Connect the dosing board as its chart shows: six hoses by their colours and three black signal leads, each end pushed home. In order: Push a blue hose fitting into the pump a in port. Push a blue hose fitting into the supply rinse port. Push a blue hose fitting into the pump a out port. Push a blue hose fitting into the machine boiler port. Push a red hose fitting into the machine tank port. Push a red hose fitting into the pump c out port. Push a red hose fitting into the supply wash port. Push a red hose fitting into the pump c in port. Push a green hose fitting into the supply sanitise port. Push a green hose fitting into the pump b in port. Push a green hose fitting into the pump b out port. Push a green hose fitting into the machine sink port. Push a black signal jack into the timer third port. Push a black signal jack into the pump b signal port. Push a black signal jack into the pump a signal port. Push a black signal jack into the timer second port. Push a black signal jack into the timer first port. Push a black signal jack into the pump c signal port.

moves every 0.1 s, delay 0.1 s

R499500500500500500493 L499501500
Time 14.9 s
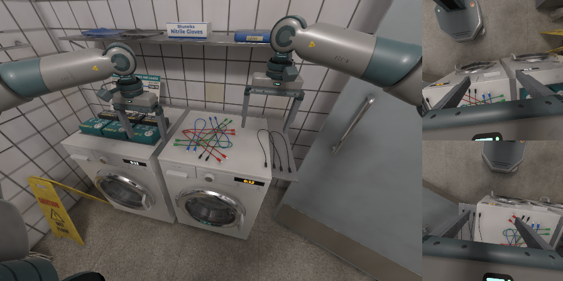C540 R549577360500600500403500523128e614528311 L445591362500600500403500523128e370536323

R497506505501500500500
R494514514502500499484
R490527527504501498500
R486539539506501498485
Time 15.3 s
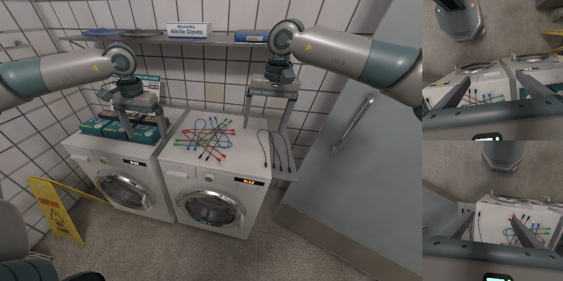C540 R547581364501600502403500524107e612530313 L445591362500600500403500523128e370536323

R484548547508502498500
R483552551509502498486
R483553553509502497500
R482553553509502497485 L499500500
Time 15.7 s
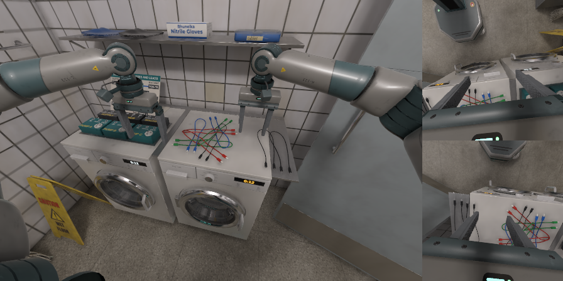C540 R543595377503600509403500526078e606537317 L445591362500600500403500523128e370536323

R482554554509502497500
R482554554510502497486
R482553554510501498500
R482553554510501498497
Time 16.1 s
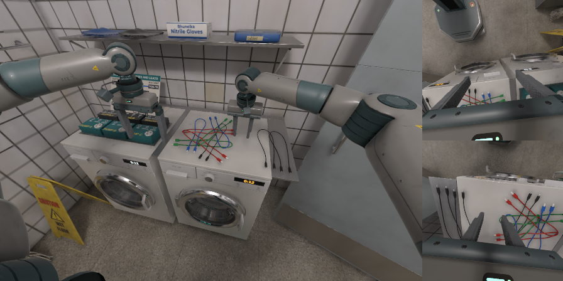C540 R537615397506598518404501528049e591549324 L445591362500600500403500523128e370536323

R482552555510501498500
R481551555510502497500
R482545551510502497500
R485536543509501498500
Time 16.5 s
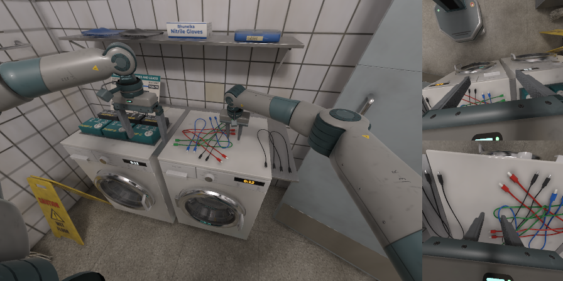C540 R532629412509596526404501529046e579557327 L445591362500600500403500523128e370536323

R490524530
hold
R498505507
hold
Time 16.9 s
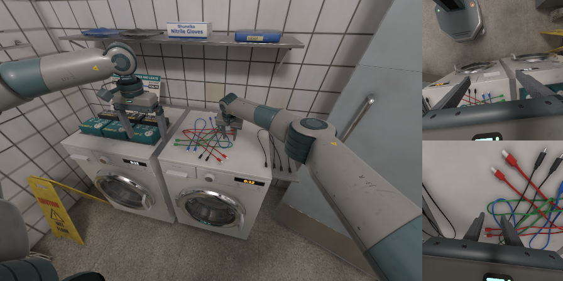C540 R529637421510594532405500530046e565564328 L445591362500600500403500523128e371536323

hold
R498500501
hold
hold
R499504498500499499471
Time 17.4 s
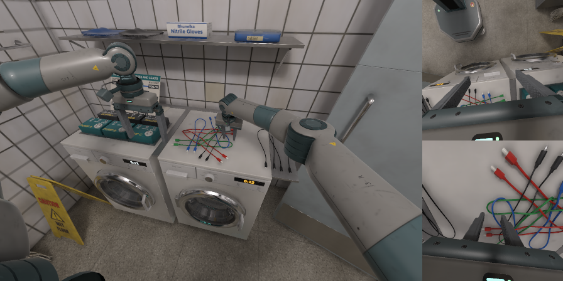C540 R529637422510594532405500530046e565564328 L445591362500600500403500523128e370536323

R498509495500498499500
R498516493500496500500
R498521492500495500500
R499521494500496500500
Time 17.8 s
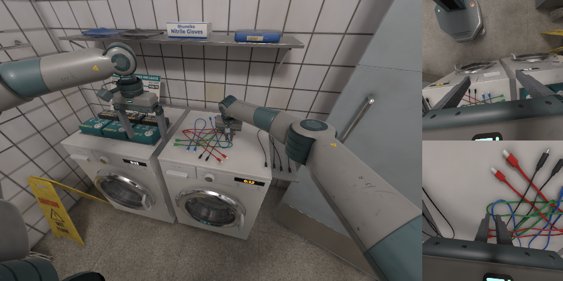C540 R529640420510594533404500527017e568566328 L445591362500600500403500523128e370536323

R499519496
hold
hold
R499502500
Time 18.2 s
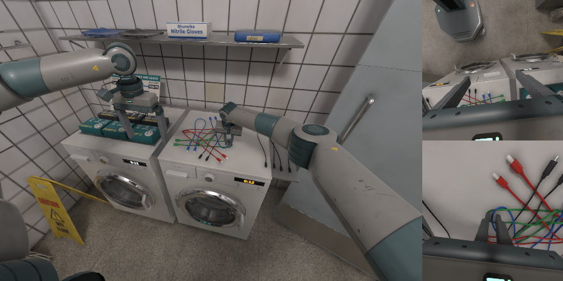C540 R529646419509594533403500525017e569568327 L445591362500600500403500523128e370536323

R499501500500499500483
hold
hold
hold
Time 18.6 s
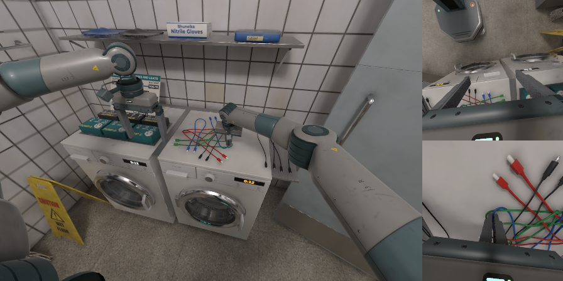C540 R529646419508594533403500524005e569569327 L445591362500600500403500523128e370536323

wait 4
R498501500
hold
hold
R499494500501504501500
R499487500501509503500
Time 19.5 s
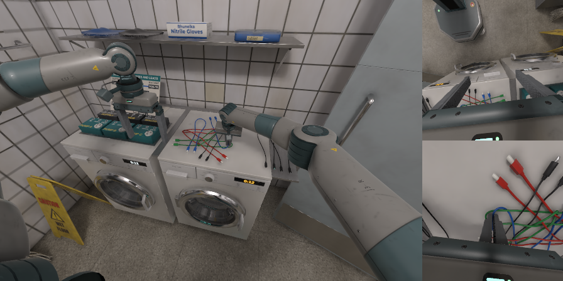C540 R528646419508594533403500524005e569569327 L445591362500600500403500523128e370536323

R499476501502515505500
R498468502502520507500
R497461504502522508500
R497457505502523508500
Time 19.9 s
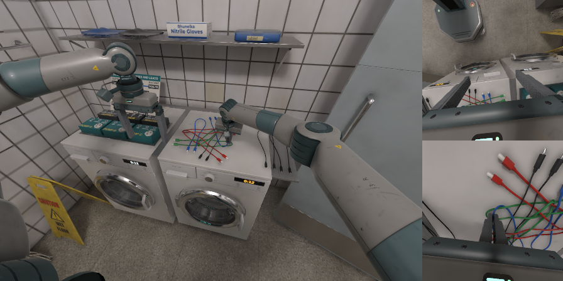C540 R528638419508594534409494540005e570564328 L445591362500600500403500523128e370536323

R497454505502524508500
R496454505502524508500
R496454505502524508500
R496454505502523508500
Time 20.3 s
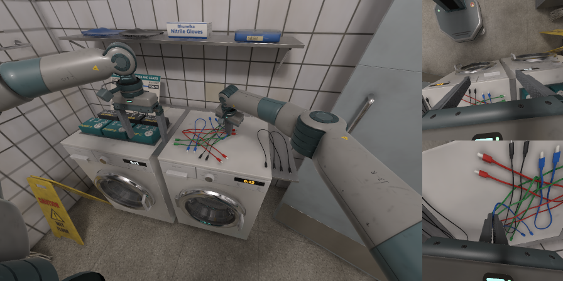C540 R527624421509594534423485562004e568556328 L445591362500600500403500523128e370536323

R496453505502523508500
R497454505502524508500
R496454505502524509500
R496454505503523508500
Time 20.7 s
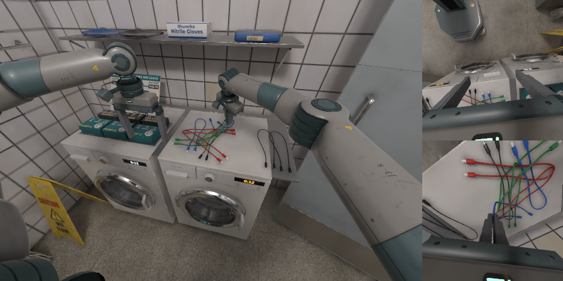C540 R527610422509594533441478578004e565550328 L445591362500600500403500523128e370536323

R496453506504521507500
R495451506507519506500
R495448508511515503500
R495445509516510501500
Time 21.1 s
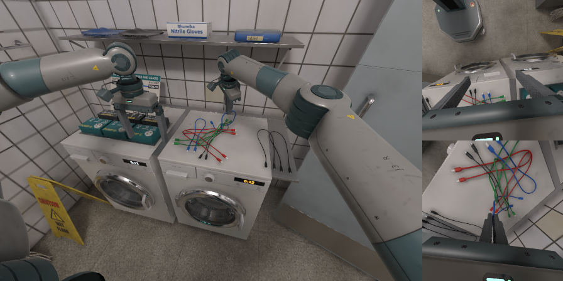C540 R525593424509593536467469589004e561540327 L445591362500600500403500523128e370536323

R495441511520505498500
R494440511522502496500
R493438511523500495500
R492438511523500494500
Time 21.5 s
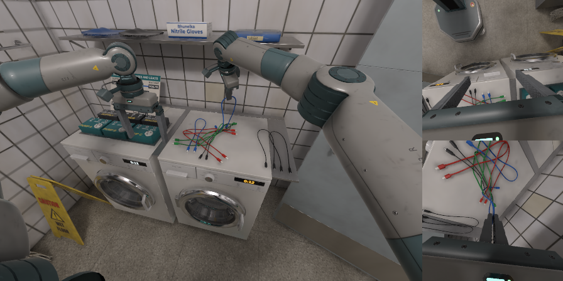C540 R524574428514583555472450582005e566530325 L445591362500600500403500523128e370536323

R493439509521500495500
R495441507517500496500
R496444504512500497500
R497447503
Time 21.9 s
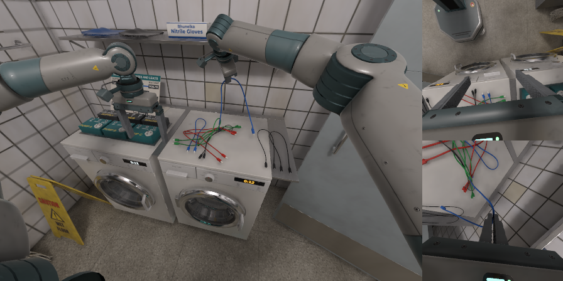C540 R523554431518568572469435569005e568521323 L445591362500600500403500523128e370536323

R497450502504500499500
R498452501
R498459500
R499468499
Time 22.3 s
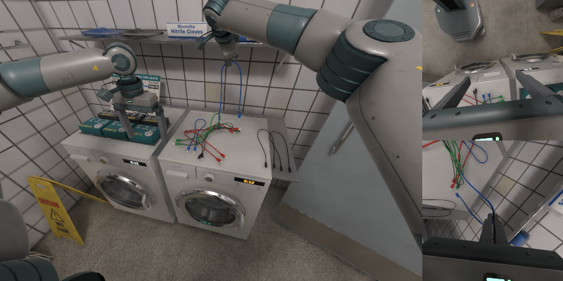C540 R522538431519564574468432566005e563514320 L445591362500600500403500523128e370536323

R499480499
hold
hold
R499499501
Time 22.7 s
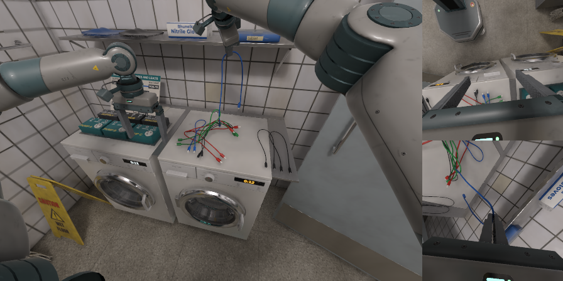C540 R522532431519564575468432566005e562512319 L445591362500600500403500523128e371536323

hold
hold
hold
hold
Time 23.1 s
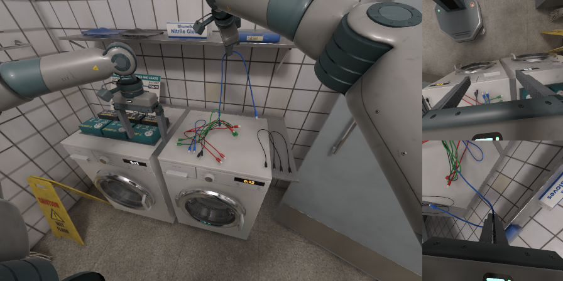C540 R522532431519564575468432566005e561512319 L445591362500600500403500523128e370536323

hold
hold
hold
hold
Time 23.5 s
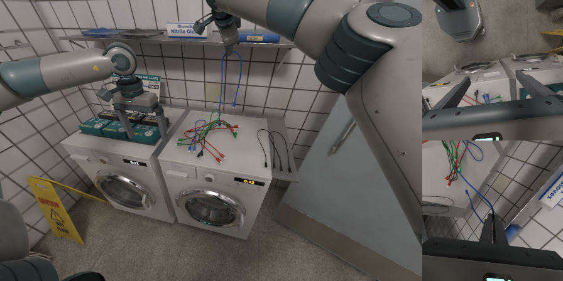C540 R522532431519564575468432566005e561512319 L445591362500600500403500523128e370536323

hold
hold
hold
hold
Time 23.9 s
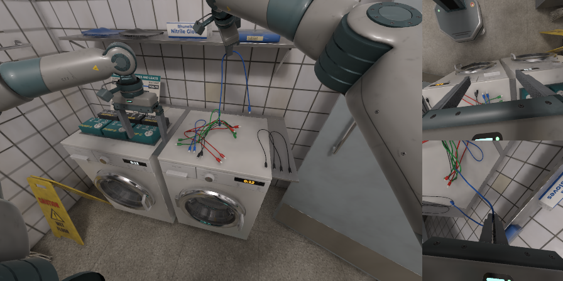C540 R522532431519564575468432566005e561512319 L445591362500600500403500523128e370536323

hold
hold
hold
hold
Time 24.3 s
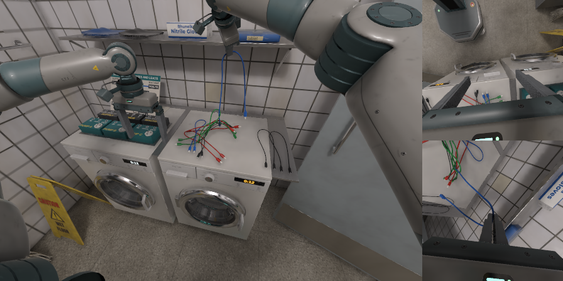C540 R522532431519564575468432566005e561512319 L445591362500600500403500523128e370536323

hold
hold
hold
hold
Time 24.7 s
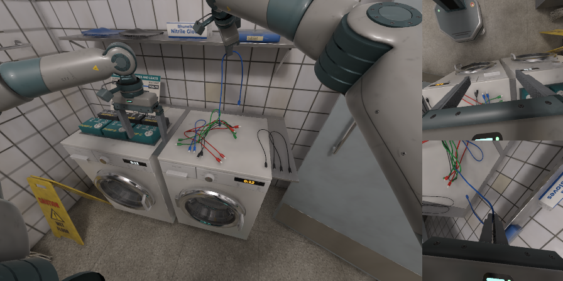C540 R522532431519564575468432566005e561512319 L445591362500600500403500523128e370536323

hold
hold
hold
hold
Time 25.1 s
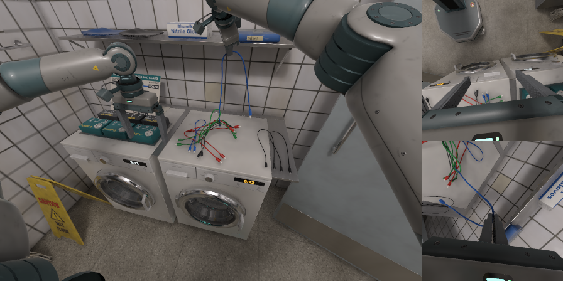C540 R522532431519564575468432566005e561512319 L445591362500600500403500523128e370536323

hold
hold
hold
hold
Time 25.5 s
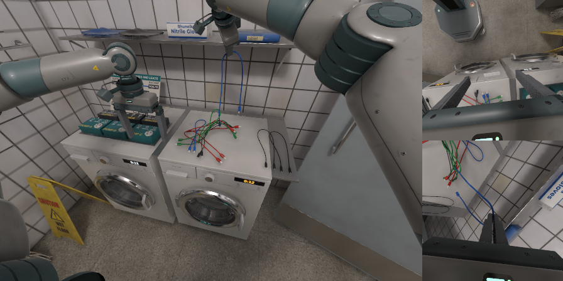C540 R522532431519564575468432566005e561512319 L445591362500600500403500523128e370536323

hold
hold
hold
hold
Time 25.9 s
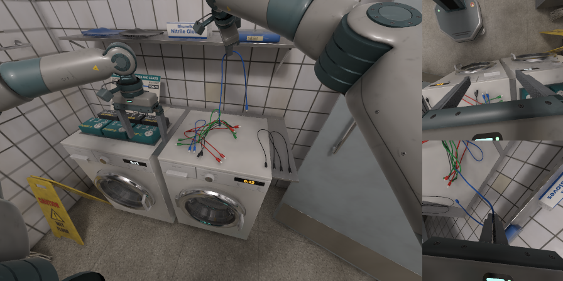C540 R522532431519564575468432566005e561512319 L445591362500600500403500523128e370536323

hold
hold
hold
hold
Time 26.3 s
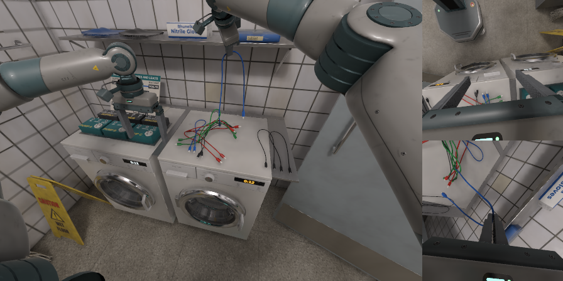C540 R522532431519564575468432566005e561512319 L445591362500600500403500523128e370536323

hold
hold
hold
hold
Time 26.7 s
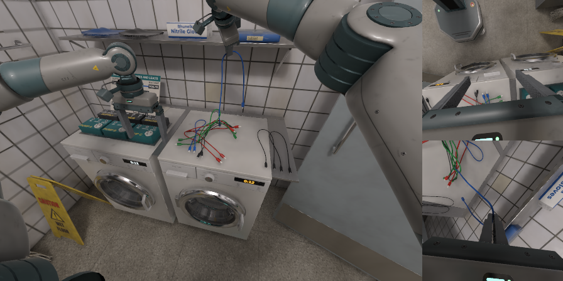C540 R522532431519564575468432566005e561512319 L445591362500600500403500523128e370536323

hold
hold
hold
hold
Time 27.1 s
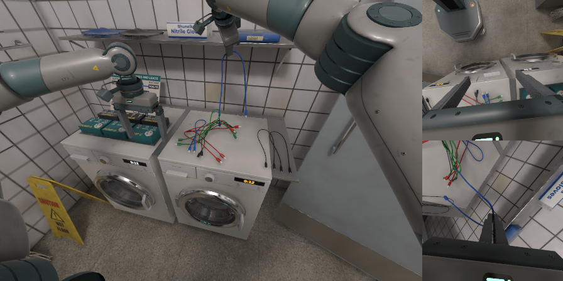C540 R522532431519564575468432566005e561512319 L445591362500600500403500523128e370536323

hold
hold
hold
hold
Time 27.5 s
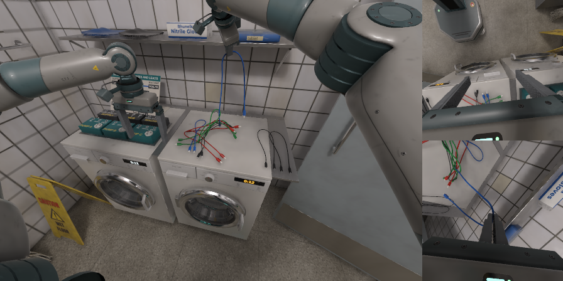C540 R522532431519564575468432566005e561512319 L445591362500600500403500523128e370536323

hold
hold
hold
hold
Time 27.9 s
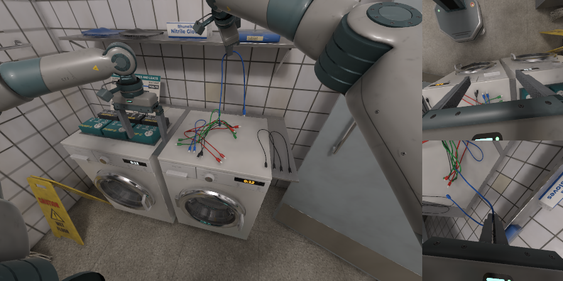C540 R522532431519564575468432566005e561512319 L445591362500600500403500523128e370536323

hold
hold
hold
hold
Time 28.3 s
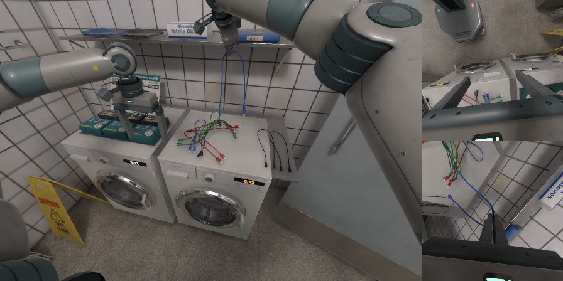C540 R522532431519564575468432566005e561512319 L445591362500600500403500523128e370536323

hold
hold
hold
hold
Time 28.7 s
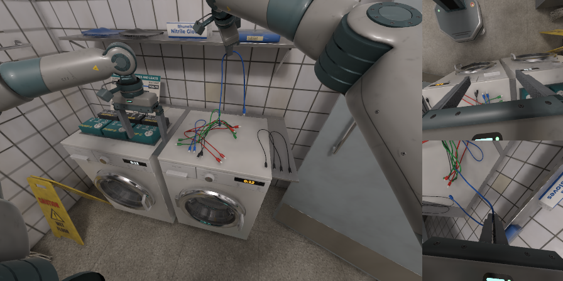C540 R522532431519564575468432566005e561512319 L445591362500600500403500523128e370536323

hold
hold
hold
hold
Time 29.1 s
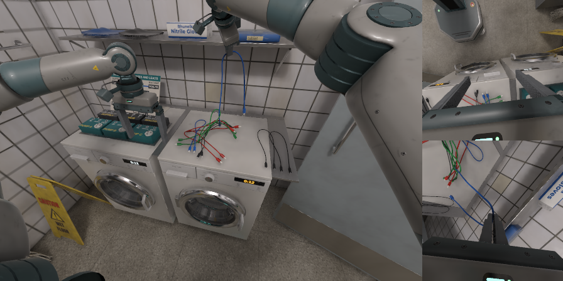C540 R522532431519564575468432566005e561512319 L445591362500600500403500523128e370536323

hold
hold
hold
hold
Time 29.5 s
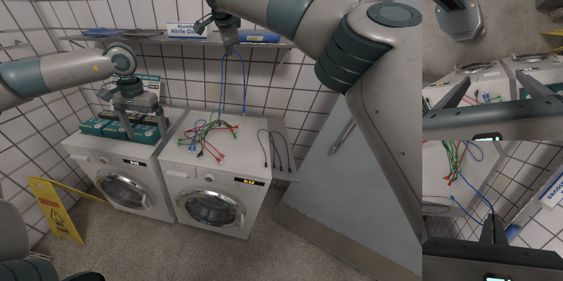C540 R522532431519564575468432566005e561512319 L445591362500600500403500523128e370536323

hold
R499496500500499499500
R499476500499495495500
R498456499497491490500
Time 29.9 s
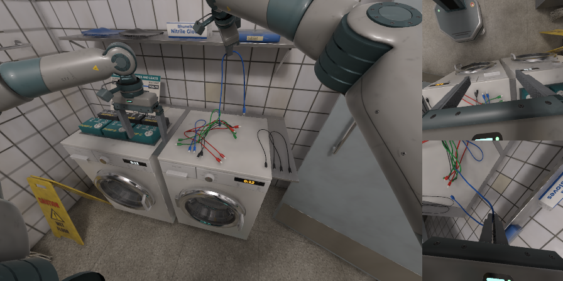C540 R522532431519564575468432566005e561512319 L445591362500600500403500523128e370536323

R496452492497488486500
R493462486497488485500
R495478487498491489500
hold
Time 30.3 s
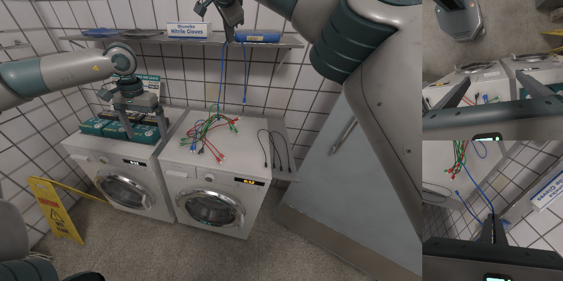C540 R522519430518564575452440564005e556506316 L445591362500600500403500523128e371536323

hold
R499500500500500499500
hold
hold
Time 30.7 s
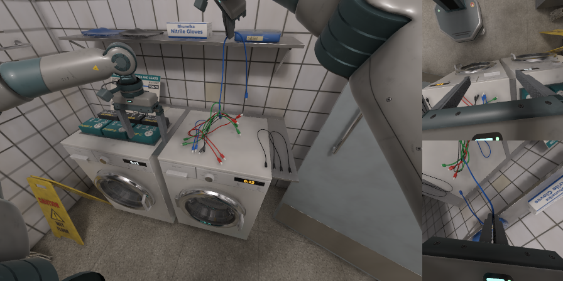C540 R522516428518564574447443562005e556504315 L445591362500600500403500523128e370536323

hold
R498499500
hold
hold
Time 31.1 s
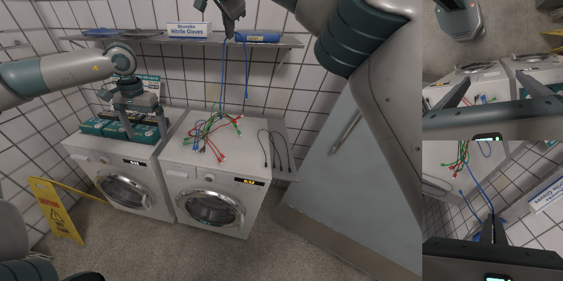C540 R521516428519564574447443563005e556504315 L445591362500600500403500523128e370536323

hold
hold
hold
hold
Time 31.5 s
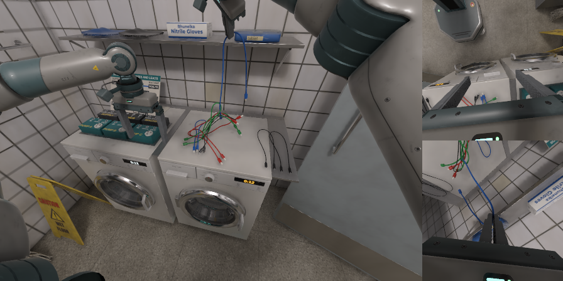C540 R521516428519564574447443563005e555504315 L445591362500600500403500523128e370536323

hold
hold
hold
hold
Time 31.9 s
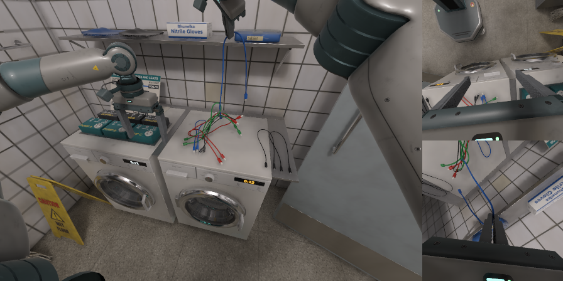C540 R521516428519564574447443563005e555504315 L445591362500600500403500523128e370536323

L502501503501496499500
L505502505503492499493
L509502509505486498500
L513503512507481497496
L515503515508478496500
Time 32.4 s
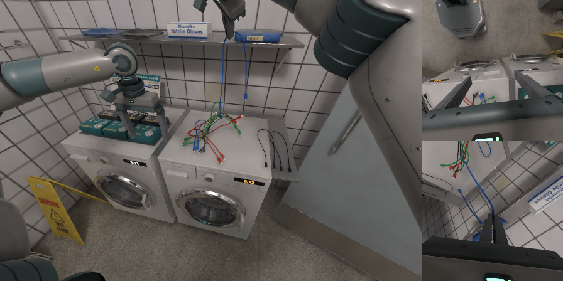C540 R521516428519564574447443563005e556504315 L447591364501600504401500513117e371536324

L516503515509477496496
L516503516509476495500
L516503516509476494496
L516503516508477493500e507496505
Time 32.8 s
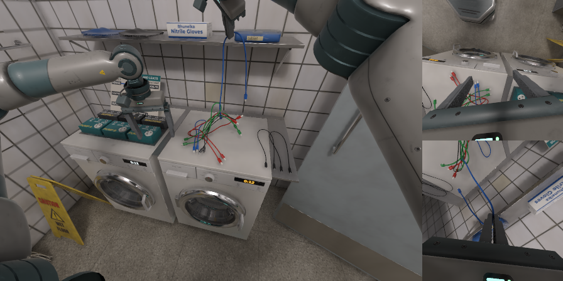C540 R521516428519564574447443563005e555504315 L452592368503599512401504491113e373536325

L517503515508477493495e507497506
L517502515508477492500e508497506
L517502515508477492496
L516503515508477491500
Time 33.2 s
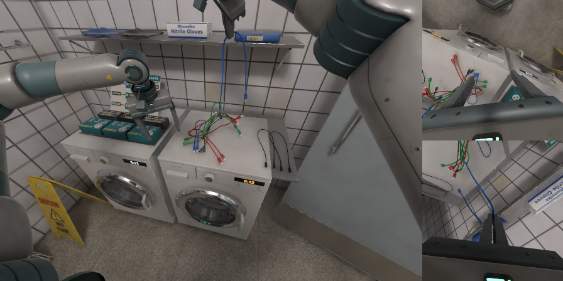C540 R521516428519564574447443563005e555504315 L458593374506597524409515462100e376535328

L516503515507478491495
L516503515507478490500
L516502516507478489496
L516502515507478489500
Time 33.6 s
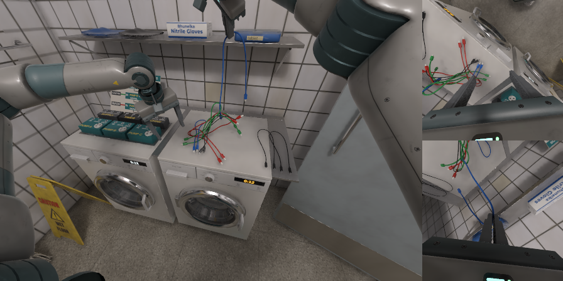C540 R521516428519564574447443563005e555504315 L464593379508594533423527442091e378536330

L516502515507478488496
L516502515507478488500
L516502515507479487495
L516502515507479487500
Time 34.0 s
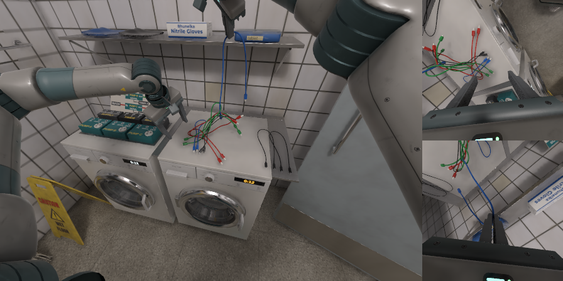C540 R521516428519564574447443563005e555504315 L469594383510590542441539429087e380537332

L516502515507480486496e510504508
L517502515507480486500
L517502515506480485496
L516502515506480484500
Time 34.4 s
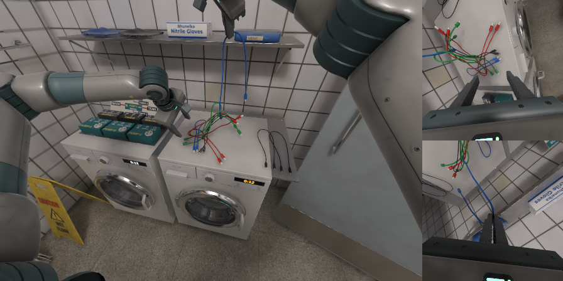C540 R521516428519564574447443563005e555504315 L474594388512585551466552422078e383539335

L516502515506481484495
R498503500 L516502514506481483500
R498507500 L516501514506482483496
R499514500 L516501514506482483500
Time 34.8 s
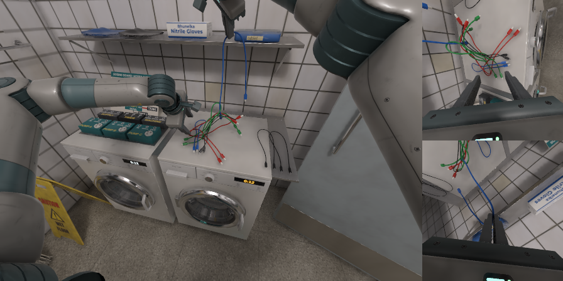C540 R521516428519564574447443563005e555504315 L480595393514579559494561421069e387543338

R499519500 L516502514506482482496
R499522500 L516502515505483482500
R499524500 L516501515505483481495
R498524500 L516501515505484481500
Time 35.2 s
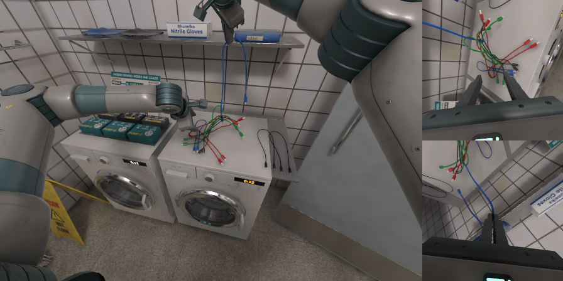C540 R521523428519564575447443562005e560507316 L486595399517571568526563427056e391549341

R498524499 L516501514505484480496e515517509
R499525499e515513506 L516501514505484480500e514517508
R499525500e511511505 L516501514505485480496e515518508
R499526500e512515505 L516502514505485480500e515521507
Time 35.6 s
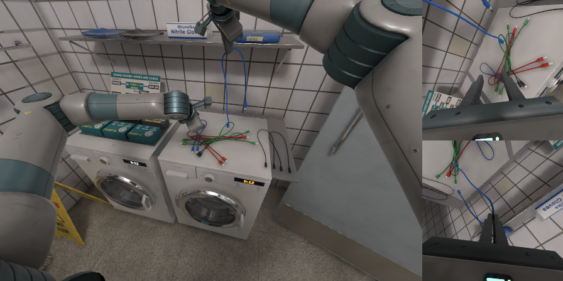C540 R521530428519564575447443562005e563509318 L491596403518565574549559436052e394554343

R499524501 L516501514505486479495
R498521500 L516500514505487478500
R499515499 L516501514505487478496
R498509499 L516501514505487478500
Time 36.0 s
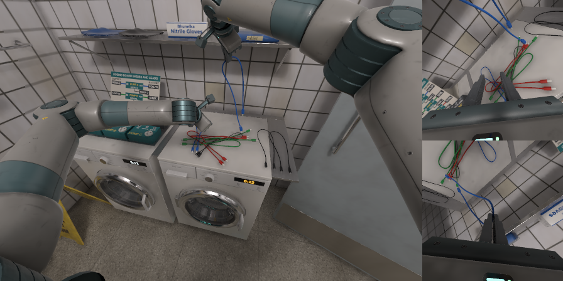C540 R521538428519564575447443562005e566513319 L497596408520556580571548449043e399560345

L516501513505488478496
L516501513505489477500
L515500513505490478495e516524503
L512500512504491481500e514511504
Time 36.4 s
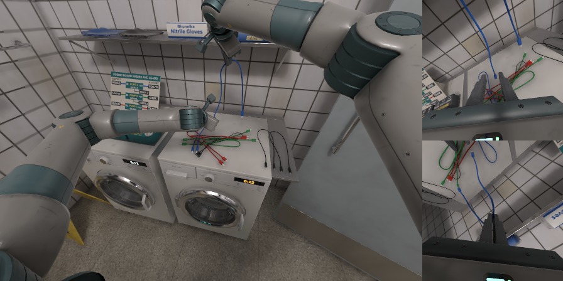C540 R521540428519564575447443563005e567514320 L502596412521547586588530462035e403570347

L511500509503494484500e513484507
L510500506503495487500e513454510
Re502499500 L508500505502496488500e517427511
L506500505502496489500e524412509
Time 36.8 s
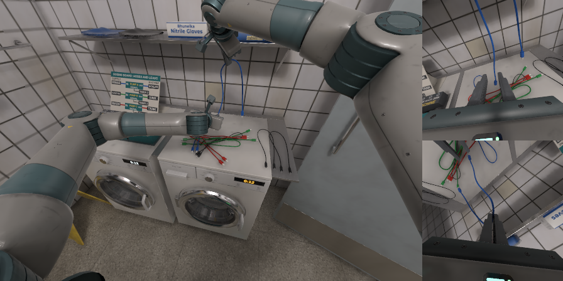C540 R521540428519564574447443563005e567514320 L508596416522539590595512471030e409561349

L505500505501496490497e536404506
L501500506500496492497e544407501
L498499505500497495500e536431498
Le522462498
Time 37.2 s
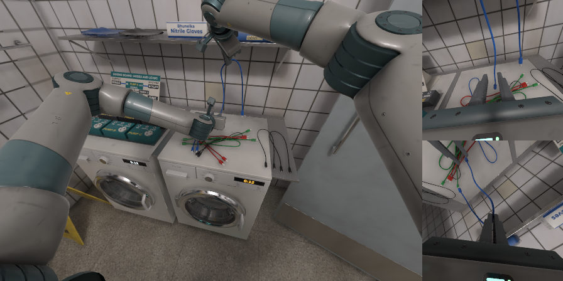C540 R521540428519564574447443563005e567514320 L510597417523534591597502474027e417539351

L495500501499499499500
hold
hold
hold
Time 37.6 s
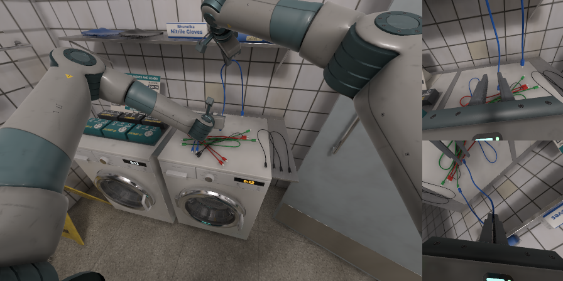C540 R521540428519564574447443563005e567514320 L509597418522534591597500476027e421530350

hold
hold
hold
Le505497500
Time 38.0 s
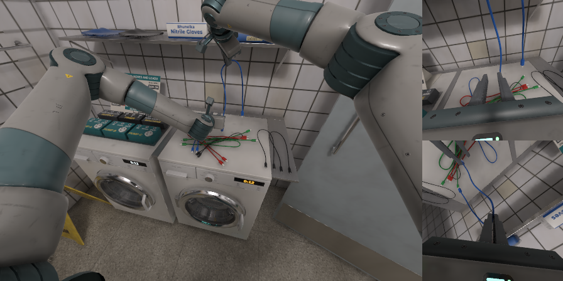C540 R521540428519564574447443563005e567514320 L509597418522534591597500476027e421530350

hold
R498499499 L499500499
hold
hold
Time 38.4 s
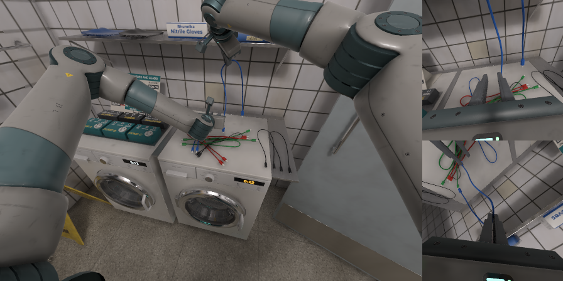C540 R521540428519564574447443563005e567514320 L509597418522534591597500476027e422529350

hold
hold
hold
hold
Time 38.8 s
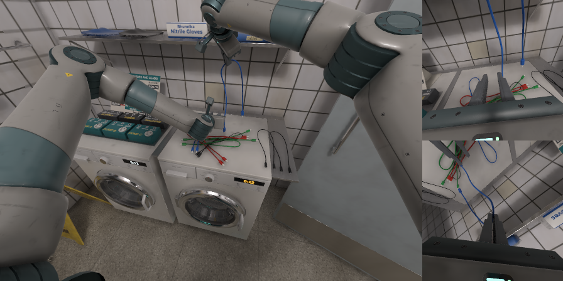C540 R521540428519564574447443563005e567514320 L509597418522534591597500476027e422529350

hold
hold
hold
hold
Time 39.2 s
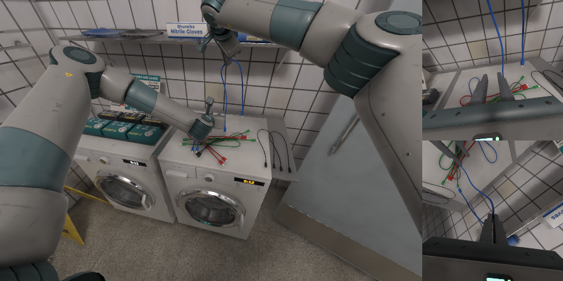C540 R521540428519564575447443562005e567514320 L509597418522534591597500476027e422529350

hold
hold
hold
hold
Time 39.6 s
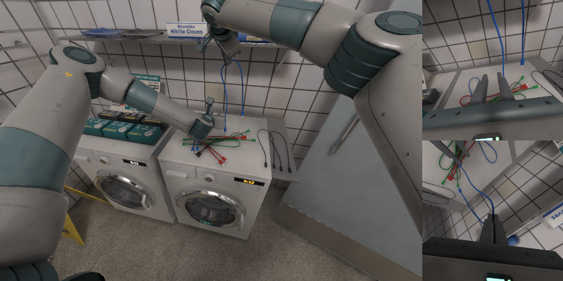C540 R521540428519564574447443563005e567514320 L509597418522534591597500476027e422529350

hold
hold
hold
hold
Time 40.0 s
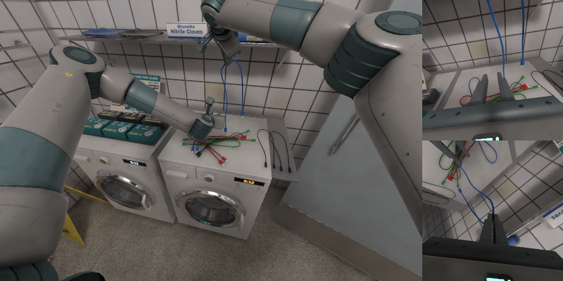C540 R521540428519564574447443563005e567514320 L509597418522534591597500476027e422529350

hold
L500504501498502501500
L502509502495504503503e498502500
L504517504491508506500e492504499
L506523506487511507500e489507499
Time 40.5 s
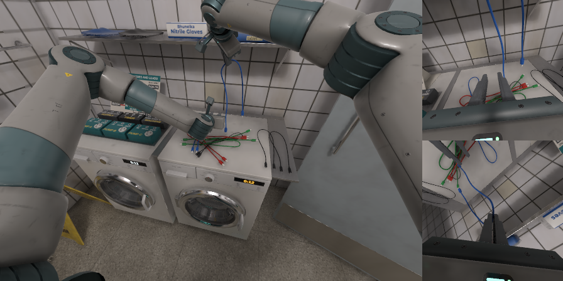C540 R521540428519564575447443562005e566514320 L510598418524538590596501474030e421529350

L507527507485514508500e488509499
L508527507485516508500e489508499
L509527506485517507500e493508500
L509527506486518506500e496505500
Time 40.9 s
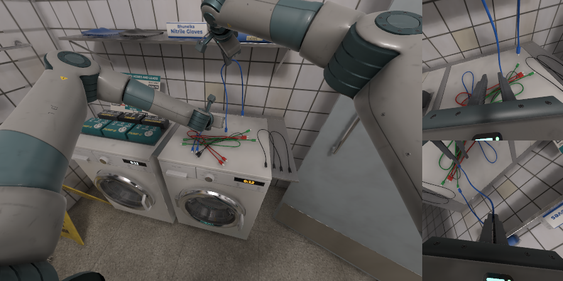C540 R521540428519564575447443562005e567514320 L513607421532554578591505459030e417532350

L509527505486518505500e502503501
L509526505487519504500e507500502
L508521504490516503500e511496502
L506514504493513501500e511496502
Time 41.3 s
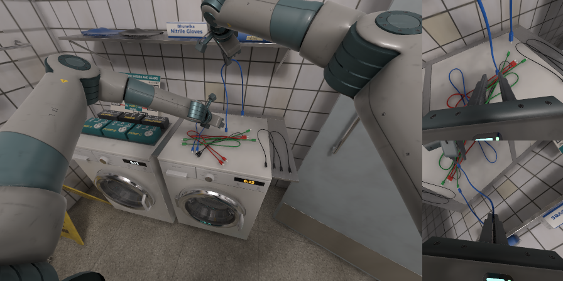C540 R521540428519564575447443562005e567514320 L516616423543567560580502441030e418533350

L503508502e508496501
L501503501498504500500e505499501
hold
hold
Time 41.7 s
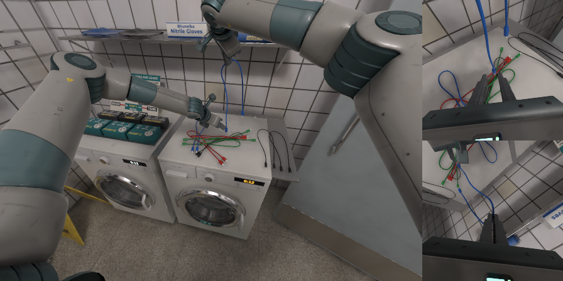C540 R521540428519564574447443563005e566514320 L517619424547570553575500434030e420532350

hold
hold
L505509503503500499500
L512518507506500498500
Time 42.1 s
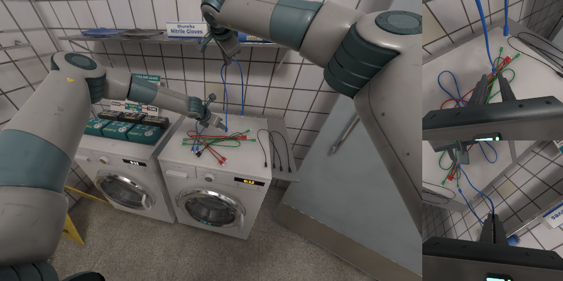C540 R521540428519564574447443563005e567514320 L517619424547570553575500434030e420532350

L516526512507500499500
L517525517505500499500
L515520516e521521507
L511515512e519512505
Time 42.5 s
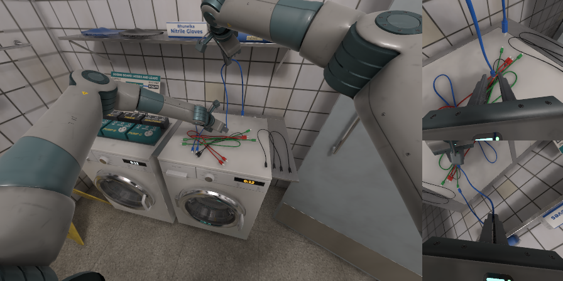C540 R521540428519564574447443563005e567514320 L523628429548567557575503434030e424544353

L506508507
L501504503
hold
hold
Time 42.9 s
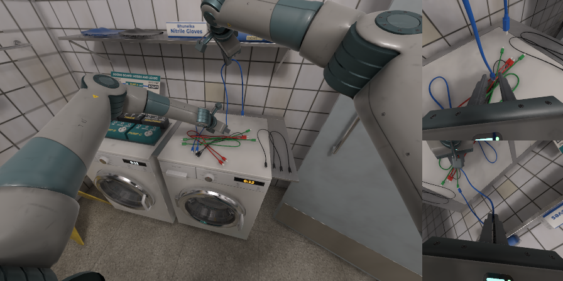C540 R521540428519564574447443563005e566514320 L525630430548566557575503433030e427545354

hold
L499499499500500500470
hold
hold
hold
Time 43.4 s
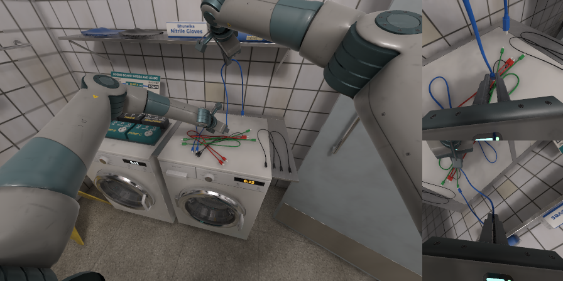C540 R521540428519564574447443563005e566514320 L525630430548566557575503434012e427545354

L499500500
hold
hold
hold
R499500499500501503500 L492491499
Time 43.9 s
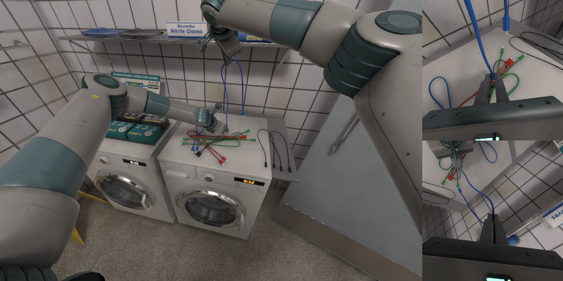C540 R521540428519564574447443563005e566514320 L525630431548566557575503433012e427545354

R499500498499502508500 L484481498500501500500e486486496
R500501497498504514500 L472467497499502500500e472476491
R500501496497505518500 L464457496498504500500e463472487
R501501495497506521500 L458448496498504500500e456471483
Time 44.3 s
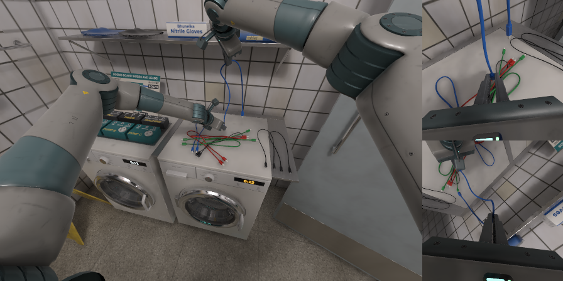C540 R521540427513567573457438565005e569515320 L518621430549567556573503432012e419540352

R501501495497507522500 L456445495498505500500e456471481
R501502495496508523500 L458443495498505501500
R501501495495508523500 L460442496499505501500
R501501495494508523500 L463441496499504501500
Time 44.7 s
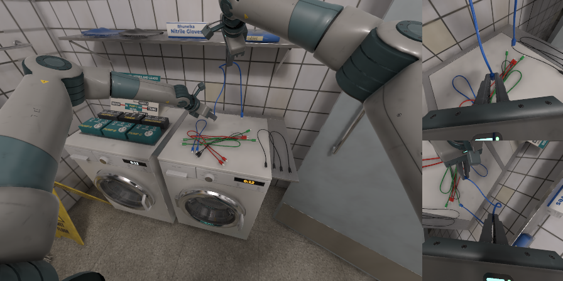C540 R522541426501572569479433571005e576517320 L504603429551568552570502429012e405530345

R502501496494508522500 L466440496499504500500
R501502496494508522500 L469438497498504500500
R500501495493508522500 L472436498498505500500
R501501495493509522500 L475434499498505500500
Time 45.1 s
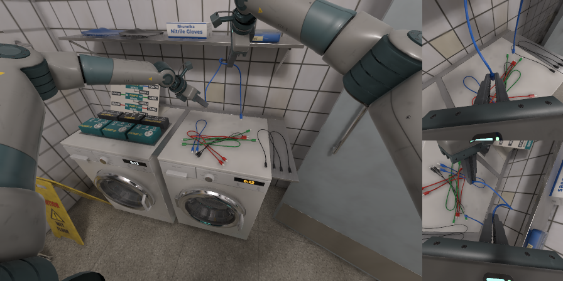C540 R523541424488576564503436576005e581520321 L494583428553569549567502426012e395525339

R501501495492509522500 L478433499499505500500e490483488
R501501496492509521500 L481432499499504500500e496480490
R502500496491508521500 L483433499499504500500e501478492
R501500495491508521500 L486433499499504500500
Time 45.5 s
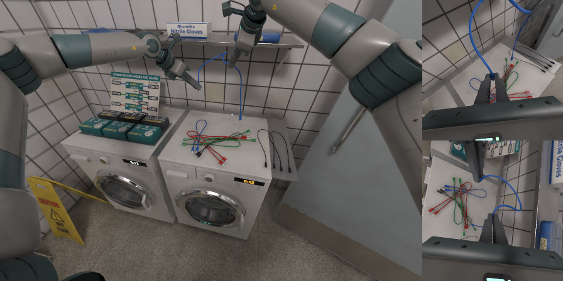C540 R524542423476577559526446580005e585524321 L488561428555570545563501422012e393520335

R501500495490508521500 L489434498
R501500495490509520500 L494435498499503500500
R501500495489509520500 L498436497
R501500495489509520500 L501438497
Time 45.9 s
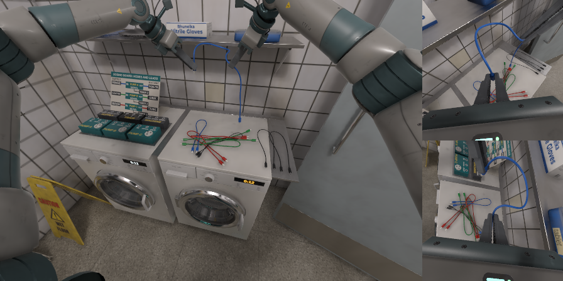C540 R524542421463576553544464582005e589527321 L485540428557570542560500420012e396513334

R501500495488508520500 L504438497500501500500
R501499495488508520500 L507440497
R501500495488508519500 L511440496e533469498
R500499496490507516500 L512441496
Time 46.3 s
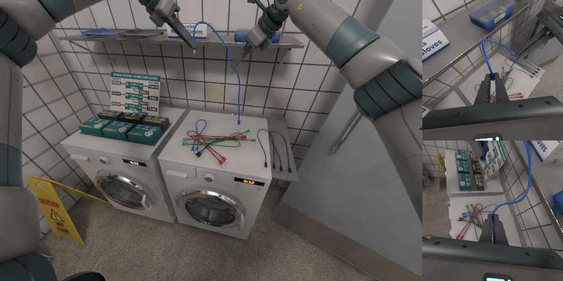C540 R525542420451573547558487581005e592531321 L488520427557571541559499419012e404505334

R500499496492505512519 L512442496
R499499497495503507500 L510450496
L507461497
L503477498
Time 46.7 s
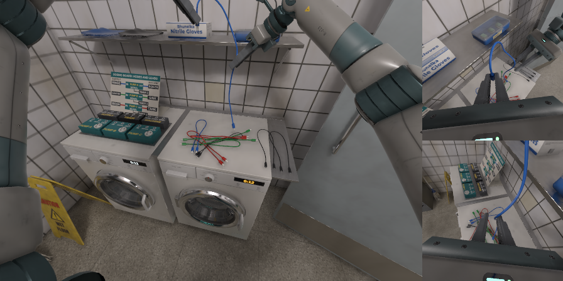C540 R525542419445571544562499578024e592533321 L491504426557571541559499419012e413498333

R498499499500500500503
R502495496500501500500 L499496499
R507490493500502500503
R513489488500504500500
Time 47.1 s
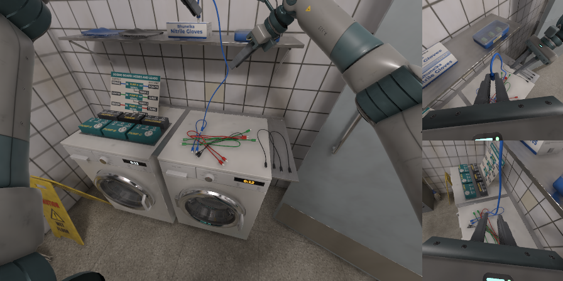C540 R526540418445571545563500578030e594532321 L492500426557571542559500419012e418495333

R515494485500505500500
R512515484499506500500
R506538486499506499500
R501557487499506499500
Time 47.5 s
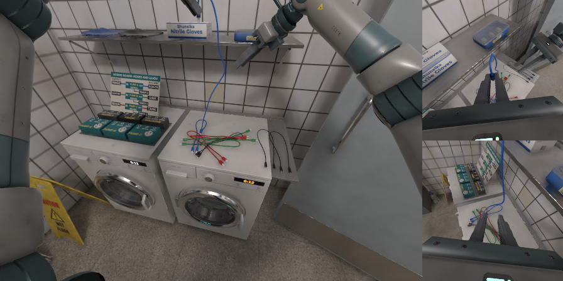C540 R531541415448571548567500574030e600533319 L492500426557571542559500419012e418495333

R498565488500506500500
R498567488500506500500
R498568487500506500503
R498568487500506500500
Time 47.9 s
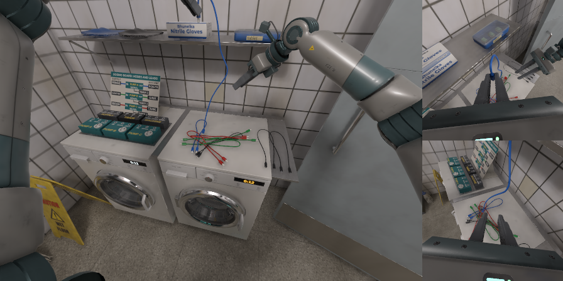C540 R531562411452571551573500569030e610545316 L492500426557571542559500419012e417495333

R497568487500506500500
R497568488500506501500
R497566488500506501500
R498557490500505500500
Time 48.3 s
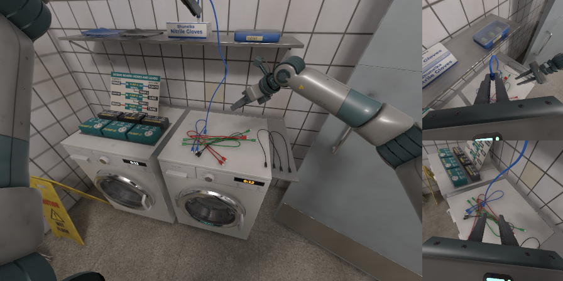C540 R530584407456571555577500563033e616558313 L492500426557571542559500419012e417495333

R498544492500504500500
R498526495
hold
hold
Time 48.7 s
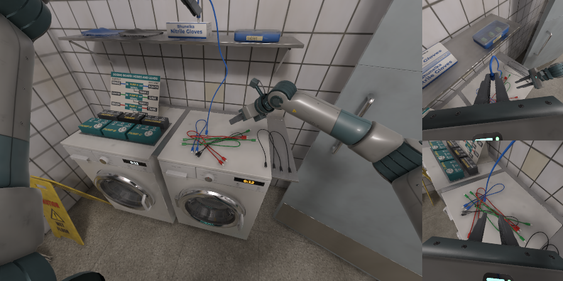C540 R530598405458571557580500560033e619568311 L492500426557571542559500419012e417495333

hold
R499501499
R499500499
R499500499
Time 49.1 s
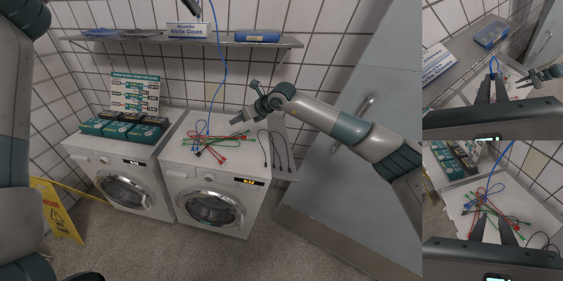C540 R530599405458571557580500560033e619569311 L492500426557571542559500419012e417495333

hold
L497499499
hold
hold
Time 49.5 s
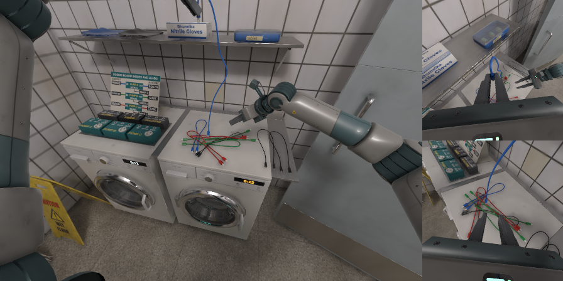C540 R530599405458571557580500560033e619569311 L492500426557571542559500419012e417495333

hold
hold
hold
hold
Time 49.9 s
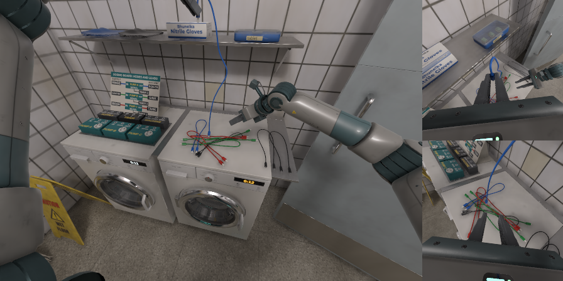C540 R530599405458571557580500560033e619569311 L492500426557571542559500419012e417495333

hold
hold
hold
hold
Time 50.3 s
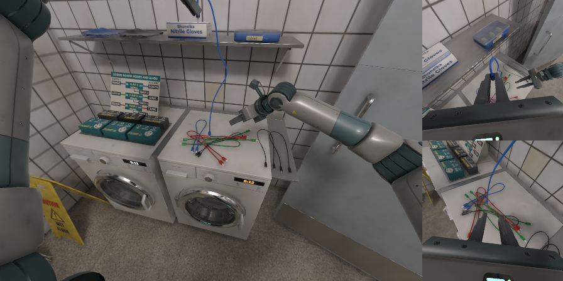C540 R530599405458571557580500560033e619569311 L492500426557571542559500419012e417495333

hold
hold
hold
hold
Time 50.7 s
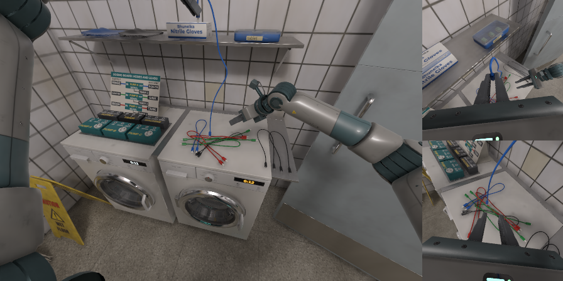C540 R530599405458571557580500560033e619569311 L492500426557571542559500419012e417495333

hold
hold
hold
hold
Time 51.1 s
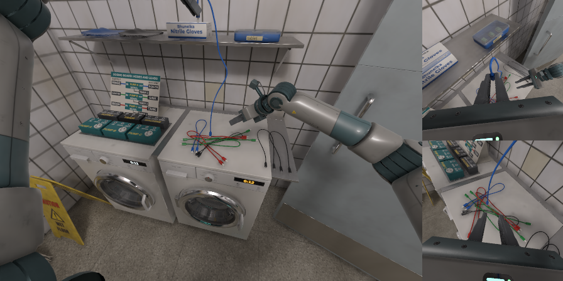C540 R530599405458571557580500560033e619569311 L492500426557571542559500419012e417495333

hold
hold
hold
hold
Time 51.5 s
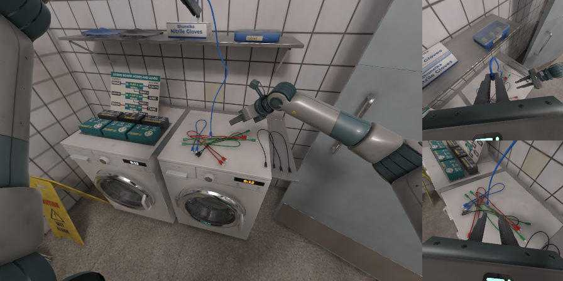C540 R530599405458571557580500560033e619569311 L492500426557571542559500419012e417495333

hold
hold
hold
hold
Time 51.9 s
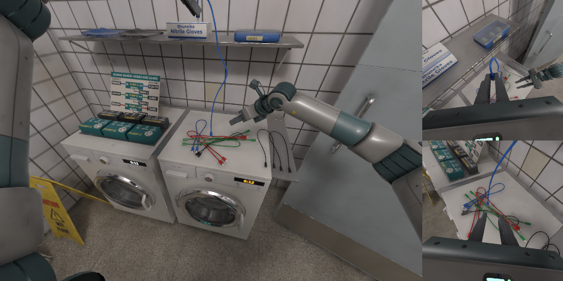C540 R530599405458571557580500560033e619569311 L492500426557571542559500419012e417495333

hold
hold
hold
R493508504
R486517510501500501500
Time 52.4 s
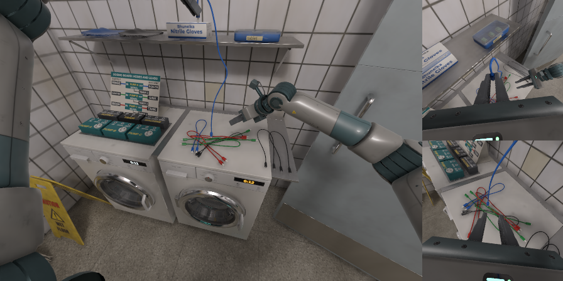C540 R530599405458571557580500560033e618569311 L492500426557571542559500419012e417495333

R476532519502500501500
R470542526503501502500
R464549529504500502500
R463552531504500503500
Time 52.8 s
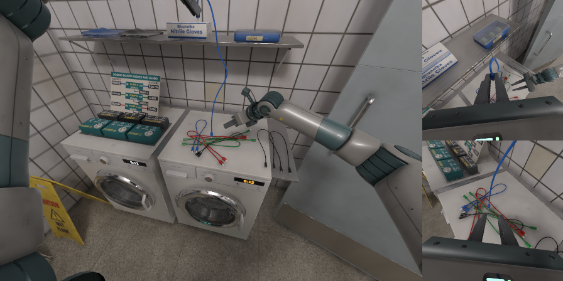C540 R523609411457569558580500560033e613574314 L492500426557571542559500419012e417495333

R462552531504500503500
R463551531504501502500
R466546530503501502500
R470541529
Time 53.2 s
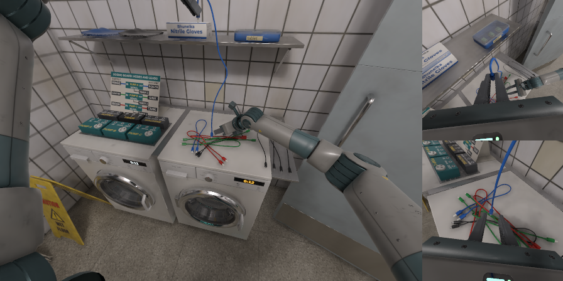C540 R510628422454565560580501560033e595587318 L492500426557571542559500419012e417495333

R478531524
R484522519
R491512511
hold
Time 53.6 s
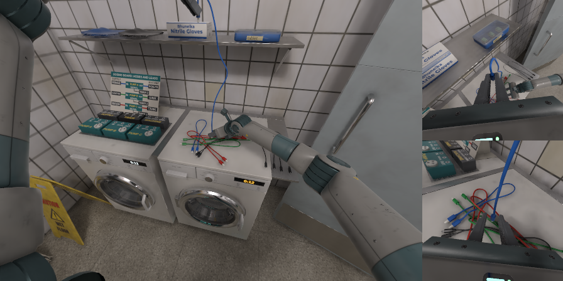C540 R504636429454565561580501560033e584590320 L492500426557571542559500419012e418495333

hold
hold
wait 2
R499500500501500500467
hold
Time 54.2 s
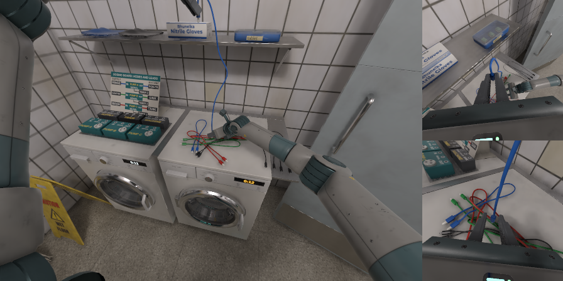C540 R503637430454564561580501559033e584590320 L492500426557571542559500419012e418495333

hold
hold
R499494500499500499500
R499484499498500498500
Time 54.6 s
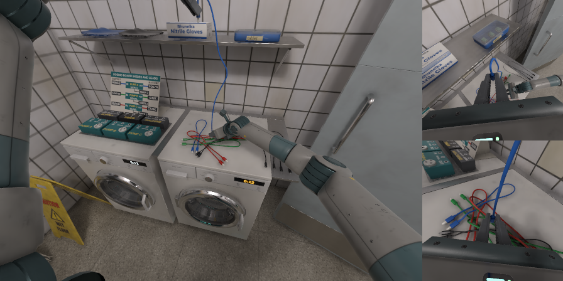C540 R504637430454564562580500559014e584590320 L492500426557571542559500419012e418495333

R500470498496500497500
R503457493494501495500
R511452485494504495500
R522455472494508496500
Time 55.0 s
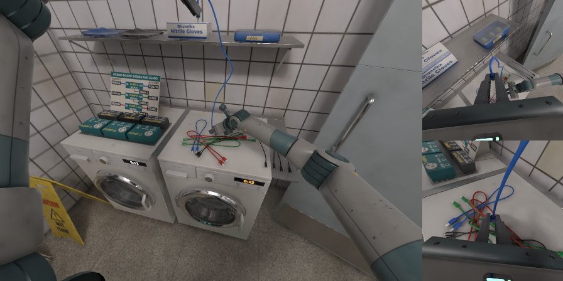C540 R504627429457568559581500559014e585582322 L492500426557571542559500419012e418495333

R532463461495511497500
R539468455496513498500
R541471451497513498500 L500505496500499500500
R542472450498514499500 L500515491500497500500
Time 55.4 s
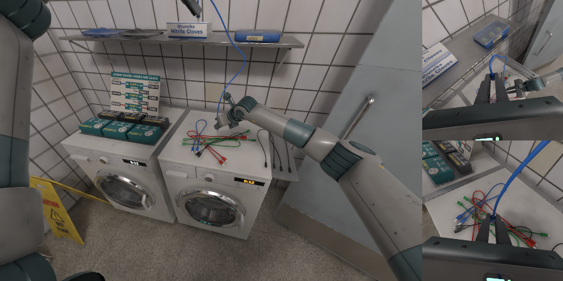C540 R515614417466572560587500549014e600576319 L492500425557571542559500419012e417495333

R541473449498514499500 L500528482500495501500
R541473450498514499500e545484480 L502542473500493501500
R541473450499514499500 L503552465499492500500e456504482
R541473450499514499500 L505559461499491500500
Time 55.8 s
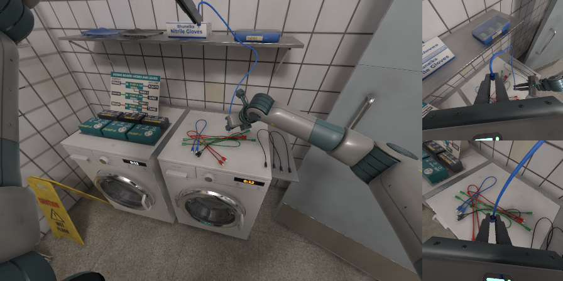C540 R528605401477573564594500534014e615571313 L493510420553571546564501423012e405497329

R542473449499515499500 L506562460498490500500
R542472450500515500500 L506563459499490500500
R543472450500515500500 L506563460499490500500
R543472450501515500500 L506563460499490500500e488495488
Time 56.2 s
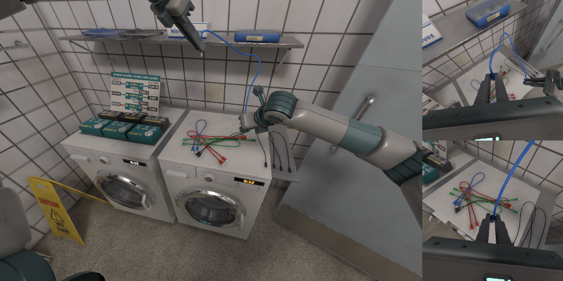C540 R542596385487573567598500519014e626567306 L495529408548571551573500432012e394497323

R542471449501515500500 L506563460499490500500e495493491
R542472449502514499500 L505563460499490500500e501492494
R539475453502513500500 L505563460499490500500
R532479461502511500500 L505563460500489499500
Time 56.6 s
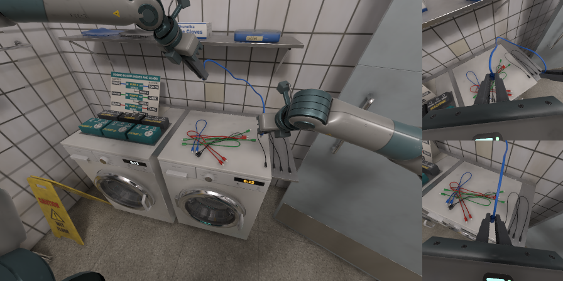C540 R556587368498571570600500503014e636561299 L497550395541572557581501441012e392496321

R523485473501508500500 L506563460500489499500e511513518
R513492485500505499500 L506563461500489499500
L505557465500490499500
L504548471500492498500
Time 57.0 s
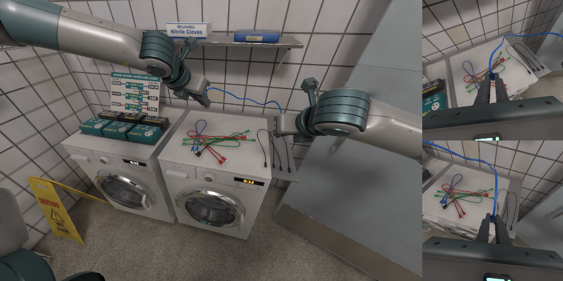C540 R564582359504570571600500494014e639559296 L499571382534571561587500451012e396501327

R499500500 L503534479
L502520488500497499500
hold
L499503498
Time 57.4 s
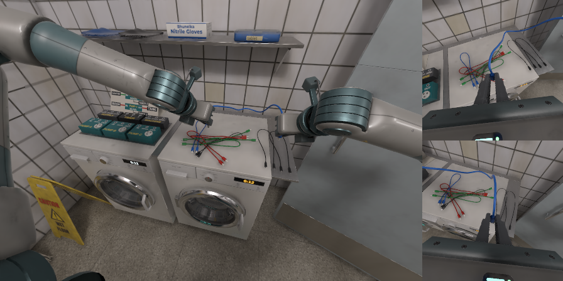C540 R564582359505571571600500494014e639558296 L501581375531570564590499456012e399505332

hold
hold
hold
hold
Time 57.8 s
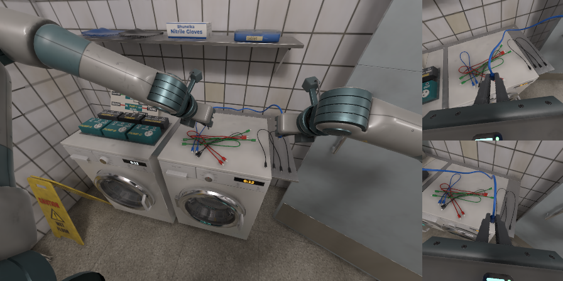C540 R564582359505571571600500494014e639559296 L501582375531571564590499457012e399505332

L499501501501500500500
R499500501
hold
L499501501
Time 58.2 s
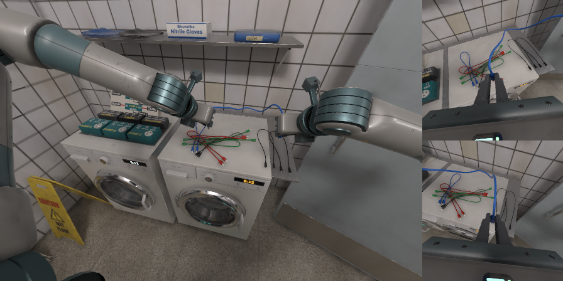C540 R564582359505571571600500494014e639559296 L501582375531570564590500457012e400505332

hold
hold
hold
hold
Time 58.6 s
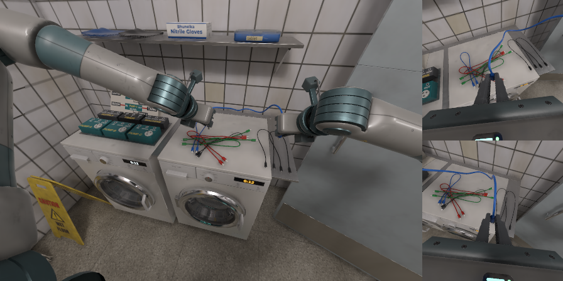C540 R564582359505571571600500494014e639559296 L501582375531570564590500457012e400505332

hold
hold
hold
hold
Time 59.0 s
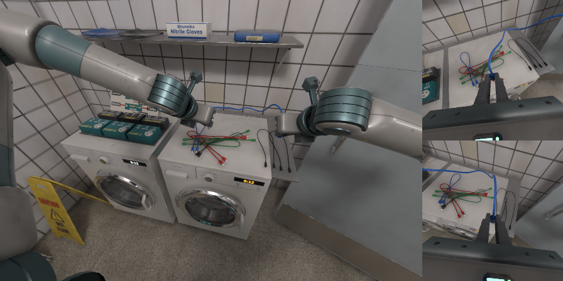C540 R564582359505571571600500494014e639559296 L501582375531570564590500457012e400505332

hold
hold
B500501500
B503505501
B506511502
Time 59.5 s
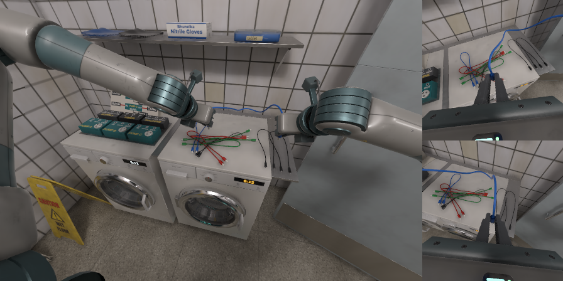C540 R564582359505571571600500494014e639559296 L501582375531570564590500457012e400505332

B510517504
B513524505
B516530507
B519536508
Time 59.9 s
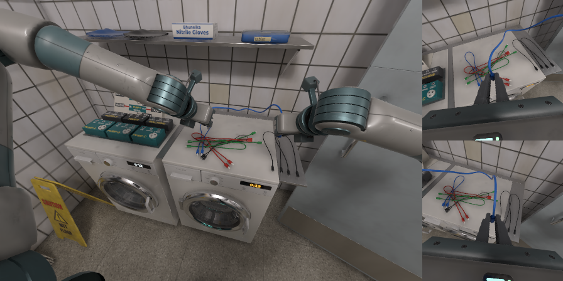C540 R563582359505571571600500494014e639558295 L500582375531570564590500457012e400505331

B522541509
R499501501 B525546510
B527550511
B529554512
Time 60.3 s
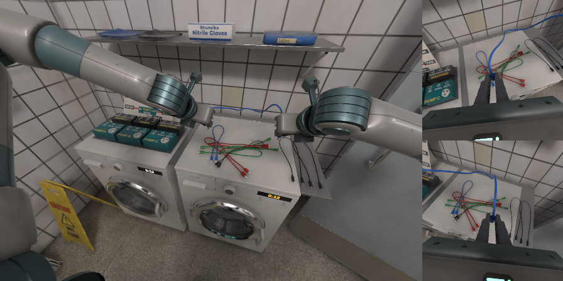C540 R564582359505571571600500494014e641558293 L501582375531570564590500457012e402505330

B531558512
B532561513
B533563514
B534564514
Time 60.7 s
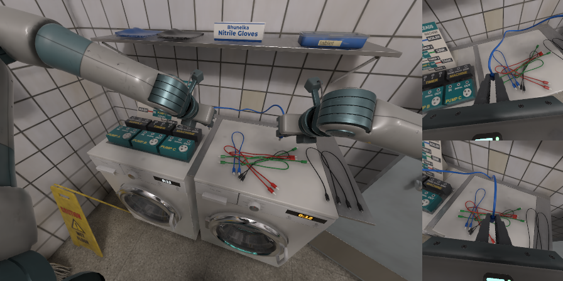C540 R565582358505571571600500494014e640558294 L501582374531570564590500457012e401504331

B535565514
B535565514
B534564514
B533562514
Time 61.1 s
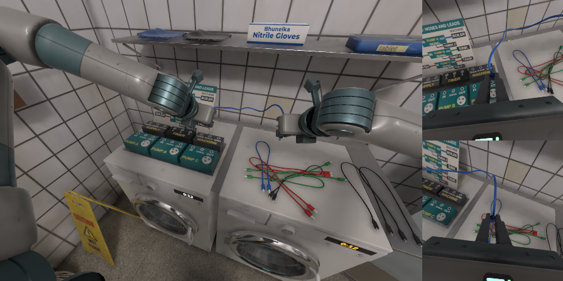C540 R565582358505571570600499494014e641558293 L502582374531570564590499457012e402504330

B532560513
B531558512
B530556512
B528551512
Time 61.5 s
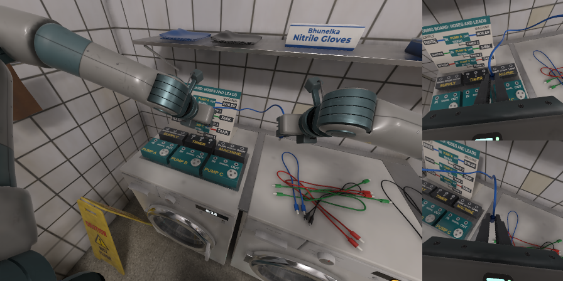C541 R565582357505571570600499494014e644558289 L502582373531570564590499457012e406504327

B525546511
B522541509
B520537508
B517531507
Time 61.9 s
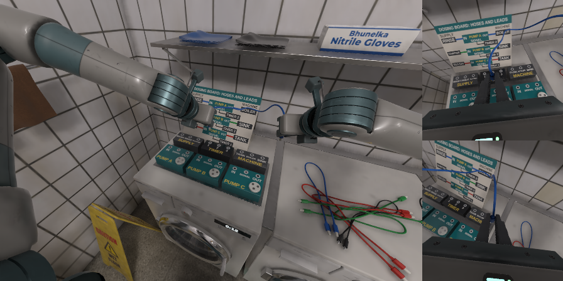C540 R565582358505571571600499494014e641558293 L502582374531570564590500457012e402504330

B513525505
B510519504
B506512502
B503505501
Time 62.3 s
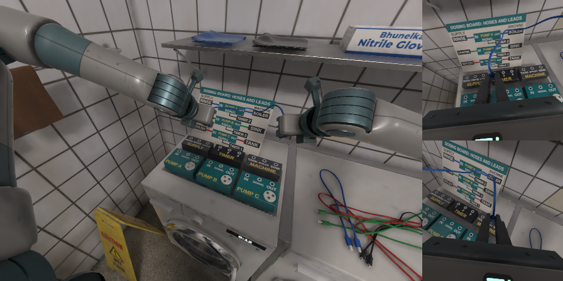C541 R565582358505571570600499494014e641558293 L502582373531570564590499457012e402504330

hold
hold
hold
hold
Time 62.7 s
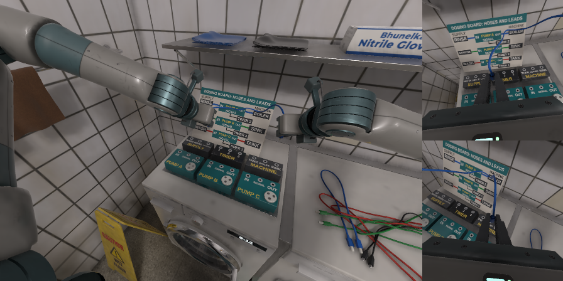C540 R565582358505571571600500494014e640558294 L501582374531570564590500457012e401504331

hold
hold
hold
hold
R491500505 L491500503
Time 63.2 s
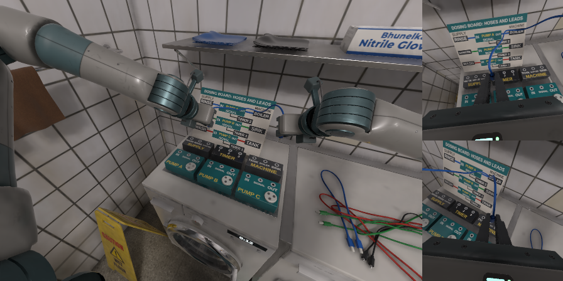C540 R565582358505571571600499494014e640558293 L502582374531570564590500457012e401504330

R481501512 L479501509
R465502523 L462503518e462516486
R453503532501500500500 L449505525e448528482
R445503537 L440505529e441537477
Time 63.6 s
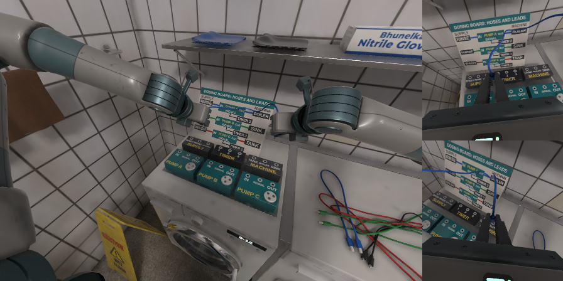C540 R558583363505571570600500494014e632559302 L494583378531570564590500457012e391508327

R442503539 L437506530e443541475
R442503539 L437505531e446545473
R443503539502500500500 L438505530e452541472
R444504539 L438505530
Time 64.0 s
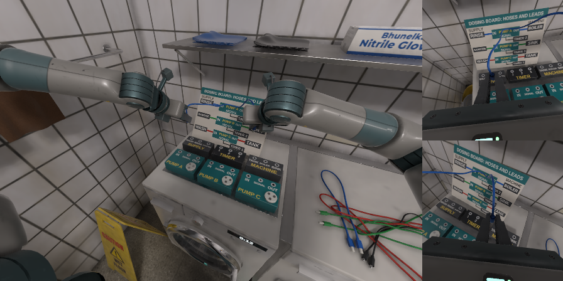C540 R540584376505571570600499493014e614558314 L475585388531570564590499457012e372522318

R443503540 L440504530
R443503540502499501500 L449504525500499501500e474530480
R443503540 L460503519e483522486
R445504539 L476501511e491514493
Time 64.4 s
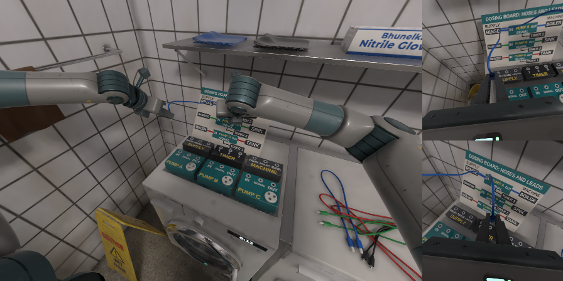C540 R524586388506570571600499493014e600558320 L458587397531570564590499457012e364530311

R446507538
R450513535502499500500
R454521532
R461532527
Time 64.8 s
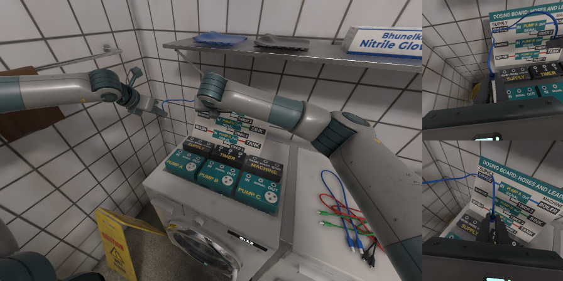C540 R504589402505570571600499494014e577559326 L452587400530571564590500457012e361534308

R467543523502500501500
R473552519
R477558516
R483560511
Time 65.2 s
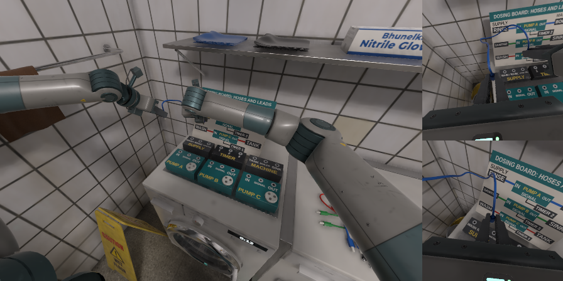C540 R493603410505569572600500493014e565568326 L452587400530571564591500457012e361534308

R489557507
R495547503
R498534501
R500520499
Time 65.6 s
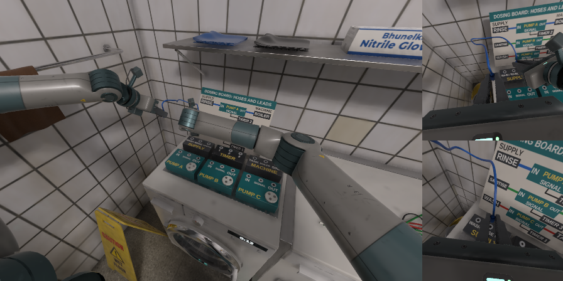C540 R489621413505569572600500494014e561577324 L452587400530571564590500457012e362534308

hold
hold
hold
hold
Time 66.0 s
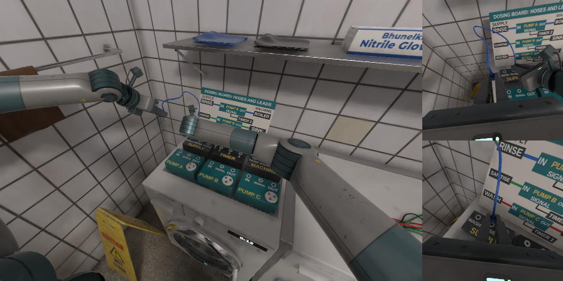C540 R488625413504569573600500494014e561579324 L452587400530571564590500457012e361534308

L501499499
hold
R502498498 L502498498
R503497497 L503497498
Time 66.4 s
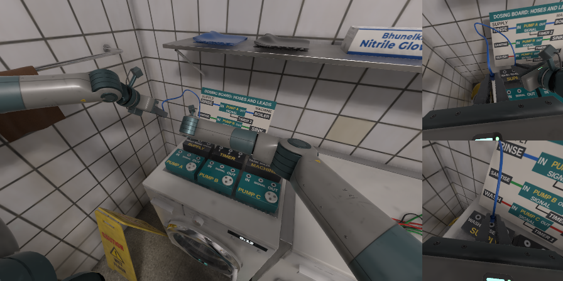C540 R488625413504569573600500494014e561579324 L452587400530571564590500457012e362534308

hold
hold
L501498498
hold
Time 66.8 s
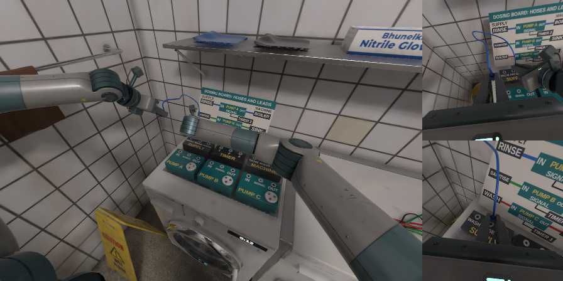C540 R489625413504569573600500494014e562579324 L452587400530571564590500457012e362533309

hold
hold
hold
hold
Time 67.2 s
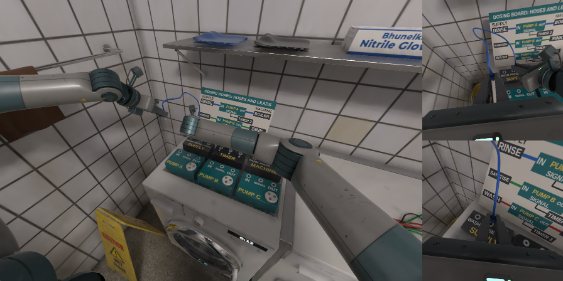C540 R489625413504569573600500494014e562578324 L452587399530571564590500457012e362533309

hold
hold
R501502499501499500500e499498501
R500506499502499500500e499497501
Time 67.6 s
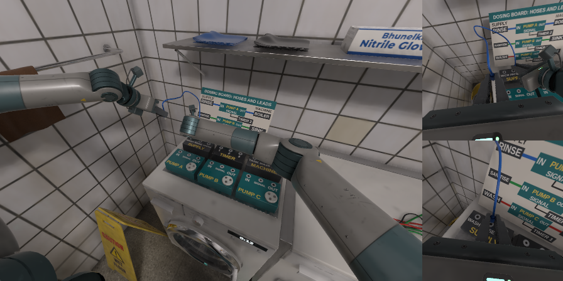C540 R489625413504569573600500494014e562578324 L452587399530571564590500457012e362533309

R500510500e499495501
R500512499502500500500e498498500
R501513499
R501512499
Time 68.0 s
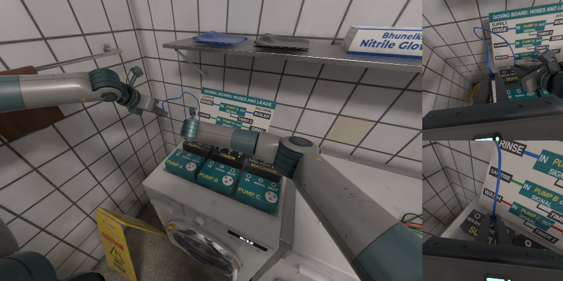C540 R489628413504567574600500494014e562577324 L452587399530571564590500457012e362533309

R501511499
R501509498
R501509499
hold
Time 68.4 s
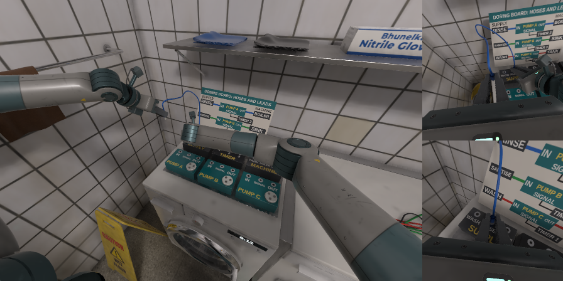C540 R489631413504566575600500494014e562579325 L452587400530571564590500457012e362533309

hold
hold
hold
R501507500
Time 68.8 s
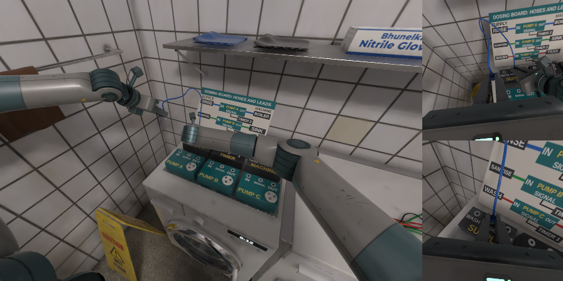C540 R489631413504566575600500494014e562579325 L452587400530571564590500457012e362533309

R501510500
R501513500
R501516500
hold
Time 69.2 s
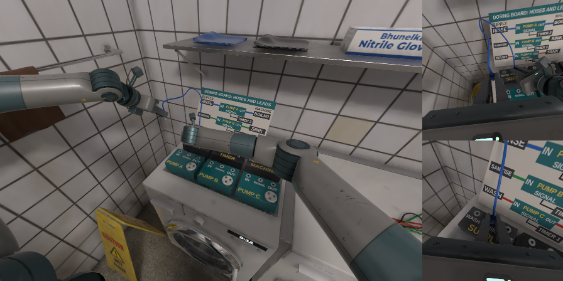C540 R489633414504566575600500494014e561580325 L452587400530571564590500457012e362533310

hold
R501512500
hold
hold
hold
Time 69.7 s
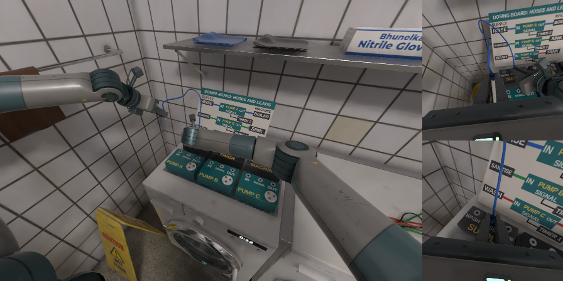C540 R489633414504565576600500494014e561580325 L452587400530571564590500457012e362534310

R501508500
R501504500
R501500499
R501497499
hold
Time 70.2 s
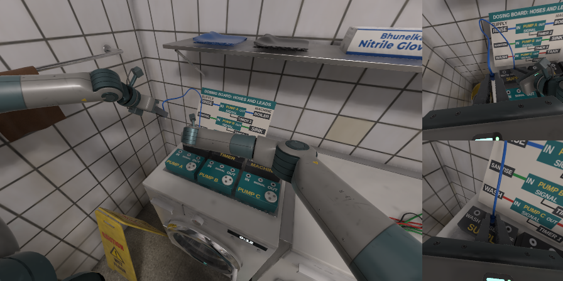C540 R489633413504566575600500494014e562580324 L452587400530571564590500457012e362533309

hold
hold
hold
hold
R501496499500499500510
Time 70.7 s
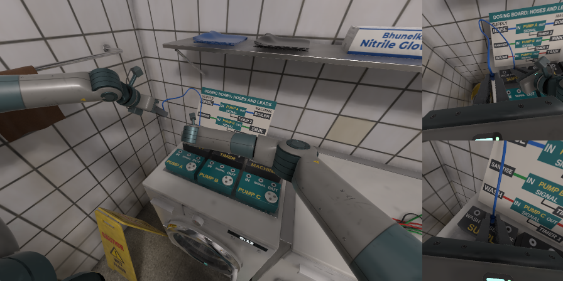C540 R489633413504567574600500494014e562579324 L452587399530571564590500457012e362533308

hold
hold
hold
R500498497
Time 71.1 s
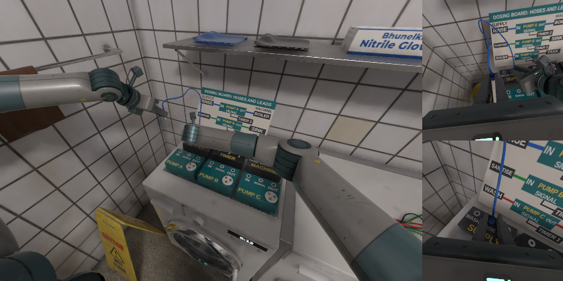C540 R489632413504567574600500495024e562579324 L452587399530571564590500457012e362533309

R500493494
R500486490
R500476486498501500500
R499469483493501501500
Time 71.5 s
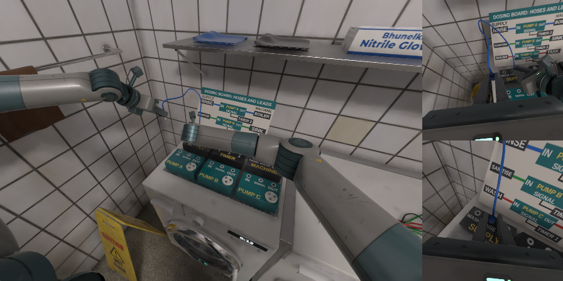C540 R489629411504567574600500495024e563577324 L452587399530571564590500457012e362533309

R498464483487501501500
R497463483481501502500
R496462483478501502500
R496461482476502502500 L503499497
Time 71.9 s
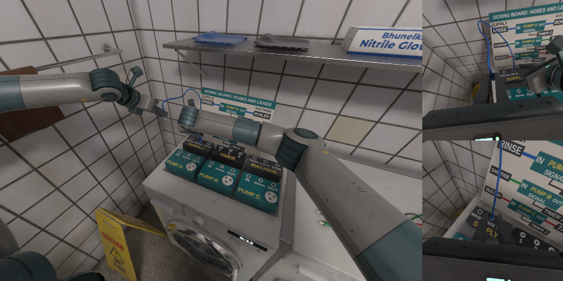C540 R488617406503579561600501494024e561568326 L452587399530571564590500457012e362533309

R496461481476502502500 L511499492
R495461480476502502500 L520502485
R495460480476501502500 L529508478
R495459479476501502500 L532519476500500499500
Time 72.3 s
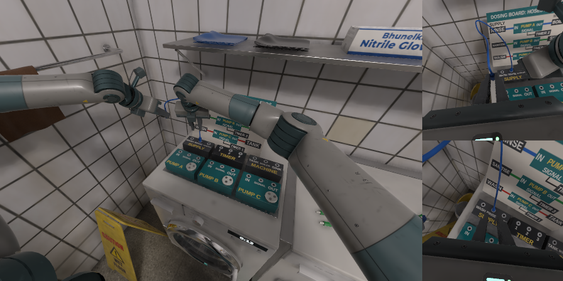C540 R486605400503593537600501491024e553557326 L457588396530571564591500458012e364533311

R495459478476502502500 L526536481e512507517
R497461476477502502500 L517550487e509516516
R502465473480502502500e466462490 L509560492e507523516
R510470469483502501500e491467494 L506562494e508527514
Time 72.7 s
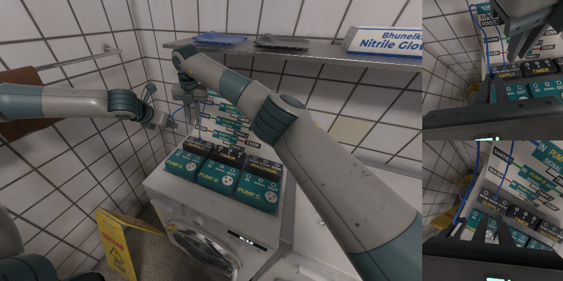C540 R485592393501599511599501489024e540544324 L464602391530570564591499458012e367536316

R521477465489502501500e525475502 L505558495500501500500e506527514
R530483462493503501500e551479505 L504551496e506526512
R539490456496503500500e570483505 L503541497e504526507
R545493451498504500500e577483501 L502531498e501526505
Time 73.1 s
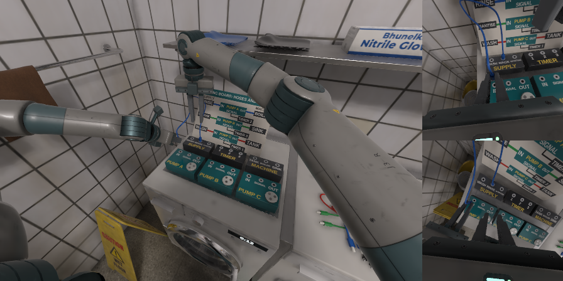C540 R491586384500600502599500487024e548538324 L465618391531571564590499457012e369543319

R548496448498504500500e578484496 L500519498
R549496447e575487492
R549497446498503500500e569493490
R549496446499504500500
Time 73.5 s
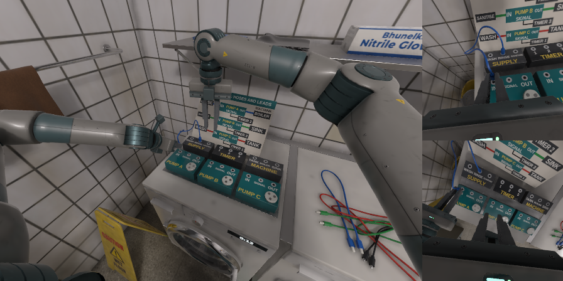C540 R505584368500600501599500483024e574532323 L465625390531571564590499457012e368549320

R549496446499504500500
R548496447499504500500
R542497454
R533498463499502500500
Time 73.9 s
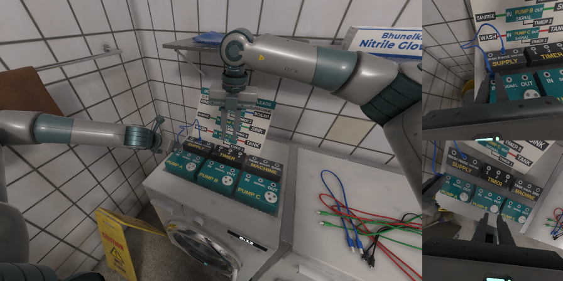C540 R520583351500600501598500479024e595530319 L464625391531571564590499457012e368550320

R521499476
hold
hold
hold
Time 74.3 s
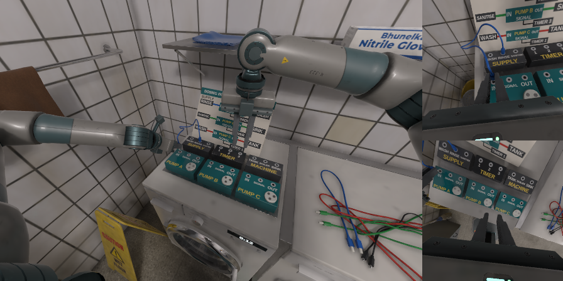C540 R527583344500600501598500478024e606530315 L464625391531571564590499457012e368550320

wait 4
L501498499
hold
R501499498
hold
R501499498500501500500
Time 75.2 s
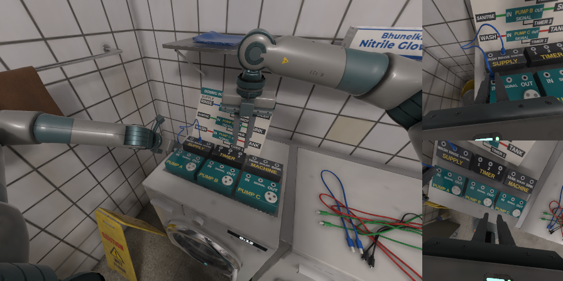C540 R527583344500600500598500478024e606530315 L464625391531571564590499457012e368549320

hold
hold
R501499499500500500500 L501502499501500500500
L501506499502500500500
L500510499503500499500
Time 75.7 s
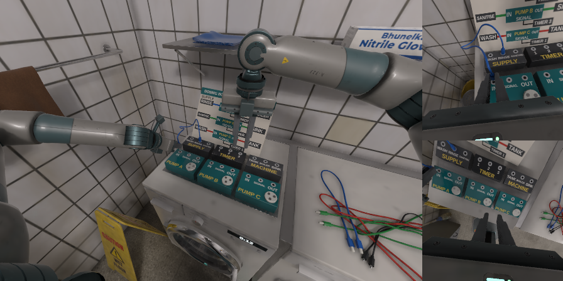C540 R527583344500600500597500477024e606530315 L464626391531570564590499457012e368550320

L500512498
L500512498
L501512498
L501510499
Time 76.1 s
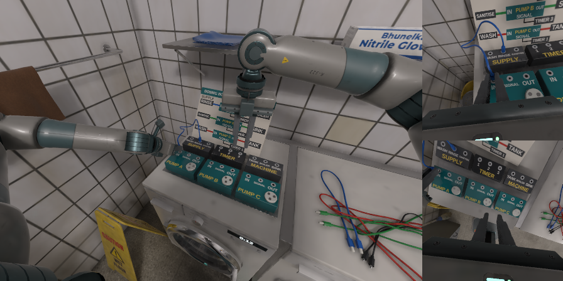C540 R527583344500600500597500477024e606530315 L464630391532569566590499457012e368554320

L501509499
L501508499
hold
hold
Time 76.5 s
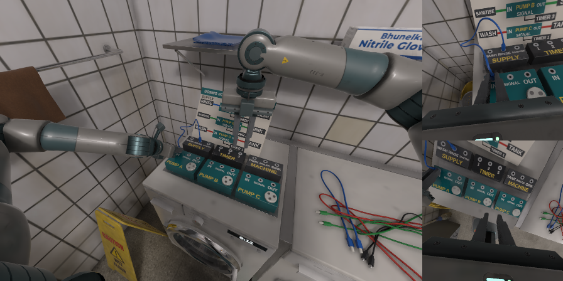C540 R527583344500600500597500477024e606530315 L464632391532568566590500457012e368555321

hold
L501507499
L501510499
L501513499
L501515500
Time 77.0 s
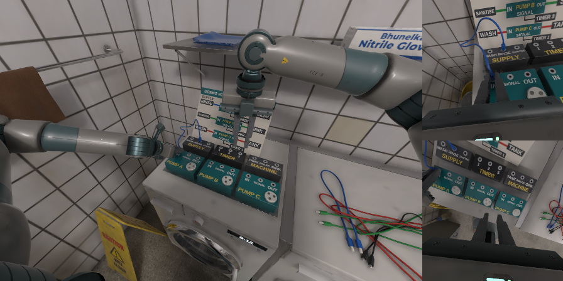C540 R527583344500600500597500477024e606531315 L464632391532568567590500457012e368555321

L501515500
hold
hold
hold
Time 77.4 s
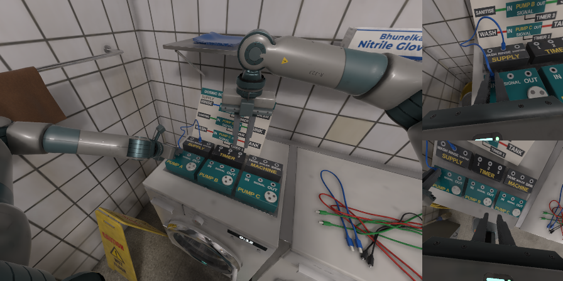C540 R527583345500600500597500477024e606531316 L464633392532567567590500457012e368557322

L501508499
L501504499
L501500499
L501497499
L501496499
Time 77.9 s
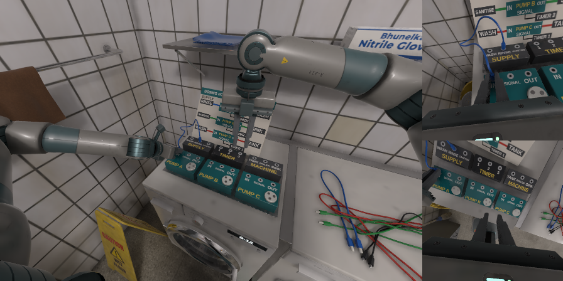C540 R527583344500600500597500477024e606531315 L464633391532568566590499457012e368556321

hold
hold
hold
L501496498501500500512
Le501498502
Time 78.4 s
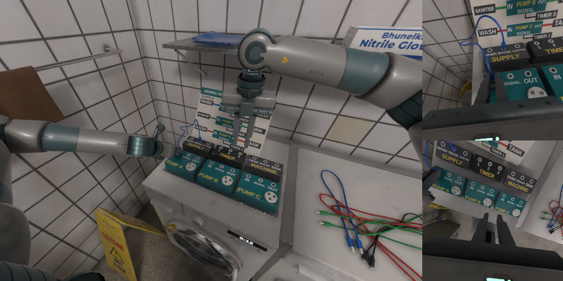C540 R527583344500600500597500477024e606530315 L464633391531569565590499457012e368555320

hold
hold
L500498497
L498492495
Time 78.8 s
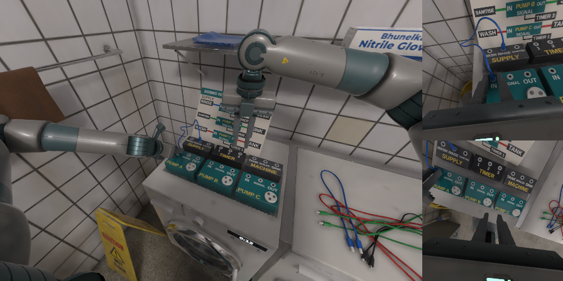C540 R527583344500600500597500477024e606530315 L464632391531568566590500457024e368555321

L497482491499499501500
L495472488496500502500
L495465487492500504500e500469497
L496462489486500507500e505460502
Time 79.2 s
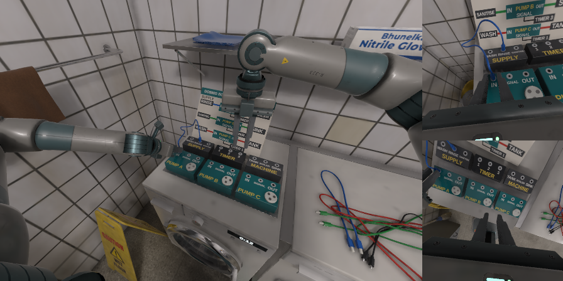C540 R527583344500600500597500477024e606531315 L463627388530570564591500457024e366551318

L497461491482500509500e514454508
L498460492479500511500
L498459491477501511500
L498457491477501511500
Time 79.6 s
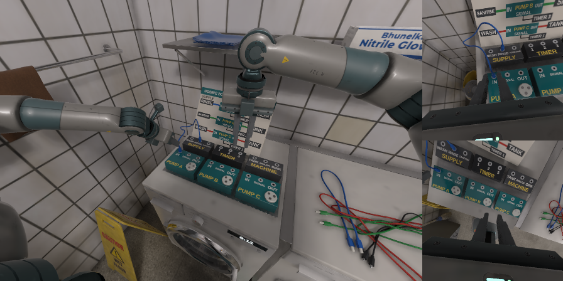C540 R527583344500600500597500477024e606530315 L461616386524582552591500458024e369539320

L498457490477501511500
L499456490477501511500
L499457489477500511500
L500458487478500511500e537467517
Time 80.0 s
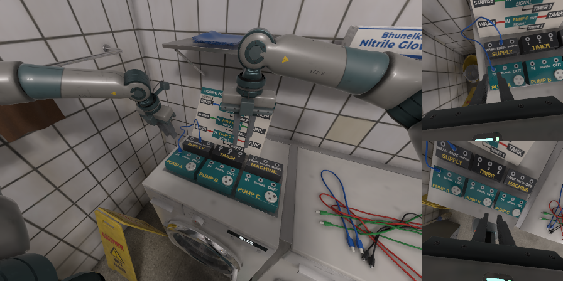C540 R527583344500600500597500477024e606530315 L460602383514595529590500457024e377527324

L501462481480501510500
L503468472484501508500
L506476459488502506500
L510485447
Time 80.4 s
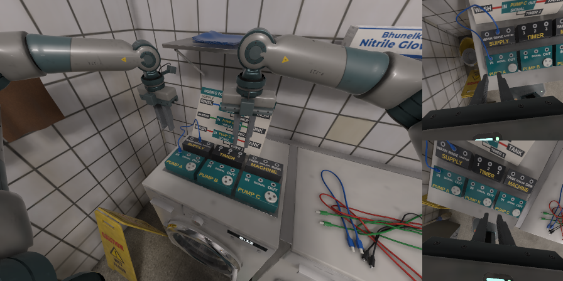C540 R527583344500600500597500477024e605530315 L460589377502600505590500456024e387516327

L513492437496502502500e498488493
L514496432498502501500e496489491
L514498436e497489492
L512499446
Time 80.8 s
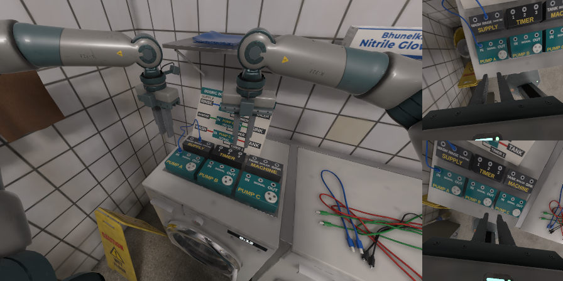C540 R527583344500600500597500477024e605530315 L464587357500600501589500454024e386512324

L509500462499501500500
L505500478
hold
hold
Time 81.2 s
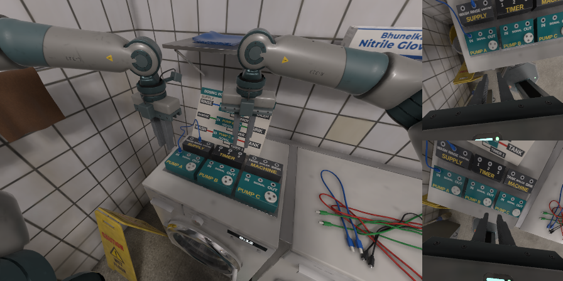C540 R527583344500600500597500477024e605530315 L466587346500600501588501453024e385511323

hold
hold
B500497498
B498487492
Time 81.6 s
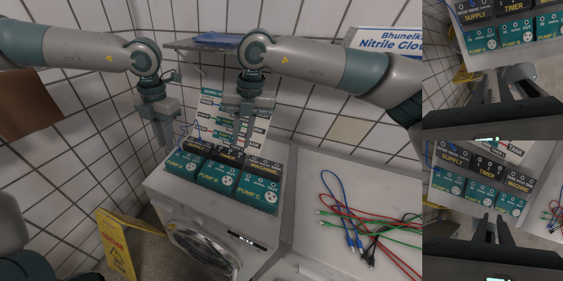C540 R527583344500600500597500477024e605530315 L467587345500600500588500453024e385511323

B496473484
B493459476
B492448470
B490442466
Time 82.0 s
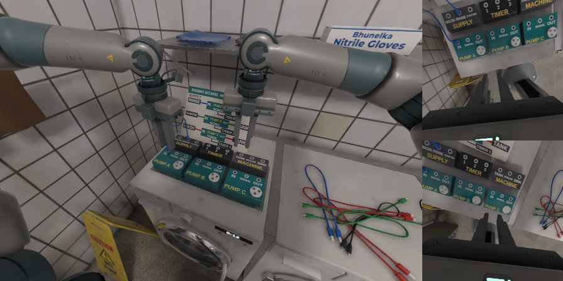C541 R529583344501600500597499477024e604530316 L468587345500600500588500453024e384510322

B490440465
B490442465
B492447469
B493457474
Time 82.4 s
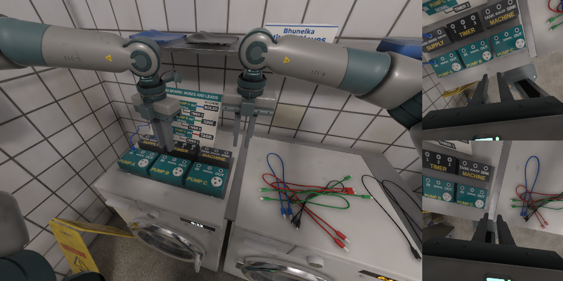C541 R527583343500600500597500477024e602530315 L467587344500600500588500453024e382510321

B495469481
B497483489
hold
hold
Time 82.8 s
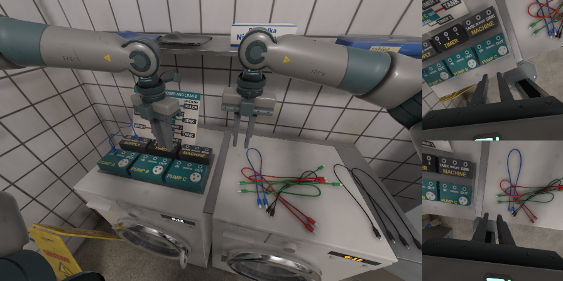C541 R527583343500600500597500477024e604530314 L466586344499600500588501453024e383510322

hold
hold
hold
hold
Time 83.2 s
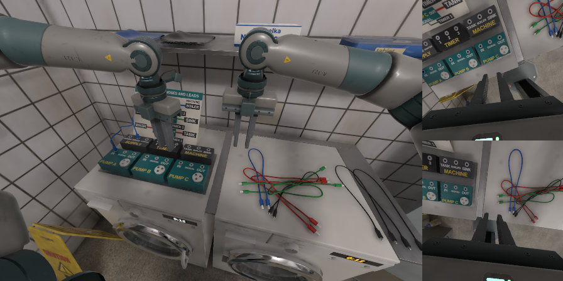C541 R528583343500600500597500477024e607530313 L467587344500600500588500453024e386510322

hold
hold
hold
hold
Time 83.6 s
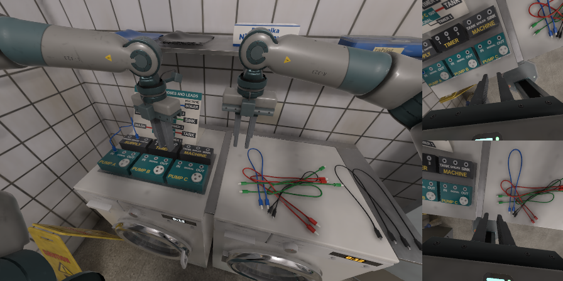C541 R528583343500600500597500477024e607530313 L467587344500600500588500453024e386510322

hold
hold
hold
R503504503500496500503
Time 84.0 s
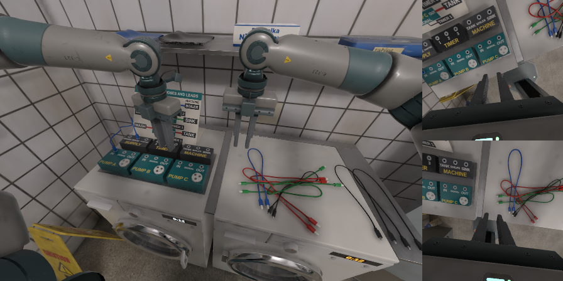C541 R528583343500600500597500477024e607530313 L467587344500600500588500453024e386510322

R507509509500492501506
R513518518501486502500
R518524525501481502500
R520528528502477502500
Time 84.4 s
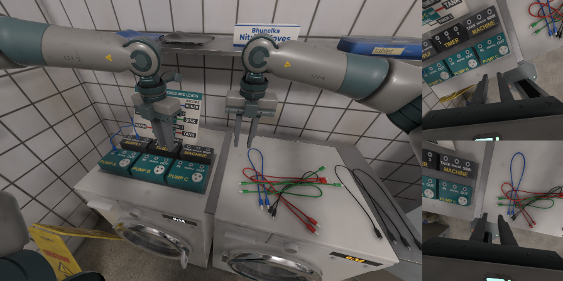C541 R531587348499600500600501490030e609535313 L467587344500600500588500453024e386510322

R520529528502476502504
R519529526502475503500
R519529524502475503500
R519530522502475503500
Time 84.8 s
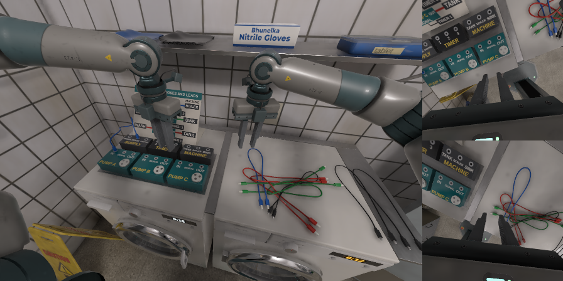C541 R537597357496600501598504518034e613543313 L467587344500600500588500453024e386510322

R518530521503476502504
R518530519503476502500
R517529517503476502500
R517529517503475502500
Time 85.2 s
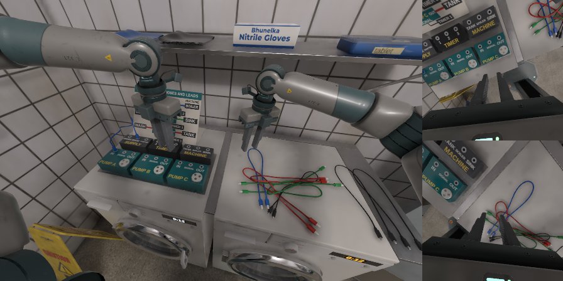C541 R543607364493600502589506545038e616551312 L467587344500600500588500453024e386510322

R518529520504475502505
R520529526504476502500
R521530532504476502500
R523530539504476502500
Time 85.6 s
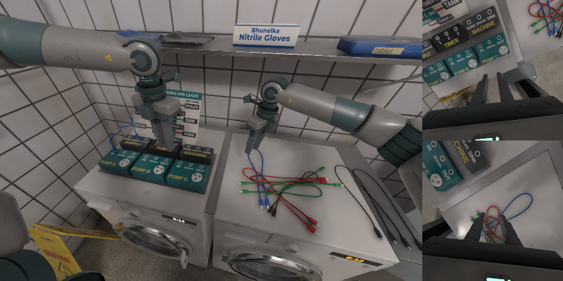C541 R549617373490599503573506568043e617557311 L467587344500600500588500453024e386510322

R523530544504476502503
R525530549505476502500
R525530551505476502500
R525531552505476502500
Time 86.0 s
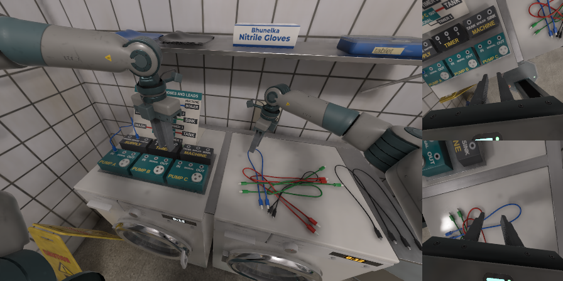C541 R556627388486599503552505585046e612563314 L467587344500600500588500453024e386510322

R524530551505477502500
R521525546505481501500
R517519540505485500500
R513512531504490500500
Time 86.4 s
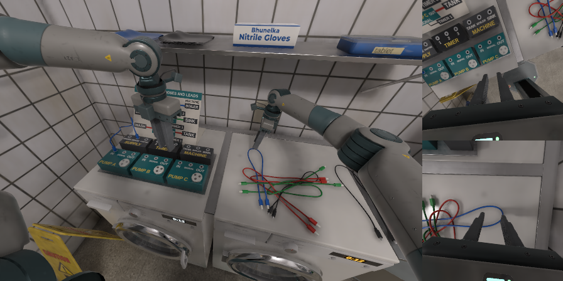C541 R563636404483599503531502595046e599566319 L467587344500600500588500453024e386510322

R508507518
hold
hold
hold
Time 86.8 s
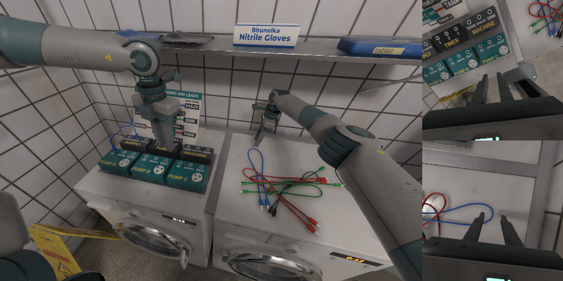C541 R565638410483598504526501597046e591566321 L467587344500600500588500453024e386510322

hold
hold
hold
hold
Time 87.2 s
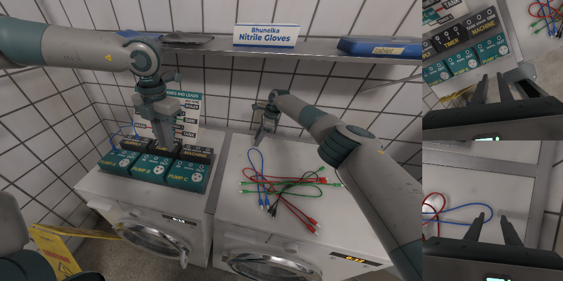C541 R565638410483598504526500597046e591566321 L467587344500600500588500453024e386510322

R500499496
hold
hold
R500499496
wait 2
R501505496500500500478
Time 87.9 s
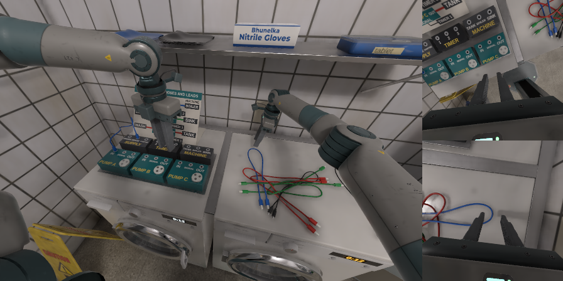C541 R565638410483598504526500597046e592566321 L467587344500600500588500453024e386510322

R501511496500501500500
R501521496500503500500
R501526497500504500500
R501526497
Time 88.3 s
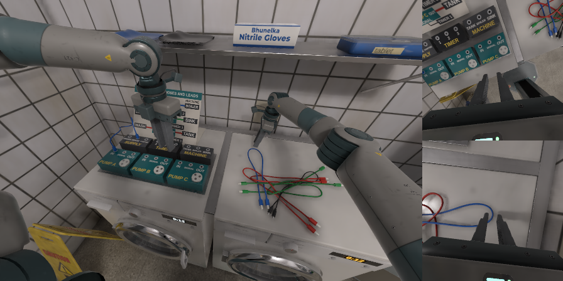C541 R565643409483598504529501596024e591569321 L467587344500600500588500453024e386510322

R501521497
R500513496
R500506496
hold
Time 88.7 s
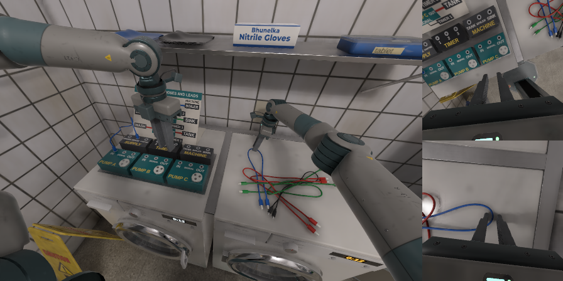C541 R565649409483598505530501596024e589572321 L467587344500600500588500453024e386510322

hold
R501499496501500500476
hold
hold
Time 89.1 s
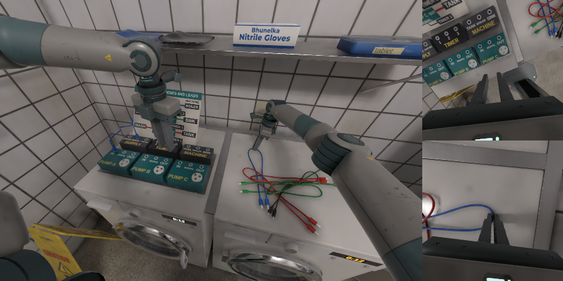C541 R565649410483598505530500595005e590573321 L467587344500600500588500453024e386510322

hold
hold
hold
hold
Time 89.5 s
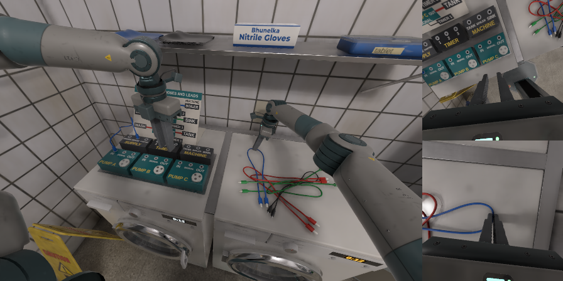C541 R565649409483598505530500596005e590573321 L467587344500600500588500453024e386510322

R499491493502500500500
R498483489504500499500
R498472483506500499500
R497463477508500499500
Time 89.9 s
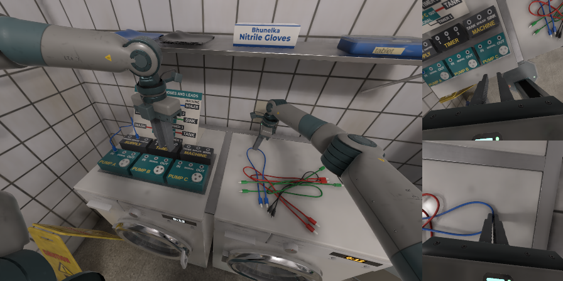C541 R565646408485598508530497595005e595572319 L467587344500600500588500453024e386510322

R496456472509500500500
R495449467510500499500
R495444464510500499500
R495441464510500499500
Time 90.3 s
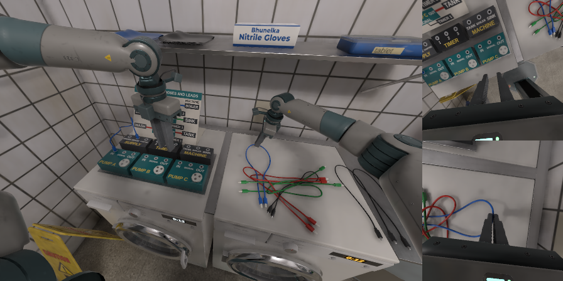C541 R563630398487597521530484594005e617565310 L467587344500600500588500453024e386510322

R496440467510500499500
R498440471511500499500
R499440476511500498500
R499440480510500498500
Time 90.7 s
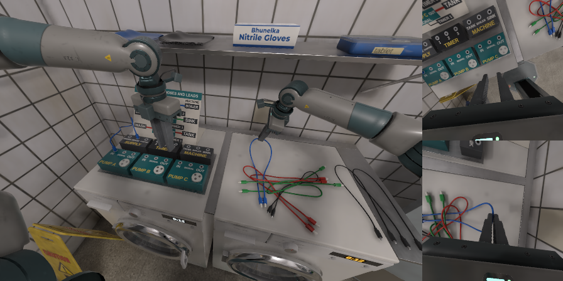C541 R562613390488594532530473592005e626558305 L467587344500600500588500453024e386510322

R499442481508500499500 L502500498501500500503
R499444480506500499500 L508501499502502498500
R499447477 L516502499504504495500
R499449472502500500500 L529503500507506491500
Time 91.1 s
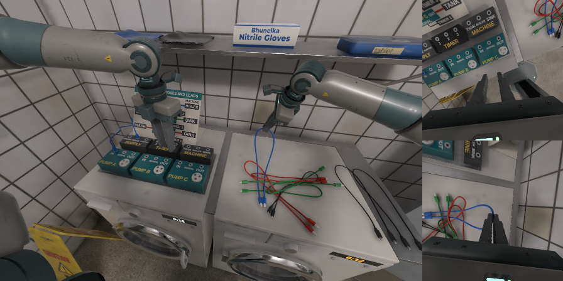C541 R561592383490591541529463588005e633546300 L469587344502600502587499451027e386510322

R498451469501500500500 L540505501510508488500
R498452468 L548506502512510486500
R498452470e500471494 L551506502513511485500e510507511
R498452473e499471494 L552506502514511485500
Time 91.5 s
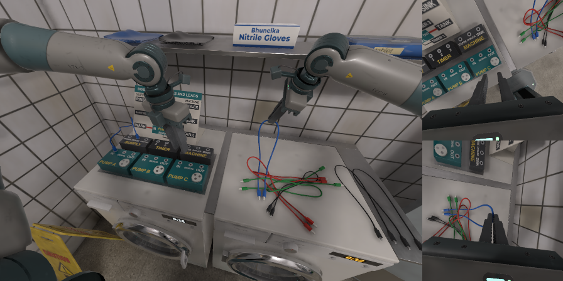C541 R560576373490590542529462588005e635538297 L483589345516598513582494442027e389512325

R499452475e497471495 L551506502515511486503
R499452480 L551506501516511486500
R500452485 L552505501516511486500
R501453492 L552505501516511486500
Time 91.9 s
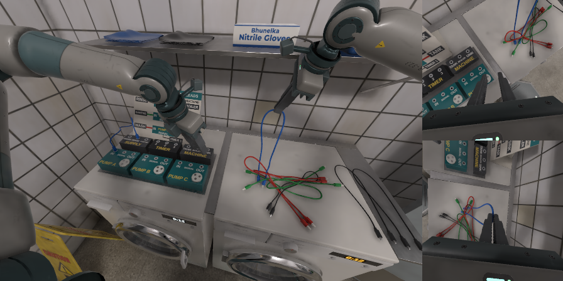C541 R560561367490590542529463588005e634528294 L499591347533591526573493432030e394513330

R501453497 L552505501517510486500
R502453501 L551505501517510487500e524521522
R502454502 L550504500517509487500e525525523
R502460502 L543502499515508489500e522523520
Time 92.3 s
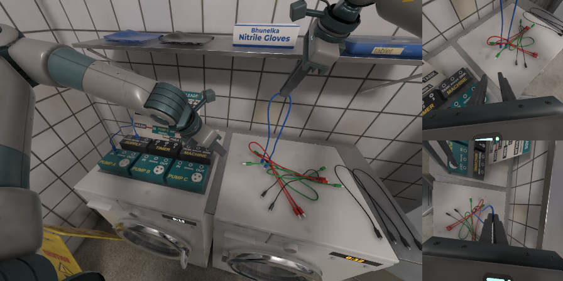C541 R560548367490591541529463588005e632522294 L513593347547581536565496424030e400517335

R501468502 L533502498512506491500e516523516
R501480501 L520501498
L510500498
R501496499
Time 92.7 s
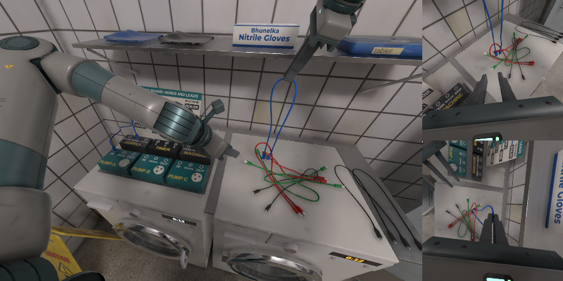C541 R560538368490590541529463588005e628516294 L523594347556571542560500420030e407523341

R501498498
hold
hold
L501500499
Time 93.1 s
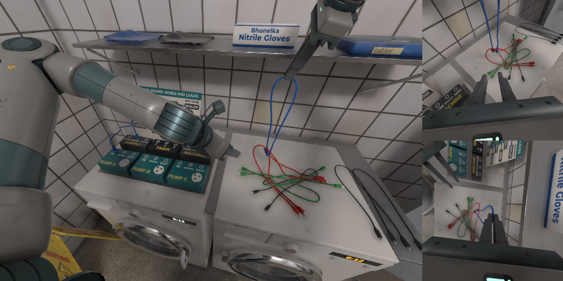C541 R560537368490590542529463588005e628515294 L524594347557571542560500420030e408524341

hold
R502500499 L501501499
L501501499
hold
hold
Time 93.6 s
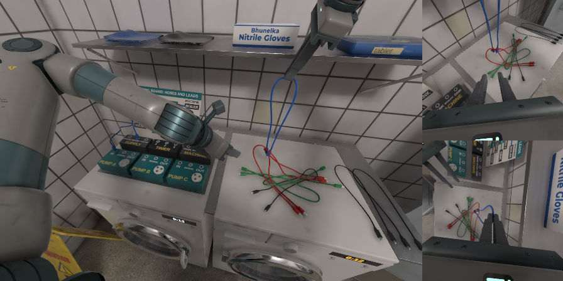C541 R560538368490590542529463588005e628516294 L524594348557571542560500420030e408524341

hold
R500509496500506503500
R500519494499512506500
R500527492498517508500
R500525492497519509500
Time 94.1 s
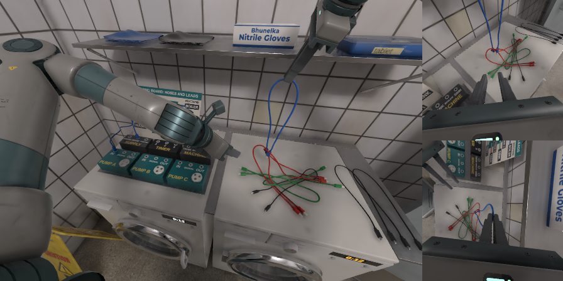C541 R560541367490590542537464586005e630518294 L524594348557571542560500420030e408524341

R499499492497519509500
R499474492498519509500
R499484492498519509500 L500500498
R498507491498519509500
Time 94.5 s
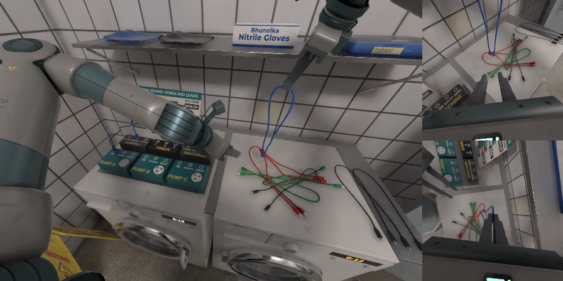C541 R560541365490590541558472576005e630516293 L523594348557571542560500420030e407524341

R499503492498519509500
R501479493498519509500e493486498
R500467492498519509500
R499473492498518508500
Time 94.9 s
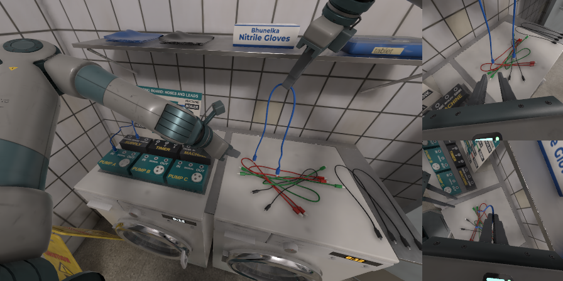C541 R559539363489590541576480562005e630514291 L523594348557571542560500420030e407524341

R499487493499513506500
hold
R502499498
hold
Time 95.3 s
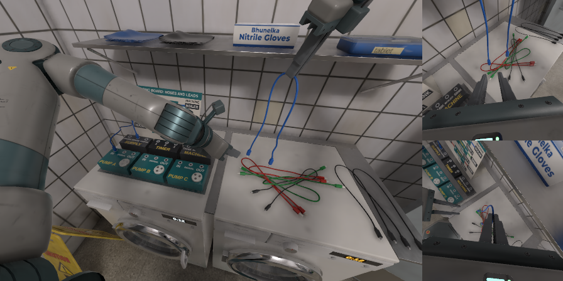C541 R559534362490590542585486551005e630512291 L524594348557571542560500420030e408524341

hold
R500499498
hold
hold
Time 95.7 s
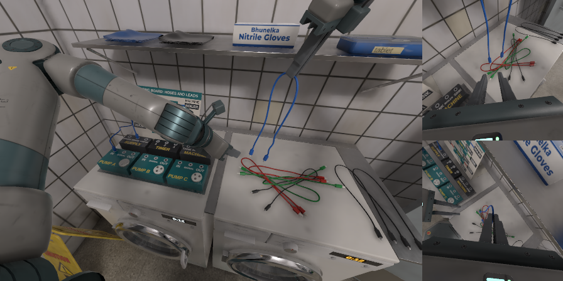C541 R559534362489590542585486551005e629511291 L523594348557571542560500420030e407524341

R500499498
hold
hold
hold
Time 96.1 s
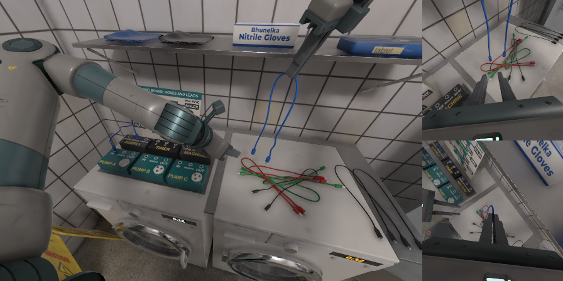C541 R559534362489590542585486551005e629511291 L524594348557571542560500420030e407524341

hold
hold
hold
hold
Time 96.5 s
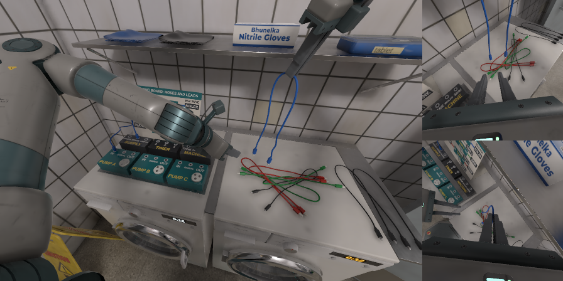C541 R559533362489590542585486551005e629511291 L524594348557571542560500420030e407524341

hold
hold
hold
hold
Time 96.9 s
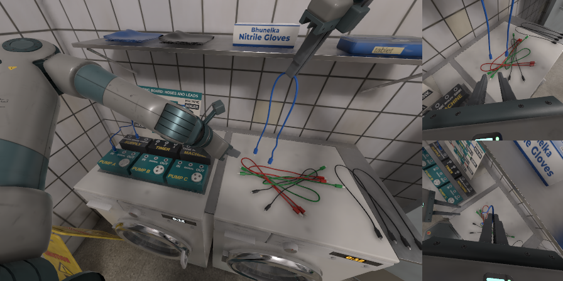C541 R559533362489590542585486551005e629511291 L524594348557571542560500420030e407524341

hold
hold
hold
hold
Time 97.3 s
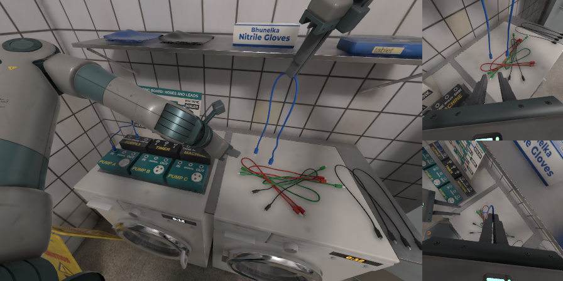C541 R559533362489590542585486551005e629511291 L524594348557571542560500420030e407524341

hold
hold
hold
hold
L509504505
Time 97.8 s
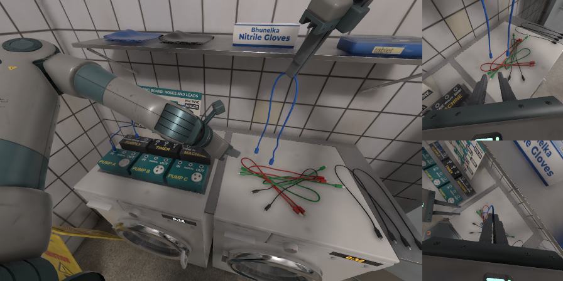C541 R559533362489590542585486551005e629511291 L524594348557571542560500420030e407524341

L519510512501499500500
L533519522e530519517
L543526530502498500500e541522520
L550531535e548525520
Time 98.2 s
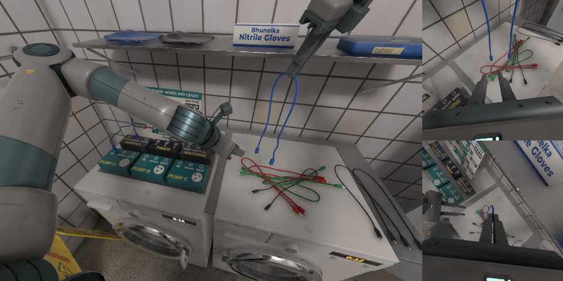C541 R559534362490590542585486551005e629511291 L532599354556571543560500420030e416528346

L551532536502498500500e549527518
L547532534e544529515
L540531529e536530512
L530526522501499499500e525526509
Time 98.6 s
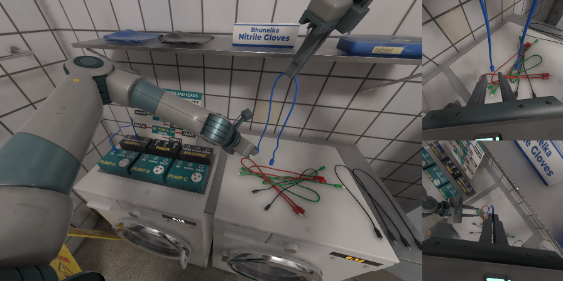C541 R559534362489590542585486551005e629511291 L547610366555570545562502421030e431536351

L521521515e517522506
L512512508e510514503
hold
hold
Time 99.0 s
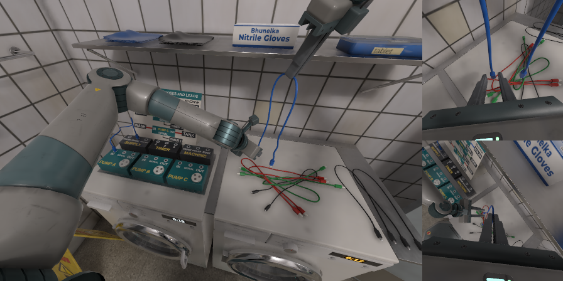C541 R559534362489590542585486551005e629511291 L552616370555570545562501422030e436541352

hold
L501500498500500500469
hold
hold
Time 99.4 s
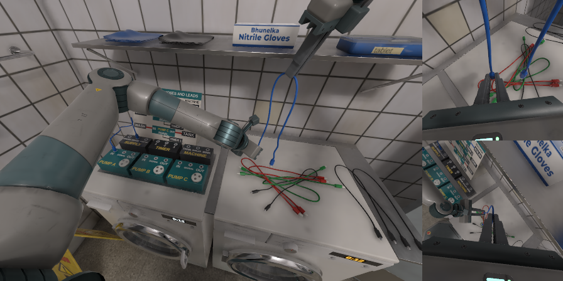C541 R559534362489590542585486551005e629511291 L553616370555570545562501422012e436541352

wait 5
L500499498
hold
hold
hold
L493491496
L484483494
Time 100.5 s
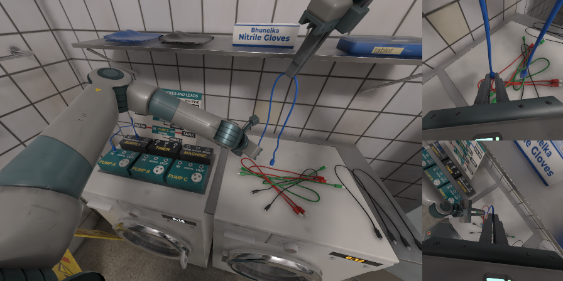C541 R559534362489590542585486551005e629511291 L552615370555570545562501422012e436541352

L471469490e467477492
L461459487500501500500e457467486
L457451485e451462482
L457448486e450461478
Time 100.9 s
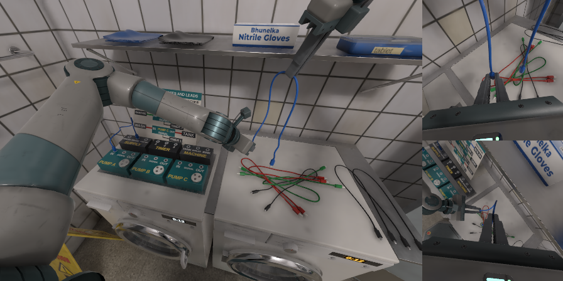C541 R558534362489590542585486551005e629511291 L541604366556569545562501421012e423532348

L463444488499501501500e455459475
L469440490e460458473
L476435492e466456471
L481431495499501500500e471458470
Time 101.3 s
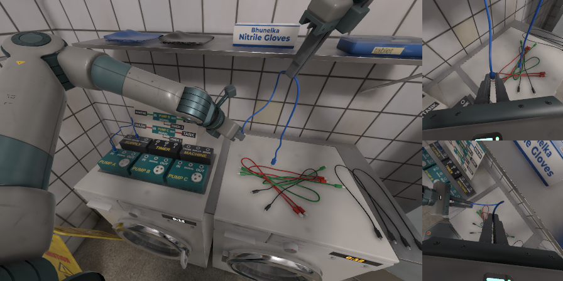C541 R559534362489590542585486551005e629511291 L529585364556570544561501421012e410518340

R503500496501498502500 L485429496e475461471
R505501494502495505500 L487428497e479466472
R509503491503490509500 L490429497500501500500e483471475
R512504488504486513500 L492429497e487475477
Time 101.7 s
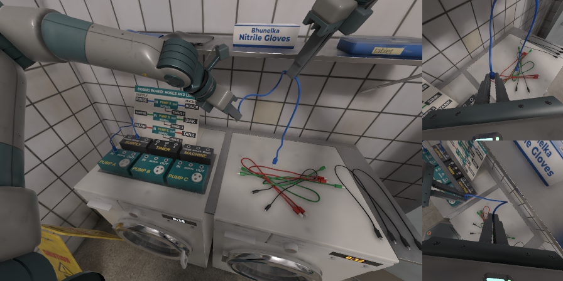C541 R560534361484589543583489555005e634514289 L524562363556570543561500421012e403505330

R514503487506484515500 L495431497e492477480
R514503486507483516500 L498431496500501500500e497479483
R514503485508483516500 L501433496e502480487
R513503485509484515500 L504435495e508480489
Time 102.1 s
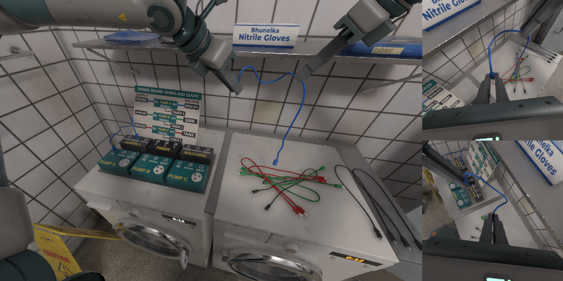C541 R563535358464582544574497567005e642523283 L523542363557570543560500420012e400498325

R512502487508487513500 L509436495e514479492
R510501490507490510500 L513438494500500500500e519479493
R507500493 L516439494e523479494
R503500496502497503500 L518440493e526479494
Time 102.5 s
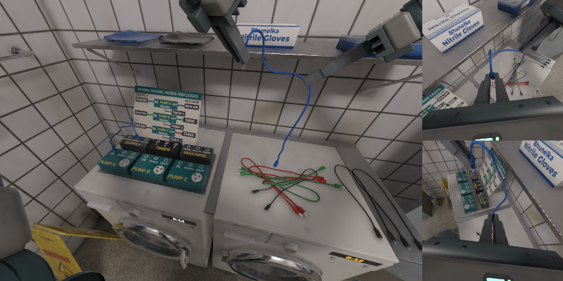C541 R567536354446572544563500577005e653537274 L526519361557571542560500420012e406488320

L518441494e528479494
R500499498501499500519 L519442494e529479494
R501499498 L517451494
L514461494
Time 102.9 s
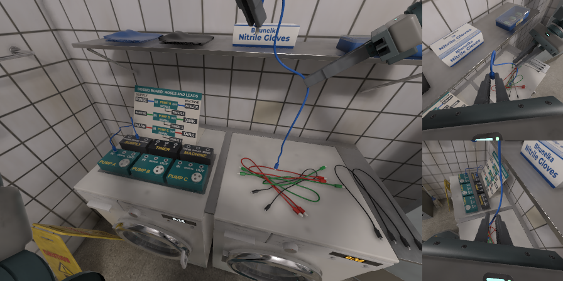C541 R567536354445571544562500578024e653537274 L531503360557571542560500420012e413482317

L509476496
R502499498
R504495495500501500500
R509490492500503500506
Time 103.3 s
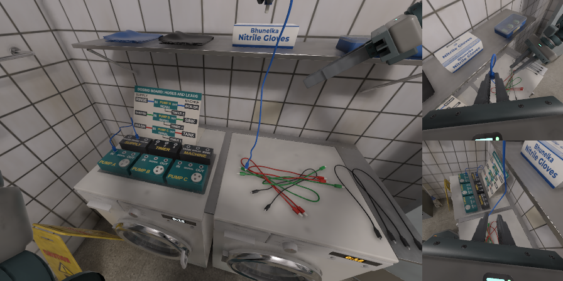C541 R567536354445571544562500578024e653537274 L533495360557571542560500420012e418478315

R514489487500504500500
R517494483500505500500
R514515483499506500500
R509538484499507500500
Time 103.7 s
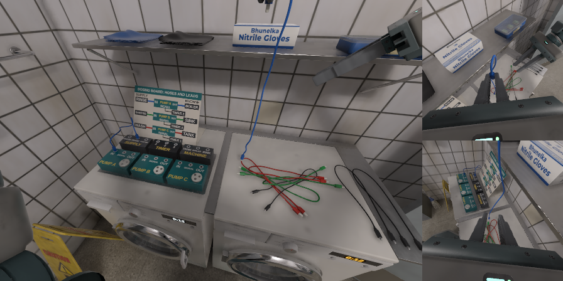C541 R572534349448571547566500575030e656537269 L533495359557571542560500420012e418478316

R504556487499507500500
R501564487500506500500
R500567487500506500500
R500568486500506500500
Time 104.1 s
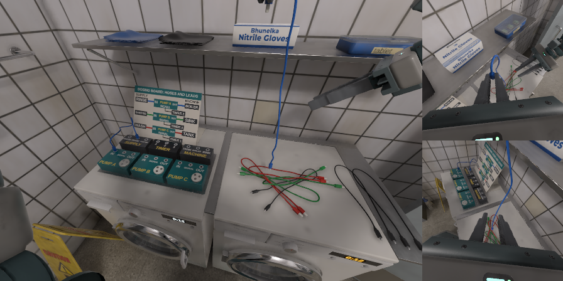C541 R572554346452571551572500569030e661546261 L533495360557571542560500420012e418478316

R500568486500506500500e510530480
R499568486500506501500e509527480
R499568486500507501500
R500567487500507501500
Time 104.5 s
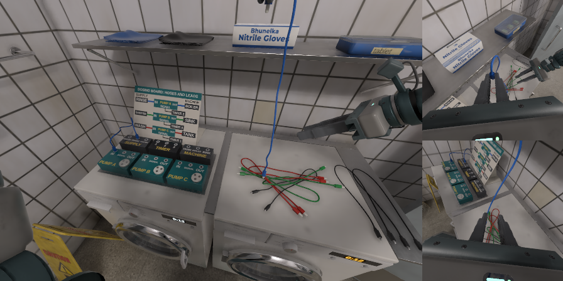C541 R572573343455571554576500564030e664553255 L533495360557571542560500420012e418478316

R500556489
R500543491500504500500
R500526493
hold
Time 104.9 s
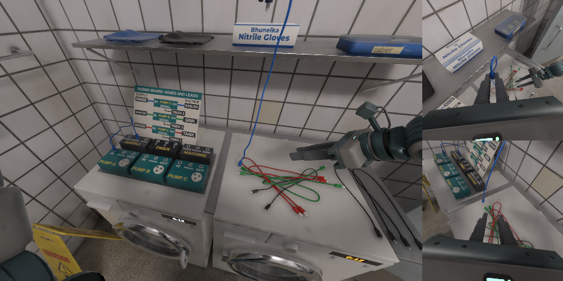C541 R572591340458571556580500560030e666561250 L533494360557571542560500420012e418478316

hold
hold
R501500499
hold
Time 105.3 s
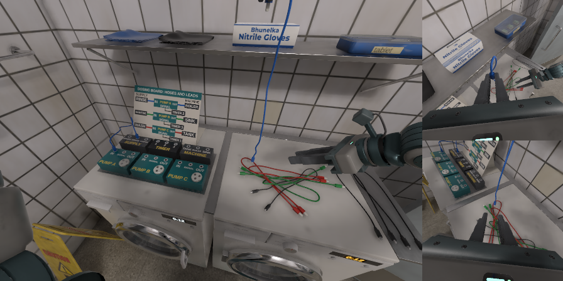C541 R572593339458571557581500559030e666563249 L533494360557571542560500420012e418478316

hold
hold
R501500499
hold
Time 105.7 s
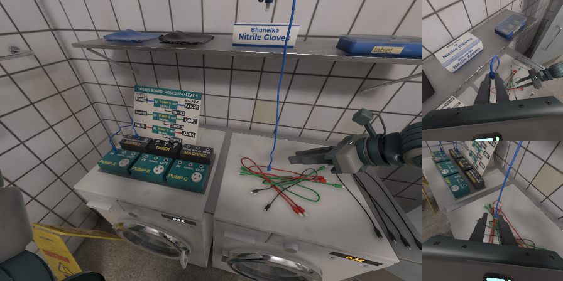C541 R572593339458571557581500559030e666563249 L533494360557571542560500420012e418478316

hold
R501500499
hold
hold
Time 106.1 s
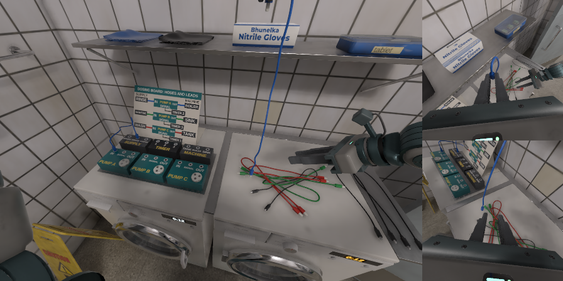C541 R572593339458571557581500559030e666563249 L533494360557571542560500420012e418478316

hold
hold
hold
hold
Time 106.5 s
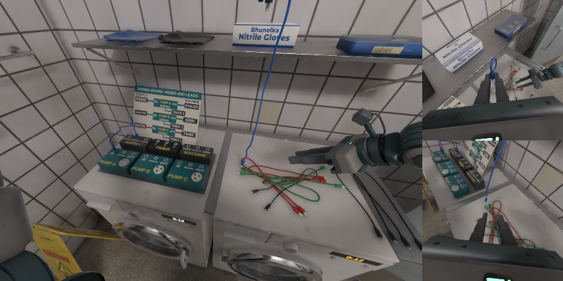C541 R572593339458571557581500559030e666563249 L533494360557571542560500420012e418478316

hold
hold
hold
hold
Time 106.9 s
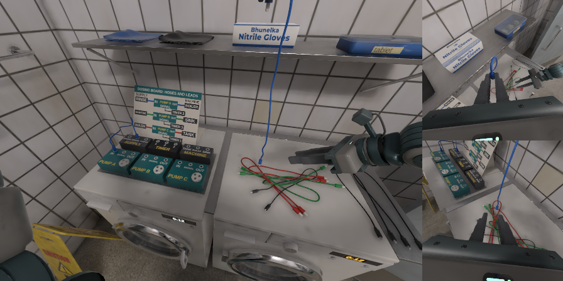C541 R572593339458571557581500559030e666563249 L533494360557571542560500420012e418478316

hold
hold
hold
hold
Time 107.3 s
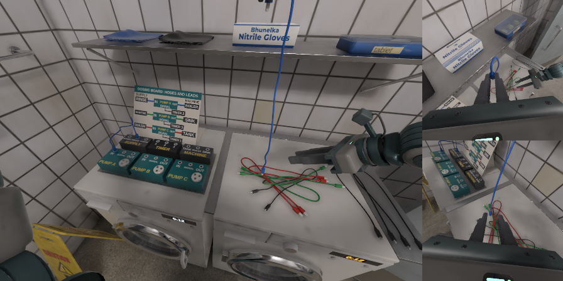C541 R572593339458571557581500559030e666563249 L533494360557571542560500420012e418478316

hold
hold
hold
hold
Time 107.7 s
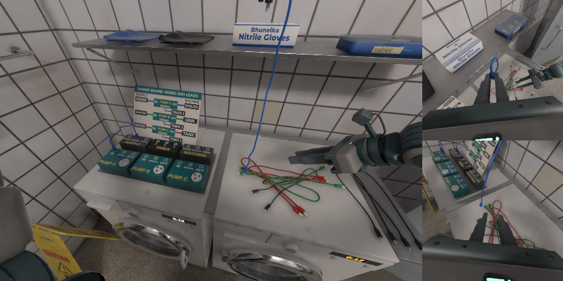C541 R572593339458571557581500559030e666563249 L533494360557571542560500420012e418478316

hold
hold
hold
hold
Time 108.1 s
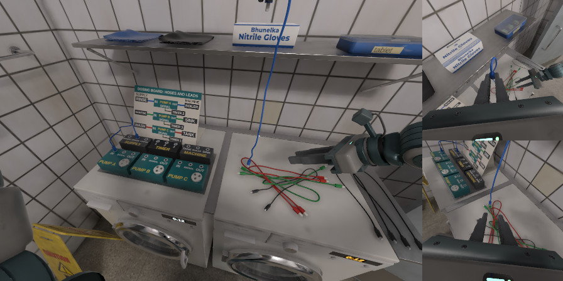C541 R572593339458571557581500559030e666563249 L533494360557571542560500420012e418478316

hold
hold
hold
hold
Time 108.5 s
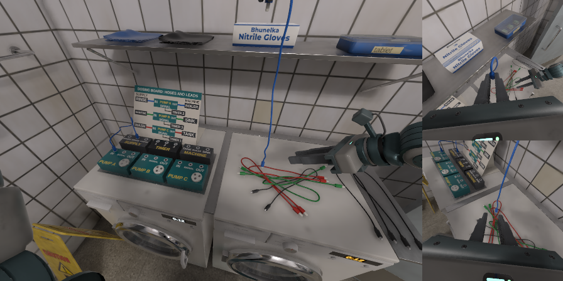C541 R572593339458571557581500559030e666563249 L533494360557571542560500420012e418478316

hold
hold
hold
hold
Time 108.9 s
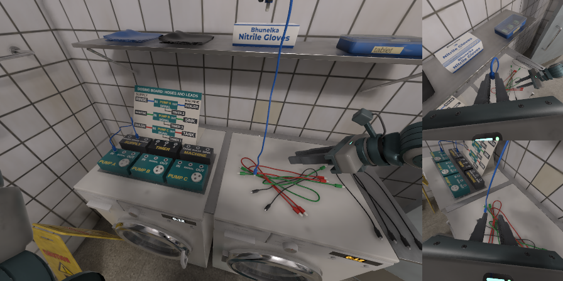C541 R572593339458571557581500559030e666563249 L533494360557571542560500420012e418478316

hold
hold
hold
hold
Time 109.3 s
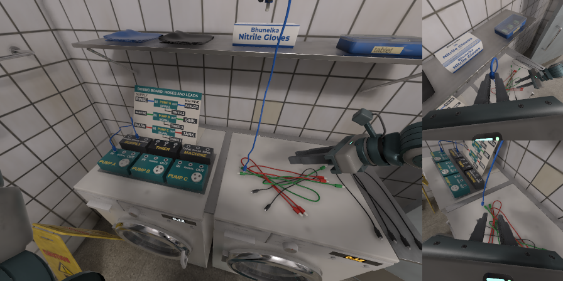C541 R572593339458571557581500559030e666563249 L533494360557571542560500420012e418478316

hold
hold
hold
hold
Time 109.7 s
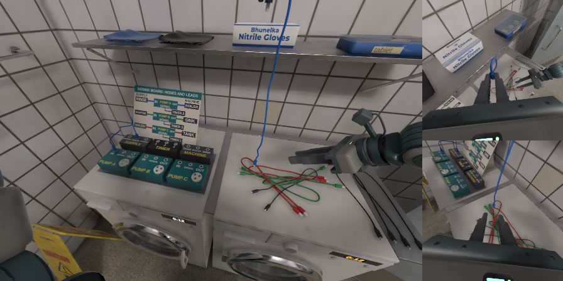C541 R572593339458571557581500559030e666563249 L533494360557571542560500420012e418478316

hold
hold
hold
hold
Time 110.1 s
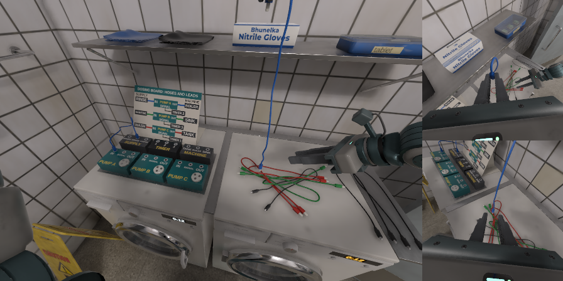C541 R572593339458571557581500559030e666563249 L533494360557571542560500420012e418478316

hold
hold
hold
hold
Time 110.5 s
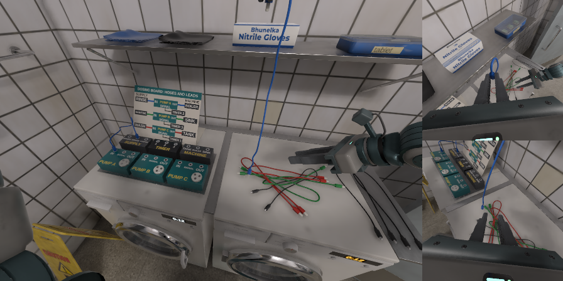C541 R572593339458571557581500559030e666563249 L533494360557571542560500420012e418478316

hold
hold
hold
hold
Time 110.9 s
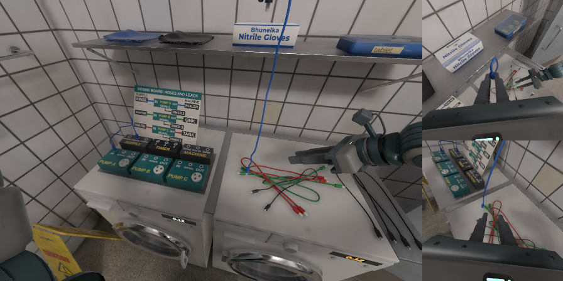C541 R572593339458571557581500559030e666563249 L533494360557571542560500420012e418478316

hold
hold
hold
hold
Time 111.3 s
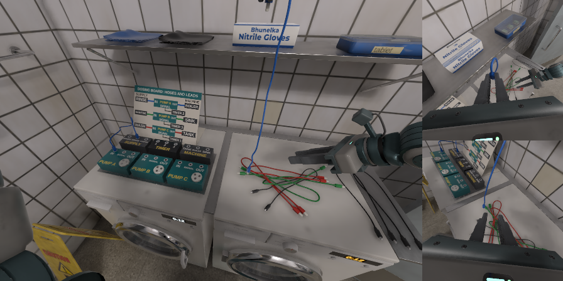C541 R572593339458571557581500559030e666563249 L533494360557571542560500420012e418478316

hold
hold
hold
hold
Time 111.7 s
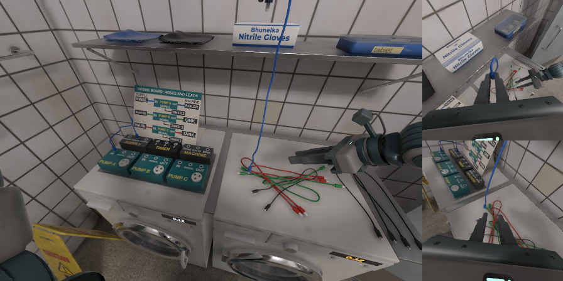C541 R572593339458571557581500559030e666563249 L533494360557571542560500420012e418478316

hold
hold
hold
hold
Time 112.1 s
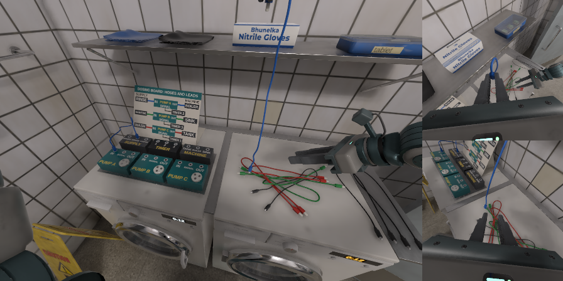C541 R572593339458571557581500559030e666563249 L533494360557571542560500420012e418478316

hold
hold
hold
hold
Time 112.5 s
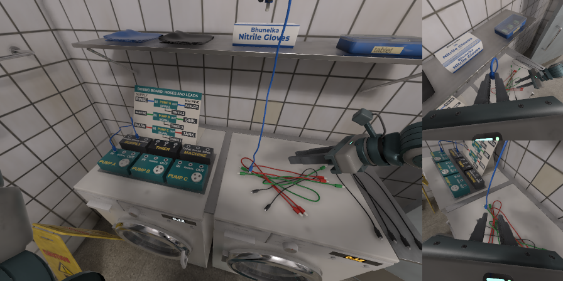C541 R572593339458571557581500559030e666563249 L533494360557571542560500420012e418478316

hold
hold
hold
hold
hold
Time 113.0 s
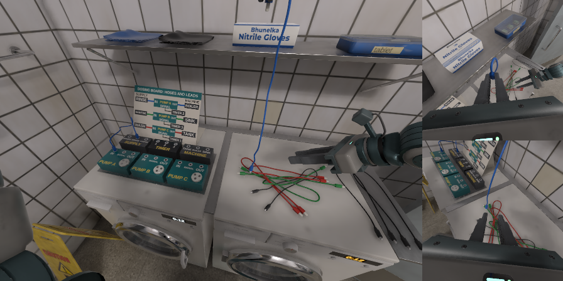C541 R572593339458571557581500559030e666563249 L533494360557571542560500420012e418478316

hold
hold
hold
hold
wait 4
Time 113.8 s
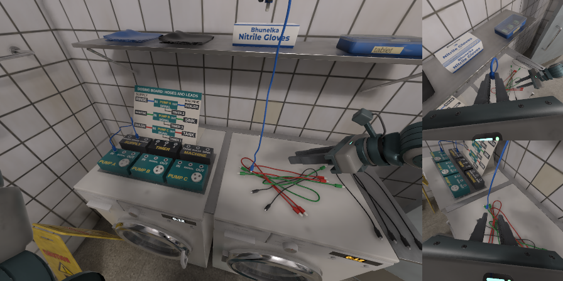C541 R572593339458571557581500559030e666563249 L533494360557571542560500420012e418478316

R496507502
R490517507501501501500
R481531514500502501500
R474542519500503501500
R469549522500504501500e480533540
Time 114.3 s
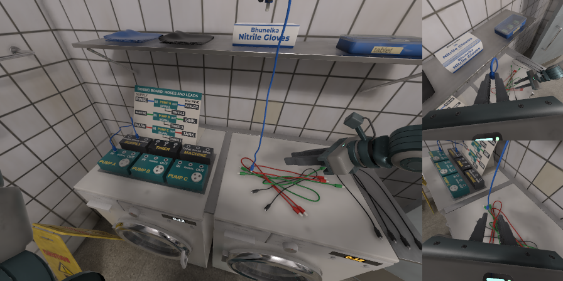C541 R569597342458571557581500558030e665566252 L533494360557571542560500420012e418478316

R467552523501504502500
R467553524501504502500
R468552524501504502500
R471547524
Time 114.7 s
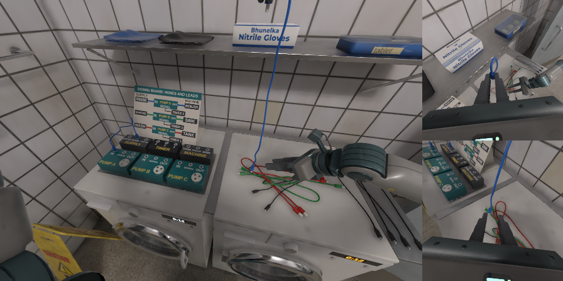C541 R559614350460570559583502555030e658577264 L533495360557571542560500420012e418478316

R476540523500503501500
R483530520e478522522
R488521515
R494511509
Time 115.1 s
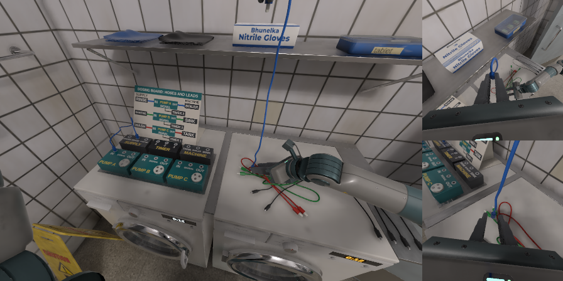C541 R550628358461570560585503553030e650589273 L533495360557571542560500420012e418478315

hold
R500502500
hold
hold
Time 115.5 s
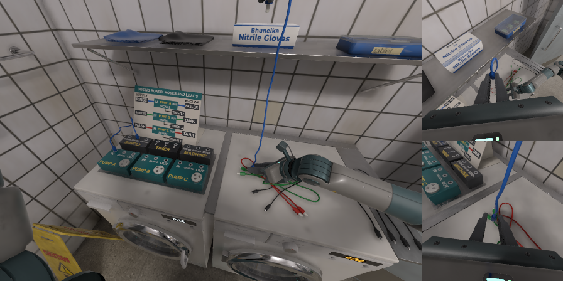C541 R549631360461570560585503552030e648591275 L533495359557571542560500420012e418478316

R501500499501500500470
hold
R501499498
R501499498500500500500
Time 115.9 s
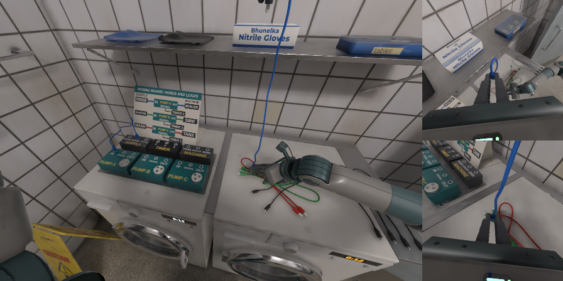C541 R549632360461569560585503552013e648591274 L533495360557571542560500420012e418478316

R500497498
R500490499500500499500
R500479499
R502463498500501498500
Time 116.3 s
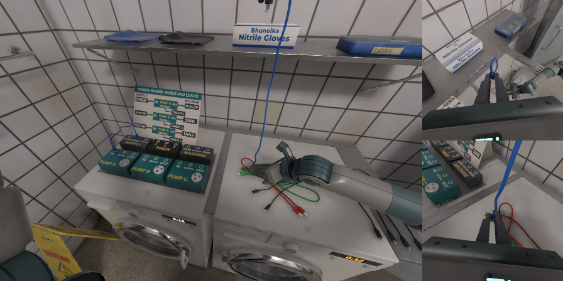C541 R549630360461570560585502552013e648590275 L533495360557571542560500420012e418478316

R505449497500503497500e501468516
R512440496499508497500e501463517
R519438495499512498500e502461514
R525438494499516499500e502462511
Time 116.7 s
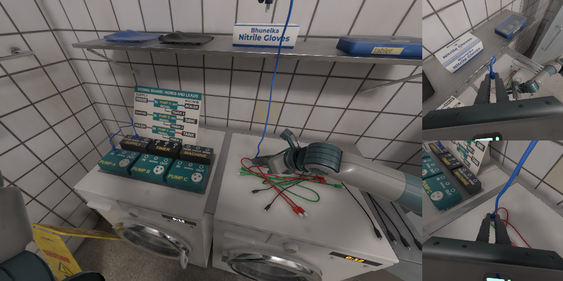C541 R551614360466571562588500548012e648579279 L533495360557571542560500420012e418478315

R528438494499519500500e502461510 L501501498
R530438493500520500500 L498509499499497501500
R529440493501520500500 L494519501497493502500
R525449494501517500500 L489534503495487503500
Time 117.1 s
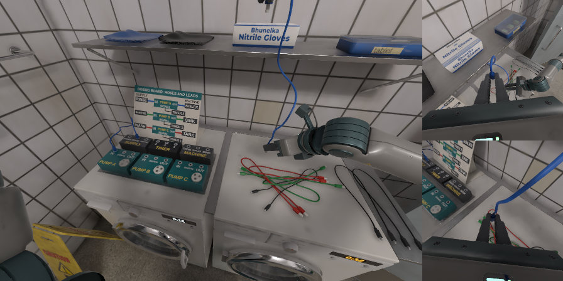C541 R559594358479571567596500529012e650566281 L533496360556571543561500421012e418478315

R519461495501513500500 L485547505494482504500
R512476497 L482556506494478504500e499499499
R507488498 L481559507494477505500e502498499
L480560506495476504500e505497500
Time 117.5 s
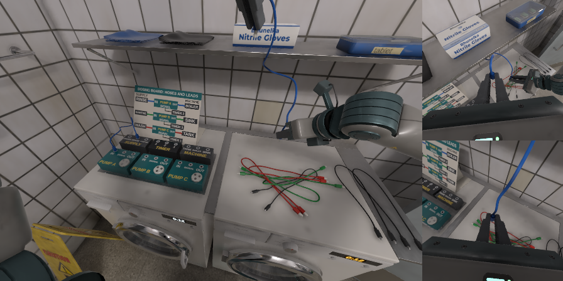C541 R565582357488571570599500516012e649560282 L529509362546575547573498432012e417478315

R502499498500501500500 L480560506496476504500e508498502
L479559506497476504500e511499503
L479559506498476503500
L479558506500475503500
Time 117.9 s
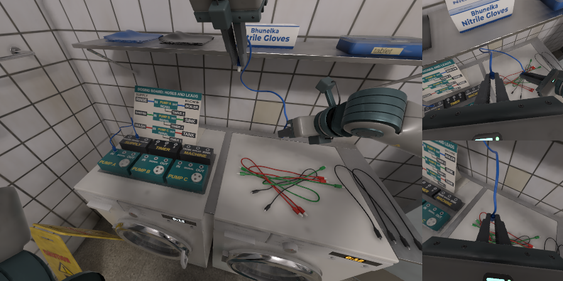C541 R566582357490571570599500515012e649560283 L521531365527580554590498457012e420477314

L479558506501475502500
L480558506502475502500
L480558506503476501500e530504513
L479558506504476501500e533505514
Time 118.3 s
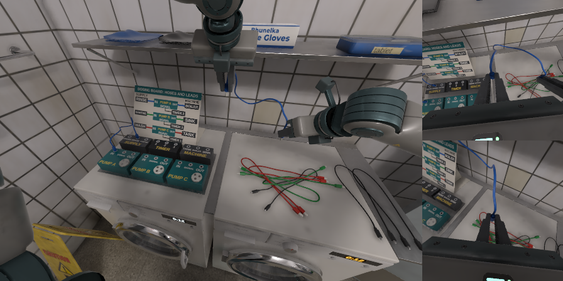C541 R566581357490571570599500515012e649560283 L515548367511580559598500481012e425476316

L479557506505476501500
L479557505506476501500
L481555505507477500500
L483547504507481500500
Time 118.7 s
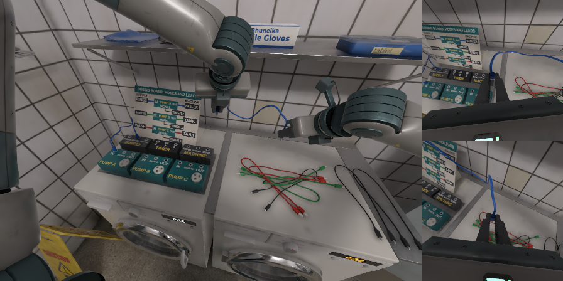C541 R566582357490571570599500515012e649560283 L508567370494577564600502508012e436478320

L487536503507485500500e530516516
L492521501e520511510
hold
L500502498501498500500
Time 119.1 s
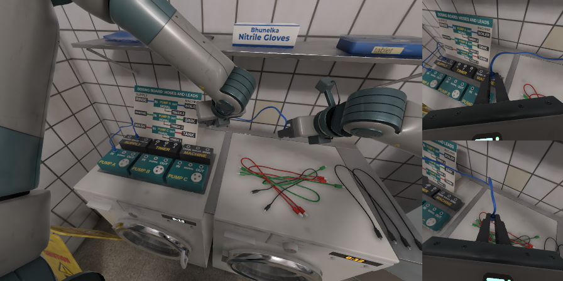C541 R565582357490571570599500515012e649560282 L502581371481572567596500527012e447482325

hold
L501500499
hold
hold
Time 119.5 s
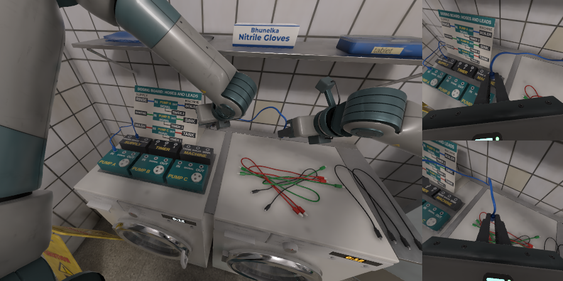C541 R565581357490571570599500515012e649560283 L502581371480571567596500528012e448483325

hold
hold
hold
L501499498
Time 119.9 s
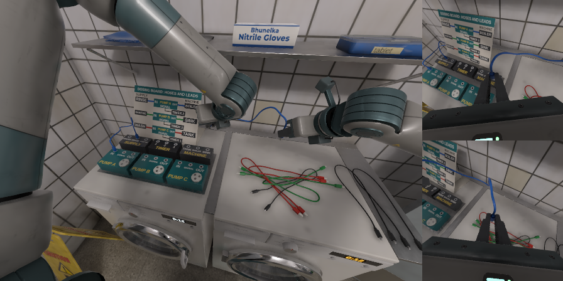C541 R565582357490571570599500515012e649560283 L502581371480571567596500528012e448483325

hold
B496504500
B487513500
R499498498501500500500 B476524500
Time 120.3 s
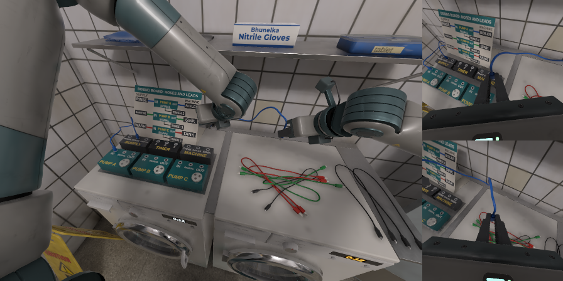C541 R565582356489571570599501515012e647560282 L502582371480572567596501528012e446482324

B470531501
B469531501
B476524501
B488512501
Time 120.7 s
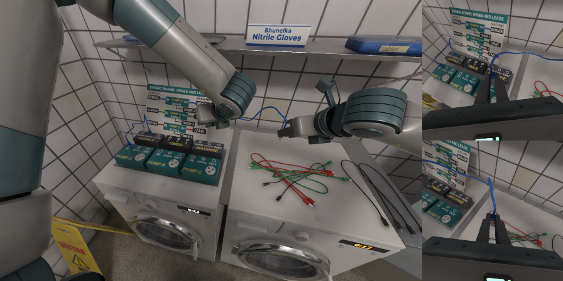C540 R566580358490570571599499515012e650560286 L503580372481571568596499528012e449483329

R505505506
hold
hold
hold
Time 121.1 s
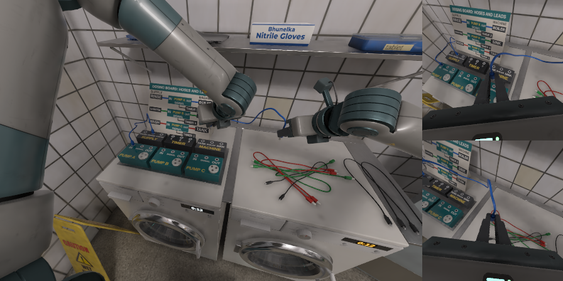C541 R565583358489571570599501515012e647560283 L502582372480572567596501528012e446483326

hold
hold
hold
hold
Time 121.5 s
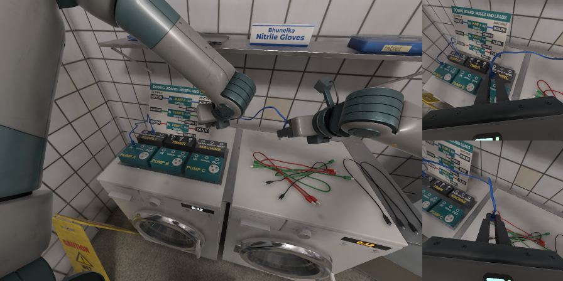C540 R565581358490570570599500515012e648560285 L502581373480571567596500528012e447483327

hold
hold
hold
hold
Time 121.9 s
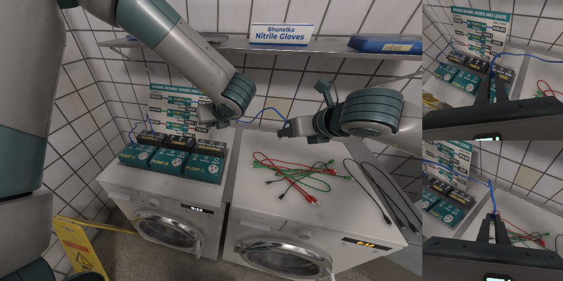C540 R565582358489570570599500515012e648560284 L502581372480571567596500528012e447483327

hold
hold
hold
hold
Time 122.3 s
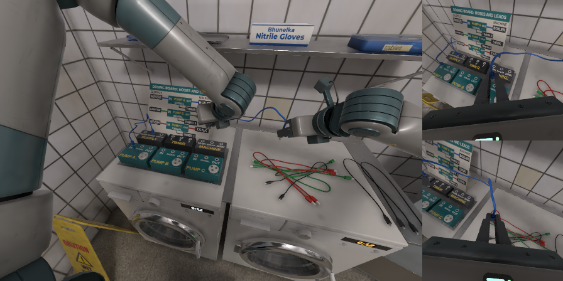C540 R565582358489570570599500515012e648560284 L502581372480571567596500528012e447483327

hold
hold
R491500504 L489500502
R481501510 L477501506e474512509
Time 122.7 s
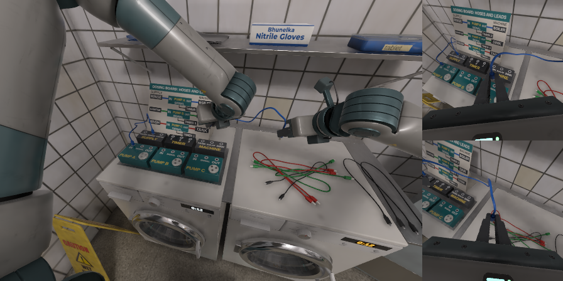C540 R565582358489570570599500515012e648560285 L502581373480571567596500528012e446483327

R466502520 L459503512e451522515
R453502528 L445505517e431533519
R445503533 L435506520e420541516
R442503534 L432506521501500500500e417543509
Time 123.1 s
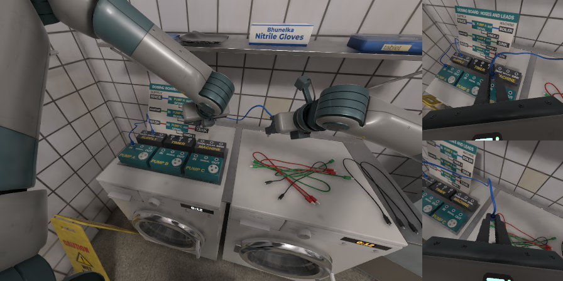C540 R554583365489571570599500515012e640560293 L489583377480572567596500528012e433488330

R443504533 L432505521e418545502
R443503533 L433505520e421545495
R444503533 L433504520e423547489
R444503533 L433505520e426547483
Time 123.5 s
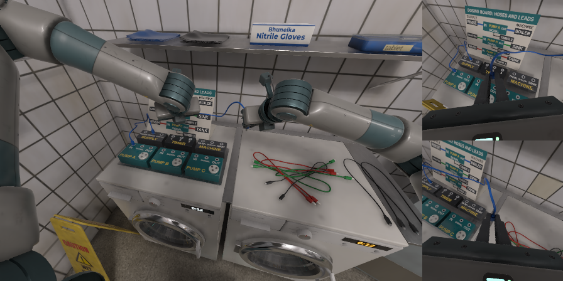C540 R534585377490571570599500515012e619560310 L465585385481571567596500528012e400506330

R444503534502500501500 L433506520e433543477
R444503534 L435508520e439544475
R444503534 L441514518e447545476
R446502532 L447522516502500501500e456544479
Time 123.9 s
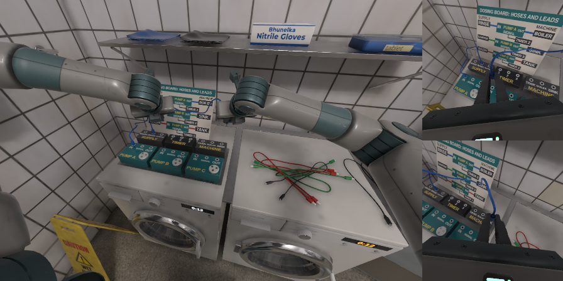C540 R518586388490570570599500514012e606560318 L446587391480571567596500528012e383516324

R455502527 L455533513
R466501521 L463544511e473543488
R481500512 L470553508e481543493
R491499505 L476558506e486539496
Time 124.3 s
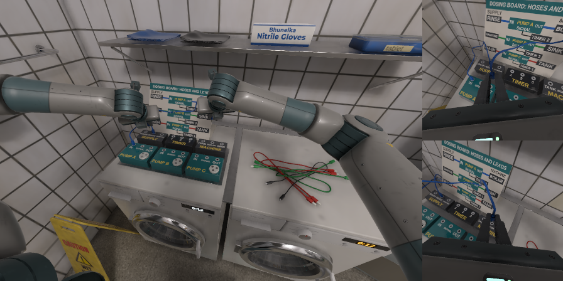C540 R504587397490570571599500514012e590560323 L432599396480570568596500528012e370530318

L483559504e494531501
L489556502e498531504
L494546500e499530504
L497534499
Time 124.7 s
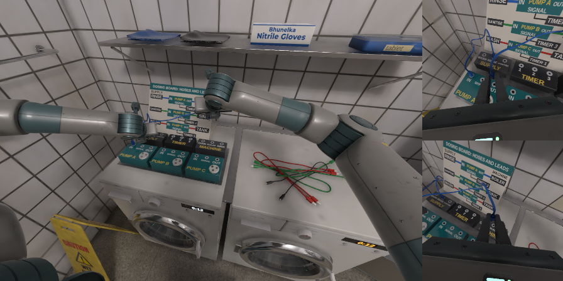C540 R502587398489570571599500515012e588560324 L426620398480570568596500528012e367544318

L499519499
L501508498
hold
hold
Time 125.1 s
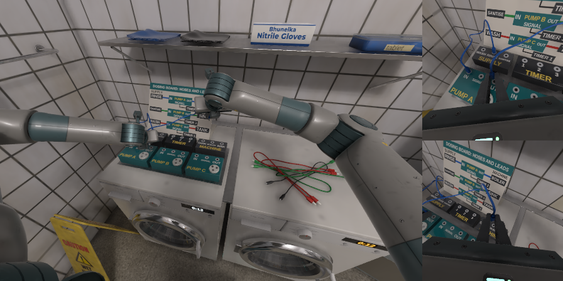C540 R502587398489570571599500515012e588560324 L425625397480570568596500528012e367548318

hold
R501499499
hold
hold
R501498498 L501498500
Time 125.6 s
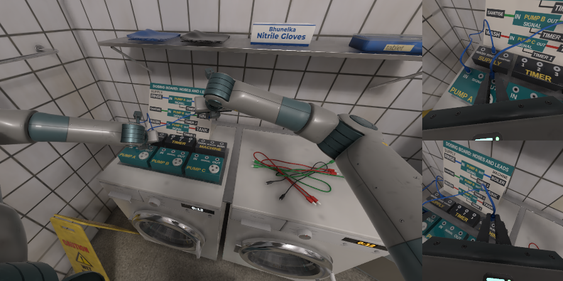C540 R502587398489570571599500515012e588560324 L425625397480570568596500528012e367548318

L501497500
hold
R501498499
hold
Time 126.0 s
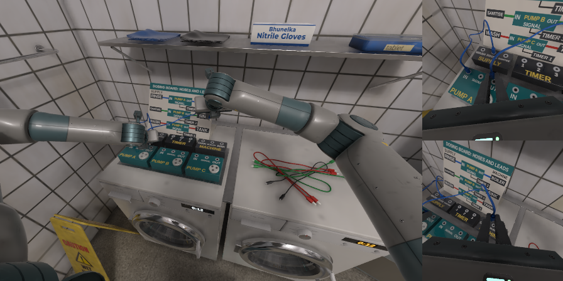C540 R502587398489570571599500514012e588560324 L425625398480570568596500528012e367548318

hold
L501502498
L502506497501499500500
L502510497
L502511497
L501512498501500500500
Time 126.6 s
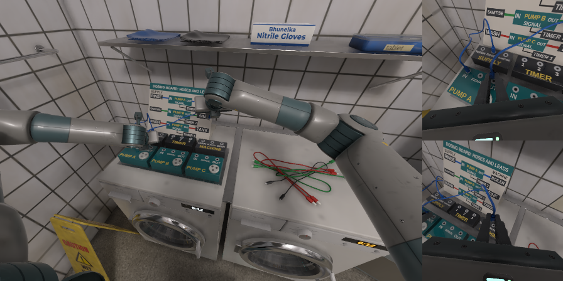C540 R502587398489570571599500515012e588560324 L426627397480570569596500529012e367549319

L501511498
L500510498
L501508499
hold
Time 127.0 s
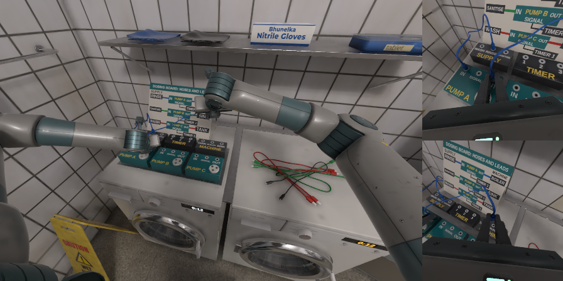C540 R502586398489570571599500515012e588560324 L426631397480569570596500529012e368551320

hold
hold
hold
hold
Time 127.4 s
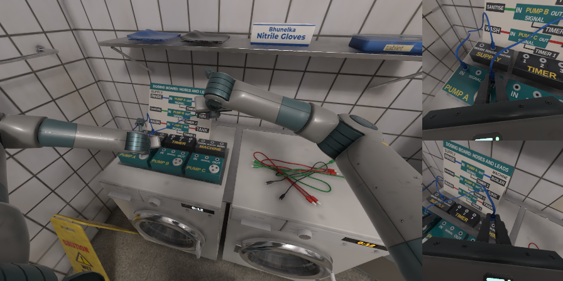C540 R502587398489570571599500515012e588560324 L426632398479569570596500529012e368551320

L500504498
L500506499
L500509499
L500512499
L500513499
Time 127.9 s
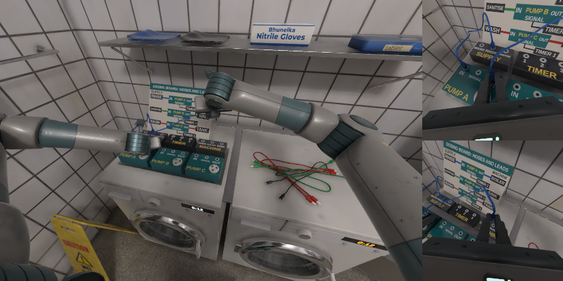C540 R502586398489570571599501515012e587560325 L426632398479568571596500529012e368552321

L500515500
hold
hold
hold
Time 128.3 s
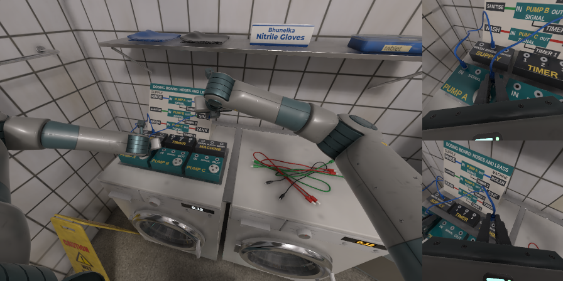C540 R502586398489570571599500514012e587560325 L426633399479567571596500529012e368553322

hold
L500507499
L500504499e501496501
L500500498
L501497498
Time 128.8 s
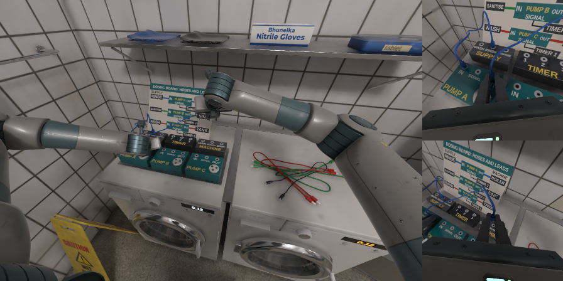C540 R502587398489570571599500515012e587560324 L426633398479568570596500529012e368552321

L501496498
hold
hold
hold
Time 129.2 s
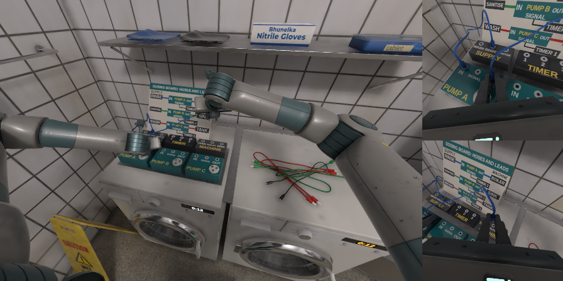C540 R502587398489570571599500515012e588560324 L426633397480569569596500529012e368552320

hold
L501496498501500500512
hold
hold
hold
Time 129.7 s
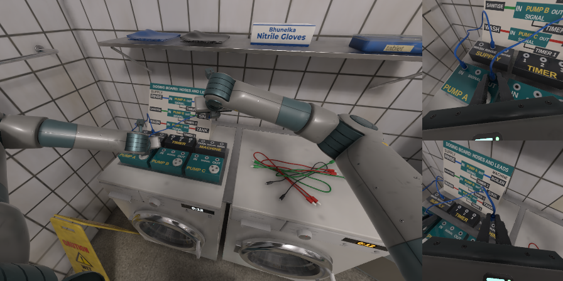C540 R502587398489570571599500515012e588560324 L426633397480569570596499528024e368552320

L500499499
L501494496
R502499500 L503487493499500500500
R504499507 L504477489497501500500
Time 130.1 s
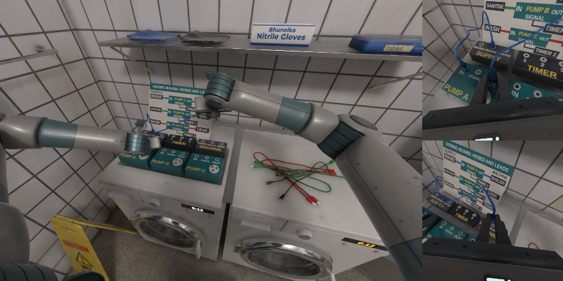C540 R502587398489570571599500515012e588560324 L426632397480569570596499528024e368551319

R507501517 L505469486494501500500
R509510526 L504464487489503500500
R509521529 L503462490483504499500e496473492
R508537523 L502462491479505499500e499470494
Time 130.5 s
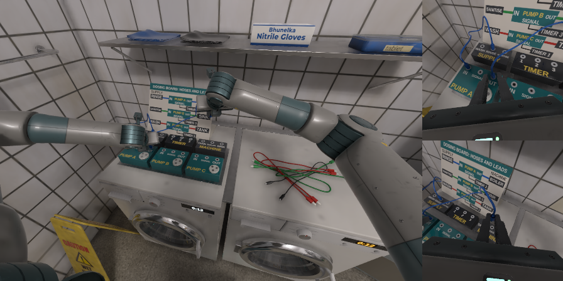C540 R503588402489570571599500514012e587560324 L427624394481573566596501527024e366548318

R505550514 L503461492477506498500
R503558506 L504460491476507497500
R502560502 L504459491476507496500
R502557500 L504459491477507496500
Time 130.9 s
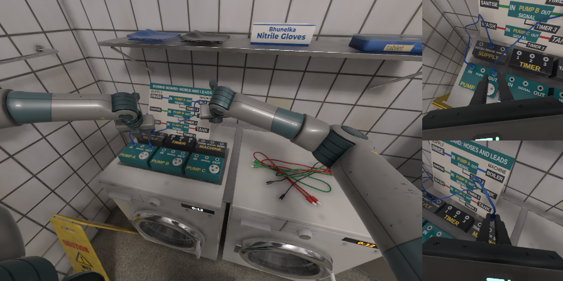C540 R505605409489570571599500514012e587572323 L427610391487589544598505519024e366536315

R501553500 L504459491477507496500
R501542499 L505459491477508495500
R501530499 L505460489477508495500e518480513
R501517498 L508463484480510495500e516482511
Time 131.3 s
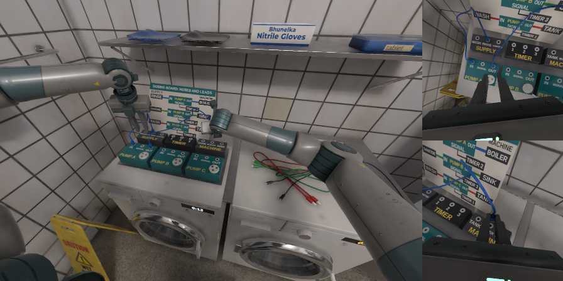C540 R505621409489570571599501514012e587581321 L428597388494598521599504509024e370530318

L511468477483512496500e513484508
L517476466488515498500
L522483457492518499500
L527491448496521500500
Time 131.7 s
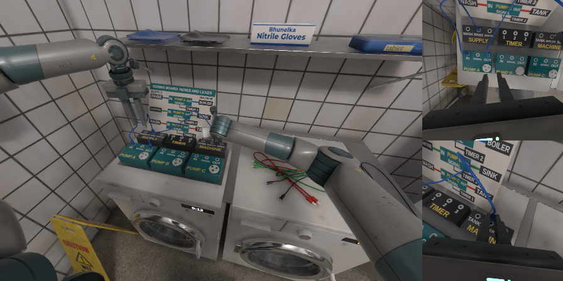C540 R505625409489570571599501515012e587583320 L431589382499600504600501497024e372526319

L530495443498523500500
L532498440499524500500
L532499440499524500500
L528499448499521500500e501495499
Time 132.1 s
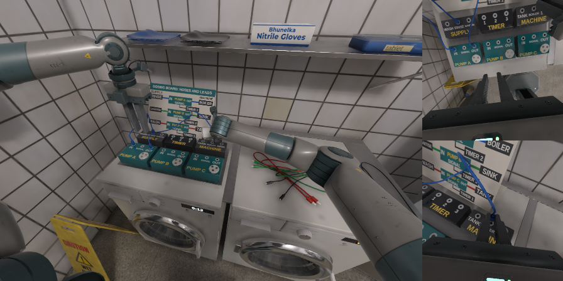C540 R505625409489570571599500515012e587583320 L440586366500600501596500473024e370526317

L522499459499516500500e502494500
L514499474499510499500
hold
L503500494
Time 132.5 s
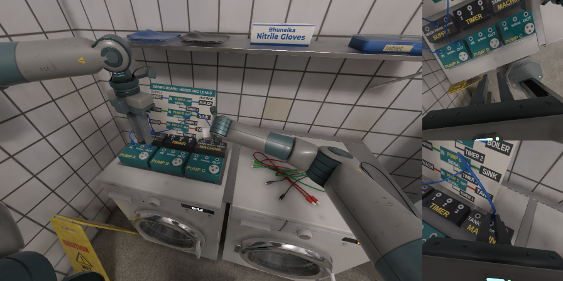C540 R505625409489570571599501515012e587583320 L448586351500600501588500453024e370524316

hold
hold
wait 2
R501502499501500500500
R501506499502500500500
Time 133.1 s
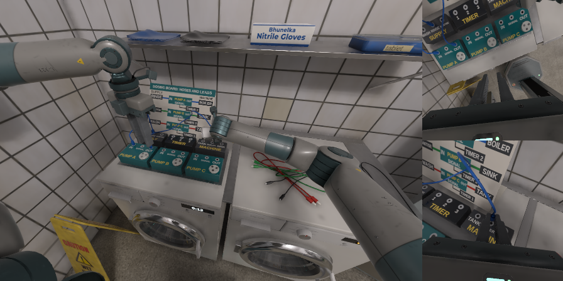C540 R505625409489570571599501515012e587583320 L448586350501600500588499452024e370524316

R501510498
R501512498502500501500
R500512498
R500511499
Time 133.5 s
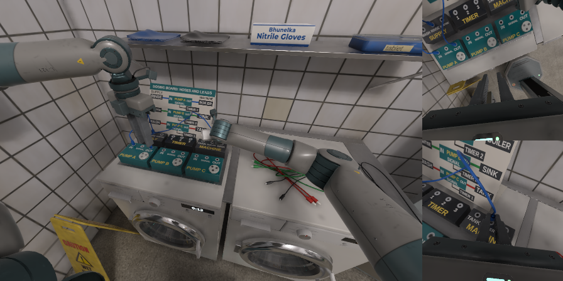C540 R505628409489568572599500515012e587585320 L448587350501600500588499452024e370524316

R500510499
R501509499e498502500
R501509500
hold
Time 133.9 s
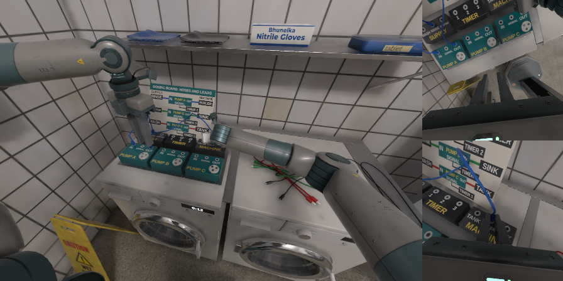C540 R505631410489567573599501515012e587587319 L448586350501600500588499452024e370524317

hold
hold
R501507500
R501510500
R501513500
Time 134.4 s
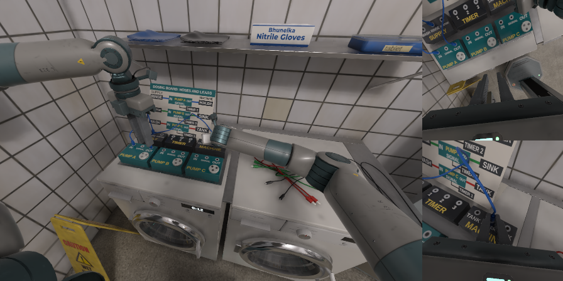C540 R505631410489567573599501515012e588587320 L448586351501600500588499452024e370524317

R501515500
R501515500
hold
R501511500
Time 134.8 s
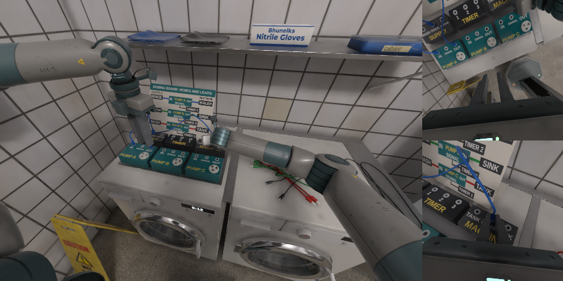C540 R505633410489566574599501515012e587589319 L448586351501600500588499452024e370524317

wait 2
R501508500
R501504500
R501500499
R501497499
R501496499
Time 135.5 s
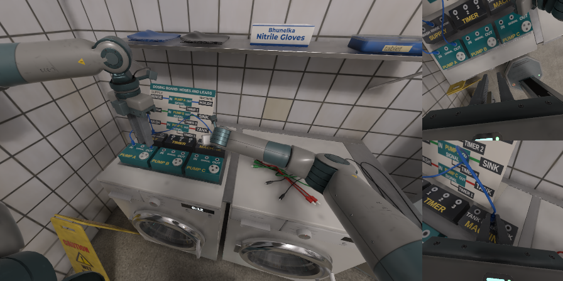C540 R505633409489567573599501515012e587588319 L448587351501600500588499452024e370524317

hold
hold
R501496499500500500512
hold
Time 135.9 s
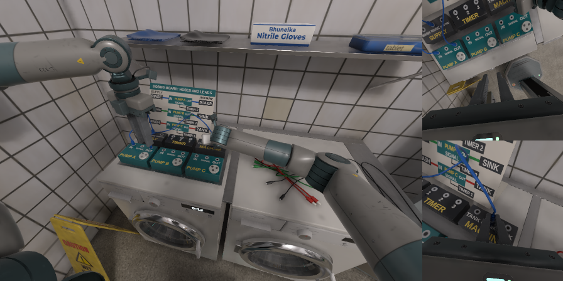C540 R505633409489568572599501515012e588587319 L448586350501600500588499452024e370524316

hold
hold
R501499498
R501494495
R502487491
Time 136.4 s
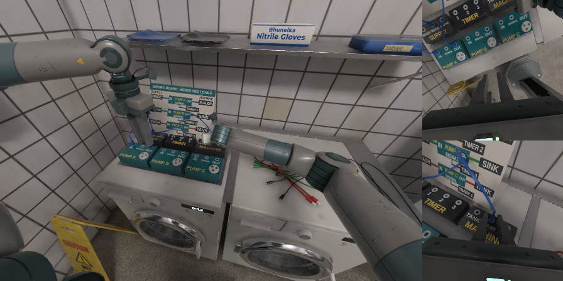C540 R505632409489568572599501515024e587587319 L448586350501600500588499452024e370524316

R502477487498500500500
R502469484494501500500
R501463483488501499500
R500462483482502499500
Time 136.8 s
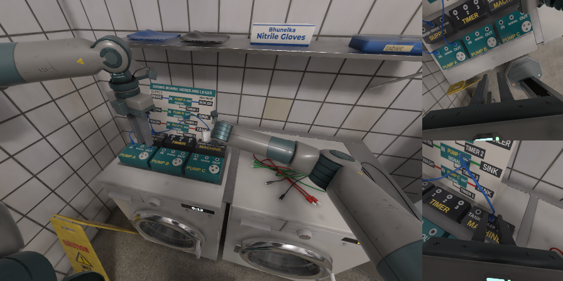C540 R506626406489570571599501514024e589584320 L448586350501600500588499452024e370524316

R499461482478503498500
R499461482476503498500
R499460481475503498500
R500459480475504498500
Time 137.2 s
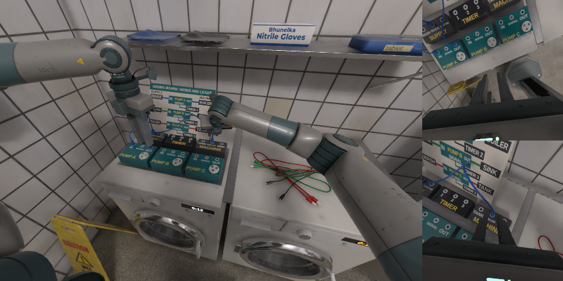C540 R506614401492583555599502511024e585572323 L448586350501600500588499452024e370524316

R499459480475504498500
R499459480476504498500
R500459479476504497500e459457504
R501460477477504497500e464451500
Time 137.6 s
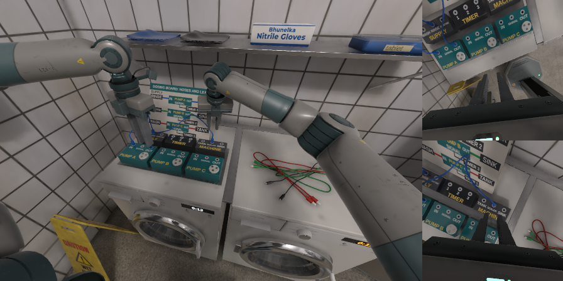C540 R505600394496596526600502506024e572555326 L448586350501600500588499452024e370524316

R506463473480504498500e478450498
R513468467484505498500e497456496
R522476459489507499500e525462493
R530483451493508499500e546469490
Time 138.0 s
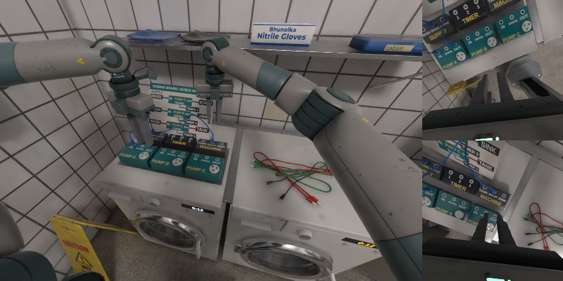C540 R507588386500600505600500500024e570540325 L448586350501600500588499452024e371524316

R536490445496509500500e559471487
R539493441498509500500e564478484
R540495439499509500500
R541496439499509500500
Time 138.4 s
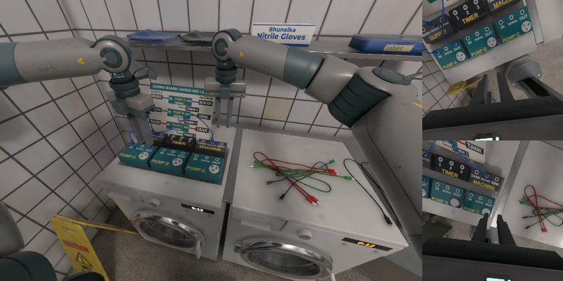C540 R516585371500600501600500492024e585532322 L448586350501600500588499452024e370524316

R541496439499509500500
R540496441499509500500
R534496449499507500500
R527497459499506500500
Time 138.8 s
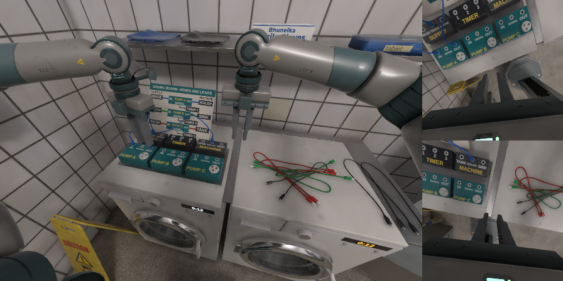C540 R531583350500600501598500481024e609530313 L448587350501600500588499452024e370524316

R516498474
hold
hold
hold
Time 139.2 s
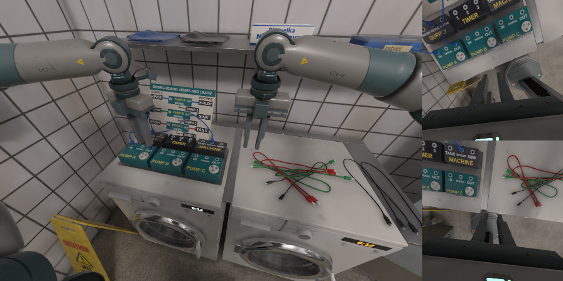C540 R536583342500600501597500477024e613529311 L448587350501600500588499452024e370524316

hold
hold
R503502502500496500503
R505506507500491500504
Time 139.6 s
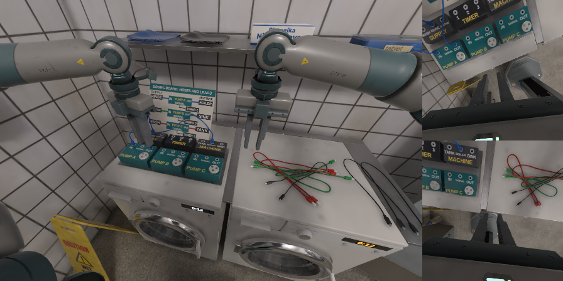C540 R536583342501600500597499477024e613530311 L448587350501600500588499452024e370524316

R508512513500485500500
R510517517500480500500
R511520520500476501500
R512520521500475501503
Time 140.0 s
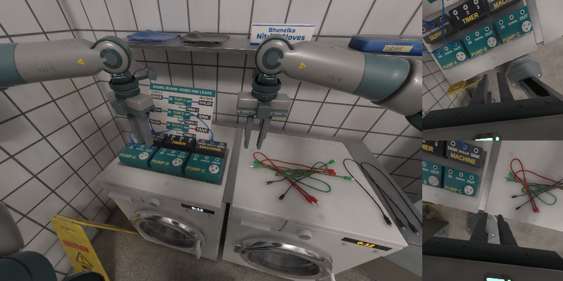C540 R538587346501600500600499494028e614535312 L448587350501600500588499452024e370524316

R512520521500474500500
R512520522501475500500
R511520522501475500500
R511520522501475500503
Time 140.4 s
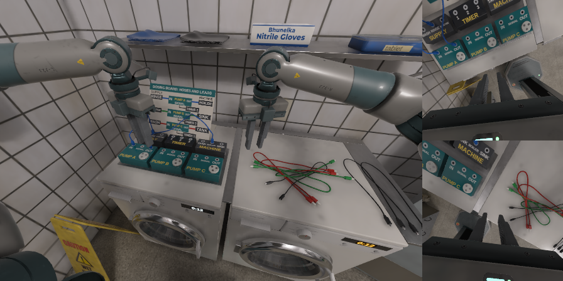C540 R541593353500600499598500519031e615539312 L448587350501600500588499452024e370524316

R512520522500474500500
R512521521500474500500
R512520522500474500500
R512521522501475500503
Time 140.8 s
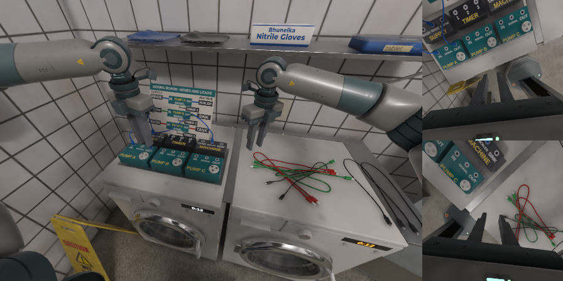C540 R545601362500600499587500550034e614546313 L448587350501600500588499452024e370524316

R512520522501475500500
R512520522501475500500
R512520521501474500500
R512520522501474500503
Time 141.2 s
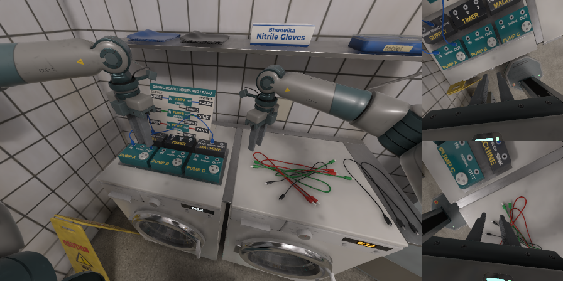C540 R548607368500600499571500570037e613549314 L448587350501600500588499452024e370524316

R512520522501474500500
R511520522500475500500
R511520522500475500500
R511520521501475500503
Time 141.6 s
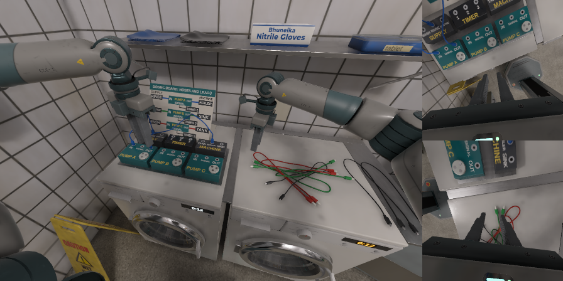C540 R552614376500600499548500588040e611553315 L448587350501600500588499452024e370524316

R512520521501474500500
R512520522501474500500
R512520522501474500500
R511520522501475500500
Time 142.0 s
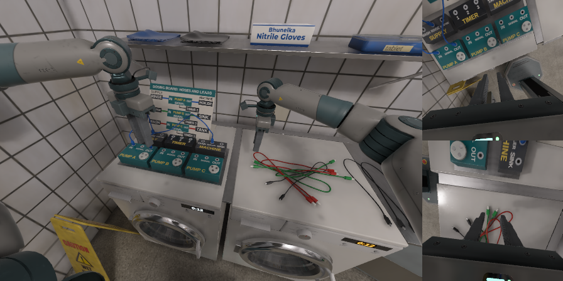C540 R556622384500600499517501599043e607557317 L448587350501600500588499452024e370524316

R512521522501475500500
R512521521500475500503
R512520521500474500500
R511520521501474500500
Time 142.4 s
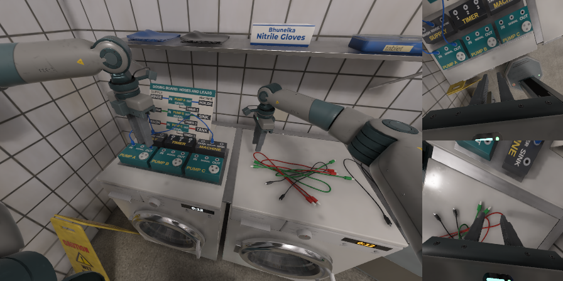C540 R559628391500600499492501600047e604560318 L448587350501600500588499452024e370524316

R511520521501474500500
R511520520501475500500
R510517518501479500500
R508513514501483500500
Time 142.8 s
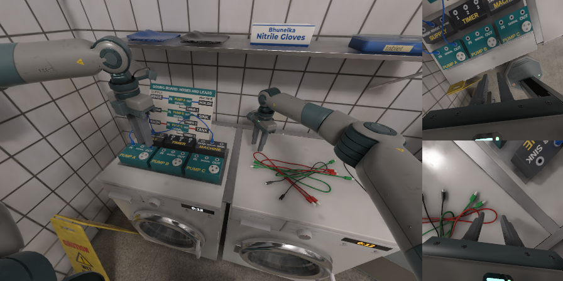C540 R563636399500600499460501592046e596564321 L448587350501600500588499452024e370524316

R505508508
R503503503501495500500
hold
hold
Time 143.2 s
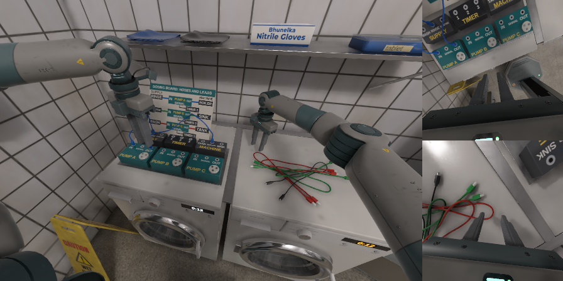C540 R565638402500600499450500587046e594565322 L448587350501600500588499452024e370524316

hold
R500505498500500500478
R500511498
R500521498
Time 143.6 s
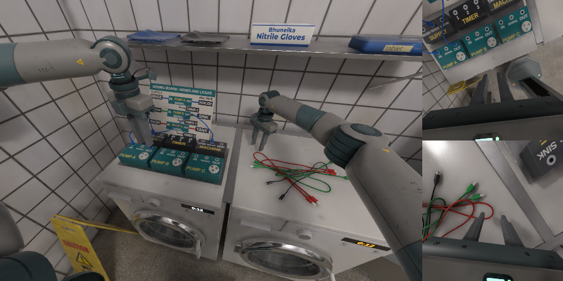C540 R565639402500600500450500586024e593566322 L448587350501600500588499452024e370524316

R500526499
R500526499
R500521499501501500500
R501513498
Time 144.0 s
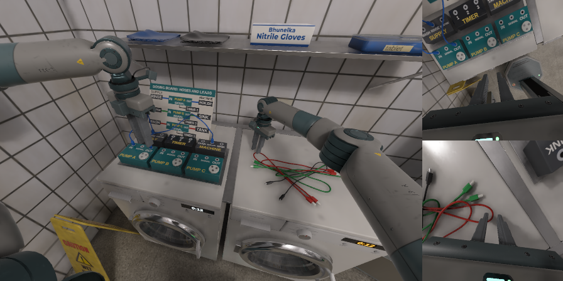C540 R564648402500600499450500586024e591570322 L448587350501600500588499452024e370524316

hold
hold
hold
hold
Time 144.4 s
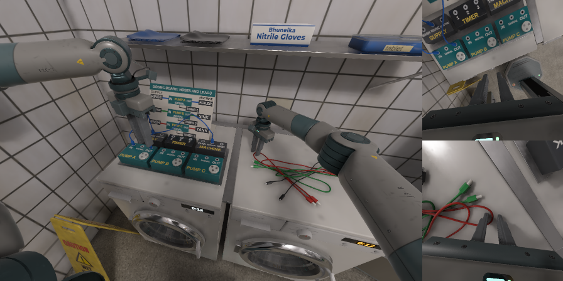C540 R564650402500600500451500587024e592571322 L448587350501600500588499452024e370524316

R500499498500500500475
hold
hold
hold
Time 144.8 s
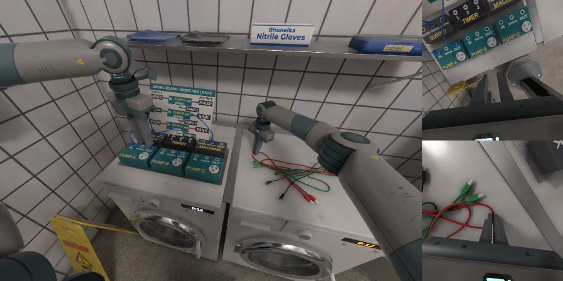C540 R564650402500600500451500587005e592571322 L448587350501600500588499452024e370524316

hold
hold
hold
R501489499502500501500
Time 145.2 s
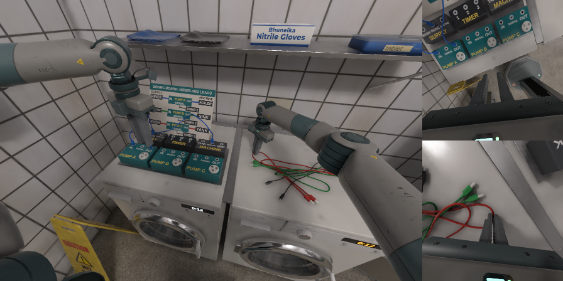C540 R564650402500600500451500587005e592571322 L448587350501600500588499452024e370524316

R501478498505500503500
R504462495507500504500
R506451491509500506500
R509443487509500507500
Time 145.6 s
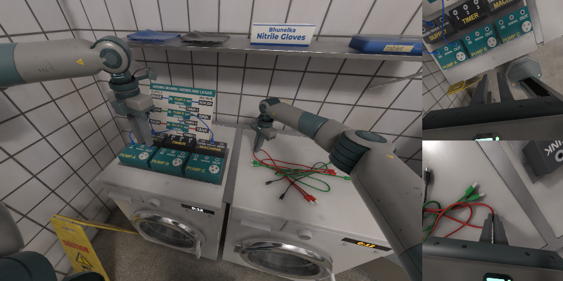C540 R565643402497600506451494587005e598569320 L448587350501600500588499452024e370524316

R510440485510500507500
R510438484510500507500
R510438484510500507500
R510438484509499507500
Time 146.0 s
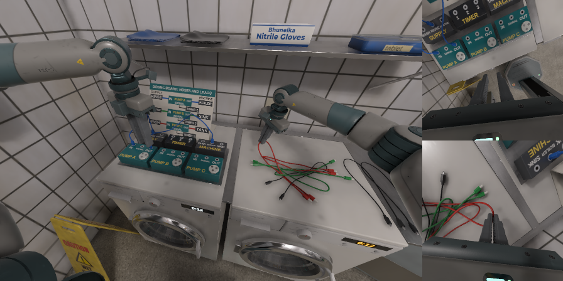C540 R568624398490598517452480585005e615561313 L448587350501600500588499452024e370524316

R511438483509499506500 L502499499
R511439482509500506500 L511500500502501499500
R511440481508500505500 L524501500504502496503
R511442480506500504500 L542502501507504493500
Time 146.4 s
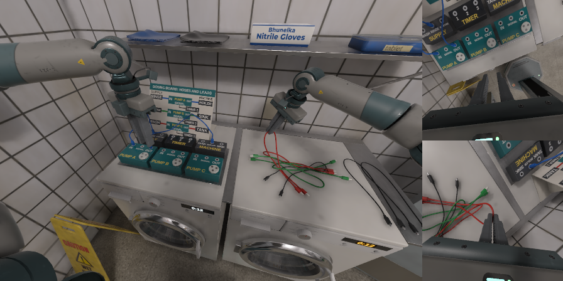C540 R571602392483594529453467582005e630552303 L451587351502600501587499452024e371524317

R512444480504500503500 L557503502510506490500
R513447480 L567503503512507489500e527492522
R513449480 L571503503512508488504e531492524
R514450480 L573503503513508488500e533492525
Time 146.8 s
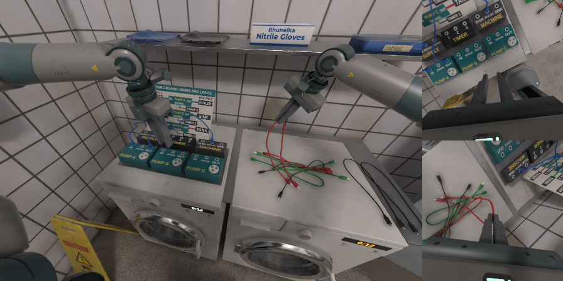C540 R575584386481593532454462581004e636544297 L470588352513598512584496445028e379521323

R513450480 L573503503513508487500e535496526
R513449481 L573503502514508487500e538496526
R512450482 L573503502514508487500
R511450486 L573502502514508488500
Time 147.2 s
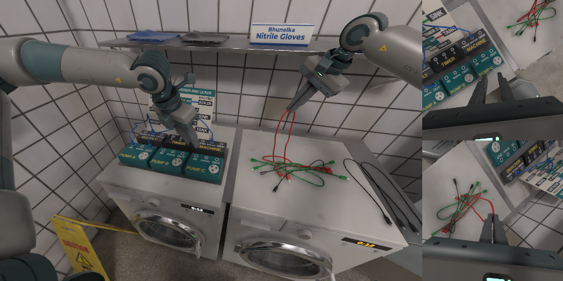C540 R579568380481593532454462581005e638536293 L493590353527593525578494437028e391519332

R509451490 L573502503514507488503
R506452495 L573501503515507488500e550505527
R503453498 L572502503515507488500e553508526
R501453500 L572502502515507489500e556510525
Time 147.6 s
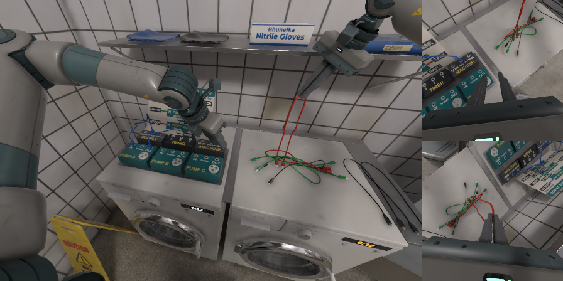C540 R582553378480593532454463581005e636528293 L517591355540584536572496430031e407520341

R500454501 L569501502515506490500e555515524
R500461501 L559500501513505491500e549515519
R500469501 L546500501511504492500
R499480500 L528499501
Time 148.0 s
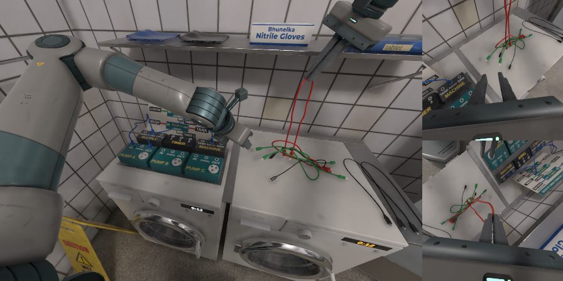C540 R582541379480593532454463581005e632522294 L535591355549575544567499426031e420523346

L513499500
hold
hold
hold
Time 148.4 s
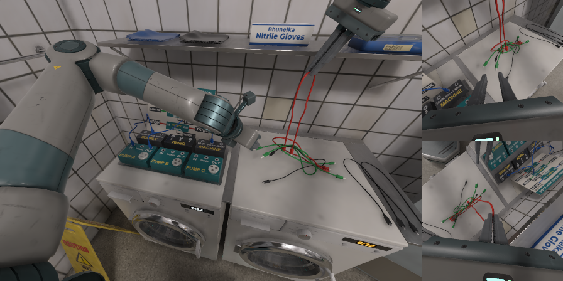C540 R582537379481593532454463581004e631519294 L541591356553571547566500425031e426525348

hold
hold
L498500499
R498499499
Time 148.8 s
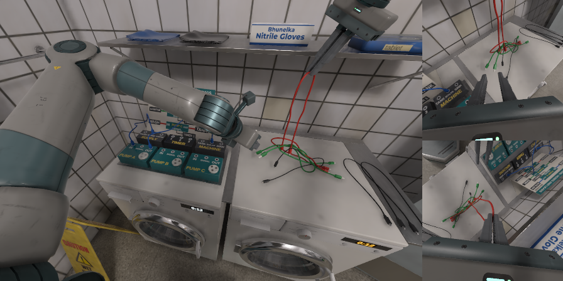C540 R582537379481593532454463581004e630519294 L541591356553571547566500425031e426525348

hold
L498499499
hold
hold
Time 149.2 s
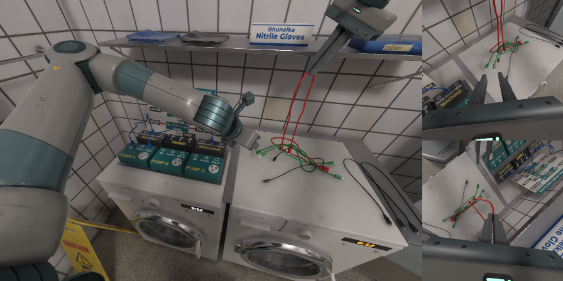C540 R582537379481593532454463581004e630519294 L540591356553571547566500425031e425526348

R499498498
hold
hold
hold
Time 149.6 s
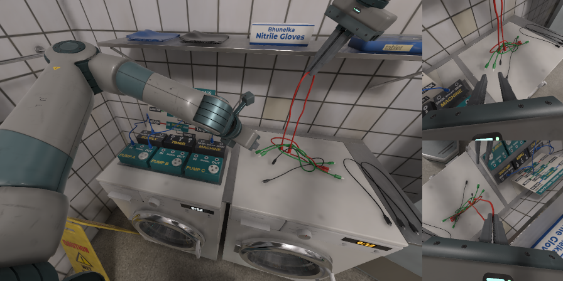C540 R582537379481593532454463581004e630519294 L540591356553571547566500425031e425526348

hold
hold
hold
hold
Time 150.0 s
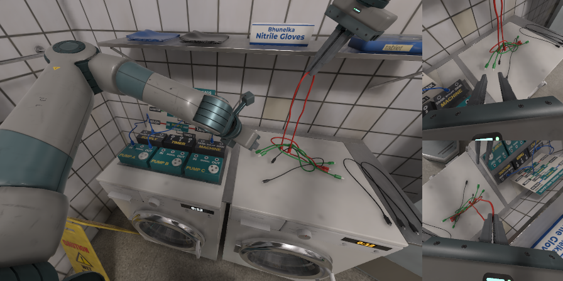C540 R582537379481593532454463581004e630519294 L540591356553571547566500425031e425526348

hold
hold
hold
hold
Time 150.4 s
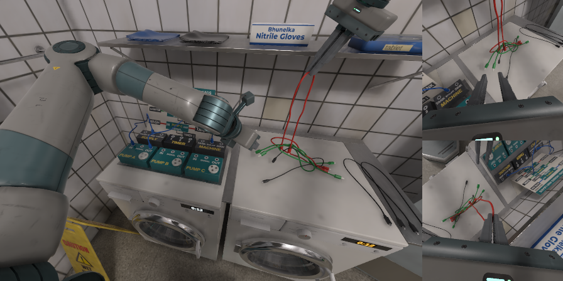C540 R582537379481593532454463581005e630519294 L540591356553571547566500425031e425526348

hold
hold
hold
hold
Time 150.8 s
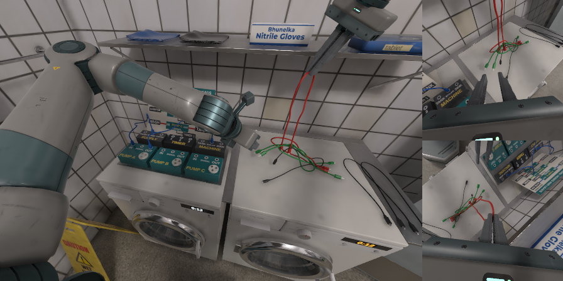C540 R582537379481593532454463581005e630519294 L540591356553571547566500425031e425526348

hold
hold
hold
hold
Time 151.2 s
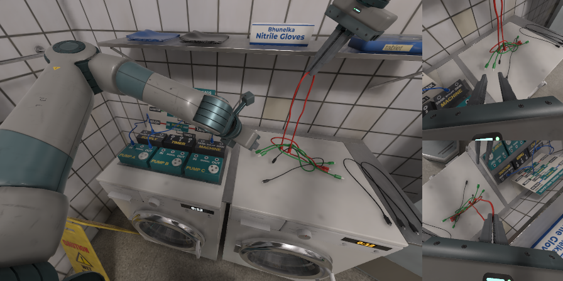C540 R582537379481593532454463581005e630519294 L540591356553571547566500425031e425526348

hold
R499500499500501500500
R499508499499507502500
R499518500497513505500
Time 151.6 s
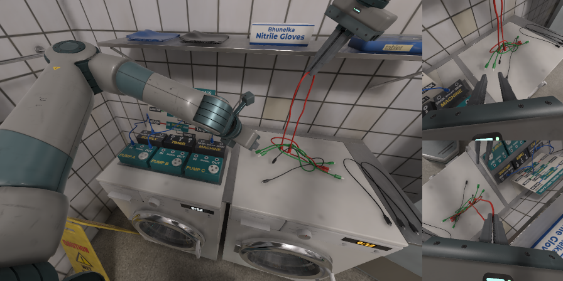C540 R582538379481593532456463582004e631519294 L540591356553571547566500425031e425526348

R500525501496519507500
R500523501495521508500
R500497501496521508500e497496501
R499474501496521507500
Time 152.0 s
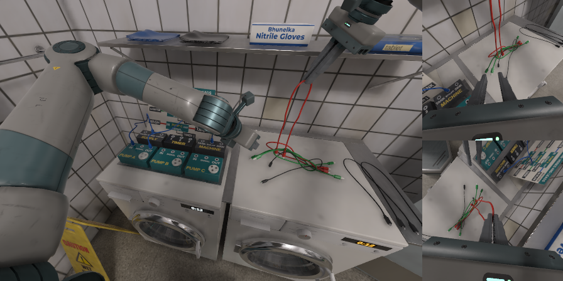C540 R582545380480593532478464591005e632523294 L540591356553571547566500425031e425526348

R499483501496521507500
R498507500496522507500
R500502501496522507500
R501478502496522508500
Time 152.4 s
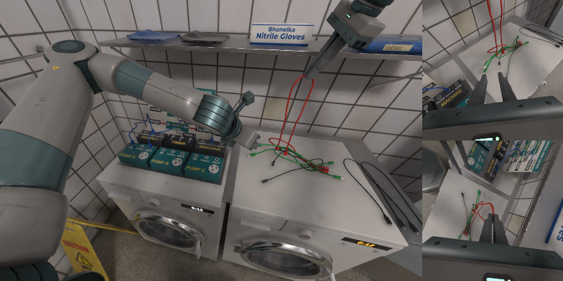C540 R582542381481593532504468595004e632520294 L540591356553571547566500425031e425525348

R501465501496522508500
R498472500496520507500
R498485499497515505500
hold
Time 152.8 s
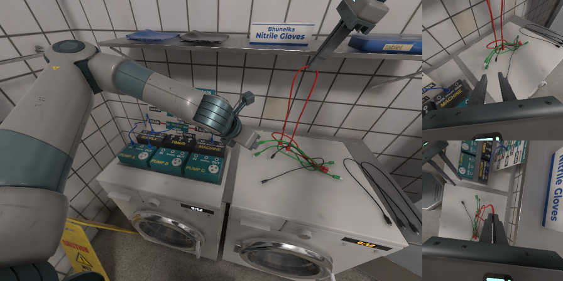C540 R582534381480593532526473593004e628516294 L540591356553571547566500425031e425525348

hold
R500499499
hold
hold
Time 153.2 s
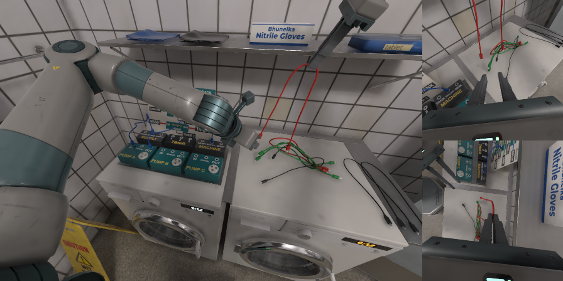C540 R582533381480593532531475592004e628515294 L540591356553571547566500425031e425525348

hold
hold
hold
hold
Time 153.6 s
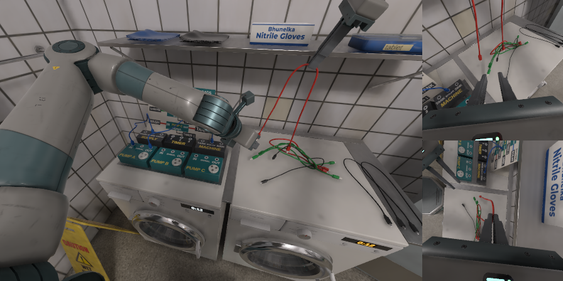C540 R582533381480593532531475592004e628515294 L540591356553571547566500425031e425525348

hold
hold
hold
hold
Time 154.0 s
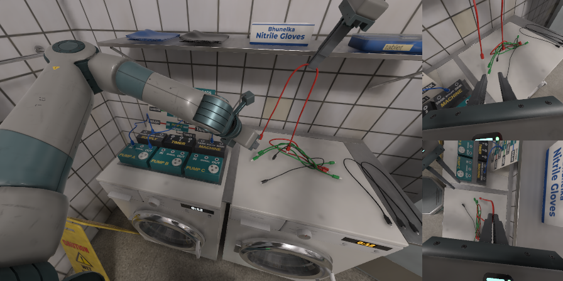C540 R582533381480593532531475592004e628515294 L540591356553571547566500425031e425525348

hold
hold
hold
hold
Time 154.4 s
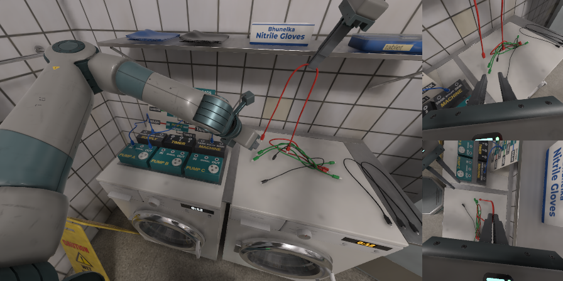C540 R582533381480593532531475592004e628515294 L540591356553571547566500425031e425525348

hold
hold
hold
hold
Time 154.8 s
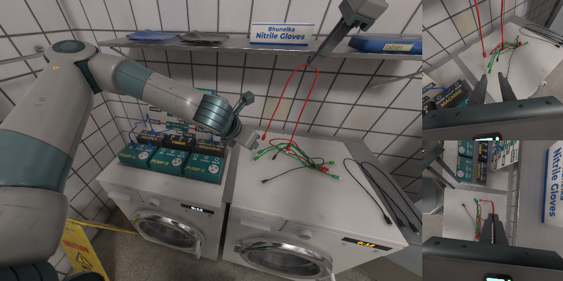C540 R582533381480593532531475592004e628515294 L540591356553571547566500425031e425525348

hold
hold
hold
hold
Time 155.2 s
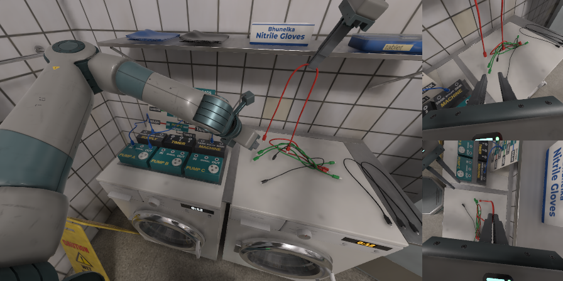C540 R582533381480593532531475592004e628515294 L540591356553571547566500425031e425525348

hold
hold
hold
hold
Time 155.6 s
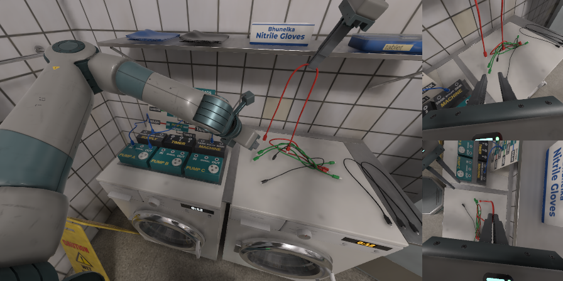C540 R582533381480593532531475592004e628515294 L540591356553571547566500425031e425525348

hold
R499535497
R499558495
R499522494
R499467493
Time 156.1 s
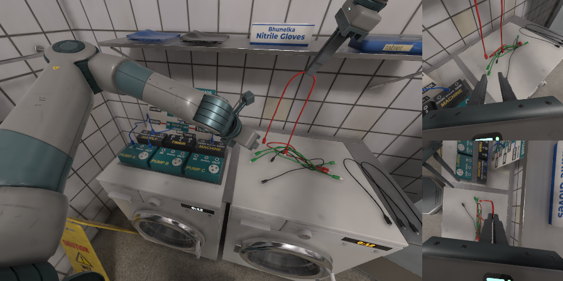C540 R582542381481593532531474592004e632520294 L540591356553571547566500425031e426525348

R497475492
R494518490e509510497
R496513492e507506497
R499472493
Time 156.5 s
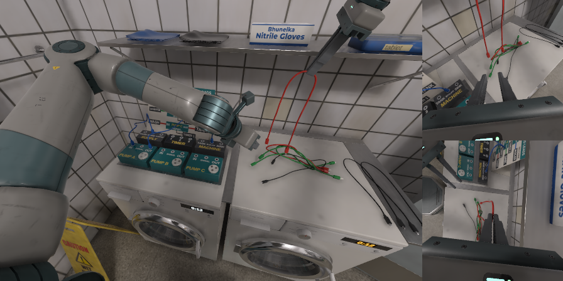C540 R582540379481593532531474592004e632519293 L540591356553571547566500425031e426525349

R499450493
R496463492
R496484493 L498499498
hold
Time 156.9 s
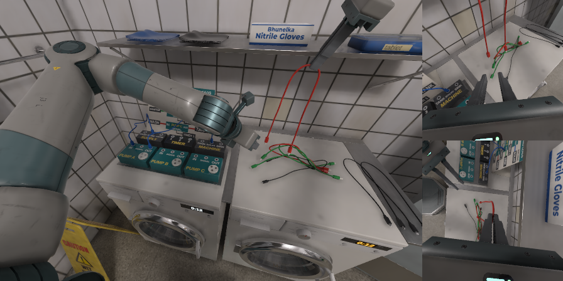C540 R581532377480593532531475592004e630514292 L540592356553571547566500425031e425526348

hold
hold
hold
hold
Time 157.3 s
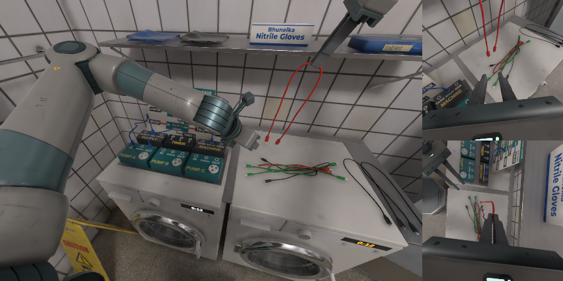C540 R581531377480593532531475592004e630514292 L540592356553571547566500425031e425526348

hold
hold
hold
R499499498
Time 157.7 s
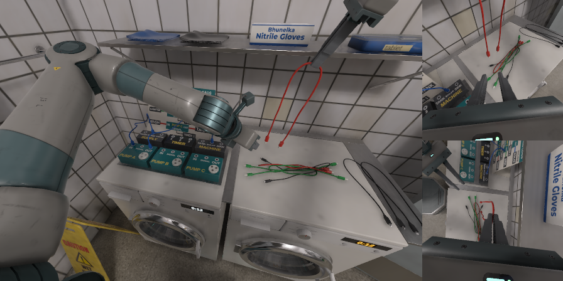C540 R581531377480593532531475592004e630514292 L540592356553571547566500425031e425526348

hold
R498498498
hold
hold
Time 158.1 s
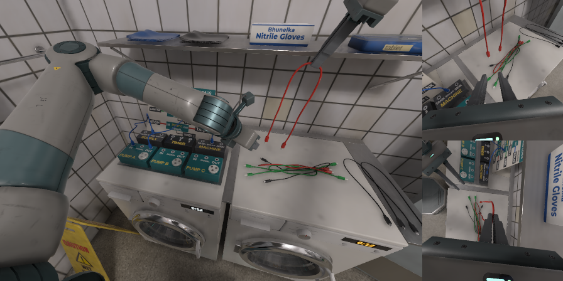C540 R581531376480593532531475592004e630514292 L540592356553571547566500425031e425526348

R499499499
hold
hold
hold
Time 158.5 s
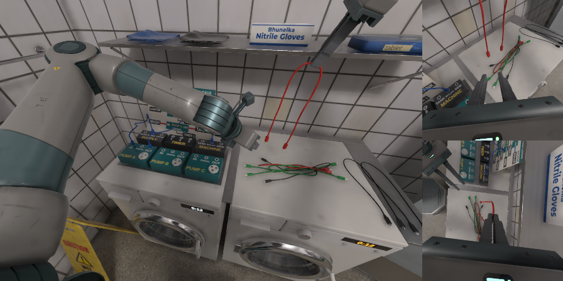C540 R581531376480593532531475592004e630513292 L540592356553571547566500425031e425526348

hold
hold
hold
hold
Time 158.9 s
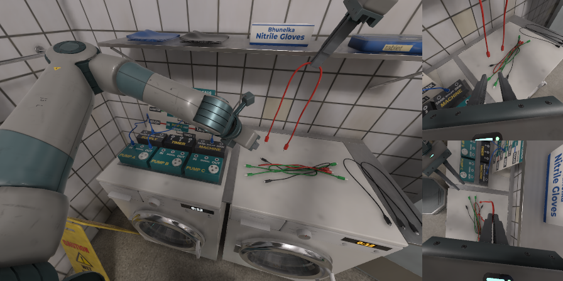C540 R581531376480593532531475592004e630513292 L540592356553571547566500425031e425526348

hold
hold
hold
hold
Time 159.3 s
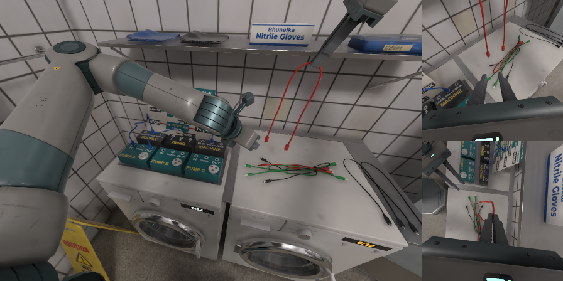C540 R581531376480593532531475592004e630513292 L540592356553571547566500425031e425526348

hold
hold
hold
hold
L502500504500503501500
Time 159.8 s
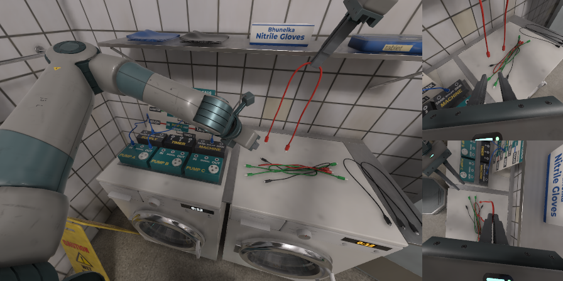C540 R581531376480593532531475592004e630513292 L540592356553571547566500425031e425526348

L506502509500506501500
L512505519500511501500
L518507526500516501500e496507501
L521509532500519501500e500505501
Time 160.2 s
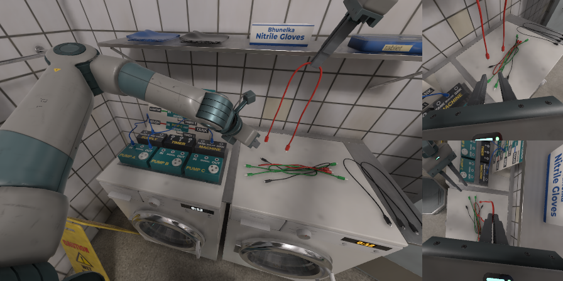C540 R581531377480593532531475592004e630513292 L544593361556572541558501419031e424527349

L523508534501520501500
L524508534502521500500
L523507533502520499500
L519505528502517498500
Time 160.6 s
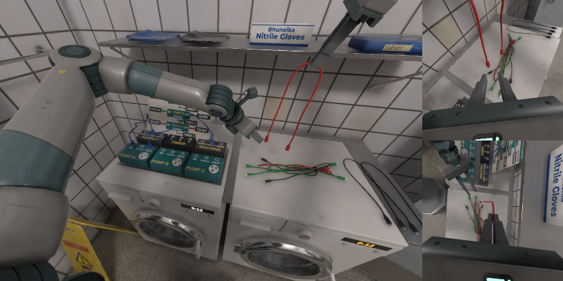C540 R581531376480593532531475592004e630513292 L551596371562573529540502409031e425528349

L514503522502512498500
L508501512501507499500
hold
hold
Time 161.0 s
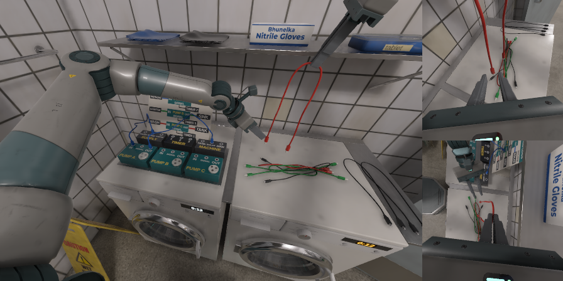C540 R581531376480593532531475592004e630513292 L555598378567572521528503404031e428531350

hold
hold
hold
L503504500
L508509502e511505503
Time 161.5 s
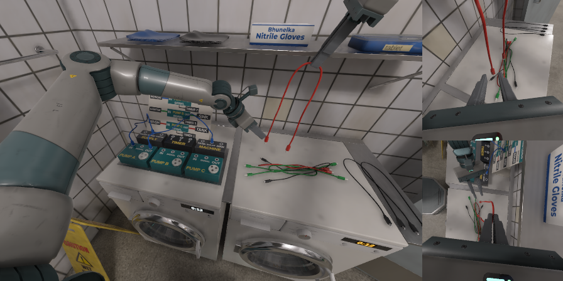C540 R581531376480593532531475592004e630513292 L555598378567572521527503404031e428531350

L515516504
L520521505500499500500
L520522505
L517517504
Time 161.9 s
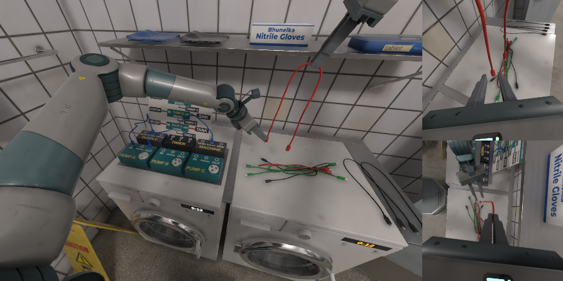C540 R581531376480593532531475592004e630514292 L560603380566572521528502404031e435535352

L510510502
hold
hold
hold
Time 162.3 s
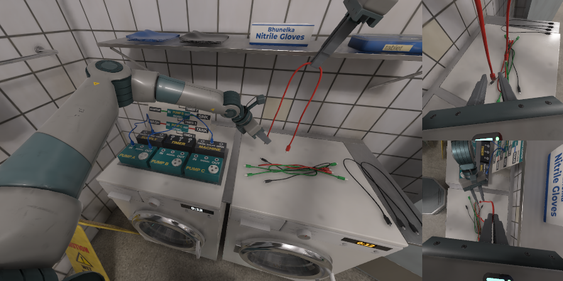C540 R581531376480593532531475592004e630513292 L564607381566572521528502404031e437537352

hold
L500499498500500500468
hold
hold
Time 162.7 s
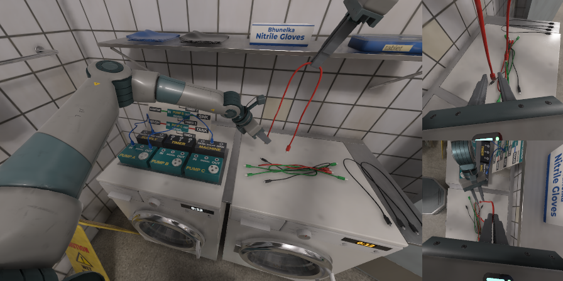C540 R581531376480593532531475592004e630513292 L564607381566572521528502404013e438537353

L499499499
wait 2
L493490496500498500500
L486480493500497500500
L477465488500494500500e479477493
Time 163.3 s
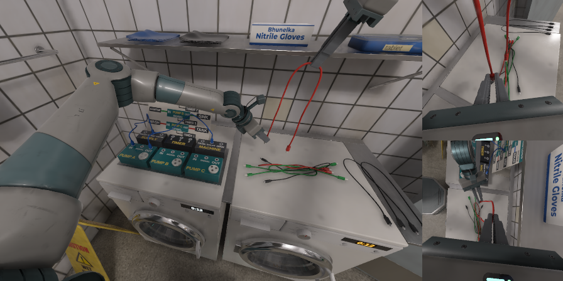C540 R581531376480593532531475592004e629513292 L562605380566572522530502405012e436535352

L471453484500493500500e473468489
L470444484499491500500e473462486
L473438487499491500500e477460484
L479434491499491500500e483459483
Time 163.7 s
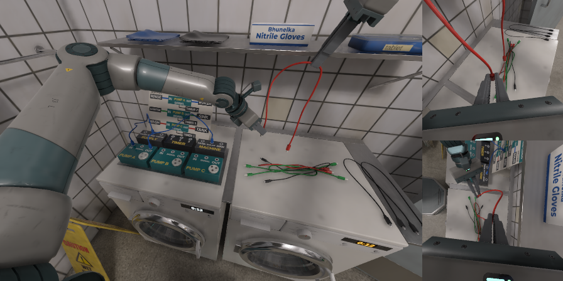C540 R581531376480593532531475592004e630513292 L555591376564571527537502407012e429527349

L485431495499491500500e489460483
L489430497500490500500e495461483
L490429498500490499500e496462482
L492429498500491499500e498463481
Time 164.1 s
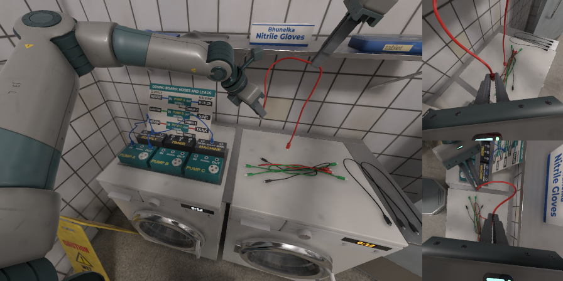C540 R581531376480593532531475592004e630513292 L550569375561572534547501412012e424513344

L493430497500492499500
R498501498500501502500 L497431497500493499500
R497503497501503505500 L500433497500493499500
R496507495501506511500 L504434496500494499500
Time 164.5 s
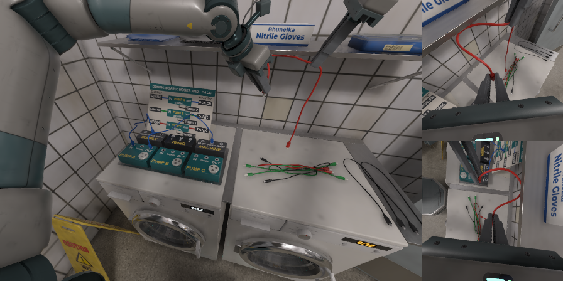C540 R580531376479592532532475591004e631514292 L548544375559571540556500417012e424499336

R496509494502509515500 L507436495e516473485
R495511493502510518500 L510437495500497500500
R494512492502510520500 L513438494
R493512492501510521500 L516440494
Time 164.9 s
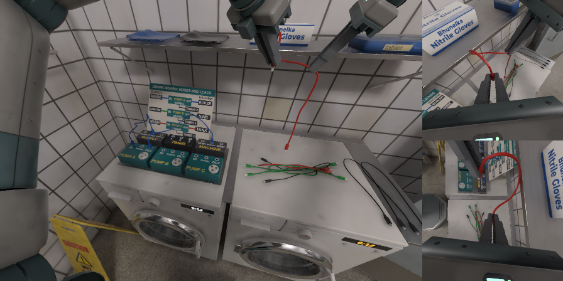C540 R579535375467586537546480587004e638522287 L551523374557571542559500419012e430490331

R493512492500509521500 L518441494
R493511492500509521500 L519442494
R493511493500508520500 L518443494501500499500
R494508493499507517500 L515451494
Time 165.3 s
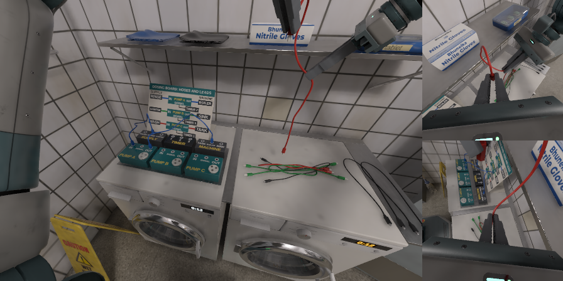C540 R577539373452577542558492581004e646532282 L557504372557571542559500419012e439483327

R495506495499505513500 L511462495
L506477497
R496502498500501503520
R497500499500501501500
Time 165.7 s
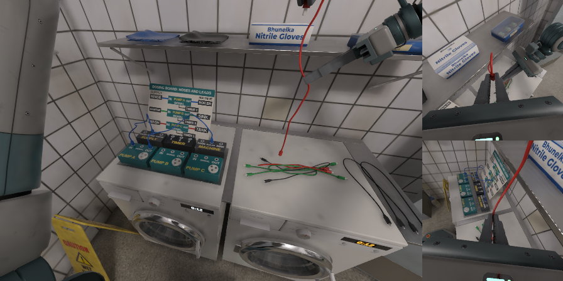C540 R576541372445571544562500578020e649536279 L560495371557571542559500419012e445480324

hold
L498498499
hold
hold
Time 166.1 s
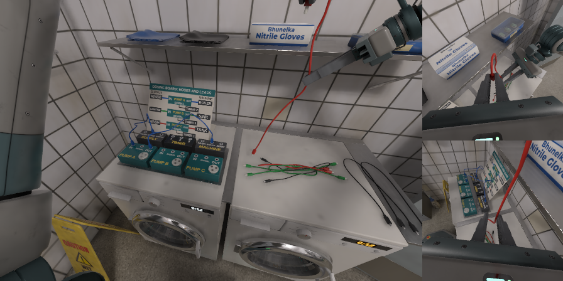C540 R576541372445571544563500578024e650537279 L560495371557570542559500419012e445480324

R499498498
R503493496500500500503 L498499499
R508489492500502500506
R513489487500503500500
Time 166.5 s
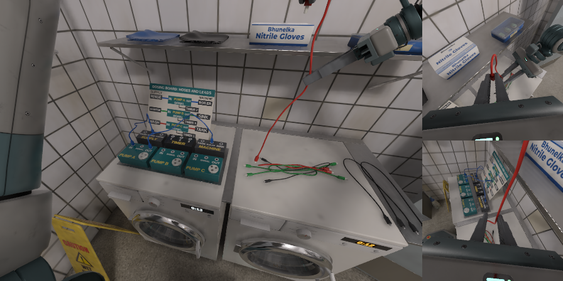C540 R577540371445571544563500578030e650536278 L560495371557570542559500419012e445480324

R516496482500505499500
R515518482500505499500
R512541483500506499500e519520473
R508559484499505500500
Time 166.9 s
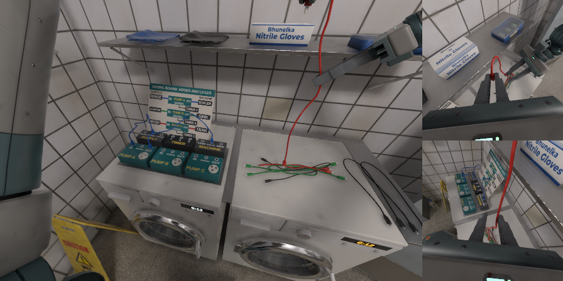C540 R583544366448571548567499574030e655539271 L560494371557570542559500419012e445480324

R506567484499505500500
R505569484500505500500
R505570484500506500500
R505570484500506500500
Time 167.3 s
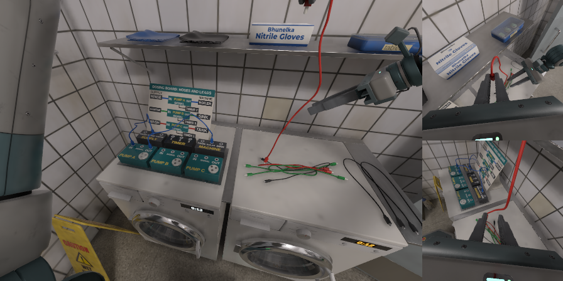C540 R585563362451571550571500570030e660546263 L560495371557571542559500419012e445480324

R505569484500506500500e511527472
R505570484500505500500e510525472
R506570484500505500500 Le502499499
R506570484500505500500
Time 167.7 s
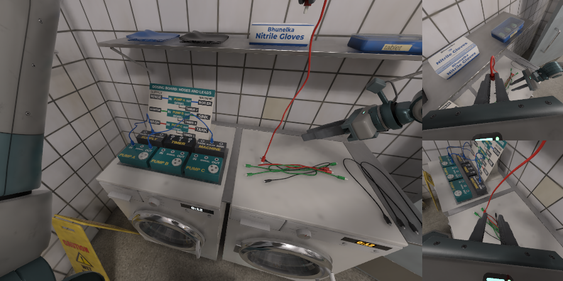C540 R587589357455571554576500564030e665557251 L560494371557571542559500419012e445480324

R505567484500505500500
R504558486500505500500
R503545489500504500500
R501527493
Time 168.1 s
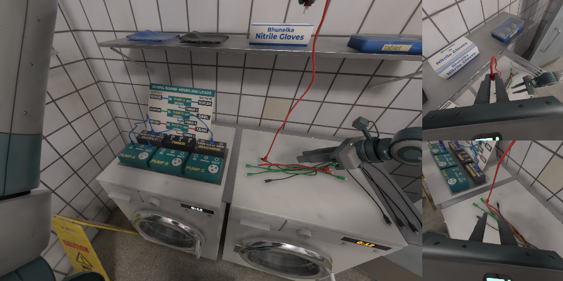C540 R589610352458571556580500560030e666565245 L560495371557570542559500419012e445480324

R500513496500501500500
hold
hold
hold
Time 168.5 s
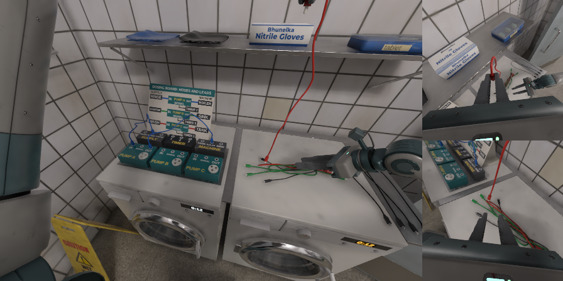C540 R589613351458571557580500559030e666566243 L560495371557570542559500419012e445480324

hold
hold
hold
R499499500
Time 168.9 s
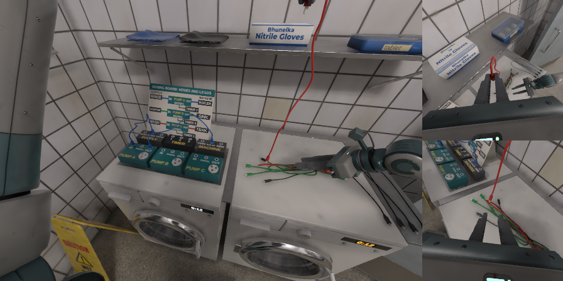C540 R589613351458571557580500559030e666566243 L560495371557570542559500419012e445480324

hold
hold
hold
hold
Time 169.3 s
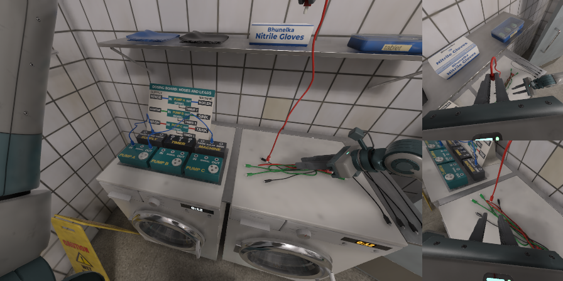C540 R590613352458571557580500559030e666566244 L560495371557570542559500419012e445480324

hold
hold
hold
hold
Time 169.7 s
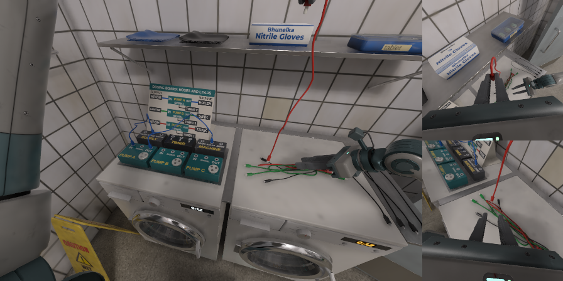C540 R590613352458571557580500559030e666566244 L560495371557570542559500419012e445480324

hold
hold
hold
hold
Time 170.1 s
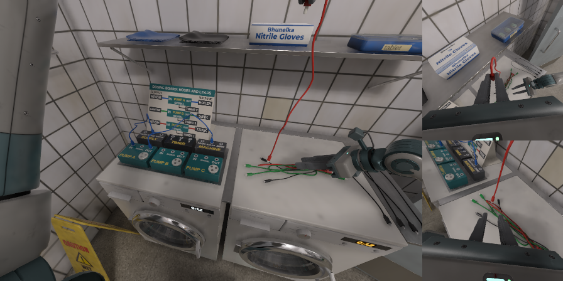C540 R590613352458571557580500559030e666566244 L560495371557570542559500419012e445480324

hold
hold
hold
hold
hold
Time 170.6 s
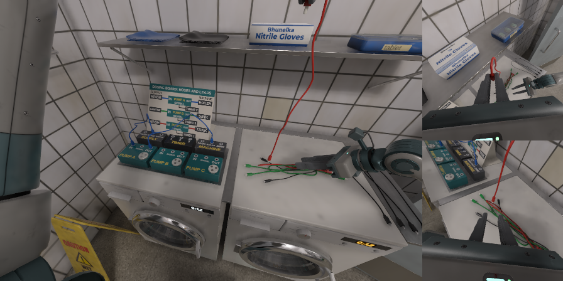C540 R590613352458571557580500559030e666566244 L560495371557570542559500419012e445480324

hold
hold
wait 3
R494503506500502500500
R488507513500503501500
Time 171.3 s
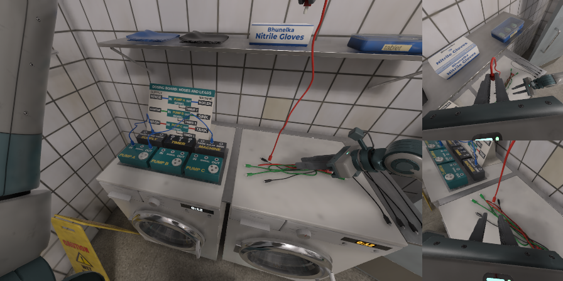C540 R590613352458571557580500559030e666566244 L560495371557570542559500419012e445480324

R479515525500506502500
R472521535499508502500 L497499499
R467525541499509503500
R466526541500509503500
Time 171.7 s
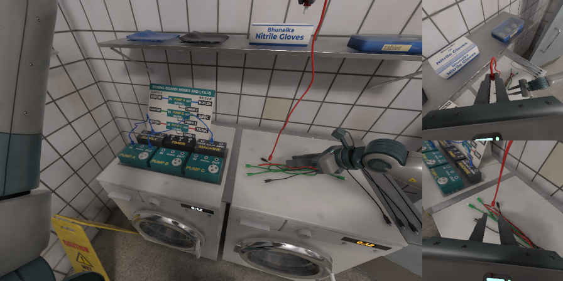C540 R583619360460571559584502554030e663570252 L560495371557570542559500419012e445480324

R471526537e477523542
R477526531501504501500e479520535
R483521523
R488517515500501500500
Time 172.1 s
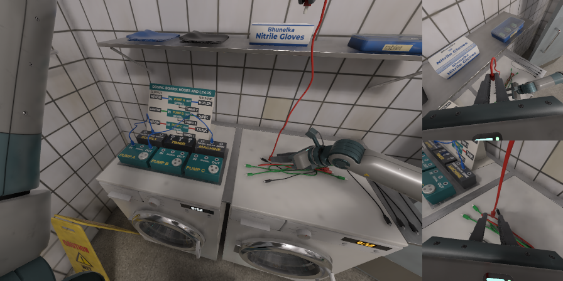C540 R574628372463570561587504548030e657577266 L560495371557570542559500419012e445479323

R493509509
R496504504
hold
hold
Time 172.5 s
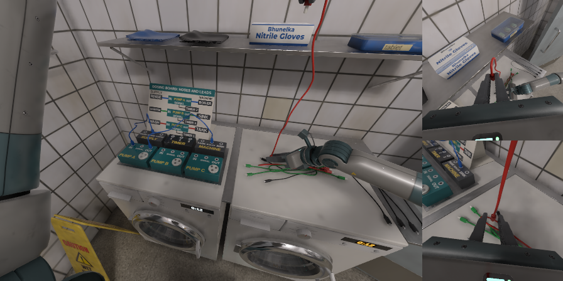C540 R572631375463570561588505548030e653580270 L560494371557570542559500419012e445479323

hold
R499498499500500500469
hold
hold
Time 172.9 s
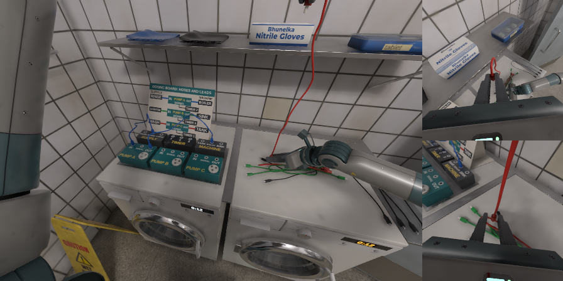C540 R572631376463570561588505548013e653580270 L560494371557570542559500419012e445479323

hold
R499497499
R499487499501500499500
R499473499501501498500
R497456496500503496500
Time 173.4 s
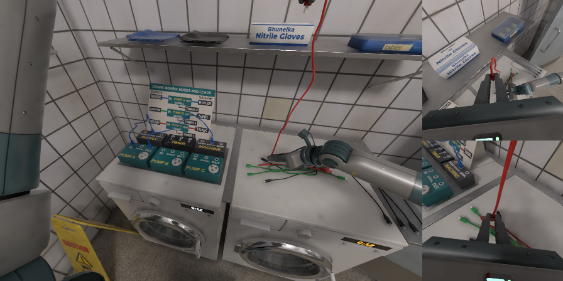C540 R572630375463570561588504548012e654580270 L560494371557570542559500419012e445479323

R496444492499506495500e499472512
R492438485498512496500e497468516
R490439479498518497500
R488442474498523498500
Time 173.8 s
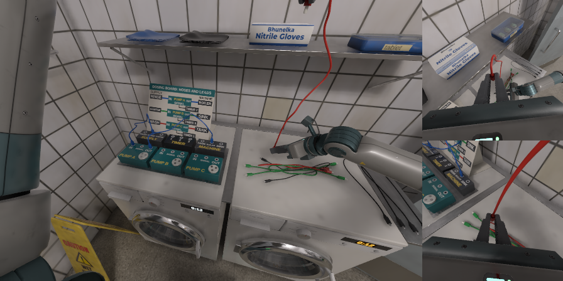C540 R571612373471572564592501540012e653570274 L560495371557570542559500419012e445479323

R488442472499525499500 L498500499500499500500
R488442471500526499500 L493508499500498500500
R489444472501526500500e475465536 L486518499499495500500
R490451475502523500500e476466533 L475533500499492501500
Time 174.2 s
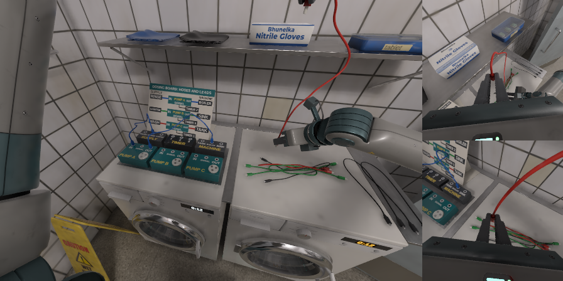C540 R568596365488573568598500517012e650563281 L560495371557571542560500420012e444479323

R491461480502518500500e478470527 L466545500498489501500
R494475487502511499500 L461554500498488502500
L460558500498487502500
L460559500498487502500
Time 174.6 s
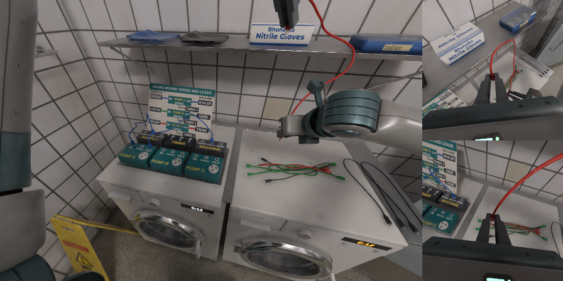C540 R566582358503571570600500496012e643553290 L551508372551571548568500427012e435481324

R500499499500501500500 L460559500498486502500
R499499499 L460559499498486501500
L459559499499486501500e478509502
L459559500499486501500e480509502
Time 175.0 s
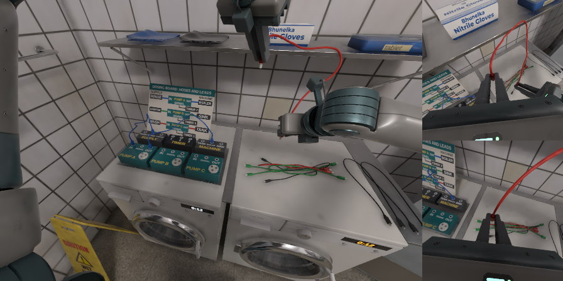C540 R565581358505571571600500494012e642552291 L538528372542573553579500438012e425483324

L459558500500486501500
L460558500500486500500
R500499499 L460558499501486500500
L460558499501487500500e489517511
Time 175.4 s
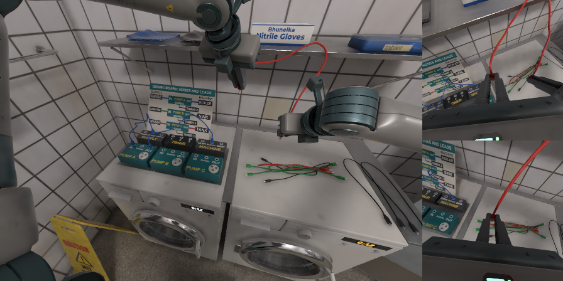C540 R565581358505571571600500494012e642552291 L523550373532573560588500453012e417488326

L459558500501487500500e491518512
L459558500501486500500e493521514
L461556499502486499500e495525516
L467548499502488499500e497524516
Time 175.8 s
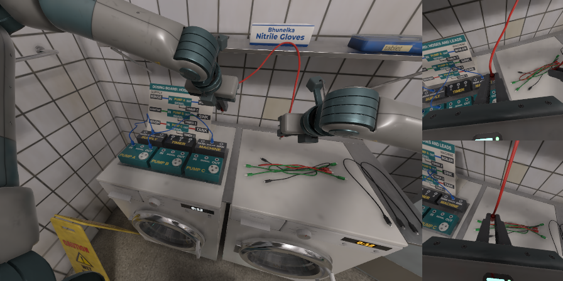C540 R565581358505571571600500494012e642552291 L510569373523572565594500467012e414494330

L474536499502491499500e498520513
L484521499
L492510498
hold
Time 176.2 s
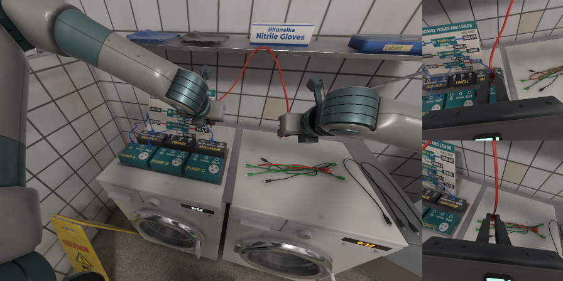C540 R565581358505571571600500494012e642552291 L502581373517571569597499476012e413499333

hold
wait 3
L500499499
L501499499
hold
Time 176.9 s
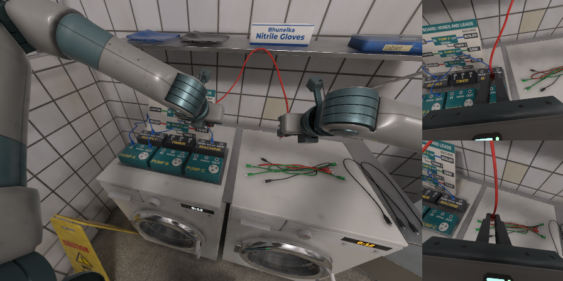C540 R565581358505571571600500494012e642552291 L502581373517571569597499477012e413499333

hold
hold
hold
R490500503 L497501509
R479502508 L494503520
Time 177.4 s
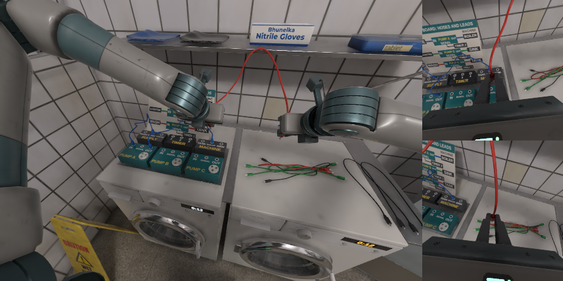C540 R565581358505571571600500494012e642552291 L502581373517571569597499477012e413499333

R463505516 L489507538e488515504
R450506523500500500500 L485510551
R441508527 L482511559
R437507528e444502542 L482513561501500500500e487523508
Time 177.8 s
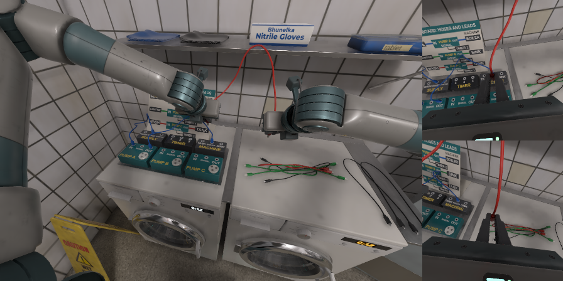C540 R551583365505571570600500493012e629553304 L499584388517571568597499477012e409505335

R437507528e443502539 L483519556e492524510
R439507527501500501500e444502533 L486526549e497525512
R449506522 L489536538e497538516
R461505517 L491546529e497550519
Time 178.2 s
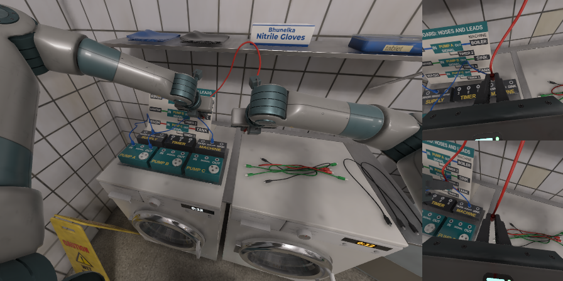C540 R532586374505571570600500493012e611553315 L494593405517571568597500477012e407513338

R476502509 L494555521e499552519
L496561514e503549518
R497499500 L498560508e505543515
L499556504
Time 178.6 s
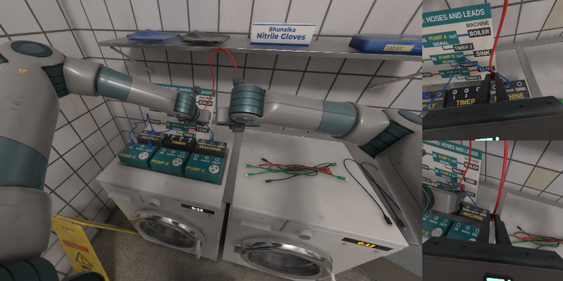C540 R526587376504571570600501493012e606553318 L492609411517571569597500477012e406525342

L500546501
L500534500
L501519499
L501508498
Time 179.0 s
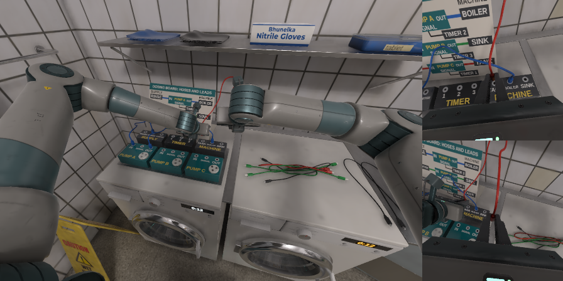C540 R525587377504571570600501493012e605553318 L492624412517571569597500477012e407537345

hold
hold
hold
hold
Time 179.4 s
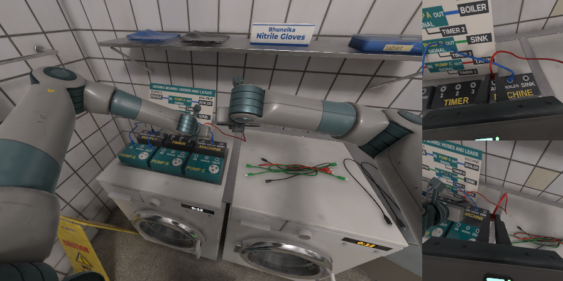C540 R525587377504571570600501493012e605553318 L492625412517570569597499477012e407539346

hold
R502499498
R503499498 L501498499
hold
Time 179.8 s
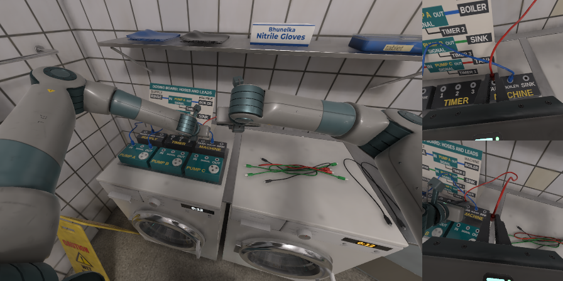C540 R526587376504571570600501493012e605553318 L492625412517571569597499477012e407539346

hold
hold
L501499498
hold
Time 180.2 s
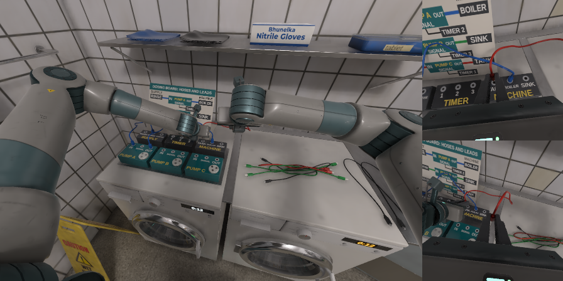C540 R526587376504571570600501493012e606554318 L492625412517571569597499477012e407539346

hold
hold
hold
hold
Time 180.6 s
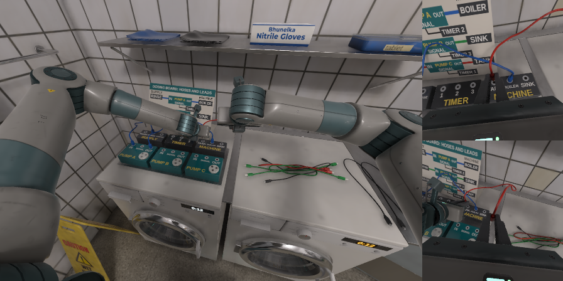C540 R526587376504571570600501493012e606554318 L492625412517571569597499477012e408539346

hold
hold
hold
hold
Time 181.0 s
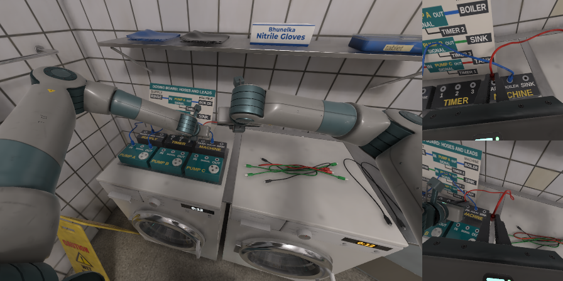C540 R526587376504571570600501493012e606554318 L492625412517571569597499477012e408539346

hold
hold
hold
hold
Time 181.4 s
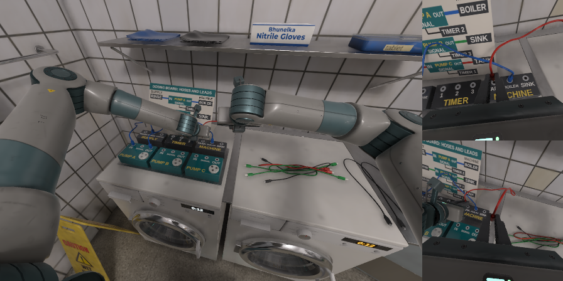C540 R526587376504571570600501493012e606554318 L492625412517571569597499477012e408539346

hold
hold
hold
hold
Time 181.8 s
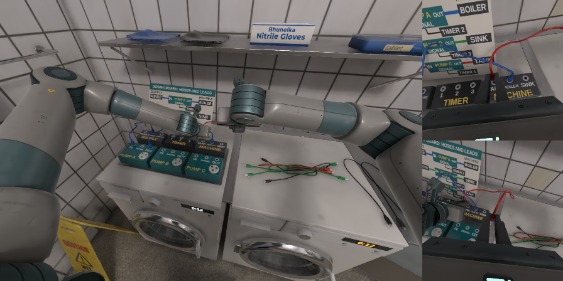C540 R526587376504571570600501493012e606554318 L492625412517571569597499477012e408539346

hold
hold
hold
hold
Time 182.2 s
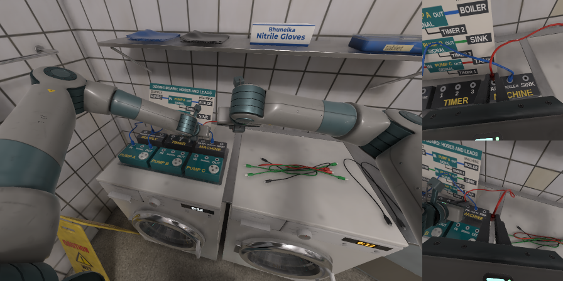C540 R526587376504571570600501493012e606554318 L492625412517571569597499477012e408539346

hold
hold
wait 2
L501502499
L501505498501501500500
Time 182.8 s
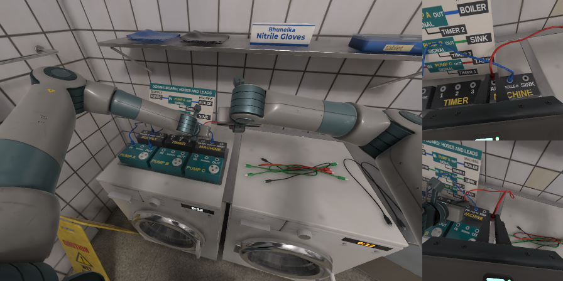C540 R526587376504571570600501493012e606554318 L492625412517571569597499477012e408539346

L501509498502501500500e505508503
L501511498
L501512498
L500511499
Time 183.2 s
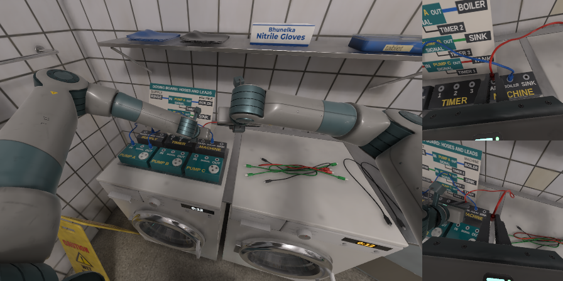C540 R526587376504571570600501493012e606554318 L492629412517569570597500476012e408542346

L500510499
L500508499
hold
L500506499
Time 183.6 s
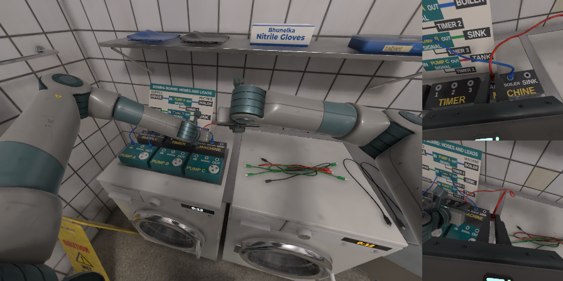C540 R526587377504571571600501493012e606554318 L492631412518569570597500476012e408544347

hold
hold
L501506499
L501510499
L501513500
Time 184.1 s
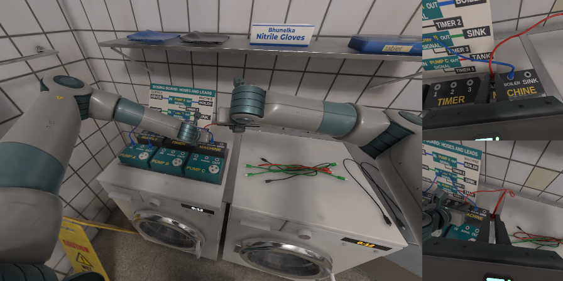C540 R526587377504571571600501493012e606554318 L492632412518569571597500476012e408545347

L501516500
hold
hold
hold
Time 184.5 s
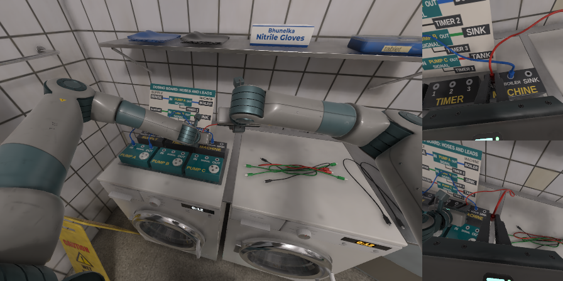C540 R526587377504571571600501493012e606554319 L492633413518568571597500476012e408546348

L500508499e506500502
L500504499
L500500499
L501497499
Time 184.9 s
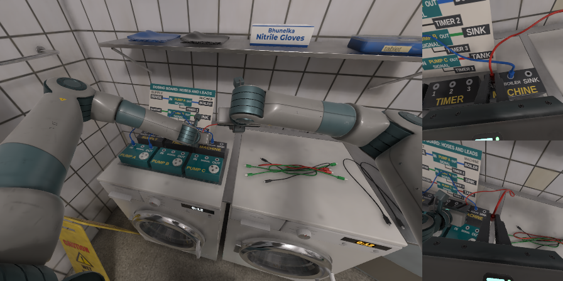C540 R526587377504571570600501493012e606554318 L492633412517568571597500476012e409545348

L501496498
hold
hold
hold
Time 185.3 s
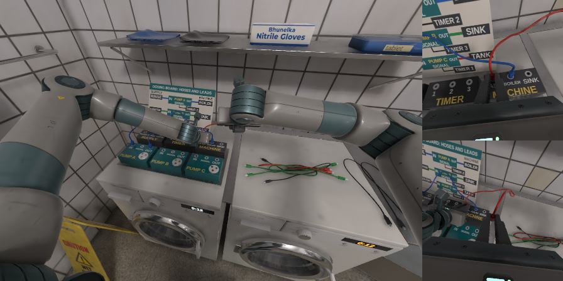C540 R526587376504571570600501493012e606554317 L492633412517570570597500476012e409544347

L501496498500500500512
hold
hold
hold
L499497498
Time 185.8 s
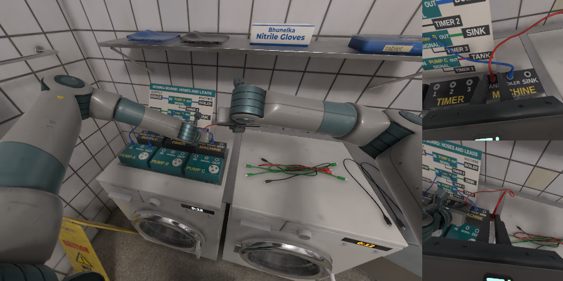C540 R526587376504571571600501493012e606554318 L492632412517569570597500476024e408544347

L499491494
L498481489499500501500
L498470484496500502500e498474495
R495499498 L496464483491501503500e499461492
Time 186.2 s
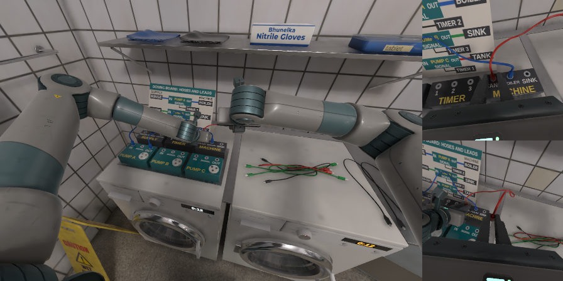C540 R526587376504571570600501493012e606554317 L492630410517570570597500476024e407542346

R486499499500499500500 L496460483484501505500e500459491
R474503501 L496459483479501507500e503462492
R463509502 L497458482476502508500
R463523502 L498457481475503507500
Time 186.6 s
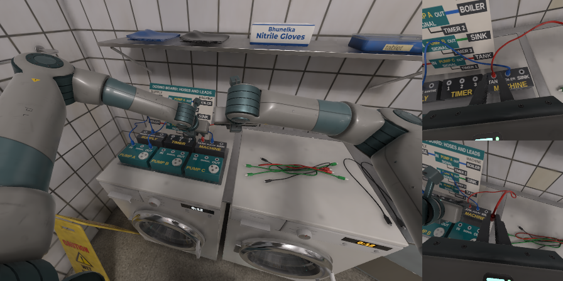C540 R521587377504571570600501494012e599554320 L490616405513582556597502475024e406527343

R472540501 L497457480475503507500
R484553500 L498455479475503507500
R492561499 L498455478475503507500
R496562498 L499456476475503507500
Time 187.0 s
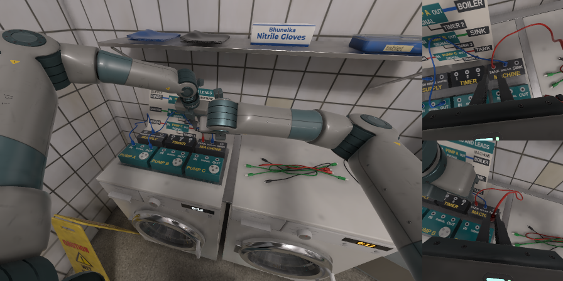C540 R512601378504571570600500494012e593564322 L489603399507595532596502471024e411518341

R497560498e498536496 L497458474477503506500
R498551498e501532495 L492464469480504505500
R499539498e500523496 L487472461485504504500
R500525498 L482481451490505503500
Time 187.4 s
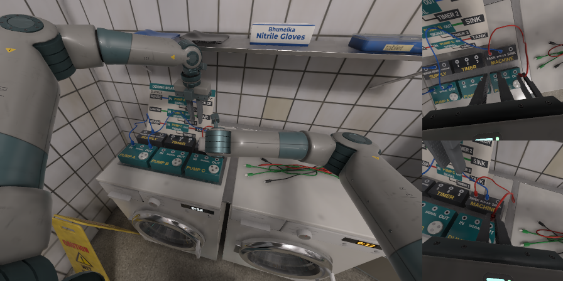C540 R510620378504571570600501494012e592574321 L487590390502600507594501467024e413513340

R501512498 L478489442494506502500e472490484
L475494437497507501500
L474497434498507501500
L474499433499507501500
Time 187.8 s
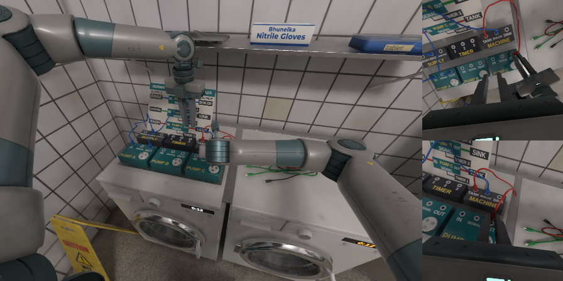C540 R511625377504571570600501494012e592576320 L481586375500600501592500462024e405511336

R500499499 L474500432499507501500
L476500438499506500500e465500478
L480499448499505500500
L486500463
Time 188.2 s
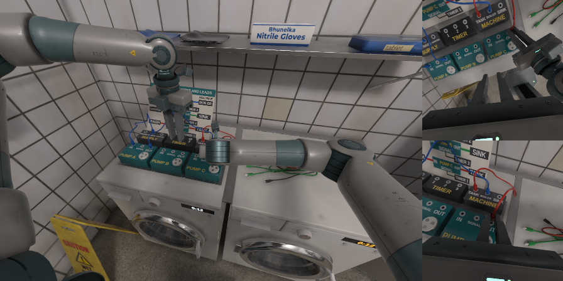C540 R511625378504571570600501494012e593576320 L471586352500600501589501454024e390510326

L493500479
hold
hold
R501499499
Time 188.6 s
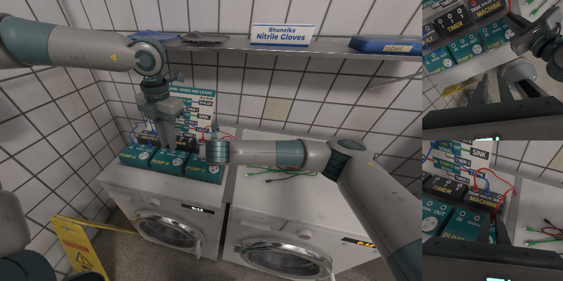C540 R511625378504571570600501494012e593577320 L469587345500600500588500452024e387510324

hold
R501499498
R501502498
R501506499501500500500
R501510499502500500500
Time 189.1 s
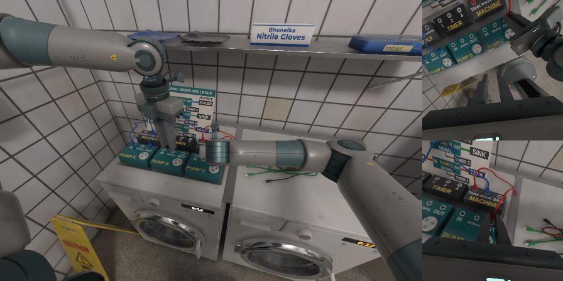C540 R511625378504571570600501494012e593577320 L468587345500600500588500452024e387510324

R501512499
R501513498
R501512498
R500510498
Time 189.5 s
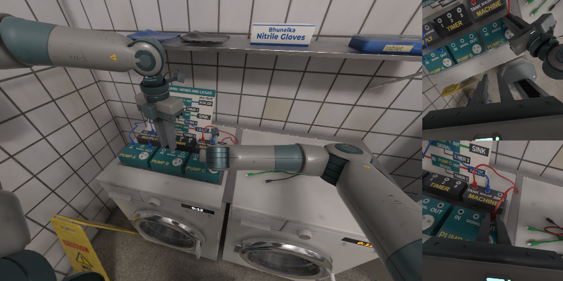C540 R511630378504570571600501494012e593580320 L468587345500600500588500452024e387510324

R500509499
hold
hold
hold
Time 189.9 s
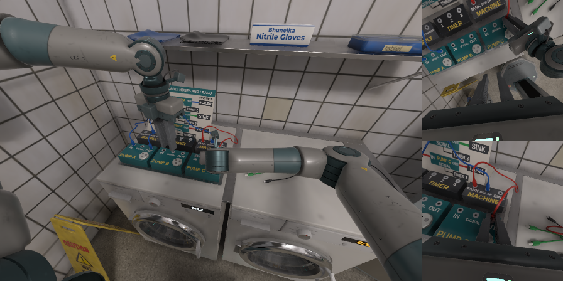C540 R511632378504569572600501494012e592582320 L468587346500600500588500452024e387510325

R501507499
R501510499
R501513499
R501515499
R501515500
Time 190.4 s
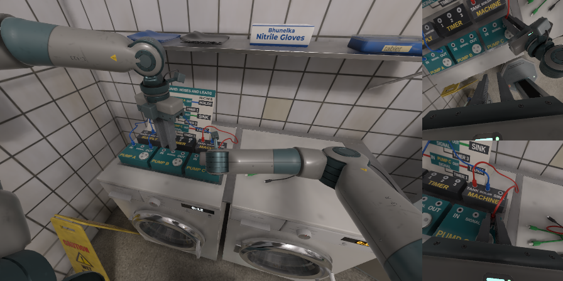C540 R511633378504569573600501494012e592583320 L468587346500600500588500452024e387510325

hold
hold
hold
R501508499
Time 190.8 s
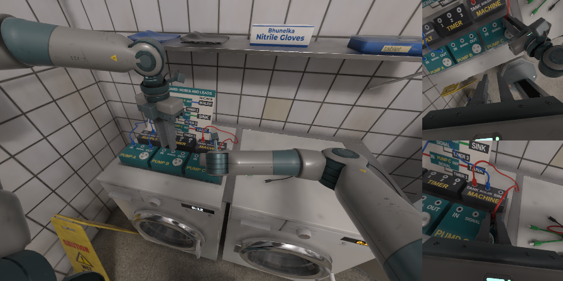C540 R511633379504568573600501494012e592583320 L468587346500600500588500452024e387510326

R501504499
R501500499
R501497499
R501496498
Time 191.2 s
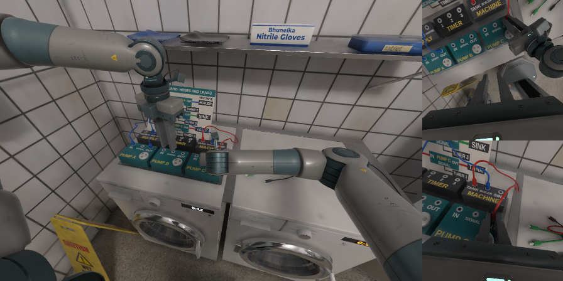C540 R511633378504569572600501494012e592582319 L468587346500600499588500452024e387510325

hold
hold
hold
R500496498501501500512
hold
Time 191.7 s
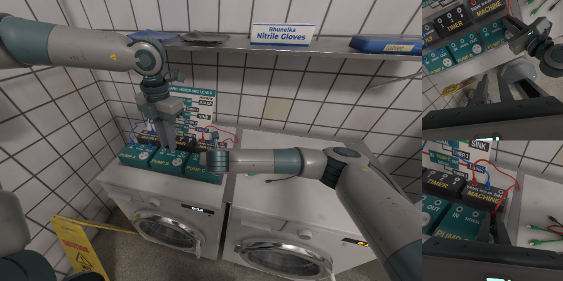C540 R511633377504570571600501494012e593582319 L468586345500600500588500452024e387510324

hold
R501500498500500500500
R501497497
R501491494
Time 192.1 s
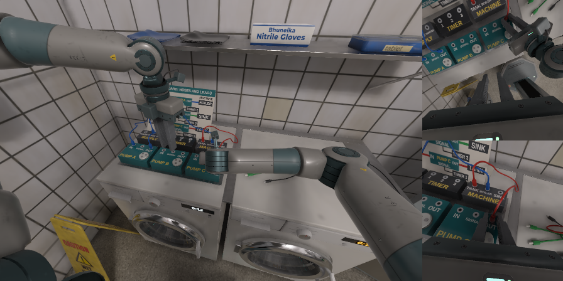C540 R511632377504570572600501494024e592582319 L468586345500600500588500452024e387510325

R500480490498500500500
R500471486495500501500e500479505
R500464486490501501500e500474506
R500460488484501502500e497468507
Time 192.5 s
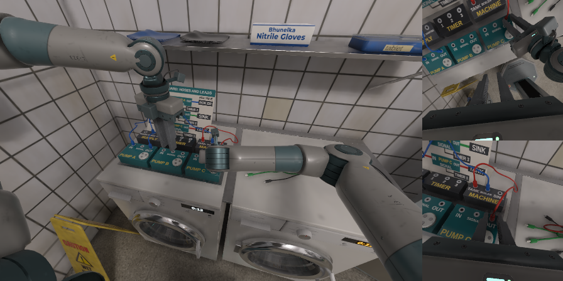C540 R511627375504571570600501494024e592579320 L468587345500600500588500452024e387510324

R500459490479501502500
R500458491476501502500
R500457490475502503500
R500456490474502503500e490457506
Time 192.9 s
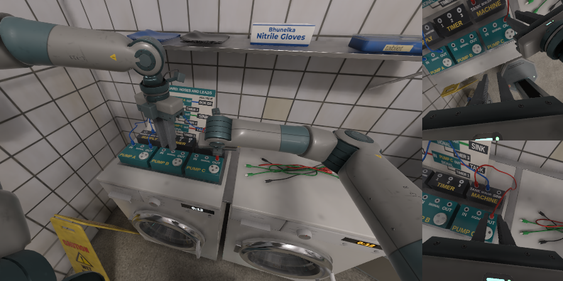C540 R511613372503586551600501492024e591566323 L468586345500600500588500452024e387510324

R500456489474502503500e489448505 Le501502502
R500455489474502502500e487441503
R502456487475502502500e487447501
R505458485477502502500e490449498 L500499498
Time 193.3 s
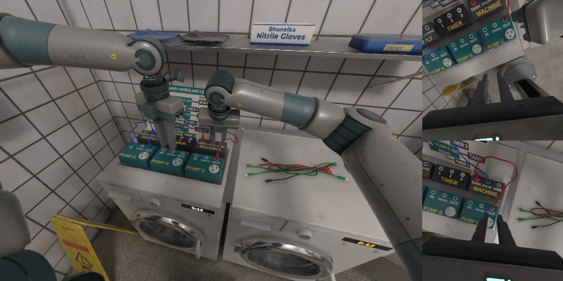C540 R511599369502597524599501489024e587548324 L469586345500600500588500452024e387510324

R513463480481502502500e501453494
R524469474485503502500e516460490
R537477466490504501500e535466484
R548484460495505501500e551476479
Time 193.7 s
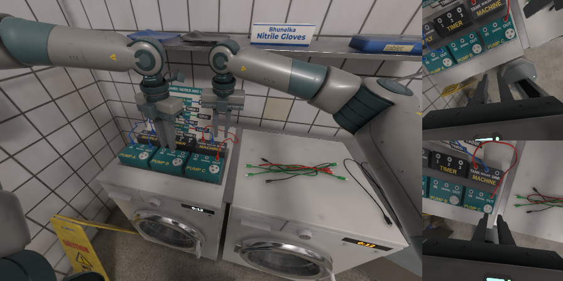C540 R514588363501600505599500487024e588537322 L468586345500600500588500452024e387510324

R555489455498506500500e559484475
R558492452499506500500e562493472
R553494455499505500500e556496472
R545495462499504500500e546499475
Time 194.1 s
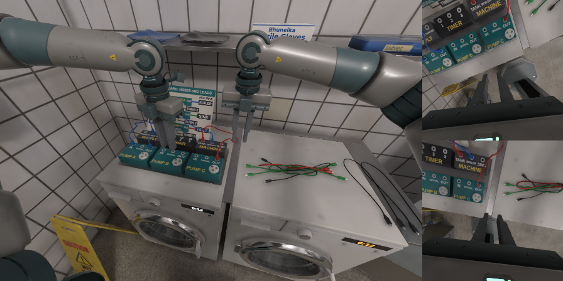C540 R532584349500600501598500480024e611529312 L468586345500600500588500452024e387510324

R531496473499503500500e532501482
R518498485
hold
hold
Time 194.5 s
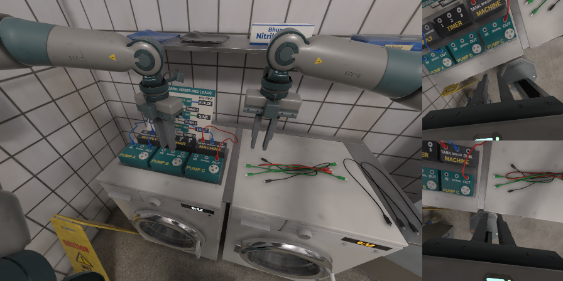C540 R541583341499600501597501477024e619529308 L468586345500600500588500452024e386510325

hold
hold
R504508503500500500503
R507518509500500500506
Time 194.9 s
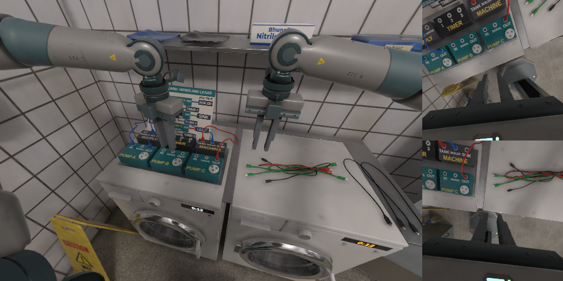C540 R542583340500600500597500477024e619530307 L468586345500600500588500452024e387510324

R512533518
R516545526500500500503
R519553530
R520556532501500500503
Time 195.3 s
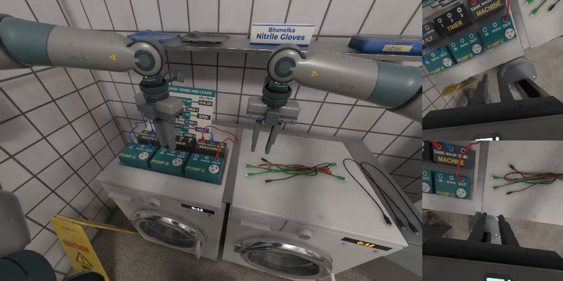C540 R546594347500600499597500477033e621538308 L468586345500600500588500452024e387510325

R520556532
R520556533501500499503
R521556533
R521555534
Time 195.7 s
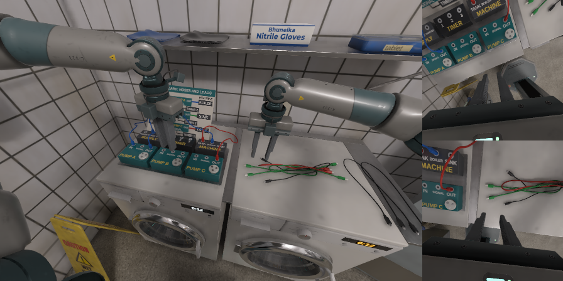C540 R551610356500600499597500477039e621547309 L468586345500600500588500452024e387510324

R523551538
R525544541
R523533539
R519522531
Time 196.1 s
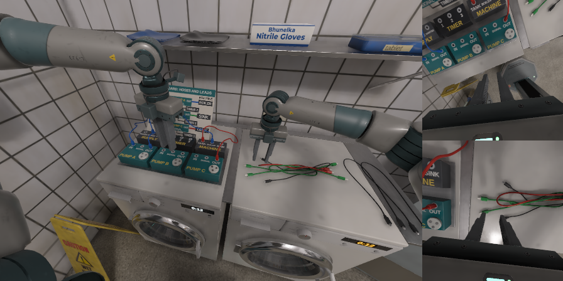C540 R558627369500600499597499477039e620557310 L468586345500600500588500452024e387510324

R512511520
hold
R502500503
hold
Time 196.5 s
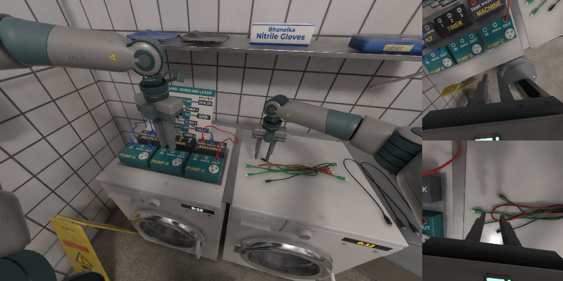C540 R563633377500600499597499477039e617561312 L468586345500600500588500452024e387510324

hold
hold
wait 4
R500506499500501500479
R500513499
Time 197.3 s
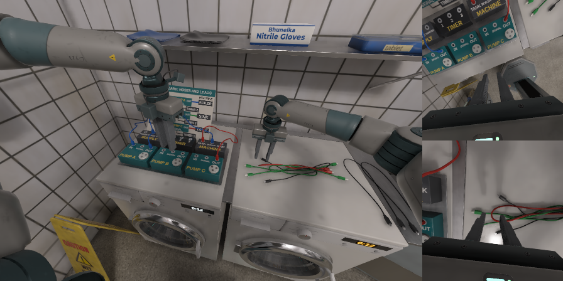C540 R563633377500600500597499477039e617561312 L468586345500600500588500452024e387510324

R499524498
R499530499501500501500
R500530498
R500525499
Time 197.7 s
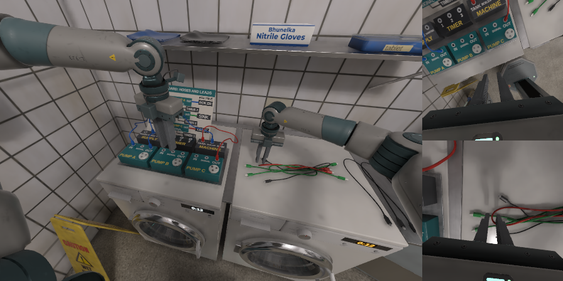C540 R563642377500600500597500476018e617566312 L468586345500600500588500452024e387510324

R501516498
hold
R500502499
R500500499
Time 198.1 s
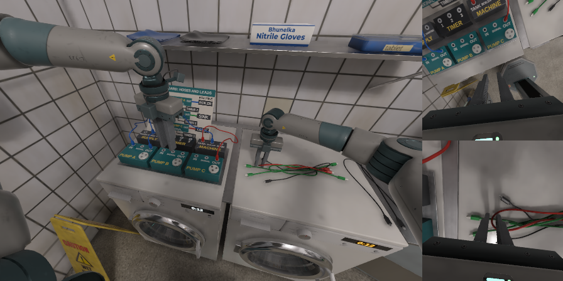C540 R563647377500600500597500476018e617568311 L468586345500600500588500452024e387510324

R500499499500500500481
hold
hold
hold
hold
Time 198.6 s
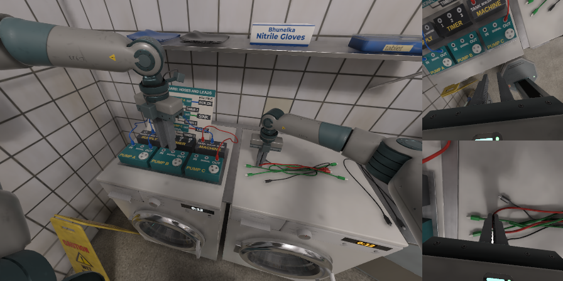C540 R563647377500600500597500476004e616568311 L468586345500600500588500452024e387510324

hold
R500490499501500502500
R501479498501500505500
R505463497502500508500
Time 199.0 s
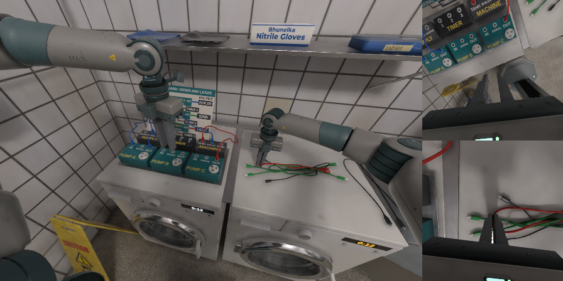C540 R563645377499600501597501476004e617568311 L468586345500600500588500452024e387510324

R510452495502500510500e525479486
R514444494503500511500
R516441492503500512500
R516440491503500512500
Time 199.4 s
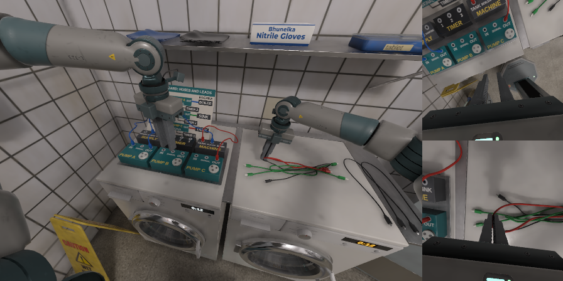C540 R566628376486599504596514476005e627560305 L468586345500600500588500452024e386510324

R516440490502500512500
R516439489502500512500
R516440488502500512500
R516440487503500511500
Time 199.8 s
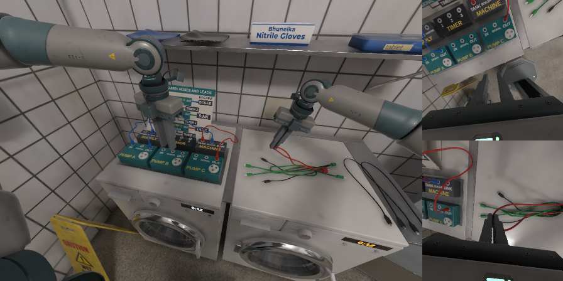C540 R571611374475597507594526477005e634555300 L468586345500600500588500452024e386510324

R517442486504500509500
R518444488506500506500
R519446489507499503500 L502499499501501500503
R520448492508499501500 L513500500503502497500
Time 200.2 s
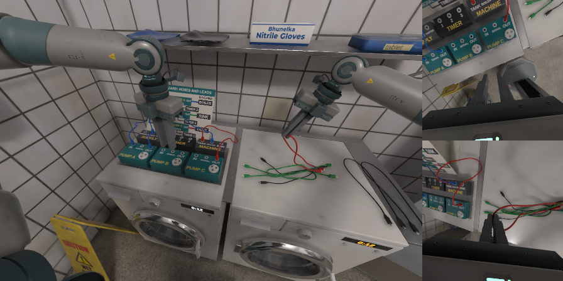C540 R577590369465593513591537479004e643548290 L468586345500600500588500452027e386510324

R522449494509500499500 L527501501506504494500
R523450496509500498500 L547502503509506490500e521495513
R524451498510500498500 L563502504513508487500e529494517
R524451499510500498500 L574502505515509485500e535493519
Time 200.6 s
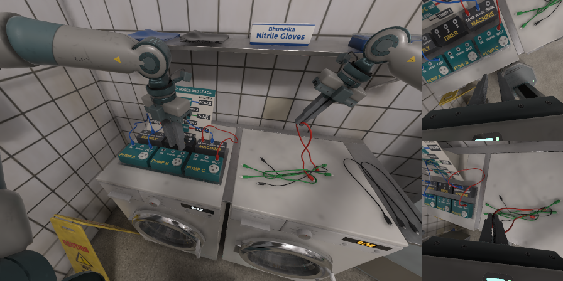C540 R585574368467592522591537483004e647542284 L481587347508599508585497447027e392509328

R523452500509500498500 L579502504517510484503e538496521
R519451500508500498500 L580502504517510484500e542498522
R514451501506500498500 L580501504518510484500e545500523
R508452502 L579501505519510484500e548502522
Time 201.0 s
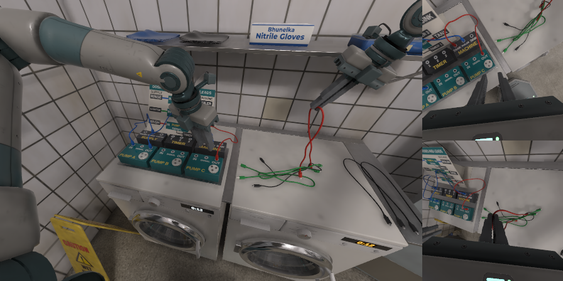C540 R591560369468590530592537486004e648537281 L503588349524594523579495439030e401507333

R504453502502500499500 L580500505519510484500e552506523
R501454502 L580500504520510484500e555511523
R500455501 L578499504519509485500e556518524
R499461500 L567499502517508487500e550519520
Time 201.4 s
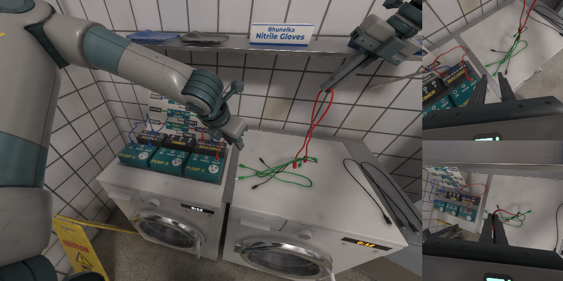C540 R593544370469589532592537487004e645527282 L532589351544581540570497429030e423509342

R499470500 L553498501514506490500e540518516
R498481500 L532498500509504493500e525514510
Le512508505
hold
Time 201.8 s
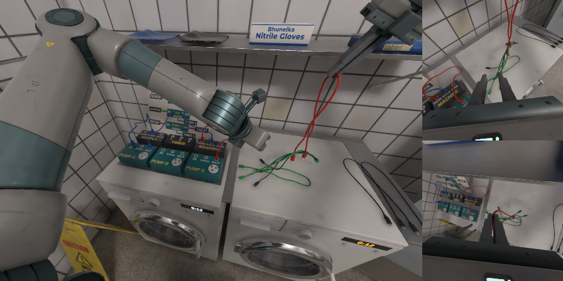C540 R593536370469589532592537487004e642523283 L545589351552572546566500425030e434513345

L500499499
hold
hold
hold
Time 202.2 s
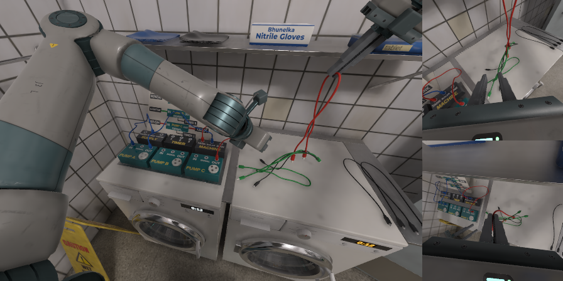C540 R593536370469589532592537487004e642523284 L546589351553571546566500425030e434513345

hold
R498499498 L497499500
hold
hold
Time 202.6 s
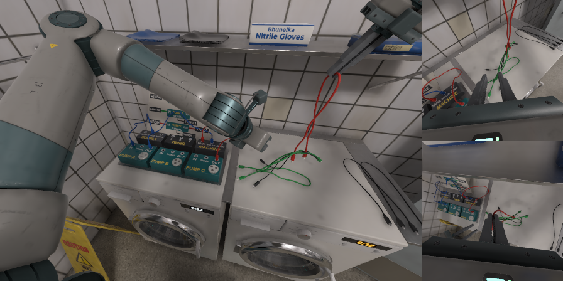C540 R593536370469589532592537487004e642523284 L546589351553571546566500425030e434513345

R498498499 L498500499
hold
hold
hold
R495535499
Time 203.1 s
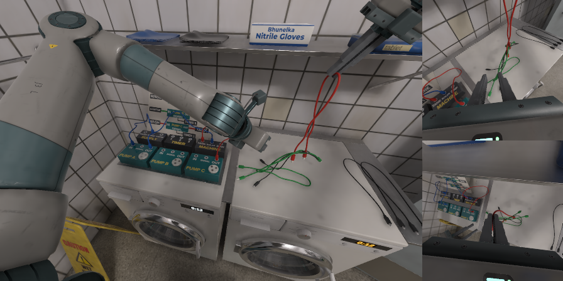C540 R592536370469589532592537487004e642523284 L545589352553571546566500425030e433514345

R492558500
R490520501
R490462501
R487473501
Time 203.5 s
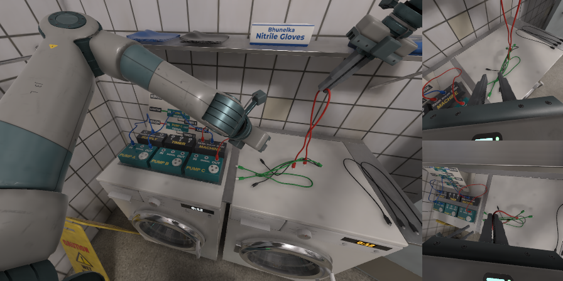C540 R590546371469589532592537487004e643527284 L545589352553571546566500425030e433513345

R485520500e501508502
R487515501e499507504
R491470501e485480508
R490447501
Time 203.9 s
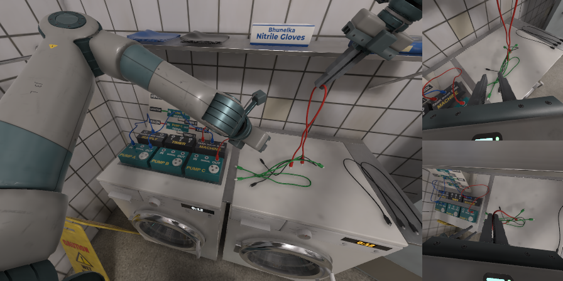C540 R587545372469589532592536487004e642525285 L545589352553571546566500425030e434513345

R487460500
R489483499
hold
hold
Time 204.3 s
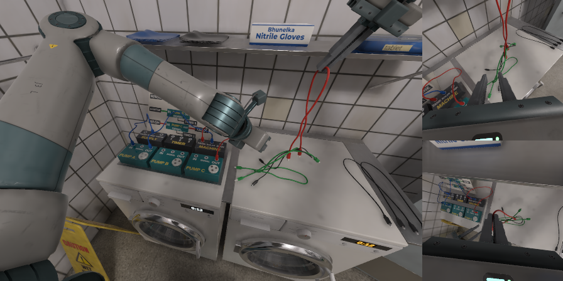C540 R584532372469589532592536487004e638519287 L545589352553571546566500425030e434514346

hold
hold
hold
hold
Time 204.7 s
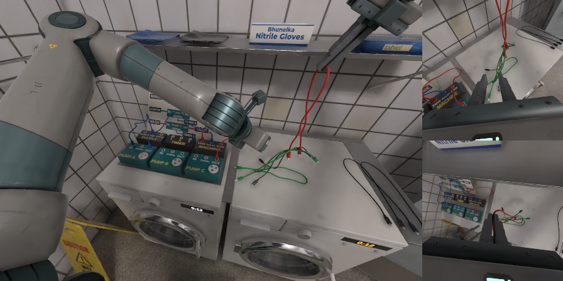C540 R584533372469589532592537487004e637519287 L545589352553571546566500425030e433514345

hold
hold
hold
L506500500501496500500
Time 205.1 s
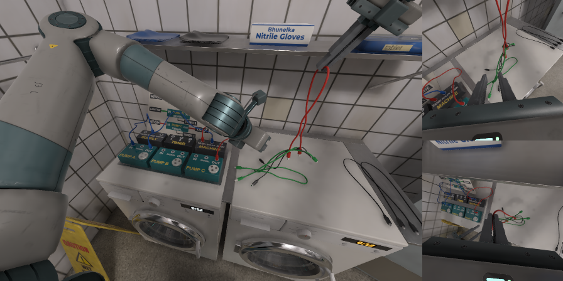C540 R584533372469589532592537487004e637519287 L545589352553571546566500425030e433513345

L513502500502492500500
L524506501504486499500
L533508502506481498500e572507503
L539509502508479497500e585509498
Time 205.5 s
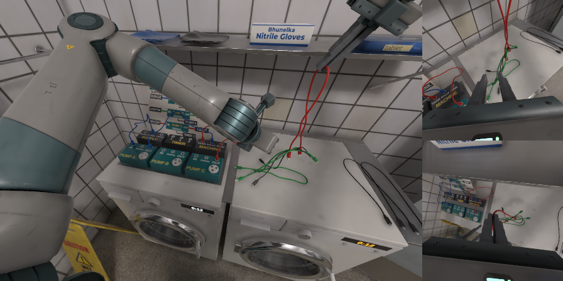C540 R584532372469589532592536487004e637519287 L550590352548570553573502431030e441514346

L542509502509478496500e588511493
L542509501510478495500
L541508501511478494500
L540508501512479493500
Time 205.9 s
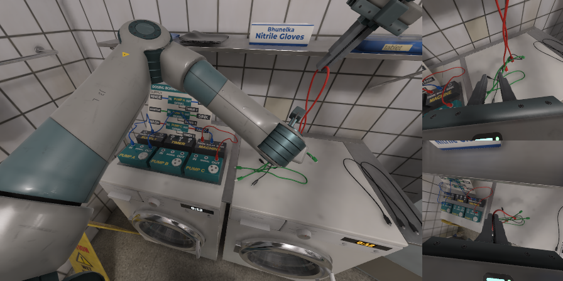C540 R584533372469589532592537487004e637519287 L566594354534561572589504455030e475519344

L539507503512480493500e574524478
L534507508511484493500e559523480
L529506515509488494500e542521485
L521506525506493496500e523519493
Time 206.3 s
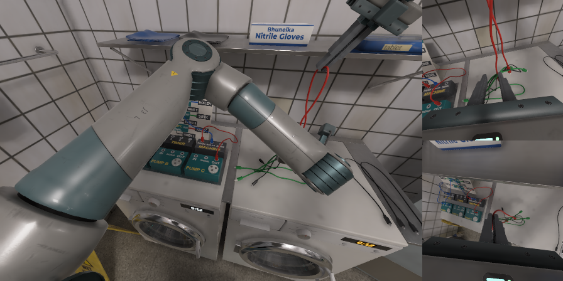C540 R584533372469589532592537487004e636519288 L576597355523551583596502472030e493524338

L514507533e508515500
L510507538e499512504
L508508537500500499500
L506513529
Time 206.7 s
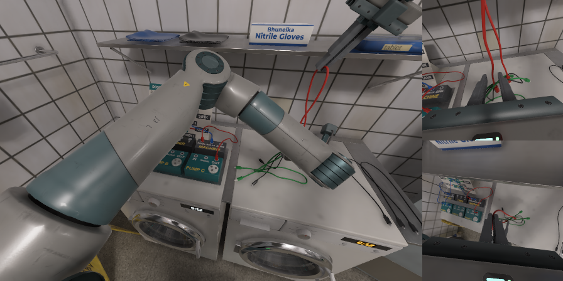C540 R583533372469589532592537487004e637519288 L582599366520547586597501477030e499529337

L504518519
L501524510
L500529504
L499530500
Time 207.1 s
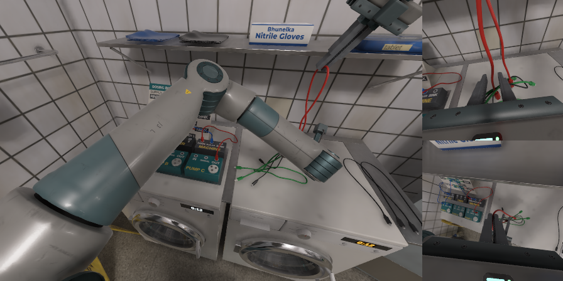C540 R584532372469589532592537487004e637519287 L584606373520547586597500477030e498534338

L499531499e507522500
L499530497
R498498499 L498527493
L495517483
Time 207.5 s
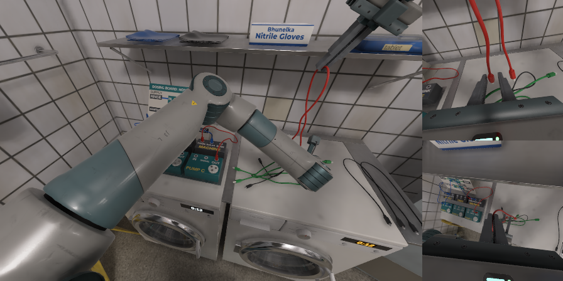C540 R584533372469589532592537487004e637519287 L584617372521547586597500477030e501543339

L491506471
L488496461
L486490456e506491495
L484485457499503501500
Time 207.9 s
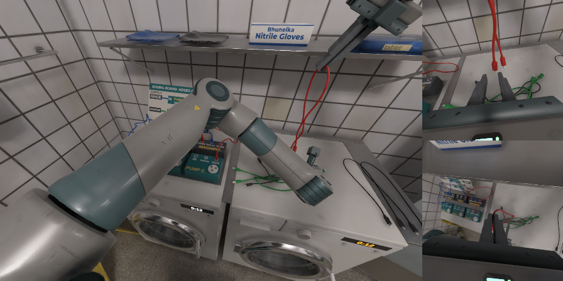C540 R583533372469589532592537487004e637519287 L581619363521547586597500476030e501544338

L482481461497506502500
L479476468494510503500
L476471474492514504500
L474468479491518504500
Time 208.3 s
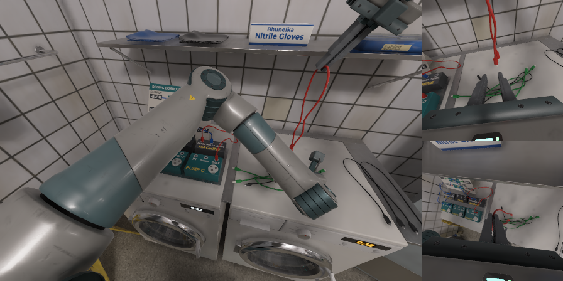C540 R583532372469589532592537487004e636519288 L575611350528552581594501467030e496535340

L473466482491520504500
L477469485492518503500e445465513
L482474488494515502500
L489483492
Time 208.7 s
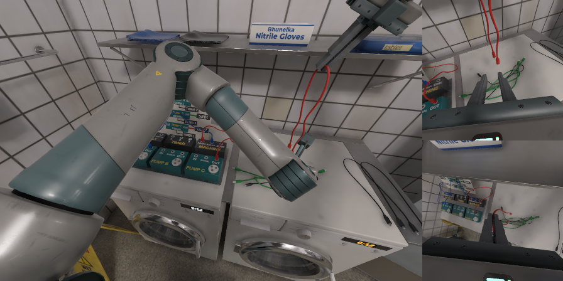C540 R584532372469589532592537487004e637519288 L568602345541560569586500448030e480524344

L494491495498505501500
hold
hold
hold
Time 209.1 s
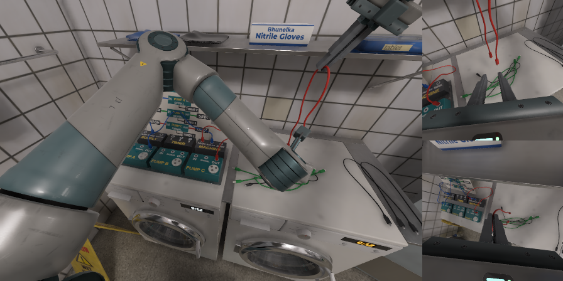C540 R584532372469589532592537487004e637519288 L567600344544561566583500445030e476521345

hold
hold
hold
hold
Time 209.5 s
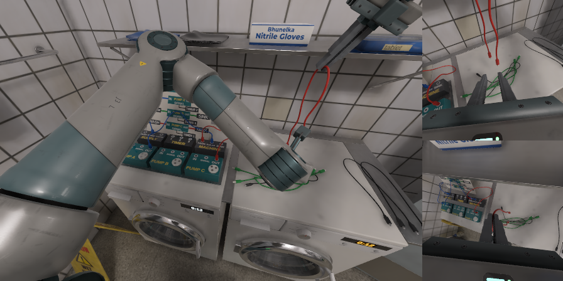C540 R584532372469589532592537487004e637519288 L567600344544561566583500445030e476521345

hold
hold
hold
hold
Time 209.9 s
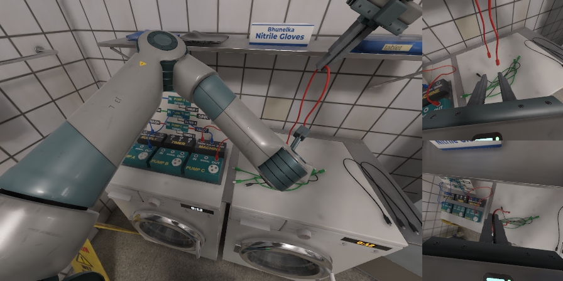C540 R584532372469589532592537487004e637519288 L567600344544561566583500445030e476521345

hold
hold
hold
R498499499501497498500 L494498502499502501500
R498499499503494497500 L490495506498505502500
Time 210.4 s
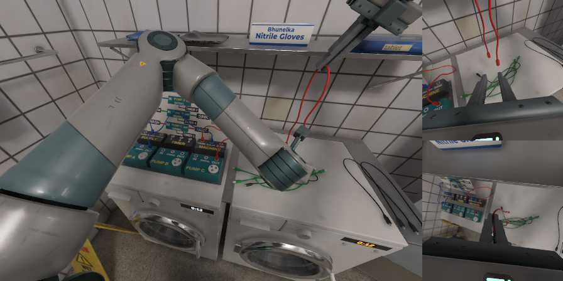C540 R584532372469589532592537487004e637519288 L567600344544561566583500445030e475521345

R498499498504489495500 L481490512497510503500
R497500498506486493500 L475487516496515504500e438486507
R498500498506483492500 L470485519496518504500e424484506
R498500498507482492500 L469483520495520504500e422484501
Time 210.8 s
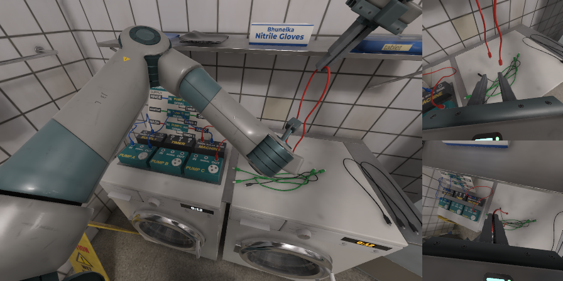C540 R583533372470590533595531500004e637519288 L561597348548565558576501435030e458517347

R499499498507482492500 L469483520496520503500e423486497
R499499498507482491500 L470483520496520503500e429486492
R499500498507482491500 L475486516497517502500e443489491
R498500498507482491500 L480488512498513501500e458492492
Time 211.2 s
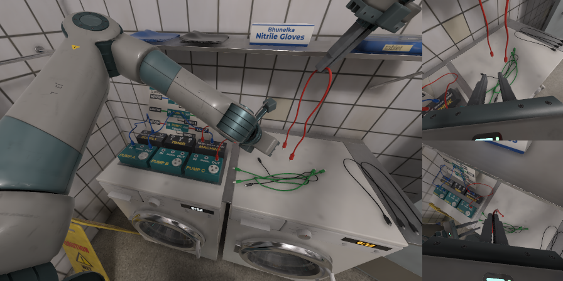C540 R584533372472590534595521522004e637520288 L552592355557570543560501420030e435512345

R498500498507482491500 L488492506499508500500e476496495
R499500498506482491500 L494496503e488499498
R500500498506482491500 Le497500499
R499500498506482491500
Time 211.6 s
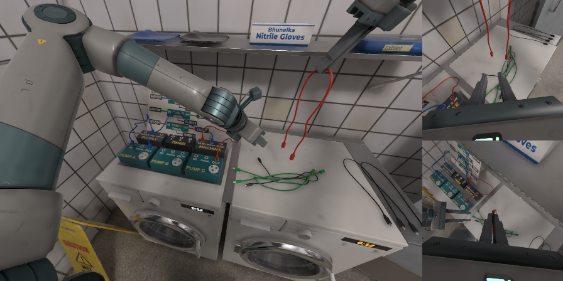C540 R584533372474590535590509543004e638520288 L548590358560571537552500415030e429511344

R499500498506482492500
R498499498506481491500
R499499498506481491500
R499500498506482491500
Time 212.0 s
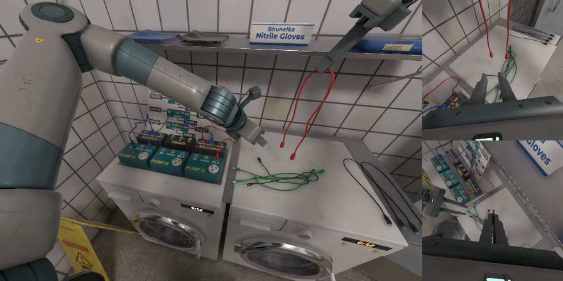C540 R584533371475590536579497561004e637521288 L548590358560571537552500415030e429510343

R499500498506482491500
R499500498506482491500
R498500498506482491500
R498500498506482491500
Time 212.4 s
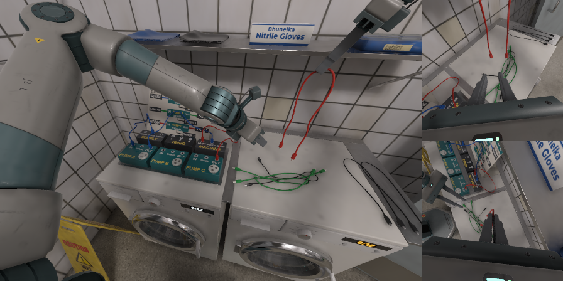C540 R583534371477590537564485575004e638521288 L548590358560571537552500415030e429510343

R499500498505485492500
R499500499503488494500
R499499499502493496500
hold
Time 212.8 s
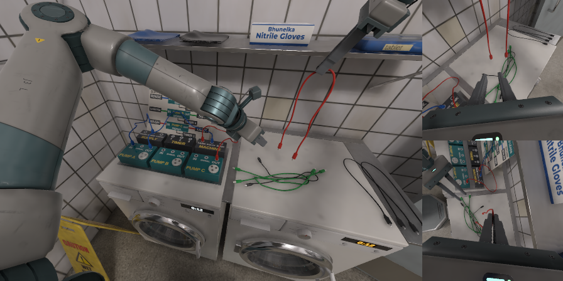C540 R583534371478590538549476584004e638522288 L548590358560571537552500415030e429510343

hold
hold
R499499498
hold
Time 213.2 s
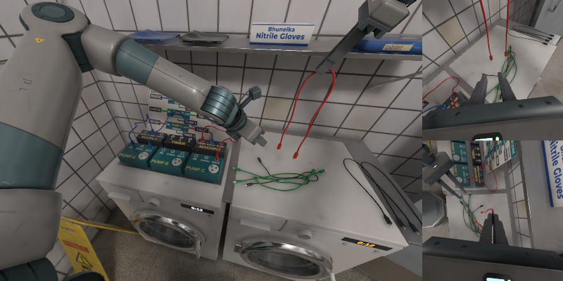C540 R583534371479590538547475584004e638522288 L548590358560571537552500415030e429510343

hold
hold
hold
hold
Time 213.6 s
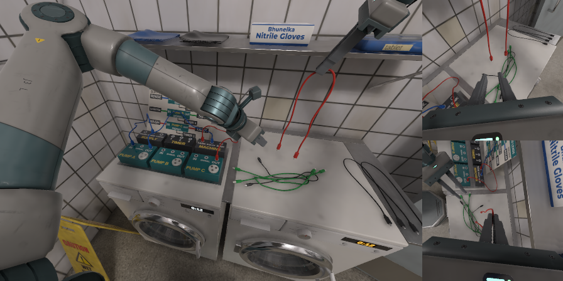C540 R583534371479590538547475584004e638522288 L548590358560571537552500415030e429510343

hold
hold
hold
hold
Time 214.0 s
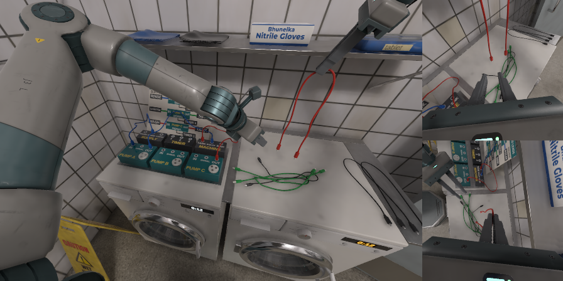C540 R583534371479590538548475584004e638522288 L548590358560571537552500415030e429510343

hold
L505502501500497500500
L511507504500493500500
L522515508500488500500
L531521513501484500500e553520513
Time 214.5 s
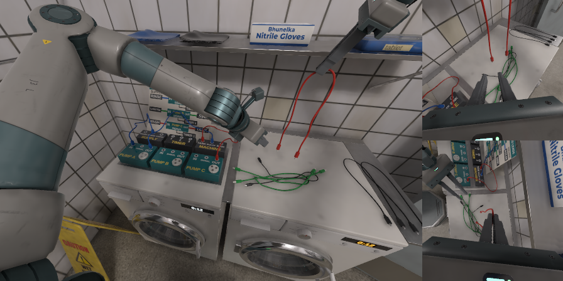C540 R583534371479590538547475584004e638522288 L551592359558571540557500418030e435512345

L537525515502481499500e564523512
L539525516503479498500e568525509
L539525515503479497500e569528505
L538523515504480497500e568529501
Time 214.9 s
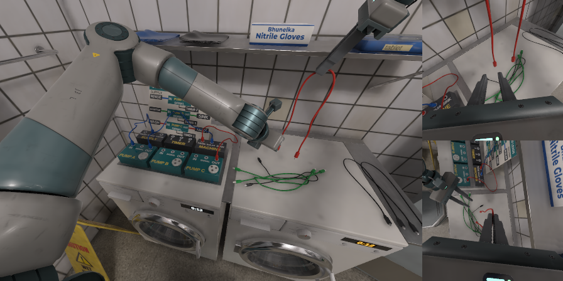C540 R583534371479590538548475584004e638522288 L563601365548570553574501433030e455520348

L532520512504483497500
L523515509503487497500
L513508505502492498500
hold
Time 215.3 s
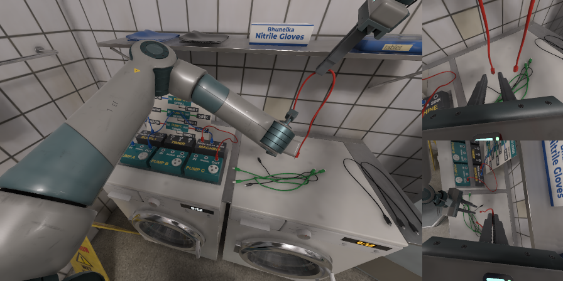C540 R583534371479590538548475584004e637522288 L572607368540567563584500446030e470527348

hold
hold
hold
hold
L501504503501499500500
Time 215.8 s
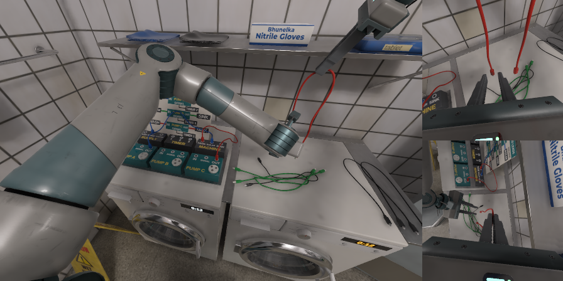C540 R583534371479590538547475584004e638522288 L573607369540566563585500447030e472527348

L503509508502498500500
L507518514504497500500
L510522519505496500500e521522499
L510522518505497500500
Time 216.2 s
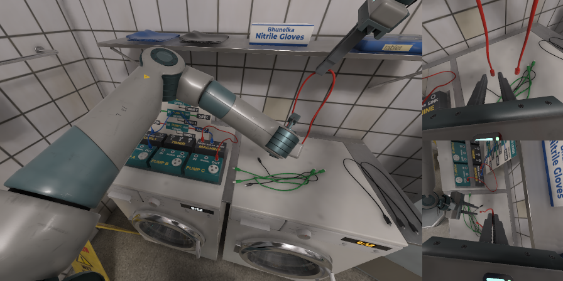C540 R583534371479590538548475584004e638522288 L575611372538565566586502449030e476532348

L508517516
L504509509502499500500
L501504505
L499500501
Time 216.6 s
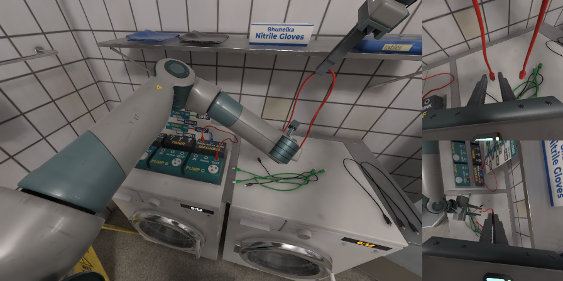C540 R583534371479590538548475584004e637522288 L577616376536563569587504451030e478536347

hold
hold
L499499499500500500469
hold
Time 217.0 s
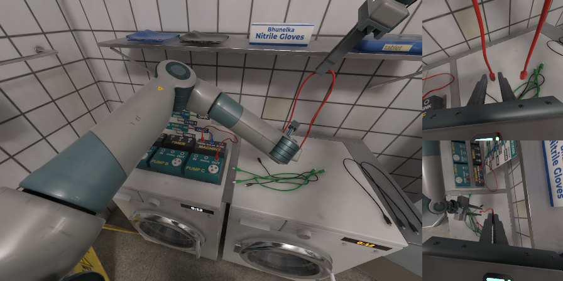C540 R583534371479590538547475584004e638522288 L578617377536562569587504451015e479536348

hold
hold
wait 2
L492490499499501500500
L484481499499503500500
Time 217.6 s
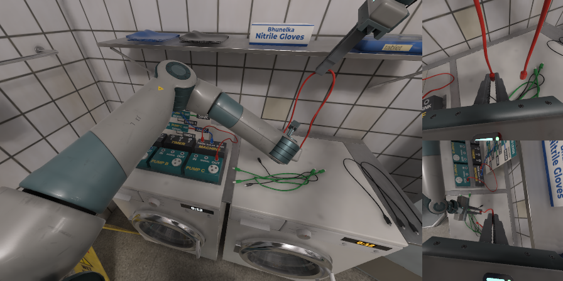C540 R583534371479590538548475584004e638522288 L577616377536563569587504451012e479536348

L471466499498506501500e462471504
L462456498497508501500e450461502
L459447498497509502500e442454499
L460443498496509502500e440455495
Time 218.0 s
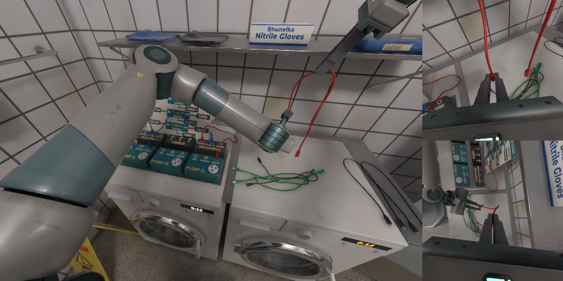C540 R583534371479590538548475584004e638522288 L567604377540565565583504444012e464524348

L466439497496509502500e444455490
L472436497497510501500e448456486
L478433497497510501500e455457482
L483431497497510501500e460459480
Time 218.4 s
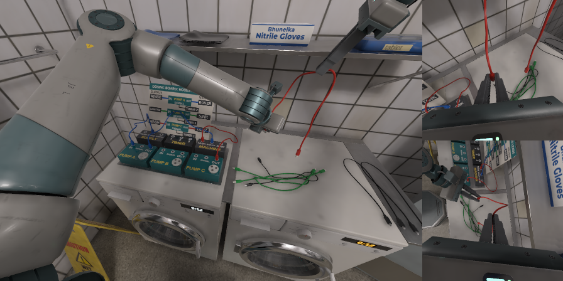C540 R583534371479590538548475584004e638522288 L557584376546568558576503436012e447509344

L486429497497510501500e464463479
L488428496498510500500e468468480
L490428496498510500500e471474481
L491429496498509499500e476479483
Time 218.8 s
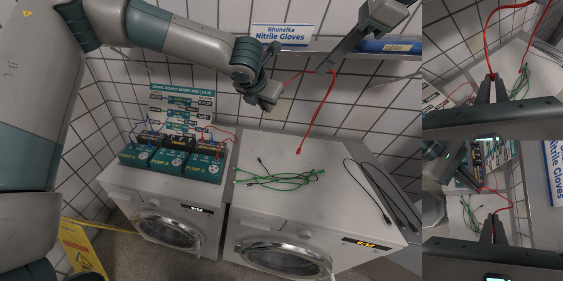C540 R583534371479590538548475584004e638522288 L554564376550570551570502428012e438500339

L494431496498508500500e483483486
L498432496499507500500e491485488
R498500499500500502500 L502434495499506500500e499486490
R497502498501501506500 L506435495500505499500e505487491
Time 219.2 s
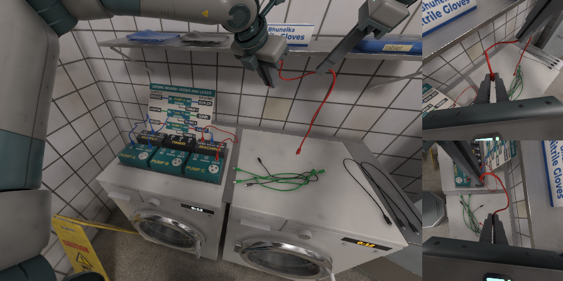C540 R583534371479590538548475584004e638522288 L552542375555571545563500422012e431493333

R496505498501503512500 L509436494500504499500e512486491
R495508498501504517500 L513438494
R495510498501504520500 L516439494
R494510498501504521500 L518441494
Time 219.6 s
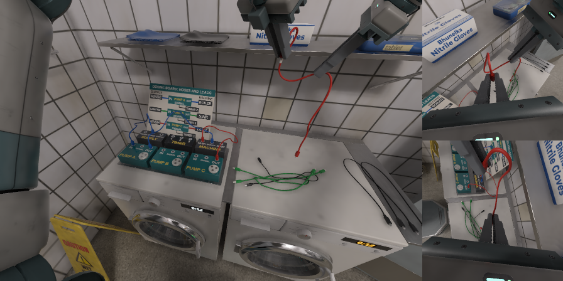C540 R582536371468586540553481583004e641526286 L556521373557571542560500420012e434487330

R494509498501505522500 L519441494
R494508498501504521500 L518442494
R494507498500504518500 L515451494
R495505498500502514500 L512461495
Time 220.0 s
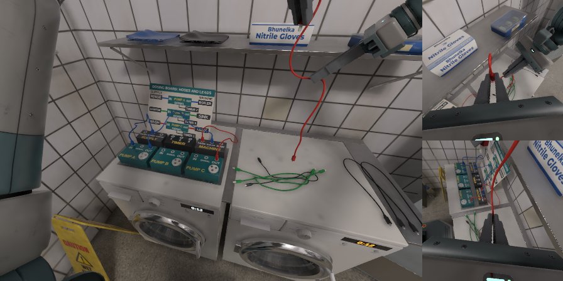C540 R580540371450575543561495579004e648538281 L562500372557571542560500420012e445481325

L506476497
R496500499500501504520
hold
L498498499
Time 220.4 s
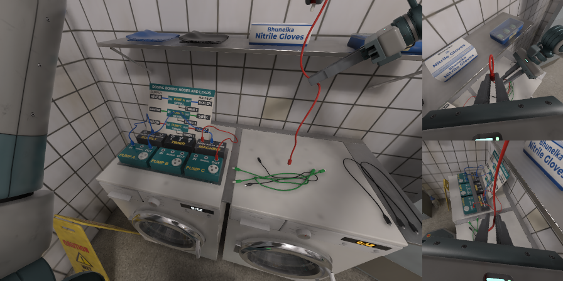C540 R580541371445571544562500578025e650541280 L564495371557571542560500420012e449479323

hold
hold
hold
R500499498
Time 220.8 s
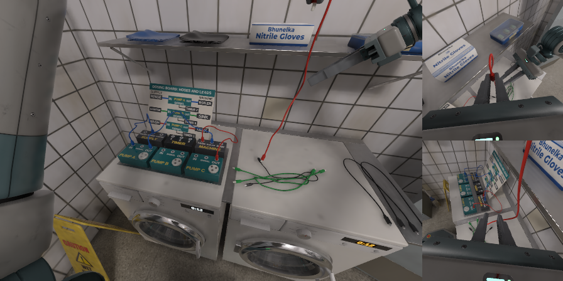C540 R580541371445571544562500578024e650541280 L565495371557571542560500420012e449479323

R503494496500500500503
R508489492500501500506
R513489487500503500500
R516496483500505499500
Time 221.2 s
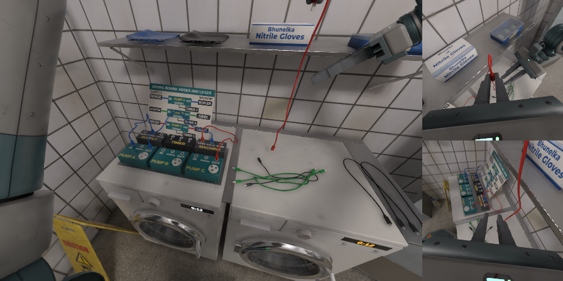C540 R581539369445571544563500578024e651541279 L565495371557571542560500420012e450479323

R515518482500506499500
R511541483500506499500
R508559484499505500500e520530469
R506567485499505500500
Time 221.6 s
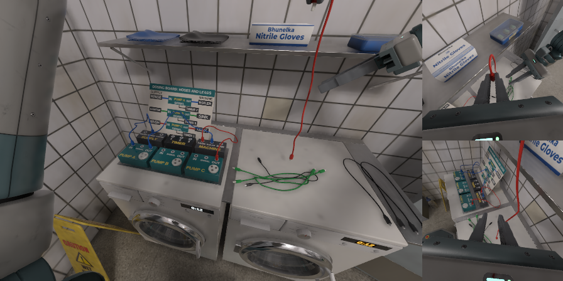C540 R586546364449571548568499573030e655544272 L565495371557570542560500420012e449479323

R506569484500505500500
R505570484500506500500
R505570483500506500500
R505570484500506500500
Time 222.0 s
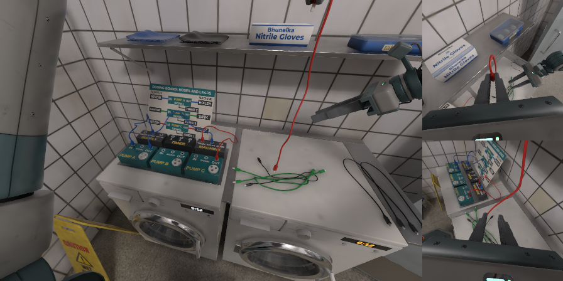C540 R589572359452571551573500568030e662557258 L564495371557571542560500420012e449479323

R505569484500505500500
R506569484500505500500
R506569484500505500500e507520470
R506568484500505500500
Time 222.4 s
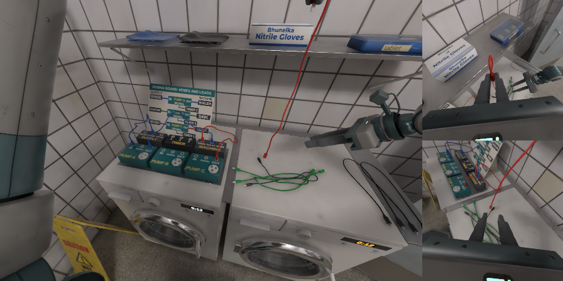C540 R591596354455571554577500564030e665565247 L564495372557571542560500420012e449479323

R504558486500505500500
R503545489500504500500
R501527493
hold
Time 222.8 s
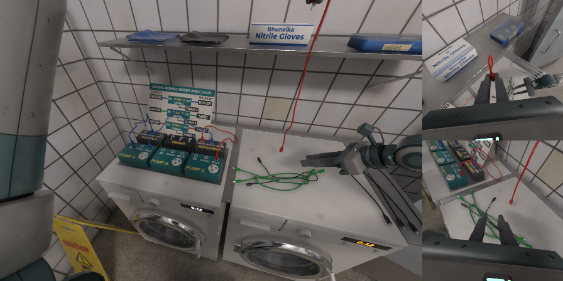C540 R593612351458571557580500560030e666570241 L564494372557571542560500420012e449479323

R499504498
hold
hold
hold
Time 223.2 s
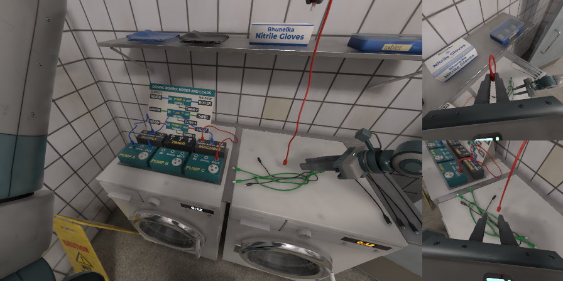C540 R593613350458571557580500560030e666570240 L564495372557571542560500420012e449479323

hold
hold
L497498498
hold
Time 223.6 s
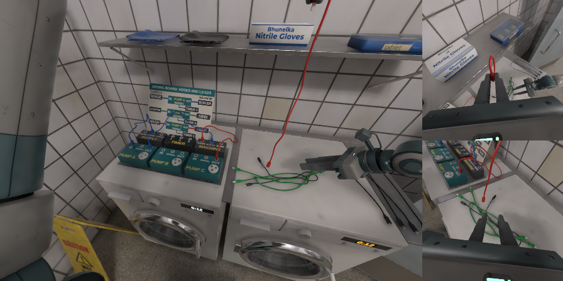C540 R593613350458571557580500560030e666570240 L564495372557571542560500420012e449479323

hold
hold
hold
hold
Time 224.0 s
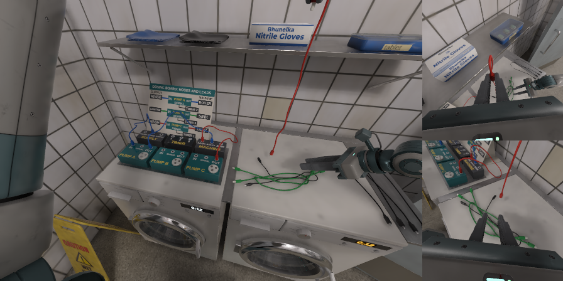C540 R593613350458571557580500560030e666570240 L564494371557571542560500420012e449479323

hold
hold
hold
hold
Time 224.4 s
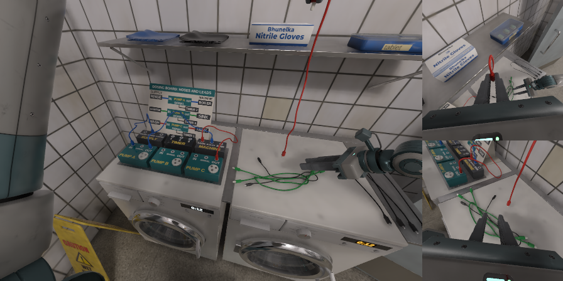C540 R593613350458571557580500560030e666570240 L564494371557571542560500420012e449479323

hold
hold
hold
hold
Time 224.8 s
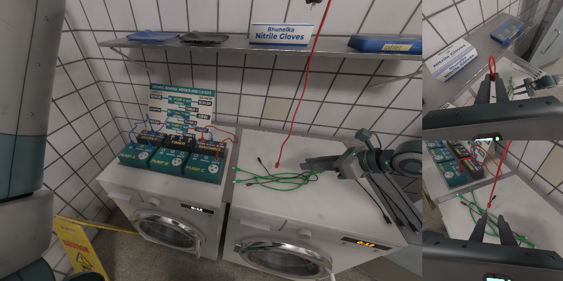C540 R593613350458571557580500560030e666570240 L564494371557571542560500420012e449479323

hold
hold
hold
hold
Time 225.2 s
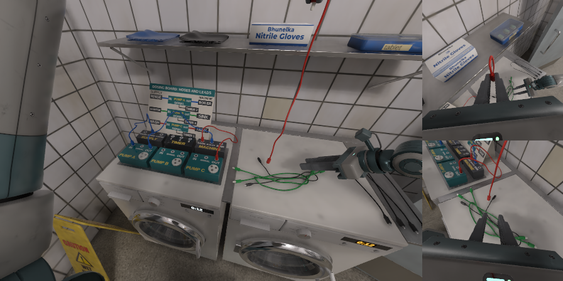C540 R593613350458571557580500560030e666570240 L564494371557571542560500420012e449479323

hold
hold
hold
hold
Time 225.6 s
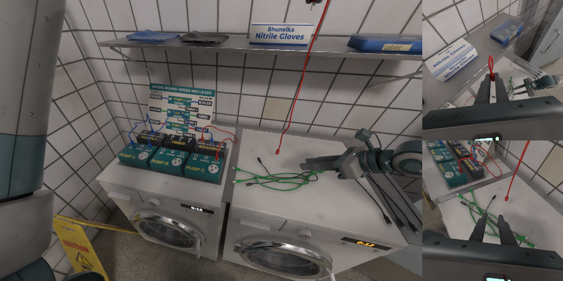C540 R593613350458571557580500560030e666570240 L564494371557571542560500420012e449479323

hold
hold
hold
hold
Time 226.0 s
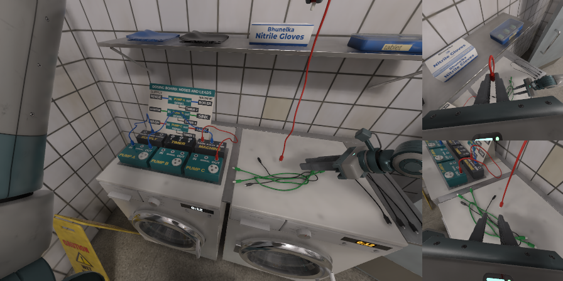C540 R593613350458571557580500560030e666570240 L564494371557571542560500420012e449479323

hold
hold
hold
hold
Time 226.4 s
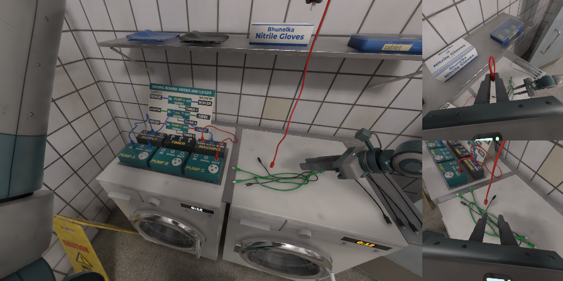C540 R593613350458571557580500560030e666570240 L564494371557571542560500420012e449479323

hold
hold
hold
hold
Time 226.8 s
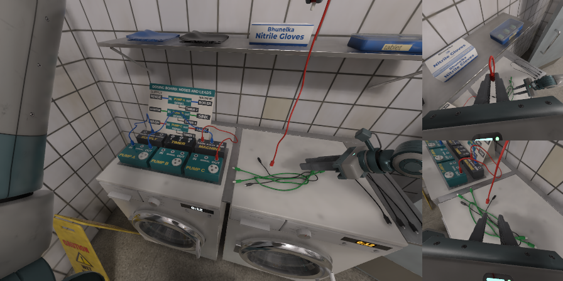C540 R593613350458571557580500560030e666570240 L564494371557571542560500420012e449479323

hold
hold
hold
hold
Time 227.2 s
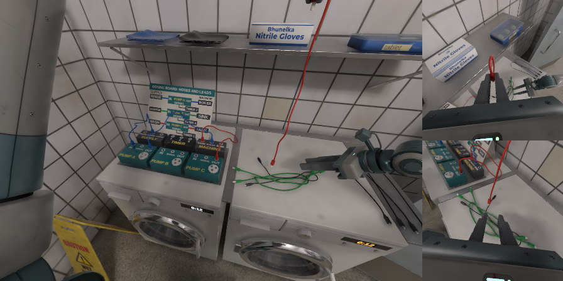C540 R593613350458571557580500560030e666570240 L564494371557571542560500420012e449479323

hold
hold
hold
hold
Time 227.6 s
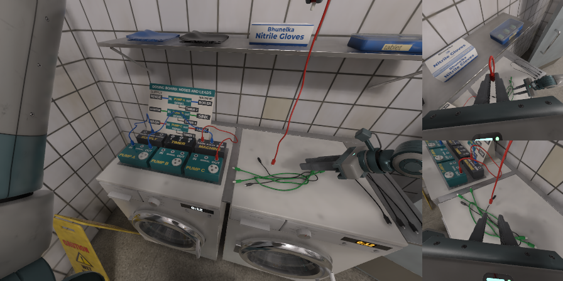C540 R593613350458571557580500560030e666570240 L564494371557571542560500420012e449479323

hold
hold
hold
hold
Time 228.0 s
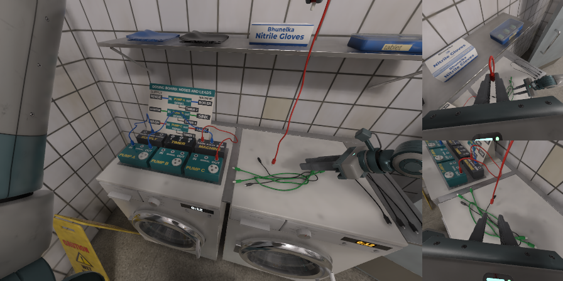C540 R593613350458571557580500560030e666570240 L564494371557571542560500420012e449479323

hold
hold
hold
hold
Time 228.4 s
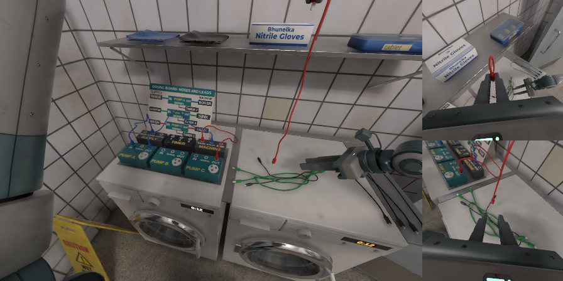C540 R593613350458571557580500560030e666570240 L564494371557571542560500420012e449479323

hold
hold
hold
hold
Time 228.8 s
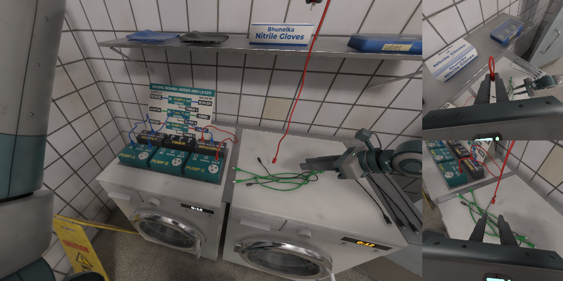C540 R593613350458571557580500560030e666570240 L564494371557571542560500420012e449479323

hold
hold
hold
hold
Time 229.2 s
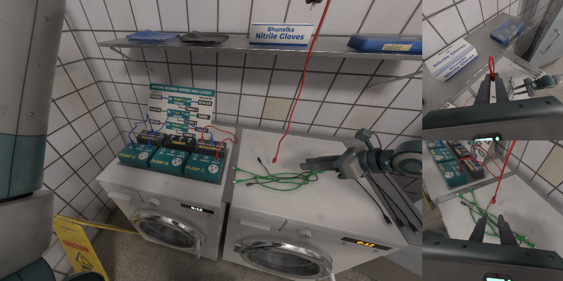C540 R593613350458571557580500560030e666570240 L564494371557571542560500420012e449479323

hold
hold
hold
hold
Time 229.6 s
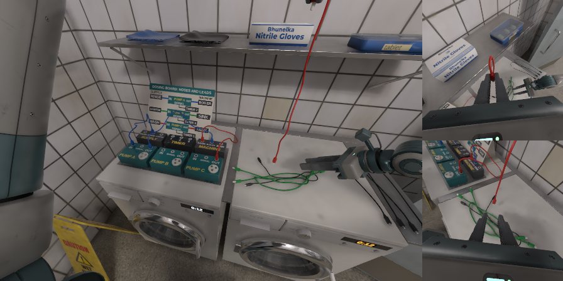C540 R593613350458571557580500560030e666570240 L564494371557571542560500420012e449479323

hold
hold
hold
R495503506500497500500
R491508514500493500500
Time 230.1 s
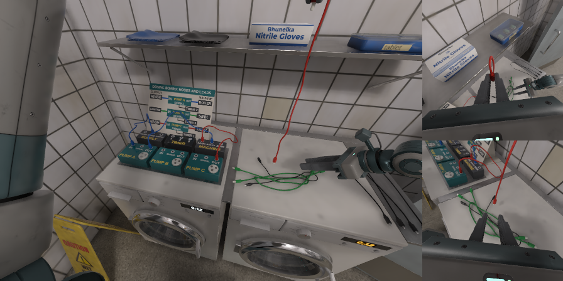C540 R593613351458571556580500560030e666570241 L564494371557571542560500420012e449479323

R485517527501488501500
R480524537501483501500
R476528543502481501500
R474529543503481502500
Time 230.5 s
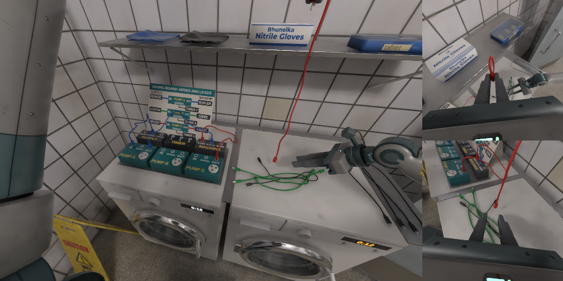C540 R589619360450570550571500571030e664574249 L564494371557571542560500420012e449479323

R474529536503486501500
R475527528502492501500
R479522518
R483516511501499500500
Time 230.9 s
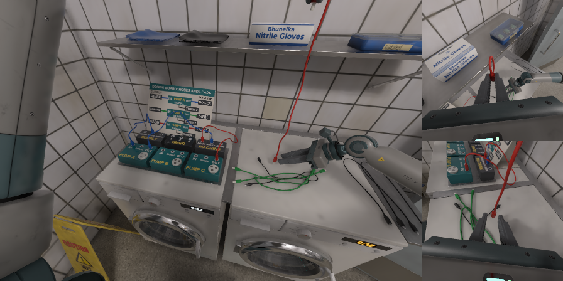C540 R581629371441568543559500581030e656582263 L564494371557571542560500420012e449479323

R490509506
L499499499
hold
hold
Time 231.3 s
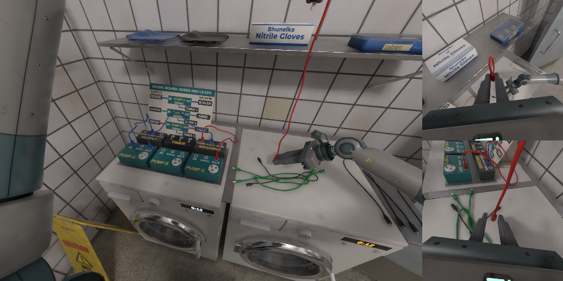C540 R578632374441568543558499581030e654585267 L564494371557571542560500420012e449479323

hold
R498499499500500500470
hold
hold
hold
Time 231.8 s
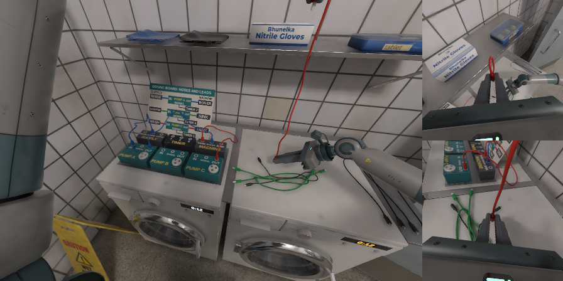C540 R577632374441568543558499581013e654585267 L564494371557571542560500420012e449479323

R499493499500500499500
R499483499499500499500
R499469499498501498500
R498456498497503498500
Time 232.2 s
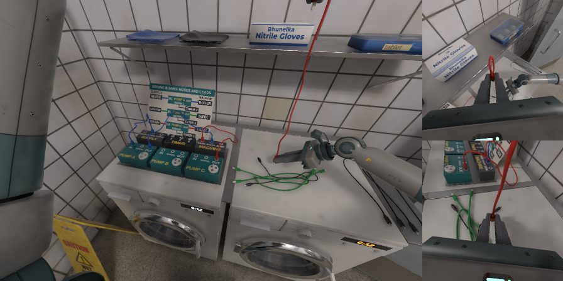C540 R577630374441568543559499581013e654583268 L564494371557571542560500420012e449479323

R496452495496506497500
R493455492495512496500e504469506
R491461490495517496500
R489467488495520496500
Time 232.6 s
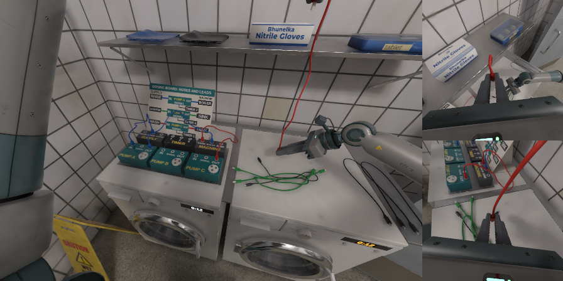C540 R577617373446572544563501577013e655576269 L564494371557570542560500420012e449479323

R489469487496522496500 L494504499500499500500
R489470487497523497500 L489513499499496501500
R489470487498523498500 L479526500499492501500
R488470487499524498500 L469540500498487502500e476498498
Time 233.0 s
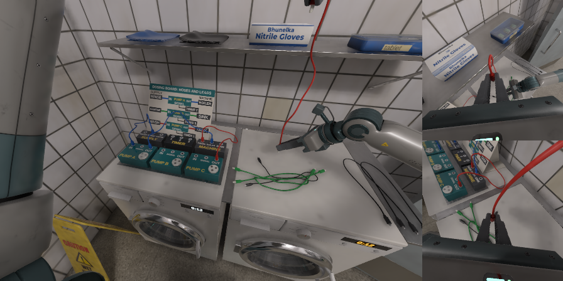C540 R573606368463576552582501557013e655567272 L563497371556571543562500421012e446479323

R488469487500524499500 L461551500498484503500e472498496
R488469486501524499500 L457556500498482503500e472498495
R489469486502524500500 L456559500498481503500e475499496
R490469487503524500500 L456559501499481502500
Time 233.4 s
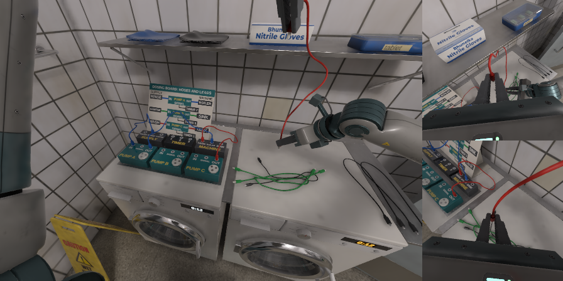C540 R570597365477577559593500537013e653563276 L553511372547573550573500431012e439478322

R490469487504524500500 L456559501500481502500
R489469487505523500500 L455559501501481501500
R490471487506521501500e478481528 L455558500501481501500
R491476489506517501500e481483523 L456558499502481500500
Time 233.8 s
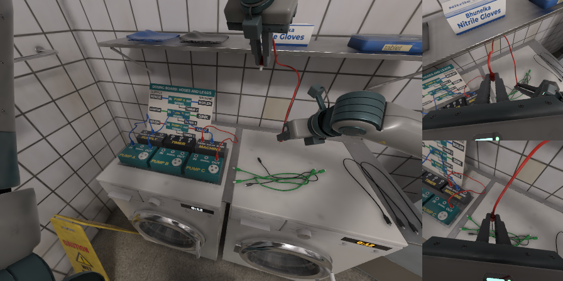C540 R567586360495574567600499507013e646556287 L537533373533573560587502451012e431478320

R494483492504512501500 L456558499503481500500e498502502
R497491495 L457558499504481500500e502504505
R499495498501503500500 L457557500504481499500e506506508
L457558500504481499500
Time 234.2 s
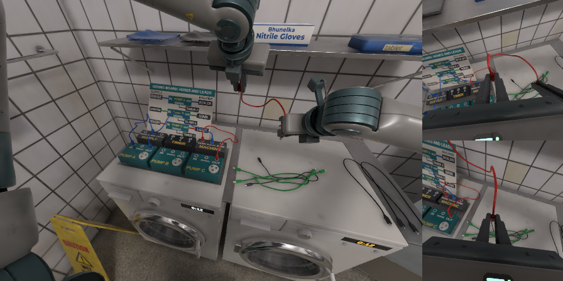C540 R566581358504571571600500495013e643552291 L525550373521571567595502468012e430478320

L457557500505481498500
L457557500506482498500e514520521
L461552499507484498500e516521522
L467542499506487498500e515520519
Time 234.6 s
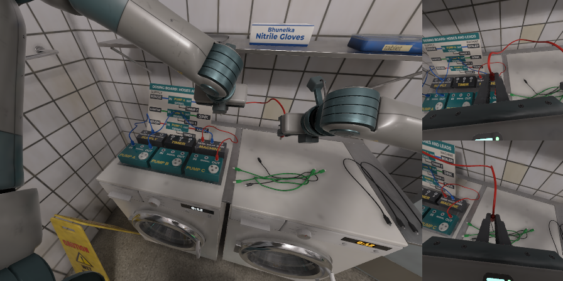C540 R566581358504571571600500494013e643552291 L509572374506566575600501491012e433484327

L477528498505490498500
L487515498
hold
L498501499
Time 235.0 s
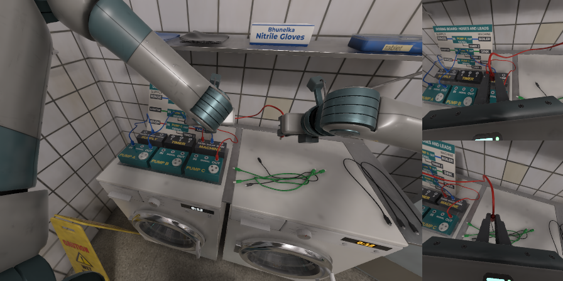C540 R566581358504571571600500494013e643552291 L502581373499562578600500502012e436488330

hold
hold
hold
hold
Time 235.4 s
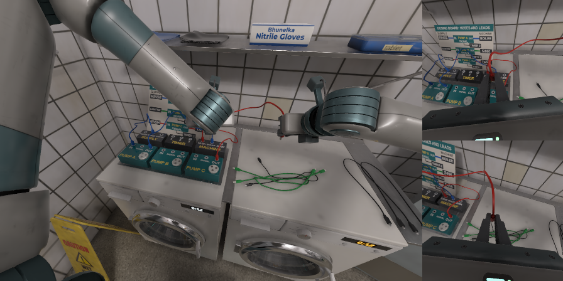C540 R566581358504571571600500494013e643552291 L502581373499562578600500502012e436488331

L500499499
hold
hold
hold
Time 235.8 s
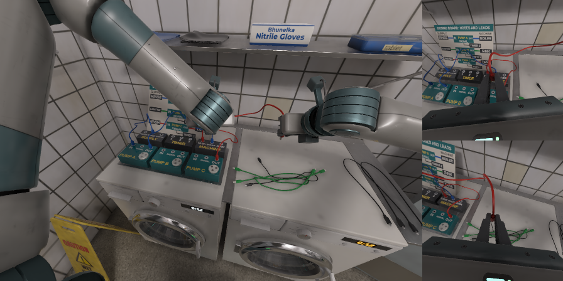C540 R566581358504571571600500494013e643552291 L502581373499562578600500502012e436488331

hold
hold
hold
hold
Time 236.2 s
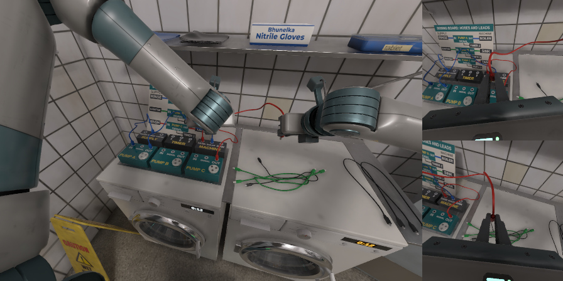C540 R566581358504571571600500494013e643552291 L502581373499562578600500502012e436488331

R488500502 L490500505
R475501507 L479501512e470516507
R456502514 L462502523e442534513
R441503520 L448504531500500500500e425545512
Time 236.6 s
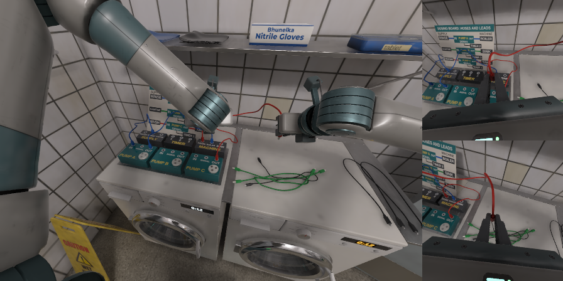C540 R563581359504571571600500494013e640552294 L500581375499562578600500502012e432489331

R432504524 L439504536e416549506
R429504524 L435504538e418547496
R430503523 L436503537e422547489
R430503522501500501500 L438503536e426548484
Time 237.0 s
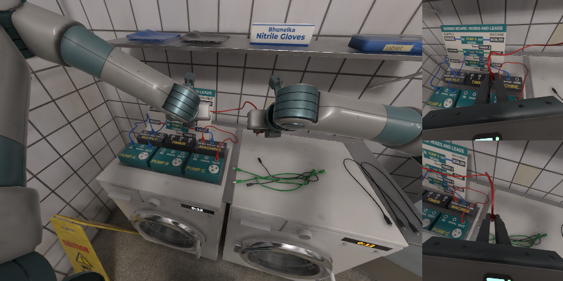C540 R541583367505571570600500493013e617551312 L481583387499563578600500502012e401507332

R431503523 L439503536e435544480
R431504523 L438503537e440546478
R431504524 L438504537e448541476
R431504524 L437504537e455533474
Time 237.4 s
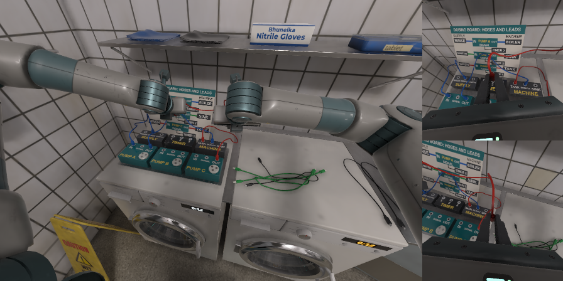C540 R521585374505571570600500493013e600551320 L463584398499563578600500502012e385518327

R431503524 L438503537501500501500e463526475
R433503523 L439502537
R442502519 L440503537e472529480
R455502515 L440505536
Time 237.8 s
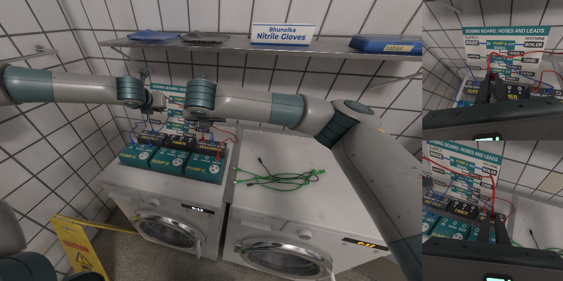C540 R495586383505571570600500493013e573551326 L440586413498563578600500502012e369530316

R473501509 L443511534
L447519531
R498499500500500501500 L455530527
L461541523e496520500
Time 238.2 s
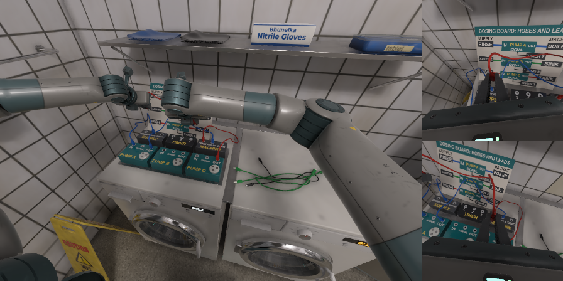C540 R486587387504571571600500493013e567551327 L422591424498563578600500502012e363538312

L466551519e498520502
L471558516e500527505
L477560512
L484558508
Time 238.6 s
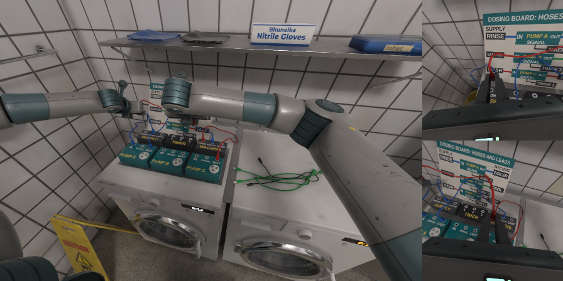C540 R486587387504571570600501493013e567551327 L410608431498563578600501502012e362545313

L492547503
L498535500
L500520498
L501509498
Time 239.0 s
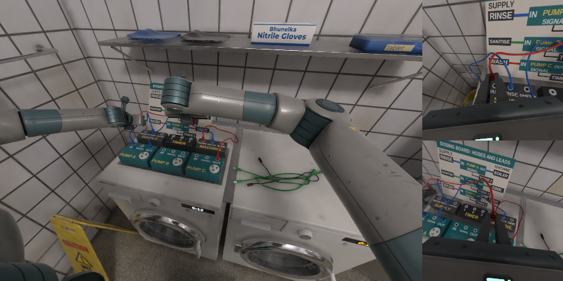C540 R486587387504571570600501493013e567551326 L407622433498562578600501502012e363550314

hold
hold
hold
hold
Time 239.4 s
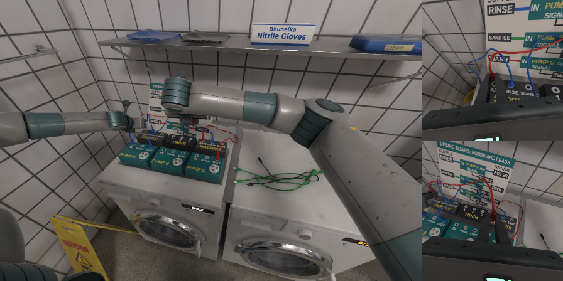C540 R486587387504571570600501493013e567551327 L407625433498562578600500502012e363552314

hold
R502498498 L502498499
R503498498
L502498498
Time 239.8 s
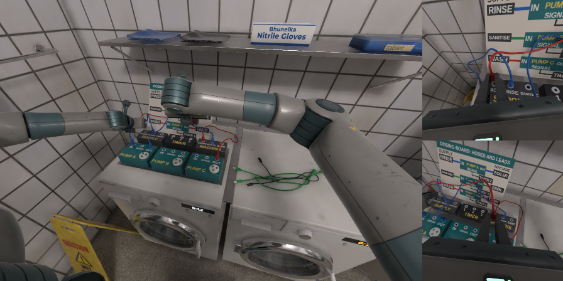C540 R486587387504571570600501493013e567551327 L407625433498562578600501502012e364552315

L502498498
hold
hold
L501501499501499500500
L500505498502499500500
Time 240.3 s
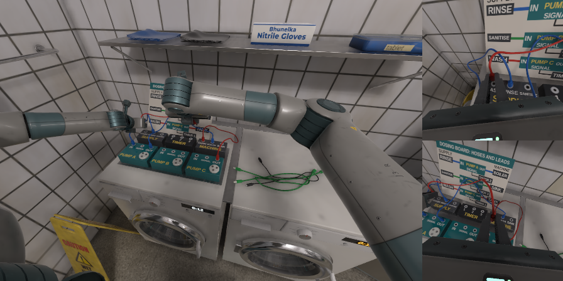C540 R487587387504571570600501493013e567551327 L408625433498562578600500502012e363552315

L500509498
L500511498502500500500
L500512499
L501511499e504505505
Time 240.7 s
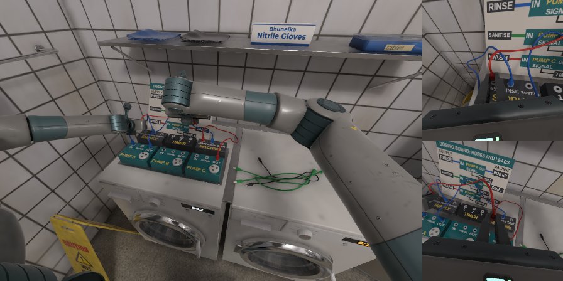C540 R487587387504571570600501493013e567551327 L407629433498561579600500503012e364554315

L501509499e504503505
L501507498e504502505
L500505498
hold
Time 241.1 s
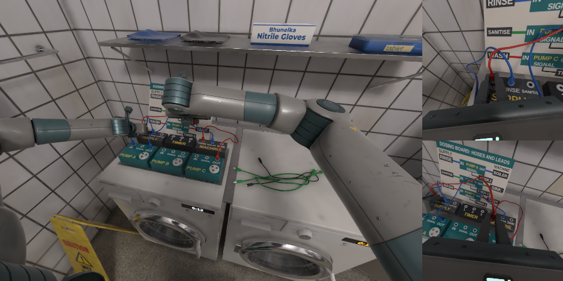C540 R487587387504571570600501493013e567551327 L407631433498560580600500503012e364555316

hold
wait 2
L501504498
L501506498
L501509498
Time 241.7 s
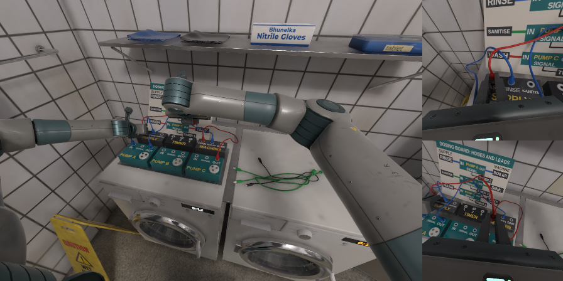C540 R487587387504571570600501493013e567551327 L407632433498560580600500503012e364556316

L501511498
L501511498
L501512499
hold
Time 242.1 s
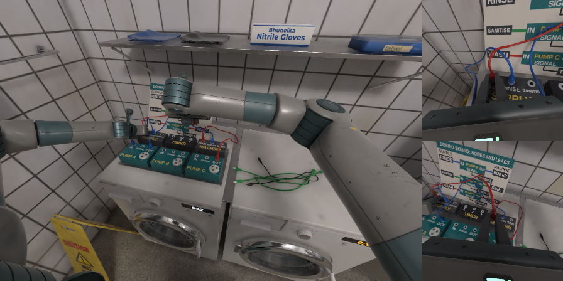C540 R487587387504571570600501493013e567551327 L407633434497559581600500503012e364557317

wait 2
L500513499
L500514499
hold
L500514499
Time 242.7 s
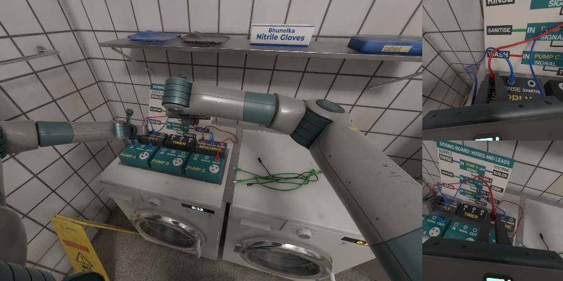C540 R487587387504571570600501493013e567551328 L407633435497558581600500503012e364557318

hold
L501514499
hold
hold
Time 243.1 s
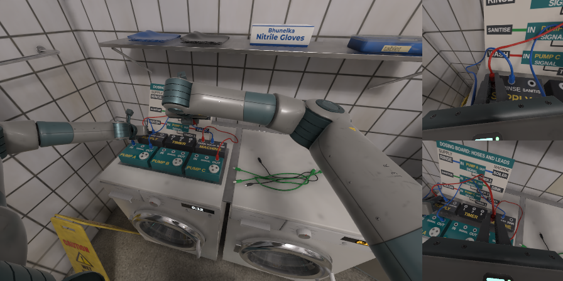C540 R487587387504571570600501493013e567551328 L407633435497559581600500503012e364557318

hold
L501509498
L501505498
L501500498
L501497498
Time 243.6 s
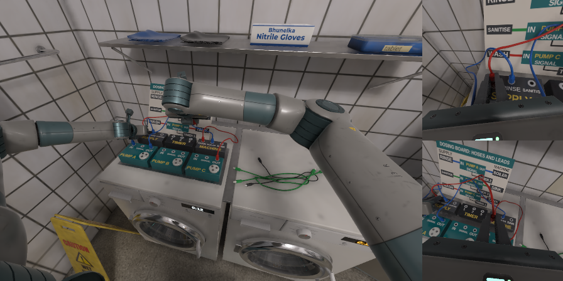C540 R487587387504571570600501493013e567551327 L407633434497559580600500503012e365557317

L501496498
hold
hold
hold
L501496498501500500512
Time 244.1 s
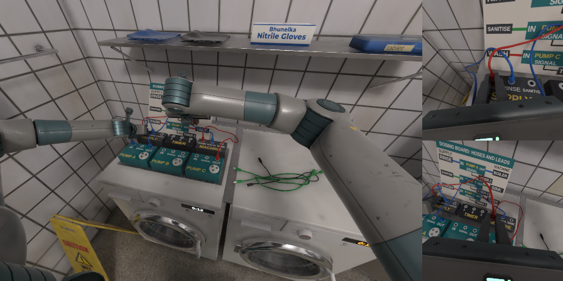C540 R487587386504571570600501493013e567551326 L407633433498561579600500503012e365556316

hold
hold
hold
hold
L501497497
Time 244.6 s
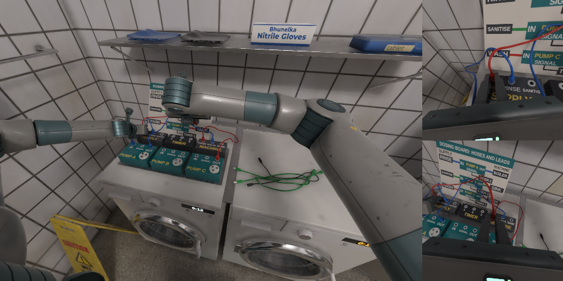C540 R487587386504571570600501493013e567551326 L408632433498560580600500503024e364556315

L500496496
L501491493
R500507497e497501500 L501482488498500500500e496489495
R499520492501499501500e501515501 L501472484495500501500
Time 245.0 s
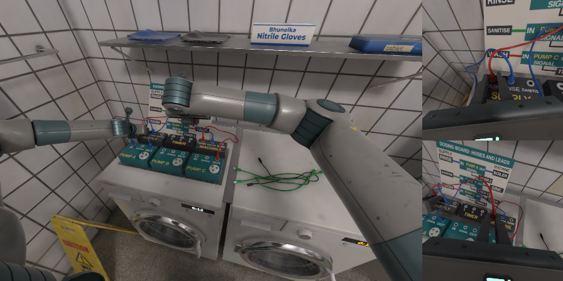C540 R487587387504571570600501493013e567551326 L407631432498560580600500503024e363555314

R498535490 L500466482489501501500
R499548492 L499464483483502502500
R500556495 L499464484478503502500
R500559498 L500463484475504502500
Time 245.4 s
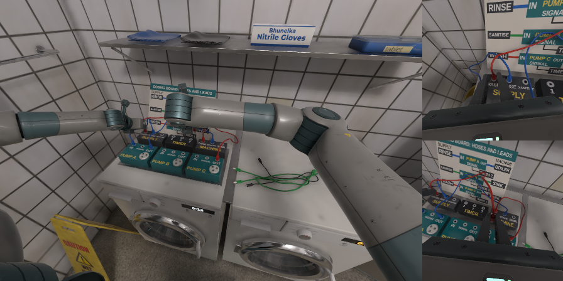C540 R486599385503570571600502494013e568561327 L407621427497570572600502502024e362546313

R501557498 L500462483474504502500
R501553498500500500500 L501461482474505502500
R501544498 L501460481474505502500
R500533498 L501460479473505501500
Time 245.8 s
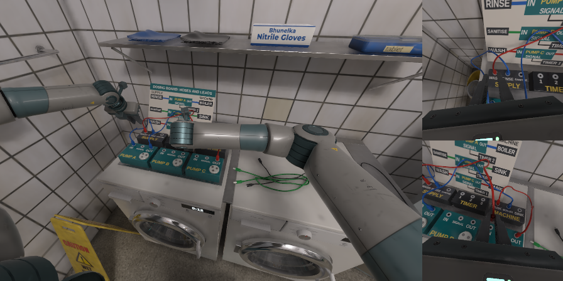C540 R486618384503571571600501494013e568572325 L406610422498587550600504496024e366537315

R500521498 L500460479473505501500
L500459479473505501500
R501504498 L502460477475505501500
L506462473477506500500
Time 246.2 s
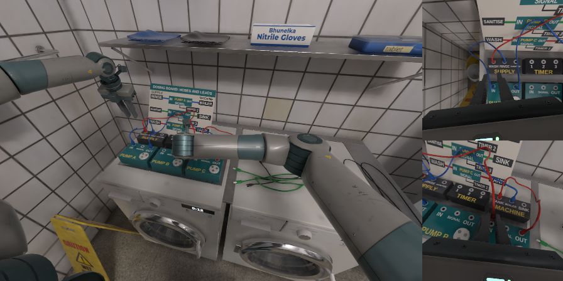C540 R486625384503571571600501494013e568575325 L405599417499597526599504490024e372531320

L511469466481507500500e520483510
L517477457486508500500e507486500
L523486449491509501500
L529491442495510501500
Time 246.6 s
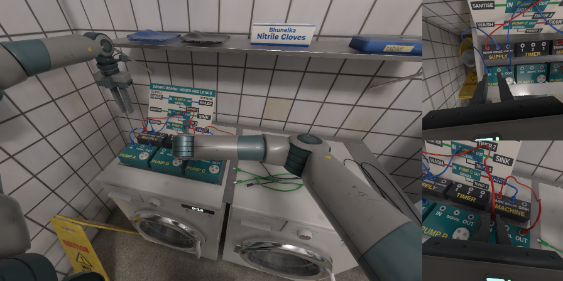C540 R486625384503571571600502494013e568575324 L409588405500600503598500481024e377524322

L532496438498510500500
L534498436499510500500
L535499435499510500500
L536499435499511500500e485500483
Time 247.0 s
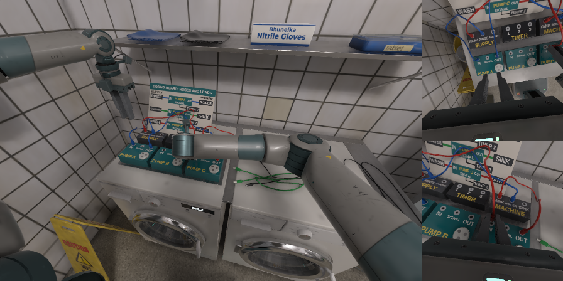C540 R486625384503571571600501494013e568575325 L418586388500600501596501471024e371524316

L536500435499511499500
R501499499 L535500434499511499500
L532500438499510499500
L526499448499508499500
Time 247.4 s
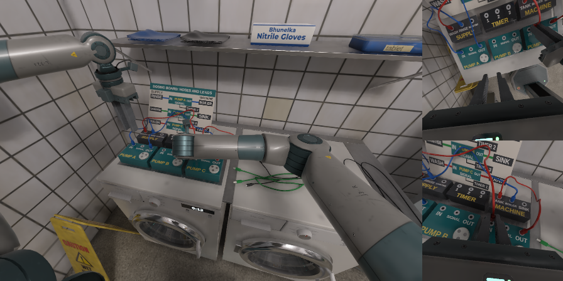C540 R486625384503571571600501494013e568575325 L430586365499600501591501458024e365524309

L519499463499505500500
L512499479499503500500
hold
hold
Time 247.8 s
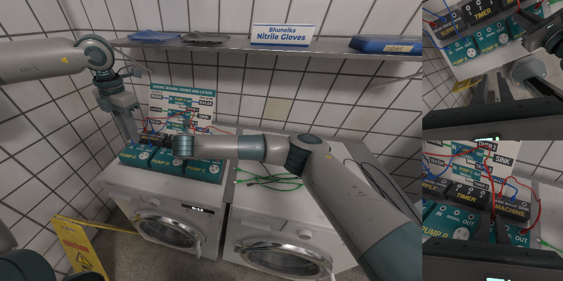C540 R486625384503571571600501494013e568575325 L436586354499600501588501453024e365524309

hold
hold
R501502498
R501506498501500500500
R501510498502500500500
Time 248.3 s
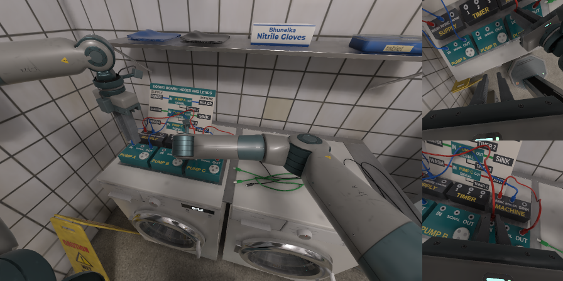C540 R486625384503571571600501494012e568576325 L436586354500600500588500453024e365524309

R501511499e498506499
R500511499e498505499
R501511499
R501510498
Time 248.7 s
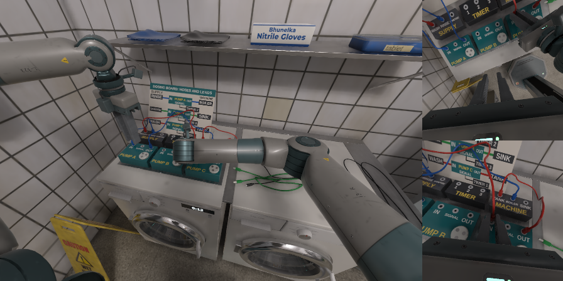C540 R486629384503570572600501494012e568577324 L436586354500600500588500453024e365524309

R501510499500500500500
hold
hold
hold
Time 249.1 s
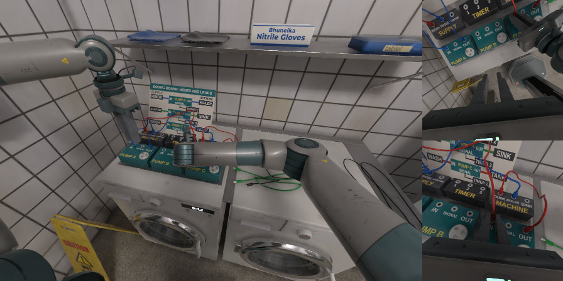C540 R486631384504569572600501494012e567579325 L436587354500600500588500453024e365524309

R501507500
R501510500
R501513500
R501515500
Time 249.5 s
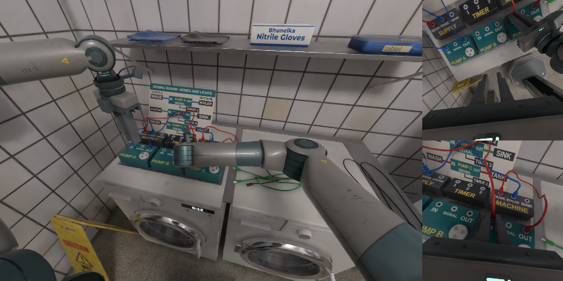C540 R486632385504568573600501494012e567579325 L436586354500600500588500453024e365524310

R501515500
hold
hold
R501508500
R501504500
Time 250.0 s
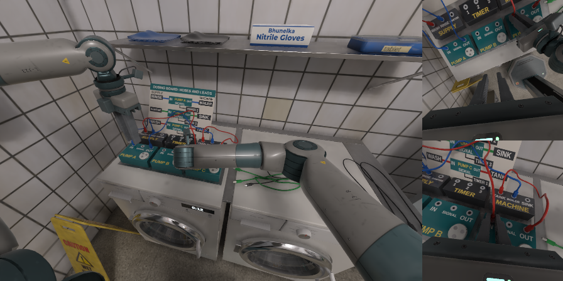C540 R486633385504568573600501494012e567580325 L436587354500600500588500453024e364524310

R501500499
R501497499
R501496499
hold
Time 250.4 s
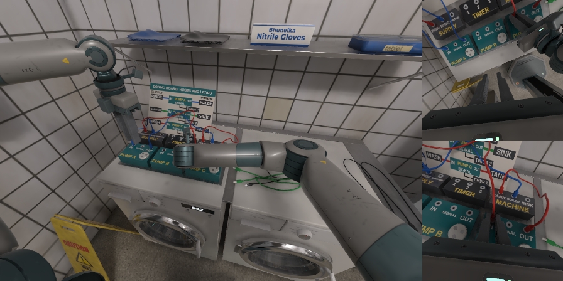C540 R486633384504569572600501494012e567579324 L436587354500600500588500453024e365524309

hold
R500496499501500500512
hold
hold
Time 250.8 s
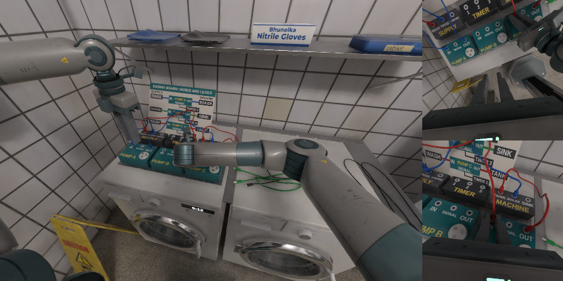C540 R486632384504569572600501494024e568579324 L436586353500600500588500453024e365524309

hold
R501499498
R501493495
R501486491499500500500
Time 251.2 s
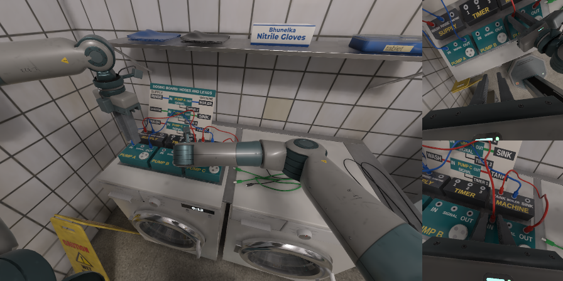C540 R486632384504569572600501494024e567579324 L436587354500600500588500453024e365524309

R500475488497500500500
R500467486493501501500
R500462487487501501500
R501460489481502502500
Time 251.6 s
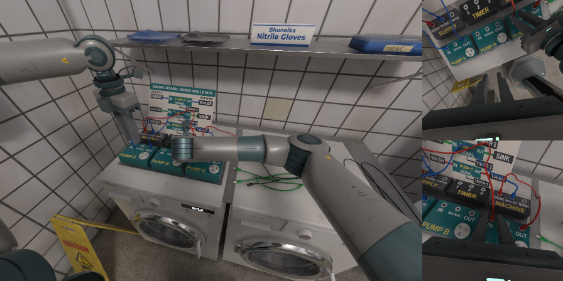C540 R486622380503574567600502493024e568573325 L436586354500600500588500453024e365524309

R500459490477502502500
R500458490475502502500
R500457489474501502500e487464503
R500457489474501503500e486453502 Le501500501
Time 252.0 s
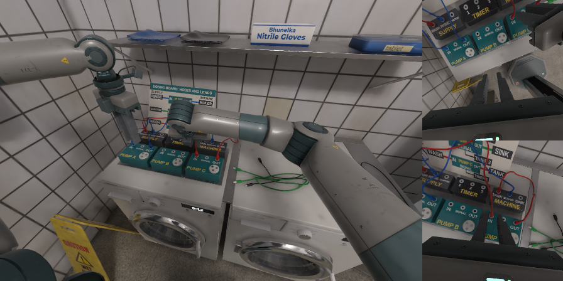C540 R486610377503589545600501491024e565563326 L436587354500600500588500453024e365524309

R500456489474501503500e485444501
R500455489475502502500e481442498
R503456487476502502500e484444495
R509459484478502502500e490453494
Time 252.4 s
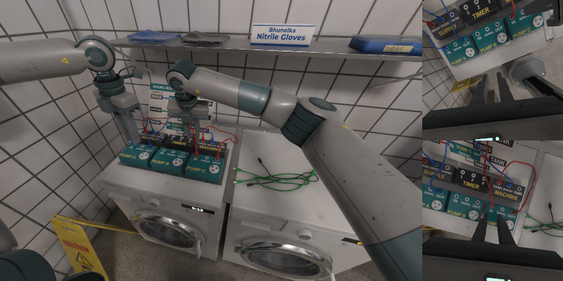C540 R486596374502598518599500489024e560545326 L436587353499600500588500453024e365524309

R520466479483503502500e509462494
R532474473488503502500e527469495
R546482467493504501500e549478494
R556488462496504500500
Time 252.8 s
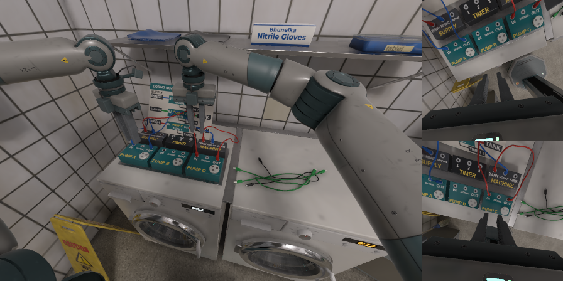C540 R494586367500600502599500485024e568533324 L436586353500600500588500453024e365524309

R561492459498505500500
R563494457499505500500
R563495457499505500500
R562495458499504500500
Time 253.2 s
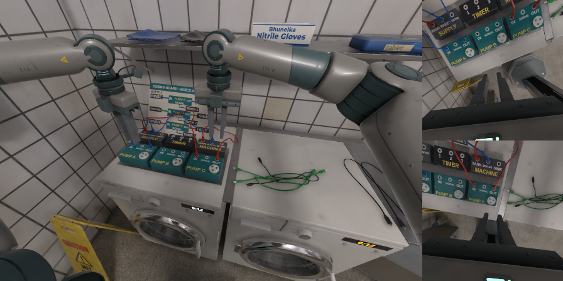C540 R511584356500600501598501481024e585531322 L436586353500600500588500453024e364524309

R554496464499503499500
R543497471499503499500
R527498481
hold
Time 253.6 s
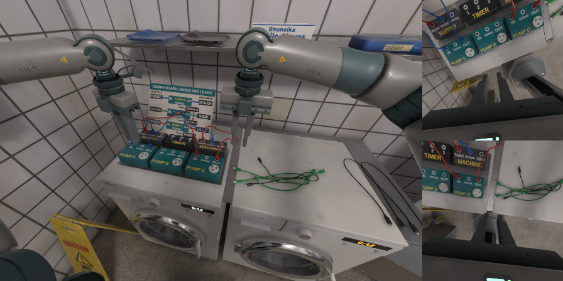C540 R527582345500600501597500477024e604531316 L436586354500600500588500453024e364524309

hold
hold
hold
hold
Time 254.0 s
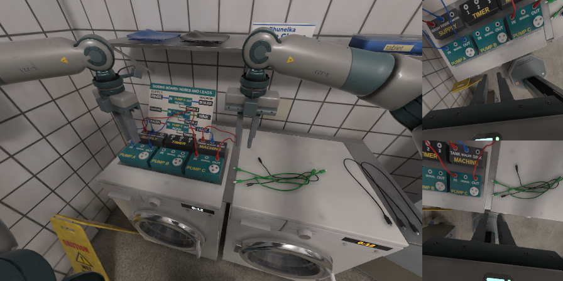C540 R529582343500600500597500476024e608531314 L436586354500600500588500453024e364524308

hold
L497499508503498500500
L491500520507495500500
L484501537513492499500e494505495
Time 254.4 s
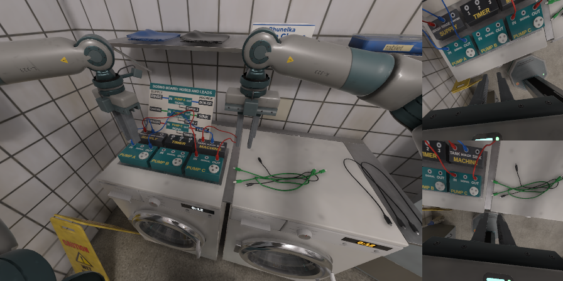C540 R529582343500600500597500476024e607531314 L435586356500600503589502454024e364524308

L478501549517489499500
L474500558520487498500
L473499562521487498500
L472499563522486497500
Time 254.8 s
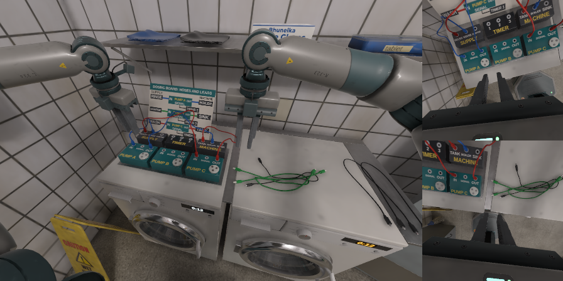C540 R529583343500600500597500476024e608531314 L427588374500598522594507467024e361528306

L472499563523487497500
L472499563523487496500e493514495
L472498562523487495500e495513497
L472497563523488494500e496512498
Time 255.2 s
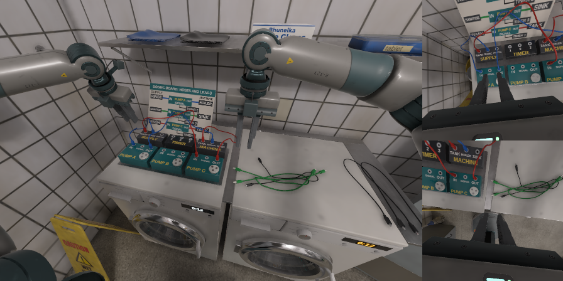C540 R530583343500600500597500476024e608531314 L419588392499591542598509482024e359532305

L473498562522488493500e497513500
L475503558521490493500e498512501
L478510553519491494500e500512504
L484523545515493495500e503514509
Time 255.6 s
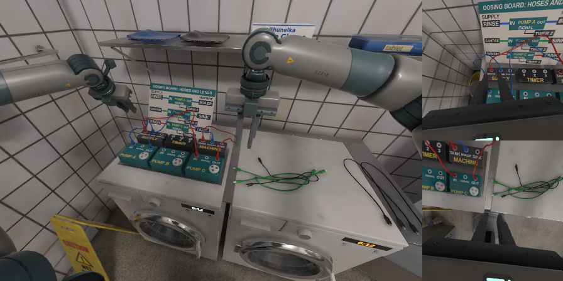C540 R530583343500600500597500476024e608531314 L409589414499578563600503498024e358536304

L490535537512495496500e505515512
L497549528
L501559520
L503563513
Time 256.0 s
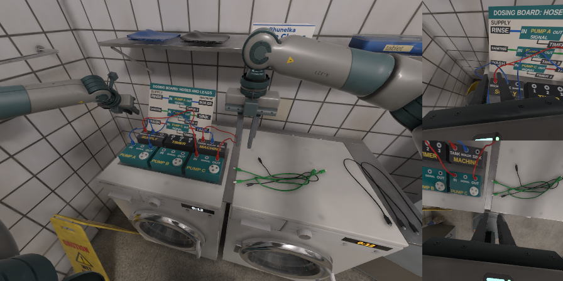C540 R530583343500600500597500476024e608531314 L407603425498571570600500502024e360541309

L504561509e511517518
L503554506e510518516
L502546505e509520514
L501538507
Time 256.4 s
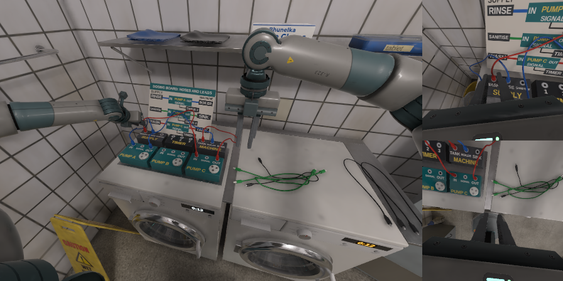C540 R530583343500600500597500476024e608531314 L407622428499571570600500502024e363547313

L501531509
L501522510
L501516508
L501509504
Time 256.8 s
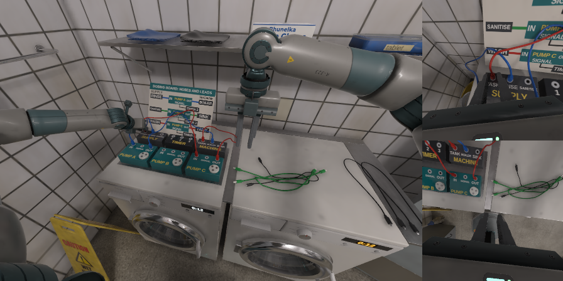C540 R530582343500600500597500476024e608531314 L407631432499571570600499502024e365551317

hold
hold
hold
L500498499500500500475
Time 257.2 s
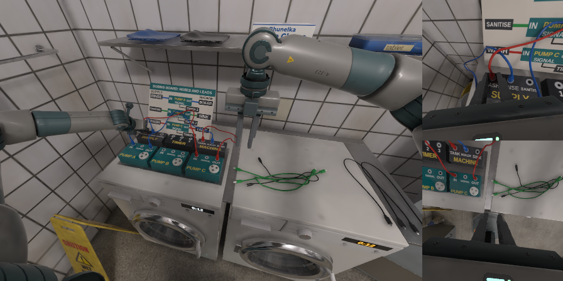C540 R530582343500600500597500476024e608531314 L407632432499571571600499502024e366552318

hold
hold
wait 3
L501502499
L501505500
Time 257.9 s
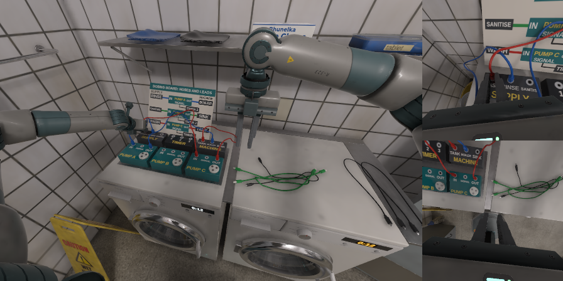C540 R530582343500600500597500476024e608531314 L407632432499571570600499502012e366552318

L501509500
L501512500
hold
hold
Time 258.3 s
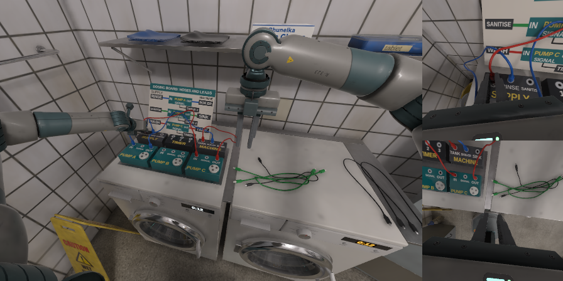C540 R529582344500600500597500476024e607531315 L407633433499570571600500502012e366553319

L501510500499500500500
hold
hold
hold
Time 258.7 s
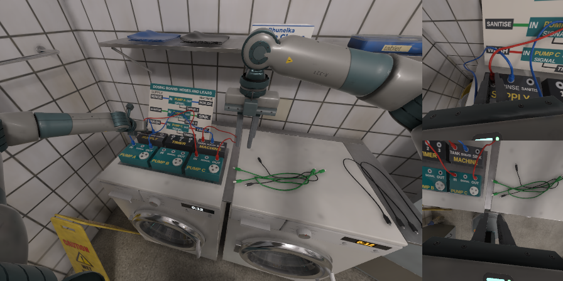C540 R529582344500600500597500476024e607531315 L407633433498570572600500503012e366553319

L501507500
L501503500
L501500499
L501497499
hold
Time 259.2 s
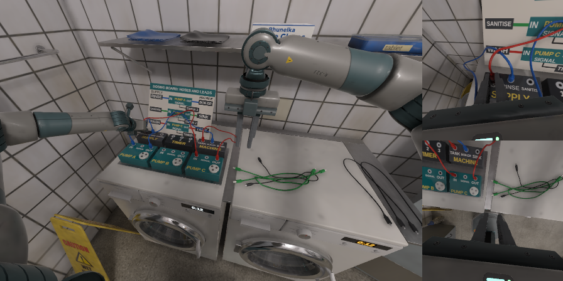C540 R529582344500600500597500476024e607531314 L407633432499571571600500502012e366552318

hold
hold
hold
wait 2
L501497499501500500512
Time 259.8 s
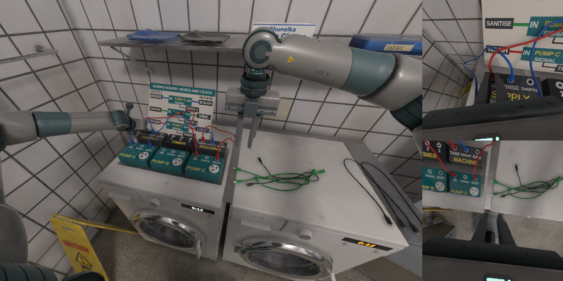C540 R530582343500600500597500476024e608531314 L407633432499571570600500502012e366552318

hold
hold
hold
L500498498
L501492495
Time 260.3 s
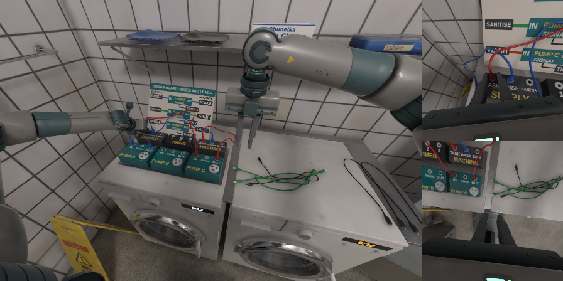C540 R530582343500600500597500476024e608531314 L407633432499571571600499502024e366552318

L501484491499500500500
L501474486497500500500e495485493
L501465483493501501500e497480495
L499460482486502502500
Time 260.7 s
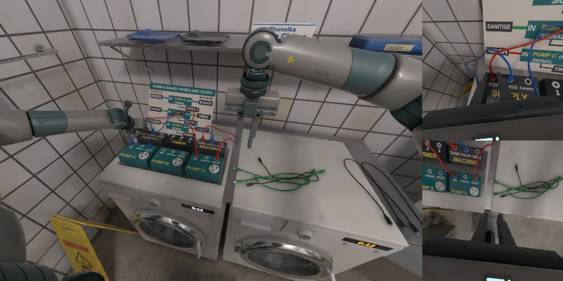C540 R530583343500600500597500476024e608531314 L407628430499572570600500502024e364549315

L499458481480504503500
L499457481476505503500
L499457479475505502500
L500455478474506502500
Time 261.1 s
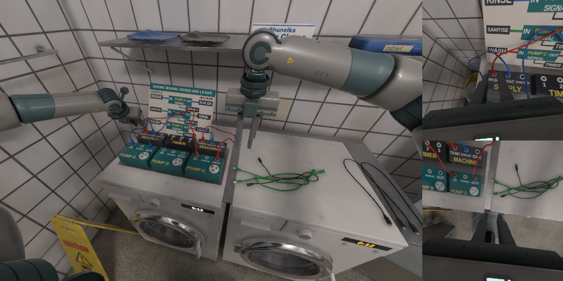C540 R530583343500600500597500476024e608531314 L406615424498585553600503499024e365540316

L499454477474506501500
L500453477473506501500
L500454476474506501500e533472525
L503456473475507501500e532475522
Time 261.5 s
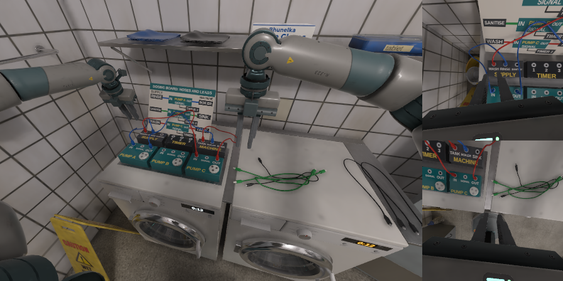C540 R530583343500600500597499476024e608531314 L405601417500596527600503491024e373532321

L506460469478507500500e527477517
L513468461483508500500
L519477453488509500500
L526487445493510501500
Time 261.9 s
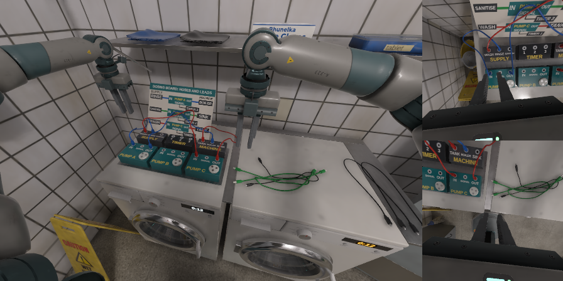C540 R529583343500600500597500476024e607531314 L407589407501600505598500482024e377526323

L530493439496510501500
L534497436498510501500
L535498435499511500500
L535499435499511500500e483501481
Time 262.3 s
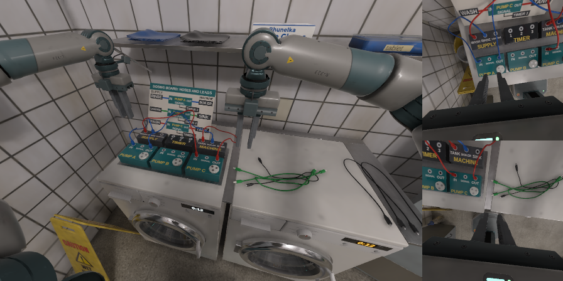C540 R529583343500600500597500476024e608531314 L417587388500600501596500471024e369526316

L535499434499511499500e486500483
L535499433499511499500
L534499434499510499500
L530499442499509500500
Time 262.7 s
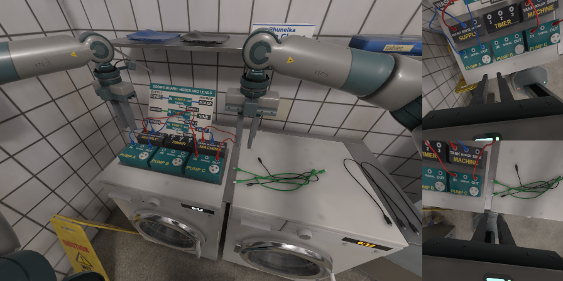C540 R530583343500600500597500476024e608531314 L428586368500600501591500459024e364526310

L524499454499507500500
L515500471
L508500485
hold
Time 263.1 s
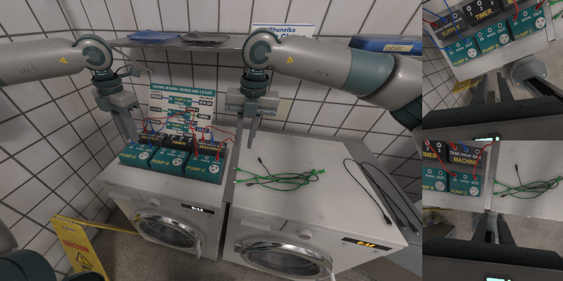C540 R529583343500600500597500476024e607531314 L435586354500600501588501453024e363526308

hold
hold
hold
R505510500500496501503
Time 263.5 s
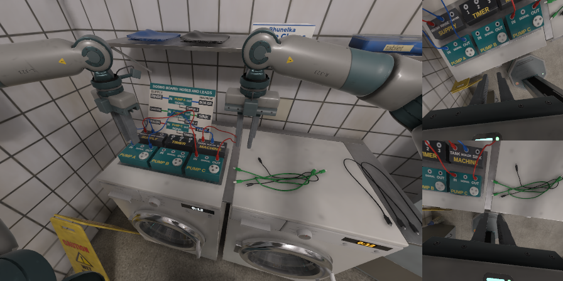C540 R529583343500600500597500476024e607531314 L435586353500600500588500453024e363526308

R510522503500492501507
R517540507500487500500
R523553510500483500503
R526563511500480500500
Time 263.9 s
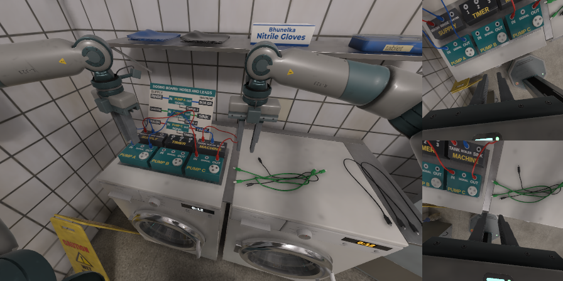C540 R534593346500600500599500488034e611539314 L435586353500600500588500453024e363526308

R528566511500478500504
R527567511501478500500
R528566511501478500500
R530564513501478500500
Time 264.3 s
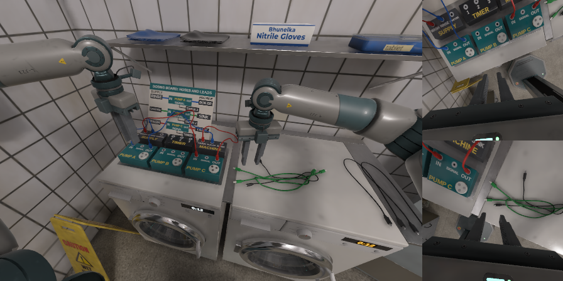C540 R542615350500600499599500513038e618553312 L435586353500600500588500453024e363526308

R533560514501479500500
R533550514501482500500
R528538512501485501500
R519522507
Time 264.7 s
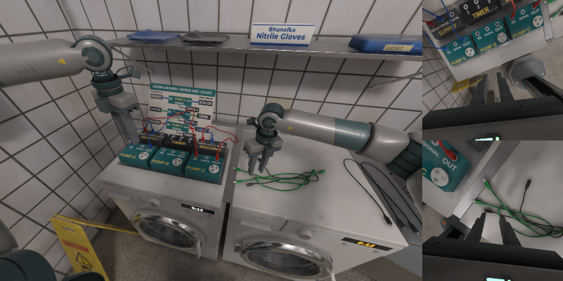C540 R552633355500600500594500534038e623564308 L435586353500600500588500453024e363526308

R510510503501495500500
hold
hold
hold
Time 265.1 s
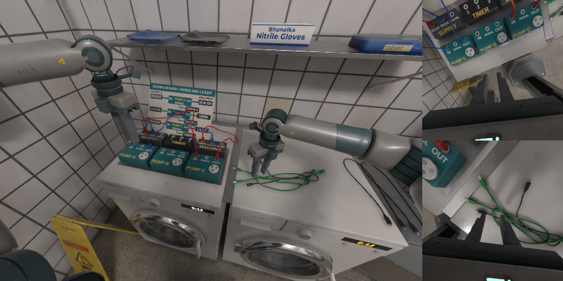C540 R555636356500600500592500538038e625565307 L435586353500600500588500453024e363526308

hold
R501504499500499500478
R501511498500497500500
R501520498500496500500
R502526498500495500500
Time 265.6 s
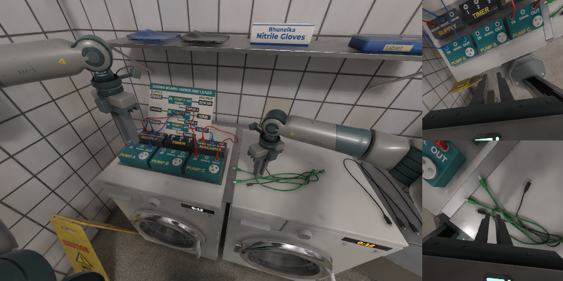C540 R555638356500600500592500540016e625567307 L435586353500600500588500453024e363526308

R502526498500496500500
R501522498
R501513498500499500500
hold
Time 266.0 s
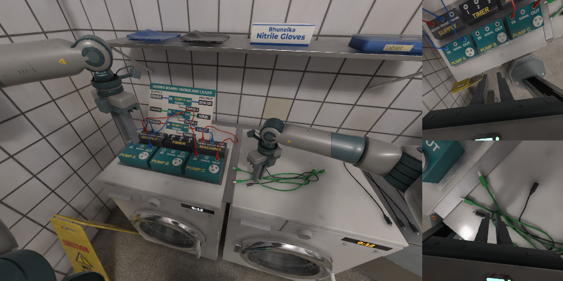C540 R555646355500600500590500544016e624571306 L435586353500600500588500453024e363526308

hold
hold
R500499499500500500483
hold
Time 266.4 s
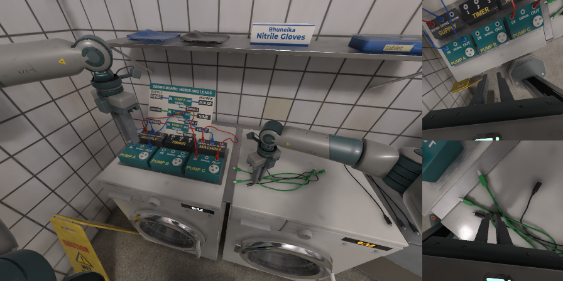C540 R555647355500600500590500544016e624572306 L435586353500600500588500453024e363526308

hold
hold
hold
R501500499
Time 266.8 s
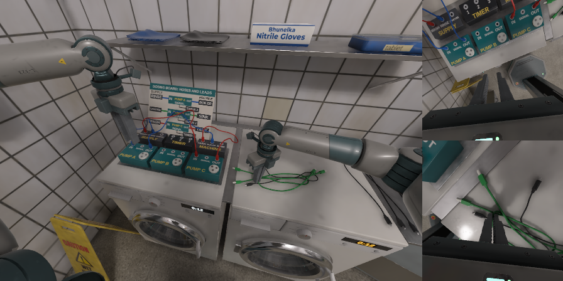C540 R555647355500600500590500544004e624572306 L435586353500600500588500453024e363526308

hold
hold
hold
hold
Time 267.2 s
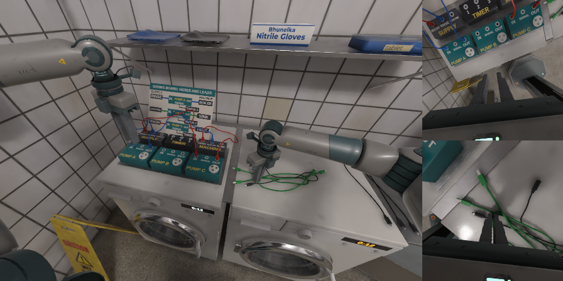C540 R555647355500600500590500544004e624572306 L435586353500600500588500453024e363526308

R500500499
hold
hold
R501490499500501502500
R502478499499503504500
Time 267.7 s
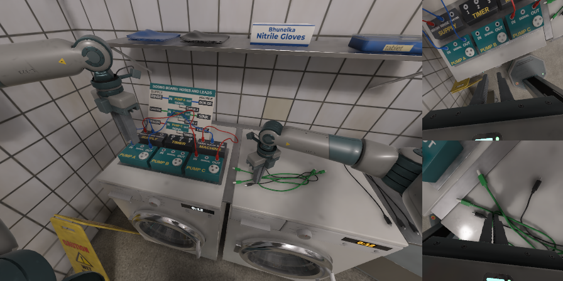C540 R555647355500600500590500544004e624572306 L435586353500600500588500453024e363526308

R507462501499504507500e515482492
R513452502498505509500
R518444503498506510500
R521441503498507510500
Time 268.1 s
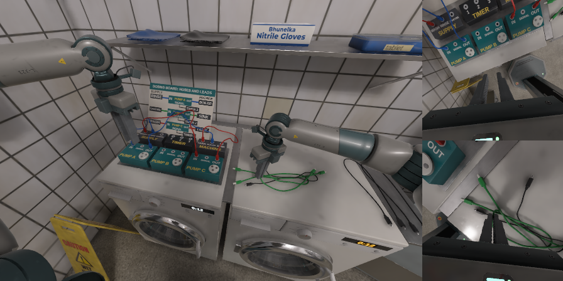C540 R557635356493600499592507540004e630565303 L435586353500600500588500453024e363526308

R521440503498507510500
R521440503497506509500
R522439504497506509500
R522440504497506509500
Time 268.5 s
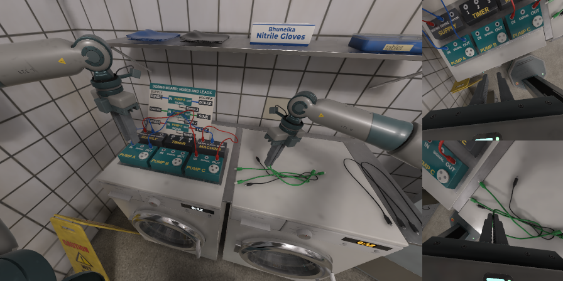C540 R563618357483598497593517533004e635559299 L435586353500600500588500453024e363526308

R523440504498506509500
R523442503499505507500
R525444504502504505500
R525447504504502502500
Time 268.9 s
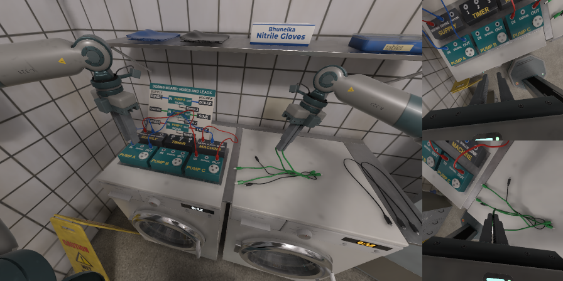C540 R571597359472596496593528526004e640550294 L435586353500600500588500453024e363526308

R527449504507501500500
R528451504508501499500e508474488
R528452504510500498500
R528451505510500498500
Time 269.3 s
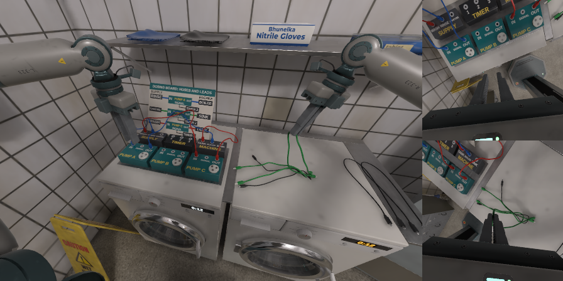C540 R580580361472596504593526526004e643542290 L435586353500600500588500453024e363526308

R528451505510500498500
R526451505509500498500
R523452504508500498500
R518452503507500498500
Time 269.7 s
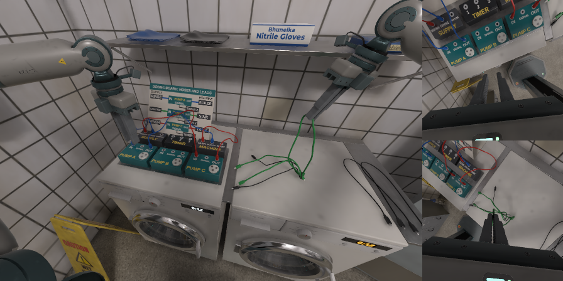C540 R589565363474595514593521529004e645535286 L435586353500600500588500453024e363526308

R512453501
R506453500
R503453499e487470503
R501454499e486464500
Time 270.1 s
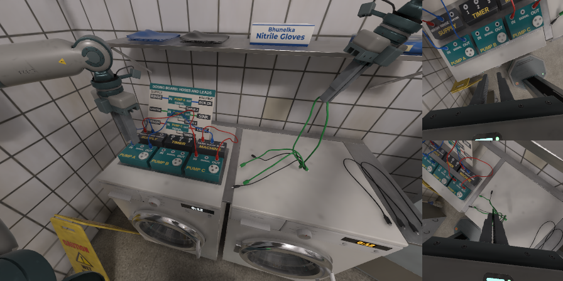C540 R593550364475595519594519530004e642527286 L435586353500600500588500453024e363526308

R500461498e487467499
R500469498
R501480498
hold
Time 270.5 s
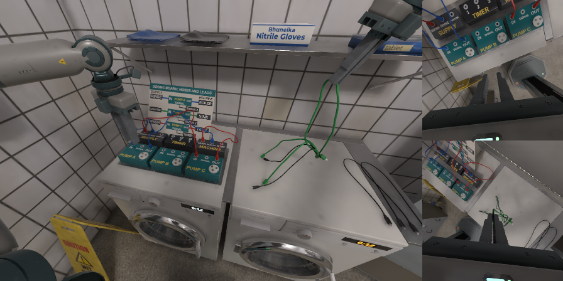C540 R593539364475595519594519530004e640519285 L435586353500600500588500453024e363526308

L501499499
hold
R500499498
hold
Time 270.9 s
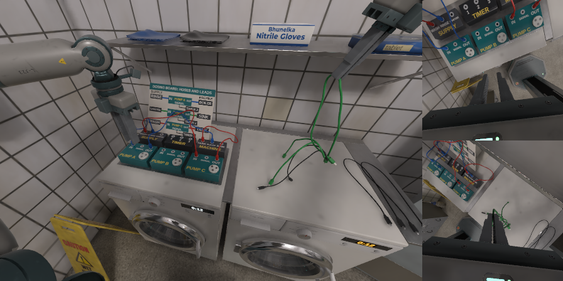C540 R593536364475595519594519530004e639517285 L435586353500600500588500453024e363526308

hold
hold
R500499498
hold
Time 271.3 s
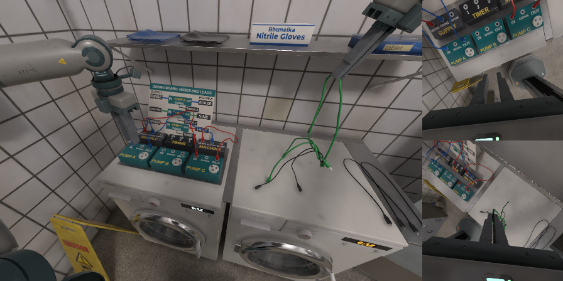C540 R593536364475595519594519530004e639517285 L435586353500600500588500453024e363526308

hold
hold
hold
hold
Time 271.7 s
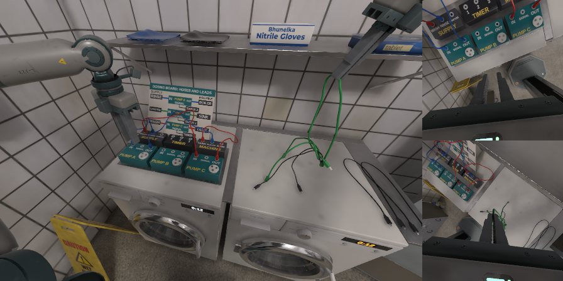C540 R593536364475595519594519530004e639517285 L435586353500600500588500453024e363526308

hold
hold
hold
hold
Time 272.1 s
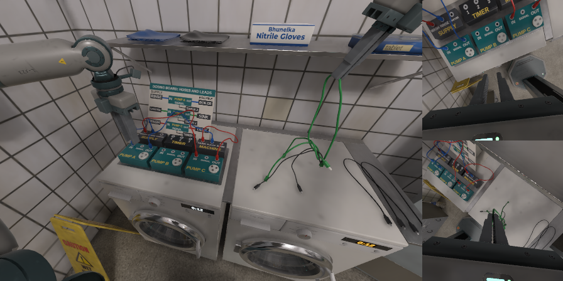C540 R593536364475595519594519530004e639517285 L435586353500600500588500453024e363526308

hold
hold
hold
R497537500 L513499498502502498503
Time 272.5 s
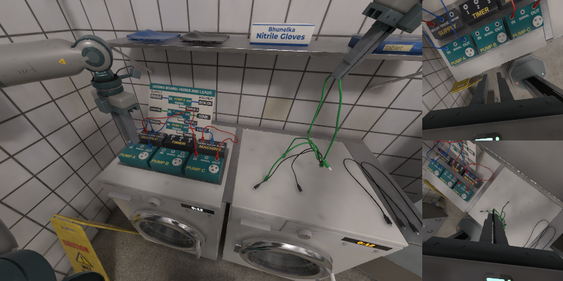C540 R593536364475595519594519530004e639517285 L435586353500600500588500453024e363526308

R494562501 L527499498504503495500e509493508
R493525502500500500500 L548498498506505492500e515489514
R493467503 L563498498508507490500e519487518
R491478503 L572498497510508488500e524487522
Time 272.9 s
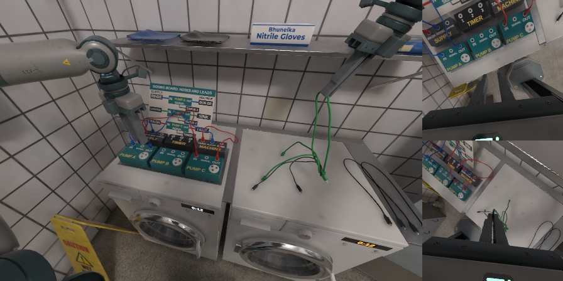C540 R590545365475595519593519530004e640522285 L447586353507600505586497448027e366523311

R489524502 L575498496511509487500e527487524
R490514502 L577497497511509487500e530488526
R493470503 L580497498511509487500e534488528
R492483503 L580497497511508487500e538489529
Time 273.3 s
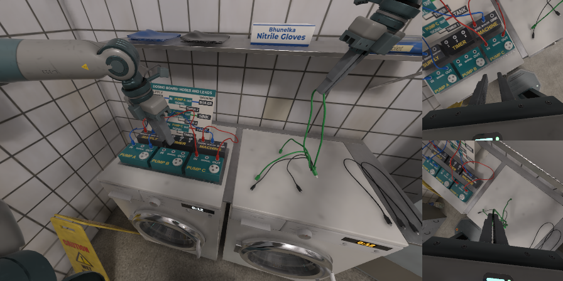C540 R588546366475595519594518530004e640523287 L469586353519597515580493441027e373520317

R490528502 L578496496512508487503e540489529
R490518502 L578497496513508487500e543491529
R492468503 L580496497513508488500e547492530
R491443503 L579496496513508488500e550494530
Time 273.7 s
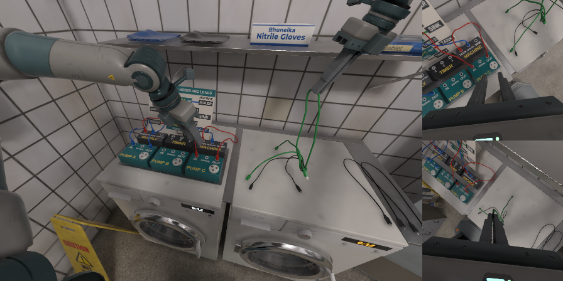C540 R584544368475595519594519530004e636521289 L497586353535590526573492432030e390514329

R489458501 L577495495513508488500e553496529
L576496495514508488500e556500529
L578495496514508488500e559504528
L579496497515507489500e561508528
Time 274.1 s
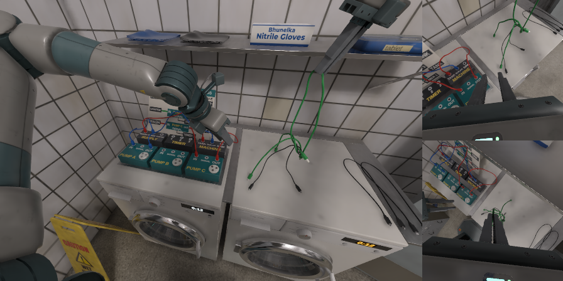C540 R582534369475595519594518530004e632514291 L523585352548580535566494425030e408513338

R501499499 L577495497514507489500e562513525
L566495497513506491500e555513520
L551496496510504492500e544513515
L531496497
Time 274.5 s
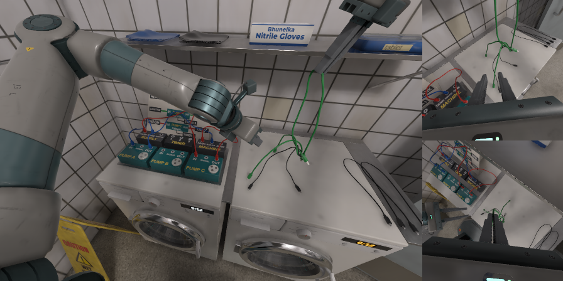C540 R582534369475595519594519530004e631514291 L543584351557571542560499420030e423515344

hold
L504497500502501498500
L500499499
hold
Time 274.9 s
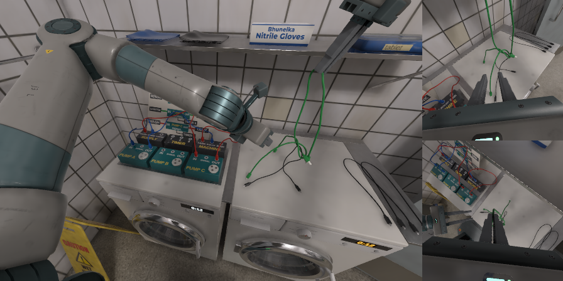C540 R582534369475595519594518530004e631514291 L549583351560567544559500419030e430516346

hold
hold
hold
hold
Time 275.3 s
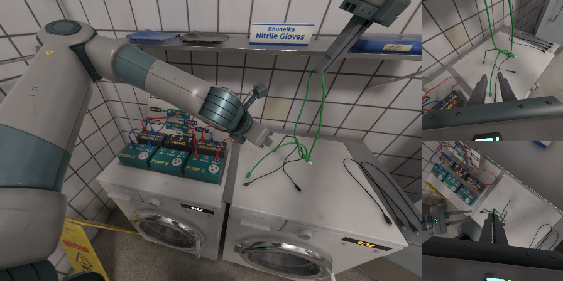C540 R582534369475595519594518530004e631514291 L549583351560567544559500419030e430517346

R498498499 L497500500
hold
R498498499
hold
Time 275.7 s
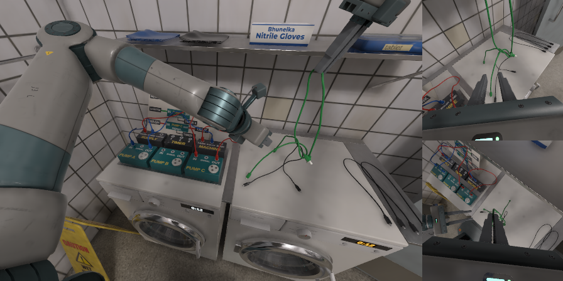C540 R582534369475595519594518530004e631514291 L548583351560567544559500419030e429517346

hold
hold
L509499502502496499500
L520500506503492498500
L537501510506486496500e557508509
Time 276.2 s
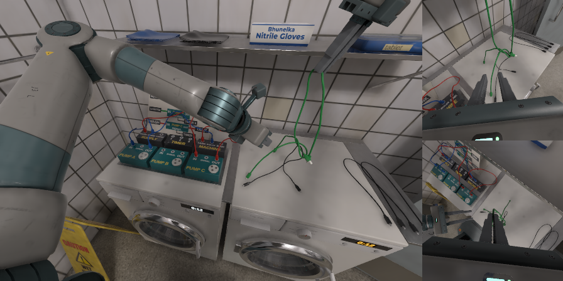C540 R582533369475595519594518530004e631514291 L549583352560566545560500420030e433518347

L549501515508482494500e575512507
L557501517510480491500e585517504
L558501518511481490500e583521500
L553501521510484490500e572523497
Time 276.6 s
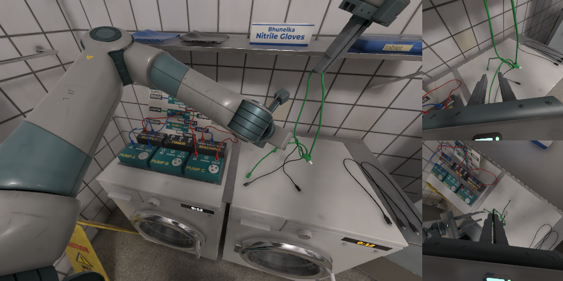C540 R582534369475595519594518530004e631514291 L565584357554558561574502433030e458522349

L546502524509487492500e558522496
L537503529506492494500e539520497
R497499499 L530504533e525517498
L525506534
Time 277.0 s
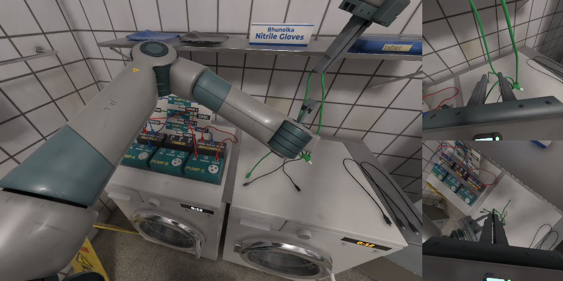C540 R582534369475595519594518530004e630514291 L580586365549548573583500444030e473528347

L521509533
L514516524
L508524515
L503530506e506523503
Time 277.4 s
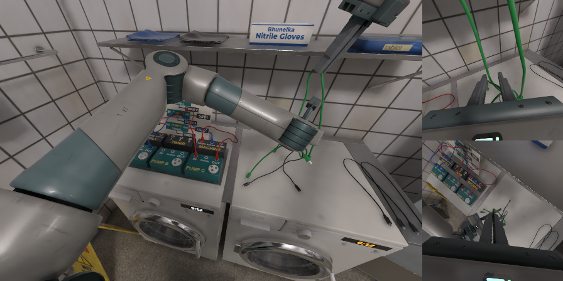C540 R582534369475595519594518530004e631514291 L587589374548547573583500445030e476532347

L500533502
L499534500
L498535499
L498536499e507527501
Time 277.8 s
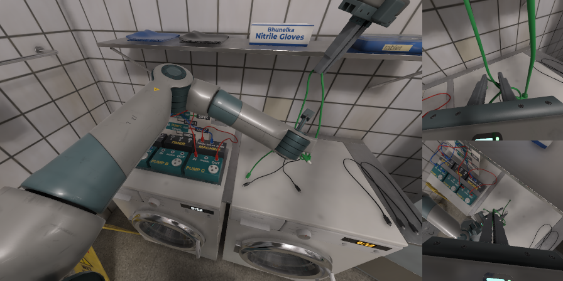C540 R582534369475595519594518530004e631514291 L588601376549547573583500445030e478542349

L498536499
L499535499
L498534498
L495529493
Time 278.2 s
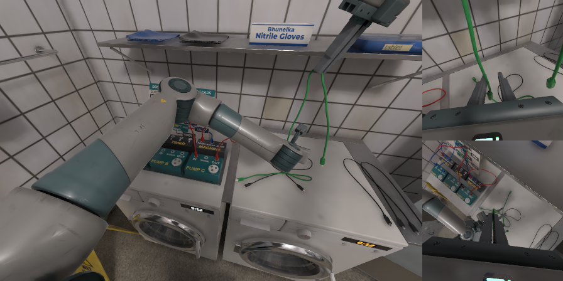C540 R582534369475595519594519530004e631514291 L588612376549547573583500445030e479550349

L490522487e502517500
L483510476e497506501
Re498500502 L476498467e494498502
L472491461500500501500e490494503
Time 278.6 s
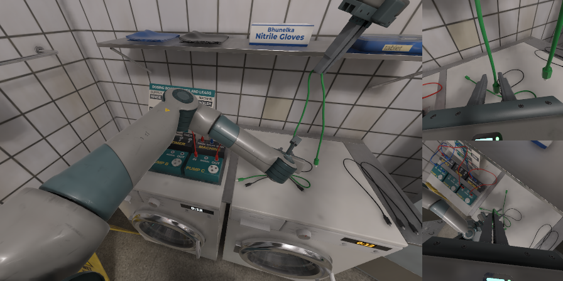C540 R582534369475595519594518530004e631514291 L585620373549547573583500445030e479554349

L470485461499502502500e488486503
L468479466497505504500
L467473472494508506500
L465467480492512509500
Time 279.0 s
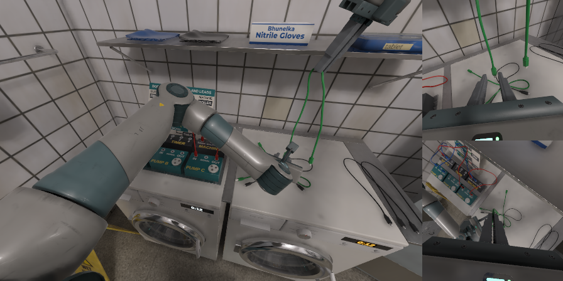C540 R582533369475595519594519530004e630514291 L577615361550549572582501443030e475549350

L464462485490516510500e441446503
L464458489489519511500e433439498
L464457489489520510500e430440493
L469461490490519507500e438449489
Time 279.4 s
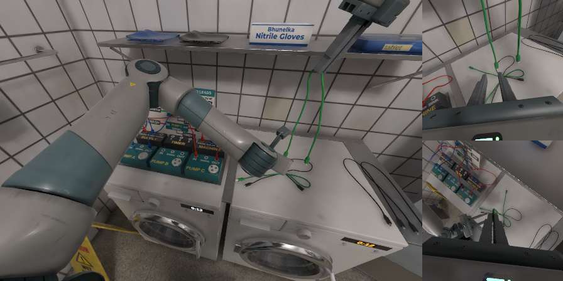C540 R582534369475595519594519530004e631514291 L565605355554560559572503430030e458534352

L476467491492515505500
L485479493495510503500
L493488496
hold
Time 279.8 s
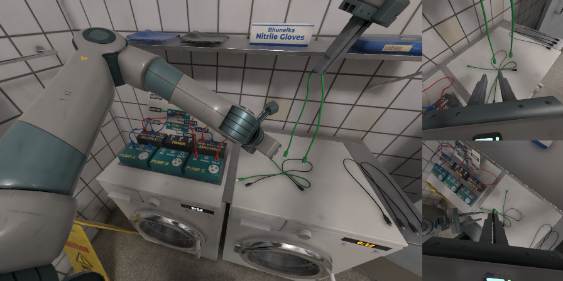C540 R582534369475595519594518530004e631514291 L557595353559569543558501419030e442519348

hold
hold
hold
hold
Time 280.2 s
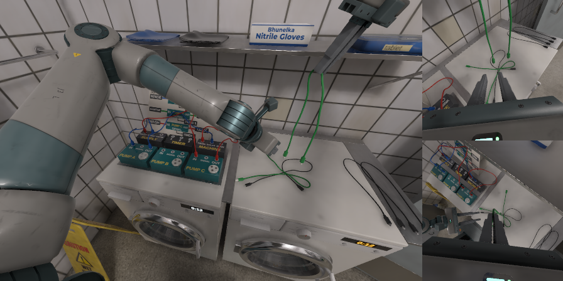C540 R582534369475595519594519530004e631514291 L557594352559570541557500418030e440518348

hold
hold
hold
hold
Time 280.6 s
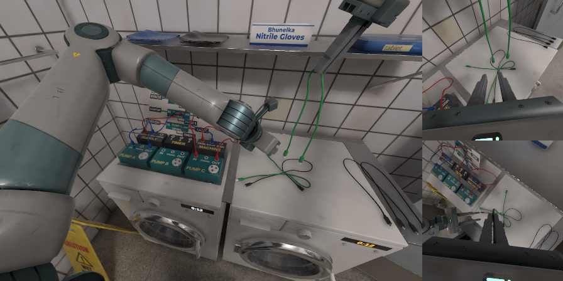C540 R582534369475595519594518530004e631514291 L557594352559570541557500418030e440518348

hold
hold
hold
hold
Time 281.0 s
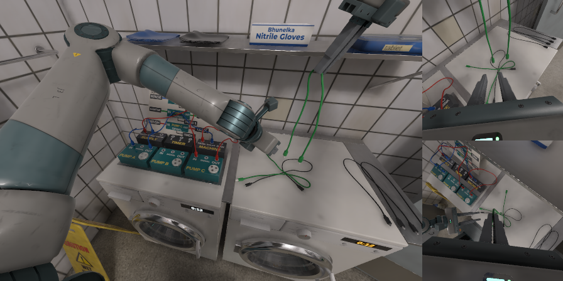C540 R582534369475595519594518530004e631514291 L557594352559570541557500418030e440518348

hold
hold
hold
L505504504500502500500
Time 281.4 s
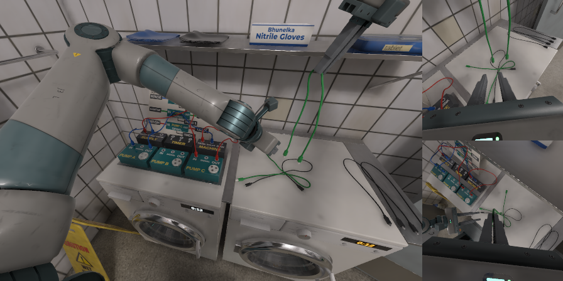C540 R582534369475595519594518530004e631514291 L557594352559570541557500418030e440518348

L512510509500504500500
L522518517500508500500
L530524523500510501500e518517506
L536528527500512501500e524518506
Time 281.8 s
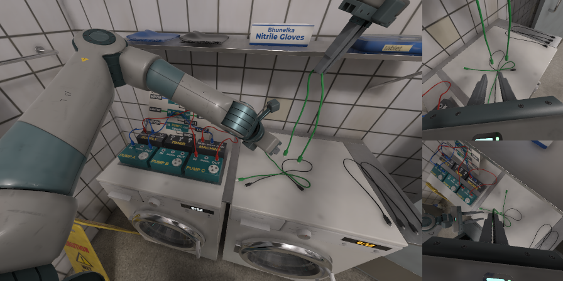C540 R582534369475595519594518530004e631514291 L563599357561570536551501414030e444522349

L537529527500513500500e527518505
L532524523500511500500e525516504
L524518518501509499500e521511502
L514510511e514507501
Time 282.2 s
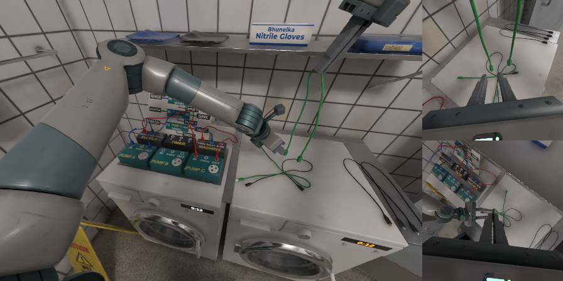C540 R582534369475595519594518530004e631514291 L574607365565571528539501408030e452526350

Le507505501
hold
hold
hold
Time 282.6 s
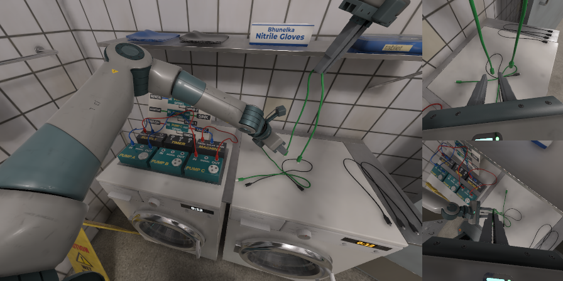C540 R582534369475595519594518530004e631514291 L576609367566570527537501407030e453527351

L503504501
L508509503
L516517506499500500500
L520522508
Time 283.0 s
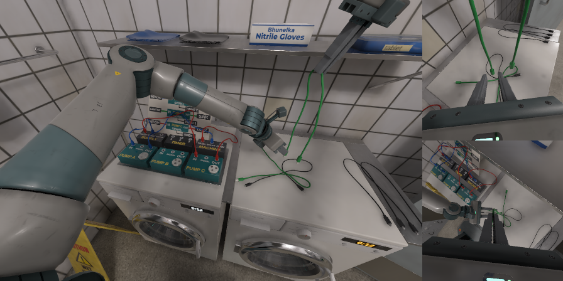C540 R582534369475595519594518530004e631514291 L578611368566570527537501407030e456530351

L520521509
L516517506
L509510504500499500500
hold
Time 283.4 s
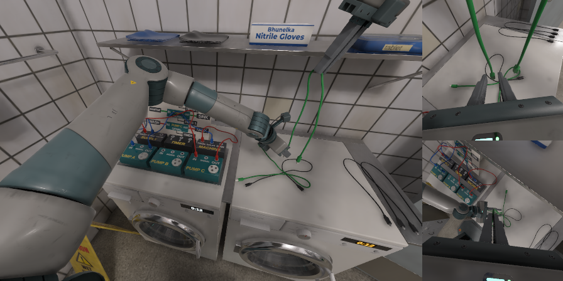C540 R582534369475595519594519530004e631514291 L584618370565571526537500407030e462535351

hold
hold
hold
L499499499500500500469
hold
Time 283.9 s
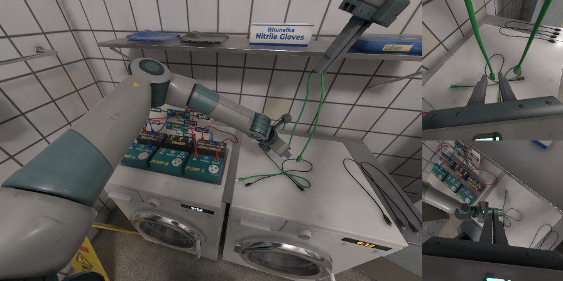C540 R582534369475595519594518530004e631514291 L584618371565571527538500407030e462536351

hold
hold
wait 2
L491490500501499500500e495491499
L481480500501498500500e486482498
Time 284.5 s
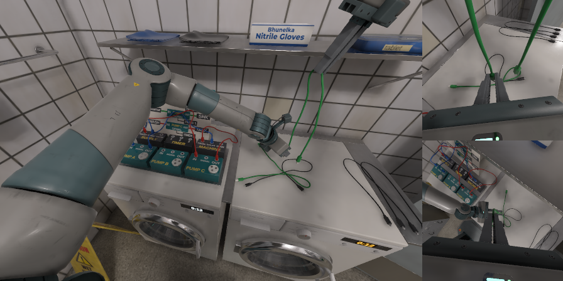C540 R582534369475595519594518530004e631514291 L584618371565571527538500407012e462535351

L468466502500497500500
L458456502500496500500
L453447503500495500500e457458491
L453443503500495500500e458455487
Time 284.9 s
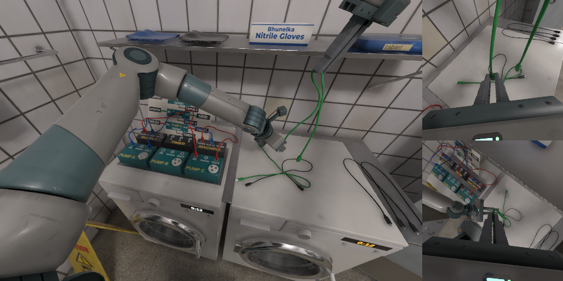C540 R582534369475595519594519530004e631514291 L575607372564571530541501409012e450525350

L458440502499494501500e462452483
L463438501499494501500e466453480
L470434501499494500500e472455478
L475431501500494500500e476456476
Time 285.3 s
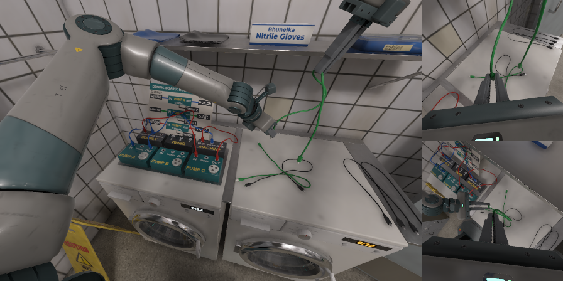C540 R582534369475595519594518530004e631514291 L563591373562571533547500411012e441513346

L479429500500495500500e479460476
L481427500500495500500e482464476
R499500499502498501500 L484427499500495500500e484468477
R498501499504495502500 L486427499500495500500e487472478
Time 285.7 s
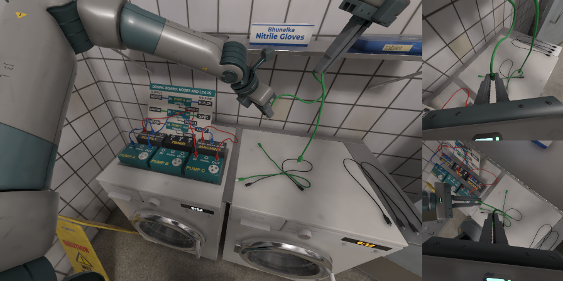C540 R582534369475595519594518530004e631514291 L555568374560571537552500415012e433499338

R498504500508490504500 L490429498501495500500e492475481
R498505500511487505500 L494430498501496500500e497478483
R499507500514485506500 L500432497500496499500e503480485
R499507500515484506500 L504434496e509481486
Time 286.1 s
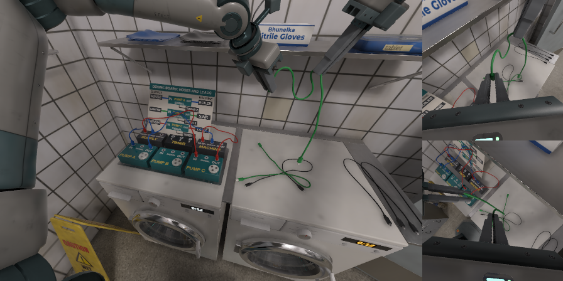C540 R581535369469592524589519542004e637519288 L551542373558571541557501418012e429488329

R499507500516484506500 L510436495500498499500
R498506500516484505500 L513437494
R498506500516484505500 L517439494501499500500
R498506501517485504500 L520440493
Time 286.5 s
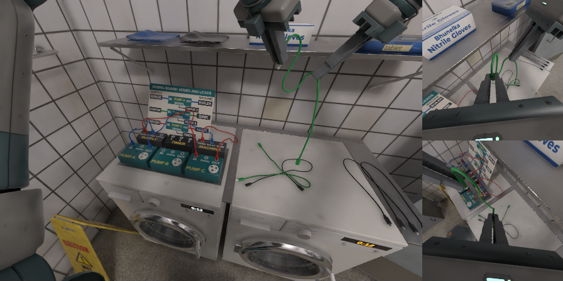C540 R581538370458584534579515560004e644528284 L555522372557571542559500419012e434481325

R498506501517485504500 L522440493
R498506500517486504500 L522442493
R498505499515488503500 L518450493
R498504499512492502500 L514460494
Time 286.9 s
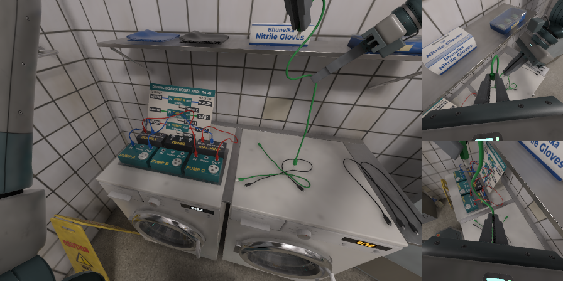C540 R581540370449575541567505574004e650537279 L562503370557571542559500419012e445477321

R498501499507495501500 L507475496
R498500500503498500520
R497500500501499500500
L498498500
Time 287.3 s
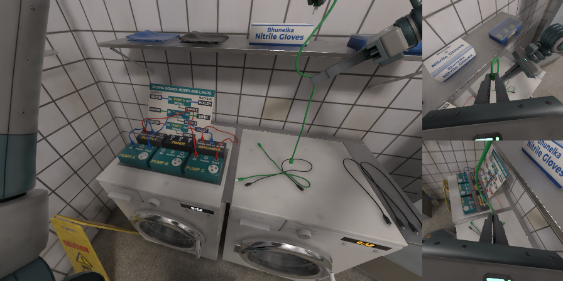C540 R581541370445571544563500578010e651539278 L565495370557571542559501419012e449475319

R498499499
hold
hold
R499498498
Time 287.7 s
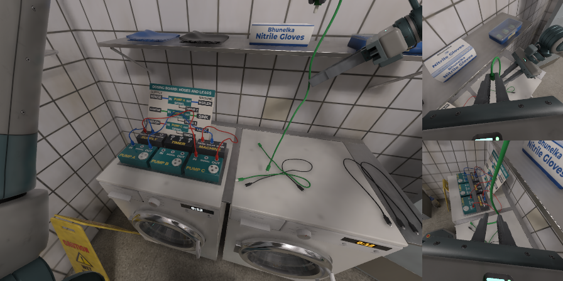C540 R581541370445571544563500578024e651540278 L565495370557571542559501419012e449475319

R503493496500501500503
R507489492500502500506
R513489487500503500500
R516497483500504500500
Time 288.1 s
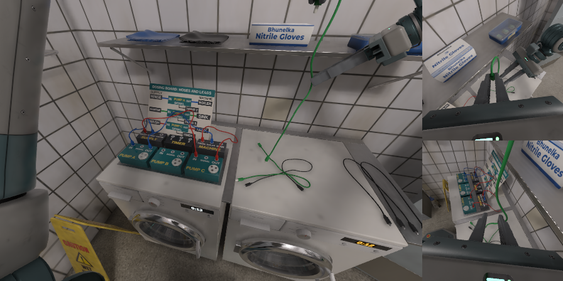C540 R582539369445571545563500577030e652539276 L565495370557571542559501419012e449475319

R515518481500505500500
R512541482500506499500
R508559484499506499500
R506567485499506500500
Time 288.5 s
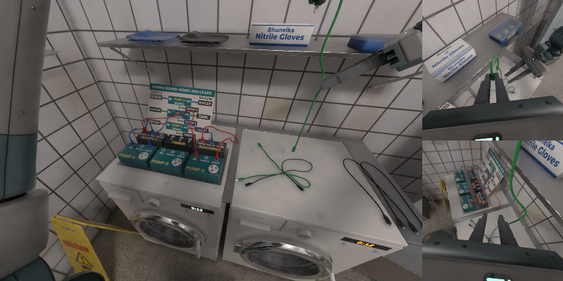C540 R587544364448571548567500574030e656542270 L565495370557571542559501419012e449475319

R505569485500505500500
R505570484500505500500
R506570484500505500500e513528467
R506570484500506500500
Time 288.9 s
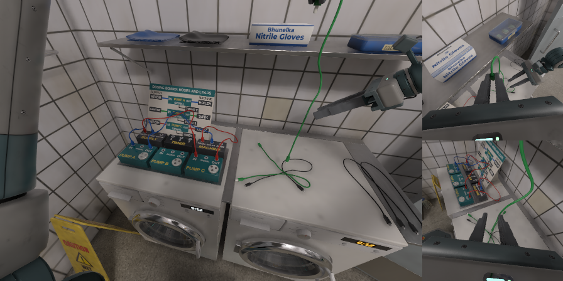C540 R589566360451571551572499569030e662553259 L565495370557571542559501419012e449475319

R506569484500506500500
R505569484500506500500
R505570484500505500500
R505568485500505500500
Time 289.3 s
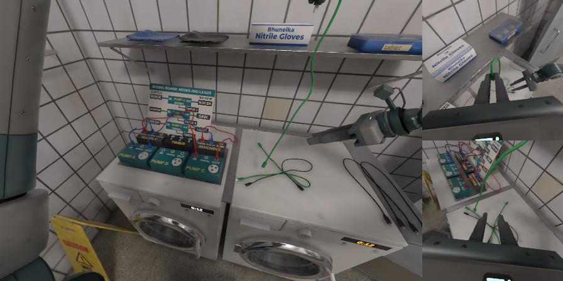C540 R592592355455571555577500564030e666563246 L565494370557571542559501419012e449475319

R505558486500504500500
R503545489500504500500
R501527493
R499513496
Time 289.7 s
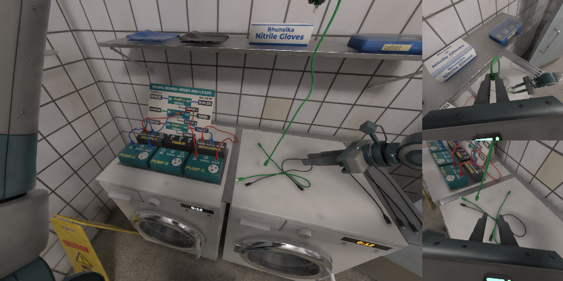C540 R594611351458571557580500560030e667569240 L565494370557571542559501419012e449475319

hold
R499500499500500500500
hold
hold
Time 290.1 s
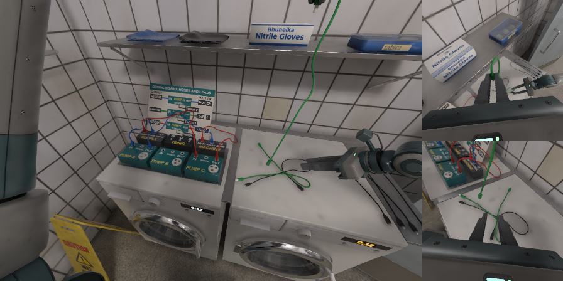C540 R594613350458571557581500559030e667569240 L565494370557571542559501419012e449475319

hold
hold
R499498500
hold
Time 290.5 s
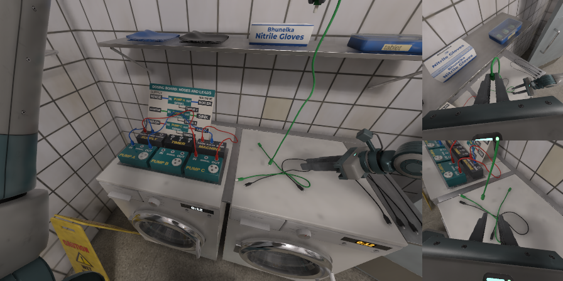C540 R594613350458571557580500559030e667569240 L565494370557571542559501419012e449475319

hold
hold
hold
hold
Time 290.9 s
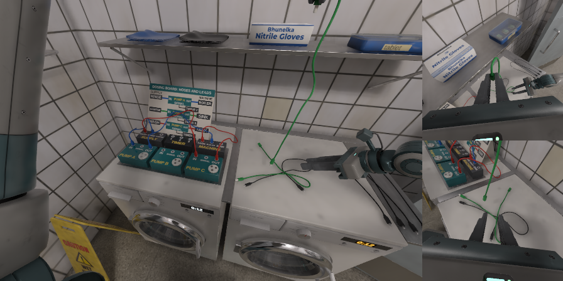C540 R594613351458571557580500559030e667569240 L565494370557571542559501419012e449475319

hold
hold
hold
hold
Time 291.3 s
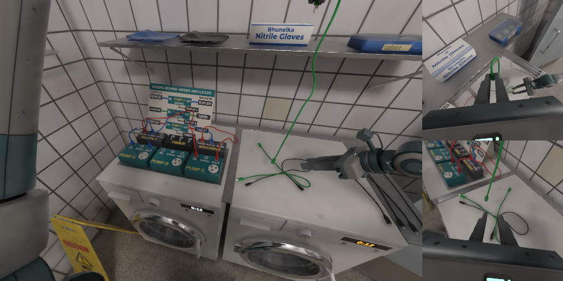C540 R594613351458571557580500559030e667569240 L565494370557571542559501419012e449475319

hold
hold
hold
hold
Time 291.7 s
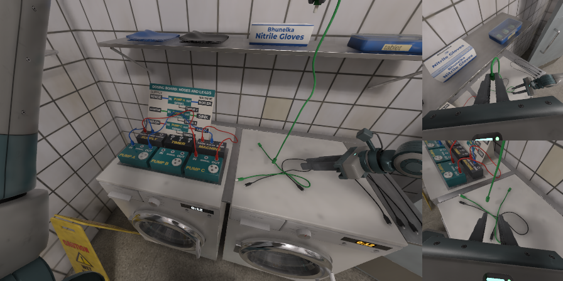C540 R594613351458571557580500559030e667569240 L565494370557571542559501419012e449475319

hold
hold
hold
hold
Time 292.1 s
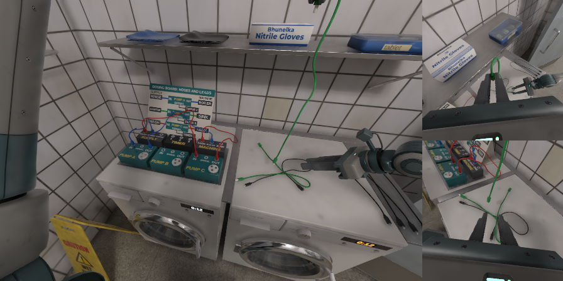C540 R594613351458571557580500559030e667569240 L565494370557571542559501419012e449475319

hold
hold
hold
hold
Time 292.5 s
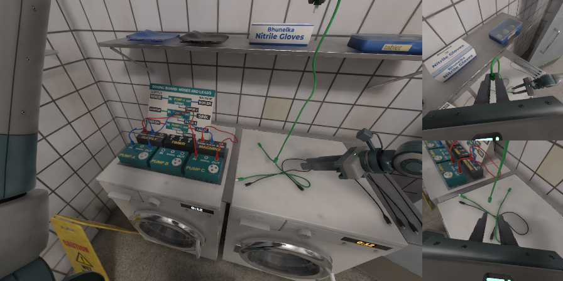C540 R594613351458571557580500559030e667569240 L565494370557571542559501419012e449475319

hold
hold
hold
hold
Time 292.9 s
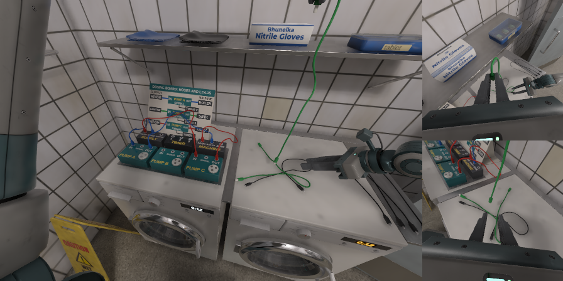C540 R594613351458571557580500559030e667569240 L565494370557571542559501419012e449475319

hold
hold
hold
hold
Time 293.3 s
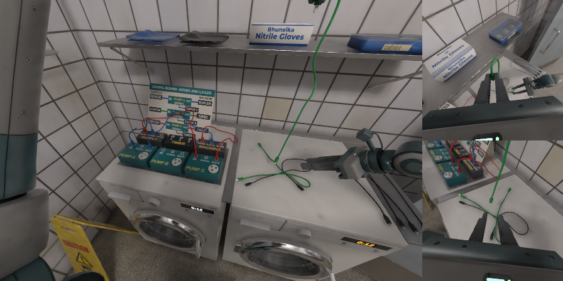C540 R594613351458571557580500559030e667569240 L565494370557571542559501419012e449475319

hold
hold
hold
hold
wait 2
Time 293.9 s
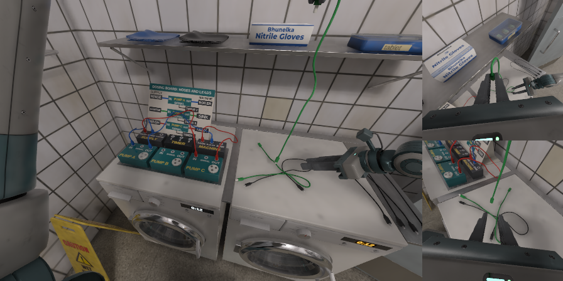C540 R594613351458571557580500559030e667569240 L565494370557571542559501419012e449475319

R492504506501504501500e497502510
R483509515501508502500
R471516526502514503500 L497499499
R462521535503518505500
R462525538503517505500
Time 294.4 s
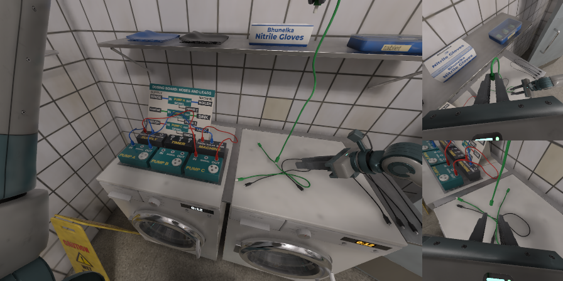C540 R589617356462569562586501551030e664574249 L565495370557571542559501419012e449475319

R467526536503513504500
R477523529
R485519521
R492511512
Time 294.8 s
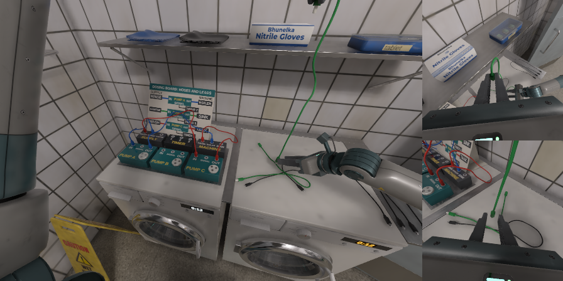C540 R580625366468566568592504540030e659582258 L565495370557571542559501419012e449475319

hold
R498501501
hold
hold
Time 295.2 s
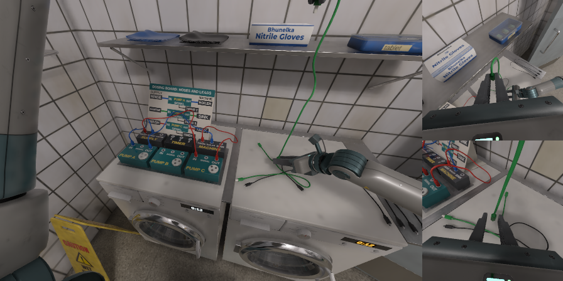C540 R578628370469566568592504539030e656585261 L565495370557571542559501419012e449475319

R499499500500500500470
hold
hold
hold
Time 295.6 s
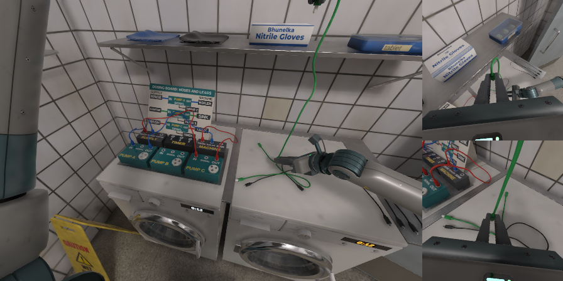C540 R578628370469566568592504539013e656585261 L565495370557571542559501419012e449475319

R498494499500500499500
R498485499499500498500e500490507
R498472498498500497500e501482510
R497457497497500496500e500472516
R493447494497500495500
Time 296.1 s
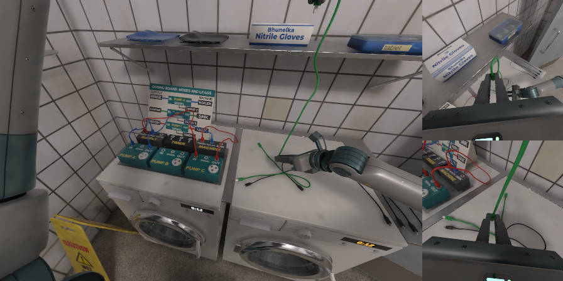C540 R578623370470567568592503539013e657581264 L565495370557571542559501419012e449475319

R488441489497501496500
R483441484
R480442481
R478442479e495470516 L495503499500499500500
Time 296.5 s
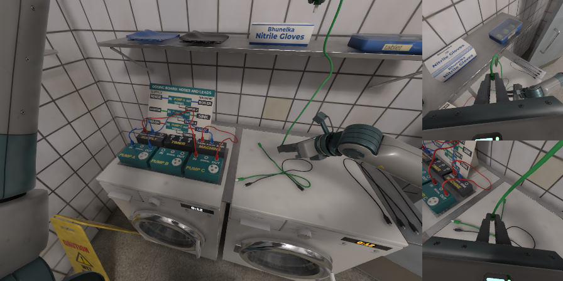C540 R575607367473570566593500538012e656573268 L565494370557571542559501419012e449475319

R477443478500501499500e495468517 L489512499499497500500
R478448480 L479526500499494501500e481500500
R482459483 L468541500498491501500e472501499
R487471489 L461550501498489501500
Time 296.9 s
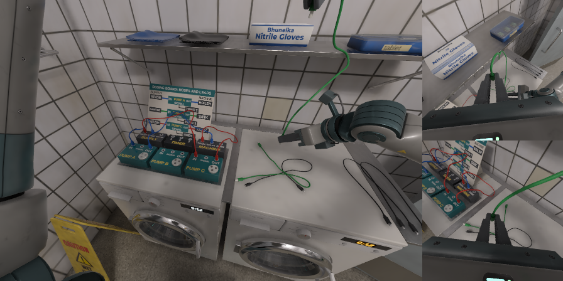C540 R568589360474570566593500537012e655563273 L562498370555571544562500421012e446475319

L457556501497487502500
L456559501497487502500
L456559501497486502500
L456559500498486502500
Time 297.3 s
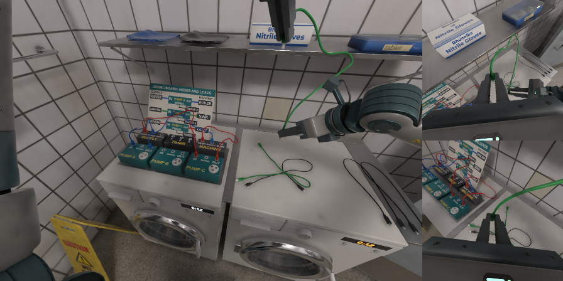C540 R565581358474571566593499537012e654558275 L550516371548573549572500430012e435475318

L455558500499486501500e478501497
L455558500499486501500e481501497
L455558500499486501500e484503499
L456558501500486501500e487505502
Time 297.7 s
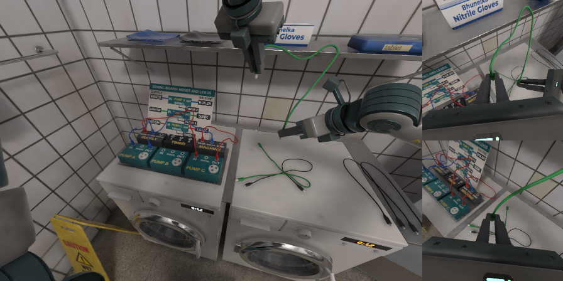C540 R565581358474571566593499537012e654559275 L534538372538574556583499444012e425476317

R499499499 L456559501500486501500e489508505
L456559501500486500500e491510509
L456558500501486500500e492514512
L456558500501486500500e492519518
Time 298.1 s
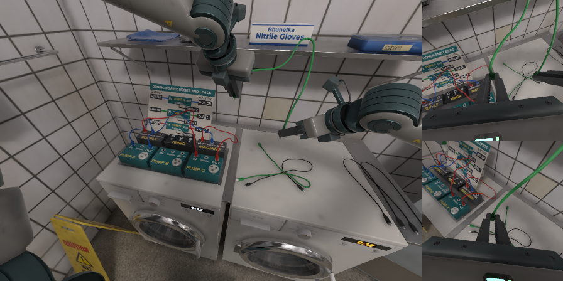C540 R565581358474571566593499537012e654558275 L520557372529574561591500458012e421479318

L456558500502487500500e488533528
L460553501502488499500e488536530
L467543501502490499500
L477529500501492499500
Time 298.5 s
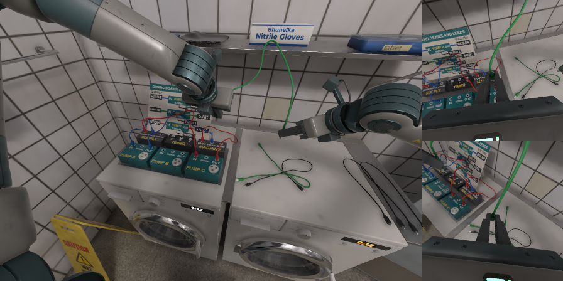C540 R565581358474571566593499537012e654559276 L508574373521573565595500470012e418486325

L487515499
L495506498
hold
hold
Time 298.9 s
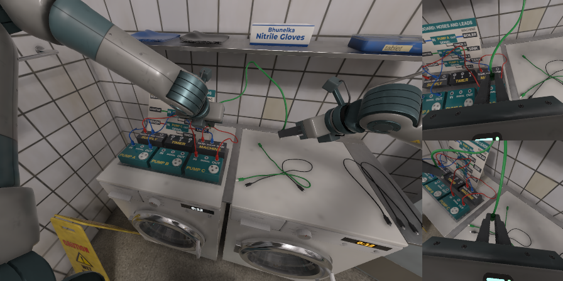C540 R565582358474571566593499537012e654559275 L502581373517572567597499476012e417491328

L499499499
hold
hold
hold
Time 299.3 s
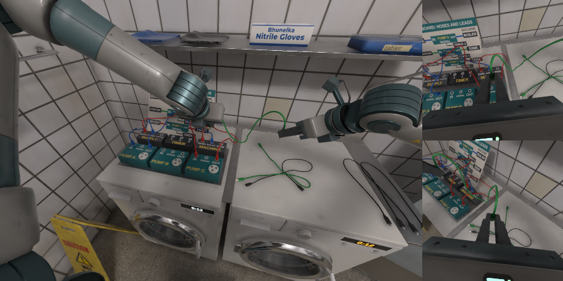C540 R566582358474571566593499537012e654559275 L502582373517572567597499477012e417491329

hold
hold
hold
hold
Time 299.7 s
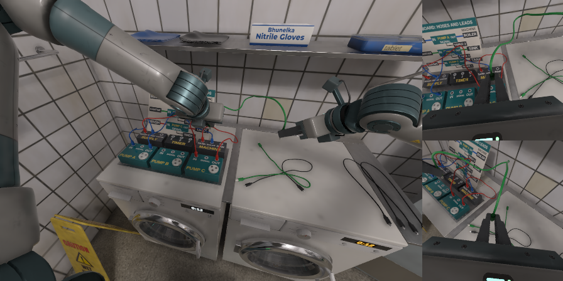C540 R565582358474571566593499537012e654559275 L502581373517572567597499477012e417491329

hold
hold
hold
hold
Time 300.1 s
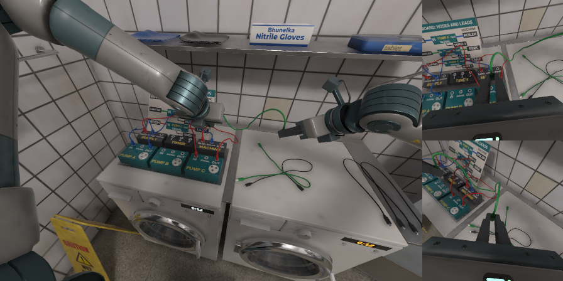C540 R565582358474571566593499537012e654559275 L502581373517572567597499477012e417491329

hold
hold
hold
hold
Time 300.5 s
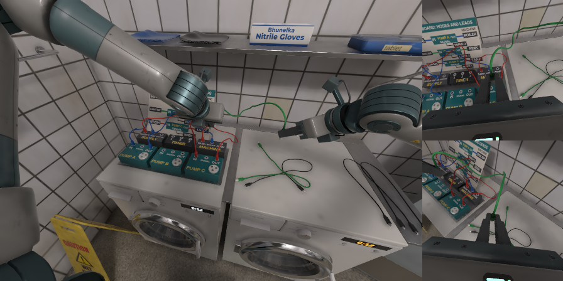C540 R565582358474571566593499537012e654559275 L502581373517572567597499477012e417491329

hold
hold
hold
hold
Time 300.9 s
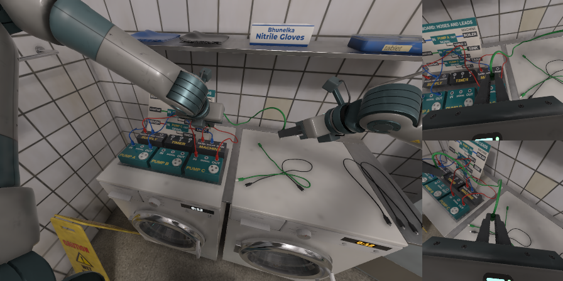C540 R565582358474571566593499537012e654559275 L502581373517572567597499477012e417491329

hold
hold
hold
hold
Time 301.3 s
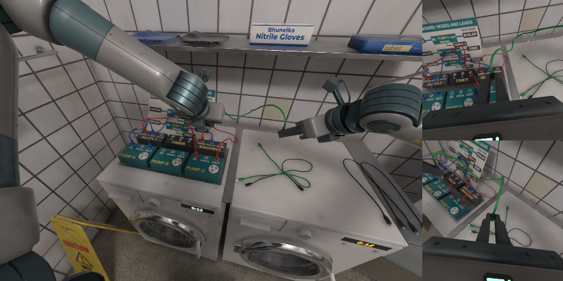C540 R565582358474571566593499537012e654559275 L502581373517572567597499477012e417491329

hold
hold
hold
hold
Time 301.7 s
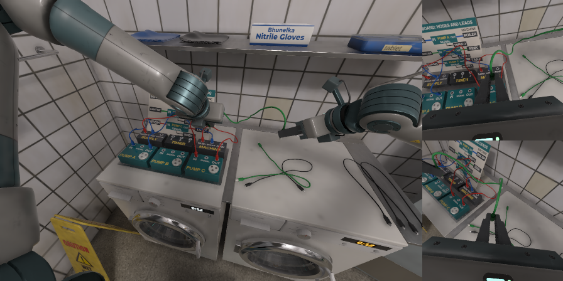C540 R565582358474571566593499537012e654559275 L502581373517572567597499477012e417491329

hold
hold
hold
hold
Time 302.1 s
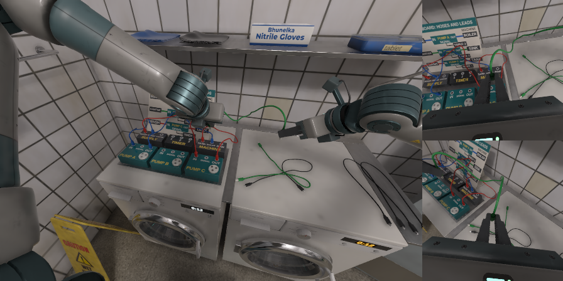C540 R565582358474571566593499537012e654559275 L502581373517572567597499477012e417491329

hold
hold
hold
hold
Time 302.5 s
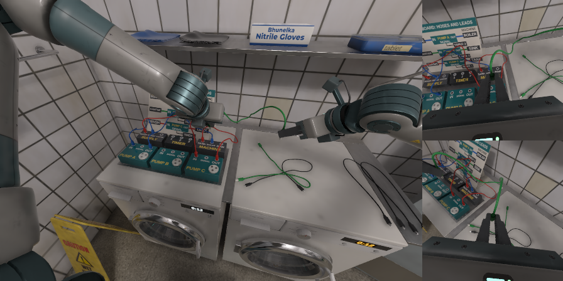C540 R565582358474571566593499537012e654559275 L502581373517572567597499477012e417491329

hold
hold
B500504500
B500515500
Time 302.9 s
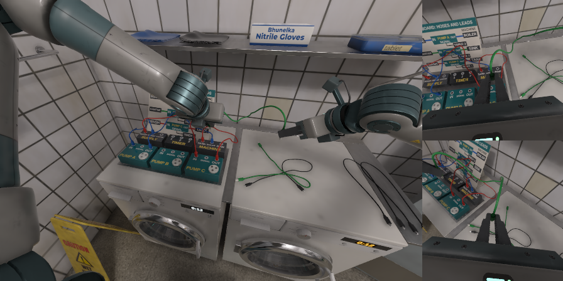C540 R565582358474571566593499537012e654559276 L502581373517572567597499477012e416491329

B500529499
B500537499
B500534500
R497498499500501500500 B500520500
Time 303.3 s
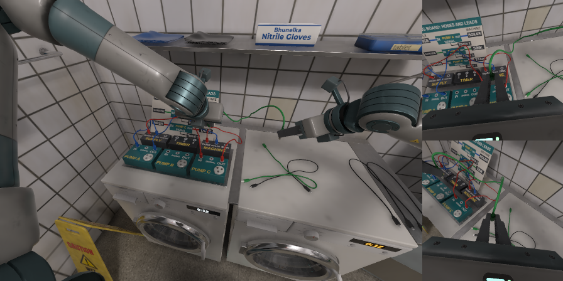C540 R565582358474571566593499537012e652559277 L502582373517572567597499477012e414491329

hold
hold
R509500497
hold
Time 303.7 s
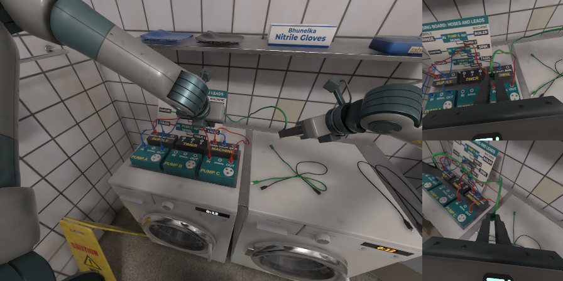C540 R566582358475571566593500536012e654559275 L503581373517572567597500476012e417491329

hold
hold
hold
hold
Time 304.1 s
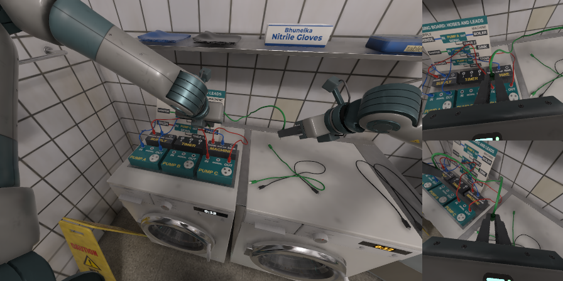C540 R566581358475571566593500536012e655559275 L502582373517572567597499477012e417491328

hold
hold
hold
hold
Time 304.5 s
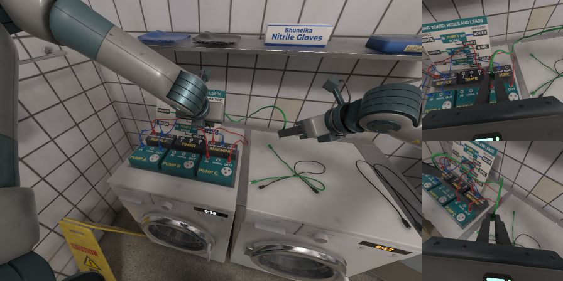C540 R565582358475571566593500536012e654559276 L502581373517572567597499477012e417491329

hold
hold
hold
R490500502 L492500507e488513505
R478500507 L482502517e474525508
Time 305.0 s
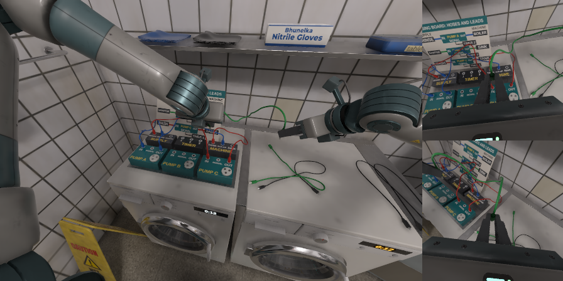C540 R565581358475571566593500536012e654559276 L502581373517572567597499476012e416492329

R460502513 L469504531e455539509
R445503519 L457506543501500500500e446545505
R436504522 L450507550e444546500
R433504522 L448507552e446548497
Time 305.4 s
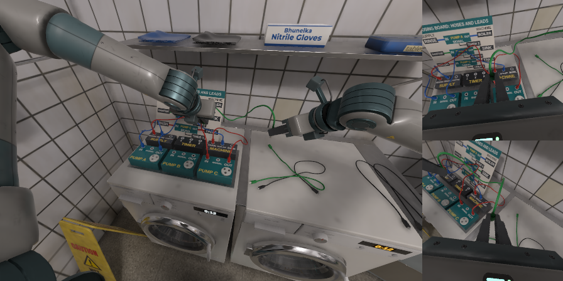C540 R555582362474571566593500536012e647559286 L495583381517572567597499477012e405501331

R434503522 L448506552e452542493
R434503521 L450506551502500500500e459535491
R435503522 L452509550
R435503522 L455514546e472535495
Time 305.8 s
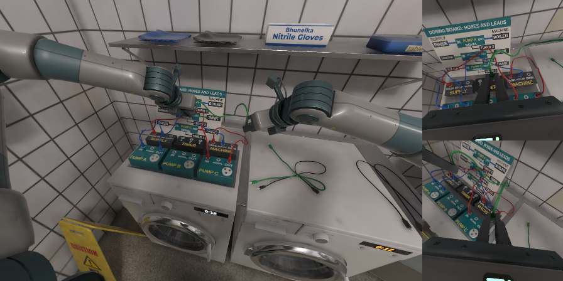C540 R534584369475571566593500536012e630558303 L479585399517572567597500476012e389514328

R435504522 L459525541
R435504522 L464535535
R435504522501499501500 L472547527
R437504521e441500524 L478556520e495534507
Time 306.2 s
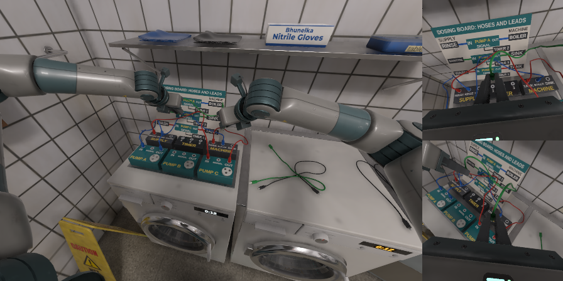C540 R513586377475571566593500536012e610559316 L465593413517571568597500476012e381525327

R446503517 L484560514e499533509
R459501513 L487561510e502533510
R476500507 L492556506501500500500e504531510
L495549502e501533507
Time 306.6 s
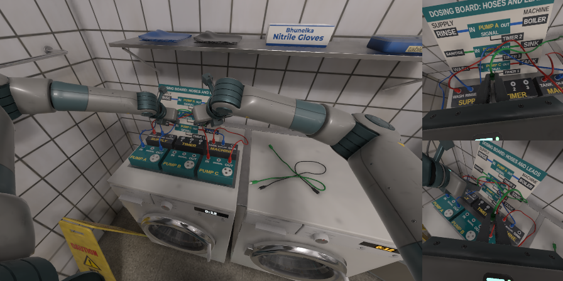C540 R494587383474571566593500536012e593558322 L458612419517571568597500476012e380536329

L495536501e499532504
R500498499 L491524501
L486513502
L483505503
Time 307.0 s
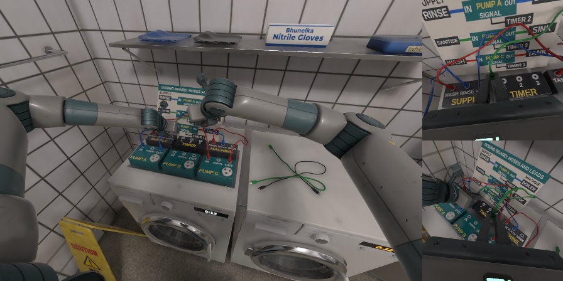C540 R491588385474570566593500537012e590558323 L455627421517571569597500476012e378547329

L481501503
L480499503
L484498503
L487498502
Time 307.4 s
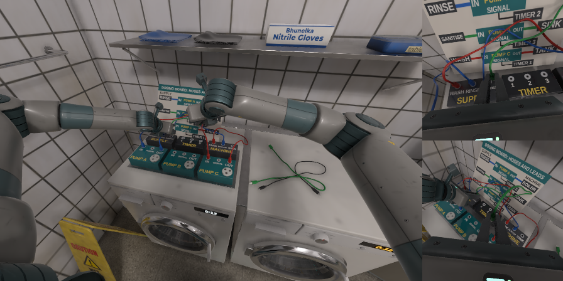C540 R491587385474570566593500537012e590558323 L449628422517571569597500476012e375548327

hold
hold
hold
L500499499
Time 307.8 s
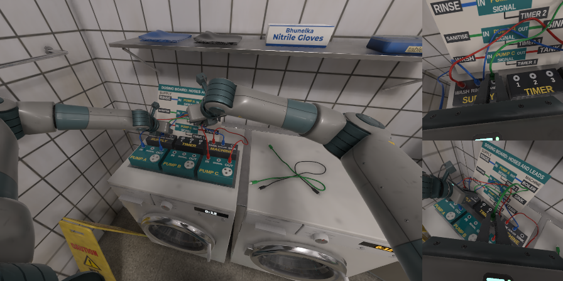C540 R491587385474570566593500537012e590558323 L446628423517571569597500476012e374548326

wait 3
R501499498
R502499498 L503498499
hold
R502499498
hold
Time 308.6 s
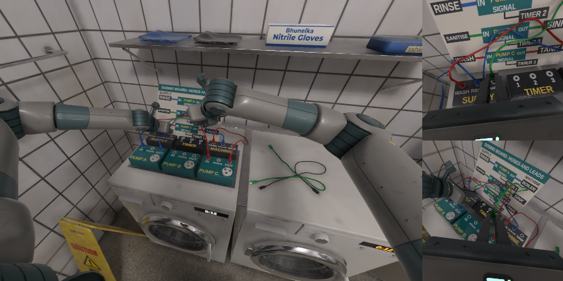C540 R492588385474570566593500537012e590558323 L447628423517571569597500476012e374548326

hold
L501502497501500500500
L501505497502500499500
L501509497
L501510498502500500500e503507503
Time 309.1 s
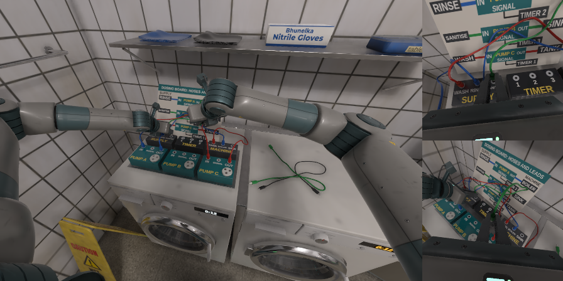C540 R492588384474570566593500537012e590558323 L447629423517570569597500477012e374549326

L501510498e504506504
L501508498e503504503
L501506498e503504503
R501499499 Le503502503
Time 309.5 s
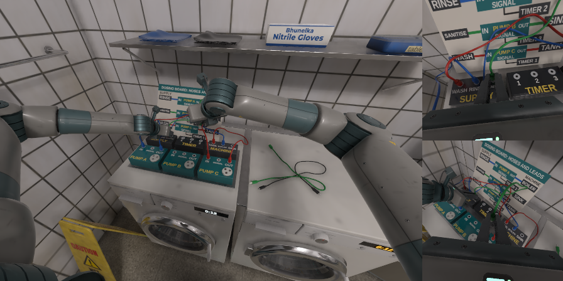C540 R492587385474570566593500537012e590558323 L447631423517568571597500477012e374551327

hold
L501502498
hold
hold
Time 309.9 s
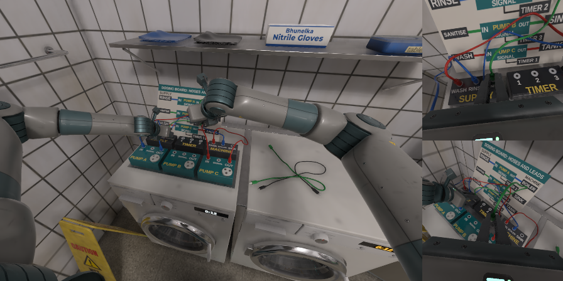C540 R492588385474570566593500537012e591559323 L447632423517568571597500477012e374551327

L501504498
L501506499
L501509499
L501512499
L501514499
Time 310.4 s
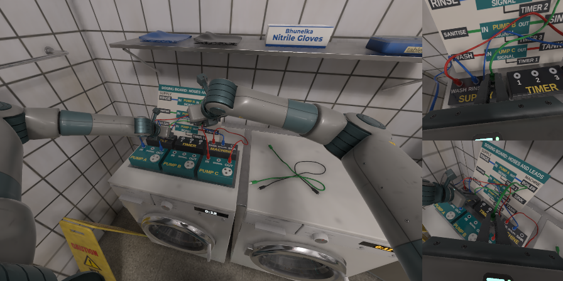C540 R492588385474570566593500537012e590559324 L447633423517568571597500477012e374552327

L501515499
hold
hold
L501511499498500500500
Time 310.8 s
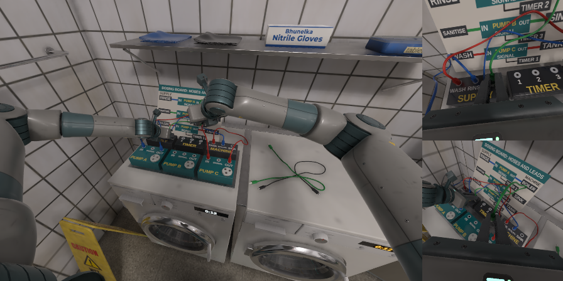C540 R492588385474570566593500537012e590559324 L447634424517568572597500477012e374553328

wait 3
L501507499
L501504498
L501500498
L501497498
R501498498500500500500 L501496498
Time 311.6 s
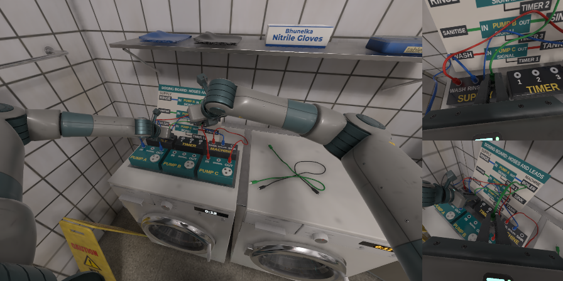C540 R492588385474570566593500537012e590559324 L447634423517568571597500477012e374553327

hold
hold
hold
hold
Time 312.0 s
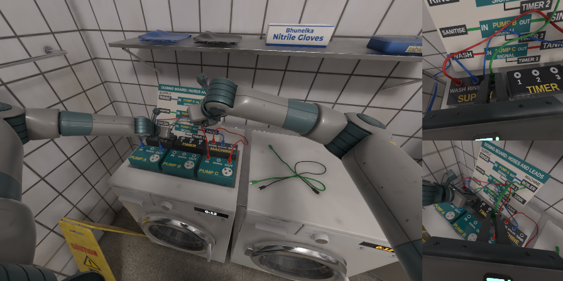C540 R492588384474571566593500537012e591558323 L447634422517569570597500477012e374552326

L501496498500500500512
hold
hold
L500500498
L500497497e503496502
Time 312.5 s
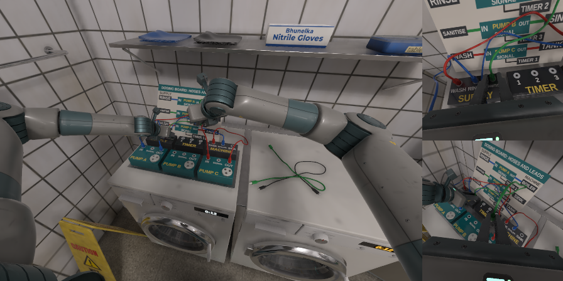C540 R492587384474571566593500537012e590558323 L447633423517569570597500477024e374552326

L499491494
R495499500 L499480489499500501500
R484498501 L497470484495500502500
R467499504 L496462482490501503500
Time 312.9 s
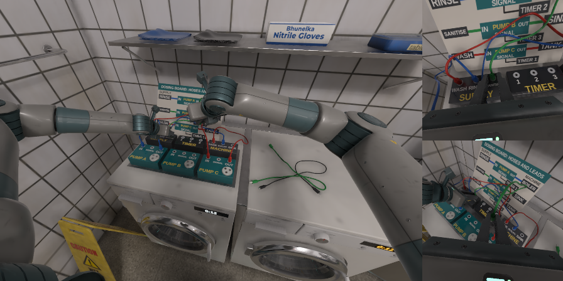C540 R491586385474571566593500537012e589557323 L446628421517570570597500477024e373547324

R450499507 L495459483484501505500
R440503509 L496459483479502506500e510466504
R438509509 L498458482476502507500e515468508
R446520507500500501500 L498457481475503507500e520468511
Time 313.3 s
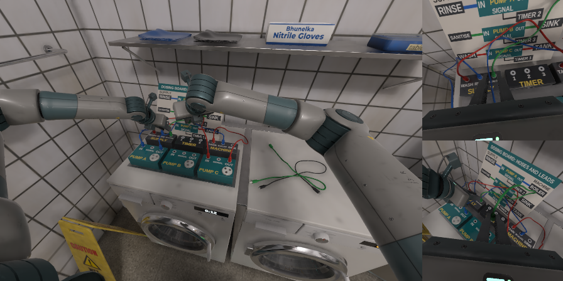C540 R475587387474571565593500537012e572557326 L444616416513581557597501476024e374537324

R456532505 L499456479474503507500e524469513
R469545503 L499455479474503507500
R479557502 L499454478474503507500
R487564501 L498455477475504507500
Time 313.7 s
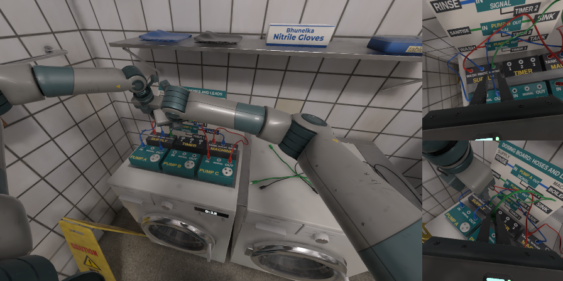C540 R461599390474571565593501537012e560565326 L443603410508595531596501472024e381527327

R492565499 L497457474477504506500
R495556499 L495463466480504505500
R498544498 L492471457485504504500
R499529498 L489482446490505503500e486492486
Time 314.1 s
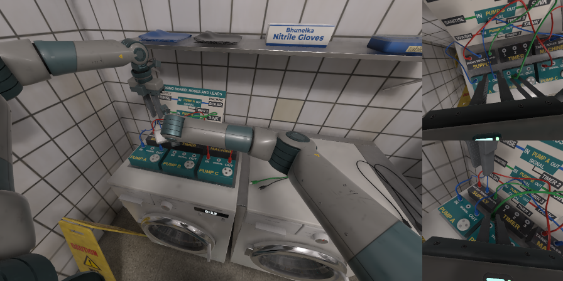C541 R458619390474571565593501537012e557577324 L442590401503600507595500468024e386521329

L486490438494506502500e472497476
R501505498 L485496432497506501500e463503469
L484498429499506501500e460507465
L485499428499507501500
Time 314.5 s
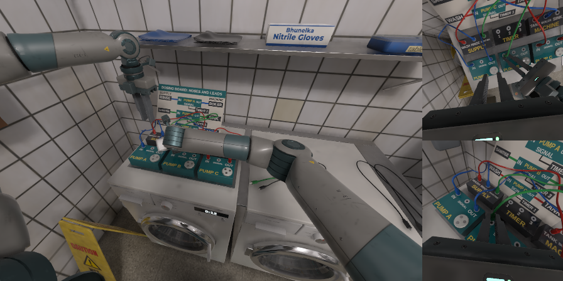C540 R457625390473571565593501537012e558579324 L438587384501600501593500463024e378520322

L485499428499507500500
L486500434499506500500
L489500445499505500500
L492500461
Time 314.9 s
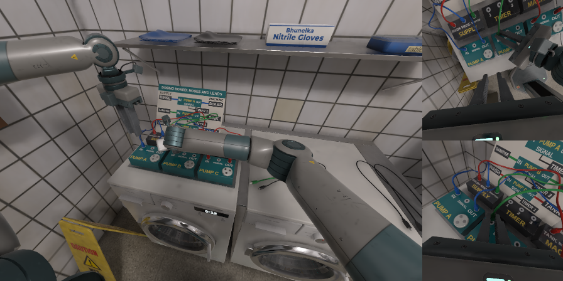C540 R458625390473571565593501537012e558580324 L432587360500600501589500455024e363526307

L496500478
L499499490
hold
L501499498
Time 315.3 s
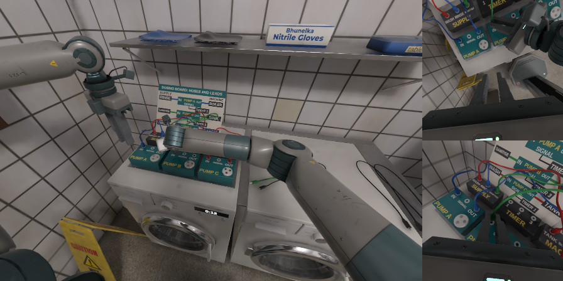C540 R458625390474571565593501537012e558580324 L431587353500600501588500453024e361528305

hold
R500499498
R500502499501500500500
R500506499502500500500
R500510499
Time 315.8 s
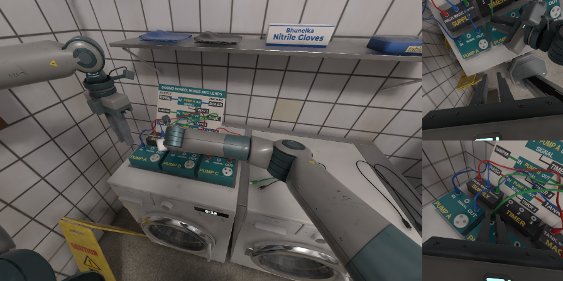C540 R458625390474571565593501537012e558580324 L431587352500600500588500453024e361528305

R500512499503500501500
R501512499
R501512499
R501510499
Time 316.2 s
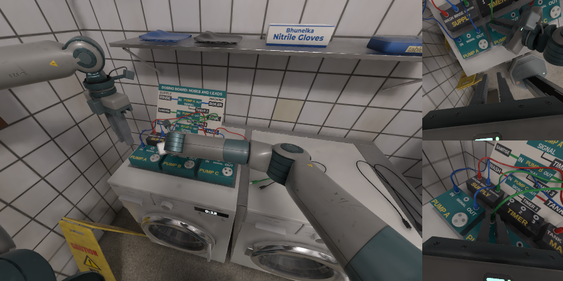C540 R457630390473569567593500537012e558584323 L431587352500600500588500453024e361528305

R501508498
R500508499e497501500
hold
hold
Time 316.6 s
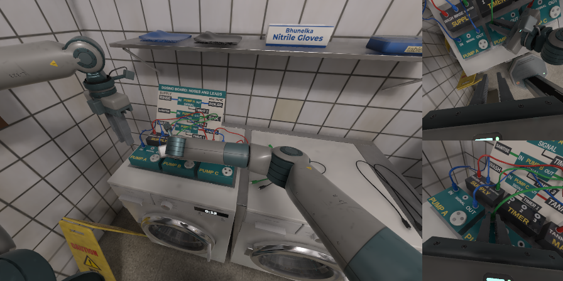C540 R457632391473568568593500537012e558584323 L430587353500600500588500453024e361528305

hold
hold
R500506499
R500510499
R500513499
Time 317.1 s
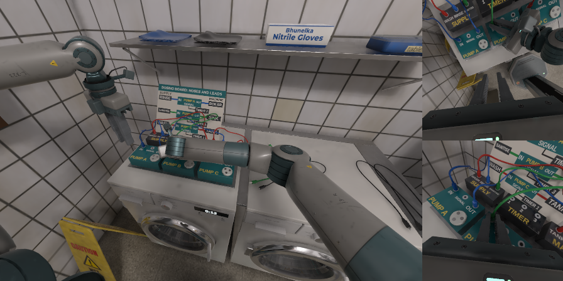C540 R457632391473568568593500537012e558584323 L430587353500600500588500453024e360528305

R500516500
hold
hold
hold
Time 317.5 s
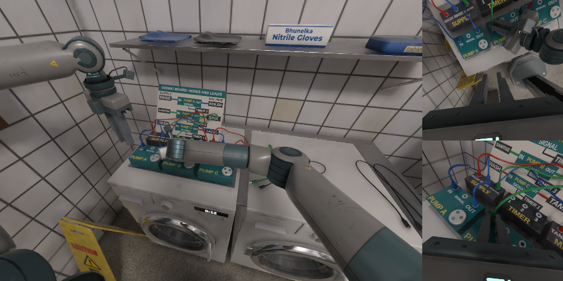C540 R457633391473567569593500537012e558585323 L430587353500600500588500453024e360528306

R500508499
R500504499
R500500499
R500497499
hold
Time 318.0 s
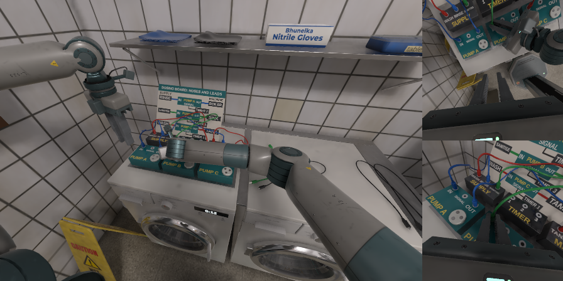C540 R457633391473568568593500537012e558585323 L430587353500600500588500453024e361528305

R500496498
hold
R500496498500500500500
hold
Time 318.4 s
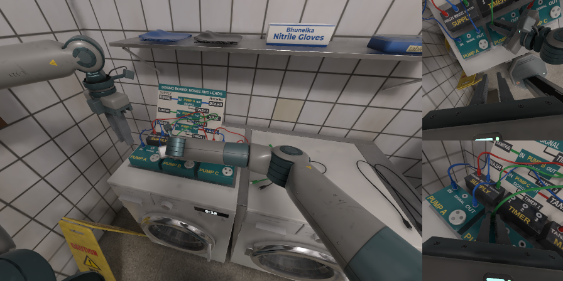C540 R458633390473569567593500536012e558584323 L431587352500600500588500453024e361528305

hold
R500497498500500500512
hold
R501498498
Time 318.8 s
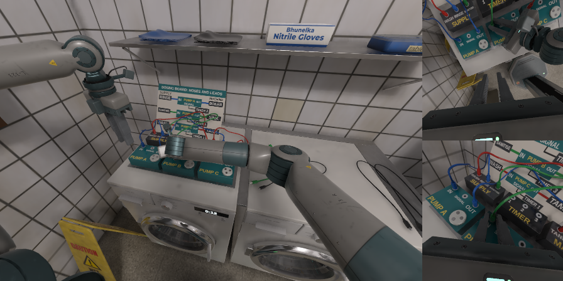C540 R457632390474569567593500536024e557583323 L431587352500600500588500453024e361528305

hold
R503497498
R503490494
R505479489499500500500
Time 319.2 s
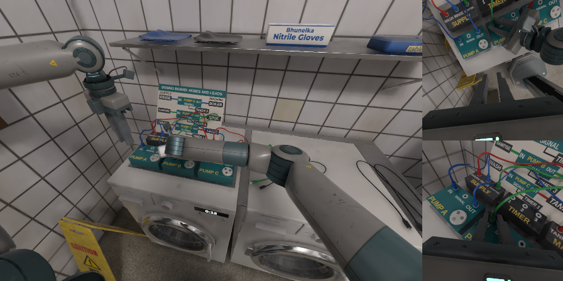C540 R458631390474569567593500536024e558583323 L431587352500600500588500453024e361528305

R506469484496501500500
R508459481491502499500
R509453479484504498500
R509449477479506496500
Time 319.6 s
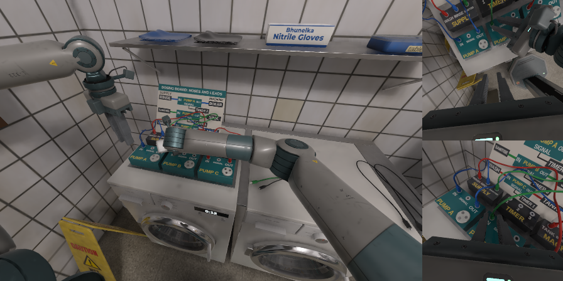C540 R460620385475575562594502534024e559576325 L431587352500600500588500453024e361528305

R509447476477507495500
R508446475476507495500
R509445475476507495500
R512447474476507495500e477450499 Le501499501
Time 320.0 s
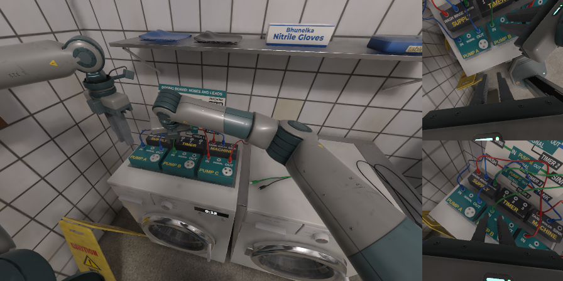C540 R462605378483588545596505527024e555565326 L431587352500600500588500453024e361528305

R516450473477508494500e484444497
R525457472480510495500e498442497
R536465470483511496500e516446497
R548476468486513498500e534462499
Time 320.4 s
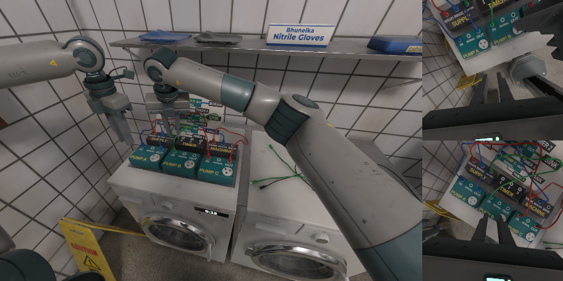C540 R468590370491597523599505516024e551548326 L431587352500600500588500453024e361528305

R559484467489514498500e550472498
R566491466490515499500e558479497
R569493466491515498500
R569495465491516498500e562484491
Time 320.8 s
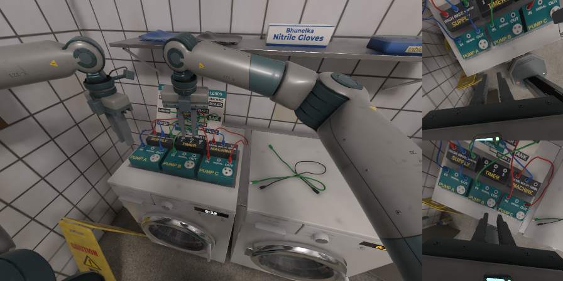C540 R489585359496599511600504498024e571535325 L431587352500600500588500453024e361528305

R569495464491516498500e561482487
R564495467492514498500
R554496472493512498500
R538497480495508498500
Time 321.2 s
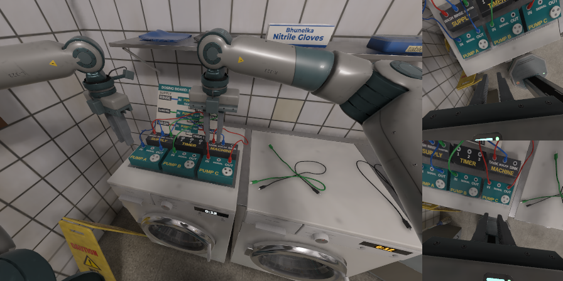C540 R507583349499600504599502483024e586530321 L430587352500600500588500453024e360528305

R521499488
hold
hold
hold
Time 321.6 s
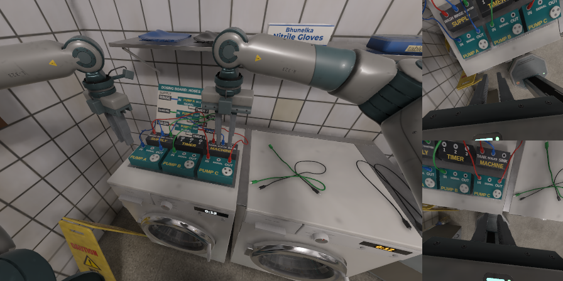C540 R514583346500600500598500478024e594529319 L430587352500600500588500453024e360528305

hold
hold
hold
R501500499
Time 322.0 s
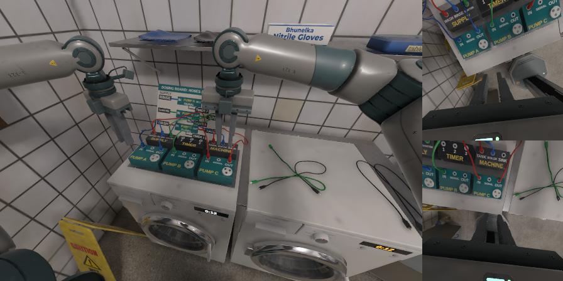C540 R514583346500600500597500478024e594529319 L430587352500600500588500453024e360528305

R501500499
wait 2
B501499500
B507493500
B518483499
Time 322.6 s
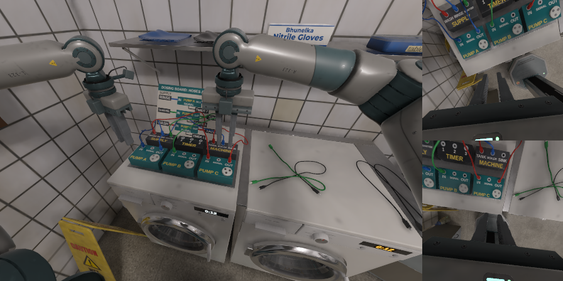C540 R515583346501600500597500478024e594529319 L430587352500600500588500453024e360528305

B528474498
B532469498
B530471498
B522480499
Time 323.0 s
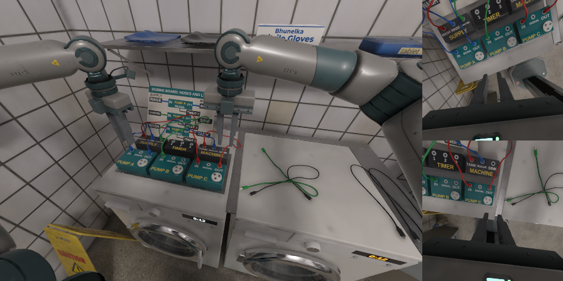C541 R515583346500600500597500478024e592530317 L431587353500600500588500453024e359527304

hold
R492496492501500499500
hold
hold
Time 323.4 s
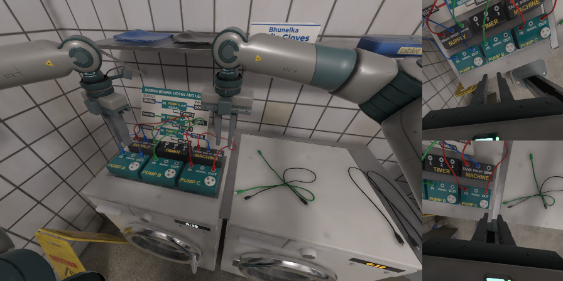C540 R514582344501600500597499478024e596529318 L430587351501600500589499453024e361528303

hold
hold
hold
hold
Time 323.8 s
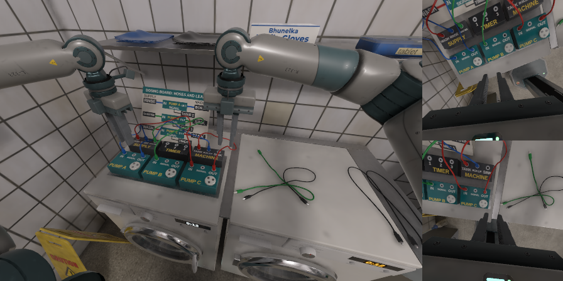C541 R515583345500600500597500477024e595529317 L431587352500600500588500453024e360527303

R498498496
hold
hold
hold
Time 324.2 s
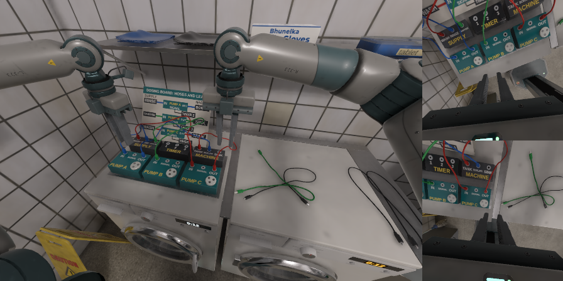C541 R515583345501600500597499478024e596529318 L431587352500600500588500453024e361527304

hold
R507503497500503502500 L508501500501504500500
R514508495499506504500 L516504503503508500500
R527516493498511508500 L528507507505515501500
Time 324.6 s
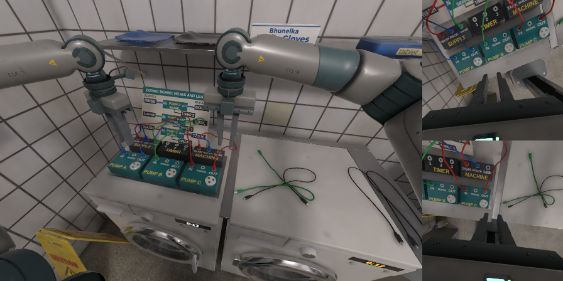C541 R517584344499600500597501475024e598530317 L433587352500600501587500450024e362527305

R537522492496515511500 L539510510506520501500
R543525491495518513500 L545512512507523502500
R545526491494520513500 L547513513507524502500e528489529
R544526490494520513500 L546513512507524502500e531489529
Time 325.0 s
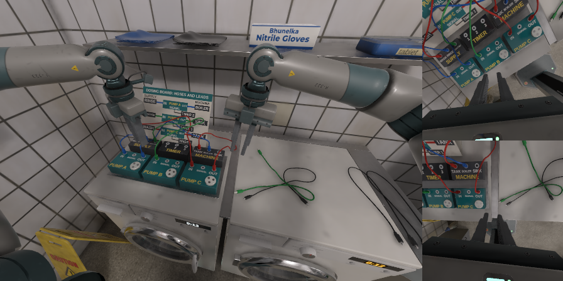C541 R529591342486599497590512457024e616540311 L445591356499600508573506432024e370523313

R544526490493519512500 L546513512507525502500
R544526489492519512500 L546512512508525503500
R545526490491519512500 L547512513508525503500
R546526490491519512500 L547512513508524504500
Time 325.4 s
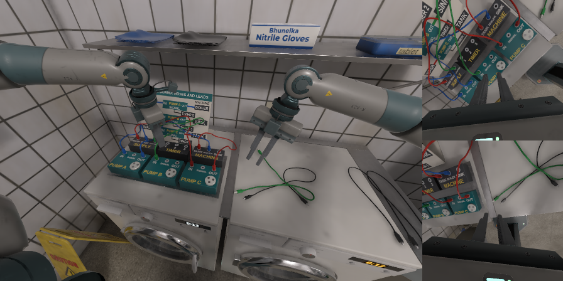C541 R543600339471595493576519438024e634551299 L460595361499599516550515415024e381519323

R546526490490518512500 L547513512507524504500e540496529
R545525490489518512500 L547513512507524505500
R545525490488518512500 L547512512507524505500
R545525490488517512500 L547512512508524506500
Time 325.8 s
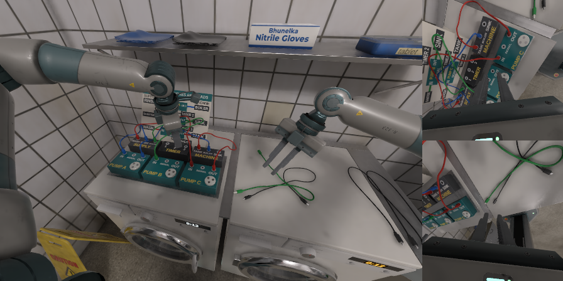C541 R557608337456589490558519421024e648561284 L475600365499597524525524406024e394518332

R546526491487517511500 L546512513508524506500
R545525491487516511500 L546513512508524507500e549502523
R545525491486516511500 L547513513507523508500e548500521
R545525490486516511500 L547513513507523508500
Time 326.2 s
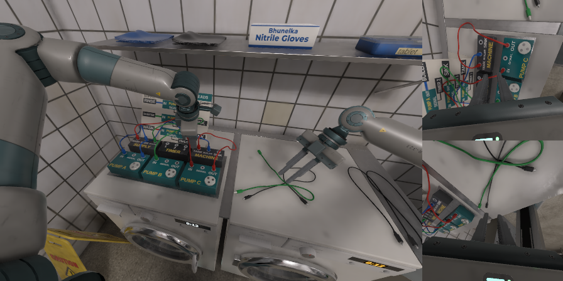C541 R570616334444582487542514411024e655567274 L488604369499595532500532405024e405518338

R545524491486515510500 L547512513508523509500
R539520492487513508500 L547511512508523509500
R530516493490509506500 L546512512508523509500
R518510495494506504500 L546512512507522510500
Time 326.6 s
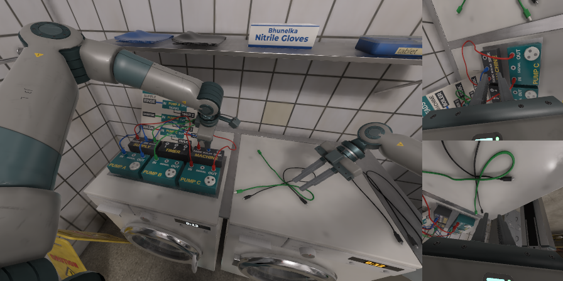C541 R585624332433572484525502403024e660573261 L505608375498591540469538413024e426518345

L546512512507522510500e553505509
L546512512507522511500
L547512513508522511500
L547512512508522512500
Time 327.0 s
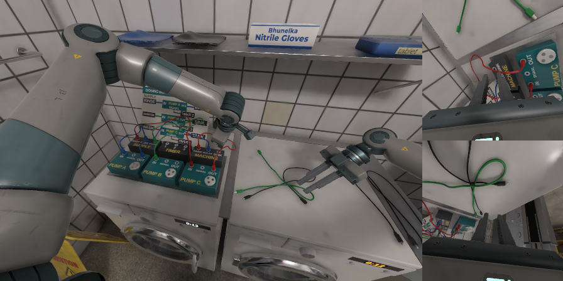C541 R587625331431571484522500403024e660574260 L518612379498588547447539425024e439519347

L547512513508522512500
L546512512507521513500
L547511512507521513500
L547511512507520514500
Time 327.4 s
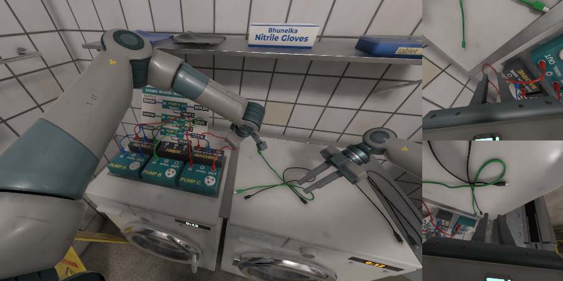C541 R587625331431571484522500403024e660574260 L535617384498584555423534446024e460522347

L546511512508520514500
L546511512508520514500
L546511512508520515500e553515489
L547512512507520515500
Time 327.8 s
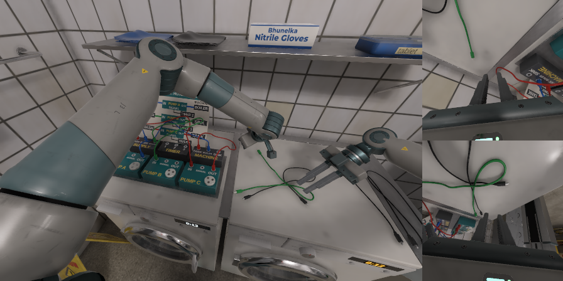C541 R587625331431571484522500403024e660574260 L549621388498579562408523468024e477526345

L547512512507519516500
L546512512507518516500e545532489
L543514511507517515500e535545494
L533522508506514512500e525551498
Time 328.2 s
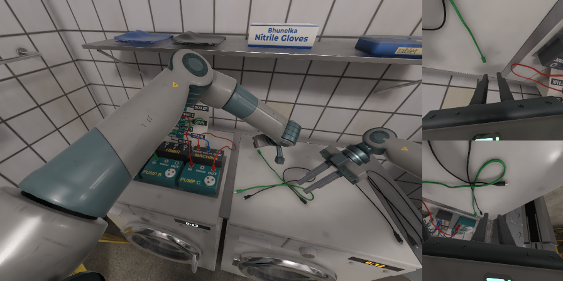C541 R587625331431571485522500403024e660574260 L564625393497573568401507489024e492534341

L522530506504509508500e518550499
L512533503503505504500e511545500
L506529500e502541502
L502520498e500529502
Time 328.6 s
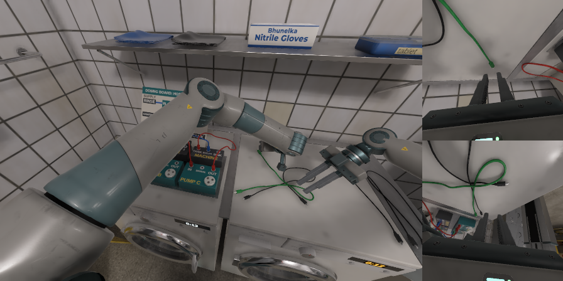C541 R587625331431571485522500403024e660574260 L570634395498571570400500497024e496545341

Le499520502
hold
hold
hold
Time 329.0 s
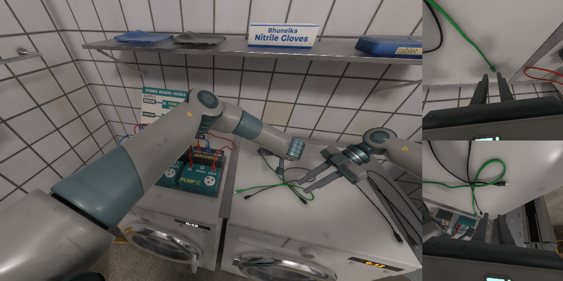C541 R587625331431571485522500403024e660574260 L570638394498571571400500497024e496552341

hold
hold
hold
R499500499 L499500499
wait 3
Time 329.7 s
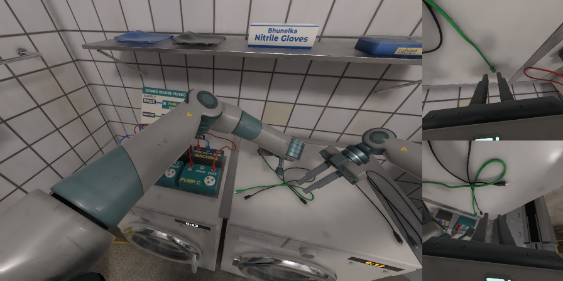C541 R586625331431571484522500403024e660574260 L570638395498571571400500497024e495552342

R500499499
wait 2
L499503503500496500500
L499508508499492500500
L500516514500487500500
L500521517500484500500e528540483
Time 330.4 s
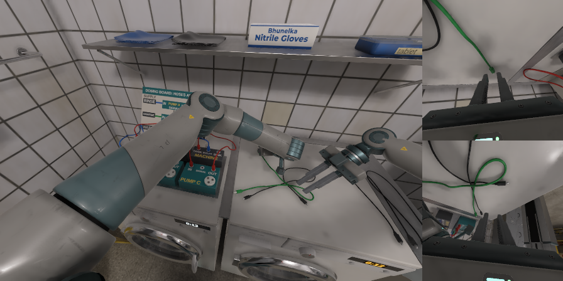C541 R586625331431571485522500403024e660574260 L570640396494571570400500492024e497553341

L499521515501487501500e522542484
L498518510
L497512505501497500500
hold
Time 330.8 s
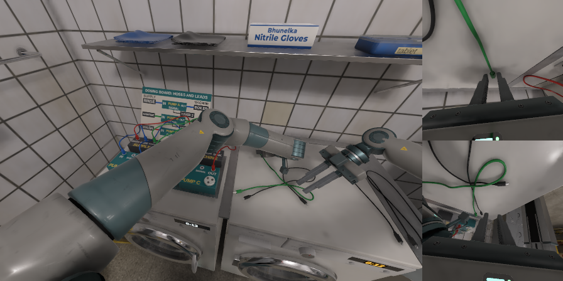C541 R586625331431571484522500403024e660574260 L569647401484571569402499479024e503565336

hold
L500500499500500500500
hold
L500499499500500500475
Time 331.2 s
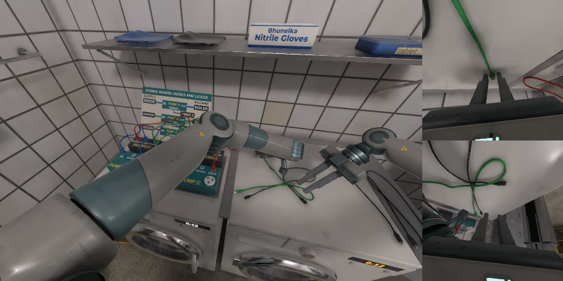C541 R586625331431571485522500403024e660574260 L569648402484571569402500478024e504566336

hold
hold
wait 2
L500499498498498497500
L501498498496497493500
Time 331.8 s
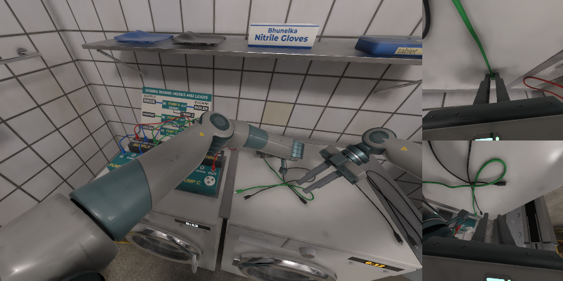C541 R586625331431571484522500403024e660574260 L569648402485571569402500478014e503566336

L501497497492494488500
L502496496490492484500
L502495496488490482500
L502494496487489481500
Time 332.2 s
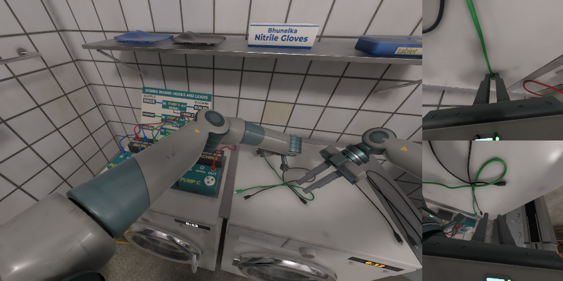C541 R586625331431571485522500403024e660574260 L570647401490578562405511471014e498564340

L503494495486489481500
L503494495486489482500
L502494495485488483500
R498500499 L501494494485488483500
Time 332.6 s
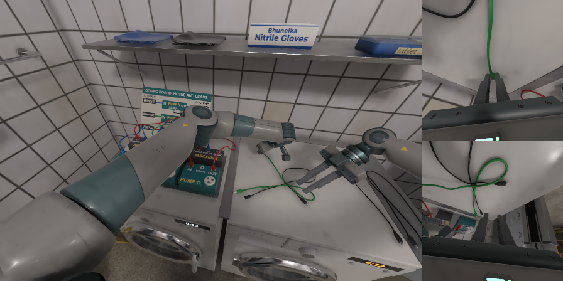C541 R586625331431571485522500403024e660574260 L571645400499587550412523459014e492564343

R490501501 L501494494484487483500
R478502504 L501494494484487484500
R461504508 L500493494484487485500
R446505512 L500493494483487486500
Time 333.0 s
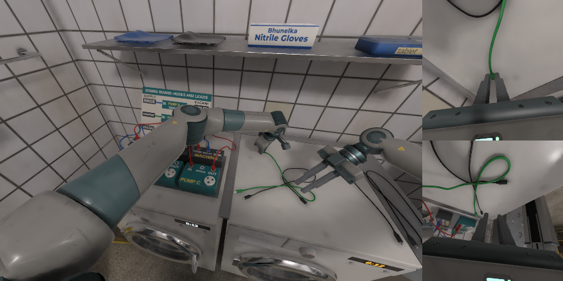C541 R582626332431571484522500403024e658575263 L571643399511594533426530440014e484565346

R437506514 L500493494483487486500
R432506515500500500500 L500493494482487487500
R432506515e469508546 L500493494482487487500
R433507514500500500500 L501492493482487488500
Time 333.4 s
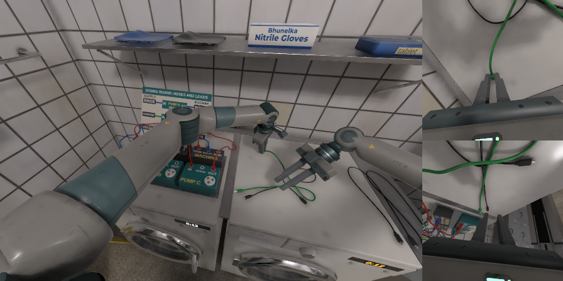C541 R562628337431571484523500403024e651578275 L571641397522596516440526424014e480568347

R440512512 L500492493481487489500
R450517510 L500492493481487489500
R468522506 L500491493481487490500
R484523502 L501492493481487491500
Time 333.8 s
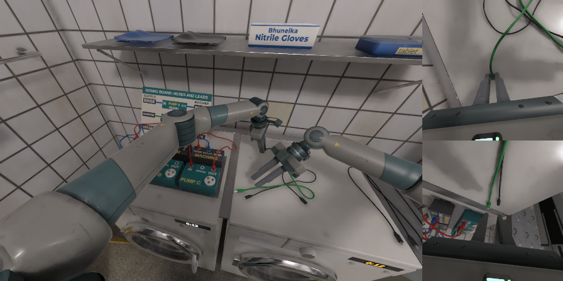C541 R543632342431571483523499403024e642581286 L571639395533594500456515412014e478570348

R495517500 L501492494483489493500
R500509499 L501494494486492494500
R501503499500500500500 L500495496491495496500
hold
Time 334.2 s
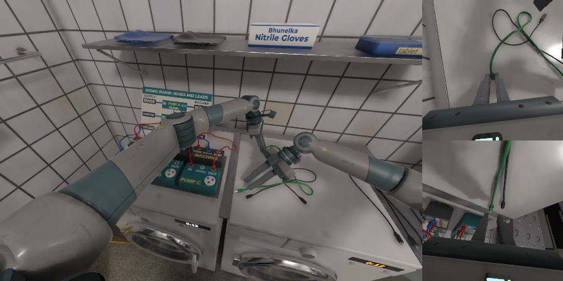C541 R540637342431571484523500403024e641584286 L571637394541590488466503406014e478572347

hold
hold
hold
hold
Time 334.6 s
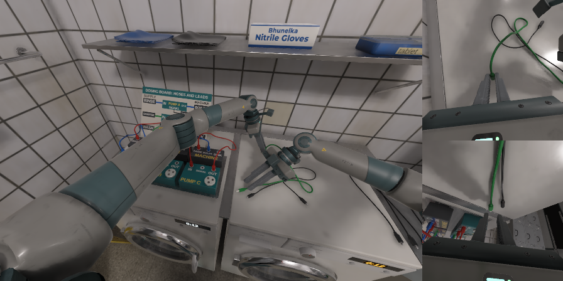C541 R540638342431571483523499403024e641584286 L571636394543589485468499405014e478573347

hold
L500499497
hold
hold
L500499497
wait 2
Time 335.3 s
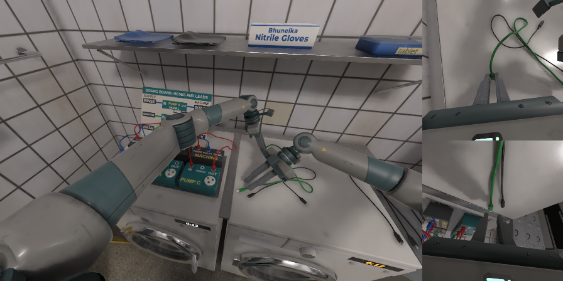C541 R540638342431571484523499403024e641584286 L571636394543589485468499405014e478573347

hold
R501505502501498500500
R500512505501497500500
R494520504501497500500
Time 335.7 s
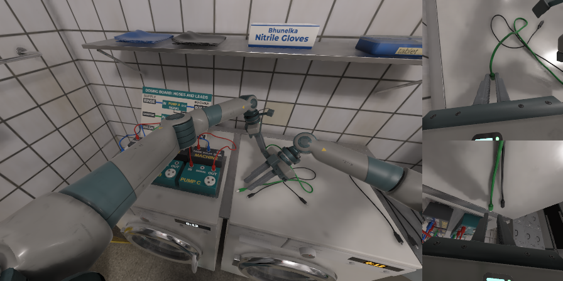C541 R541638343432571483524500403024e640585287 L571636394543589485468499405014e478573347

R488525502
R487522499
R491517498
R495509497
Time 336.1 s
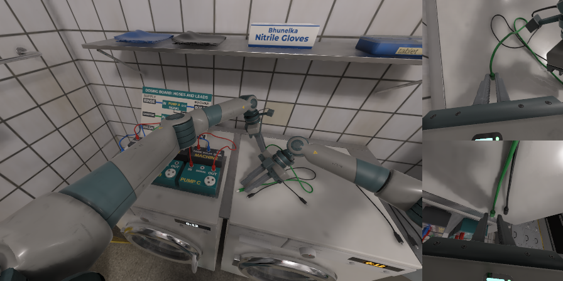C541 R537646344432571482526500403024e636589289 L571636394543589485468499405014e478573347

R499504498500500500500
hold
R500500499500500500475
hold
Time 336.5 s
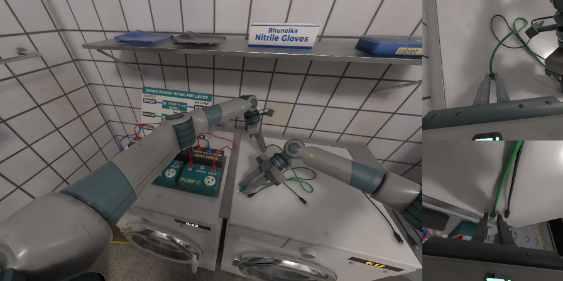C541 R536647343432571482526500403024e636589289 L571636394543589485468499405014e478573347

hold
hold
R501499499501499500500
R501495499504498500500
R501490500508496500500
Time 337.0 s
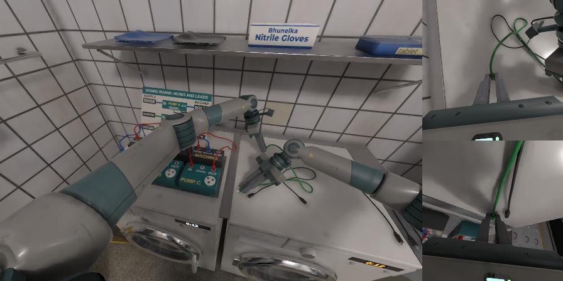C541 R536647343432571482526500404014e636589289 L571636394543589485468499405014e478573347

R502483500514494499500
R503478501519492498500
R505474502521490497500 L496496496500496502500
R508473503522488496500 L491492495500492504500
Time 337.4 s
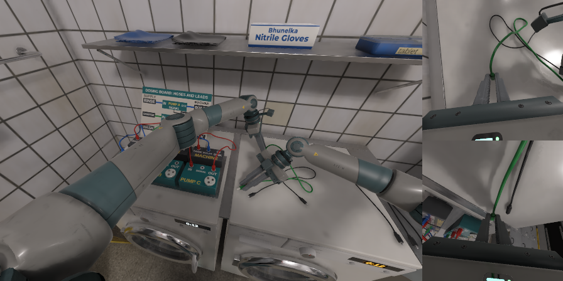C541 R537641344435575490535518408014e639585288 L571636394543589485469499405014e477572347

R511473504522488496500 L484487493501486506500
R512474504522488495500 L479483492500482507500
R512473504522488495500 L476481490500478508500
R513473504522488494500 L474480490500477508500
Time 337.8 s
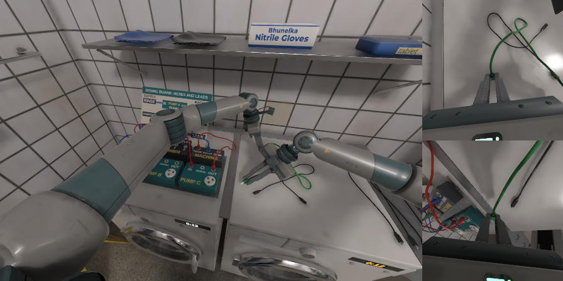C541 R541633346440580501548537421014e643579285 L565632392538592494487498401014e467569351

R513473504522487494500 L474480490501476508500
R514473504521487493500 L474479490501476508500
R513473504521487493500 L474479489502476507500
R513473504521487492500 L473479490502476506500
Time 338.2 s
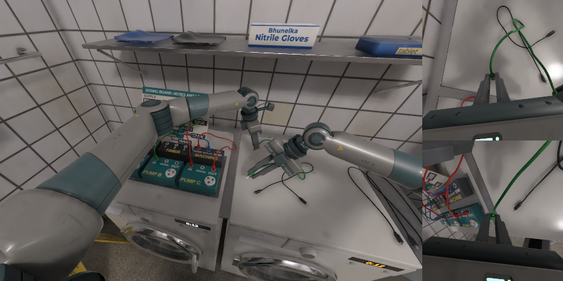C541 R544625348444582511560549437014e646575284 L558626389531595503511500401014e460563352

R513474504521487491500 L473479490503475506500
R513473504521487491500 L474479490503475505500e484485502
R513473504520488490500e507481495 L474479490504475504500
R514473504520488490500 L474480490504476504500
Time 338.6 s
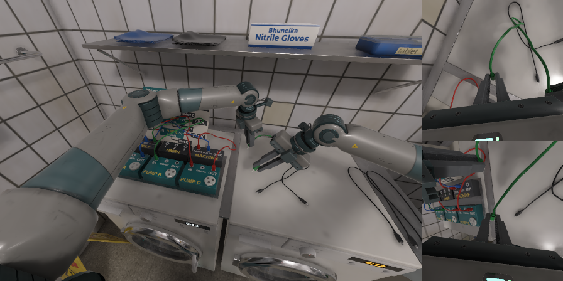C541 R549615350451583525574555462014e650568281 L548618386522596516542505409014e451555353

R513472504519487490500 L474479490505476503500
R513473504519487489500 L474479490505475502500
R514472505519487488500 L474478490506475501500
R514472504519487488500 L474478490507475501500
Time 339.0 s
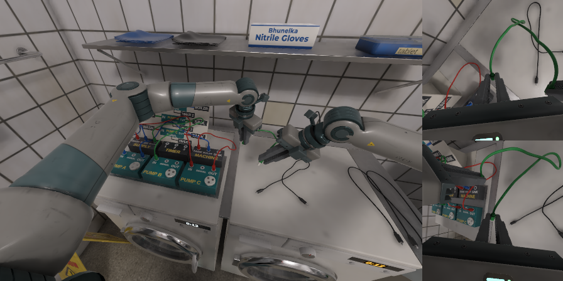C541 R553608351456583534584552483014e651563279 L540613384515596525562511422014e447550354

R513472504519488487500 L474478490507476501500
R513472504519488487500 L474478490508476500500
R514472504518488486500 L474478490508476499500
R514472504518488486500 L474478490509476498500
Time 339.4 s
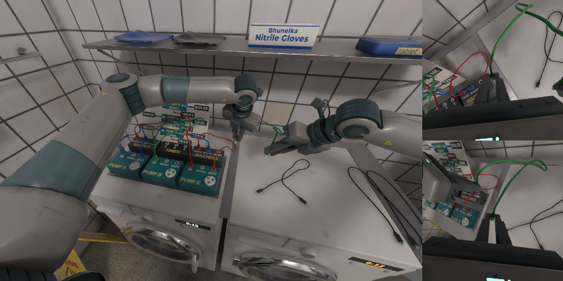C541 R557597353463580548592538508014e654557276 L530605381506593537583517447014e442544353

R513472504517488485500e504485495 L474478490509477498500
R514472504517489485500e502482495 L474478490509477497500
R514472504517489484500e501483496 L474478490510477497500
R513473503516489484500 L474478490510477496500
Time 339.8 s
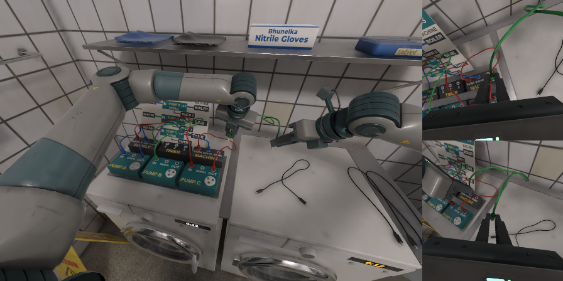C541 R561590355468576557595522524014e655553274 L523599378499589546593518468014e440540352

R511475503514491486500 L475476490511478496500e496475495
R509480502511493489500 L474477489512478495500e495464492
R506487501507496493500 L474476489512478494500e494455489
L474477489512479493500e495452486
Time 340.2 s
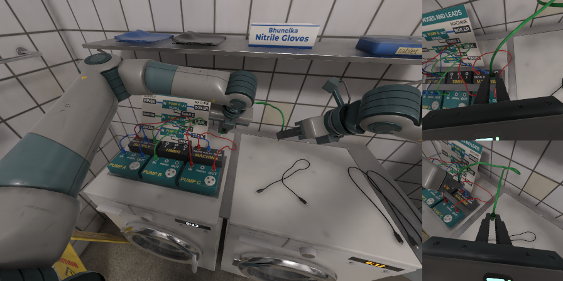C541 R564582356473571565593503536014e656548272 L514591375491582556599515495014e438532351

L474477490513479493500e497456486
L475477490513480493500e498458485
L478480491511483494500e500462485
L483484492509487495500e501467486
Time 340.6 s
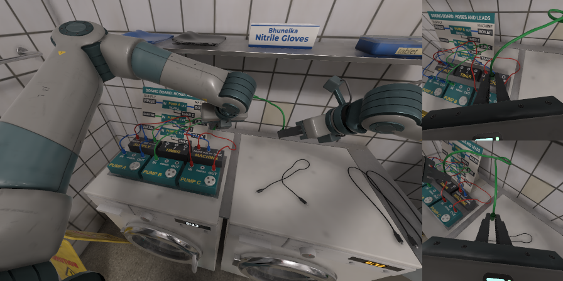C541 R565581357474571566593500536014e656548271 L504583372483574565598504522014e436514345

L490490495505492497500e501478490
R501500498
L499498498
hold
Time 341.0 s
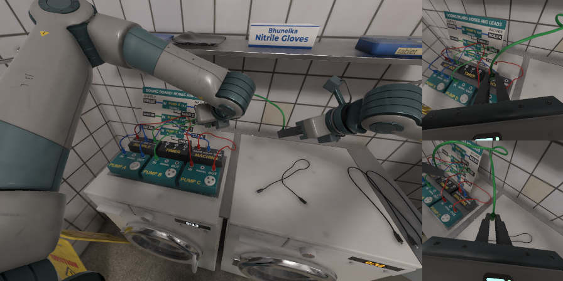C541 R565581357474571566593500536014e656548272 L502581372480571567596500528014e437508342

L501499498501500500500
hold
hold
hold
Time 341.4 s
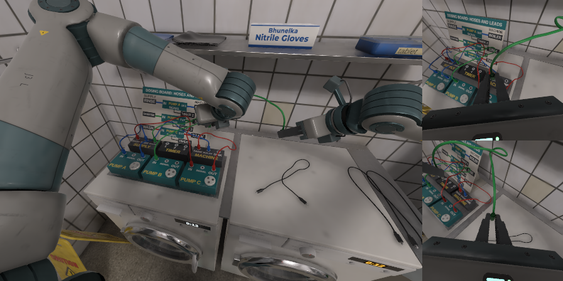C541 R565581356474571566593500536014e656548271 L502581371480571567596500529014e437507342

hold
hold
L501500499
R501499498
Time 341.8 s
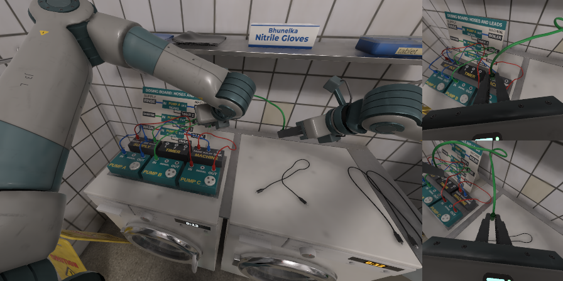C541 R565581356474571566593500536014e656548271 L502581371480571568596500529014e437507342

hold
hold
B500501500
B500510501
L501499499 B499524501
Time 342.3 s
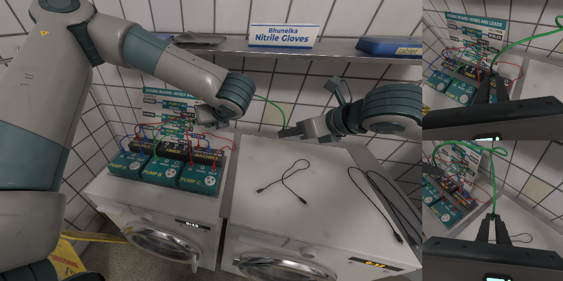C541 R565581356474571566593500536014e656548271 L502581372480571568596500529014e437507342

B498535501
B498535502
B499526502
hold
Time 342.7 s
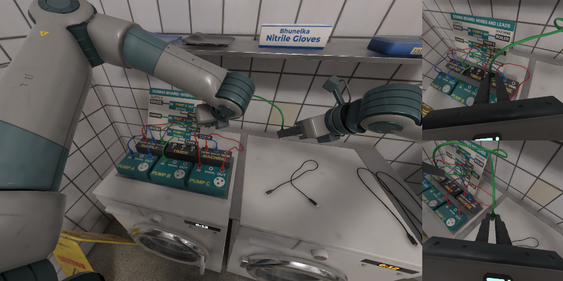C540 R565581357474571566593500536014e655548274 L501581373480571568596500529014e436508344

R508501499
hold
hold
hold
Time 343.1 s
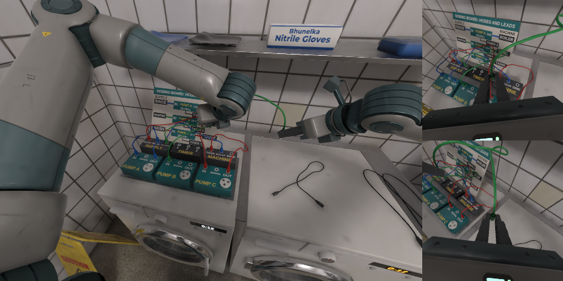C540 R565582357474570566593501536014e654548272 L502581373479571568596501528014e435508343

hold
hold
hold
hold
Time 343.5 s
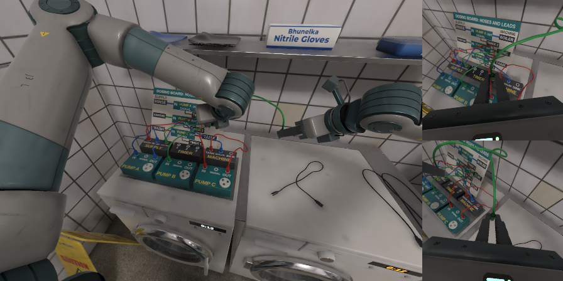C540 R565581357474571566593500536014e656548272 L502581373480571568596500529014e437508343

hold
hold
hold
R489500503 L489502498
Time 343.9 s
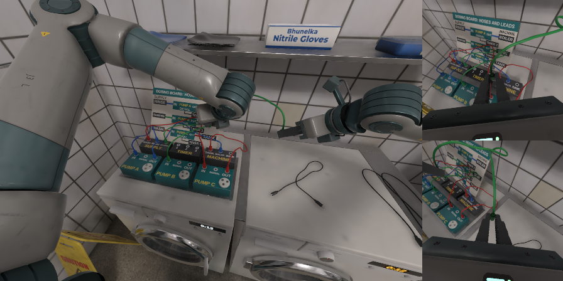C540 R565581357474571566593500536014e655548273 L502581373480571568596500529014e436508343

R479502508 L480505497
R462504516 L464511495
R449506523e465500550 L452517494499500499500
R440507526 L450525493
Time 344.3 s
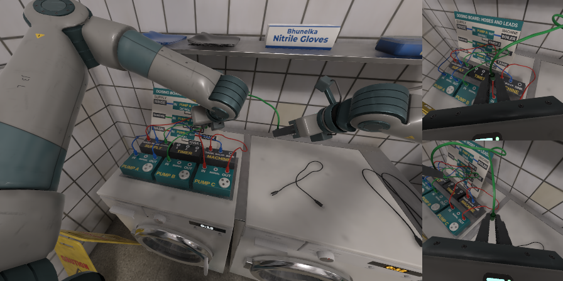C540 R560582360474571566593500536014e652548278 L497583372480571568596500528014e431509343

R437508528 L455533494e462522500
R437507527 L467543494e477529506
R440508526 L479552496e490534511
R449507522 L487558496e500540514
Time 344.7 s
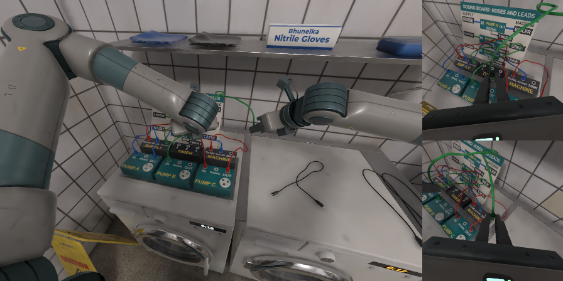C540 R538585370474571566593500536014e633548300 L482595370481572567596499528014e418519344

R460505517 L492560497e505543515
R476502510 L494558497e508543513
L497553497e507540512
R497499499500500500500 L499542498e506533509
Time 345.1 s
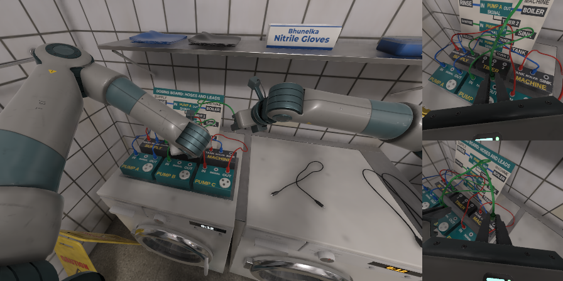C540 R526587375474571566593500536014e624549307 L479612370480572567596500529014e419529347

L500530498e505524506
L500517499
R500499499 L500508499
hold
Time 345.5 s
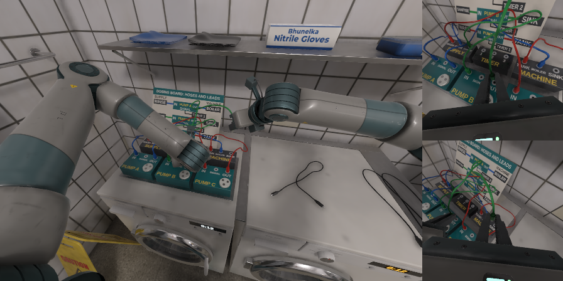C540 R525587376474571566593500536014e623549308 L478624370480572567596500529014e421538350

hold
hold
hold
L501502498501500501500
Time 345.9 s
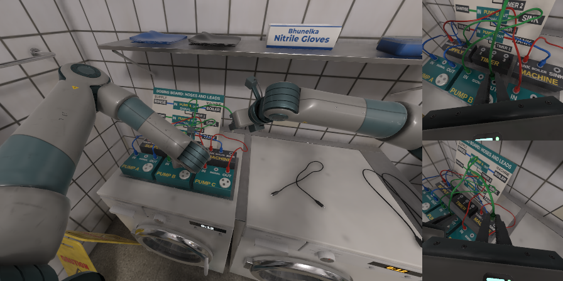C540 R525587376474571566593500536014e623549308 L478625370480572567596500528014e421538350

L501506498502500501500
L502510498
L502511498502500500500
L501512498
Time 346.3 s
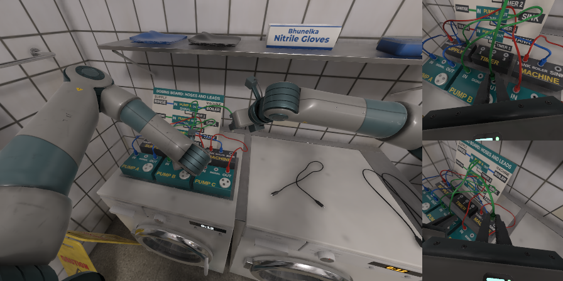C540 R525587376474571566593500536014e623549308 L479627369480570568596500528014e423541351

L500512498501500500500
L500510499
L500509499
L500508499
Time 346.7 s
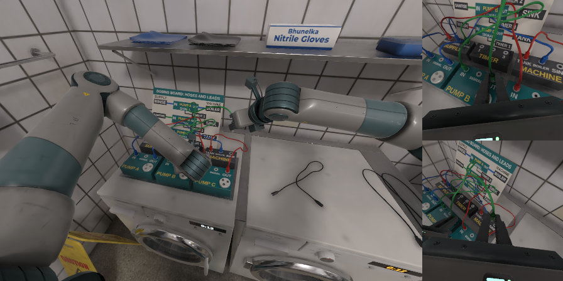C540 R525587376474571566593500536014e623549308 L479630369480569569596499528014e424544352

hold
hold
hold
hold
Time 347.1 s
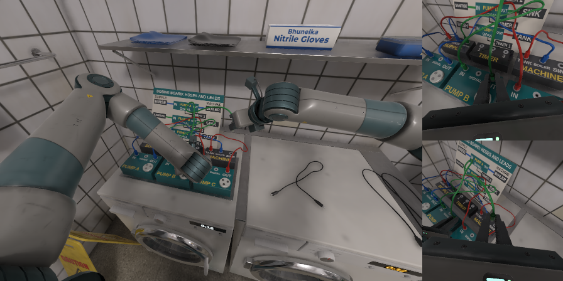C540 R525587376474571566593500536014e623549308 L479631370479569570596500529014e425545352

L499507499
L499511499
L499514500e500505501
L500516500e502507501
hold
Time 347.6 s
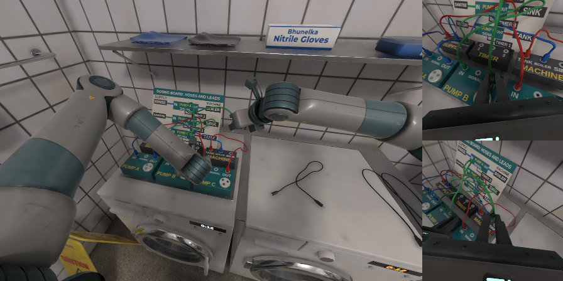C540 R525587376474571566593500536014e623549309 L479633370479568570596499529014e425546353

hold
hold
L500509499
L500505499
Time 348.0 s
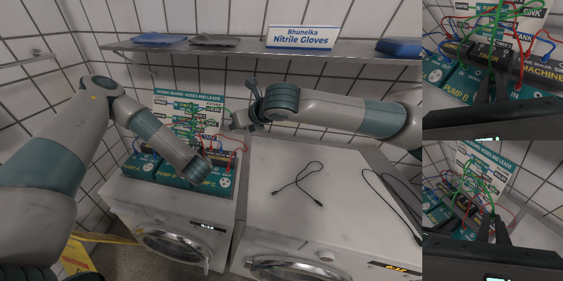C540 R525587376474571566593500536014e623549309 L479632370479567571596500529014e426546353

L500501499
L500498498
L500497498
hold
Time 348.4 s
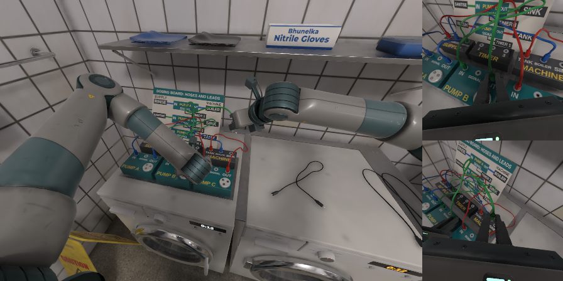C540 R525587376474571566593500536014e623549308 L479632369479569569596500529014e425545352

hold
hold
hold
hold
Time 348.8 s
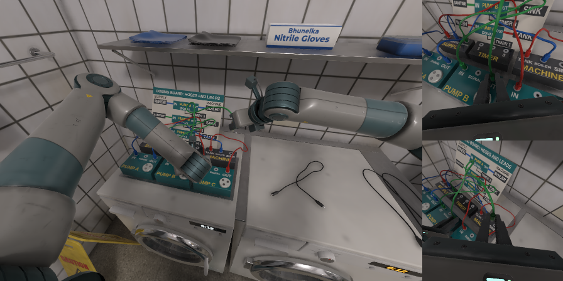C540 R525587376474571566593500536014e623548308 L479632369480570569596500528014e424544352

hold
L501497498500500500510
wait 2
L500499498
L500498498
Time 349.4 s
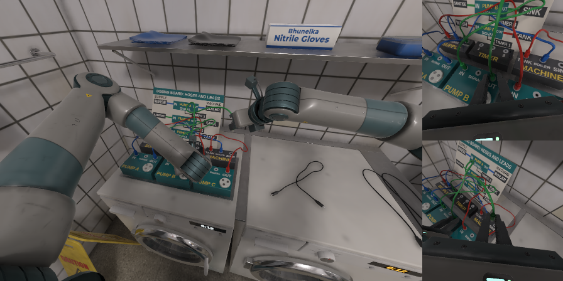C540 R525587376474571566593500536014e623549308 L479632369480570569596500528024e424544352

L501493496
R501499502 L502484492499500500500
R504499511 L503475488497501500500e498479497
R506503520 L503468486493502500500
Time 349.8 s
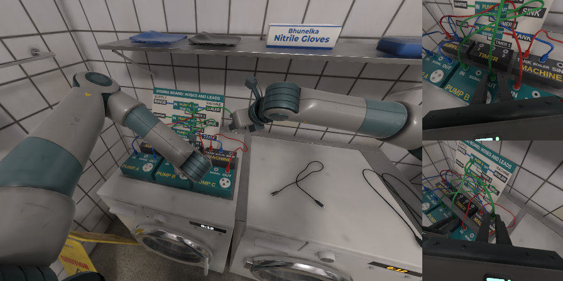C540 R525587376474571566593500536014e623549308 L479630368480570568596500528024e424543352

R508512528501499500500 L503464488487503500500
R508526528 L503463490482504499500
R506541520 L502462492478505498500
R504553511e500535500 L502462492477507497500e463468479
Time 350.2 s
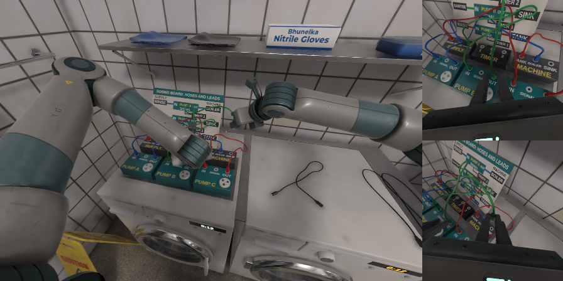C540 R527591384474571565593500537014e623552308 L480619365482578560597503525024e419533349

R502559504 L503461491477507497500
R502560502 L503460491477507496500
R501557501 L504460491477507496500
R501550500500500500500 L503460492477508495500
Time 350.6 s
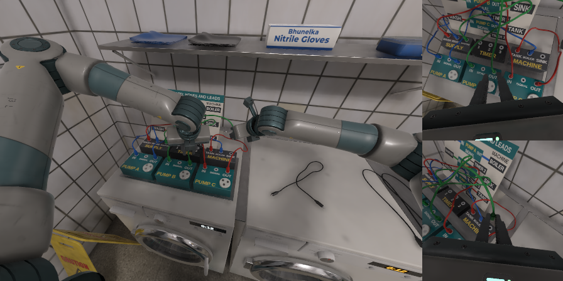C540 R529609387474571566593500537014e623564308 L481607362488591539598506517024e408523342

R500538499e497524498 L503460491477508495500
R500526498 L502462490478509495500
L501466487481511496500
L500472485485514496500
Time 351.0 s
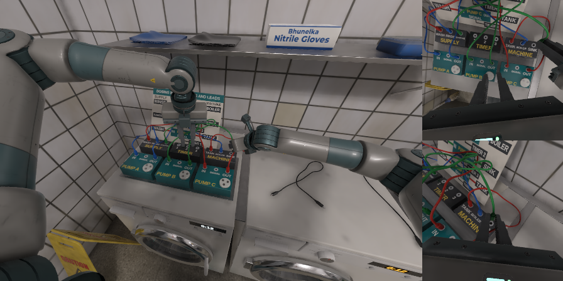C540 R529624387474571566593500537014e623574306 L482593359496599512600503505024e400519337

L497480482489517498500e493499496
L495488479493519499500
R500499499 L493493477497522500500
L492497475499523500500
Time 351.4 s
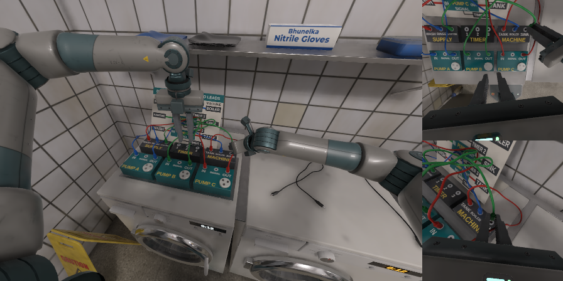C540 R529625387474571566593500537014e623574306 L481587355500600501599500489024e398519336

L491498475500524500500
L491499476500523500500
L493499480500519500500
L495500485499514500500
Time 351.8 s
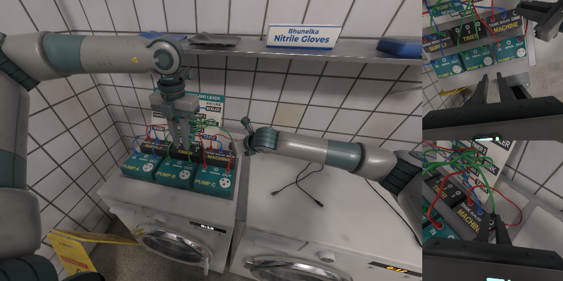C540 R529625387474571566593500537014e623574306 L478586346500600501592500460024e393520334

hold
hold
hold
L500499498
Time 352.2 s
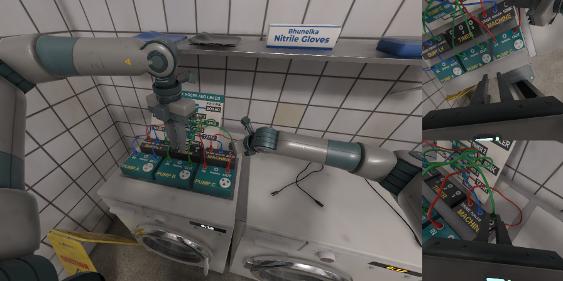C540 R529625387474571566593500537014e623574306 L477587344500600500588500452024e393521334

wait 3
R501502499
R501506499501501501500
R501510499502501501500
R500512498
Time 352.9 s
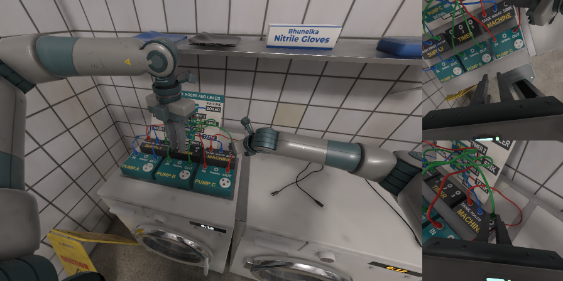C540 R529626388474571566593500537014e623575306 L477587343500600500588500452024e392521334

R500512498
R500513498
R501511499
R501509499
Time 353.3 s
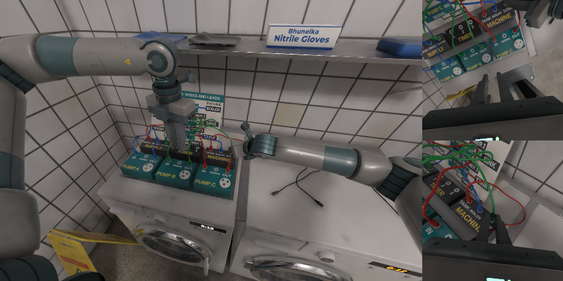C540 R529630387474570567593500536014e623579305 L477587343500600500588500452024e392521334

hold
hold
hold
hold
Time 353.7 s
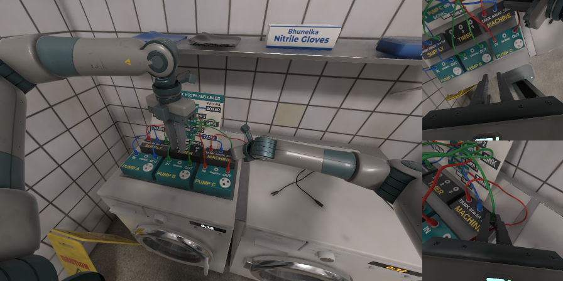C540 R529631388474569567593500536014e623580305 L477587344500600500588500452024e393521334

R501507499 L501499499
R500510500
R500514500
R500516500499500500500
hold
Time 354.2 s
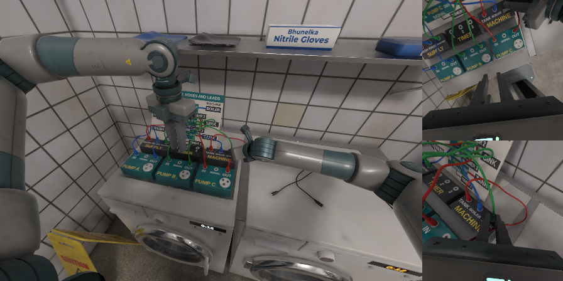C540 R529632388474568568593500536014e623582305 L477586344500600500588500452024e393521335

R500512500
hold
hold
R500508500e499497502
R500504499
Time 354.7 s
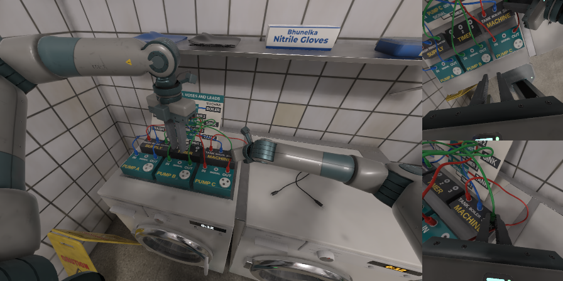C540 R529633388473568569593500537014e623583305 L477587344500600500588500452024e393521335

R500500499
R500497499
hold
hold
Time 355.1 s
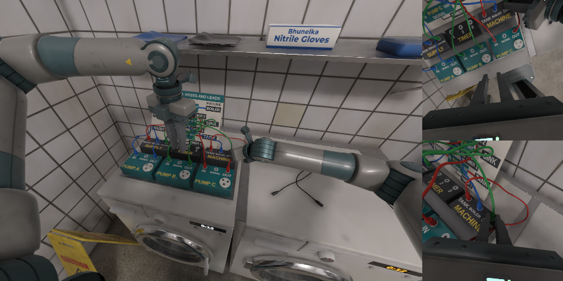C540 R529633388473569567593500537014e623581305 L477587344500600500588500452024e393521334

hold
R500497499501500500510
hold
hold
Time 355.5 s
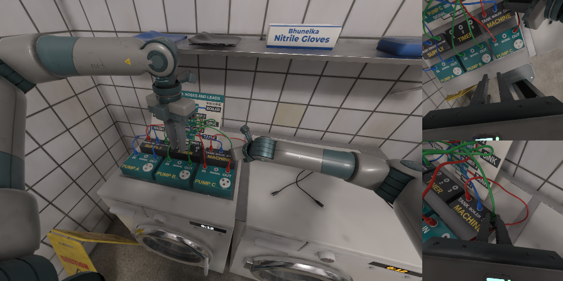C540 R529632388474569567593500536024e623580305 L477586343500600500588500452024e393521334

R501499498
hold
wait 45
R500498498
R501493496
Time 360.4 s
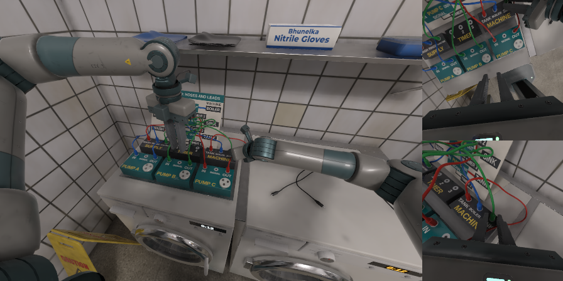C540 R529632387474569567593500536024e623580305 L477587343500600500588500452024e393521334

R503486493499500500500
R504476488497501500500
R505468484494501499500e504471504
R504463483488502498500e497460510
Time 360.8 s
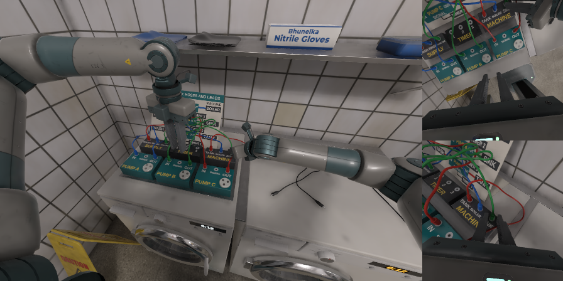C540 R529628385474570566593501536024e624578305 L477587343500600500588500452024e393521334

R503461483482504496500e490451515
R501461483478505495500e483447518
R500460483476505494500e477449519 Le502498500
R500459483476505494500e474453517
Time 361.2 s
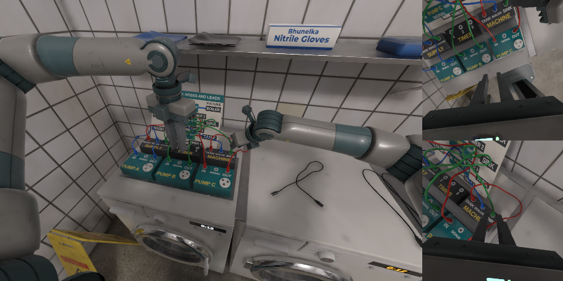C540 R530614380481584550595503531024e621559310 L477586343500600500588500452024e393521334

R501458482476505494500
R501459481476506493500
R501458481476506493500
R501458480477506493500
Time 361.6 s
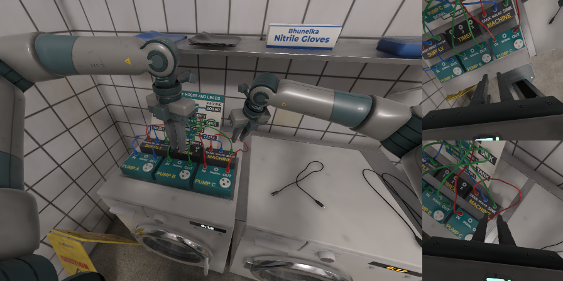C540 R531601374490596527597504524024e611546315 L477586343500600500588500452024e393520333

R503459478478507493500
R508463473481510494500
R515469466485513495500
R523476456490516497500
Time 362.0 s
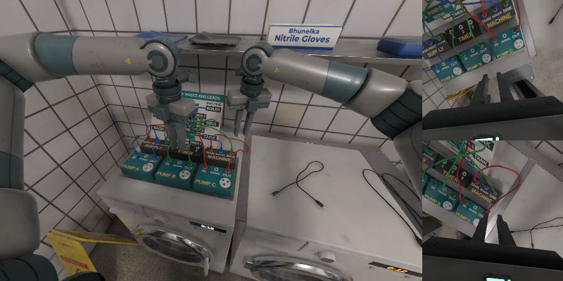C540 R532590368497600507599502515024e605538317 L477586343500600500588500452024e393520333

R531483448494519498500
R536487442497521499500
R537491440499522499500
R532493447499520500500
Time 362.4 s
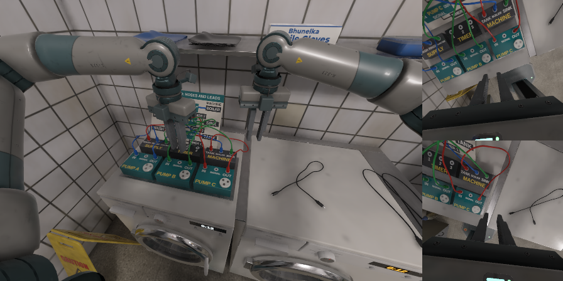C540 R541584351500600501600500494024e613533312 L477586343500600500588500452024e393520333

R525495458499516500500
R515497474499510500500
hold
hold
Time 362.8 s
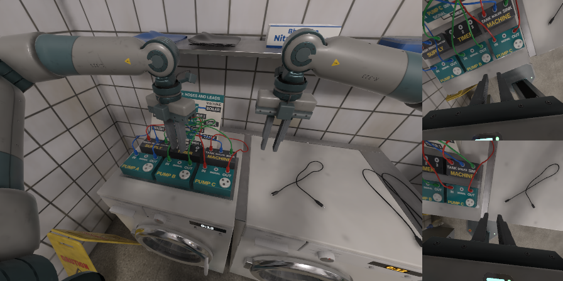C540 R549583339500600501597500477024e624531304 L477586344500600500588500452024e392520334

R501499498
hold
hold
hold
R503504499499503502500 L508502499499497499500
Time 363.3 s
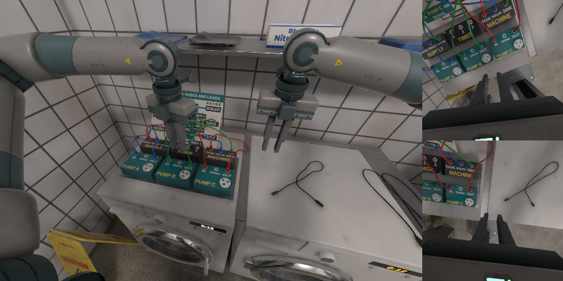C540 R549582339500600500597500476024e625531304 L477586343500600500588500452024e393520333

R507510499498506505500 L516507499498493497500
R512519499496511509500 L529513499495487495500
R517526499494515512500 L538517499493482493500
R520530500492517513500 L545520498491479492500
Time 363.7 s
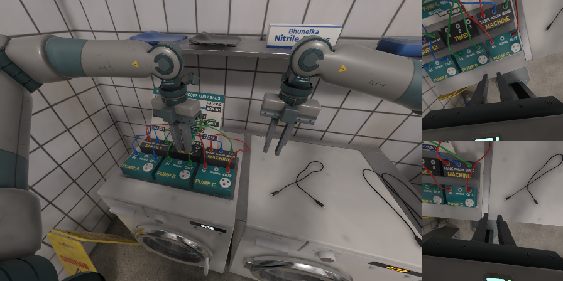C540 R552587339492600496594506466024e631537301 L484590344505600495593494463024e397522337

R520531500491518513500 L547521499491478492500
R520531500490518513500 L547522498490478492500
R519530499490518513500 L547521499490478493500e526516517
R520530499489518512500 L547521499489478493500e526516516
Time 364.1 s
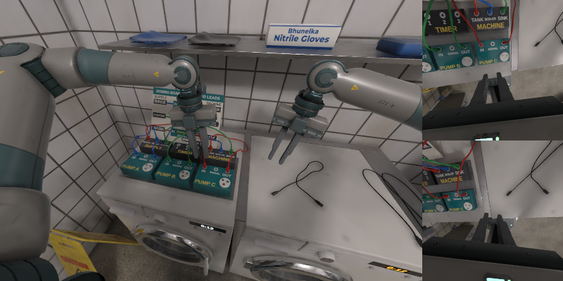C540 R559598339476596489583515447024e640548294 L499597343515598487598483488024e405527342

R520530500489518512500 L547521499488479493500e526517515
R520530500488517512500 L547521499487479494500
R520530500487517511500 L546521499487479494500
R519530500486517511500 L546521499487479495500
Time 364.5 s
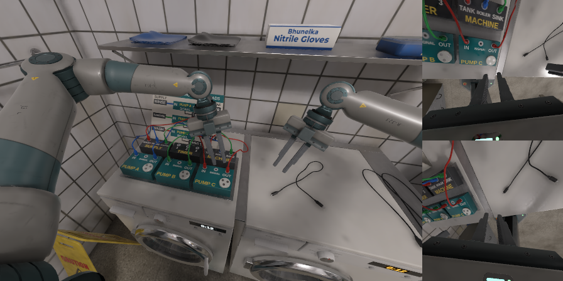C540 R564607339462591483571517431024e645556288 L513604343524595479597478511024e411531346

R519530500485516511500 L546520499486479495500
R519529500485516511500 L546520499485480495500
R520529500484515510500 L546520499485480496500
R519530500484514509500 L546520500484481496500
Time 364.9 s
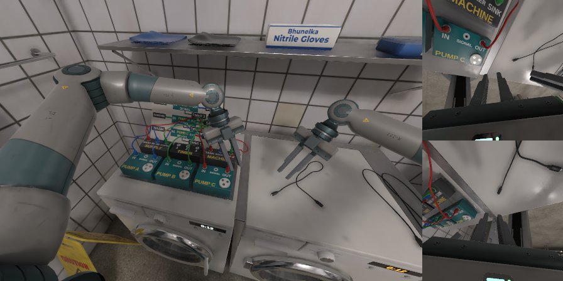C540 R571617340447582476555512417024e649565282 L528611343535589471590477537024e420538350

R517531500485513508500 L546520500484481497500
R513535500488510506500 L546520500483481498500
R509538500492507504500 L545520500483481498500
R504536500 L545520499482482498500
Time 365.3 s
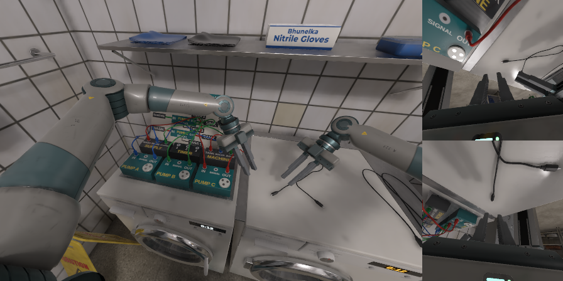C540 R577630340436572472542501409024e649575279 L545618344545581462577486562024e432550354

R501530499e495513503 L544519500483483498500
R499519499 L538516499485486499500
R499509499500500500500 L530512499488489499500
L518507499492493499500
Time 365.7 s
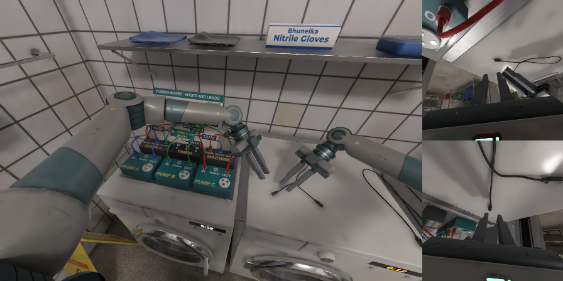C540 R577637340435571471541500409024e648578279 L558624344553573456566498575024e441559354

hold
hold
hold
hold
hold
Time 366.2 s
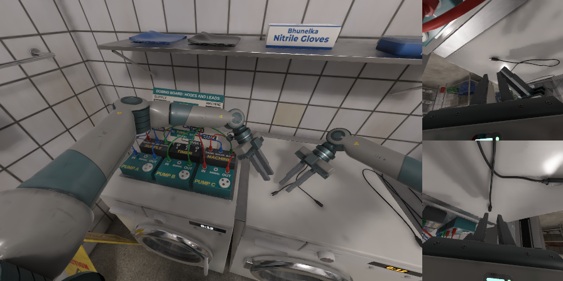C540 R577638340435570471541500409024e648578279 L561625344555571455563500577024e442561354

hold
R498498500 L497499499
R497498500
L497498500
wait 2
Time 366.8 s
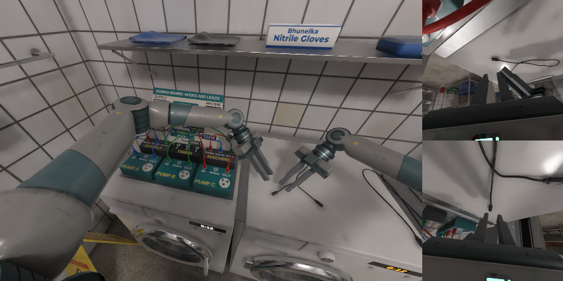C540 R577637340435570471541500409024e648578279 L560625344555571455563500577024e442561354

L499499499
hold
R497501499
R490512500
R483523500
R481528499
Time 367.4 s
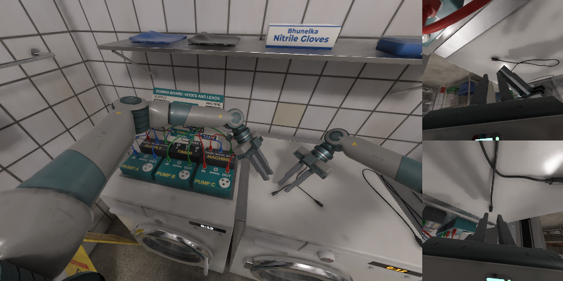C540 R575639340435570471541500409024e648579280 L560625344555571455563500577024e442561354

R485524498
R490515498
R495507498501500499500
hold
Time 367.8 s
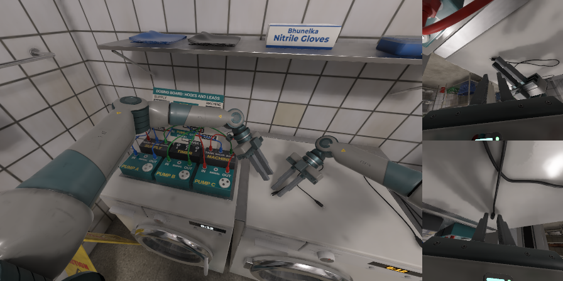C540 R571647340435571471541500409024e645583281 L560625344555571455563500577024e442561354

hold
hold
R499499500500500500500
R499499500500500500476
hold
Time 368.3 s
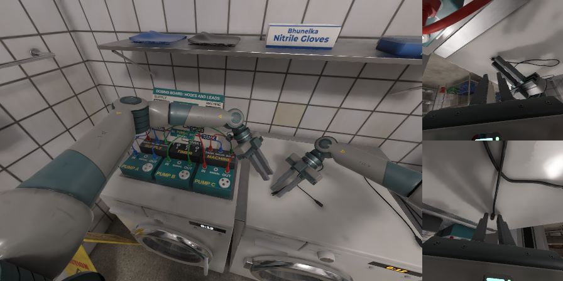C540 R571647340436571471541500409024e645583281 L560625344555571455563500577024e442561354

hold
hold
R499496499502499500500
R499491499505497501500
R502484500510494502500
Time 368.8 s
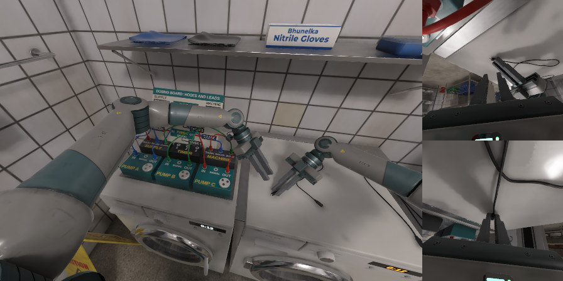C540 R571647340436571472542502409011e646583281 L560625344555571455563500577024e442561354

R507480502515491502500
R514479503519488502500
R521481504521487502500
R526483505522487502500
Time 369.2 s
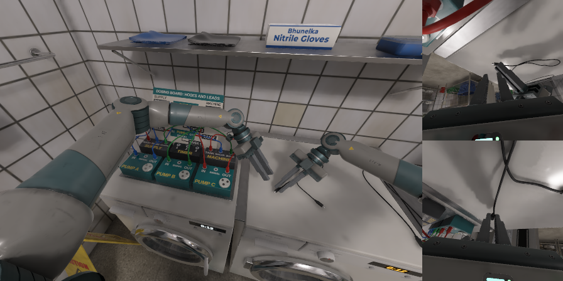C540 R575641341437575478552520417011e649580277 L560625344555571455563500577024e442561354

R529484505522487502500
R530484505521486501500
R531485505521486500500
R530484506521486500500
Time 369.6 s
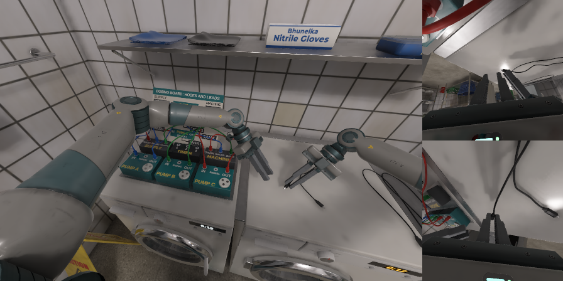C540 R583636343438577486562537431011e653578272 L560625344555571455563500577024e442561354

R530485506521486499500
R530484505521486499500
R530485505521485498500
R530486504521485498500
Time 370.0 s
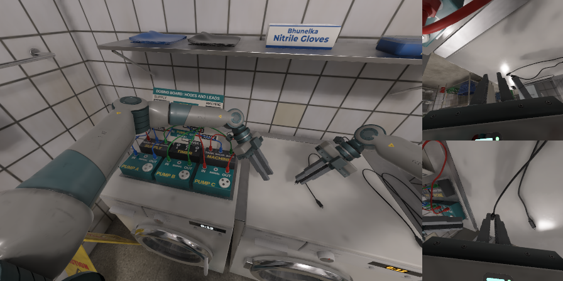C540 R595631345440580497573552455011e657575265 L560625344555571455563500577024e442561354

R530487503521485498500
R530489502521486497500
R530491500521486497500
R531494498521485496500 L504500497
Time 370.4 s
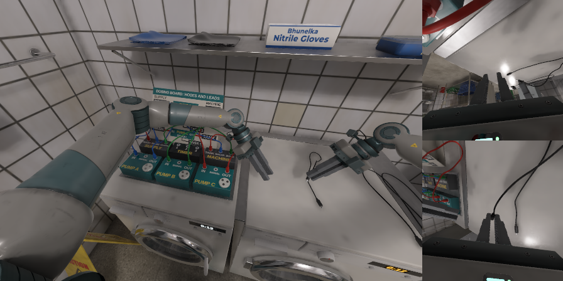C540 R605628346442581506580558481011e660574258 L560625344555571455563500577024e442561354

R531496496520485495500 L514501495
R532498495520485495500 L530503491
R532500494520485495500 L546504488
R532502492520485494500 L559505484
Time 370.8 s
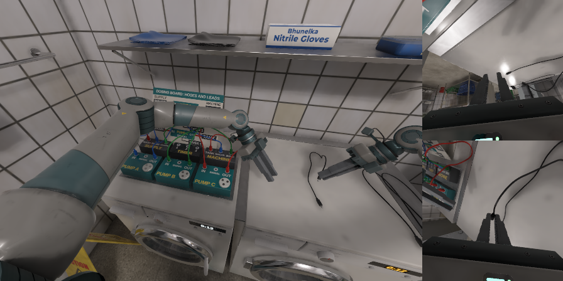C540 R616627345445582515583555509011e664574250 L568626342555571455563500577024e450562354

R532502492520486494500e508495473 L565506483
R532502491520486493500e507496474 L567506482501499500500
R532502491520486493500e506497475 L567506482
R531502491520485492500 L563509483
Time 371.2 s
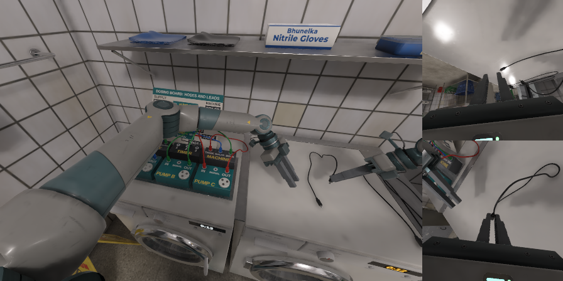C540 R625628343447581524584545531011e665572243 L587628337554571455564501577024e465564353

R532502491519485491500 L555514485
R532502492519485491500 L541519489
R532502492519486491500 L523523494
R531502492519486490500 L509520498
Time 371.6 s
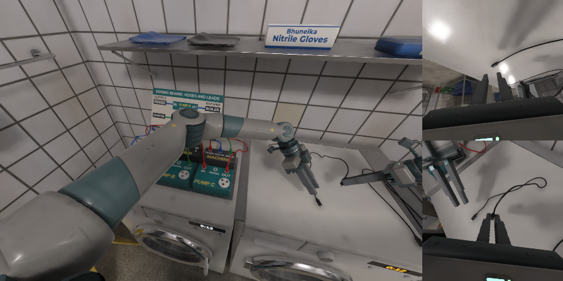C540 R637630340450580534579526556011e667572232 L605634333554571455563501577024e486569346

R531502491519486490500 L501513499
R529502491517487490500
R524501493514489492500
R517501495510493494500
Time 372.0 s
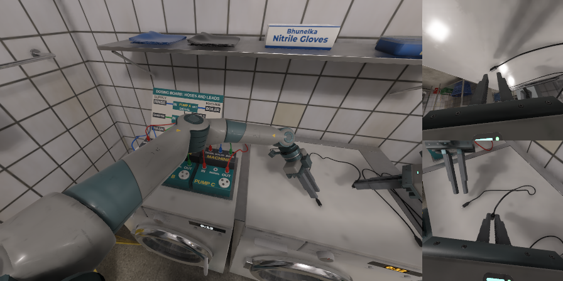C540 R647631338453577542571505570011e668570225 L606638333555571456563500578024e487571345

R509500497 L499499500
hold
R500498499
hold
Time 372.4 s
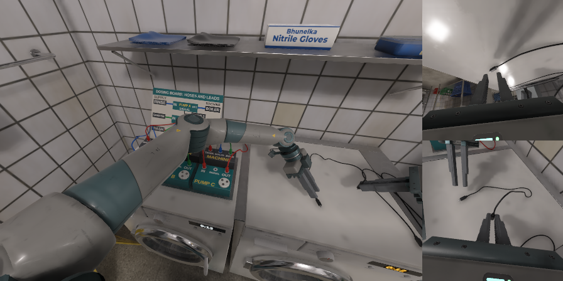C540 R650631337453576544569500572011e668570223 L606638333555571456563500578024e487571345

hold
R498498500 L498499499
R495499501500499500500 L495499500 B500498499
R492499503 L492498502 B500496497
R488499505 L488498504500499500500 B501494495
R485499508500498500500 L485499506500498500500 B501493494
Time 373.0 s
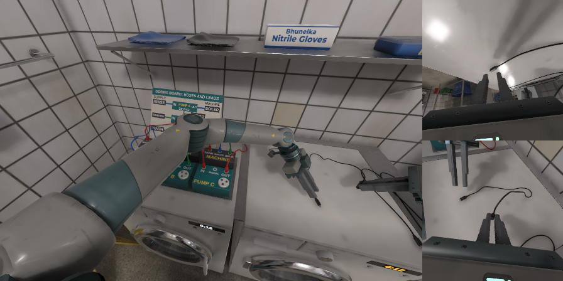C540 R648631338453577544569500573011e668571224 L605638333555571456563500578024e486571346

R480498510 L480499508 B501491492
R476498512500497500500 L476499509500498500500 B500489491
R473498513 L474498509500498500500 B501488490
R470499515501497500500 L471499510500497500500 B501487489
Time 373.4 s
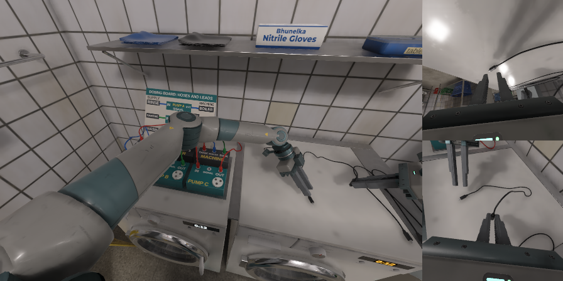C540 R642631341452577543567500574011e668572227 L599638336556571457561500579024e479570349

R467499517501497500500 L468499512500497500500 B501486488
R465499518500497500500 L466500513500497500500 B501485488
R463498517500497500500 L464499512500497500500 B501484487
R463498518500497500500e495505526 L463499512500497500500 B501484486
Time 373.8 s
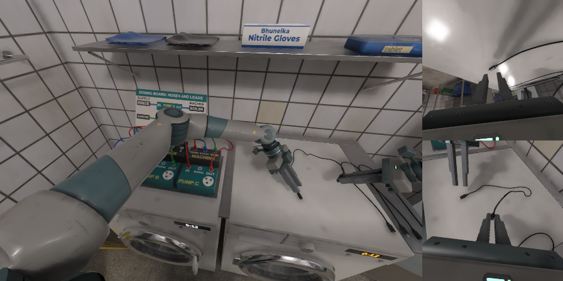C540 R632631347451577541564500576011e667575234 L589638340557571459558500581024e469569352

R462498517501496500500e494506527 L462498512500497500500 B501483486
R461498517501496500500 L462498512500497500500 B501483486
R461498517500496500500 L462499512500497500500 B501484487
R462499516500497500500 L463499511499497500500 B502485487
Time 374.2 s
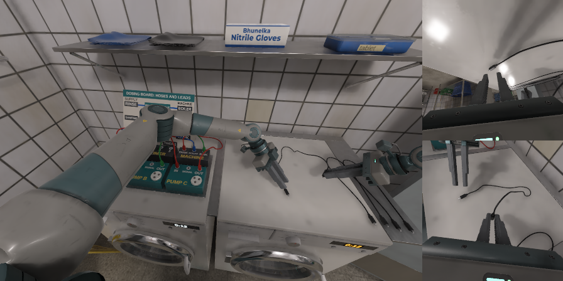C540 R620631353449576540561500579011e665577242 L577638345559571462555500584024e456567354

R463498515500497500500 L464499510499497500500 B502485488
R465499513500497500500 L467499508500497500500 B502486489
R469499511 L470499507500497500500 B501487490
R472498510501498500500 L473498506 B501488491
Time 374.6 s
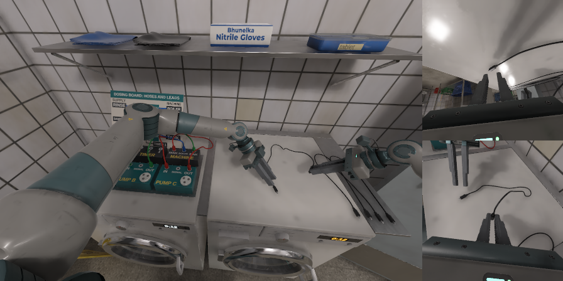C541 R610631357448577538559500581011e663579248 L567638347560571463552500585024e447567353

R474498509501498500500 L475499505500498500500 B501489492
R478499508 L479499504 B501491493
R482499506500498500500 L483500503500498500500 B501494494
R486499504 L487499502 B501496496
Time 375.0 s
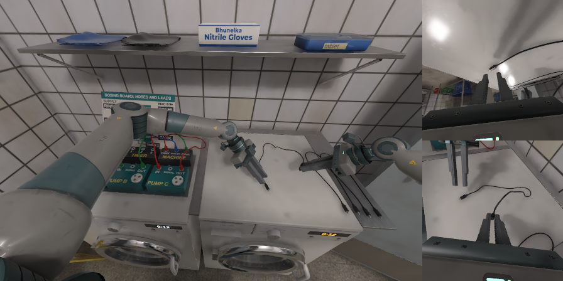C541 R601631361447576537557500582011e661581253 L559638349561571465550500587024e438566353

R491499502 L491499501 B500497498
hold
hold
hold
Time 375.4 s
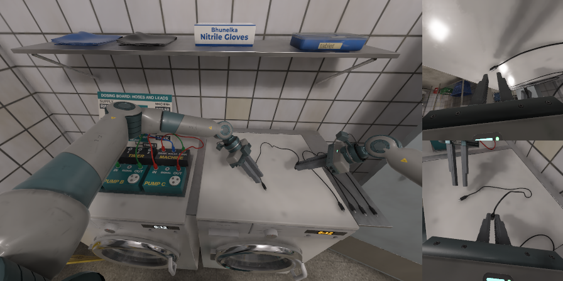C541 R598631362447577536556500583011e660581256 L556638350562571466549500587024e435565353

hold
L501499498501503501500
L502499498501507501500
L503500498502513503500
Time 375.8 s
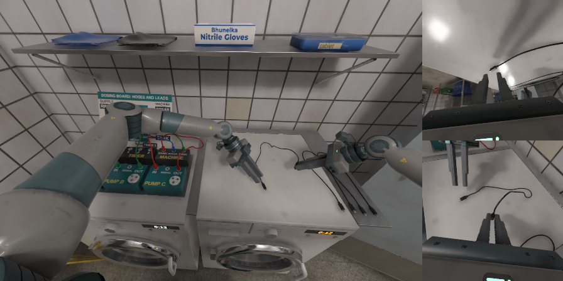C541 R598631362447576536556500583011e660581256 L556638350561571465550500587024e436565353

L504501498503517503500
L504501498503520504500
L504501497503522503500
L504499497502522503500
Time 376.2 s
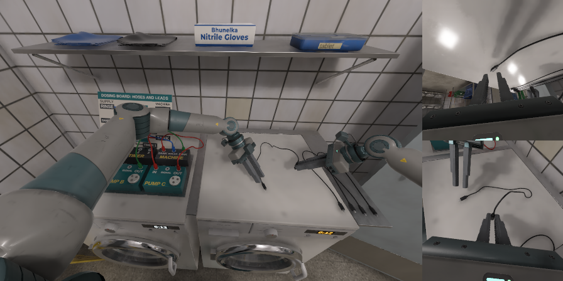C541 R598631362447577536556500583011e660581256 L557638350551574456566499575024e445567353

L504499498501523502500
L504499498500523501500
L504499498499523501500
L504499498498522500500
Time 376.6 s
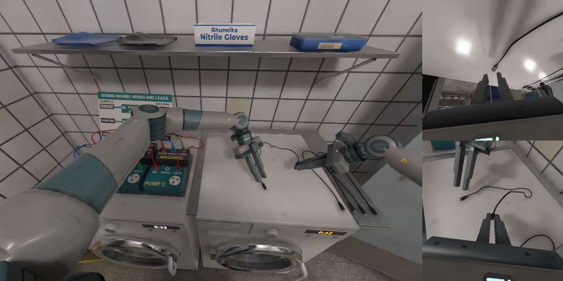C541 R598631362447577536556500583011e660581256 L558638350537575445583500556024e459569352

L504499497498522500500
L504499497497522499500
L504499497496522498500
L503498498496518498500
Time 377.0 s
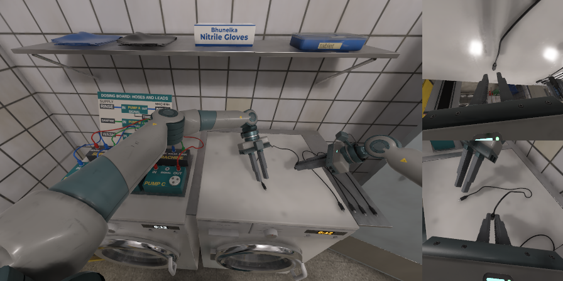C541 R598631362447577536556500583011e660581256 L559638350524574437593501536024e471570350

L502498498497514498500
L500498498498508499500
L499499497
hold
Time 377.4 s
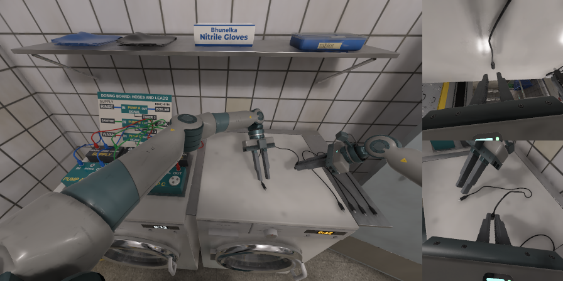C541 R598631362447576536556500583011e660581256 L560638350513570430598500519024e485573345

hold
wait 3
L500499498
hold
hold
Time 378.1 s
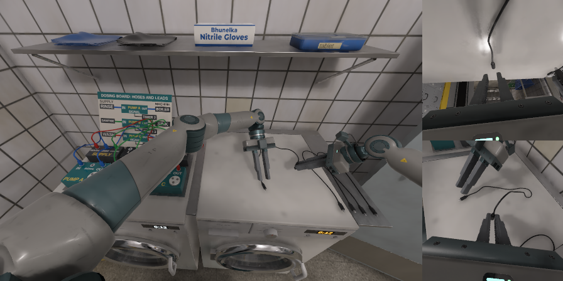C541 R598631362447576536556500583011e660581256 L560638349513570430598500518024e485573345

hold
L501513498501501500500
L503526497502501500500
L504530495
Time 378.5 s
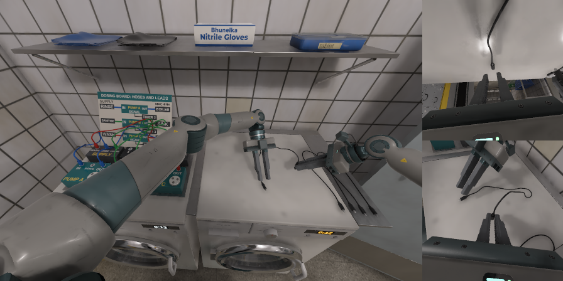C541 R598631362447576536556500583011e660581256 L561641349512571430598500518024e487575344

L502524494
L500514494
hold
hold
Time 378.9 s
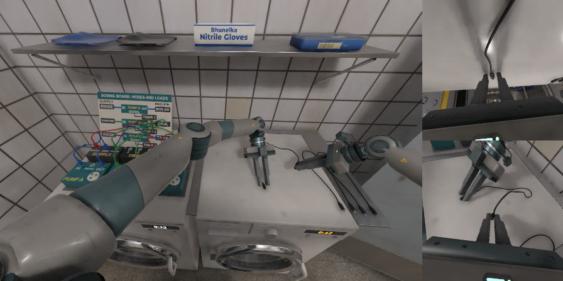C541 R598631362446576536556500583011e660581256 L562648348512571431598500517024e489578342

hold
hold
L499499498501500500476
hold
hold
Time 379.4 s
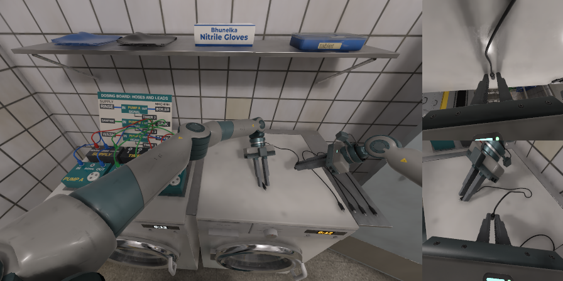C541 R598631362447576536556500583011e660581256 L562648348512571431598500517012e489578342

hold
L499495499502500500500
L499488500506500500500
L495478502512500501500
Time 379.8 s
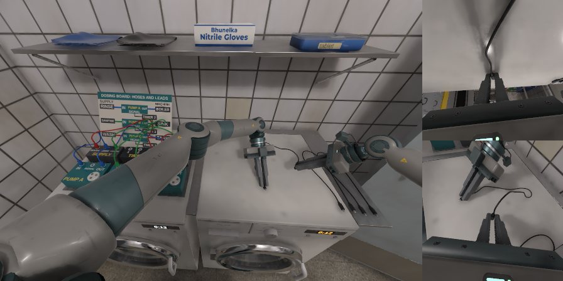C541 R598631362447576536556500583011e660581256 L562647348512572432598500517011e487576344

L488470504518501501500
R497496498500502499500 L479466507522501501500
R494491498499505499500 L471465509524501501500
R488483497498510498500 L466466511524501501500
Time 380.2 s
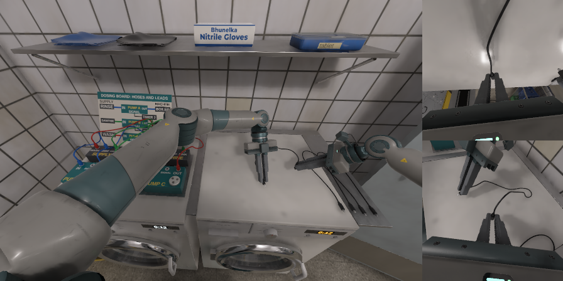C541 R598631362447576536556500583011e660581255 L559640350511583445599498516011e477566349

R482474496497515497500 L463466511524502501500
R477467496497520497500 L463466512524502501500
R475464495498522497500 L463466512524502502500
R474463495499523498500 L463466512524502502500
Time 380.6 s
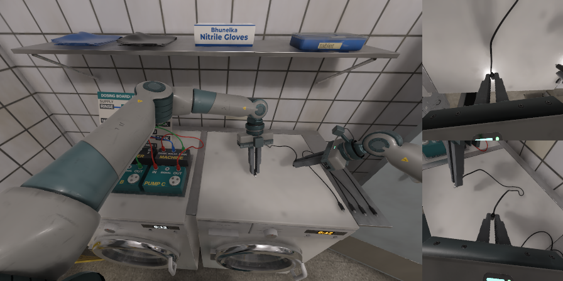C541 R593624361455579541568500574011e661577256 L548629354509595470599495514011e460548353

R474462495499523498500 L463465512524502503500
R474462495500523499500 L463465513524502503500
R474462495501524499500 L463464513525502503500e474451488
R474462495502524500500 L463464513525501503500e475453486
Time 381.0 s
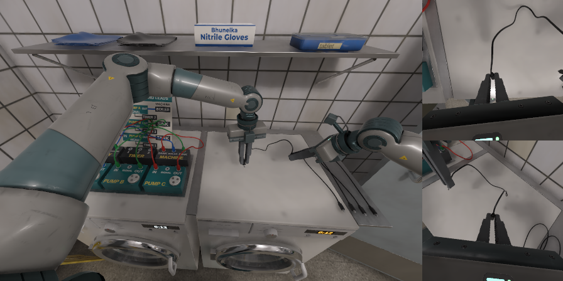C541 R585612360469581550584499554011e660573261 L536618359507600497599494510011e449531351

R474462495503524500500 L464463512525501503500e477455484
R474462494503523501500 L464463512524501503500
R474461494504523501500 L464462512524502504500
R475461494505523502500 L464462512524502504500
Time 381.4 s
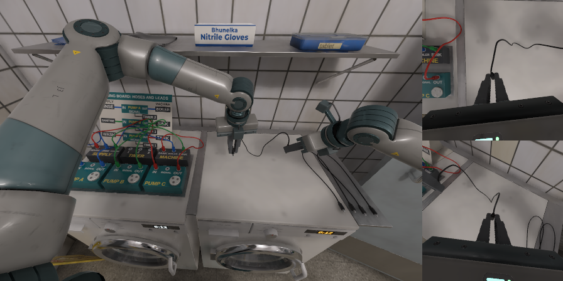C541 R575598358485579559596498527011e653567276 L522605364504596529600494507011e438512345

R475461494506523502500 L464461512525501504500
R477465495507521502500 L464461512525501504500
R481470496506517501500e472481536 L464460512525501504500e483473482
R488479496504512501500 L468463510522501504500
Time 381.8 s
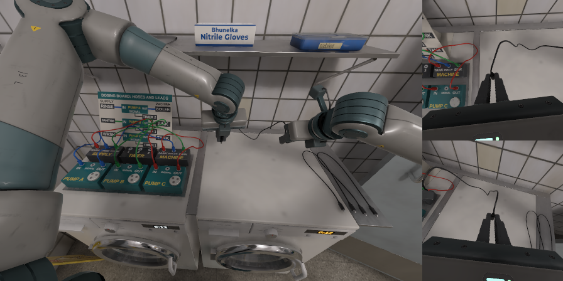C541 R568587357498575566600499504011e646563287 L512594368501586551600496504011e433504340

R494488497 L474469507519501504500
L482479504513500503500
L491488502
hold
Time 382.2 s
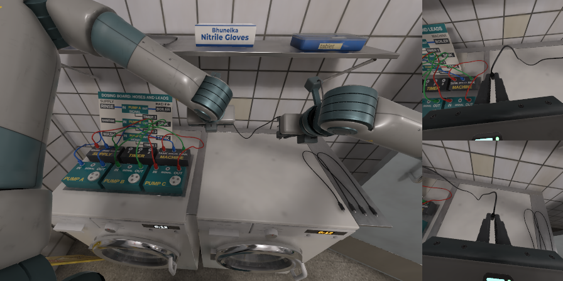C540 R565582357504573568600500494011e641559293 L502583371499572570600500502011e428497335

R501500499501500500500
hold
hold
hold
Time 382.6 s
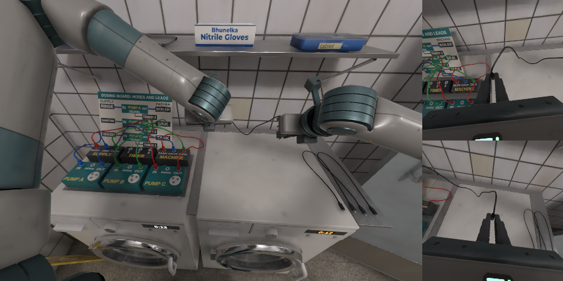C541 R564582357504573569600500494011e641559293 L501582371498571571600500502011e428497335

hold
hold
R502499498
R503500498 L502500499
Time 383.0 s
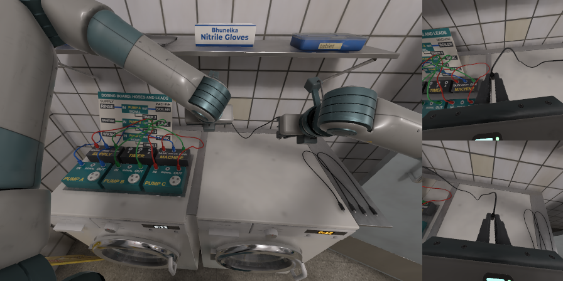C541 R565582357504573569600500494011e641559293 L501582371498571571600500502011e428497335

hold
hold
hold
hold
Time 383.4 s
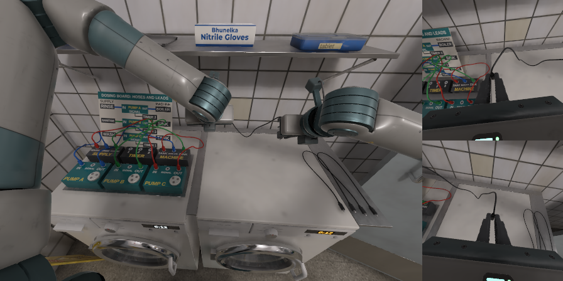C541 R565583356504573569600500494011e641559292 L502583371498571571600500502011e428497335

hold
hold
hold
B496506506
B488518518
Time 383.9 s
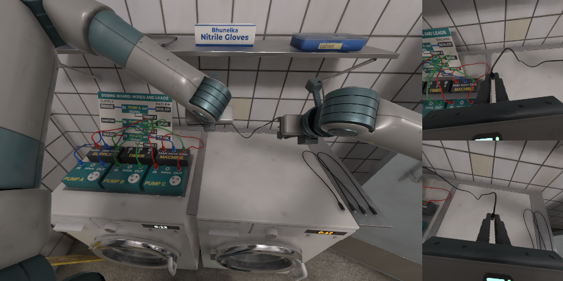C541 R565583356504573569600500494011e640559292 L501583371498571570600500502011e427497335

B479532530
B472541539
B469544542
B471541540
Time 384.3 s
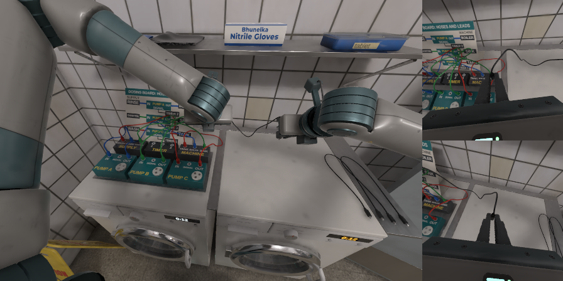C540 R564583357504572569600500494011e643559292 L500582371498571571600500503011e431497337

B477533531
B486520519
hold
hold
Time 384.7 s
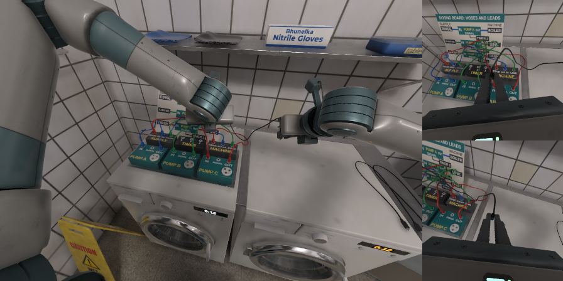C540 R566582357505572569600499494011e644559293 L503582372499571571600499502011e431497337

hold
hold
hold
hold
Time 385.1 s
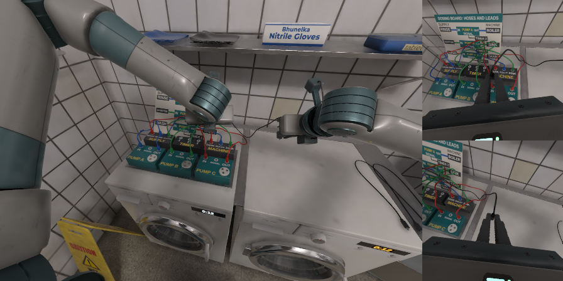C540 R565583357504573569600500494011e640559293 L501583372498571570600500502011e427497335

hold
hold
hold
hold
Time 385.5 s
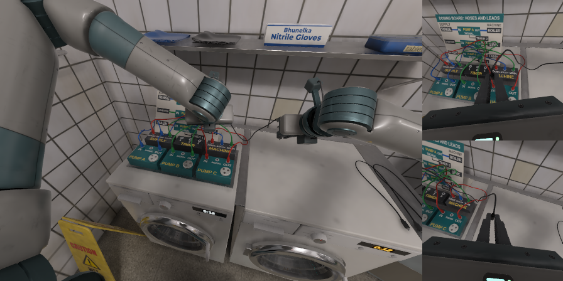C540 R565583357504573569600500494011e640559293 L501583372498571571600500502011e427497336

hold
hold
hold
hold
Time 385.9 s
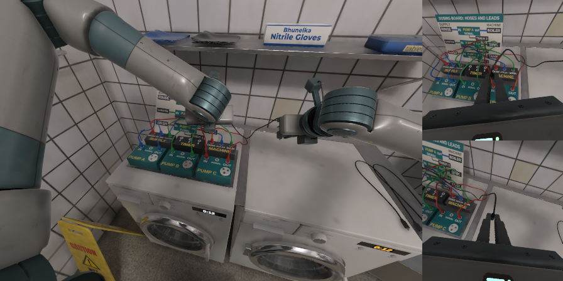C540 R565583357504572569600500494011e641559293 L501583372498571571600500502011e427497336

R489500505 L489500503
R477500512500501500500 L477501507
R459501522e463498535 L458502514e454511494
R445502530500502500500e453485541 L444504519e439515489
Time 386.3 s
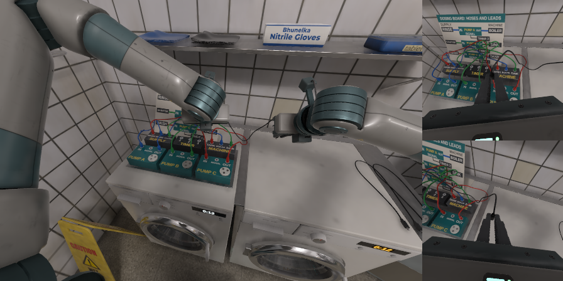C540 R559583361505573569600500493011e634559299 L495583374498571571600500502011e420499335

R437503534e444482543 L434504522e430519484
R435502536501502500500e441486541 L432504523
R435502536501502500500 L432504523e424539480
R435502536501502500500 L433504523
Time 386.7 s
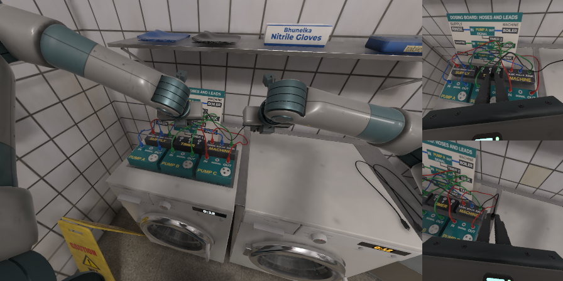C540 R539584372507573568600500491011e616554313 L475584382499571570600500502011e397506329

R435502536501502500500 L432504523
R435503536501502500500 L432504523e436546469
R436503536 L432504523e441545466
R436503536501502501500 L433503523e448541464
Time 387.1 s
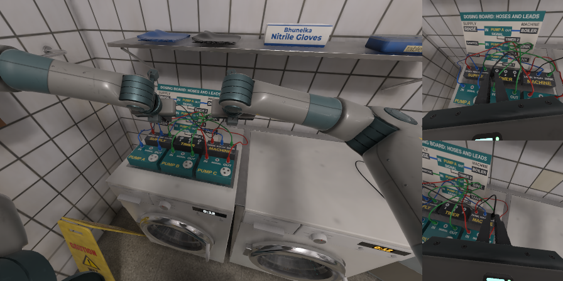C540 R518586385509573568599499488011e594553322 L453586390499571570600500502011e374521319

R437503536 L434503523
R438505535501502501500 L435503522e461539465
R442511533 L444502518e470534471
R447520530501501500500 L456501514
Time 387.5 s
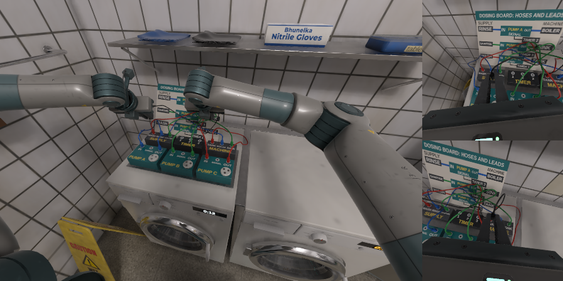C540 R500587395510573567599500486011e577552326 L434588397499571570600500502011e363530309

R456533526 L473500508
R464544523
R472555519
R477561516501500501500
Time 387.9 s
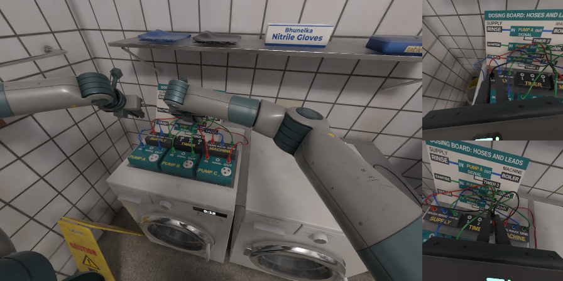C540 R484600405511573567599499485011e556559326 L425588400498571571600500502011e357537303

R482562511
R487559508
R495551504
R501542502
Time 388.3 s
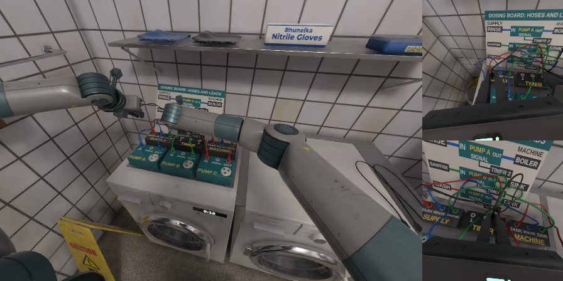C540 R479620409511573568599499485011e548570325 L425588400498571571600500502011e357537303

R509527503
R515514505
R519505506 L501499499
R520501506
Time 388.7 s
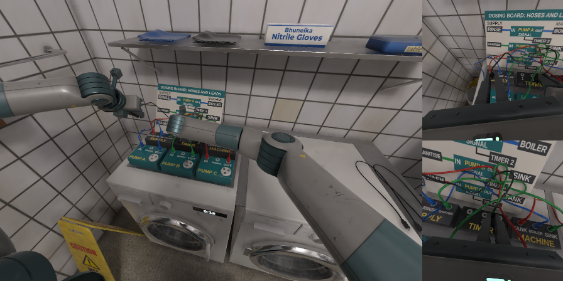C540 R483627410511573568599500485011e551574324 L425588400498571571600500502011e357537303

R518500505
R514499505
R509499502
R505499501
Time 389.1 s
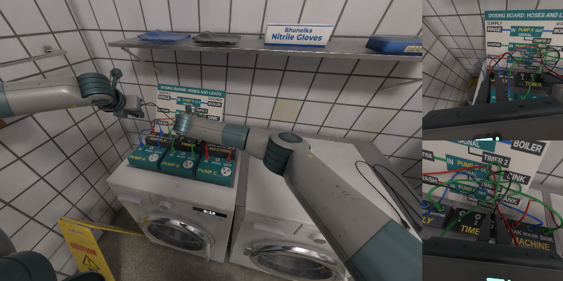C540 R487627412510573568599500485011e554574325 L425588400498571571600500502011e357537303

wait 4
L501498499
hold
L501497499
hold
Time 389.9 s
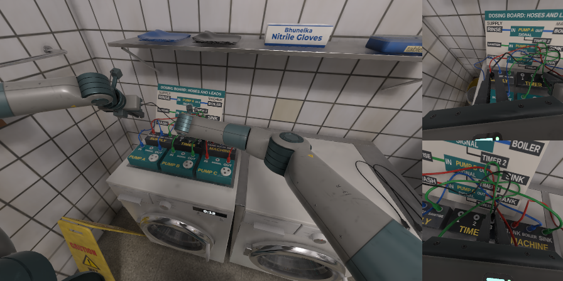C540 R488627412510573568599500485011e555574325 L425588400498571571600500502011e357537303

hold
hold
R504499498
R507499498
R513498497
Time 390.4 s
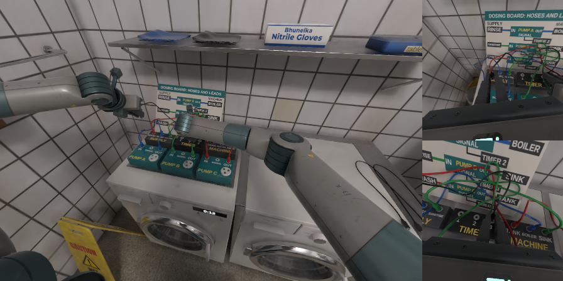C540 R488627412510573568599500485011e555574325 L425588400498571571600500502011e357537303

R517498496
R521498495
R521498495
R518498495
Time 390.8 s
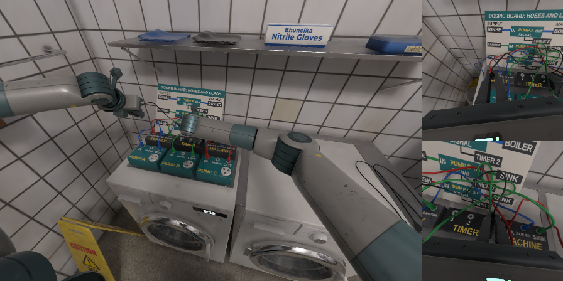C540 R493627411510573568599500485011e561574325 L425588400498571571600500502011e357537303

R514499496
R509499497
hold
R499499499
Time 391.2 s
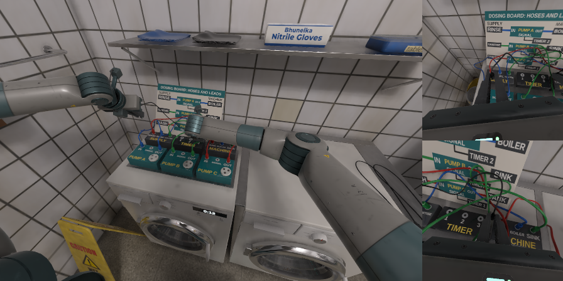C540 R497627410510573568599500485011e566574325 L425588400498571571600500502011e357537303

R495499500501500500500
R490499502
R486500503
R483500503
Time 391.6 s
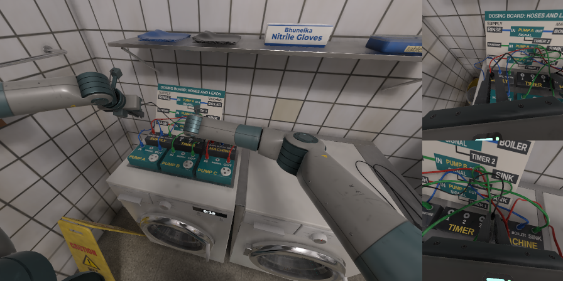C540 R495627411510572568599500485011e563574325 L425588400498571571600500502011e357537303

R482500503
R484500502
R488500502
hold
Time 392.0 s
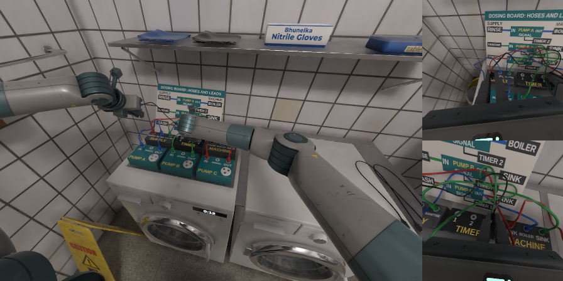C540 R489627412510572568599500485011e557574325 L425588400498571571600500502011e357537303

hold
R500499499
hold
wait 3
R500498499
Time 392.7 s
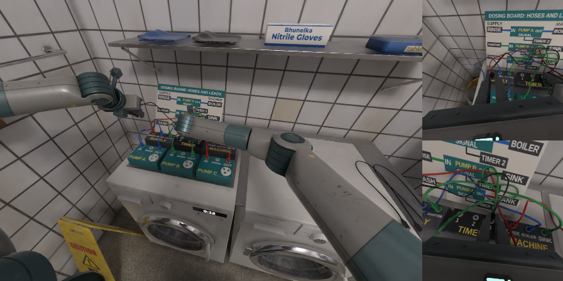C540 R488627412510572568599500485011e556574325 L425588400498571571600500502011e357537303

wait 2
R500502499
R500506499
R500510498
R501511499
R501511499
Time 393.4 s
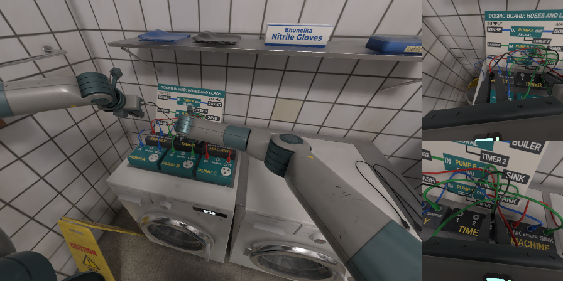C540 R488629412510572568599500485011e555575325 L425588400498571571600500502011e357537303

R501509499
hold
hold
hold
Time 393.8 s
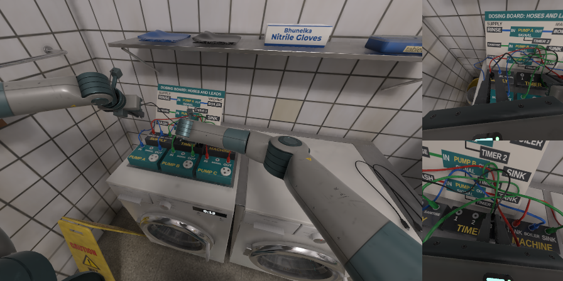C540 R488631413511571569599500485011e555577325 L425588400498571571600500502011e357537304

hold
R500507500
R500510500
R500512500
R500514500
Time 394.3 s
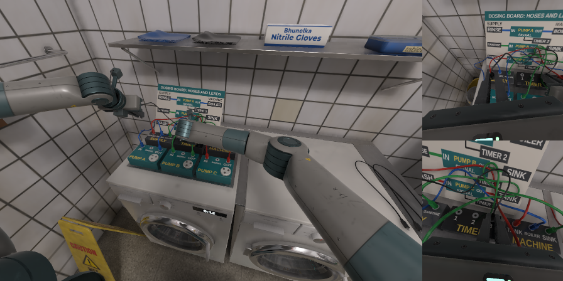C540 R488632413511571570599500485011e555577325 L425588401498571571600500502011e357537304

hold
R500510500
hold
hold
R500507500
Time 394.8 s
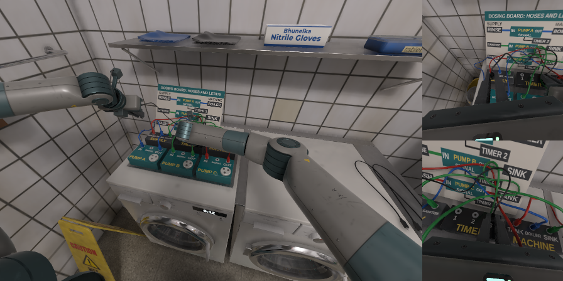C540 R488633413511571570599500485011e554578325 L425588401498571571600500502011e357537304

R500503500
R500500499
R500497499
R500496499
hold
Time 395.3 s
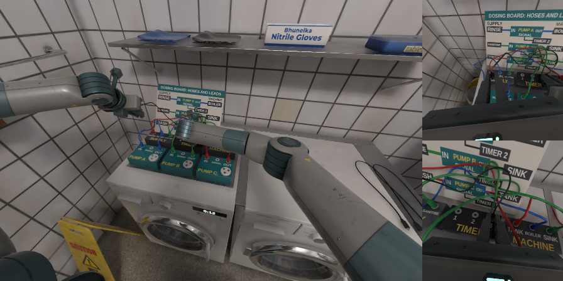C540 R488632412511572568599500485011e555577324 L425588400498571570600500502011e357537303

hold
R500496499501500500513
hold
hold
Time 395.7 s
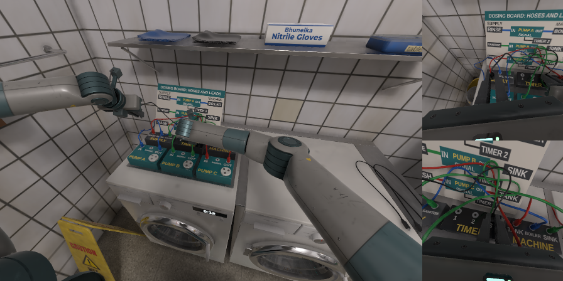C540 R488632412511572568599500485024e555577324 L425588400498571571600500502011e357537303

hold
R501499499
R501494496
R500486492
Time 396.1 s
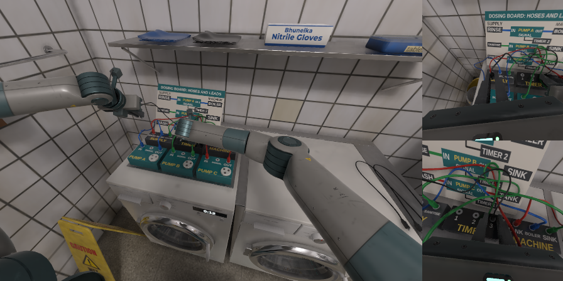C540 R488632412511572569599500485024e555577324 L425588400498571571600500502011e357537303

R499476488497500501500
R499467484494500501500 L502499498
R498461481488500502500 L511499495
R498459480482501503500 L523499491
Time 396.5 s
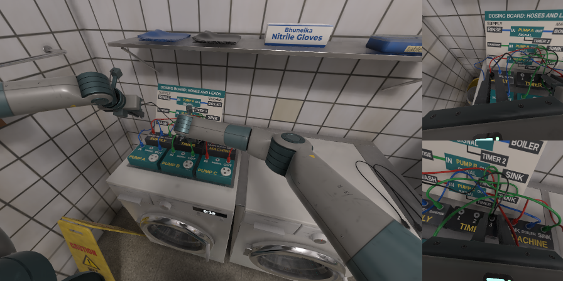C540 R487624409510575566599500485024e557571325 L425588400498571571600500502011e357537303

R497458480478501504500 L541499486500500501500
R497457479476501504500 L556500483e532478536
R498457479475501504500 L565500480e541474542
R498456478475501504500 L568502479499500500500e547474544
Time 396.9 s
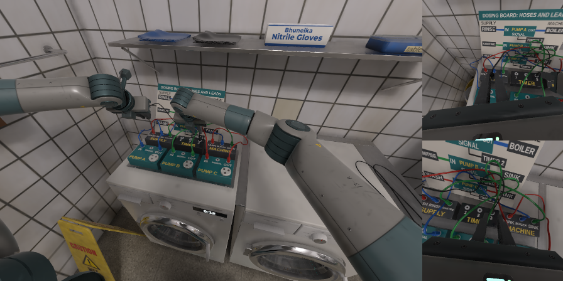C540 R487611403508588546599500484024e552560326 L438588396498571571600501503011e366530313

R497455478475501505500 L564508479e547480542
R497455477476501505500 L557516481e547489540
R500458474477501504500 L546529484e541500536
R505462471479501503500e475459491 L536541487e537512532
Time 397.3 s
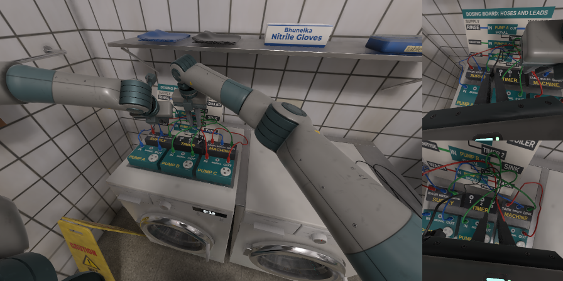C540 R485598397504597523598500482024e544551325 L456591391497571570600501503011e377525323

R514468466484501503500e507466497 L527553490500501500500e530523530
R524474461489501502500e539473503 L520560492e524531526
R534483457e564480506 L514559494e519534522
R540490453496501501500e574480503 L510554495e514534517
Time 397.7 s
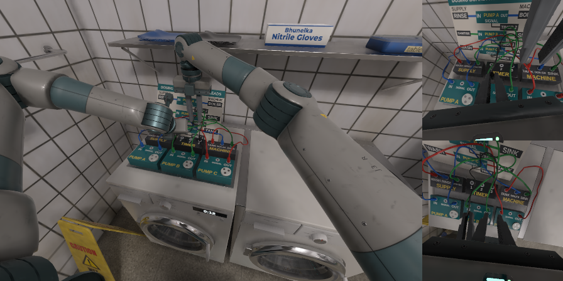C540 R490586386500600502598500481024e551538324 L467609387498571570600501502011e390533336

R543495450498502500500e576482499 L505545496e511530512
R546496446 L502536497e506525508
R547496443498502500500 L500524498e504517505
R549496443498502500500e570490487 L500513498
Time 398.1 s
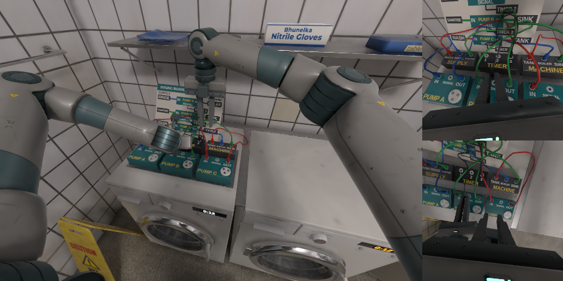C540 R503584370500600501598500480024e576532323 L468624387498571570600501502011e392541339

R550496443499502500500e566485483
R550496443499502500500e565486479
R545497448499502500500
R537497457
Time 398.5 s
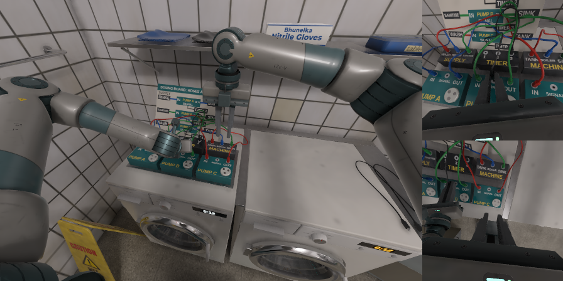C540 R518583352500600501598500478024e598528317 L468626387498571570600501502011e392542339

R525499470
R514500483
hold
hold
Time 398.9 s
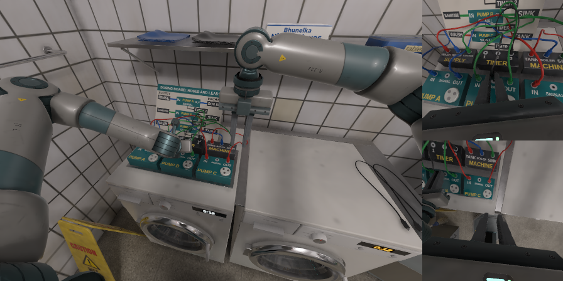C540 R526582344500600501597500477024e605527314 L468626387498571570600501502011e392543339

L501499499
hold
hold
L501500499
L501503499501500500500
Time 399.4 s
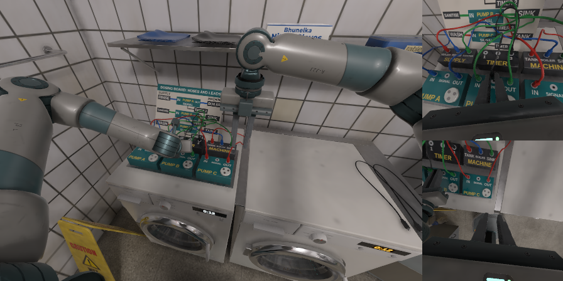C540 R526583343500600500597500477024e605528314 L468626387498571570600501502011e392543339

L501507499502499499500
L501511499
L501513499
L501513499501500500500
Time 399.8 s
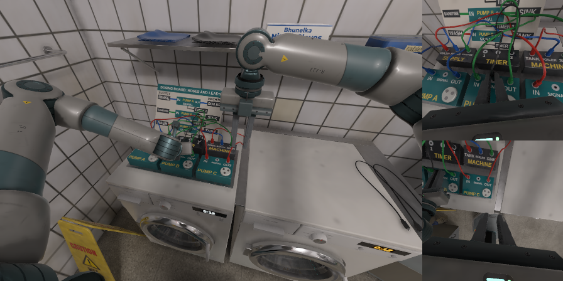C540 R526583343500600500597500477024e605528314 L468630387498570571600500503011e393546340

L501511499
L501507499
hold
hold
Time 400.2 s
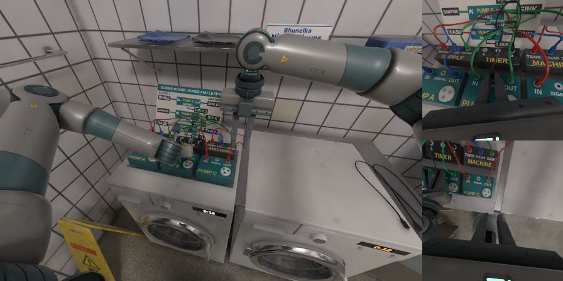C540 R526583344500600500597500477024e605528315 L468632387498569572600500503011e394548341

hold
hold
L501507499
L501510499e503503502
L501513500e505504503
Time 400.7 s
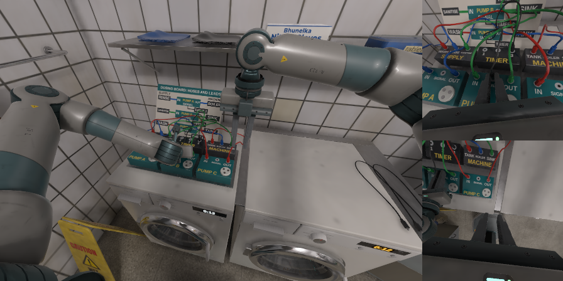C540 R526583344500600500597500477024e605528315 L468632387498569572600500503011e394548341

L501514500
L500511500
hold
hold
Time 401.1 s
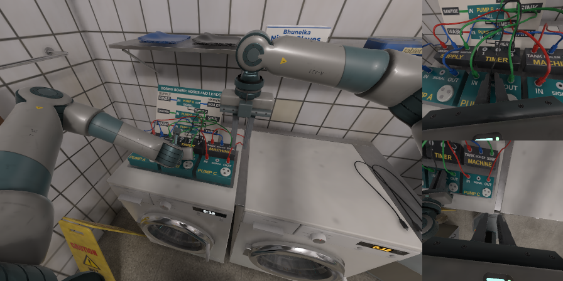C540 R526583344500600500597500477024e605528316 L468634388498568573600500503011e395550342

hold
L500508500
L500504499
L501500499
L501497499
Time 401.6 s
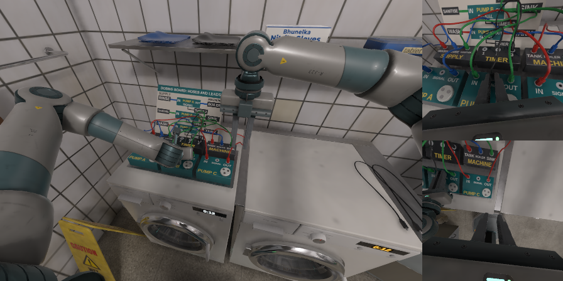C540 R526583344500600500597500477024e605528315 L468634388498569573600500503011e394549342

hold
hold
hold
hold
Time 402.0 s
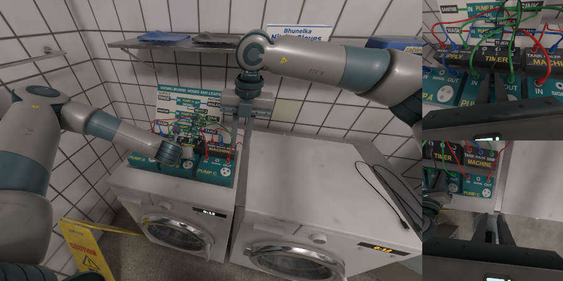C540 R526583343500600500597500477024e605528314 L468633387498570571600500503011e394548340

hold
L501497499501500500513
hold
hold
L500499498
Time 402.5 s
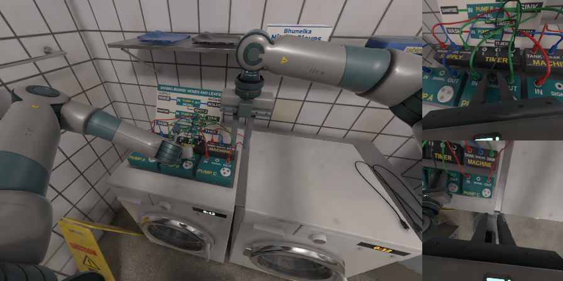C540 R526583343500600500597500477024e605528314 L468633387498570572600500503024e394548341

L500496497
L500491494
L501482490499500500500
L502473487496501501500e498478496
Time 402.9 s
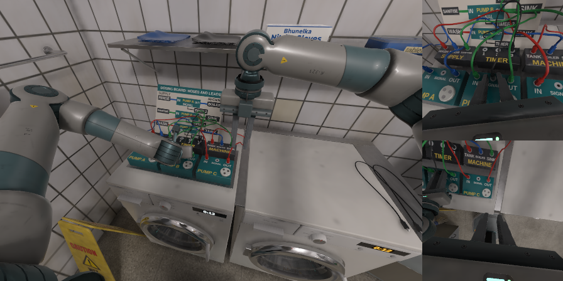C540 R526583343500600500597500477024e605528314 L468632386498570572600500503024e393548340

L501467486492501501500e496469493
L501464488486502502500
L501462490481503502500
L501461491478504503500
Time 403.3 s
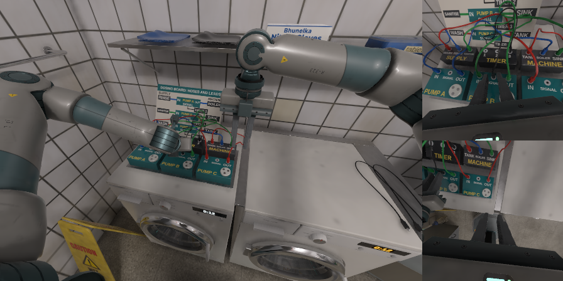C540 R526583343500600500597500477024e605528314 L468620382498578562600502501024e391536337

L501460491477504502500
L502460491476505502500
L502460490476505501500e502471491
L503460490476505501500
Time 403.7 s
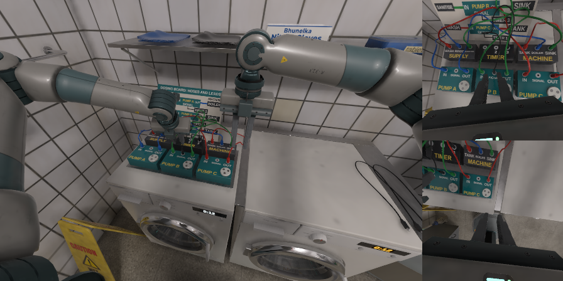C540 R526583343500600500597500477024e605528314 L468607380498592540600504495024e389525333

L502459489476505500500
L502459489477505500500
L502461484478507500500
L502466477481509500500
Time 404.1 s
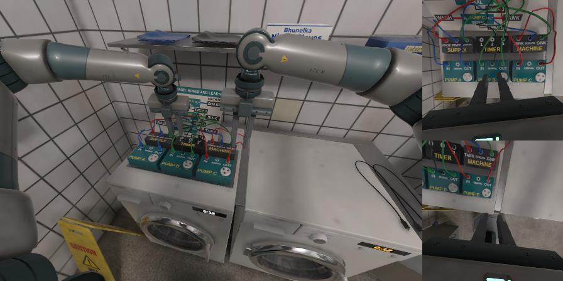C540 R526583343500600500597500477024e605528314 L468594377500599515599502488024e391518332

L502473466485512501500
L502482454490515501500e497492494
L502490443494518501500
L501495435497520501500
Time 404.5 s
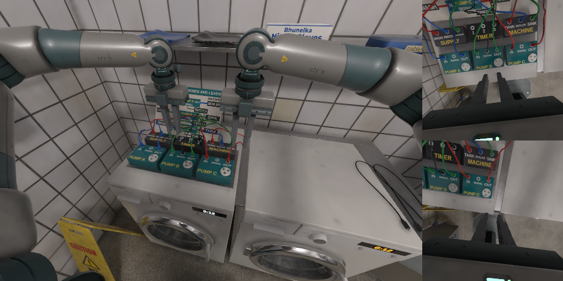C540 R526583343500600500597500477024e605528314 L469587366500600502597500475024e391516331

L501497438499519500500
L501499448500516500500
L501500463499511500500
L501500479
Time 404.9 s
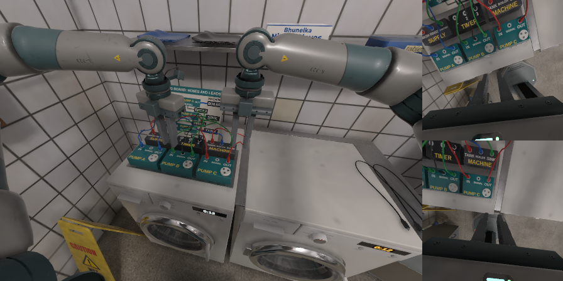C540 R526582343500600500597500477024e605528314 L469586347500600501589501454024e387515327

L501500490499502500500
hold
hold
hold
hold
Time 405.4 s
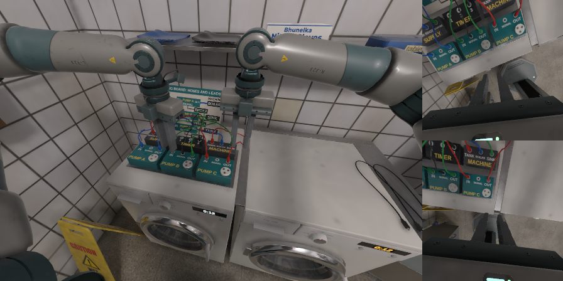C540 R526583343500600500597500477024e605528314 L469587344500600500588500453024e386515326

hold
B501498498
B504490491
B508479482
B513468473
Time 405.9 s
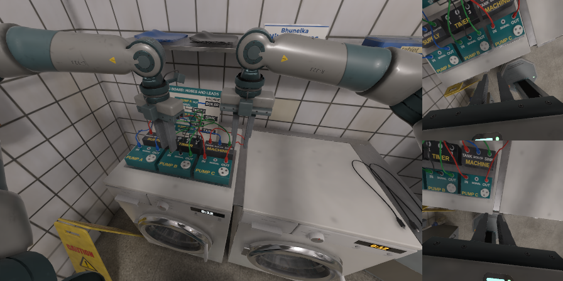C540 R527582343501600500597499477024e608528314 L470587344501600500588499453024e389515327

B517458465
B519450458
B521444452
B522440448
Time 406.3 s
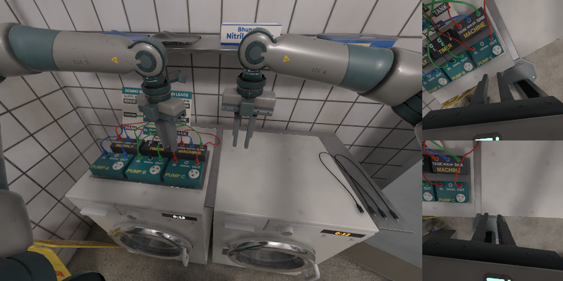C541 R527583343500600500597500477024e606528314 L470587344500600500588500453024e387515326

B523438447
B523438447
B522440448
B521444452
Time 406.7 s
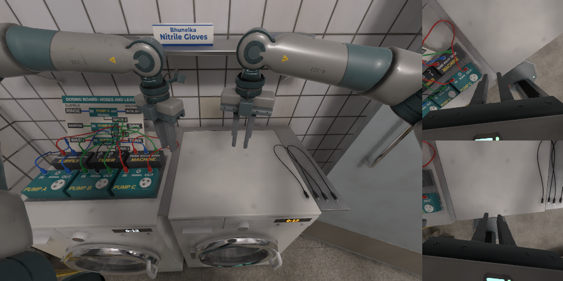C540 R526583343500600500597500477024e600527315 L469587344500600500588500453024e380515323

B519450458
B516459465
B512469472
B508479481
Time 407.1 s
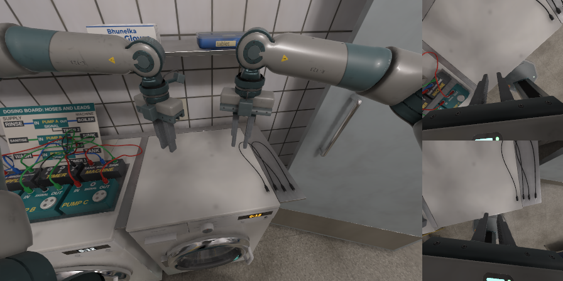C540 R526583343499600500597501477024e603527314 L468586344499600500588501453024e384515326

B504490491
hold
hold
hold
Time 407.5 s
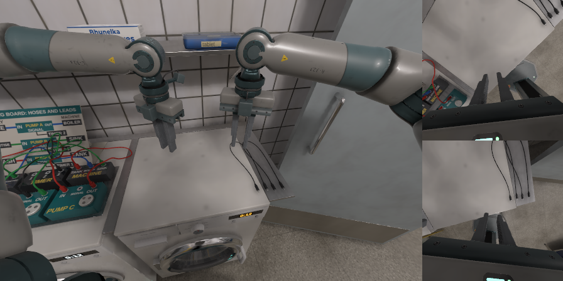C540 R526582343500600500597500477024e604527314 L468587344500600500588500453024e385515326

hold
hold
hold
hold
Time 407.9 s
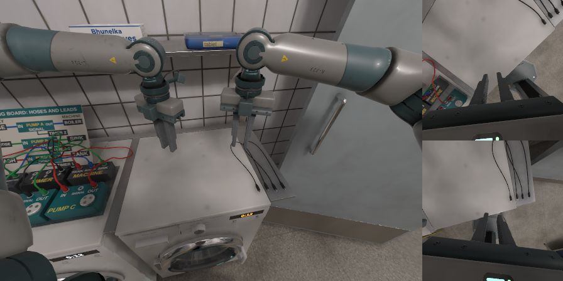C540 R526583343500600500597500477024e605528314 L469587344500600500588500453024e386515326

hold
hold
hold
hold
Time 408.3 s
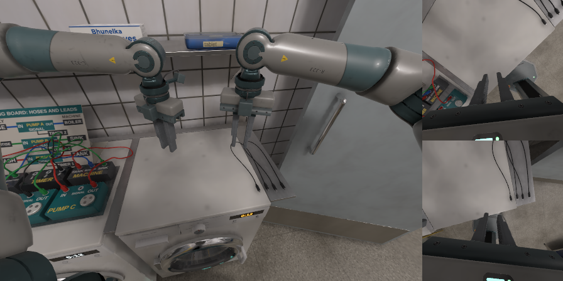C540 R526583343500600500597500477024e605528314 L469587344500600500588500453024e386515326

R509506499497498500500 L510503500498497499500
R518513500493496499500 L519507501495494498500
R532525502488494498500 L533513503490489497500
R543533504484491498500e514518498 L544517505487485497500
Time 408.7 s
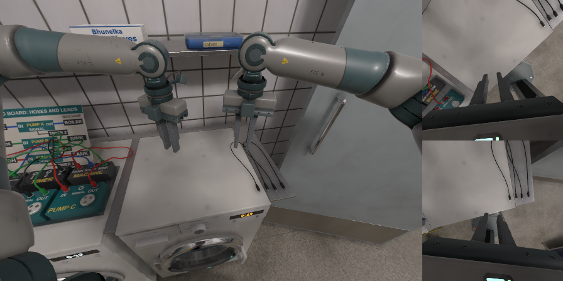C540 R531586344501600494598498481024e607531315 L474589345502600495591496458024e390516330

R551539505481490498500e515518497 L551521506484483497500
R553540505480489499500e511511497 L554522506483482497500
R554540504479489499500e506509499 L554522505483481497500
R554540504479489499500e501509501 L554521504483481498500
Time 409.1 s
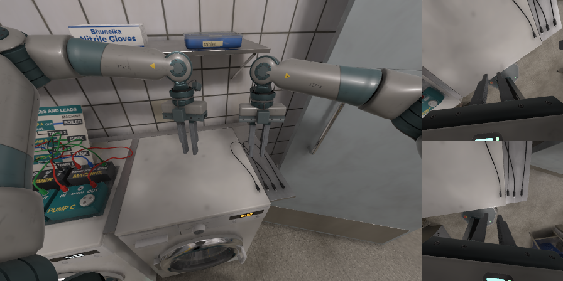C540 R545598345504597475599493492024e611535313 L488595347506598479596488475024e400519337

R553539504479490500500e495508504 L554521504483482498500
R553540505479490501500e489510507 L554521504482482499500
R554539505479490501500e483512510 L554521506482483500500
R553539505480490501500e479523514 L554521506482483501500
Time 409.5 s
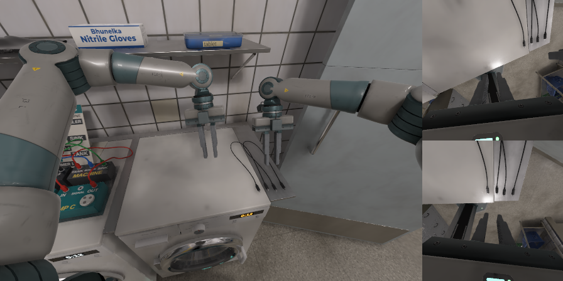C540 R564613348509586449600494507024e609538315 L508603349514590460599485501024e419528347

R551538505480491502500e477536515 L553520507482483502500
R547539505482492502500e476545514 L553520508481484503500
R536542503486494502500e475547514 L553520509481484504500
R524543501491495501500e478545510 L552519510481485504500
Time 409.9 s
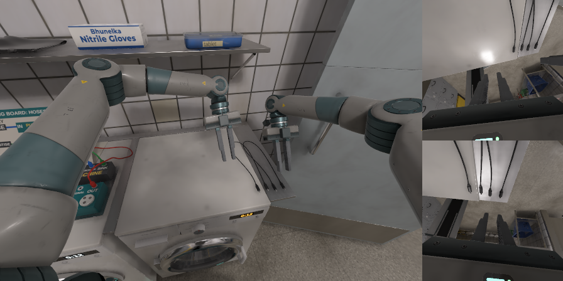C540 R580626350511574433599499516024e603550319 L525610352520581444597491522024e436538352

R512538500e481536508 L544516510484487503500
R505530499 L533512509487490503500
R501517499 L520507506
hold
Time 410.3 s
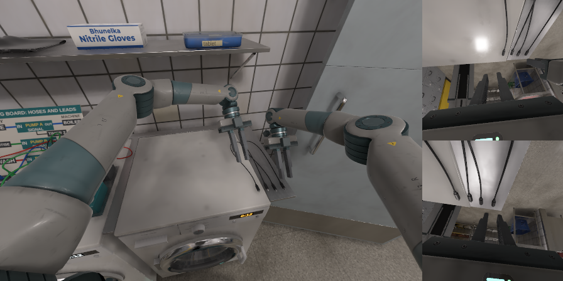C541 R583637350513571430598501519024e599559320 L537614355524571434594500535024e450548354

R499502498
hold
hold
hold
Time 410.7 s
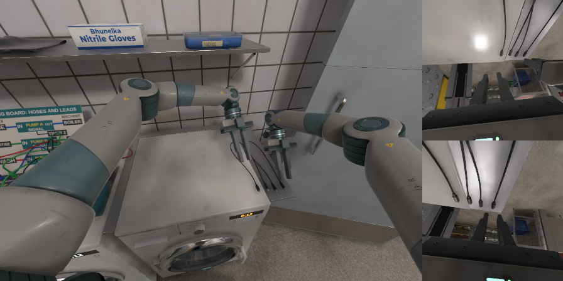C540 R583638350513571431598500519024e599559320 L538615356525571434594500535024e451548354

hold
hold
R499499498 L498499499
hold
L498500499
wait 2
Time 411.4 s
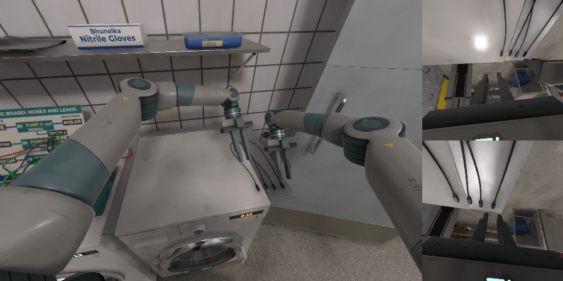C540 R583638350513571431598500519024e599559320 L538615356525571434594500535024e451548354

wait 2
R499512500
R498525500501499500500
R498529498
R500524496
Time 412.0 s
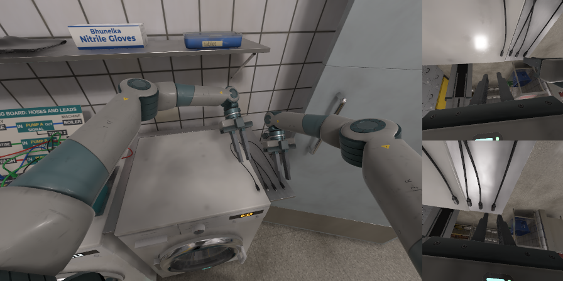C540 R582641350513571431598500519024e598562320 L538615356525571434594500535024e451548354

hold
R500506496
hold
hold
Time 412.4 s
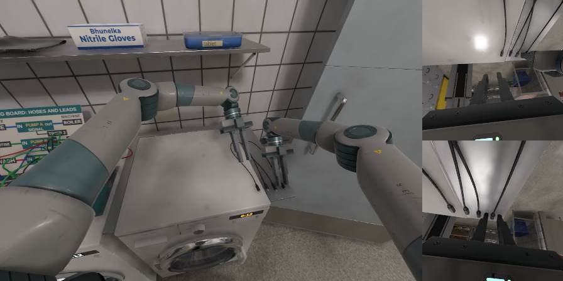C540 R582647349514571431598500520024e597565320 L538615356525571434594500535024e451548354

hold
R500499499500500500476
hold
hold
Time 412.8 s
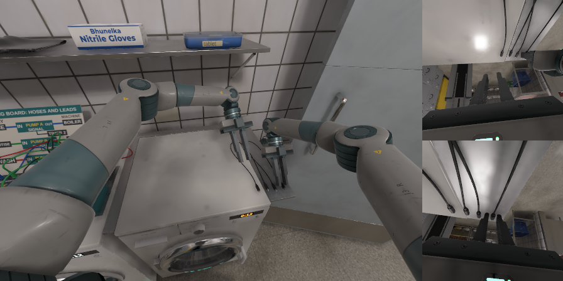C540 R582647349514571431598500520012e597565320 L538615356525571434594500535024e451548354

hold
R500498498501499500500
R500497499504499501500
R500496500508499502500
R500493502513500504500
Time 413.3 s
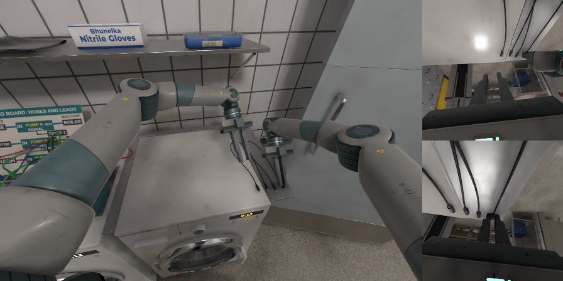C541 R582647349514573433598500521011e598565320 L538615356525571434594500535024e451548354

R500491503518500505500
R501490504522500506500
R503490505523499507500
R506492506524499507500
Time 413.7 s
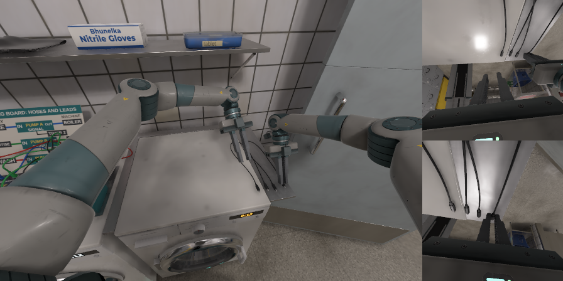C540 R583645351510587452598501522011e614554313 L538615356525571434594500535024e451548354

R508493507524499507500 L501500499
R510493507524499507500 L510503497
R511493507523499507500e541486468 L521508493
R511493507523499507500e540489466 L538515489
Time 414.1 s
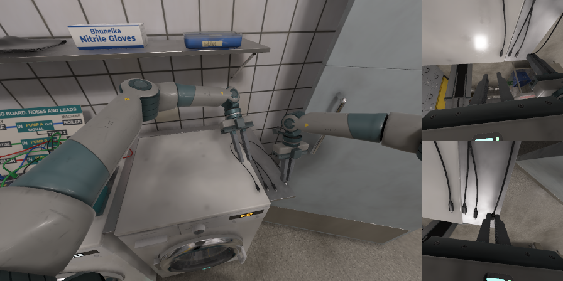C540 R586643354504597477597502523011e629547303 L540616355525571434594500535024e454549354

R511492507524498507500e538491465 L551522486
R510492507524498506500 L561526484499500500500
R511492507524498506500 L563528483
R510491507524499506500 L558530484
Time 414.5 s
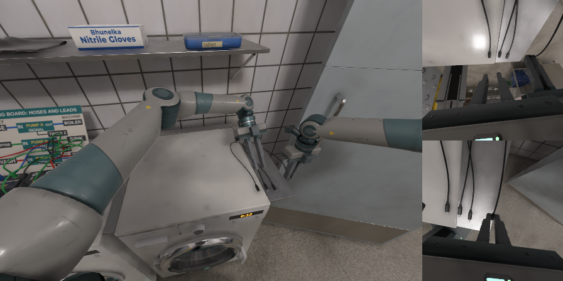C540 R589642356498600501597502526011e639545294 L556623352524570433594501535024e466554353

R510490507524499506500 L549532486
R509490507524499506500 L532532491
R509490507523499505500 L516529495
R507491506520499504500 L504520498
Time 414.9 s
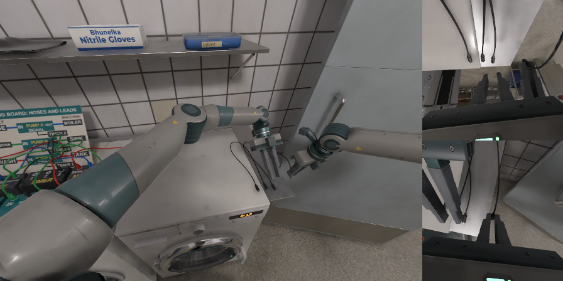C540 R593639359491595530596501527011e652547278 L571635348524570433594501535024e486566346

R505492505516499503500
R503494502510499502500
hold
hold
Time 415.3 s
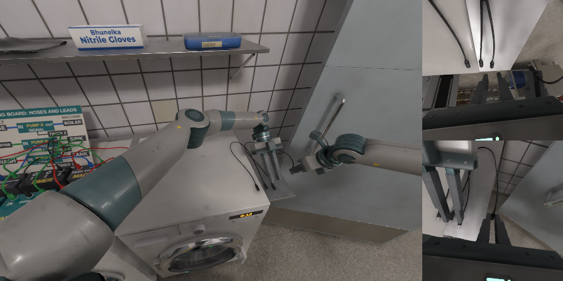C540 R595637361488590543596500528011e656549271 L571638348525570433594501535024e487568346

hold
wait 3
R498498500 L498498498
L497498498
hold
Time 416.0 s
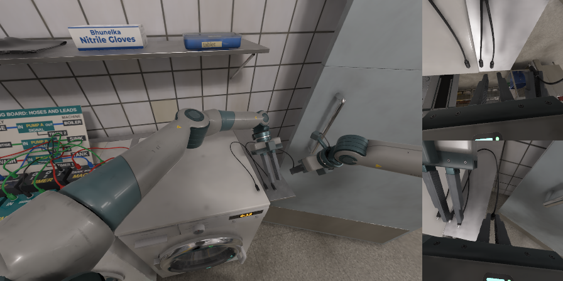C540 R595637361487589543596500528011e656550270 L571638348525570433594501535024e486567346

R498499499
hold
hold
L499504500501503500500
L500509501501507500500
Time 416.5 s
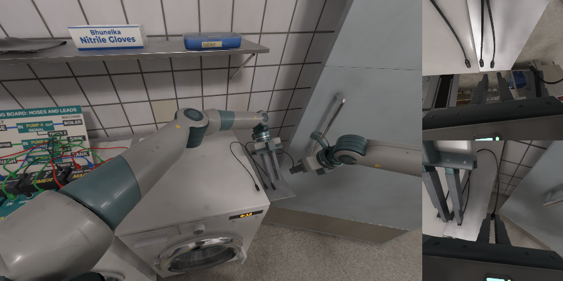C540 R595637361487589543596500528011e656550270 L571638348525570433594501535024e487567346

L501514500501509500500
L501516500501510500500
L500516499501510500500
L499515496501509499500
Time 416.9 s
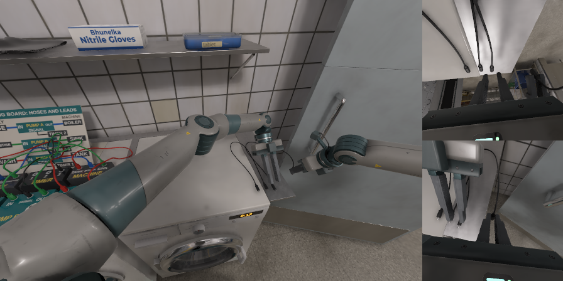C540 R595637361487589543596500528011e656550270 L572642349518571432597500526024e500574338

L499513492
L497511491
hold
hold
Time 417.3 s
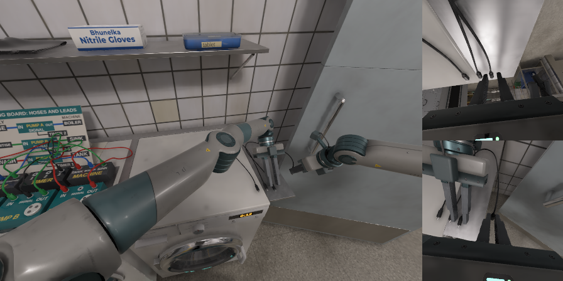C540 R595637361487589543596500528011e656550271 L572647348515571431598499520024e508579331

hold
L497499496501500500476
Le504502497
hold
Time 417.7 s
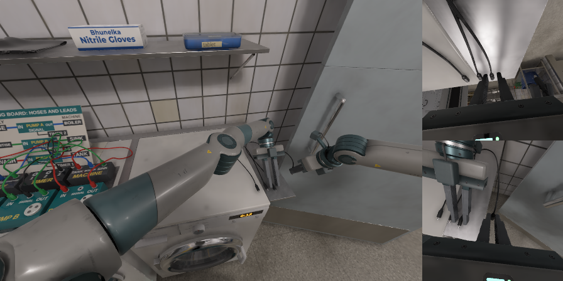C540 R595637361487589543596500528011e656550270 L572648348514571431598499520012e509579331

L497498496500500500500
hold
L497495498502500501500e487492513
Re500499503 L497490499504500501500e469480526
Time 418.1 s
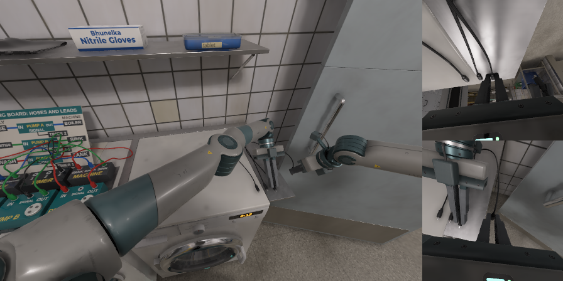C540 R595637361487589543596500528011e656550271 L572648348514571431598499520011e510580329

L495485499506500502500
L493481500508499502500
L488477502511499503500
L482474504515499504500
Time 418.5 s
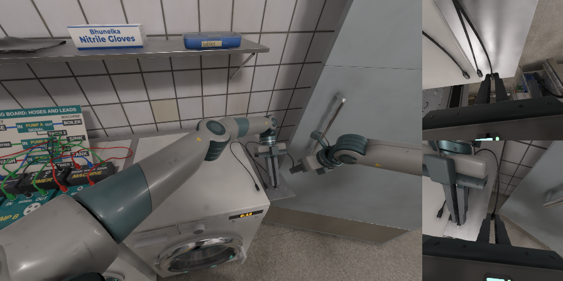C540 R595636361487589543596500529011e656549270 L572643348512577437598501519011e497567341

R496493499501500500500 L474472506518499504500
R490483498502499501500 L465470508520499505500
R480468497505498502500 L459468510522499506500
R471452496507498503500e501485496 L456467512523499506500
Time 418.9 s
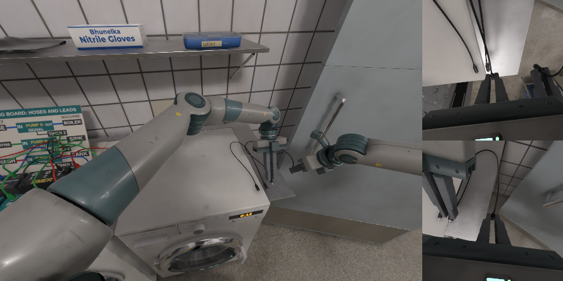C540 R593634360487589544596500529011e656547270 L563635351508589454598502521011e481546348

R465441494509497504500e500479495 L455466512523499506500
R462435494510497504500 L455466512523499506500
R461434494510496504500 L455465513523499507500
R460433494511496504500 L456465513524499507500
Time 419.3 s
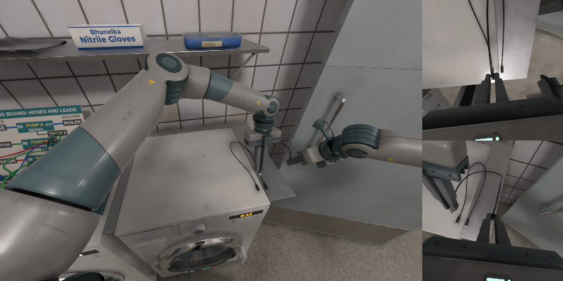C540 R584618359482584551595501531011e657542268 L551626355503597476597502523011e472529348

R460433494511497504500e494476502 L455465514524499507500
R460433493511497504500 L455465513524499507500
R463439494510497503500 L455463513524499506500
R469449495508497502500 L455463513523499506500e483454476
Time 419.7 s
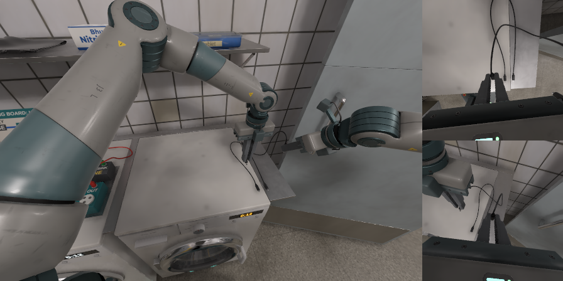C540 R570594358476575562594501535011e655533268 L535613360495600507597503525011e464503339

R478464496506498502500 L456463513523499506500e481462479
R487480498 L455463513524499507500e478472484
L456462513524499506500e478475485
L457462513524499506500e476480488
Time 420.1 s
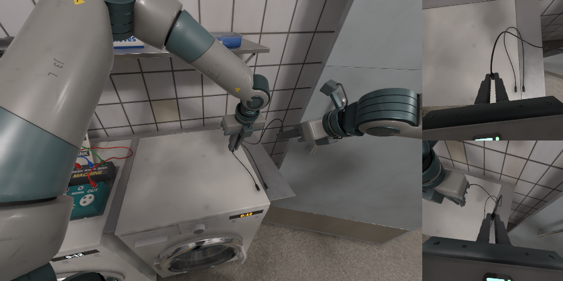C540 R564583357474571566593500537011e654530269 L523603364490595530596502526011e459493334

L457461513524499506500e477482488
L456461512524499506500e480483487
R499499499 L460464511523499505500e480489492
L466469508519499504500e483494495
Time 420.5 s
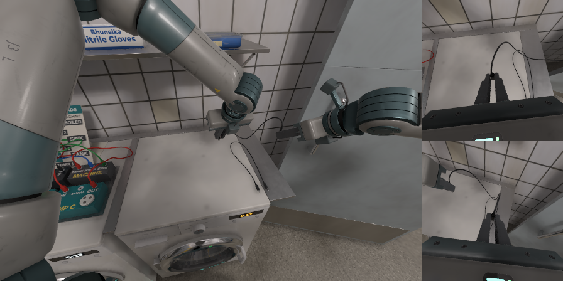C540 R563582357473570566593500537011e654530269 L507589369483581557596501528011e449485328

L477479506513499503500
L486488503
L494494501503499501500
hold
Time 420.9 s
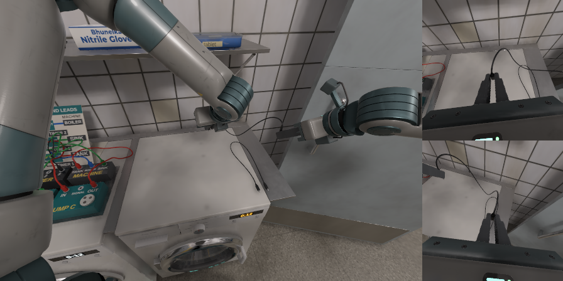C540 R564582357473571566593500537011e654530269 L500583371480571567596500528011e446484327

hold
hold
hold
hold
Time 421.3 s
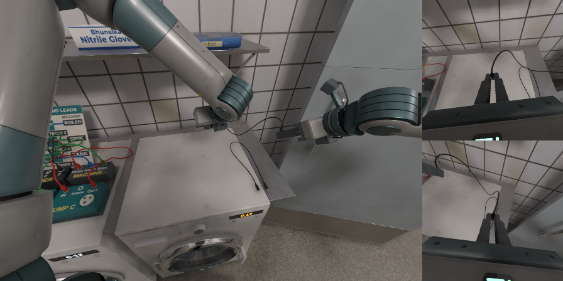C540 R564582357473571566593500537011e654530269 L500582371480571568596500529011e446483327

L499500499
L499501500
hold
hold
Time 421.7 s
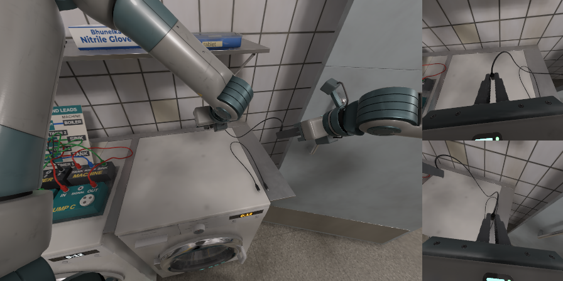C540 R564582357473571566593500537011e654530269 L500583371480571568596500529011e446484328

hold
hold
hold
hold
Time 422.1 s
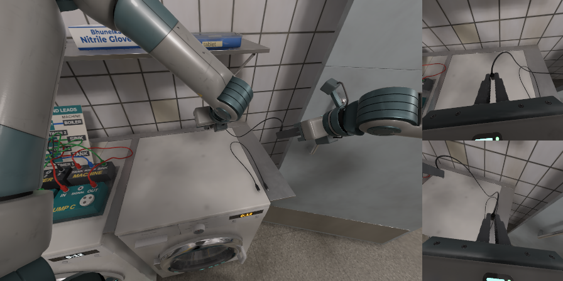C540 R564582357473571566593500537011e654530269 L500583371480571568596500529011e446484328

hold
hold
hold
hold
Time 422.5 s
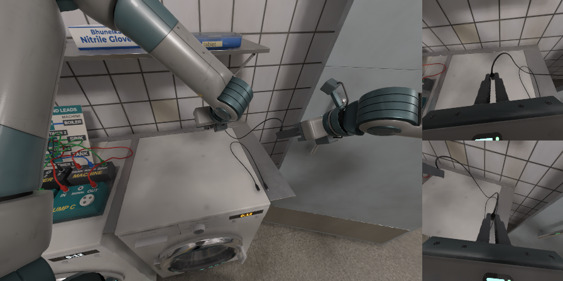C540 R564582357473571566593500537011e654530269 L500583371480571568596500529011e446484328

hold
hold
B500501501
B498506503
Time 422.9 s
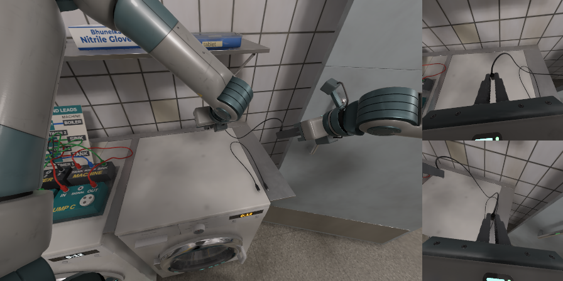C540 R564582357473571566593500537011e654530269 L500583371480571568596500529011e446484328

L498499499 B495514508
B491524512
B488532517
B486540521
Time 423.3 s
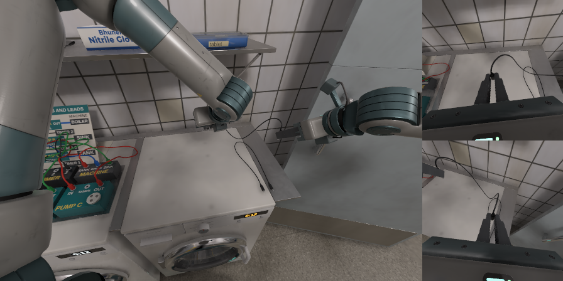C540 R563583357473570566593501537011e652529269 L499583371479571568596500529011e443484327

B483546525
B481552528
B479557531
B477561534
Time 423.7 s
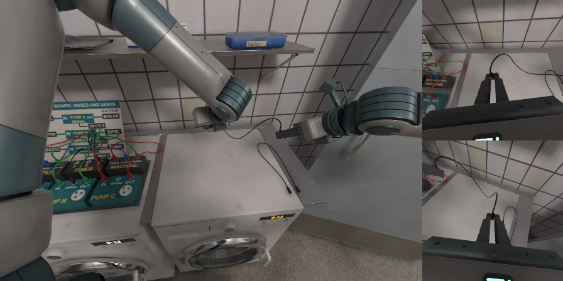C540 R563582357473571566593500537011e649529271 L500583371480571568596500529011e440484326

B475564536
B475565536
B475566536
B475566536
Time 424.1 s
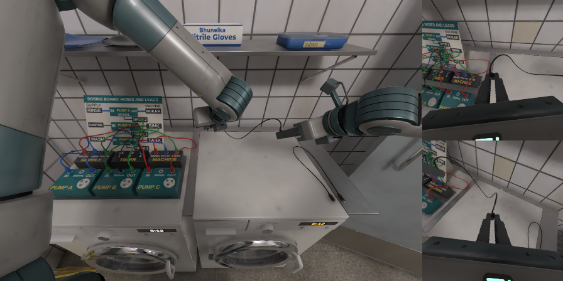C540 R563582357473571566593500537011e654529269 L500583371480571568596500529011e446484327

B475564536
B476561534
B478558532
B480553529
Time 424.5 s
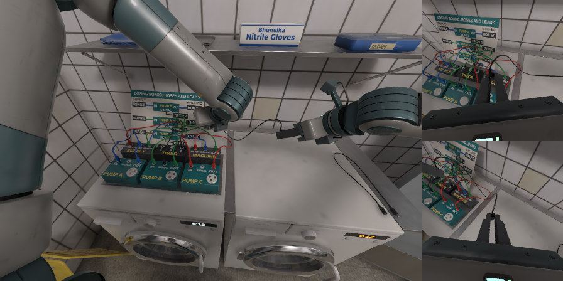C540 R564582357474571566593500537011e651529270 L500583371480571568596499529011e442484326

B483547525
B485540522
B488532518
B491524514
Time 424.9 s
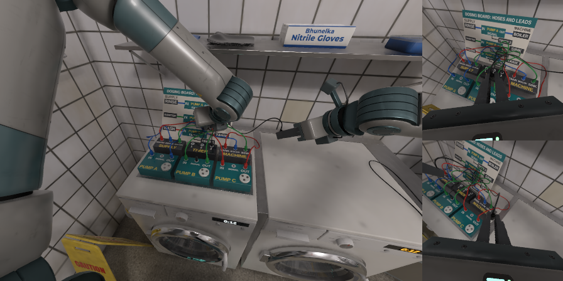C540 R564582357474571566593500537011e653530270 L500583371480571568596499529011e445484327

B495516509
B498508504
hold
hold
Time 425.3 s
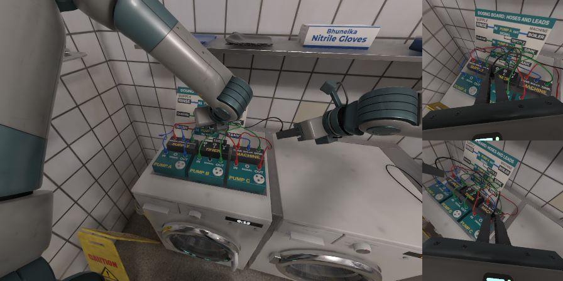C540 R564582357474571566593500537011e655530269 L501583372480571568596499529011e447484328

hold
hold
hold
hold
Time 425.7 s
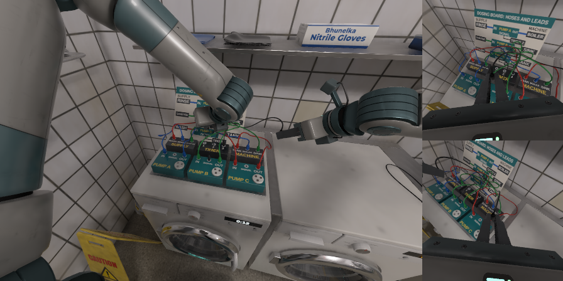C540 R564582357473570566593500537011e654530269 L500583371480571568596500529011e445484327

hold
hold
hold
hold
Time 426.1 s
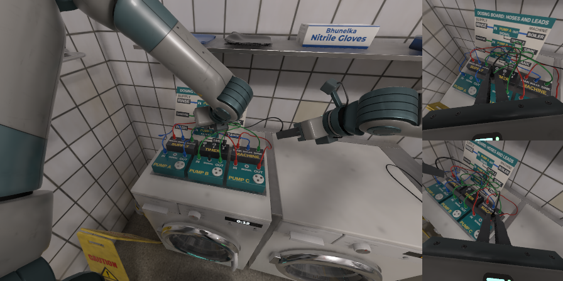C540 R564582357473571566593500537011e654530269 L500583371480571568596500529011e446484328

hold
L499500502498504500500
L499501505496508501500
L499502510493514501500
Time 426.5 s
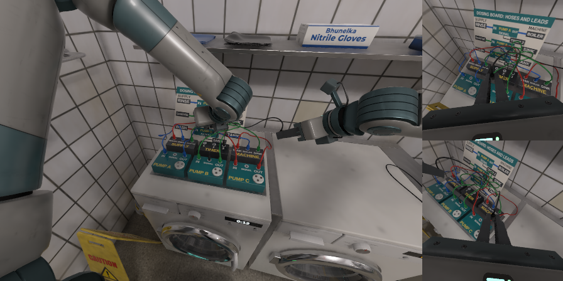C540 R564582357473570566593500537011e654530269 L500583372482572567597501526011e444484328

L499502514491518501500
L500503516490522501500e451523513
L500502517491524501500e449528514
L500502517492524500500
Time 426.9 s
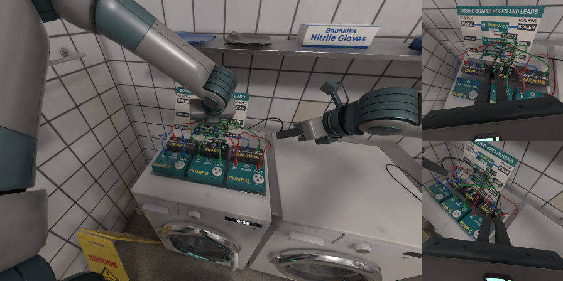C540 R564582357473570566593500537011e654530269 L501584377495579561600504503011e430490331

L499502517493525500500
L500502516494525499500
L501502516495525499500
L501501516496525498500
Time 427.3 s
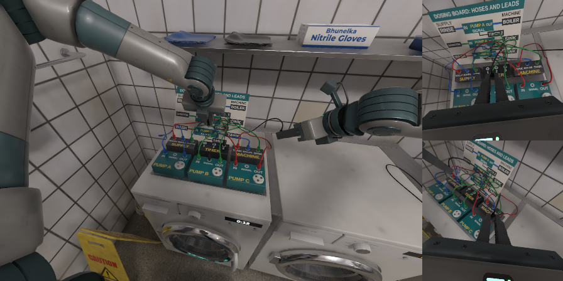C540 R564583357473571566593500537011e654530269 L501585382509583555598504479011e419495332

L501501517497526498500e467522501
L500501517498526497500e469523501
L500501517499526497500
L500500516500525496500
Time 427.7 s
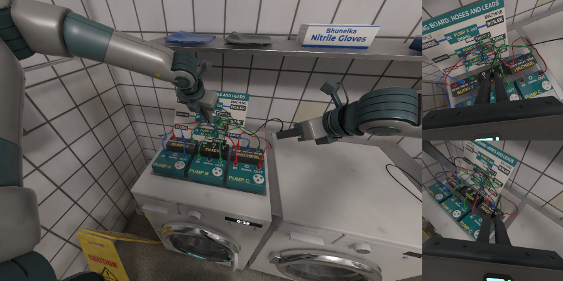C540 R564582357473571566593500537011e654530269 L502586388526585547587500452011e408502333

L501500516502525495500
L501500516503525494500
L501500516504526494500
L500500516505525494500
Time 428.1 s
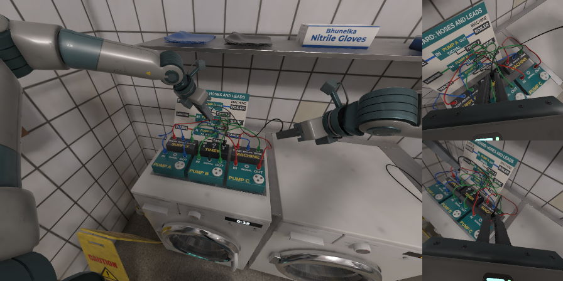C540 R564583357473571566593500537011e654530269 L502587394544582537567497426011e397514333

L500500516506524494500
L501504516506523493500
L501510515506521493500
L500522515506517494500
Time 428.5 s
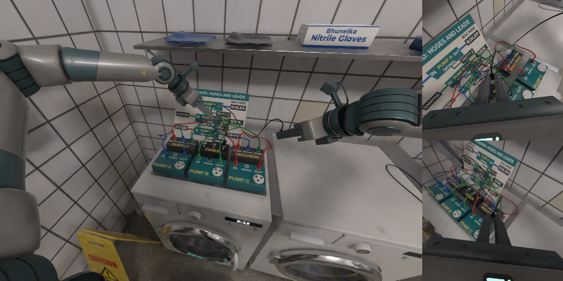C540 R564583357474571566593500537011e654530269 L502588399558577528545497411011e392526335

L500534514505512495500e498538509
L500548512504507497500e504536511
L500559511502504498500e508535512
L500563509e508536511
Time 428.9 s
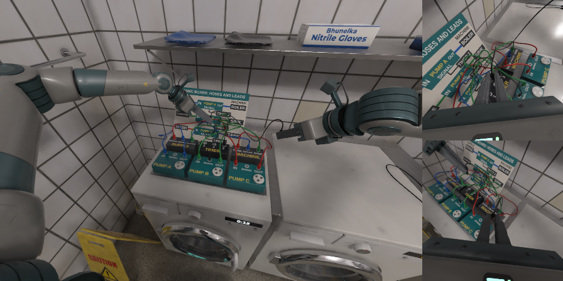C540 R564582357474571566593500537011e654529269 L503602404564573524535500406011e392538338

L500563507e510535511
L500556504
L501548501
L506533498
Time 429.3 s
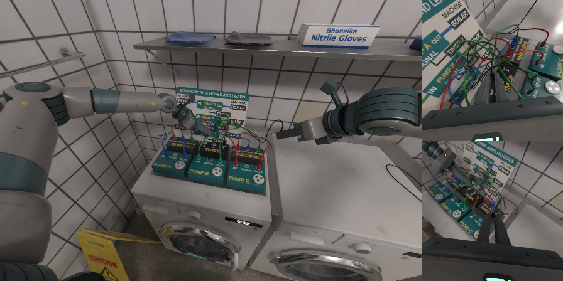C540 R564582357474571566593500537011e654530269 L503621406565573523534499406011e394548341

L511520496
L513508495
L512503496
L508500497
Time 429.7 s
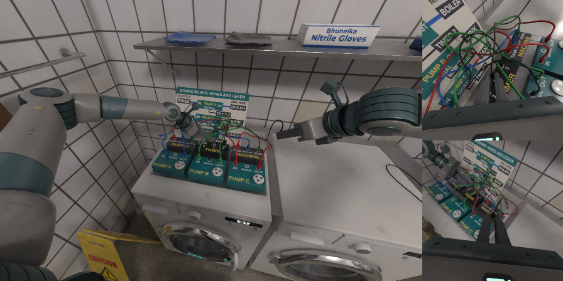C540 R564582357474571566593500537011e654530269 L506627405565573524535500406011e397550342

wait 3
L500498498
hold
L501501498500500501500
L501505498500499502500
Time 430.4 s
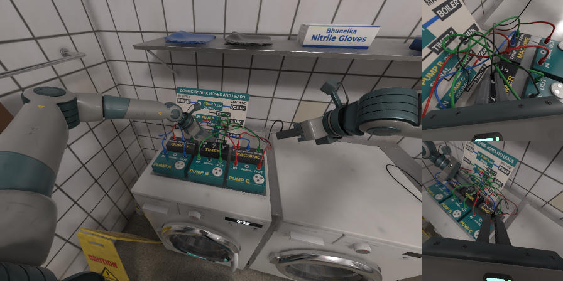C540 R564582357474571566593500537011e654530269 L507627405565573524535500406011e398550343

L501509498500499503500
L501511498
L501512498
L500511498500500501500
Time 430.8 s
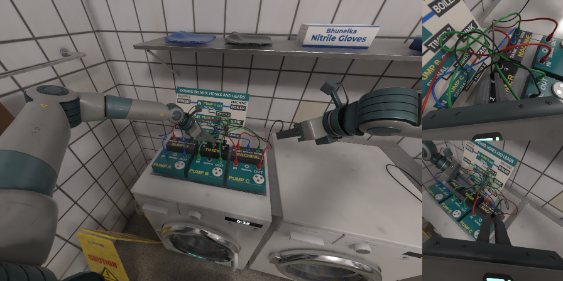C540 R564582357474571566593500537011e654530269 L508629405563574524535500406011e399549344

L500509499
hold
hold
hold
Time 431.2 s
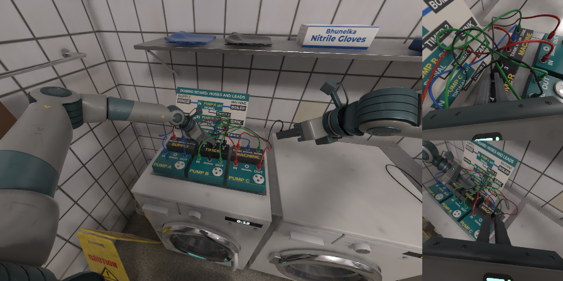C540 R564582357474570566593500537011e655530269 L508631405563574524535501406011e400550345

L500508499
L500510499
L501513499
L501515499
hold
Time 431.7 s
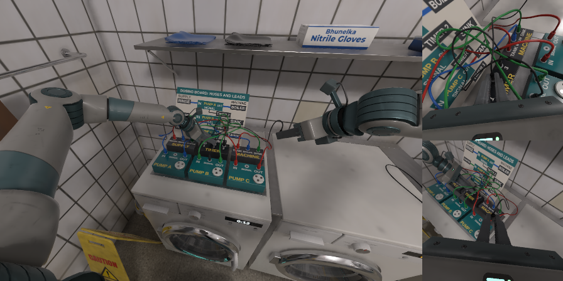C540 R564582357474570566593500537011e655530270 L508631406563573525535501406011e400551345

L500515498
hold
hold
L499512498499500498500
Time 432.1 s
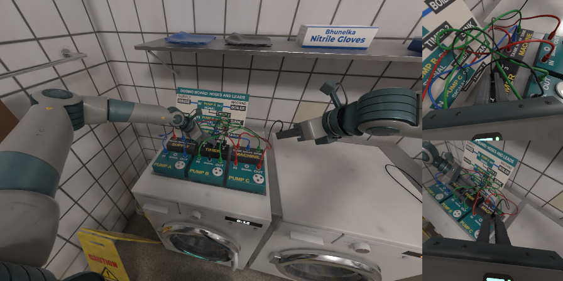C540 R564583357474570566593500537011e655530270 L508632406564573525535501406011e400552345

L499510497501500493500
L499508497503500488500
L498506497505500486500
L498508497504500489500
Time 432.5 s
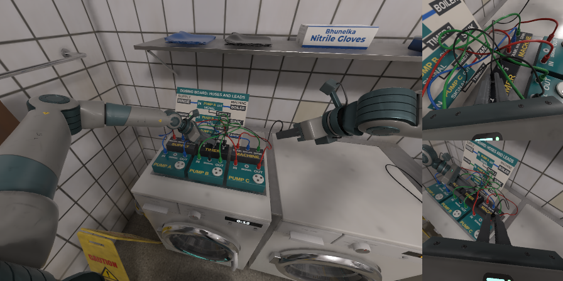C540 R564583357473571566593500537011e654530270 L508632406571565527535500406011e394559341

L499510498502500493500
L500513498
L500513498
hold
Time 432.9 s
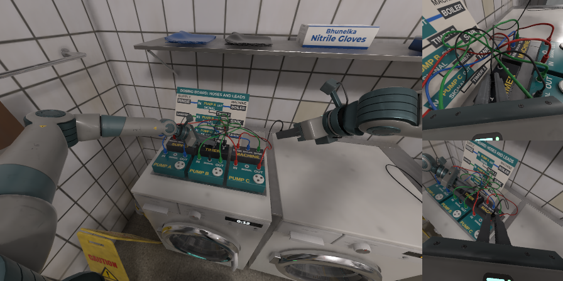C540 R564582357474571566593500537011e655530269 L508633405577557529536500407011e391565339

hold
L500512498
hold
hold
L500508498
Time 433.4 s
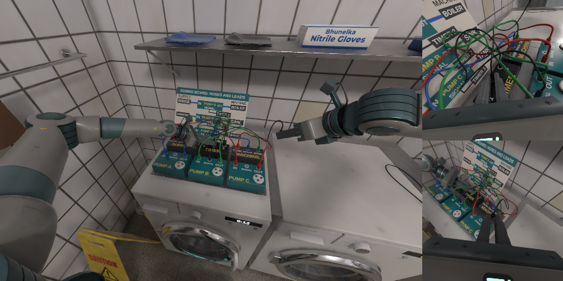C540 R564582357474570566593500537011e655530270 L508633406577556530536500407011e391566339

L500504498
L500500498
L499497498
L499496498
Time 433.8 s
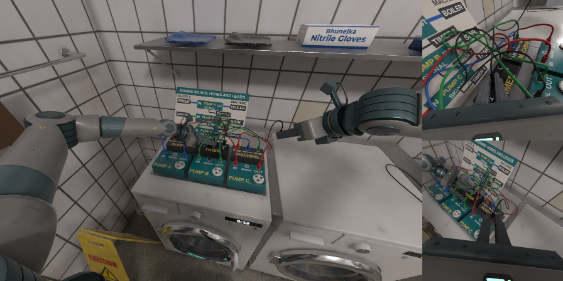C540 R564583357473571566593500537011e654530269 L508633405577557529536500407011e391565339

hold
hold
L499496498500500500513
hold
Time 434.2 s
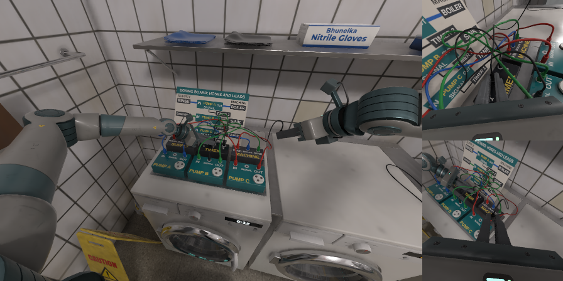C540 R564582357473571566593500537011e654529269 L508632405576558529535500407024e391564339

hold
hold
L500499498
L497494497e499495500
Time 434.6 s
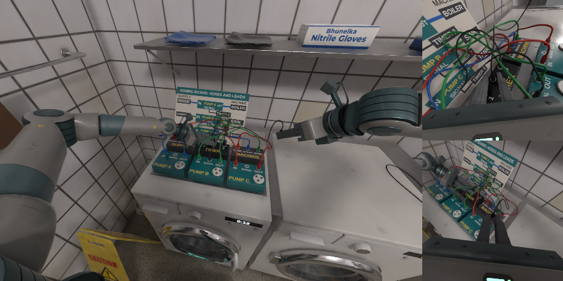C540 R564582357474571566593500537011e654530269 L507632405576558529535500407024e390564339

L493487495
L489478493499500503500
L487471491497499506500
L488467489493498511500
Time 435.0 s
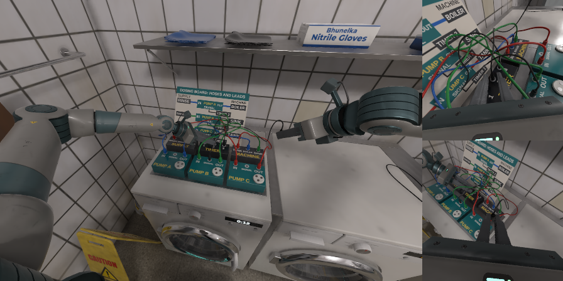C540 R564582357474571566593500537011e655529269 L505626403575560528536499407024e388557338

L490466488490497516500
L492466487488496519500
L492466487488496522500
L492466487488495522500
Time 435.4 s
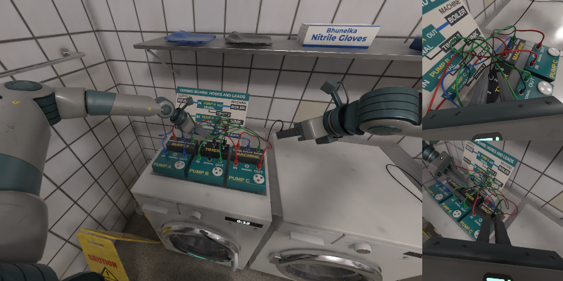C540 R564582357474571566593500537011e654529269 L501615400561576523540495408024e392540339

R498499499 L491465487488495523500
R489500501 L491465486488494523500
R477501505 L491464486488494523500
R460502510e473494540 L491464486489494523500e544456504
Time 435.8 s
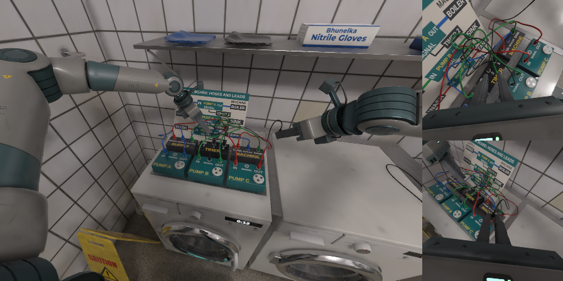C540 R561582357474571566593500537011e653529272 L498604396539591515547494412024e402525340

R445503515e462492552 L491464486489494522500e546458503
R435503517e452491559 L490464485490494522500
R431503517e446493560 L487465484491493521500
R429503517e443496557 L480469481492492519500
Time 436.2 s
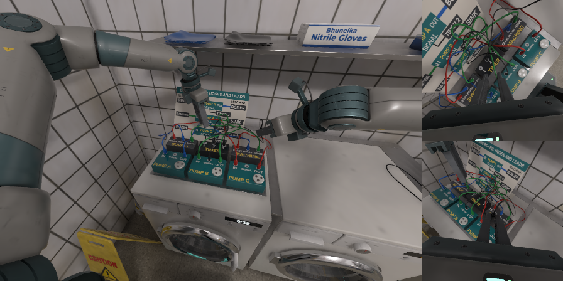C540 R545584362474571565593500537011e643527284 L496594392518598507553496415024e412514340

R430503517e441498553 L472475477493491515500
R430503517501499500500e439500548 L460483472495490510500
R430503517e437501544 L450489468497488506500
R429503517e436503540 L442495464499487503500
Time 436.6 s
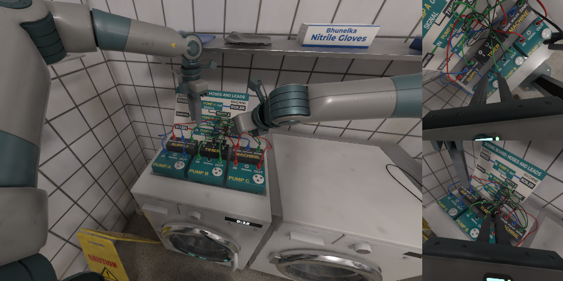C540 R522585368474571565593500538011e624525302 L486587385502600501562500422024e416505337

R430503517e435503536 L439497462499487501500e439509476
R430504517e434505531 L438499461499487501500e435516474
R432504517e434506527 L438499462499487500500e436520471
R433505517e434508524 L438499462500486501500e436526469
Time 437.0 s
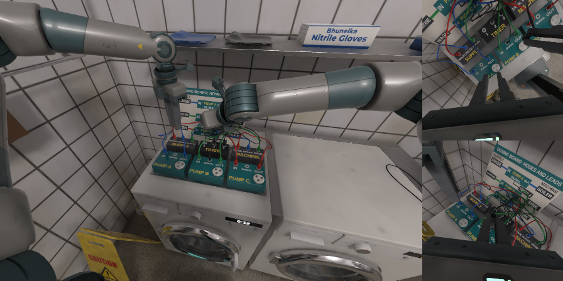C540 R497587375474571565593500538011e597525317 L464586372500600501574500433024e392507326

R435506517e435510520 L438499461499486501500
R439513515e438514517 L438499462500486501500
R444521514 L440499463499487500500
R452533512 L449499468499489500500
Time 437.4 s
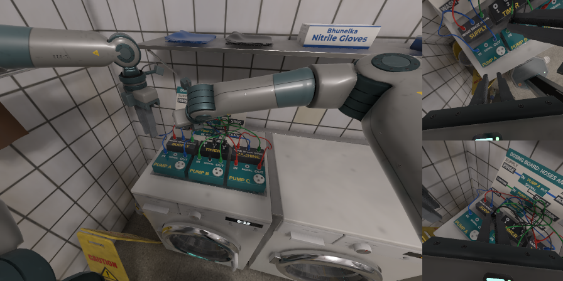C540 R478590380474571565593500538011e581527321 L446586361500600501583500444024e377513317

R459542511 L461500474499491500500
R465552509 L477500484
R471558508e465544507
R478560505e470544505 L497499496
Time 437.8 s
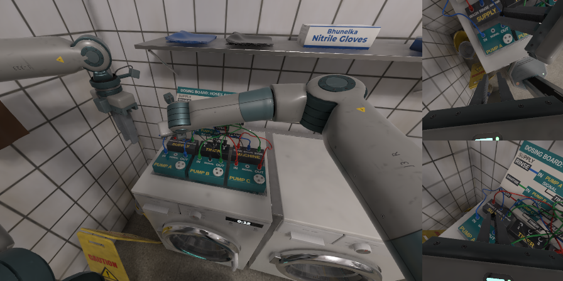C540 R465604384474571565593500538011e566537325 L434587354501600500588500452024e364521306

R485557503e477541503
R492547501e485535502
R497535499500499500500e492526501 Le501500501
R501521499
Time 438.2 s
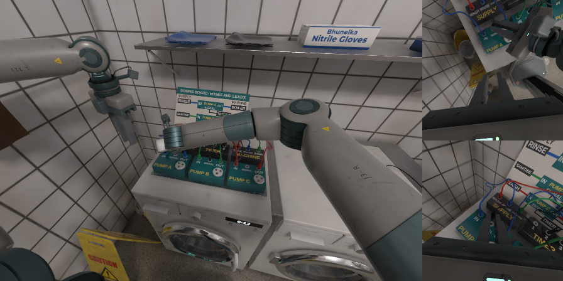C540 R459625386473571566593500538011e558553327 L433588353500600500588500452024e363522305

hold
hold
hold
hold
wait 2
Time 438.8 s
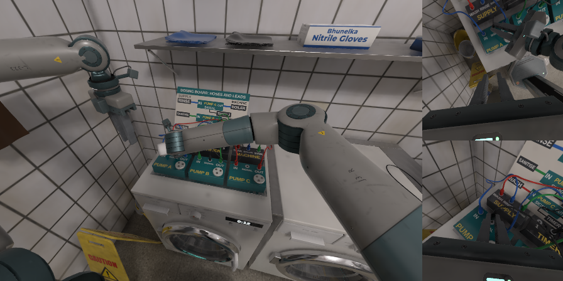C540 R459626386473571565592500538011e558554327 L433587353500600500588500452024e363521305

R502499498 L503498499
R503499498
hold
hold
hold
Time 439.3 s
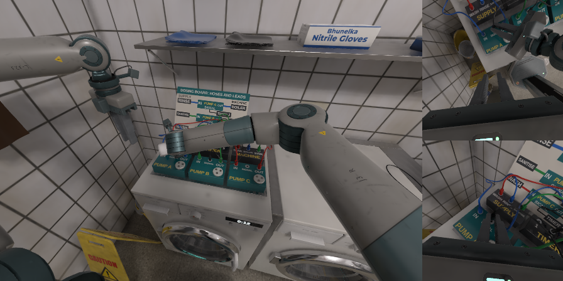C540 R460626386473571565592500538011e558554327 L434586353500600500588500452024e363521305

hold
R500503499
R500507499501500501500
R500512499
R501513499
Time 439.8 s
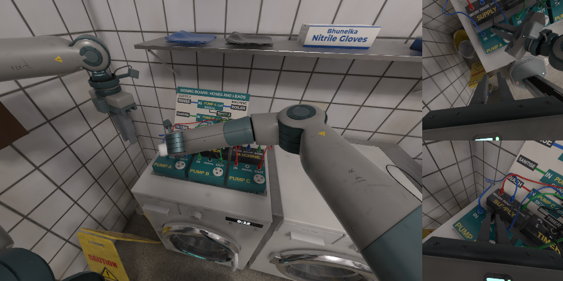C540 R459628386473571565592500538011e558556327 L434586353500600500588500452024e364521305

R501512500501501500500
R501511499
L501499498
R500506499500500500500
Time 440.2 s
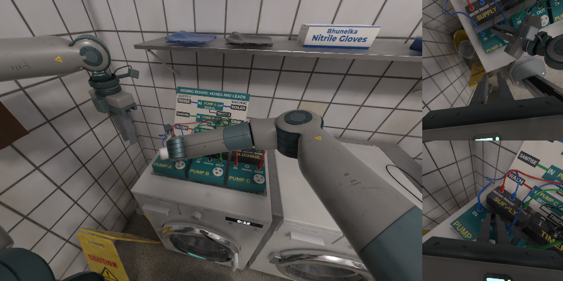C540 R459631386473569567593500538011e558559327 L434586353500600500588500452024e363521306

hold
hold
hold
R500507500
R500510500
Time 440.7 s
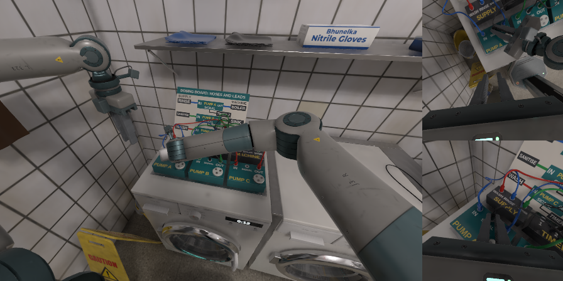C540 R459632386473569567593500538011e558559327 L434586353500600500588500452024e363521306

R500513500
R500514500
R500511500
hold
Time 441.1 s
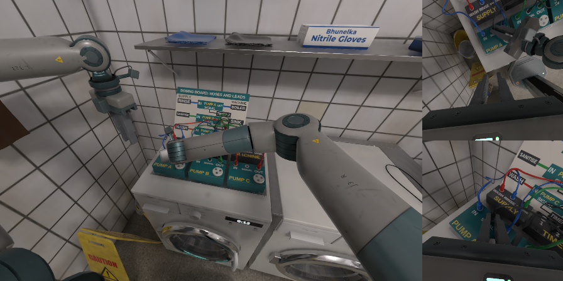C540 R459633386473568568593500538011e557561327 L434586354500600500588500452024e363521306

hold
R500508499e495500500
R500504499e496495500
R500500499e497495500
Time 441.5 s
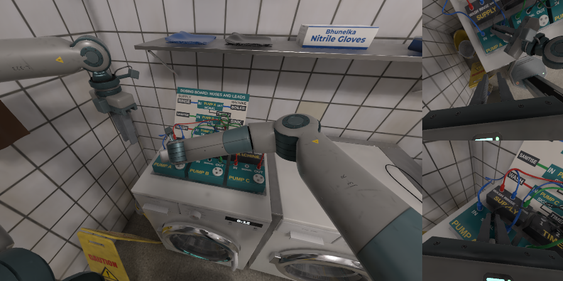C540 R459633387473568568593500538011e557560327 L434586354500600500588500452024e363521306

R500497499e498495500
hold
L501498498
R500497498
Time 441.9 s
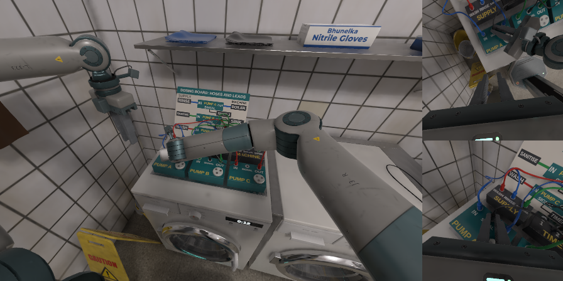C540 R460632386473570566593500538011e557559327 L434586353500600500588500452024e364521305

hold
hold
R500497498500500501513
hold
hold
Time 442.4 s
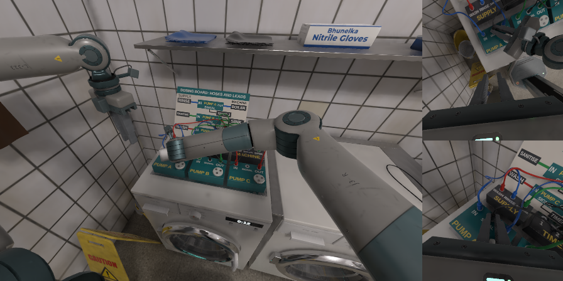C540 R459632385473570566593500538024e557558326 L434586353500600500588500452024e364521305

hold
R502498499
R503493496
R504485492
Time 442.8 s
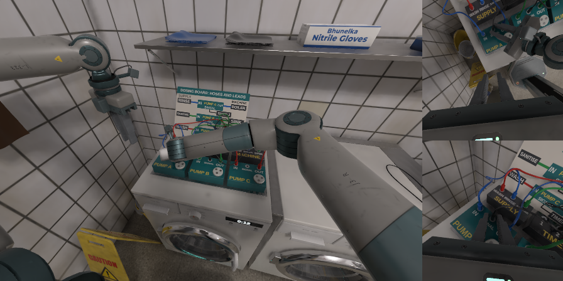C540 R459632385473570566593500538024e558559327 L434586353500600500588500452024e364521305

R505475487497500499500
R507467484493501498500
R508462483487503497500
R508460482481504496500e495462498
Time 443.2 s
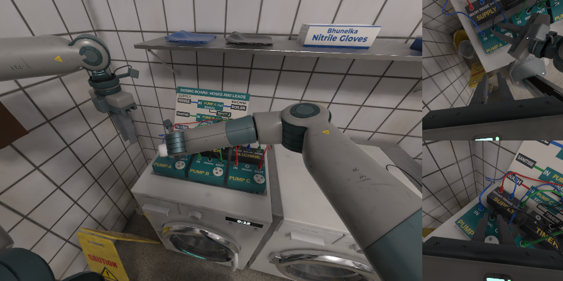C540 R461624382474573563593501537024e560554327 L434586353500600500588500452024e364521305

R508459481477505495500e491460496
R507458481476505494500e487464495
R507458480475506493500e481473495
R507457480475506493500
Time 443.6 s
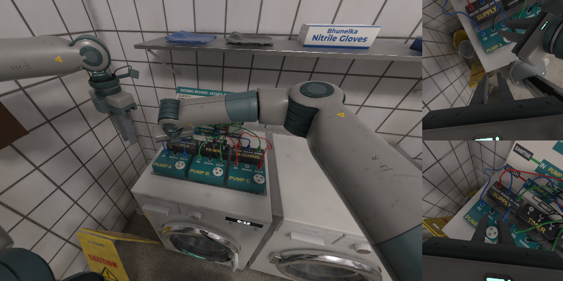C540 R464609376483589542595504530024e557538325 L434586353500600500588500452024e364521305

R507457479475506493500
R508457478476506493500
R511458478477507493500
R516460477479508493500
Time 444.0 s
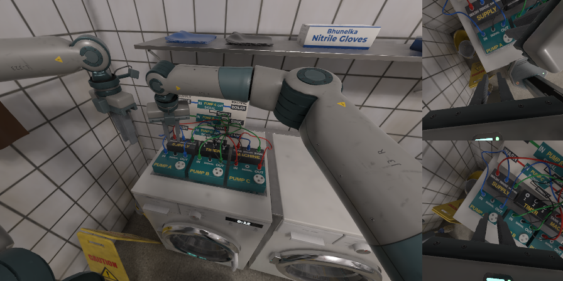C540 R466596370493598517598503522024e549532323 L434586353500600500588500452024e364521305

R527467476483510494500
R538473475488511495500
R553482474493514497500
R562488473496515499500
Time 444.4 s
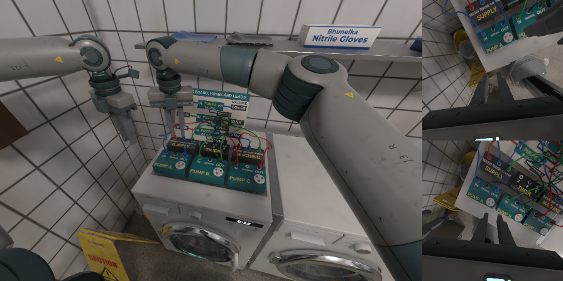C540 R477587362499600502600500510024e554527322 L434586353500600500588500452024e364521305

R569492472498516500500
R571494471499516500500
R571494470499517499500
R569495471499517499500
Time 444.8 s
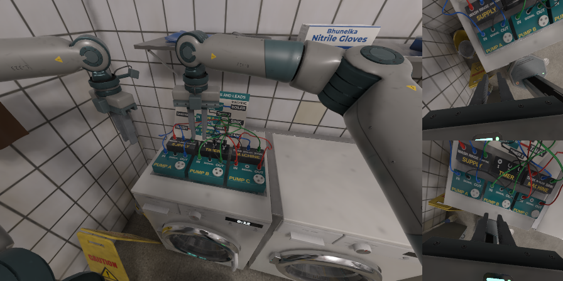C540 R496584355499600501600501494024e572525322 L434586353500600500588500452024e363521305

R560496474499514499500
R548497480499511500500
R530498487500507500500
R515499493
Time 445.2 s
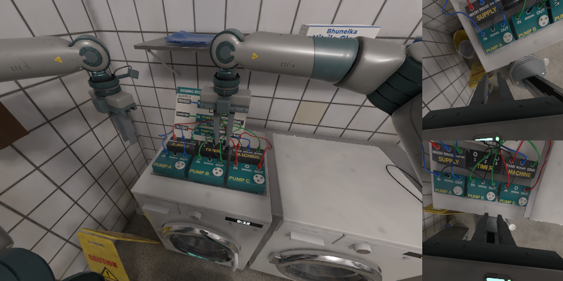C540 R515583347499600500597501478024e595522317 L434586353500600500588500452024e363521305

hold
R502499498
hold
hold
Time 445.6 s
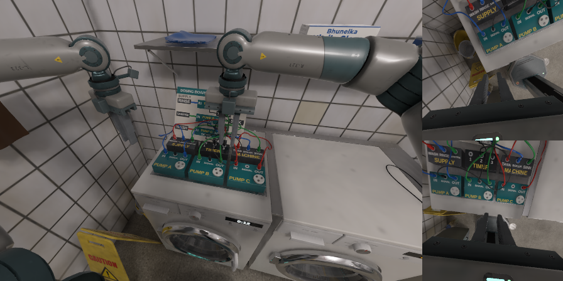C540 R516583346500600500597500476024e596522316 L434587353500600500588500452024e363521305

hold
L499499487
L496499478
L496499479
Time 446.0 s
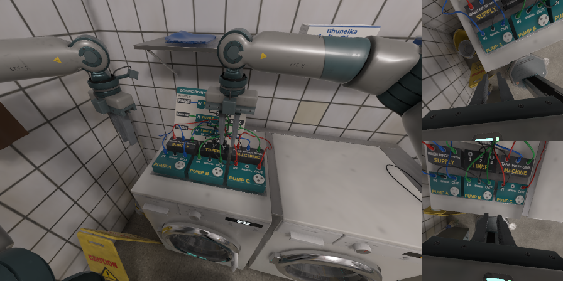C540 R517583346500600500597500476024e596522316 L433587352500600500588500452024e363521305

L497499486
hold
hold
hold
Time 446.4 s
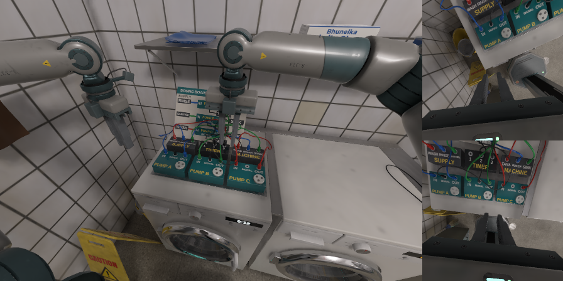C540 R517583346500600500597500477024e596522316 L432587348500600500588500452024e360523302

hold
B501498499
B503492495
B506482489
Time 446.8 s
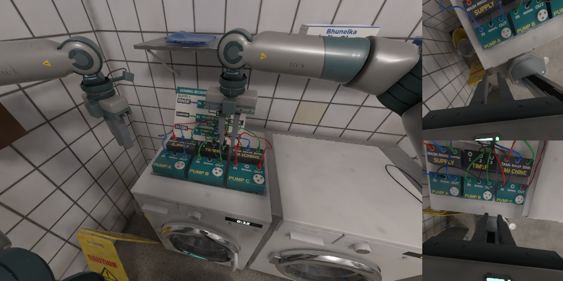C540 R517583346500600500597500476024e596522316 L432587347500600500588500452024e360523302

B509473484
B512464479
B515456474
B517449469
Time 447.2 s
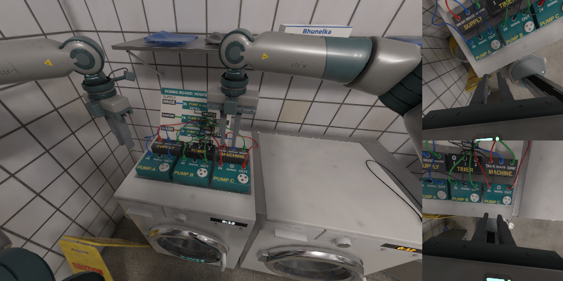C540 R518583346500600500597500476024e598522316 L433587348500600500588500452024e362523303

R500499498 B519443466
B520439463
R501499498500500500500 B521436462
B521434460
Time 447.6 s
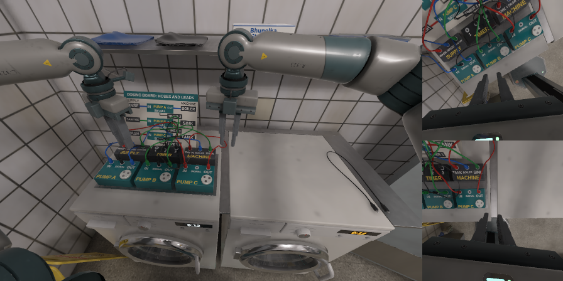C540 R517583346500600500597500476024e592522317 L433587347500600500588500452024e356523300

B521434460
B521435461
B520438463
B519442465
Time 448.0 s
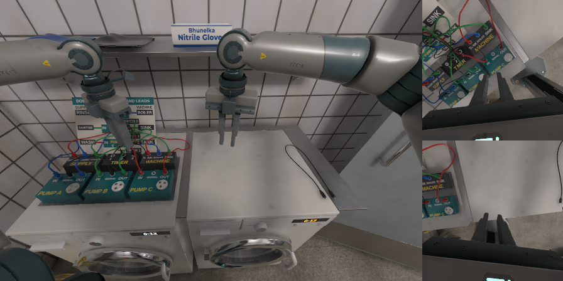C540 R516583346500600500597500476024e596522316 L432587347500600500588500452024e360523302

B517447468
B515453472
B513461476
B510470481
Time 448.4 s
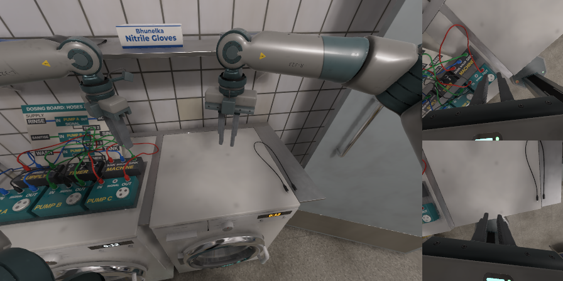C540 R516583346500600500597500476024e595522316 L432586347500600500588500452024e359523302

B507479487
B504488493
hold
hold
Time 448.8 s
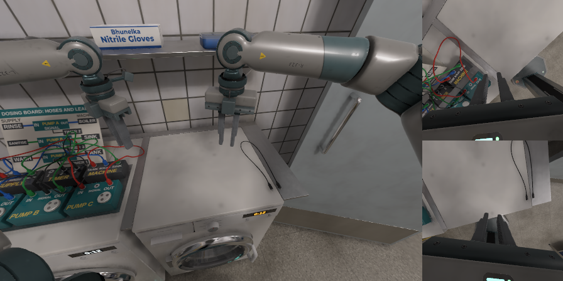C540 R516583346500600500597500476024e595522316 L432586347500600500588500452024e359523302

hold
hold
hold
hold
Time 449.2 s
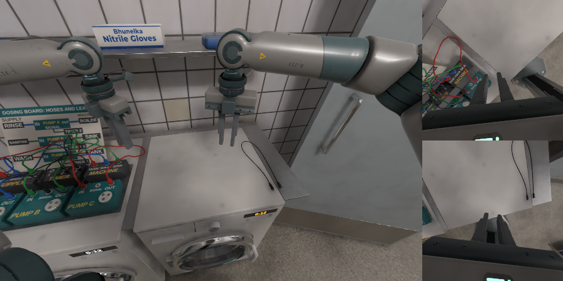C540 R517583346500600500597500476024e596522316 L432587347500600500588500452024e361523302

hold
hold
hold
hold
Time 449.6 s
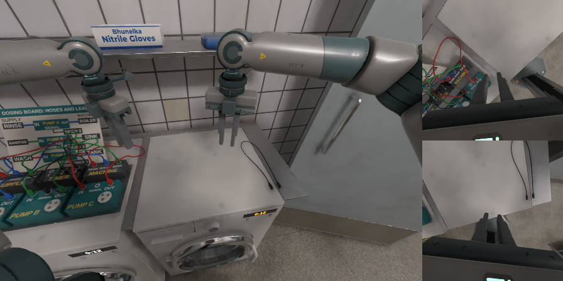C540 R517583346500600500597500476024e596522316 L432587347500600500588500452024e360523302

hold
hold
R511504498498499500500 L512502499498498500500
R523509497495497499500 L525507499496496499500
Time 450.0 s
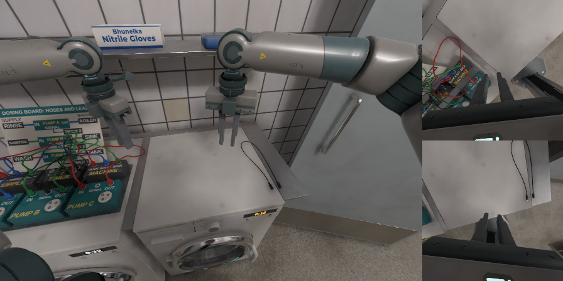C540 R517583346500600500597500477024e596522316 L432587347500600500588500452024e360523302

R541518497491495499500 L544512499493492498500
R555523497488494499500 L559517499491490497500e541479540
R563528497486493499500 L569519499490488497500
R566529496485492498500 L572520499489488497500
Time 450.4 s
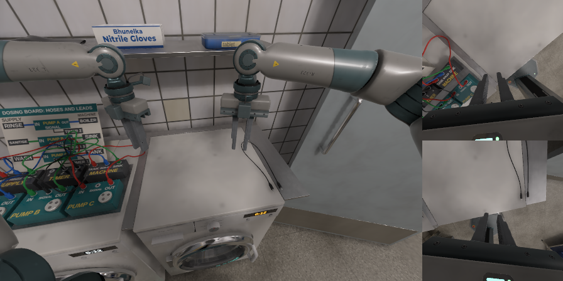C540 R532590346502599488598496483024e607529314 L449592348503600491592494462024e372516314

R566529495484492498500 L572521498489487497500
R566528495484492499500e527515489 L572521498489487497500e559495545
R566528495485492499500e524504487 L572521499489487498500e563499544
R567528495485492499500e521501488 L573520499488488498500e565504542
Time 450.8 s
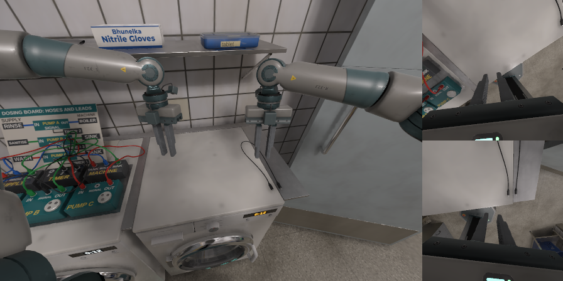C540 R553600345505595471600493493024e616535310 L472599348507597478597488477024e391513329

R567527495485492500500e516502490 L573520499488488498500e564511540
R567527496485493500500e512504493 L573520499488488498500e563515536
R567527496485493501500e507503497 L573521499488487499500
R567527496485493501500e503503499 L573520499488488500500
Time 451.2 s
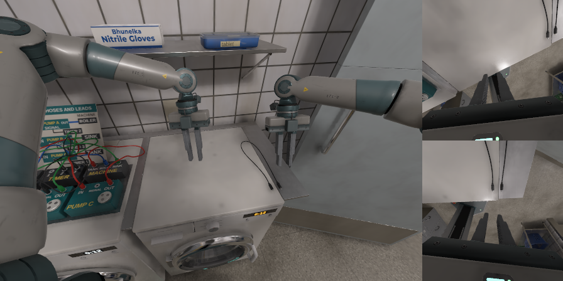C540 R572608344507590457600493502024e621536308 L492605348511594467598485490024e406515339

R567527496484493501500e498508503 L572520499488488500500
R566527497485493501500e498519505 L572520499488488500500
R566527497485493501500e496528508 L572520500488488500500
R564526497485493501500 L572519500487488501500
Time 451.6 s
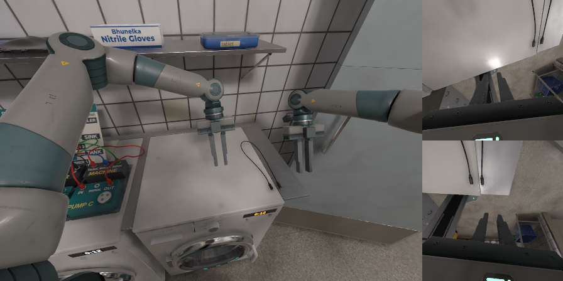C540 R597618343510580440599497511024e622540307 L519613348515588455599486507024e433525349

R555522496487494501500 L572519500487489501500
R542517497490496501500 L572520500487489502500
R526509497494497500500 L571520500487489502500
R512504498 L571519499487489502500
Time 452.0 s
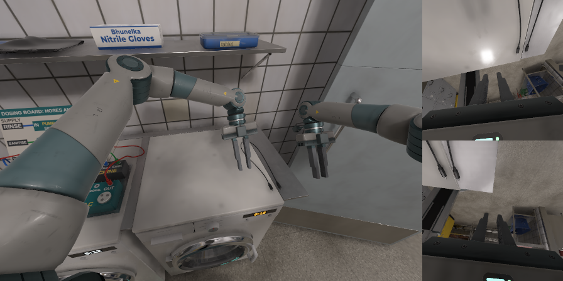C540 R611625342511572431599500516024e621547309 L539619348519581445598491519024e449534352

L569520499487490502500
L564521500488491503500
L551528500491493502500
L535534500494494502500
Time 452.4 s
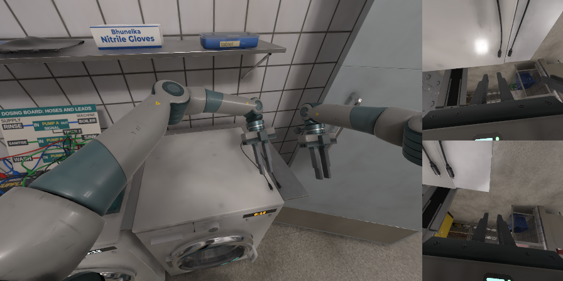C540 R613626342512571430598500518024e620549309 L564627348522573435595499531024e478553349

L518534499
L506529499499498500500
L500519499
hold
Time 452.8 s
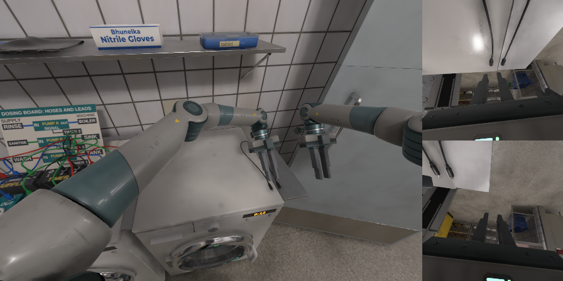C540 R613626342512571431598500518024e620549309 L568637348524571433594501534024e485562347

hold
hold
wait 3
R497499499 L497499499
L496499500
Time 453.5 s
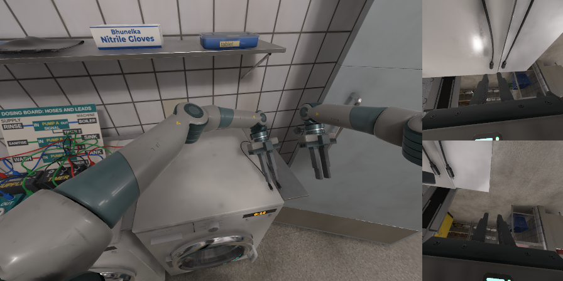C540 R613626342512571431598500518024e620549309 L568638348524571434594500534024e485563346

R497499499
hold
hold
hold
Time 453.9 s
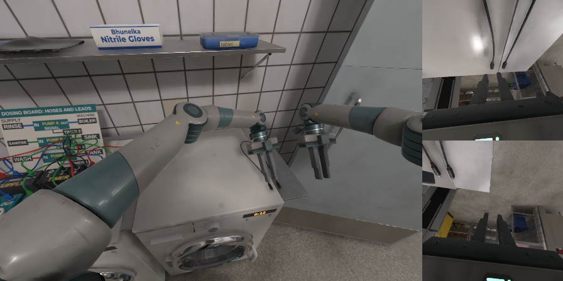C540 R613626342512571431598500518024e620549309 L568638349524571434594500534024e485563347

L499503499500504500500
L499507499500508500500
L500512499500510500500
R499499499 L500514499500511500500
L500514499500510499500
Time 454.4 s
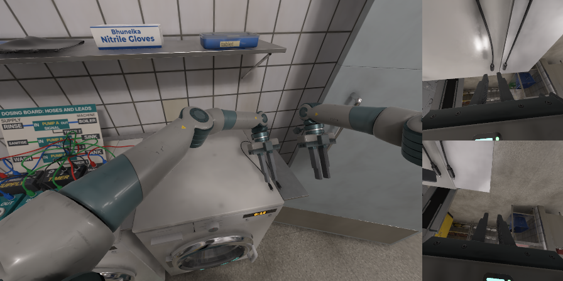C540 R613626342512571431598500518024e620549309 L568641349519571432596500527024e494569342

L499513495500509499500
R498498499 L499513492500506499500
L498511491500504500500
L497507492
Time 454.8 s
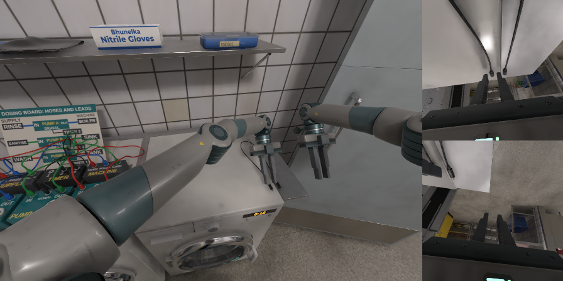C540 R613626342512571431598500518024e620549309 L569645349513570430598500518024e504576335

L497503494
Le503502496
hold
hold
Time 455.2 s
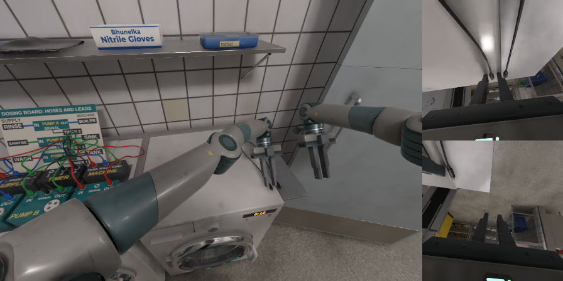C540 R613625342512571431598500518024e620549310 L569648348512570430599500517024e508579331

hold
hold
L496498496500500500476
hold
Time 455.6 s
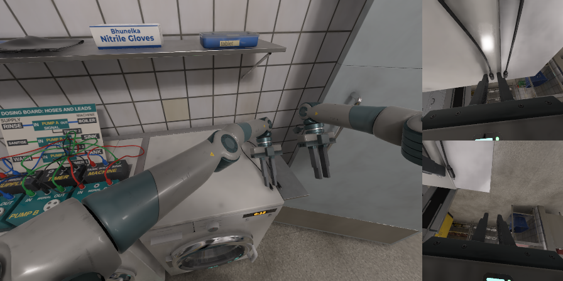C540 R613625342512571430598500518024e620549310 L569647348512570430599500517022e508578331

hold
hold
L497498497502500500500e493496507
L497496499505500501500
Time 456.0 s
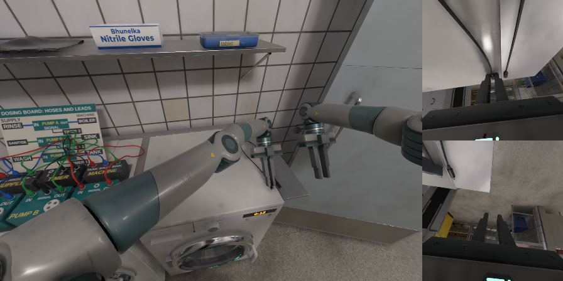C540 R613625342512571431598500518024e620549310 L569647348512570430599500517011e508578331

L496493499510500501500
L494490501515500502500
L493487502518499502500
L489488503521499503500
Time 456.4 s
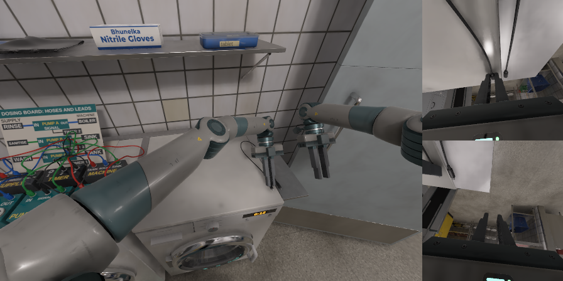C540 R613626342512571430598500518024e620549309 L568646349510578438599500516011e495564342

L485490505523500503500
L481492507524500504500
L479494508524500504500
L478494508524500504500
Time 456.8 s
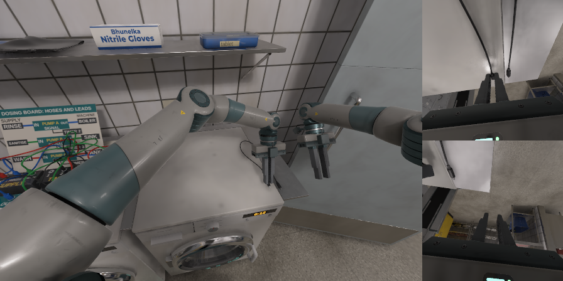C540 R613625342512571430598500518024e620549310 L564644351507592461599500517011e487545345

L478494509524500504500e489457497
L478493509524500504500e494462495
R497499499 L479493509524500504500e494469495
R489500501 L479492509524500504500e496474495
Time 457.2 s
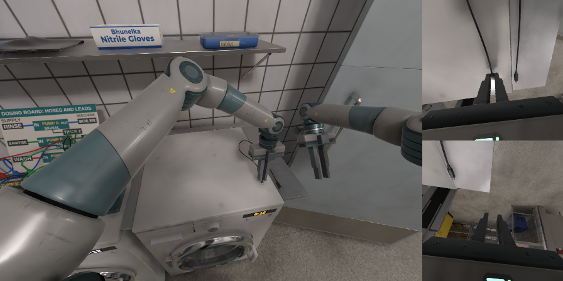C540 R613625342512571430598500518024e620549310 L558642354503599484599500517011e485533345

R477502504 L479492509524500504500e497481496
R460504508 L479491509524500504500e498485496
R446506512 L479491509524500504500e499490497
R436507514 L479490509524500504500e500494498
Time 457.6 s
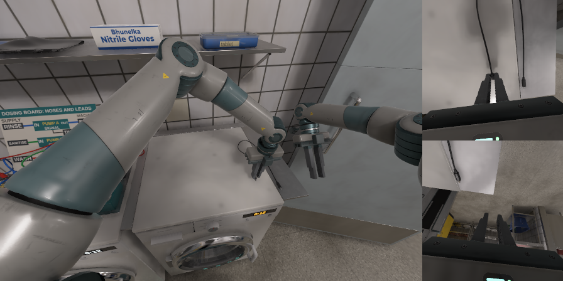C540 R605626344512571430598500518024e614551313 L551640357498599514599500517011e483523343

R433509514 L480490508524500504500e505496497
R439513512 L483491507521500504500e507499497
R449518509 L487493505516500503500e508500497
R467522506500501500500 L492495503510500502500e505501498
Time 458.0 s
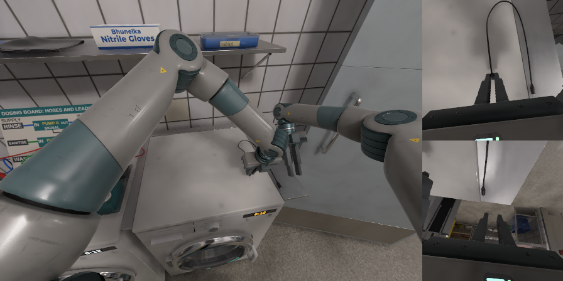C540 R585630349513571430598500518024e600555320 L545637360494592539599500517011e484521341

R483524503
R494517500
R498509499
hold
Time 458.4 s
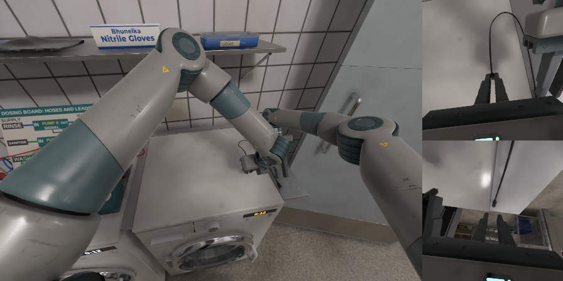C540 R579637351512570430599500517024e596560321 L544636361492589544599500517011e485521341

hold
hold
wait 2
R500499498 L500500499
hold
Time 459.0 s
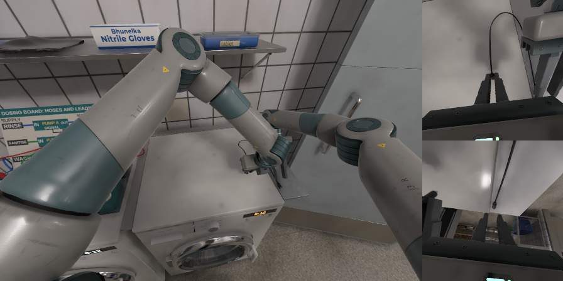C540 R579637351512571430599500517024e596560321 L544636361492589544599500517011e485521341

hold
hold
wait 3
R500513500501498500509
R500525501502496500500
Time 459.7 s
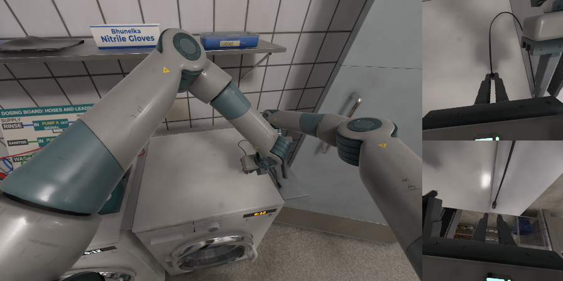C540 R579638351512571430599500517034e596561321 L544637361492589544599500517011e485521341

R500530498
R500524496
R500514495
R500506496
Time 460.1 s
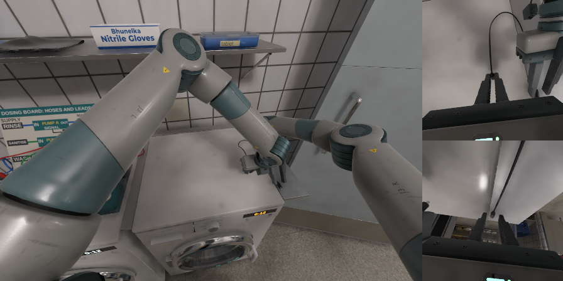C540 R579647350514572432598500520033e595566321 L544637361492589544599500517011e485521341

hold
hold
R499499499500500500467
hold
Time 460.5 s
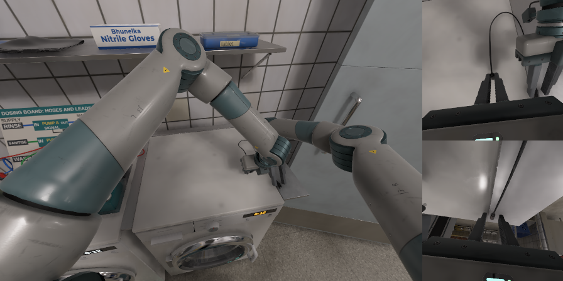C540 R579647350514572432598500520033e595566321 L544636361492589544599500517011e485521341

hold
hold
R499498498 L499498499
R500494499504500501500 L494493500500504499500
R499488500508500503500 L488486502500508499500
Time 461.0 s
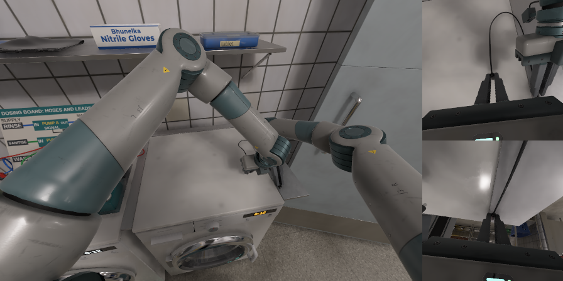C540 R579647350514572432598500520011e595566321 L544636361492589544599500517011e485521341

R498480502514500504500 L480475505500514497500
R496472503519500506500 L473467506501519497500
R494468503522500507500e545454480 L468461507501523496500
R492465502524500507500e546455475 L466459506502524496500e421481508
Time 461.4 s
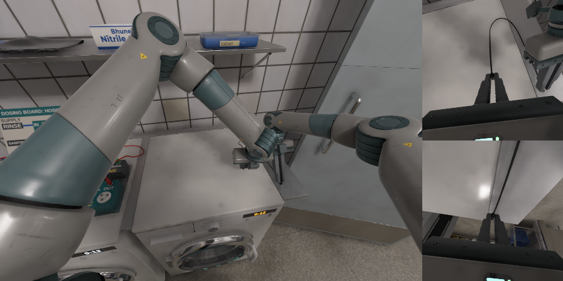C540 R579642351512582444598501521011e604557318 L538629362502589545600497500011e474515342

R490465502524499507500e543459473 L466458507503524496500e418486505
R490465502524499507500e541464471 L466459507504524496500e417488500
R490465503524499508500 L467459508505524496500e415495496
R490464503524499508500 L467458507506523496500e414498492
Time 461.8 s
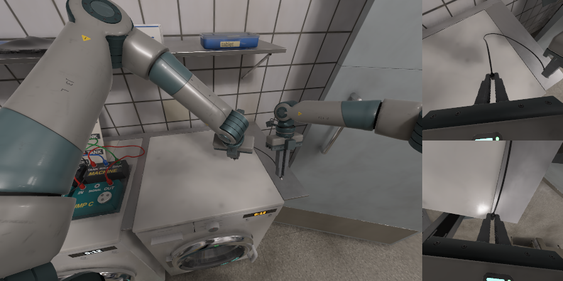C540 R576630352504596472597502523011e623540306 L526614366521587545595493470011e442507343

R490463502524499507500 L467457507508523496500e416498486
R490463503524499507500 L466457508509523496500e417502482
R490463502523499507500 L466457508510523496500e418508478
R491463503523499507500 L467457508510522496500e420510474
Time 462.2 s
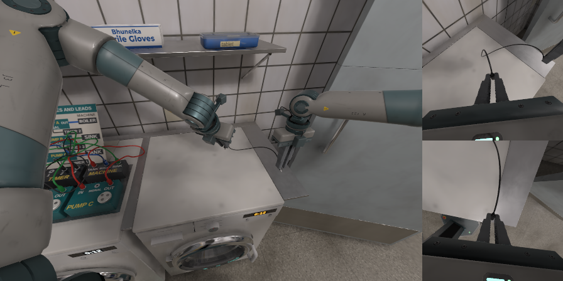C540 R573618354497600500597503525010e634531296 L515600369537581546583493445011e414507338

R490462503524499506500 L467457507511522496500e422517471
R491461503524499506500 L468458507512521496500e428518469
R490461502524499506500 L472464506511517496500e442515471
R491460502524499506500 L478471505509513497500
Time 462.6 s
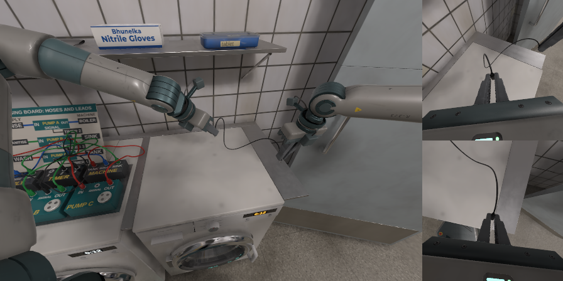C540 R570607355491597523596503526010e641527288 L506588371550574545570497428011e395511330

R491460502524499506500 L487483502505508498500
R492460502524499506500 L494491501
R492460502524499506500
R492460502524499506500e517503476
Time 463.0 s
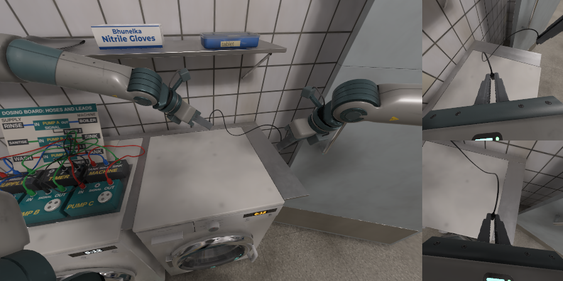C540 R567592356484585551596501528010e649525276 L501582372556571544563500422011e384513324

R492465501521499505500e513503481 L500499499501500500500
R494472500516499504500
R496483500510500503500
R498491500
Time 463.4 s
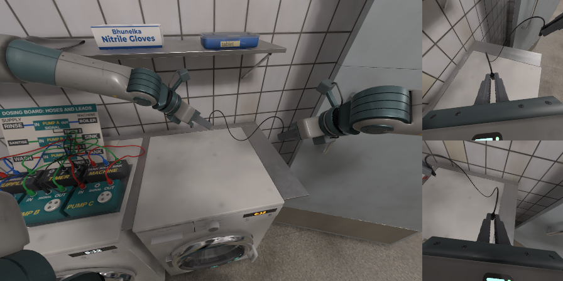C540 R565583357480572566596500529010e653526271 L501582372556570545563500422011e383513324

L500499499
hold
hold
hold
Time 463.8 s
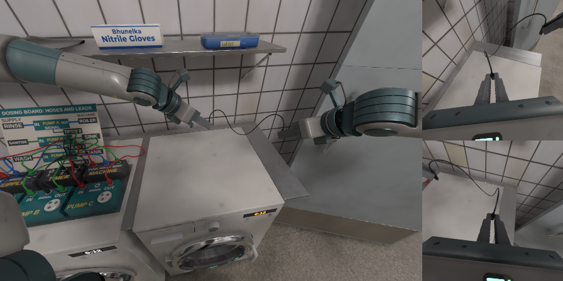C540 R565582357479571568596500529010e653527270 L501582372555570545563500422011e383513324

hold
hold
hold
L501499498
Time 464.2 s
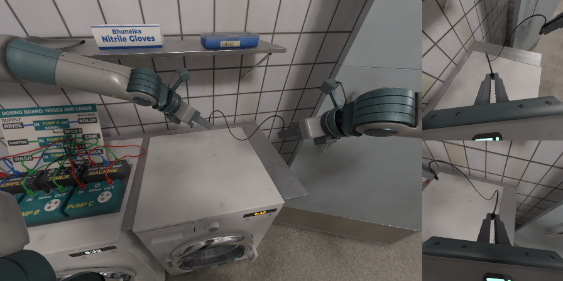C540 R565582357479571568596500529010e653527270 L501582372555570545563500422011e383513324

hold
hold
L500499499
hold
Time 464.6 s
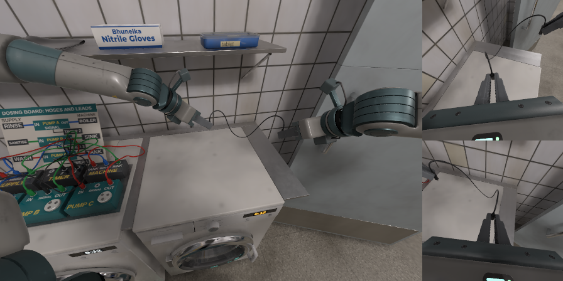C540 R565582357479571568596500529010e653527270 L501582372555570545563500422011e384513324

hold
hold
hold
hold
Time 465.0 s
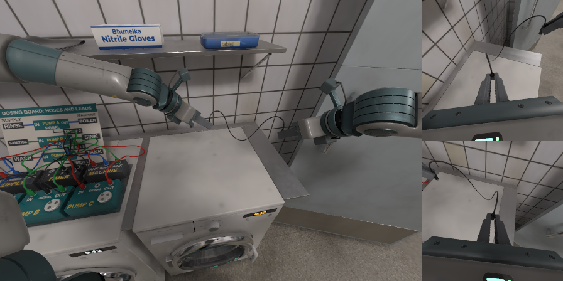C540 R565582357479571568596500529010e653527270 L501582372555570545563500422011e384513324

hold
hold
hold
hold
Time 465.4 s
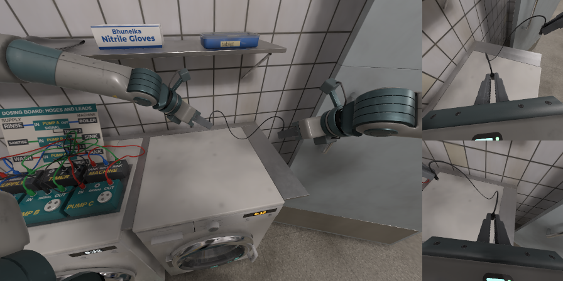C540 R565582357479571568596500529010e653527270 L501582372555570545563500422011e384513324

hold
B498505505
B493514514
L497499498500500500500 B487526526
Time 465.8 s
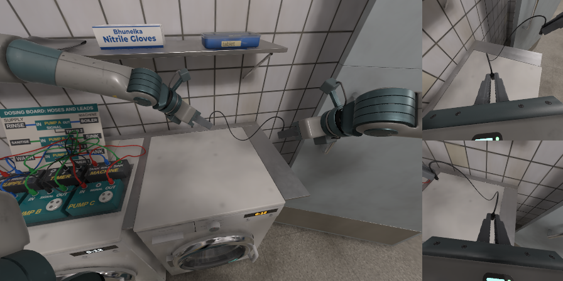C540 R565583357479571568596501529010e652527269 L501582372555571545563501422011e384513325

B481537537
L492498498 B476546546
B473552553
B470555557
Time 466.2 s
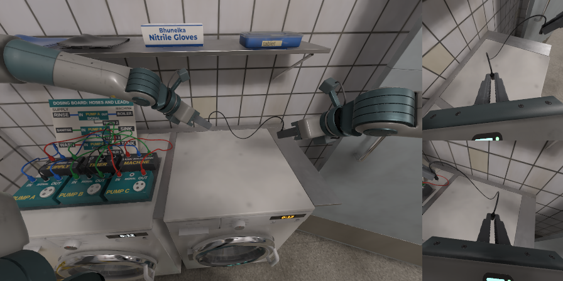C540 R564582357479571568596500529010e652526270 L501582372555570545563500422011e383513323

B469556558
B470555557
B473551553
B477544546
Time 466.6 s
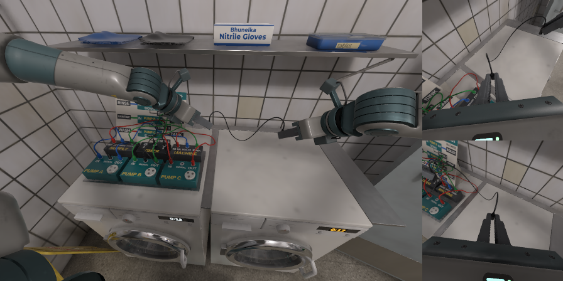C540 R565582357480571568596500529010e654526270 L501582372556570545563500422011e384513324

B481536537
B487526527
B493514515
hold
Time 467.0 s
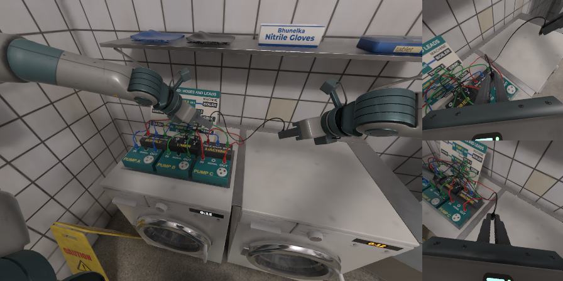C540 R566582357480571568596500528010e656527270 L502582372556570545562500422011e387513325

hold
hold
hold
hold
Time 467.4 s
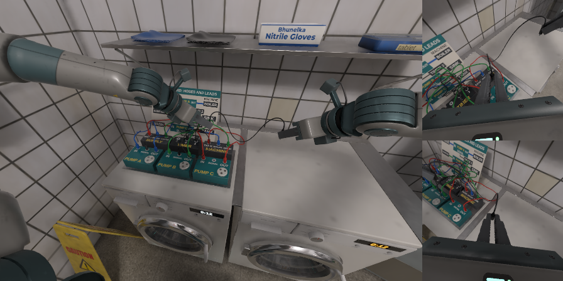C540 R565582357479571568596501529010e652527270 L501582372555571545563500422011e383513324

hold
hold
hold
hold
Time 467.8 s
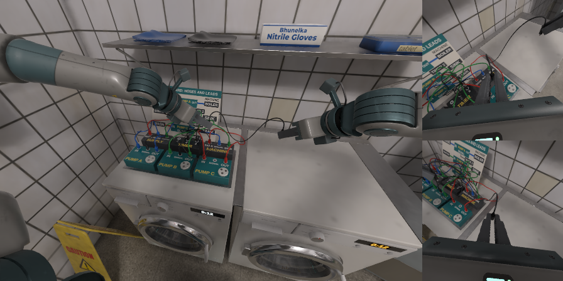C540 R565582357479571568596500529010e653527270 L501582372555570545563500422011e384513324

hold
hold
hold
hold
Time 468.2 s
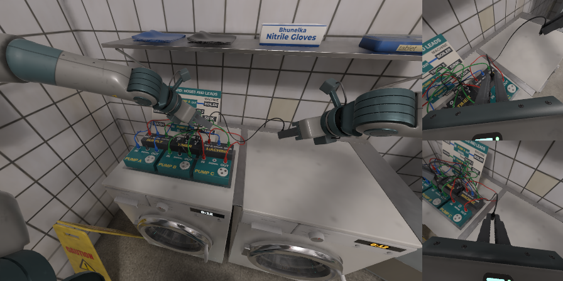C540 R565582357479571568596500529010e653527270 L501582372555570545563500422011e384513324

hold
hold
hold
hold
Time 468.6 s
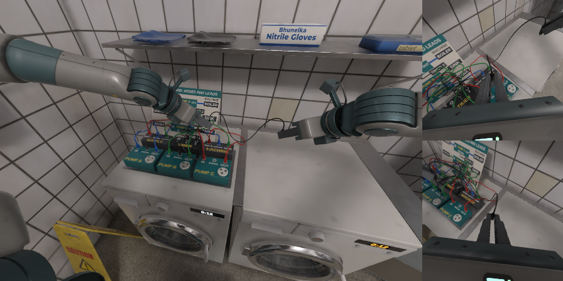C540 R565582357479571568596500529010e653527270 L501582372555570545563500422011e384513324

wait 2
R489500503 L492500507
R476502508 L482502517e487515497
R457504515 L468504531e477525493
R442505521 L457507543e474527490
R433505524 L450507549e475527489
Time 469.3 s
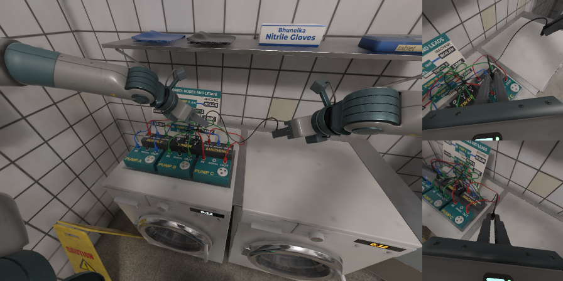C540 R557583360479571567596501529010e644525282 L495583379555571544562500422011e377519322

R430505525501499500500 L447507551500499500500e477531491
R430505524 L447507551
R430506523501499500500e438499552 L449508551501498500500
R431506523e435502548 L452513548
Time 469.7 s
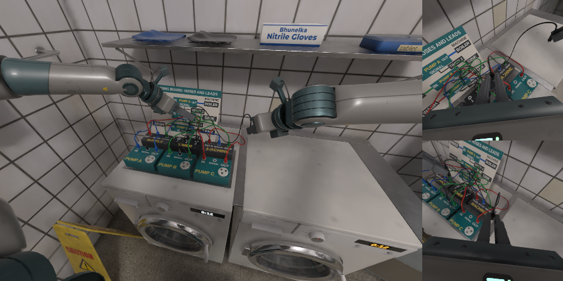C540 R537585368479571567596500529010e631524296 L481586393555571544563500422011e372526319

R433506523501499500500e436503542 L456519544
R442505520e445505533 L462531537
R455503516e456504524 L469541531
R473501509 L477552523
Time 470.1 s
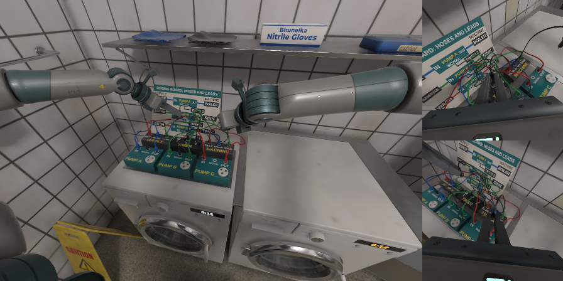C540 R514588376479571567595499530010e607524312 L465594410555571545563500423011e369535319

L483560517
R497499500 L488563511
L492561507
R500499498 L496550503
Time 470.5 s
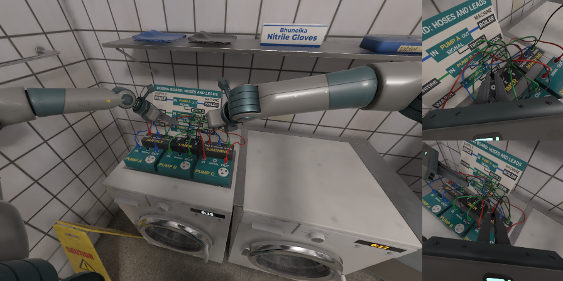C540 R509588378479571568595500530010e604525314 L459613416555570545564500423011e370544322

L498538500
L500522499
hold
hold
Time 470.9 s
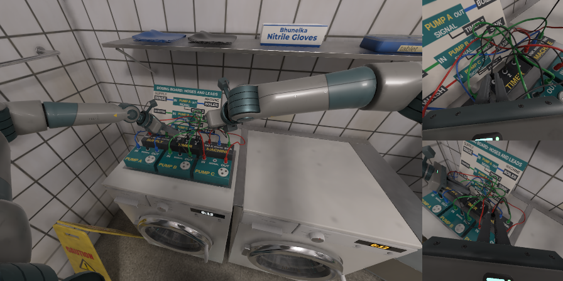C540 R508588378479571568595500530010e604524314 L458625417555570545564500423011e371548323

hold
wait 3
R502499499
L502498498
hold
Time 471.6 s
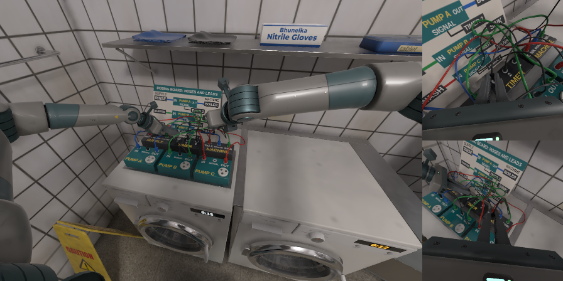C540 R508588378479571568595500530010e604525314 L458626417555570545564500423011e371549323

hold
hold
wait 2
L501502499501500499500
L501507499501500498500
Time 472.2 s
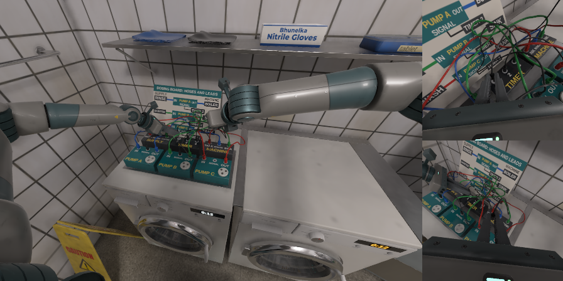C540 R509588378479571568595500530010e604525314 L458626417555570545564500423011e371549323

L501511498501500498500
L501513498501500498500
L501513498e504506504
L501511498
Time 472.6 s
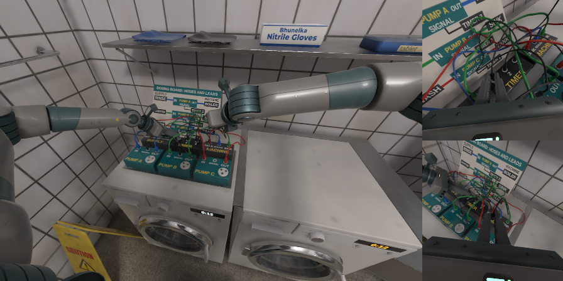C540 R509588378479571568595500530010e604525314 L458630417556569546564499423011e371552323

hold
hold
hold
hold
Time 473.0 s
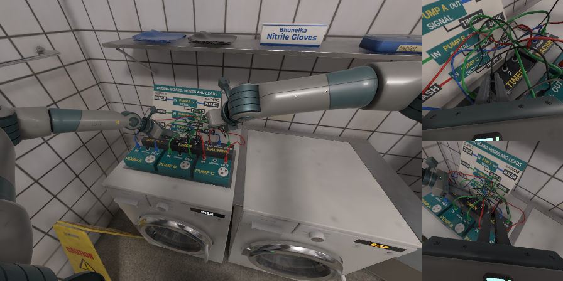C540 R509588379479570568595500530010e604524314 L458631417557567547564500423011e371551324

L501508499
L501510499
L501512499
L501514499
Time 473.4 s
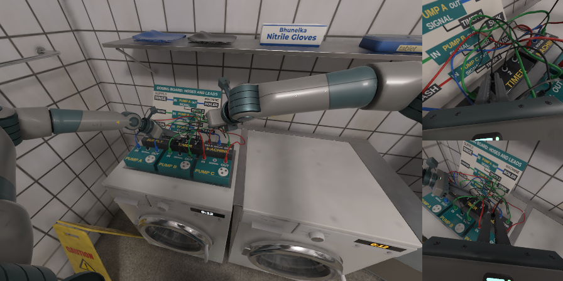C540 R509588379479570568595500530010e604524314 L459631418558567547564500423011e371552325

hold
L500514498
hold
hold
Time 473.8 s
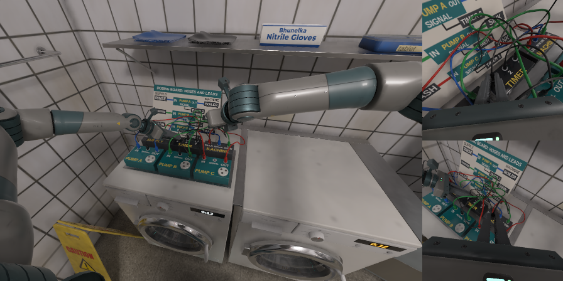C540 R509588379479570568595500530010e604525315 L459632418558566547564500423011e372553325

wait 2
L500506498
L500503498
L500499498
L500496498
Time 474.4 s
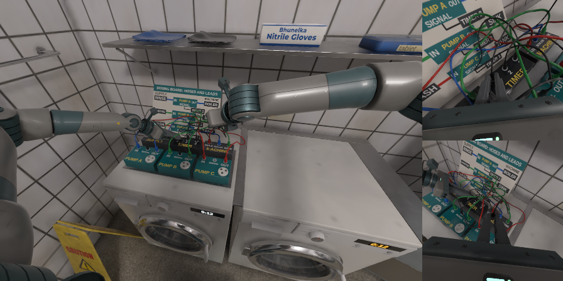C540 R509588379479571568595500530010e604524314 L458632417557567547564499423011e371552324

hold
hold
hold
hold
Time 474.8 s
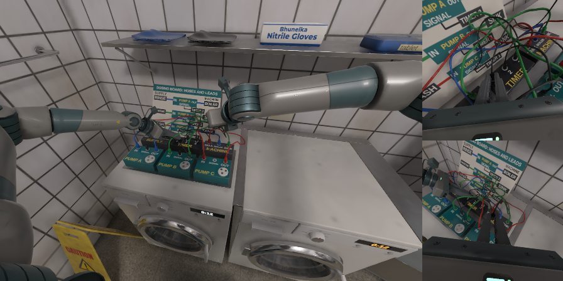C540 R509588378479571568595500530010e604524313 L458632417557568546564499423011e372551324

hold
R501499498 L500496498501500500513
hold
hold
hold
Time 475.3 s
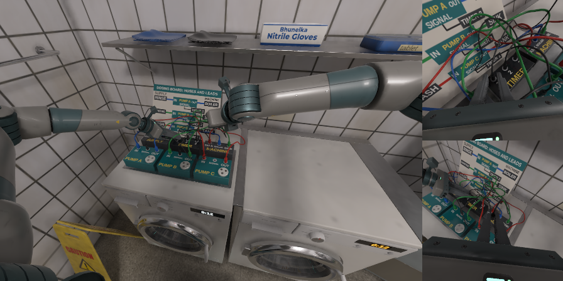C540 R509588378479570568595500530010e604524314 L458631417557568546563500423024e371551324

hold
L499495497
L497489495
R500509495 L493479492499500502500
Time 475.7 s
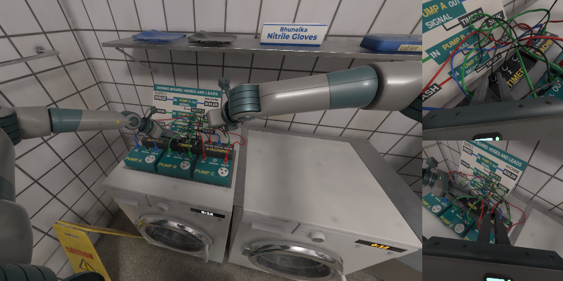C540 R509588378479571568595500530010e604524313 L458630416557568546563500423024e371551323

R499522490 L491471489497500503500
R499539490e497526509 L491465487493499507500
R500550493500500500500e498533510 L493463486488498511500
R501557496e496541511 L493462486485497515500
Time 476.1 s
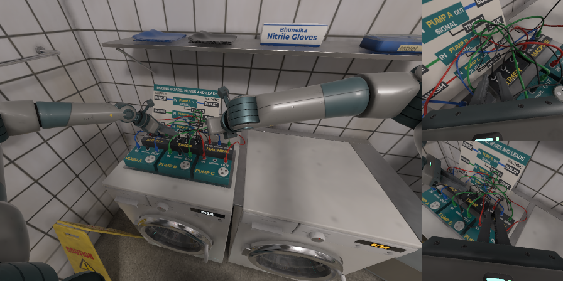C540 R508598376479571568595500530010e604531316 L455621413552574542564499423024e369545321

R501559497e497545510 L494462486483497517500
R501556497e498545508 L493460485483497518500
R500552497e495541507 L493460484483496518500
R500542497 L492459484483496519500
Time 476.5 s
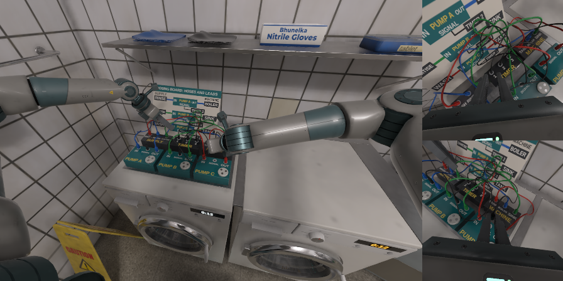C540 R508617376479571567595500530010e603545318 L452609409535589529567497426024e375532324

R500531498 L493459484483496519500
R501519498 L493459484483496519500
R501510499 L494459483484496518500
R501503499 L496462478485496517500e536479515
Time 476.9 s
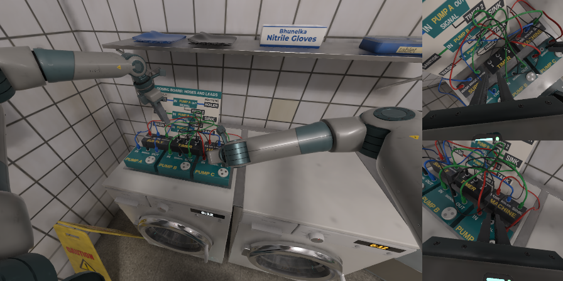C540 R508627375479571567595500530010e602553319 L449597404515598513571498430024e386521329

L499467471487495515500
L504475460490494511500
L509482450494493507500
L514490440496492504500
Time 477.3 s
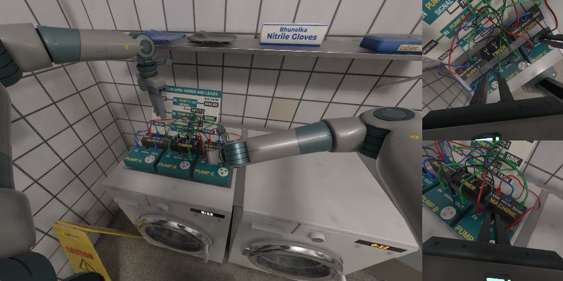C540 R508626375479571567595500530010e602552319 L449588395502600502575499434024e391515330

L516495434498491502500
L518498431499491501500e486489484
L519499430499491500500e487489484
L519499429499491500500e490489485
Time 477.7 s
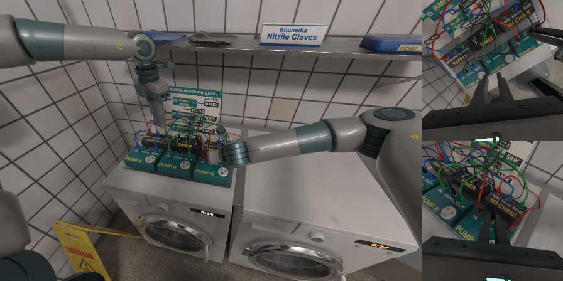C540 R508626376479571567595500530010e603552319 L455586372499600501582501442024e386510323

L519499430499491500500e492489487
L517499437499492500500e495490490
L514499449499493499500e498492493
L510500465
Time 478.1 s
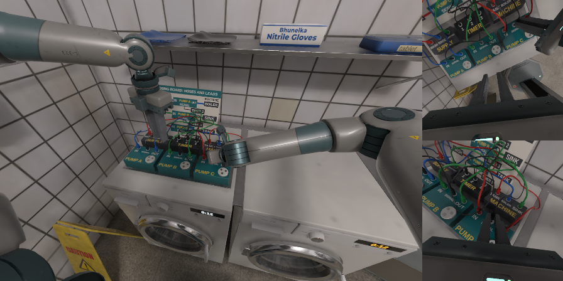C540 R508626376479571567595500530010e602552319 L460586352499600501587501450024e383507319

hold
hold
hold
L501499498
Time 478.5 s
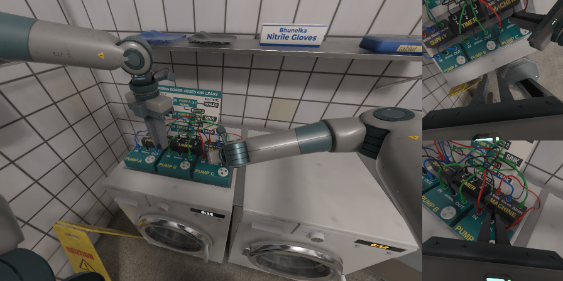C540 R508626376479571567595500530010e602552319 L461586348500600500588500452024e383506318

hold
R501500498
R500504499501500501500
R500509499
R500513499e499510501
R501514499501500500500
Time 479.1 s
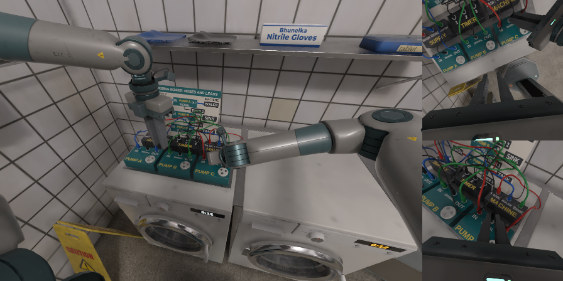C540 R508628376479570568595500530011e603555319 L461586347500600500588500452024e383506318

R501513499
R501510499
hold
R501506499
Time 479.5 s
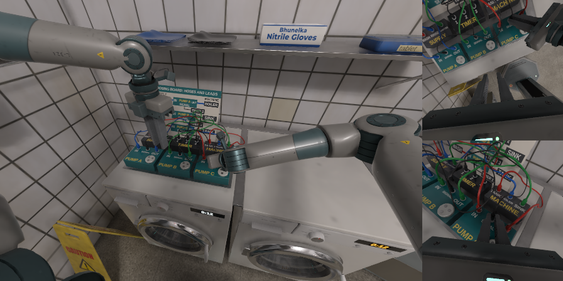C540 R508631376478569569595500530010e602557320 L461586347500600500588500452024e383506319

hold
hold
hold
R501507499
R501510499
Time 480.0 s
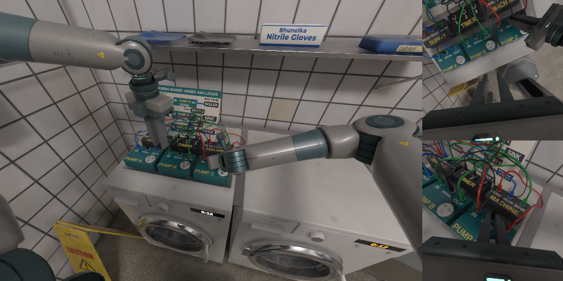C540 R508632376478569569595500530011e602557320 L461586348500600500588500452024e383506319

R501513499
R501515499
hold
hold
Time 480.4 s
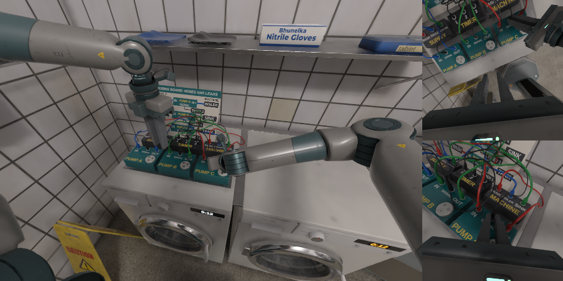C540 R508633377478568570595500530011e602560320 L461586348500600500588500452024e383506319

hold
R501508499
R501504499
R501500498
R501497498
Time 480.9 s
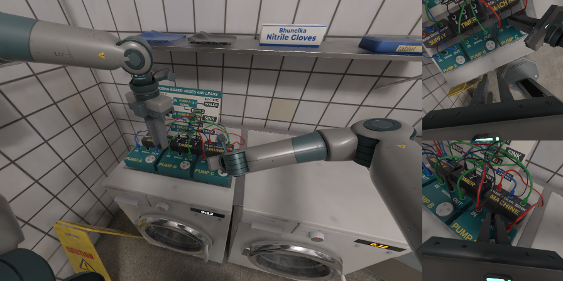C540 R508633376478569569595500530011e602559320 L461586348500600500588500452024e383506319

hold
hold
hold
R501497498500500500513
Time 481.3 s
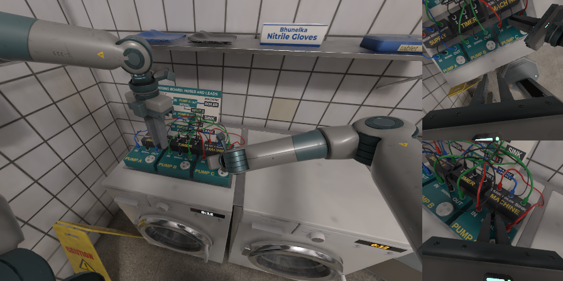C540 R508632376479570568595500530011e602558319 L461586347500600500588500452024e383506318

hold
hold
hold
R500498499e501498500
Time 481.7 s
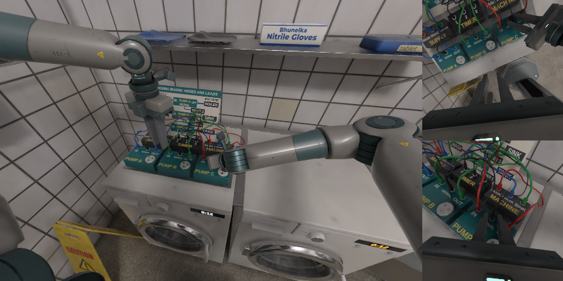C540 R508632376479570568595500530024e602558319 L461586347500600500588500452024e383506318

R501493496e501493500
R502486492e503489500
R504476488498500500500e504477498
R505468487494501500500
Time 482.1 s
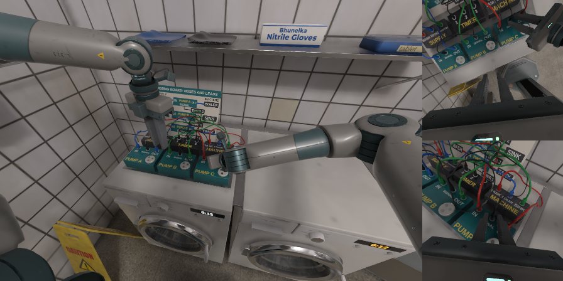C540 R509629374479570568595500530024e603555319 L461586347500600500588500452024e383506318

R505462488487502498500
R504461489481504497500
R503459491478505496500
R502459490476505496500
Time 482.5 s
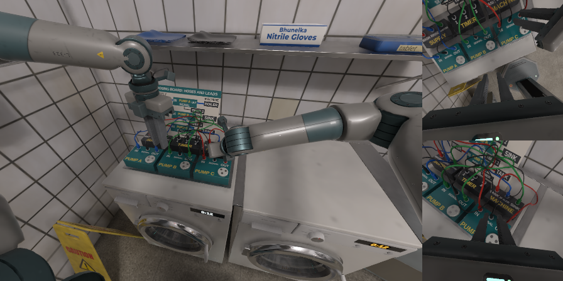C540 R510617371483581556596502526024e602539318 L461586347500600500588500452024e383506318

R502458490476505496500
R502458490475505495500
R503458490475505495500
R503458489475505495500
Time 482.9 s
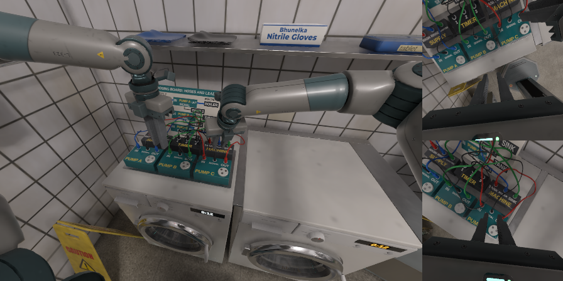C540 R511603369491594532598503520024e596527318 L461586347500600500588500452024e383506318

R504458488476506495500
R507460485478507495500
R516464479482509495500e488481497
R526471473486511496500e505482492
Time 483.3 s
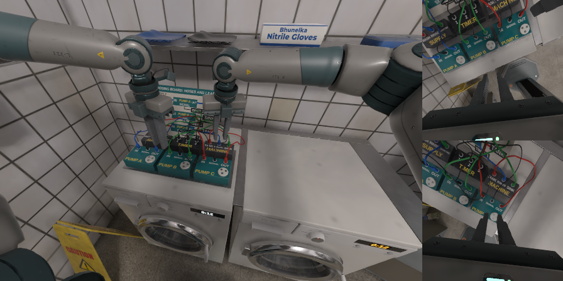C540 R512592365497599510599502513024e590522318 L461586347500600500588500452024e383506318

R539479465491514498500
R548485460495517499500
R554489455498518500500
R555491455499519500500
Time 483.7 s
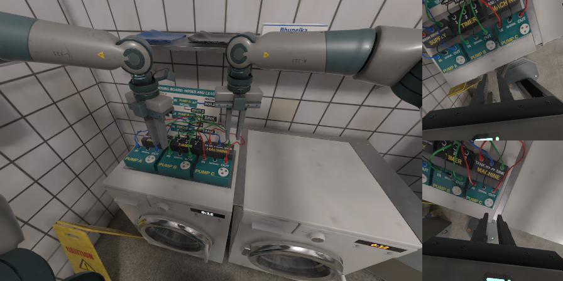C540 R527584353500600501600500494024e602515311 L462586347500600500588500452024e383506318

R548494460499516500500
R538495468499513499500
R523497480499508499500
hold
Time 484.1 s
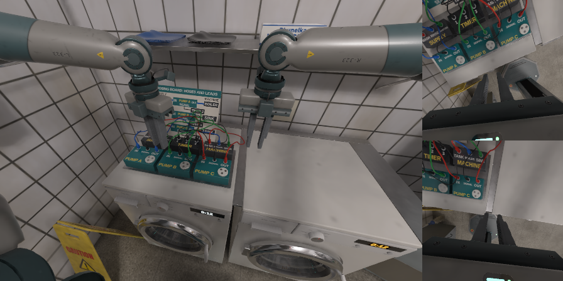C540 R540583342500600500598500478024e615513303 L461586347500600500588500452024e382506318

R504499496
hold
hold
hold
L491498497
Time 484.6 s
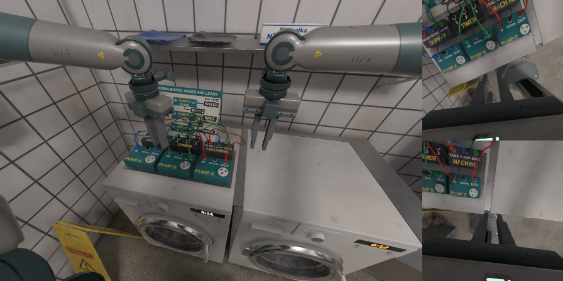C540 R541583341500600500597500477024e616513302 L461586347500600500588500452024e383506318

L479498497
L460499496
L446499495e457534475
L436499494e451543469
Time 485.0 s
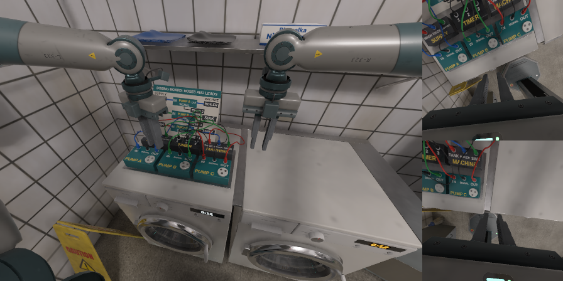C540 R541583341500600500597500477024e616513302 L455586347500600500588500452024e377509315

L433499493e452545465
L432499494e457542462
L434499494e462541462
L444499494e471535468
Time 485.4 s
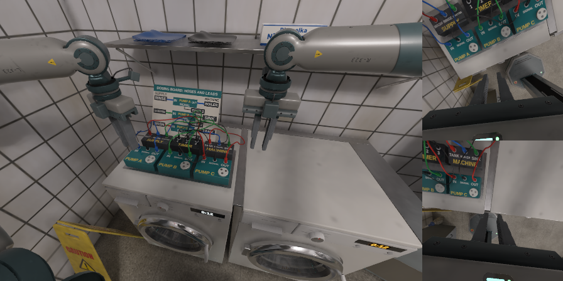C540 R541583341500600500597500477024e617513302 L435586346501600500588499452024e361523303

L456500495e480527476
L473499496
L487499498
hold
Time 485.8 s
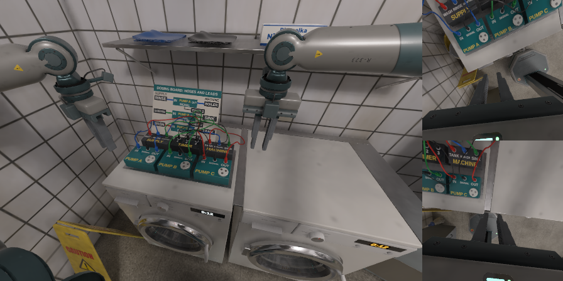C540 R541583341500600500597500477024e617513303 L418586344501600500588499452024e352534293

hold
hold
hold
hold
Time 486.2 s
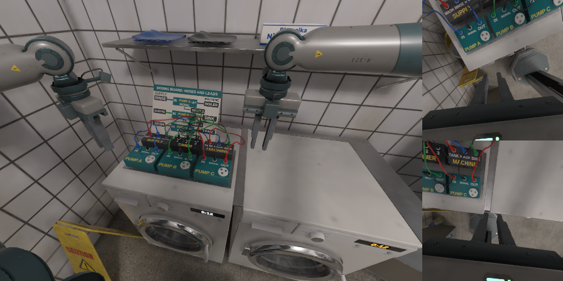C540 R541583341500600500597500477024e617513302 L417586344500600500588500452024e352534293

hold
hold
hold
hold
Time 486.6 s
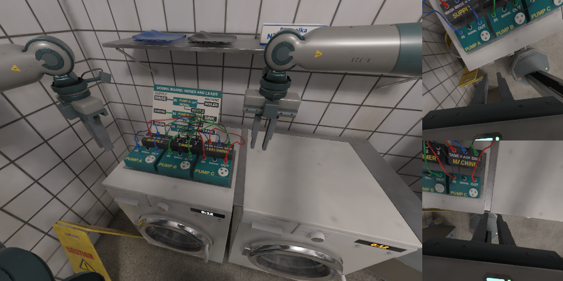C540 R541583341500600500597500477024e617513302 L417586344500600500588500452024e352534293

hold
hold
hold
hold
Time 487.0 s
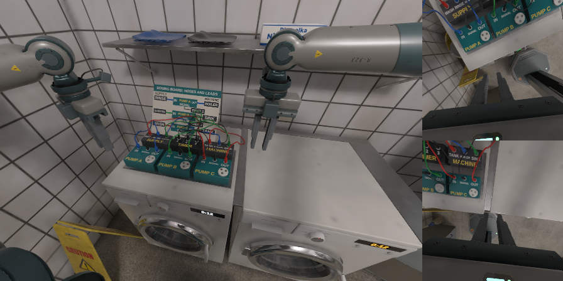C540 R541583341500600500597500477024e617513302 L417586344500600500588500452024e352534293

done
